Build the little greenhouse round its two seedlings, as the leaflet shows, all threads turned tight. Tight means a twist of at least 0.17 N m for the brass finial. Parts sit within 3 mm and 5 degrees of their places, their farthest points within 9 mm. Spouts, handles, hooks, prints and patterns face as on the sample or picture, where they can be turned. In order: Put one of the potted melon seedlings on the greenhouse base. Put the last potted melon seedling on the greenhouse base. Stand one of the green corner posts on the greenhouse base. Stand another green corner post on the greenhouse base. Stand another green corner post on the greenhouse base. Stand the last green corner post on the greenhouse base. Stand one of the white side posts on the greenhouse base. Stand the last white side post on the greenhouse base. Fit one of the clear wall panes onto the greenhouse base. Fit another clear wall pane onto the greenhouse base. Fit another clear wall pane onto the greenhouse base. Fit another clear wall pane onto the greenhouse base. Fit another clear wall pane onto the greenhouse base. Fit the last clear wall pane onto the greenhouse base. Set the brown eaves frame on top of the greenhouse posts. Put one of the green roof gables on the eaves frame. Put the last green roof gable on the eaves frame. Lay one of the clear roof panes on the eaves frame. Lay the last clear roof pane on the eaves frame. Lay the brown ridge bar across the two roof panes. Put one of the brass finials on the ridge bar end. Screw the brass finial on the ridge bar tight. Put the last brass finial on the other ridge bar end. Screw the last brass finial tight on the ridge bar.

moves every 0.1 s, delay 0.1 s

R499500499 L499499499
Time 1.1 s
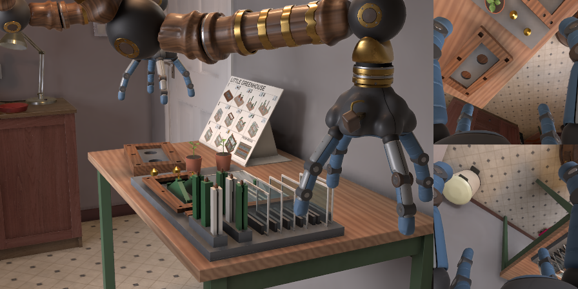C514 R561578471500600500471500596195t500390679i609500679m500609679r391500679e466514515 L455573706500600500529500404195t500610679i610500679m500390679r390500679e356510673

R499500498
R499499497
R499498496499500500500
R499498494498501500500
R499498491498501500500 L499498498
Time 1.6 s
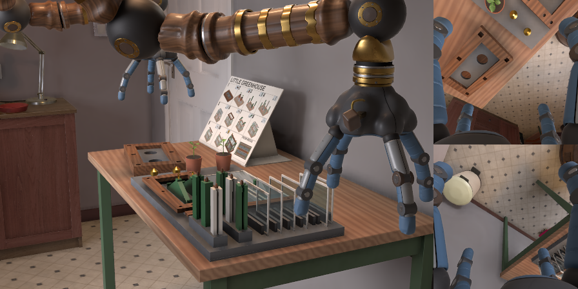C514 R561578470500600498472502596195t500390679i609500679m500609679r391500679e466514515 L455573706500600500529500404195t500610679i610500679m500390679r390500679e356510673

R499497489497501499500
R499496487497501499500e500503494
R499495486496502499500e500504492
R499494484495502499500e501503492
R500493483494502499500e501503493
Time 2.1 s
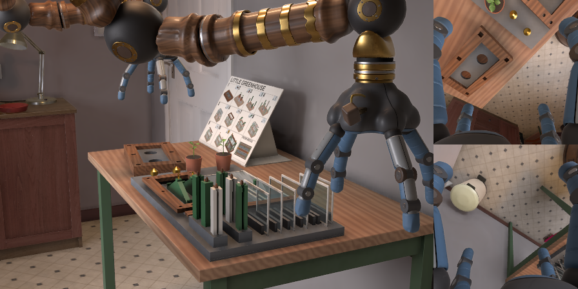C514 R561575463501600491474509596195t500390679i609500679m500609679r391500679e465516512 L455572706500600500529500404195t500610679i610500679m500390679r390500679e356510673

R499493481494502499500e501504492
R498493480494502499500e500504491
R498492479493502499500e499504491
R498491478492502499500e499505490
R498490477492503499500e498506489
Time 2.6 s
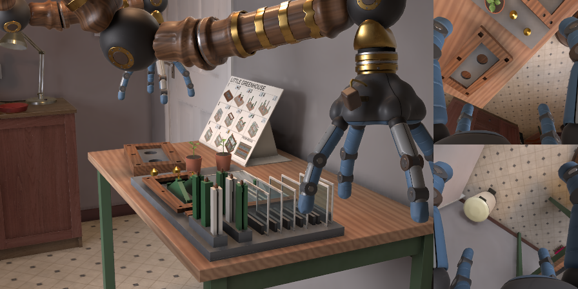C514 R561571451502597477479523595195t500390679i609500679m500609679r391500679e464519507 L455573706500600500529500404195t500610679i610500679m500390679r390500679e356510673

R498489478491503498500e497506489
R497488477490503498500e496507489
R496488477490503498500e496507488
R496487478490503498500e496507488
R496487478490502498500e495508487
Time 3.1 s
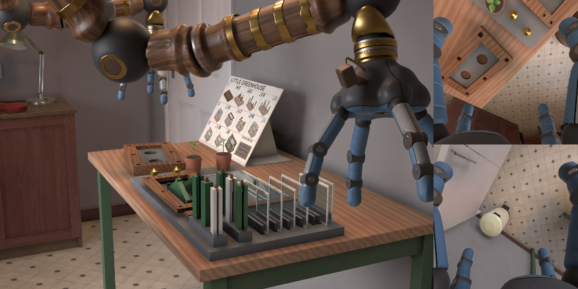C514 R559564440503592461485539591195t500390679i609500679m500609679r391500679e461523501 L455573706500600500529500404195t500610679i610500679m500390679r390500679e356510673

R496486479490502497500e494508487
R495486480489503497500e492508487
R494486482488502497500e492509487
R494487483488502497500e490510487
R494487485488501497500e489510487
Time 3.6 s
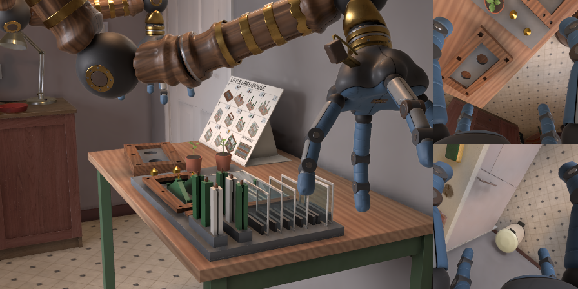C514 R557555429506580440492560580195t500390679i609500679m500609679r391500679e456529493 L455573706500600500529500404195t500610679i610500679m500390679r390500679e356510673

R495489487487500496500e487510487
R496491488486498496500e484511487
R497493491485496497500e482511488
R499496494484494497500e480512488
R501499499483491497500e477513489
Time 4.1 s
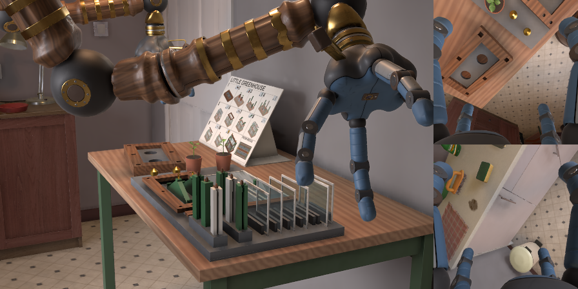C514 R556551424515562423492578562195t500390679i609500679m500609679r391500679e446536486 L455573706500600500529500404195t500610679i610500679m500390679r390500679e356510673

R503503503483488498500
R505507509483486499500e473512490
R506511515483484500500e472511489
R507517522485481500500e469511491
R509525532487478501500e468510492
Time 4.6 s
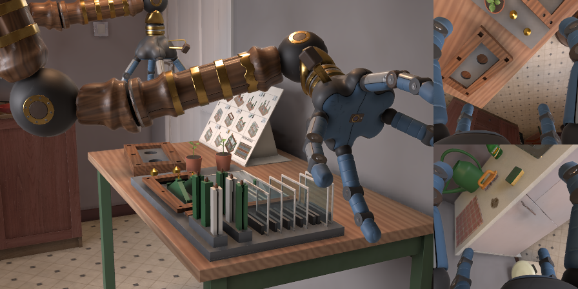C514 R561555431538536415480593531195t500390679i609500679m500609679r391500679e430542481 L455573706500600500529500404195t500610679i610500679m500390679r390500679e356510673

R509534542492477501500e470508493
R509542548501479500500e477506494
R510543546512484500500e489503496
R511537536520491500500e502500497
R511527527523497500500e511497497
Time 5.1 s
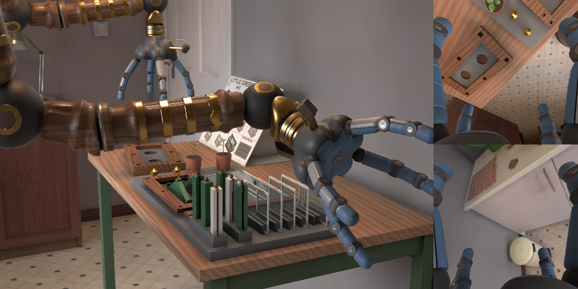C514 R567576455563541434472591530195t500390679i609500679m500609679r391500679e421545478 L455573706500600500529500404195t500610679i610500679m500390679r390500679e356510673

R511520521523500501500e516496497
R511516519523502502500e519496497
R511512519523502502500e520495496
R510510520523502503500e520494495
R510507521523502503500e521494494
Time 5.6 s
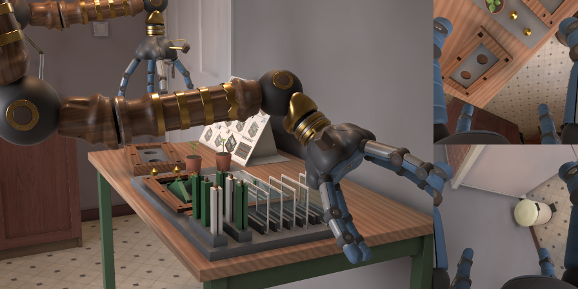C514 R574586469559569458472567569195t500390679i609500679m500609679r391500679e429543476 L455573706500600500529500404195t500610679i610500679m500390679r390500679e356510673

R509505522522502503500e520494493
R509503523521501504500e520493491
R508501524521501504500e520493490
R506498524521501504500e519493489
R505494524521500505500e519492489
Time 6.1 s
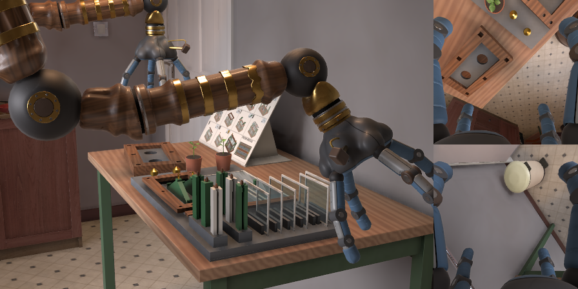C514 R578588483554583483471537588195t500390679i609500679m500609679r391500679e438540471 L455573706500600500529500404195t500610679i610500679m500390679r390500679e356510673

R504491524521499506500e519491487
R503487525520498505500e520490485
R503484524518498505500e519489483
R502479523515496505500e521488480
R501477519509494503500e519488478
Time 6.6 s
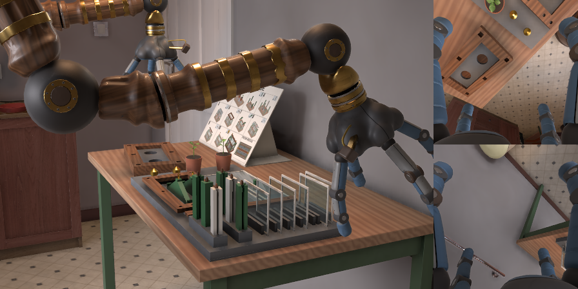C514 R579581498546588513466503594195t500390679i609500679m500610679r391500679e447535463 L455573706500600500529500404195t500610679i610500679m500390679r390500679e356510673

R500480512502493500500e516489478
R500485506497493498500e512490480
R499489503493493497500e510491482
R498491501491493496500e508492482
R496494500490493495500e506492482
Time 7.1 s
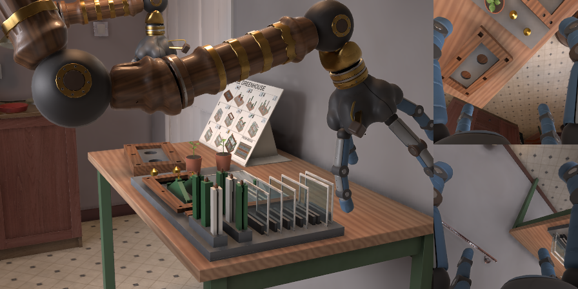C514 R579573503548587511454514588195t500390679i609500679m500610679r391500679e452531452 L455573706500600500529500404195t500610679i610500679m500390679r390500679e356510673

R494497499490493496500e505492482
R492500498490493497500e505493482
R491503497490493497500e504493482
R489504496491493497500e503492481
R488505495491493498500e503491480
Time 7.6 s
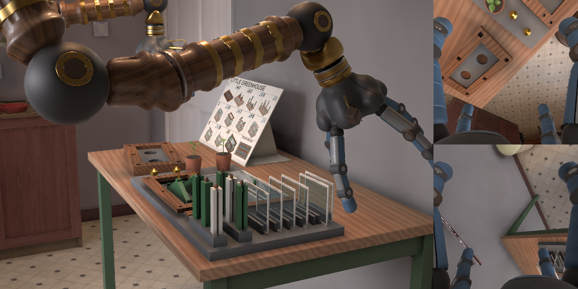C514 R575574502552585502445532578195t500390679i609500679m500610679r391500679e452528442 L455573706500600500529500404195t500610679i610500679m500390679r390500679e356510673

R487506494492493499500e504489479
R487506492495494500500e506486475
R487506488497496501500e507482472
R488504485499497503500e509479471
R489503483501498504500e511477471
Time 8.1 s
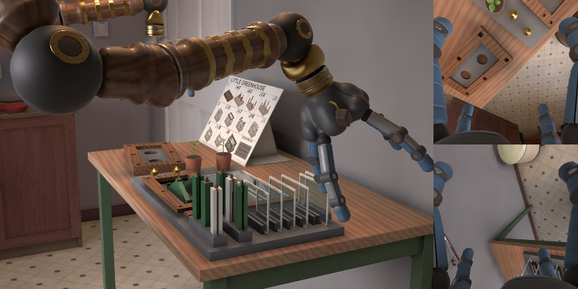C514 R568577496552585499438538568195t500390679i609500679m500610679r391500679e454520428 L455573706500600500529500404195t500610679i610500679m500390679r390500679e356510673

R490502482502500505500e511476472
R490501481503501506500e511475475
R489501480503502507500e509475476
R489501479503502507500e509475477
R488500479503503507500e508475478
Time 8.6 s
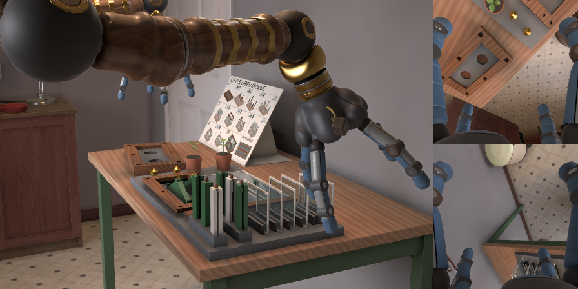C514 R562579486543590502437529572195t500390679i609500679m500610679r391500679e457508413 L455573706500600500529500404195t500610679i610500679m500390679r390500679e356510673

R488500478503503507500e506475479
R487500477503504507500e505475480
R486500477502504507500e505476482
R485500476502505507500e504476483
R485500476502505507500e503476483
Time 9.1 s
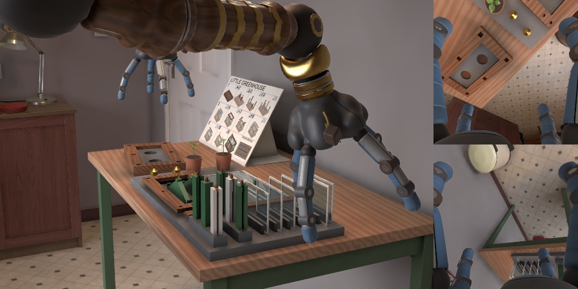C514 R555580475533594503440519577195t500390679i609500679m500610679r391500679e458495401 L455572706500600500529500404195t500610679i610500679m500390679r390500679e356510673

R485500476501505507500e502477484
R484500476501505507500e502478486
R484500476501505506500e501478486
R484500476501506506500e500479487
R484499477501506506500e501480489
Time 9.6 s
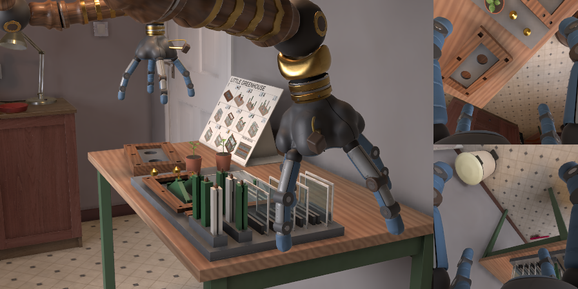C514 R546580462522597502446511584195t500390679i609500679m500610679r391500679e457483392 L455572706500600500529500404195t500610679i610500679m500390679r390500679e356510673

R484498478501506506500e501480490
R484499479501505506500e500482491
R485499480500505505500e500483492
R485499481500505505500e501483493
R485498481500506505500e500484493
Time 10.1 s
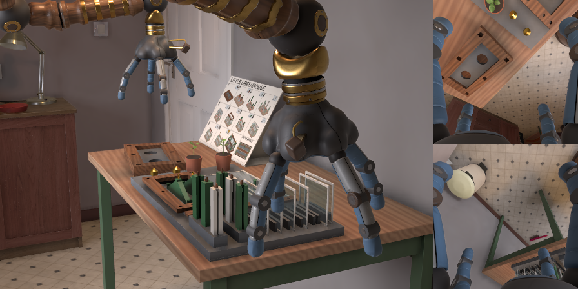C514 R538580451513599501455505589195t500390679i609500679m500610679r391500679e455473386 L455572706500600500529500404195t500610679i610500679m500390679r390500679e356510673

R485498482500505505500e499486494
R487497484500505504500e499488495
R488497485500505504500e500487495
R488498486500504504500e500488496
R489498487500504503500e499489496
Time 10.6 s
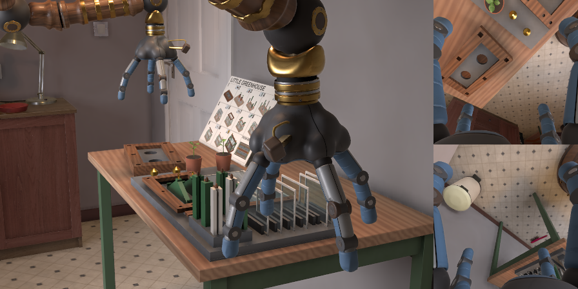C514 R531579442506600500463502593195t500390679i609500679m500610679r391500679e453466382 L455572706500600500529500404195t500610679i610500679m500390679r390500679e356510673

R491498488500504503500e500490497
R491498490500503503500e501492498
R492498491500503502500e500493498
R493498493500503502500e501494499
R494498494e502496500
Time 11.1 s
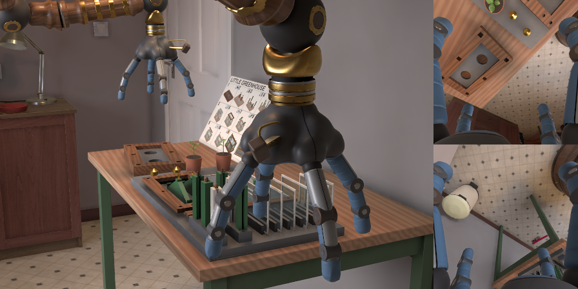C514 R527578436501600500470500595195t500390679i609500679m500610679r391500679e452461379 L455572706500600500529500404195t500610679i610500679m500390679r390500679e356510673

R495499495500501501500e501498500 L499500500
R496499496500501501500e501498500
hold
R498499499
hold
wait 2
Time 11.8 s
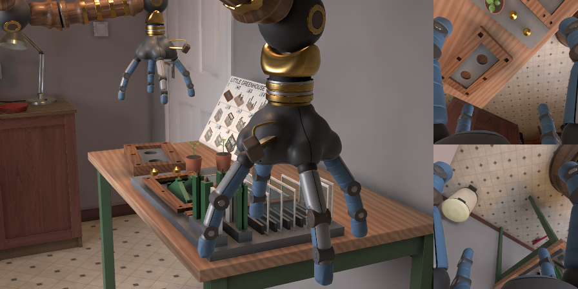C514 R525578435500600500471500596195t500390679i609500679m500610679r391500679e451459379 L455572706500600500529500404195t500610679i610500679m500390679r390500679e356510673

hold
hold
R498498500
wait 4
Le499488510
Le496478518
Le496474520
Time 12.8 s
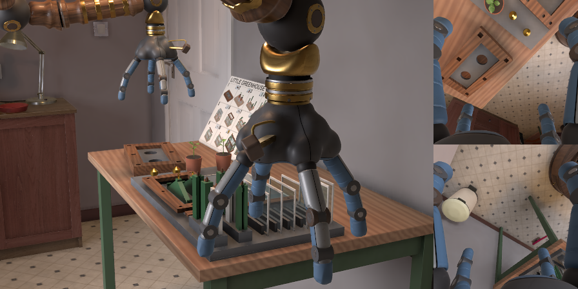C514 R525578435500600500471500596195t500390679i609500679m500610679r391500679e451459379 L455573706500600500529500404195t500610679i610500679m500390679r390500679e355506677

Le497474519
Le498474518
Le500473518
Le501472517
Le502472516
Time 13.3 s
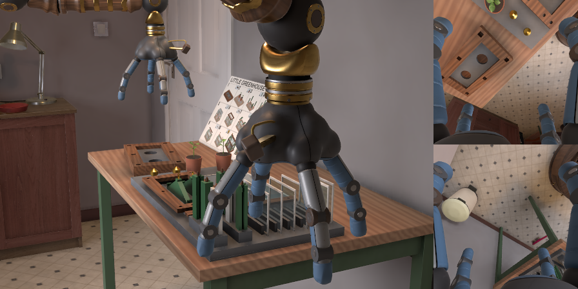C514 R525578435500600500471500596195t500390679i609500679m500610679r391500679e451459379 L455573706500600500529500404195t500610679i610500679m500390679r390500679e353491686

Le503472515
Le505471515
Le507470514
R499499499500501500500 Le508470513
Le510469512
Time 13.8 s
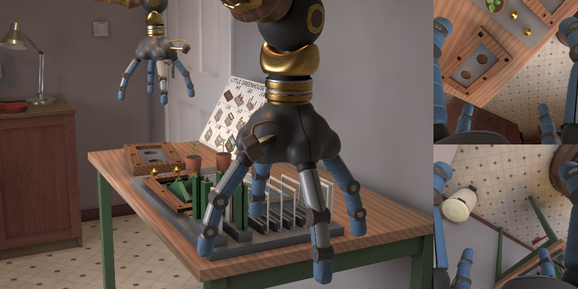C514 R525578435500600500471500596195t500390679i609500679m500610679r391500679e451459379 L455573706500600500529500404195t500610679i610500679m500390679r390500679e355475694

Le511471510
Le512471509
Le512472508
R499500500 Le513472507
Le516473506
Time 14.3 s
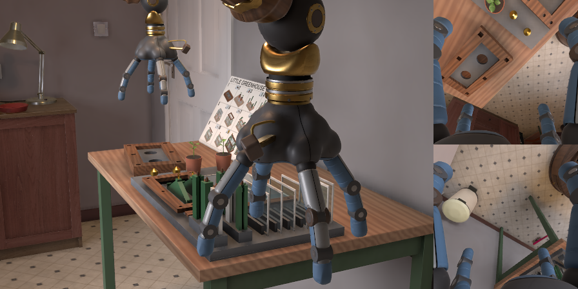C514 R525578435500600500471500596195t500390679i609500679m500610679r391500679e451459379 L455573706500600500529500404195t500610679i610500679m500390679r390500679e360458699

hold
hold
hold
hold
hold
hold
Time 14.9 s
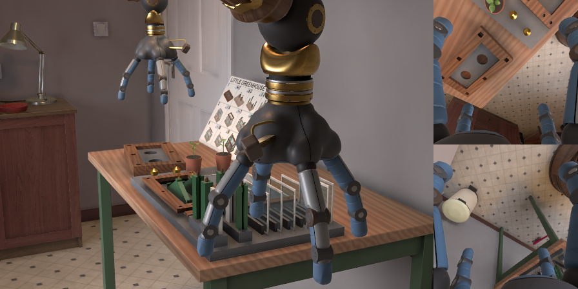C514 R525578435500600500471500596195t500390679i609500679m500610679r391500679e451459379 L455573706500600500529500404195t500610679i610500679m500390679r390500679e362454700

R499499499e502501501 Le502501500
Re502502500 L499498499e502502501
Le501503501
Re501504500 Le501504501
Re501505499 Le501505501
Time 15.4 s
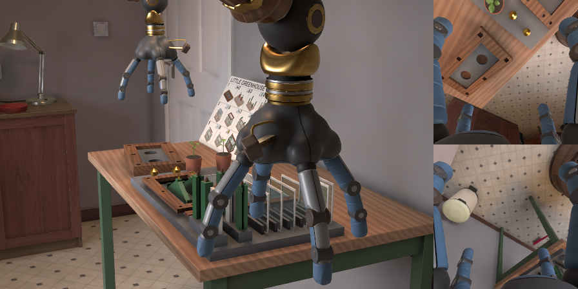C514 R525578435500600500471500596195t500390679i609500679m500610679r391500679e451460378 L455572706500600500529500404195t500610679i610500679m500390679r390500679e361455700

R499499500e501506499 Le501506501
Re501506499 Le500507501
Re501506499 Le500507501
Re501508499 Le500508501
R499499500e501507499 Le500507501
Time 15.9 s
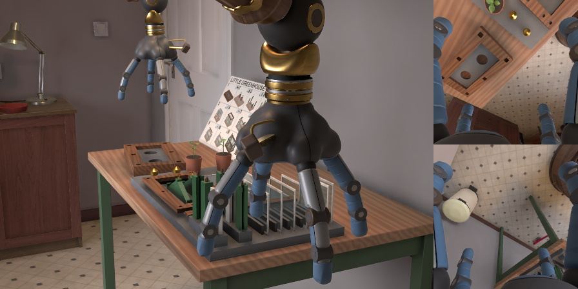C514 R525578435500600500471500596195t500390679i609500679m500610679r391500679e450463376 L455572706500600500529500404195t500610679i610500679m500390679r390500679e360458701

Re501507499 Le500507501
Re501508499 Le500508501
Re501508499 L499499500e500509501
Re500508499 Le500509501
Re500508499 Le500508501
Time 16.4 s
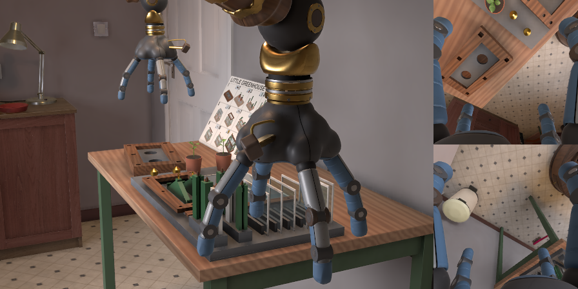C514 R525578435500600500471500596195t500390679i609500679m500610679r391500679e449467375 L455572706500600500529500404195t500610679i610500679m500390679r390500679e358462701

Re500508499 Le500508501
Re500509499 Le500509500
Re501508500 Le500509501
Re501508500 Le501508500
Re501508500 Le501508500
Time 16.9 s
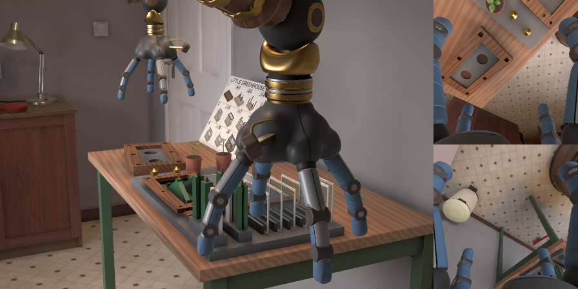C514 R525578435500600500471500596195t500390679i609500679m500610679r391500679e448471374 L455572706500600500529500404195t500610679i610500679m500390679r390500679e356466701

Re500508500 Le501508499
Re500509500 Le500509499
Re500509500 Le500510499
Re500510500 Le500511499
Re500510500 Le501510499
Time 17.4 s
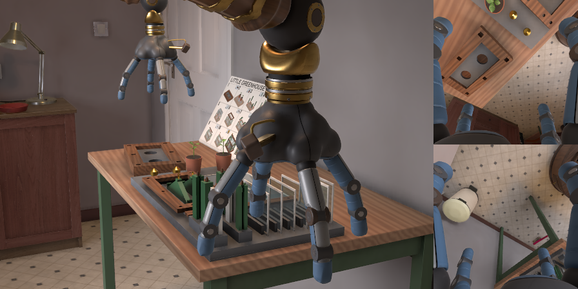C514 R525578435500600500471500596195t500390679i609500679m500610679r391500679e447476373 L455572706500600500529500404195t500610679i610500679m500390679r390500679e355471701

Re500509500 Le501510499
Re500508501 L499500500e502509500
Re501507501 Le502507499
R499500500
Re501506501 Le502507500
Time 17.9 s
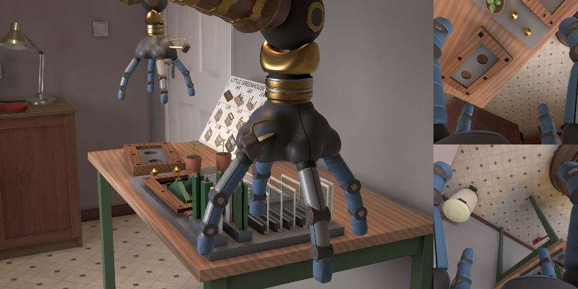C514 R525577435500600500471500596195t500390679i609500679m500610679r391500679e445479373 L455572706500600500529500404195t500610679i610500679m500390679r390500679e354475701

R499500499e501506501 Le502506500
Re501506501 L499501499e502506500
Le502504500
R499500500
hold
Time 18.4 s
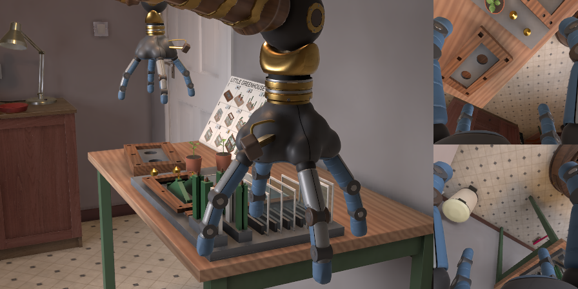C514 R525578435500600500471500596195t500390679i609500679m500610679r391500679e445481373 L455572706500600500529500404195t500610679i610500679m500390679r390500679e353477700

hold
hold
B503500503
B510501510
B520502520
B530503530
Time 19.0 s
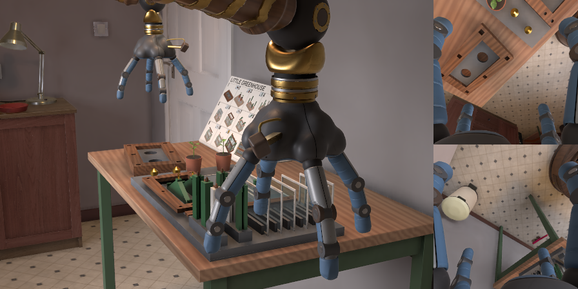C514 R531578441500600500469500595195t500390679i609500679m500610679r391500679e454481377 L452572710500600500532500405195t500610679i610500679m500390679r390500679e353477702

B538504537
B543505542
B545506545
B545506546
B543506544
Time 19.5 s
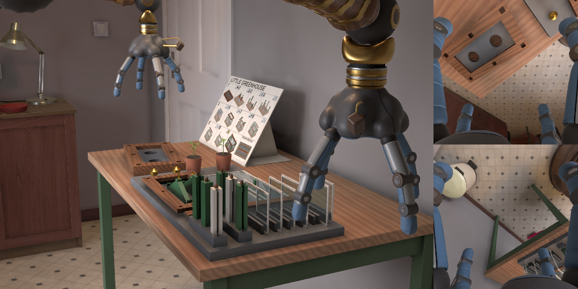C514 R565578480500600500454500589195t500390679i609500679m500610679r391500679e497481404 L444573733500600500547500412195t500610679i610500679m500390679r390500679e345477708

B539505540
B533504533
B525502525
B515501516
hold
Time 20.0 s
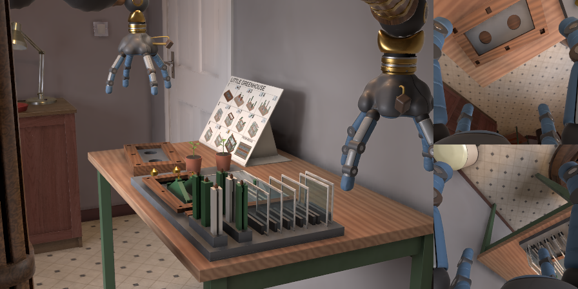C514 R583578511500600499444500583195t500390679i609500679m500610679r391500679e524481427 L435573748500600499556500417195t500610679i610500679m500390679r390500679e339476712

hold
hold
hold
hold
hold
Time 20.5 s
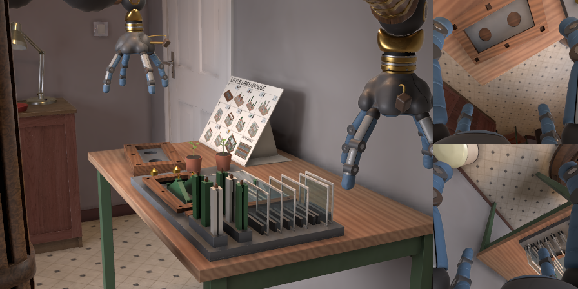C514 R582578510500600500444500583195t500390679i609500679m500610679r391500679e525481427 L434572747500600500556500417195t500610679i610500679m500390679r390500679e339477712

hold
hold
hold
hold
L504491497500502500500t500497500i496500500m500503500r504500500
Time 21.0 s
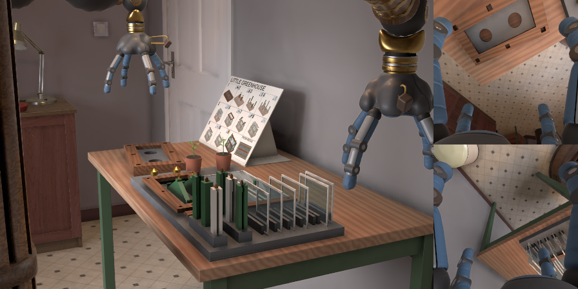C514 R582578510500600500444500583195t500390679i609500679m500610679r391500679e525481427 L434572748500600500556500417195t500610679i610500679m500390679r390500679e339477712

L511486494500504500500t500491500i491500500m500509500r509500500
L524494486500508500500t500488500i488500500m500512500r512500500
L535507479500512500500t500490500i489500500m500511500r511500500e529506511
L541515476500514500500t500493500i489500500m500511500r511500500e537510513
L542516476500514500500t500495500i489500500m500511500r511500500e539511512
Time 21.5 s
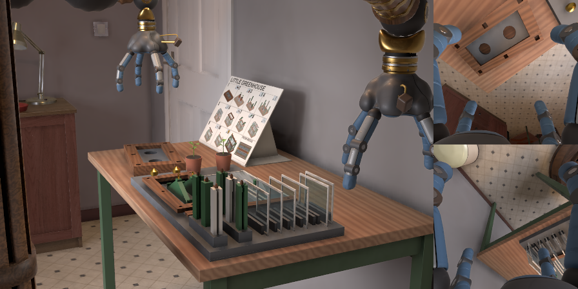C514 R583578510500600500444500583195t500390679i609500679m500610679r391500679e525481427 L449573740500600500541500409170t500595679i594500679m500406679r406500679e350477716

L541516476500515500500t500495500i489500500m500511500r511500500e538511510
L541515475500515499500t500494500i489500500m500511500r511500500e540514509
L542515475500514499500t500492500i489500500m500511500r511500500e542516508
L541516476500514499500t500492500i489500500m500511500r511500500e544515506
L541517476500515499500t500491500i488500500m500512500r512500500e543513504
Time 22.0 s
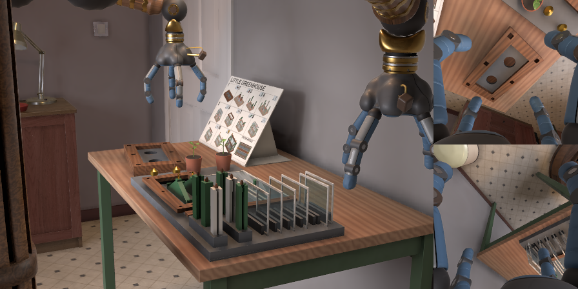C514 R583578510500600500444500583195t500390679i609500679m500610679r391500679e525481427 L472582727499600499515499401142t500585679i577500679m500423679r423500679e372484721

L541516476501515499500t500491500i488500500m500512500r512500500
L542515476501514499500t500491500i488500500m500512500r512500500
L541516476500514500500t500491500i488500500m500512500r512500500
L541515477500515499500t500491500i488500500m500512500r512500500e546513496
Re502505502 L540516477500514499500t500489500i488500500m500512500r512500500e544512494
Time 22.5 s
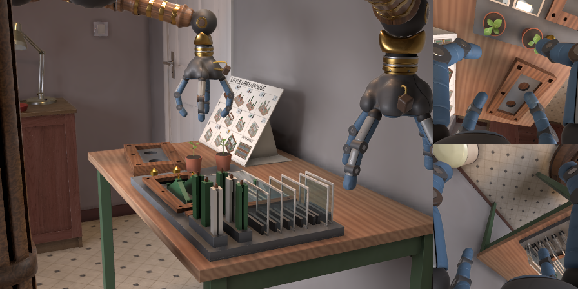C514 R583578510500600500444500583195t500390679i609500679m500610679r391500679e525481427 L496591714499600500486500401110t500571679i559500679m500441679r441500679e396492720

L531522481500511499500t500488500i487500500m500513500r513500500e537518493
L521527488500508499500t500488500i488500500m500512500r512500500e529520493
L509527494t500487500i494500500m500506500r506500500
L502518499t500487500i496500500m500504500r504500500
L498509500t500495499i498500499m500502499
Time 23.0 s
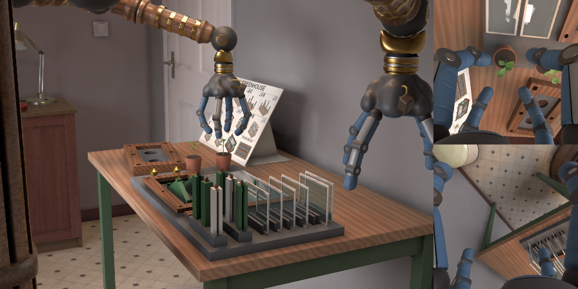C514 R583578510500600500444500583195t500390679i609500679m500610679r391500679e525481427 L507604708499600499474499403076t500551679i545500679m500454679r455500679e408500717

Lt500494497i487500496m500513496r513500496
Lt500497500i499500500m500501500r501500500
Lt500496499i496500499m500504499r505500498
Lt500490497i488500495m500512495r512500495
Lt500498501i504500501m500497501r496500501
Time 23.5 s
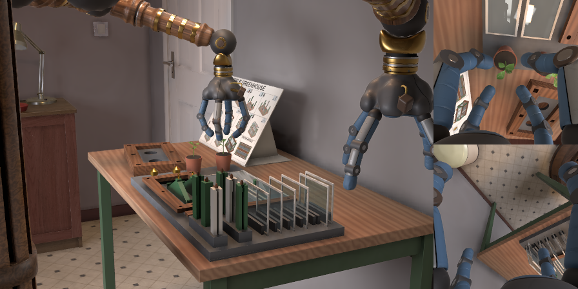C514 R583578510500600500444500583195t500390679i609500679m500610679r391500679e524481427 L507604708500600500474500403059t500543677i537500676m500463676r464500676e408500717

L498499501t500499500i499500500m500501500r500500501
L497499501t500504503i510500504m500490504r490500504
Lt500502501i506500502m500494502
Lr495500501
hold
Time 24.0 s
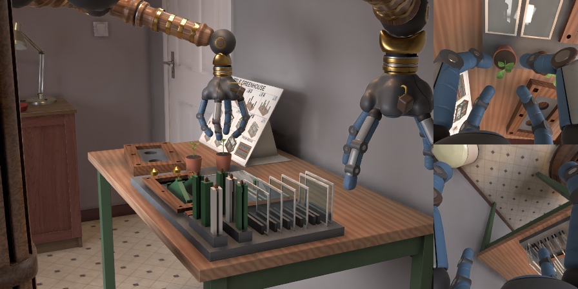C514 R583578510500600500444500583195t500390679i609500679m500610679r391500679e524481427 L506604708500600500474500403066t500544679i543500679m500457679r457500679e407500718

hold
L499508500
L498516500
L498522500e507512497
L499524500
L499525499
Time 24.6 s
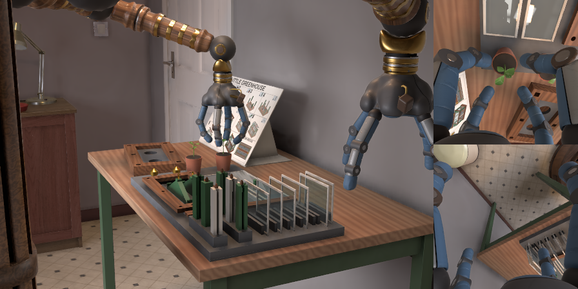C514 R583578510500600500444500583195t500390679i609500679m500610679r391500679e524481427 L506612708500600500474499403067t500544679i543500679m500457679r457500679e409505717

L498524500501500500500
L498518500
L499512499
L499506501
hold
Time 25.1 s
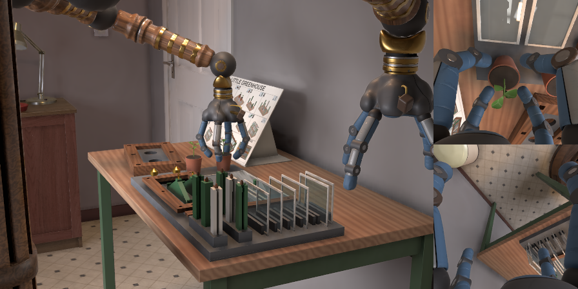C514 R583578510500600500444500583195t500390679i609500679m500610679r391500679e524481427 L506622708500600500474500403067t500544679i543500679m500457679r457500679e410511715

hold
Lt500497500i497500500m500503500r503500500
Lt500495500i495500500m500505500r505500500
Li495500500m500505500r505500500
Lt500495500i495500500m500505500r505500500
Lt500495500i495500500m500505500r505500500
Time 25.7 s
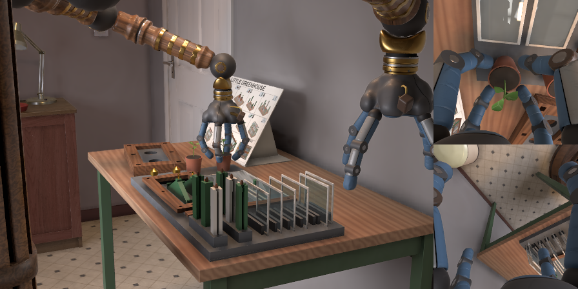C514 R583578510500600500444500583195t500390679i609500679m500610679r391500679e524481427 L506622708500600500474500403058t500539679i539500679m500461679r461500679e410511715

Lt500495500i495500500m500505500r505500500
Lt500495500i494500500m500505500r505500500
Lt500498500i499500500m500501500r505500500
Li497500499m500503499r502500499
Lt500496498i492500497m500508497r507500497
Lt500492497i487500495m500513495r510500495
Lt500492496i486500494m500514494r512500495
Li487500494
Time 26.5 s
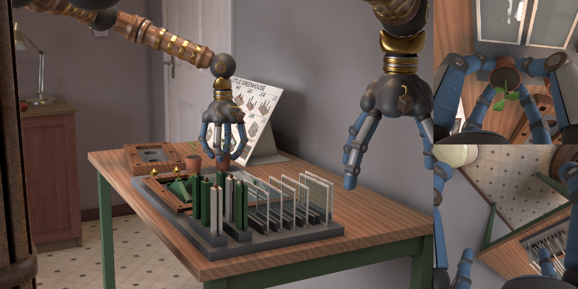C514 R583578510500600500444500583195t500390679i609500679m500610679r391500679e525481427 L506622708500600500474500403047t500533679i534500679m499466679r467500679e410511715

hold
Lm501512495
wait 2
L499488500e502492501
L499475500e499483503
L499461500e497478504
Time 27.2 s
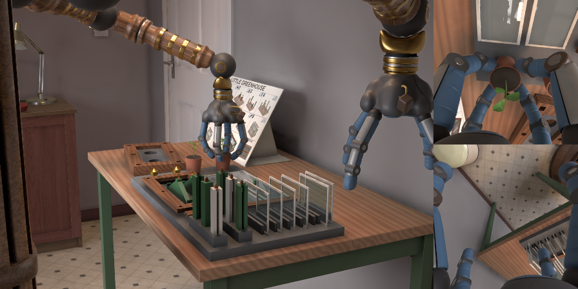C514 R583578510500600500444500583195t500390679i609500679m500610679r391500679e524481427 L506617708500600501474500403047t500533678i534500679m499466679r467500679e409507716

L498453500e496477504
L493450505e490473505
L486454511e486475505
L476468521e475482506
L466484530e469490505
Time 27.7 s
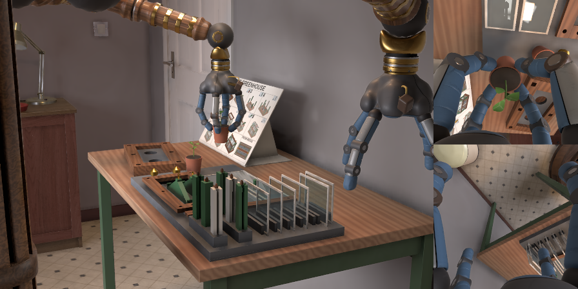C514 R583578510500600500444500583195t500390679i609500679m500610679r391500679e524481427 L501594712500600501474501403047t500533678i534500679m500466679r467500679e400494719

L460495534e464495505
L459498535e466496504
L458504534e467502501
L460501534e469500501
L460505534e472501500
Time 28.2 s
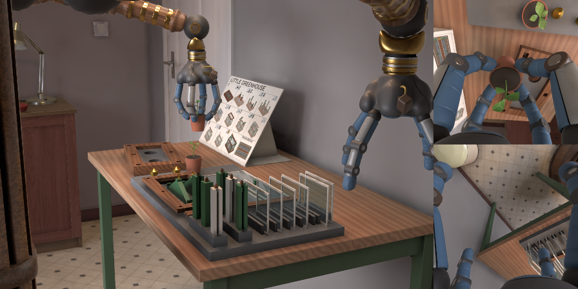C514 R583578510500600500444500583195t500390679i609500679m500610679r391500679e525481427 L479593731500600500474500403047t500533678i534500679m500466679r467500679e380491721

L460509533e473506499
L462509533e474506498
L461514532e478509498
L461516532e479509497
L462516532e482510497
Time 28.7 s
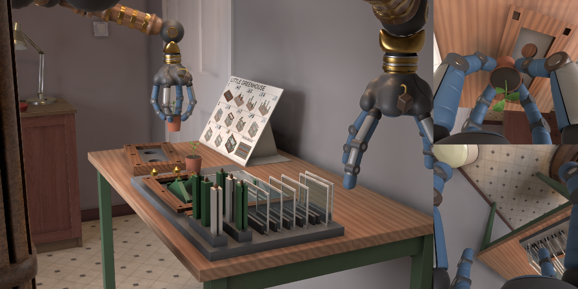C514 R583578510500600500444500583195t500390679i609500679m500610679r391500679e524482427 L460600748500600500474500403047t500533678i534500679m500466679r467500679e364495720

L463515532e482510496
L463519530e484513496
L470523524e493515498
L479528517
L490525508
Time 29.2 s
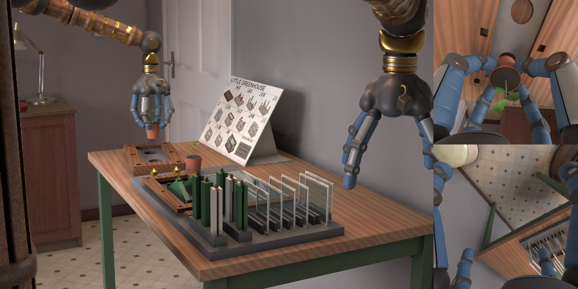C514 R582578510500600500444500583195t500390679i609500679m500610679r391500679e525481427 L442611763500600500474500403047t500533678i534500679m500466679r467500679e356503718

L497518501
L500508499
hold
hold
hold
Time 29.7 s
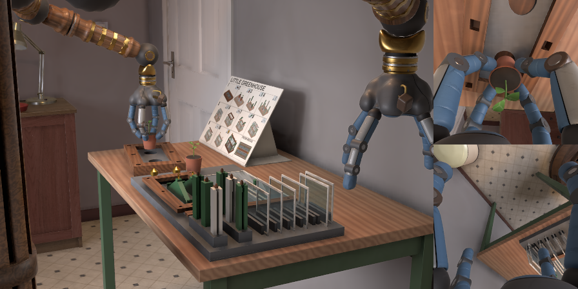C514 R583578510500600500444500583195t500390679i609500679m500610679r391500679e525481427 L441618765500600500474500403047t500533678i534500679m500466679r467500679e357506717

hold
hold
L500498499
L500498498
Li488499495m502512495
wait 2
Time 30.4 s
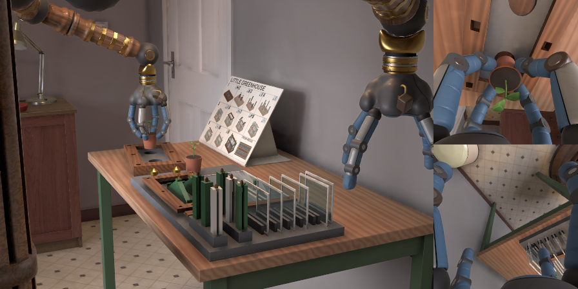C514 R583578510500600500444500583195t500390679i609500679m500610679r391500679e525481427 L441618764500600500474500403047t500533678i534500679m500466679r467500679e357506717

L500505500
L501512500501500500500
L500514500e509508501
L500512500e508505501
L499510499
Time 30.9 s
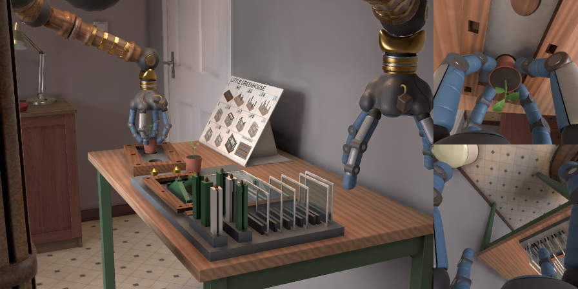C514 R583578510500600500444500583195t500390679i609500679m500610679r391500679e525481427 L441624765500600501474501403047t500533678i534500679m500466679r467500679e359509717

L499507499
L499502499
L499500499
hold
hold
Lt500494498i491499496m501509496r509500496
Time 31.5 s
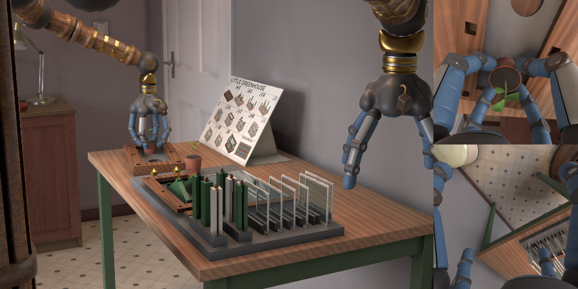C514 R583578510500600500444500583195t500390679i609500679m500610679r391500679e525481427 L441626765500600501474501403049t500534678i535500679m500465679r466500679e359510717

Lt500498499i497500499m500503499r503500499
Lt500501500i501500500m500499500r499500500
Lt500501500i501500500m500499500r499500500
Lt500502500i502500500m500498500r498500500
Lt500502500i502500500m500498500r498500500
Lt500506500i505500500m500494500r494500500
Lt500506500i506500500m500494500r493500500
Lt500505500r494500500
hold
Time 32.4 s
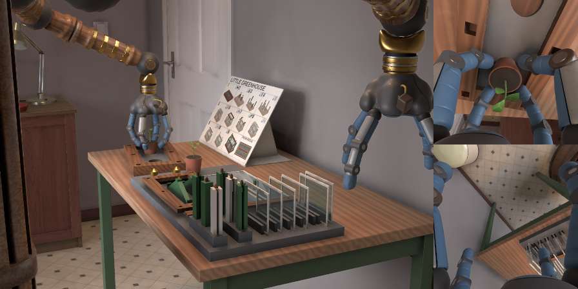C514 R583578510500600500444500583195t500390679i609500679m500610679r391500679e525481427 L441626765500600501474501403063t500541679i542500679m500458679r459500679e359510717

hold
Lt500501500
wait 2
L500488499
L500477499
L499470499
L499468498e498482502
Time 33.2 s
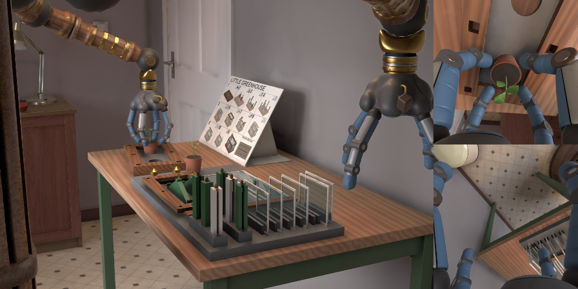C514 R583578510500600500444500583195t500390679i609500679m500610679r391500679e525481427 L441620765500600501474501403065t500543679i543500679m500458679r458500679e357506717

L503463495e498477502
L507463488t500501500i501500500m500499500r499500500e500477502
L515473474e504483502
L523483463e510490503
L527491456e513496503
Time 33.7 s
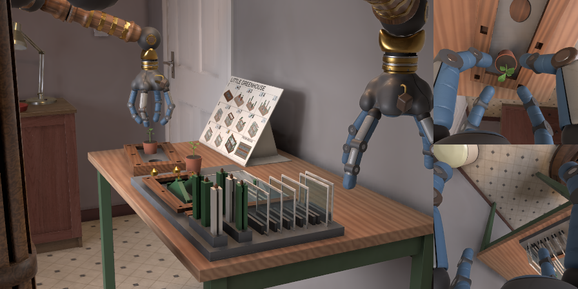C514 R583578510500600500444500583195t500390679i609500679m500610679r391500679e525481427 L446603757500600501474501403067t500543679i543500679m500457679r457500679e356495718

L527493455499501500500e515497503
L527494455e520496504
L527495455e521499503
L527493456e522500504
L527493457e524500503
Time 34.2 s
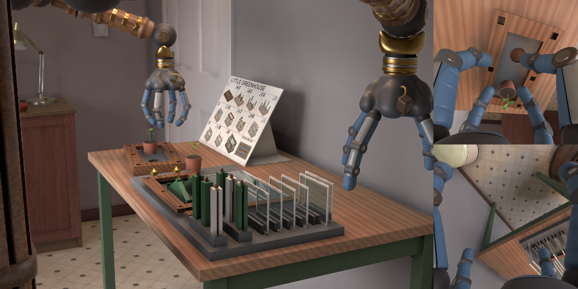C514 R583578510500600500444500583195t500390679i609500679m500610679r391500679e525481427 L462599732500600501474501404067t500544679i543500679m500457679r457500679e365492720

L526496455e528501503
L527492456e529498502
L526495455e530503502
L526495458e531502501
L522506464e528510500
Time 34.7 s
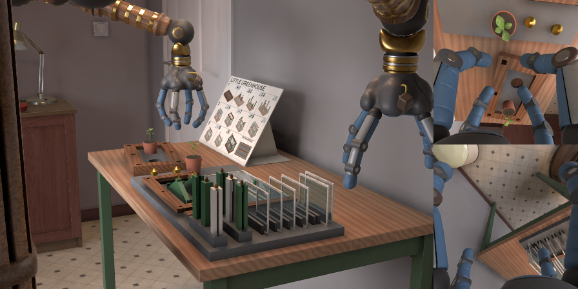C514 R583578510500600500444500583195t500390679i609500679m500610679r391500679e524482427 L477597708500600501474501404067t500544679i543500679m500457679r457500679e381493721

L517513474e524513499
L508520485e515514499
L501518495499500499500
L498509500
hold
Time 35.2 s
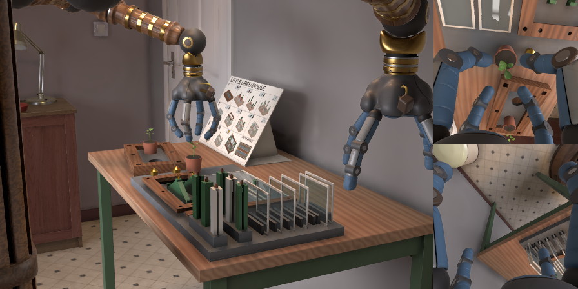C514 R583578510500600500444500583195t500390679i609500679m500610679r391500679e525481427 L483604699500600500474500404067t500544679i543500679m500457679r457500679e387498721

hold
hold
L499508500
L499517500
L499522501
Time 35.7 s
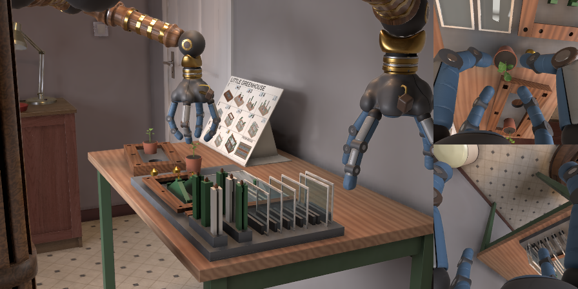C514 R583578510500600500444500583195t500390679i609500679m500610679r391500679e525481427 L483607699500600500474500404067t500544679i543500679m500457679r457500679e387501720

L498524501500500500500e507513498
L498525500
L499523500
L499519499
L499512500
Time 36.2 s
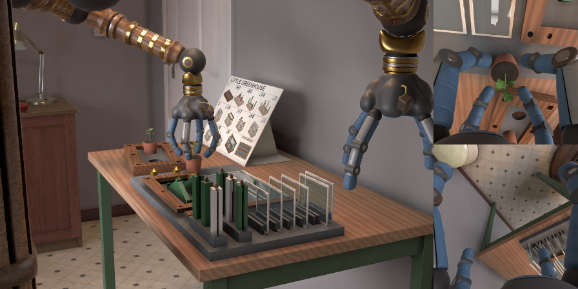C514 R583578510500600500444500583195t500390679i609500679m500610679r391500679e525481427 L483620699500600500474500404067t500544679i543500679m500457679r457500679e389509719

L498506500
hold
hold
Lt500498500i496500500m500504500r503500500
Lt500496500i494500500m500506500r505500500
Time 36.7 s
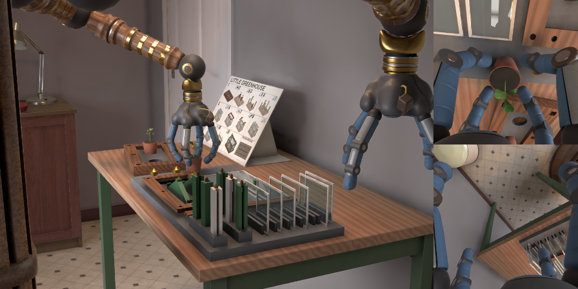C514 R583578510500600500444500583195t500390679i609500679m500610679r391500679e525481427 L483622699500600500474500404066t500543679i543500679m500457679r457500679e389510719

Lt500496500m500506500r505500500
Lt500496500i494500499m500506499r505500500
Lt500496501i494500500m500506500r505500500
Lt500496500i495500500m500506500r505500500
Lt500495500i495500500m500505500r505500500
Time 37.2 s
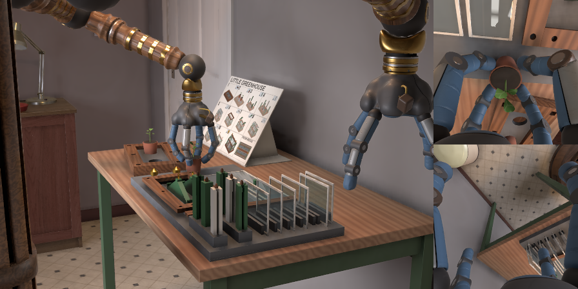C514 R583578510500600500444500583195t500390679i609500679m500610679r391500679e525481427 L483622699500600500474500404050t500537679i534500679m500466679r465500679e389510719

Lt500494500i499500500m500501500r501500500
Lt500498499i496499498m500504498r503500498
Lt500496497i492500496m500509496r508500496
Lt500494496i487500494m500514494r513500495
Lt500492497i487500495m500514494r513500495
hold
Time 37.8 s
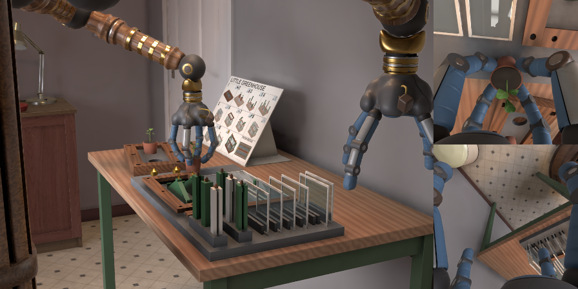C514 R583578510500600500444500583195t500390679i609500679m500610679r391500679e525481427 L483622699500600500474500404046t500535678i533500679m500468679r466500679e389510719

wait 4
L498499500
hold
hold
L499499500
L499497500
L499487501
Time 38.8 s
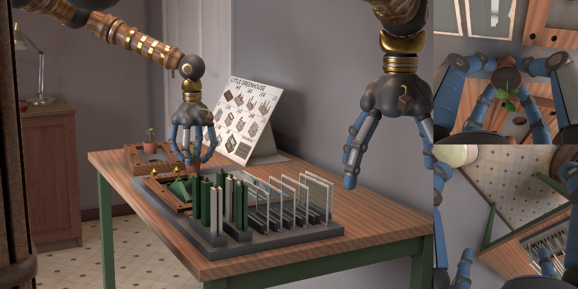C514 R583578510500600500444500583195t500390679i609500679m500610679r391500679e525481427 L483622699500600500474500404046t500534679i533500679m500468679r466500678e389510719

L496476503e497483503
L487471512
L478471524
L469481533e468484502
L464493538e467489500
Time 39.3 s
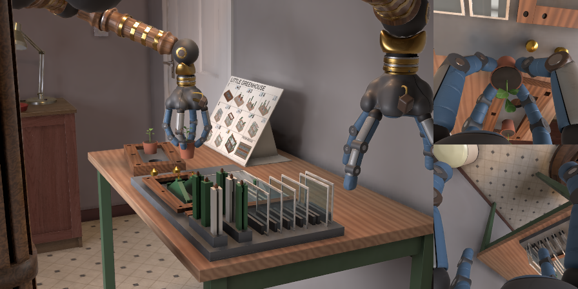C514 R583578510500600500444500583195t500390679i609500679m500610679r391500679e524481427 L472609710500600500474500404046t500534679i533500679m500468679r466500678e378500721

L463498540e466496498
L463499541e469497497
L463500540e470496496
L464500538e474497496
L470509532e483502497
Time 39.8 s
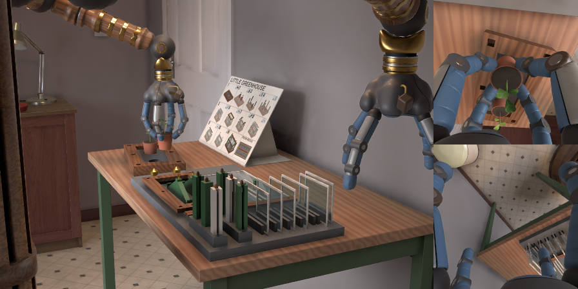C514 R583578510500600500444500583195t500390679i609500679m500610679r391500679e525481427 L455609730500600500474500404046t500534679i533500679m500468679r466500678e359497719

L477518524
L488519513r512499496
L495517504
L499509500
hold
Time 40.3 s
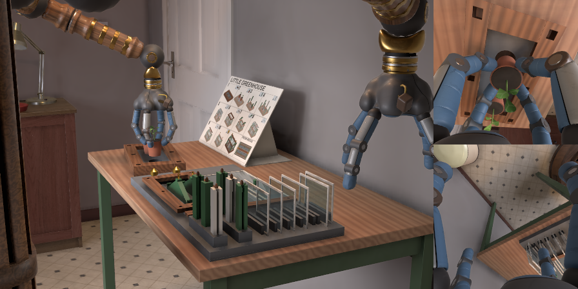C514 R583578510500600500444500583195t500390679i609500679m500610679r391500679e525481427 L448618737500600500474500404046t500534679i533500679m500468679r466500679e356502718

hold
hold
L499499499
hold
L500500499
hold
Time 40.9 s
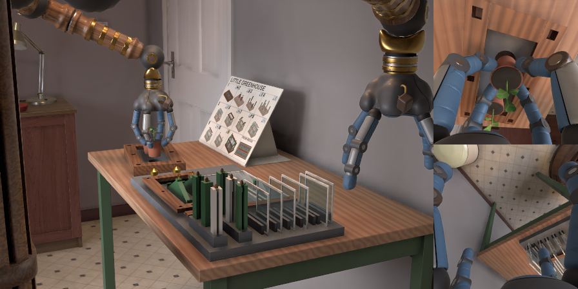C514 R583578510500600500444500583195t500390679i609500679m500610679r391500679e525481427 L448618737500600500474500404046t500534679i533500679m500468679r466500679e356502718

hold
L499499499
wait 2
L500505499
L500510500501500501500
L500512500
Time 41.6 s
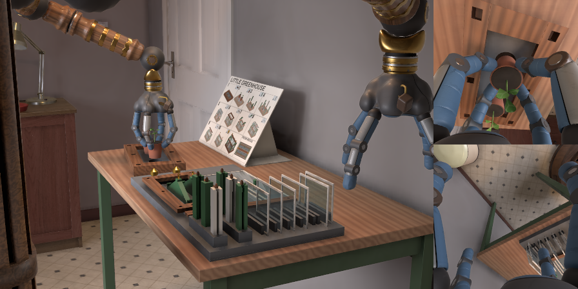C514 R583578510500600500444500583195t500390679i609500679m500610679r391500679e525481427 L449621737499600500474500404046t500534679i533500679m500468679r466500679e357504718

L500510500
L499509499
L499507499
L499503499
hold
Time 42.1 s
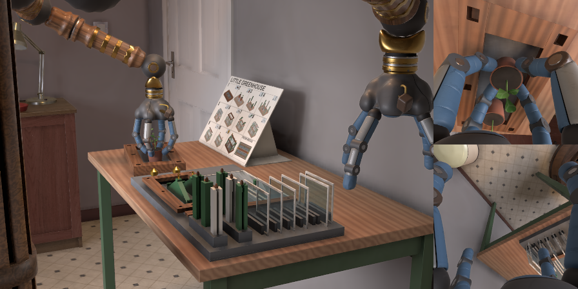C514 R583578510500600500444500583195t500390679i609500679m500610679r391500679e525481427 L449626737499600501474501404046t500534679i533500679m500468679r466500679e358507718

Lt500492496i488499495m500512495r512498494
hold
Lt500494497i491499496m500509496r509499496
Lt500498500i497500499m500503499r503500500
Lt500501501i501500500m499500500r499501501
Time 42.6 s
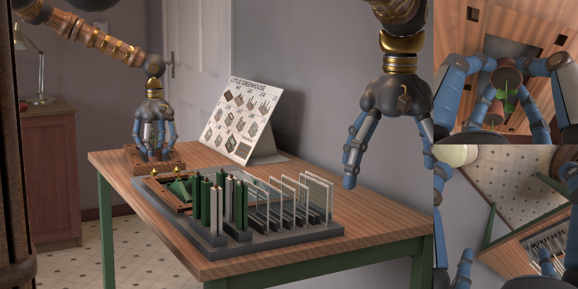C514 R583578510500600500444500583195t500390679i609500679m500610679r391500679e525481427 L449625737499600501474501404047t500534678i533500679m500467679r466500679e358507718

Lt500502500i501500500m500499500r499500500
Lt500502500i502500500m500499500r498500500
Lt500502500i502500500m500498500
Lt500505500i506500500m500493500r494500500
Lt500506500i507500500m500492500r493500500
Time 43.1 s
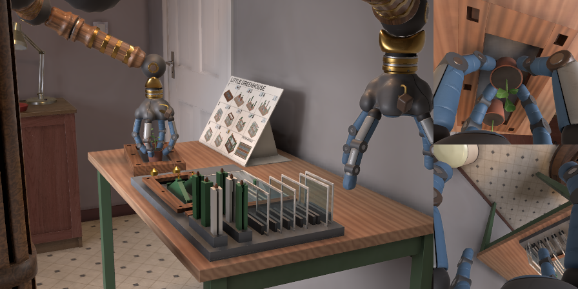C514 R583578510500600500444500583195t500390679i609500679m500610679r391500679e525481427 L449625737499600501474501404055t500538679i537500679m500464679r463500679e358507718

L499500500t500504500
hold
hold
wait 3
L499488499e503489502
L499475499
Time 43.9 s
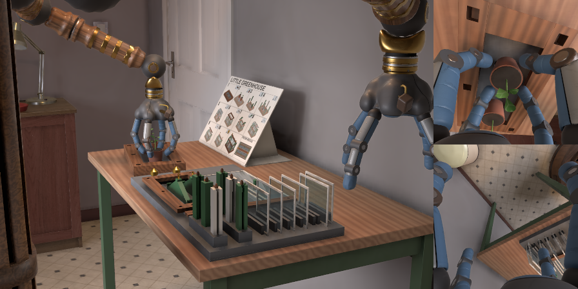C514 R583578510500600500444500583195t500390679i609500679m500610679r391500679e525481427 L449625737499600501474501404065t500542679i542500679m500458679r457500679e358505718

L500467499
L500466498
L503463490500502500500
Re502501501 L507464480500504500500t500496500i496500500m500504500r504500500e503477502
L513475466500505500500t500491500i491500500m500510500r510500500e511482503
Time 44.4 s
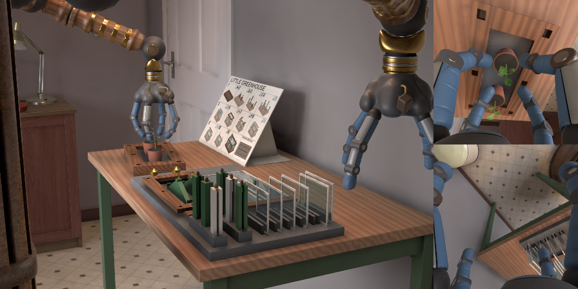C514 R583578510500600500444500583195t500390679i609500679m500610679r391500679e525481427 L450607734499600502472501404065t500542679i542500679m500458679r457500679e356493718

L517488453499507501500t500487500i487500500m500514500r513500500e518492504
L519494448499509501500t500487499i487500499m500514499r514500499e521499504
L520493448499509500500t500498499i497500498m500504498r504500498e523500504
L519495448499509500500t500495498i492500497m500508497r508500497e526501504
L519494448499509500500t500496500i496500500m500504500r505500500e529501504
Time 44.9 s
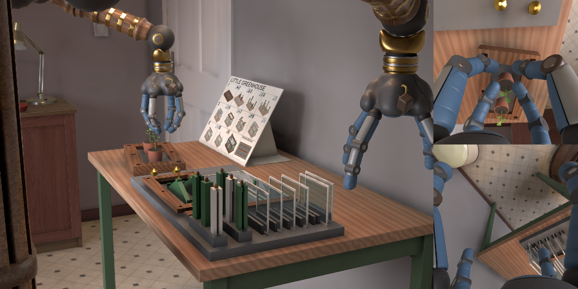C514 R583578510500600500444500583195t500390679i609500679m500610679r391500679e525482427 L460600708499600501458501409037t500529678i529500678m500472678r471500678e366490720

L519494449499509500500t500497501i498500501m500503501r503500501e532502503
L519494449499509500500t500498501i498500501m500501501r502500501e534502503
L519494448499508500500t500498499i497500499m500504498r503500498e537505501
L519494448499508500500t500499500i499500500m500501500r501500500e539505500
L519494449499509499500t500498499i498500499m500503499r503500499e543505497
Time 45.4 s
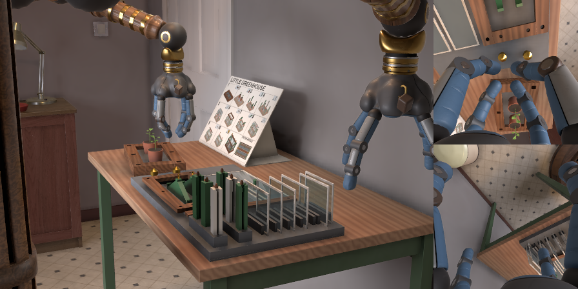C514 R583578510500600500444500583195t500390679i609500679m500610679r391500679e525482427 L471597680499600501444500417026t500524678i524500678m500477678r477500678e385491721

L519494449500509499500t500496498i494500497m500506497r506500497e544505496
L519494449500509500500t500500501i500500501m500499501r499500501e547505494
L519494449499509500500e548507491
L519494449499509500500e550505488
L518494449499508500500t500501500e550507485
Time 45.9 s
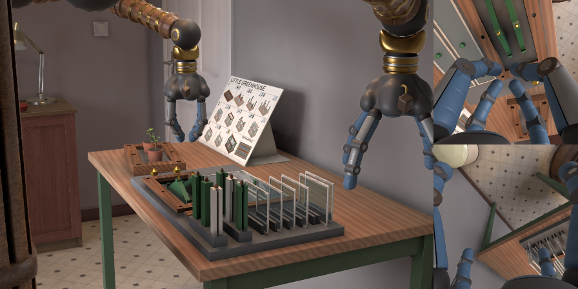C514 R583578510500600500444500583195t500390679i609500679m500610679r391500679e525482427 L483594652499600501430500428026t500523679i523500678m500478679r477500679e411494717

L518493449499508500500m500499500e550506482
L518493449499509499500e549506479
L518494450500509499500e549504477
L519494450500509499500e549505473
L519493449499509500500e548503470
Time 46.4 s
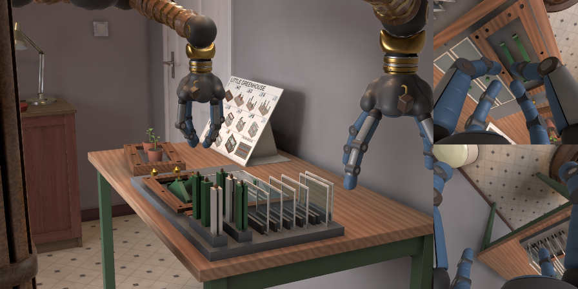C514 R583578510500600500444500583195t500390679i609500679m500610679r391500679e525482427 L494591624499600501420500441027t500524679i523500679m500477679r476500679e439496705

L518493449499508500500e546504467
L518495449499508499500e543504466
L519494449499509499500e541503464
L518494450499509499500e539503461
L518493449499509499500e537501459
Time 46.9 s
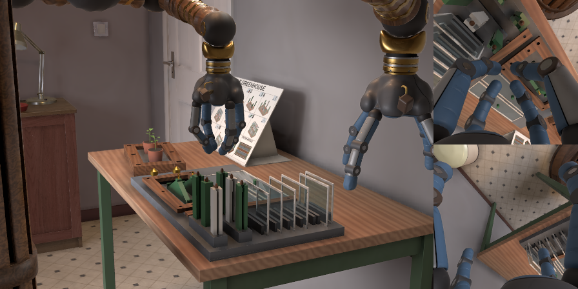C514 R583578510500600500444500583195t500390679i609500679m500610679r391500679e525481427 L505588595499600500411500455028t500524679i523500679m500476679r476500679e463497685

L518493449500509499500
L518495451500508500500
L515504457499507500500e525508461
L512514466499506499500e518509469
L506518482
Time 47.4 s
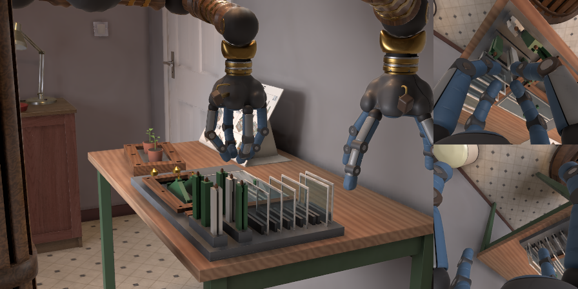C514 R583578510500600500444500583195t500390679i609500679m500610679r391500679e525481427 L515588569499600501405499469028t500524679i523500679m500476679r476500679e479499663

L500517495
L498510502
L498503502
hold
hold
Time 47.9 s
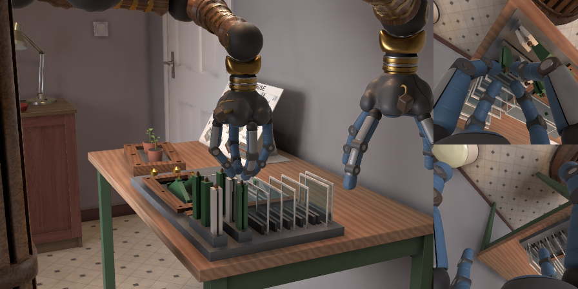C514 R583578510500600500444500583195t500390679i609500679m500610679r391500679e525481427 L516594567500600500405500470028t500524679i524500679m500476679r476500679e479502662

L499509500
L498518501500501500500
L497519501
L498515500e500507498
L498509500
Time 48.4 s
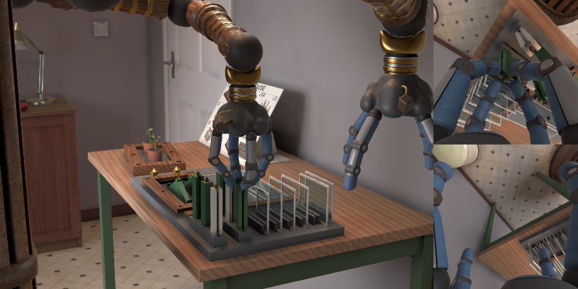C514 R583578510500600500444500583195t500390679i609500679m500610679r391500679e525481427 L516601567499600500404500471028t500524679i524500679m500476679r476500679e479507661

hold
hold
Lt500497500i497500500m500503500r503500500
Lt500495500i495500500m500505500r505500500
Lt500495500i495500500m500505500r505500500
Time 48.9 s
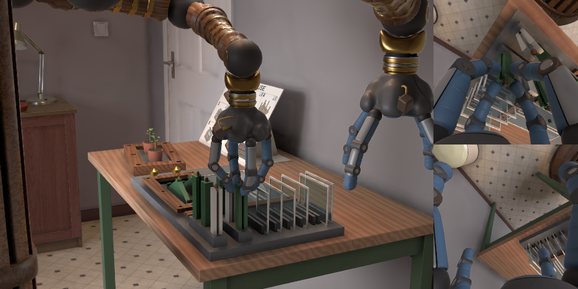C514 R583578510500600500444500583195t500390679i609500679m500610679r391500679e525481427 L516603567500600500404500471023t500521679i522500679m500478679r478500679e479507661

Lt500495500i495500500m500505500r506500500
Lt500495500i495500500m500505500r506500500
Lt500498499i497500498m500504498r504500498
Lt500494496i490500494m500511494r510500494
Lt500490493i484500490m500517489r516500489
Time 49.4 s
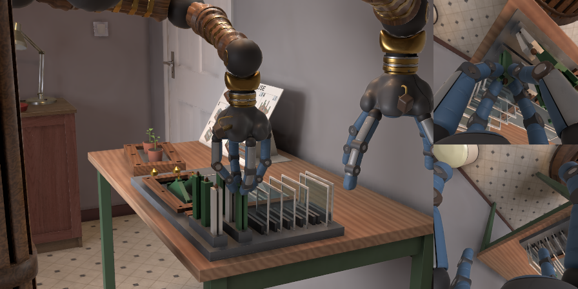C514 R583578510500600500444500583195t500390679i609500679m500610679r391500679e525481427 L516602567500600500404500471017t500518680i519500680m500481680r481500680e479507661

Lt500488493i482500489m500518489r518500489
Li483500490
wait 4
L498498501
hold
L498499501
hold
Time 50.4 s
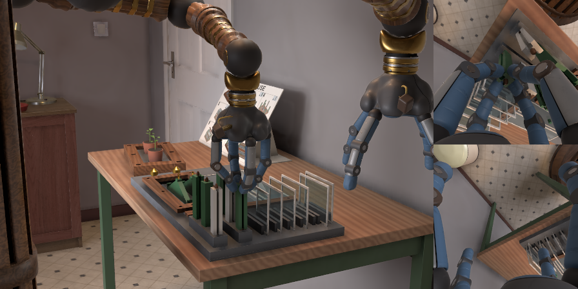C514 R583578510500600500444500583195t500390679i609500679m500610679r391500679e525481427 L516602567500600500404500471015t500517678i517500678m500483678r482500678e479507661

hold
L498488500
L498476500
L499465501e501482503
L499458501e501475504
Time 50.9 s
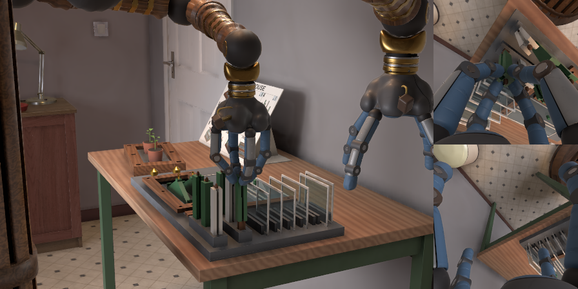C514 R583578510500600500444500583195t500390679i609500679m500610679r391500679e525481427 L516593567500600500404500471015t500517678i517500678m500483678r483500678e479502662

L499451500e501472503
L498447501e500471503
Re502502501 L495447507e496472508
L491451516e491476515
Re503499503 L485466531e482482527
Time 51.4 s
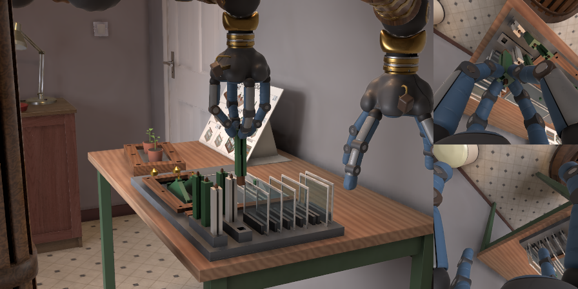C514 R583578510500600500444500583195t500390679i609500679m500610679r391500679e525482427 L514566570500600500404500471015t500517678i517500678m500483678r483500678e476487667

L480483544e474490537
L477492551e468495542
L475497552e465498541
L475499551e462499540
L476499550e459500539
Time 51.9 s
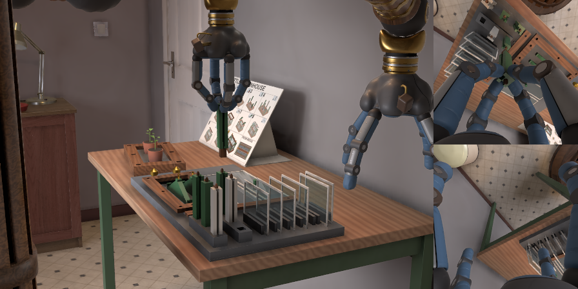C514 R583578510500600500444500583195t500390679i609500679m500610679r391500679e525481427 L501561599501600500404500471015t500517678i517500678m500483678r483500678e458483690

L476499550e457500536
L476499551e454499534
L476500552500501501500e451498531
L476500552
L476500551501500500500
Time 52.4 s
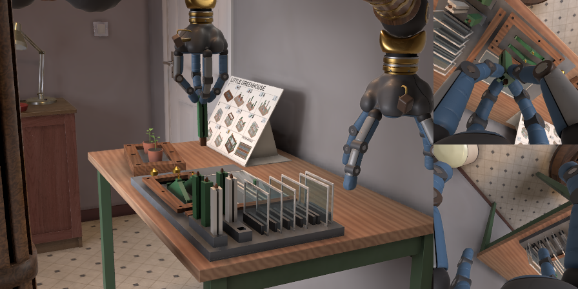C514 R583578510500600500444500583195t500390679i609500679m500610679r391500679e525481427 L490561624500600499404500472015t500517678i517500678m500483678r483500678e430483710

L476500550501500500500
L476501550e447500518
L476501550e447497514
L476502551e446498511
L476502551e446500508
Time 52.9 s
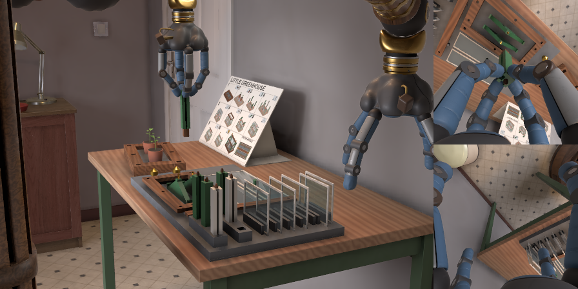C514 R583578510500600500444500583195t500390679i609500679m500610679r391500679e525481427 L477562652500600499404500472015t500517678i517500678m500483678r483500678e398483719

L476502551501501500500e448502505
L476503550e451503502
L476503550e454501499
L476503550e456502497
L477503550e457502496
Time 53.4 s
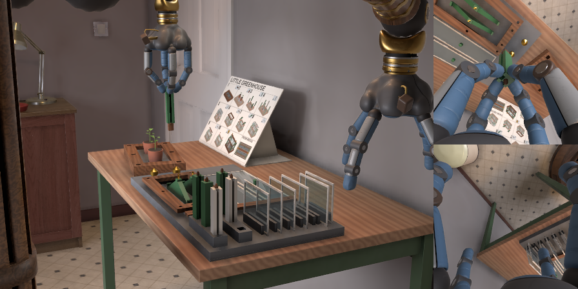C514 R583578510500600500444500583195t500390679i609500679m500610679r391500679e525481427 L465563679500600500404500473015t500517678i517500678m500483678r483500678e369484720

L477504551e463500494
L476505550e467501493
L476505550e468504493
L476505550e474504493
L476506550501501500500e476503493
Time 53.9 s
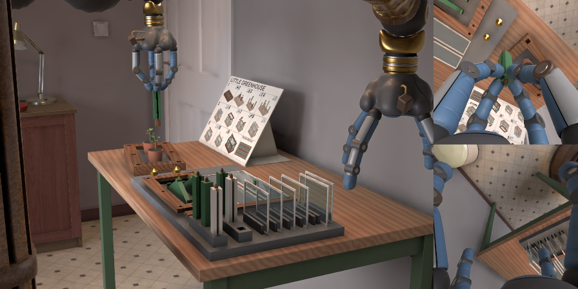C514 R583578510500600500444500583195t500390679i609500679m500610679r391500679e525481427 L451566710500600499404500473015t500517678i517500678m500483678r483500678e348485716

L477506550e482504494
L477505549e483503494
L477506549e487501495
L477507549
L477506550
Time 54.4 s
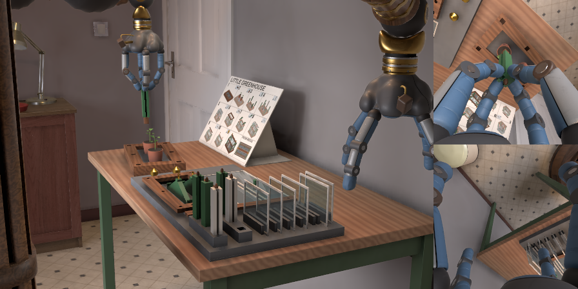C514 R583578510500600500444500583195t500390679i609500679m500610679r391500679e525481427 L440570735500600499403500474015t500517678i517500678m500483678r483500678e338488713

L477508549e497507499
L477508549e500503500
L477508549e502504501
L477508549501501500500e504506502
L478509548
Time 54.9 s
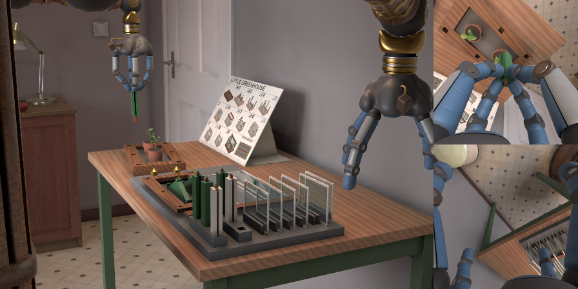C514 R583578510500600500444500583195t500390679i609500679m500610679r391500679e525481427 L426575765500600499403500475015t500517678i517500678m500483678r483500678e337491712

L480518544
L483528537
L490538523e511520503
L496543509e511521503
L500535501
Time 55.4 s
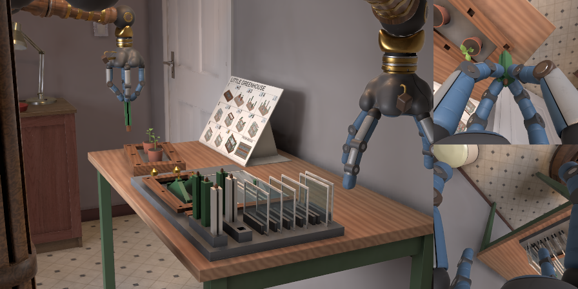C514 R583578511500600500444500583195t500390679i609500679m500610679r391500679e525481427 L419594779500600499403500475015t500517678i517500678m500483678r483500678e341501713

L501523498m499516491r516500491
L501510498
hold
hold
hold
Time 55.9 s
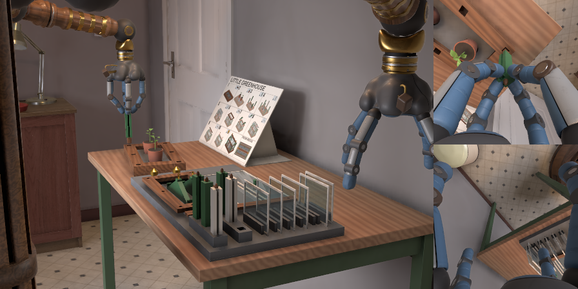C514 R583578510500600500444500583195t500390679i609500679m500610679r391500679e525481427 L420598779500600500403500475015t500517678i517500678m500483678r482500678e342505713

hold
hold
hold
L500498498
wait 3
L499504500500500501500
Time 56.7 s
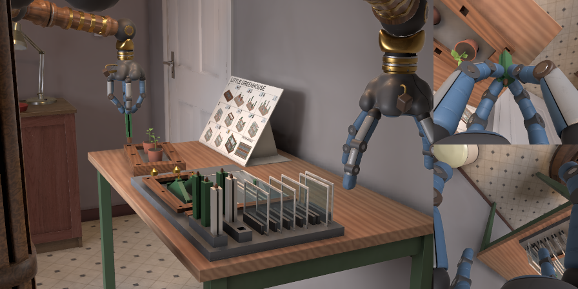C514 R583578510500600500444500583195t500390679i609500679m500610679r391500679e525481427 L420598779500600500403500475015t500517678i517500678m500483678r482500678e342505713

L500508501
L500508500500500501500t500488493i484501491
L500505499
L499502499
hold
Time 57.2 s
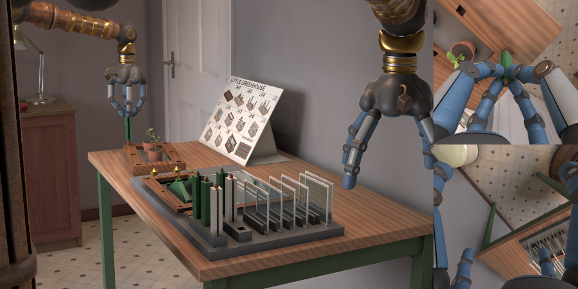C514 R583578510500600500444500583195t500390679i609500679m500610679r391500679e525481427 L420601779499600500403499475015t500517678i517500678m500483678r482500678e343506714

hold
hold
Lt500485491i480501488m499521487r521501487
L500500499t500477485i468501478m499533477r532501477
L500504499t500473481i462500472m499538471r538500471
L499509499t500472481i462500472m499538471r538500471
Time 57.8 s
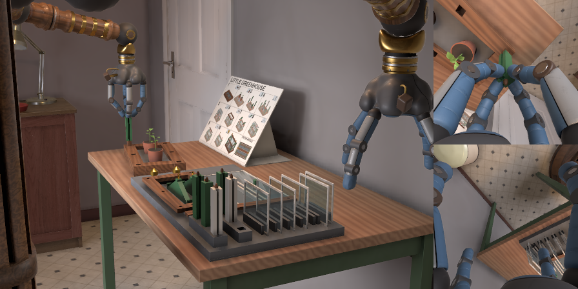C514 R583578510500600500444500583195t500390679i609500679m500610679r391500679e525481427 L420602779499600500403499475014t500517678i517500678m500483678r483500678e344507714

L499512499
L499513499i463501472e505504501
L499513500
L499512500
L499513499t500474482i462500471m500538471r539500471
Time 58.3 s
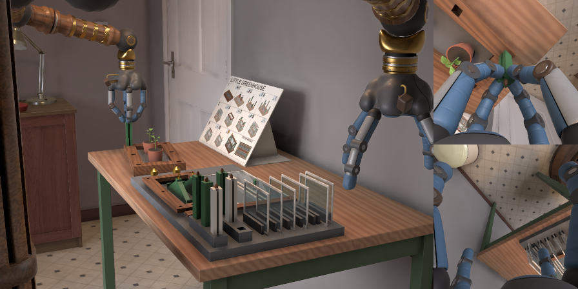C514 R583578510500600500444500583195t500390679i609500679m500610679r391500679e525481427 L420607779499600500403499475013t500517678i516500677m500483678r483500678e345509714

L499516499
L499517499
hold
hold
hold
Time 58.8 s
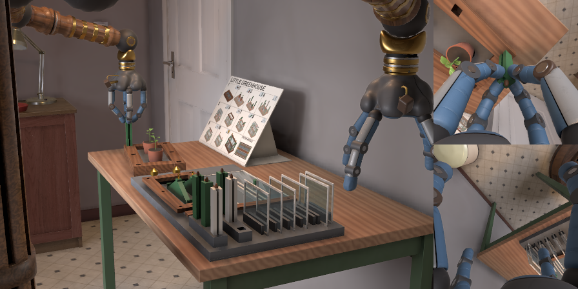C514 R583578510500600500444500583195t500390679i609500679m500610679r391500679e525481428 L420607779499600500403499475013t500518678i516501677m499484676r483501678e345510714

L498511499
L498506499
L498504500
L499501499t500479487i471499480m500529481r531499479
L498501499t500492496i489500494m500511494r511500494
L498501499t500501500i500501500m500500499r499500500
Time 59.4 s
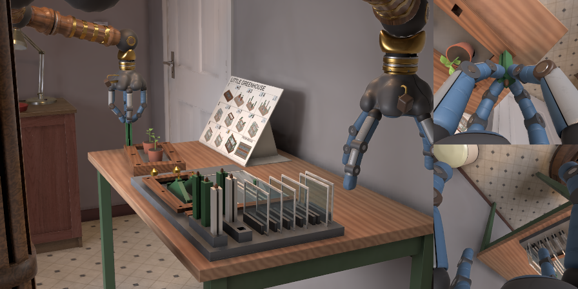C514 R583578510500600500444500583195t500390679i609500679m500610679r391500679e525481427 L420607779499600500403499475014t500518678i516501677m499484677r482501678e344510713

Lt500501500i501500500m500499500
Lt500501499i501500499m500499499r499500499
Lt500502499i501500499m500499499r499500499
Lt500503499i502500499m500498499r498500499
Li502500500m500498500r497500500
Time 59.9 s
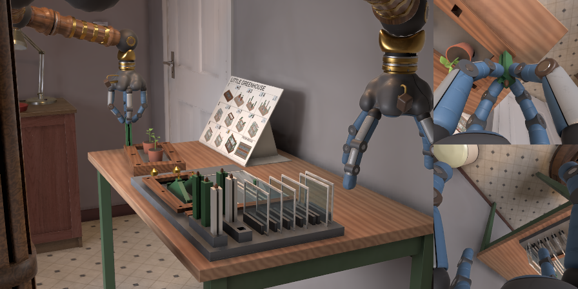C514 R583578510500600500444500583195t500390679i609500679m500610679r391500679e525481427 L420607779499600500403499475020t500521678i519501677m499481677r480501678e344510713

Lt500501500r498500500
Li502500501m500498501r498500501
Lt500501501i503499501m500497502
Lr499499501
Li502499501m501497501r499499500
L500497499i502500501
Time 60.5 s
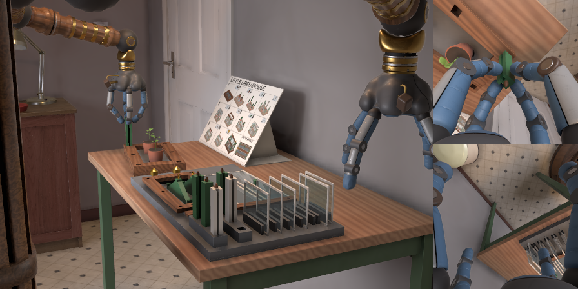C514 R583578510500600500444500583195t500390679i609500679m500610679r391500679e525481427 L420607779499600500403499475026t500524679i523500678m499478678r477500679e344510713

L500488499
L500477499e500487502
L500468498e498480502
L501466493i499500500
L507475477i500499500
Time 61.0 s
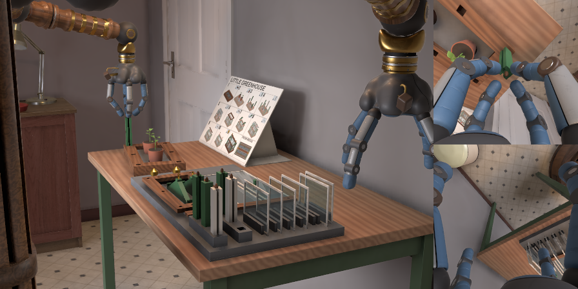C514 R583578510500600500444500583195t500390679i609500679m500610679r391500679e525481427 L420597779499600500403499475028t500524679i524500679m500476678r476500678e342502714

L514485460499499500500e491492497
L518493451499498500500e494496498
L518497449500498500500e495499498
L518499448499498500500i500501500e497499499
L518498448499498500500e499498500
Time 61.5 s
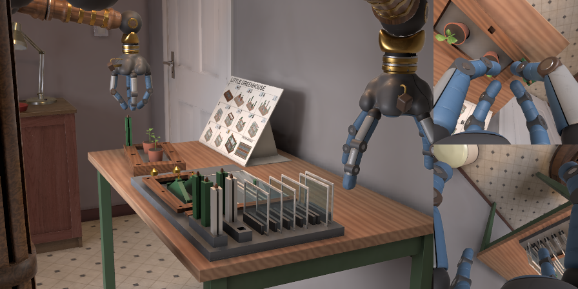C514 R583578510500600500444500583195t500390679i609500679m500610679r391500679e525481427 L430591753498600501404499472028t500524679i524500679m500476678r476500679e337499712

L518498448499498500500e502500501
L518498449e505502502
L518498449499498499500e508503503
L518498448
L517498448499499500500
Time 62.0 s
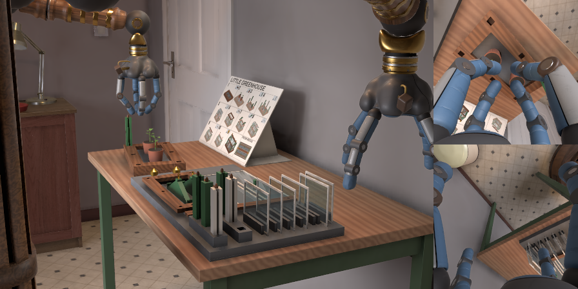C514 R583578510500600500444500583195t500390679i609500679m500610679r391500679e525481427 L439590728499600501405499469028t500524679i524500679m500476678r476500679e339500713

L517498449499498500500
L518498450e521504507
L518498449499499500500e524503508
L517498449499498500500e526507507
L517498449e529509507
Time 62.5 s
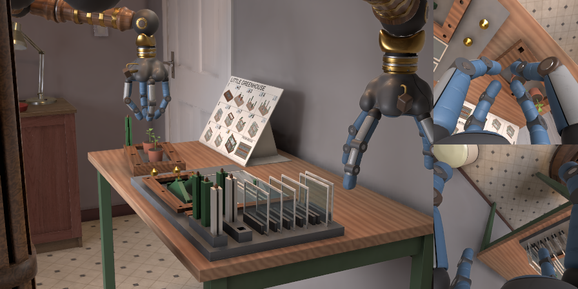C514 R583578510500600500444500583195t500390679i609500679m500610679r391500679e525481427 L449589700499600501406499466028t500524679i524500679m500476678r476500679e349502716

L518498449499498499500e533509507
L517498449e537510506
L517497450499499500500e542510505
L518498450500498500500e545510505
L517499450
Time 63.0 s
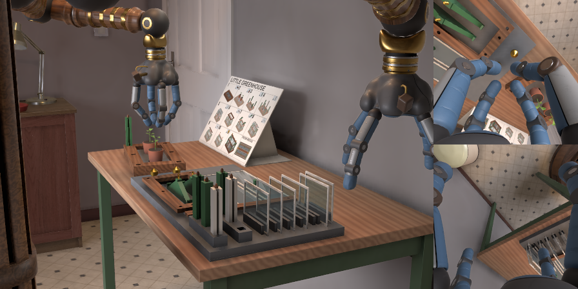C514 R583578510500600500444500583195t500390679i609500679m500610679r391500679e525481427 L459588673499600500407499463028t500524679i524500679m500476678r476500679e370507719

L517498449499499500500
L517497449499498500500
L517498449499498499500e554511494
L517498450
L517498450500499499500
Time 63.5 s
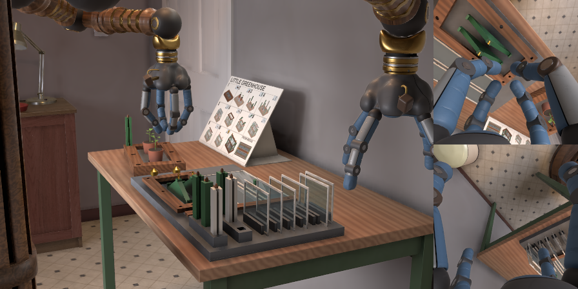C514 R583578510500600500444500583195t500390679i609500679m500610679r391500679e525481427 L470587645499600500409499460028t500524679i524500679m500476678r476500679e399514717

L517498450500498500500
L517498450499498500500e557510480
L517498450499498499500e555508477
L516498450e554509472
L516498450499499500500e552509469
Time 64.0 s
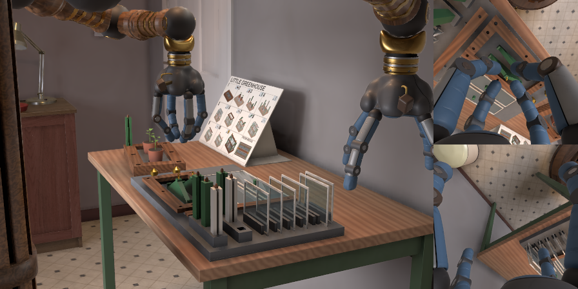C514 R583578510500600500444500583195t500390679i609500679m500610679r391500679e525481427 L480586617499600501410500456028t500524679i524500679m500476678r476500679e432519705

L517497450499498500500e550508466
L517497450500498499500e548506464
L516498450500498499500e545504463
L516498450e542504460
L516499452499499499500e537504459
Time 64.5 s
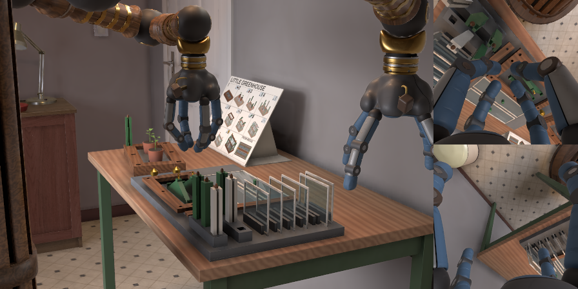C514 R583578510500600500444500583195t500390679i609500679m500610679r391500679e525481427 L490585589499600501412499453028t500524679i524500679m500476678r476500679e458522684

L514508459499499499500e528507465
L510518469499499499500e518511472
L504520483
L500517496
L498510502
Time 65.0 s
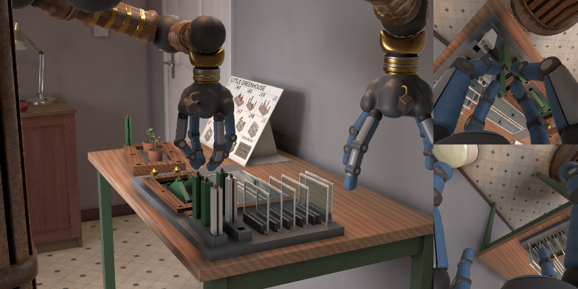C514 R583578510500600500444500583195t500390679i609500679m500610679r391500679e525481427 L496593572499600500412499452028t500524679i524500679m500476678r476500678e467526671

L498503502
hold
hold
L499509500500499499500
L499518500
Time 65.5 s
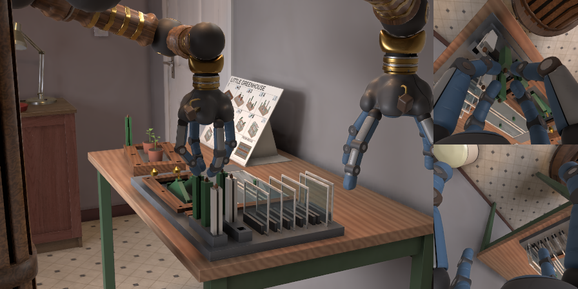C514 R583578510500600500444500583195t500390679i609500679m500610679r391500679e525481427 L496594572500600500412500452028t500524679i524500679m500476678r476500678e466528672

L499519501500499500500
L499516501
L498509500e500502498
hold
hold
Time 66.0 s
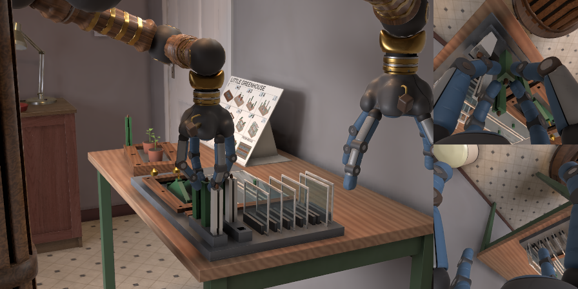C514 R583578510500600500444500583195t500390679i609500679m500610679r391500679e525481427 L496602572500600500413500451028t500524679i524500679m500476678r476500678e465531671

Lt500497500i498500500m500502500r502500500
Lt500495500i495500500m500504500r504500500
Lr504500500
Lt500495500i495500500m500504500r505500500
Lt500495500i495500500m500504500r505500500
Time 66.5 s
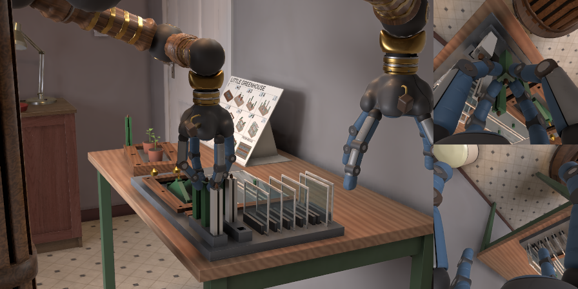C514 R583578510500600500444500583195t500390679i609500679m500610679r391500679e525481427 L496602572500600500413500451019t500519679i519500679m500479679r480500679e465531671

Lt500497500i495500500m500504500r505500500
Lt500497498i496500498m500504498r504500498
Lt500493495i489500493m500511493r511500493
Lt500489493i483500489m500517490r517500489
Lt500488493i483500489m500517490
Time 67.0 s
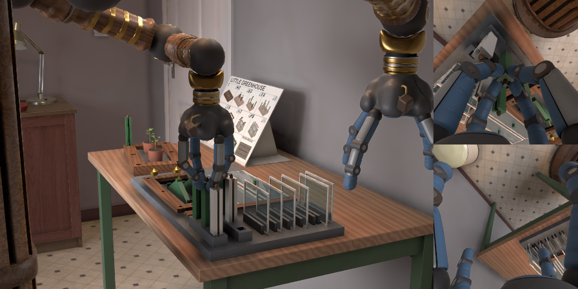C514 R583578510500600500444500583195t500390679i609500679m500610679r391500679e525481427 L496602572500600500413500451015t500517678i517500678m500481678r482500678e465531671

Lt500489494m500516491
hold
Li484499491
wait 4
L498500501
hold
hold
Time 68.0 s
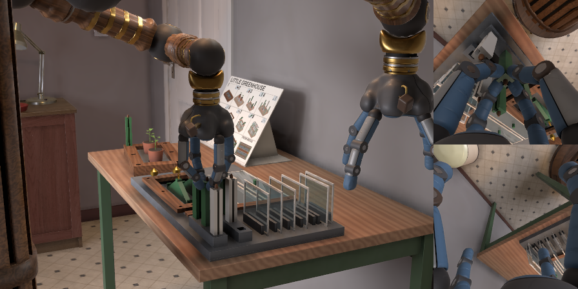C514 R583578510500600500444500583195t500390679i609500679m500610679r391500679e525481427 L496603572500600500413500451015t500517678i517500678m500482678r482500678e465531671

hold
L499488501
L499476501
L498466501e507483501
L498459500e509479500
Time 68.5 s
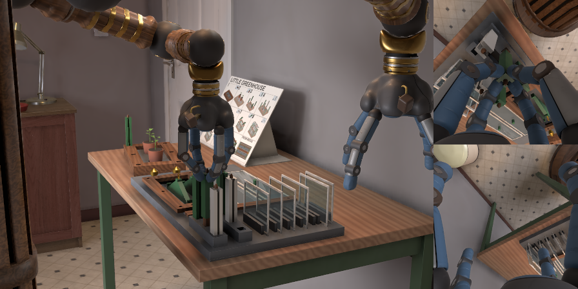C514 R583578510500600500444500583195t500390679i609500679m500610679r391500679e525481427 L496591573500600500413500451015t500517678i517500678m500482678r482500678e466527672

L499451500e510476499
L498447501e509474500
L496447508e505472505
L493452518500501500500e497471515
L488469534500502500500e484466530
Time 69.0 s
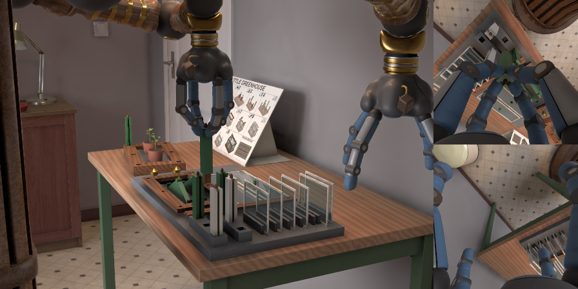C514 R583578510500600500444500583195t500390679i609500679m500610679r391500679e525481427 L494565578501600500412501452015t500517678i517500678m500482678r482500678e468513676

L485486547500502501500i484500491r516501491e470473542
L483496554500502501500e460489544
L482501554500503501500e455500542
L481503553e452502539
L481503552501502500500
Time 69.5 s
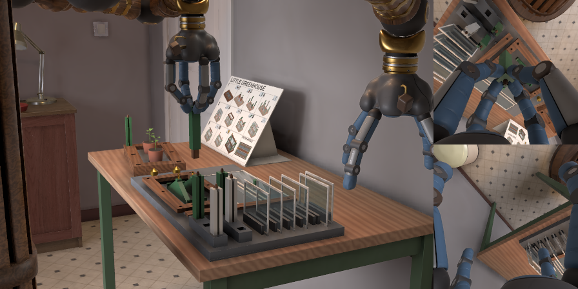C514 R583578510500600500444500583195t500390679i609500679m500610679r391500679e525481427 L485564607500600499410500455015t500517678i517500678m500482678r482500678e446506699

L481503552501503500500
L481504552501503501500
L480505552501503501500e443499527
L479506552501503500500
L478507551501502500500
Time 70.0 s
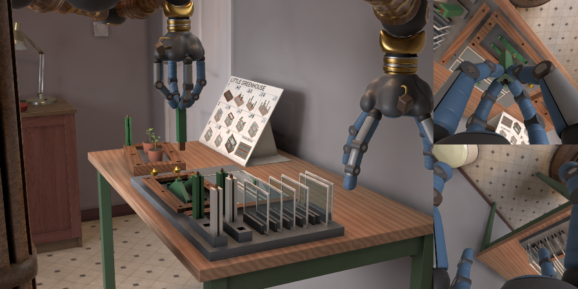C514 R583578510500600500444500583195t500390679i609500679m500610679r391500679e525481427 L476566632501600500408500461015t500517678i517500678m500482678r482500678e413507715

L478507551501502500500
L478508550501503500500e440501510
L478509550e442498506
L477510550501502501500e444498503
L477511549500503501500e445499500
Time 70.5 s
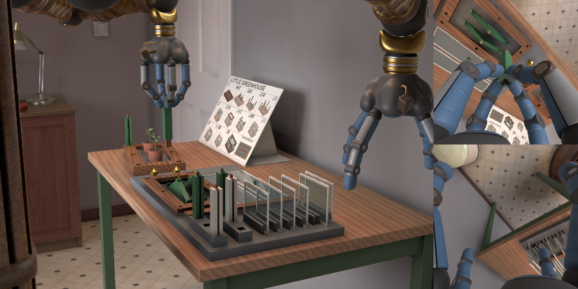C514 R583578510500600500444500583195t500390679i609500679m500610679r391500679e525481427 L464571660500600500406500465015t500517678i517500678m500482678r482500678e379508720

L476512549500503500500
L476511549501502500500
L475512548501502500500
L475514547501503500500r517502490e457498491
L475515547
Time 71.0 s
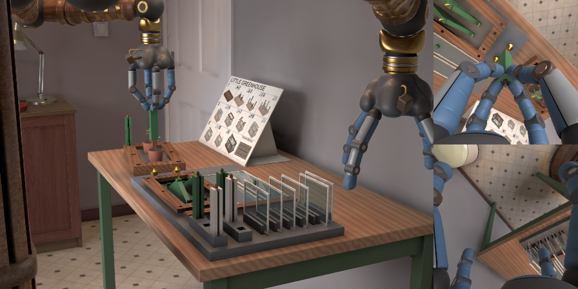C514 R583578510500600500444500583195t500390679i609500679m500610679r391500679e525481427 L450580689500600500404500470015t500517678i517500678m500482678r482500678e351509716

L475515547501502500500
L474515546501503500500
L475517545501503500500e475499490
L479524537
L485529526501501500500
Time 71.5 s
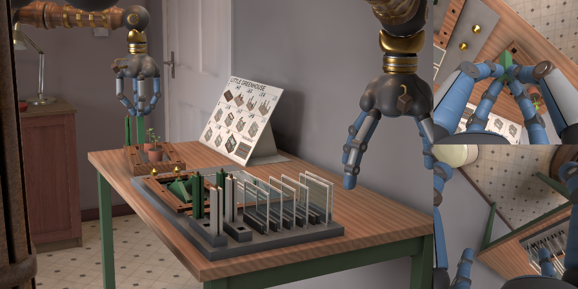C514 R583578510500600500444500583195t500390679i609500679m500610679r391500679e525481427 L438591712500600499403500474015t500517678i517500678m500482678r482500678e334510709

L492527513
L497520504
L500510499
hold
L499499499
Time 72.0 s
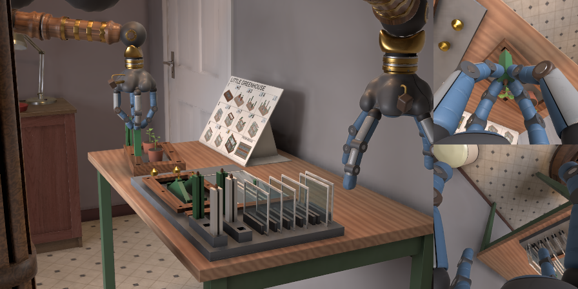C514 R583578510500600500444500583195t500390679i609500679m500610679r391500679e525481427 L437598714500600500403500475015t500517678i517500678m500482678r482500678e333515708

hold
hold
L500503499
L500506499
L500506500
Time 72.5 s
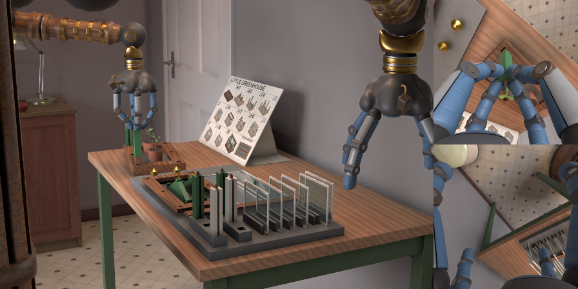C514 R583578510500600500444500583195t500390679i609500679m500610679r391500679e525481427 L437600714500600500403500475015t500517678i517500678m500482678r482500678e333516707

L499504500
L499502499
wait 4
Lt500486492i480500488m501520488r521501487
L499501500t500478485i468500478m501532478r533501477
L499505500500501500500t500473482i463500472m501537472r538501471
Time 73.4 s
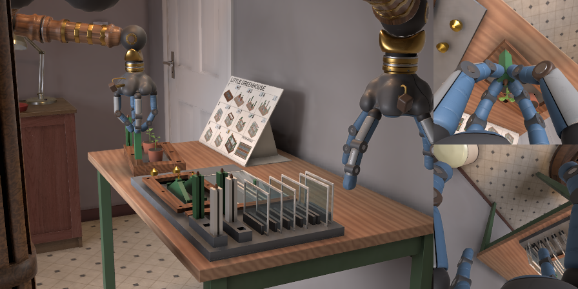C514 R583578510500600500444500583195t500390679i609500679m500610679r391500679e525481427 L437601714500600500403500475014t500516678i517500678m500482677r483500678e334517707

L499510500t500473482i462500472m501537472r538501471
L499512500
L499513500t500474482r538502471
L499513500
L498513499e503504500
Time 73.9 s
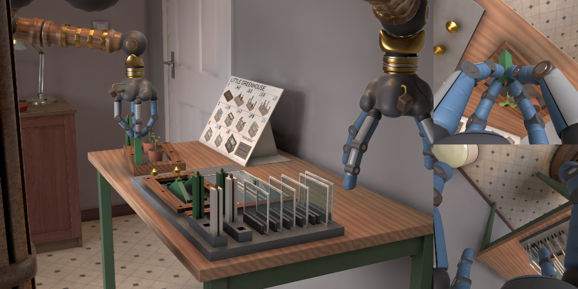C514 R583578510500600500444500583195t500390679i609500679m500610679r391500679e525481427 L437606714500600500403500476013t500516678i517501678m500483677r483500677e334520707

L498513499i462499470m500537472r537500471
L499516500
L498516500
L498515500
hold
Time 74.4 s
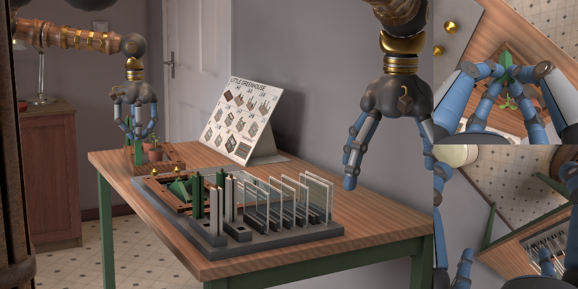C514 R583578510500600500444500583195t500390679i609500679m500610679r391500679e525481428 L437607714500600501403501476013t500517678i517501677m501484676r484500676e334520707

hold
L498510500
L498506500
L498503500
L498501500t500479487i470499480m499528482r528500482
Lt500493496i489500494m500510495r510500495
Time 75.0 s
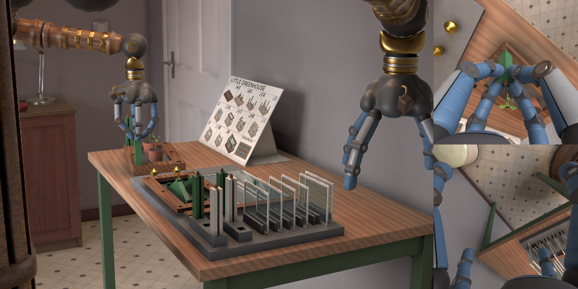C514 R583578510500600500444500583195t500390679i609500679m500610679r391500679e525481427 L437607714500600500403500476013t500517678i517501678m501483676r484500676e334520707

Lt500501500i501500500m500500499r500500499
Lt500501500m500499500r499500500
Lt500501499i501500499m500499499r499500499
Lt500502499i501500499m500499499r499500499
Lt500502499i502500499m500498499r498500499
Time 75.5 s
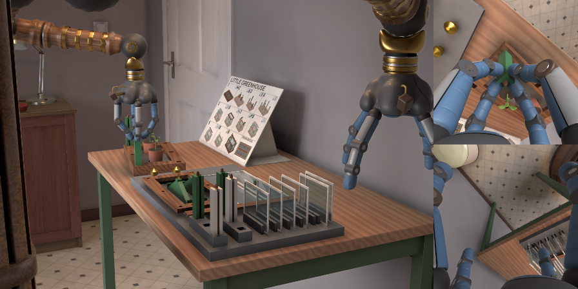C514 R583578510500600500444500583195t500390679i609500679m500610679r391500679e525481427 L437608714500600500403500476019t500520678i520501678m501481676r481500676e334520707

Lt500502500m500498500r498500500
hold
Lt500502501i502500501m500499501r499500501
Li502499501m499499502r498500502
Lt500502501m499498502r497500502
Li502499501m499498502
Lr498500501
Lt500501500
L499500499m500499500
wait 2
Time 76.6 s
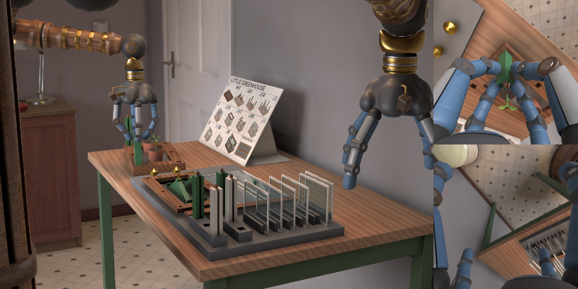C514 R583578510500600500444500583195t500390679i609500679m500610679r391500679e525481427 L437608714500600500403500476029t500524679i524500679m500476679r476500679e334520707

hold
L499488499
L499475499
L500467497
L502467493499499500500t500499500i499500500e504482506
L509475476
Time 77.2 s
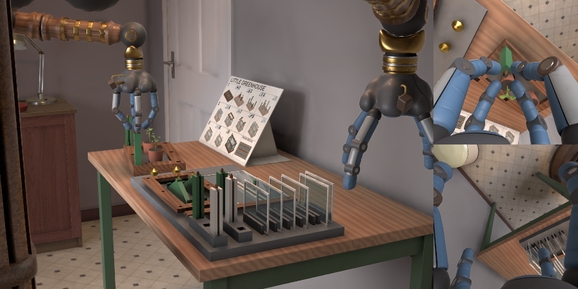C514 R583578510500600500444500583195t500390679i609500679m500610679r391500679e525481427 L437595713500600500403500475028t500524679i524500679m500476679r476500679e334513708

L516486460500498500500
L520493451500498500500
L520496449500498500500e530507510
L520497448499498500500i501500500
L520497449499498500500
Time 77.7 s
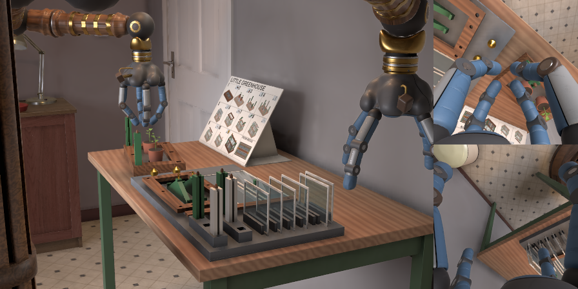C514 R583578510500600500444500583195t500390679i609500679m500610679r391500679e525481427 L448591688500600500404500471028t500523679i523500679m500476679r476500679e347516713

L520497450500498500500
L519497449500498500500
L519497449499498500500e548512505
L520497449499498500500e553512503
L520497450499498500500e555513500
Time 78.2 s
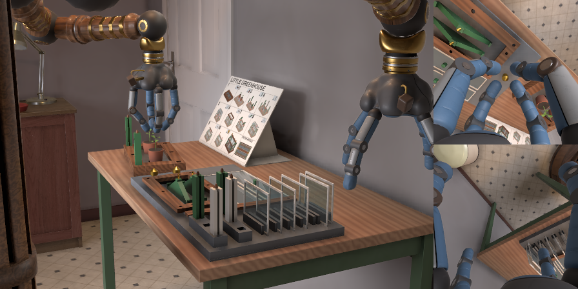C514 R583578510500600500444500583195t500390679i609500679m500610679r391500679e525481427 L460589660500600501405500467028t500523679i524500679m500476679r476500679e372523716

L519497450499498499500e555514496
L519497449499498499500e557513493
L519497449500498500500e563509490
L519497449500498500500e567493490
L519497450499498500500e564490487
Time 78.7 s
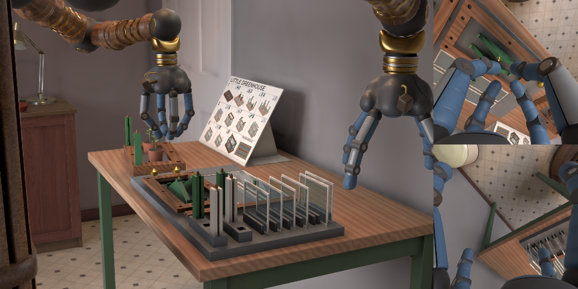C514 R583578510500600500444500583195t500390679i609500679m500610679r391500679e525481427 L471588632499600501407500463028t500523679i524500679m500476679r476500679e407526712

L519496451499498499500e559500480
L519497450499497499500e557508474
L519497450e555508470
L519497450499498499500e556494469
L519496450499498499500e555484469
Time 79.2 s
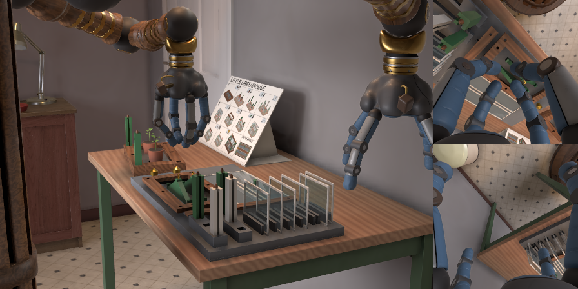C514 R583578510500600500444500583195t500390679i609500679m500610679r391500679e525481427 L482586604500600500409500459028t500523679i524500679m500476679r476500679e440526698

L519498452500498499500e550491465
L516507458499498499500e536504467
L512516467e523510473
L506519483
L500518497
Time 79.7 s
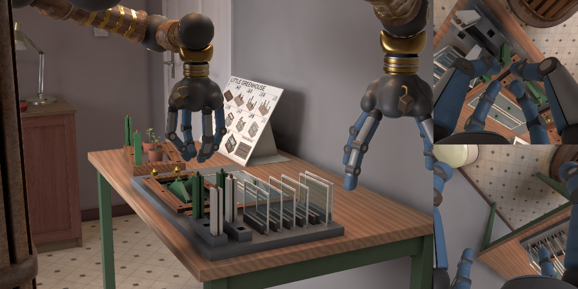C514 R583578510500600500444500583195t500390679i609500679m500610679r391500679e525480427 L491592584500600500410500457028t500523679i524500679m500476679r476500679e458526682

L498511502
L498503502500500500500
hold
hold
L499504501500498500500
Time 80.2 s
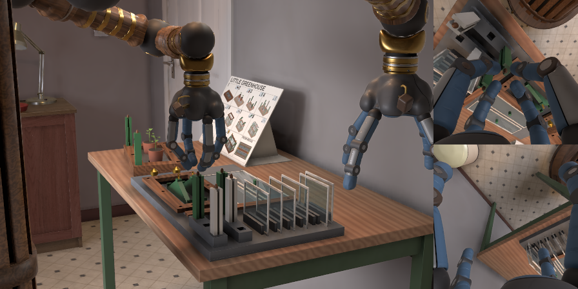C514 R583578510500600500444500583195t500390679i609500679m500610679r391500679e525481427 L491594584500600500410500457028t500523679i524500679m500476679r476500679e457528682

L499509501500496500500
L499513501
L498515501
L498514501500499499500
L499510501e499502500
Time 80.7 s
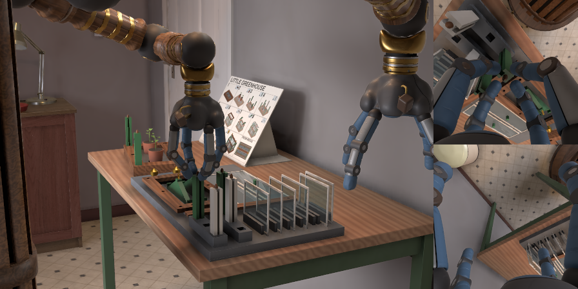C514 R583578510500600500444500583195t500390679i609500679m500610679r391500679e525481427 L491601585500600500412500453028t500523679i524500679m500476679r476500679e455532682

L498505500500500500500
hold
hold
Lt500497500i497500500m500502500r502500500
Lt500495500i495500500m500504500r504500500
Lt500495500m500504500r505500500
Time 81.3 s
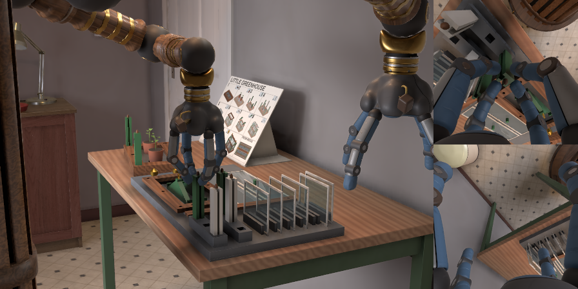C514 R583578510500600500444500583195t500390679i609500679m500610679r391500679e525481427 L491602584500600500412500453025t500522679i523500679m500476679r477500679e455532682

Lt500495500i495500500m500505500r505500500
Lt500495500i495500500m500505500r505500500
Lt500500499i497500500m500501500r505500500
Lt500496497i494500496m500506496r506500496
Lt500491494i487500492m500513492r512500492
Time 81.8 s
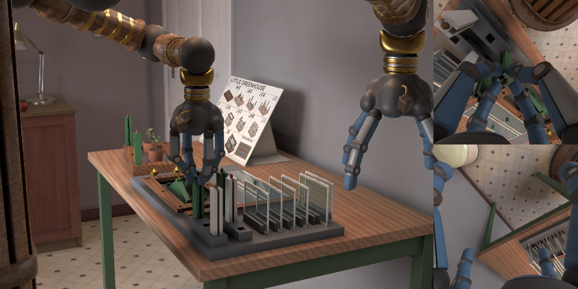C514 R583578510500600500444500583195t500390679i609500679m500610679r391500679e525481427 L491602584500600500412500453018t500518679i519500680m500480679r482500680e455532682

Lt500487493i482500489m500518489r517500489
Lm500517491
hold
Lt500489494
hold
hold
hold
L499499501
hold
L498499501
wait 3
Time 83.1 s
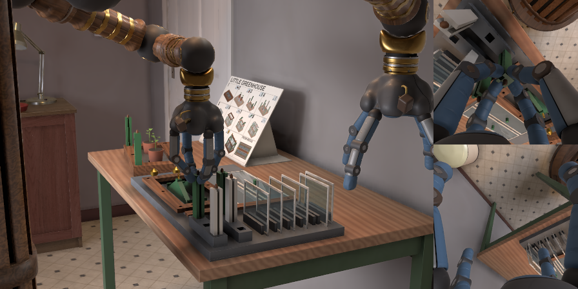C514 R583578510500600500444500583195t500390679i609500679m500610679r391500679e525481427 L491602585500600500412500453015t500516678i518500678m500481678r482500678e455532682

L499489500
L499478501
L497470506500501500500
L496468514500504500500e498480512
L493472529500508500500e486478523
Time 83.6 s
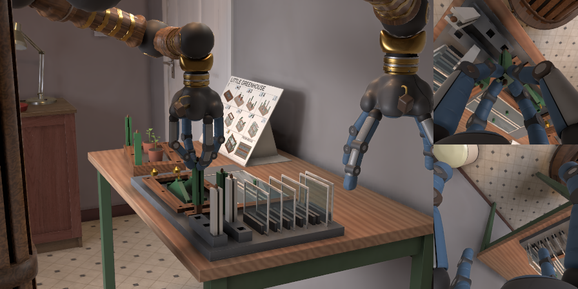C514 R583578510500600500444500583195t500390679i609500679m500610679r391500679e525481427 L490591588500600500411500455015t500516678i518500678m500481678r482500678e455526685

L491478543500511500500e472480533
L490480549500512500500e464481536
L489481550500512501500e462480534
L489482550500512501500e460479531
L490483549500512500500
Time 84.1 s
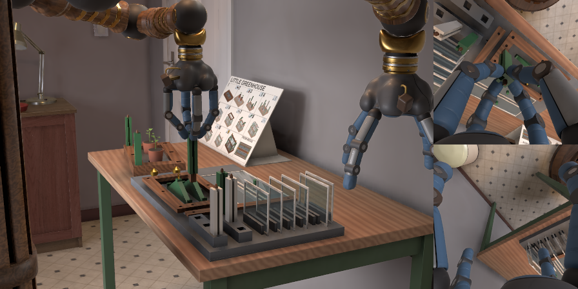C514 R583578510500600500444500583195t500390679i609500679m500610679r391500679e525481427 L485580613500600500403500476015t500516678i518500678m500481678r482500678e435515704

L490484549501513500500
L490485550501513501500
L489486551501512501500e455483520
L489487552500512500500e454484516
L489488551500513500500e454485514
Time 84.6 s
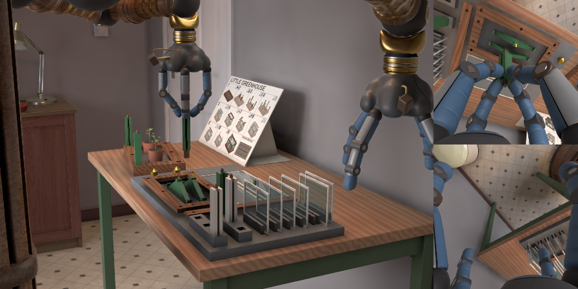C514 R583578510500600500444500583195t500390679i609500679m500610679r391500679e525481427 L480572641500600499400500500015t500516678i518500678m500481678r482500678e408507717

L490489551501513500500e457486511
L490490551501513500500e458490508
L489491551501513500500e461490505
L489492552501513500500e461491504
L489494552500513500500e464491502
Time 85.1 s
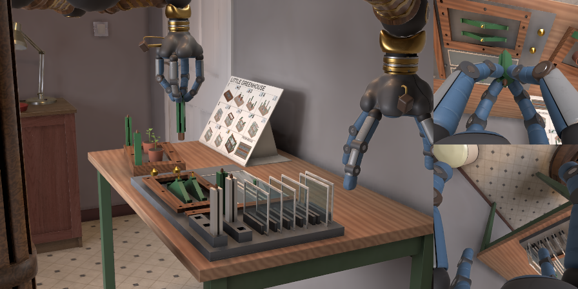C514 R583578510500600500444500583195t500390679i609500679m500610679r391500679e525481427 L475567669500600500403500525015t500516678i518500678m500481678r482500678e384501721

L489495552500513500500i483502491e469493500
L489496552501513500500
L489496552501513500500
L489497552501513500500
L489499552501513500500e483496498
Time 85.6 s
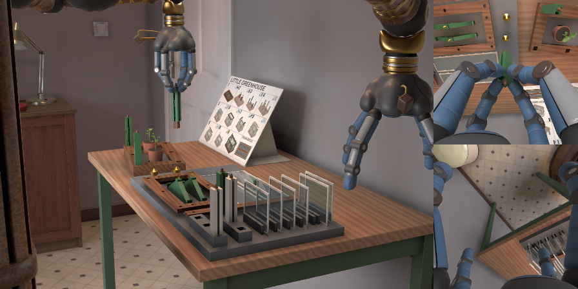C514 R583578510500600500444500583195t500390679i609500679m500610679r391500679e525481427 L469565698500600499412500548015t500516678i518500679m500482678r482500678e367499720

L489500552501514500500e485495498
L489501552501514500500e487497498
L489503552501513500500e492497499
L490505551501513500500e493500499
L490504551501513499500e496502499
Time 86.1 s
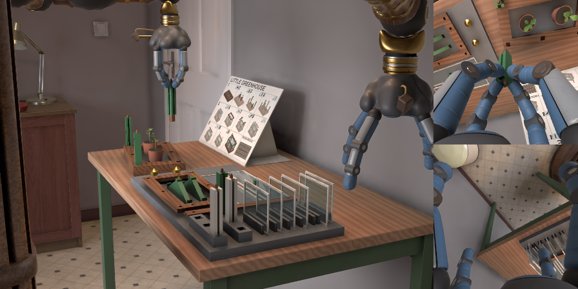C514 R583578510500600500444500583195t500390679i609500679m500610679r391500679e525481427 L464566727499600499428500569015t500516678i518500679m500482678r482500678e360497719

L490505552501513499500e499500500
L489508551501513500500e504501501
L490507550501513500500e506502501
L491508550501513500500i483501490m499516491r516501491e508501501
L490512550501513500500
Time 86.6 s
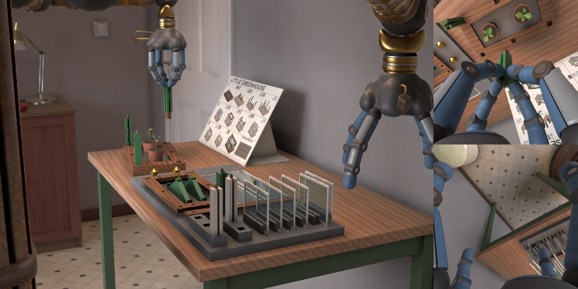C514 R583578510500600500444500583195t500390679i609500679m500610679r391500679e525481427 L458570755500600498447501585015t500516678i518500678m500482678r482500678e361498719

L490512550502513500500
L491512550502513499500
L491514548501512499500e522503503
L492522544501511500500
L494530537502510500500
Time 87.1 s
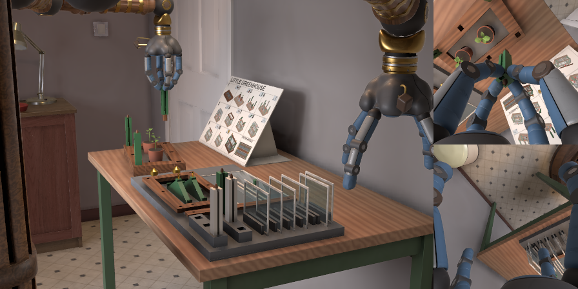C514 R583578510500600500444500583195t500390679i609500679m500610679r391500679e525481427 L453581784500600498470502595015t500516678i517500678m500482678r482500678e370501720

L496538522502506500500
L499541508502503500500
L500534501
L501522498e508510499
L500509498
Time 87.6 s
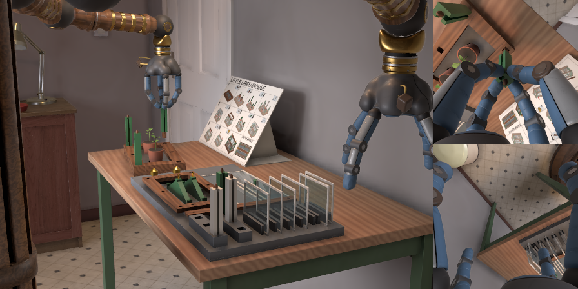C514 R583578510500600500444500583195t500390679i609500679m500610679r391500679e525481427 L452597789499600499474501597015t500516678i517500678m500482678r482500678e376511719

hold
hold
L500500498
hold
hold
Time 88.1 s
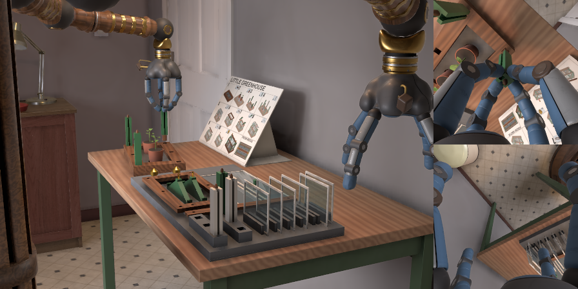C514 R583578510500600500444500583195t500390679i609500679m500610679r391500679e525481427 L452598789500600500474500597015t500516678i517500678m500482678r482500678e376511719

hold
L500499498
hold
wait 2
L499503499
L500507498
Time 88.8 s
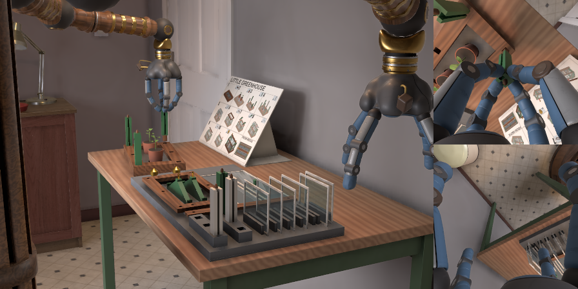C514 R583578510500600500444500583195t500390679i609500679m500610679r391500679e525481427 L452599788500600500474500597015t500516678i517500678m500482678r482500678e376511719

L500508498
L500505499
L499502499501499499500t500490495
hold
L499500499500500500500
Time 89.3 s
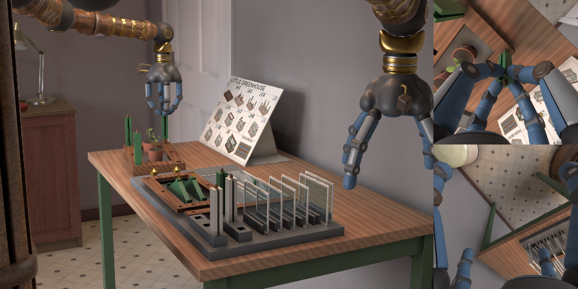C514 R583578510500600500444500583195t500390679i609500679m500610679r391500679e525481427 L452601788500600500474500596015t500517678i517500678m500482678r482500678e375513719

hold
hold
Lt500486492i479501486m499520488r521500487
L499501499t500478486i467501476m499532478r532500477
L499505499t500473482i462501470m500538472r538500471
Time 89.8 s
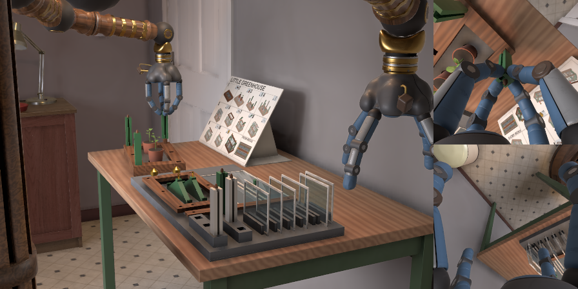C514 R583578510500600500444500583195t500390679i609500679m500610679r391500679e525481427 L453601788500600500474500597014t500516678i517500678m500482678r483500678e376513719

L499509499i462501470r538500471
L499512499m500537472
L499513499
L499513499
L499513499
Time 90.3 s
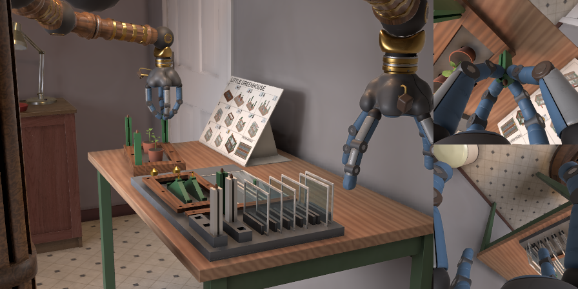C514 R583578510500600500444500583195t500390679i609500679m500610679r391500679e525481427 L453607788500600500474500597013t500516678i516500677m500483677r483500677e377516718

L499513499
L499517499t500472481i463500472m500537472
hold
hold
L499516500
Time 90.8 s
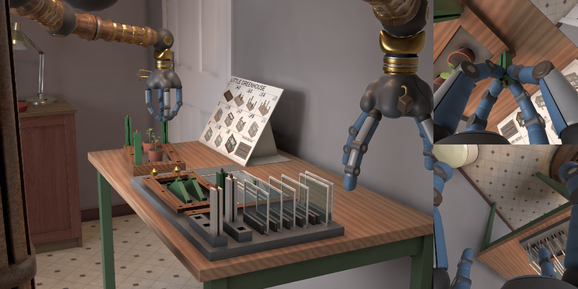C514 R583578510500600500444500583195t500390679i609500679m500610679r391500679e525481428 L453607788500600501474499596013t500516678i516500677m500483676r483501677e378517718

hold
L498515499
L498511499
L499507499e502499500
L499504499
L499501499t500478486i471500480m500529481r530499480
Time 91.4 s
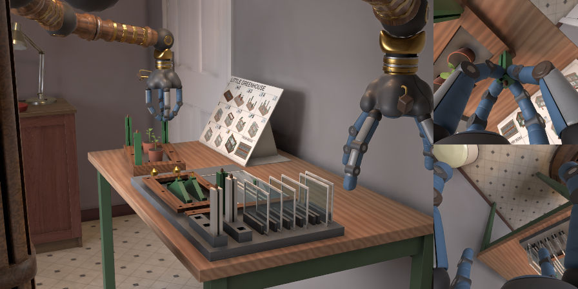C514 R583578510500600500444500583195t500390679i609500679m500610679r391500679e525481428 L453607788500600500474500597013t500516678i516500677m500483676r483501677e378515718

L498501499t500492496i489500495m500511495r511500495
Lt500501500i501500500m500500499r499500500
Lt500501500m500499500
Lt500501499i501500499m500499499r499500499
Lt500501499i501500499m500499499r499500499
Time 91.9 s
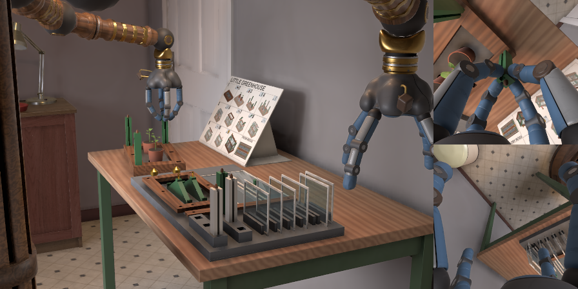C514 R583578510500600500444500583195t500390679i609500679m500610679r391500679e525481427 L453607788500600500474500597018t500519679i519500678m500481677r481501678e377516718

Lt500503499i503500499m500497499r497500499
hold
Li502500500r498500500
Lt500502500i502500501m500499501r499499501
Lt500502501i502500502m500499502r499499501
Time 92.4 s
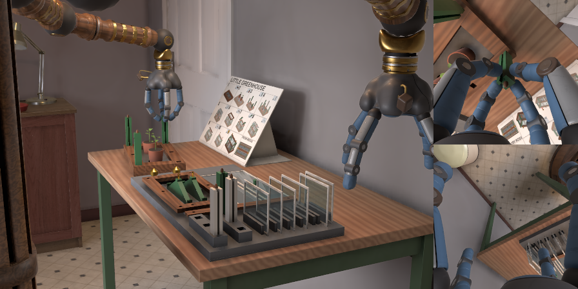C514 R583578510500600500444500583195t500390679i609500679m500610679r391500679e525481427 L452607788500600500474500597026t500523678i522500677m500477677r477500678e377516718

Li502500502m500498502r499499501
Lr499500501
Li501500501
Li501500500
L499497499
L499487499
L499476499
L500467497
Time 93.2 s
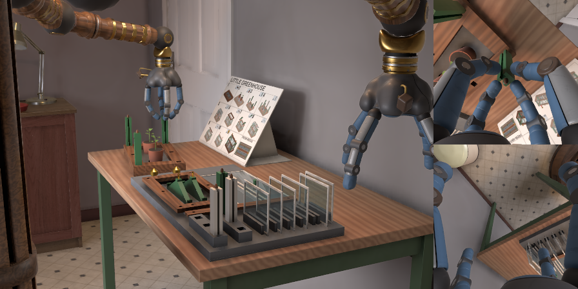C514 R583578510500600500444500583195t500390679i609500679m500610679r391500679e525481427 L452602788500600500474500596028t500524679i524500679m500476678r476500679e376513719

L502465491e495482503
L506475474i499500500e488488501
L510486456499499500500e485494500
L513494447
L513497445499499500500
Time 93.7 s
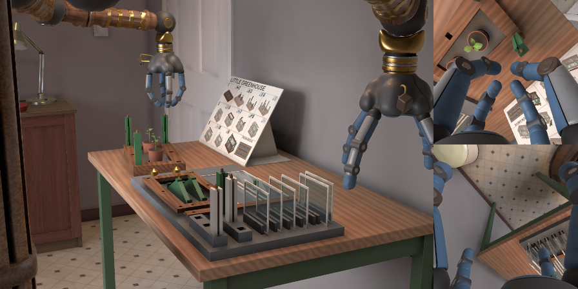C514 R583578510500600500444500583195t500390679i609500679m500610679r391500679e525481427 L457591772500600501473499596028t500524679i524500679m500476678r476500679e367508719

L514499445499499500500e492504498
L514499445499499500500e496502499
L514498445499499500500e501502500
L514498445499499500500e504504500
L514498445e506505500
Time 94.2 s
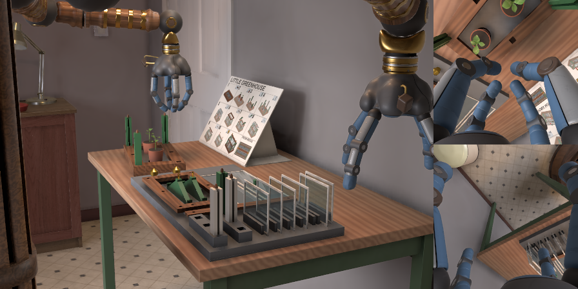C514 R583578510500600500444500583195t500390679i609500679m500610679r391500679e525481427 L466590739500600501471499596028t500524679i524500679m500476678r476500679e363509718

L513498445498499500500e508506500
L513498445e512505501
L514498445499499500500e515506501
L514498446e518506501
L514498446499499500500e521506501
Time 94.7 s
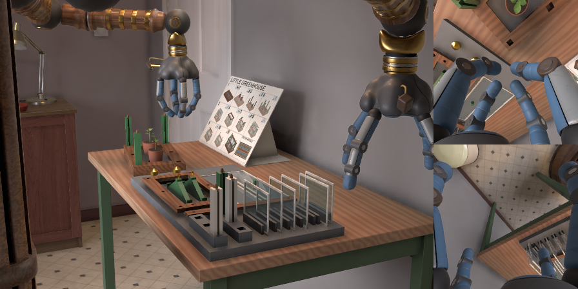C514 R583578510500600500444500583195t500390679i609500679m500610679r391500679e525481427 L473589712500600501469499595028t500524679i524500679m500476678r476500679e368511719

L513498446e523506501
L513498446499499500500e527507500
L513498446e529506500
L513498446499499500500e532507499
L513498447499499500500e535509497
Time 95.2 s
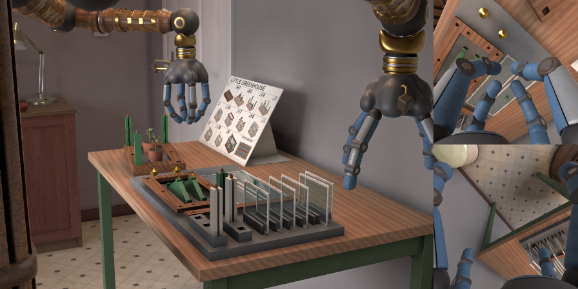C514 R583578510500600500444500583195t500390679i609500679m500610679r391500679e525481427 L481588680500600500467499594028t500524679i524500679m500476678r476500679e383514719

L513497447499499500500e537508496
L512497446499499500500e540507494
L512498446e542508492
L513498447499499500500e544508490
L513498447e546508487
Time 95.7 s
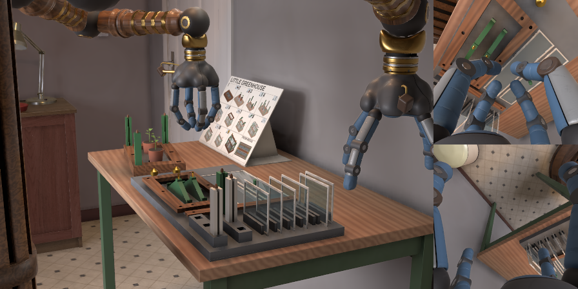C514 R583578510500600500444500583195t500390679i609500679m500610679r391500679e525481427 L488587653499600500465500594028t500524679i524500679m500476678r476500679e405518715

L513497447500499499500e547508484
L512497447500499499500e547507482
L512498447499499500500e547507479
L512498447499499500500e547507476
L513498447e547506473
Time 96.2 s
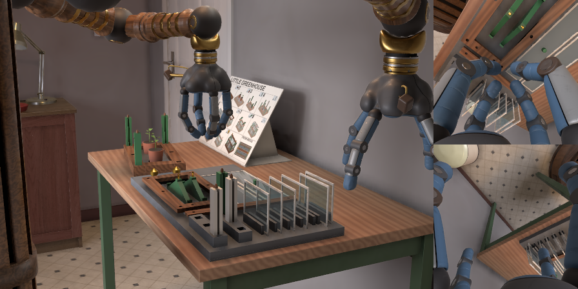C514 R583578510500600500444500583195t500390679i609500679m500610679r391500679e525481427 L496586624499600500463500593028t500524679i523500679m500476678r476500679e431521705

L513498447500499499500e546506470
L512497447e545504467
L512499448499499500500e542504466
L510507455499499500500
L508516465
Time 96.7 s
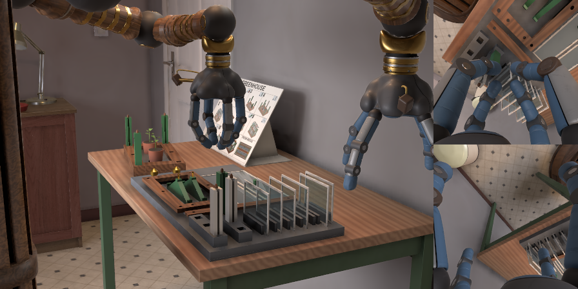C514 R583578510500600500444500583195t500390679i609500679m500610679r391500679e525481427 L504586596499600501461499592028t500524679i523500679m500476678r476500679e455524687

L503520481
L499518495
L498510501
hold
hold
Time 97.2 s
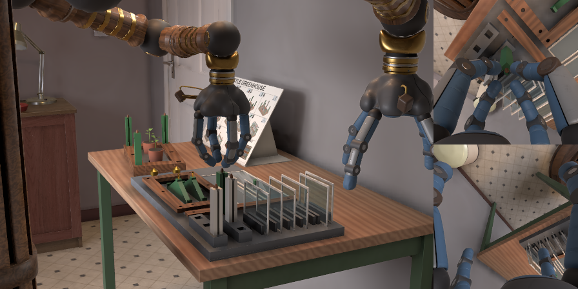C514 R583578510500600500444500583195t500390679i609500679m500610679r391500679e525481427 L505594591499600500461500592028t500524679i523500679m500476678r476500679e457528683

L499500500
hold
hold
L498499502
hold
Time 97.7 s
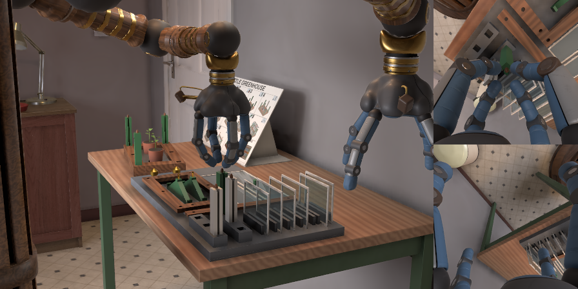C514 R583578510500600500444500583195t500390679i609500679m500610679r391500679e525481427 L505594591500600500461500592028t500524679i523500679m500476678r476500679e457528683

L498499502
hold
hold
hold
L499509500500498500500
L499518500500497500500
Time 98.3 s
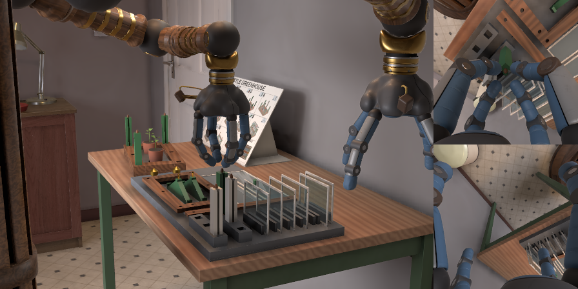C514 R583578510500600500444500583195t500390679i609500679m500610679r391500679e525481427 L505594591500600500461500592028t500524679i523500679m500476678r476500679e456529683

L499520500e498507498
L499516501
L499508501
L498502500
hold
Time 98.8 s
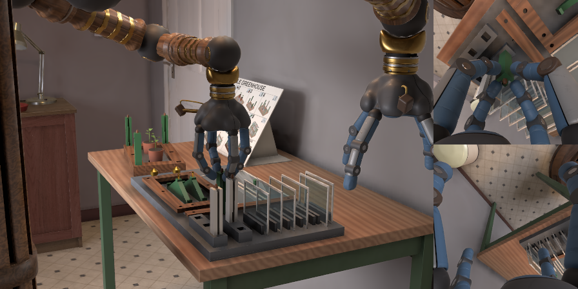C514 R583578510500600500444500583195t500390679i609500679m500610679r391500679e525481427 L505602591499600500459500591028t500524679i523500679m500476678r476500679e455532682

Lt500495500i495500500m500504501r505500500
hold
Lt500495500i495500500m500505500r505500500
Lt500495500i495500500m500506500r506500500
Lt500495500i498500500m500506500r506500500
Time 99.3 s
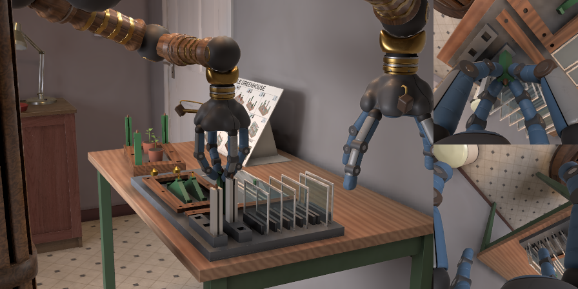C514 R583578510500600500444500583195t500390679i609500679m500610679r391500679e525481427 L505602591500600500459500591018t500518679i519500679m500480680r481500680e455532682

Lt500497498i495500497m500505497r505500497
Lt500493495i488500493m500511493r511500493
Lt500489492i482500489m500517488r517500488
Lt500488493m500518489r518500489
Lr517500490
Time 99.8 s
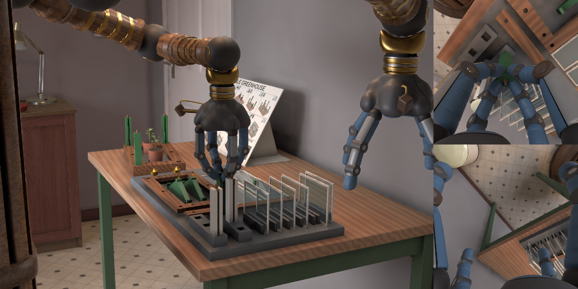C514 R583578510500600500444500583195t500390679i609500679m500610679r391500679e525481427 L505602591500600500459500591015t500517678i517500678m500482678r482500678e455532682

Lt500489494m501517491
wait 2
L499489500
L498477501500499500500
L497470505500497500500
L496468510500494500500
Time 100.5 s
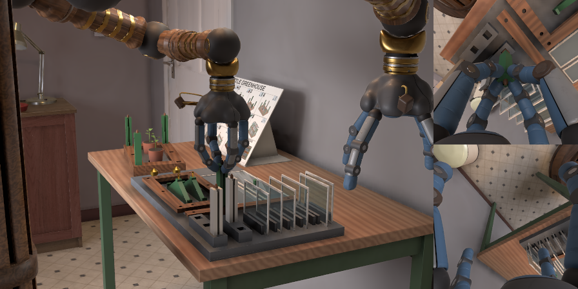C514 R583578510500600500444500583195t500390679i609500679m500610679r391500679e525481427 L505592592500600500456500590015t500517678i517500678m500482679r483500678e455529684

L493474518500488500500
L492481525500484500500e485494517
L491485529500482500500e482495518
L491486530501481500500e482493518
L491486529501481500500e483481521
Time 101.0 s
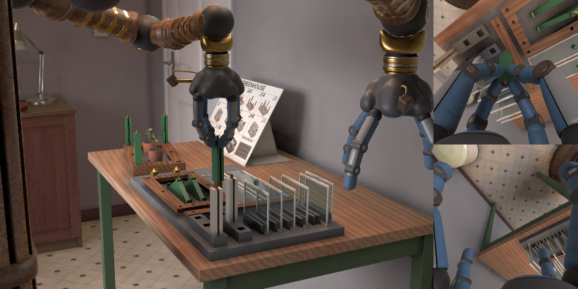C514 R583578510500600500444500583195t500390679i609500679m500610679r391500679e525481427 L501583607500600500430500571015t500517678i517500678m500482679r483500678e447525693

L491486528500482500500e483476521
L492487529500482501500
L491488529500482501500
L491489528500482500500
L491490528500482500500
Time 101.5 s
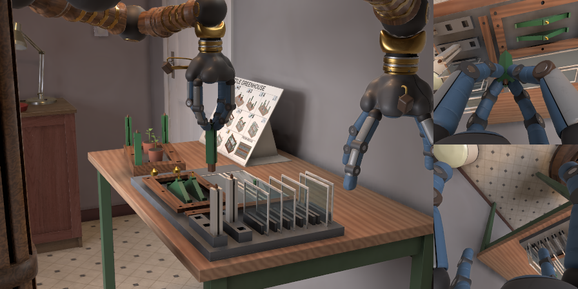C514 R583578510500600500444500583195t500390679i609500679m500610679r391500679e525481427 L497577621500600500411500546015t500517678i517500678m500482679r483500678e435519703

L491491529500482500500e478490514
L491492529500481500500e479476516
L491492528501481500500e479479515
L491492528501482500500e478490512
L491493529500482500500e476497510
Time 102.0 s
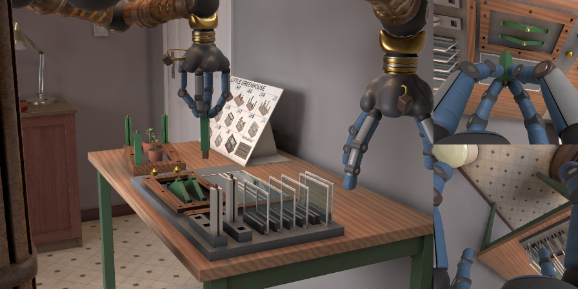C514 R583578510500600500444500583195t500390679i609500679m500610679r391500679e525481427 L493572636500600501401500512015t500517678i517500678m500482679r483500678e421512711

L491495529500482500500e476500509
L491496529500482500500e476500508
L491496529500482500500
L491497528500482500500
L491499528500481500500
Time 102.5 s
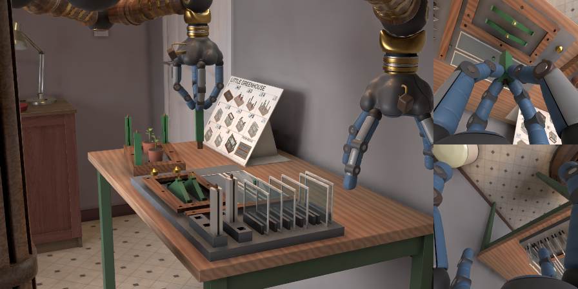C514 R583578510500600500444500583195t500390679i609500679m500610679r391500679e525481427 L488570653500600500403500474015t500517678i517500678m500482679r483500678e407512716

L491499529501481500500
L491499529501482500500
L491500528500482500500e478500504
L491501528500482500500e480500503
L491502529501482500500e481502502
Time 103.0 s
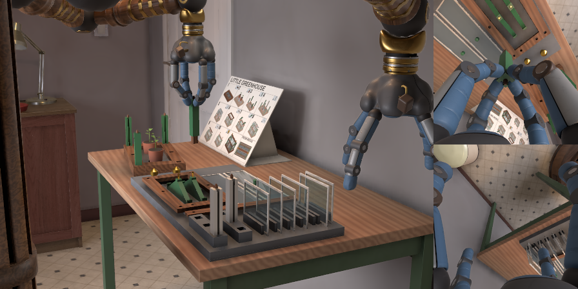C514 R583578510500600500444500583195t500390679i609500679m500610679r391500679e525481427 L485571668500600500417500445015t500517678i517500678m500482679r483500678e394513718

L491503529501482500500e482504501
L491504529500481500500e480504501
L491505528500481500500e482505500
L491506528501482500500e483505500
L491507529501482500500e482505500
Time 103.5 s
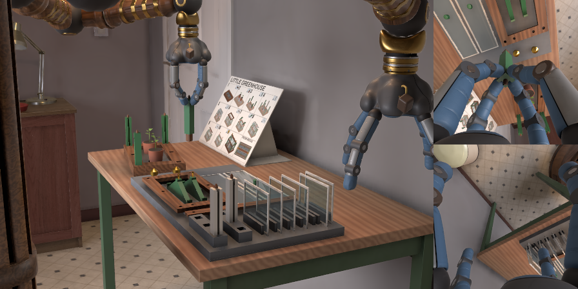C514 R583578510500600500444500583195t500390679i609500679m500610679r391500679e525481427 L480574685500600501444500417015t500517678i517500678m500482679r483500678e383516718

L491507529500482500500e484505499
L491507528500482500500e486507498
L491508528501482499500e486507498
L491509529501481499500e487506498
L491510528500481500500e490508497
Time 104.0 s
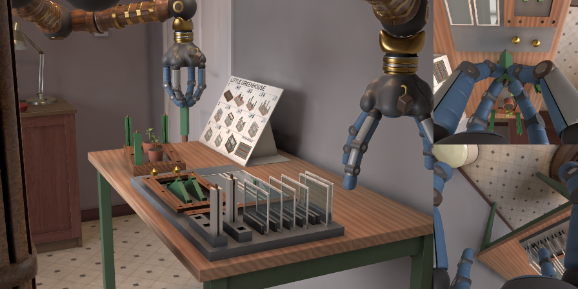C514 R583578510500600500444500583195t500390679i609500679m500610679r391500679e525481427 L476579701500600500477500403015t500517678i517500678m500482679r483500678e374519717

L491512528500482500500e490508497
L492513528501482500500e491508497
L491513528501482500500e491508497
L491512528501482499500e492507497
L492514528501482499500
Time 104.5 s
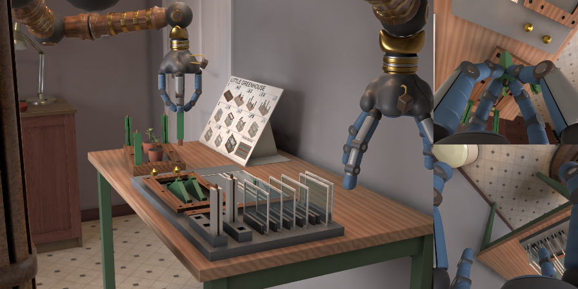C514 R583578510500600500444500583195t500390679i609500679m500610679r391500679e525481427 L471586716500600500511501401015t500517678i517500678m500482679r483500678e368523715

L493520523500485500500
L494526517500489500500
L496525509501494500500
L498519503e500508497
L499510499e501503499
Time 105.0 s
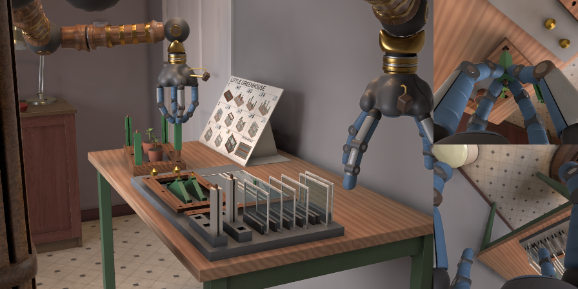C514 R583578510500600500444500583195t500390679i609500679m500610679r391500679e525481427 L470598723499600500525500403015t500517678i517500678m500482679r483500678e366530713

Le501500500
L499499500
hold
L499500500500500499500
L499503500m501517490r516501491
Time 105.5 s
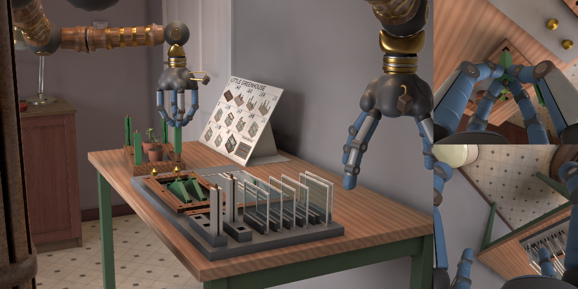C514 R583578510500600500444500583195t500390679i609500679m500610679r391500679e525481427 L470599723500600501525501403015t500517678i517500678m500482678r483500678e366530713

L498506500499501498500
L498507500
L498505499
L499503499
hold
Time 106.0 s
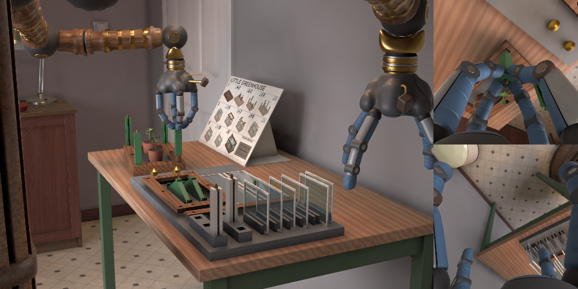C514 R583578510500600500444500583195t500390679i609500679m500610679r391500679e525481427 L470601723502600500524500403015t500517678i517500678m500482678r483500678e364532712

hold
L499500500
L499497500
L499497499
hold
hold
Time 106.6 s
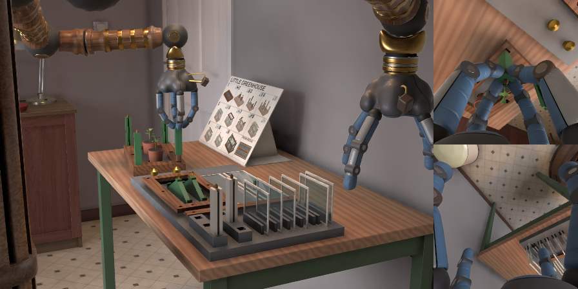C514 R583578510500600500444500583195t500390679i609500679m500610679r391500679e525481427 L470600723502600500524499403015t500517678i517500678m500482678r483500678e364532712

hold
L499499500
hold
L499500500
L498502500499500499500
L498503500498500499500
L499503500
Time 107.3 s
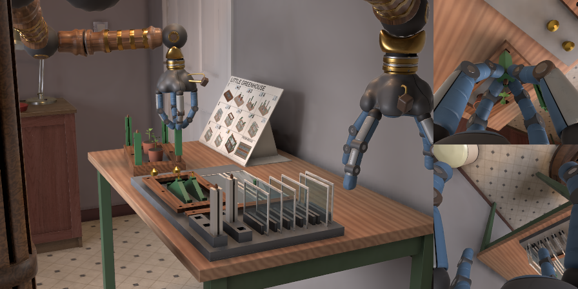C514 R583578510500600500444500583195t500390679i609500679m500610679r391500679e525481427 L469601723502600498524498403015t500517678i517500678m500482678r483500678e364533711

L499502500
L499501500
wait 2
Lt500482489i474501483m501526483r526501483
L499501500t500473482i463501472m501538472r538501472
L499505500t500473481i462500471m501538470r538501470
L499510499m501538471r538501471
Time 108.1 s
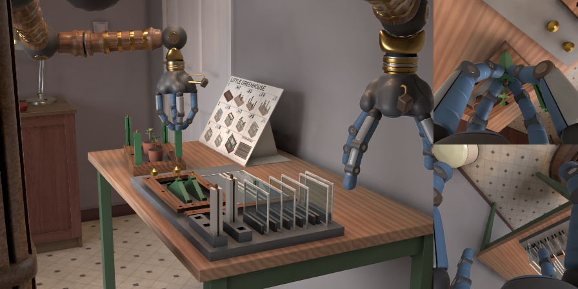C514 R583578510500600500444500583195t500390679i609500679m500610679r391500679e525481427 L470602723502600498524498403014t500517678i517501678m500483678r483501678e364533711

L499512499e503502500
L499513500
L499513500
L499514499
L498514500
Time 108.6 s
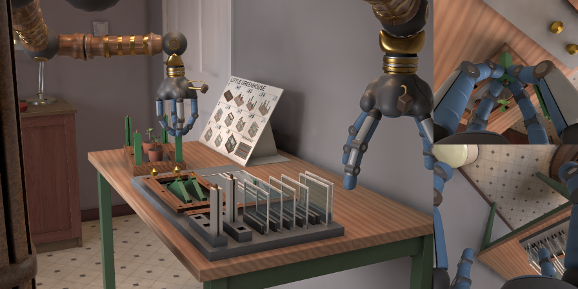C514 R583578510500600500444500583195t500390679i609500679m500610679r391500679e525481427 L470607723502600498524498403013t500517678i517500677m500483677r483500677e364535711

L498517500m500538471r538499471
L499517500
hold
hold
hold
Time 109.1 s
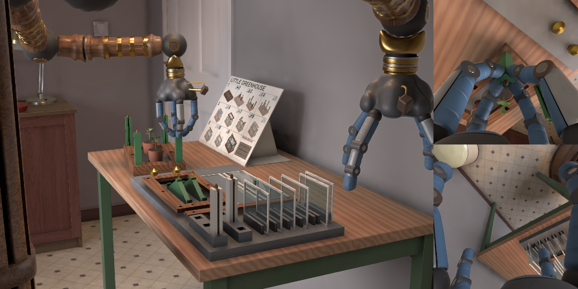C514 R583578510500600500444500583195t500390679i609500679m500610679r391500679e525481428 L470607723503600499524498403013t500517678i517501678m500484676r484501676e365536710

L498511499t500472481i461499471m500536473
L498506499
L499504499
L499501499t500478486i469499479m500528481r529499480
Lt500492496i489500494m500510494r511500494
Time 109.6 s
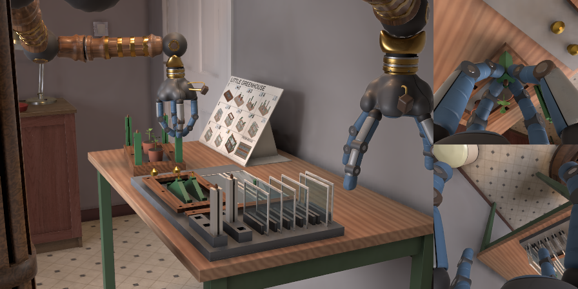C514 R583578510500600500444500583195t500390679i609500679m500610679r391500679e525481427 L470607723502600498524498403013t500518678i517501678m500484676r484501677e364536711

Lt500501500i501500500m500501500r500500499
Lt500501500m500499500r499500500
Lt500501500i501500500m500499500r499500500
Lt500502499i501500499m500499499r499500499
Lt500503499i502500499m500498499r498500499
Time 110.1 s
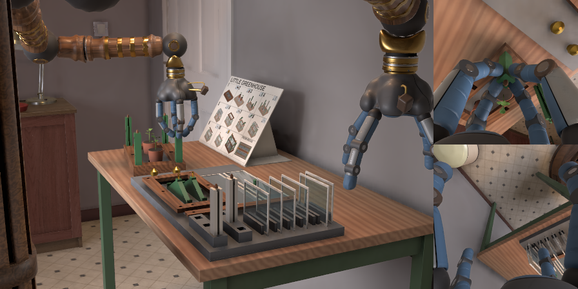C514 R583578510500600500444500583195t500390679i609500679m500610679r391500679e525481427 L470607723502600498524498403019t500521679i520501678m500481677r481501677e364536710

Li502500499
Lt500501500
Lt500501500i502500500m500498501r498500501
Lt500501501i502499501m500497502r497499502
Lm500497502r497499502
hold
Li501500501m500498501r498500501
hold
Lt500501500
L499499499
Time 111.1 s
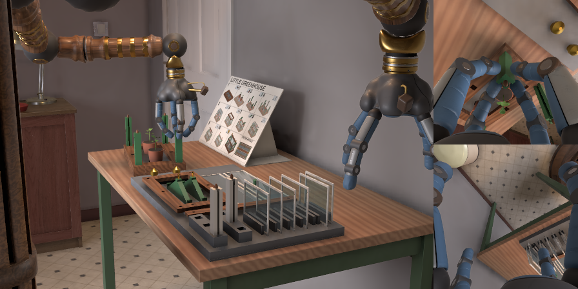C514 R583578510500600500444500583195t500390679i609500679m500610679r391500679e525481427 L470607723502600498524498403028t500525679i524500679m500476679r476500679e364536710

hold
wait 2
L499489500
L498476500e502487506
L499468498500501500500e503482508
L500466494500502500500t500499500e504483507
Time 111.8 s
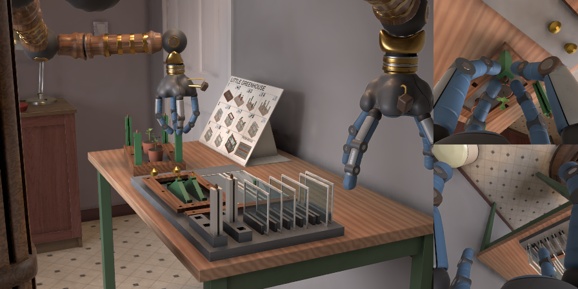C514 R583578510500600500444500583195t500390679i609500679m500610679r391500679e525481427 L469601723502600498524498403029t500525679i524500679m500476679r476500679e364531712

L505475477500506500500e509490505
L511485460500511500500e515497503
L514493449500514501500e520499503
L514496448500515501500e522501502
L514498447500515500500e524503501
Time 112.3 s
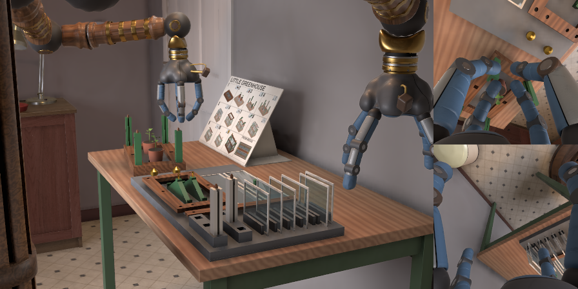C514 R583578510500600500444500583195t500390679i609500679m500610679r391500679e525481427 L475591705502600499506499400028t500524679i524500679m500476679r476500679e371529714

L513497448500514500500e526502501
L513497448500514500500e529502501
L513497448499515500500e532502500
L513497448499515500500e535502498
L514497449500514500500e538501497
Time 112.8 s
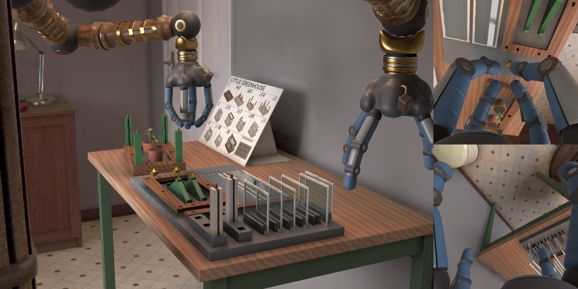C514 R583578510500600500444500583195t500390679i609500679m500610679r391500679e525481427 L483590676501600499479499402028t500524679i524500679m500476679r476500679e387529714

L514497449500514500500e540500496
L513497448499515500500e542501493
L513497448499515500500e543502491
L513497449500514500500e545501489
L513497449500514499500e546500486
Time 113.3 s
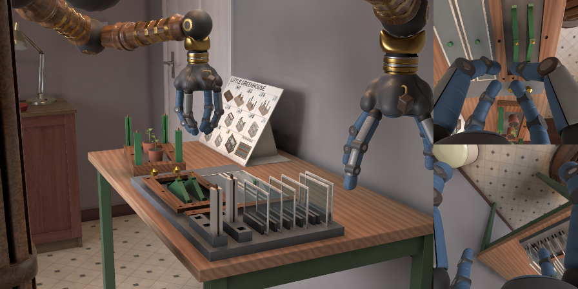C514 R583578510500600500444500583195t500390679i609500679m500610679r391500679e525481427 L491588647500600499453500412028t500524679i524500679m500476679r476500679e411529710

L513497448500515499500e546500483
L513497449499515500500e547499480
L513497449499514500500e547498477
L513497449500514500500e547498475
L513496449500515500500e546498472
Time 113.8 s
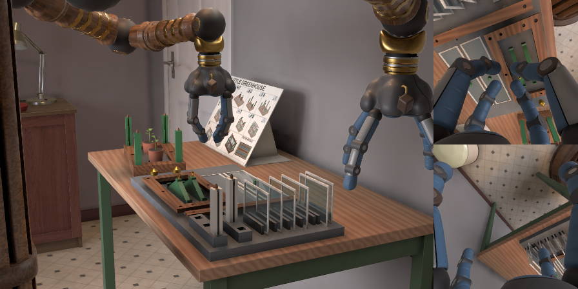C514 R583578510500600500444500583195t500390679i609500679m500610679r391500679e525481427 L500587616500600500428500430028t500524679i524500679m500476679r476500679e437528698

L513496448499515500500e544497470
L513497448499514499500e542496467
L513497449500514499500e541496464
L512498451500514499500e538496463
L510507457499512500500e529501467
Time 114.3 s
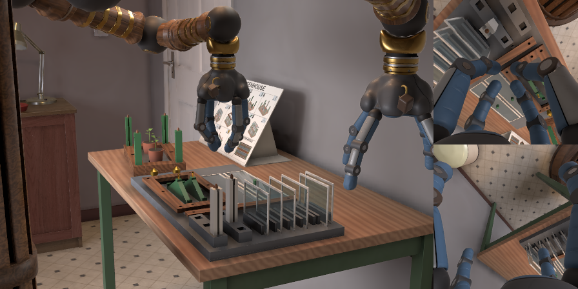C514 R583578510500600500444500583195t500390679i609500679m500610679r391500679e525481427 L508585588500600500412500453028t500524679i524500679m500476679r476500679e461525680

L507516467499510500500
L503520483
L500517496
L498510501
hold
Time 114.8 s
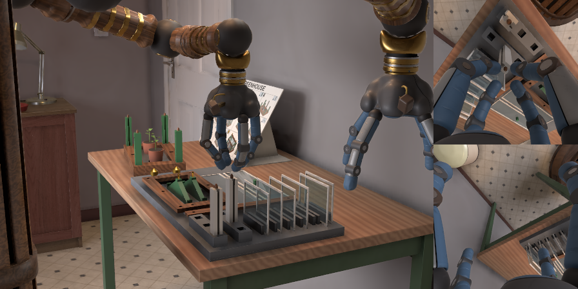C514 R583578510500600500444500583195t500390679i609500679m500610679r391500679e525481427 L510594578499600500408499461028t500524679i524500679m500476679r476500679e465529672

hold
hold
L499508500500499499500
L499517500500497499500
L499519501e498508498
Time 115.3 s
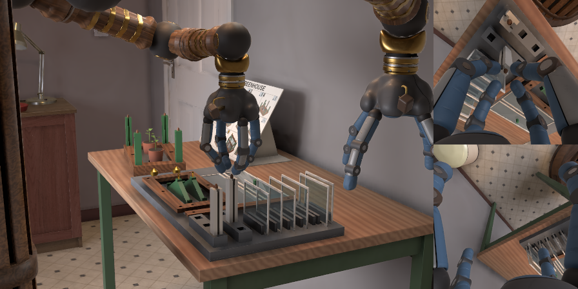C514 R583578510500600500444500583195t500390679i609500679m500610679r391500679e525481427 L510597578500600500409500459028t500524679i524500679m500476679r476500679e464532672

L499516501e499505498
L498509500
L498503500
hold
Lt500497500i497500500m500503500r503500500
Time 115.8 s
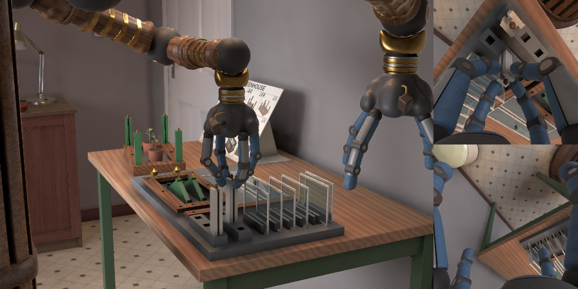C514 R583578510500600500444500583195t500390679i609500679m500610679r391500679e525481427 L511603578500600500409500458028t500524679i524500679m500476679r476500679e464533672

Lt500495500i494500500m500505500r505500500
Lt500495500
Lt500495500i494500500m500505500r505500500
Lt500495500i494500500m500505500r505500500
Lt500499499i498500499m500501499r501500499
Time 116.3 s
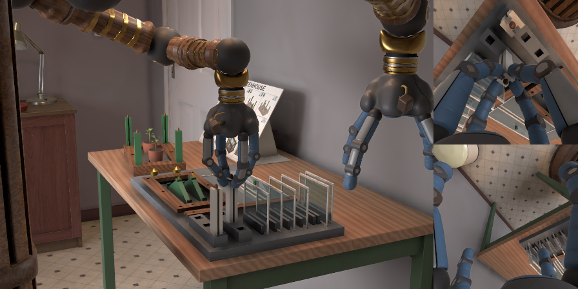C514 R583578510500600500444500583195t500390679i609500679m500610679r391500679e525481427 L511602578500600500409500458018t500518679i519500680m500480680r481500679e464533672

Lt500495496i492500495m500508495r508500495
Lt500490494i486500491m500515491r514500491
Lt500487493i482500489m500518490r518500490
hold
hold
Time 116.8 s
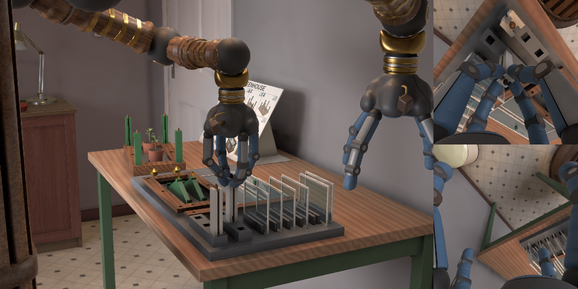C514 R583578510500600500444500583195t500390679i609500679m500610679r391500679e525481427 L511603578500600500409500458015t500517678i517500679m500482678r482500678e463533672

L499488500t500489494
L498476502
L495468507
L491466515e497482514
L485469529500501500500e487482525
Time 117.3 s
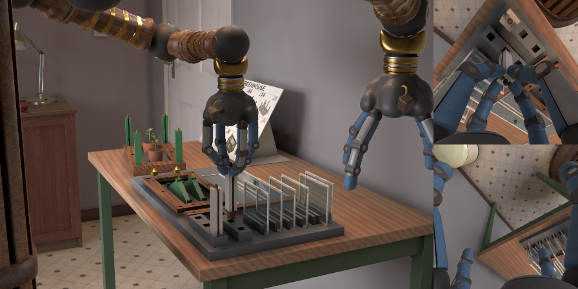C514 R583578510500600500444500583195t500390679i609500679m500610679r391500679e525481427 L509592580501600500409500458015t500517678i517500679m500482678r482500678e463528676

L479474541e476487534
L476477546500501501500e469490537
L476478547500502501500e467489535
L477479547e466475537
L476480547501501501500e464465538
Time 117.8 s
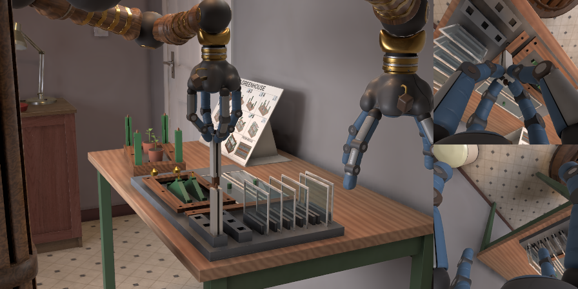C514 R583578510500600500444500583195t500390679i609500679m500610679r391500679e525481427 L498579603501600499408500460015t500517678i517500679m500482678r482500678e446519696

L476481547501501501500e460473534
L476482548500502501500e454483531
L476483549e450489528
L475485549500501501500e449490524
L475487549501501500500e448489521
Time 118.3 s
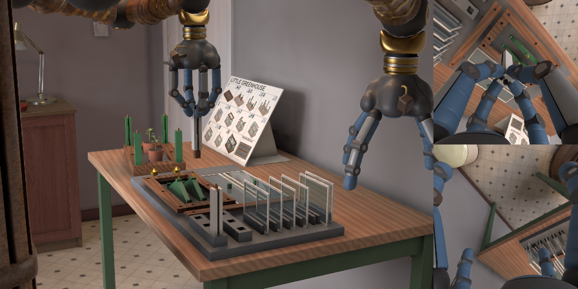C514 R583578510500600500444500583195t500390679i609500679m500610679r391500679e525481427 L486569629501600499407500463015t500517678i517500679m500482678r482500678e419509713

L475488549501502500500
L475489549
L475490550500501501500
L475492550500501501500e446493507
L475494550501501501500e446493505
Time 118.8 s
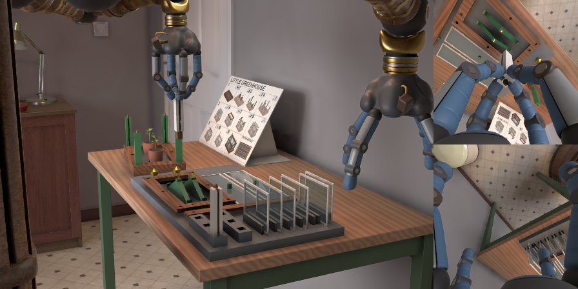C514 R583578510500600500444500583195t500390679i609500679m500610679r391500679e525481427 L471563659501600499406500466015t500517678i517500679m500482678r482500678e387506720

L474496550501501500500e449495500
L474497550501502500500e449497498
L475498550e453498496
L475499550501501500500e459498493
L475501550501501500500e461499492
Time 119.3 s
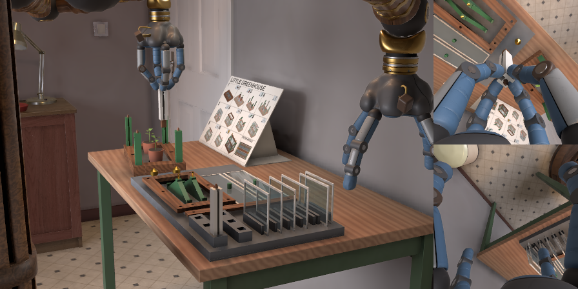C514 R583578510500600500444500583195t500390679i609500679m500610679r391500679e525481427 L459561684501600499405500468015t500517678i517500679m500482678r482500678e359505718

L475503549500502500500e466500491
L475505549e469499491
L475505549501501500500
L474507549
L475509548501501501500
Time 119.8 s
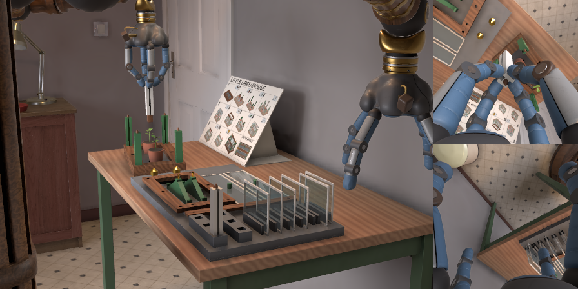C514 R583578510500600500444500583195t500390679i609500679m500610679r391500679e525481427 L446564711501600499404501471015t500517678i517500679m500482678r482500678e340505712

L475510548501502501500e483501493
L476512548501502500500e487500494
L476514548e490502495
L477518545501501500500e491506495
L482530535e496513496
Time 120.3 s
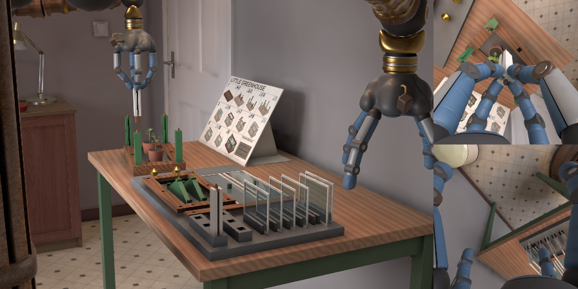C514 R583578510500600500444500583195t500390679i609500679m500610679r391500679e525481427 L433571738501600498404500474015t500517678i517500679m500482678r482500678e332507708

L489542523e500521496
L495548511e502524496
L499546502e503523496
L500536498e504519497
L500523497e503513498
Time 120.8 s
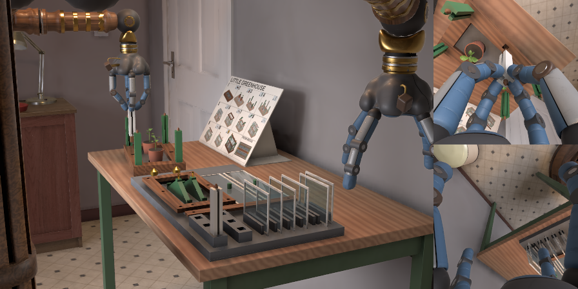C514 R583578510500600500444500583195t500390679i609500679m500610679r391500679e525481427 L428594747500600498403500474015t500517678i517500679m500482678r482500678e332519706

L500510498
L500503498501501500500
hold
hold
hold
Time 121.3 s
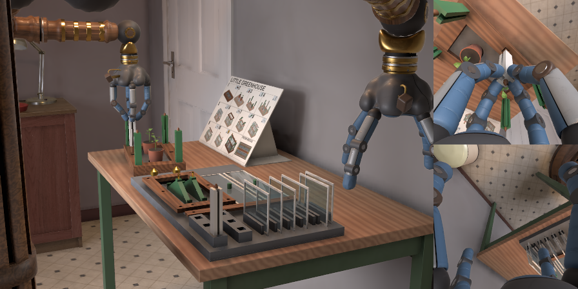C514 R583578510500600500444500583195t500390679i609500679m500610679r391500679e525481427 L428598747500600500403500475015t500517678i517500679m500482678r482500678e332520706

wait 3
Li483501491m499517490r517501491
hold
hold
L500503499
L500507500
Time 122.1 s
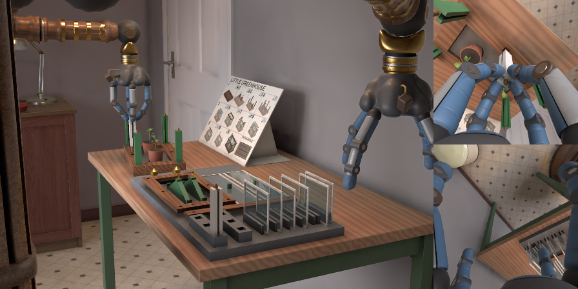C514 R583578510500600500444500583195t500390679i609500679m500610679r391500679e525481427 L428599747500600500403500475015t500517678i517500679m500482678r482501678e332520706

L500508500
L499505499
L499502499
hold
hold
Lt500481488i473501482m500527483r527501482
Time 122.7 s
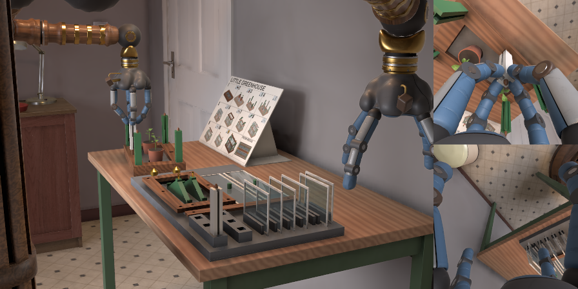C514 R583578510500600500444500583195t500390679i609500679m500610679r391500679e525481427 L429601747500600500403500475014t500517678i516500678m500482678r482501678e333522706

L499501500t500473481i462501471m500538472r538500471
L499505500t500472481i461501470m500539471r539500471
L499509499
L499512499r538501471
L499514500
L499514500
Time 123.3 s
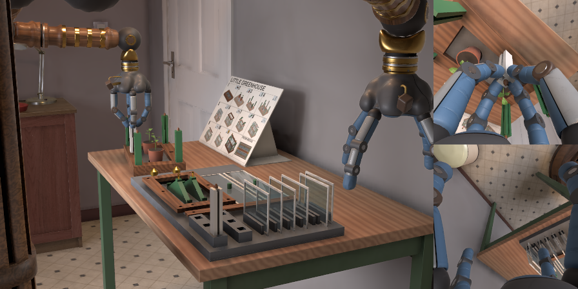C514 R583578510500600500444500583195t500390679i609500679m500610679r391500679e525481427 L429606747500600500403500475014t500516678i516500678m500483678r483500678e333524705

L499513499
L499513499i461500470m500538471r538500471
L499517499e503506499
L499517500e502505499
L499516500
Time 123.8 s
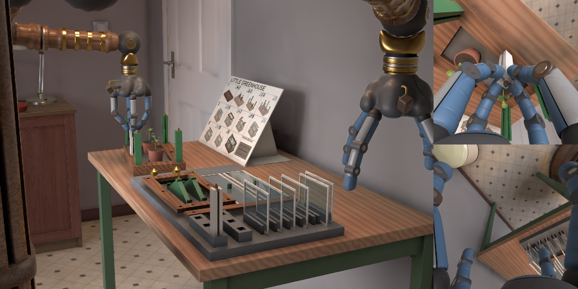C514 R583578510500600500444500583195t500390679i609500679m500610679r391500679e525481428 L429607747500600501403501475014t500516678i516500677m500483677r483500677e334525705

hold
hold
L499511499
L499506499
L499503500
L499501500t500479486i470500479m500530479r530500480
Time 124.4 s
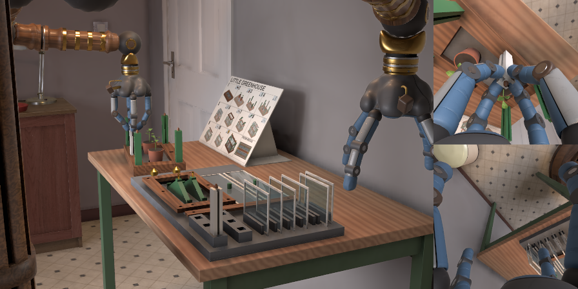C514 R583578510500600500444500583195t500390679i609500679m500610679r391500679e525481428 L429607747500600500403500475014t500517678i516500677m500483677r483500677e334525705

L499500499t500492496i489500494m500511494r511500494
Lt500501500i499500500m500499500r499500500
Lt500501500i501500500
Lt500501499i501500499m500499499r499500499
Lt500502499i501500499m500499499r499500499
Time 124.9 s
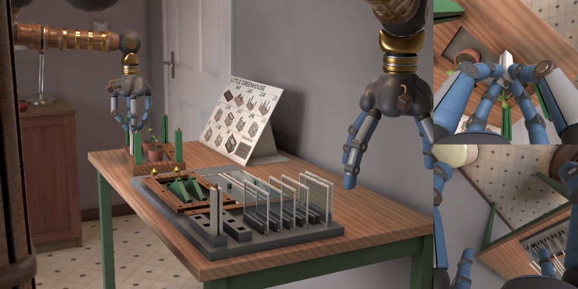C514 R583578510500600500444500583195t500390679i609500679m500610679r391500679e525481427 L429607747500600500403500475018t500519679i518500679m500481678r480500678e334525705

Lt500503499i503500499m500497499r497500499
Lt500503500m500497500r497500500
Lr498500500
Lt500502501i503500501m500498501r499500501
Li503500501r499500501
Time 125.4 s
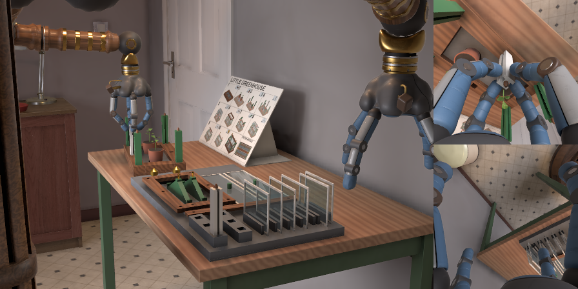C514 R583578510500600500444500583195t500390679i609500679m500610679r391500679e525481427 L429607747500600500403500475026t500523679i523500678m500477678r477500678e334525705

hold
Li502500501m500499501r499500501
L499498499t500501500
L499488499
L499476499
L499468498e497483504
L502467493i499500500m500501500r501500500e499483505
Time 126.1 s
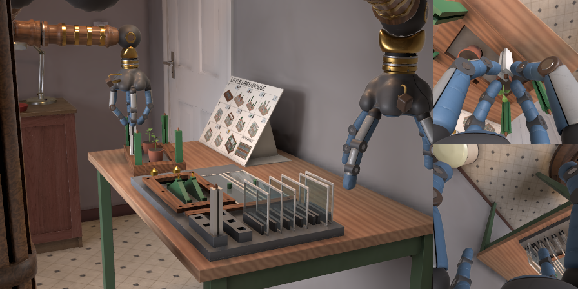C514 R583578510500600500444500583195t500390679i609500679m500610679r391500679e525481427 L429597746500600500403500475028t500524679i524500679m500476679r476500679e332520706

L508475476i500501500m501500500e500490503
L515487459i500501500m501500500e503499502
L519494451i501500500m500499500e506504502
L520497448i500499500m499500500e510507503
L519498448499499500500e513508504
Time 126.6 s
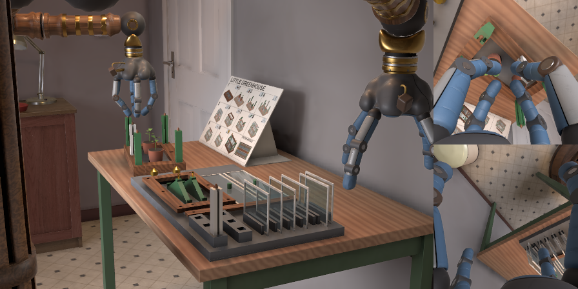C514 R583578510500600500444500583195t500390679i609500679m500610679r391500679e525481427 L438591723500600501403500475028t500524679i524500679m500476679r477500679e334519707

L519498448e516508505
L519498448r499500500e520508506
L519498449
L519498449
L519498449
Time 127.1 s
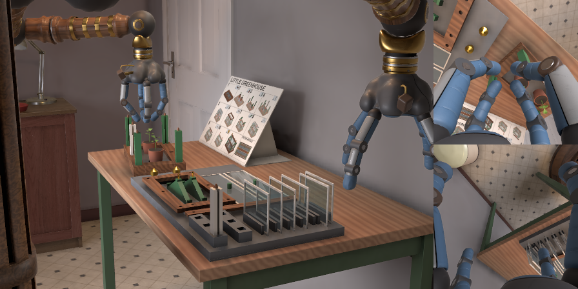C514 R583578510500600500444500583195t500390679i609500679m500610679r391500679e525481427 L449590695500600500403500474028t500524679i524500679m500476679r476500679e344524710

L519498449e534510507
L519498449e537509507
L519498449e540510506
L518497449500499500500e544513504
L519497449e548500508
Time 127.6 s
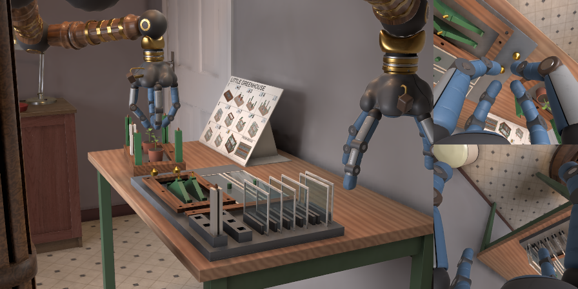C514 R583578510500600500444500583195t500390679i609500679m500610679r391500679e525481427 L459589670500600501404500473028t500524679i524500679m500476679r476500679e365530713

L519498449e552488510
L518498450e554495504
L518498449e555507497
L519497449e560499495
L519497450499500499500e562488494
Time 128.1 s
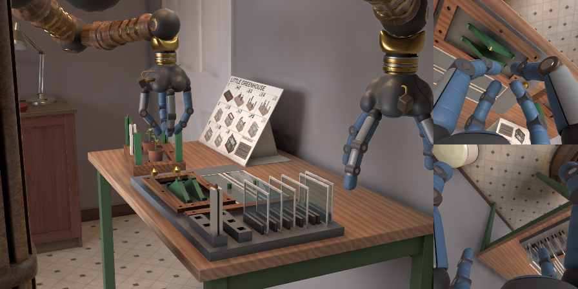C514 R583578510500600500444500583195t500390679i609500679m500610679r391500679e525481427 L470588642500600501404500473028t500524679i524500679m500476679r476500679e396527714

L518498450e560494488
L518498449e558505481
L518497450499499500500e557509476
L518497450e555509473
L518498450e556495473
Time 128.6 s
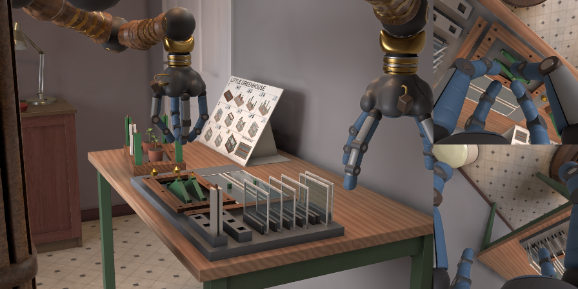C514 R583578510500600500444500583195t500390679i609500679m500610679r391500679e525481427 L482586611499600500404500472028t500524679i524500679m500476679r476500679e429528703

L519498450e557483471
L519497450e553488467
L518497449e546499463
L518497450e542503460
L518497450499499499500e539502458
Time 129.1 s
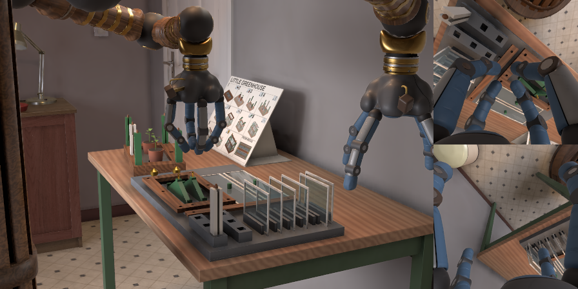C514 R583578510500600500444500583195t500390679i609500679m500610679r391500679e525481427 L492585586499600501404500472028t500524679i524500679m500476679r476500679e458524683

L518498450e536501457
L518499451e532500457
L516507458e524504462
L512517468e515508470
L505520484
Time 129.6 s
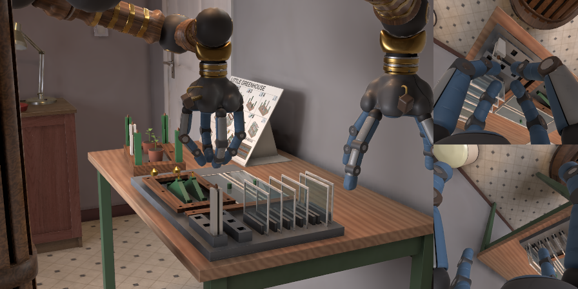C514 R583578510500600500444500583195t500390679i609500679m500610679r391500679e525481427 L501589561499600500404499471028t500524679i524500679m500476679r476500679e474525661

L501518497
L499510502
L499503502
hold
hold
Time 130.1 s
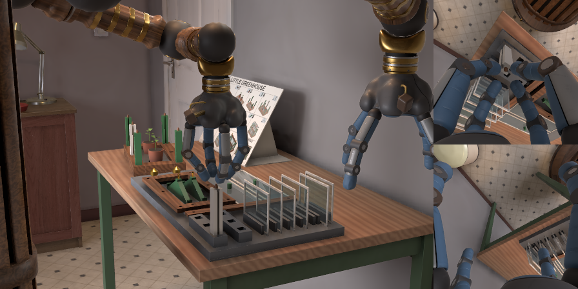C514 R583578510500600500444500583195t500390679i609500679m500610679r391500679e525481427 L502594560500600500404500471028t500524679i524500679m500476679r476500679e473528660

hold
hold
L498499501
L497499502
hold
hold
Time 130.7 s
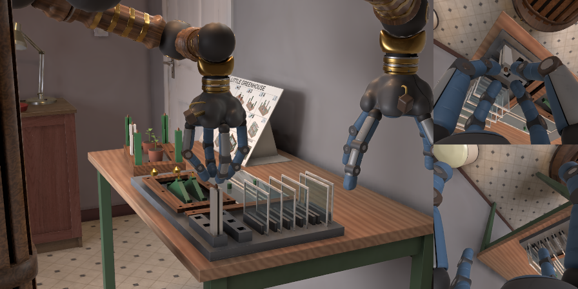C514 R583578510500600500444500583195t500390679i609500679m500610679r391500679e525481427 L502594560500600500404500471028t500524679i524500679m500476679r476500679e473528661

hold
L499501500500497500500
L499502500500494500500
L498503500500493500500
L498504499500493500500
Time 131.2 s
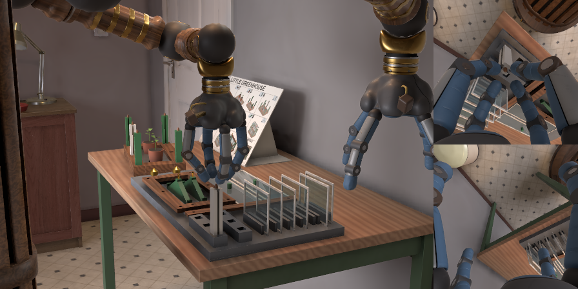C514 R583578510500600500444500583195t500390679i609500679m500610679r391500679e525481427 L502595560500600500407500464028t500524679i524500679m500476679r476500679e473530660

L498509500500495500500
L499515500500497500500
L499516500e498506499
L498513500e499503499
L498507501
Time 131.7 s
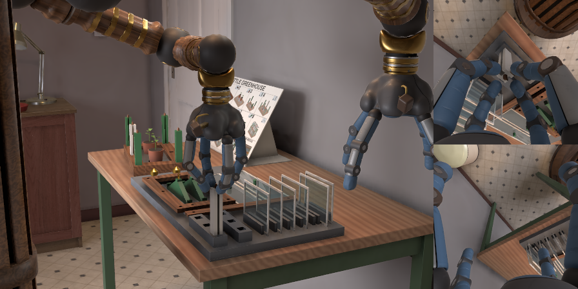C514 R583578510500600500444500583195t500390679i609500679m500610679r391500679e525481427 L501601560499600500409499459028t500524679i524500679m500476679r476500679e471533660

hold
L499499500
Lt500498500i498500500m500503500r503500500
Lt500496500i495500500m500505500r505500500
Lt500496500r505500500
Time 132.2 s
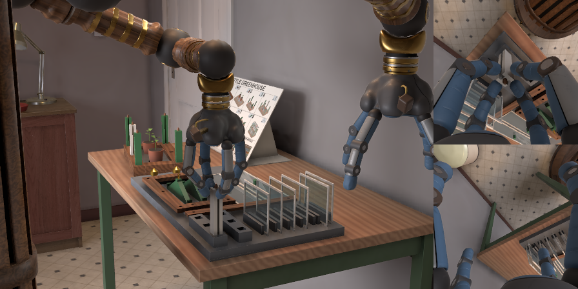C514 R583578510500600500444500583195t500390679i609500679m500610679r391500679e525481427 L501602560500600500409500459023t500522679i521500679m500479679r479500679e471534660

Lt500496500i495500500m500505500r505500500
Lt500496500i495500500m500505500r505500500
Lt500495500i499500500m500503500r506500500
Lt500497498i494500496m500507496r507500496
Lt500493495i487501492m500514492r513500492
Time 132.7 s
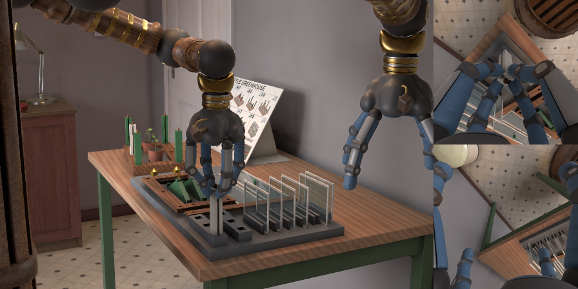C514 R583578510500600500444500583195t500390679i609500679m500610679r391500679e525481427 L501602560500600500409500459017t500519679i519499679m500481680r482500680e471534660

Lt500489492i481501488m500519488r518500488
Li482500490m500517490r517499490
Lt500489494
Li483499491
hold
L498497500
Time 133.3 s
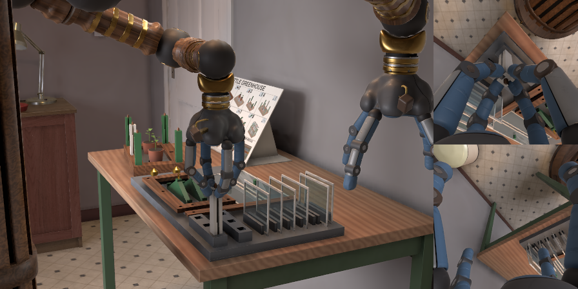C514 R583578510500600500444500583195t500390679i609500679m500610679r391500679e525481427 L501602560500600500409500459015t500518678i518500678m500483678r483501679e471534660

L498488500
L499477502
L497470508
L495467517e499483515
L492470532e490483528
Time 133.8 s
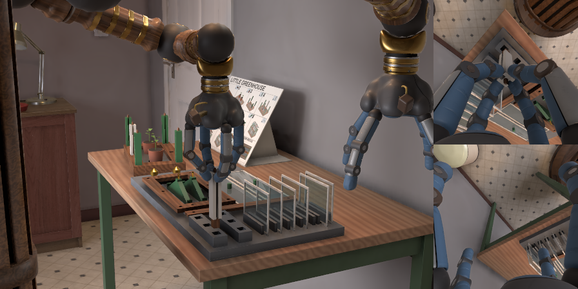C514 R583578510500600500444500583195t500390679i609500679m500610679r391500679e525481427 L501590564500600500409500459015t500518678i518500678m500483678r483501679e471528664

L490475545500501500500e480486538
L489478551e474488541
L488479551500501500500e472487539
L488479551501502501500e470484540
L489480551e470468541
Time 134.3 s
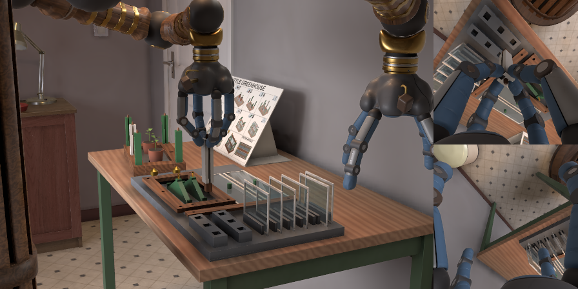C514 R583578510500600500444500583195t500390679i609500679m500610679r391500679e525481427 L495578590501600499408500461015t500518678i518500678m500483678r483501679e456521686

L489482552501501501500e466466541
L488483553e460477538
L487484553500501500500e457487532
L488485553500502500500e454491530
L488487553e455491525
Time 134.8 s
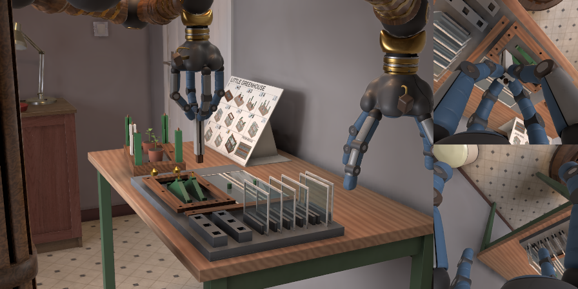C514 R583578510500600500444500583195t500390679i609500679m500610679r391500679e525481427 L489569618501600499407500464015t500518678i518500678m500483678r483501679e433509706

L488487553501501501500e455490523
L488489553501501501500e455489520
L488490554
L488491554501501500500
L488493554501502500500
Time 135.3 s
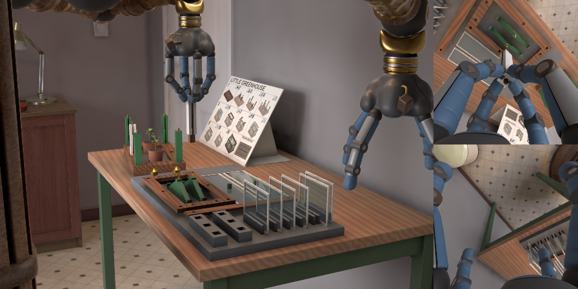C514 R583578510500600500444500583195t500390679i609500679m500610679r391500679e525481427 L483563651500600500406500466015t500518678i518500678m500483678r483501679e406505717

L488495554e458496508
L488495554500501500500e459494506
L488496554500501500500e462494504
L487498554501501500500e465498502
L487500555501501500500e467497501
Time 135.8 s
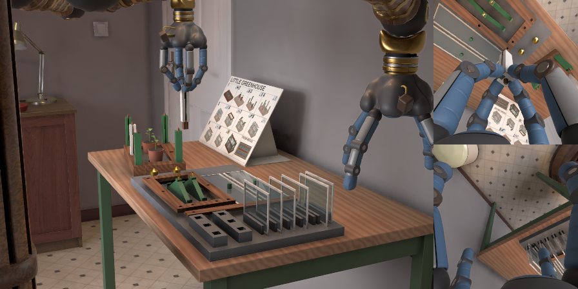C514 R583578510500600500444500583195t500390679i609500679m500610679r391500679e525481427 L477561678500600499405500468015t500518678i518500678m500483678r483501679e382503720

L488501555501501500500
L488502554501501500500
L488503554501501500500
L488505554501501500500e482500498
L488506553501502500500e484496499
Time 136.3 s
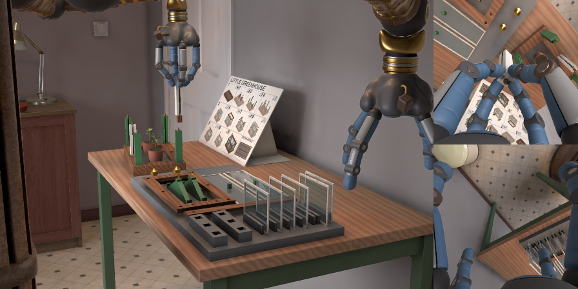C514 R583578510500600500444500583195t500390679i609500679m500610679r391500679e525481427 L471563708500600499404499471015t500518678i518500678m500483678r483501679e368503720

L488507553
L488508553501501500500
L488509553e495501499
L488512553501501499500e497501499
L489514551e499504499
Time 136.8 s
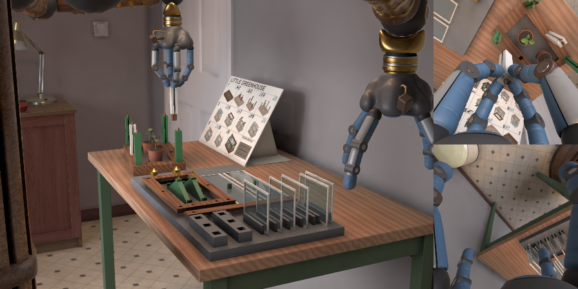C514 R583578510500600500444500583195t500390679i609500679m500610679r391500679e525481427 L465568737500600499404499473015t500518678i518500678m500483678r483501679e362503719

L490518548502501500500e505506500
L492530538502501500500e508513500
L495542526501501500500e508522498
L497548512e506532495
L499547502
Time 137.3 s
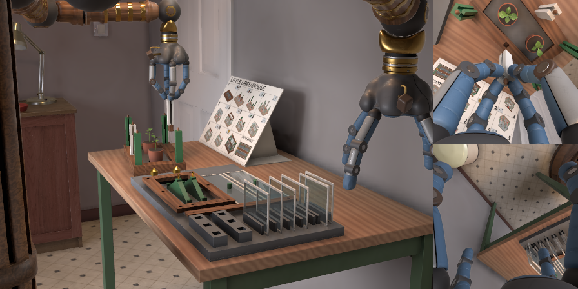C514 R583578510500600500444500583195t500390679i609500679m500610679r391500679e525481427 L461587756500600499403499475015t500518678i518500678m500483678r483501679e364513718

L500537498
L500523497
L501510498
L500503498
hold
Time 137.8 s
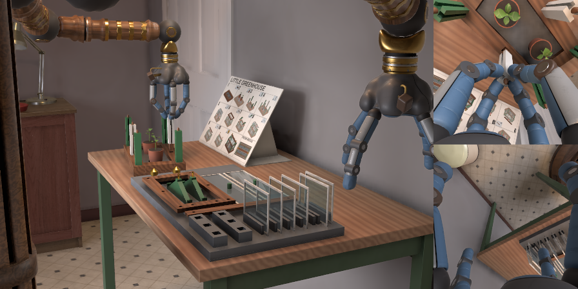C514 R583578510500600500444500583195t500390679i609500679m500610679r391500679e525481427 L461598756500600500403500475015t500518678i518500678m500483678r483501679e365520716

hold
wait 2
L500499499
L500499498
Lt501490495i483498491r517499490
hold
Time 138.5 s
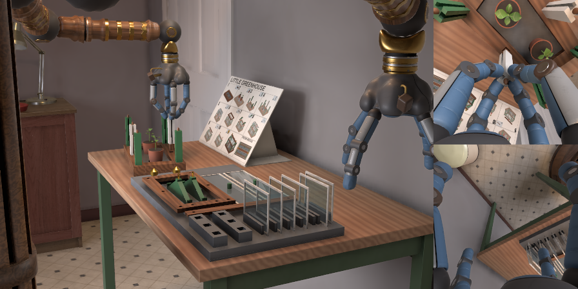C514 R583578510500600500444500583195t500390679i609500679m500610679r391500679e525481427 L461598755500600500403500475015t500518678i518500678m500483678r483501679e365520716

hold
L499503500500501500500
L499507500
L499507500500501500500
L499505500
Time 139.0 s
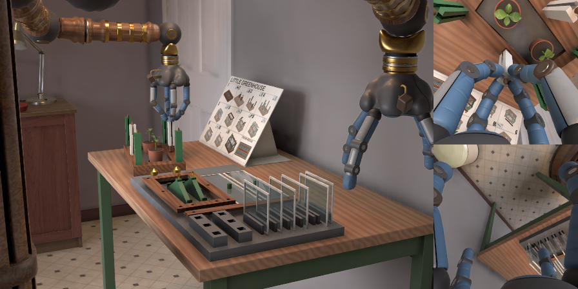C514 R583578510500600500444500583195t500390679i609500679m500610679r391500679e525481427 L461601755500600500403500476015t500518678i518500678m500483678r483501679e365521716

hold
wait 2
Lt501483490i473499483m500526483r527499482
L499501499t501474482i462499471m500537471r538499470
L499505499t501474482i462499470m500538470r539499469
L499509500t501475483
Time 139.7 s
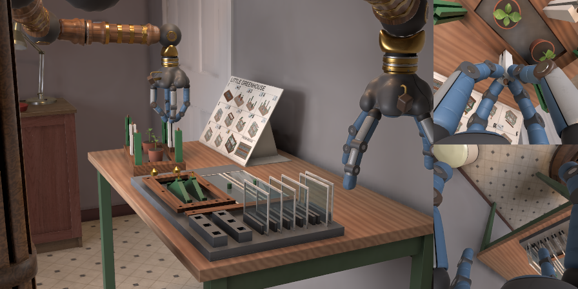C514 R583578510500600500444500583195t500390679i609500679m500610679r391500679e525481427 L461603755500600500403500476014t500517677i517499678m499483678r484500678e365522715

L499512500t501475483e505503500
L499513499t501475483
L499513499
L499513499
L499513499
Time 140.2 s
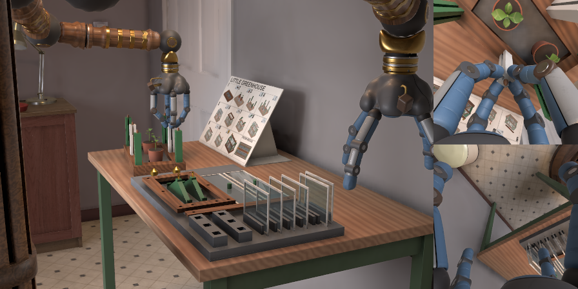C514 R583578510500600500444500583195t500390679i609500679m500610679r391500679e525481427 L461607755500600500403500476014t500517677i517499677m499484678r484501678e366524715

L499517499i462501471
L499517500
hold
Lt500474482i463500472r538499471
hold
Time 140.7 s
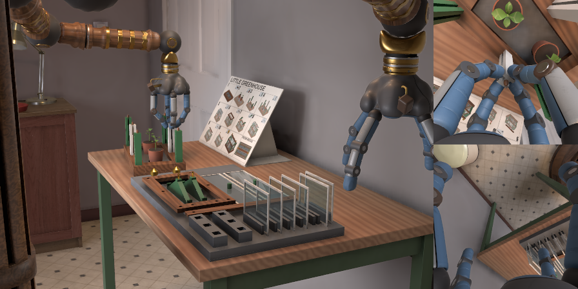C514 R583578510500600500444500583195t500390679i609500679m500610679r391500679e525481428 L461607755500600500403500476013t500517677i516500677m499484677r484501677e366525715

hold
L499511499
L499506499
L499503499
L498501499t500480487i471500480m501530480r530499480
L498501499t500493496i489500494m500511494r511500494
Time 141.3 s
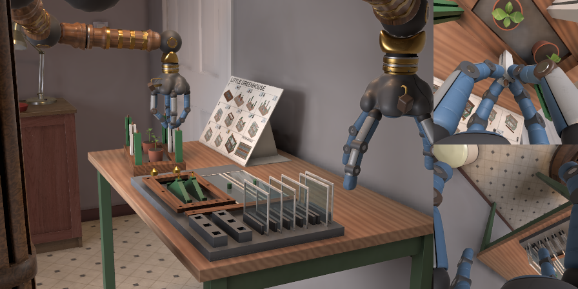C514 R583578510500600500444500583195t500390679i609500679m500610679r391500679e525481427 L461607756500600500403500476014t500518677i517500677m499484678r484501677e366524715

Lt500501500i499500500m500499500r499500500
L499501499t500501500i501500500
Lt500501499i501500499m500499499r499500499
Lt500502499i502500499m500499499r499500499
Lm500498499r499500499
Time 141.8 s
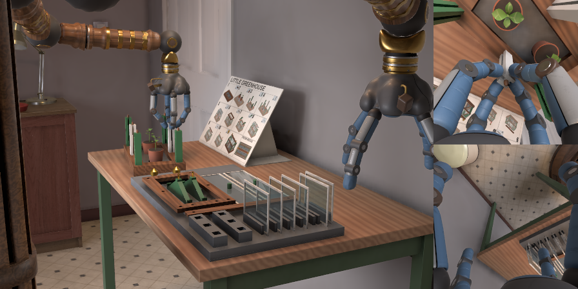C514 R583578510500600500444500583195t500390679i609500679m500610679r391500679e525481427 L461607755500600500403500476019t500521677i519500677m499481677r481501677e366525715

Lt500502500m500498500r499500500
Lt500500501m500499500
Lt500500501i501500501m500498501r498500501
Lt500501501i503500501m501497501r497499501
Li503500501m501497501r497499501
Lt500502501i503500501m501497501r497499501
L499498500
L499492500
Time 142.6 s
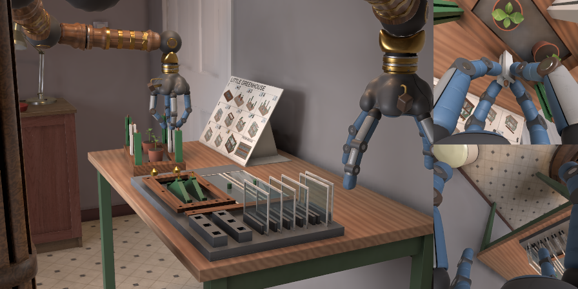C514 R583578510500600500444500583195t500390679i609500679m500610679r391500679e525481427 L461607755500600500403500476027t500523679i523500678m500477678r477500678e366524715

L499485499e501491503
L499479499e501487504
L499477499
L499482500
L499488500
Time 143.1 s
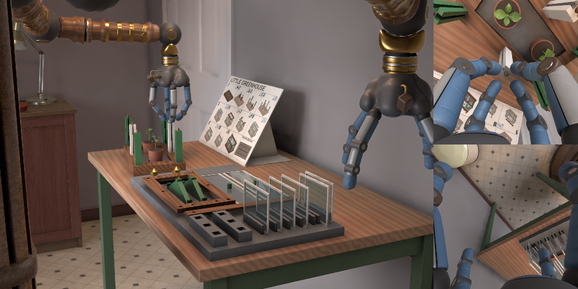C514 R583578510500600500444500583195t500390679i609500679m500610679r391500679e525481427 L461598755500600500403500476028t500524679i524500678m500476678r476500679e365519716

L499494500
hold
hold
Lt500501500i502500501m500499501r499500501
Lt500513504i517500506m500487504r483500506
Lt500540508i554500509m500460508r447500509
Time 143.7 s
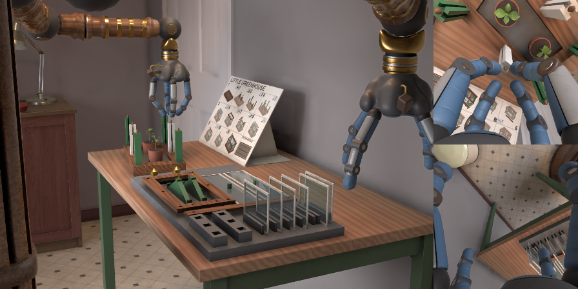C514 R583578510500600500444500583195t500390679i609500679m500610679r391500679e525481427 L461596756500600500403500476030t500525679i525500679m500475679r475500679e365519716

Lt500559506i594500494m500433504r406500494
Lt500561498i592500481m500430496r408500481
Lt500547492i562500477m500451492r437500476
Lt500527492i529500484r470500483
Li516500489r485500489
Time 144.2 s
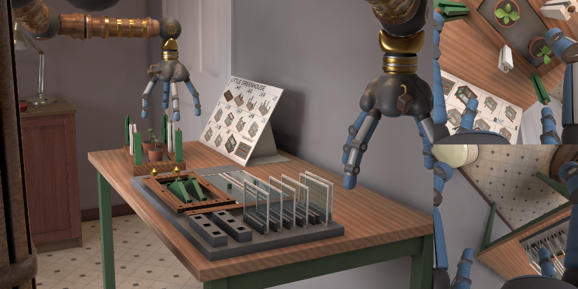C514 R583578510500600500444500583195t500390679i609500679m500610679r391500679e525481427 L461596756500600500403500476188t500603681i632500669m500395681r368500669e365519716

Lt500504499i512500491r489500491
Lt500501500
L499498498t500493501m500502500
L501490495t500486500m500508500
L503482489m500511500
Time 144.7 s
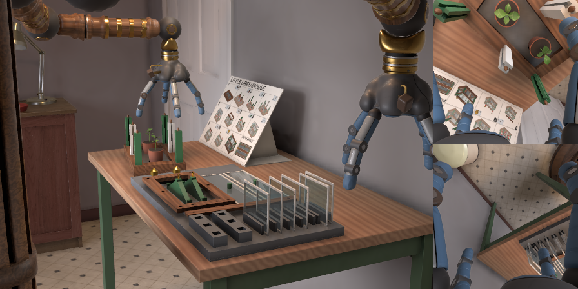C514 R583578510500600500444500583195t500390679i609500679m500610679r391500679e525481427 L461595755500600500403500476193t500606680i645500659m500392679r355500658e364518717

L508485473500499500500t500492499m500511499e501496501
L513494458t500495500m500510500e504502500
L517499452500499500500t500496500m500511500e508505500
L518500451500498499500t500495500m500512500e511506500
L518501450t500494500m500511500e514507500
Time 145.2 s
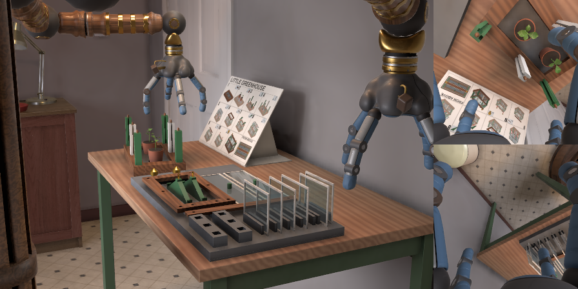C514 R583578510500600500444500583195t500390679i609500679m500610679r391500679e525481427 L468591736500600501403500474162t500592679i645500659m500410679r355500658e366518717

L517501449499499500500t500492500m500511500
L517501450499499500500t500492500m500512500
L517500451499498500500t500492500m500512500e520509499
L517500450t500493500m500512500e524508499
L517501450500499500500t500492500m500512500e525507499
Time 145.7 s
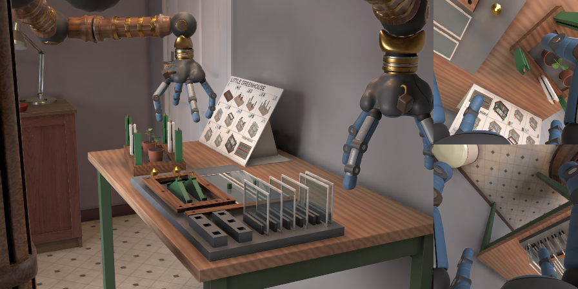C514 R583578510500600500444500583195t500390679i609500679m500610679r391500679e525481427 L478591709500600500404500471132t500580679i645500659m500428679r355500658e375523716

L517501450500499499500t500492500m500512500e527508498
L517500451499499499500t500492500m500512500e529508497
L516500451499499500500t500490500m500512500e531509496
L516500450499498500500t500488500m500513500e534509495
L517501450t500488500m500513500e536510493
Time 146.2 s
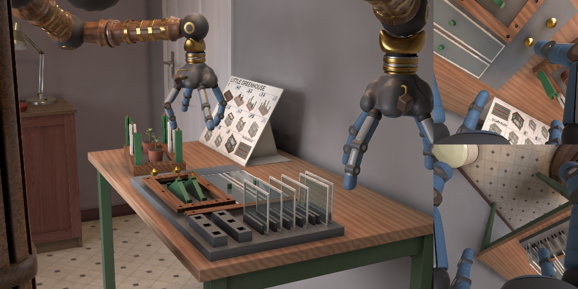C514 R583578510500600500444500583195t500390679i609500679m500610679r391500679e525481427 L489592679501600501405501468096t500564679i645500659m500448679r355500658e391527715

L517501451500499499500t500488500m500513500e537510491
L517500451500499499500t500488500m500513500e538508490
L516500451500499499500t500487500m500513500e539507488
L516500451500498499500t500487500m500513500e540507486
L516500451t500487500m500513500e541508484
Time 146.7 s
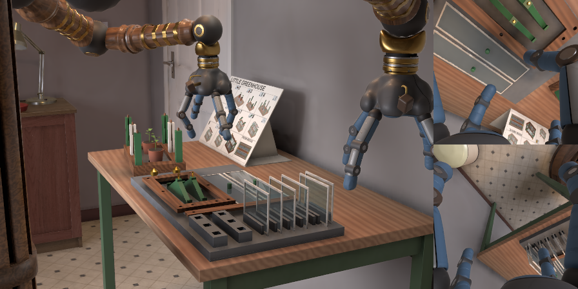C514 R583578510500600500444500583195t500390679i609500679m500610679r391500679e525481427 L498592654501600501406502465061t500546679i645500659m500466680r355500658e412531709

L517501451499499500500t500487499m500514499e542508481
L517501451499499500500t500487500m500513499e542507479
L516500451500499499500t500488500m500507499e541506477
L516500451500499499500t500488500m500505499e540505475
L516500450499498499500t500488500m500502500e540504472
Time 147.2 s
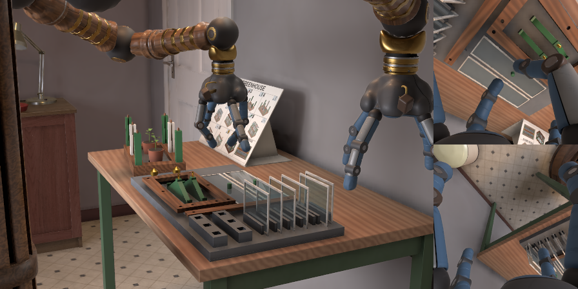C514 R583578510500600500444500583195t500390679i609500679m500610679r391500679e525481427 L509593624501600502407502463022t500524679i645500659m500482679r355500658e435535697

L516500450t500494497i500500499m500512495r502500502e539503471
L516500451500499499500t500499500i501500499m500501500r499500500
L517500452500499499500t500497499m500502499
L516500451499498499500t500489495i501500499m500511493r503500503e535501465
L515502452t500499501i503500497m500497502r500499500e532500465
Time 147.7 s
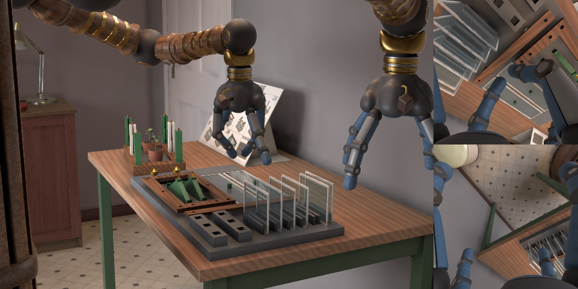C514 R583578510500600500444500583195t500390679i609500679m500610679r391500679e525481427 L519593597501600501409502459004t500514677i643500661m500490676r355500659e456536679

L513510460500499498500t500501500m500500501r499500499e524504468
L509519471t500504503i505500496m500491504e514509475
L504521485m500495502e505509486
L500518497r498500498
L499509502
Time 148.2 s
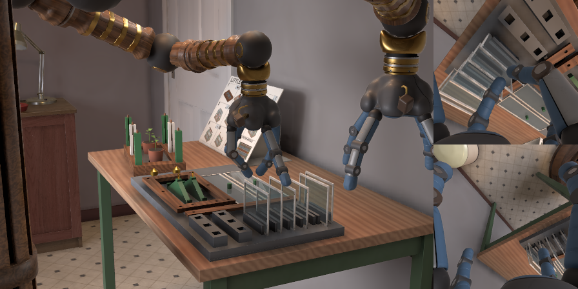C514 R583578510500600500444500583195t500390679i609500679m500610679r391500679e525480427 L524601583502600502409503459011t500516678i645500658m500485678r356500659e463539668

L499502501
Lr497500497
hold
L498500501
L498506501
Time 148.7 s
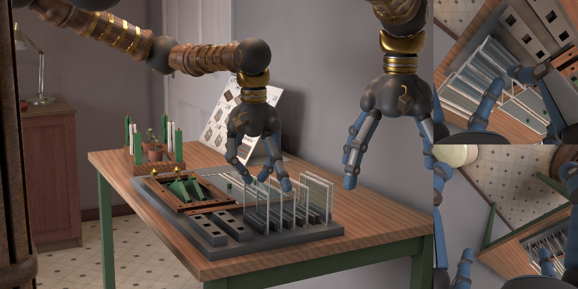C514 R583578510500600500444500583195t500390679i609500679m500610679r391500679e525481427 L524603583503600501409503459012t500516679i646500657m500484679r356500660e463540668

L499512501
L499513500
L499511500
L498506500
hold
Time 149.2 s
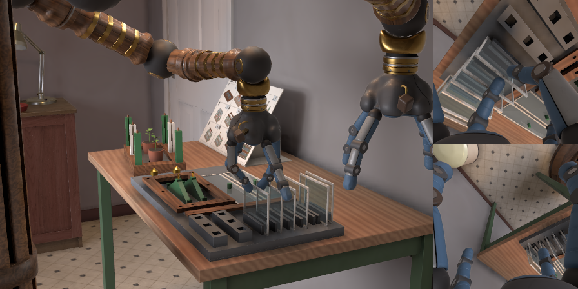C514 R583578510500600500444500583195t500390679i609500679m500610679r391500679e525481427 L525609584503600501409503459012t500516679i646500657m500484679r357500660e461543667

L499499500
Lt500498500m500503500r498500498
Lt500495500m500505500
Lm500505500
Lt500495500m500505500r497500497
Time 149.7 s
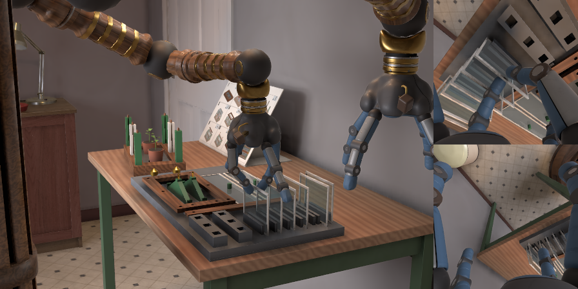C514 R583578510500600500444500583195t500390679i609500679m500610679r391500679e525481427 L525609584503600501409503459004t500512679i646500657m500488679r358500661e461543667

Lt500495500m500506500
Lt500497500m500503500
Lt500497498i498500501m500507496r497500497
Lt500493495i495500505m500512491r501500500
Lt500490493i492500506m500516489r504500504
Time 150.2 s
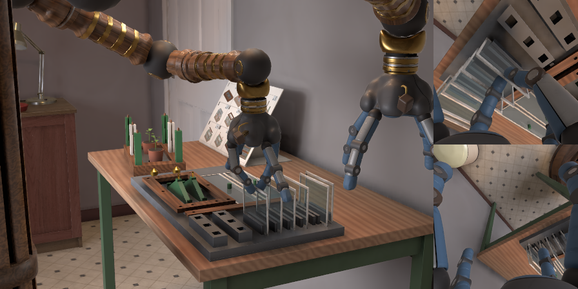C514 R583578510500600500444500583195t500390679i609500679m500610679r391500679e525481427 L525609584503600501409503459000t500510679i644500659m500491679r360500663e461543667

Li492500506m500515490r506500505
Li492500506r506500504
Li492500506r506500504
Li492500505m500515491r505500504
Li492500505r507500504
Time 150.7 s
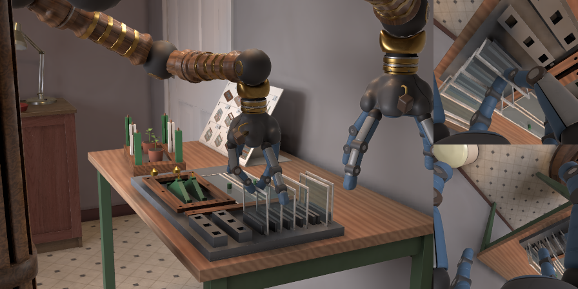C514 R583578510500600500444500583195t500390679i609500679m500610679r391500679e525481427 L525609584503600501409503459000t500509678i630500669m500491679r369500670e461543667

Li492500505
L498499501i492500505
Li491500505r505500503
Lr506500503
hold
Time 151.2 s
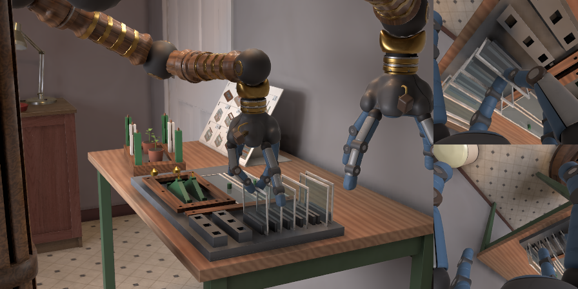C514 R583578510500600500444500583195t500390679i609500679m500610679r391500679e525481427 L524609584503600501409503459000t500509678i619500676m500491679r379500675e461543667

Li496500501
Li497500501r503500501
L499494500
L499483500r503500501e505491501
L498472500e507486502
L498465500e508484502
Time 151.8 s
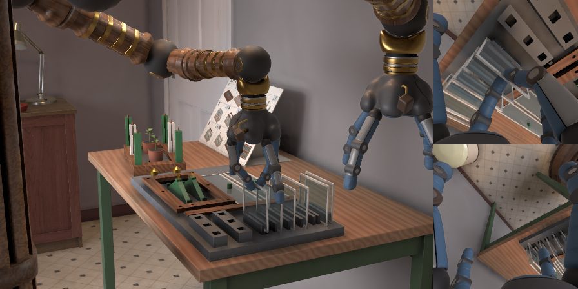C514 R583578510500600500444500583195t500390679i609500679m500610679r391500679e525481427 L525604584503600501409504459000t500509678i616500677m500491679r384500677e463539668

L498458502e509481502
L497451503e509478504
L493453512e505469514
L484464526500501501500e495462529
L478477539e483460540
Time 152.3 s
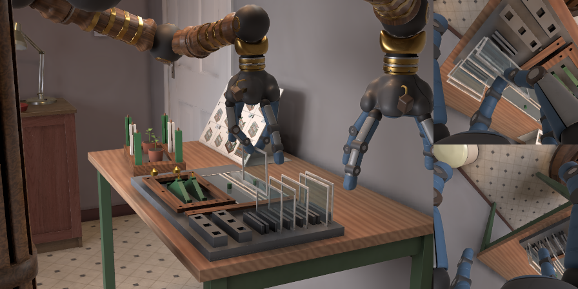C514 R583578510500600500444500583195t500390679i609500679m500610679r391500679e525481427 L521579589503600501409504459000t500509678i616500677m500491679r384500677e464525676

L474489546500501501500e472474542
L472495548e465490539
L472497548500501501500e461498536
L473498547500501501500e459499533
L473498547500501501500e457499531
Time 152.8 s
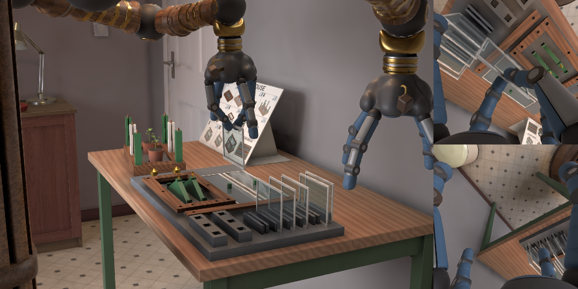C514 R583578510500600500444500583195t500390679i609500679m500610679r391500679e525481427 L509576612504600501408504461000t500509678i616500677m500491679r384500677e444518698

L472497547500501501500e456498528
L472497547500502501500e454498526
L473497547e453497523
L473497547500501501500e453496520
L473496547e451495518
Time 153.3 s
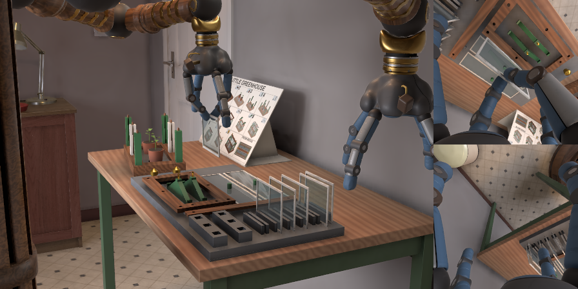C514 R583578510500600500444500583195t500390679i609500679m500610679r391500679e525481427 L494574637503600500407503463000t500509678i616500677m500491679r384500677e417516712

L473497547501501501500e452495515
L473497547501501501500e452494512
L473497547500501501500e452495509
L473496547500501501500e452494507
L473497547501501501500e453494505
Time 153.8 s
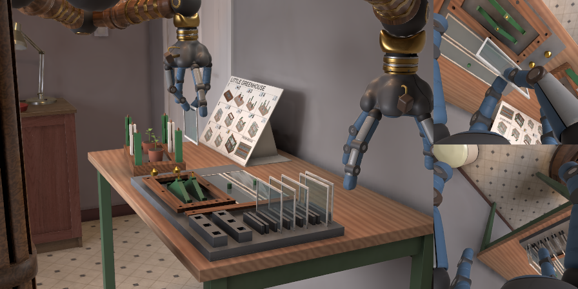C514 R583578510500600500444500583195t500390679i609500679m500610679r391500679e525481427 L480573663502600500406502466000t500509678i616500677m500491679r384500677e388514718

L473497547501501501500e455494502
L473497546e457494500
L473496546501501500500e458493498
L473496547e461495496
L473496547500501501500e464493496
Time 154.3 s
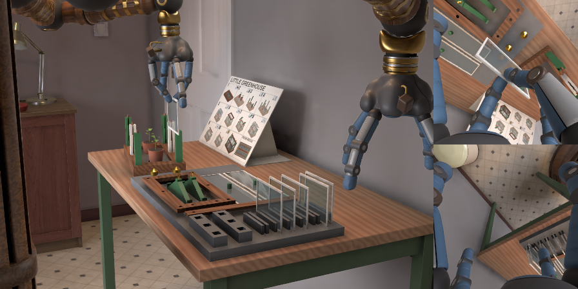C514 R583578510500600500444500583195t500390679i609500679m500610679r391500679e525481427 L464571692502600501405502468000t500509678i616500677m500491679r384500677e362511718

L473497546500501501500e468493495
L474497546501501500500e470493494
L473497546501501500500
L473496546
L473496546500501501500
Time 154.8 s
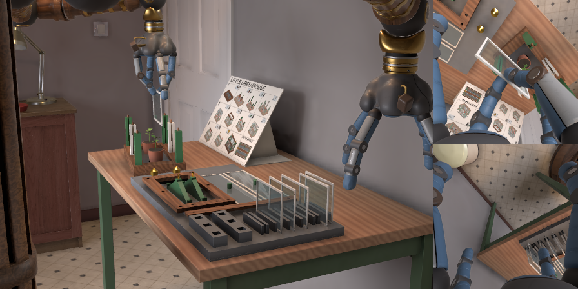C514 R583578510500600500444500583195t500390679i609500679m500610679r391500679e525481427 L451570715501600500405501470000t500509678i616500677m500491679r384500677e345508714

L473497546500502501500e483492495
L474497546e483491495
L474496546501501500500e488493496
L473496546e491494497
L473496546501501500500e491494497
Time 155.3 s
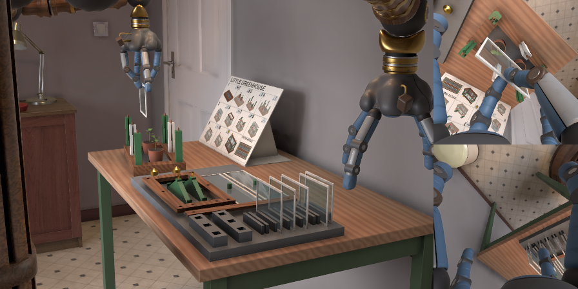C514 R583578510500600500444500583195t500390679i609500679m500610679r391500679e525481427 L437568740501600499404500472000t500509678i616500677m500491679r384500677e336505711

L473496546e496494499
L476502541501501501500e500499500
L481513533e501503500
L487520521502501500500
L494519509
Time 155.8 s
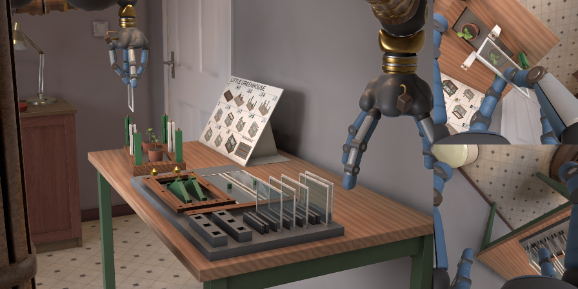C514 R583578510500600500444500583195t500390679i609500679m500610679r391500679e525481427 L425571762500600499403500474000t500509678i616500677m500491679r384500677e334505710

L499513500501500500500
L500506498
hold
hold
hold
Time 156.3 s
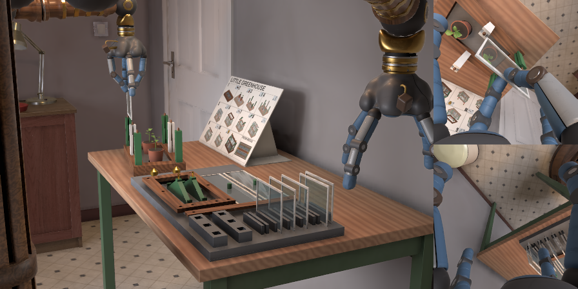C514 R583578510500600500444500583195t500390679i609500679m500610679r391500679e525481427 L424576764500600500403500475000t500509678i616500677m500491679r384500677e334507710

hold
hold
L500499498
hold
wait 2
L500503500498500500500
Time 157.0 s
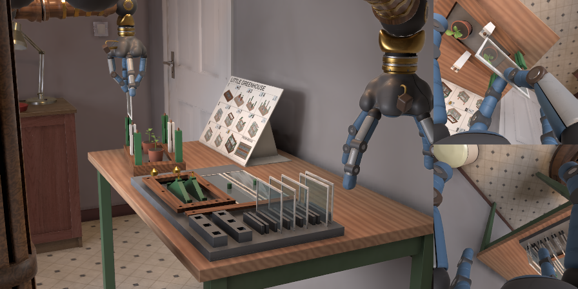C514 R583578510500600500444500583195t500390679i609500679m500610679r391500679e525481427 L424576763500600500403500475000t500509678i616500677m500491679r384500677e334507710

L500506501496499499500
L500508501496499499500
L499508500
L499505501499500500500
L499502502500500500500
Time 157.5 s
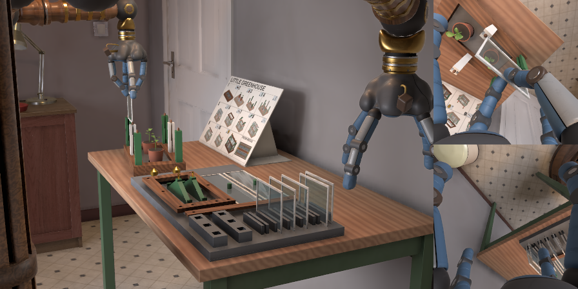C514 R583578510500600500444500583195t500390679i609500679m500610679r391500679e525481427 L424580764501600495404500474000t500509678i616500677m500491679r384500677e336510710

L500502498503500501500
L500503494506500502500
L500502495505500501500
hold
hold
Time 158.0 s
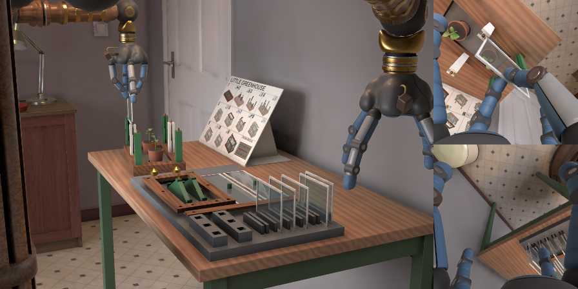C514 R583578510500600500444500583195t500390679i609500679m500610679r391500679e525481427 L424582763500600501404500474000t500509678i616500677m500491679r384500677e335510709

hold
L499509499e503501501
L499518499
L499525499
L499530499
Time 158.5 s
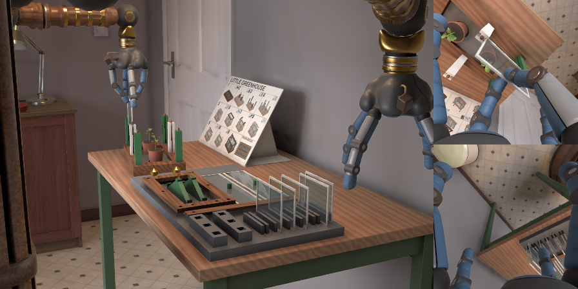C514 R583578510500600500444500583195t500390679i609500679m500610679r391500679e525481427 L424591763499600500404500473000t500509678i616500677m500491679r384500677e335513709

L499532499
L500530499e505514499
L499525498
L500519498501501500500
L499513499
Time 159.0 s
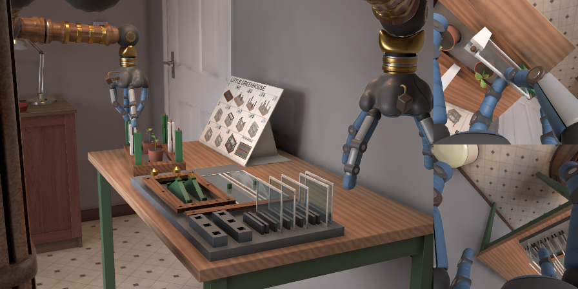C514 R583578510500600500444500583195t500390679i609500679m500610679r391500679e525481427 L424604763499600500403499474000t500509678i616500677m500491679r384500677e337521708

L499508499
L499504499
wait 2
Lt500495497m500507496
Lt500499500m500501500
Lt500501500m500499500
Lt500502500m500498500
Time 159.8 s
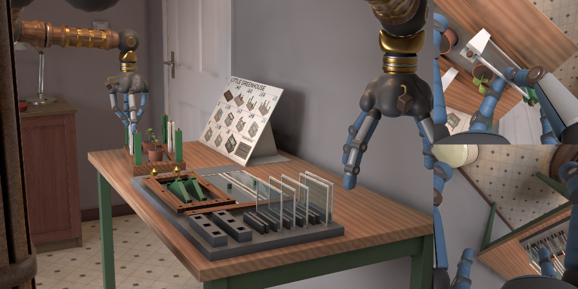C514 R583578510500600500444500583195t500390679i609500679m500610679r391500679e525481427 L424607763499600501403500474001t500510679i616500677m500489679r384500677e337522707

Lt500502499m500498499
Lt500503500m500497500
Lt500506500i513500494m500494500r487500494
Li520500489r483500491
Li523500486r480500487
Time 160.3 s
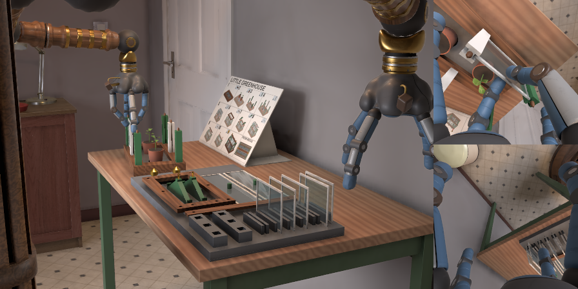C514 R583578510500600500444500583195t500390679i609500679m500610679r391500679e525481427 L424607763499600501403500474012t500516678i627500672m500484678r374500672e337523707

Lr483500487
Li511500491r487500490
hold
Li504500496r495500497
Li505500496
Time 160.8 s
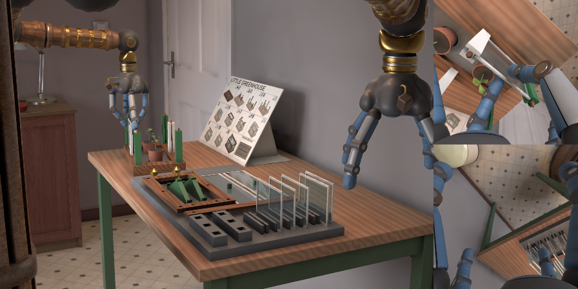C514 R583578510500600500444500583195t500390679i609500679m500610679r391500679e525481427 L424607763499600501403500474015t500517678i642500662m500483679r354500658e337523707

Lr499500499
L500492499
L500480499r498500498
L505472492i500500499m500502499r498500498e500486504
L514470479500499500500t500496498i497500503m500507496r499500499e503486505
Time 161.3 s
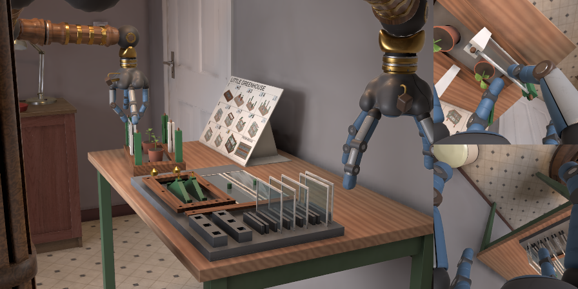C514 R583578510500600500444500583195t500390679i609500679m500610679r391500679e525481427 L425600762500600501403500474014t500517678i646500658m500483679r357500660e336519708

L523476467t500499500i500499500m500502499r498500498e507492505
L529485460499499500500t500497498i497500502m500505497r499500499e512497506
L532491456499499500500t500494497i494500505m500508496r502500502
L532493456499499500500t500493496i492500506m500511494r506500505
L532494456499499500500i494500505m500508496r508500506e521504507
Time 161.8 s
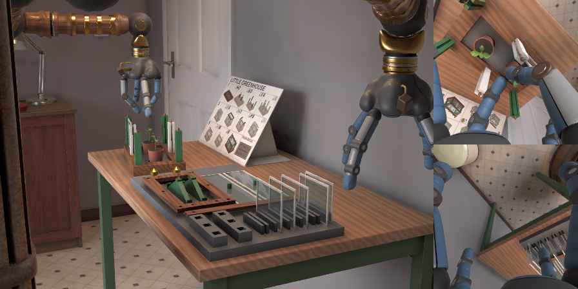C514 R583578510500600500444500583195t500390679i609500679m500610679r391500679e525481427 L441592741499600501404500472000t500510675i636500666m500493673r360500663e341518710

L532494456499499500500i495500503r508500506e524502508
L532494455499499500500t500506504i513500489m500492505r491500492e528503508
L532495455499499500500t500504503i511500491m500494504r493500494e529506507
L532496456499499500500t500505503i512500490m500491505r491500492e533506507
L531496456499499500500r494500495e534506506
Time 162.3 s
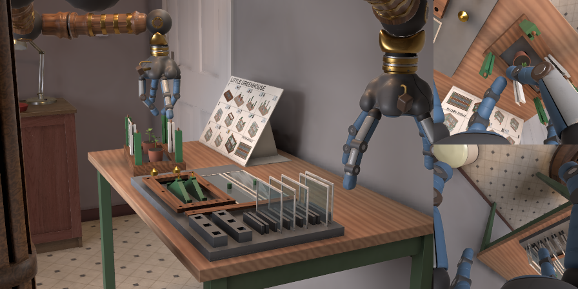C514 R583578510500600500444500583195t500390679i609500679m500610679r391500679e525481427 L459589716499600501405499470007t500515678i643500660m500488677r359500661e356520714

L531496456500499500500e536507505
L532497456500499500500r498500498e539505505
L532497455499499500500e542506503
L532497455499499499500e543506501
L532498456499499499500e544507499
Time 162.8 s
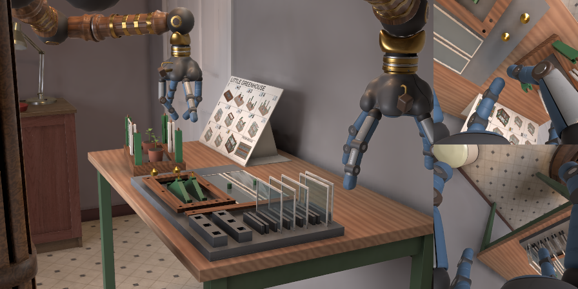C514 R583578510500600500444500583195t500390679i609500679m500610679r391500679e525481427 L479587690499600501406499467012t500516678i645500658m500484679r354500658e377523716

L531499456499499500500e547507497
L531499456499499500500e548506495
L531499456500499499500e547505493
L531499456500499499500e549504490
L531500456499499500500e549505487
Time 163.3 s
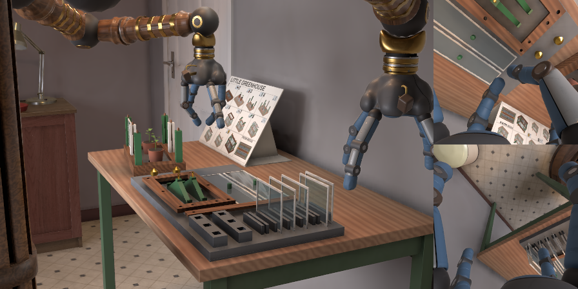C514 R583578510500600500444500583195t500390679i609500679m500610679r391500679e525481427 L496587668498600500406498465012t500516678i645500658m500484679r354500657e403525713

L531501457499499500500e548505485
L531501457500499499500e548504482
L531502456500499499500e547504480
L531502456499499499500e547503477
L531502457499499499500e545503475
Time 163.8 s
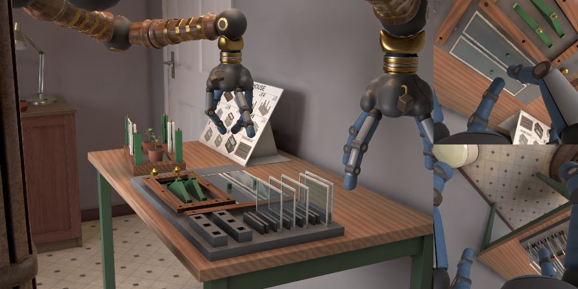C514 R583578510500600500444500583195t500390679i609500679m500610679r391500679e525481427 L514588644497600500407497463012t500516678i645500658m500484679r354500657e430527703

L531502457500499499500e544502473
L531503457500499499500e543501470
L531504456500499499500e541500468
L531504456499499499500e539501466
L531504457499499499500e538500464
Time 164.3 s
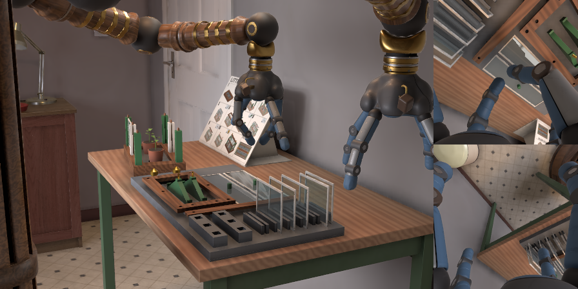C514 R583578510500600500444500583195t500390679i609500679m500610679r391500679e525481427 L534591617497600499408497461012t500516678i645500658m500484679r354500657e454527686

L531505457500498499500e536499462
L531505457e535498459
L528509461e529500462
L523517468499499498500e521504467
L514522479
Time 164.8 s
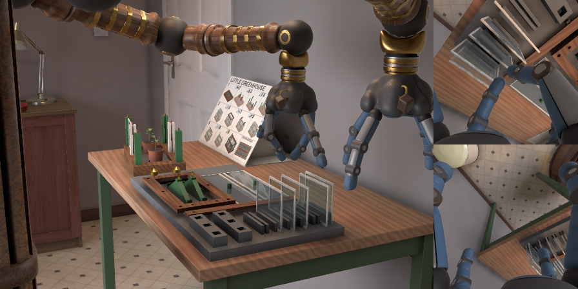C514 R583578510500600500444500583195t500390679i609500679m500610679r391500679e525481427 L549597596497600499409497458012t500516678i646500658m500484679r354500657e471527666

L505521492
L500515501
L498506502
hold
hold
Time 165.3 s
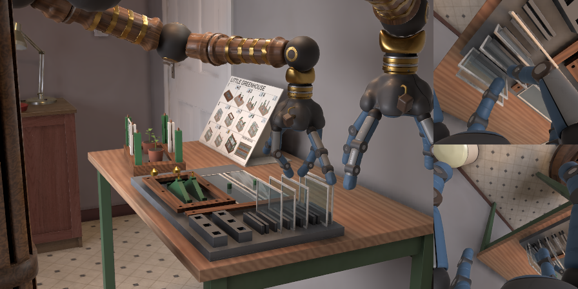C514 R583578510500600500444500583195t500390679i609500679m500610679r391500679e525480427 L550603595498600499409498458012t500516678i646500658m500484679r354500657e471530663

hold
hold
hold
L498499502
L498499502
hold
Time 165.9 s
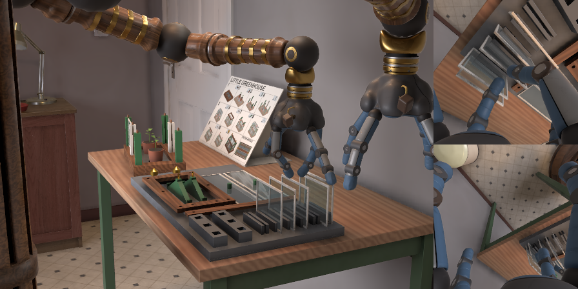C514 R583578510500600500444500583195t500390679i609500679m500610679r391500679e525480427 L550603595498600499409498458012t500516678i646500658m500484679r354500657e471530663

hold
L499506500500500501500
L500512501
L499513500500500501500
L498511500
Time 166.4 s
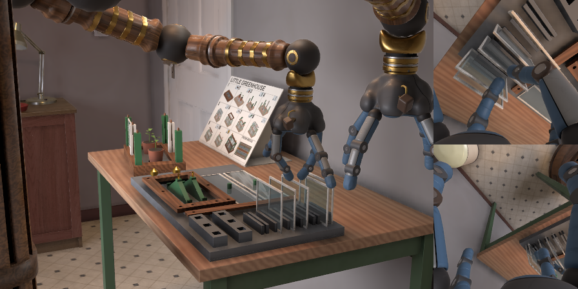C514 R583578510500600500444500583195t500390679i609500679m500610679r391500679e525480427 L550606596497600499409497458012t500516678i646500658m500484679r354500657e471532662

L498506500
hold
hold
Lt500496500m500505500
hold
Lt500496500m500505500
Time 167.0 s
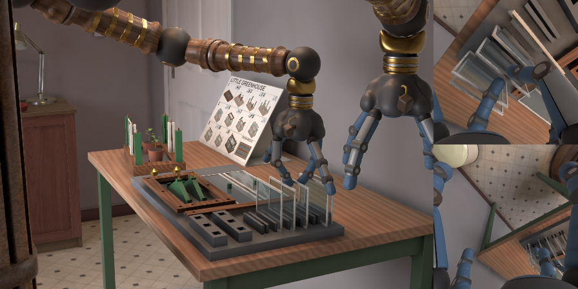C514 R583578510500600500444500583195t500390679i609500679m500610679r391500679e525480427 L550609596496600499409496458008t500514679i646500658m500486679r354500657e470533661

Lt500496500m500505500
Lt500496500m500505500
Lm500503499
Lt500497498i499500501m500506496r501500501
Lt500494495i495500505m500512492r505500504
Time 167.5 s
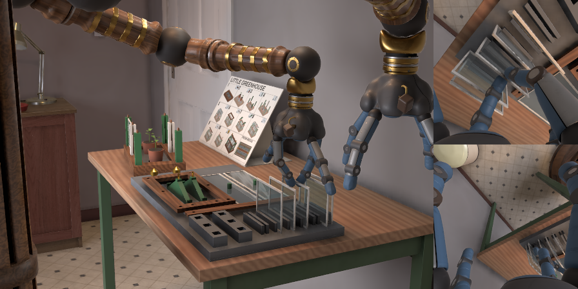C514 R583578510500600500444500583195t500390679i609500679m500610679r391500679e525480427 L550609596496600499409496458001t500510679i645500658m500490680r354500657e470533662

Lt500491494i492500506m500516490r508500506
Lt500491494i492500506m500514491r508500506
Li492500506r508500506
Lt500491495i492500505r508500505
Li492500505r508500505
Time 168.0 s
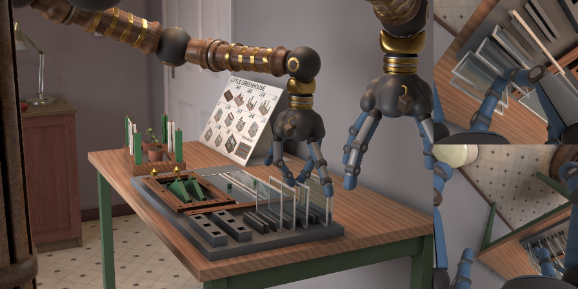C514 R583578510500600500444500583195t500390679i609500679m500610679r391500679e525480427 L550609596496600499409496458000t500510678i636500666m500492678r364500665e470533661

Li492500505r508500505
Li492500505r506500504
L498493501i492500505r506500504
L498483501i491500504r506500504e504490501
L499472500i492500504r506500504e506484502
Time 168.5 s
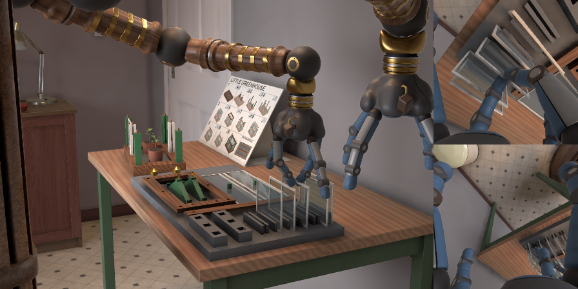C514 R583578510500600500444500583195t500390679i609500679m500610679r391500679e525480427 L550607596496600499409496458000t500510678i623500673m500492678r375500672e471531662

L499463500i494500503r507500504e506483502
L498456501r507500503e506479504
L497449504
L492453514500501500500
L483465529
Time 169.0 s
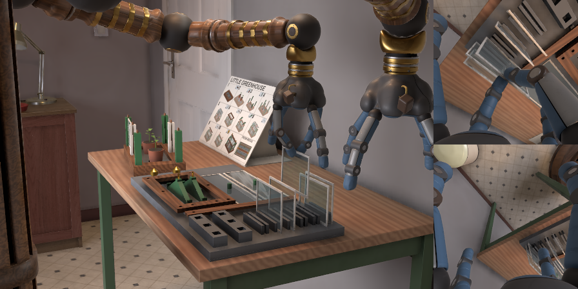C514 R583578510500600500444500583195t500390679i609500679m500610679r391500679e525481427 L549584597497600499409497459000t500510678i616500677m500492678r384500677e472521668

L477479541500501501500e479493532
L474490547500501501500e474496535
L473496549500501500500e470501535
L473497549500501500500e468503533
L474496549500502501500e467503530
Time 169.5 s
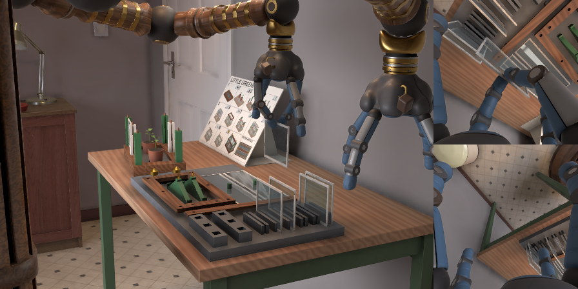C514 R583578510500600500444500583195t500390679i609500679m500610679r391500679e525481427 L536576623498600499408498461000t500510678i616500677m500492678r385500677e455520688

L474497549e467498529
L473497548500501501500e466482532
L473496548500501500500e464480531
L473496549501501500500e463490526
L473497549e464497521
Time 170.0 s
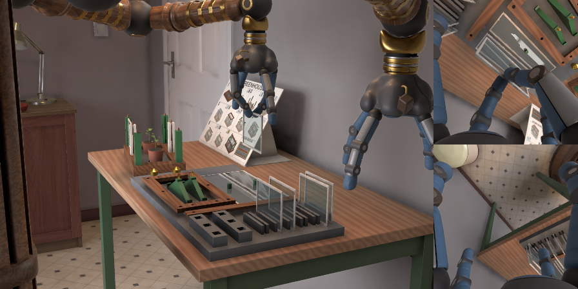C514 R583578510500600500444500583195t500390679i609500679m500610679r391500679e525481427 L523575647498600499407498463000t500510678i616500677m500492678r385500677e434514705

L474496548500501500500e463498519
L474496548500502500500e462499517
L473497548e463498515
L473496549e464496513
L474496549501501500500e465497511
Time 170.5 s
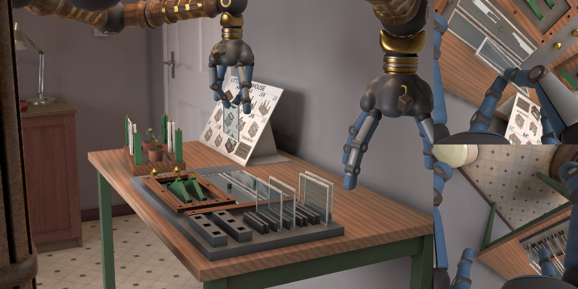C514 R583578510500600500444500583195t500390679i609500679m500610679r391500679e525481427 L509573673498600499406498465000t500510678i616500677m500492678r385500677e412513714

L474496548501502500500e465495510
L473497548e467495508
L473496549500501500500e469496506
L473496548500501500500e469495505
L473496548501501500500e471494504
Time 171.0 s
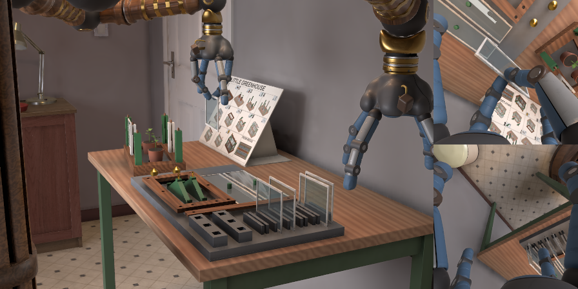C514 R583578510500600500444500583195t500390679i609500679m500610679r391500679e525481427 L495571700499600499405499468000t500510678i616500677m500492678r385500677e391511719

L474497548501501500500e474494503
L474497548e476495502
L474496548500501500500e477496501
L474496548501502500500e478496500
L473496548e481495500
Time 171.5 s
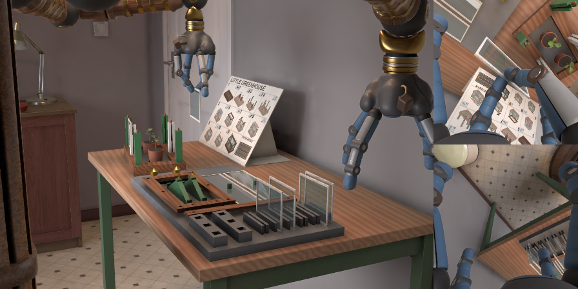C514 R583578510500600500444500583195t500390679i609500679m500610679r391500679e525481427 L481570726499600499405499470000t500510678i616500677m500492678r385500677e377509720

L473496547501501500500e483494500
L474497547e487494500
L474497547501501500500e490493500
L474496548501501500500e492494500
L474496548501501499500e493494500
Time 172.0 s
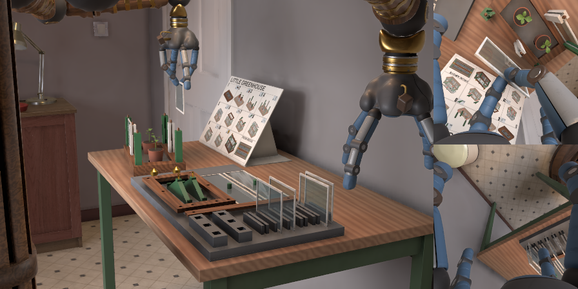C514 R583578510500600500444500583195t500390679i609500679m500610679r391500679e525481427 L467568753499600499404499473000t500510678i616500677m500492678r385500677e368505719

L476502543501501500500e498497500
L479511536501501500500e501502500
L486519524
L494519510
L499514500
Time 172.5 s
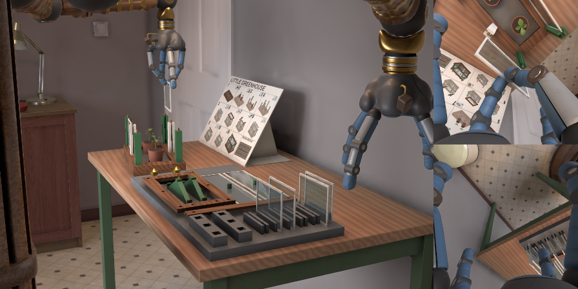C514 R583578510500600500444500583195t500390679i609500679m500610679r391500679e525481427 L457573772500600499403500474000t500510678i616500677m500492678r385500677e367507719

hold
hold
L500499499501500500500
hold
Lt500490494m500513492
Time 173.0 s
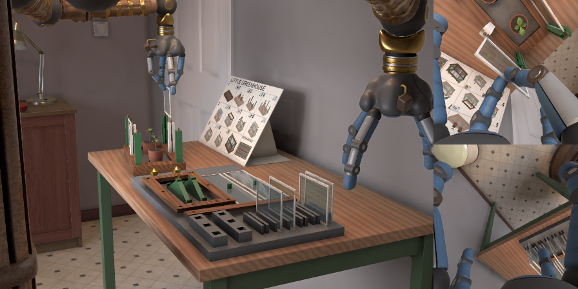C514 R583578510500600500444500583195t500390679i609500679m500610679r391500679e525481427 L457576772500600501403500474000t500510678i616500677m500492678r385500677e367508719

hold
hold
L499499498
hold
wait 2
L499502501498500500500
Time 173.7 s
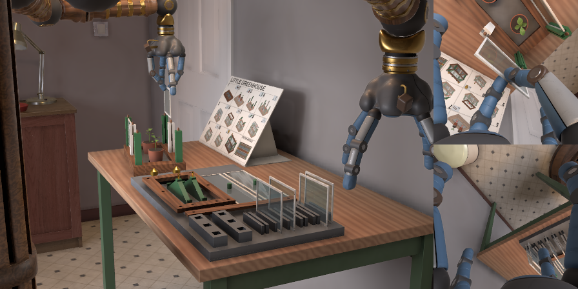C514 R583578510500600500444500583195t500390679i609500679m500610679r391500679e525481427 L457576772500600501403500474000t500510678i616500677m500491678r385500677e366508719

L499506502496500499500
L499508502496500499500
L498508502497500500500
L498505502
L499502502501500500500
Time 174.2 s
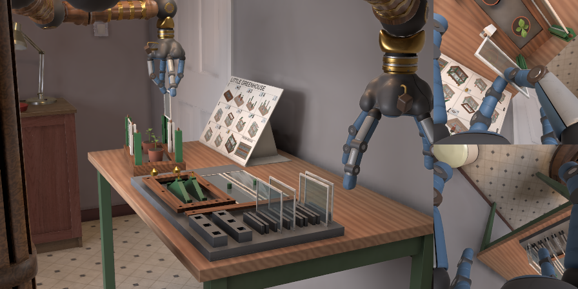C514 R583578510500600500444500583195t500390679i609500679m500610679r391500679e525481427 L457580773500600495403499474000t500510678i616500677m500491678r385500677e369510719

L500502498504500501500
L500503494506500501500
L500502495
hold
L499499499
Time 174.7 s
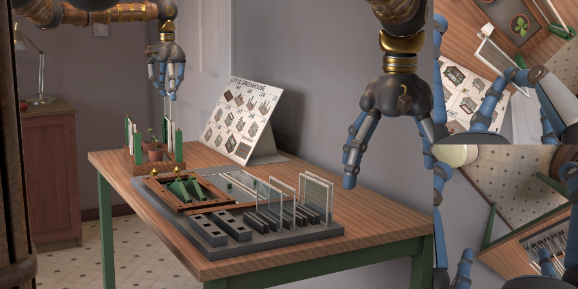C514 R583578510500600500444500583195t500390679i609500679m500610679r391500679e525481427 L457581772499600501403499474000t500510678i616500677m500491678r385500677e367511718

hold
L499501499
L499509499e504502500
L499518499e506505500
L500525499500500501500
L500530500
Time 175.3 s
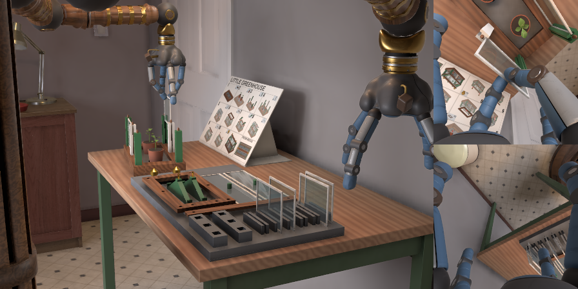C514 R583578510500600500444500583195t500390679i609500679m500610679r391500679e525481427 L457587772499600500403499474000t500510678i616500677m500491678r385500677e368514718

L499532499
L499531499
L500525499
L499520499e506507499
L499513499e505503500
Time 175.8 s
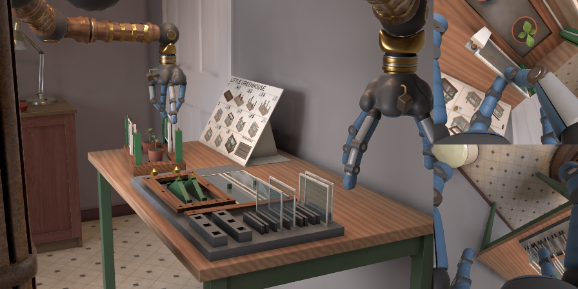C514 R583578510500600500444500583195t500390679i609500679m500610679r391500679e525481427 L457603772498600500403498474000t500510678i616500677m500492678r385500677e371521716

L499508499e505503500
L499504499e504504499
hold
hold
hold
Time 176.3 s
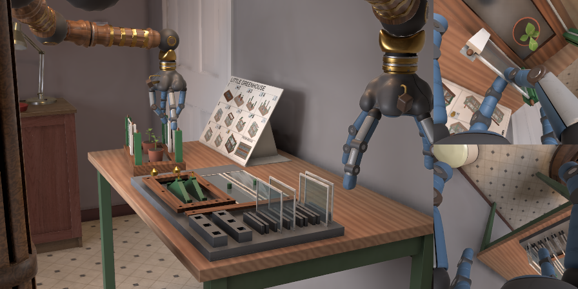C514 R583578510500600500444500583195t500390679i609500679m500610679r391500679e525481427 L457606772498600500403498474000t500509678i616500677m500492678r385500677e371522716

Lt500495497m500506496
Lt500501500m500501500
Lm500499500
Lt500502500m500499500
Lt500502500m500498500
Lt500503500i502500499m500497500r498500499
Lt500506500i514500493m500493500r487500493
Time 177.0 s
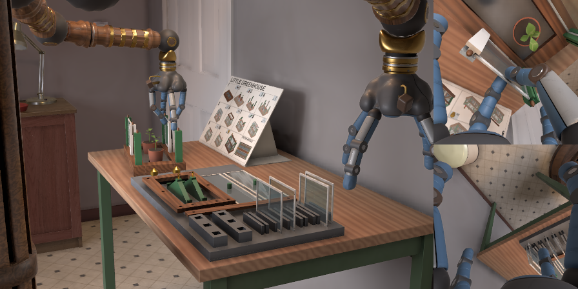C514 R583578510500600500444500583195t500390679i609500679m500610679r391500679e525481427 L457607772498600500403498474003t500513678i616500677m500489679r385500677e371523716

Lt500504500i520500489r483500491
Lt500503501i519500488r479500487
Li515500489r486500491
Li511500491r489500492
Li508500494r493500495
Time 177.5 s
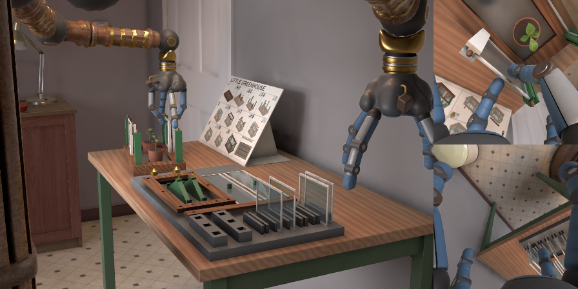C514 R583578510500600500444500583195t500390679i609500679m500610679r391500679e525481427 L457607772498600500403498474015t500518679i639500663m500483679r362500663e371523716

Li505500496r494500495
Lr496500497
hold
L500492499i502500498
L500480499
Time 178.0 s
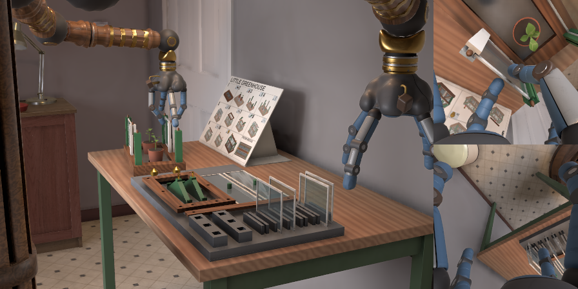C514 R583578510500600500444500583195t500390679i609500679m500610679r391500679e525481427 L457607772498600500403498474015t500518679i644500660m500483679r354500657e371522716

L503472491t500498499i502500498m500502499
L510470476t500495498i500500499m500507497r502500502
L516475463500499501500t500498499i502500498m500501499r501500500e500491502
L520483455t500496498i501500499m500505497r502500501e505495502
L522491450499499500500t500502501i505500495m500498502r499500498e508501501
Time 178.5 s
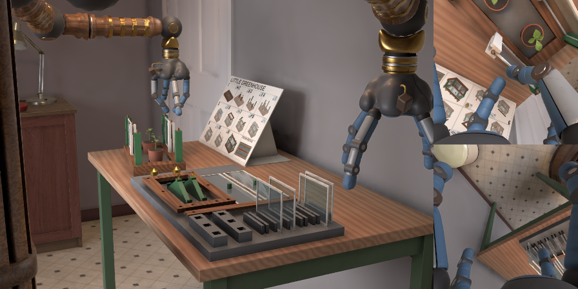C514 R583578510500600500444500583195t500390679i609500679m500610679r391500679e525481427 L463593760498600501404498473008t500515678i641500662m500486677r357500660e369518717

L523494449499499500500t500499500i504500496m500501500r497500497e510504500
L523494449499499500500t500496498i501500499m500506497r498500498e514504500
L523494449499499500500t500501501i505500496m500498501r495500496e517505500
L522495450499498500500i505500496e519505500
L522495450r495500496e522505500
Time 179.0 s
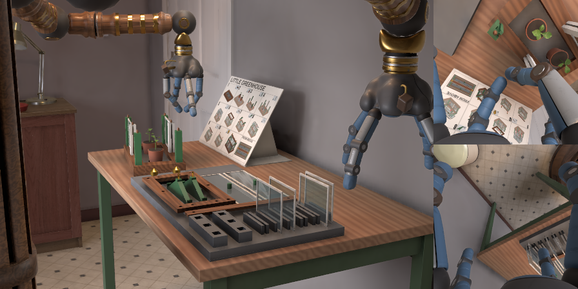C514 R583578510500600500444500583195t500390679i609500679m500610679r391500679e525481427 L476590733498600501404498471006t500513678i641500662m500488677r360500663e374519717

L523495449499499500500i504500497r496500496e524505499
L523496449499499500500e527504499
L522496450499499500500
L522497450499499500500
L522497450499499500500e534507495
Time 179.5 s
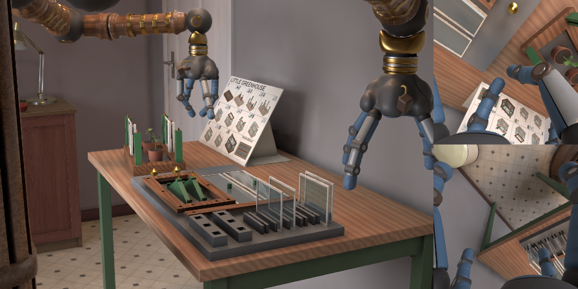C514 R583578510500600500444500583195t500390679i609500679m500610679r391500679e525481427 L489588705497600501405498468011t500516679i645500658m500484678r355500658e388522716

L522498449499499500500e534504495
L522498450499499499500e536504493
L522499450499499500500e537506491
L522499450499499500500e540506489
L522500450499499499500e540506487
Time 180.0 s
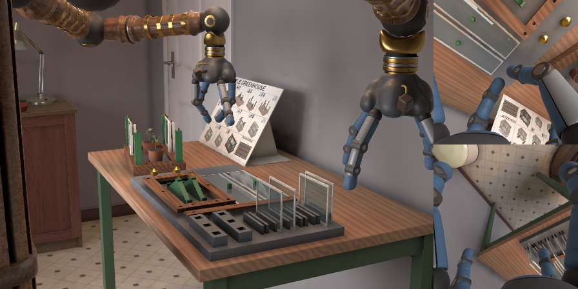C514 R583578510500600500444500583195t500390679i609500679m500610679r391500679e525481427 L502587677497600500406497466011t500516679i645500658m500484678r354500658e408524712

L522501450499499499500e540506485
L522501450499499500500e541505483
L522501451500498500500e542505481
L522501451e541505479
L521502450499499499500e540504477
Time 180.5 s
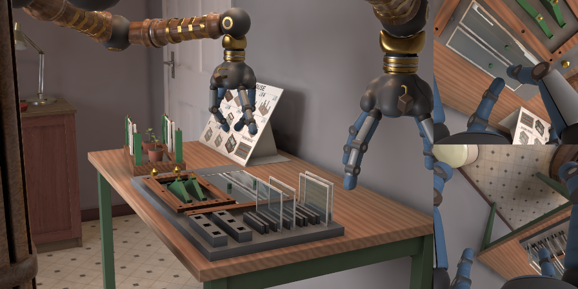C514 R583578510500600500444500583195t500390679i609500679m500610679r391500679e525481427 L515588650497600500407497463011t500516679i645500658m500484678r354500658e431527703

L522503450499499499500e540504474
L522503450e539504472
L521504451500499499500e538503470
L521504451500498499500e537503468
L522505450e537502465
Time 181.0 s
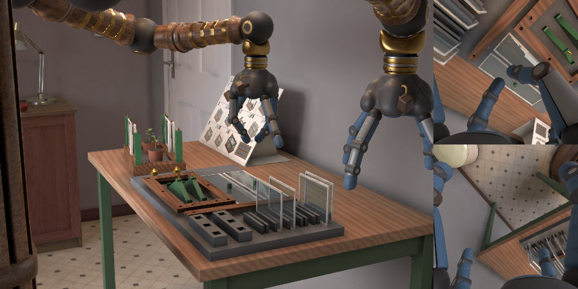C514 R583578510500600500444500583195t500390679i609500679m500610679r391500679e525481427 L528590622497600500408497461011t500516679i645500658m500484678r354500658e452528687

L522505450499499499500e535501463
L521505451499499499500e533501462
L519510455499499499500e528503463
L516518463e521507467
L510522476e512509476
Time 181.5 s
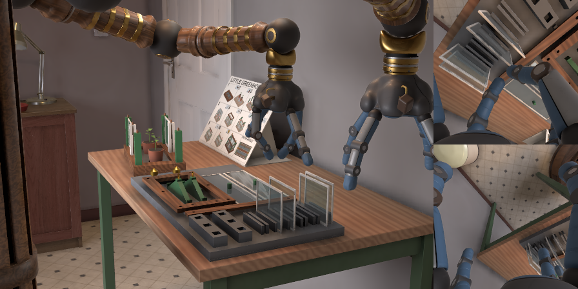C514 R583578510500600500444500583195t500390679i609500679m500610679r391500679e525480427 L540595596496600499409496459011t500516679i645500658m500484678r354500658e468530668

L503521490e503510488
L499514500
L498507502
hold
hold
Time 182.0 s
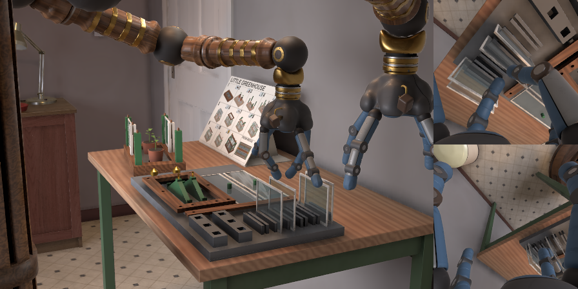C514 R583578510500600500444500583195t500390679i609500679m500610679r391500679e525480427 L542603592497600499409497459011t500516679i645500658m500484678r354500658e468533665

hold
hold
hold
L498499502500499500500
hold
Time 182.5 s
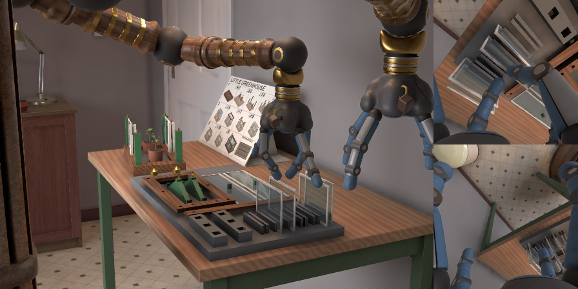C514 R583578510500600500444500583195t500390679i609500679m500610679r391500679e525480427 L542603592497600499409497459011t500516679i645500658m500484678r354500658e468533665

hold
hold
L499505501
L498512501
L498513500
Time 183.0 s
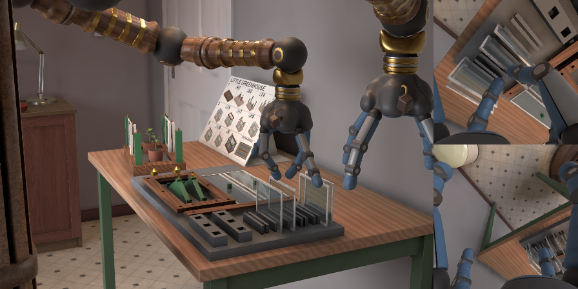C514 R583578510500600500444500583195t500390679i609500679m500610679r391500679e525480427 L542605592497600499409497458011t500516679i645500658m500484678r354500658e468534665

L498511500
L499506500500500500500
hold
hold
Lt500497500m500502500
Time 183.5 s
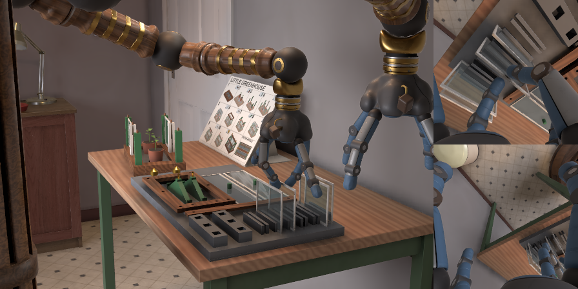C514 R583578510500600500444500583195t500390679i609500679m500610679r391500679e525480427 L542609592497600499409496458011t500516679i645500659m500484678r354500658e468536664

Lt500495500m500504500
L498499501t500495500
Lt500495500m500505500
Lt500495500m500505500
Lm500505500
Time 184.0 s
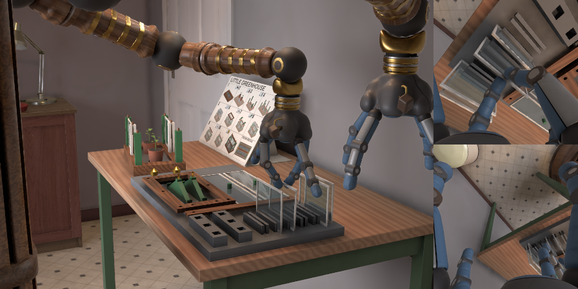C514 R583578510500600500444500583195t500390679i609500679m500610679r391500679e525480427 L542609592497600499409497458001t500509680i645500659m500489679r354500658e467536664

Lt500497498m500505497r501500501
Lt500493495i497500503m500511493r506500505
Lt500490492i492500506m500515489r508500506
L499499500t500490493i490500508r508500506
Lt500489494i492500506m500515491r508500506
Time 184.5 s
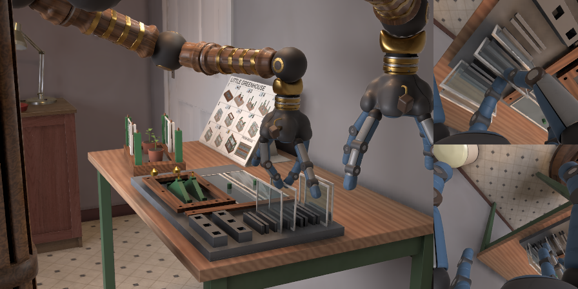C514 R583578510500600500444500583195t500390679i609500679m500610679r391500679e525480427 L542609592497600499409497458000t500508678i638500664m500490678r362500663e467536664

Li492500506m500514492r508500505
Li492500505r508500505
L499497500i492500505m500515491r508500505
L499488500i492500505r507500504
L498478500i492500504r507500504e505488502
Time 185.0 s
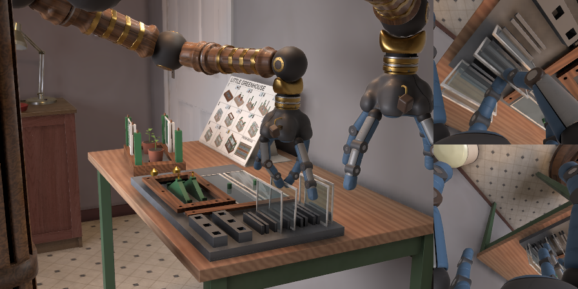C514 R583578510500600500444500583195t500390679i609500679m500610679r391500679e525480427 L542607592497600499409497458000t500508678i626500672m500489678r373500671e468535664

L498468501r507500504e507483503
L498461501e507481503
L498454502i495500502r506500503e507479503
L495450506500499501500t500491495i495500502r506500503e504479506
L487458520500496501500e495484516
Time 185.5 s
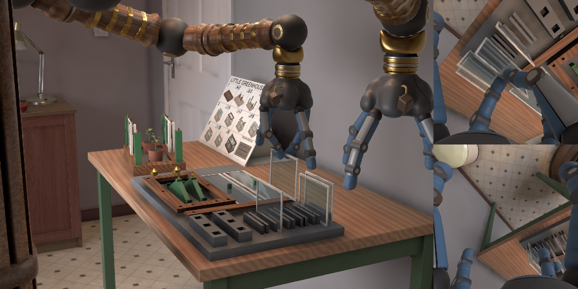C514 R583578510500600500444500583195t500390679i609500679m500610679r391500679e525481427 L541585593497600499409497458000t500508679i617500676m500490678r382500676e470525668

L480471534500493500500e484487529
L476484543500491500500e477482538
L473493548500490501500e472487538
L472497548500490501500e468496535
L472498547500490501500e466503531
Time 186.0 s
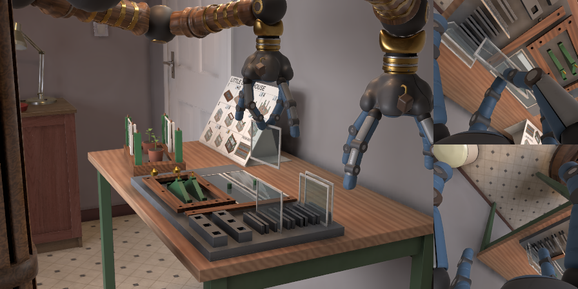C514 R583578510500600500444500583195t500390679i609500679m500610679r391500679e525481427 L528576618498600498418497442000t500508679i616500677m500490678r385500677e455519688

L473497547501490501500e465503529
L473497547501490501500e465490530
L473497548501490501500e463481531
L473497548500490500500e460487528
L472497548500490500500e459498523
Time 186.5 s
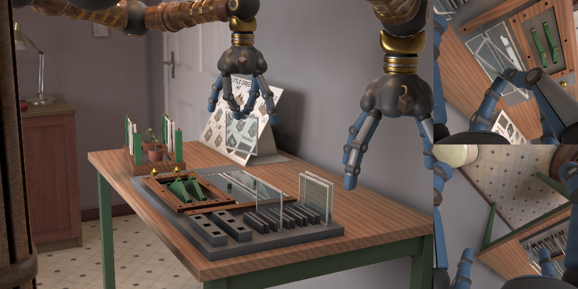C514 R583578510500600500444500583195t500390679i609500679m500610679r391500679e525481427 L515575641498600499430498429000t500508679i616500677m500490678r385500677e433515705

L473497547501491501500e460499520
L473496547501491501500e461499517
L473496547501490500500e460499515
L473497546500490500500e459499513
L473497547500490501500e460498511
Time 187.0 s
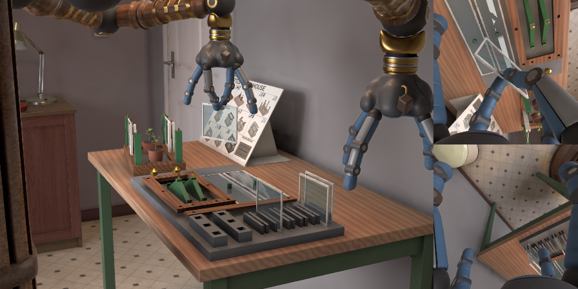C514 R583578510500600500444500583195t500390679i609500679m500610679r391500679e525481427 L501573667499600499444498417000t500508679i616500677m500490678r385500677e409514715

L473497547501490501500e462498509
L473497547501490500500e462498507
L473497547501490500500e464498505
L473497547501490500500e464497504
L473497547501490500500e466496503
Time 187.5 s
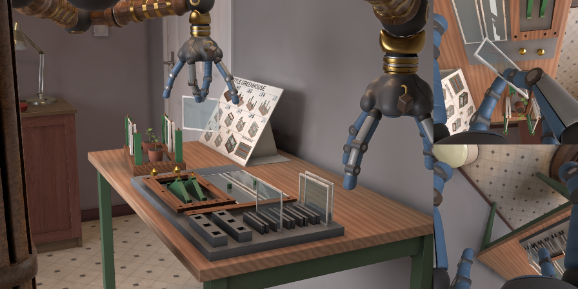C514 R583578510500600500444500583195t500390679i609500679m500610679r391500679e525481427 L486572693499600499461499408000t500508679i616500677m500490678r385500677e386513719

L473496547501491500500
L473496547500491500500
L473497547500490500500e473497499
L473497547501490500500e475494499
L473496546501490500500e478496498
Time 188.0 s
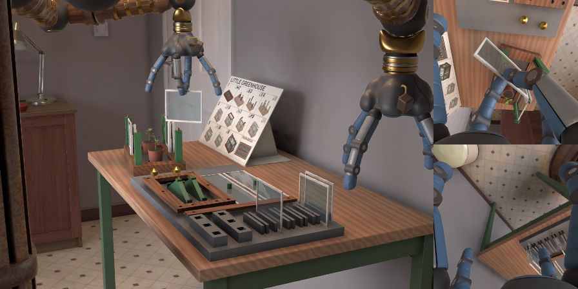C514 R583578510500600500444500583195t500390679i609500679m500610679r391500679e525481427 L470570721499600499480499402000t500508679i616500677m500490678r385500677e369512718

L473496546501490500500e480496498
L473497546501490500500e482496498
L473497546501490500500e484496498
L473497546501490500500e489495499
L473497547501490500500e490494499
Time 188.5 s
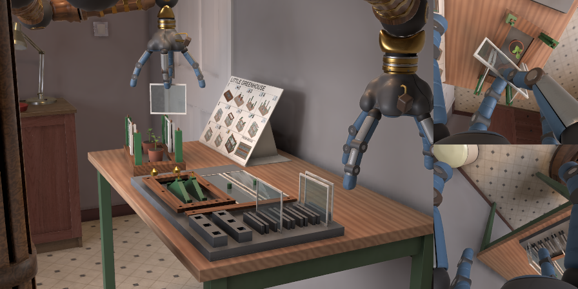C514 R583578510500600500444500583195t500390679i609500679m500610679r391500679e525481427 L457569745499600499497499400000t500508679i616500677m500490678r385500677e358510717

L474496546501490500500e492495499
L474496546502491500500e495494500
L474497546502491500500e499494501
L473496546501490500500e501494501
L474498545501490500500e504493502
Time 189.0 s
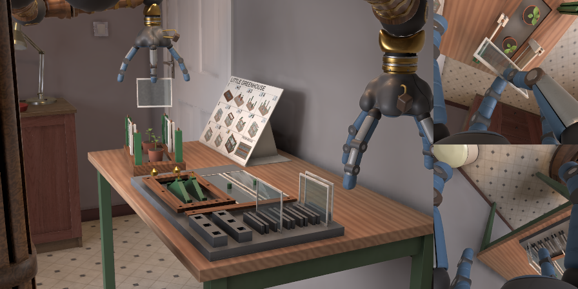C514 R583578510500600500444500583195t500390679i609500679m500610679r391500679e525481427 L443567770500600499516499401000t500508679i616500677m500490678r385500677e354507717

L478507538501492500500
L483516529501494500500
L491520515
L498518503502499500500
L501510498
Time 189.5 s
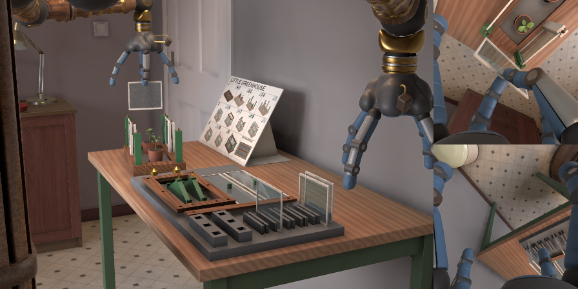C514 R583578511500600500444500583195t500390679i609500679m500610679r391500679e525481427 L436575784500600499525499403000t500508679i616500677m500490678r385500677e356510717

L500502498
hold
hold
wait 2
L500499498
hold
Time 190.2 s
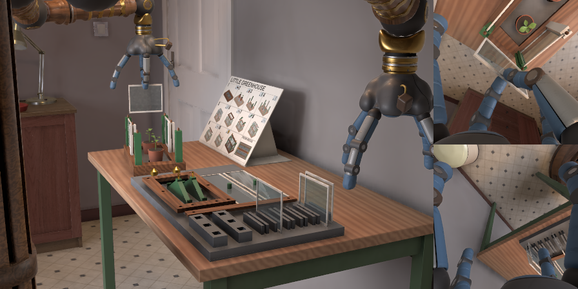C514 R583578510500600500444500583195t500390679i609500679m500610679r391500679e525481427 L436576784500600500525500403000t500508679i616500677m500490678r385500677e356510716

L500499498
hold
hold
hold
L498501499500500498500
L497503499500500497500
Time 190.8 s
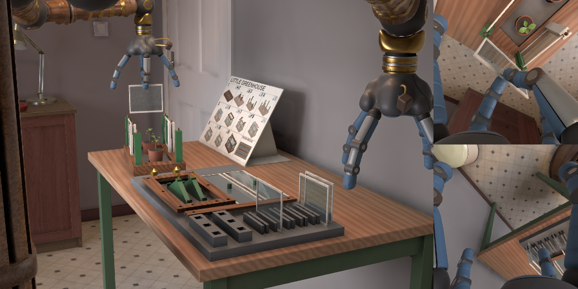C514 R583578510500600500444500583195t500390679i609500679m500610679r391500679e525481427 L436576783501600500525500403000t500508679i616500677m500490678r385500677e355511716

L497505499500500496500
L497505499500500496500
L497505499
L499505499e501500500
L499503499
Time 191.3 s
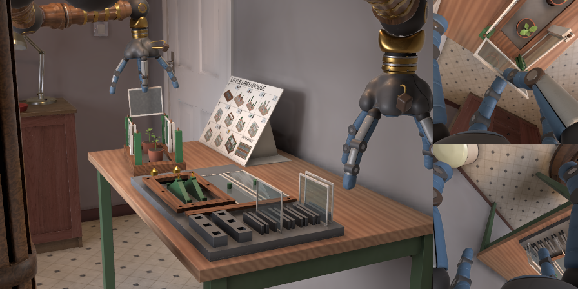C514 R582578510500600500444500583195t500390679i609500679m500610679r391500679e525481427 L435580783505600500525499403000t500508679i616500677m500490678r385500677e352513715

L497501499
L500502499499500503500
L504503500498500505500
L505502500499500504500
hold
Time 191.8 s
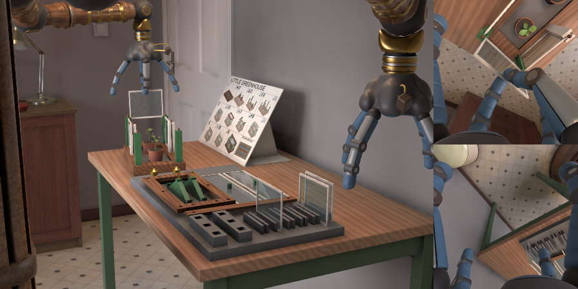C514 R583578510500600500444500583195t500390679i609500679m500610679r391500679e525481427 L437582783500600498525498403000t500508679i616500677m500490678r385500677e357512716

hold
hold
hold
hold
L500509499m500516490
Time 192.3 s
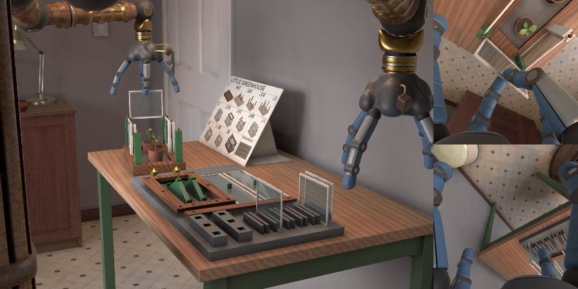C514 R583578510500600500444500583195t500390679i609500679m500610679r391500679e525481427 L436582783500600499525499403000t500508679i616500677m500490678r385500677e357512716

L500519499
L499526499
L498529499e505514498
L498531499e505513498
L499530499e506515497
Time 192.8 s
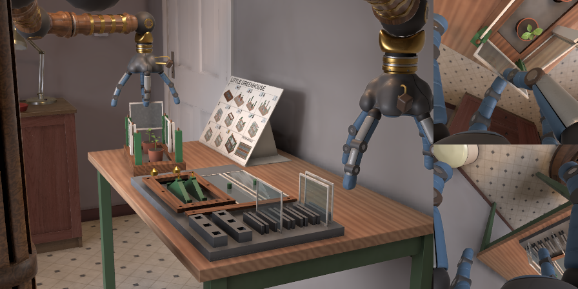C514 R583578510500600500444500583195t500390679i609500679m500610679r391500679e525481427 L436598783500600498525498403000t500508679i616500677m500490678r385500677e358519715

L498525499e505513497
L499519499e505509498
L499513498
L499508499
L499504499
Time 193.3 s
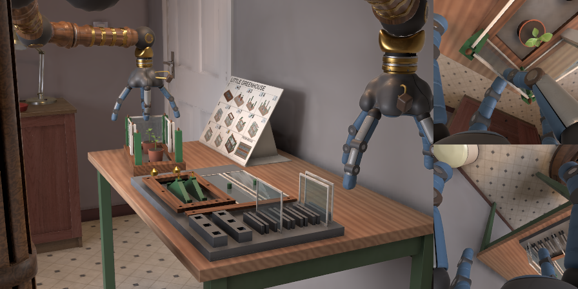C514 R583578510500600500444500583195t500390679i609500679m500610679r391500679e525481427 L436606783500600498525498403000t500508679i616500677m500490678r385500677e359524714

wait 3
Lt500495498m500508496
Lt500501500m500501500
Lm500499500
Lt500502499m500499499
Lt500502499m500498499
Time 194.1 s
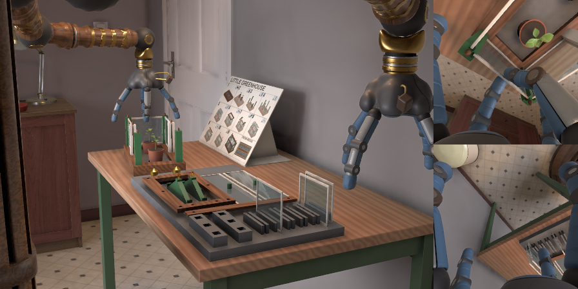C514 R583578510500600500444500583195t500390679i609500679m500610679r391500679e525481427 L436606783500600499525499403002t500510679i616500677m500488679r385500677e359524714

Lt500503500m500497500
Lt500507500i513500494m500492500r487500494
Li517500491m500494500r483500491
Li517500490m500497500r483500490
Li516500489m500500501r484500489
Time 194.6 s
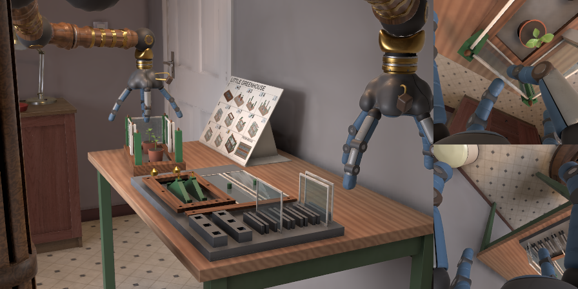C514 R583578510500600500444500583195t500390679i609500679m500610679r391500679e525481427 L436606783500600499525499403015t500517678i633500668m500482678r368500668e359525714

Li514500490r486500490
Li510500492r489500492
hold
Li503500497r498500498
Lr498500498
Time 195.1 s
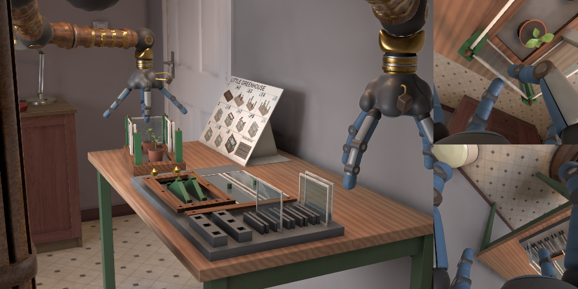C514 R583578510500600500444500583195t500390679i609500679m500610679r391500679e525481427 L436606783500600499525499403015t500517678i645500658m500482679r356500659e359525714

L499492499
L500481499r497500497
L504475490500502499500t500499500m500502499r498500498
L512476474500505500500t500496498i497500503m500507496r500500499e494492501
L518481461500507500500t500499500i500500501m500502499r498500498e494493501
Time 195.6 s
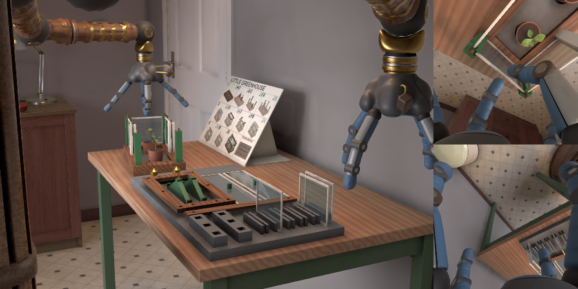C514 R583578510500600500444500583195t500390679i609500679m500610679r391500679e525481427 L438598778500600499522499402011t500516678i646500658m500484678r358500661e356522714

L522487454499509500500t500497498i497500503m500506497r498500498
L523492451499510500500t500494497i494500505m500509496r501500501
L524494450499510500500t500493496i490500508m500511494r505500504e504504500
L524494450499510500500t500495497i491500507r507500506e506502501
L523494451499510500500t500506504i510500491m500491505r494500495e508503501
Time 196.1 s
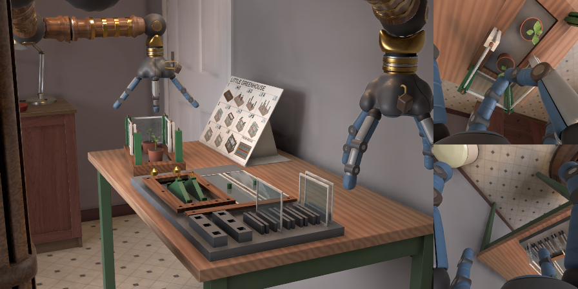C514 R583578510500600500444500583195t500390679i609500679m500610679r391500679e525481427 L451593752500600499504499400000t500510675i633500668m500494673r363500666e354522713

L523494451499510499500r493500494e511503502
L523495451499510499500r491500492e513503502
L523495451499510500500e517502503
L524496451499510500500e520503503
L523496451499510500500e522503503
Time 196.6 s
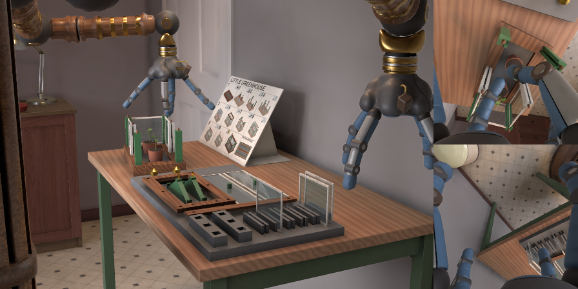C514 R583578510500600500444500583195t500390679i609500679m500610679r391500679e525481427 L466590723500600499483499401012t500516679i644500660m500484678r355500658e361523714

L523496451499510500500e525503503
L523496452499510500500e527503503
L523497452500510500500e530504502
L523497452500510500500e532502502
L523498451499510499500e534501501
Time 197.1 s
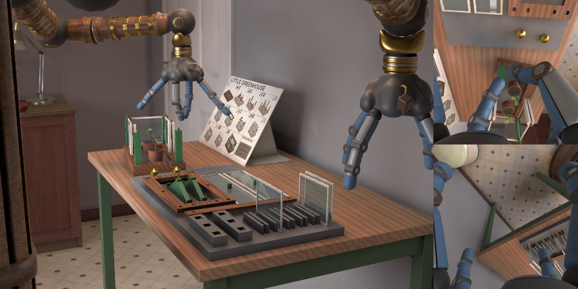C514 R583578510500600500444500583195t500390679i609500679m500610679r391500679e525481427 L478588699500600500467500406012t500516679i644500660m500484679r354500658e375524716

L523498451499510499500
L523499452499510500500
L522499452500510500500
L522499452500510500500e542502495
L522500452499510499500e543500493
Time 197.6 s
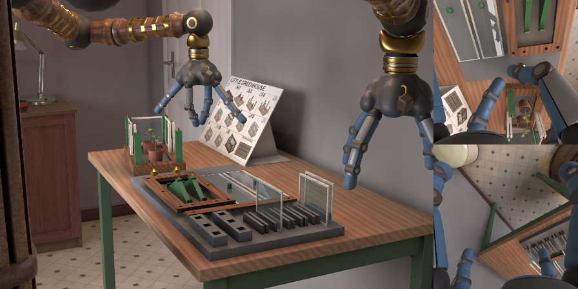C514 R583578510500600500444500583195t500390679i609500679m500610679r391500679e525481427 L491588673499600500449500414012t500516679i644500660m500484679r354500658e396526714

L523500452499510499500e543501491
L522500452500510500500e545502488
L522501452500510500500e547502485
L522502452499510499500e545502483
L523502452499510499500e544502481
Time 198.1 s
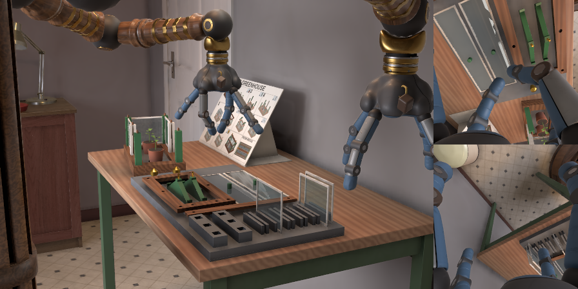C514 R583578510500600500444500583195t500390679i609500679m500610679r391500679e525481427 L504589646499600500434499425012t500516679i644500660m500484679r354500658e421526708

L522501453500510499500e545503477
L522502452500510499500e545501475
L522503452499510499500e543501473
L522503452499510499500e542500471
L522503453500510499500e541499469
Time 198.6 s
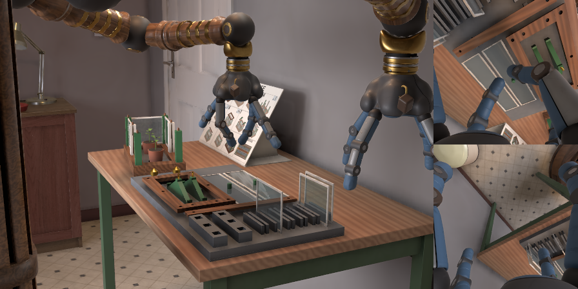C514 R583578510500600500444500583195t500390679i609500679m500610679r391500679e525481427 L518591619499600500421499439012t500516679i644500660m500484679r354500658e445526694

L522503453500510499500e540498466
L522504452499509499500e537499464
L522504452499509499500e535499463
L519509457500509499500
L516518465500508499500
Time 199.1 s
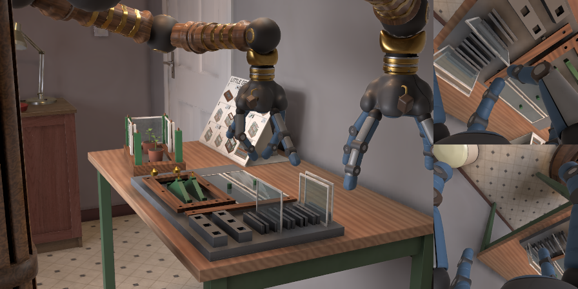C514 R583578510500600500444500583195t500390679i609500679m500610679r391500679e525481427 L530594593499600500411499455012t500516679i644500660m500484679r354500658e465525674

L510523478499505499500
L503521492
L499514500
hold
L498500501
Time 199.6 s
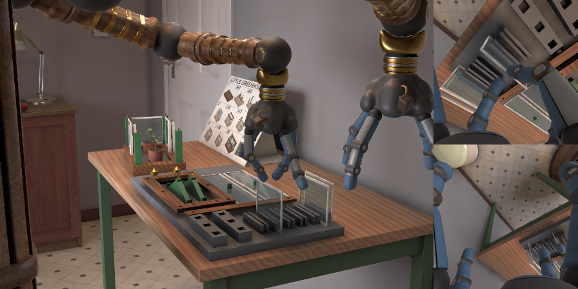C514 R583578510500600500444500583195t500390679i609500679m500610679r391500679e525480427 L533603587499600500409499459012t500516679i644500660m500484679r354500658e467530668

hold
hold
hold
hold
L498499502e502496500
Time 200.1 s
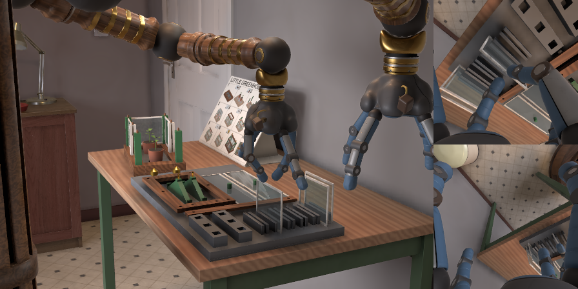C514 R583578510500600500444500583195t500390679i609500679m500610679r391500679e525481427 L533603587500600500409499459012t500516679i644500660m500484679r354500658e467530669

L497499502
hold
L498500500
hold
L499500500
L499506500
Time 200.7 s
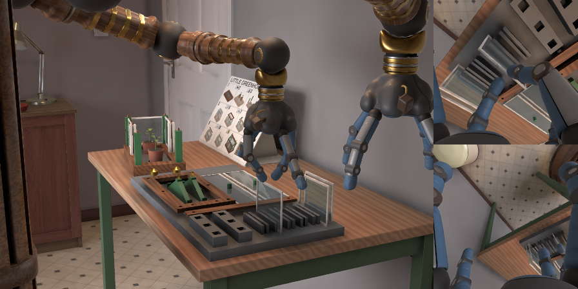C514 R583578510500600500444500583195t500390679i609500679m500610679r391500679e525481427 L533603588500600500409499458012t500516679i644500660m500484679r354500658e467529669

L498512500
L498513500
L499511501500500500500
L499506500
hold
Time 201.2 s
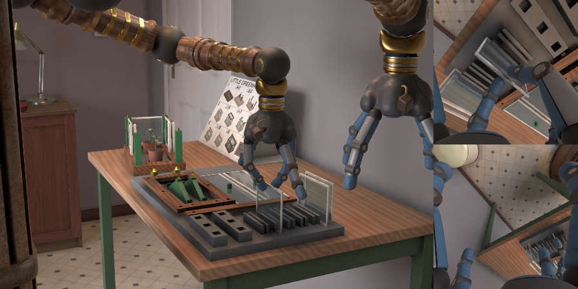C514 R583578510500600500444500583195t500390679i609500679m500610679r391500679e525481427 L533609588499600499409499459012t500516679i644500660m500484679r354500658e467533668

L498499500
Lt500497500i502500498m500502500
Lt500494500m500504500
Lm500505500
Lt500494500m500505500
Lt500495500m500505500
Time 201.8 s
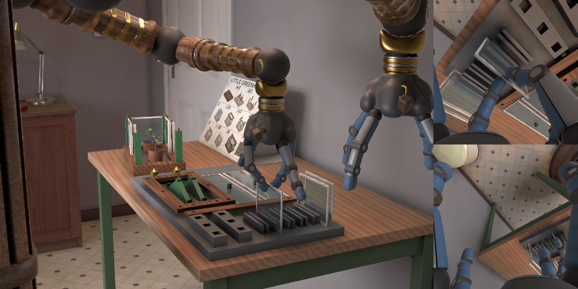C514 R583578510500600500444500583195t500390679i609500679m500610679r391500679e525481427 L533609588499600499409499459002t500510679i643500661m500488679r354500658e467533668

Lt500498499m500501499
Lt500496496i502500498m500507495r502500502
Lt500492494i498500501m500513491r507500506
Lt500490494i494500505m500515491r508500506
Li493500505r508500506
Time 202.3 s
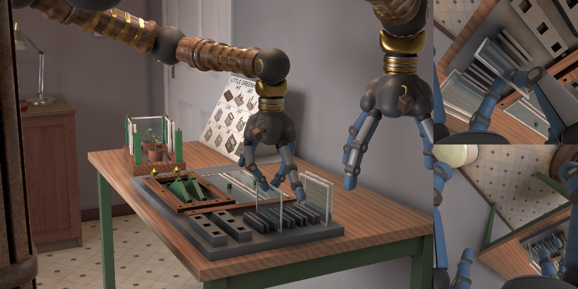C514 R583578510500600500444500583195t500390679i609500679m500610679r391500679e525481427 L533609588499600499409499459000t500509678i639500664m500490678r358500661e467533668

Li495500504r508500506
Li496500503r508500505
Li499500501r508500505
L499497500r508500505
L499488500i499500501r508500505
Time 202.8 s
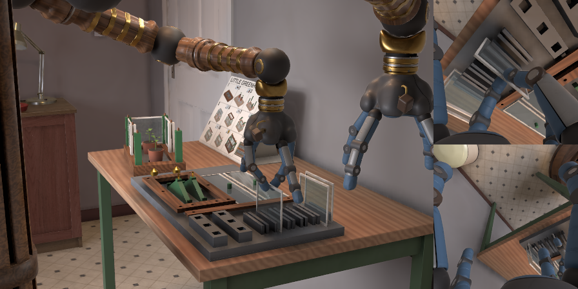C514 R583578510500600500444500583195t500390679i609500679m500610679r391500679e525481427 L533609588499600499409499459000t500508678i630500670m500490678r371500669e467532668

L498478501r508500505
L494470507500498500500r509500504e501485508
L490468515500495500500e496484515
L482473529500492500500r505500502e485491525
L475482540500488501500e474499532
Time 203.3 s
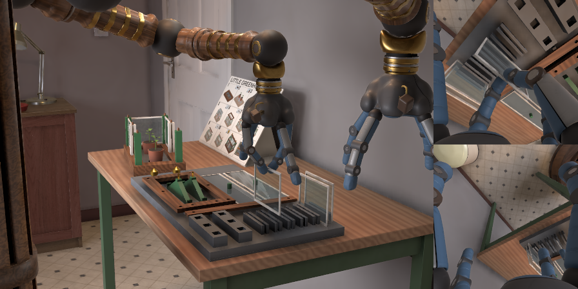C514 R583578510500600500444500583195t500390679i609500679m500610679r391500679e525481427 L530596592500600499411499454000t500508678i628500672m500490678r383500676e463527676

L471485546500486501500e468500535
L471486546500486500500e466499534
L471486546501486501500e465499532
L471486545501486501500e464499529
L471487546501486501500e462498528
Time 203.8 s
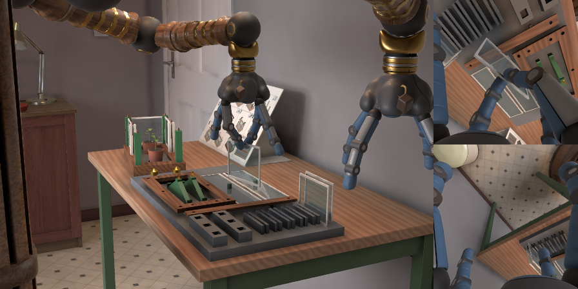C514 R583578510500600500444500583195t500390679i609500679m500610679r391500679e525481427 L516588617500600499426500433000t500508678i628500672m500490678r384500677e443527695

L471488546500486501500e459498527
L471488547500486501500e458494526
L471488547501486501500e459478528
L471488546501486501500e459475526
L471488546500486501500e455486521
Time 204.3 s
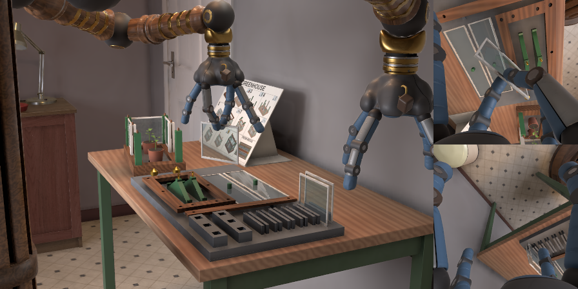C514 R583578510500600500444500583195t500390679i609500679m500610679r391500679e525481427 L499581644500600500449500414000t500508678i628500672m500490678r384500677e418520711

L471489545500486501500e454495516
L471489546500486500500e453495513
L471490546500486500500
L471490546501486501500
L471491546501486501500e458495505
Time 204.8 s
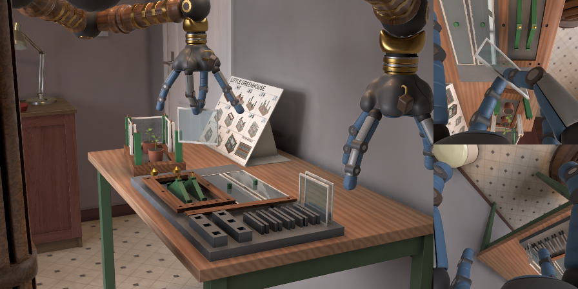C514 R583578510500600500444500583195t500390679i609500679m500610679r391500679e525481427 L485575667500600499471499404000t500508678i628500672m500490678r384500677e391518717

L471491546500486501500e456494504
L470491546500486500500e458494501
L470491546501486500500e459491500
L471492546501486500500e461476501
L471493546501486500500e463474500
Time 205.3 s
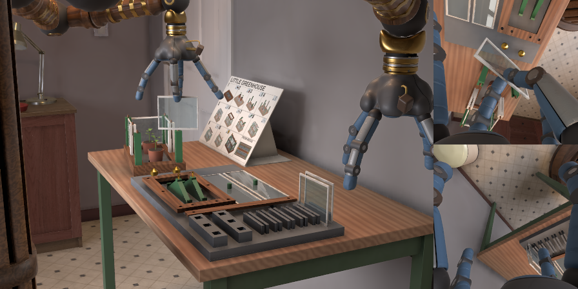C514 R583578510500600500444500583195t500390679i609500679m500610679r391500679e525481427 L468570695500600500500500400000t500508678i628500672m500490678r384500677e366511718

L471493546501486501500e466483498
L471495545500486501500e470494495
L475503539500488500500e476501494
L480513531501490500500
L489519516
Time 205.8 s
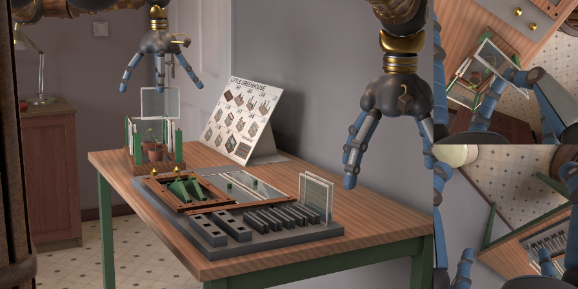C514 R583578510500600500444500583195t500390679i609500679m500610679r391500679e525481427 L455570716500600500522500403000t500508678i628500672m500490678r384500677e350509715

L497518504
L500510499501500500500
hold
L499499499
hold
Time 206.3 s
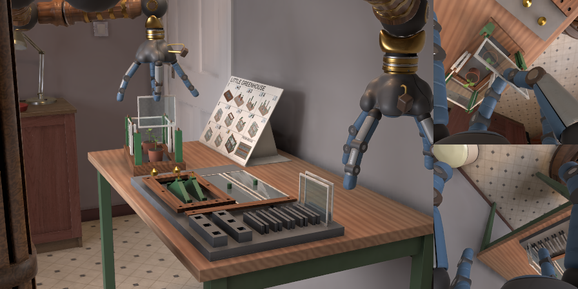C514 R583578510500600500444500583195t500390679i609500679m500610679r391500679e525481427 L453576718500600500525500403000t500508678i628500672m500490678r384500677e349512715

hold
hold
L499500499
hold
L499500499
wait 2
L501503500498500501500
L502506500497500503500
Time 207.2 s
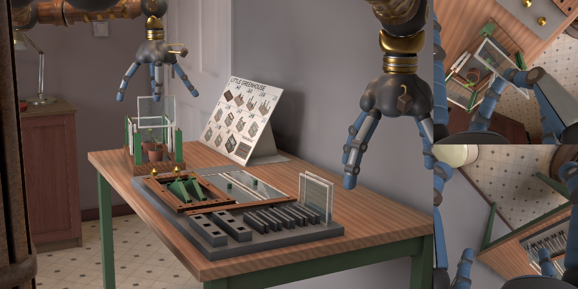C514 R583578510500600500444500583195t500390679i609500679m500610679r391500679e525481427 L453577718499600500525500403000t500508678i628500672m500490678r384500677e350512715

L501508500
L501508500500500501500
L501505500
L502502501
L498502500501500497500
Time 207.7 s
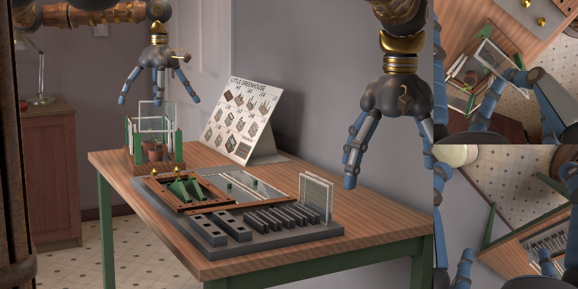C514 R583578510500600500444500583195t500390679i609500679m500610679r391500679e525481427 L455581719496600498525499403000t500508678i628500672m500490678r384500677e353513715

L494503498501500494500e484506494
L494502498
hold
hold
hold
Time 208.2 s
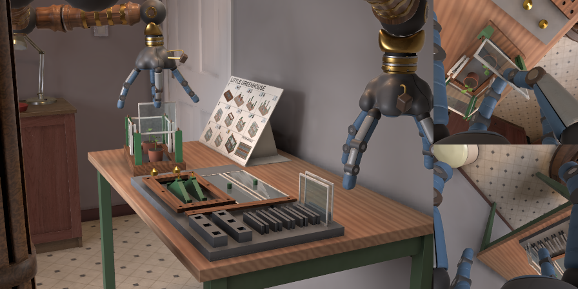C514 R582578510500600500444500583195t500390679i609500679m500610679r391500679e525481427 L454582718502600499525498403000t500508678i628500672m500490678r384500677e348515713

L499509500
L498519499
L498526499
L498529500e502513497
L498532500e503513497
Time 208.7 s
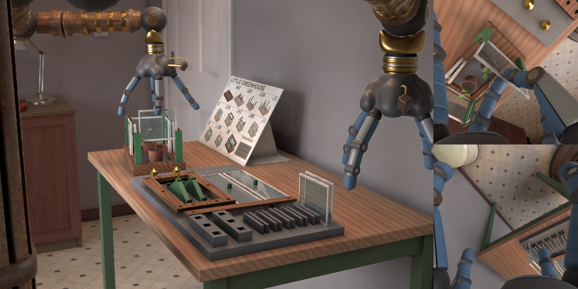C514 R583578510500600500444500583195t500390679i609500679m500610679r391500679e525481427 L454591718502600499525498403000t500508678i628500672m500490678r384500677e348521712

L499531500
L499525499
L499520499
L498514499
L498509499
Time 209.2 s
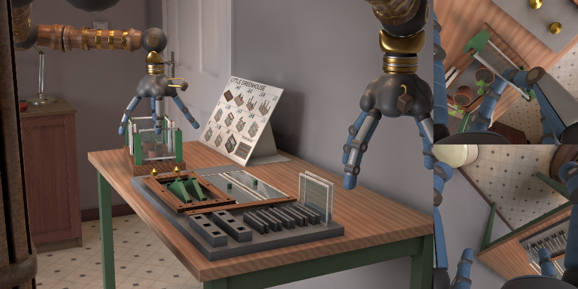C514 R583578510500600500444500583195t500390679i609500679m500610679r391500679e525481427 L453605718501600499525498403000t500508678i628500672m500490678r384500677e348528710

L499503500
hold
hold
Lt500494496i501500499m500511494
Lt500498499m500504498
Lt500501500i501500500m500499500
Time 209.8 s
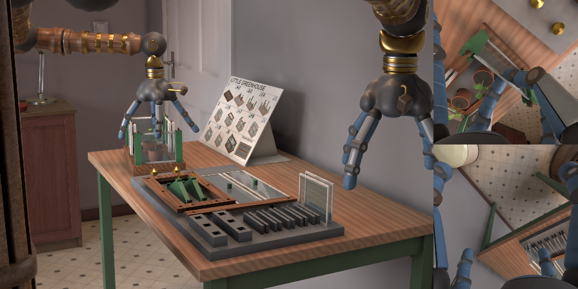C514 R583578510500600500444500583195t500390679i609500679m500610679r391500679e525481427 L453607718502600499525498403000t500508678i626500673m500490678r384500677e348528710

Lt500501500
Lt500502500m500498500
Lt500502500m500498500
Lt500507500i504500498m500494500r494500498
Li511500492r483500491
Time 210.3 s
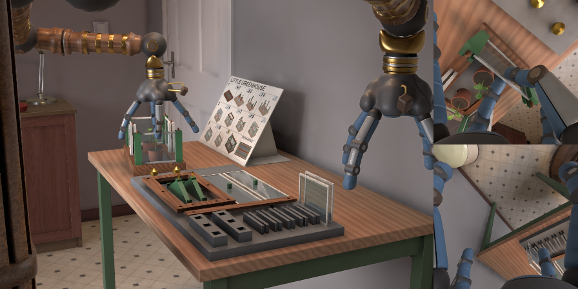C514 R583578510500600500444500583195t500390679i609500679m500610679r391500679e525481427 L453607718502600499525498403004t500511679i627500672m500487678r384500677e348528710

Li513500491r480500488
Li511500492r484500489
Li509500493r486500490
Li506500495r490500493
Lr493500495
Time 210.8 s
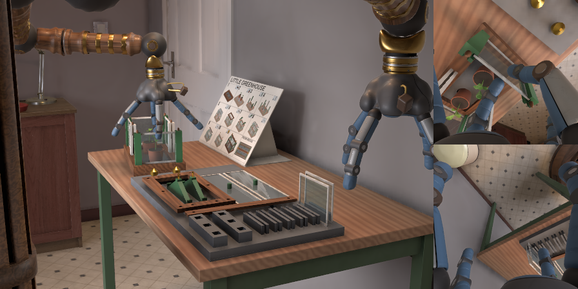C514 R583578510500600500444500583195t500390679i609500679m500610679r391500679e525481427 L453607718502600499525498403015t500517679i643500661m500482678r359500661e348528710

Li502500498
Lr499500499
L499498499r499500499
L499488499i503500497
L501476498t500499500i503500497m500502500e504486506
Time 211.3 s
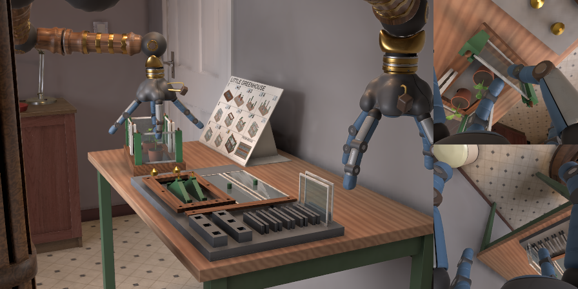C514 R583578510500600500444500583195t500390679i609500679m500610679r391500679e525481427 L453605718502600499525498403015t500517679i643500660m500482678r354500658e348527710

L510469487501504500500t500498499i502500498m500503499r501500500
L520470475501508500500t500499500i503500497m500501500r500500499
L529478465502511500500t500498499i503500498m500503498r501500500e533491511
L534487460502512500500t500495497i500501500m500508496r503500503e540493511
L536491459502513500500t500499500i503500497m500501500r499500500e545496509
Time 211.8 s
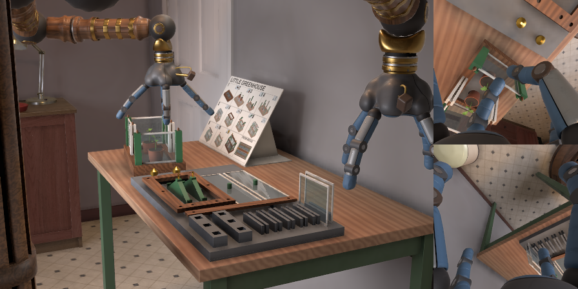C514 R583578510500600500444500583195t500390679i609500679m500610679r391500679e525481427 L466592704502600502510502401007t500514677i644500660m500487677r356500658e361521715

L535492459502514500500t500498499i499500500m500503499r501500501e547497507
L534492458502513500500t500496498i494500504m500506497r508500506e548497505
L535493458502513499500t500503502i502500498m500496503r499500499e551498502
L535494458502513499500m500494503r496500497e552497500
L535495459502513500500e554497497
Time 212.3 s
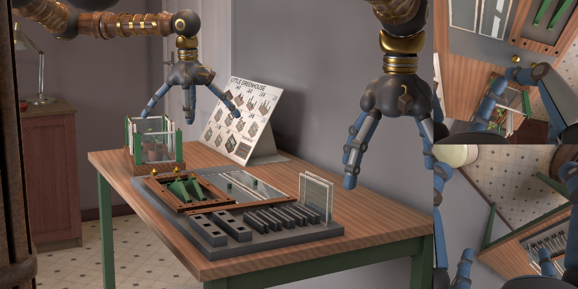C514 R583578510500600500444500583195t500390679i609500679m500610679r391500679e525481427 L488588679502600506482506402010t500515679i645500658m500485678r355500658e387518717

L535495459502514500500e554497494
L535495459502514500500e555496491
L535496459502513500500e556496487
L535497459502513500500e555496484
L534498458502513500500e554496481
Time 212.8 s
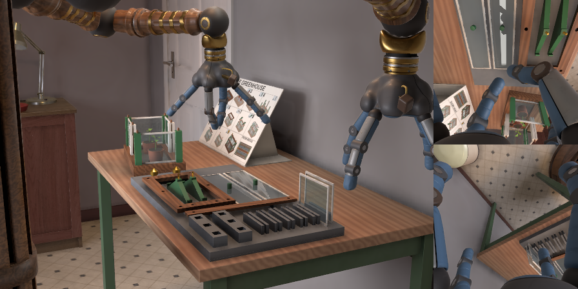C514 R583578510500600500444500583195t500390679i609500679m500610679r391500679e525481427 L506586659503600509460510409013t500516679i646500657m500484679r354500658e418516712

L534499458502513500500e554496477
L535500459502513500500e552496474
L535500459502514500500e550496471
L534501459503514500500e548495469
L534502459503513500500e547497465
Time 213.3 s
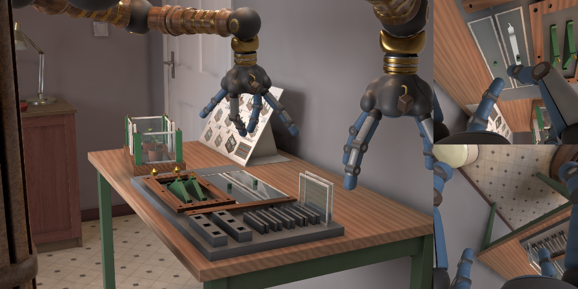C514 R583578510500600500444500583195t500390679i609500679m500610679r391500679e525481427 L526587636503599514438513423013t500516679i646500657m500484679r354500658e447513697

L535502459502513500500e544497463
L535503459502513501500e542497460
L534504459502513501500e540496458
L534505459503513500500e538496455
L534505460503513500500e535497453
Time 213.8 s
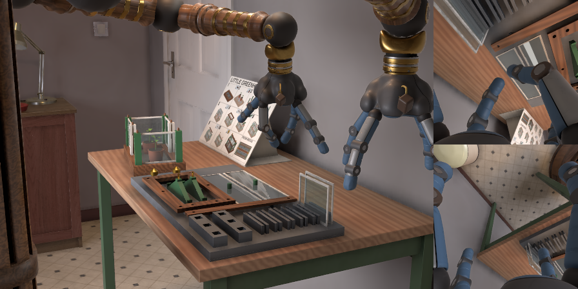C514 R583578510500600500444500583195t500390679i609500679m500610679r391500679e525481427 L546589613504598518420514441013t500516679i646500657m500484679r354500658e470510675

L533507461502513501500e531499452
L528514466502511501500
L521521474502508500500
L511523487501505499500
L502519498
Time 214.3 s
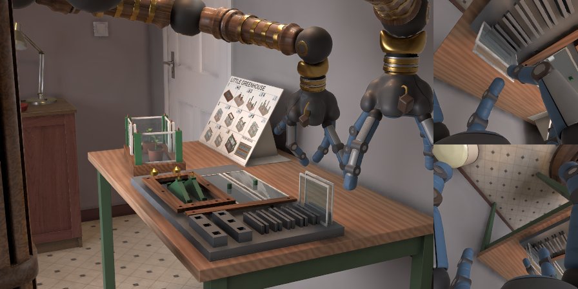C514 R583578510500600500444500583195t500390679i609500679m500610679r391500679e525480427 L561599597505598521411514457013t500516679i646500657m500484679r354500658e481513653

L498511502
hold
hold
hold
L499506500499500500500
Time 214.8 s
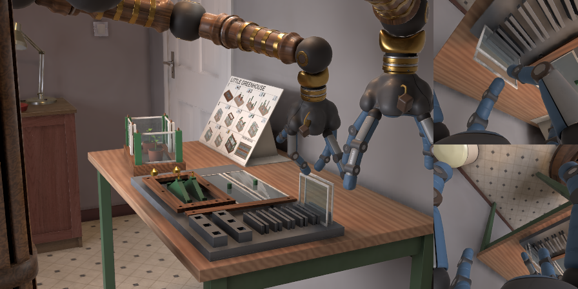C514 R583578510500600500444500583195t500390679i609500679m500610679r391500679e525481427 L560601597506598520411514457013t500516679i646500657m500484679r354500658e481515654

L499513501e501505495
L498514501
L498509501500500500500
L496505500
L495501498
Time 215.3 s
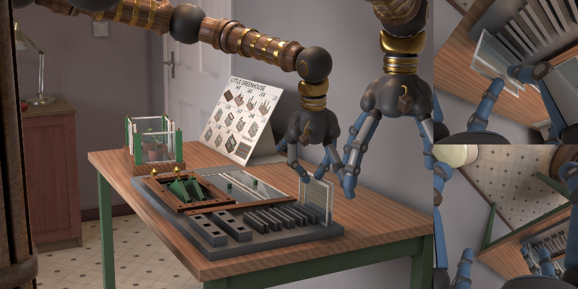C514 R583578510500600500444500583195t500390679i609500679m500610679r391500679e525480427 L560607597505598520411513457013t500516679i646500657m500484679r354500658e481517653

L494499498
L494499498
hold
hold
hold
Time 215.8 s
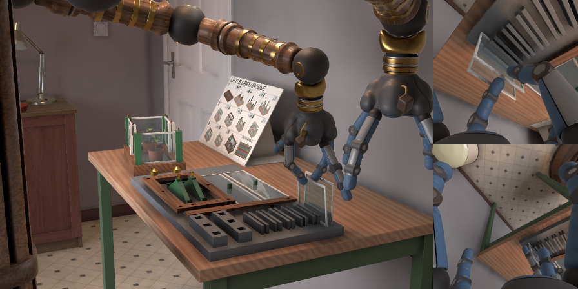C514 R583578510500600500444500583195t500390679i609500679m500610679r391500679e525480427 L559607596505598520411513457013t500516679i646500657m500484679r354500658e480518653

hold
hold
L498498501
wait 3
L498503500
L498507500t500496499m500502500
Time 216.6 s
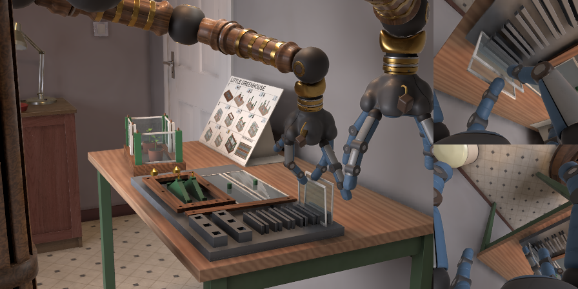C514 R583578510500600500444500583195t500390679i609500679m500610679r391500679e525480427 L558607597505598520411513457013t500516679i646500657m500484679r354500658e480518654

L498506500t500494499m500504500
Lt500495500m500505500
Lt500496500m500505500
Lt500496500m500505500
Lt500495500m500505500
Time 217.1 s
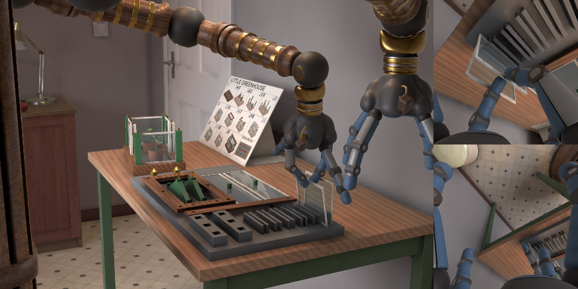C514 R583578510500600500444500583195t500390679i609500679m500610679r391500679e525480427 L558609596505598520411513457001t500510679i646500657m500489679r354500658e480519653

Lt500498498i500500501m500504497
Lt500495496i496500504m500510493r503500503
Lt500491493i492500506m500515489r507500506
Li492500506m500514491r508500506
Li492500506r508500506
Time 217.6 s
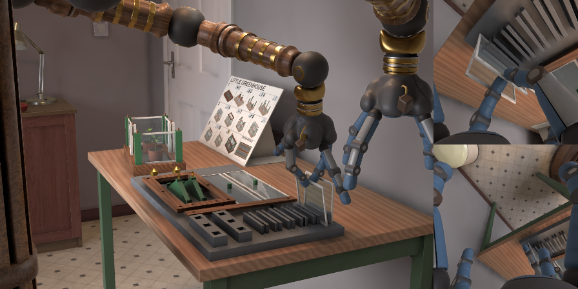C514 R583578510500600500444500583195t500390679i609500679m500610679r391500679e525481427 L558609597505598520411513457000t500509678i640500662m500490678r358500661e480519653

Li492500506r508500506
Li492500505r508500505
Li492500505r508500505
Li492500505r508500505
L499497501i492500505r508500505
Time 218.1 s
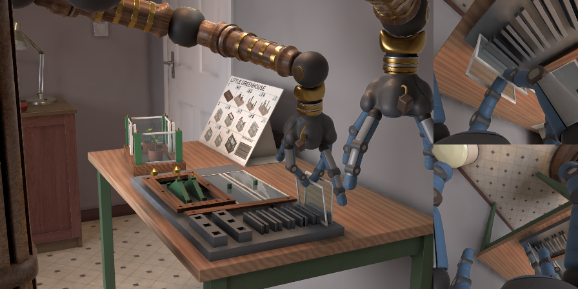C514 R583578510500600500444500583195t500390679i609500679m500610679r391500679e525480427 L558609596505598520411513457000t500509678i629500670m500490678r371500670e480519653

L499488501i491500505r509500505
L498478500i491500504r507500504
L498468500e503484502
L498460501i496500502r504500502e504477503
L497453502e503474505
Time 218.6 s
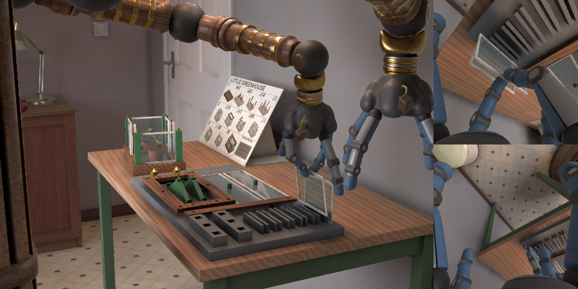C514 R583578510500600500444500583195t500390679i609500679m500610679r391500679e525480427 L558598597506598520411514457000t500509678i617500676m500490678r381500676e481512656

L494450505
L484457516500501501500
L474469528
L466483536499501502500e478493538
L462493539499501502500e474495540
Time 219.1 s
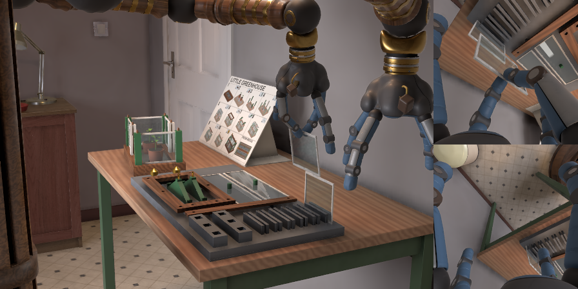C514 R583578510500600500444500583195t500390679i609500679m500610679r391500679e525480427 L548577607505598519410513458000t500509678i616500677m500490678r383500677e474503671

L462497540500501502500e471499539
L462497540500502502500e469501537
L462497540500502502500e467498536
L461498540500501502500e465500534
L461497540499501503500e463501532
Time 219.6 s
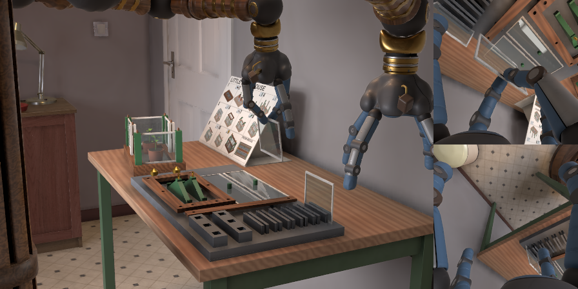C514 R583578510500600500444500583195t500390679i609500679m500610679r391500679e525481427 L528575629504598519408511461000t500509678i615500677m500490678r383500677e455502693

L461497540e461498531
L462497540500501502500e460497529
L462497540500502502500e458497527
L462497540e457497524
L462497540500501502500e454496523
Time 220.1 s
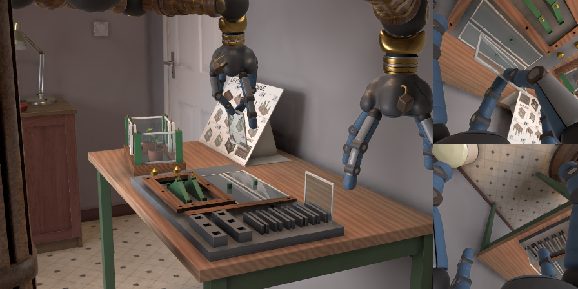C514 R583578510500600500444500583195t500390679i609500679m500610679r391500679e524481427 L510573648502598517407509464000t500509678i615500677m500490678r383500677e430500709

L462496539500501502500e452496521
L462496539500501502500e450496519
L462497539500502502500e451497515
L462497539e450496512
L462496539500501502500e449495510
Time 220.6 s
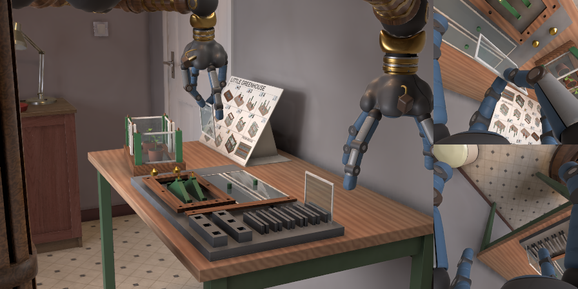C514 R583578510500600500444500583195t500390679i609500679m500610679r391500679e525481427 L487572672501599517406506467000t500509678i615500677m500490678r383500677e401498719

L462496540500501502500e449494507
L463496540500501502500e448493505
L463496539500501501500e450493501
L462497539499502501500e450494498
L462496539e450492496
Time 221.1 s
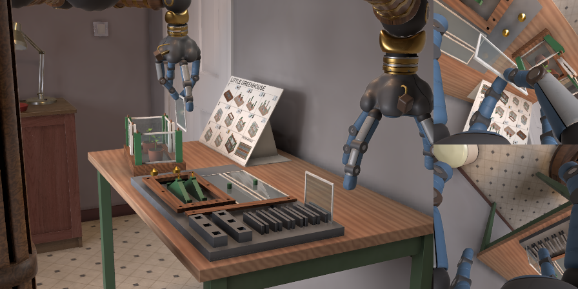C514 R583578510500600500444500583195t500390679i609500679m500610679r391500679e525481427 L469570691499599516405504469000t500509678i615500677m500490678r383500677e371494721

L462496539500501502500
L462495539
L463496539500501501500e458493491
L463497539500502501500
L462497539500502502500
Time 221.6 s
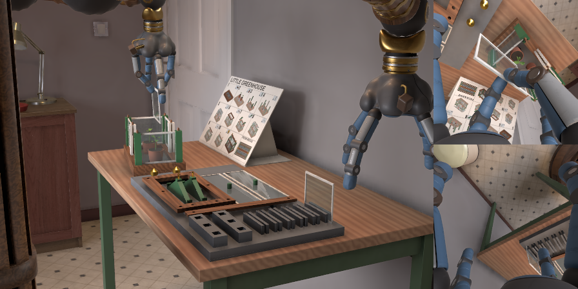C514 R583578510500600500444500583195t500390679i609500679m500610679r391500679e525481427 L449568713498599515404502472000t500509678i615500677m500490678r383500677e345491715

L463499537
L469507532500501501500e474501490
L476516525e482506492
L487519513e494507497
L495517504e501508500
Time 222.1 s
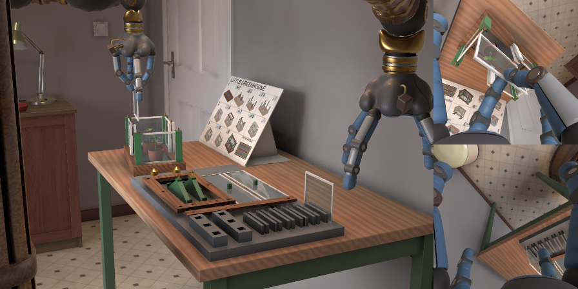C514 R583578510500600500444500583195t500390679i609500679m500610679r391500679e525481427 L433572730496599514403500474000t500509678i615500677m500490678r383500677e332493710

L500509499
hold
hold
hold
hold
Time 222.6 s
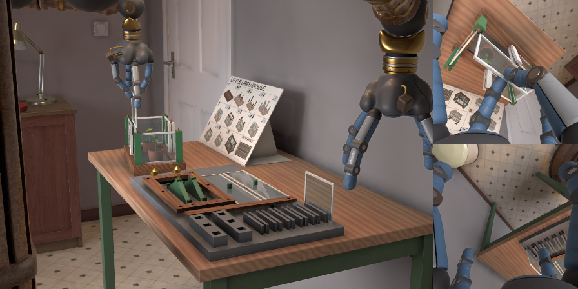C514 R583578510500600500444500583195t500390679i609500679m500610679r391500679e525481427 L432576730496599515403500474000t500509678i615500677m500490678r383500677e332494710

hold
L500500500
hold
hold
hold
L499502498502500501500
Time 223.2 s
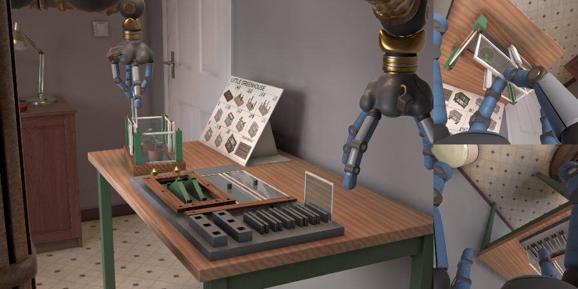C514 R583578510500600500444500583195t500390679i609500679m500610679r391500679e525481427 L433576730496599515403500474000t500509678i615500677m500490678r383500677e332494710

L500504498503500502500
L501505498503500502500
L501505499503499502500
L500506499
L499506499
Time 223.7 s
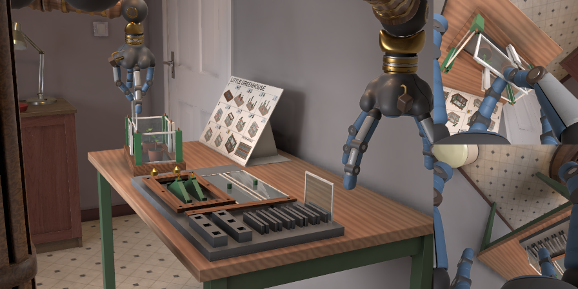C514 R583578510500600500444500583195t500390679i609500679m500610679r391500679e525481427 L433579730492598519404498473000t500509678i615500677m500490678r383500677e335495711

L499503498
L499501497
L499502500497500499500
L498504504494500498500
hold
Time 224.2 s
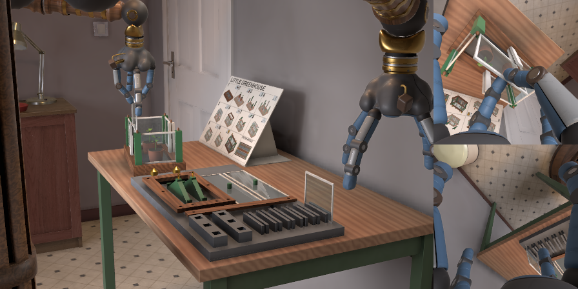C514 R583578510500600500444500583195t500390679i609500679m500610679r391500679e525481427 L433581730494599514404498473000t500509678i615500677m500490678r383500677e334497711

hold
L499499500
hold
L499501499
L499509499
L499518500
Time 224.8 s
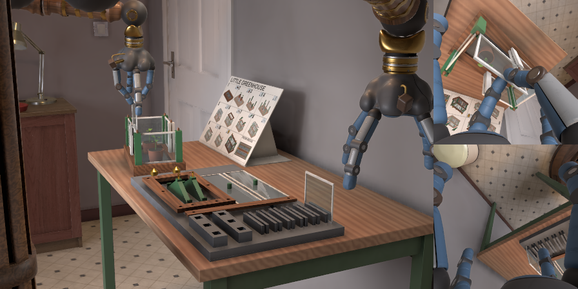C514 R583578510500600500444500583195t500390679i609500679m500610679r391500679e525481427 L433582730494599514404498473000t500509678i615500677m500490678r383500677e334498711

L499526500e505513501
L499530500e506514501
L499531500
L498530500500500500500
L499526499
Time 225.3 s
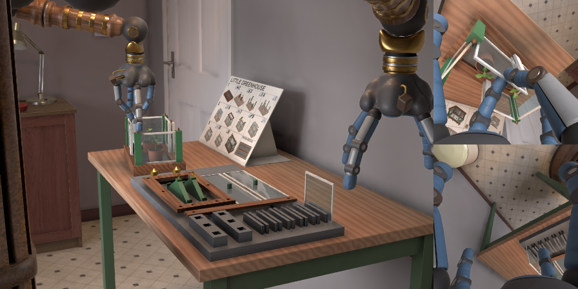C514 R583578510500600500444500583195t500390679i609500679m500610679r391500679e525481427 L433598731494599514404498473000t500509678i615500677m500490678r383500677e336507710

L499519499
L499513499
L499508499t500491495m500513493r501500500
L499504499
hold
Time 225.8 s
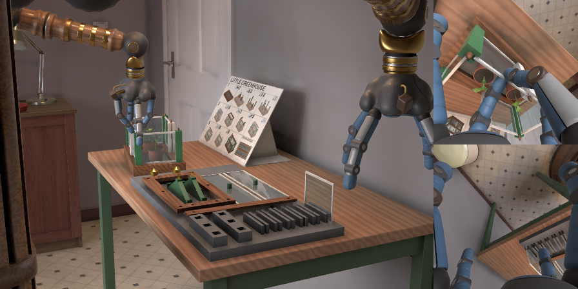C514 R583578510500600500444500583195t500390679i609500679m500610679r391500679e525481427 L433606730494599514404498473000t500508678i615500677m500490678r384500677e336511710

hold
Lt500493496m500510494
Lt500498498m500503498
Lt500501500m500499500
Lt500501500m500499500
Lt500502500m500498500
Lt500502500m500498500
Lt500506500i506500497m500494500r495500497
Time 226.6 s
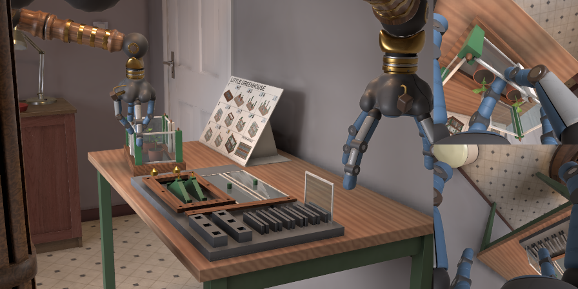C514 R583578510500600500444500583195t500390679i609500679m500610679r391500679e525481427 L433607730494599514404498473004t500512678i616500677m500487678r384500677e336511710

Lt500506500i517500491r484500491
Li520500488r479500488
Lt500502501i519500488r480500488
Li514500489r485500489
Li510500492r491500493
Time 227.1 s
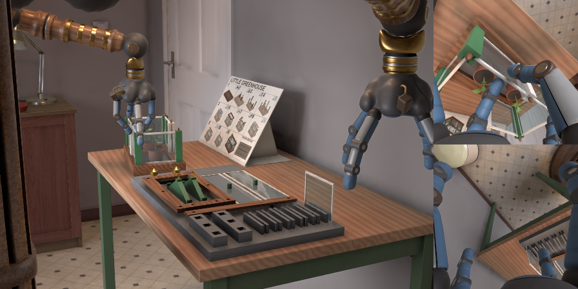C514 R583578510500600500444500583195t500390679i609500679m500610679r391500679e525481427 L433607730494599514404498473015t500517679i641500662m500483679r358500661e336511710

Li506500495r496500496
Lr495500496
hold
L499498499
L500488499r499500499
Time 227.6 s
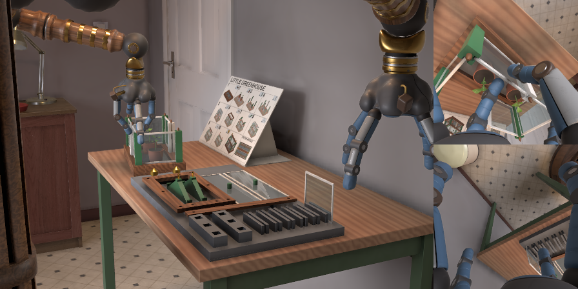C514 R583578510500600500444500583195t500390679i609500679m500610679r391500679e525481427 L433606730494599514404498473015t500517679i646500658m500483679r354500658e336511710

L502476496t500499500m500501500e501487503
L511471486t500496498i499500501m500504498r501500501e510484507
L523472476500499500500t500499500i501500500m500501500r500500499e520489510
L532480468t500497499i499500500m500503499r501500501e532498512
L537488464500499500500t500495497i496500503m500507496r505500505e540503513
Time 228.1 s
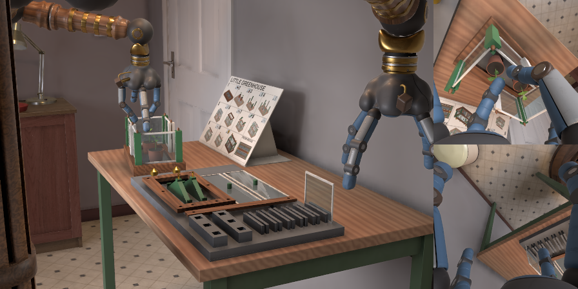C514 R583578510500600500444500583195t500390679i609500679m500610679r391500679e525481427 L442593721494599514404498472011t500515678i645500658m500485678r355500658e343506714

L539493462500498500500t500501501i501500498m500499501r499500500e544504513
L539493462i505500496
L538493462t500504502i509500492m500496503
L537494461500499500500i505500496e550506507
L537494461i504500496r497500497e553506504
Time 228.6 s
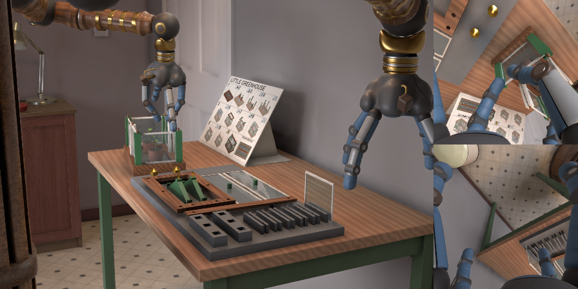C514 R583578510500600500444500583195t500390679i609500679m500610679r391500679e525481427 L464590700493599514405498470012t500516679i645500659m500484679r356500660e369509719

L538495462500499499500i502500498e553507501
L538496462499498499500i501500499r497500497e552505499
L538496462
L538496462
L538498462500499499500
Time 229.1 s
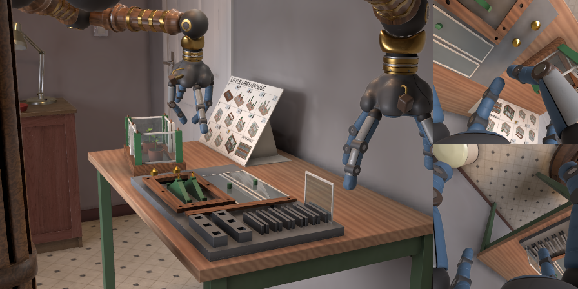C514 R583578510500600500444500583195t500390679i609500679m500610679r391500679e525481427 L488587677493599514406498467012t500516679i646500657m500484679r357500660e398512718

L538498462e554504487
L537499462500499499500e554502484
L537499463500499499500e551503482
L537499463500499499500e551505478
L538500462500499499500e549505476
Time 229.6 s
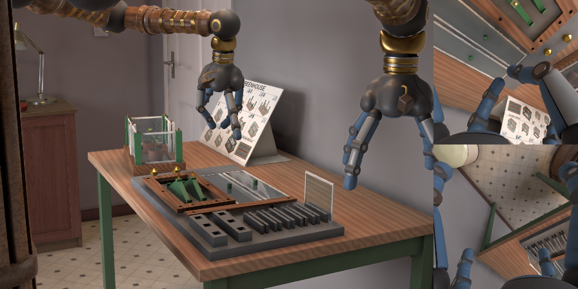C514 R583578510500600500444500583195t500390679i609500679m500610679r391500679e525481427 L509587656493599514406499465012t500516679i646500657m500484679r357500660e427514709

L538501462500499499500e548504473
L537501462500499499500e546502471
L537501463500499499500e544501469
L537502463500499499500e542502467
L537503463500499499500e541502464
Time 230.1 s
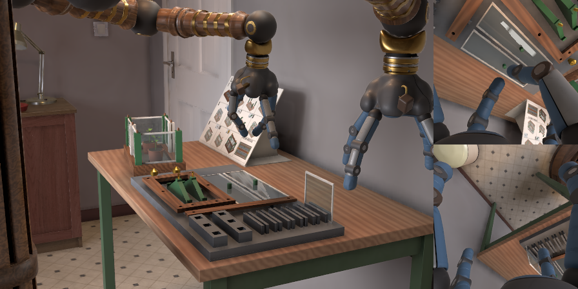C514 R583578510500600500444500583195t500390679i609500679m500610679r391500679e525481427 L529588638492599514407498463012t500516679i646500657m500484679r357500660e452515692

L537503462500499498500e539501462
L538503463500499498500e537499460
L538504463500499498500e535501457
L538505463500499498500e533502454
L537506463500499498500e532500451
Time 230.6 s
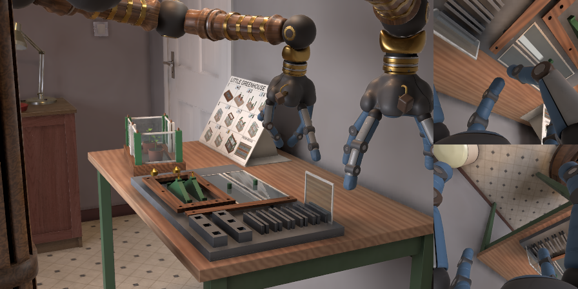C514 R583578510500600500444500583195t500390679i609500679m500610679r391500679e525480427 L551591616492599514408499460012t500516679i646500657m500484679r357500660e472515669

L536507464500499499500e529499449
L531514470e523504452
L524522478500500498500e516508460
L512523489
L503518498
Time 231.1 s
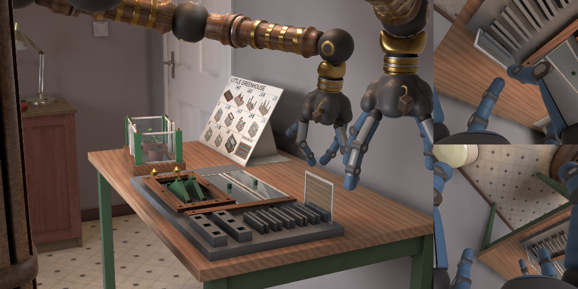C514 R583578510500600500444500583195t500390679i609500679m500610679r391500679e525480427 L566600601492599514409499459012t500516679i646500657m500484679r357500660e483517647

L498510503
hold
hold
hold
hold
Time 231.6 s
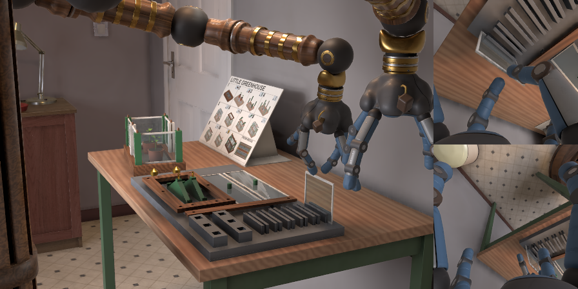C514 R583578510500600500444500583195t500390679i609500679m500610679r391500679e525481427 L566603602493599514409500459012t500516679i646500657m500484679r357500660e482519648

hold
hold
L498499502
hold
hold
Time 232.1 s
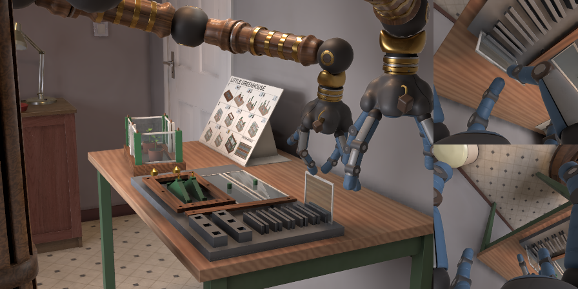C514 R583578510500600500444500583195t500390679i609500679m500610679r391500679e525481427 L566603602493599514409500459012t500516679i646500657m500484679r357500660e482519648

hold
L498505500
L498511500500499500500
L498513501
L499511501
L499506500
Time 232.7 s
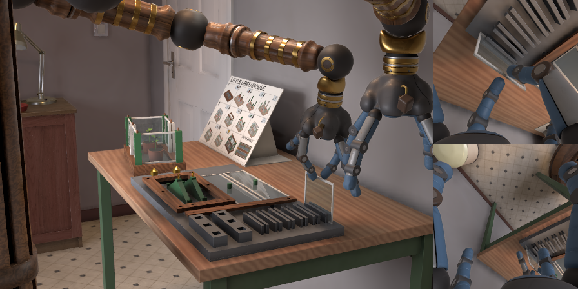C514 R583578510500600500444500583195t500390679i609500679m500610679r391500679e525481427 L566608603493599514409499458012t500516679i646500657m500484679r357500660e482522647

hold
hold
Lt500495500m500505500r497500497
hold
Lt500495500m500506500
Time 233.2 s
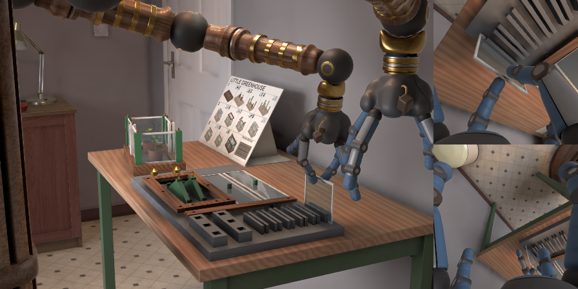C514 R583578510500600500444500583195t500390679i609500679m500610679r391500679e525481427 L566609602493599514409500458006t500513679i646500657m500487679r357500660e482522646

Lt500495500m500506500r497500497
Lt500495500m500506500
Lt500498499m500504498
Lt500495496i496500503m500510493r499500499
Lt500491493i493500506m500515489r503500502
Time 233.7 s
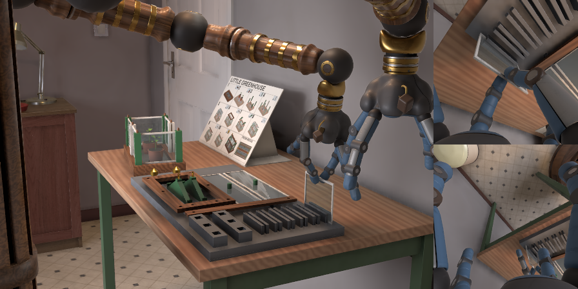C514 R583578510500600500444500583195t500390679i609500679m500610679r391500679e525481427 L566609602493599514409500458000t500510679i645500658m500491680r358500661e482522646

Lt500490493i492500506m500516489r506500505
Lt500490494i492500506m500515491r507500505
Li492500506r505500503
Li492500505r504500503
Li492500505r507500504
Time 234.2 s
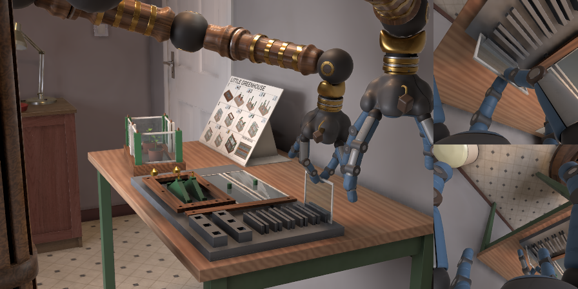C514 R583578510500600500444500583195t500390679i609500679m500610679r391500679e525481427 L566609602493599514409500458000t500509678i633500668m500491679r368500669e482522646

L498493500i492500505r507500504
L498482500i492500505r504500502
L496473504i491500505r505500503e501486506
L490469512i491500504r505500503e498484516
L482472523500501500500e491488528
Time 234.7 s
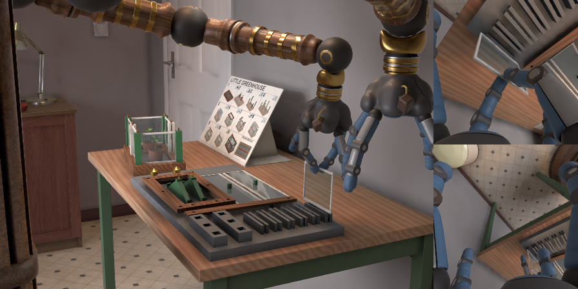C514 R583578510500600500444500583195t500390679i609500679m500610679r391500679e525480427 L563598605494599514409500459000t500509678i619500675m500491679r378500675e481517652

L473481535i496500502r502500501e482495539
L468488544499501501500e477497544
L466491546499502501500
L466490545500502501500
L466489544r501500500e470499538
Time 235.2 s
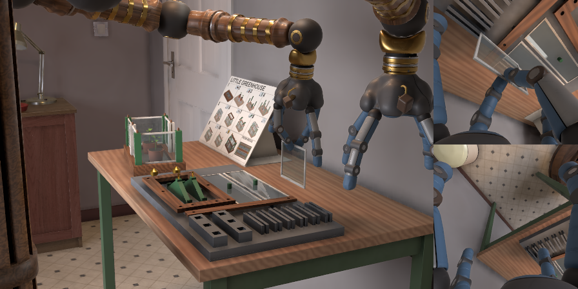C514 R583578510500600500444500583195t500390679i609500679m500610679r391500679e525481427 L548592626495599514408500462000t500509678i616500677m500491679r379500675e467515677

L466490544500501501500e468497537
L466490545500502501500e467495535
L466490545r503500501e465496533
L466490545500501501500e464494531
L466490545500501501500e463493529
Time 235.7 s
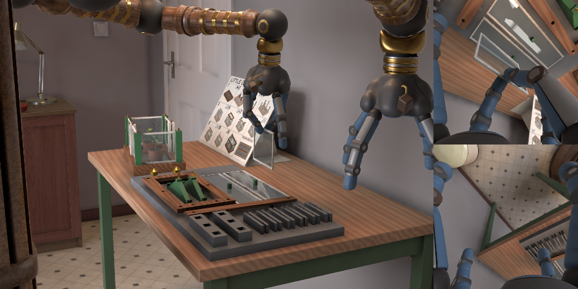C514 R583578510500600500444500583195t500390679i609500679m500610679r391500679e525481427 L530586650495599514407501464000t500509678i616500677m500491679r383500676e446513698

L466490545500501501500e463493526
L466490545500501501500e461494524
L467490545500502501500e460494522
L467489544e460493520
L466490544501501500500e459492518
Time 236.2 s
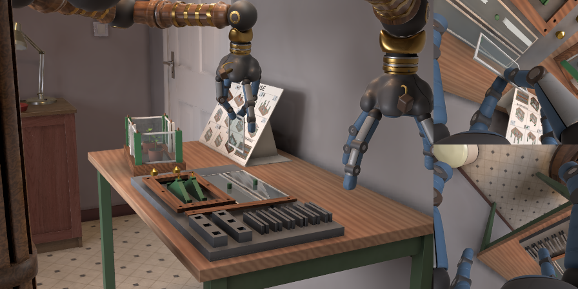C514 R583578510500600500444500583195t500390679i609500679m500610679r391500679e524481427 L512581675495599514406500467000t500509678i616500677m500491679r383500677e422509712

L466490544501501500500e458491516
L467490544500501501500
L467489545500501501500
L467490544500502500500e459492509
L466490544e461490507
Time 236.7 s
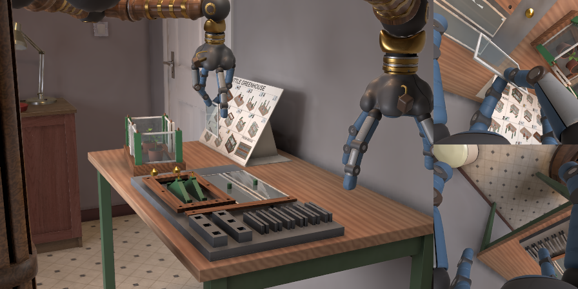C514 R583578510500600500444500583195t500390679i609500679m500610679r391500679e525481427 L493575702496599514405500470000t500509678i616500677m500491679r383500677e397504719

L466490544500501501500e463491505
L466490544501501501500e464493503
L467490545501501500500e463491502
L467490544500502500500e466493500
L466490544e467493499
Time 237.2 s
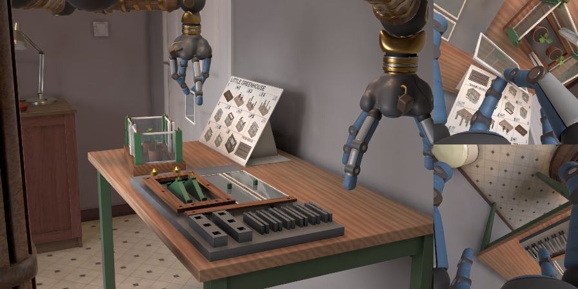C514 R583578510500600500444500583195t500390679i609500679m500610679r391500679e525481427 L477570723496599514404500473000t500509678i616500677m500491679r383500677e375500721

L469496541501501500500e471496498
L473507535e479501498
L482514523
L492517510
L498513501
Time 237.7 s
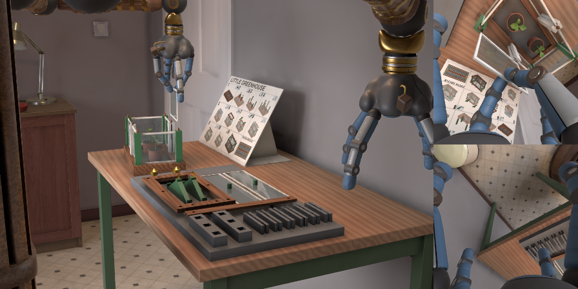C514 R583578510500600500444500583195t500390679i609500679m500610679r391500679e525481427 L465575739496599515404500474000t500509678i616500677m500491679r383500677e364501719

L499506499
hold
L499499499500501500500
hold
hold
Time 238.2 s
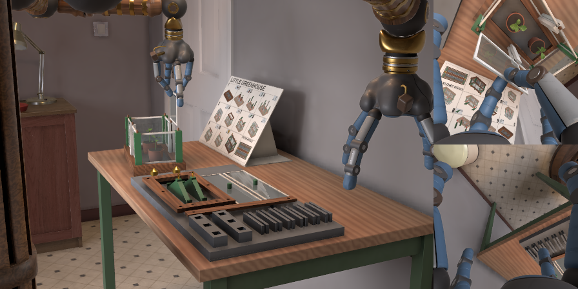C514 R583578510500600500444500583195t500390679i609500679m500610679r391500679e525481427 L465576739496599515403500474000t500509678i616500677m500491679r383500677e364502719

L499502500499500499500
L499504502497500498500
L499505503496501498500
L499505502497501498500
L499505501498501499500
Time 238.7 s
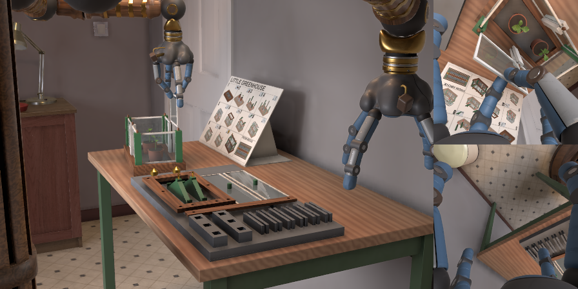C514 R583578510500600500444500583195t500390679i609500679m500610679r391500679e525481427 L465579740499599511403501475000t500509678i616500677m500491679r383500677e363505719

L499505501
L499504501
L498502501
L499502498503500500500
L500503495506500501500
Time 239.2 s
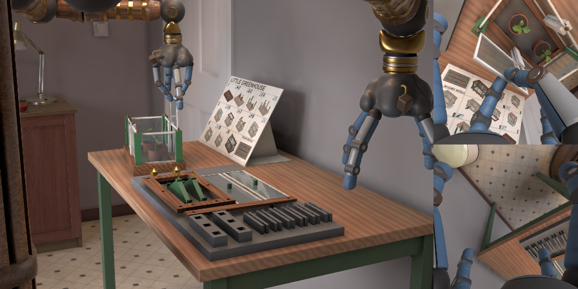C514 R583578510500600500444500583195t500390679i609500679m500610679r391500679e525481427 L465581740499599511403501476000t500509678i616500677m500491679r383500677e362506719

L500502495
hold
hold
hold
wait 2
L499500498
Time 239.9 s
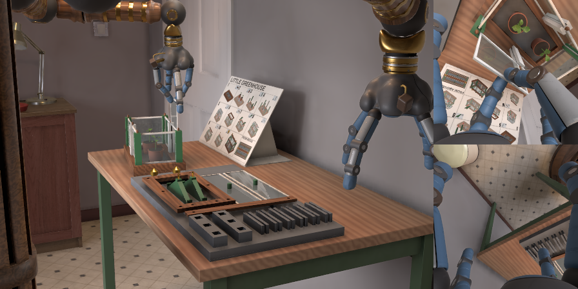C514 R583578510500600500444500583195t500390679i609500679m500610679r391500679e525481427 L465582739498599515403501476000t500509678i616500677m500491679r383500677e363506719

hold
hold
hold
L499509500e504502500
L499519500
L499526500
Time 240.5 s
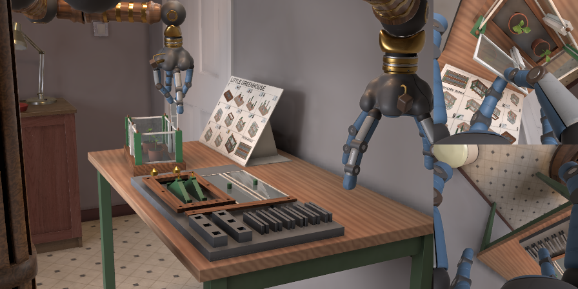C514 R583578510500600500444500583195t500390679i609500679m500610679r391500679e525481427 L465585739497599515403501476000t500509678i616500677m500491679r383500677e363507718

L498530500500499500500
L499531500
L499531499e503516497
L499526499e504512498
L498519500e503510498
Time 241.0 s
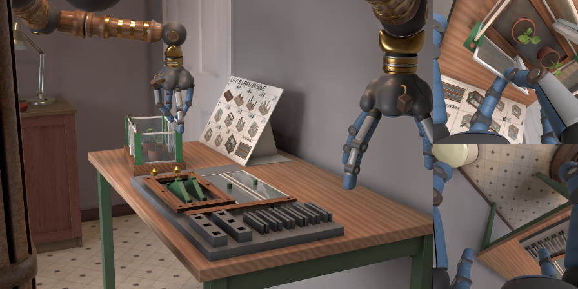C514 R583578510500600500444500583195t500390679i609500679m500610679r391500679e525481427 L465603739497599514403501475000t500509678i616500677m500491679r383500677e365516717

L499513500e502509498
L499509499e503505499
L499505499
hold
hold
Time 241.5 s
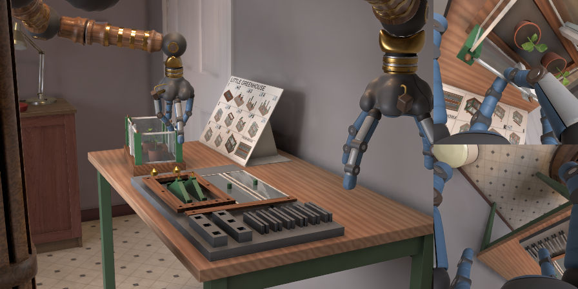C514 R583578510500600500444500583195t500390679i609500679m500610679r391500679e525481427 L465607739497599515403501475000t500509678i616500677m500491679r383500677e365518716

hold
L499500500
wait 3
L499499500
hold
L499500500
hold
Lt500494497m500511494r501500500
Lt500498499m500503498
Lt500501500m500499500r499500500
Lt500501500m500499500r499500500
Lt500502500m500498500
Lt500502500m500498500
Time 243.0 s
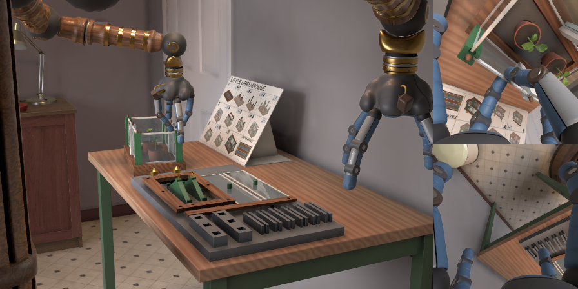C514 R583578510500600500444500583195t500390679i609500679m500610679r391500679e525481427 L465607739497599515403501475002t500511679i616500677m500489679r383500677e365518716

Lt500507500i507500497m500493500r493500497
Lt500506500i517500491r483500490
Lt500504500i517500490m500495500r483500490
Li516500489r484500489
Li515500489r486500490
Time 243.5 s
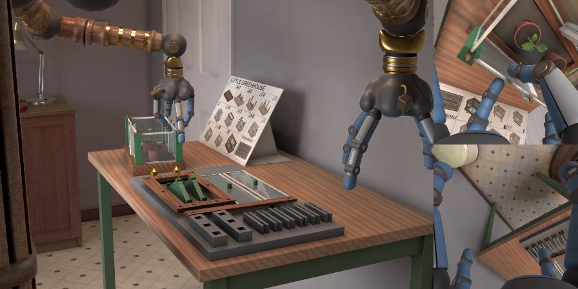C514 R583578510500600500444500583195t500390679i609500679m500610679r391500679e525481427 L465607739497599515403501475015t500518679i634500667m500483679r365500666e365518716

Li511500491r490500492
Li507500494r494500495
Lr498500498
Lr496500496
L499498500
L499492500
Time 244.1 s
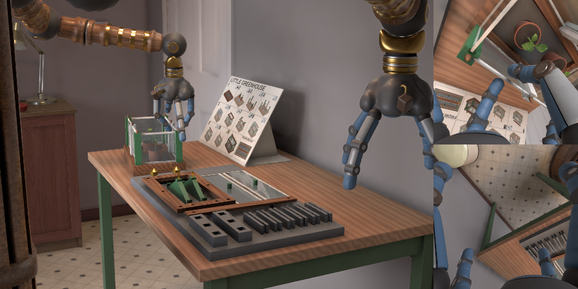C514 R583578510500600500444500583195t500390679i609500679m500610679r391500679e525481427 L465606739497599515403501475015t500518679i645500658m500482679r357500661e365518716

L499486500r495500496
L498480500
L498478499r497500497
L499482499
L499489500
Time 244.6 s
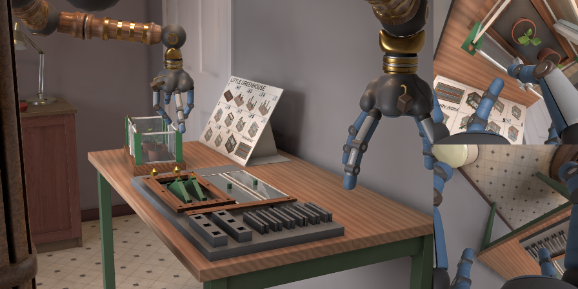C514 R583578510500600500444500583195t500390679i609500679m500610679r391500679e525481427 L465598739498599515403501475015t500518679i645500658m500482679r354500657e364514717

L499494500
hold
hold
hold
Lt500506502i499500501m500494502r502500502
Lt500530509i490500509m500470508r511500509
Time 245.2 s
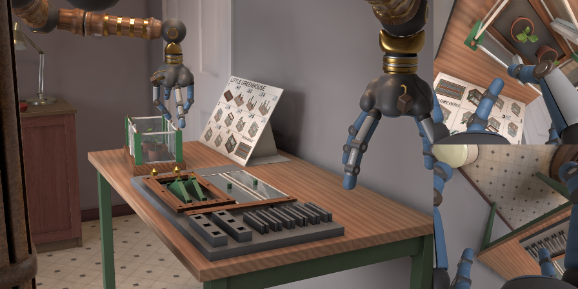C514 R583578510500600500444500583195t500390679i609500679m500610679r391500679e525481427 L465596739497599515403501475018t500519679i645500658m500481679r354500657e364514717

Lt500557508i477500516m500438508r524500517
Lt500569501i469500518m500425500r531500518
Lt500556494i474500513m500436492r526500513
Lt500538491i485500506
Lt500520494
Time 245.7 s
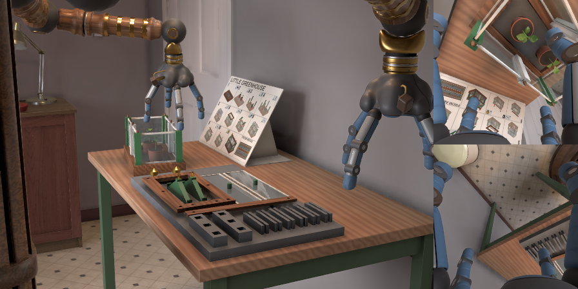C514 R583578510500600500444500583195t500390679i609500679m500610679r391500679e525481427 L465596739497599515403501475187t500602682i612500678m500396681r388500678e364514717

hold
hold
L500490495t500497500i498500500m500500499r502500500e502492502
L501482488499499499500t500486500i493500500m500506499r507500500
L503486472499498499500i488500500m500511500r512500500
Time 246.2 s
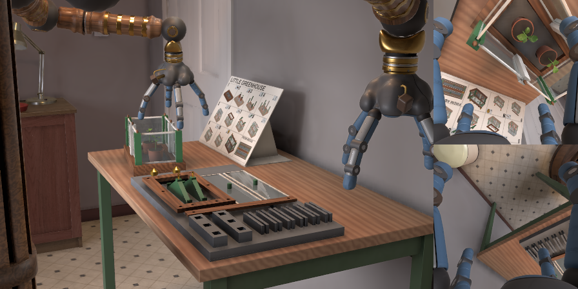C514 R583578510500600500444500583195t500390679i609500679m500610679r391500679e525481427 L466592737498599514403502475193t500606679i607500679m500393679r393500679e363511718

L505497457498498499500t500490500i489500500m500511500r511500500
L507503449498498500500t500501500i496500501m500504501r504500501e511509500
L507505447497497500500t500505500i499500500m500501500r501500500e513509500
L507506447497497500500t500501500i499500500m500502500r501500500e514512499
L507507448497498499500t500497499e516515498
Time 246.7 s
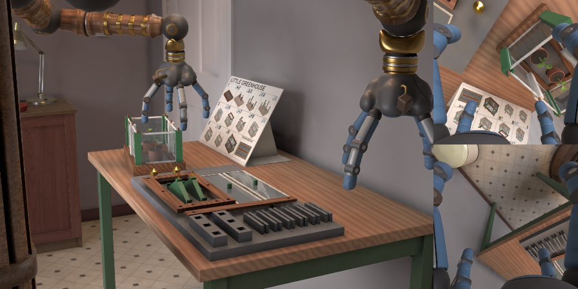C514 R583578510500600500444500583195t500390679i609500679m500610679r391500679e525481427 L470593710498599511405502470178t500601679i597500679m500403679r403500679e368516717

L507508449497498499500t500497500i498500500m500502500r502500500e517516498
L506508449497497500500t500493501i490500501m500509501r509500501e520518497
L506509448497497500500t500499500i498500500m500502500r501500500e523518496
L507511448497498499500t500494501i493500501m500507501r507500501e523518495
L507511449497498499500t500502499i505500499m500495499r496500499e523518495
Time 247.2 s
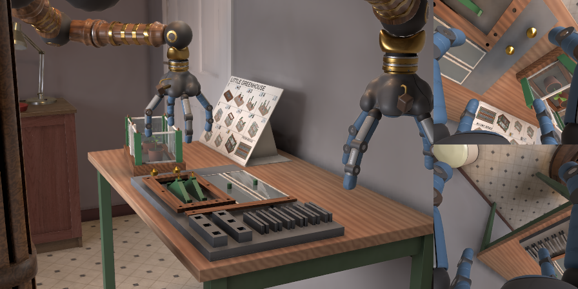C514 R583578510500600500444500583195t500390679i609500679m500610679r391500679e525481427 L475599679499600506407501464164t500593680i590500680m500410680r409500680e378525716

L506511449497498499500r496500499
L506513450497498500500
L506514450497497500500t500501500
L506516450497497499500
L505518454498498499500e525522487
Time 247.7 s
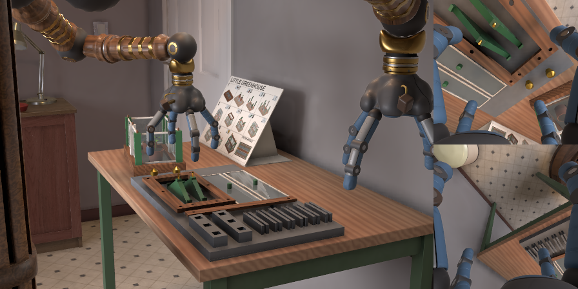C514 R583578510500600500444500583195t500390679i609500679m500610679r391500679e525481427 L478606654500600502408500460172t500596679i595500679m500404679r405500679e392538710

L503527465498499499500e518519488
L502534478
L500530490
L499520498
L499509501
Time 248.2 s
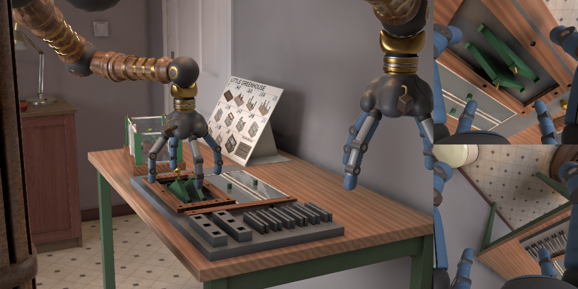C514 R583578510500600500444500583195t500390679i609500679m500610679r391500679e525481427 L480620643500600500409500459172t500596679i595500679m500404679r404500679e397546705

L499502501
hold
hold
L498509500500499500500
L498518501
L499520501
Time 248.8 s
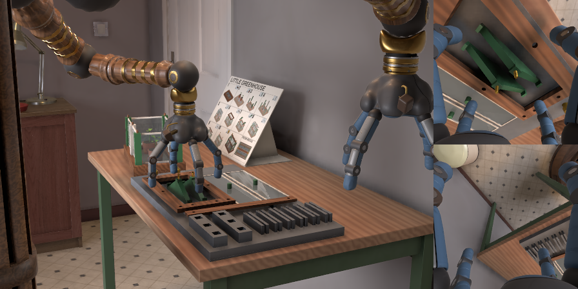C514 R583578510500600500444500583195t500390679i609500679m500610679r391500679e525481427 L480624643500600500409500458172t500596679i595500679m500404679r404500679e396549704

L499516500
L498509500
hold
hold
Lt500495500i497500500m500503500r503500500
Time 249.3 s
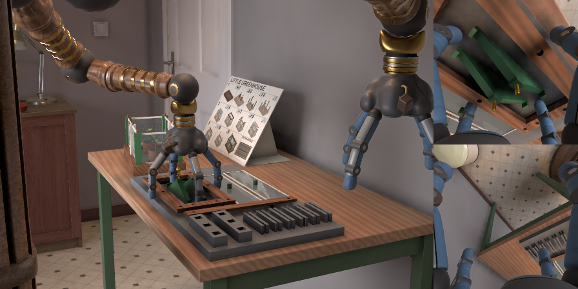C514 R583578510500600500444500583195t500390679i609500679m500610679r391500679e525481427 L480630643500600500409500458172t500596679i595500679m500404679r405500679e395550703

Lt500493500i495500500m500505500r505500500
Li495500500m500505500r505500500
Li495500500m500505500r505500500
Li495500500m500505500r505500500
Lt500504500i495500500m500500501r505500500
Li494500500m500499500r505500500
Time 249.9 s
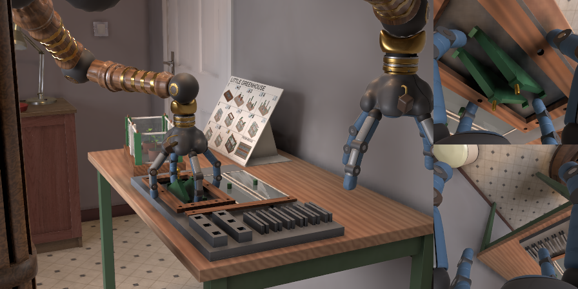C514 R583578510500600500444500583195t500390679i609500679m500610679r391500679e525481427 L480630643500600500409500458162t500591679i587500679m500409679r413500679e395550703

Li494500500r505500500
Li494500500r505500500
Li494500500r505500500
Li494500500r505500500
Li494500500r505500500
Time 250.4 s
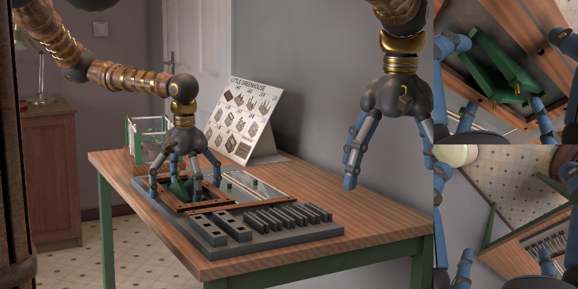C514 R583578510500600500444500583195t500390679i609500679m500610679r391500679e525481427 L480630643500600500409500458165t500594679i578500679m500409679r420500679e395550703

Li495500500r505500500
Li495500500r505500500
Li495500500r505500500
Li495500500r505500500
Li495500500r505500500
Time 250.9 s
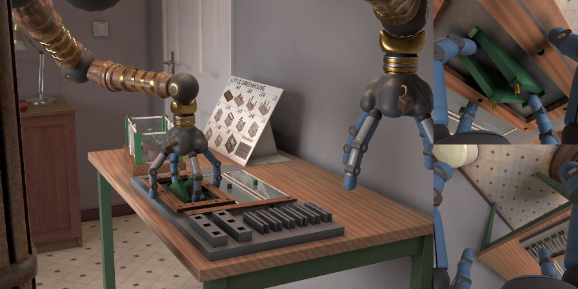C514 R583578510500600500444500583195t500390679i609500679m500610679r391500679e525481427 L480630643500600500409500458166t500594679i571500679m500409679r427500679e395550703

Li495500500r505500500
Li495500500r505500500
Li495500500r505500500
Li495500500r505500500
Li495500500r505500500
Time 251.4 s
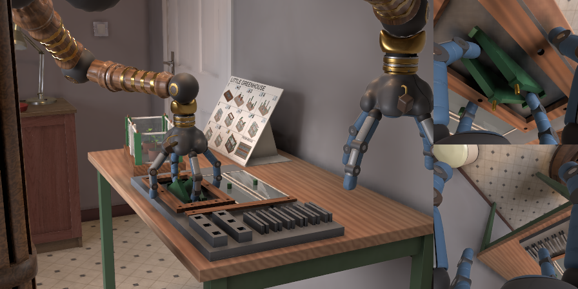C514 R583578510500600500444500583195t500390679i609500679m500610679r391500679e525481427 L480630643500600500409500458166t500594679i564500679m500409679r434500679e395550703

Li495500500r505500500
Li495500500r505500500
Li495500500r505500500
Li495500500r505500500
Li495500500r505500500
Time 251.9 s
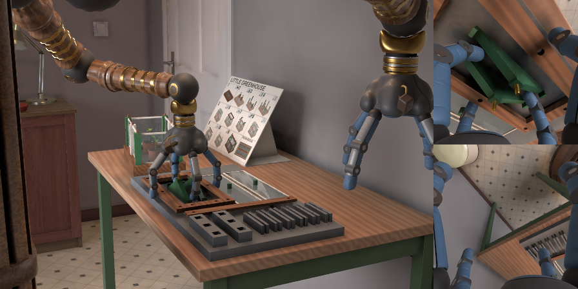C514 R583578510500600500444500583195t500390679i609500679m500610679r391500679e525481427 L480630643500600500409500458166t500594679i557500679m500409679r441500679e395550703

Li495500500r505500500
Li495500500r505500500
Li495500500r505500500
Li495500500r505500500
Li495500500r505500500
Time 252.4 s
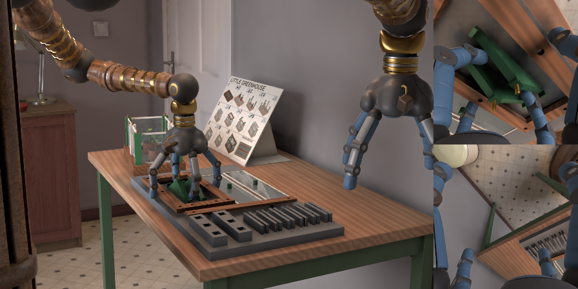C514 R583578510500600500444500583195t500390679i609500679m500610679r391500679e525481427 L480630643500600500409500458166t500594679i548500679m500409679r449500679e395550703

Li496500500r505500500
Li495500500r505500500
Li496500500r505500500
Li496500500r505500500
Li496500500r505500500
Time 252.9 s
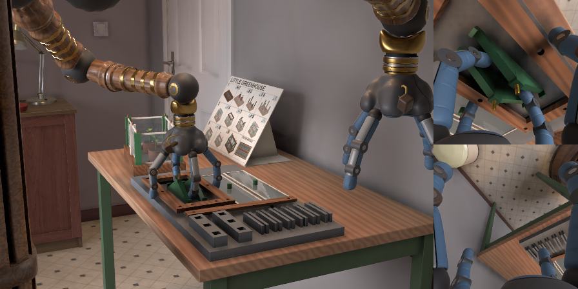C514 R583578510500600500444500583195t500390679i609500679m500610679r391500679e525481427 L480630643500600500409500458166t500594679i542500679m500409679r457500679e395550703

Li496500500r505500500
Li496500500r505500500
Li496500500r505500500
Li496500500r505500500
Li495500500r505500500
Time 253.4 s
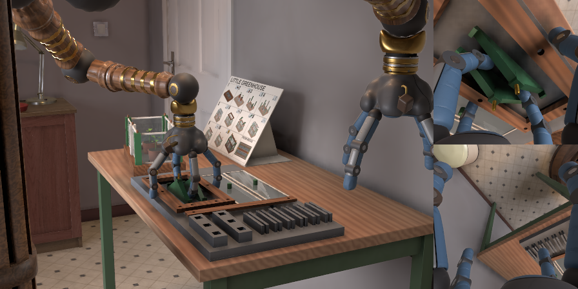C514 R583578510500600500444500583195t500390679i609500679m500610679r391500679e525481427 L480630643500600500409500458166t500594679i537500679m500409679r463500679e395550703

Li495500500r505500500
Li495500500r505500500
Li495500500r505500500
Li495500500r505500500
Li495500500r505500500
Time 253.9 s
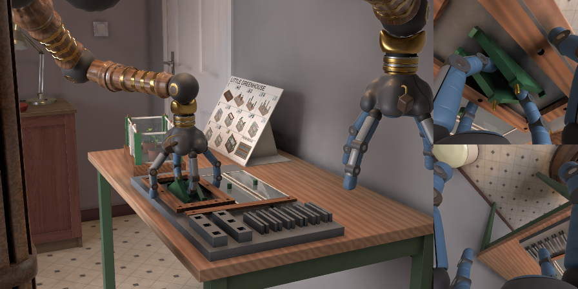C514 R583578510500600500444500583195t500390679i609500679m500610679r391500679e525481427 L480630643500600500409500458166t500594679i530500679m500409679r471500679e395550703

Li495500500r505500500
Li495500500r505500500
Li495500500r505500500
Li495500500r506500500
Li495500500r506500500
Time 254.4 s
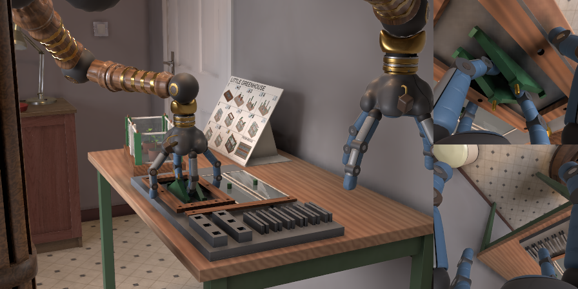C514 R583578510500600500444500583195t500390679i609500679m500610679r391500679e525481427 L480630643500600500409500458166t500594679i523500679m500409679r478500679e395550703

Li495500500r506500500
Li494500500r506500500
Li494500499r506500499
Li494500499r506500499
Li494500500r506500500
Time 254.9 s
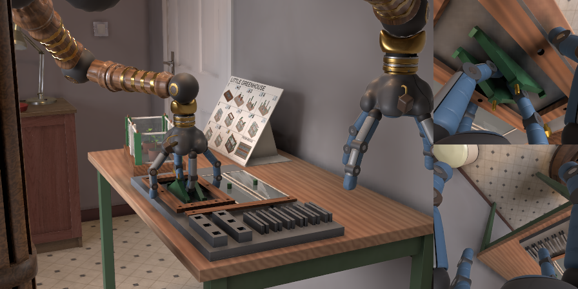C514 R583578510500600500444500583195t500390679i609500679m500610679r391500679e525481427 L480630643500600500409500458166t500594679i515500679m500409679r487500679e395550703

Lr505500500
Li495500500r506500500
Li494500499
Lt500483500i491500494m500511501r509500494
Lt500489500i498500499m500502500r502500499
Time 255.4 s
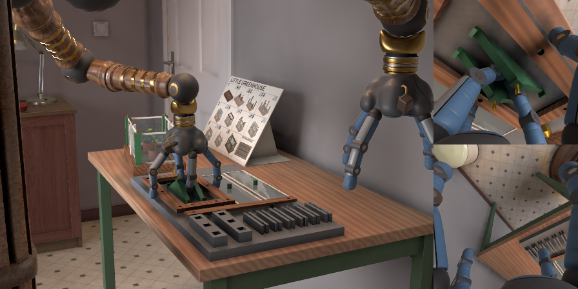C514 R583578510500600500444500583195t500390679i609500679m500610679r391500679e525481427 L480630643500600500409500458159t500588679i508500678m500409679r493500679e395550703

Lt500491500i497500499m500503501r504500499
Lt500487500i486500492m500520501r515500492
Lt500479500i475500484m500535501r526500483
Lt500475499i470500478m500542499r530500477
L499495500t500475499r529500478
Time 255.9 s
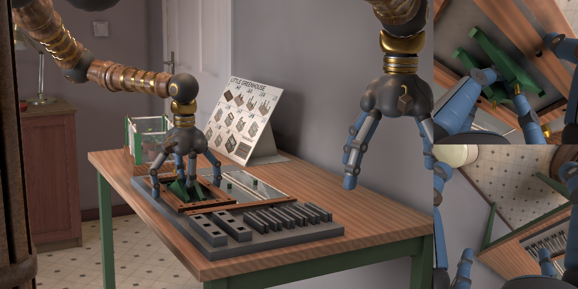C514 R583578510500600500444500583195t500390679i609500679m500610679r391500679e525481427 L480630643500600500409500458157t500585679i508500679m500409679r494500679e395550703

L499485500i471500479m500540499
L499476501m500538499e505489506
L499472501e506487507
L498468503e504486507
L495463509e499483509
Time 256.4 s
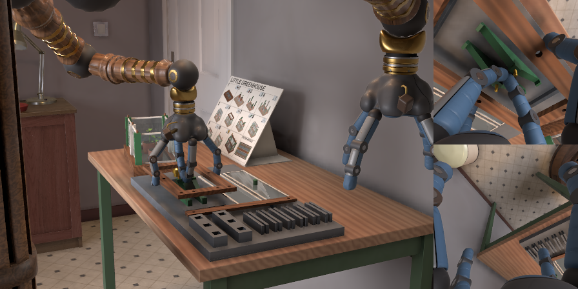C514 R583578510500600500444500583195t500390679i609500679m500610679r391500679e525481427 L480615644500600500409501458157t500585678i508500679m500408679r495500679e396545706

L493461519500501500500
L488467533499502500500
L485473543
L483475547500502501500
L483477547e469473512
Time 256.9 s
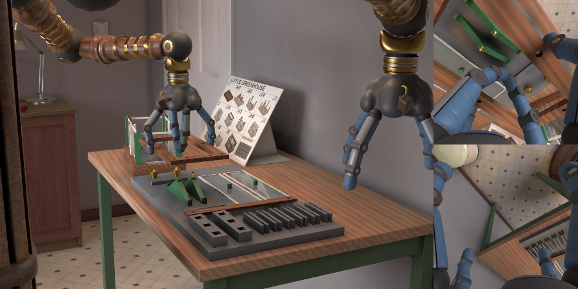C514 R583578510500600500444500583195t500390679i609500679m500610679r391500679e525481427 L473598664500600500408500461157t500585678i508500679m500408679r495500679e382533713

L484479547500502500500
L484481548500502500500
L483482549501502500500
L482485549501502500500
L482487550500502500500e473482501
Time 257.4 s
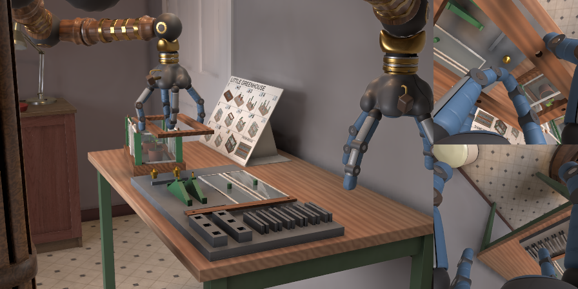C514 R583578510500600500444500583195t500390679i609500679m500610679r391500679e525481427 L465590688500600500406500465157t500585678i508500679m500408679r495500679e364522715

L482489551500502500500e476482500
L482491551501502500500e478485499
L482493550501502500500e481489498
L482495550501502500500e484491498
L482498551501502500500e487493498
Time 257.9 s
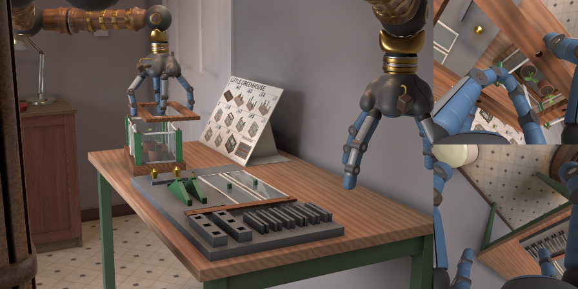C514 R583578510500600500444500583195t500390679i609500679m500610679r391500679e525481427 L455586716500600499405500469157t500585678i508500679m500408679r495500679e351515714

L482501551501502500500e491493499
L482503551501502500500e493494499
L482504551501502500500e495497499
L483508547501502500500e500500500
L486517538e503505500
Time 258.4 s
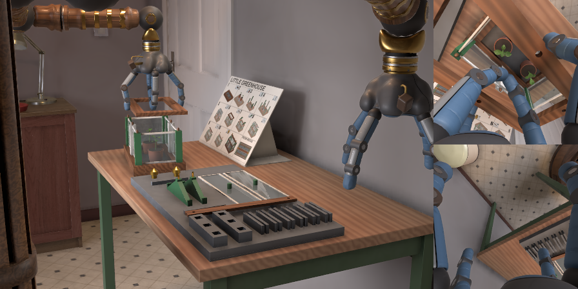C514 R583578510500600500444500583195t500390679i609500679m500610679r391500679e525481427 L446588744500600499404500473157t500585678i508500679m500408679r494500679e346513713

L491523526e504510499
L496522511e504510499
L499516501
L500508498
hold
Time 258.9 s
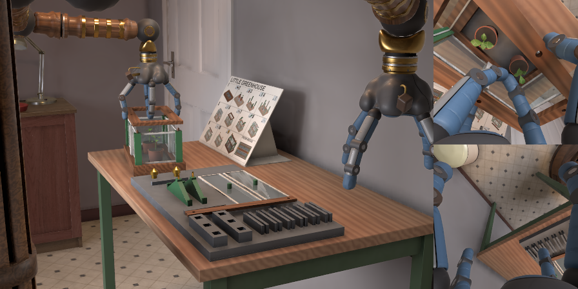C514 R583578510500600500444500583195t500390679i609500679m500610679r391500679e525481427 L444598751500600500404500473157t500585678i508500679m500408679r495500679e347517713

hold
L499499499500501500500
hold
hold
hold
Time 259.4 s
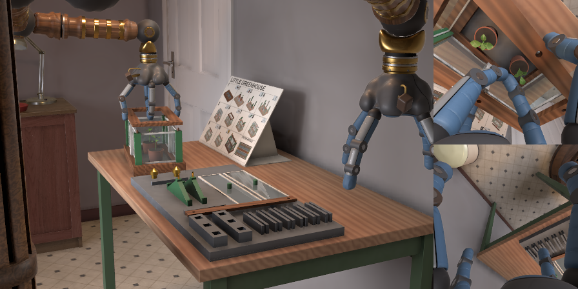C514 R583578510500600500444500583195t500390679i609500679m500610679r391500679e525481427 L444598751500600500403500474157t500585678i508500679m500408679r495500679e347517713

hold
L500498499
L500498498
hold
hold
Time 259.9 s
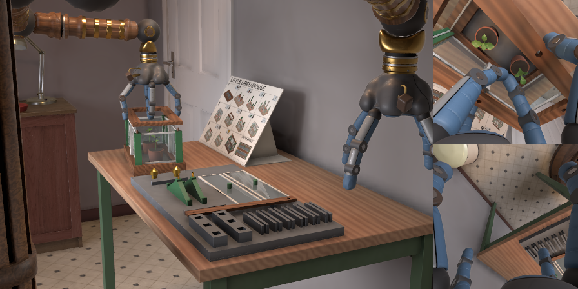C514 R583578510500600500444500583195t500390679i609500679m500610679r391500679e525481427 L444598750500600500403500474157t500585678i508500679m500408679r495500679e347517713

L499504500500500499500
L499508500
L499508500
L500506500
L500505499
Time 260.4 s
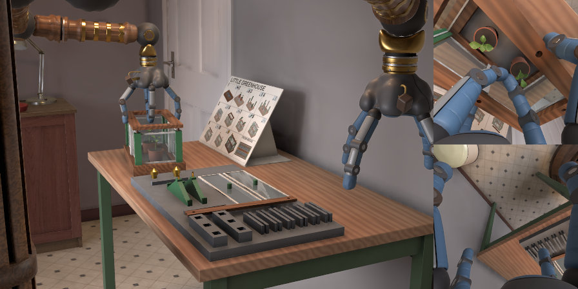C514 R583578510500600500444500583195t500390679i609500679m500610679r391500679e525481427 L444601751501600500403501474157t500585678i508500679m500408679r495500679e347519712

L499505499
L499505499501500500500
L499505499
hold
hold
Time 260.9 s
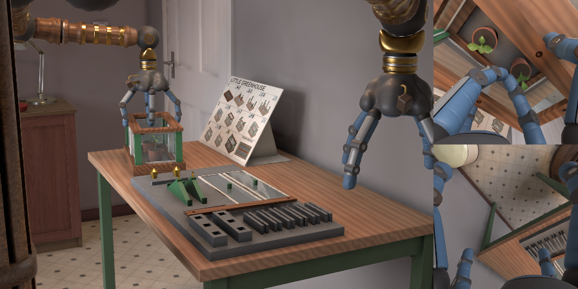C514 R583578510500600500444500583195t500390679i609500679m500610679r391500679e525481427 L444603751501600501403501474156t500585678i508500679m500408679r495500679e347520712

hold
L499500500t500481500i478500485m500528501r522500485
Lt500494500i492500495m500510501r508500495
Lt500501500i501500500m500499500r499500500
L499500499t500501500i501500500m500499500r499500500
Lt500502500i502500499m500499500r499500499
Lt500502500i502500499m500499500r498500499
Lt500504500i507500500m500495501r494500500
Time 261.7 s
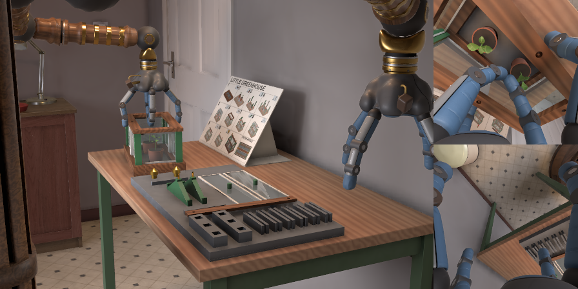C514 R583578510500600500444500583195t500390679i609500679m500610679r391500679e525481427 L444604751501600501403501474163t500588678i511500678m500405678r491500678e347520712

Lt500507500i517500500m500489500r482500500
Lt500511500i527500500m500486500r473500500
Lt500513500i534500500m500490500r467500500
Lt500516500i537500501r463500501
Lt500509501i538500501r462500501
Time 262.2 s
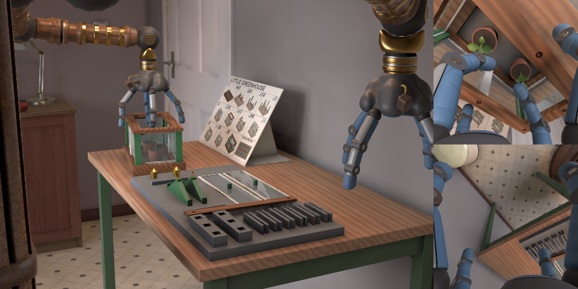C514 R583578510500600500444500583195t500390679i609500679m500610679r391500679e525481427 L444604751501600501403501474195t500605678i547500679m500390678r456500679e347520712

Lt500504500i538500500r462500500
Lt500501500i532500499r468500499
Li525500499r474500499
Li518500499r480500499
Li510500500r487500500
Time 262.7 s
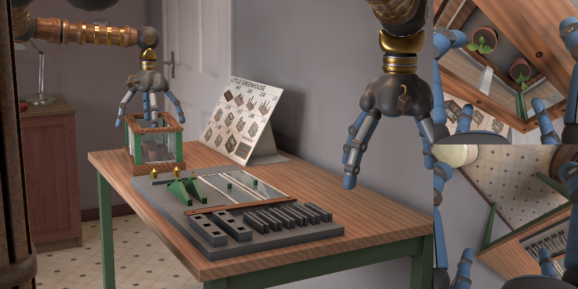C514 R583578510500600500444500583195t500390679i609500679m500610679r391500679e525481427 L444604751501600501403501474195t500610679i595500679m500390679r406500679e347520712

hold
Lt500499500
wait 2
Lt500499500
Lt500497500
Lt500496500
Lt500496500
Lt500496500
Lt500496500
Lt500496500
Lt500496500m500501500
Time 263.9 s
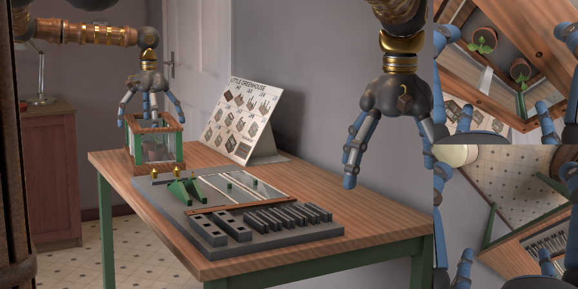C514 R583578510500600500444500583195t500390679i609500679m500610679r391500679e525481427 L444604751501600501403501474188t500599679i598500679m500391679r401500679e347520712

Lm500502500
Lm500503500
Lm500504500
Lm500504500
Lm500504500
Lm500504500
Lm500504500
Lm500504500
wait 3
L499489499
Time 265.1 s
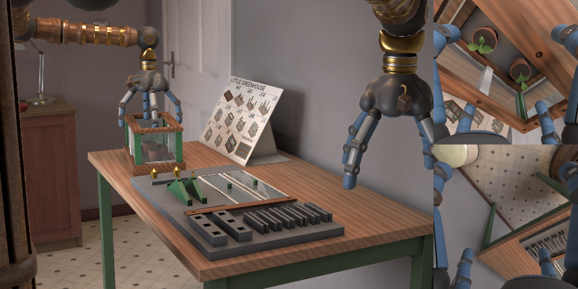C514 R583578510500600500444500583195t500390679i609500679m500610679r391500679e525481427 L444604751501600501403501474177t500598679i598500679m500402679r401500679e347520712

L500478497t500498500i497500500m500502500r503500500e499487503
L503473486500502499500t500492500i491500500m500508500r508500500e498486503
L507475473500504500500t500489500i488500500m500511500r512500500e500488503
L510483461500506500500t500490500i488500500m500511500r512500500e502495502
L512492453499508500500t500494500i488500500m500511500r512500500e506499502
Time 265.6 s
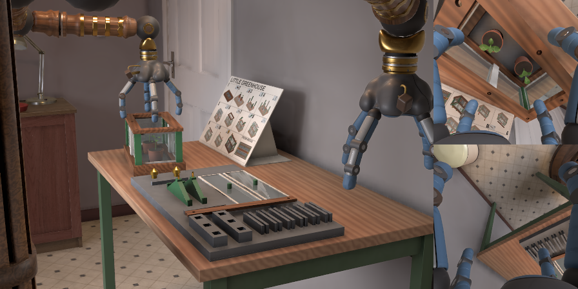C514 R583578510500600500444500583195t500390679i609500679m500610679r391500679e525481427 L446593743501600501402501478159t500589679i588500679m500411679r411500679e345515713

L513496450499509500500t500496500i488500500m500512500r512500500
L514497450499508500500t500495500i488500500m500512500r512500500
L513498449499508500500t500493500i488500500m500512500r512500500
L513499449499508500500t500491500i488500500m500512500r512500500e516503504
L513501450499508501500t500491500i488500500m500512500r512500500e519502505
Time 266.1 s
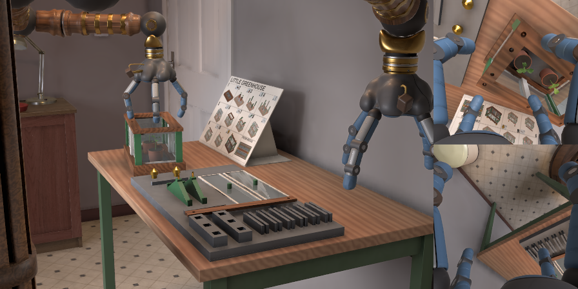C514 R583578510500600500444500583195t500390679i609500679m500610679r391500679e525481427 L455591713501600501400501495128t500578679i569500679m500430679r431500679e350516714

L513502450499508501500t500491500i488500500m500512500r512500500e522504505
L513504450499508500500t500490500i488500500m500512500r512500500
L513505450499508500500t500488500i488500500m500512500r512500500
L513506450500508500500t500488500i488500500m500512500r512500500
L513507451500508500500t500488500i488500500m500513500r512500500
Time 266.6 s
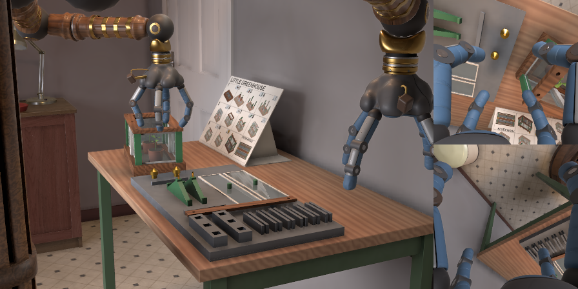C514 R583578510500600500444500583195t500390679i609500679m500610679r391500679e525481427 L462593688500600501400500509097t500563679i552500679m500446679r447500679e363520716

L513508451499508500500t500488500i488500500m500513500r512500500e534509502
L512509451499508500500t500488500i488500500m500513500r512500500
L512511451499508500500t500488500i488500500m500513500r513500500
L512512451499508500500t500488500i488500500m500512500r512500500
L512513452499508500500t500488500i495500500m500506500r506500500
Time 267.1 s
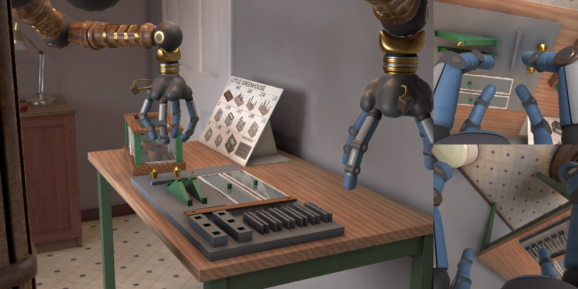C514 R583578510500600500444500583195t500390679i609500679m500610679r391500679e525481427 L469598661500600500403500524059t500544679i535500679m500465679r465500679e383527715

L512514454500508499500t500488500i495500500m500505500r505500500
L509521462500506499500t500498499i495500498m500506498r505500498
L506527473499504500500t500493496i485500494m500515494r515500494e522515491
L502525487499502500500t500496500i499500500m500501500r501500500
L500518497t500493498i494500497m500506497r506500497
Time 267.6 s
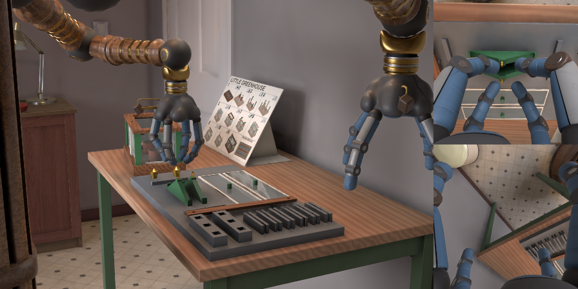C514 R583578510500600500444500583195t500390679i609500679m500610679r391500679e525481427 L475610641499600500406499534033t500531677i522500676m500478676r478500676e398536710

L498509501t500489496i488500493m500513493r513500493
Lt500500501i505500502m500495502r495500502
hold
Lt500506504i512500506
hold
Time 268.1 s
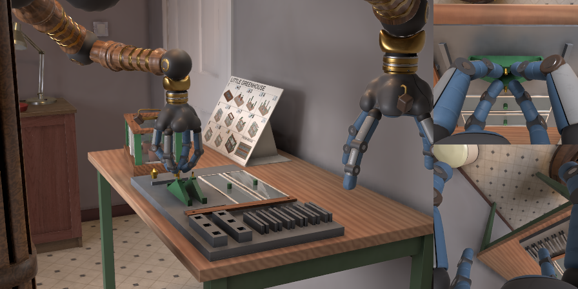C514 R583578510500600500444500583195t500390679i609500679m500610679r391500679e525481427 L475613641500600500406500535032t500527678i525500678m500475678r475500678e397537710

hold
Lm500499500
L498500501
hold
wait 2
L499507501500500499500
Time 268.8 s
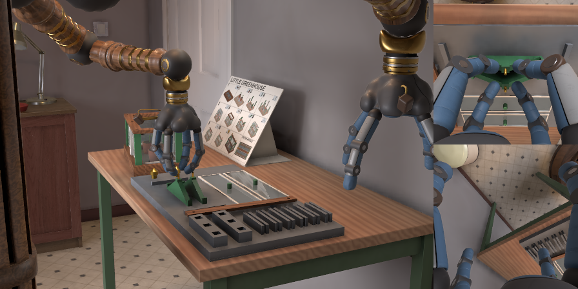C514 R583578510500600500444500583195t500390679i609500679m500610679r391500679e525481427 L475614641500600500406500535037t500529679i528500679m500472679r472500679e397537710

L499514501
L498519501
L499520500
L499516500
L499511500501500499500
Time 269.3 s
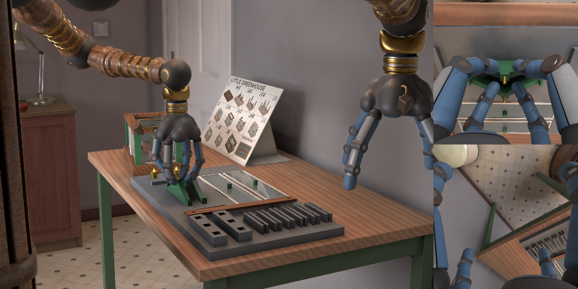C514 R583578510500600500444500583195t500390679i609500679m500610679r391500679e525481427 L475622641500600500406500534037t500529679i528500679m500472679r472500679e396541708

hold
hold
hold
Lt500494500i495500500m500505500r505500500
L499500500
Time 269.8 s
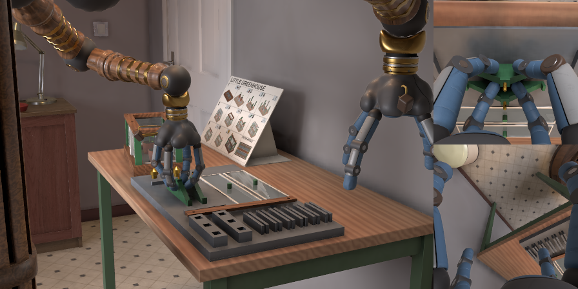C514 R583578510500600500444500583195t500390679i609500679m500610679r391500679e525481427 L475624641501600501406501534035t500527679i527500679m500473679r473500679e395542708

Lt500494500i495500500m500505500r505500500
Lt500494500i494500500m500505500r505500500
Lt500494500i495500500m500505500r505500500
Lt500499500i494500500m500505500r501500500
Lt500497498i496500498m500504498r505501498
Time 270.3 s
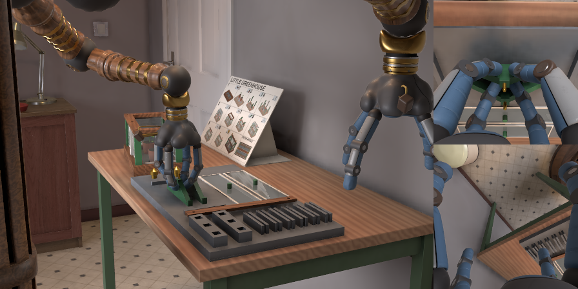C514 R583578510500600500444500583195t500390679i609500679m500610679r391500679e525481427 L475624641501600501406501534022t500520680i521501680m499479680r478499680e395542708

Lt500493495i491499494m501509494r510501494
Lt500489494i487498492m501514492r516501492
Lm502514492r515502491
Lm503512493r513504493
Li489497494
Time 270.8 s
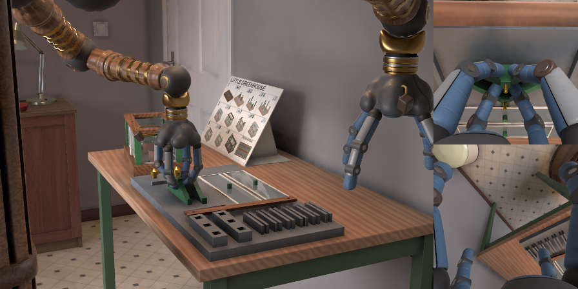C514 R583578510500600500444500583195t500390679i609500679m500610679r391500679e525481427 L475624641501600500406501534017t500518678i517502677m498482677r482497677e395542708

Lt500491495i489496494r511506494
Lm504511494
hold
L499493501i489495494r511507494
L499483501
L498470500
L498459500m505511494r511509494e507481508
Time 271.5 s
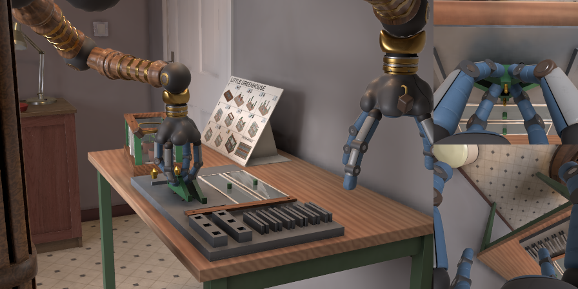C514 R583578510500600500444500583195t500390679i609500679m500610679r391500679e525481427 L475619641501600500406501534017t500518678i517502677m498482677r482497677e396539709

L498452505500499500500
L495451513500497500500i490494494m506511494
L492458525500494501500
L489468537499490501500i490493494r511510493
L486475545499487500500
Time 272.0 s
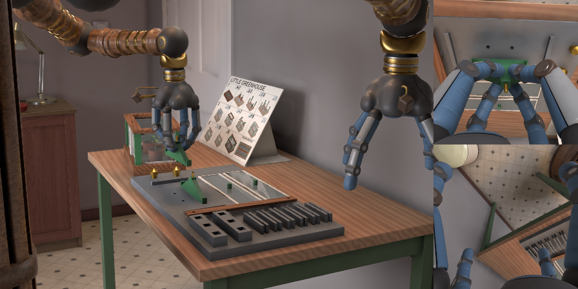C514 R583578510500600500444500583195t500390679i609500679m500610679r391500679e525481427 L473594651501600500403501526017t500518678i518502677m498482677r482498677e389528714

L485479549500486500500e461483507
L485481549500486500500e464484504
L486483549500486501500e466486503
L486484549500486501500e469488501
L486485549501486500500i490492494m507511494r511510494e470487500
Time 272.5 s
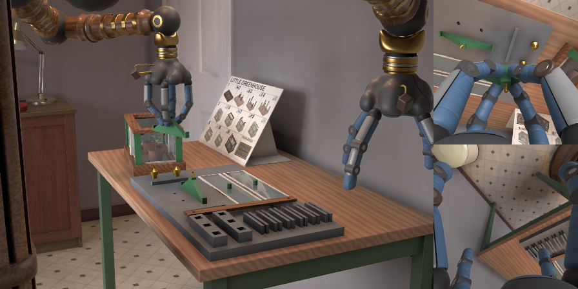C514 R583578510500600500444500583195t500390679i609500679m500610679r391500679e525481427 L466585675501600500400501502017t500518678i518502677m498482677r482498677e368520716

L485486550501486500500
L485488550500486500500
L485489550500486500500
L486490550501486500500
L486491550501486500500t499490495i490491494m508511494e485491498
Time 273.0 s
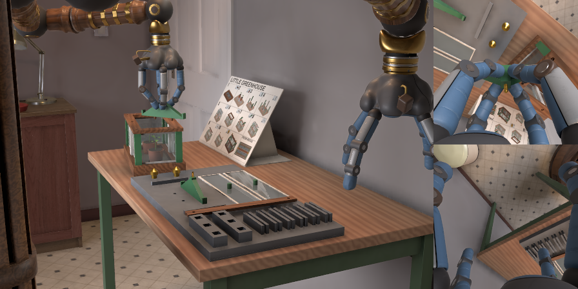C514 R583578510500600500444500583195t500390679i609500679m500610679r391500679e525481427 L458578702501600499403500475017t500518678i518501677m498482677r482498677e353516715

L485492551501486500500e488489499
L485494551501486500500e490492499
L485495550501485500500e493495499
L485496550501485500500e497495500
L485498551501486500500t499490495i489491494m509511494e498497500
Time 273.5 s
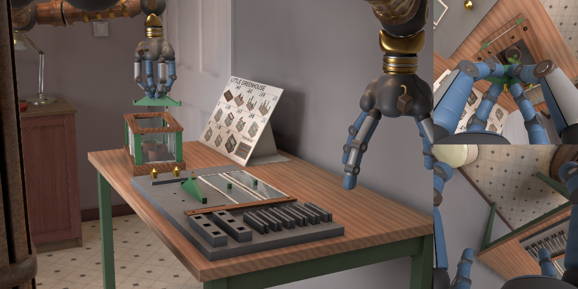C514 R583578510500600500444500583195t500390679i609500679m500610679r391500679e525481427 L451575731500600500413500450017t500518678i518501677m498482677r482498677e347512714

L485500551501486500500e501496501
L486501551501485500500e505497502
L486502550501485500500e508498503
L485504550501486500500e509498503
L485505550501486500500e512498504
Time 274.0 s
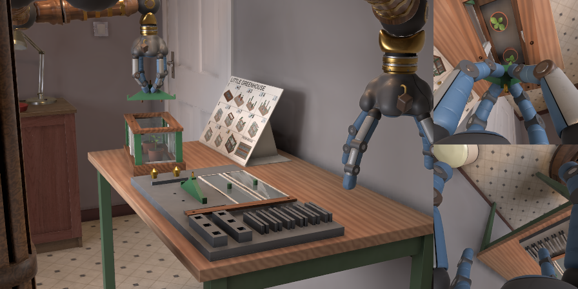C514 R583578510500600500444500583195t500390679i609500679m500610679r391500679e525481427 L443575759500600499431499428017t500518678i518501677m498482677r482498677e349510715

L486505550501486500500e516498505
L488511545502487500500e516501504
L490519536502490500500
L494524522502494500500t499490494m509511494
L498521508502497500500
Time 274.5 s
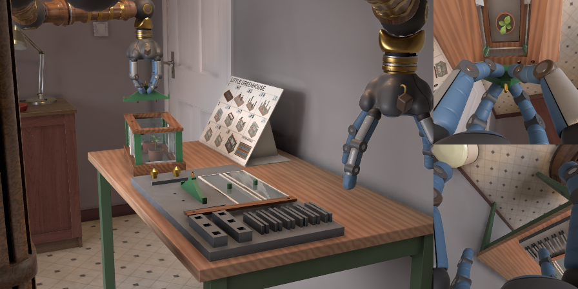C514 R583578510500600500444500583195t500390679i609500679m500610679r391500679e525481427 L436583783500600499449499414017t500518678i518501677m498482677r482498677e356512716

L500514500
hold
hold
hold
hold
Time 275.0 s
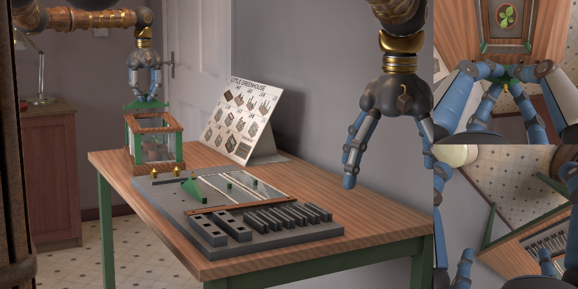C514 R583578510500600500444500583195t500390679i609500679m500610679r391500679e525481427 L436588784500600500450501413017t500518678i518501677m499482677r482498677e356515716

Lt499490495
Lt499490495
L500499497t499490494
Lt499490494
Lt499490494
Lt499490495
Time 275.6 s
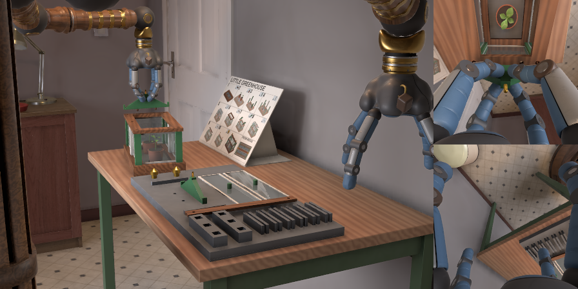C514 R583578510500600500444500583195t500390679i609500679m500610679r391500679e525481427 L436588784500600501450501413017t500518678i518501677m499482677r482498677e356515716

Lt499490495
L500500499t499490495
L499504499499500501500t499490494
L499508499498499502500t499490494
L499509499t499490494
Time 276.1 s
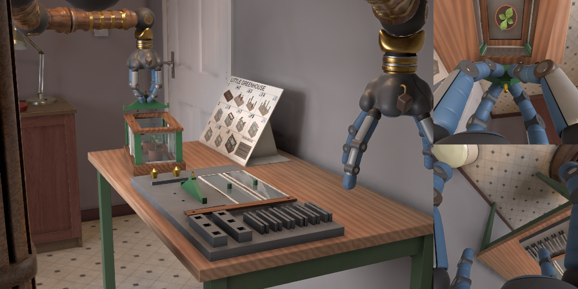C514 R583578510500600500444500583195t500390679i609500679m500610679r391500679e525481427 L436590783499600499451498413017t500518678i518501677m499482677r482498677e358515716

L499507499t499490494
L499506499t498490495
L499506499t498490495
L499505499t498490495
Lt498490495
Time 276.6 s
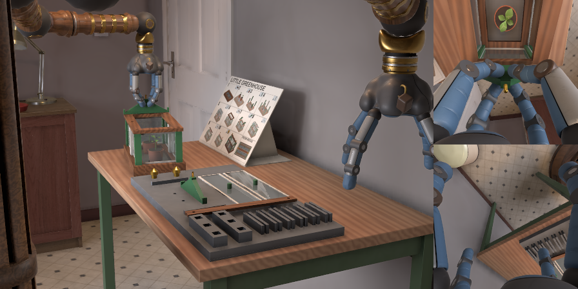C514 R583578510500600500444500583195t500390679i609500679m500610679r391500679e525481427 L436593783498600499451498413017t500518678i518501677m499482677r482498677e358517716

Lt498489494
Lt498489494
Lt498489494
L499501499t498489494
Lt499492496i492496496m504509496r508507496
L499500500t500497499i497498499m502503499r503503499
Lt500501500i501500500m500499500r499500500
Lt500501500i501499500r499500500
L499501499t500502500i502499500m501498500r498501500
Lt500502500i503499500m501497500r498501500
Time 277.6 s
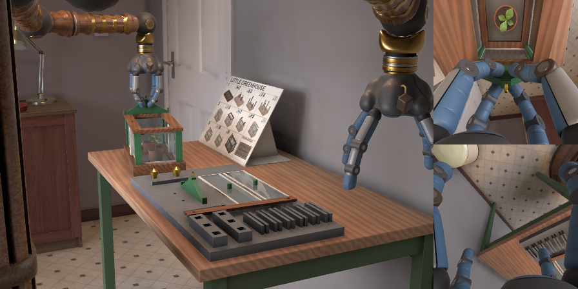C514 R583578510500600500444500583195t500390679i609500679m500610679r391500679e525481427 L436593784498600499451498413021t500520679i519502678m498480678r480497678e359517716

Lt500506499i506499500m501494500r494501500
Lt500507500i507498501m502493501r492502501
Lt500505500m501496501r494502501
Lm501498501r498502501
hold
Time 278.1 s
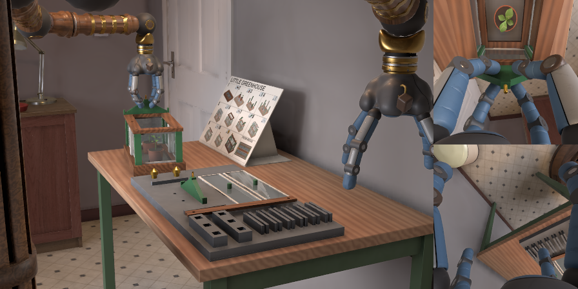C514 R583578510500600500444500583195t500390679i609500679m500610679r391500679e525481427 L436593784498600499451498413034t500527678i527500679m499473679r473500679e358517716

hold
L499487499e502490503
L500475499
L500466499
L501466494499501500500t500501500i501500500m500499500r499500500
L507475478499506500500e496489501
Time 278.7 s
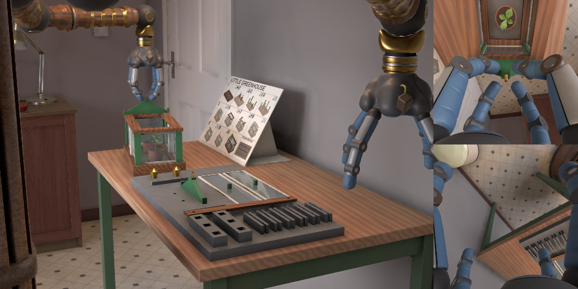C514 R583578510500600500444500583195t500390679i609500679m500610679r391500679e525481427 L437581783499600499450498413035t500528678i527500679m500473679r473500679e357511717

L513487460500512500500i501500500e489495498
L516495450500515500500
L517499448499515499500
L518503447499515499500e497507498
L518504447499515500500
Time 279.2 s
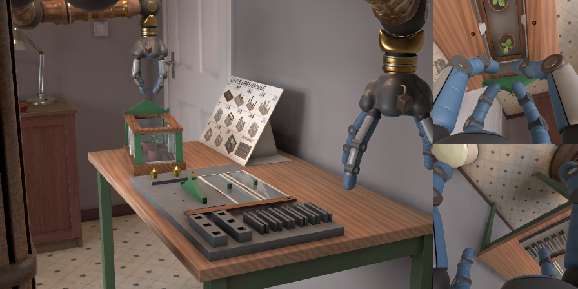C514 R583578510500600500444500583195t500390679i609500679m500610679r391500679e525481427 L445578758499600500430499429036t500528678i528500679m500472679r472500679e351512715

L517504447499515500500
L517505447499516500500e506508500
L517506448499516500500e508506501
L517507448499515499500e511507501
L517508448499515499500e513509501
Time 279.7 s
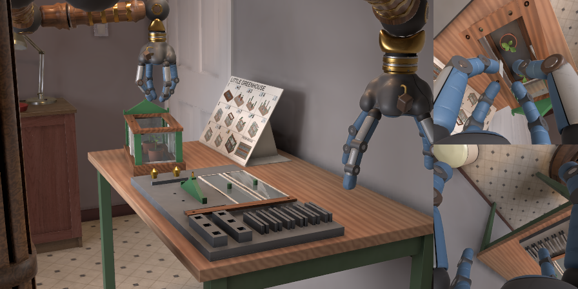C514 R583578510500600500444500583195t500390679i609500679m500610679r391500679e525481427 L454580732499600500414499449036t500528678i528500679m500472679r472500679e352515715

L517509448499515500500e517509502
L517510448499515500500e520510502
L517509449499515500500e521507503
L517511449499515500500e524507503
L516512450499514499500
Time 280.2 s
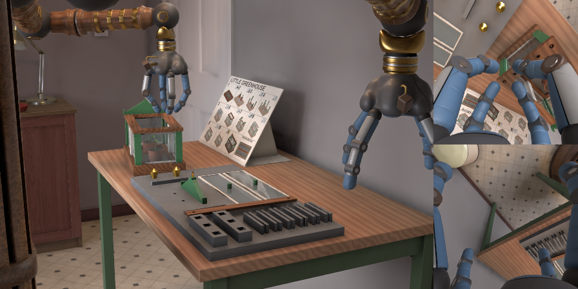C514 R583578510500600500444500583195t500390679i609500679m500610679r391500679e525481427 L464585704499600500403499476036t500528678i528500679m500472679r472500679e363519716

L516512450499514499500
L516512450499515500500
L516514450499515500500e535509500
L516515451499514499500e536509498
L516515451500514499500
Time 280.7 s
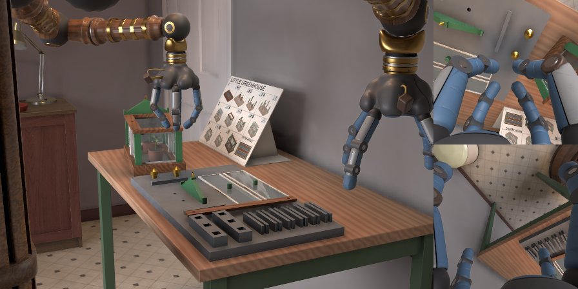C514 R583578510500600500444500583195t500390679i609500679m500610679r391500679e525481427 L474593677499600500400499504036t500528678i528500679m500472679r472500679e379525716

L516516451500515499500
L515517451499515500500
L515518453499513500500e541512491
L512523461500511499500
L508528472500509499500
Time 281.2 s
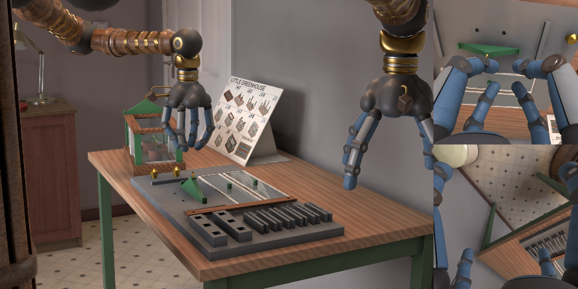C514 R583578510500600500444500583195t500390679i609500679m500610679r391500679e525481427 L483603650499600500405499530036t500528678i528500679m500472679r472500679e401532711

L503526485
L500519496
L499510500
L498503501
hold
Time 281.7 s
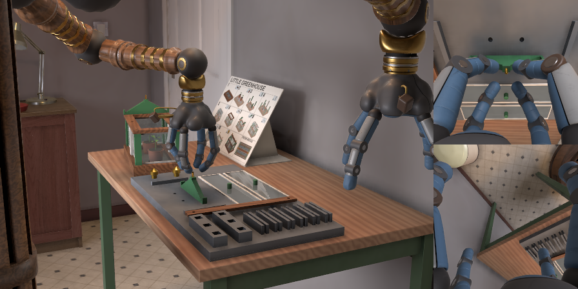C514 R583578510500600500444500583195t500390679i609500679m500610679r391500679e525481427 L485614645500600500406500535036t500528678i528500679m500472679r472500679e403537709

hold
L499499500
hold
L498499501
hold
hold
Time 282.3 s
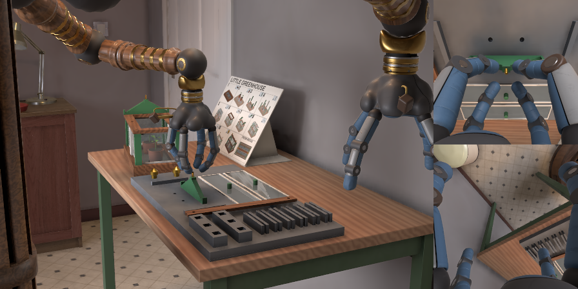C514 R583578510500600500444500583195t500390679i609500679m500610679r391500679e525481427 L485613645500600500406500535036t500528678i528500679m500472679r472500679e403537709

hold
L499507501500501499500
L498515501
L498519501
L499520501
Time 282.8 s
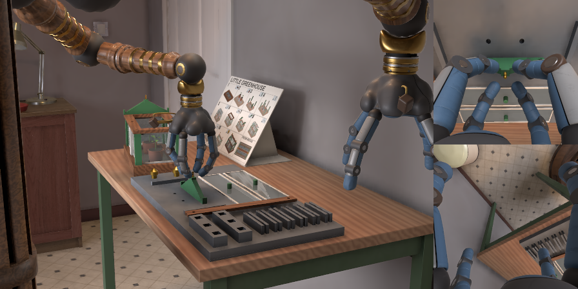C514 R583578510500600500444500583195t500390679i609500679m500610679r391500679e525481427 L485619645500600500407500536036t500528678i528500679m500472679r472500679e402539708

L499517500e501505497
L499511500
L499505500
hold
hold
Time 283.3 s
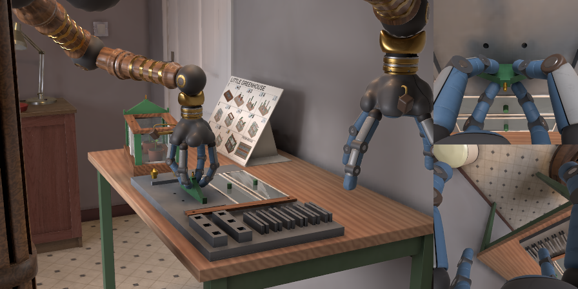C514 R583578510500600500444500583195t500390679i609500679m500610679r391500679e525481427 L485624645500600500407500536036t500528678i528500679m500472679r472500679e402541707

Lt500496500i496500500m500505500r505500500
hold
Li495500500m500505500r505500500
Lt500496501i495500500m500505500r505500500
Li495500500m500505500r505500500
Lt500496500i495500500m500505500r505500500
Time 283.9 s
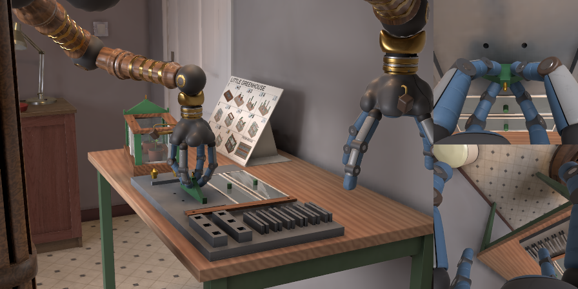C514 R583578510500600500444500583195t500390679i609500679m500610679r391500679e525481427 L485624645500600500407500536024t500523679i522500679m499479679r479500679e401541707

Lt500498499i497500499m501503499r503500499
Lt500495496i492499495m501508495r508501495
Lt500491495i487499492m501513492r513501492
Lt500490495i486499492m501514492r514502492
Li488497494m503512494r512503494
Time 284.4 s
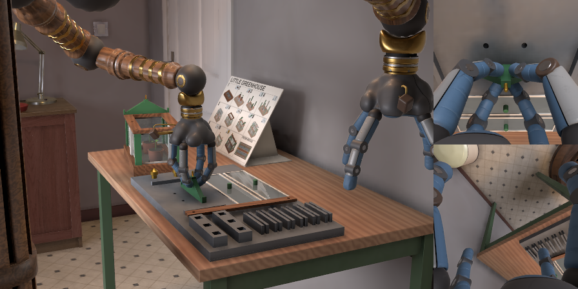C514 R583578510500600500444500583195t500390679i609500679m500610679r391500679e525481427 L485624645500600500407500536017t500520678i518502677m498482677r482498677e401541707

Lr512504494
Li490495495r512505494
Lm504511494
hold
L498494501
L498483501i490494494r512506493
L498470503500499500500
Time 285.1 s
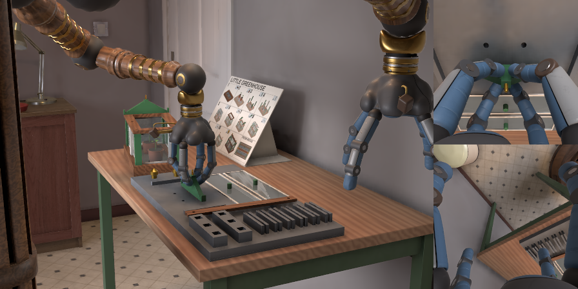C514 R583578510500600500444500583195t500390679i609500679m500610679r391500679e525481427 L485621645500600500407500536017t500519678i518502677m498483677r482498678e401540708

L496459507500496500500
L492457515500492500500i490493495m505511494r512507494e491481510
L488463525500486500500e481483511
L485470532500483500500i490492495r512508493
L484475535500482500500
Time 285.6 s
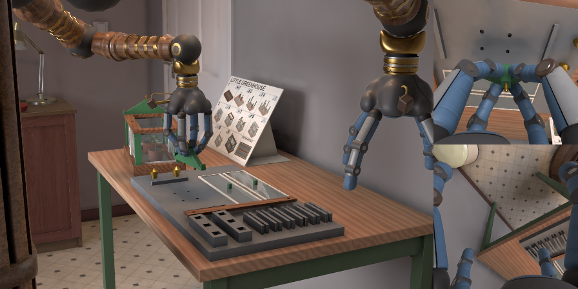C514 R583578510500600500444500583195t500390679i609500679m500610679r391500679e525481427 L480601656501600500402501517017t500519678i518502677m498483677r482498678e393531713

L485477534500481500500
L485479533499481501500
L485481534500482501500i490491494m506511494r512509493e474491504
L485483534500482500500e474490503
L484484533500482500500
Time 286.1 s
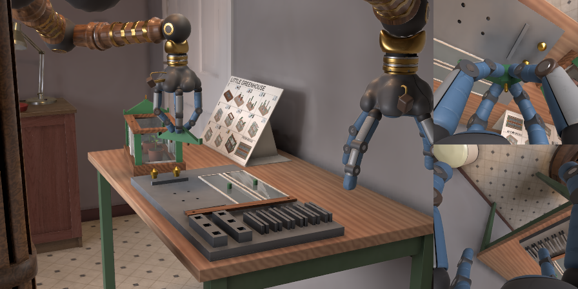C514 R583578510500600500444500583195t500390679i609500679m500610679r391500679e525481427 L473590674501600500402501482017t500519678i518502677m498483677r482498678e376527715

L484485534500481500500
L484487534500481500500
L485488534500482500500m507511494
L485489533500482501500
L485490533500482501500e484494499
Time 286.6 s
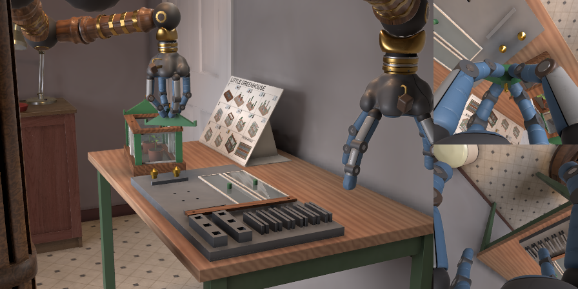C514 R583578510500600500444500583195t500390679i609500679m500610679r391500679e525481427 L464583693501600499414500449017t500519678i518502677m498483677r482498678e363525714

L485491533501482500500e483493499
L484493534501481500500e484496498
L484494533500481500500e486498497
L485495533500482500500t499492496m508511494e487498497
L486501531500484500500e489500497
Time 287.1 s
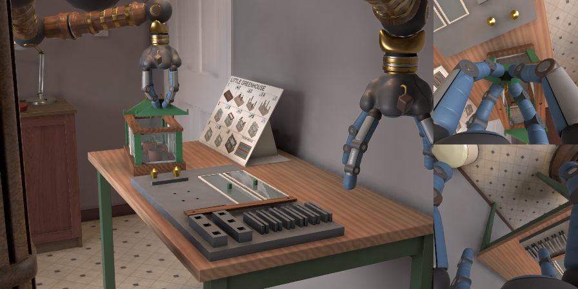C514 R583578510500600500444500583195t500390679i609500679m500610679r391500679e525481427 L457579711500600499437500422017t500519678i518502677m498483677r482498678e353523712

L488512525501486500500
L492518517501490500500
L496519507
L498513501
L499505499
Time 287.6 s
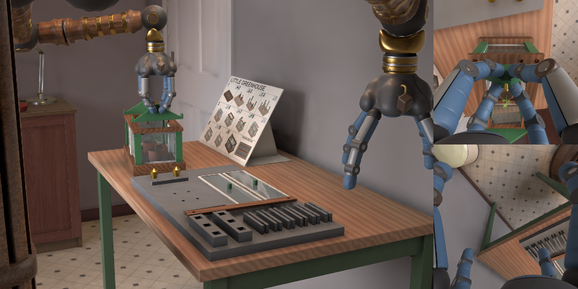C514 R583578510500600500444500583195t500390679i609500679m500610679r391500679e525481427 L453587719500600499449500414017t500519678i518502677m498483677r482498678e349528710

Lt499492495m509511493
hold
hold
L499505500499500501500
L500510499499500502500
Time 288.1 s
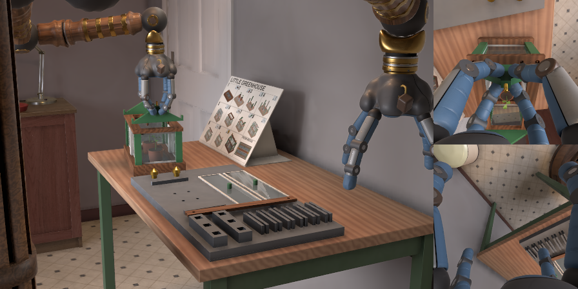C514 R583578510500600500444500583195t500390679i609500679m500610679r391500679e525481427 L453588719500600499449499414017t500519677i518502677m499482677r482498677e350528710

L500510499
L500507499
L499506500
L499507500
hold
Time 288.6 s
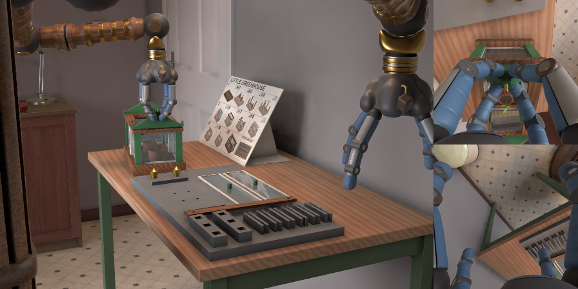C514 R583578510500600500444500583195t500390679i609500679m500610679r391500679e525481427 L453592719499600499449498414017t500519677i518502677m498483677r482498677e351530710

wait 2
L499501500
Lt499494497i492496496m504508496r509507495
L499500500t500498499i497498499m502503499r503502499
Lt500501500i501500500m500499500r499500500
Lt500501500m501499500r499500500
Lt500502500i502499500m501498500r498501500
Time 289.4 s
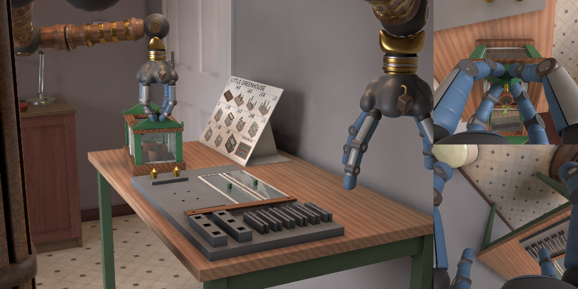C514 R583578510500600500444500583195t500390679i609500679m500610679r391500679e525481427 L454593719499600499449498414020t500521678i519503677m497481677r481497678e351530710

Lt500502500i503499500m501498500r498501500
Lt500503500i504499500m501496500r497501500
Lt500503500i504499500
Li502499500
Li502499500m501497500r497501500
Lt500501501i503499501m501497501r496501501
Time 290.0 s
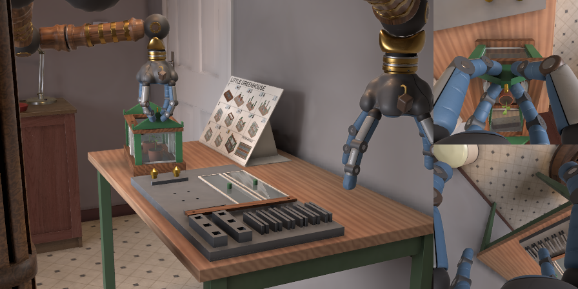C514 R583578510500600500444500583195t500390679i609500679m500610679r391500679e525481427 L454593719499600499449498414029t500525678i524501677m499476677r477499678e351530710

Lt500502501m501497501r496501501
hold
Li502499501m501498501
hold
L499498500
L499488500e502491504
L499476499
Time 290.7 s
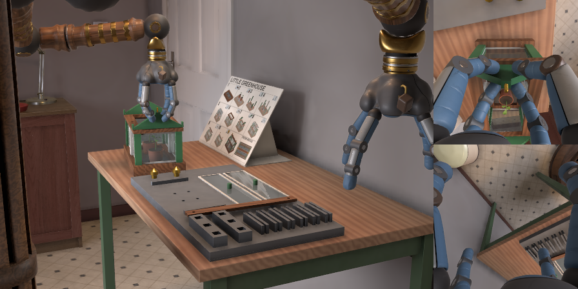C514 R583578510500600500444500583195t500390679i609500679m500610679r391500679e525481427 L454592719499600499449498414034t500527679i527500678m500473679r473499679e351529710

L500467499
L504466496500502500500t500498500i498500500m500503500r502501500e507475510
L516476488499509500500t500495500i496500500m500505500r504501500e517476512
L528489480499516500500r504500500e531487511
L535497476500519500500t500496500i496500500m500504500r504500500e538496509
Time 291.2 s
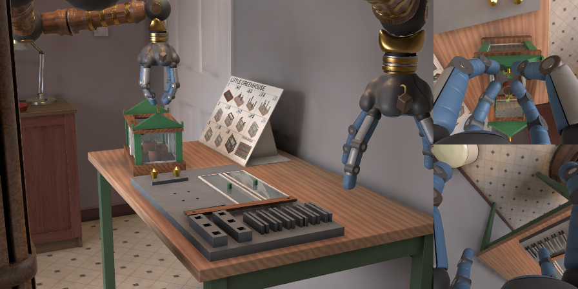C514 R582578510500600500444500583195t500390679i609500679m500610679r391500679e525481427 L458578715499600499441498419028t500524679i525500679m500476679r476500679e358519715

L536500475500519500500t500498499i497500499m500503499r503500499e539496508
L535504474500519499500t500495497i493500496m500508496r508500496e539499505
L534506474500519499500t500499500i499500500m500501500r501500500e538501503
L534508475500519499500t500497499i496500498m500505498r505500498e539500502
L534511475500519499500t500495498i492500497m500508496r508500496
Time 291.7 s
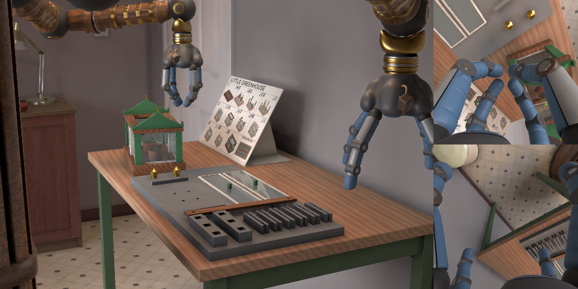C514 R583578510500600500444500583195t500390679i609500679m500610679r391500679e525481427 L479579702498600499416498445018t500519677i520500677m500482677r481500677e379518718

L535513475500519499500t500502502i501500502m500497502r498500502
L535515475499519499500t500504502m500494503
L534518475500519499500e540505494
L534520475500519499500r497500501e540503493
L534521475500518499500
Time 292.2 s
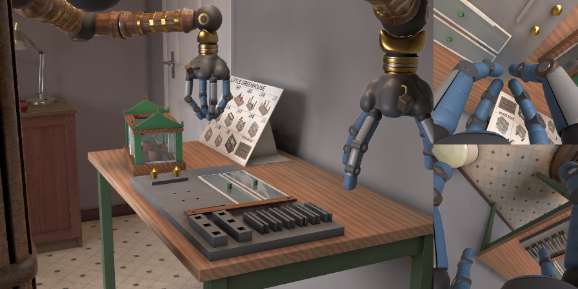C514 R583578510500600500444500583195t500390679i609500679m500610679r391500679e525481427 L501589687498600499402498483022t500521679i520500679m500479679r480500679e401520715

L534524475500518499500
L534528476500519498500
L534530476500519498500e539510484
L534532475500519499500e539509482
L533532476500518499500e540510479
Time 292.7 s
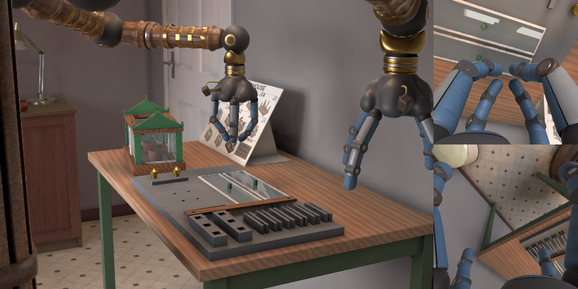C514 R583578510500600500444500583195t500390679i609500679m500610679r391500679e525481427 L518603674499600499401499515022t500521679i520500679m500479679r479500679e423525707

L527535481501515499500
L519537486501511498500
L509531493500506498500
L501521499
L498510502
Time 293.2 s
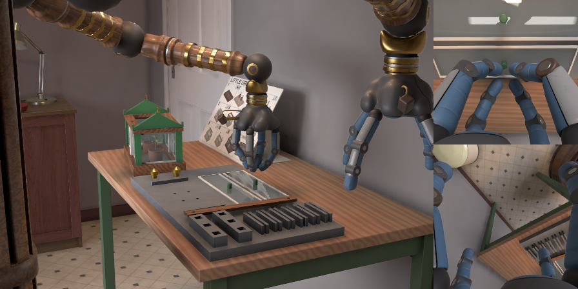C514 R583578510500600500444500583195t500390679i609500679m500610679r391500679e525481427 L530622666499600500407499536022t500521679i520500679m500479679r479500679e433532699

L498503501
hold
hold
L499506499
L498513499e503504496
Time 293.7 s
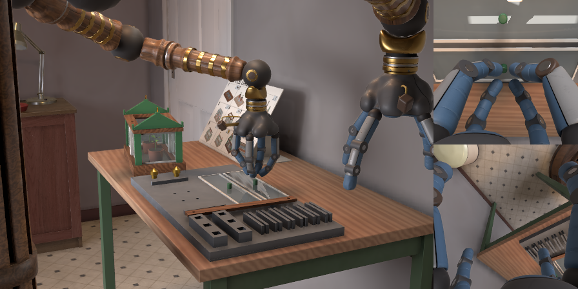C514 R583578510500600500444500583195t500390679i609500679m500610679r391500679e525481427 L530624666500600500406500535022t500521679i520500679m500479679r479500679e432534699

L498514499
L498510500
L498506499
hold
hold
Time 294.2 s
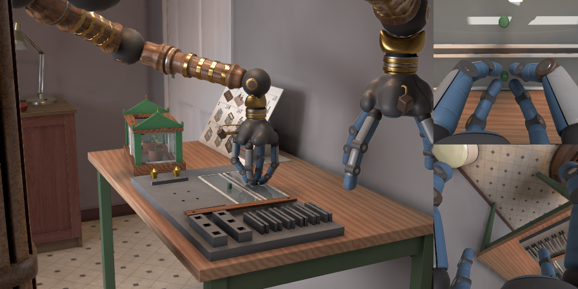C514 R583578510500600500444500583195t500390679i609500679m500610679r391500679e525481427 L530630666500600500406500535022t500521679i520500679m500479679r479500679e433535698

Lt500498500i497500500m500503500r503500500
Lt500496500i495500500m500505500r505500500
Lt500496500i495500500m500505500r505500500
Lt500496500i494500500m500505500r505500500
Lt500496501i494500500m500506500r505500500
Lt500496501i494500500m500506500r506500500
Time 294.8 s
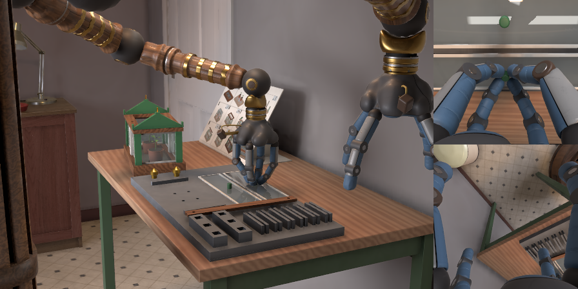C514 R583578510500600500444500583195t500390679i609500679m500610679r391500679e525481427 L530629666500600500406500535012t500516679i515500680m500484679r484500679e433535698

Lt500497500i499500499m500501499r501500499
Lt500495497i491500495m500508495r509500495
Lt500491494i484500490m500515491r515500491
Lt500488492i479500487m500520488r520500488
hold
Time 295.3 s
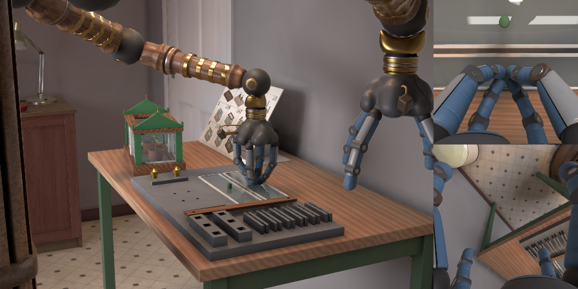C514 R583578510500600500444500583195t500390679i609500679m500610679r391500679e525481427 L530630666500600500406500535007t500514679i513500679m500486679r486500679e433535698

Lt500489493
Li481500489
Lm500518489
hold
L499497501
L499487501
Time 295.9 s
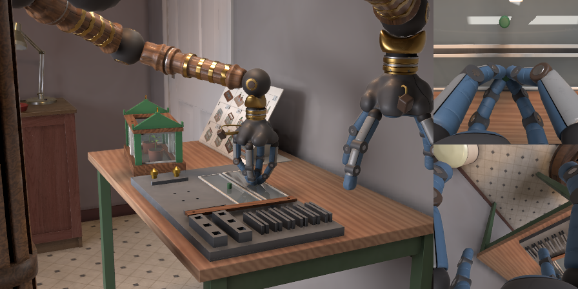C514 R583578510500600500444500583195t500390679i609500679m500610679r391500679e525481427 L530629666500600500406500535007t500514678i513500679m500487679r486500679e433535698

L499474500
L498460500e502481508
L498450501e501475510
L495446504e498474511
L490447507500500499500e492475513
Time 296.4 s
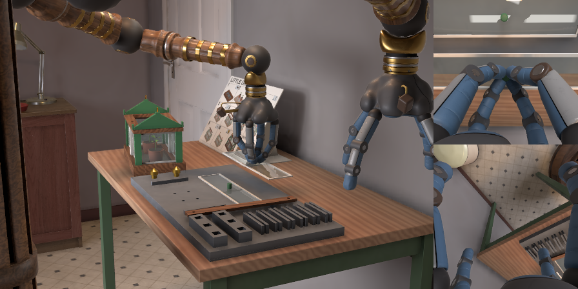C514 R583578510500600500444500583195t500390679i609500679m500610679r391500679e525480427 L529605667501600500406501535007t500514678i513500679m500487679r486500679e431525703

L481452514500501498500e481478517
L472458522500501497500e468482520
L466464527501501496500e459485521
L464468529501502495500e455487519
L463470530501502495500e451488517
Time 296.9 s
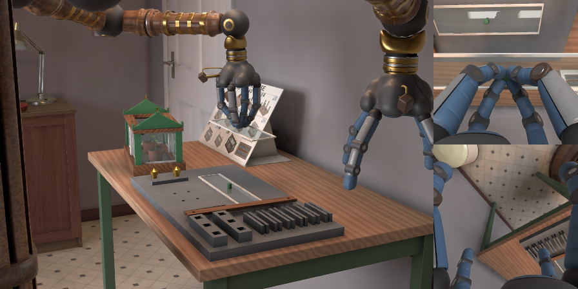C514 R583578510500600500444500583195t500390679i609500679m500610679r391500679e525481427 L513584680509600502408508538007t500514678i513500679m500487679r486500679e411515714

L462472530501502495500e450488514
L461475531502502496500
L460476532502502495500
L459478533501502495500
L458481534501502495500e443493501
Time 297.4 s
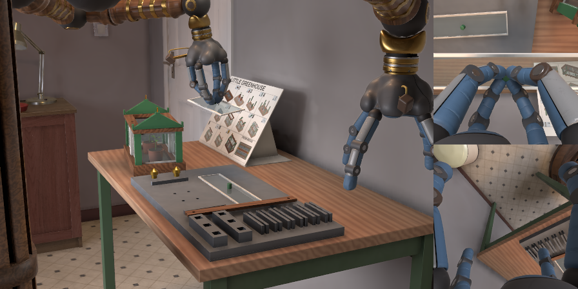C514 R583578510500600500444500583195t500390679i609500679m500610679r391500679e525481427 L494572695519598505410515541007t500514678i513500679m500487679r486500679e380510719

L458484534502501495500
L458486534502501495500
L458489534502502494500
L457492534502502494500e443504485
L456496535502502494500e446503482
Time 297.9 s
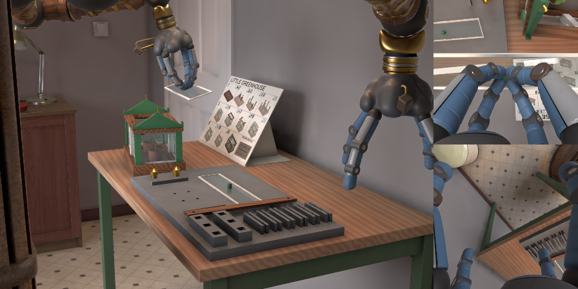C514 R583578510500600500444500583195t500390679i609500679m500610679r391500679e525481427 L472565714530595508414523545007t500514678i513500679m500487679r486500679e347510714

L456499535503502494500
L456502534503502494500
L457504534503501495500
L457508534502501495500e461513473
L458512533502502494500e463514471
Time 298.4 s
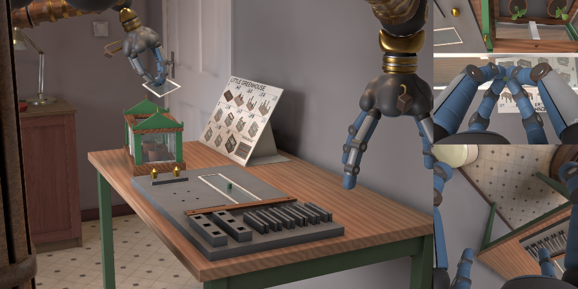C514 R583578510500600500444500583195t500390679i609500679m500610679r391500679e525481427 L449566733540591510418530549007t500514678i513500679m500487679r486500679e320517700

L459517533503502494500e469518471
L462522530503501495500e476521473
L472531521502500497500e485523478
L483538512502500498500e494523484
L493533505501500499500
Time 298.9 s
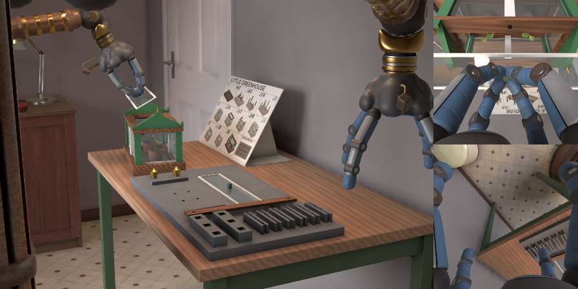C514 R582578510500600500444500583195t500390679i609500679m500610679r391500679e525481427 L432581747548587513423535553007t500514678i513500679m500487679r486500679e309529686

L498522501i481499488r519499488
L500510499
hold
hold
hold
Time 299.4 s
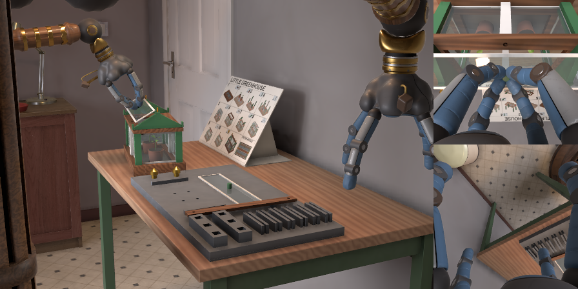C514 R583578510500600500444500583195t500390679i609500679m500610679r391500679e525481427 L432587748548587513422535553007t500514678i513500679m500487679r486500679e309532684

hold
hold
L500499498
hold
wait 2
L499505499500501499500
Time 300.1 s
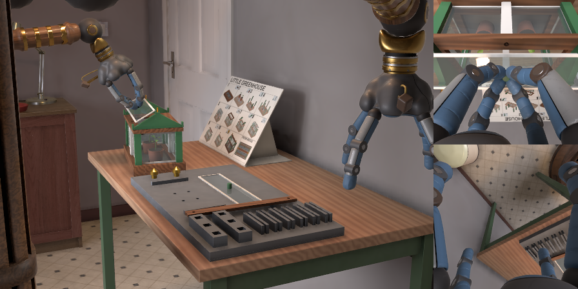C514 R583578510500600500444500583195t500390679i609500679m500610679r391500679e525481427 L432587747548587513422535553007t500514678i513500679m500487679r486500679e309532684

L499510499
L499510499499501499500
L499507500
L499504500
hold
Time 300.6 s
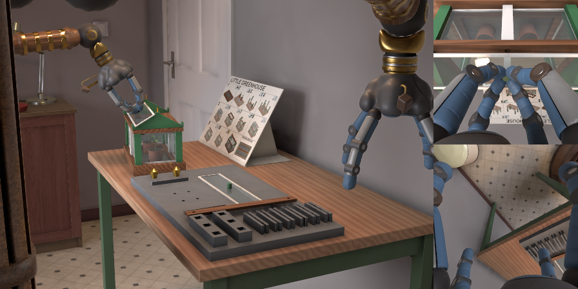C514 R583578510500600500444500583195t500390679i609500679m500610679r391500679e525481427 L432591747549586511424537553007t500514678i513500679m500487679r486500679e309535683

hold
L499500500t500492495i486499492m501513492r514499492
Lt500497499i495500498m500505498r505500498
Lt500501500i501500500m500499500r499500500
Lt500501500i501500500m500499500r499500500
Lt500502499i502500499m500498499r498500499
Lt500502499i502500499m500498499r498500499
Lt500506500i507500500m500494500r494500500
Lt500509501i512500500m500491500r491500500
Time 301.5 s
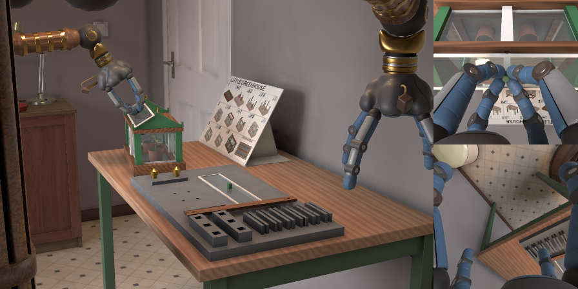C514 R583578510500600500444500583195t500390679i609500679m500610679r391500679e525481428 L432592747549586512424536553015t500518678i517500679m500482679r482500678e309535683

Lt500507501i512500500
Li507500500
Lt500502500i501500500
hold
Li498500500
hold
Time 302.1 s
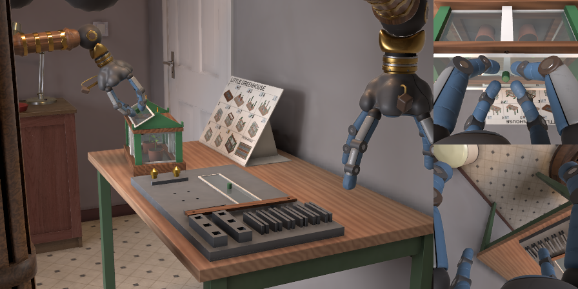C514 R583578510500600500444500583195t500390679i609500679m500610679r391500679e525481427 L432592747549586512424536553027t500524678i524500678m500477678r477500678e309535683

Lm500501500r501500500
Lt500498500i498500499m500503499r503500499
Lt500499500i499500499m500502499r502500499
Lt500502500i502500500m500498500r498500500
Lt500504501i504500501m500495501r495500501
hold
Lt500503500
hold
Lt500502500
hold
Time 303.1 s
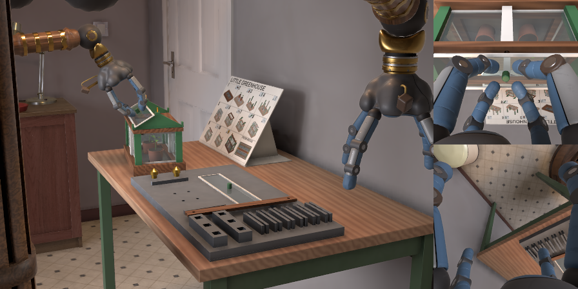C514 R583578510500600500444500583195t500390679i609500679m500610679r391500679e525481427 L432592747549586512424536553037t500529679i528500679m500472679r472500679e309535683

Lt500500501
hold
L499498499
L496488498
L495477497t500500499
L502466490500499501500e498479509
L513461482499499502500t500496500i497500500m500503500r503500500
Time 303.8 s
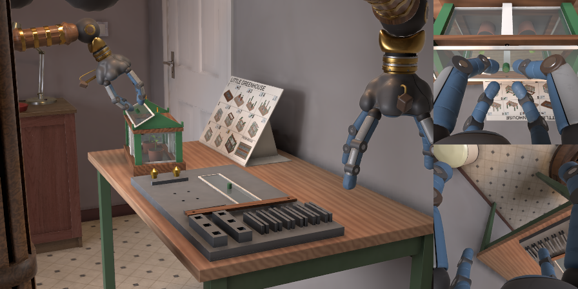C514 R583578510500600500444500583195t500390679i609500679m500610679r391500679e525481427 L431583745549586512423536553037t500529679i528500679m500472679r472500679e307530684

L524469472498499504500t500495500i495500500m500506500r505500500
L533482463497499506500t500495500i495500500r505500500
L537490460497498507500i498500500m500502500r503500500e529485530
L537494459497498507500t500496498i495500497m500506497r506500497e534486531
L536497459498498506500t500498500i498500500m500502500r503500500e539490529
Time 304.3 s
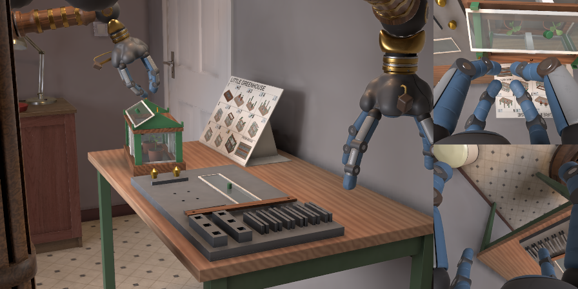C514 R583578510500600500444500583195t500390679i609500679m500610679r391500679e525481428 L449573727539592510418529549025t500523678i523500678m500478679r478500679e320521698

L535500458497499506500t500497499i495500498m500505498r505500498e544493528
L535504459497499506500t500494497i491500495m500510495r509500495e548497526
L536509459497498506500t500500501i500500501m500499501r499500501e553500524
L536512460498498506500t500499500i499500500m500501500r501500500e556503521
L535514461498498506500t500497499i496500499m500504498r505500498e558503518
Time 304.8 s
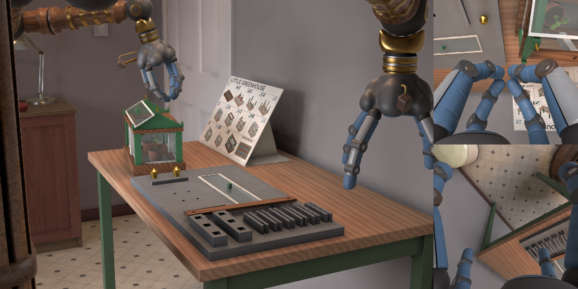C514 R583578510500600500444500583195t500390679i609500679m500610679r391500679e525481427 L468576704527596507413521544017t500519678i518500677m500482677r482500677e346519712

L534517461498498506500t500502501i503500502m500497502r497500502
L533518462498498506500
L532521462498499506500m500494503
L532524463498499505500r497500501e558511501
L531527464498498505500
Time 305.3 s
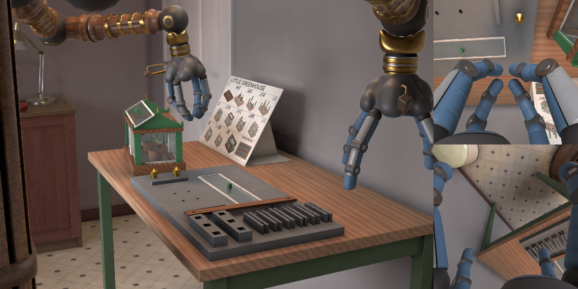C514 R583578510500600500444500583195t500390679i609500679m500610679r391500679e525481427 L487588683515599504409512541021t500521679i520500679m500480679r480500679e378524716

L529529466498498505500
L528531467498498505500
L528532468498498505500
L528532468499499504500e548515484
L527532469499499504500e545514482
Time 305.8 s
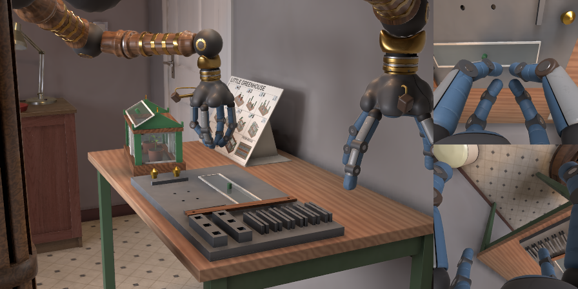C514 R583578510500600500444500583195t500390679i609500679m500610679r391500679e525481427 L503605665504600501407504537022t500521679i521500679m500479679r479500679e406533710

L521535475499499503500e536516481
L515536482499499502500e525517483
L507530491
L501521498
L498510500500500499500
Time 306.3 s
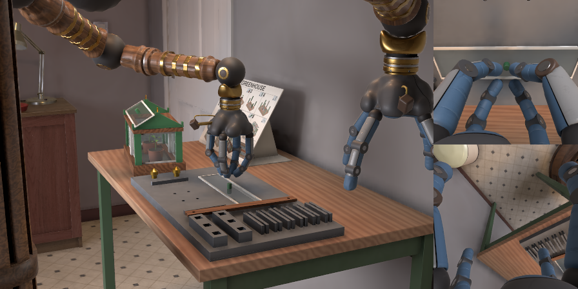C514 R583578510500600500444500583195t500390679i609500679m500610679r391500679e525481427 L511623656500600500407500535022t500521679i521500679m500479679r479500679e417541702

hold
hold
hold
L499499501
hold
L498499502
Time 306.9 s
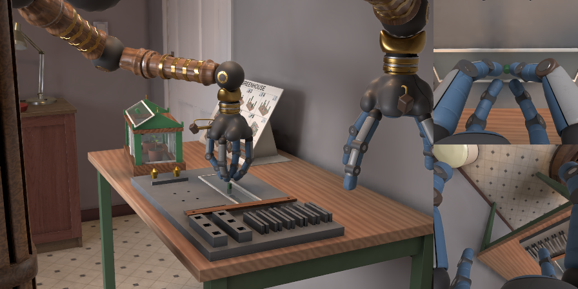C514 R583578510500600500444500583195t500390679i609500679m500610679r391500679e525481427 L511623656500600500407500535022t500521679i521500679m500479679r479500679e417541702

L498499502
hold
hold
L498507501
L498514501
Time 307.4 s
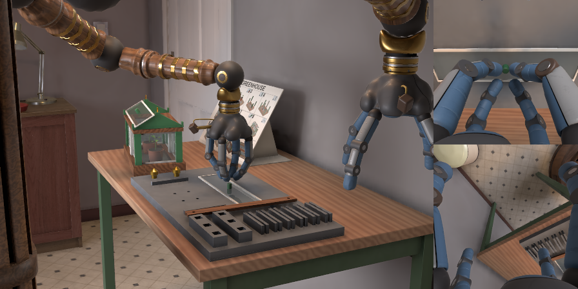C514 R583578510500600500444500583195t500390679i609500679m500610679r391500679e525481427 L511623657500600500407500535022t500521679i521500679m500479679r479500679e417542702

L498515500
L498512500
L498506500
hold
L499499500
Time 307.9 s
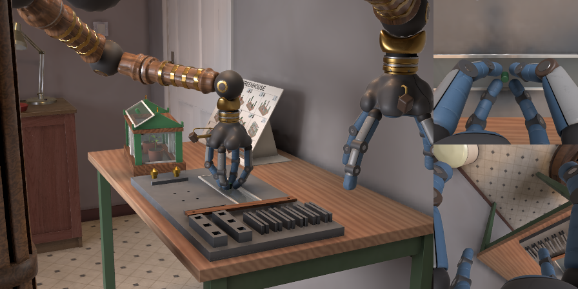C514 R583578510500600500444500583195t500390679i609500679m500610679r391500679e525481427 L510630657500600500406500535022t500521679i521500679m500479679r479500679e416544701

Lt500497500i497500500m500503500r503500500
Lt500495500i495500500m500505500r505500500
Lt500495500i495500500m500505500r505500500
Lt500495500i494500500m500506500r506500500
Lt500495500i494500500m500506500r506500500
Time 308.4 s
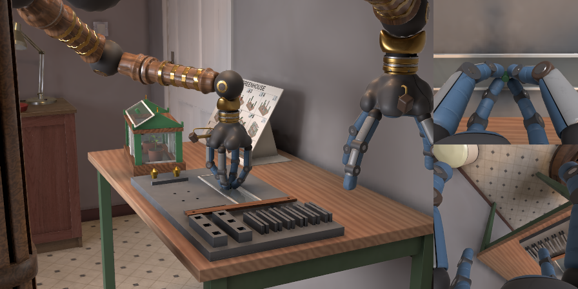C514 R583578510500600500444500583195t500390679i609500679m500610679r391500679e525481427 L510630657500600500406500535011t500515679i515500680m500485680r484500680e416544701

Lt500497500i494500500m500506500r506500500
Lt500497498i494500497m500506497r505500497
Lt500492495i488500492m500512492r512500492
Lt500487492i482500487m500518487r518500487
hold
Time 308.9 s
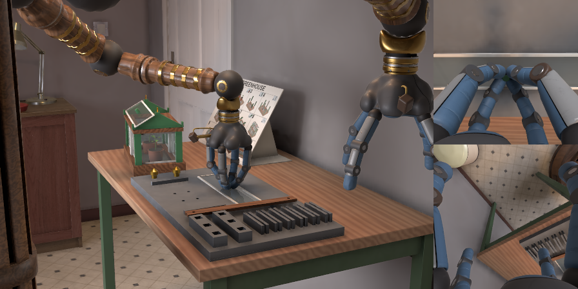C514 R583578510500600500444500583195t500390679i609500679m500610679r391500679e525481427 L510630657500600500406500535007t500514679i513500679m500487679r486500679e416544701

Lm500517489
Lr517500490
Lt500489493
hold
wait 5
L499488500
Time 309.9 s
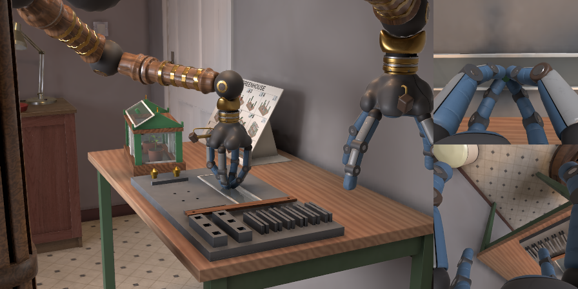C514 R583578510500600500444500583195t500390679i609500679m500610679r391500679e525481427 L510630657500600500406500535007t500514678i513500678m500487678r486500678e416544701

L499475500e504487506
L498461500e505481509
L498453500e505479509
L496449505500500501500e503477510
L493450511499500502500e500475511
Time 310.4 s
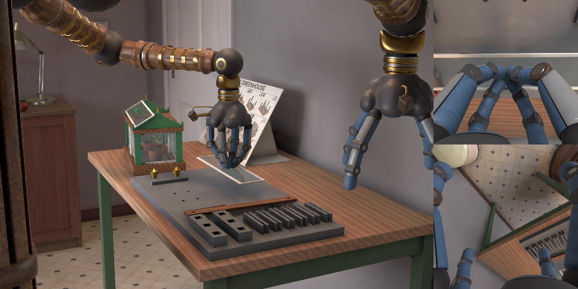C514 R583578510500600500444500583195t500390679i609500679m500610679r391500679e525481427 L510609658500600500407500535007t500514678i513500678m500487678r486500678e417534706

L488455521499501504500
L484460530499502505500
L481464535498502505500
L480466538498501506500
L479468538498502507500e488473511
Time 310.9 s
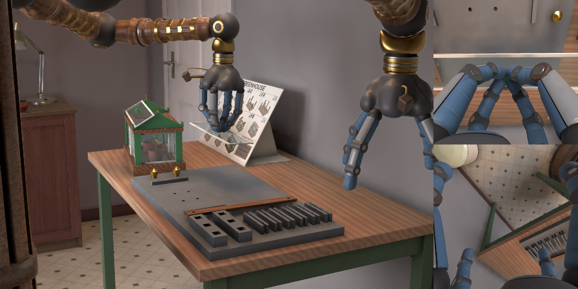C514 R583578510500600500444500583195t500390679i609500679m500610679r391500679e525481427 L501587673492600498408494538007t500514678i513500678m500487678r486500678e409522713

L479470539498502506500e489458513
L478472541498502506500e486460512
L477475542498502507500e488462509
L477478543498502507500e489462507
L476481544498502507500e490468505
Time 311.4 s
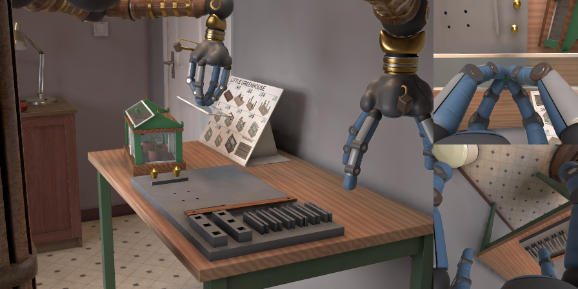C514 R583578510500600500444500583195t500390679i609500679m500610679r391500679e525481427 L490573695480598494411484542007t500514678i513500678m500487678r486500678e400501719

Re503501503 L475484545498502507500e490466504
L475487546498502507500e492471503
L476489546498502506500e495472500
L475493546498502507500e499475500
L474496547498502507500e500485499
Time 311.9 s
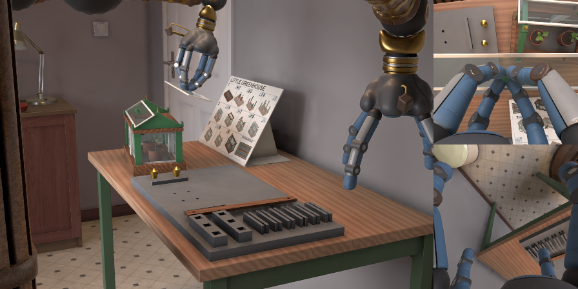C514 R583578510500600500444500583195t500390679i609500679m500610679r391500679e524481427 L476566720468594491415475547007t500514678i513500678m500487678r486500678e395485720

L475501547498502507500e506489499
L474509546498502507500e508491498
L476509546499503506500e510496498
L476516544499503506500e512511499
L478521539498502506500e516519499
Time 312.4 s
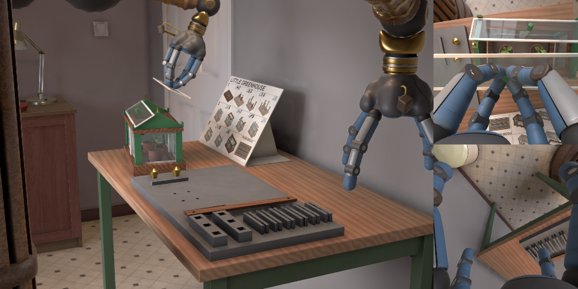C514 R583578510500600500444500583195t500390679i609500679m500610679r391500679e525481427 L462570746456589487420468551007t500514678i513500678m500487678r486500678e397483720

L484531528499502505500e517523498
Re503501503 L491538516e515526498
L497532505501501501500e512522498
L498522500e507514498
L499510498
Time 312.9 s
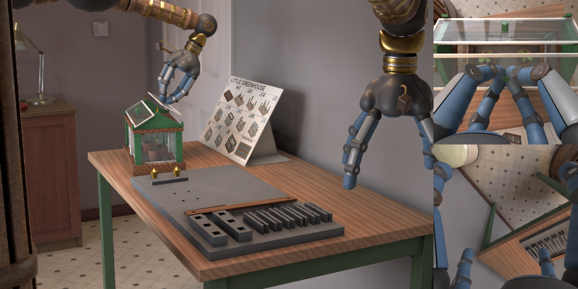C514 R583578510500600500444500583195t500390679i609500679m500610679r391500679e525480427 L458587754452586486423465553007t500514678i513500678m500487678r486500678e402493719

L499503498
hold
hold
hold
hold
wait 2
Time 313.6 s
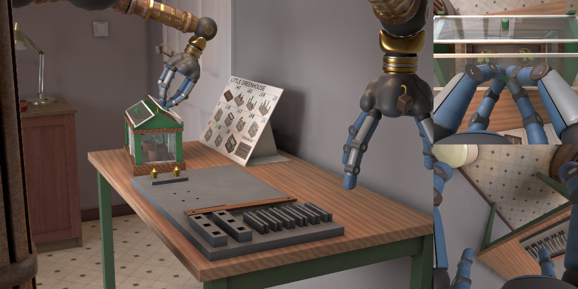C514 R583578510500600500444500583195t500390679i609500679m500610679r391500679e525480427 L458587754452587487423465553007t500514678i513500678m500487678r486500678e402493719

hold
L500504500
L500508500
L499508500501500500500
L499506500
L499505499
L499504499
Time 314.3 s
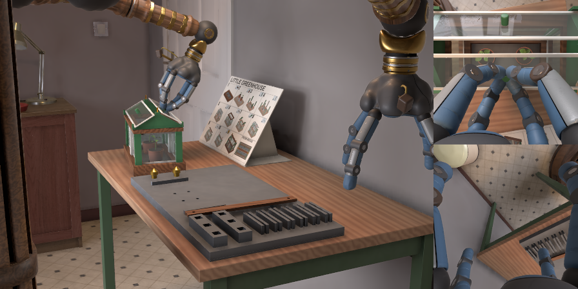C514 R583578510500600500444500583195t500390679i609500679m500610679r391500679e525480427 L458591754452587488423465553007t500514678i513500678m500487678r486500678e403496719

L499502500
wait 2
Lt500491495i487500493m500513493r513500492
Lt500497499i496500498m500504498r505500498
Lt500501500i501500500m500499500r499500500
Lt500501500i501500500m500499500r499500500
Lt500502499i502500499m500498499r498500499
Lt500502499i502500499m500498499r498500499
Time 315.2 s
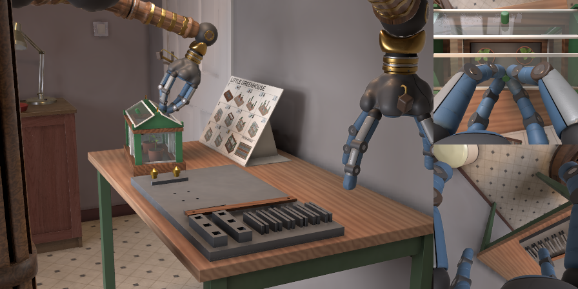C514 R583578510500600500444500583195t500390679i609500679m500610679r391500679e525480427 L458592754452587488423465553012t500516678i516500678m500484678r484500678e403497719

Lt500506500i506500500m500494500r494500500
Lt500508500i509500500m500491500r491500500
Li508500501m500492501r493500501
Lt500504501
hold
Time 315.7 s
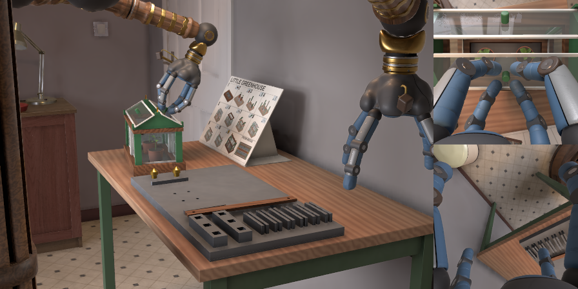C514 R583578510500600500444500583195t500390679i609500679m500610679r391500679e525480427 L458592754452587488423465553029t500525679i524500679m500476679r476500679e403497719

hold
L501489500
L504476500
L506463495500500499500e501480500
L506459486500500498500t500502500i502500500m500497500r497500500e497476501
L510468471501499497500t500508500i508500500m500492500r491500500e493481501
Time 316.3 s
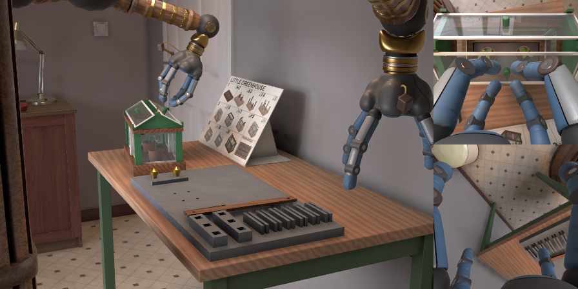C514 R583578510500600500444500583195t500390679i609500679m500610679r391500679e525480427 L461580753453587488423465553030t500525679i525500679m500475679r476500679e401488719

L515483458501499496500t500513500i513500500m500487500r487500500e494487500
L518494451501499496500t500510500
L519499450501498496500
L519501450501498495500e502502500
L518504449501498495500e504501499
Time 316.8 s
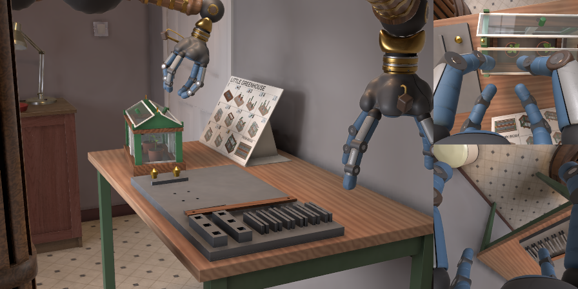C514 R583578510500600500444500583195t500390679i609500679m500610679r391500679e525480427 L470574729459591491419469550055t500538679i538500679m500462679r463500679e398484719

L518505449501498494500e508503499
L518506449500498495500e509508499
L519506450500499495500e514507498
L519510450500499495500e517508497
L518510451501498494500
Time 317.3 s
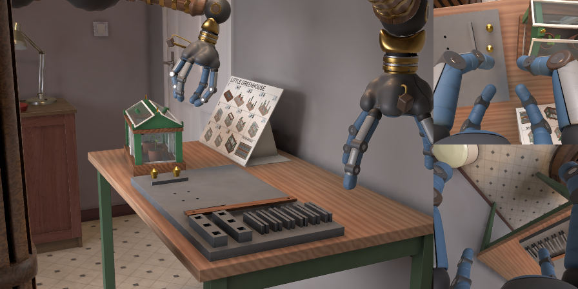C514 R583578510500600500444500583195t500390679i609500679m500610679r391500679e525480427 L481577702468595493416475547056t500538679i538500679m500462679r462500679e403485719

L518510451501498494500
L518511451501499495500e522511495
L517513452501499495500e524510494
L517514452501498495500e524512493
L517515452500498495500e527514491
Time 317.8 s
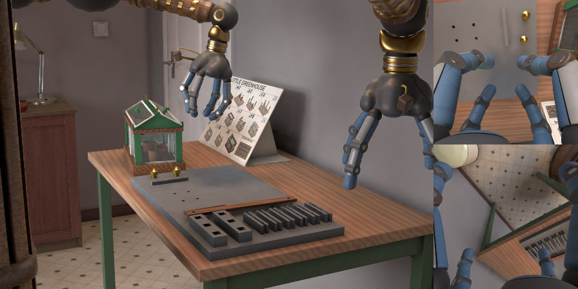C514 R583578510500600500444500583195t500390679i609500679m500610679r391500679e525480427 L492584675477597495412482544056t500538679i538500679m500462679r462500679e415491716

L517516453500499495500e527515490
Re502504502 L517516454501499494500e529515487
L516518453501499494500e531515486
L516519453501499495500e532517484
L517519455501499495500e532518482
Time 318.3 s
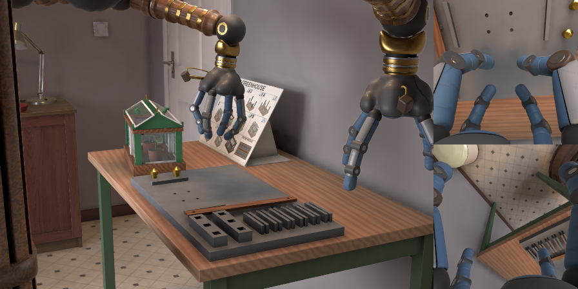C514 R583578510500600500444500583195t500390679i609500679m500610679r391500679e525481427 L503593649486599497410489542056t500538679i538500679m500462679r462500679e431498709

L516521455501499495500e532519480
L516522455501499495500e531518479
L516523455501499494500e532518476
L516523456501498494500e530519475
L515523458500498495500e528522473
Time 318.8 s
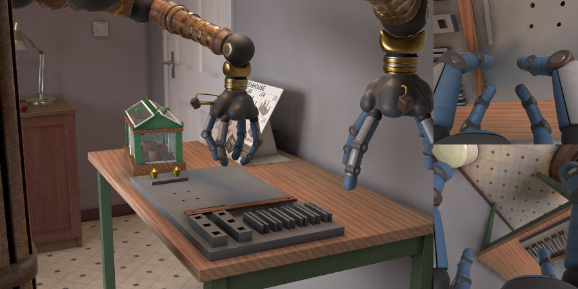C514 R583578510500600500444500583195t500390679i609500679m500610679r391500679e525481427 L513606624495600499408495539056t500538679i538500679m500462679r462500679e449508696

L511528466500499496500e522523476
L508533477500500497500e516524479
L503529489500500498500e508519487
L500520498
L499509501
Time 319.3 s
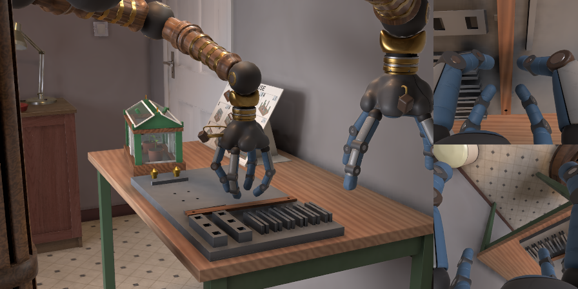C514 R583578510500600500444500583195t500390679i609500679m500610679r391500679e525480427 L518622610499600500407499538056t500538679i538500679m500462679r462500679e456518687

hold
L498499500
hold
hold
hold
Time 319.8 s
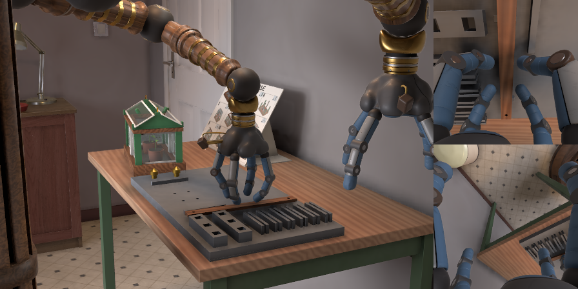C514 R583578510500600500444500583195t500390679i609500679m500610679r391500679e525481427 L518623610500600500407500538056t500538679i538500679m500462679r462500679e456518687

L498499501
hold
L499499501
L499499501
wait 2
L499507500
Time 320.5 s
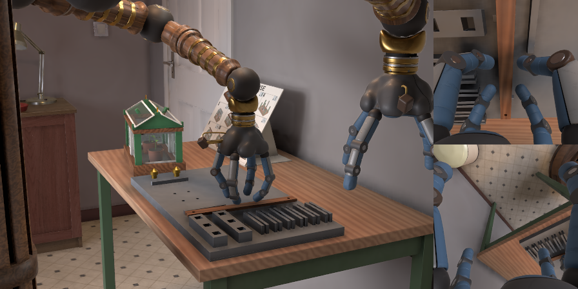C514 R583578510500600500444500583195t500390679i609500679m500610679r391500679e525481427 L518623611500600500407500538056t500538679i538500679m500462679r462500679e456518688

L499514501
L498515501500500499500
L498512501
hold
L499501500
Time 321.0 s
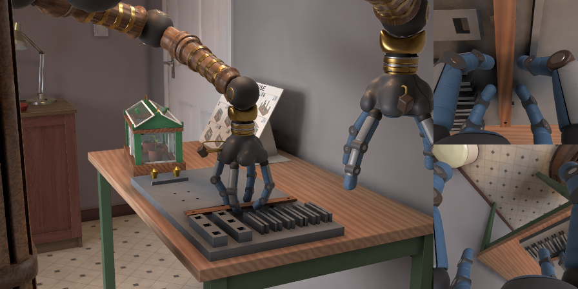C514 R583578510500600500444500583195t500390679i609500679m500610679r391500679e525481427 L518629611500600500407500538056t500538679i538500679m500462679r462500679e455522687

hold
Lt500494500i495500500m500505500r505500500
hold
Lt500494500i495500500m500505500r505500500
Lt500494500i495500500m500505500r506500500
Lt500494500i495500500m500505500r506500500
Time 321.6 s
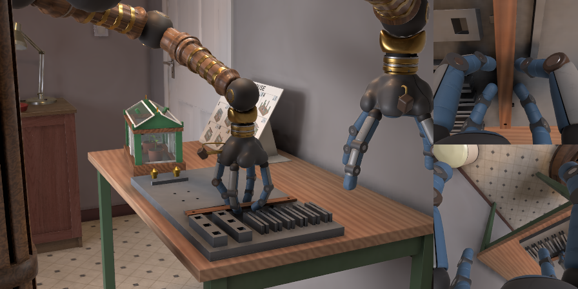C514 R583578510500600500444500583195t500390679i609500679m500610679r391500679e525481427 L518629611500600500407500538044t500531679i533500679m500467679r468500679e455522687

Lt500499500i499500500m500506500r506500500
Lt500497499i497501499m500503499r502500499
Lt500494497i492501496m499507496r507499496
Lt500489495i486501494m499512494r512498494
Lt500488494i484502492m499515493r514498493
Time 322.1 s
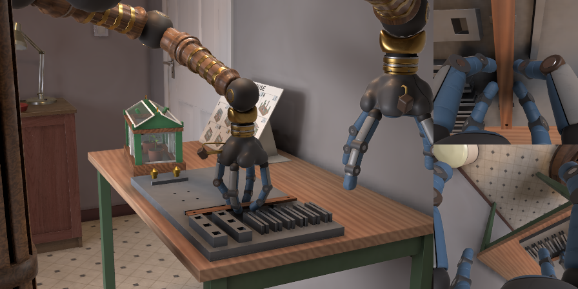C514 R583578510500600500444500583195t500390679i609500679m500610679r391500679e525481427 L518629611500600500407500538036t500527679i530498679m502471678r472501678e455522687

Lt500490495m498513494
Li485505494m496512495
Li486507494r511495495
Lm495511495
hold
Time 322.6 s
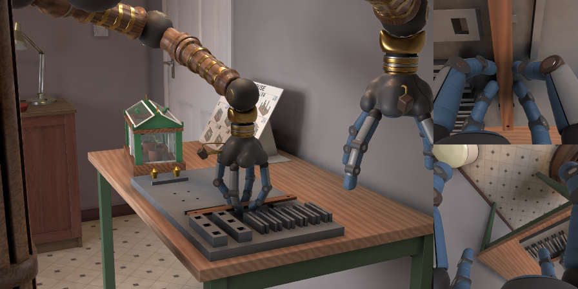C514 R583578510500600500444500583195t500390679i609500679m500610679r391500679e525481427 L518629611500600500407500538033t500526678i529496678m503472678r474503677e455523687

L498493500i486509494r510494496
L498482501e502489502
L495471507500498500500i487510494m494511495r510493495e498480509
L490463517500495500500
L485463528500492500500
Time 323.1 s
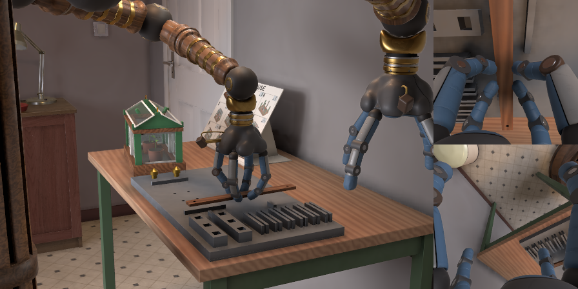C514 R583578510500600500444500583195t500390679i609500679m500610679r391500679e525480427 L516618614501600500406501535034t500526678i529497678m503472678r474502677e453515691

L480467537500489500500
L477472542500488501500i486511493m493511494r510492495e466482529
L477475542500488501500e465481527
L477476542500488501500e463482525
L477476542500488501500t501491496m492511495r510491495e461484523
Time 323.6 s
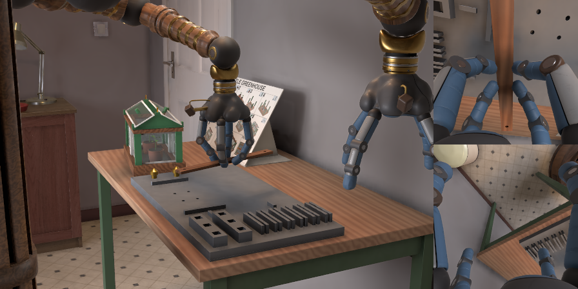C514 R583578510500600500444500583195t500390679i609500679m500610679r391500679e525481427 L505602636501600500401501513034t500526678i529498678m503473677r474502677e433505707

L477477543500487500500e459485521
L476478543500487500500e458484519
L476479544500487501500e459484516
L476480544500487501500t501491495m491511495r510490495e460484513
L476481544500487501500
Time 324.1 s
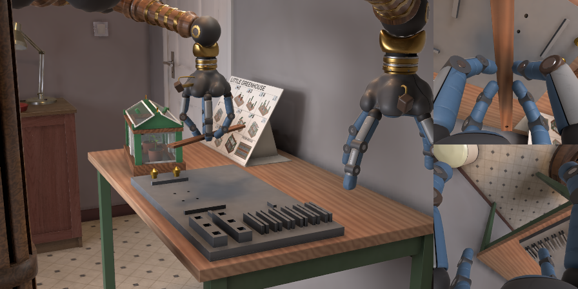C514 R583578510500600500444500583195t500390679i609500679m500610679r391500679e525481427 L493591660501600500401500489034t500526678i529498678m503472677r474502677e408496718

L476481544500487500500
L476482545501487500500e458488507
L475484545501487500500t501491496m490511494e460487505
Re503499503 L475485545500487501500e462487503
L475486546500487501500e463489501
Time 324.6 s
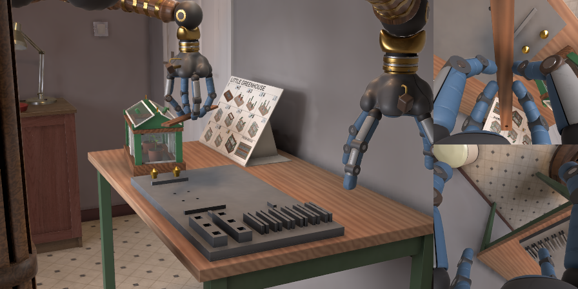C514 R583578510500600500444500583195t500390679i609500679m500610679r391500679e525480427 L478581687500600500407500462034t500526678i529498678m503472677r474502677e384489721

L475487546500487500500e465491499
L475488546501486500500e467492498
L474489546501486500500e468494497
L475490547500487500500e471494496
L475491547500487500500t501491496m490511495e476495496
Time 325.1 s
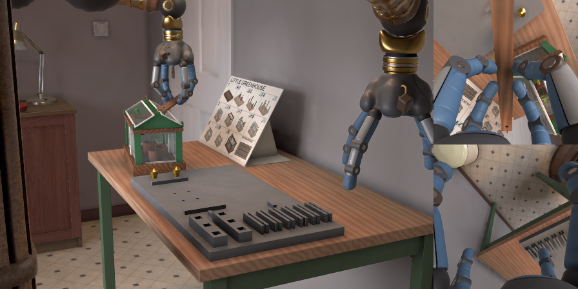C514 R583578510500600500444500583195t500390679i609500679m500610679r391500679e525480427 L466575710500600500419500442034t500526678i529498678m503472677r474502677e364485720

L475493546501486500500t501491496e479497496
L475494546501486500500t501491496e481497496
L474496546500486500500t501491496e484500496
L474495547501486500500t501491496e485499496
L474496547501486500500t501491496e489500497
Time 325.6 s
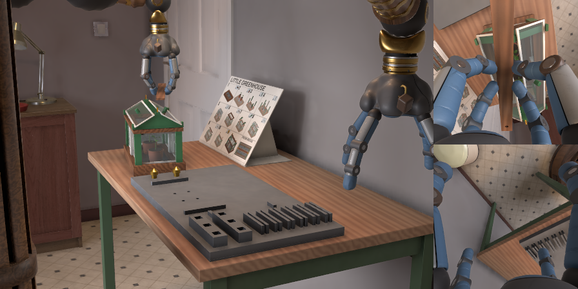C514 R583578510500600500444500583195t500390679i609500679m500610679r391500679e525480427 L453572736500600500437500422034t500526678i529498678m502472677r474502677e351483717

L477503542501488500500t502491495e492504498
L481514534501490500500t502491495e498510500
L488521521501494500500t502491495e501513501
L495520508t502491496e502511501
L499514501t502491496
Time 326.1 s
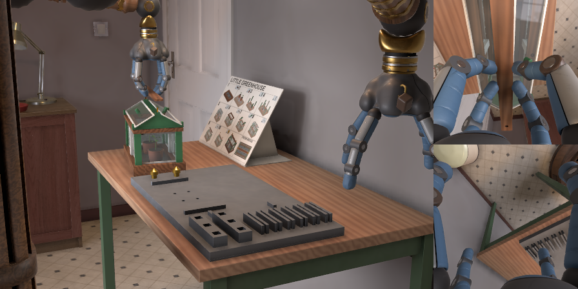C514 R583578510500600500444500583195t500390679i609500679m500610679r391500679e525480427 L444580752500600500450500414034t500526678i529498678m502472677r474502677e348488716

Lt502491496
L500499498t502491496
Lt502491496
L499499499500499500500t502491496
Lt502491496
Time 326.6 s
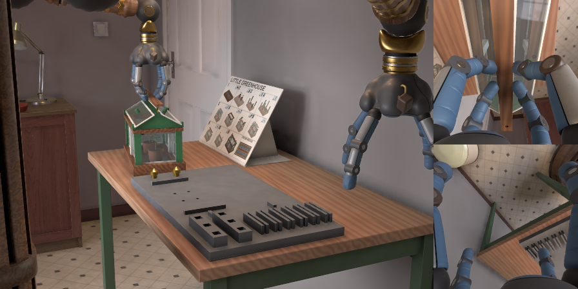C514 R583578510500600500444500583195t500390679i609500679m500610679r391500679e525480427 L444581751500600501450501413034t500526678i529498678m502472677r474502677e348489716

Lt502491496
Lt502491495
Lt502491495
L500499498t502491495
Lt502491496
Lt502491496
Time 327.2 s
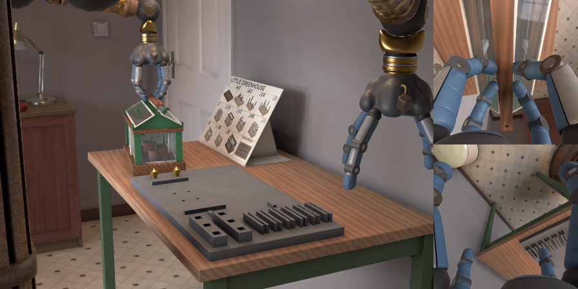C514 R583578510500600500444500583195t500390679i609500679m500610679r391500679e525480427 L445581751500600501450501413034t500526678i529498678m502472677r474502677e348489716

Lt502491496
Lt502491496
L499500499t502491496
L498503498500501500500t502491496
L498507498500502499500t502491496
L498507499500502499500t502491495
L499505499t502491495
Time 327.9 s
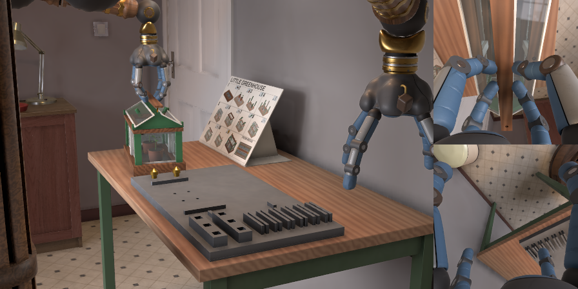C514 R583578510500600500444500583195t500390679i609500679m500610679r391500679e525480427 L445583751501600500449501414034t500526678i529497678m502472677r474502677e347490716

L499504499t502491496
Lt502491496
Lt502491496
Lt502491496
L498503500t502491496
L498499500t502491496
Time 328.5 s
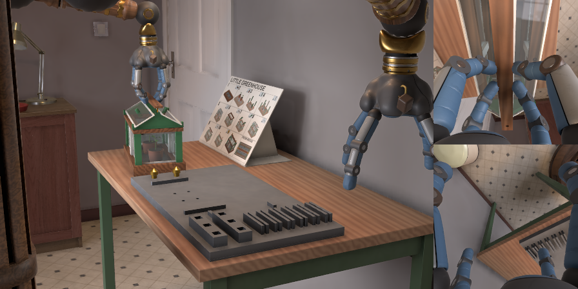C514 R583578510500600500444500583195t500390679i609500679m500610679r391500679e525480428 L445583751501600501448501415034t500526678i529497678m502472677r474502677e348491716

L499495500t502491496
L499495500t502491496
Lt502491496
Lt502491496
Lt502491496
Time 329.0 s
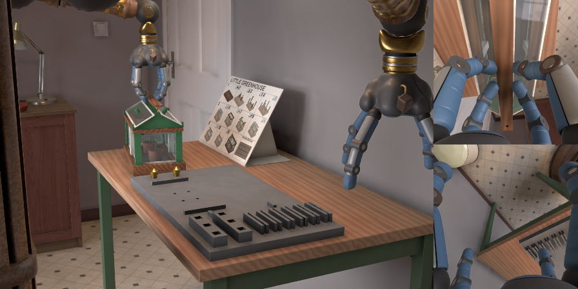C514 R583578510500600500444500583195t500390679i609500679m500610679r391500679e525480427 L444582751501600501448501415034t500526678i529497678m502472677r474502678e347490716

Lt502491496
L500502498500501499500t502491496
L500504497t502491496
L499505497500501499500t502491496
L499504499t502491496
Lt502491496
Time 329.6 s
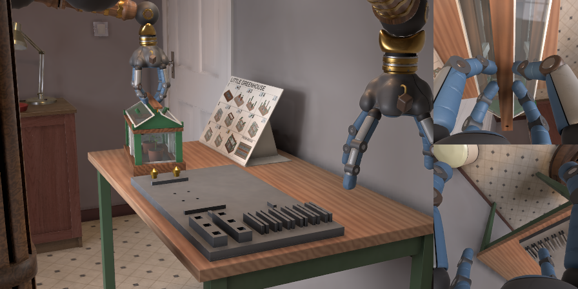C514 R583578510500600500444500583195t500390679i609500679m500610679r391500679e525480427 L445584750502600500447501415034t500526678i529497678m502472677r474502678e347492716

L499500499t502491496
Lt502491495
Lt502491495
Lt502491496
L499502499t502491496
L499504499t502491496
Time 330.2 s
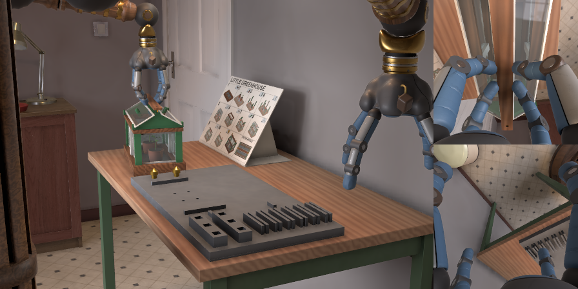C514 R583578510500600500444500583195t500390679i609500679m500610679r391500679e525480427 L445585750502600500447501415034t500526678i529497678m502472677r474502678e347492716

L500505499500500501500t502491496e507501502
L500504499t502491496e507500502
Lt502491496e503500501
L499501499t502491496
Lt502491496
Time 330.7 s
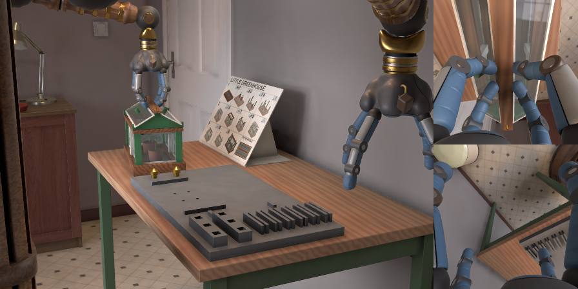C514 R583578510500600500444500583195t500390679i609500679m500610679r391500679e525481427 L445587750501600500447501415034t500526678i529497678m502472677r474502678e348492716

Lt502491496
Lt502491495
Lt502491495
Lt501495498i493504498m496506498r506496498
Lt500500501i499500500m500501500r501500500
Lt500501500i501500500m500499500r499500500
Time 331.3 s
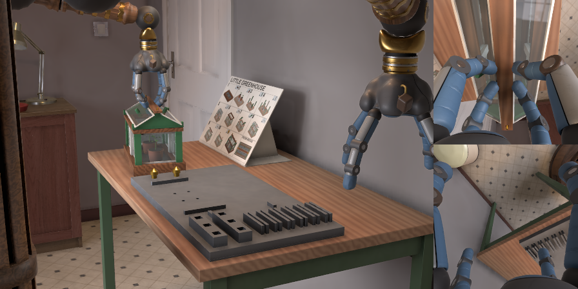C514 R583578510500600500444500583195t500390679i609500679m500610679r391500679e525480427 L445587750501600500447501415035t500526678i529497678m503472678r474502678e348492716

Lt500502500i501501500m499498500r498499500
Lt500502499i502501499m499498499r497499499
Lt500503500i503501500m499497500r497499500
Lt500508500i507503500m498493500r492499500
Lt500508500i507503500m498493501r493498501
Lt500505500i504502500m498496501
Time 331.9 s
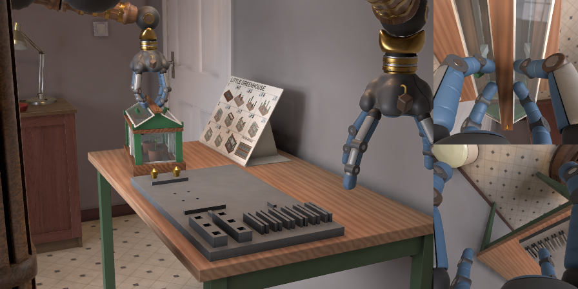C514 R583578510500600500444500583195t500390679i609500679m500610679r391500679e525480427 L445587750501600500447501415051t500535679i536499678m501464678r466501678e348492716

Li500501501m499499501
hold
hold
hold
L499487499
L501475496t500498501i497500500m500503500r501500501
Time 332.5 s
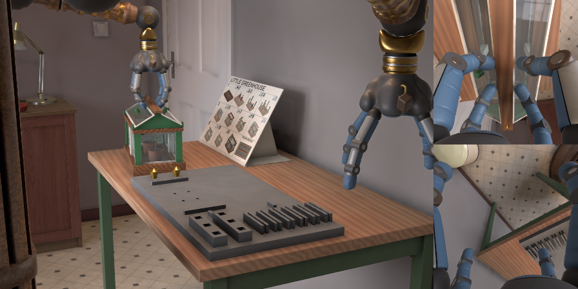C514 R583578510500600500444500583195t500390679i609500679m500610679r391500679e525480427 L445585750501600500447501415054t500537679i536500679m500463679r464500678e347491716

L506472481t500492501i494500500m500509500r507500501e504485501
L514476464t500489500m500510500r510500500e505484501
L518482454499499500500t500494500i494500500m500506500r506500500e512488503
L520488450t500496500i494500500m500504500r505500500e516492504
L521495450t500497498i495500498m500505498r505500498e520497505
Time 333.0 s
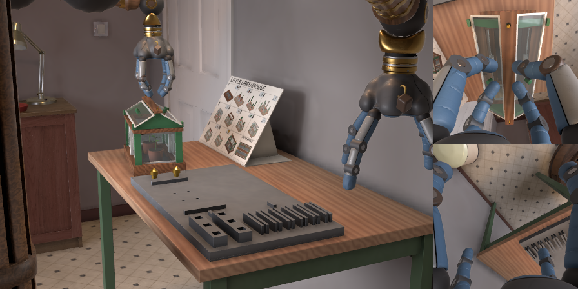C514 R583578510500600500444500583195t500390679i609500679m500610679r391500679e525480427 L453574731501600500448501415035t500527679i529500679m500472679r472500679e350484717

L520503450500499501500t500499500i497500500m500502500r502500500e523503506
L520509451e525505506
L519516452e527509506
L518522453e527517506
L517525456e529519506
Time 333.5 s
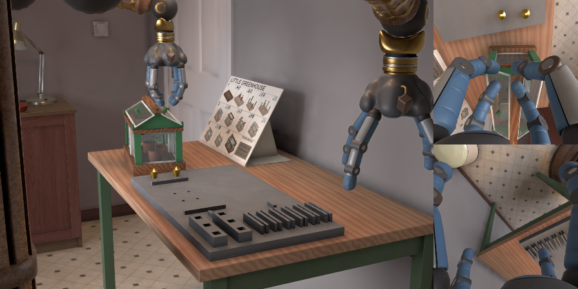C514 R583578510500600500444500583195t500390679i609500679m500610679r391500679e525480427 L464580705500600501448501414032t500526679i526499679m500474679r474500679e363487720

Re503501503 L514534461e529524504
L512540468499499500500e527529502
Re501505500 L507547481e521533500
L502551492e513533498
L499551498e507532497
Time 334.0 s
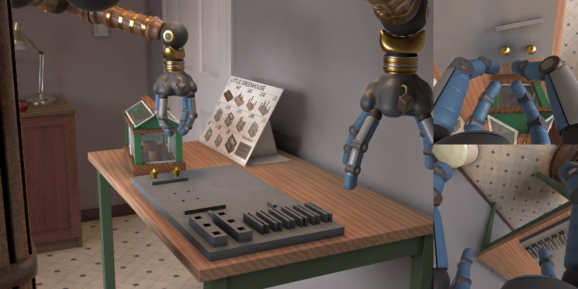C514 R583578510500600500444500583195t500390679i609500679m500610679r391500679e525481427 L470607690499600500449499414032t500526679i526500679m500474679r474500679e375502720

L498546500e506530496
L498535500e504521497
L498523500
L499510500
hold
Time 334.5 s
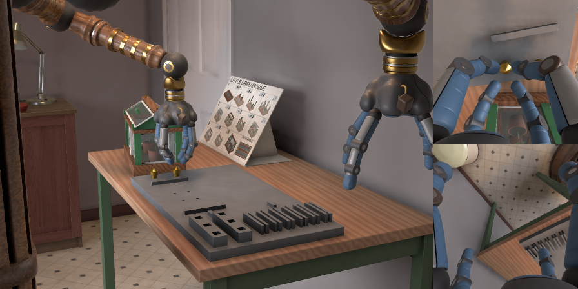C514 R583578510500600500444500583195t500390679i609500679m500610679r391500679e525481427 L470621690499600500449500414032t500526679i526500679m500474679r474500679e377512719

hold
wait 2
L499500501
hold
L498499501
L498499500
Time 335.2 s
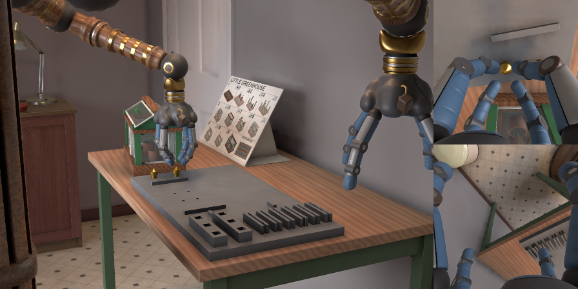C514 R583578510500600500444500583195t500390679i609500679m500610679r391500679e525481427 L470621691500600500449500414032t500526679i526500679m500474679r474500679e377512719

hold
hold
L499509500
L499518500
L499520500
L499516501
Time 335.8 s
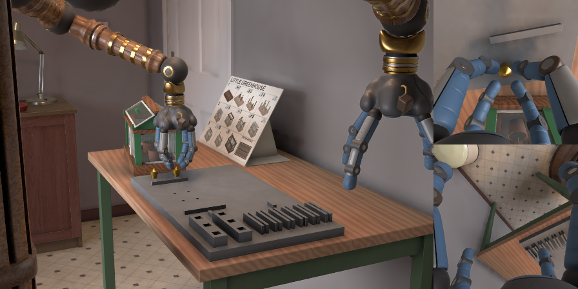C514 R583578510500600500444500583195t500390679i609500679m500610679r391500679e525481427 L470626691500600500449500414032t500526679i526500679m500474679r474500679e377516718

L499509500
L499502500
hold
Lt500496500i496500500m500504500r504500500
Lt500494500i494500500m500506500r506500500
Lt500494500i494500500
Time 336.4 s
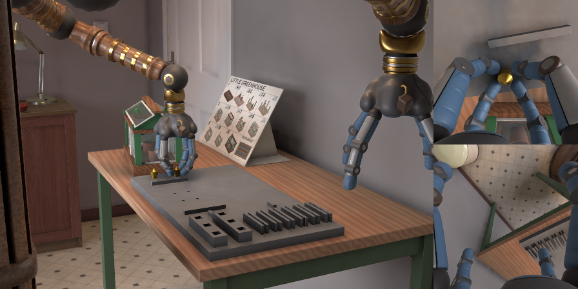C514 R583578510500600500444500583195t500390679i609500679m500610679r391500679e525481427 L470629691500600500449500414026t500523679i523500680m500477679r477500679e377518718

Lt500494499i493500499m500506499r506500499
Lt500499499i498500499m500502499r506500499
Lt500496498i494501497m500506497r505500497
Lt500491495i488500493m500512493r511500493
Lt500488494i482500491m499517491r516500491
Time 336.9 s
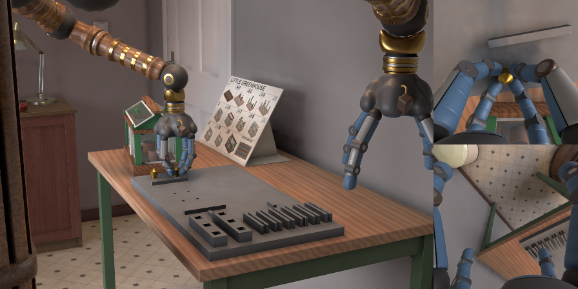C514 R583578510500600500444500583195t500390679i609500679m500610679r391500679e525481427 L470629691500600500449500414021t500520679i521500680m501479679r480500679e377518718

Lt500491495i486500492m499513493r512500493
Li486500493r512500494
hold
Li487500493
hold
L499498500
L499488500e501492502
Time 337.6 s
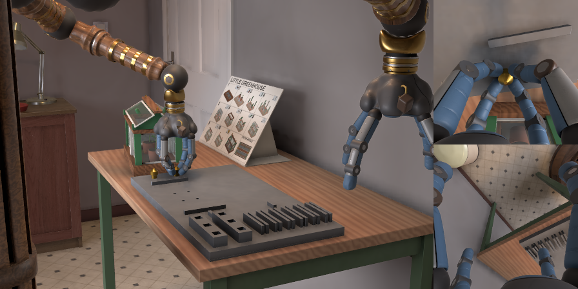C514 R583578510500600500444500583195t500390679i609500679m500610679r391500679e525481427 L470629691500600500449500414019t500519679i520500679m500480679r480500679e377518718

L499475500e499483504
L498462500e497476505
L498453500500500500500e496472505
L499447500t500490495i485500492m500515493r514500493e497471504
L499446500t500489495i483500491m500516492r516500492e495469504
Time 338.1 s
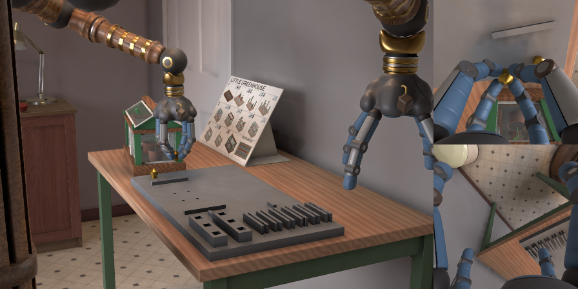C514 R583578510500600500444500583195t500390679i609500679m500610679r391500679e525481427 L470611691500600500449500414019t500519679i520500679m500480679r480500679e375505720

L498447503500499500500t500488493i481499489m500518490r517501490e494468503
L497449508500497500500e493471501
L492455520499493500500e487474500
L488462532499488500500t500488494
L484470541499485500500
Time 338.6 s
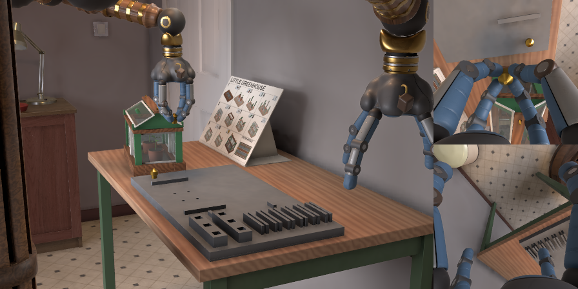C514 R583578510500600500444500583195t500390679i609500679m500610679r391500679e525481427 L467582699501600500459501409019t500519678i519500679m500480679r481500678e366489720

L483475545500484500500e478486496
L482479547500483501500e480486496
L482481547500483501500e483489496
L482483548500483500500e485492496
L482486548501482500500e488494497
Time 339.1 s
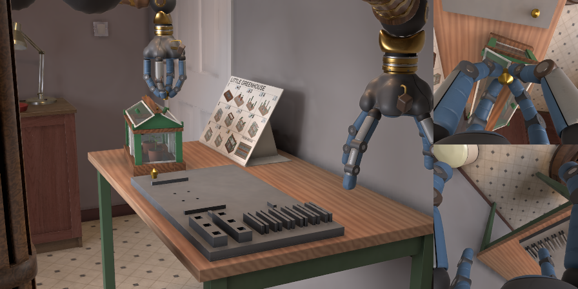C514 R583578510500600500444500583195t500390679i609500679m500610679r391500679e525481427 L458571725500600499489499401019t500519679i519500679m500480679r481500678e354483718

L481489548501482500500e492496498
L481492549501482500500e493497498
L481495549501482500500e497499499
L482496549501482500500e500501500
L481500550501482500500e502504501
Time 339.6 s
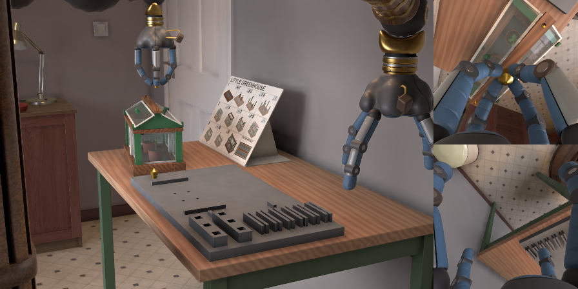C514 R583578510500600500444500583195t500390679i609500679m500610679r391500679e525481427 L449567749500600500520500402019t500519679i519500679m500480679r481500678e350481716

L481504549501482500500e505507502
L481506549501482500500e509507503
L482509548501482500500e512511504
L484514542501484500500e513512504
L487519534501487501500
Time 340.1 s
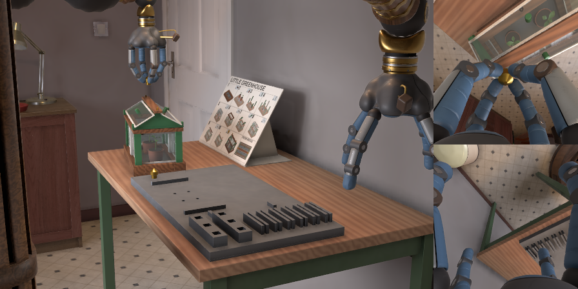C514 R583578510500600500444500583195t500390679i609500679m500610679r391500679e525481427 L439570776501600499552499415019t500519679i519500679m500480679r481500678e354486718

L492519519502493501500
L498516506502495500500
L499509499501481500500
L500502498501464500500e503501501
L500499499501456500500
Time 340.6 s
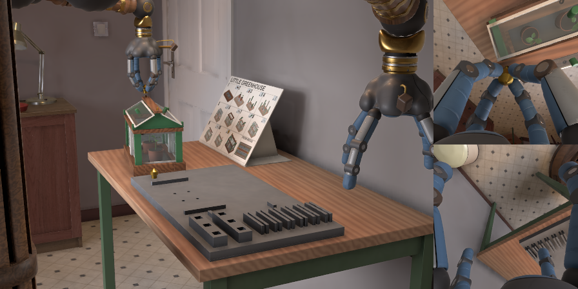C514 R583578510500600500444500583195t500390679i609500679m500610679r391500679e525481427 L436578784500600499575500434019t500519679i519500679m500480679r481500678e356491718

Re503501503 L500499499501455500500e505497501
L499499499500455500500
L499498499500456500500e504498501
L499499499500456500500
L499500498500458500500e504497500
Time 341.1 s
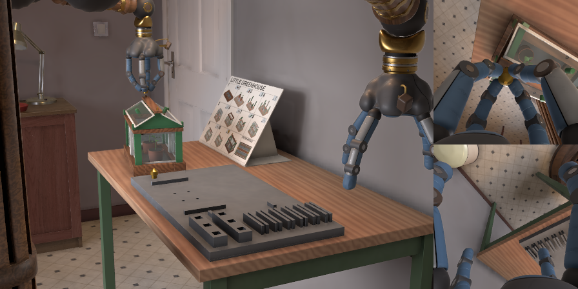C514 R583578510500600500444500583195t500390679i609500679m500610679r391500679e525480427 L436578784500600500599500512019t500519679i519500679m500480679r481500678e357489718

L499500498500474500500
L500497499501491500500
hold
hold
hold
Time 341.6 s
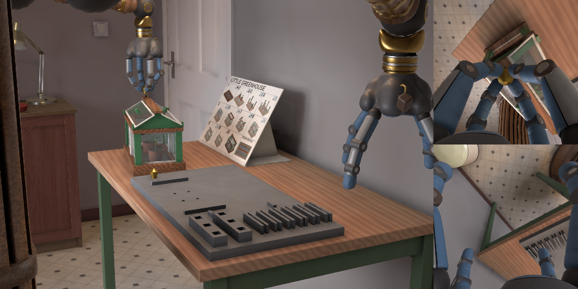C514 R583578510500600500444500583195t500390679i609500679m500610679r391500679e525481427 L436578784500600500590500543019t500519679i519500679m500480679r481500678e356488718

hold
Lr516501491
L499499498
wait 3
L500503499
L501507499
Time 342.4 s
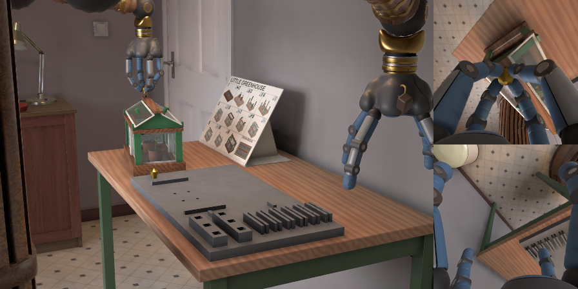C514 R583578510500600500444500583195t500390679i609500679m500610679r391500679e525481427 L436579783500600500590500543019t500519679i519500679m500480679r481500678e356489718

L500507499
L499505499
hold
hold
hold
L499501499500520500500
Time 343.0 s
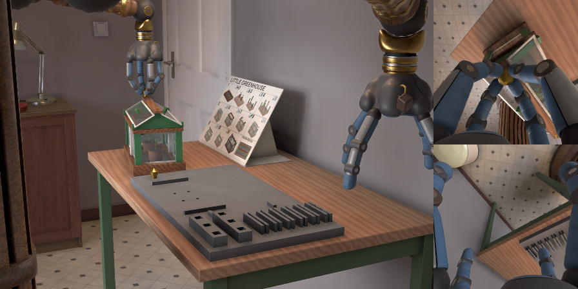C514 R583578510500600500444500583195t500390679i609500679m500610679r391500679e525481427 L436581783500600501590500543019t500519679i519500679m500481679r481500678e357490718

L499501499499540500500e505503502
L499501499499548500500
L500501499500549500500e504502501
L500500499500548500500
L499501499500548501500
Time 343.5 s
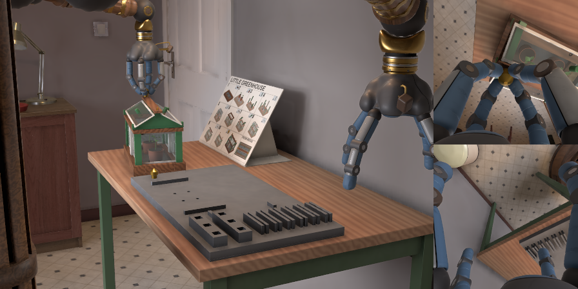C514 R583578510500600500444500583195t500390679i609500679m500610679r391500679e525480427 L436581783500600500595500470019t500519679i519499679m500480679r481500678e357491718

L499501500500548500500e505503502
L499501500500548500500
L499500499500548500500
L499501499500548500500e503503501
L499501500500548501500
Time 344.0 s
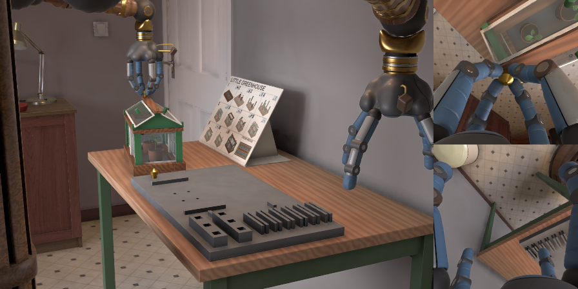C514 R583578510500600500444500583195t500390679i609500679m500610679r391500679e525481427 L436581783500600501535501406019t500519679i519499679m500481679r481501678e356492718

L500501499500548501500e505502501
L500500499499547500500
L499501499499547500500i482500490m502518490r516500491e504502501
L499501500500548500500
L499501499500548500500e502502500
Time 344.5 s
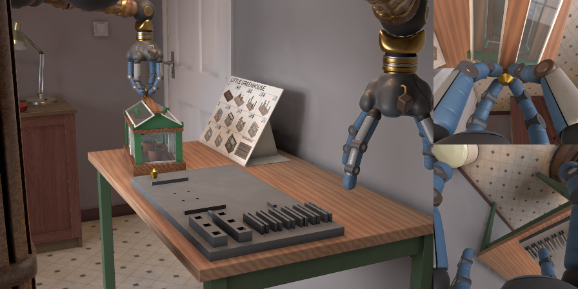C514 R583578510500600500444500583195t500390679i609500679m500610679r391500679e525481427 L436581784500600501440500420019t500519679i519500679m500481679r481500678e356493718

L499501499500548500500
L500501500500548500500e504502501
L500500499500547500500
L500500499500547501500e503502500
L500501500500548500500
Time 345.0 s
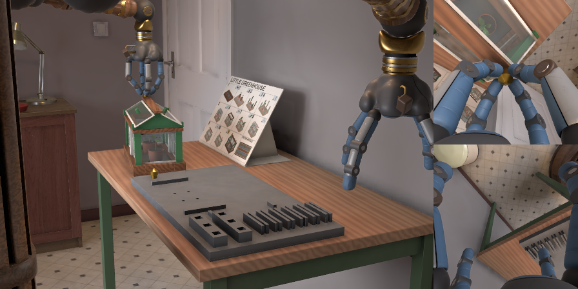C514 R583578510500600500444500583195t500390679i609500679m500610679r391500679e525481427 L436581783500600501400500498019t500519679i519500679m500481679r481500678e356494718

L499501499500548500500e502501500
L499500499500547500500
L499501499500547500500e505501502
L499501499500548500500
L500500499500548500500e504501501
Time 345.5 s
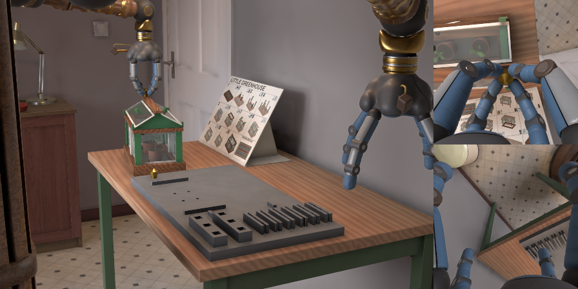C514 R583578510500600500444500583195t500390679i609500679m500610679r391500679e525481427 L436582784500600500430500571019t500519679i519500679m500481679r481500678e356494718

L499501499500548500500
L499501499500548500500
L499500499500547500500e505502502
L499500499500547500500
L499500499500548500500e504500501
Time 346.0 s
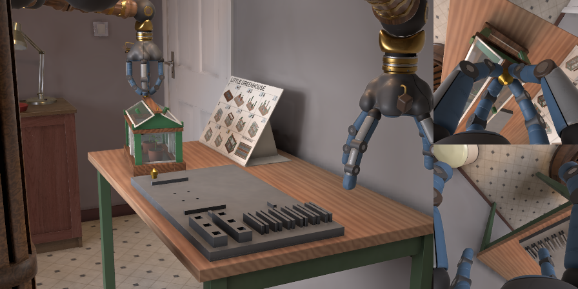C514 R583578510500600500444500583195t500390679i609500679m500610679r391500679e525481427 L437582784500600500513500599019t500519679i519500679m500481679r481500678e356495718

L499501499500548500500
L499501499500544500500
L499500498500527500500
L499500499500510500500
hold
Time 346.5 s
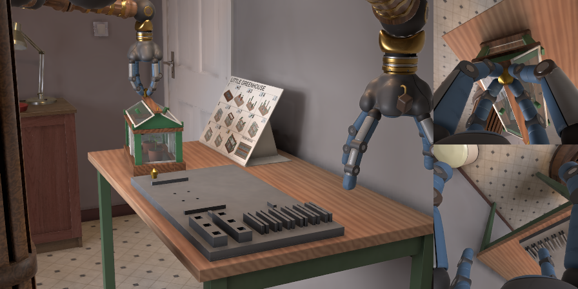C514 R583578510500600500444500583195t500390679i609500679m500610679r391500679e525480427 L437582783500600501574500567019t500519679i519500679m500481679r481500678e356495718

hold
L499499499500500500500
hold
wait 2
L499499499500500500500
hold
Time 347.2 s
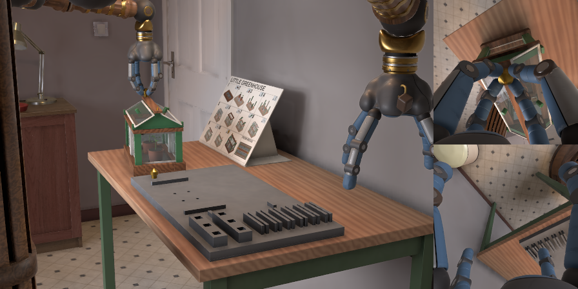C514 R583578510500600500444500583195t500390679i609500679m500610679r391500679e525480427 L436581784500600501575500566019t500519679i520500679m500480679r480500679e356495718

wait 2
Li483499491m501517491r515500493
Lt500494497i492500496m501508496r507500497
Lt500501500i500501500m500501500r500500499
Li501500500m500499500r499500500
Lt500501500i501500500m500499500r499500500
Lt500502499i502500499m500498499r498500499
Lt500503499i503500499m500497499r497500499
hold
Lm500498500r499500500
L499499499500488500500r500500501
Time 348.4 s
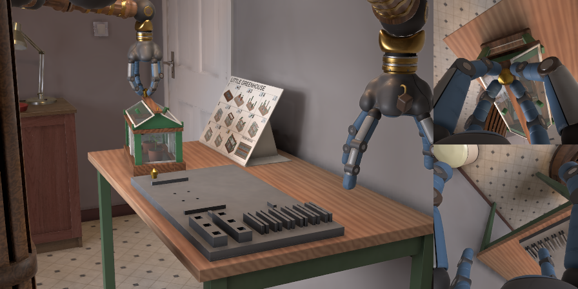C514 R583578510500600500444500583195t500390679i609500679m500610679r391500679e525480427 L436582784500600501575500566028t500524678i524500678m500476678r476500678e356495718

L499500499500471500500t500500501r500500501
L500500499500462500500e505502501
L500499499500457500500
L499499499500454500500e504500501
L499499499500453499500
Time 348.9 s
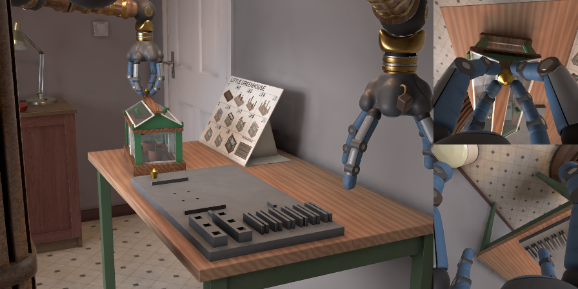C514 R583578510500600500444500583195t500390679i609500679m500610679r391500679e525480427 L437582783499600500514500599028t500524679i524500678m500476678r476500679e356496718

L499498499501453500500e502500500
L499499499501452500500e505498502
L499499499500452500500
L499499499500453500500e504501501
L500499500500453500500
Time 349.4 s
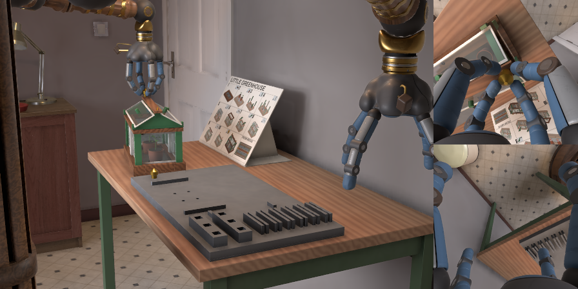C514 R583578510500600500444500583195t500390679i609500679m500610679r391500679e525480427 L436582783500600500437500578028t500524679i524500678m500476678r476500679e356496718

L500499499500453499500e504502501
L499499499500453499500
L498499499501452500500e503499501
L499500499500452500500
L500498499500453500500e505500501
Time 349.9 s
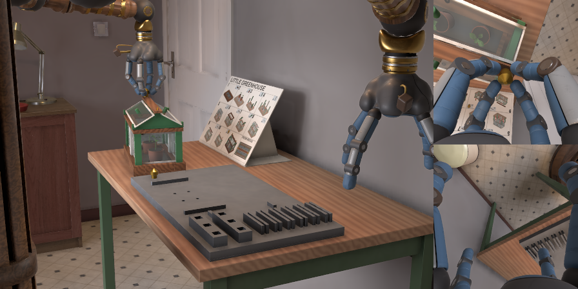C514 R583578510500600500444500583195t500390679i609500679m500610679r391500679e525480427 L436582784500600501400500499028t500524679i524500678m500476678r476500679e356496718

L499499499500453500500
L499499499500453500500e503500500
L499500499500452500500
L500499499501452500500e504501501
L499499499501453499500
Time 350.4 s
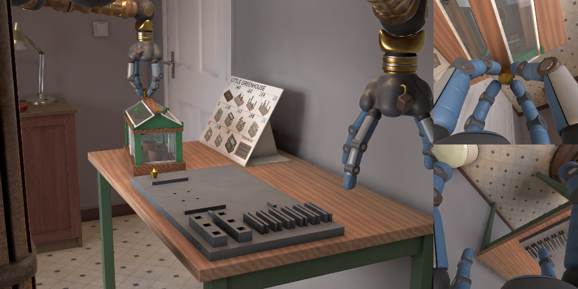C514 R583578510500600500444500583195t500390679i609500679m500610679r391500679e525480427 L436582784499600500440500420028t500524679i524500678m500476678r476500679e356496718

L499498499500453499500e503500501
L499499499500453499500
L500499499500453500500e505500501
L499499499500452500500
L499499499500452500500e503500500
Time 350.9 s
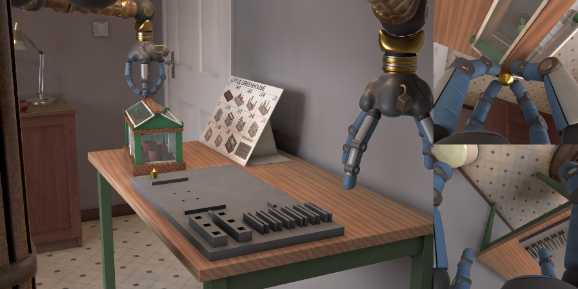C514 R583578510500600500444500583195t500390679i609500679m500610679r391500679e525480427 L437582784499600500525500403028t500524679i524500678m500476678r476500679e356497718

L499500499501453500500
L499499499501453500500e502500500
L499499499500453499500
L499498499500453499500e503501501
L499499499500452500500
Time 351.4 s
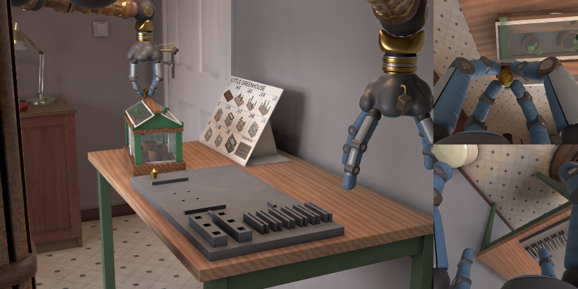C514 R583578510500600500444500583195t500390679i609500679m500610679r391500679e525480427 L436582783500600500595500468028t500524679i524500678m500476678r476500679e356497718

L500499499501452500500e504501501
L500500499501453500500
L499499499500459500500e504499501
L499499499500477500500
L499498499500493500500
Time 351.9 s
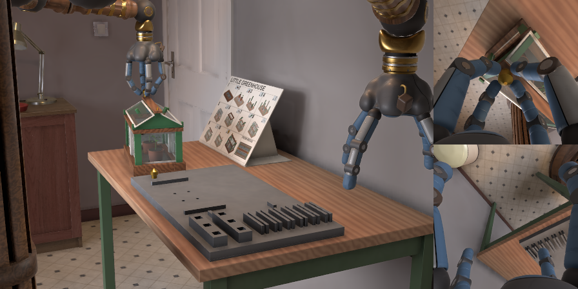C514 R583578510500600500444500583195t500390679i609500679m500610679r391500679e525480427 L436582784499600500592501540028t500524679i524500678m500476678r476500679e356496718

L499499499
Lt500495500i497500501m500503501r504500500
Lt500494500i496500501m500504501r505500500
Lt500494500i495500500m500505500r505500500
Lt500499500i494500500m500506500r506500500
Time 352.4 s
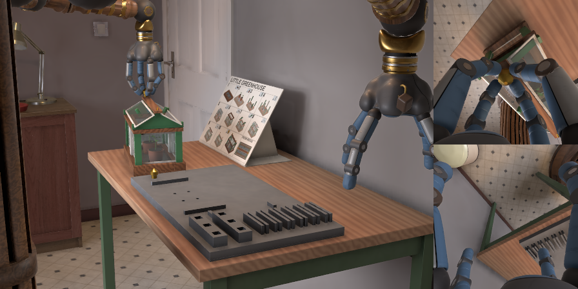C514 R583578510500600500444500583195t500390679i609500679m500610679r391500679e525480427 L437582784499600500591501542022t500520680i522500680m500478680r479500679e356497718

Lt500497498i497500498m500504498r503500498
Lt500492495i490500494m500510494r509500494
Lt500487493i484500490m500516490r516499490
Lt500486493i482500490m500519490r518499490
Lm500518490r518500490
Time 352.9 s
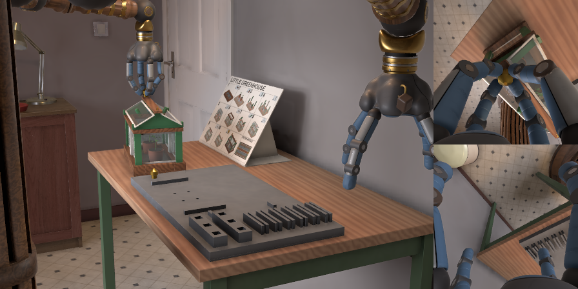C514 R583578510500600500444500583195t500390679i609500679m500610679r391500679e525480427 L437582784499600500591501542019t500518679i520500679m500480679r481500678e356497718

hold
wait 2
L499499499500520500500
L500499499500540500500
L500499499500547500500e503501500
L500499498500548500500
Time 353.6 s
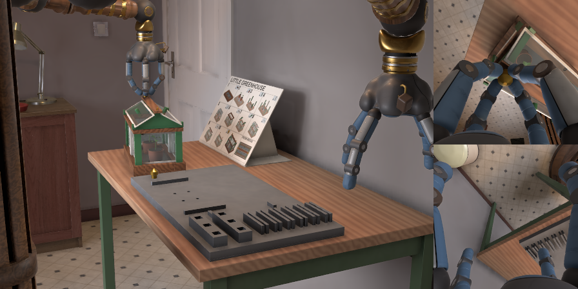C514 R583578510500600500444500583195t500390679i609500679m500610679r391500679e525480427 L437582784499600500600501495019t500518679i520500679m500480679r481500678e356497718

L500499498500548500500e502498500
L499499499500547500500
L499499499500547500500e503499501
L499499499499547500500
L499499499499548500500e503500500
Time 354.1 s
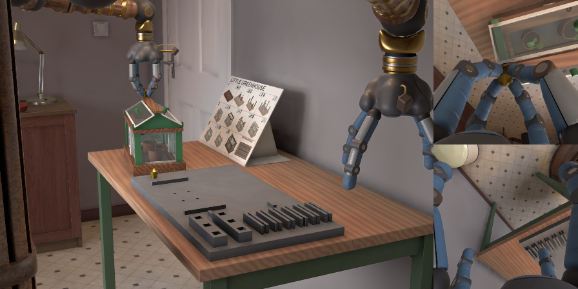C514 R583578510500600500444500583195t500390679i609500679m500610679r391500679e525480427 L437582783499600500550500414019t500518679i520500678m500480679r481500678e356497718

L499499499500548500500
L499499499500547500500e502499500
L499499499500547500500
L499499499500548500500e505500502
L499499500500548501500
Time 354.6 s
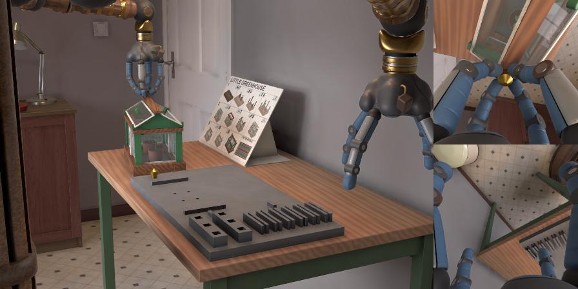C514 R583578510500600500444500583195t500390679i609500679m500610679r391500679e525480427 L436582783500600501471500404019t500518679i520500678m500480679r481500678e356496718

L499499500500547501500e505500501
L499499499500547500500
L499499499500547500500e503499501
L499499499500548500500
L499499500500548500500e504500501
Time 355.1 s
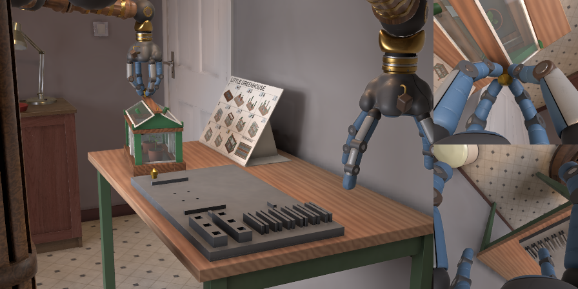C514 R583578510500600500444500583195t500390679i609500679m500610679r391500679e525480427 L436582784500600501407500463019t500518679i520500678m500480679r481500678e355496718

L499499500500547500500
L500499499500547501500e507500502
L500499499500548501500
L500499499500548500500e504500501
L499499499500547500500
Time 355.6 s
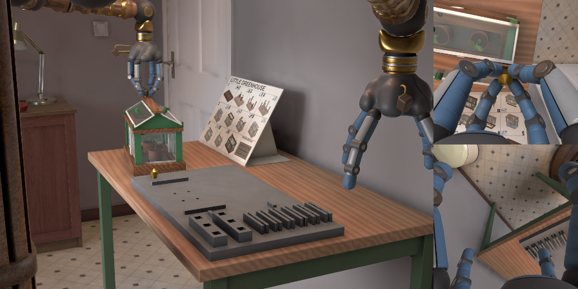C514 R583578510500600500444500583195t500390679i609500679m500610679r391500679e525480427 L436582784500600500419500558019t500518679i520500678m500480679r481500678e356496718

L499499499500547500500e504501501
L500499499500547500500
L500499499500548500500e504499501
L500499499500548500500
L500499499500547500500e506500502
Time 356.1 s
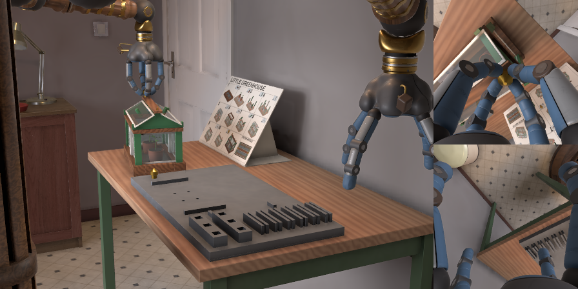C514 R583578510500600500444500583195t500390679i609500679m500610679r391500679e525480427 L437582784500600500495500600019t500518679i520500679m500480679r481500678e356496718

L500499499500547500500
L499499499500548500500e504500501
L499499498500548500500
L499499498500544500500e505500502
L499499499500527500500
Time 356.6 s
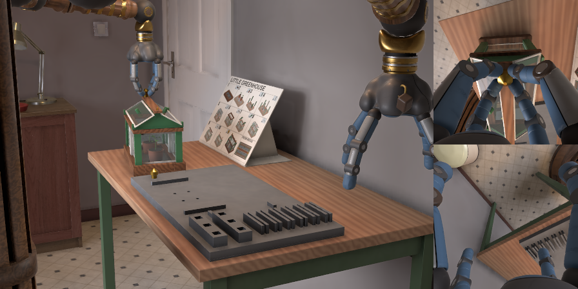C514 R583578510500600500444500583195t500390679i609500679m500610679r391500679e525480427 L437582784500600500568500573019t500518679i520500678m500480679r481500678e356496718

Li484501491m500519489
L499499499500501500500
hold
Lt500490495i487501494m500514493r513500494
Lt500497498i496500498m500505498r504500498
Lt500501500i501500500m500499500r499500500
Lt500501500i501500500m500499500
Lt500501500i502500500m500498500r498500500
Lt500502499i502500499m500498499r498500499
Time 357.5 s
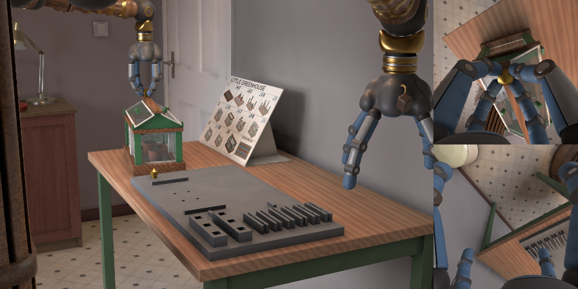C514 R583578510500600500444500583195t500390679i609500679m500610679r391500679e525480427 L437582784500600500574500567023t500521679i522500679m500477679r478500679e356496718

Lt500503499i503500499m500497499r497500499
Li502500500
L500499499500497500500t500503500m500499500
L500499499500480500500r499500501
L499499499501462500500t500501500e502500500
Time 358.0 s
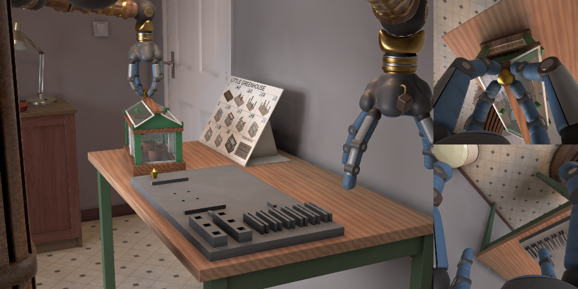C514 R583578510500600500444500583195t500390679i609500679m500610679r391500679e525480427 L437582784500600500558500581029t500525679i524500679m500475678r476500678e357496718

L498499499501454500500
L498498499500453500500e502500500
L499499499500453499500
L499498499501452500500e503500501
L499499499500452500500
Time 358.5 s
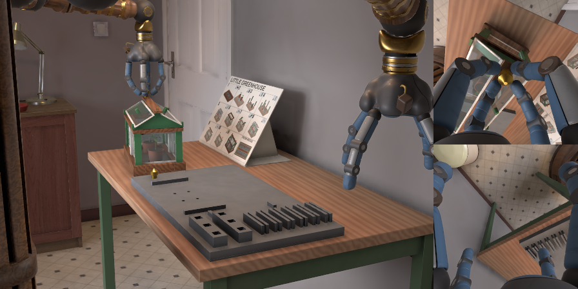C514 R583578510500600500444500583195t500390679i609500679m500610679r391500679e525480427 L436582783500600501481499598029t500525679i524500679m500475678r475500679e356496718

L500499499500453500500e505500501
L499499499500453500500
L499499499500453500500e503499500
L499500499500453500500
L500499500501453500500e503500500
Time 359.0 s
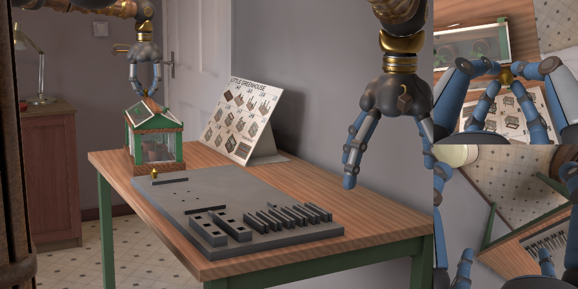C514 R583578510500600500444500583195t500390679i609500679m500610679r391500679e525480427 L436582784499600500411499546029t500525679i524500679m500475678r475500679e356496718

L500499499501452500500
L499498499500452499500e503500501
L499499499500453499500
L499499499500453500500e503501500
L499499499500453500500
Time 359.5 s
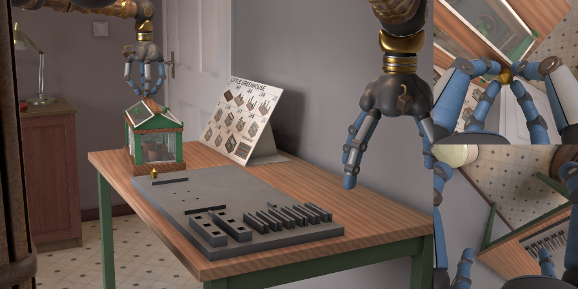C514 R583578510500600500444500583195t500390679i609500679m500610679r391500679e525480427 L437582783500600501409500459029t500525679i524500679m500475678r475500679e356496718

L499499500500453500500e505499501
L499499499500453500500
L499499499501453500500
L499500499501452499500e501502500
L499499499500452499500
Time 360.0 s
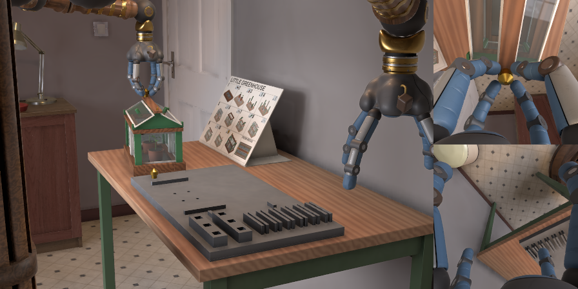C514 R583578510500600500444500583195t500390679i609500679m500610679r391500679e525480427 L436582784499600501485501401029t500525679i524500679m500475678r475500679e356496718

L499499499500453500500e505500501
L500499499500453500500
L500499499500453499500e502501500
L499499499500453499500
L499499499501453500500e502500500
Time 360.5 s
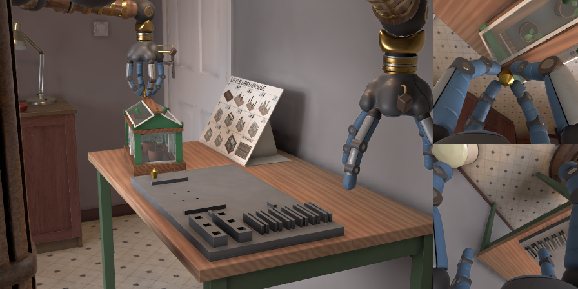C514 R583578510500600500444500583195t500390679i609500679m500610679r391500679e525480427 L437582784500600500568500427029t500525679i524500679m500475678r475500679e356497718

L499499498501452500500
L499499499500452500500e504502501
L499499499500453500500
L500499499500453500500e503499500
L500499499501453499500
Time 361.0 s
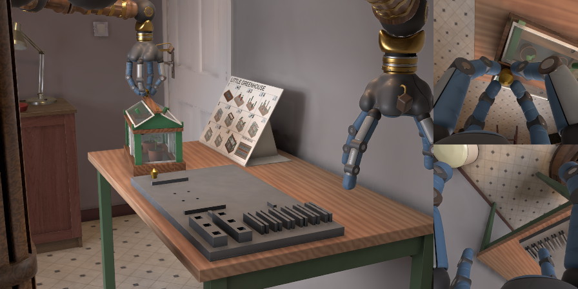C514 R583578510500600500444500583195t500390679i609500679m500610679r391500679e525480427 L437582783499600500600501500029t500525679i524500679m500475678r475500679e356497718

L499499499501456500500
L499499499500473500500e503501500
L500499499500491500500
hold
Lt500498500i497500500m500502500r503500500
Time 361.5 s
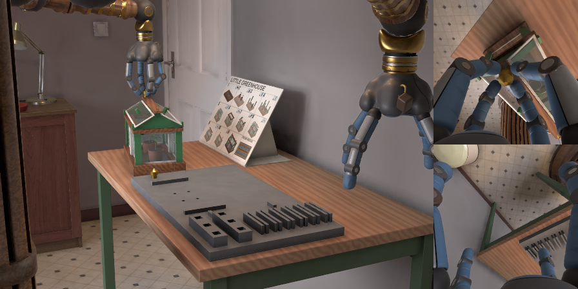C514 R583578510500600500444500583195t500390679i609500679m500610679r391500679e525480427 L437582784499600500591501541029t500525679i524500679m500475678r475500679e356497718

Lt500496500i495500500m500504500r505500500
Lt500496500i495500500m500504500r505500500
Lt500496500i495500500m500504500r505500500
Lt500496500i500500499m500505500r501500499
Lt500498499i495500497m500504498r505500497
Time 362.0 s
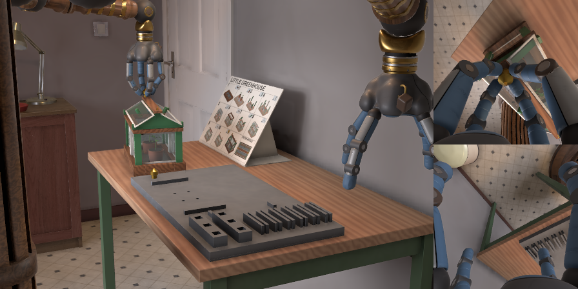C514 R583578510500600500444500583195t500390679i609500679m500610679r391500679e525480427 L437582783499600500591501541021t500520679i521500679m500479680r479500679e356497718

Lt500494496i488500493m500510494r512500493
Lt500490493i482500490m500516490r518500490
Lt500489493i482500490m500517490r518500490
Lt500490494m500516491
L499498499i483500491
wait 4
L499497499
hold
hold
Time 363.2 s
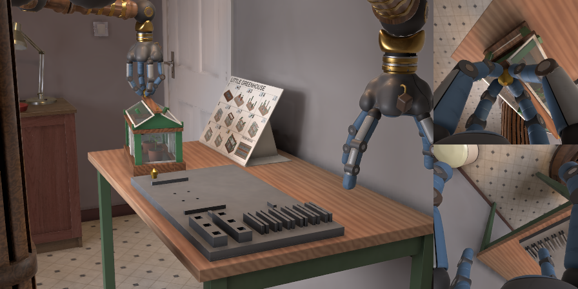C514 R583578510500600500444500583195t500390679i609500679m500610679r391500679e525480427 L436582784499600500591501541019t500519678i520500678m500480678r481500678e356497718

L500498499500520500500
L500498499500540500500e504500501
L500498499500547500500
L499498498500547500500e503499501
L499499498500547500500
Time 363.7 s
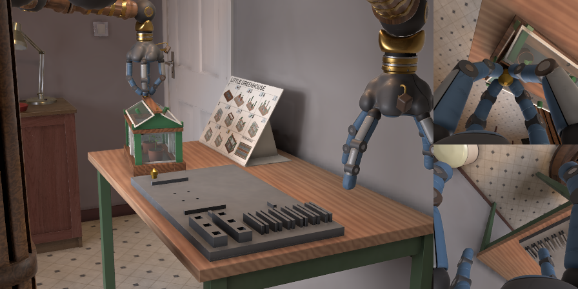C514 R583578510500600500444500583195t500390679i609500679m500610679r391500679e525480427 L437582783499600500597501477019t500519678i519500678m500480678r481501678e356497718

L499499499500548500500e505499502
L499499499499548500500
L499498499499547500500e503500500
L499498499500547500500
L499498499500547500500e504500501
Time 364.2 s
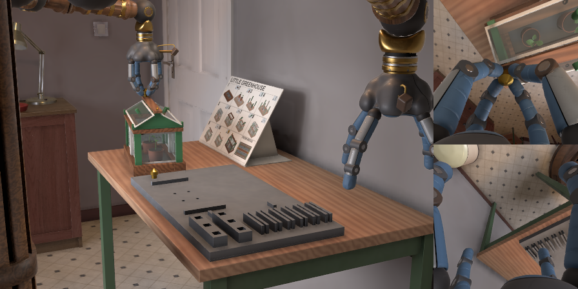C514 R583578510500600500444500583195t500390679i609500679m500610679r391500679e525480427 L437582783499600500550501413019t500519678i519500678m500480678r481501678e356497718

L499499499500547500500
L499499499500548500500e505499502
L499499499500548501500
L499498499500547501500e506499502
L499498499499547500500
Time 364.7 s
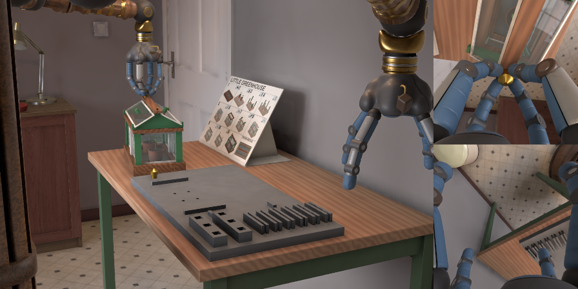C514 R583578510500600500444500583195t500390679i609500679m500610679r391500679e525480427 L436582784499600501462501407019t500519678i519500678m500480678r481501678e356496718

L499498500499548500500e505501501
L499499500500548500500
L500499499500547500500e504498501
L500499499500547500500
L500498499500547500500i483501492r517499491e503499500
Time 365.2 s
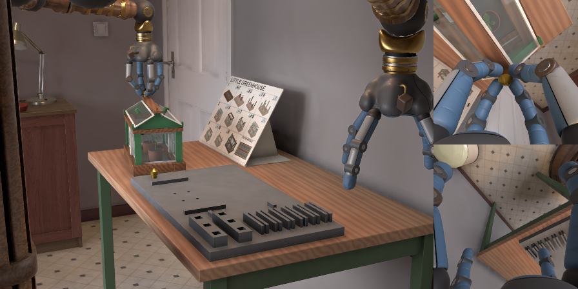C514 R583578510500600500444500583195t500390679i609500679m500610679r391500679e525480427 L436582784500600500404500472019t500520678i519500678m500480678r481501678e356496718

L500498499500547500500
L499498499500548501500e505499501
L499499499500548501500
L500498499500547500500e504500501
L500498499500547500500
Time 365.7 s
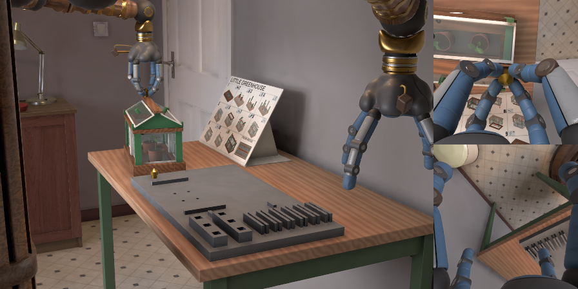C514 R583578510500600500444500583195t500390679i609500679m500610679r391500679e525480427 L437582784499600500419500558019t500520678i519500679m500481678r481501678e356496718

L499498499501548500500e503499501
L499499499500548500500
L499499499500547500500e504500501
L500499499500547500500
L500498499500547500500e504499501
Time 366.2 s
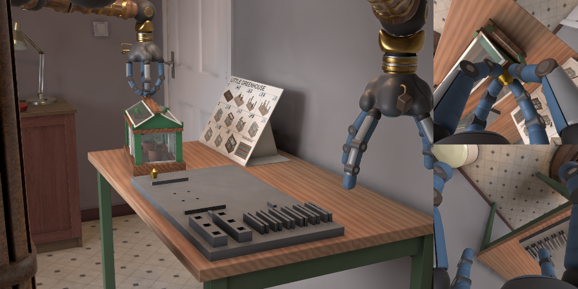C514 R583578510500600500444500583195t500390679i609500679m500610679r391500679e525480427 L437582784499600500505500600019t500520678i519500679m500480678r481500678e357496718

L499498498500547500500
L499498498500548500500e503500501
L499499499500545499500
L499498499500527499500
L499498499500509500500
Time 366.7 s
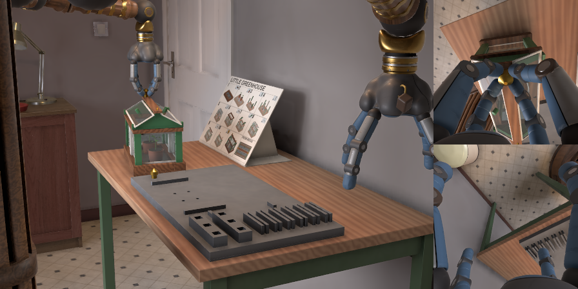C514 R583578510500600500444500583195t500390679i609500679m500610679r391500679e525480427 L437582784500600500572500569019t500520678i519500679m500480678r481501678e356497718

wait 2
Lt500492496i487500493m501512493r513499493
Lt500497499i495500498m500504498r504500498
Lt500501500i501500500m500499500r499500500
Lt500501500i501500500m500499500r499500500
Lt500502500i502500500m500498500r499500500
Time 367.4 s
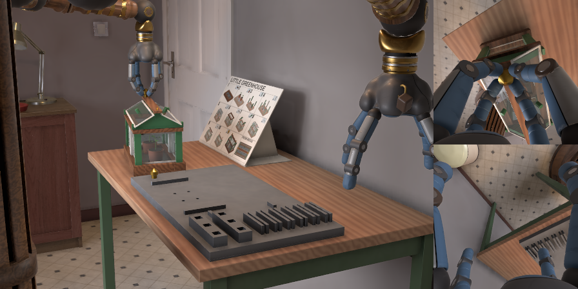C514 R583578510500600500444500583195t500390679i609500679m500610679r391500679e525480427 L437582784499600500574500567024t500522678i522500679m500478678r478500679e356496718

Lt500501499r499500499
Lt500501499
Lt500500499r499500500
L499499499500497500500
L499499499500480500500e504498501
L499499499500462500500t500501501i502500500m500499500r499500500
L499499499501454500500e502500500
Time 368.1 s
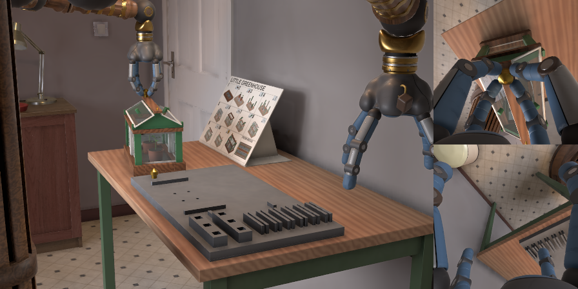C514 R583578510500600500444500583195t500390679i609500679m500610679r391500679e525480427 L437582784499600500558500581025t500522677i522500679m500477678r477500679e356496718

L499500499501453499500r499500500
L499499499500452499500m500499500e503500501
L499499499500452500500t500501500
L500498499500453500500
L500499499500453500500e505499501
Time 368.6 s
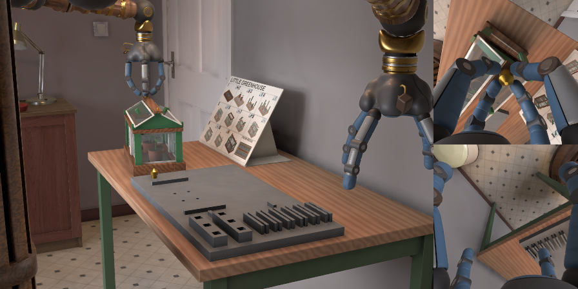C514 R583578510500600500444500583195t500390679i609500679m500610679r391500679e525480427 L436582784500600500472500596028t500524678i524500679m500476678r476500679e356497718

L499499499500453500500t500500501
L499498499501453500500
L499500499500452500500e503501500
L499499499500452500500
L500499499500453500500e505500501
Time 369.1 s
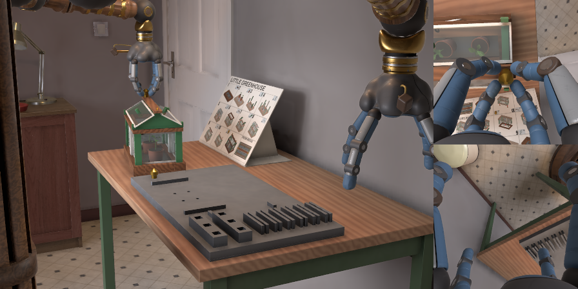C514 R583578510500600500444500583195t500390679i609500679m500610679r391500679e525480427 L436582783499600500407499537028t500524679i524500679m500476678r476500679e356496718

L500499499500453499500
L499499500501453499500e504501502
L498499499500453500500
L499498499500453500500e503500500
L500499499500452500500
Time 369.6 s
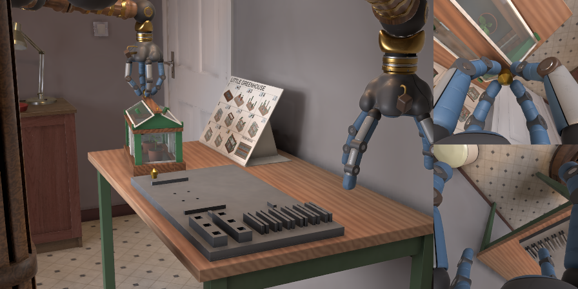C514 R583578510500600500444500583195t500390679i609500679m500610679r391500679e525480427 L437582783500600500413500451028t500524679i524500679m500476678r476500679e356496718

L499500499500452500500e503501500
L499500499500453500500
L499498499501453500500e502500500
L499499499501453500500
L499499499500453499500e502500500
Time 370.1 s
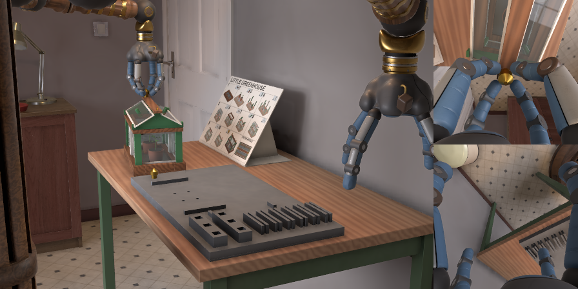C514 R583578510500600500444500583195t500390679i609500679m500610679r391500679e525480427 L437582784499600501485501401028t500524679i524500679m500476678r476500679e356497718

L500499499500452499500
L499499499500452500500e504501501
L499500499500453500500
L499499499501453500500e502500500
L499498499501453500500
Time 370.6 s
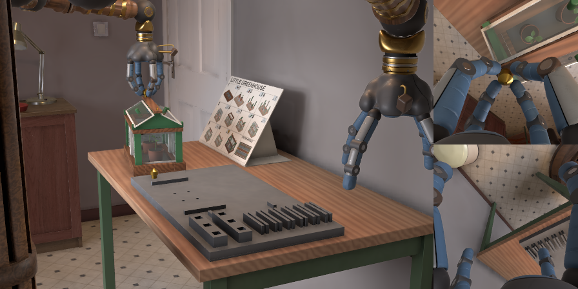C514 R583578510500600500444500583195t500390679i609500679m500610679r391500679e525480427 L437582784499600500569501427028t500524679i524500679m500476678r476500679e356497718

L499499499500453499500e503501501
L500500499500453499500
L499499499501453500500e502501500
L499498499501452500500
L499499499500456500500e503500500
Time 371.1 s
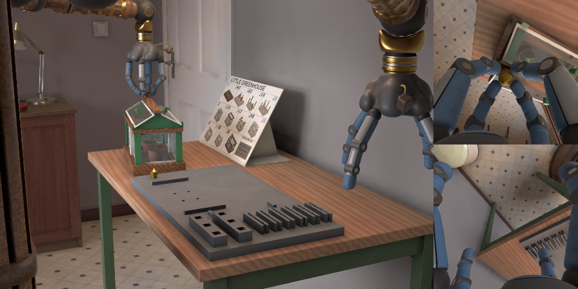C514 R583578510500600500444500583195t500390679i609500679m500610679r391500679e525480427 L436582784499600500600501509028t500524679i524500679m500476678r476500679e356497718

L500500499500473500500
L500499499500491500500
hold
L499499499t500497500i496500500m500502501r502500501
Lt500494500i494500500m500504501r504500501
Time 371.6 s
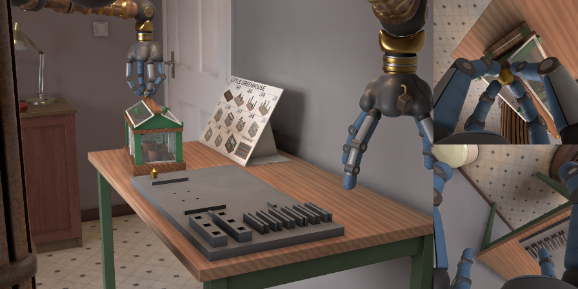C514 R583578510500600500444500583195t500390679i609500679m500610679r391500679e525480427 L437582783499600500591501541027t500523679i524500679m500476679r477500679e356497718

Lm500505500r505500500
Lt500499499i493500499m500506499r507500499
Lt500497498i496500498m500503498r503500498
Lt500493496i490500494m500509495r509500495
Lt500488494i484500491m500515492r516499491
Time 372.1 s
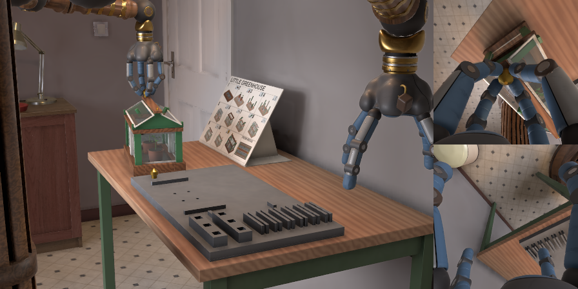C514 R583578510500600500444500583195t500390679i609500679m500610679r391500679e525480427 L437582784499600500591501541021t500520679i520500680m500480679r479501679e356497718

Lt500486493i481500489m500518490r519500489
hold
Lm500518490
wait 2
Le503507500
Le502517499
Le503526498
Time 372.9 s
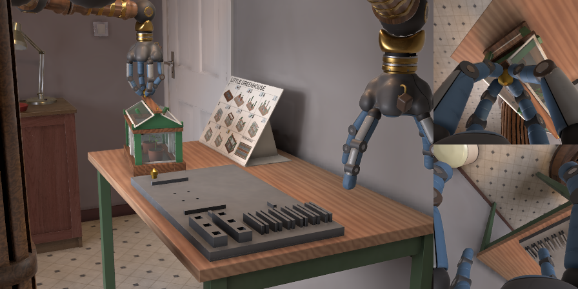C514 R583578510500600500444500583195t500390679i609500679m500610679r391500679e525480427 L437582784499600500591501541019t500519679i519499679m500480679r480500679e356500718

Le504528497
Le506527497
Le508527497
Le508526496
Le510526496
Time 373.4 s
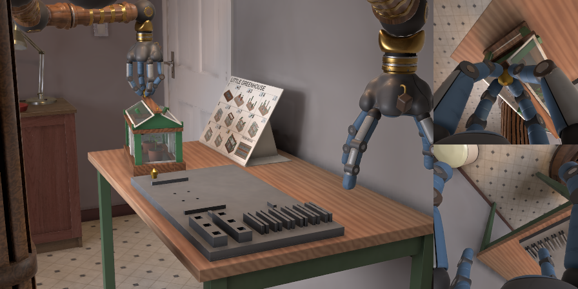C514 R583578510500600500444500583195t500390679i609500679m500610679r391500679e525480427 L437582784500600500591500541019t500519679i519499679m500480679r480500679e357515716

Le511526495
Lt500488494i481502489e512525495
Le513523495
Le515522495
L500499499500506500500
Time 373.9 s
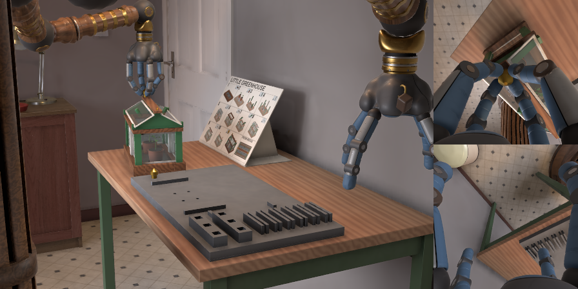C514 R583578510500600500444500583195t500390679i609500679m500610679r391500679e525480427 L437582784500600500591500541019t500519679i519500679m500480679r480500679e362529712

L499499499500516500500
L499499499501521500500
L500499499501522500500
L500499499500523500500
L499499500500523500500
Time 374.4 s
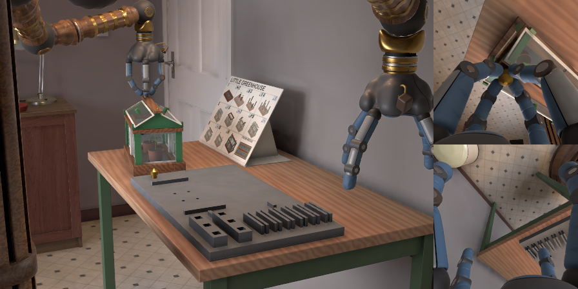C514 R583578510500600500444500583195t500390679i609500679m500610679r391500679e525480427 L437582783500600500600500505019t500519679i519500679m500480679r480500679e362529712

L499499500500522500500
L499499499500522500500e501492504
L499499499500522500500
L499499499500522500500
L500499499500522500500
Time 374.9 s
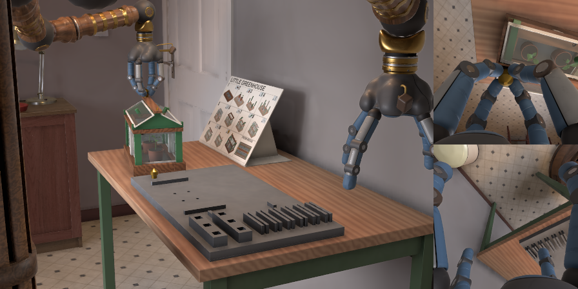C514 R583578510500600500444500583195t500390679i609500679m500610679r391500679e525480427 L437582784500600500593500463019t500519679i519500679m500480679r480500679e360526713

L500499499500522500500
L499499499500523500500e501492503
L499499499500523500500
L499499499500522500500
L500499499500522500500
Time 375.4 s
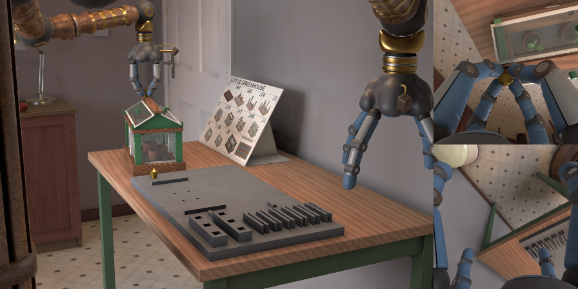C514 R583578510500600500444500583195t500390679i609500679m500610679r391500679e525480427 L437582784499600500569501427019t500519679i519500679m500480679r480500679e359523714

L500499499500522500500
L499499499500522500500e500493502
L499499499500522500500
L499499499500522500500
L499499499500522500500
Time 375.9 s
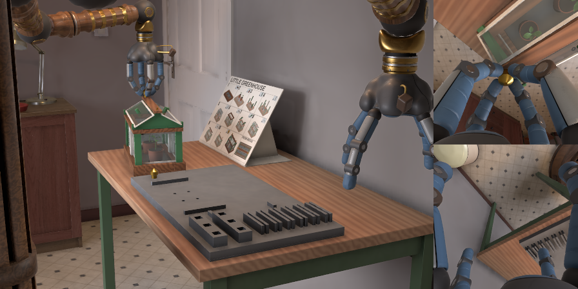C514 R583578510500600500444500583195t500390679i609500679m500610679r391500679e525480427 L437582783499600501533501405019t500519679i519500679m500480679r480500679e359521714

L499499499500522500500
L499499499500522500500e502493503
L499499499500522500500
L499499499500523500500
L499499499500523500500
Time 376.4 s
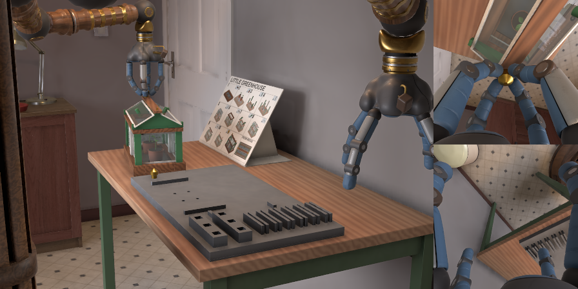C514 R583578510500600500444500583195t500390679i609500679m500610679r391500679e525480427 L437582783500600501490501400019t500519679i519500679m500480679r480500679e358518715

L499499499500522500500
L499499499500522500500
L499499498500522500500e501493502
L499499498500522500500
L499499499500522500500m502518490
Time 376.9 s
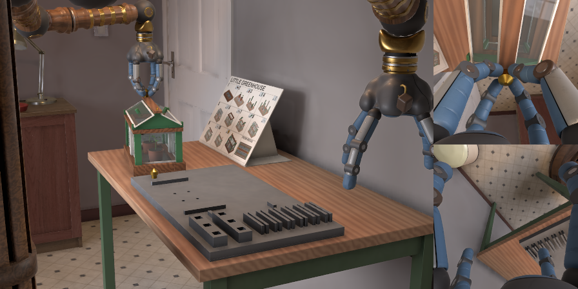C514 R583578510500600500444500583195t500390679i609500679m500610679r391500679e525480427 L437582783500600501450500413019t500519679i519500679m500480679r480500679e357516715

L499499499500522500500
L499499499500522500500
L499499499500523500500
L500499499500523500500e504494503
L500499499500522500500
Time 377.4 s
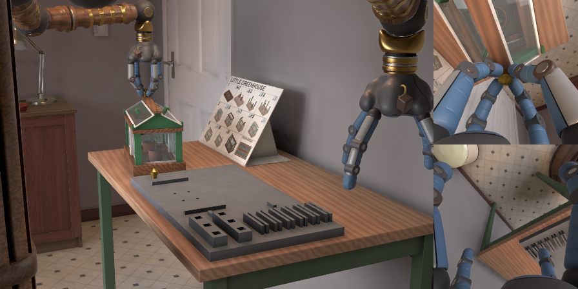C514 R583578510500600500444500583195t500390679i609500679m500610679r391500679e525480427 L437582783500600501418500442019t500519679i519500679m500480679r480501679e356515716

L499499499500522500500
L499499499500522500500
L499499499500522500500
L499499499500523500500e503495502
L499499499500523500500i482504490
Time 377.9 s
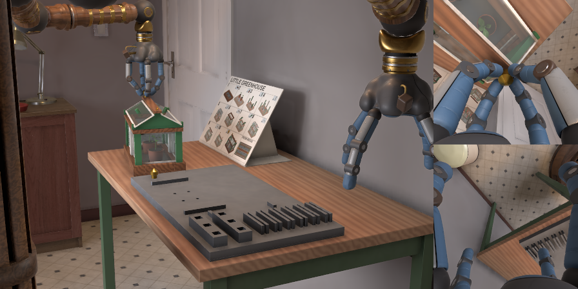C514 R583578510500600500444500583195t500390679i609500679m500610679r391500679e525480427 L437582783500600500401500485019t500519679i519498679m498480679r480502679e356513716

L499499499500523500500
L499499499500523500500
L499499499500522500500i482507490m506518490r519495490
L499498499500518500500e503495502
L499499499500499500500i482508490m509517490r519493490
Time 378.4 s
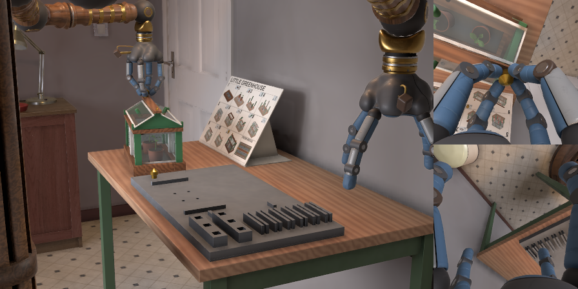C514 R583578510500600500444500583195t500390679i609500679m500610679r391500679e525480427 L436582783500600500402500520019t500519679i518498679m496480678r480504679e356511716

hold
Li482508490r518492490
hold
hold
L499499499500507500500i482509490m508517491r518491490
L499499499500513500500
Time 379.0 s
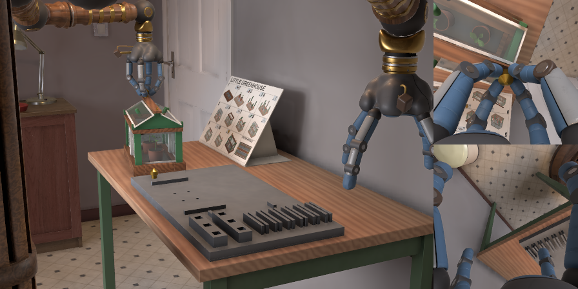C514 R583578510500600500444500583195t500390679i609500679m500610679r391500679e525480427 L436582783500600500402500517019t500519679i519498679m498480678r480503679e356511716

L500499499500510500500
hold
Lt499487493i482509489m509518490r518490489
hold
hold
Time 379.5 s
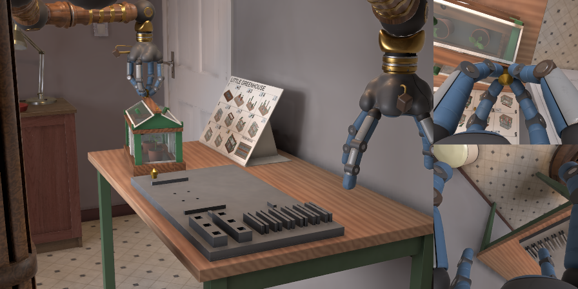C514 R583578510500600500444500583195t500390679i609500679m500610679r391500679e525480427 L436582783500600500403500525019t500519679i519500679m499480679r480502679e356511716

L499499498
L499499498500506500500
L499499499500515500500
L499499499500521500500
L499499499500523500500
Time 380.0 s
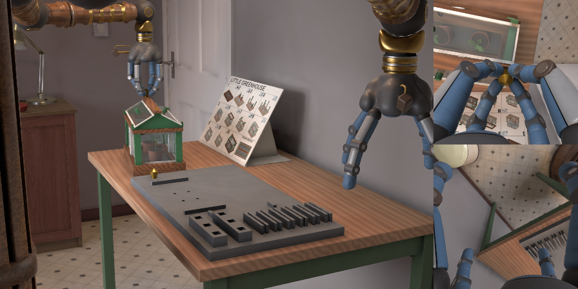C514 R583578510500600500444500583195t500390679i609500679m500610679r391500679e525480427 L436582783500600500411500546019t500518679i518504678m500480679r480501679e356511716

L499499499500524500500
L500499499500523500500t499489494i485498492m504519490r518491490
L500499499500523500500t499489494i487493493m504520489e503495501
L499499498500523500500t499490494i486492493r517492491
L499499498500523500500
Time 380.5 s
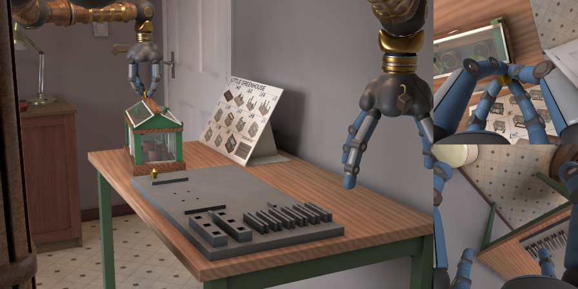C514 R583578510500600500444500583195t500390679i609500679m500610679r391500679e525480427 L436582784500600500438500578019t500516678i517506678m498478680r481500678e356509717

L500500498500523500500t499490495i485493492m508521488r517494491
L500500498500523500500
L500500498500523500500t499492495e502495501
L500500497500523500500t499492495i484496491m511522487
L500500497500523500500
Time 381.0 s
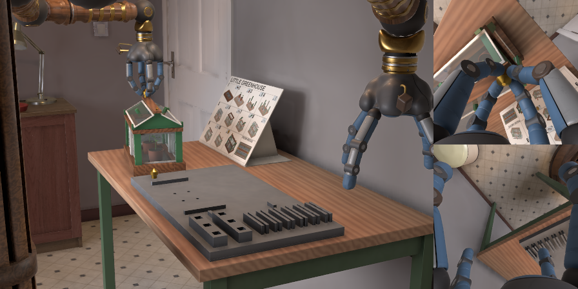C514 R583578510500600500444500583195t500390679i609500679m500610679r391500679e525480427 L436582784500600500472500596018t500516677i519502679m496478680r482503678e356508717

L499500498500523500500t499492496r515490492
L499500498500523500500t499493496r514489492
L499500498500523500500t499493496i481501490r514487492
L499500498500523500500t499493496e503498501
L498500498500523500500t499492496
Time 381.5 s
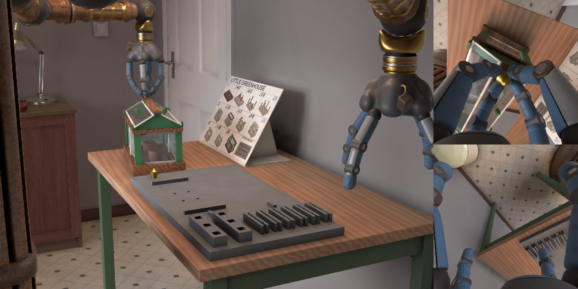C514 R583578510500600500444500583195t500390679i609500679m500610679r391500679e525480427 L437582784499600500518500598018t500516678i520496679m497478679r483503678e356507717

L498500499500523500500t499492496i480505490
L498501499500523500500e501497500
L499501499500523500500
L499501499500523499500t499490495r515494491
L499501500500523499500t499488494i481507489m505519489r516499491
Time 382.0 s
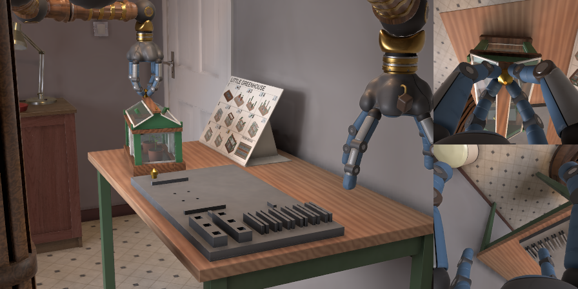C514 R583578510500600500444500583195t500390679i609500679m500610679r391500679e525480427 L436582783500600500554500584017t500519679i518496679m506482677r481492679e356506717

L499501500500520500500t499488493i483507490m499516492r516504491
L500501499500516500500
L501501499500513500500t499487493i485507491m497514493r518504490e504492502
L501501498500509500500t499487493i486506492m496513493r519504490e507469506
L500501499e505470504
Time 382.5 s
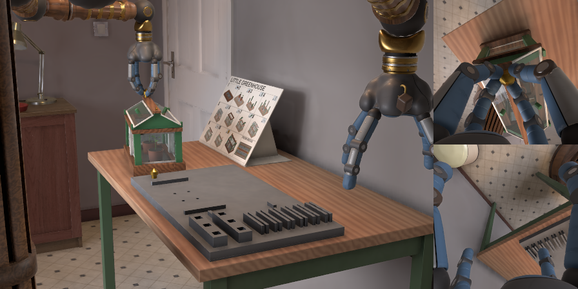C514 R583578510500600500444500583195t500390679i609500679m500610679r391500679e525480427 L436582784500600501575500566017t500520679i516497678m505483677r479495679e356500718

L499501499500502500500t499487493m496513493r520504489e504487502
hold
Lt499486493i487507493m494513493r520505489
L499499499
Lt499486493m493512494r521505489
hold
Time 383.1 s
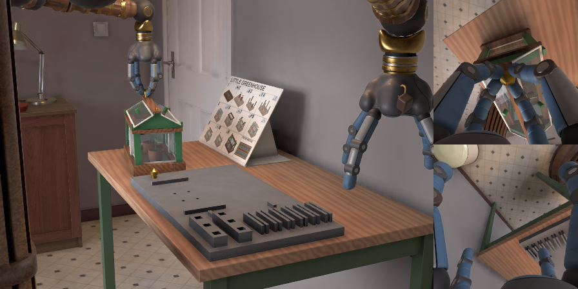C514 R583578510500600500444500583195t500390679i609500679m500610679r391500679e525480427 L436582784500600500576500565017t500520680i516499678m503483677r478497680e356496718

Lt499486492i488506493m493511494r521506488
L499499499
Lt499485492i488506494m492511494r522507488
hold
Li489505494m491510495r522507488
hold
Lt500492496i495503497m496505497r512504494
Lt500499500i499500500m501500500r501500500
Lt500501500i501500500m500499500r499500500
Lt500502500i502500500m500498500r499500500
Lt500502499i502501499m499498499r498500499
Lt500502499i503501499m499497499r498500499
Lt500504499i507501500m498494500r496502499
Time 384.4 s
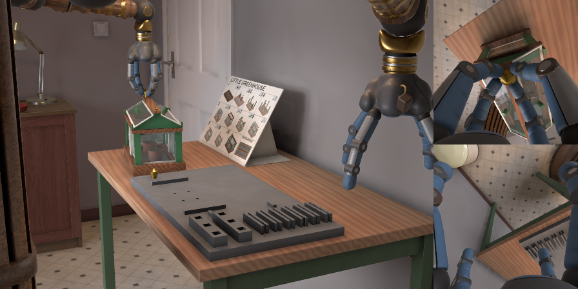C514 R583578510500600500444500583195t500390679i609500679m500610679r391500679e525480427 L436582784500600500576500565024t500524679i519499677m503480677r475497679e356496718

Lt500503500m498494502r498502500
Lt500501500m498496502r500502500
Li503500501m498498501
Lr501501500
hold
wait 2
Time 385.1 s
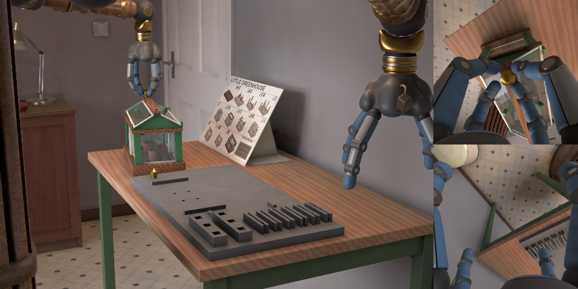C514 R583578510500600500444500583195t500390679i609500679m500610679r391500679e525480427 L436582784500600500576500565031t500526679i526499679m500475678r474499679e356496718

hold
L500500499
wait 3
L499500499500479500500e504498501
L500500499500459500500
L500500499500453500500e505501501
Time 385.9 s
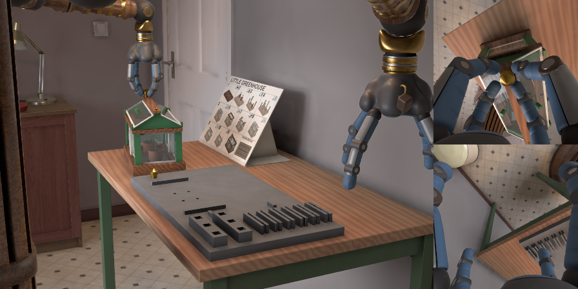C514 R583578510500600500444500583195t500390679i609500679m500610679r391500679e525480427 L436582784500600500560500580031t500526679i526499679m500475678r474500679e356496718

L500500498500453500500
L499499499500452500500e503500500
L499499499500452500500
L499498499501452500500e503500501
L499499499501453500500
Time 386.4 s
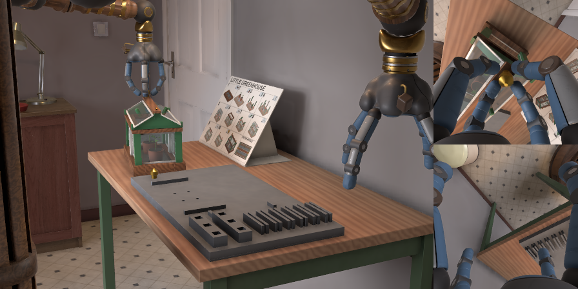C514 R583578510500600500444500583195t500390679i609500679m500610679r391500679e525480427 L437582783500600500474500597031t500526679i526499679m500475678r474500679e356496718

L499498499500453499500e503500501
L499499499500452499500
L499499499500452500500e503500500
L500500499500453500500
L500499500500453500500e505500501
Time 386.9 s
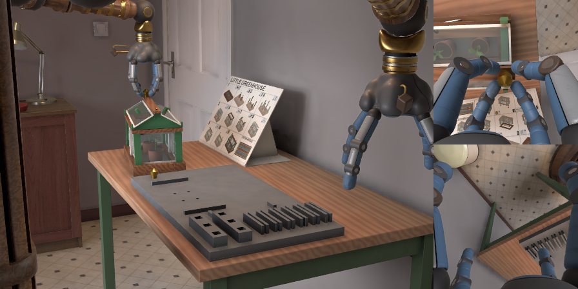C514 R583578510500600500444500583195t500390679i609500679m500610679r391500679e525480427 L436582783500600500408500539031t500526679i526499679m500475678r474500679e356496718

L499499499500452500500
L499498499500452500500e504500501
L499499499500453499500
L499499499500453499500e503500501
L499499499500452500500
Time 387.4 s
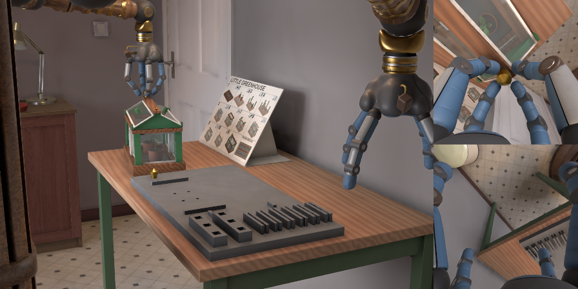C514 R583578510500600500444500583195t500390679i609500679m500610679r391500679e525480427 L436582783500600500412500452031t500526679i526499679m500475678r474500679e356496718

L500499499500452500500e503500500
L500500499500453500500
L499499499500453500500e504499501
L499499499500452500500
L499498499501452500500
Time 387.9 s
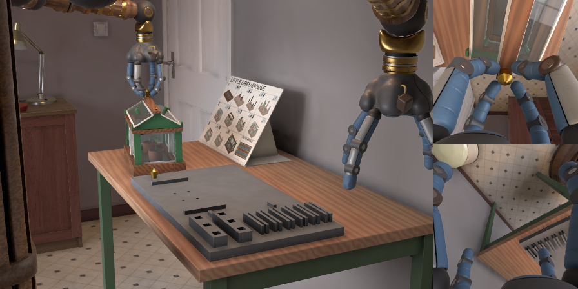C514 R583578510500600500444500583195t500390679i609500679m500610679r391500679e525480427 L437582784499600500494500400031t500526679i526499679m500475678r474500679e356495718

L499499499501453499500e501502500
L499499499500453499500
L499499499500452500500e503499500
L499500499500452500500
L499499499500453500500e504500501
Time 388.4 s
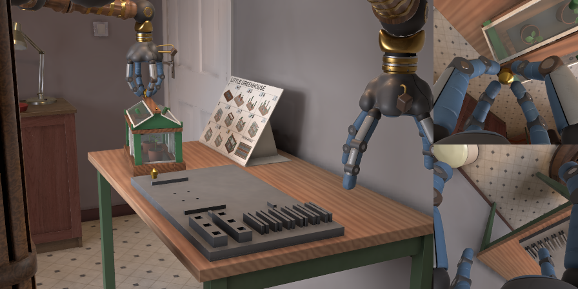C514 R583578510500600500444500583195t500390679i609500679m500610679r391500679e525480427 L436582783499600500569501427031t500526679i526499679m500475678r474500679e356496718

L499499499500453500500
L500498499501453500500e504499501
L499499499501452500500
L499499499501452499500e502500501
L499499499500456499500
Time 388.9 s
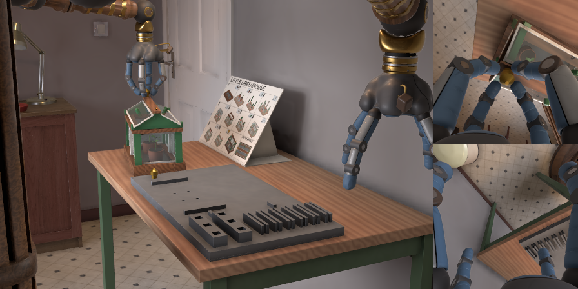C514 R583578510500600500444500583195t500390679i609500679m500610679r391500679e525480427 L436582783499600500600501509031t500526679i526499679m500475678r474500679e356496718

L499498499500473500500
L500499499500491500500
L500500499500499500500
Lt500496500i498501501m500502501r503500500
L499499499t500494500i496501501m500504501r506500500
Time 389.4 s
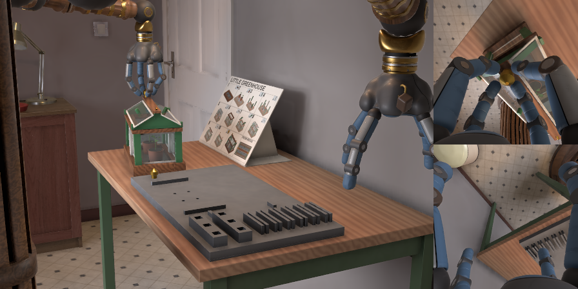C514 R583578510500600500444500583195t500390679i609500679m500610679r391500679e525480427 L437582783500600500591500542030t500525679i526500679m500475679r474500679e356496718

Lt500494500i495500500m500505500
Lt500499499i493500499m500506499r506500499
Li493500499m500506499r501501499
Lm500501499
Lt500495498i496500497m500504497r506500497
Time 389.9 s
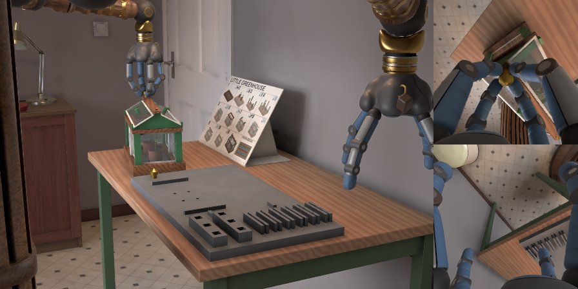C514 R583578510500600500444500583195t500390679i609500679m500610679r391500679e525480427 L436582783500600500591500541023t500522679i519500680m500480679r477500679e356496718

Lt500491496i490499494m500510494r514500494
Lt500490496i489499493m500512494r516500493
hold
Li488500493m499512494
Lr514501492
Lt500491496i487501493m499513494r515501492
L499498499500503500500m499513493
L499498499500519500500r516501492e504498501
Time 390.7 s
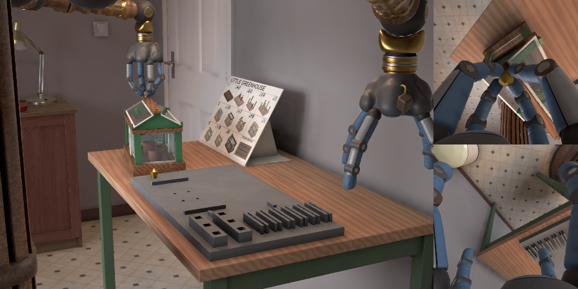C514 R583578510500600500444500583195t500390679i609500679m500610679r391500679e525480427 L437582783500600500592500540019t500520679i519500678m500481678r480500679e356496718

L499499499500537500500t500490495i486500492m499514492r516500491
L499499499500545500500i486502492e504499501
L499499499500546500500m503514493r516495492
L500498500500547500500i486508492m506513493r515492492
L500499499500548500500t500489494i485511492m509514493r515490492e503500500
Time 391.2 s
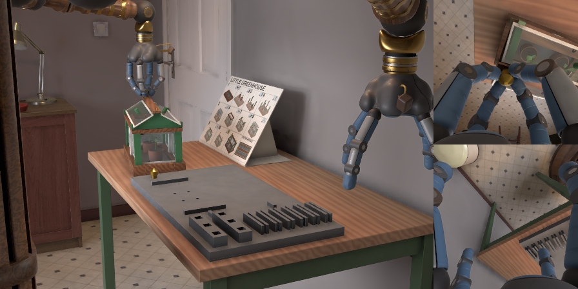C514 R583578510500600500444500583195t500390679i609500679m500610679r391500679e525480427 L437583784500600500593500462018t500520679i518493678m494482677r482505678e356496718

L499499499500548500500t500488494i484514491r515489492
L500499499500548500500t500487493i483517490m511513493e503499500
L500499499500549500500i484517491m509510494r512497493
L500499498500549500500r510502494
L500500497500549501500i487515492m504508495e503500500
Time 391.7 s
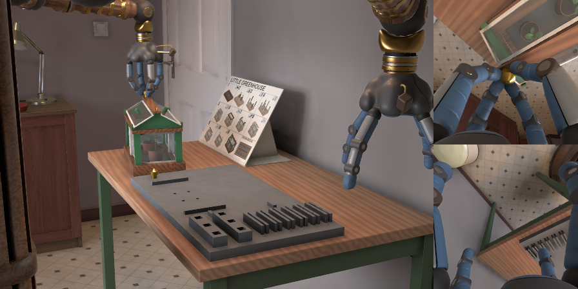C514 R583578511500600500444500583195t500390679i609500679m500610679r391500679e525480427 L437582784500600500518500402018t500523680i516500677m504485676r481493678e356496718

L499499498500549501500t500483491i488511493m500508496r514507493
L499499498500549500500i489506494m496507497r518507491e505499502
L498500499500548500500i490500495m496508496r520508490
L498500499500548500500i491497495m497510494
L499501500500549500500e504501501
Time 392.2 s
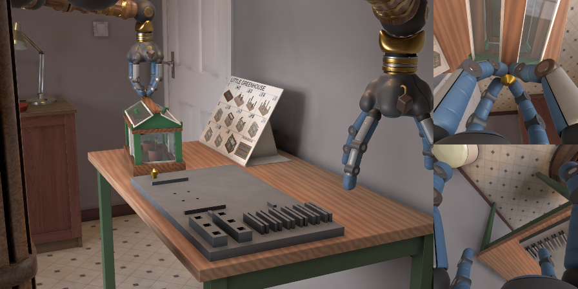C514 R583578510500600500444500583195t500390679i609500679m500610679r391500679e525480427 L437582783500600501440500420018t500520679i516505677m500482678r477500680e356496718

L499501500500549500500i490499494m501513493r521502488
L499501500500548500500t499487493i488501494m503514493r521499489e504500501
L499500499500548500500t499487493i488504494r522496488
L499500499500549501500t499487493i488507494m508514493r521493489e503501500
L499500499500548501500t499487493i485508492m510515492r518490490
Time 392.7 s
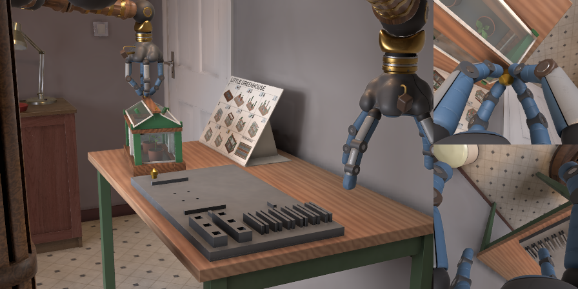C514 R583578510500600500444500583195t500390679i609500679m500610679r391500679e525480427 L436582783500600500400500499018t500519678i519500679m494481678r482508678e356496718

L500500499500547500500t499489494i484507491m511516492r516487491e506500502
L500500499500547500500t499490494i482505489m514516491r513487492
L500500498500547500500t499491495i481499489m516516491r511487494e504500501
L499500497500547501500t499493496i482492490r508492495
L499499497500546501500t499495497i484487491m514516491r506497497e503500500
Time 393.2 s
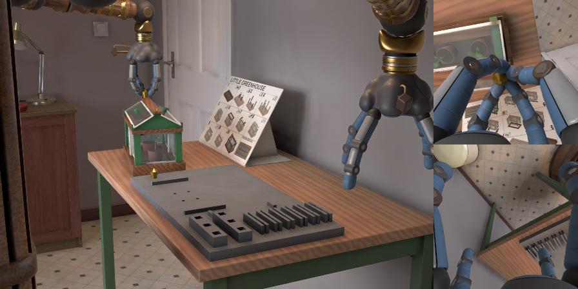C514 R583578511500600500444500583195t500390679i609500679m500610679r391500679e525480427 L436583784500600500436500576010t500512674i517512677m497482678r491497674e356496718

L499500498500546500500i486488492m503516491r507503496
L499499499500546500500i486489493m499516492e504500501
L499499499500546500500
L499498499501535500500
L498499499501516500500t500506506i502493503m497496504r493502506
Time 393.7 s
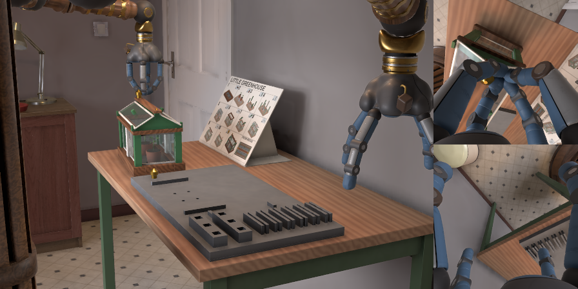C514 R583578510500600500444500583195t500390679i609500679m500610679r391500679e525480427 L437583783500600501514500599001t500510673i514506676m503489675r491498673e356496718

L498499499500504500500t500505506i500493503m497498504r495502506
Lt500502504i499496502r497502504
Lt500496501i496499501m500503501r503500501
L499499499500500500500t500495500i495500500m500505500r505500500
Lt500494500i494500500m501505500r505500500
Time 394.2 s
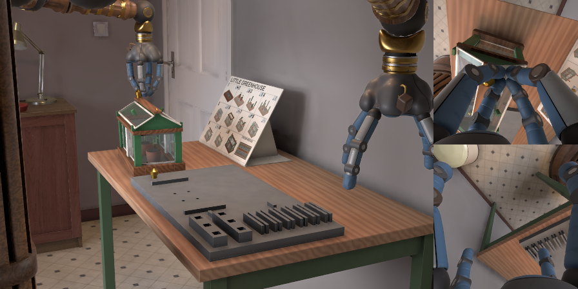C514 R583578510500600500444500583195t500390679i609500679m500610679r391500679e525480427 L436583783500600500515500599005t500512680i513500680m499487680r487500680e356496718

Lt500504499i503500499m501497499r497500499
Lt500510499i509500499m501491499r491500499
Lt500514501i513500499m501487499r487500499
Lt500510500m501487500
Li507500500
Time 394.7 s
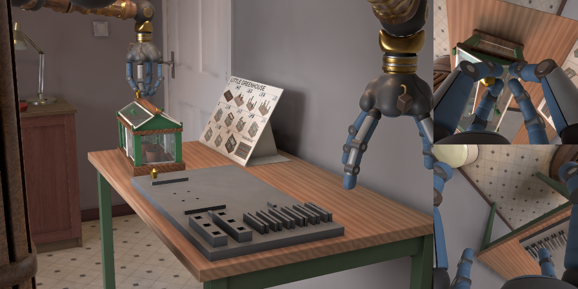C514 R583578510500600500444500583195t500390679i609500679m500610679r391500679e525480427 L436583783500600500515500599027t500524680i523500679m500478678r477500679e356496718

Lm501494500
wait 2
Lm501499501
hold
Lm501500501
Lm501501500
Lm501502500
L500498500
L501492500m501502500
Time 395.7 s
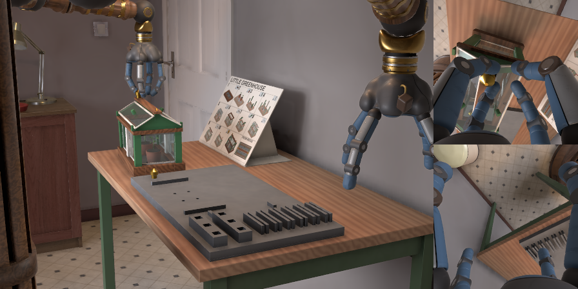C514 R583578510500600500444500583195t500390679i609500679m500610679r391500679e525480427 L437582783500600500515500599033t500526679i526500679m500473680r474500679e356496718

L502486500m501502499
L500482498
L496482496m500501500
L489487492m499500500
L485494488e486495497
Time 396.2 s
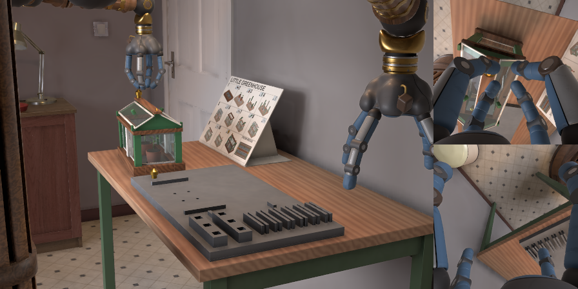C514 R583578510500600500444500583195t500390679i609500679m500610679r391500679e525480427 L435575782500600500515500599031t500526679i526500679m501474679r474500679e353493718

L485499489e486496496
L489499491
hold
L499500498
hold
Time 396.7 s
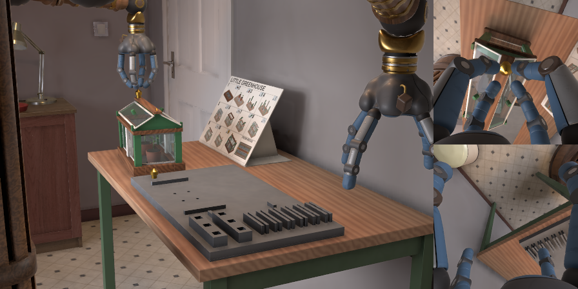C514 R583578510500600500444500583195t500390679i609500679m500610679r391500679e525480427 L431575779500600500515500599031t500526679i526500679m500474679r474500679e348492716

hold
L499507499
L499515499
L499517500
L500514500
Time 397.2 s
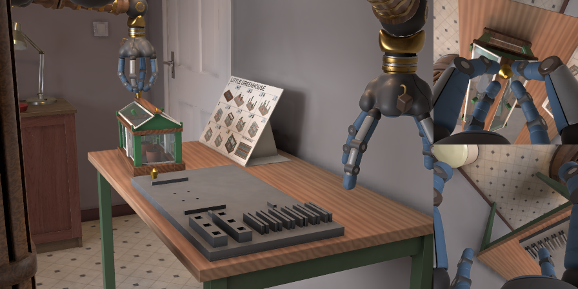C514 R583578510500600500444500583195t500390679i609500679m500610679r391500679e525480427 L431581779500600500515500599031t500526679i526500679m500474679r474500679e348495716

L500508499
hold
hold
Lt500497500i497500500m500503500r503500500
Lt500495500i495500500m500505500r506500500
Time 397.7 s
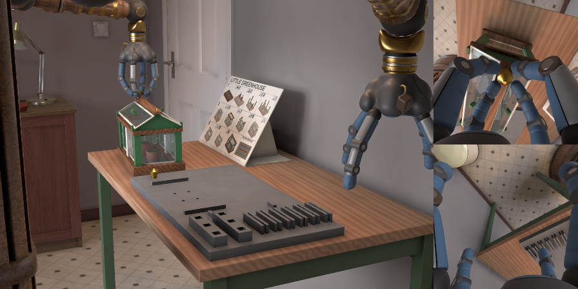C514 R583578510500600500444500583195t500390679i609500679m500610679r391500679e525480427 L431582779500600500515500599030t500525679i525500679m500475679r475500679e348496716

Lt500495500i495500500m500505500
Lt500495500i495500500m500505500r506500500
Lt500495500i499500500m500506500r506500500
L499499499t500497499i495500498m500505498r505500498
Lt500491494i486500492m500513492r513500492
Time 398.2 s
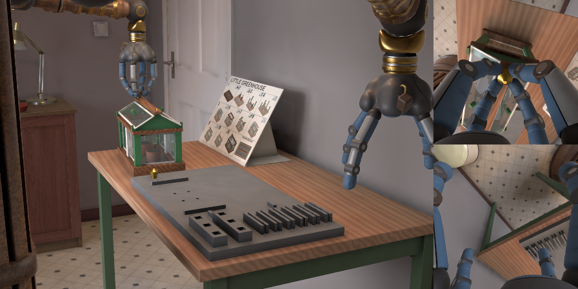C514 R583578510500600500444500583195t500390679i609500679m500610679r391500679e525480427 L431582779500600500515500599021t500520680i522500680m500479680r481500680e348496716

Lt500486491i478500488m500521487r521500487
Lt500489493i483500490m500517490r517500490
Lm500516491
Li484500491
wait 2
L499498499500506500500
L499498499500512500500
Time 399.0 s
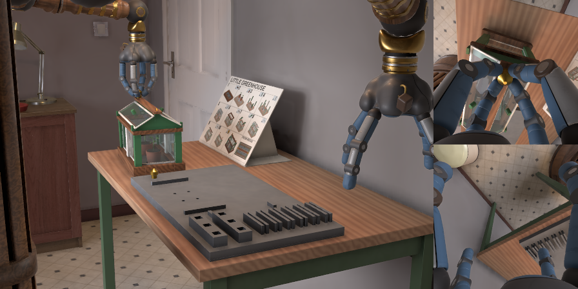C514 R583578510500600500444500583195t500390679i609500679m500610679r391500679e525480427 L431582779500600500518500598019t500519678i520500678m499480679r481500679e348496716

L499498499500513500500e503498501
L499499499500513500500
L500499499500508500500t500489494i484502491m504517490r518497489
L500498499t500487493i482503490m505519489r520496488
L499498499t500485492i479504488m505521487r522496486
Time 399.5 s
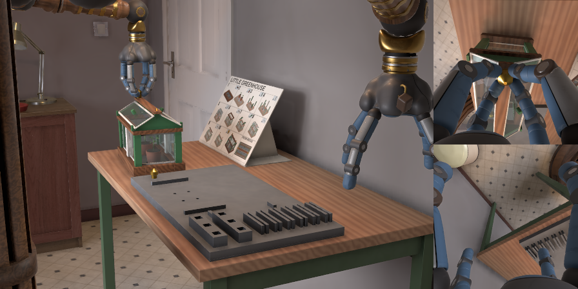C514 R583578510500600500444500583195t500390679i609500679m500610679r391500679e525480427 L431582779500600500535500594018t500519678i520498678m497481678r482502679e348496716

Li478505488m505522487r523496486
L499498499500502500500r523495486
L499498499500508500500m506522487
L499499499500512500500
L499499499500509500500i479507487r523494485
hold
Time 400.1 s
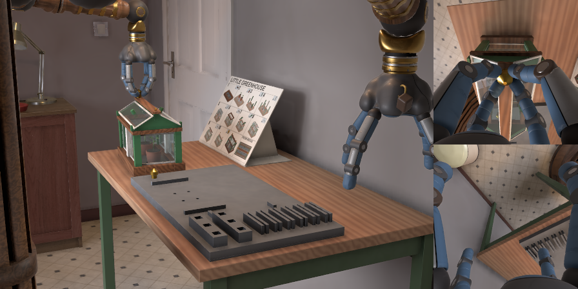C514 R583578510500600500444500583195t500390679i609500679m500610679r391500679e525480427 L431582779500600500545500589018t500519678i520497678m497481678r482503678e348496716

Li478509487m508522487r522492486
hold
Li478510487m509522487r522491487
L500498499
L501498500
L502499500i478511486m510522486r522490486
L502499500
Li478512486m511522486r522489486
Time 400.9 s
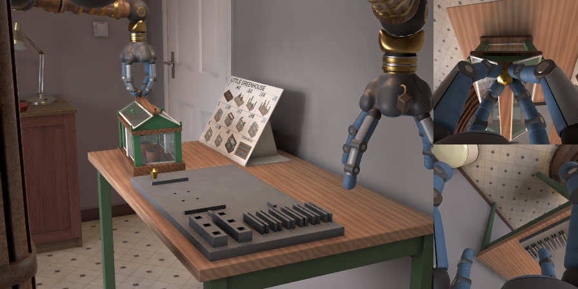C514 R583578510500600500444500583195t500390679i609500679m500610679r391500679e525480427 L432582779500600500545500589018t500519678i520497678m497481678r482503678e349497716

hold
hold
Lt500492496i488504494m504512494r511496494
Lt500499500i499500500m499500500r500501500
Lt500501500i501500500m500499500r499500500
Lt500501500i501501500m501499500r499500500
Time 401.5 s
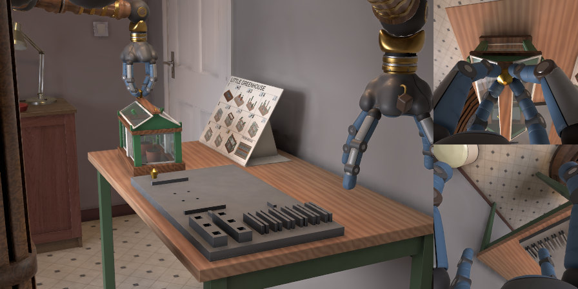C514 R583578510500600500444500583195t500390679i609500679m500610679r391500679e525480427 L432582779500600500546500589022t500521679i522497679m497479679r480503679e349497716

Lt500502499i502501499m501498499r499499499
Lt500502499i502501499m501498499r498499499
Lt500504499i504500499m500496499r496499499
Lt500503500i503500500m500498500r497500500
Li501501501m501498501r497499501
Li500502501m502499501r498499501
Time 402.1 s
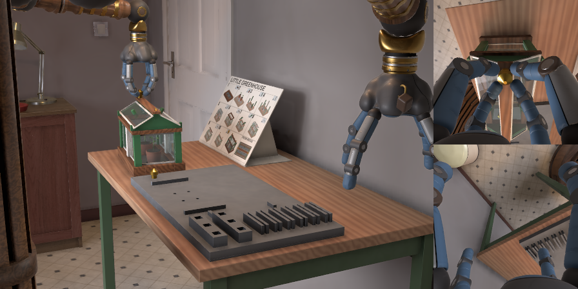C514 R583578510500600500444500583195t500390679i609500679m500610679r391500679e525480427 L432582779500600500546500589030t500525678i525499679m499475679r475501679e349497716

Lt500501501
Li500501500r498499500
Lr499499500
hold
Li501501500
L499493499e501494500
L499483499e500489500
L501474493500499500500e499486500
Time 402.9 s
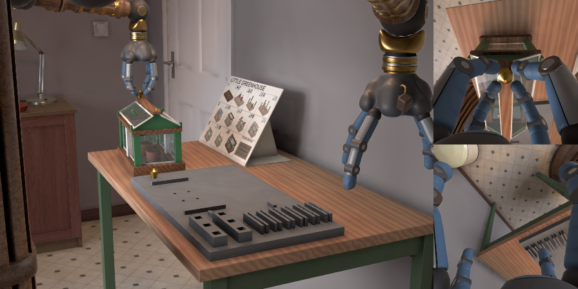C514 R583578510500600500444500583195t500390679i609500679m500610679r391500679e525480427 L432577779500600500546500589031t500526679i526500679m499475679r474500679e349494716

L504472482500496500500e495485499
L506476469500492500500e490487497
Re503501503 L508486457500489500500e489492496
L510492451500488500500e491495497
L511497448499488500500e492496497
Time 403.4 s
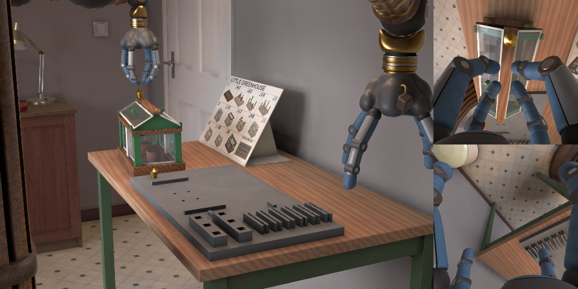C514 R582578510500600500444500583195t500390679i609500679m500610679r391500679e525480427 L436569761500600501532499595031t500526679i526500679m499475679r474500679e343488714

L511498449499487500500e495496498
L511500448499487500500e497501499
L511501448499487500500e499503500
L511503449498487499500e503500501
L510507449498488500500
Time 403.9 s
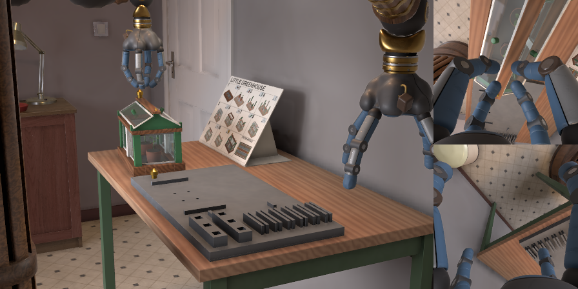C514 R583578510500600500444500583195t500390679i609500679m500610679r391500679e525480428 L442569733500600501508499600031t500526679i526500679m499475679r474500679e340486713

L510507449499488500500
L511508450499488500500
L511511450499488500500e514509506
L511513451499488500500e516508506
L510514451499488499500
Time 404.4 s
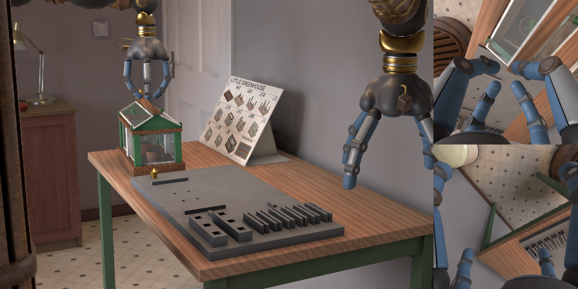C514 R583578510500600500444500583195t500390679i609500679m500610679r391500679e525480428 L448575706500600501485499599031t500526679i526500679m499475679r474500679e346490715

L509518453499488499500
L508524457499489500500
L506533467500492500500
L503543481500496500500e515528501
L501549492499498500500e509528499
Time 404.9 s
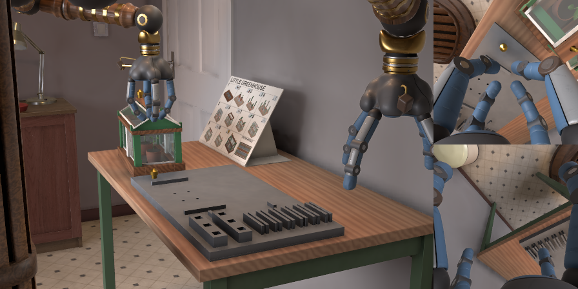C514 R583578510500600500444500583195t500390679i609500679m500610679r391500679e525480428 L453594686500600500468499595031t500526679i526500679m499475679r474500679e355502717

L499551497
L498549499
L498545500
L499537500
L499525500
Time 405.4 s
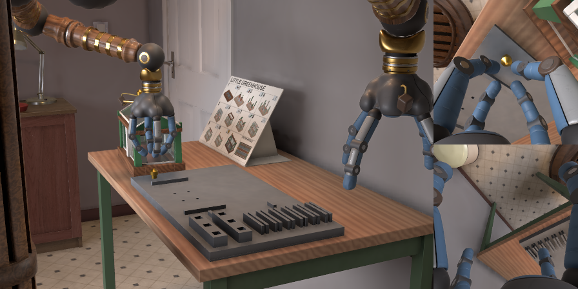C514 R583578510500600500444500583195t500390679i609500679m500610679r391500679e525480427 L453617686500600499467500595031t500526679i526500679m499475679r474500679e357517715

L498514500
L499505500
hold
hold
hold
L499509500
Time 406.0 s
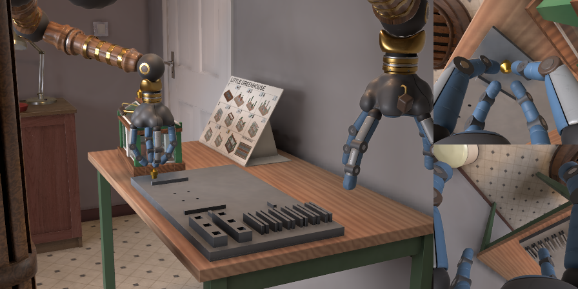C514 R583578510500600500444500583195t500390679i609500679m500610679r391500679e525480427 L453621686500600500467500595031t500526679i526500679m499475679r474500679e357520714

L499518501
L499520501
L499516501
L499509500
hold
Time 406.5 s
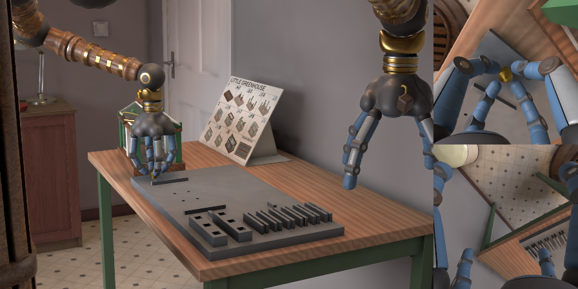C514 R583578510500600500444500583195t500390679i609500679m500610679r391500679e525480427 L453629686500600500467500595031t500526679i526500679m499475679r474500679e358524713

hold
Lt500497500i497500500m501503500r502500500
Lt500494500i495500500m501505500r505500500
Li495500500
Lt500494500i495500500m500505500r505500500
Lt500499500i495500500m500501500r505500500
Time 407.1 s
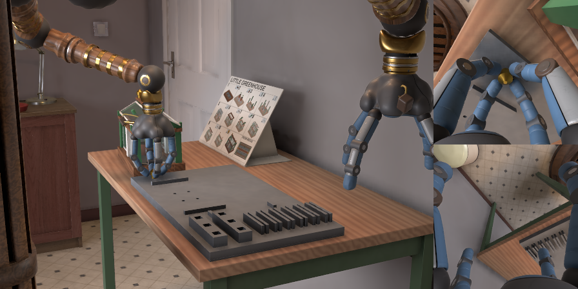C514 R583578510500600500444500583195t500390679i609500679m500610679r391500679e525480427 L453629686500600500467500595023t500521679i522500679m500478679r478500679e358524713

Li499500500r502500500
Lt500494497i493500496m500508496r507500496
Lt500489494i487500492m500515492r513500492
Lt500486492i482500489m500520489r518500489
Lt500487493m500519490r517500490
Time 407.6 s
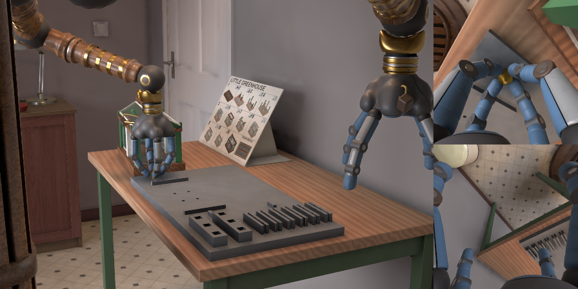C514 R583578510500600500444500583195t500390679i609500679m500610679r391500679e525480427 L453629686500600500467500595019t500518679i520500678m500480679r481500678e358524713

hold
Li483501491
hold
L499497500
L499488500
L499476500
L499463499
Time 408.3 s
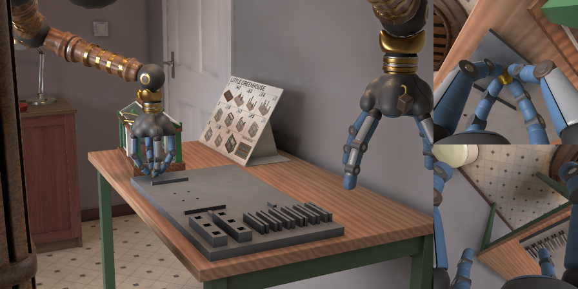C514 R583578510500600500444500583195t500390679i609500679m500610679r391500679e525480427 L453626686500600500467500595019t500518679i520500678m500480679r481500678e357522714

L499454499e499473507
L499450501e500470507
L499449503500499500500e498470506
L499449509500497500500e497471504
L499450516500495500500e494470503
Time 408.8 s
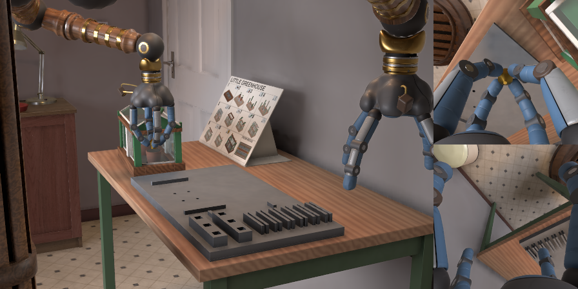C514 R583578510500600500444500583195t500390679i609500679m500610679r391500679e525480427 L453600687500600501466500594019t500518679i520500678m500480679r481500678e355506717

L499454522499492500500
L498458529499490500500
L498462536500488500500
L499469540500486500500
L499483540500486500500e499488500
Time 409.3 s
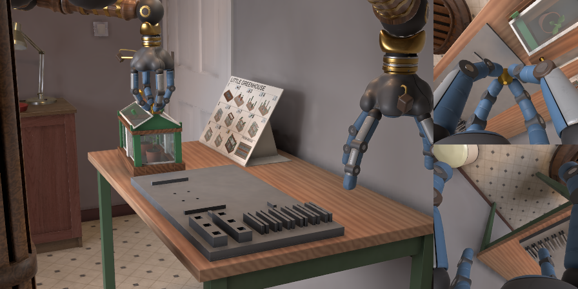C514 R583578510500600500444500583195t500390679i609500679m500610679r391500679e525480427 L453577703501600501450500587019t500518679i520500678m500480679r481500678e349494717

L498497537500487500500
L499507523500492500500
L499512508500494500500
L499510501501480500500
L499503499501462500500
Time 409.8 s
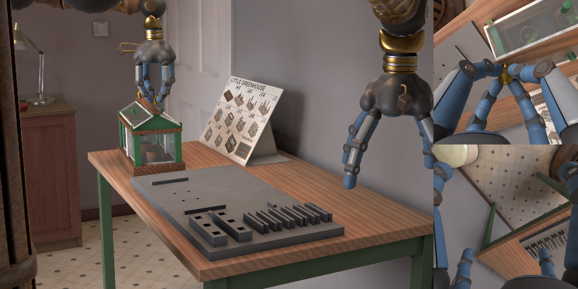C514 R583578510500600500444500583195t500390679i609500679m500610679r391500679e525481427 L453578715500600499433501574019t500518679i520500678m500480679r481500678e349495716

L499499499501454500500e502506500
L499499499500453500500
L499500500500453500500e502506500
L499501499500453500500
L499499499500453500500m501518490r516499491e501506500
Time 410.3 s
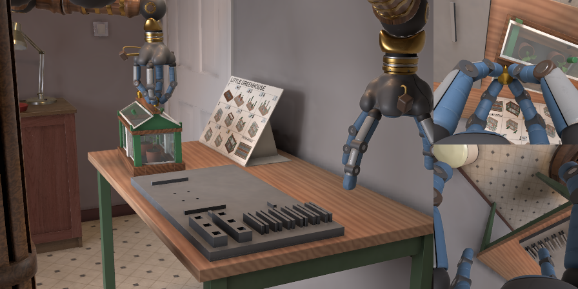C514 R583578510500600500444500583195t500390679i609500679m500610679r391500679e525480427 L453578715500600500401500487019t500518679i520500678m500480679r481500678e349499716

L499499499500453500500
L499499500500453500500e502508500
L499499500500453500500
L499499500500453500500e502507500
L499499500500453500500
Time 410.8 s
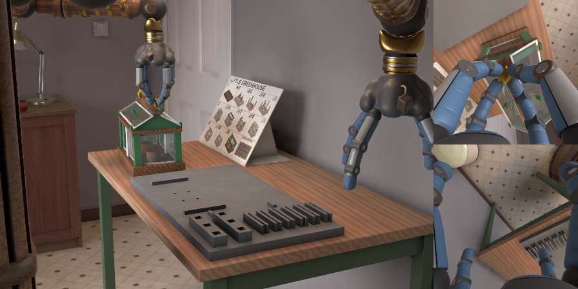C514 R583578510500600500444500583195t500390679i609500679m500610679r391500679e525480427 L453578715499600500441500419019t500518679i520500678m500480679r481500678e349503716

L499499499500453500500e501509499
L499500499500453500500
L499500499500453500500e501510499
L499500500501453500500
L499499500501453500500e501510499
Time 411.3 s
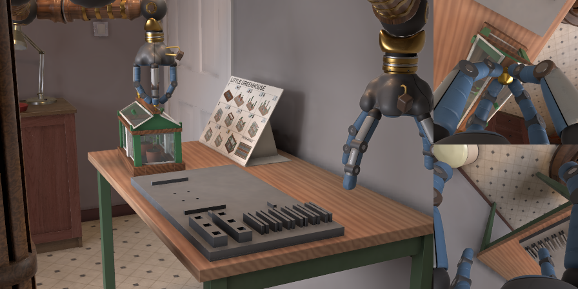C514 R583578510500600500444500583195t500390679i609500679m500610679r391500679e525480427 L453578715499600500526500403019t500518679i520500678m500480679r481500678e349509715

L499499499500453499500e503508499
L498499499500453500500
L498499499500453500500
L499500500500456500500e502512498
L499499500500472500500
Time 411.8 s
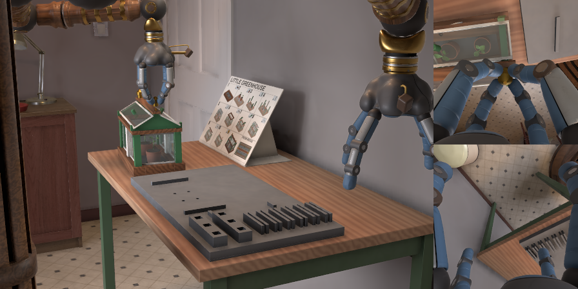C514 R583578510500600500444500583195t500390679i609500679m500610679r391500679e525480427 L453578715500600499592500460019t500518679i520500678m500480679r481500678e348515713

hold
hold
hold
L500504499
L500508498500500500500
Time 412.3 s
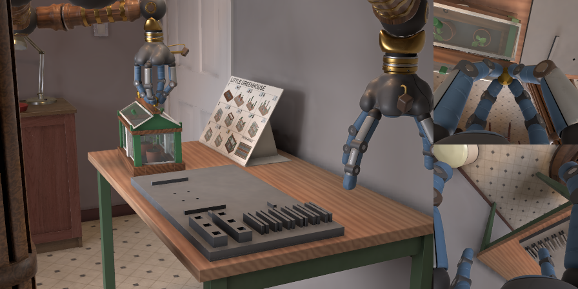C514 R583578510500600500444500583195t500390679i609500679m500610679r391500679e525480427 L453579715500600499597500475019t500518679i520500678m500480679r481500678e349516713

L500508498
L499505499
L499502500
hold
hold
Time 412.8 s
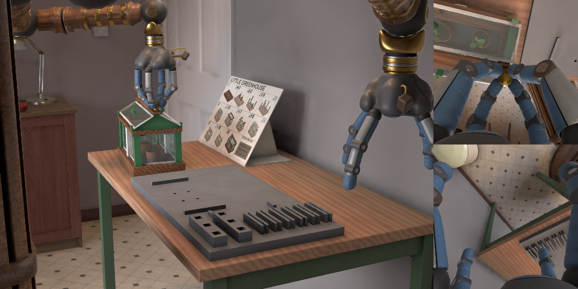C514 R583578510500600500444500583195t500390679i609500679m500610679r391500679e525480427 L453581715500600500597500475019t500518679i520500678m500480679r481500678e349517713

L499501499500520500500e501494502
L499501500500540500500
L499501500500547500500e502487504
L499501500499548499500
L499501500499548499500e502487503
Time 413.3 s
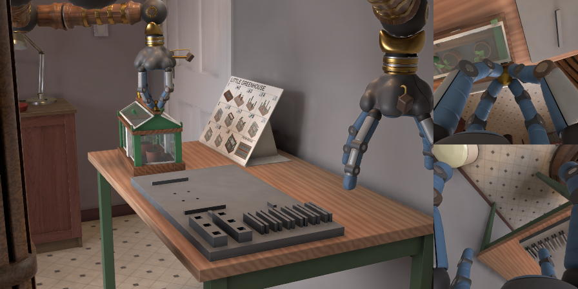C514 R583578510500600500444500583195t500390679i609500679m500610679r391500679e525480427 L453581715500600500562500422019t500518679i520500678m500480679r481500678e349512714

L499501500500548500500
L499501499500548500500
L499501499500548500500e501491502
L498501500500548500500
L498501500499548500500e501491502
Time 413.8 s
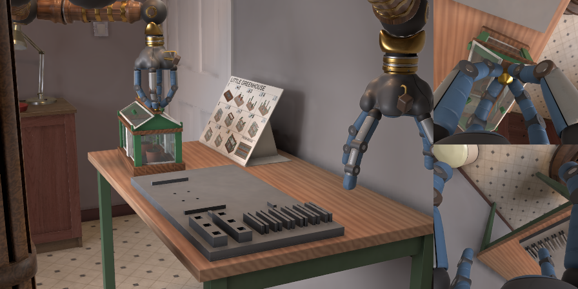C514 R583578510500600500444500583195t500390679i609500679m500610679r391500679e525480428 L453581715500600500468500405019t500518679i520500678m500480679r481500678e349506715

L498501500499548500500
L499501500500548500500e502491502
L499501500500547500500
L499501500499547500500e502492502
L499501500499548500500
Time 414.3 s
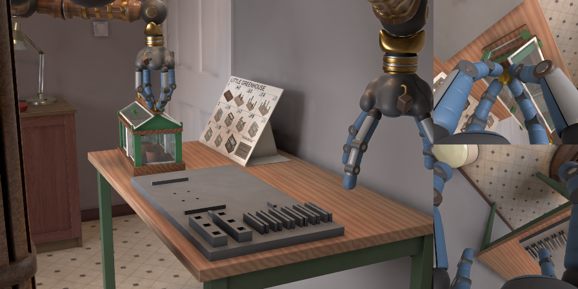C514 R583578510500600500444500583195t500390679i609500679m500610679r391500679e525480428 L453581715500600499409500458019t500518679i520500678m500480679r481500678e349501716

L498501500500548500500e504491502
L498501500500547499500
L499501500500547499500
L499501500500547500500e505492502
L499501500500547500500
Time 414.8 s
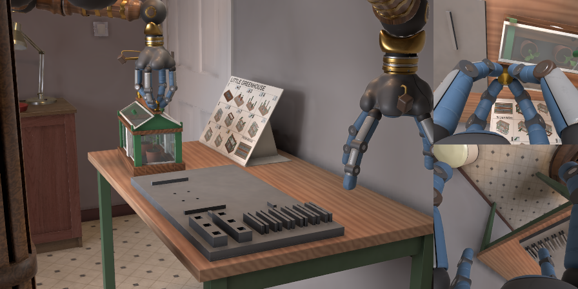C514 R583578510500600500444500583195t500390679i609500679m500610679r391500679e525480427 L453581715500600500411500545019t500518679i520500678m500480679r481500678e350497716

L499500500500548500500
L499501500500548500500e502495501
L499501499500547500500
L499501499500547500500e503495501
L499500500500547500500
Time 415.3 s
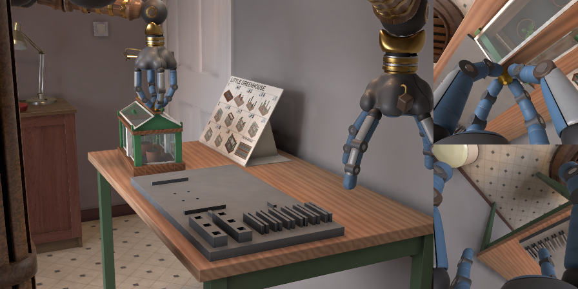C514 R583578510500600500444500583195t500390679i609500679m500610679r391500679e525480428 L453581715500600500480500598019t500518679i520500678m500480679r481500678e350493717

L499501500500547499500e503494501
L499501500500547499500
L498500500500547500500
L499501499500548500500e504494502
L499501499500548500500
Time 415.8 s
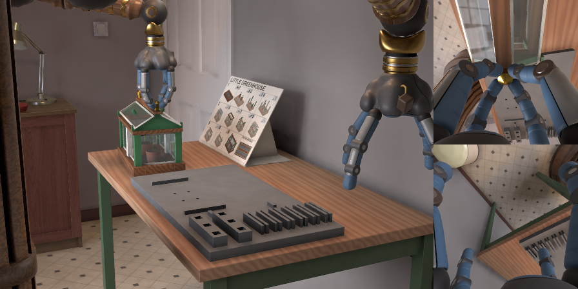C514 R583578510500600500444500583195t500390679i609500679m500610679r391500679e525480427 L453581715500600500572500570019t500518679i520500678m500480679r481500678e351490717

L499500499500547500500
L499500500499547500500e502499501
L498501500499544499500t500488494m502519490r516498491
L498501499500527499500e501498500
L499500499500509500500
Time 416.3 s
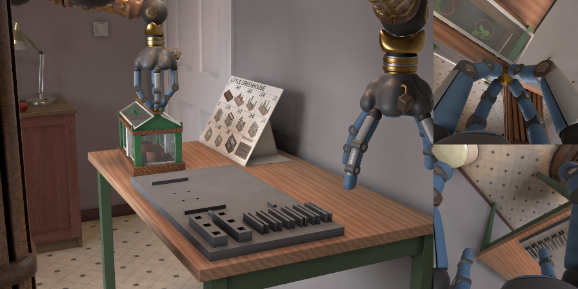C514 R583578510500600500444500583195t500390679i609500679m500610679r391500679e525480428 L453581715500600500600500509019t500519679i520500678m500480679r481500678e351488717

hold
L499501500500500500500
hold
L499499500
hold
hold
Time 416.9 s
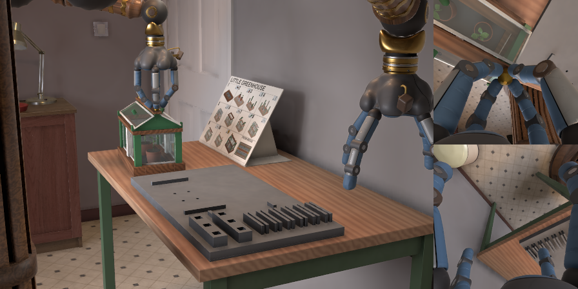C514 R583578510500600500444500583195t500390679i609500679m500610679r391500679e525480427 L453581715500600500600500508019t500518679i520500678m500480679r481500678e352488717

hold
Lt500490495i486501492m501516491r514499492
Lt500496498i494500497m500507497r506500497
Lt500501500i501500500m500499500r499500500
Lt500501500r499500500
Lt500502500i501500500m500498500r498500500
Lt500502500i502500500m500498500
Lt500503500i503500500m500497500r497500500
hold
Lt500502500i501500500m500499500r499500500
Lr499500500
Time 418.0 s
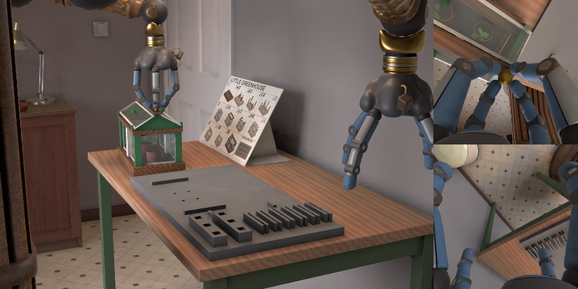C514 R583578510500600500444500583195t500390679i609500679m500610679r391500679e525480427 L454581715500600500600500508028t500524679i524500679m500475679r476500679e352488717

L499500499500499500500
L499500499500484500500
L498500499500466500500
L498500500500457500500e500505500
L499500500500454500500
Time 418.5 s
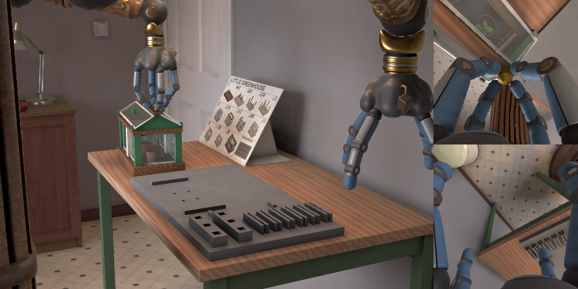C514 R583578510500600500444500583195t500390679i609500679m500610679r391500679e525480427 L453582715500600499588501548029t500524679i524500679m500475679r476500679e351490717

L499499500500453500500e502502501
L499499500500453500500
L499499500500453501500
L499499499500453501500e503504501
L499499499501453500500
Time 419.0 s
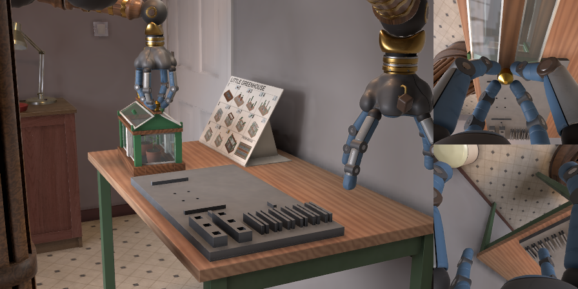C514 R583578510500600500444500583195t500390679i609500679m500610679r391500679e525480427 L453581715500600499517501599029t500524679i524500679m500475679r476500679e351492717

L498500500501453500500
L498500500500453500500e501506500
L499500499499453500500
L499499500500453500500e503506500
L499500500500453501500
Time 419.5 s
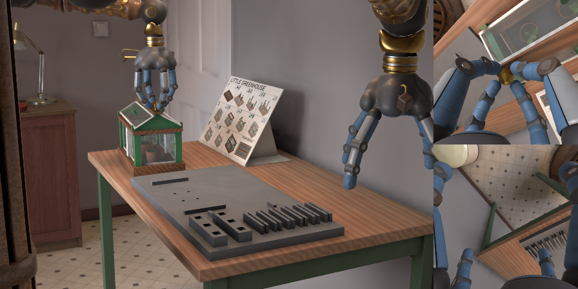C514 R583578510500600500444500583195t500390679i609500679m500610679r391500679e525480427 L453581715500600500427500568029t500524679i524500679m500475679r476500679e350495717

L499499500500453501500e504504501
L499500499500453500500
L499499499500453500500e500506500
L499499500500453500500
L499499500500453500500
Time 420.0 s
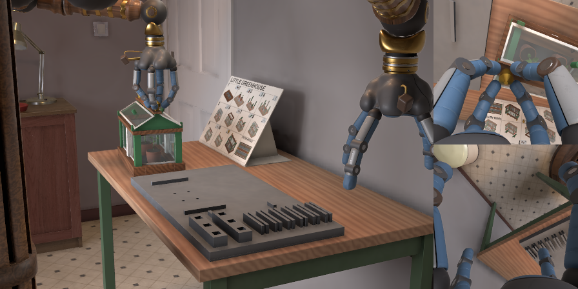C514 R583578510500600500444500583195t500390679i609500679m500610679r391500679e525480427 L453581715500600499400500494029t500524679i524500679m500475679r476500679e349498716

L499500500500453500500e503506500
L499500499500453500500
L499499499500453500500
L499499499500453500500e503507500
L499500500500454501500
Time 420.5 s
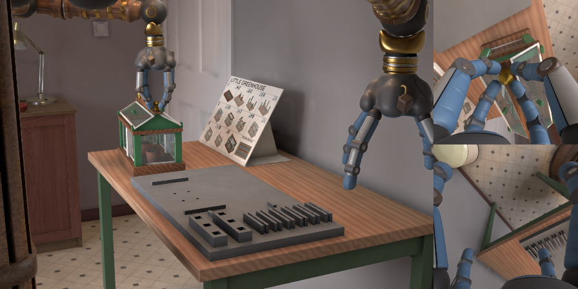C514 R583578510500600500444500583195t500390679i609500679m500610679r391500679e525480427 L453581715500600499442499418029t500524679i524500679m500475679r476500679e349502716

L499500500500454500500
L499500500500453500500e501509499
L498499500500453500500
L499499499500453500500
L499500499500453500500e503510499
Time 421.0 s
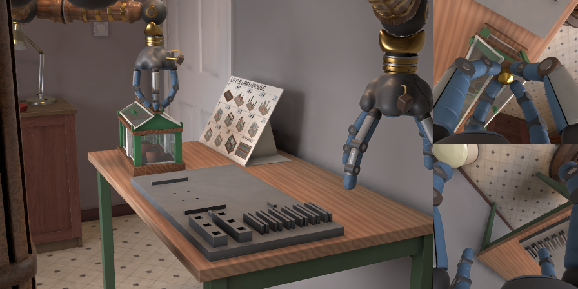C514 R583578510500600500444500583195t500390679i609500679m500610679r391500679e525480427 L453581715500600499536499407029t500524679i524500679m500475679r476500679e349508715

L499500500500453501500
L499499500500453500500
L499499499501453500500e502512498
L499500499501454501500e502510499
L499500499500467500500
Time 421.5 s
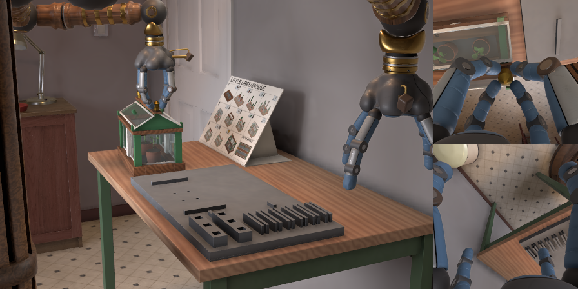C514 R583578510500600500444500583195t500390679i609500679m500610679r391500679e525480427 L453581715500600500592500461029t500524679i524500679m500475679r476500679e349514714

L499500500500486500500
L499499500
Lt500498500i499500500m500502500r501500500
Lt500494500i495500500m500506500r504500500
hold
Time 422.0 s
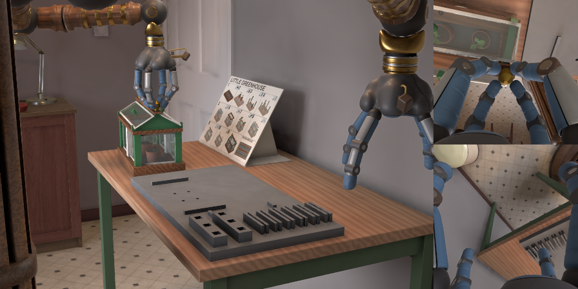C514 R583578510500600500444500583195t500390679i609500679m500610679r391500679e525480427 L453581715500600499596500473025t500522679i523500679m500477679r477500679e349515714

Li495500500m500506499r505500500
Lt500500499i499500499m500502499r505500500
Lt500496498i496500498m500504498r502500499
Lt500491495i490500494m500511494r508500495
Lt500488494i485500492m500515492r512500492
Lt500489495i486500493r512500493
hold
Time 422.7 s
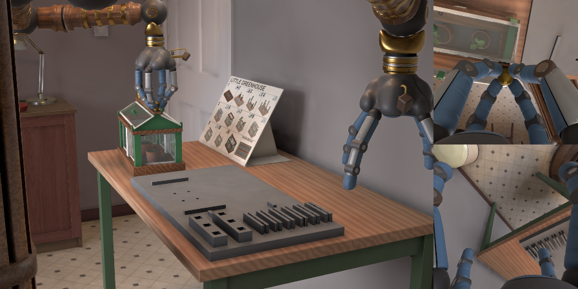C514 R583578510500600500444500583195t500390679i609500679m500610679r391500679e525480427 L453581715500600499596500473019t500519679i520500679m500480679r481500678e349515714

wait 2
L499499499500520500500e502491503
L499499500500540500500
L499499500500547500500t500489494i485501492m500516491r513501493e502488503
L499499500500547499500t500488494i484501492m500518491r515500492
L499500500500547499500t500487493i482501491m501520490r517500491e502490502
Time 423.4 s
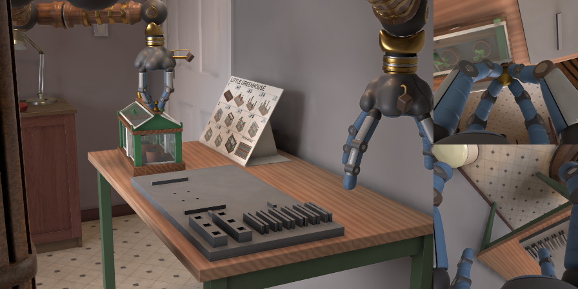C514 R583578510500600500444500583195t500390679i609500679m500610679r391500679e525480427 L453581715500600500567500425019t500519679i520499679m500480679r480500678e349510714

L499500500500547500500
L500499500500547500500m501520489e504490503
L500500500499547500500i483501490
L499500500499547500500e505489503
L499500500500547500500
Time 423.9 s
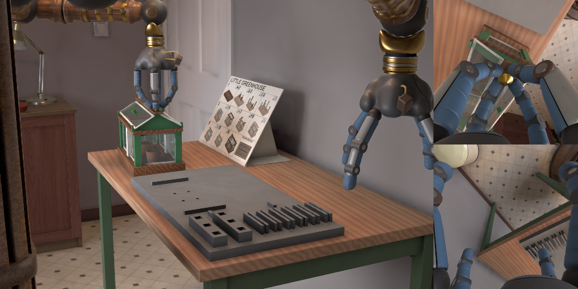C514 R583578510500600500444500583195t500390679i609500679m500610679r391500679e525480427 L453582715500600499483499401018t500519679i519500679m500480679r480500678e349504716

L499500500500547499500
L499500500500547499500e502493501
L499500501500547500500
L499500500500548500500e505492502
L499500500500547500500
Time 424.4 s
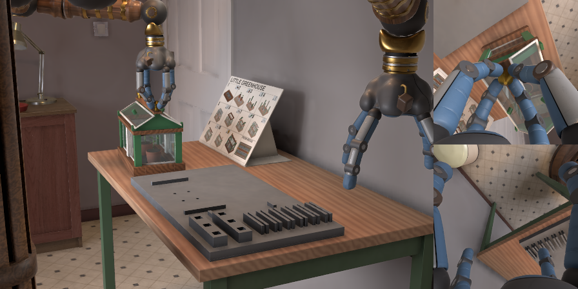C514 R583578510500600500444500583195t500390679i609500679m500610679r391500679e525480427 L453582716500600499412500452018t500519679i519500679m500480679r481500678e350500716

L499500500500547500500e504491502
L499500500500547500500
L499500500500547499500
L499500500500547499500e504493501
L499500500500547500500
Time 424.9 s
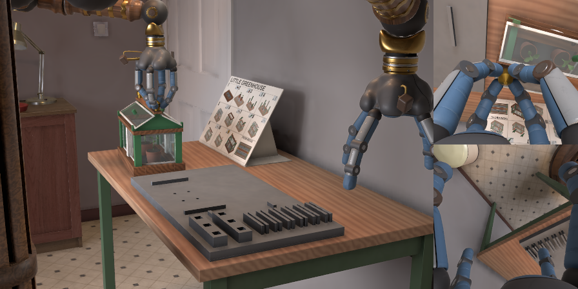C514 R583578510500600500444500583195t500390679i609500679m500610679r391500679e525480427 L454582716500600499412500547018t500519679i519500679m500480679r481500678e350496717

L499500500500547500500
L499500500500547500500i483502491m502519490e502497501
L499500500500547500500
L499500499500547500500e502495501
L499500499500547499500
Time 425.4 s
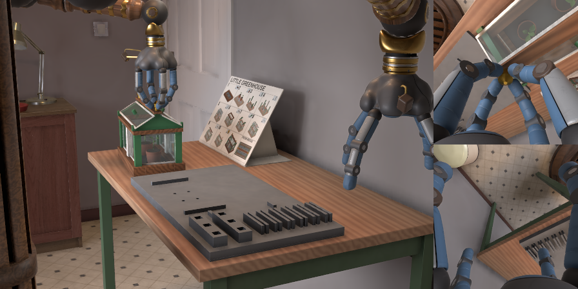C514 R583578510500600500444500583195t500390679i609500679m500610679r391500679e525480427 L454582716499600499481500598019t500519679i519500679m500480679r481500678e351493717

L499500500500547499500e503493501
L498500500500547500500
L499500499500548500500
L499500499500548499500e503497501
L499500500500547499500
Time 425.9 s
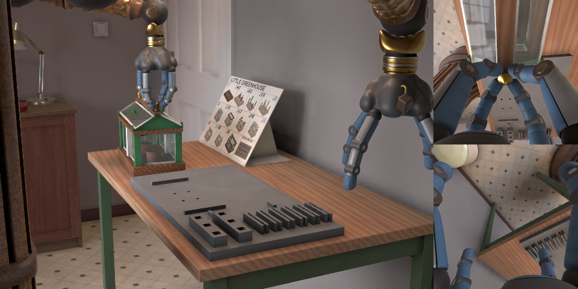C514 R583578510500600500444500583195t500390679i609500679m500610679r391500679e525480427 L454582716500600500566500575018t500519679i520500679m500480679r481500678e351490717

L499500500500547500500
L499500500500547500500e504496501
L499500500500544500500
L499500499500527500500
L499500499499509499500
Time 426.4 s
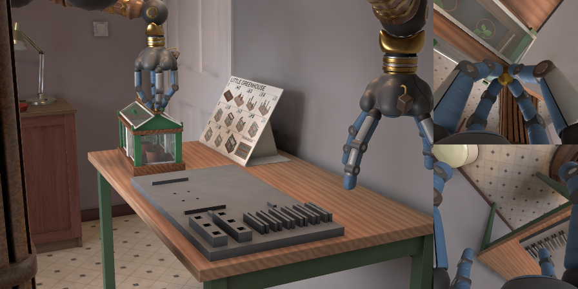C514 R583578510500600500444500583195t500390679i609500679m500610679r391500679e525480427 L454582716499600500599501510018t500519679i520500679m500480679r481500678e352488717

hold
L498500500500500500500
Lt500490495i487501493m501515492r513500493
Lt500497499i495500498m500505498r504500498
Lt500501500i501500500m500499500r499500500
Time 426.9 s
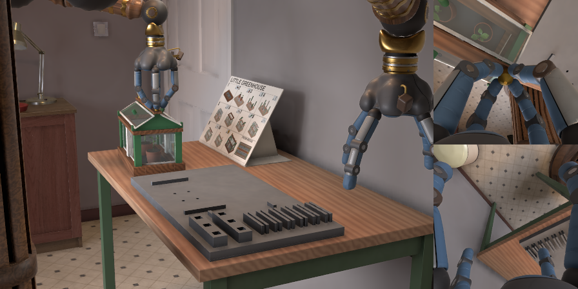C514 R583578510500600500444500583195t500390679i609500679m500610679r391500679e525480427 L454582716500600500600500507020t500519680i520500679m500480680r480500679e352489717

Lt500501500i501500500m500499500r499500500
L499500500t500502500i502500500m500498500r498500500
Lt500502499i502500499m500498499
Lt500504499i504500499m500496499r496500499
Li503500500m500497500
Li502500500r498500500
Lr500500501
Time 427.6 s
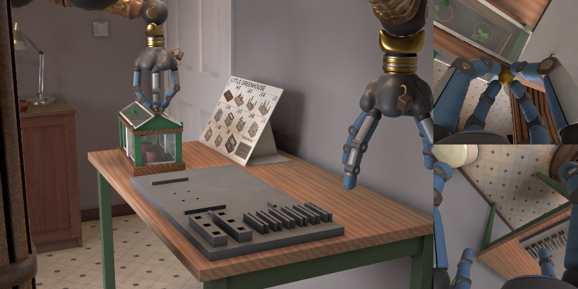C514 R583578510500600500444500583195t500390679i609500679m500610679r391500679e525480427 L454582716500600499600500507030t500525679i525500679m500475679r476500678e352489717

L499499499500496500500m500501500
L499499499500480500500e502501501
L499499500500462500500t500499500
L498500500500454500500e501503501
L498500500500453500500
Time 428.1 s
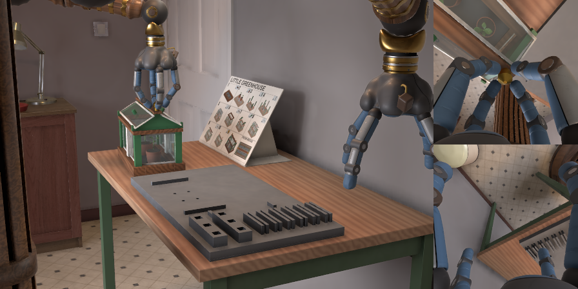C514 R583578510500600500444500583195t500390679i609500679m500610679r391500679e525480427 L454582716500600499589501545029t500525679i525500678m500476679r476500679e351490717

L499499500501453500500e502503501
L499499500500453501500
L499499499500453501500e503503501
L499499500500453500500
L499500500500453500500
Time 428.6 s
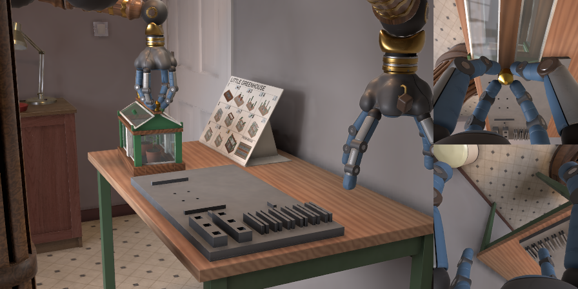C514 R583578510500600500444500583195t500390679i609500679m500610679r391500679e525480427 L453582716500600499521501598028t500524679i525500678m500476679r476500679e351492717

L499500499500453500500e501506500
L499500499500453501500
L499500500500453501500e503504501
L499500500500453500500
L499498499500453500500
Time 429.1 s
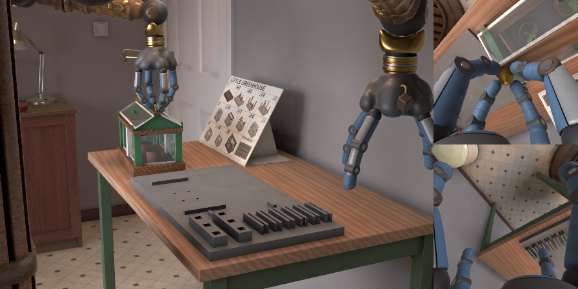C514 R583578510500600500444500583195t500390679i609500679m500610679r391500679e525480427 L453582716500600499436500577028t500524679i525500678m500476679r476500679e350495717

L499498499500453500500e501505500
L499500500500453501500
L499500500500453501500e503504501
L499500500500453500500
L499499500500453500500
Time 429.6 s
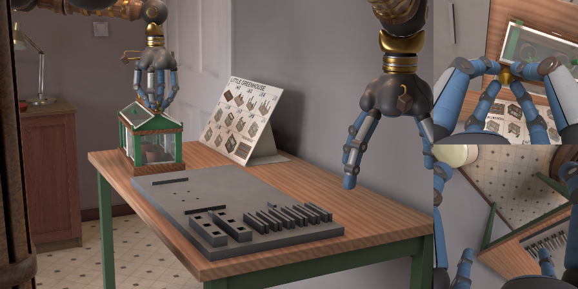C514 R583578510500600500444500583195t500390679i609500679m500610679r391500679e525481427 L453582716500600499400500498028t500524679i525500678m500476679r476500679e350498717

L499499499500453500500e500508499
L499500499500453500500
L499500500500453500500e503506500
L499500500500453501500
L499499500500453501500
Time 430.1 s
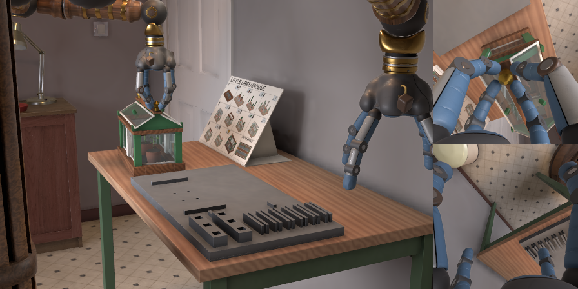C514 R583578510500600500444500583195t500390679i609500679m500610679r391500679e525480427 L453582716500600499439499421028t500524679i525500678m500476679r476500679e349502716

L499500499500453500500e501509499
L499500499501453500500
L498499500501453500500
L499499499500453500500e501510499
L499499500500453500500
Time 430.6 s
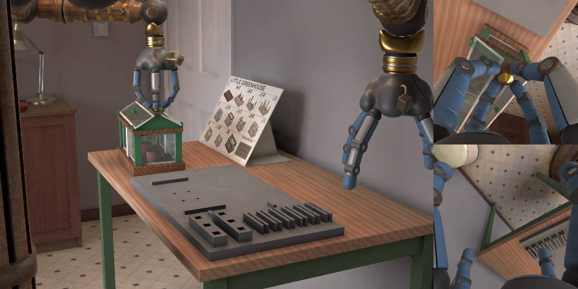C514 R583578510500600500444500583195t500390679i609500679m500610679r391500679e525480427 L453582716500600499524499403028t500524679i525500678m500476679r476500679e349508715

L499500500500453500500e503510499
L499500499500453500500
L499499499500453500500e504509499
L499499499500456500500
L499500500500473500500
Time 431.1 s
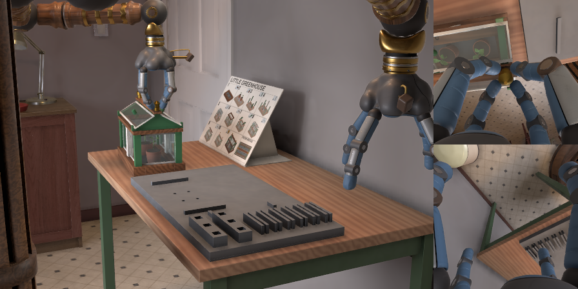C514 R583578510500600500444500583195t500390679i609500679m500610679r391500679e525480427 L453581716500600499591500458028t500524679i525500678m500476679r476500679e349513714

L499500500500491500500
hold
Lt500497500i498500500m500504499r503500500
Lt500495500i496500500m500506499r505500500
Lt500495500r505500500
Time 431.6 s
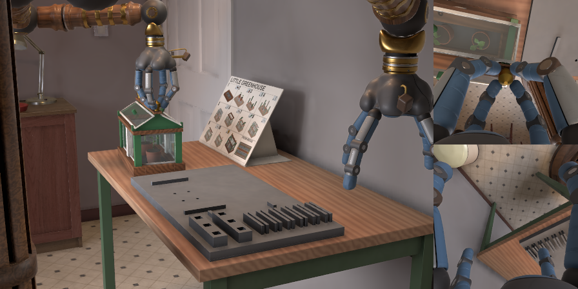C514 R583578510500600500444500583195t500390679i609500679m500610679r391500679e525480427 L453582716500600499596500473023t500521679i523500679m500479679r478500679e349514714

Li496500500m499500500r505500500
Lt500500499i496500500r500500499
Lt500498499i499500500m500502499r502500499
Lt500492496i491500495m500512495r511500494
Lt500487494i485500491m500518491r518500491
Lt500487494i484500491m500518491r518500491
Lm500517491
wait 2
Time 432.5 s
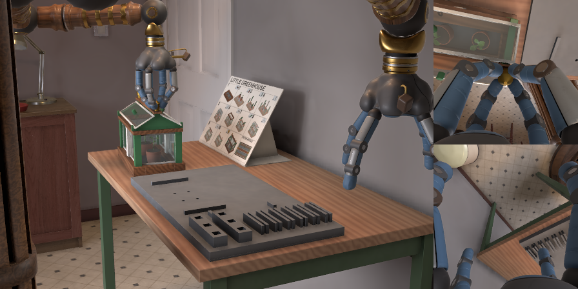C514 R583578510500600500444500583195t500390679i609500679m500610679r391500679e525480427 L453582716500600499596500473019t500519679i520500678m500480679r481500679e349514714

hold
hold
L498499500
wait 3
L499500500501519500500
L499500500501539500500e503489503
L499500500500547500500t500487492i483500490m500519489r519500489
L499500500500547500500t500485491i481500488m500522487r521500487e503489503
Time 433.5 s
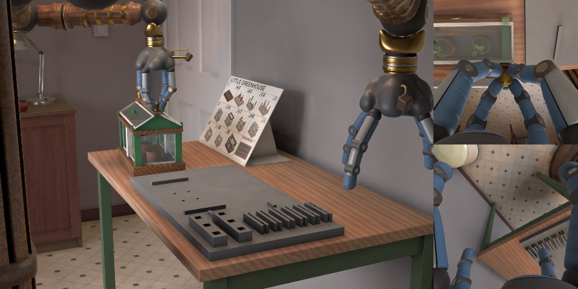C514 R583578510500600500444500583195t500390679i609500679m500610679r391500679e525480427 L453582716500600500580500439019t500519679i520500678m500480679r481500679e349511714

L499500500500547500500t500484491i478500487m500524486r523501486
L499500500500547499500e502490502
L499500500500547499500
L498500500500547500500e504488503
L499499500500547500500
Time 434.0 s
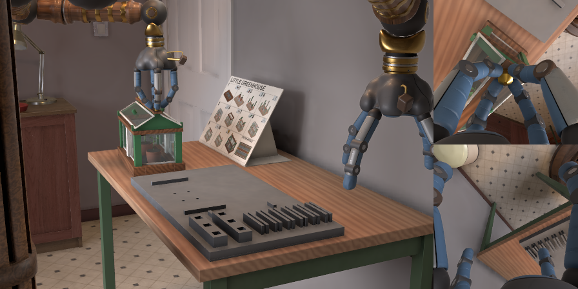C514 R583578510500600500444500583195t500390679i609500679m500610679r391500679e525480427 L453582716500600500502500400018t500519679i519500678m500480679r481500679e349505716

L499499500499547500500
L499500500499547499500e502493501
L499500500500547499500
L499500500500547500500e502492502
L499499499500547500500
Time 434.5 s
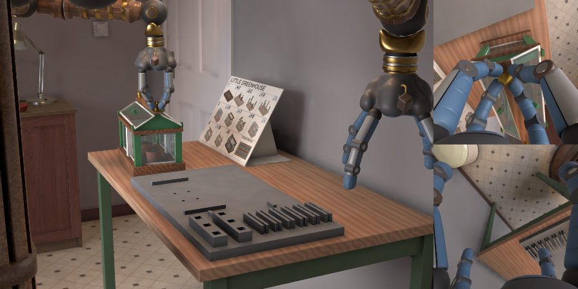C514 R583578510500600500444500583195t500390679i609500679m500610679r391500679e525480427 L453582716500600499423500436018t500519679i519500678m500480679r481500679e349500716

L499499499500547500500e504491502
L499500500500539499500
L499500500500526499500
L498499499500518500500
L499500499500516500500
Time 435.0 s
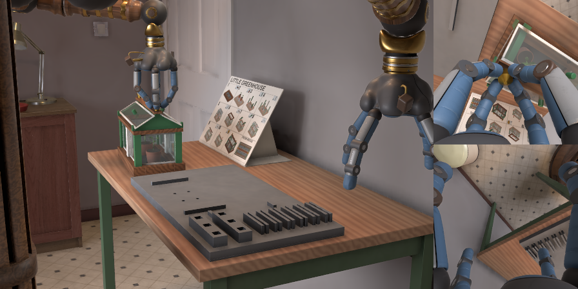C514 R583578510500600500444500583195t500390679i609500679m500610679r391500679e525480427 L453582716500600500400500503018t500519679i519500678m500481679r481500679e350498716

L499500500500515500500
L499499500500515500500e503496501
L499500499500517500500t500487493i483501490m500519489r519500490
L499500499500529500500t500488494i484501491m501518490r517500491
L499499500500541500500t500486492i481500489m500521488r520500489e505493502
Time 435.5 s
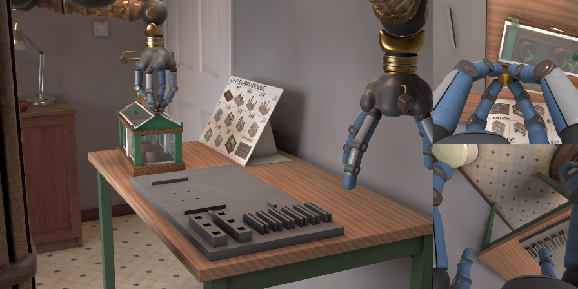C514 R583578510500600500444500583195t500390679i609500679m500610679r391500679e525480428 L453582716500600500406500533018t500519679i520500678m500480679r481500679e350496717

L499500500500546500500t500484491i478500487m500524486r523500487
L499500500500547500500e502496501
L499500500499547500500
L499500499499547500500e503495501
L499499499500542499500
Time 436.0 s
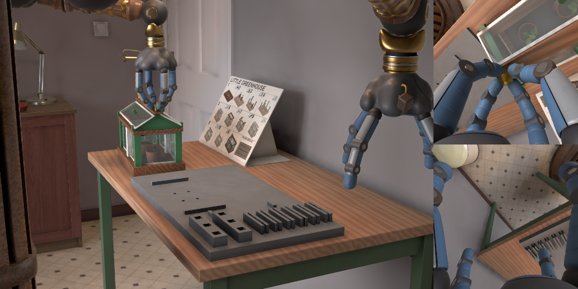C514 R583578510500600500444500583195t500390679i609500679m500610679r391500679e525480427 L453582716500600499465501594018t500519679i519500678m500481679r481500679e351493717

L499500500500532499500
L498500500500524500500e504495502
L499499500500522500500
L499499499500521500500
L499500500500521500500
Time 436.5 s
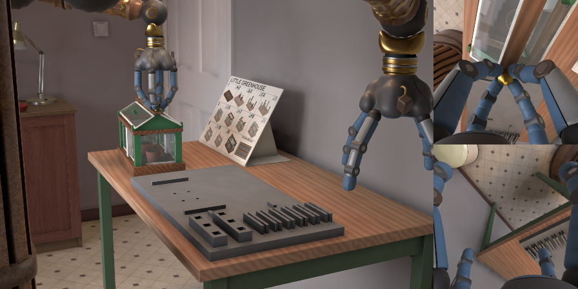C514 R583578510500600500444500583195t500390679i609500679m500610679r391500679e525480427 L454582716500600499520501598018t500519679i519500678m500481679r481500679e351491717

L498500500500522500500
L499499500500522500500
L499500499500521500500e503496502
L499500499500521500500
L499500500500521500500
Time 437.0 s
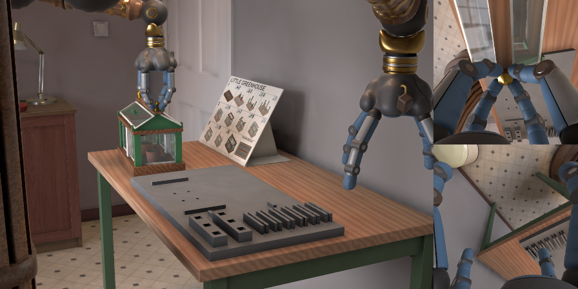C514 R583578510500600500444500583195t500390679i609500679m500610679r391500679e525480427 L453582716500600499557501582018t500519679i519500678m500481679r481500679e351490717

L499499500500522500500
L499499500500522500500
L499500500500521500500e503496501
L498500500500521500500
L498499500500522500500
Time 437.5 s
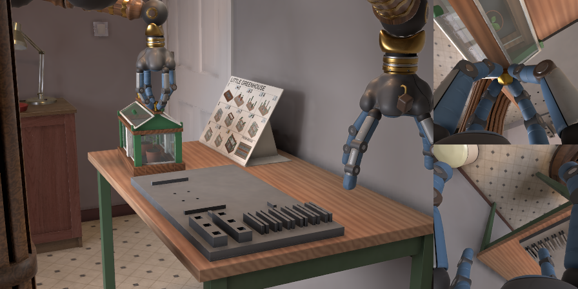C514 R583578510500600500444500583195t500390679i609500679m500610679r391500679e525480427 L453582716500600499585501552018t500519679i519500678m500481679r481500679e352489717

L499499499500522499500
L499500500500521499500
L499500500500520500500
L499499500500519500500e504496501
L499500499500517500500e509477501
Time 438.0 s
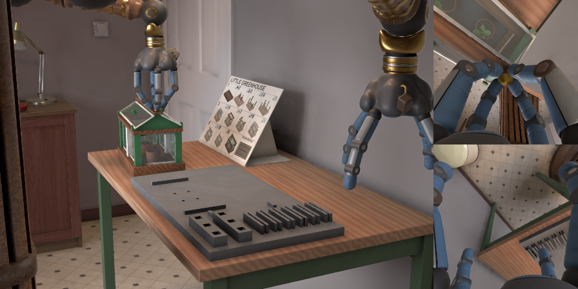C514 R583578510500600500444500583195t500390679i609500679m500610679r391500679e525480427 L453582716500600499599500514018t500519679i519500678m500481679r481500679e351488717

L499500499500510500500e508473501
L499499500
Lt500486492i481500488m500521487r520501488
Lt500489494i485500491m500517490r516501491
Lt500491495i488500493m500514492r513501493
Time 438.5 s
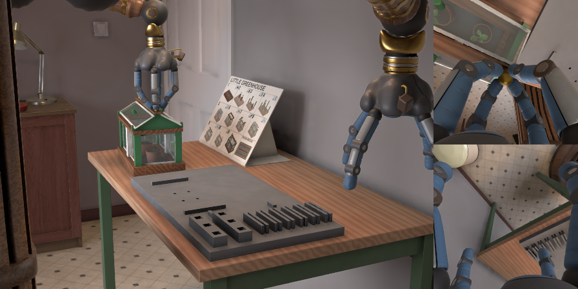C514 R583578510500600500444500583195t500390679i609500679m500610679r391500679e525480427 L453582716500600499600500502018t500519679i519500678m500481678r481500679e353481717

Lt500496499i495500498m500505498r505500498
Lt500500499i500499500m500499500r500499500
Lt500501500i501500500r499500500
Lt500502499i501500499m500499499r499500499
Li502500499m500498499r498500499
Lt500503500i503500500m500497500r497500500
Lt500502500r497500500
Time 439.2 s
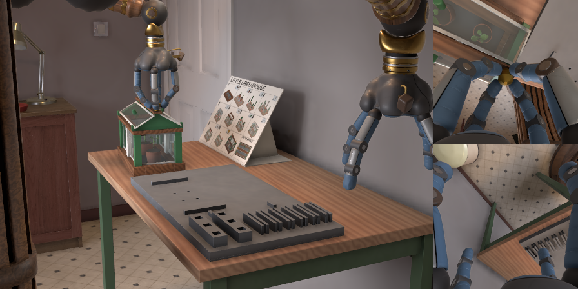C514 R583578510500600500444500583195t500390679i609500679m500610679r391500679e525480427 L453582716500600499600500502025t500522679i523500678m500477678r478500679e353481717

L499499499500498500500t500502500i501500500m500499500
L499499499500483500500
L499500500500464500500i500500501
L498500500501455500500e503502501
L499499500501453500500
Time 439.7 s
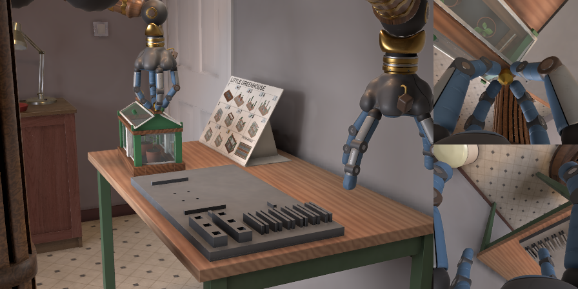C514 R583578510500600500444500583195t500390679i609500679m500610679r391500679e525480427 L453582716500600500589500545028t500524679i524500679m500476678r476500679e353482717

L499499499500453500500e504501501
L499500499500452500500
L499499500500452500500e502500500
L499500500500453500500
L499499500500453500500
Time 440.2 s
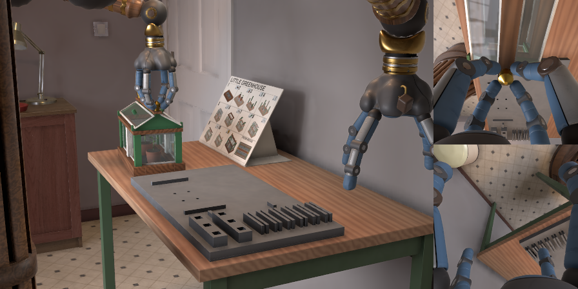C514 R583578510500600500444500583195t500390679i609500679m500610679r391500679e525481427 L453582716500600500519500598028t500524679i524500679m500476678r476500679e353483717

L499499499500453500500e504502501
L498500499500453501500
L499499500500453501500e502502501
L499500500500461500500
L499499500500479500500
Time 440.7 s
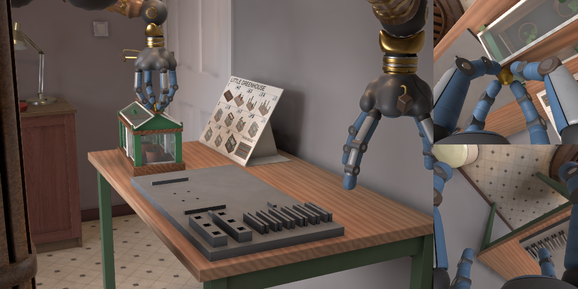C514 R583578510500600500444500583195t500390679i609500679m500610679r391500679e525480427 L453582716500600500439500579028t500524679i524500679m500476678r476500679e352484717

L499499499
hold
Lt500496500i495500500m500503501r504500500
L499500500500500500500t500495500i494500500m500504501r505500500
Lt500495500m500505500r505500500
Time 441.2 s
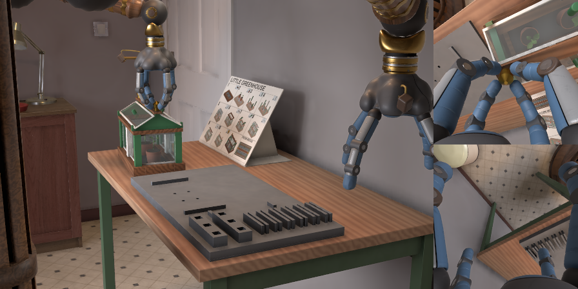C514 R583578510500600500444500583195t500390679i609500679m500610679r391500679e525480427 L453582716500600499435500576023t500521679i521500680m500478679r478500679e352484717

Li498500499m500506499r505500500
Lt500495497i491500495m500508496r508500496
Lt500489493i482500489m500517490r517500490
Lt500487492i479500488m500519488r519500488
Lt500488493i481500489m500518489
Li481500490
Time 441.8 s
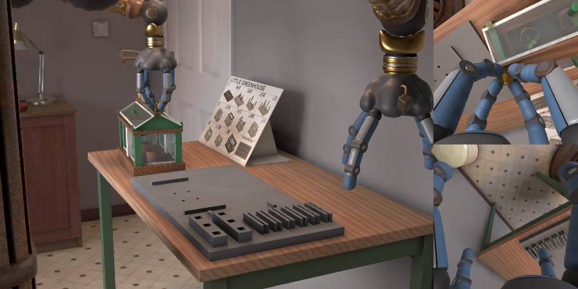C514 R583578510500600500444500583195t500390679i609500679m500610679r391500679e525480427 L453582716500600499435500576019t500519678i519500678m500480678r481500678e352484717

Lm500518490
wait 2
L499499500500508500500
L499499500500516500500e504497501
L499499500500518499500t500488493i480500489m500519489r519500489
L499499500500517499500t500486492i478501487m500521487r521500487
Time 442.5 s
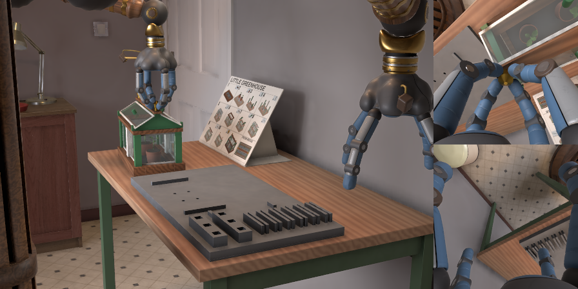C514 R583578510500600500444500583195t500390679i609500679m500610679r391500679e525480427 L453582716500600499450501587019t500519678i519500679m500480678r481500678e353484717

L499499499500513500500t500484491i475501485m500524486r524500485
L499499499500508500500t500486492i478501487m500522487r522500487
L499499500500506500500t500489494i482501490m501517490r518500490
L499499499500499500500
L499499499
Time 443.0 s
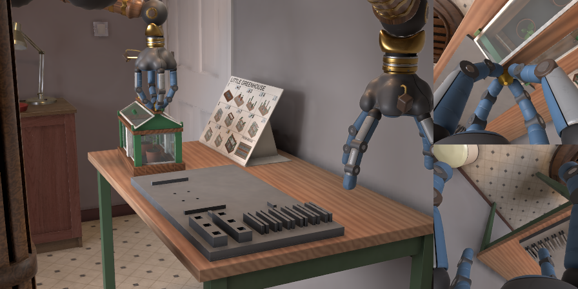C514 R583578510500600500444500583195t500390679i609500679m500610679r391500679e525480427 L453582716500600499462501593019t500519678i519500679m500481678r481500678e353484717

hold
hold
hold
L499499500500508500500
L499500499500516500500
L499500499500518499500t500488493i480500489m500519490r519500489
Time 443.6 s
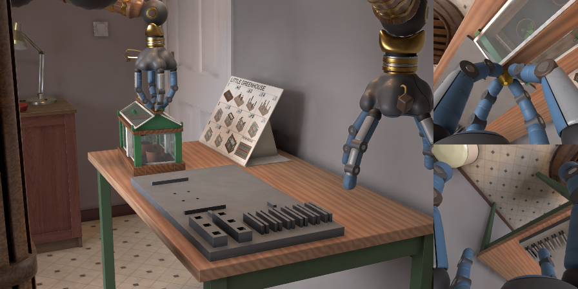C514 R583578510500600500444500583195t500390679i609500679m500610679r391500679e525480427 L453582716499600499472501596019t500519678i519500679m500481678r481500678e353484717

L499499499500518499500t500486492i478501487m500521488r522500487e502498500
L499499499500518500500t500484491i476501485m500523486r524500485
L499499499500518500500i475501485m501525485r525500484
L499499500500518500500t500486492i478501487m501521487r522500486
L499499500500518500500t500484491i476501486m501523486r524500485
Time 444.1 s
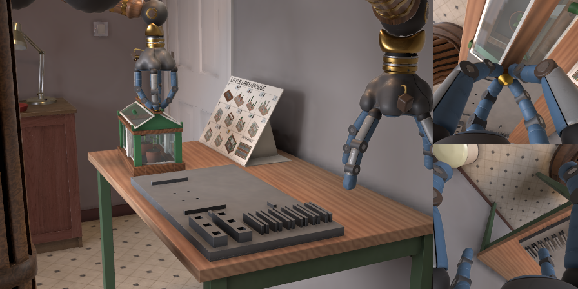C514 R583578510500600500444500583195t500390679i609500679m500610679r391500679e525480427 L453582716499600499506501600018t500519678i519500678m500481678r481500678e353484717

L499499499500518500500i475501485m501525485r525500484e502498501
L499499499500518499500
L499499499500518499500
L499500500500518500500
L499499500500519500500e505498501
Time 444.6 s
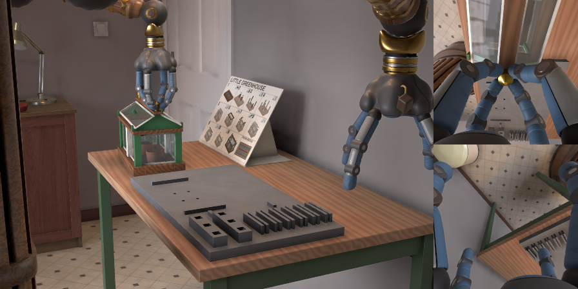C514 R583578510500600500444500583195t500390679i609500679m500610679r391500679e525480427 L453582716499600499543501590018t500519678i519500678m500481678r481500678e353484717

L499499500499518500500
L499499500499518500500
L499499499500517499500
L499499499500510499500t500485492i477501487m501522487r523500486
L499499499500503500500t500483490i475501485m501524485r525500484
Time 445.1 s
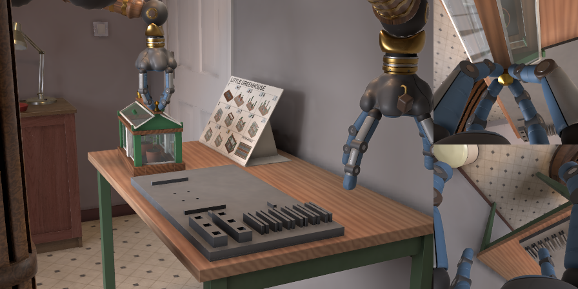C514 R583578510500600500444500583195t500390679i609500679m500610679r391500679e525480427 L453582716500600499566501576018t500519678i519500678m500481678r481500678e353483717

Lt500488493i482501490m501517490r518500489
Lt500489494m501517491
L499499500500501500500
L499499500500507500500
L499499500500513499500e501497500
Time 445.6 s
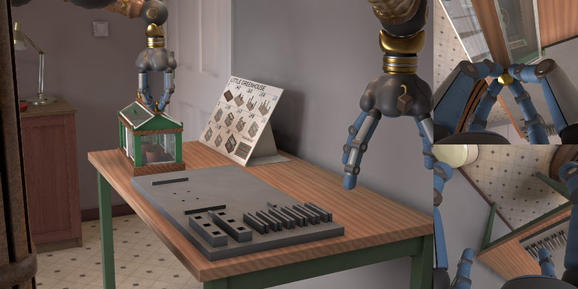C514 R583578510500600500444500583195t500390679i609500679m500610679r391500679e525480427 L453582716499600499569501572019t500519678i519500679m500480679r480500678e353483717

L499500500500515499500
L499499499500516500500t500488493i481501489m501519489r520500488
L499499499499516500500i482501490m501517490r518500489
L499500500499516500500i481501489m501519489r520500488
L499500500500516500500t500486492i478502488m501521488r522500487
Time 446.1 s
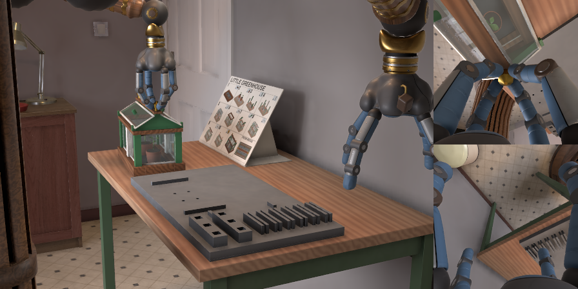C514 R583578510500600500444500583195t500390679i609500679m500610679r391500679e525480427 L453582716499600499589501546019t500519678i519500678m500481678r480500678e353483717

L499499499500515499500t500487493i481502489m501519489r520500488
L499499499500515499500t500489494i482502491m501517491r518500490e501498500
L499499500500516500500
L499499500500516500500
L499499500500516500500
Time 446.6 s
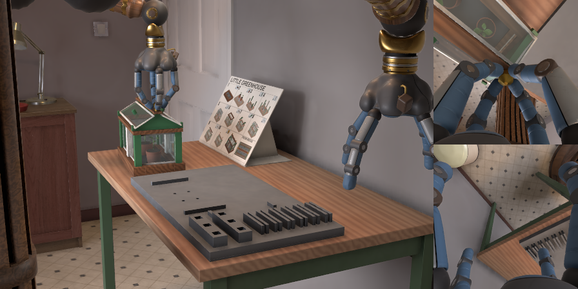C514 R583578510500600500444500583195t500390679i609500679m500610679r391500679e525480427 L454582716499600499598501520019t500519678i519500679m500480679r480500678e353482717

L499500499500515500500
L499500499499513500500e502498501
L499499500499508500500
hold
hold
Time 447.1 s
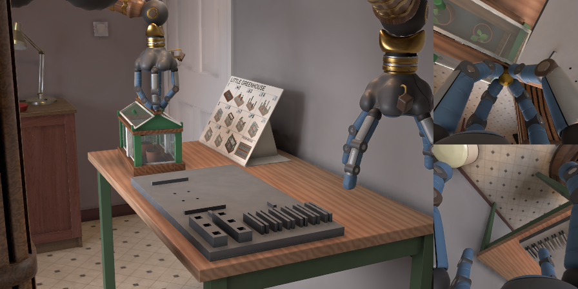C514 R583578510500600500444500583195t500390679i609500679m500610679r391500679e525480427 L454582716499600499600501502019t500519678i519500679m500480679r480500678e354482717

hold
Lt500491495i487501493m502513493r515499492
Lt500497499i495500498m501505498r505500498
Lt500501500i501500500m500499500r499500500
Lt500501500i501500500m500499500r499500500
Lt500502499i502500499m500498499r498500499
Lt500502499i502500499m500498499r498500499
Li502500500
hold
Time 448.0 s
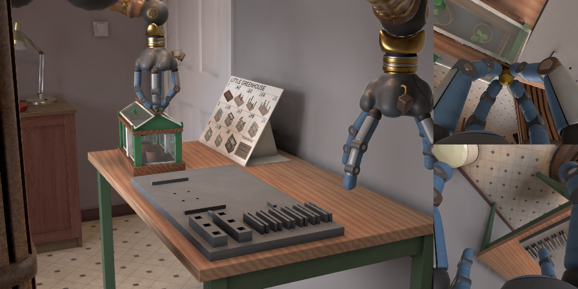C514 R583578510500600500444500583195t500390679i609500679m500610679r391500679e525480427 L454582716499600499600501502026t500523678i522500679m500477678r477500678e354482717

L498500499500497499500t500501501i502500501m500499501
L498500499500480500500i502500500
L499499500500463500500t500501501r499500501
L499499500501455500500e503501501
L499499499501454501500
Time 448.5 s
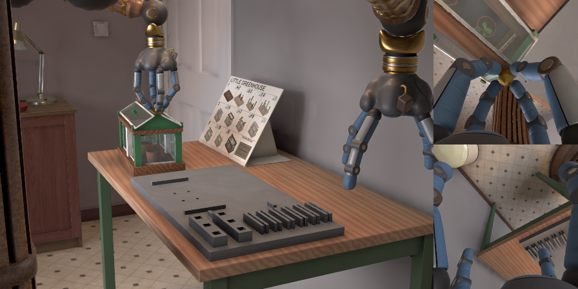C514 R583578510500600500444500583195t500390679i609500679m500610679r391500679e525480427 L453582716500600499588501547028t500524679i524500679m500476679r476500679e353483717

L499499499500454500500e503501500
L499500500500454500500
L499498500500454500500
L499499499500454500500e503501501
L498501499500453501500
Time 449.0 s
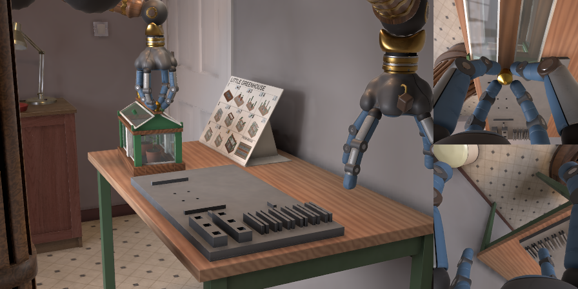C514 R583578510500600500444500583195t500390679i609500679m500610679r391500679e525480427 L453582716500600499520501598028t500524679i524500679m500476679r475500679e353483717

L499500500500454501500
L499500500500454500500e501502500
L499499500501454500500
L498499499500454501500
L499499499500454500500e502504501
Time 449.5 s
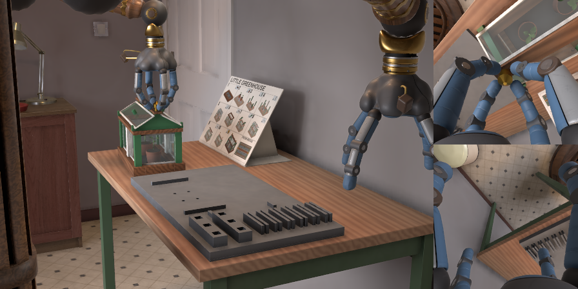C514 R583578510500600500444500583195t500390679i609500679m500610679r391500679e525481427 L453582716500600499437500578028t500524679i524500679m500476679r475500679e352485717

L499500500500454500500
L499499500500454500500e504501501
L499500499500454500500
L500499499500454500500e504502501
L499500499500454501500
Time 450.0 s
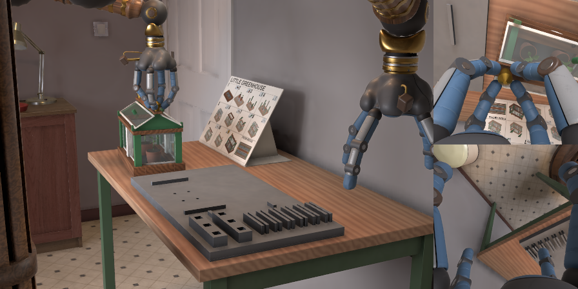C514 R583578510500600500444500583195t500390679i609500679m500610679r391500679e525480428 L453582716500600499400500501028t500524679i524500679m500476679r475500679e352486717

L499499500500459501500
L499500500500477500500
hold
hold
Lt500496500i496500500m500505500r505500500
L499499499500500500500t500495500i495500500m500506500r506500500
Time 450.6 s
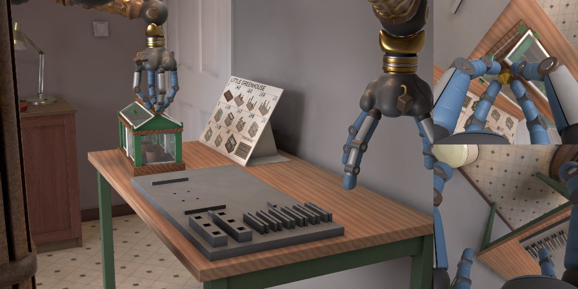C514 R583578510500600500444500583195t500390679i609500679m500610679r391500679e525479428 L453582716499600499407499464028t500524679i524500679m500476679r475500679e352487717

Lt500495500i495500500m500506500r506500500
L499500500t500499500i494500500m500501499r506500499
Lt500495497i493500496m500509495r508500495
Lt500488493i483500490m500519489r517500490
Lt500482489i474500483m500528483r526500483
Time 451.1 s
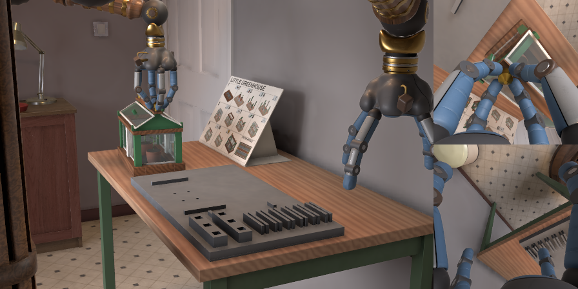C514 R583578510500600500444500583195t500390679i609500679m500610679r391500679e525479428 L453582716499600499407499464020t500520679i520500679m500480679r480500679e352487717

hold
hold
hold
L499499500500508500500
L499499500500515500500
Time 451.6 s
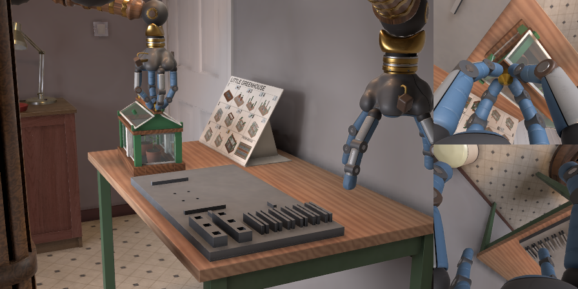C514 R583578510500600500444500583195t500390679i609500679m500610679r391500679e525479428 L453582716499600499404499472018t500519678i519500678m500481679r481500679e352487717

L499499500500518499500
L499499500500518499500
L499499500500518500500e503495501
L499499500500519500500
L499499500500519500500
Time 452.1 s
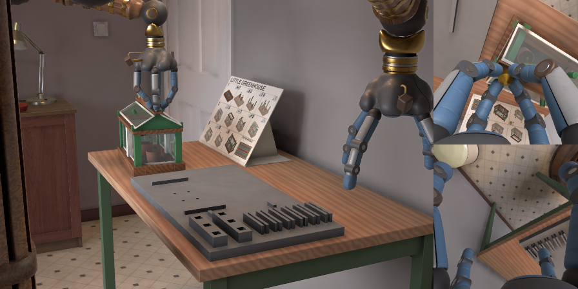C514 R583578510500600500444500583195t500390679i609500679m500610679r391500679e525479428 L454582716500600499400500503018t500519678i519500678m499481679r481500679e352486717

L499499499500517500500
L499499499500512500500
L499499500500508500500
L499499500500507500500
L499499500500506500500
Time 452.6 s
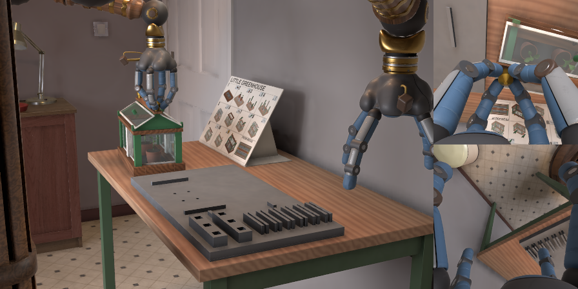C514 R583578510500600500444500583195t500390679i609500679m500610679r391500679e525479428 L454582716499600499403500525018t500519678i519499678m499481679r481501679e352486717

L499499500500506500500i475502484m502526484r525498484
L499499500500507500500
L499499499500511499500e501497500
L499499499500516499500
L499499500500518500500
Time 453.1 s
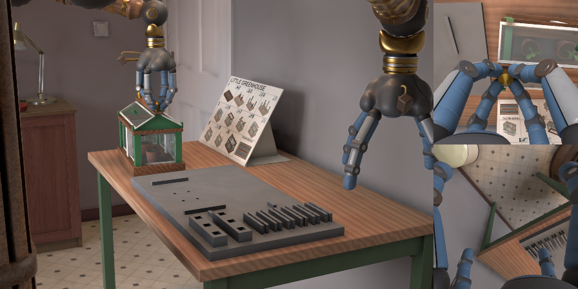C514 R583578510500600500444500583195t500390679i609500679m500610679r391500679e525480427 L454582716500600499410500543018t500519678i519499678m499481679r481501678e352486717

L499499500500518500500
L499499499500518500500
L499499499500519500500e503497502
L499499500500519500500
L499499500500518500500
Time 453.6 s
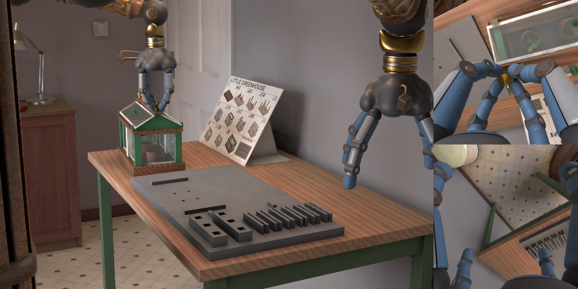C514 R583578510500600500444500583195t500390679i609500679m500610679r391500679e525479428 L454582716499600499430500571018t500519678i519499678m498481679r481501679e353485717

L499500499500518500500i475503484m504526484r525497484
L499499499500518499500
L499499499500514499500
L499499500500509500500i476505484m506526484r526495484e505496501
L499499500500507500500
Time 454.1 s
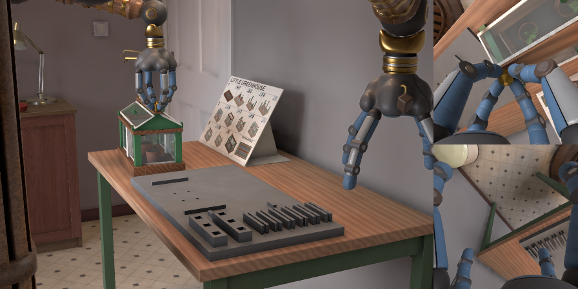C514 R583578510500600500444500583195t500390679i609500679m500610679r391500679e525479428 L453582716500600499451500587018t500519678i519498678m497481679r481502679e353484717

L499499500500506500500
L499499499500499500500
hold
Li476506485m507526484r526494484
L499499500
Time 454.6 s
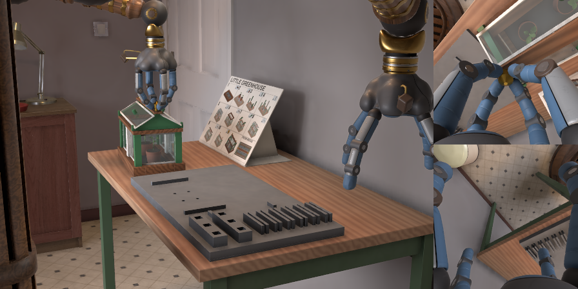C514 R583578510500600500444500583195t500390679i609500679m500610679r391500679e525479428 L454582716500600500452500588018t500519678i519499678m498481679r481501679e353484717

hold
L499499500500501500500
L499499500500504500500i476507484m507526484r526493484
L499499500500508500500
hold
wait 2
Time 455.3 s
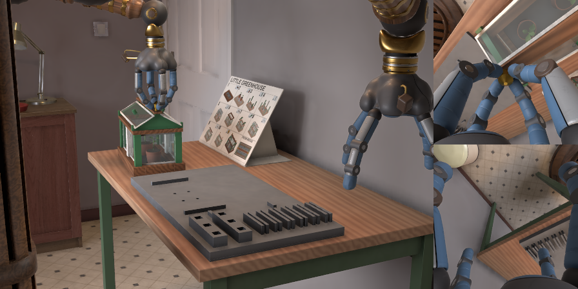C514 R583578510500600500444500583195t500390679i609500679m500610679r391500679e525479428 L453582716500600500458500591018t500519678i519498678m498481679r481501679e353484717

Lt500492496i487504493m504514493r513496493
Lt500499500i499500500m500501500r501500500
Lt500501500i501500500m500499500r499500500
Lt500501500i501500500m500499500r499500500
Lt500502499i501501499m500498499r498499499
L499500499t500502499i502501499m500498499r498499499
Lt500504499i503501499m501496499r496500499
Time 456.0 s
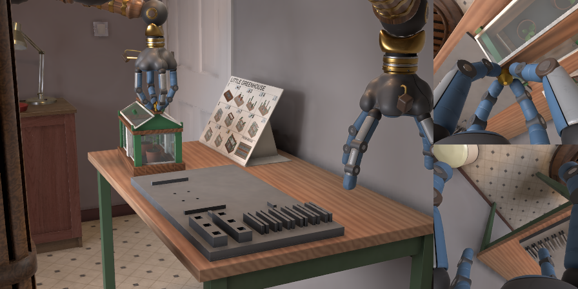C514 R583578510500600500444500583195t500390679i609500679m500610679r391500679e525479428 L454582716500600499459500591025t500523678i522498678m498477679r478501678e353484717

Lt500502500m500497500r497500500
Lm501497500r497500500
Lt500501501i502501501r498499501
Lm502499500
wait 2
L499489500
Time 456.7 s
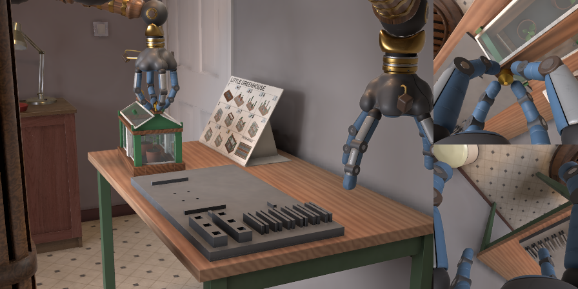C514 R583578510500600500444500583195t500390679i609500679m500610679r391500679e525479428 L454582716500600499459500591031t500525679i525500679m500474679r474500679e353484717

L499478502
L496472510e496481498
L492472520500499500500
L487481533500497500500
L484491543500497500500
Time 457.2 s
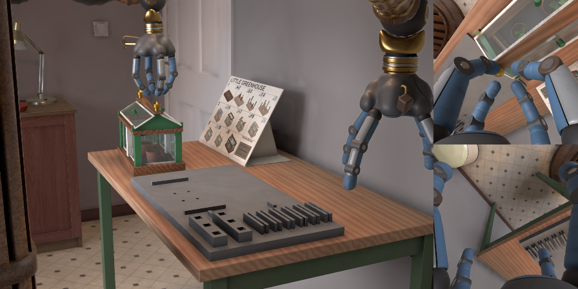C514 R583578510500600500444500583195t500390679i609500679m500610679r391500679e525479428 L451570724500600500457500590031t500525679i525500679m500474679r474500679e349477716

L483496548500497500500t500501500e493501498
L483496549500497500500e497499499
L482495548501496500500e497500499
L483495547501496500500e499503500
L483495547501497500500e502504501
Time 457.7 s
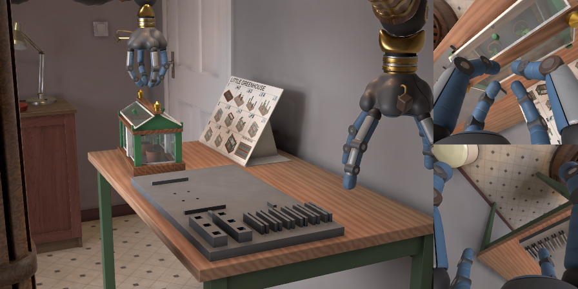C514 R583578510500600500444500583195t500390679i609500679m500610679r391500679e525479428 L441568754500600499451501587032t500526679i525500679m500474679r474500679e345478715

L483496547501497500500e506501502
L483496547501496500500
L484497546501496500500
L487507538
L490518527501498500500e513512505
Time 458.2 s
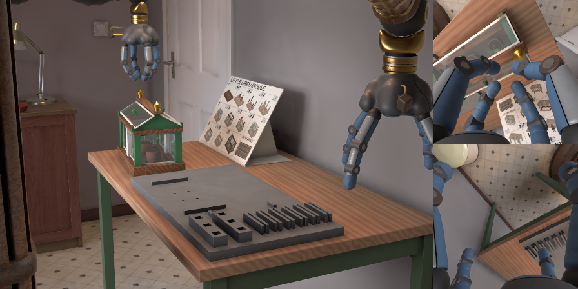C514 R583578510500600500444500583195t500390679i609500679m500610679r391500679e525479428 L433568776500600498446502584032t500526679i525500679m500474679r474500679e349482716

L495520514
L498516503
L500509498
hold
L500499498501500500500
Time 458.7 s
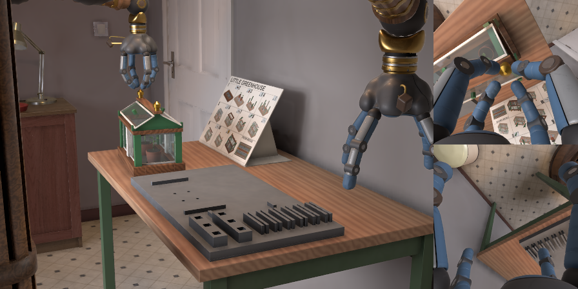C514 R583578510500600500444500583195t500390679i609500679m500610679r391500679e525479427 L432575780500600499445501584032t500526679i525500679m500474679r474500679e351485717

hold
L499500499
L499507499
L500514499501499500500
L500515499
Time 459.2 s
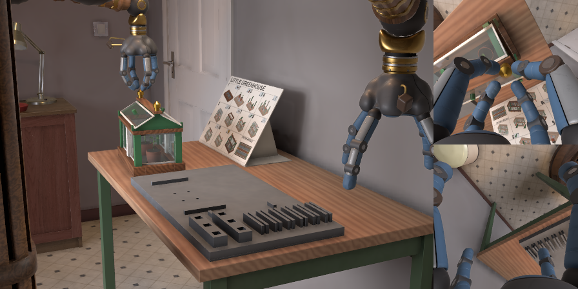C514 R583578510500600500444500583195t500390679i609500679m500610679r391500679e525479428 L432578780500600500445500583032t500526679i525500679m500474679r474500679e350487717

L499512498
L499507499500500500500
hold
hold
Lt500498500i498500500m500502500r503500500
Lt500495500i495500500m500504500r505500500
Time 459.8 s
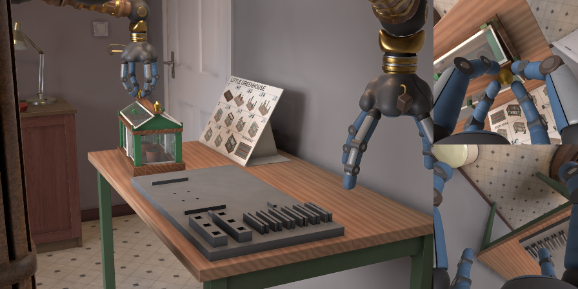C514 R583578510500600500444500583195t500390679i609500679m500610679r391500679e525479427 L432582780500600500444500583031t500526679i525500679m500474679r474500679e351489717

Lm500504500r505500500
Lt500495500i495500500m500505500r506500500
Lt500495500i495500500m500505500r506500500
Lt500498500i500501500m500502500r503500500
Lt500497498i494500496m500505497r506500496
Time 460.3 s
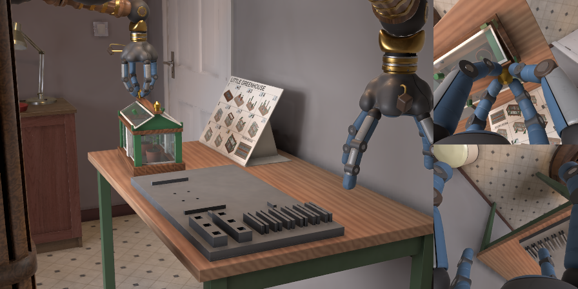C514 R583578510500600500444500583195t500390679i609500679m500610679r391500679e525479428 L432582780500600500444500583022t500520680i521500680m500479680r480500680e351489717

Lt500493496i488500493m500511494r512500493
Lr511500493
Lm500509495
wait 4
L500498498
hold
hold
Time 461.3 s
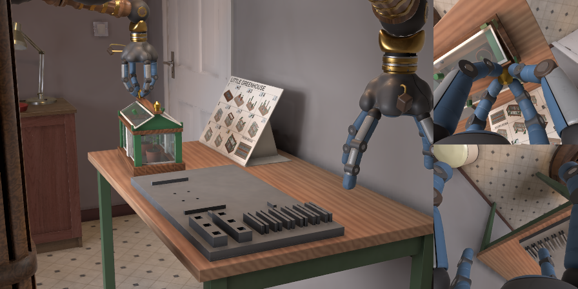C514 R583578510500600500444500583195t500390679i609500679m500610679r391500679e525479428 L432582779500600500444500583020t500519679i520500679m500480678r481500679e351489717

hold
L499498499
L498498498
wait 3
Lt500497499i495500498m500505498r505500498
Lt500501500i499500500m500501500r501500500
Li501500500m500499500r499500500
Lt500501499i502500499m500498499r499500499
Lt500502499i502500499m500498499r498500499
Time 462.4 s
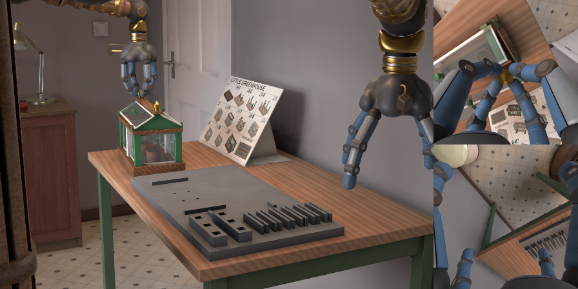C514 R583578510500600500444500583195t500390679i609500679m500610679r391500679e525479427 L432582779500600500444500583023t500521679i522500679m500478679r479501679e350489717

Lt500503500i503500500m500497500r497500500
Lt500503500i503500500r496500500
Lt500503500
Lm500499500
Lm500499500
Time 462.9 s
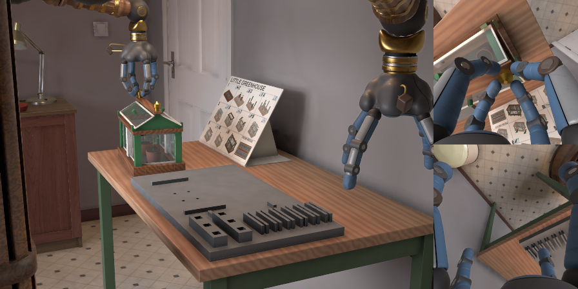C514 R583578510500600500444500583195t500390679i609500679m500610679r391500679e525479428 L432582779500600500444500583031t500526678i525500678m500475678r475501679e350489717

hold
hold
Re502500502 L499486499e504490501
L499472498t500503500i504500500m500496500r496499500e501481500
L496459493500497500500t500509500i509500500m500491500r491499500
L492455486500494500500t500503500i503500500m500497500r497500500
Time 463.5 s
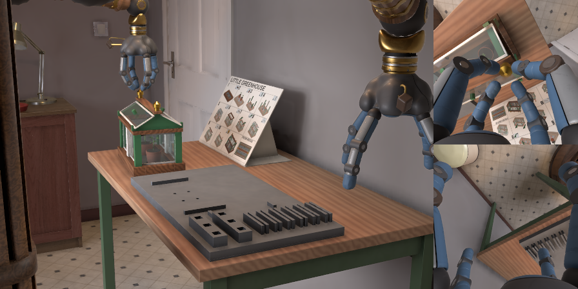C514 R583578511500600500444500583195t500390679i609500679m500610679r391500679e525479428 L431571778500600501443499582038t500529678i529500678m500471678r471500679e348482716

L486465473500488500500t500506500i506500500m500494500r494500500e478478491
L481480462499483500500t500509500i510500500m500490500r490500500e472481488
L478490457499481500500t500515500i515500500m500485500r485500500e470484486
L478494456499481500500t500517501i518500501m500482501r482500501
L479495458499482500500t500517500i518500500m500482500r482500500
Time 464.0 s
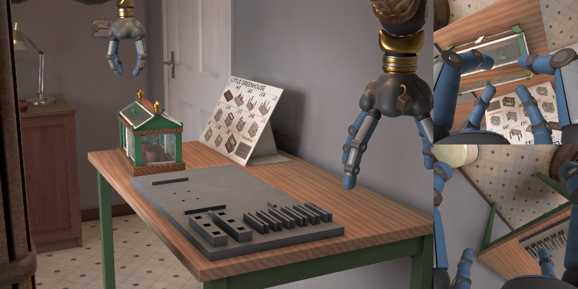C514 R583578510500600500444500583195t500390679i609500679m500610679r391500679e525479428 L421560757500600501419499559076t500549679i547500679m500453679r453500679e332472708

L481496462499483500500t500517500i519500500m500481500r482500500e477490486
L485497471499487500500t500517500i519500500m500481500r482500500
L490498481498492500500t500517500i519500500m500481500r481500500
L495500490t500517500i518500500m500482500r481500500
L498500497499499500500t500517500i518500500m500482500r481500500
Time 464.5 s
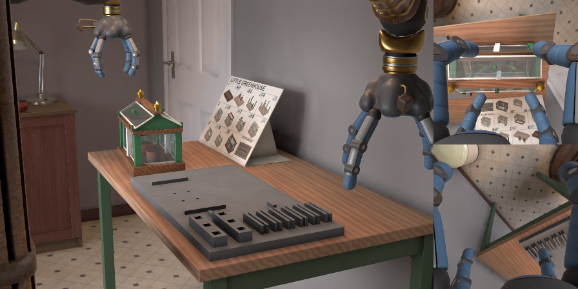C514 R583578510500600500444500583195t500390679i609500679m500610679r391500679e525479428 L415559746500600500411499545132t500576679i576500679m500425679r425500679e322468703

Lt500517500i518500500m500482500r482500500
Lt500516500i516500500m500483500r484500500
hold
hold
L499500499
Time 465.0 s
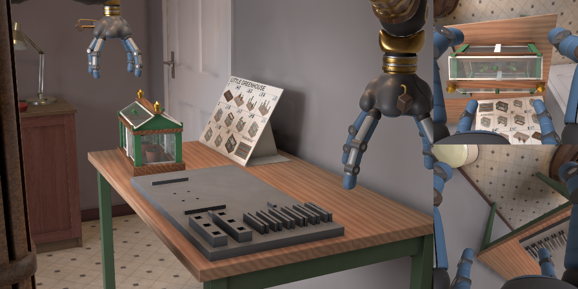C514 R583578510500600500444500583195t500390679i609500679m500610679r391500679e525479428 L415559746500600500410500544169t500595679i594500679m500406679r406500679e322468703

hold
hold
hold
hold
L500504497501500496500t500493500i495500500m500505500r504500500
L502509496502500493500t500487500i489500500m500510500r510500500
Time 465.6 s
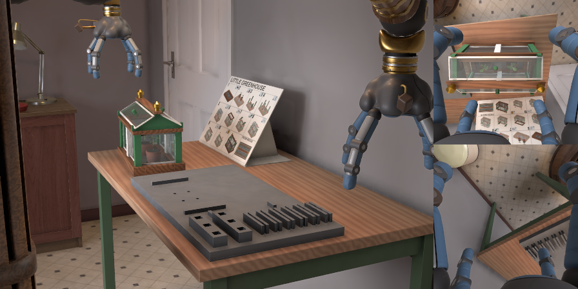C514 R583578510500600500444500583195t500390679i609500679m500610679r391500679e525479428 L416561745503600501410502544163t500591679i591500679m500408679r408500679e321469702

L502511495503500492500i489500500m500511500r511500500
L503510496504500491500t500493500i488500500m500511500r511500500
L503511495503500490500t500497500i488500500m500511500r511500500e483515490
L503512495503500490500t500497500i488500500m500511500r511500500e484517490
L503512495503500491500t500495500i488500500m500511500r511500500
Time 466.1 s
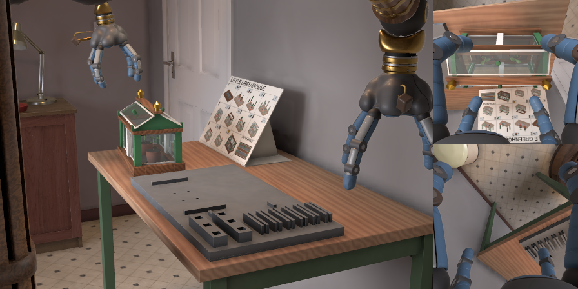C514 R583578510500600500444500583195t500390679i609500679m500610679r391500679e525479428 L418566744518598506412513545137t500581679i574500679m500423679r424500679e312478697

L502512495503500491500t500492500i488500500m500512500r511500500
L502512495503500491500t500491500i488500500m500512500r512500500
L503512495504500490500t500492500i488500500m500512500r512500500
L503512495504500490500t500489500i488500500m500512500r512500500
L503512495503500491500t500488500i488500500m500512500r513500500e488519488
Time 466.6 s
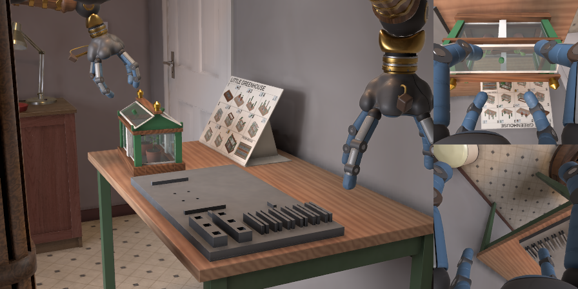C514 R583578510500600500444500583195t500390679i609500679m500610679r391500679e525479428 L421573742535593512415526546107t500568679i557500679m500441679r441500679e303491689

L504514496503500491500t500488500i488500500m500513500r513500500e492502492
L505517497503500491500t500488500i488500500m500513500r513500500e495488498
L507519499502500493500t500487500i487500500m500513500r513500500e501496501
L510521500501500496500t500487500i487500500m500513500r514500500e505511505
L509518501t500487500i487500500m500513500r514500500
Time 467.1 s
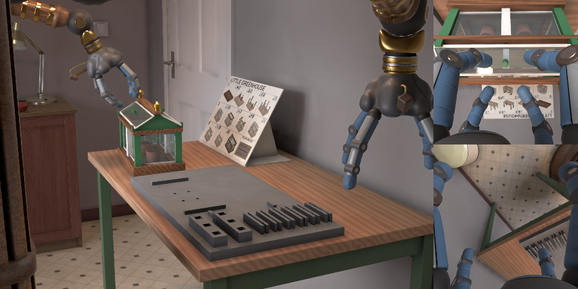C514 R583578510500600500444500583195t500390679i609500679m500610679r391500679e525479428 L425583741547587516419535548067t500547679i538500679m500460679r461500680e301492688

L506513502t500487499i487500499m500513499r514500499
L503506501t500487499i487500499m500514499r514500499
Lt500488500i494500500m500511500r507500500
L499499499t500489501i495500500m500505500r506500500
Lt500497500i498500499m500502499r503500499
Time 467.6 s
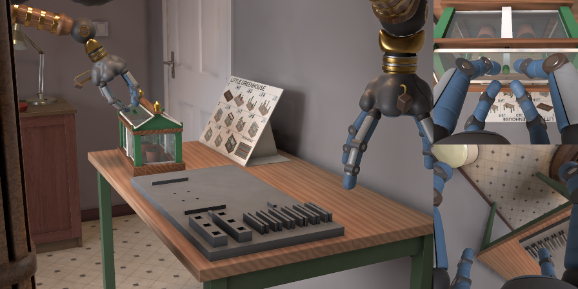C514 R583578510500600500444500583195t500390679i609500679m500610679r391500679e525479428 L427587741547587516419535547030t500527679i524500679m500477679r477500679e303495690

Lt500497498i491500497m500508497r508500497
L500501500t500496500i498500500m500502500r501500500
L503506501t500497499i498500499m500502499r503500499
L505510501501499499500t500494498i495500497m500505497r506500497
L504510501t500498500i502500501m500498501r498500501
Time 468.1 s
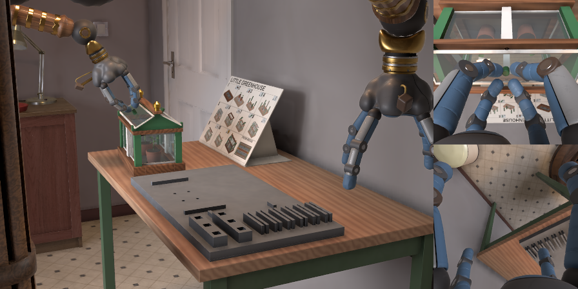C514 R583578510500600500444500583195t500390679i609500679m500610679r391500679e525479428 L429590742547587517419535547018t500521677i517500676m500483676r484500677e304498690

L502508501t500499500i499500500m500501500r501500500
L501504500t500498499i496500498m500504498r504500498
Lt500500501i502500501m500498501r497500501
hold
Lt500500501i501500502m500495502r496500502
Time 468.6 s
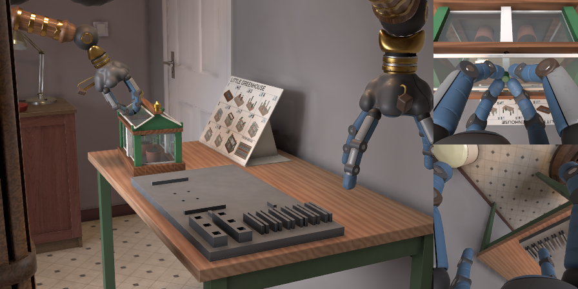C514 R583578510500600500444500583195t500390679i609500679m500610679r391500679e525479428 L430592742547586517419535547019t500520678i518500678m500481678r481500678e305499691

Lt500496500i498500501
Li496500501
Lt500496500i496500500
Lt500496500i495500500
Lt500496500i495500500
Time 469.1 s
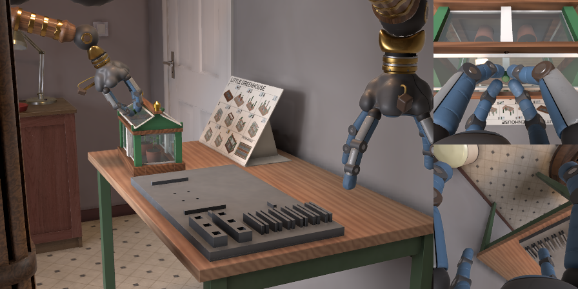C514 R583578510500600500444500583195t500390679i609500679m500610679r391500679e525479428 L430592742547586517419535547017t500515679i515500679m500479678r480500679e305499691

Lt500496500i495500500
Lt500499499i498501498m500502499r502500499
Lt500497498i494501496m500506498r507500497
Lt500498498i496501497m500505498r505500498
Li495500498r505500498
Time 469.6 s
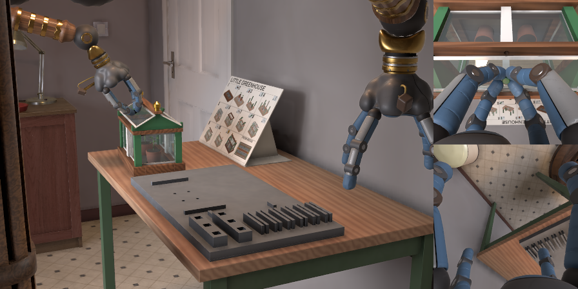C514 R583578510500600500444500583195t500390679i609500679m500610679r391500679e525479428 L430592742547586517419535547010t500512678i511500678m500482677r482500678e305499691

Lt500497499i494500497m500503499r506500498
Lt500496498i493501496m500504498r507500497
Li493501496m500505498
Li492501495r507500496
hold
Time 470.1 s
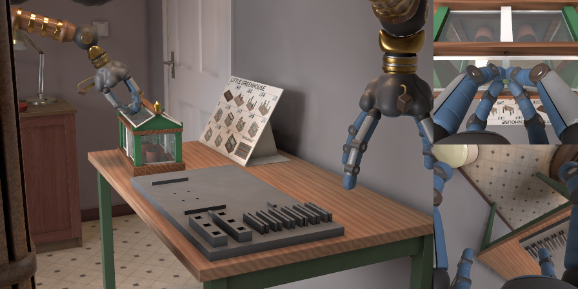C514 R583578510500600500444500583195t500390679i609500679m500610679r391500679e525479428 L430592742547586517419535547009t500512678i511500678m500483677r483500678e305499691

L499499500
L499499501
hold
hold
Li493501497
Lt500499499i497500498m500502499r503500498
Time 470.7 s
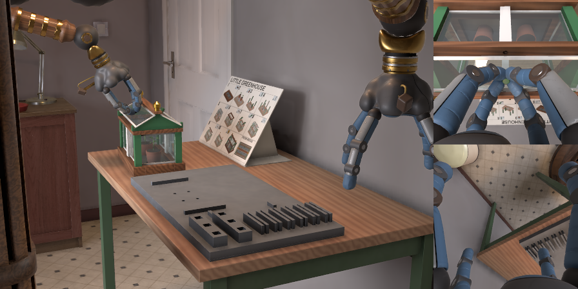C514 R583578510500600500444500583195t500390679i609500679m500610679r391500679e525479428 L430592743547586517419535547009t500512678i511500678m500483677r483500678e305499691

Lt500501500i500500499m500499500r499500500
Lt500501500i501500500r499500500
Lt500502500i502500500m500498500r498500500
Lt500502500i502500500m500497500r498500500
Lt500504500i504500500m500496500r496500500
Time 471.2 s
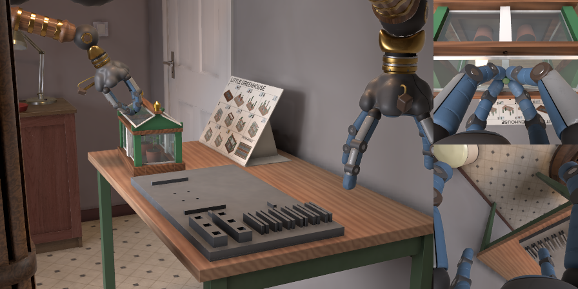C514 R583578510500600500444500583195t500390679i609500679m500610679r391500679e525479428 L430592743547586517419535547014t500515678i514500678m500480677r480500678e305499691

Lt500507501i509500501m500495501r496500501
Lt500507501
Lm500499502r500500501
Lm500500501
Lt500501500i502500500
hold
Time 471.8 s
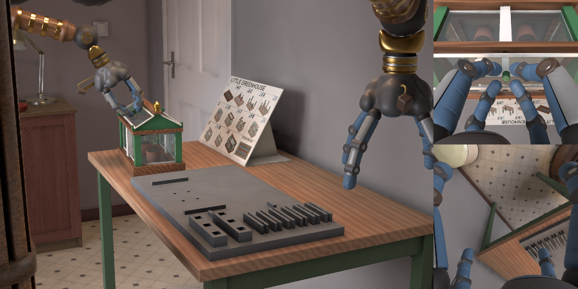C514 R583578510500600500444500583195t500390679i609500679m500610679r391500679e525479428 L430592743547586517419535547026t500523679i523500679m500477679r477500679e305499691

Lr499500500
hold
L499499499
L495491498
L489481496t500502500i501500500m500499500r499500500
L482468494499500502500t500507500i507500500m500494500r494500500e489471492
Re501500500 L477458493498500505500t500506500i504500500m500496500r496500500e492456493
L480459496497501510500t500505500i505500500m500495500r495500500e504448503
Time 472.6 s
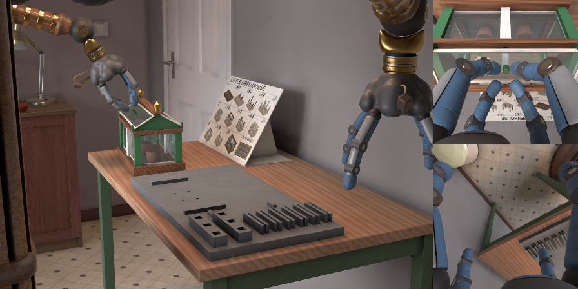C514 R583578510500600500444500583195t500390679i609500679m500610679r391500679e525479428 L424581741545588516418534547033t500527679i526500679m500474679r474500679e300487687

L486467500495501515500t500508500i508500500m500491500r491500500e520449515
L491473503493500518500t500512500i513500500m500486500r487500500e532453522
L493475505493500518500t500516500i517500500m500483500r483500500e536458522
L493477505493500518500t500517500i518500500m500482500r482500500e537464521
L493478503494500517500t500517500i519500500m500482500r481500500e537469519
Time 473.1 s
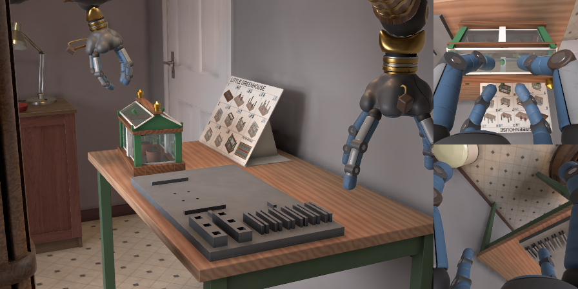C514 R583578511500600500444500583195t500390679i609500679m500610679r391500679e526479428 L416566742519598507412514544066t500544679i542500679m500458679r458500679e314464696

L494482502495500514500t500517500i519500500m500481500r481500500
L495488501497500510500t500517500i519500500m500481500r481500500
L497493501498501506500t500517500i519500500m500481500r482500500
Lt500517500i519500500m500482500r482500500
L499499500500500500500t500518500i518500500m500482500r482500500
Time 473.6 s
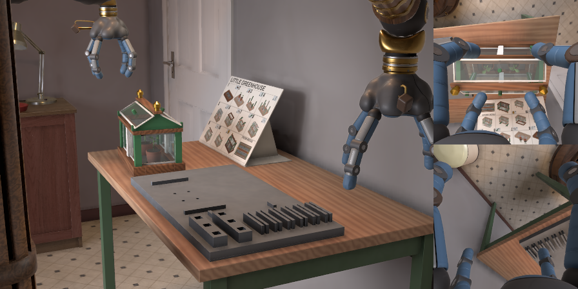C514 R583578510500600500444500583195t500390679i609500679m500610679r391500679e525479428 L414559743500600500410500545122t500571679i571500679m500429679r430500679e324456700

L499500499t500518500i518500500m500482500r481500500
Lt500515500i516500500m500484500r484500500
hold
hold
hold
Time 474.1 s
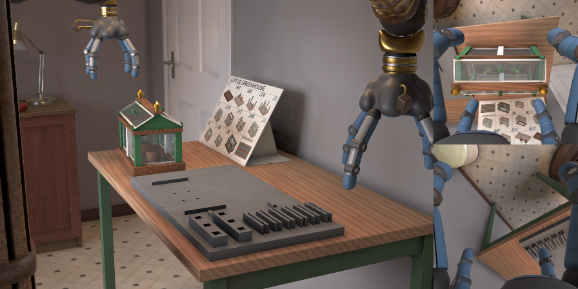C514 R583578510500600500444500583195t500390679i609500679m500610679r391500679e525479428 L414559743500600500410500544168t500594679i594500679m500406679r406500680e323456700

hold
hold
hold
hold
hold
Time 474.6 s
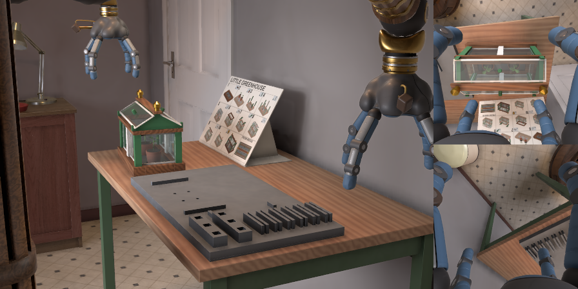C514 R583578510500600500444500583195t500390679i609500679m500610679r391500679e525479428 L414559743500600500410500544169t500594679i595500679m500406679r406500680e323456700

hold
hold
hold
hold
hold
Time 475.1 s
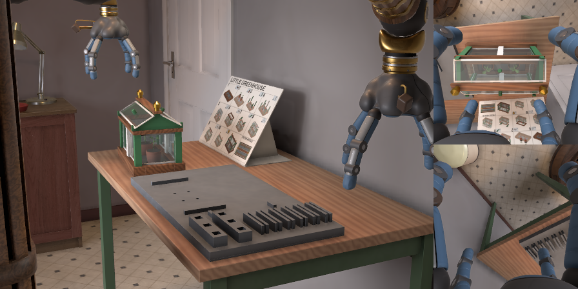C514 R583578510500600500444500583195t500390679i609500679m500610679r391500679e525479428 L414559743500600500410500544169t500594679i595500679m500406679r406500680e323456700

done
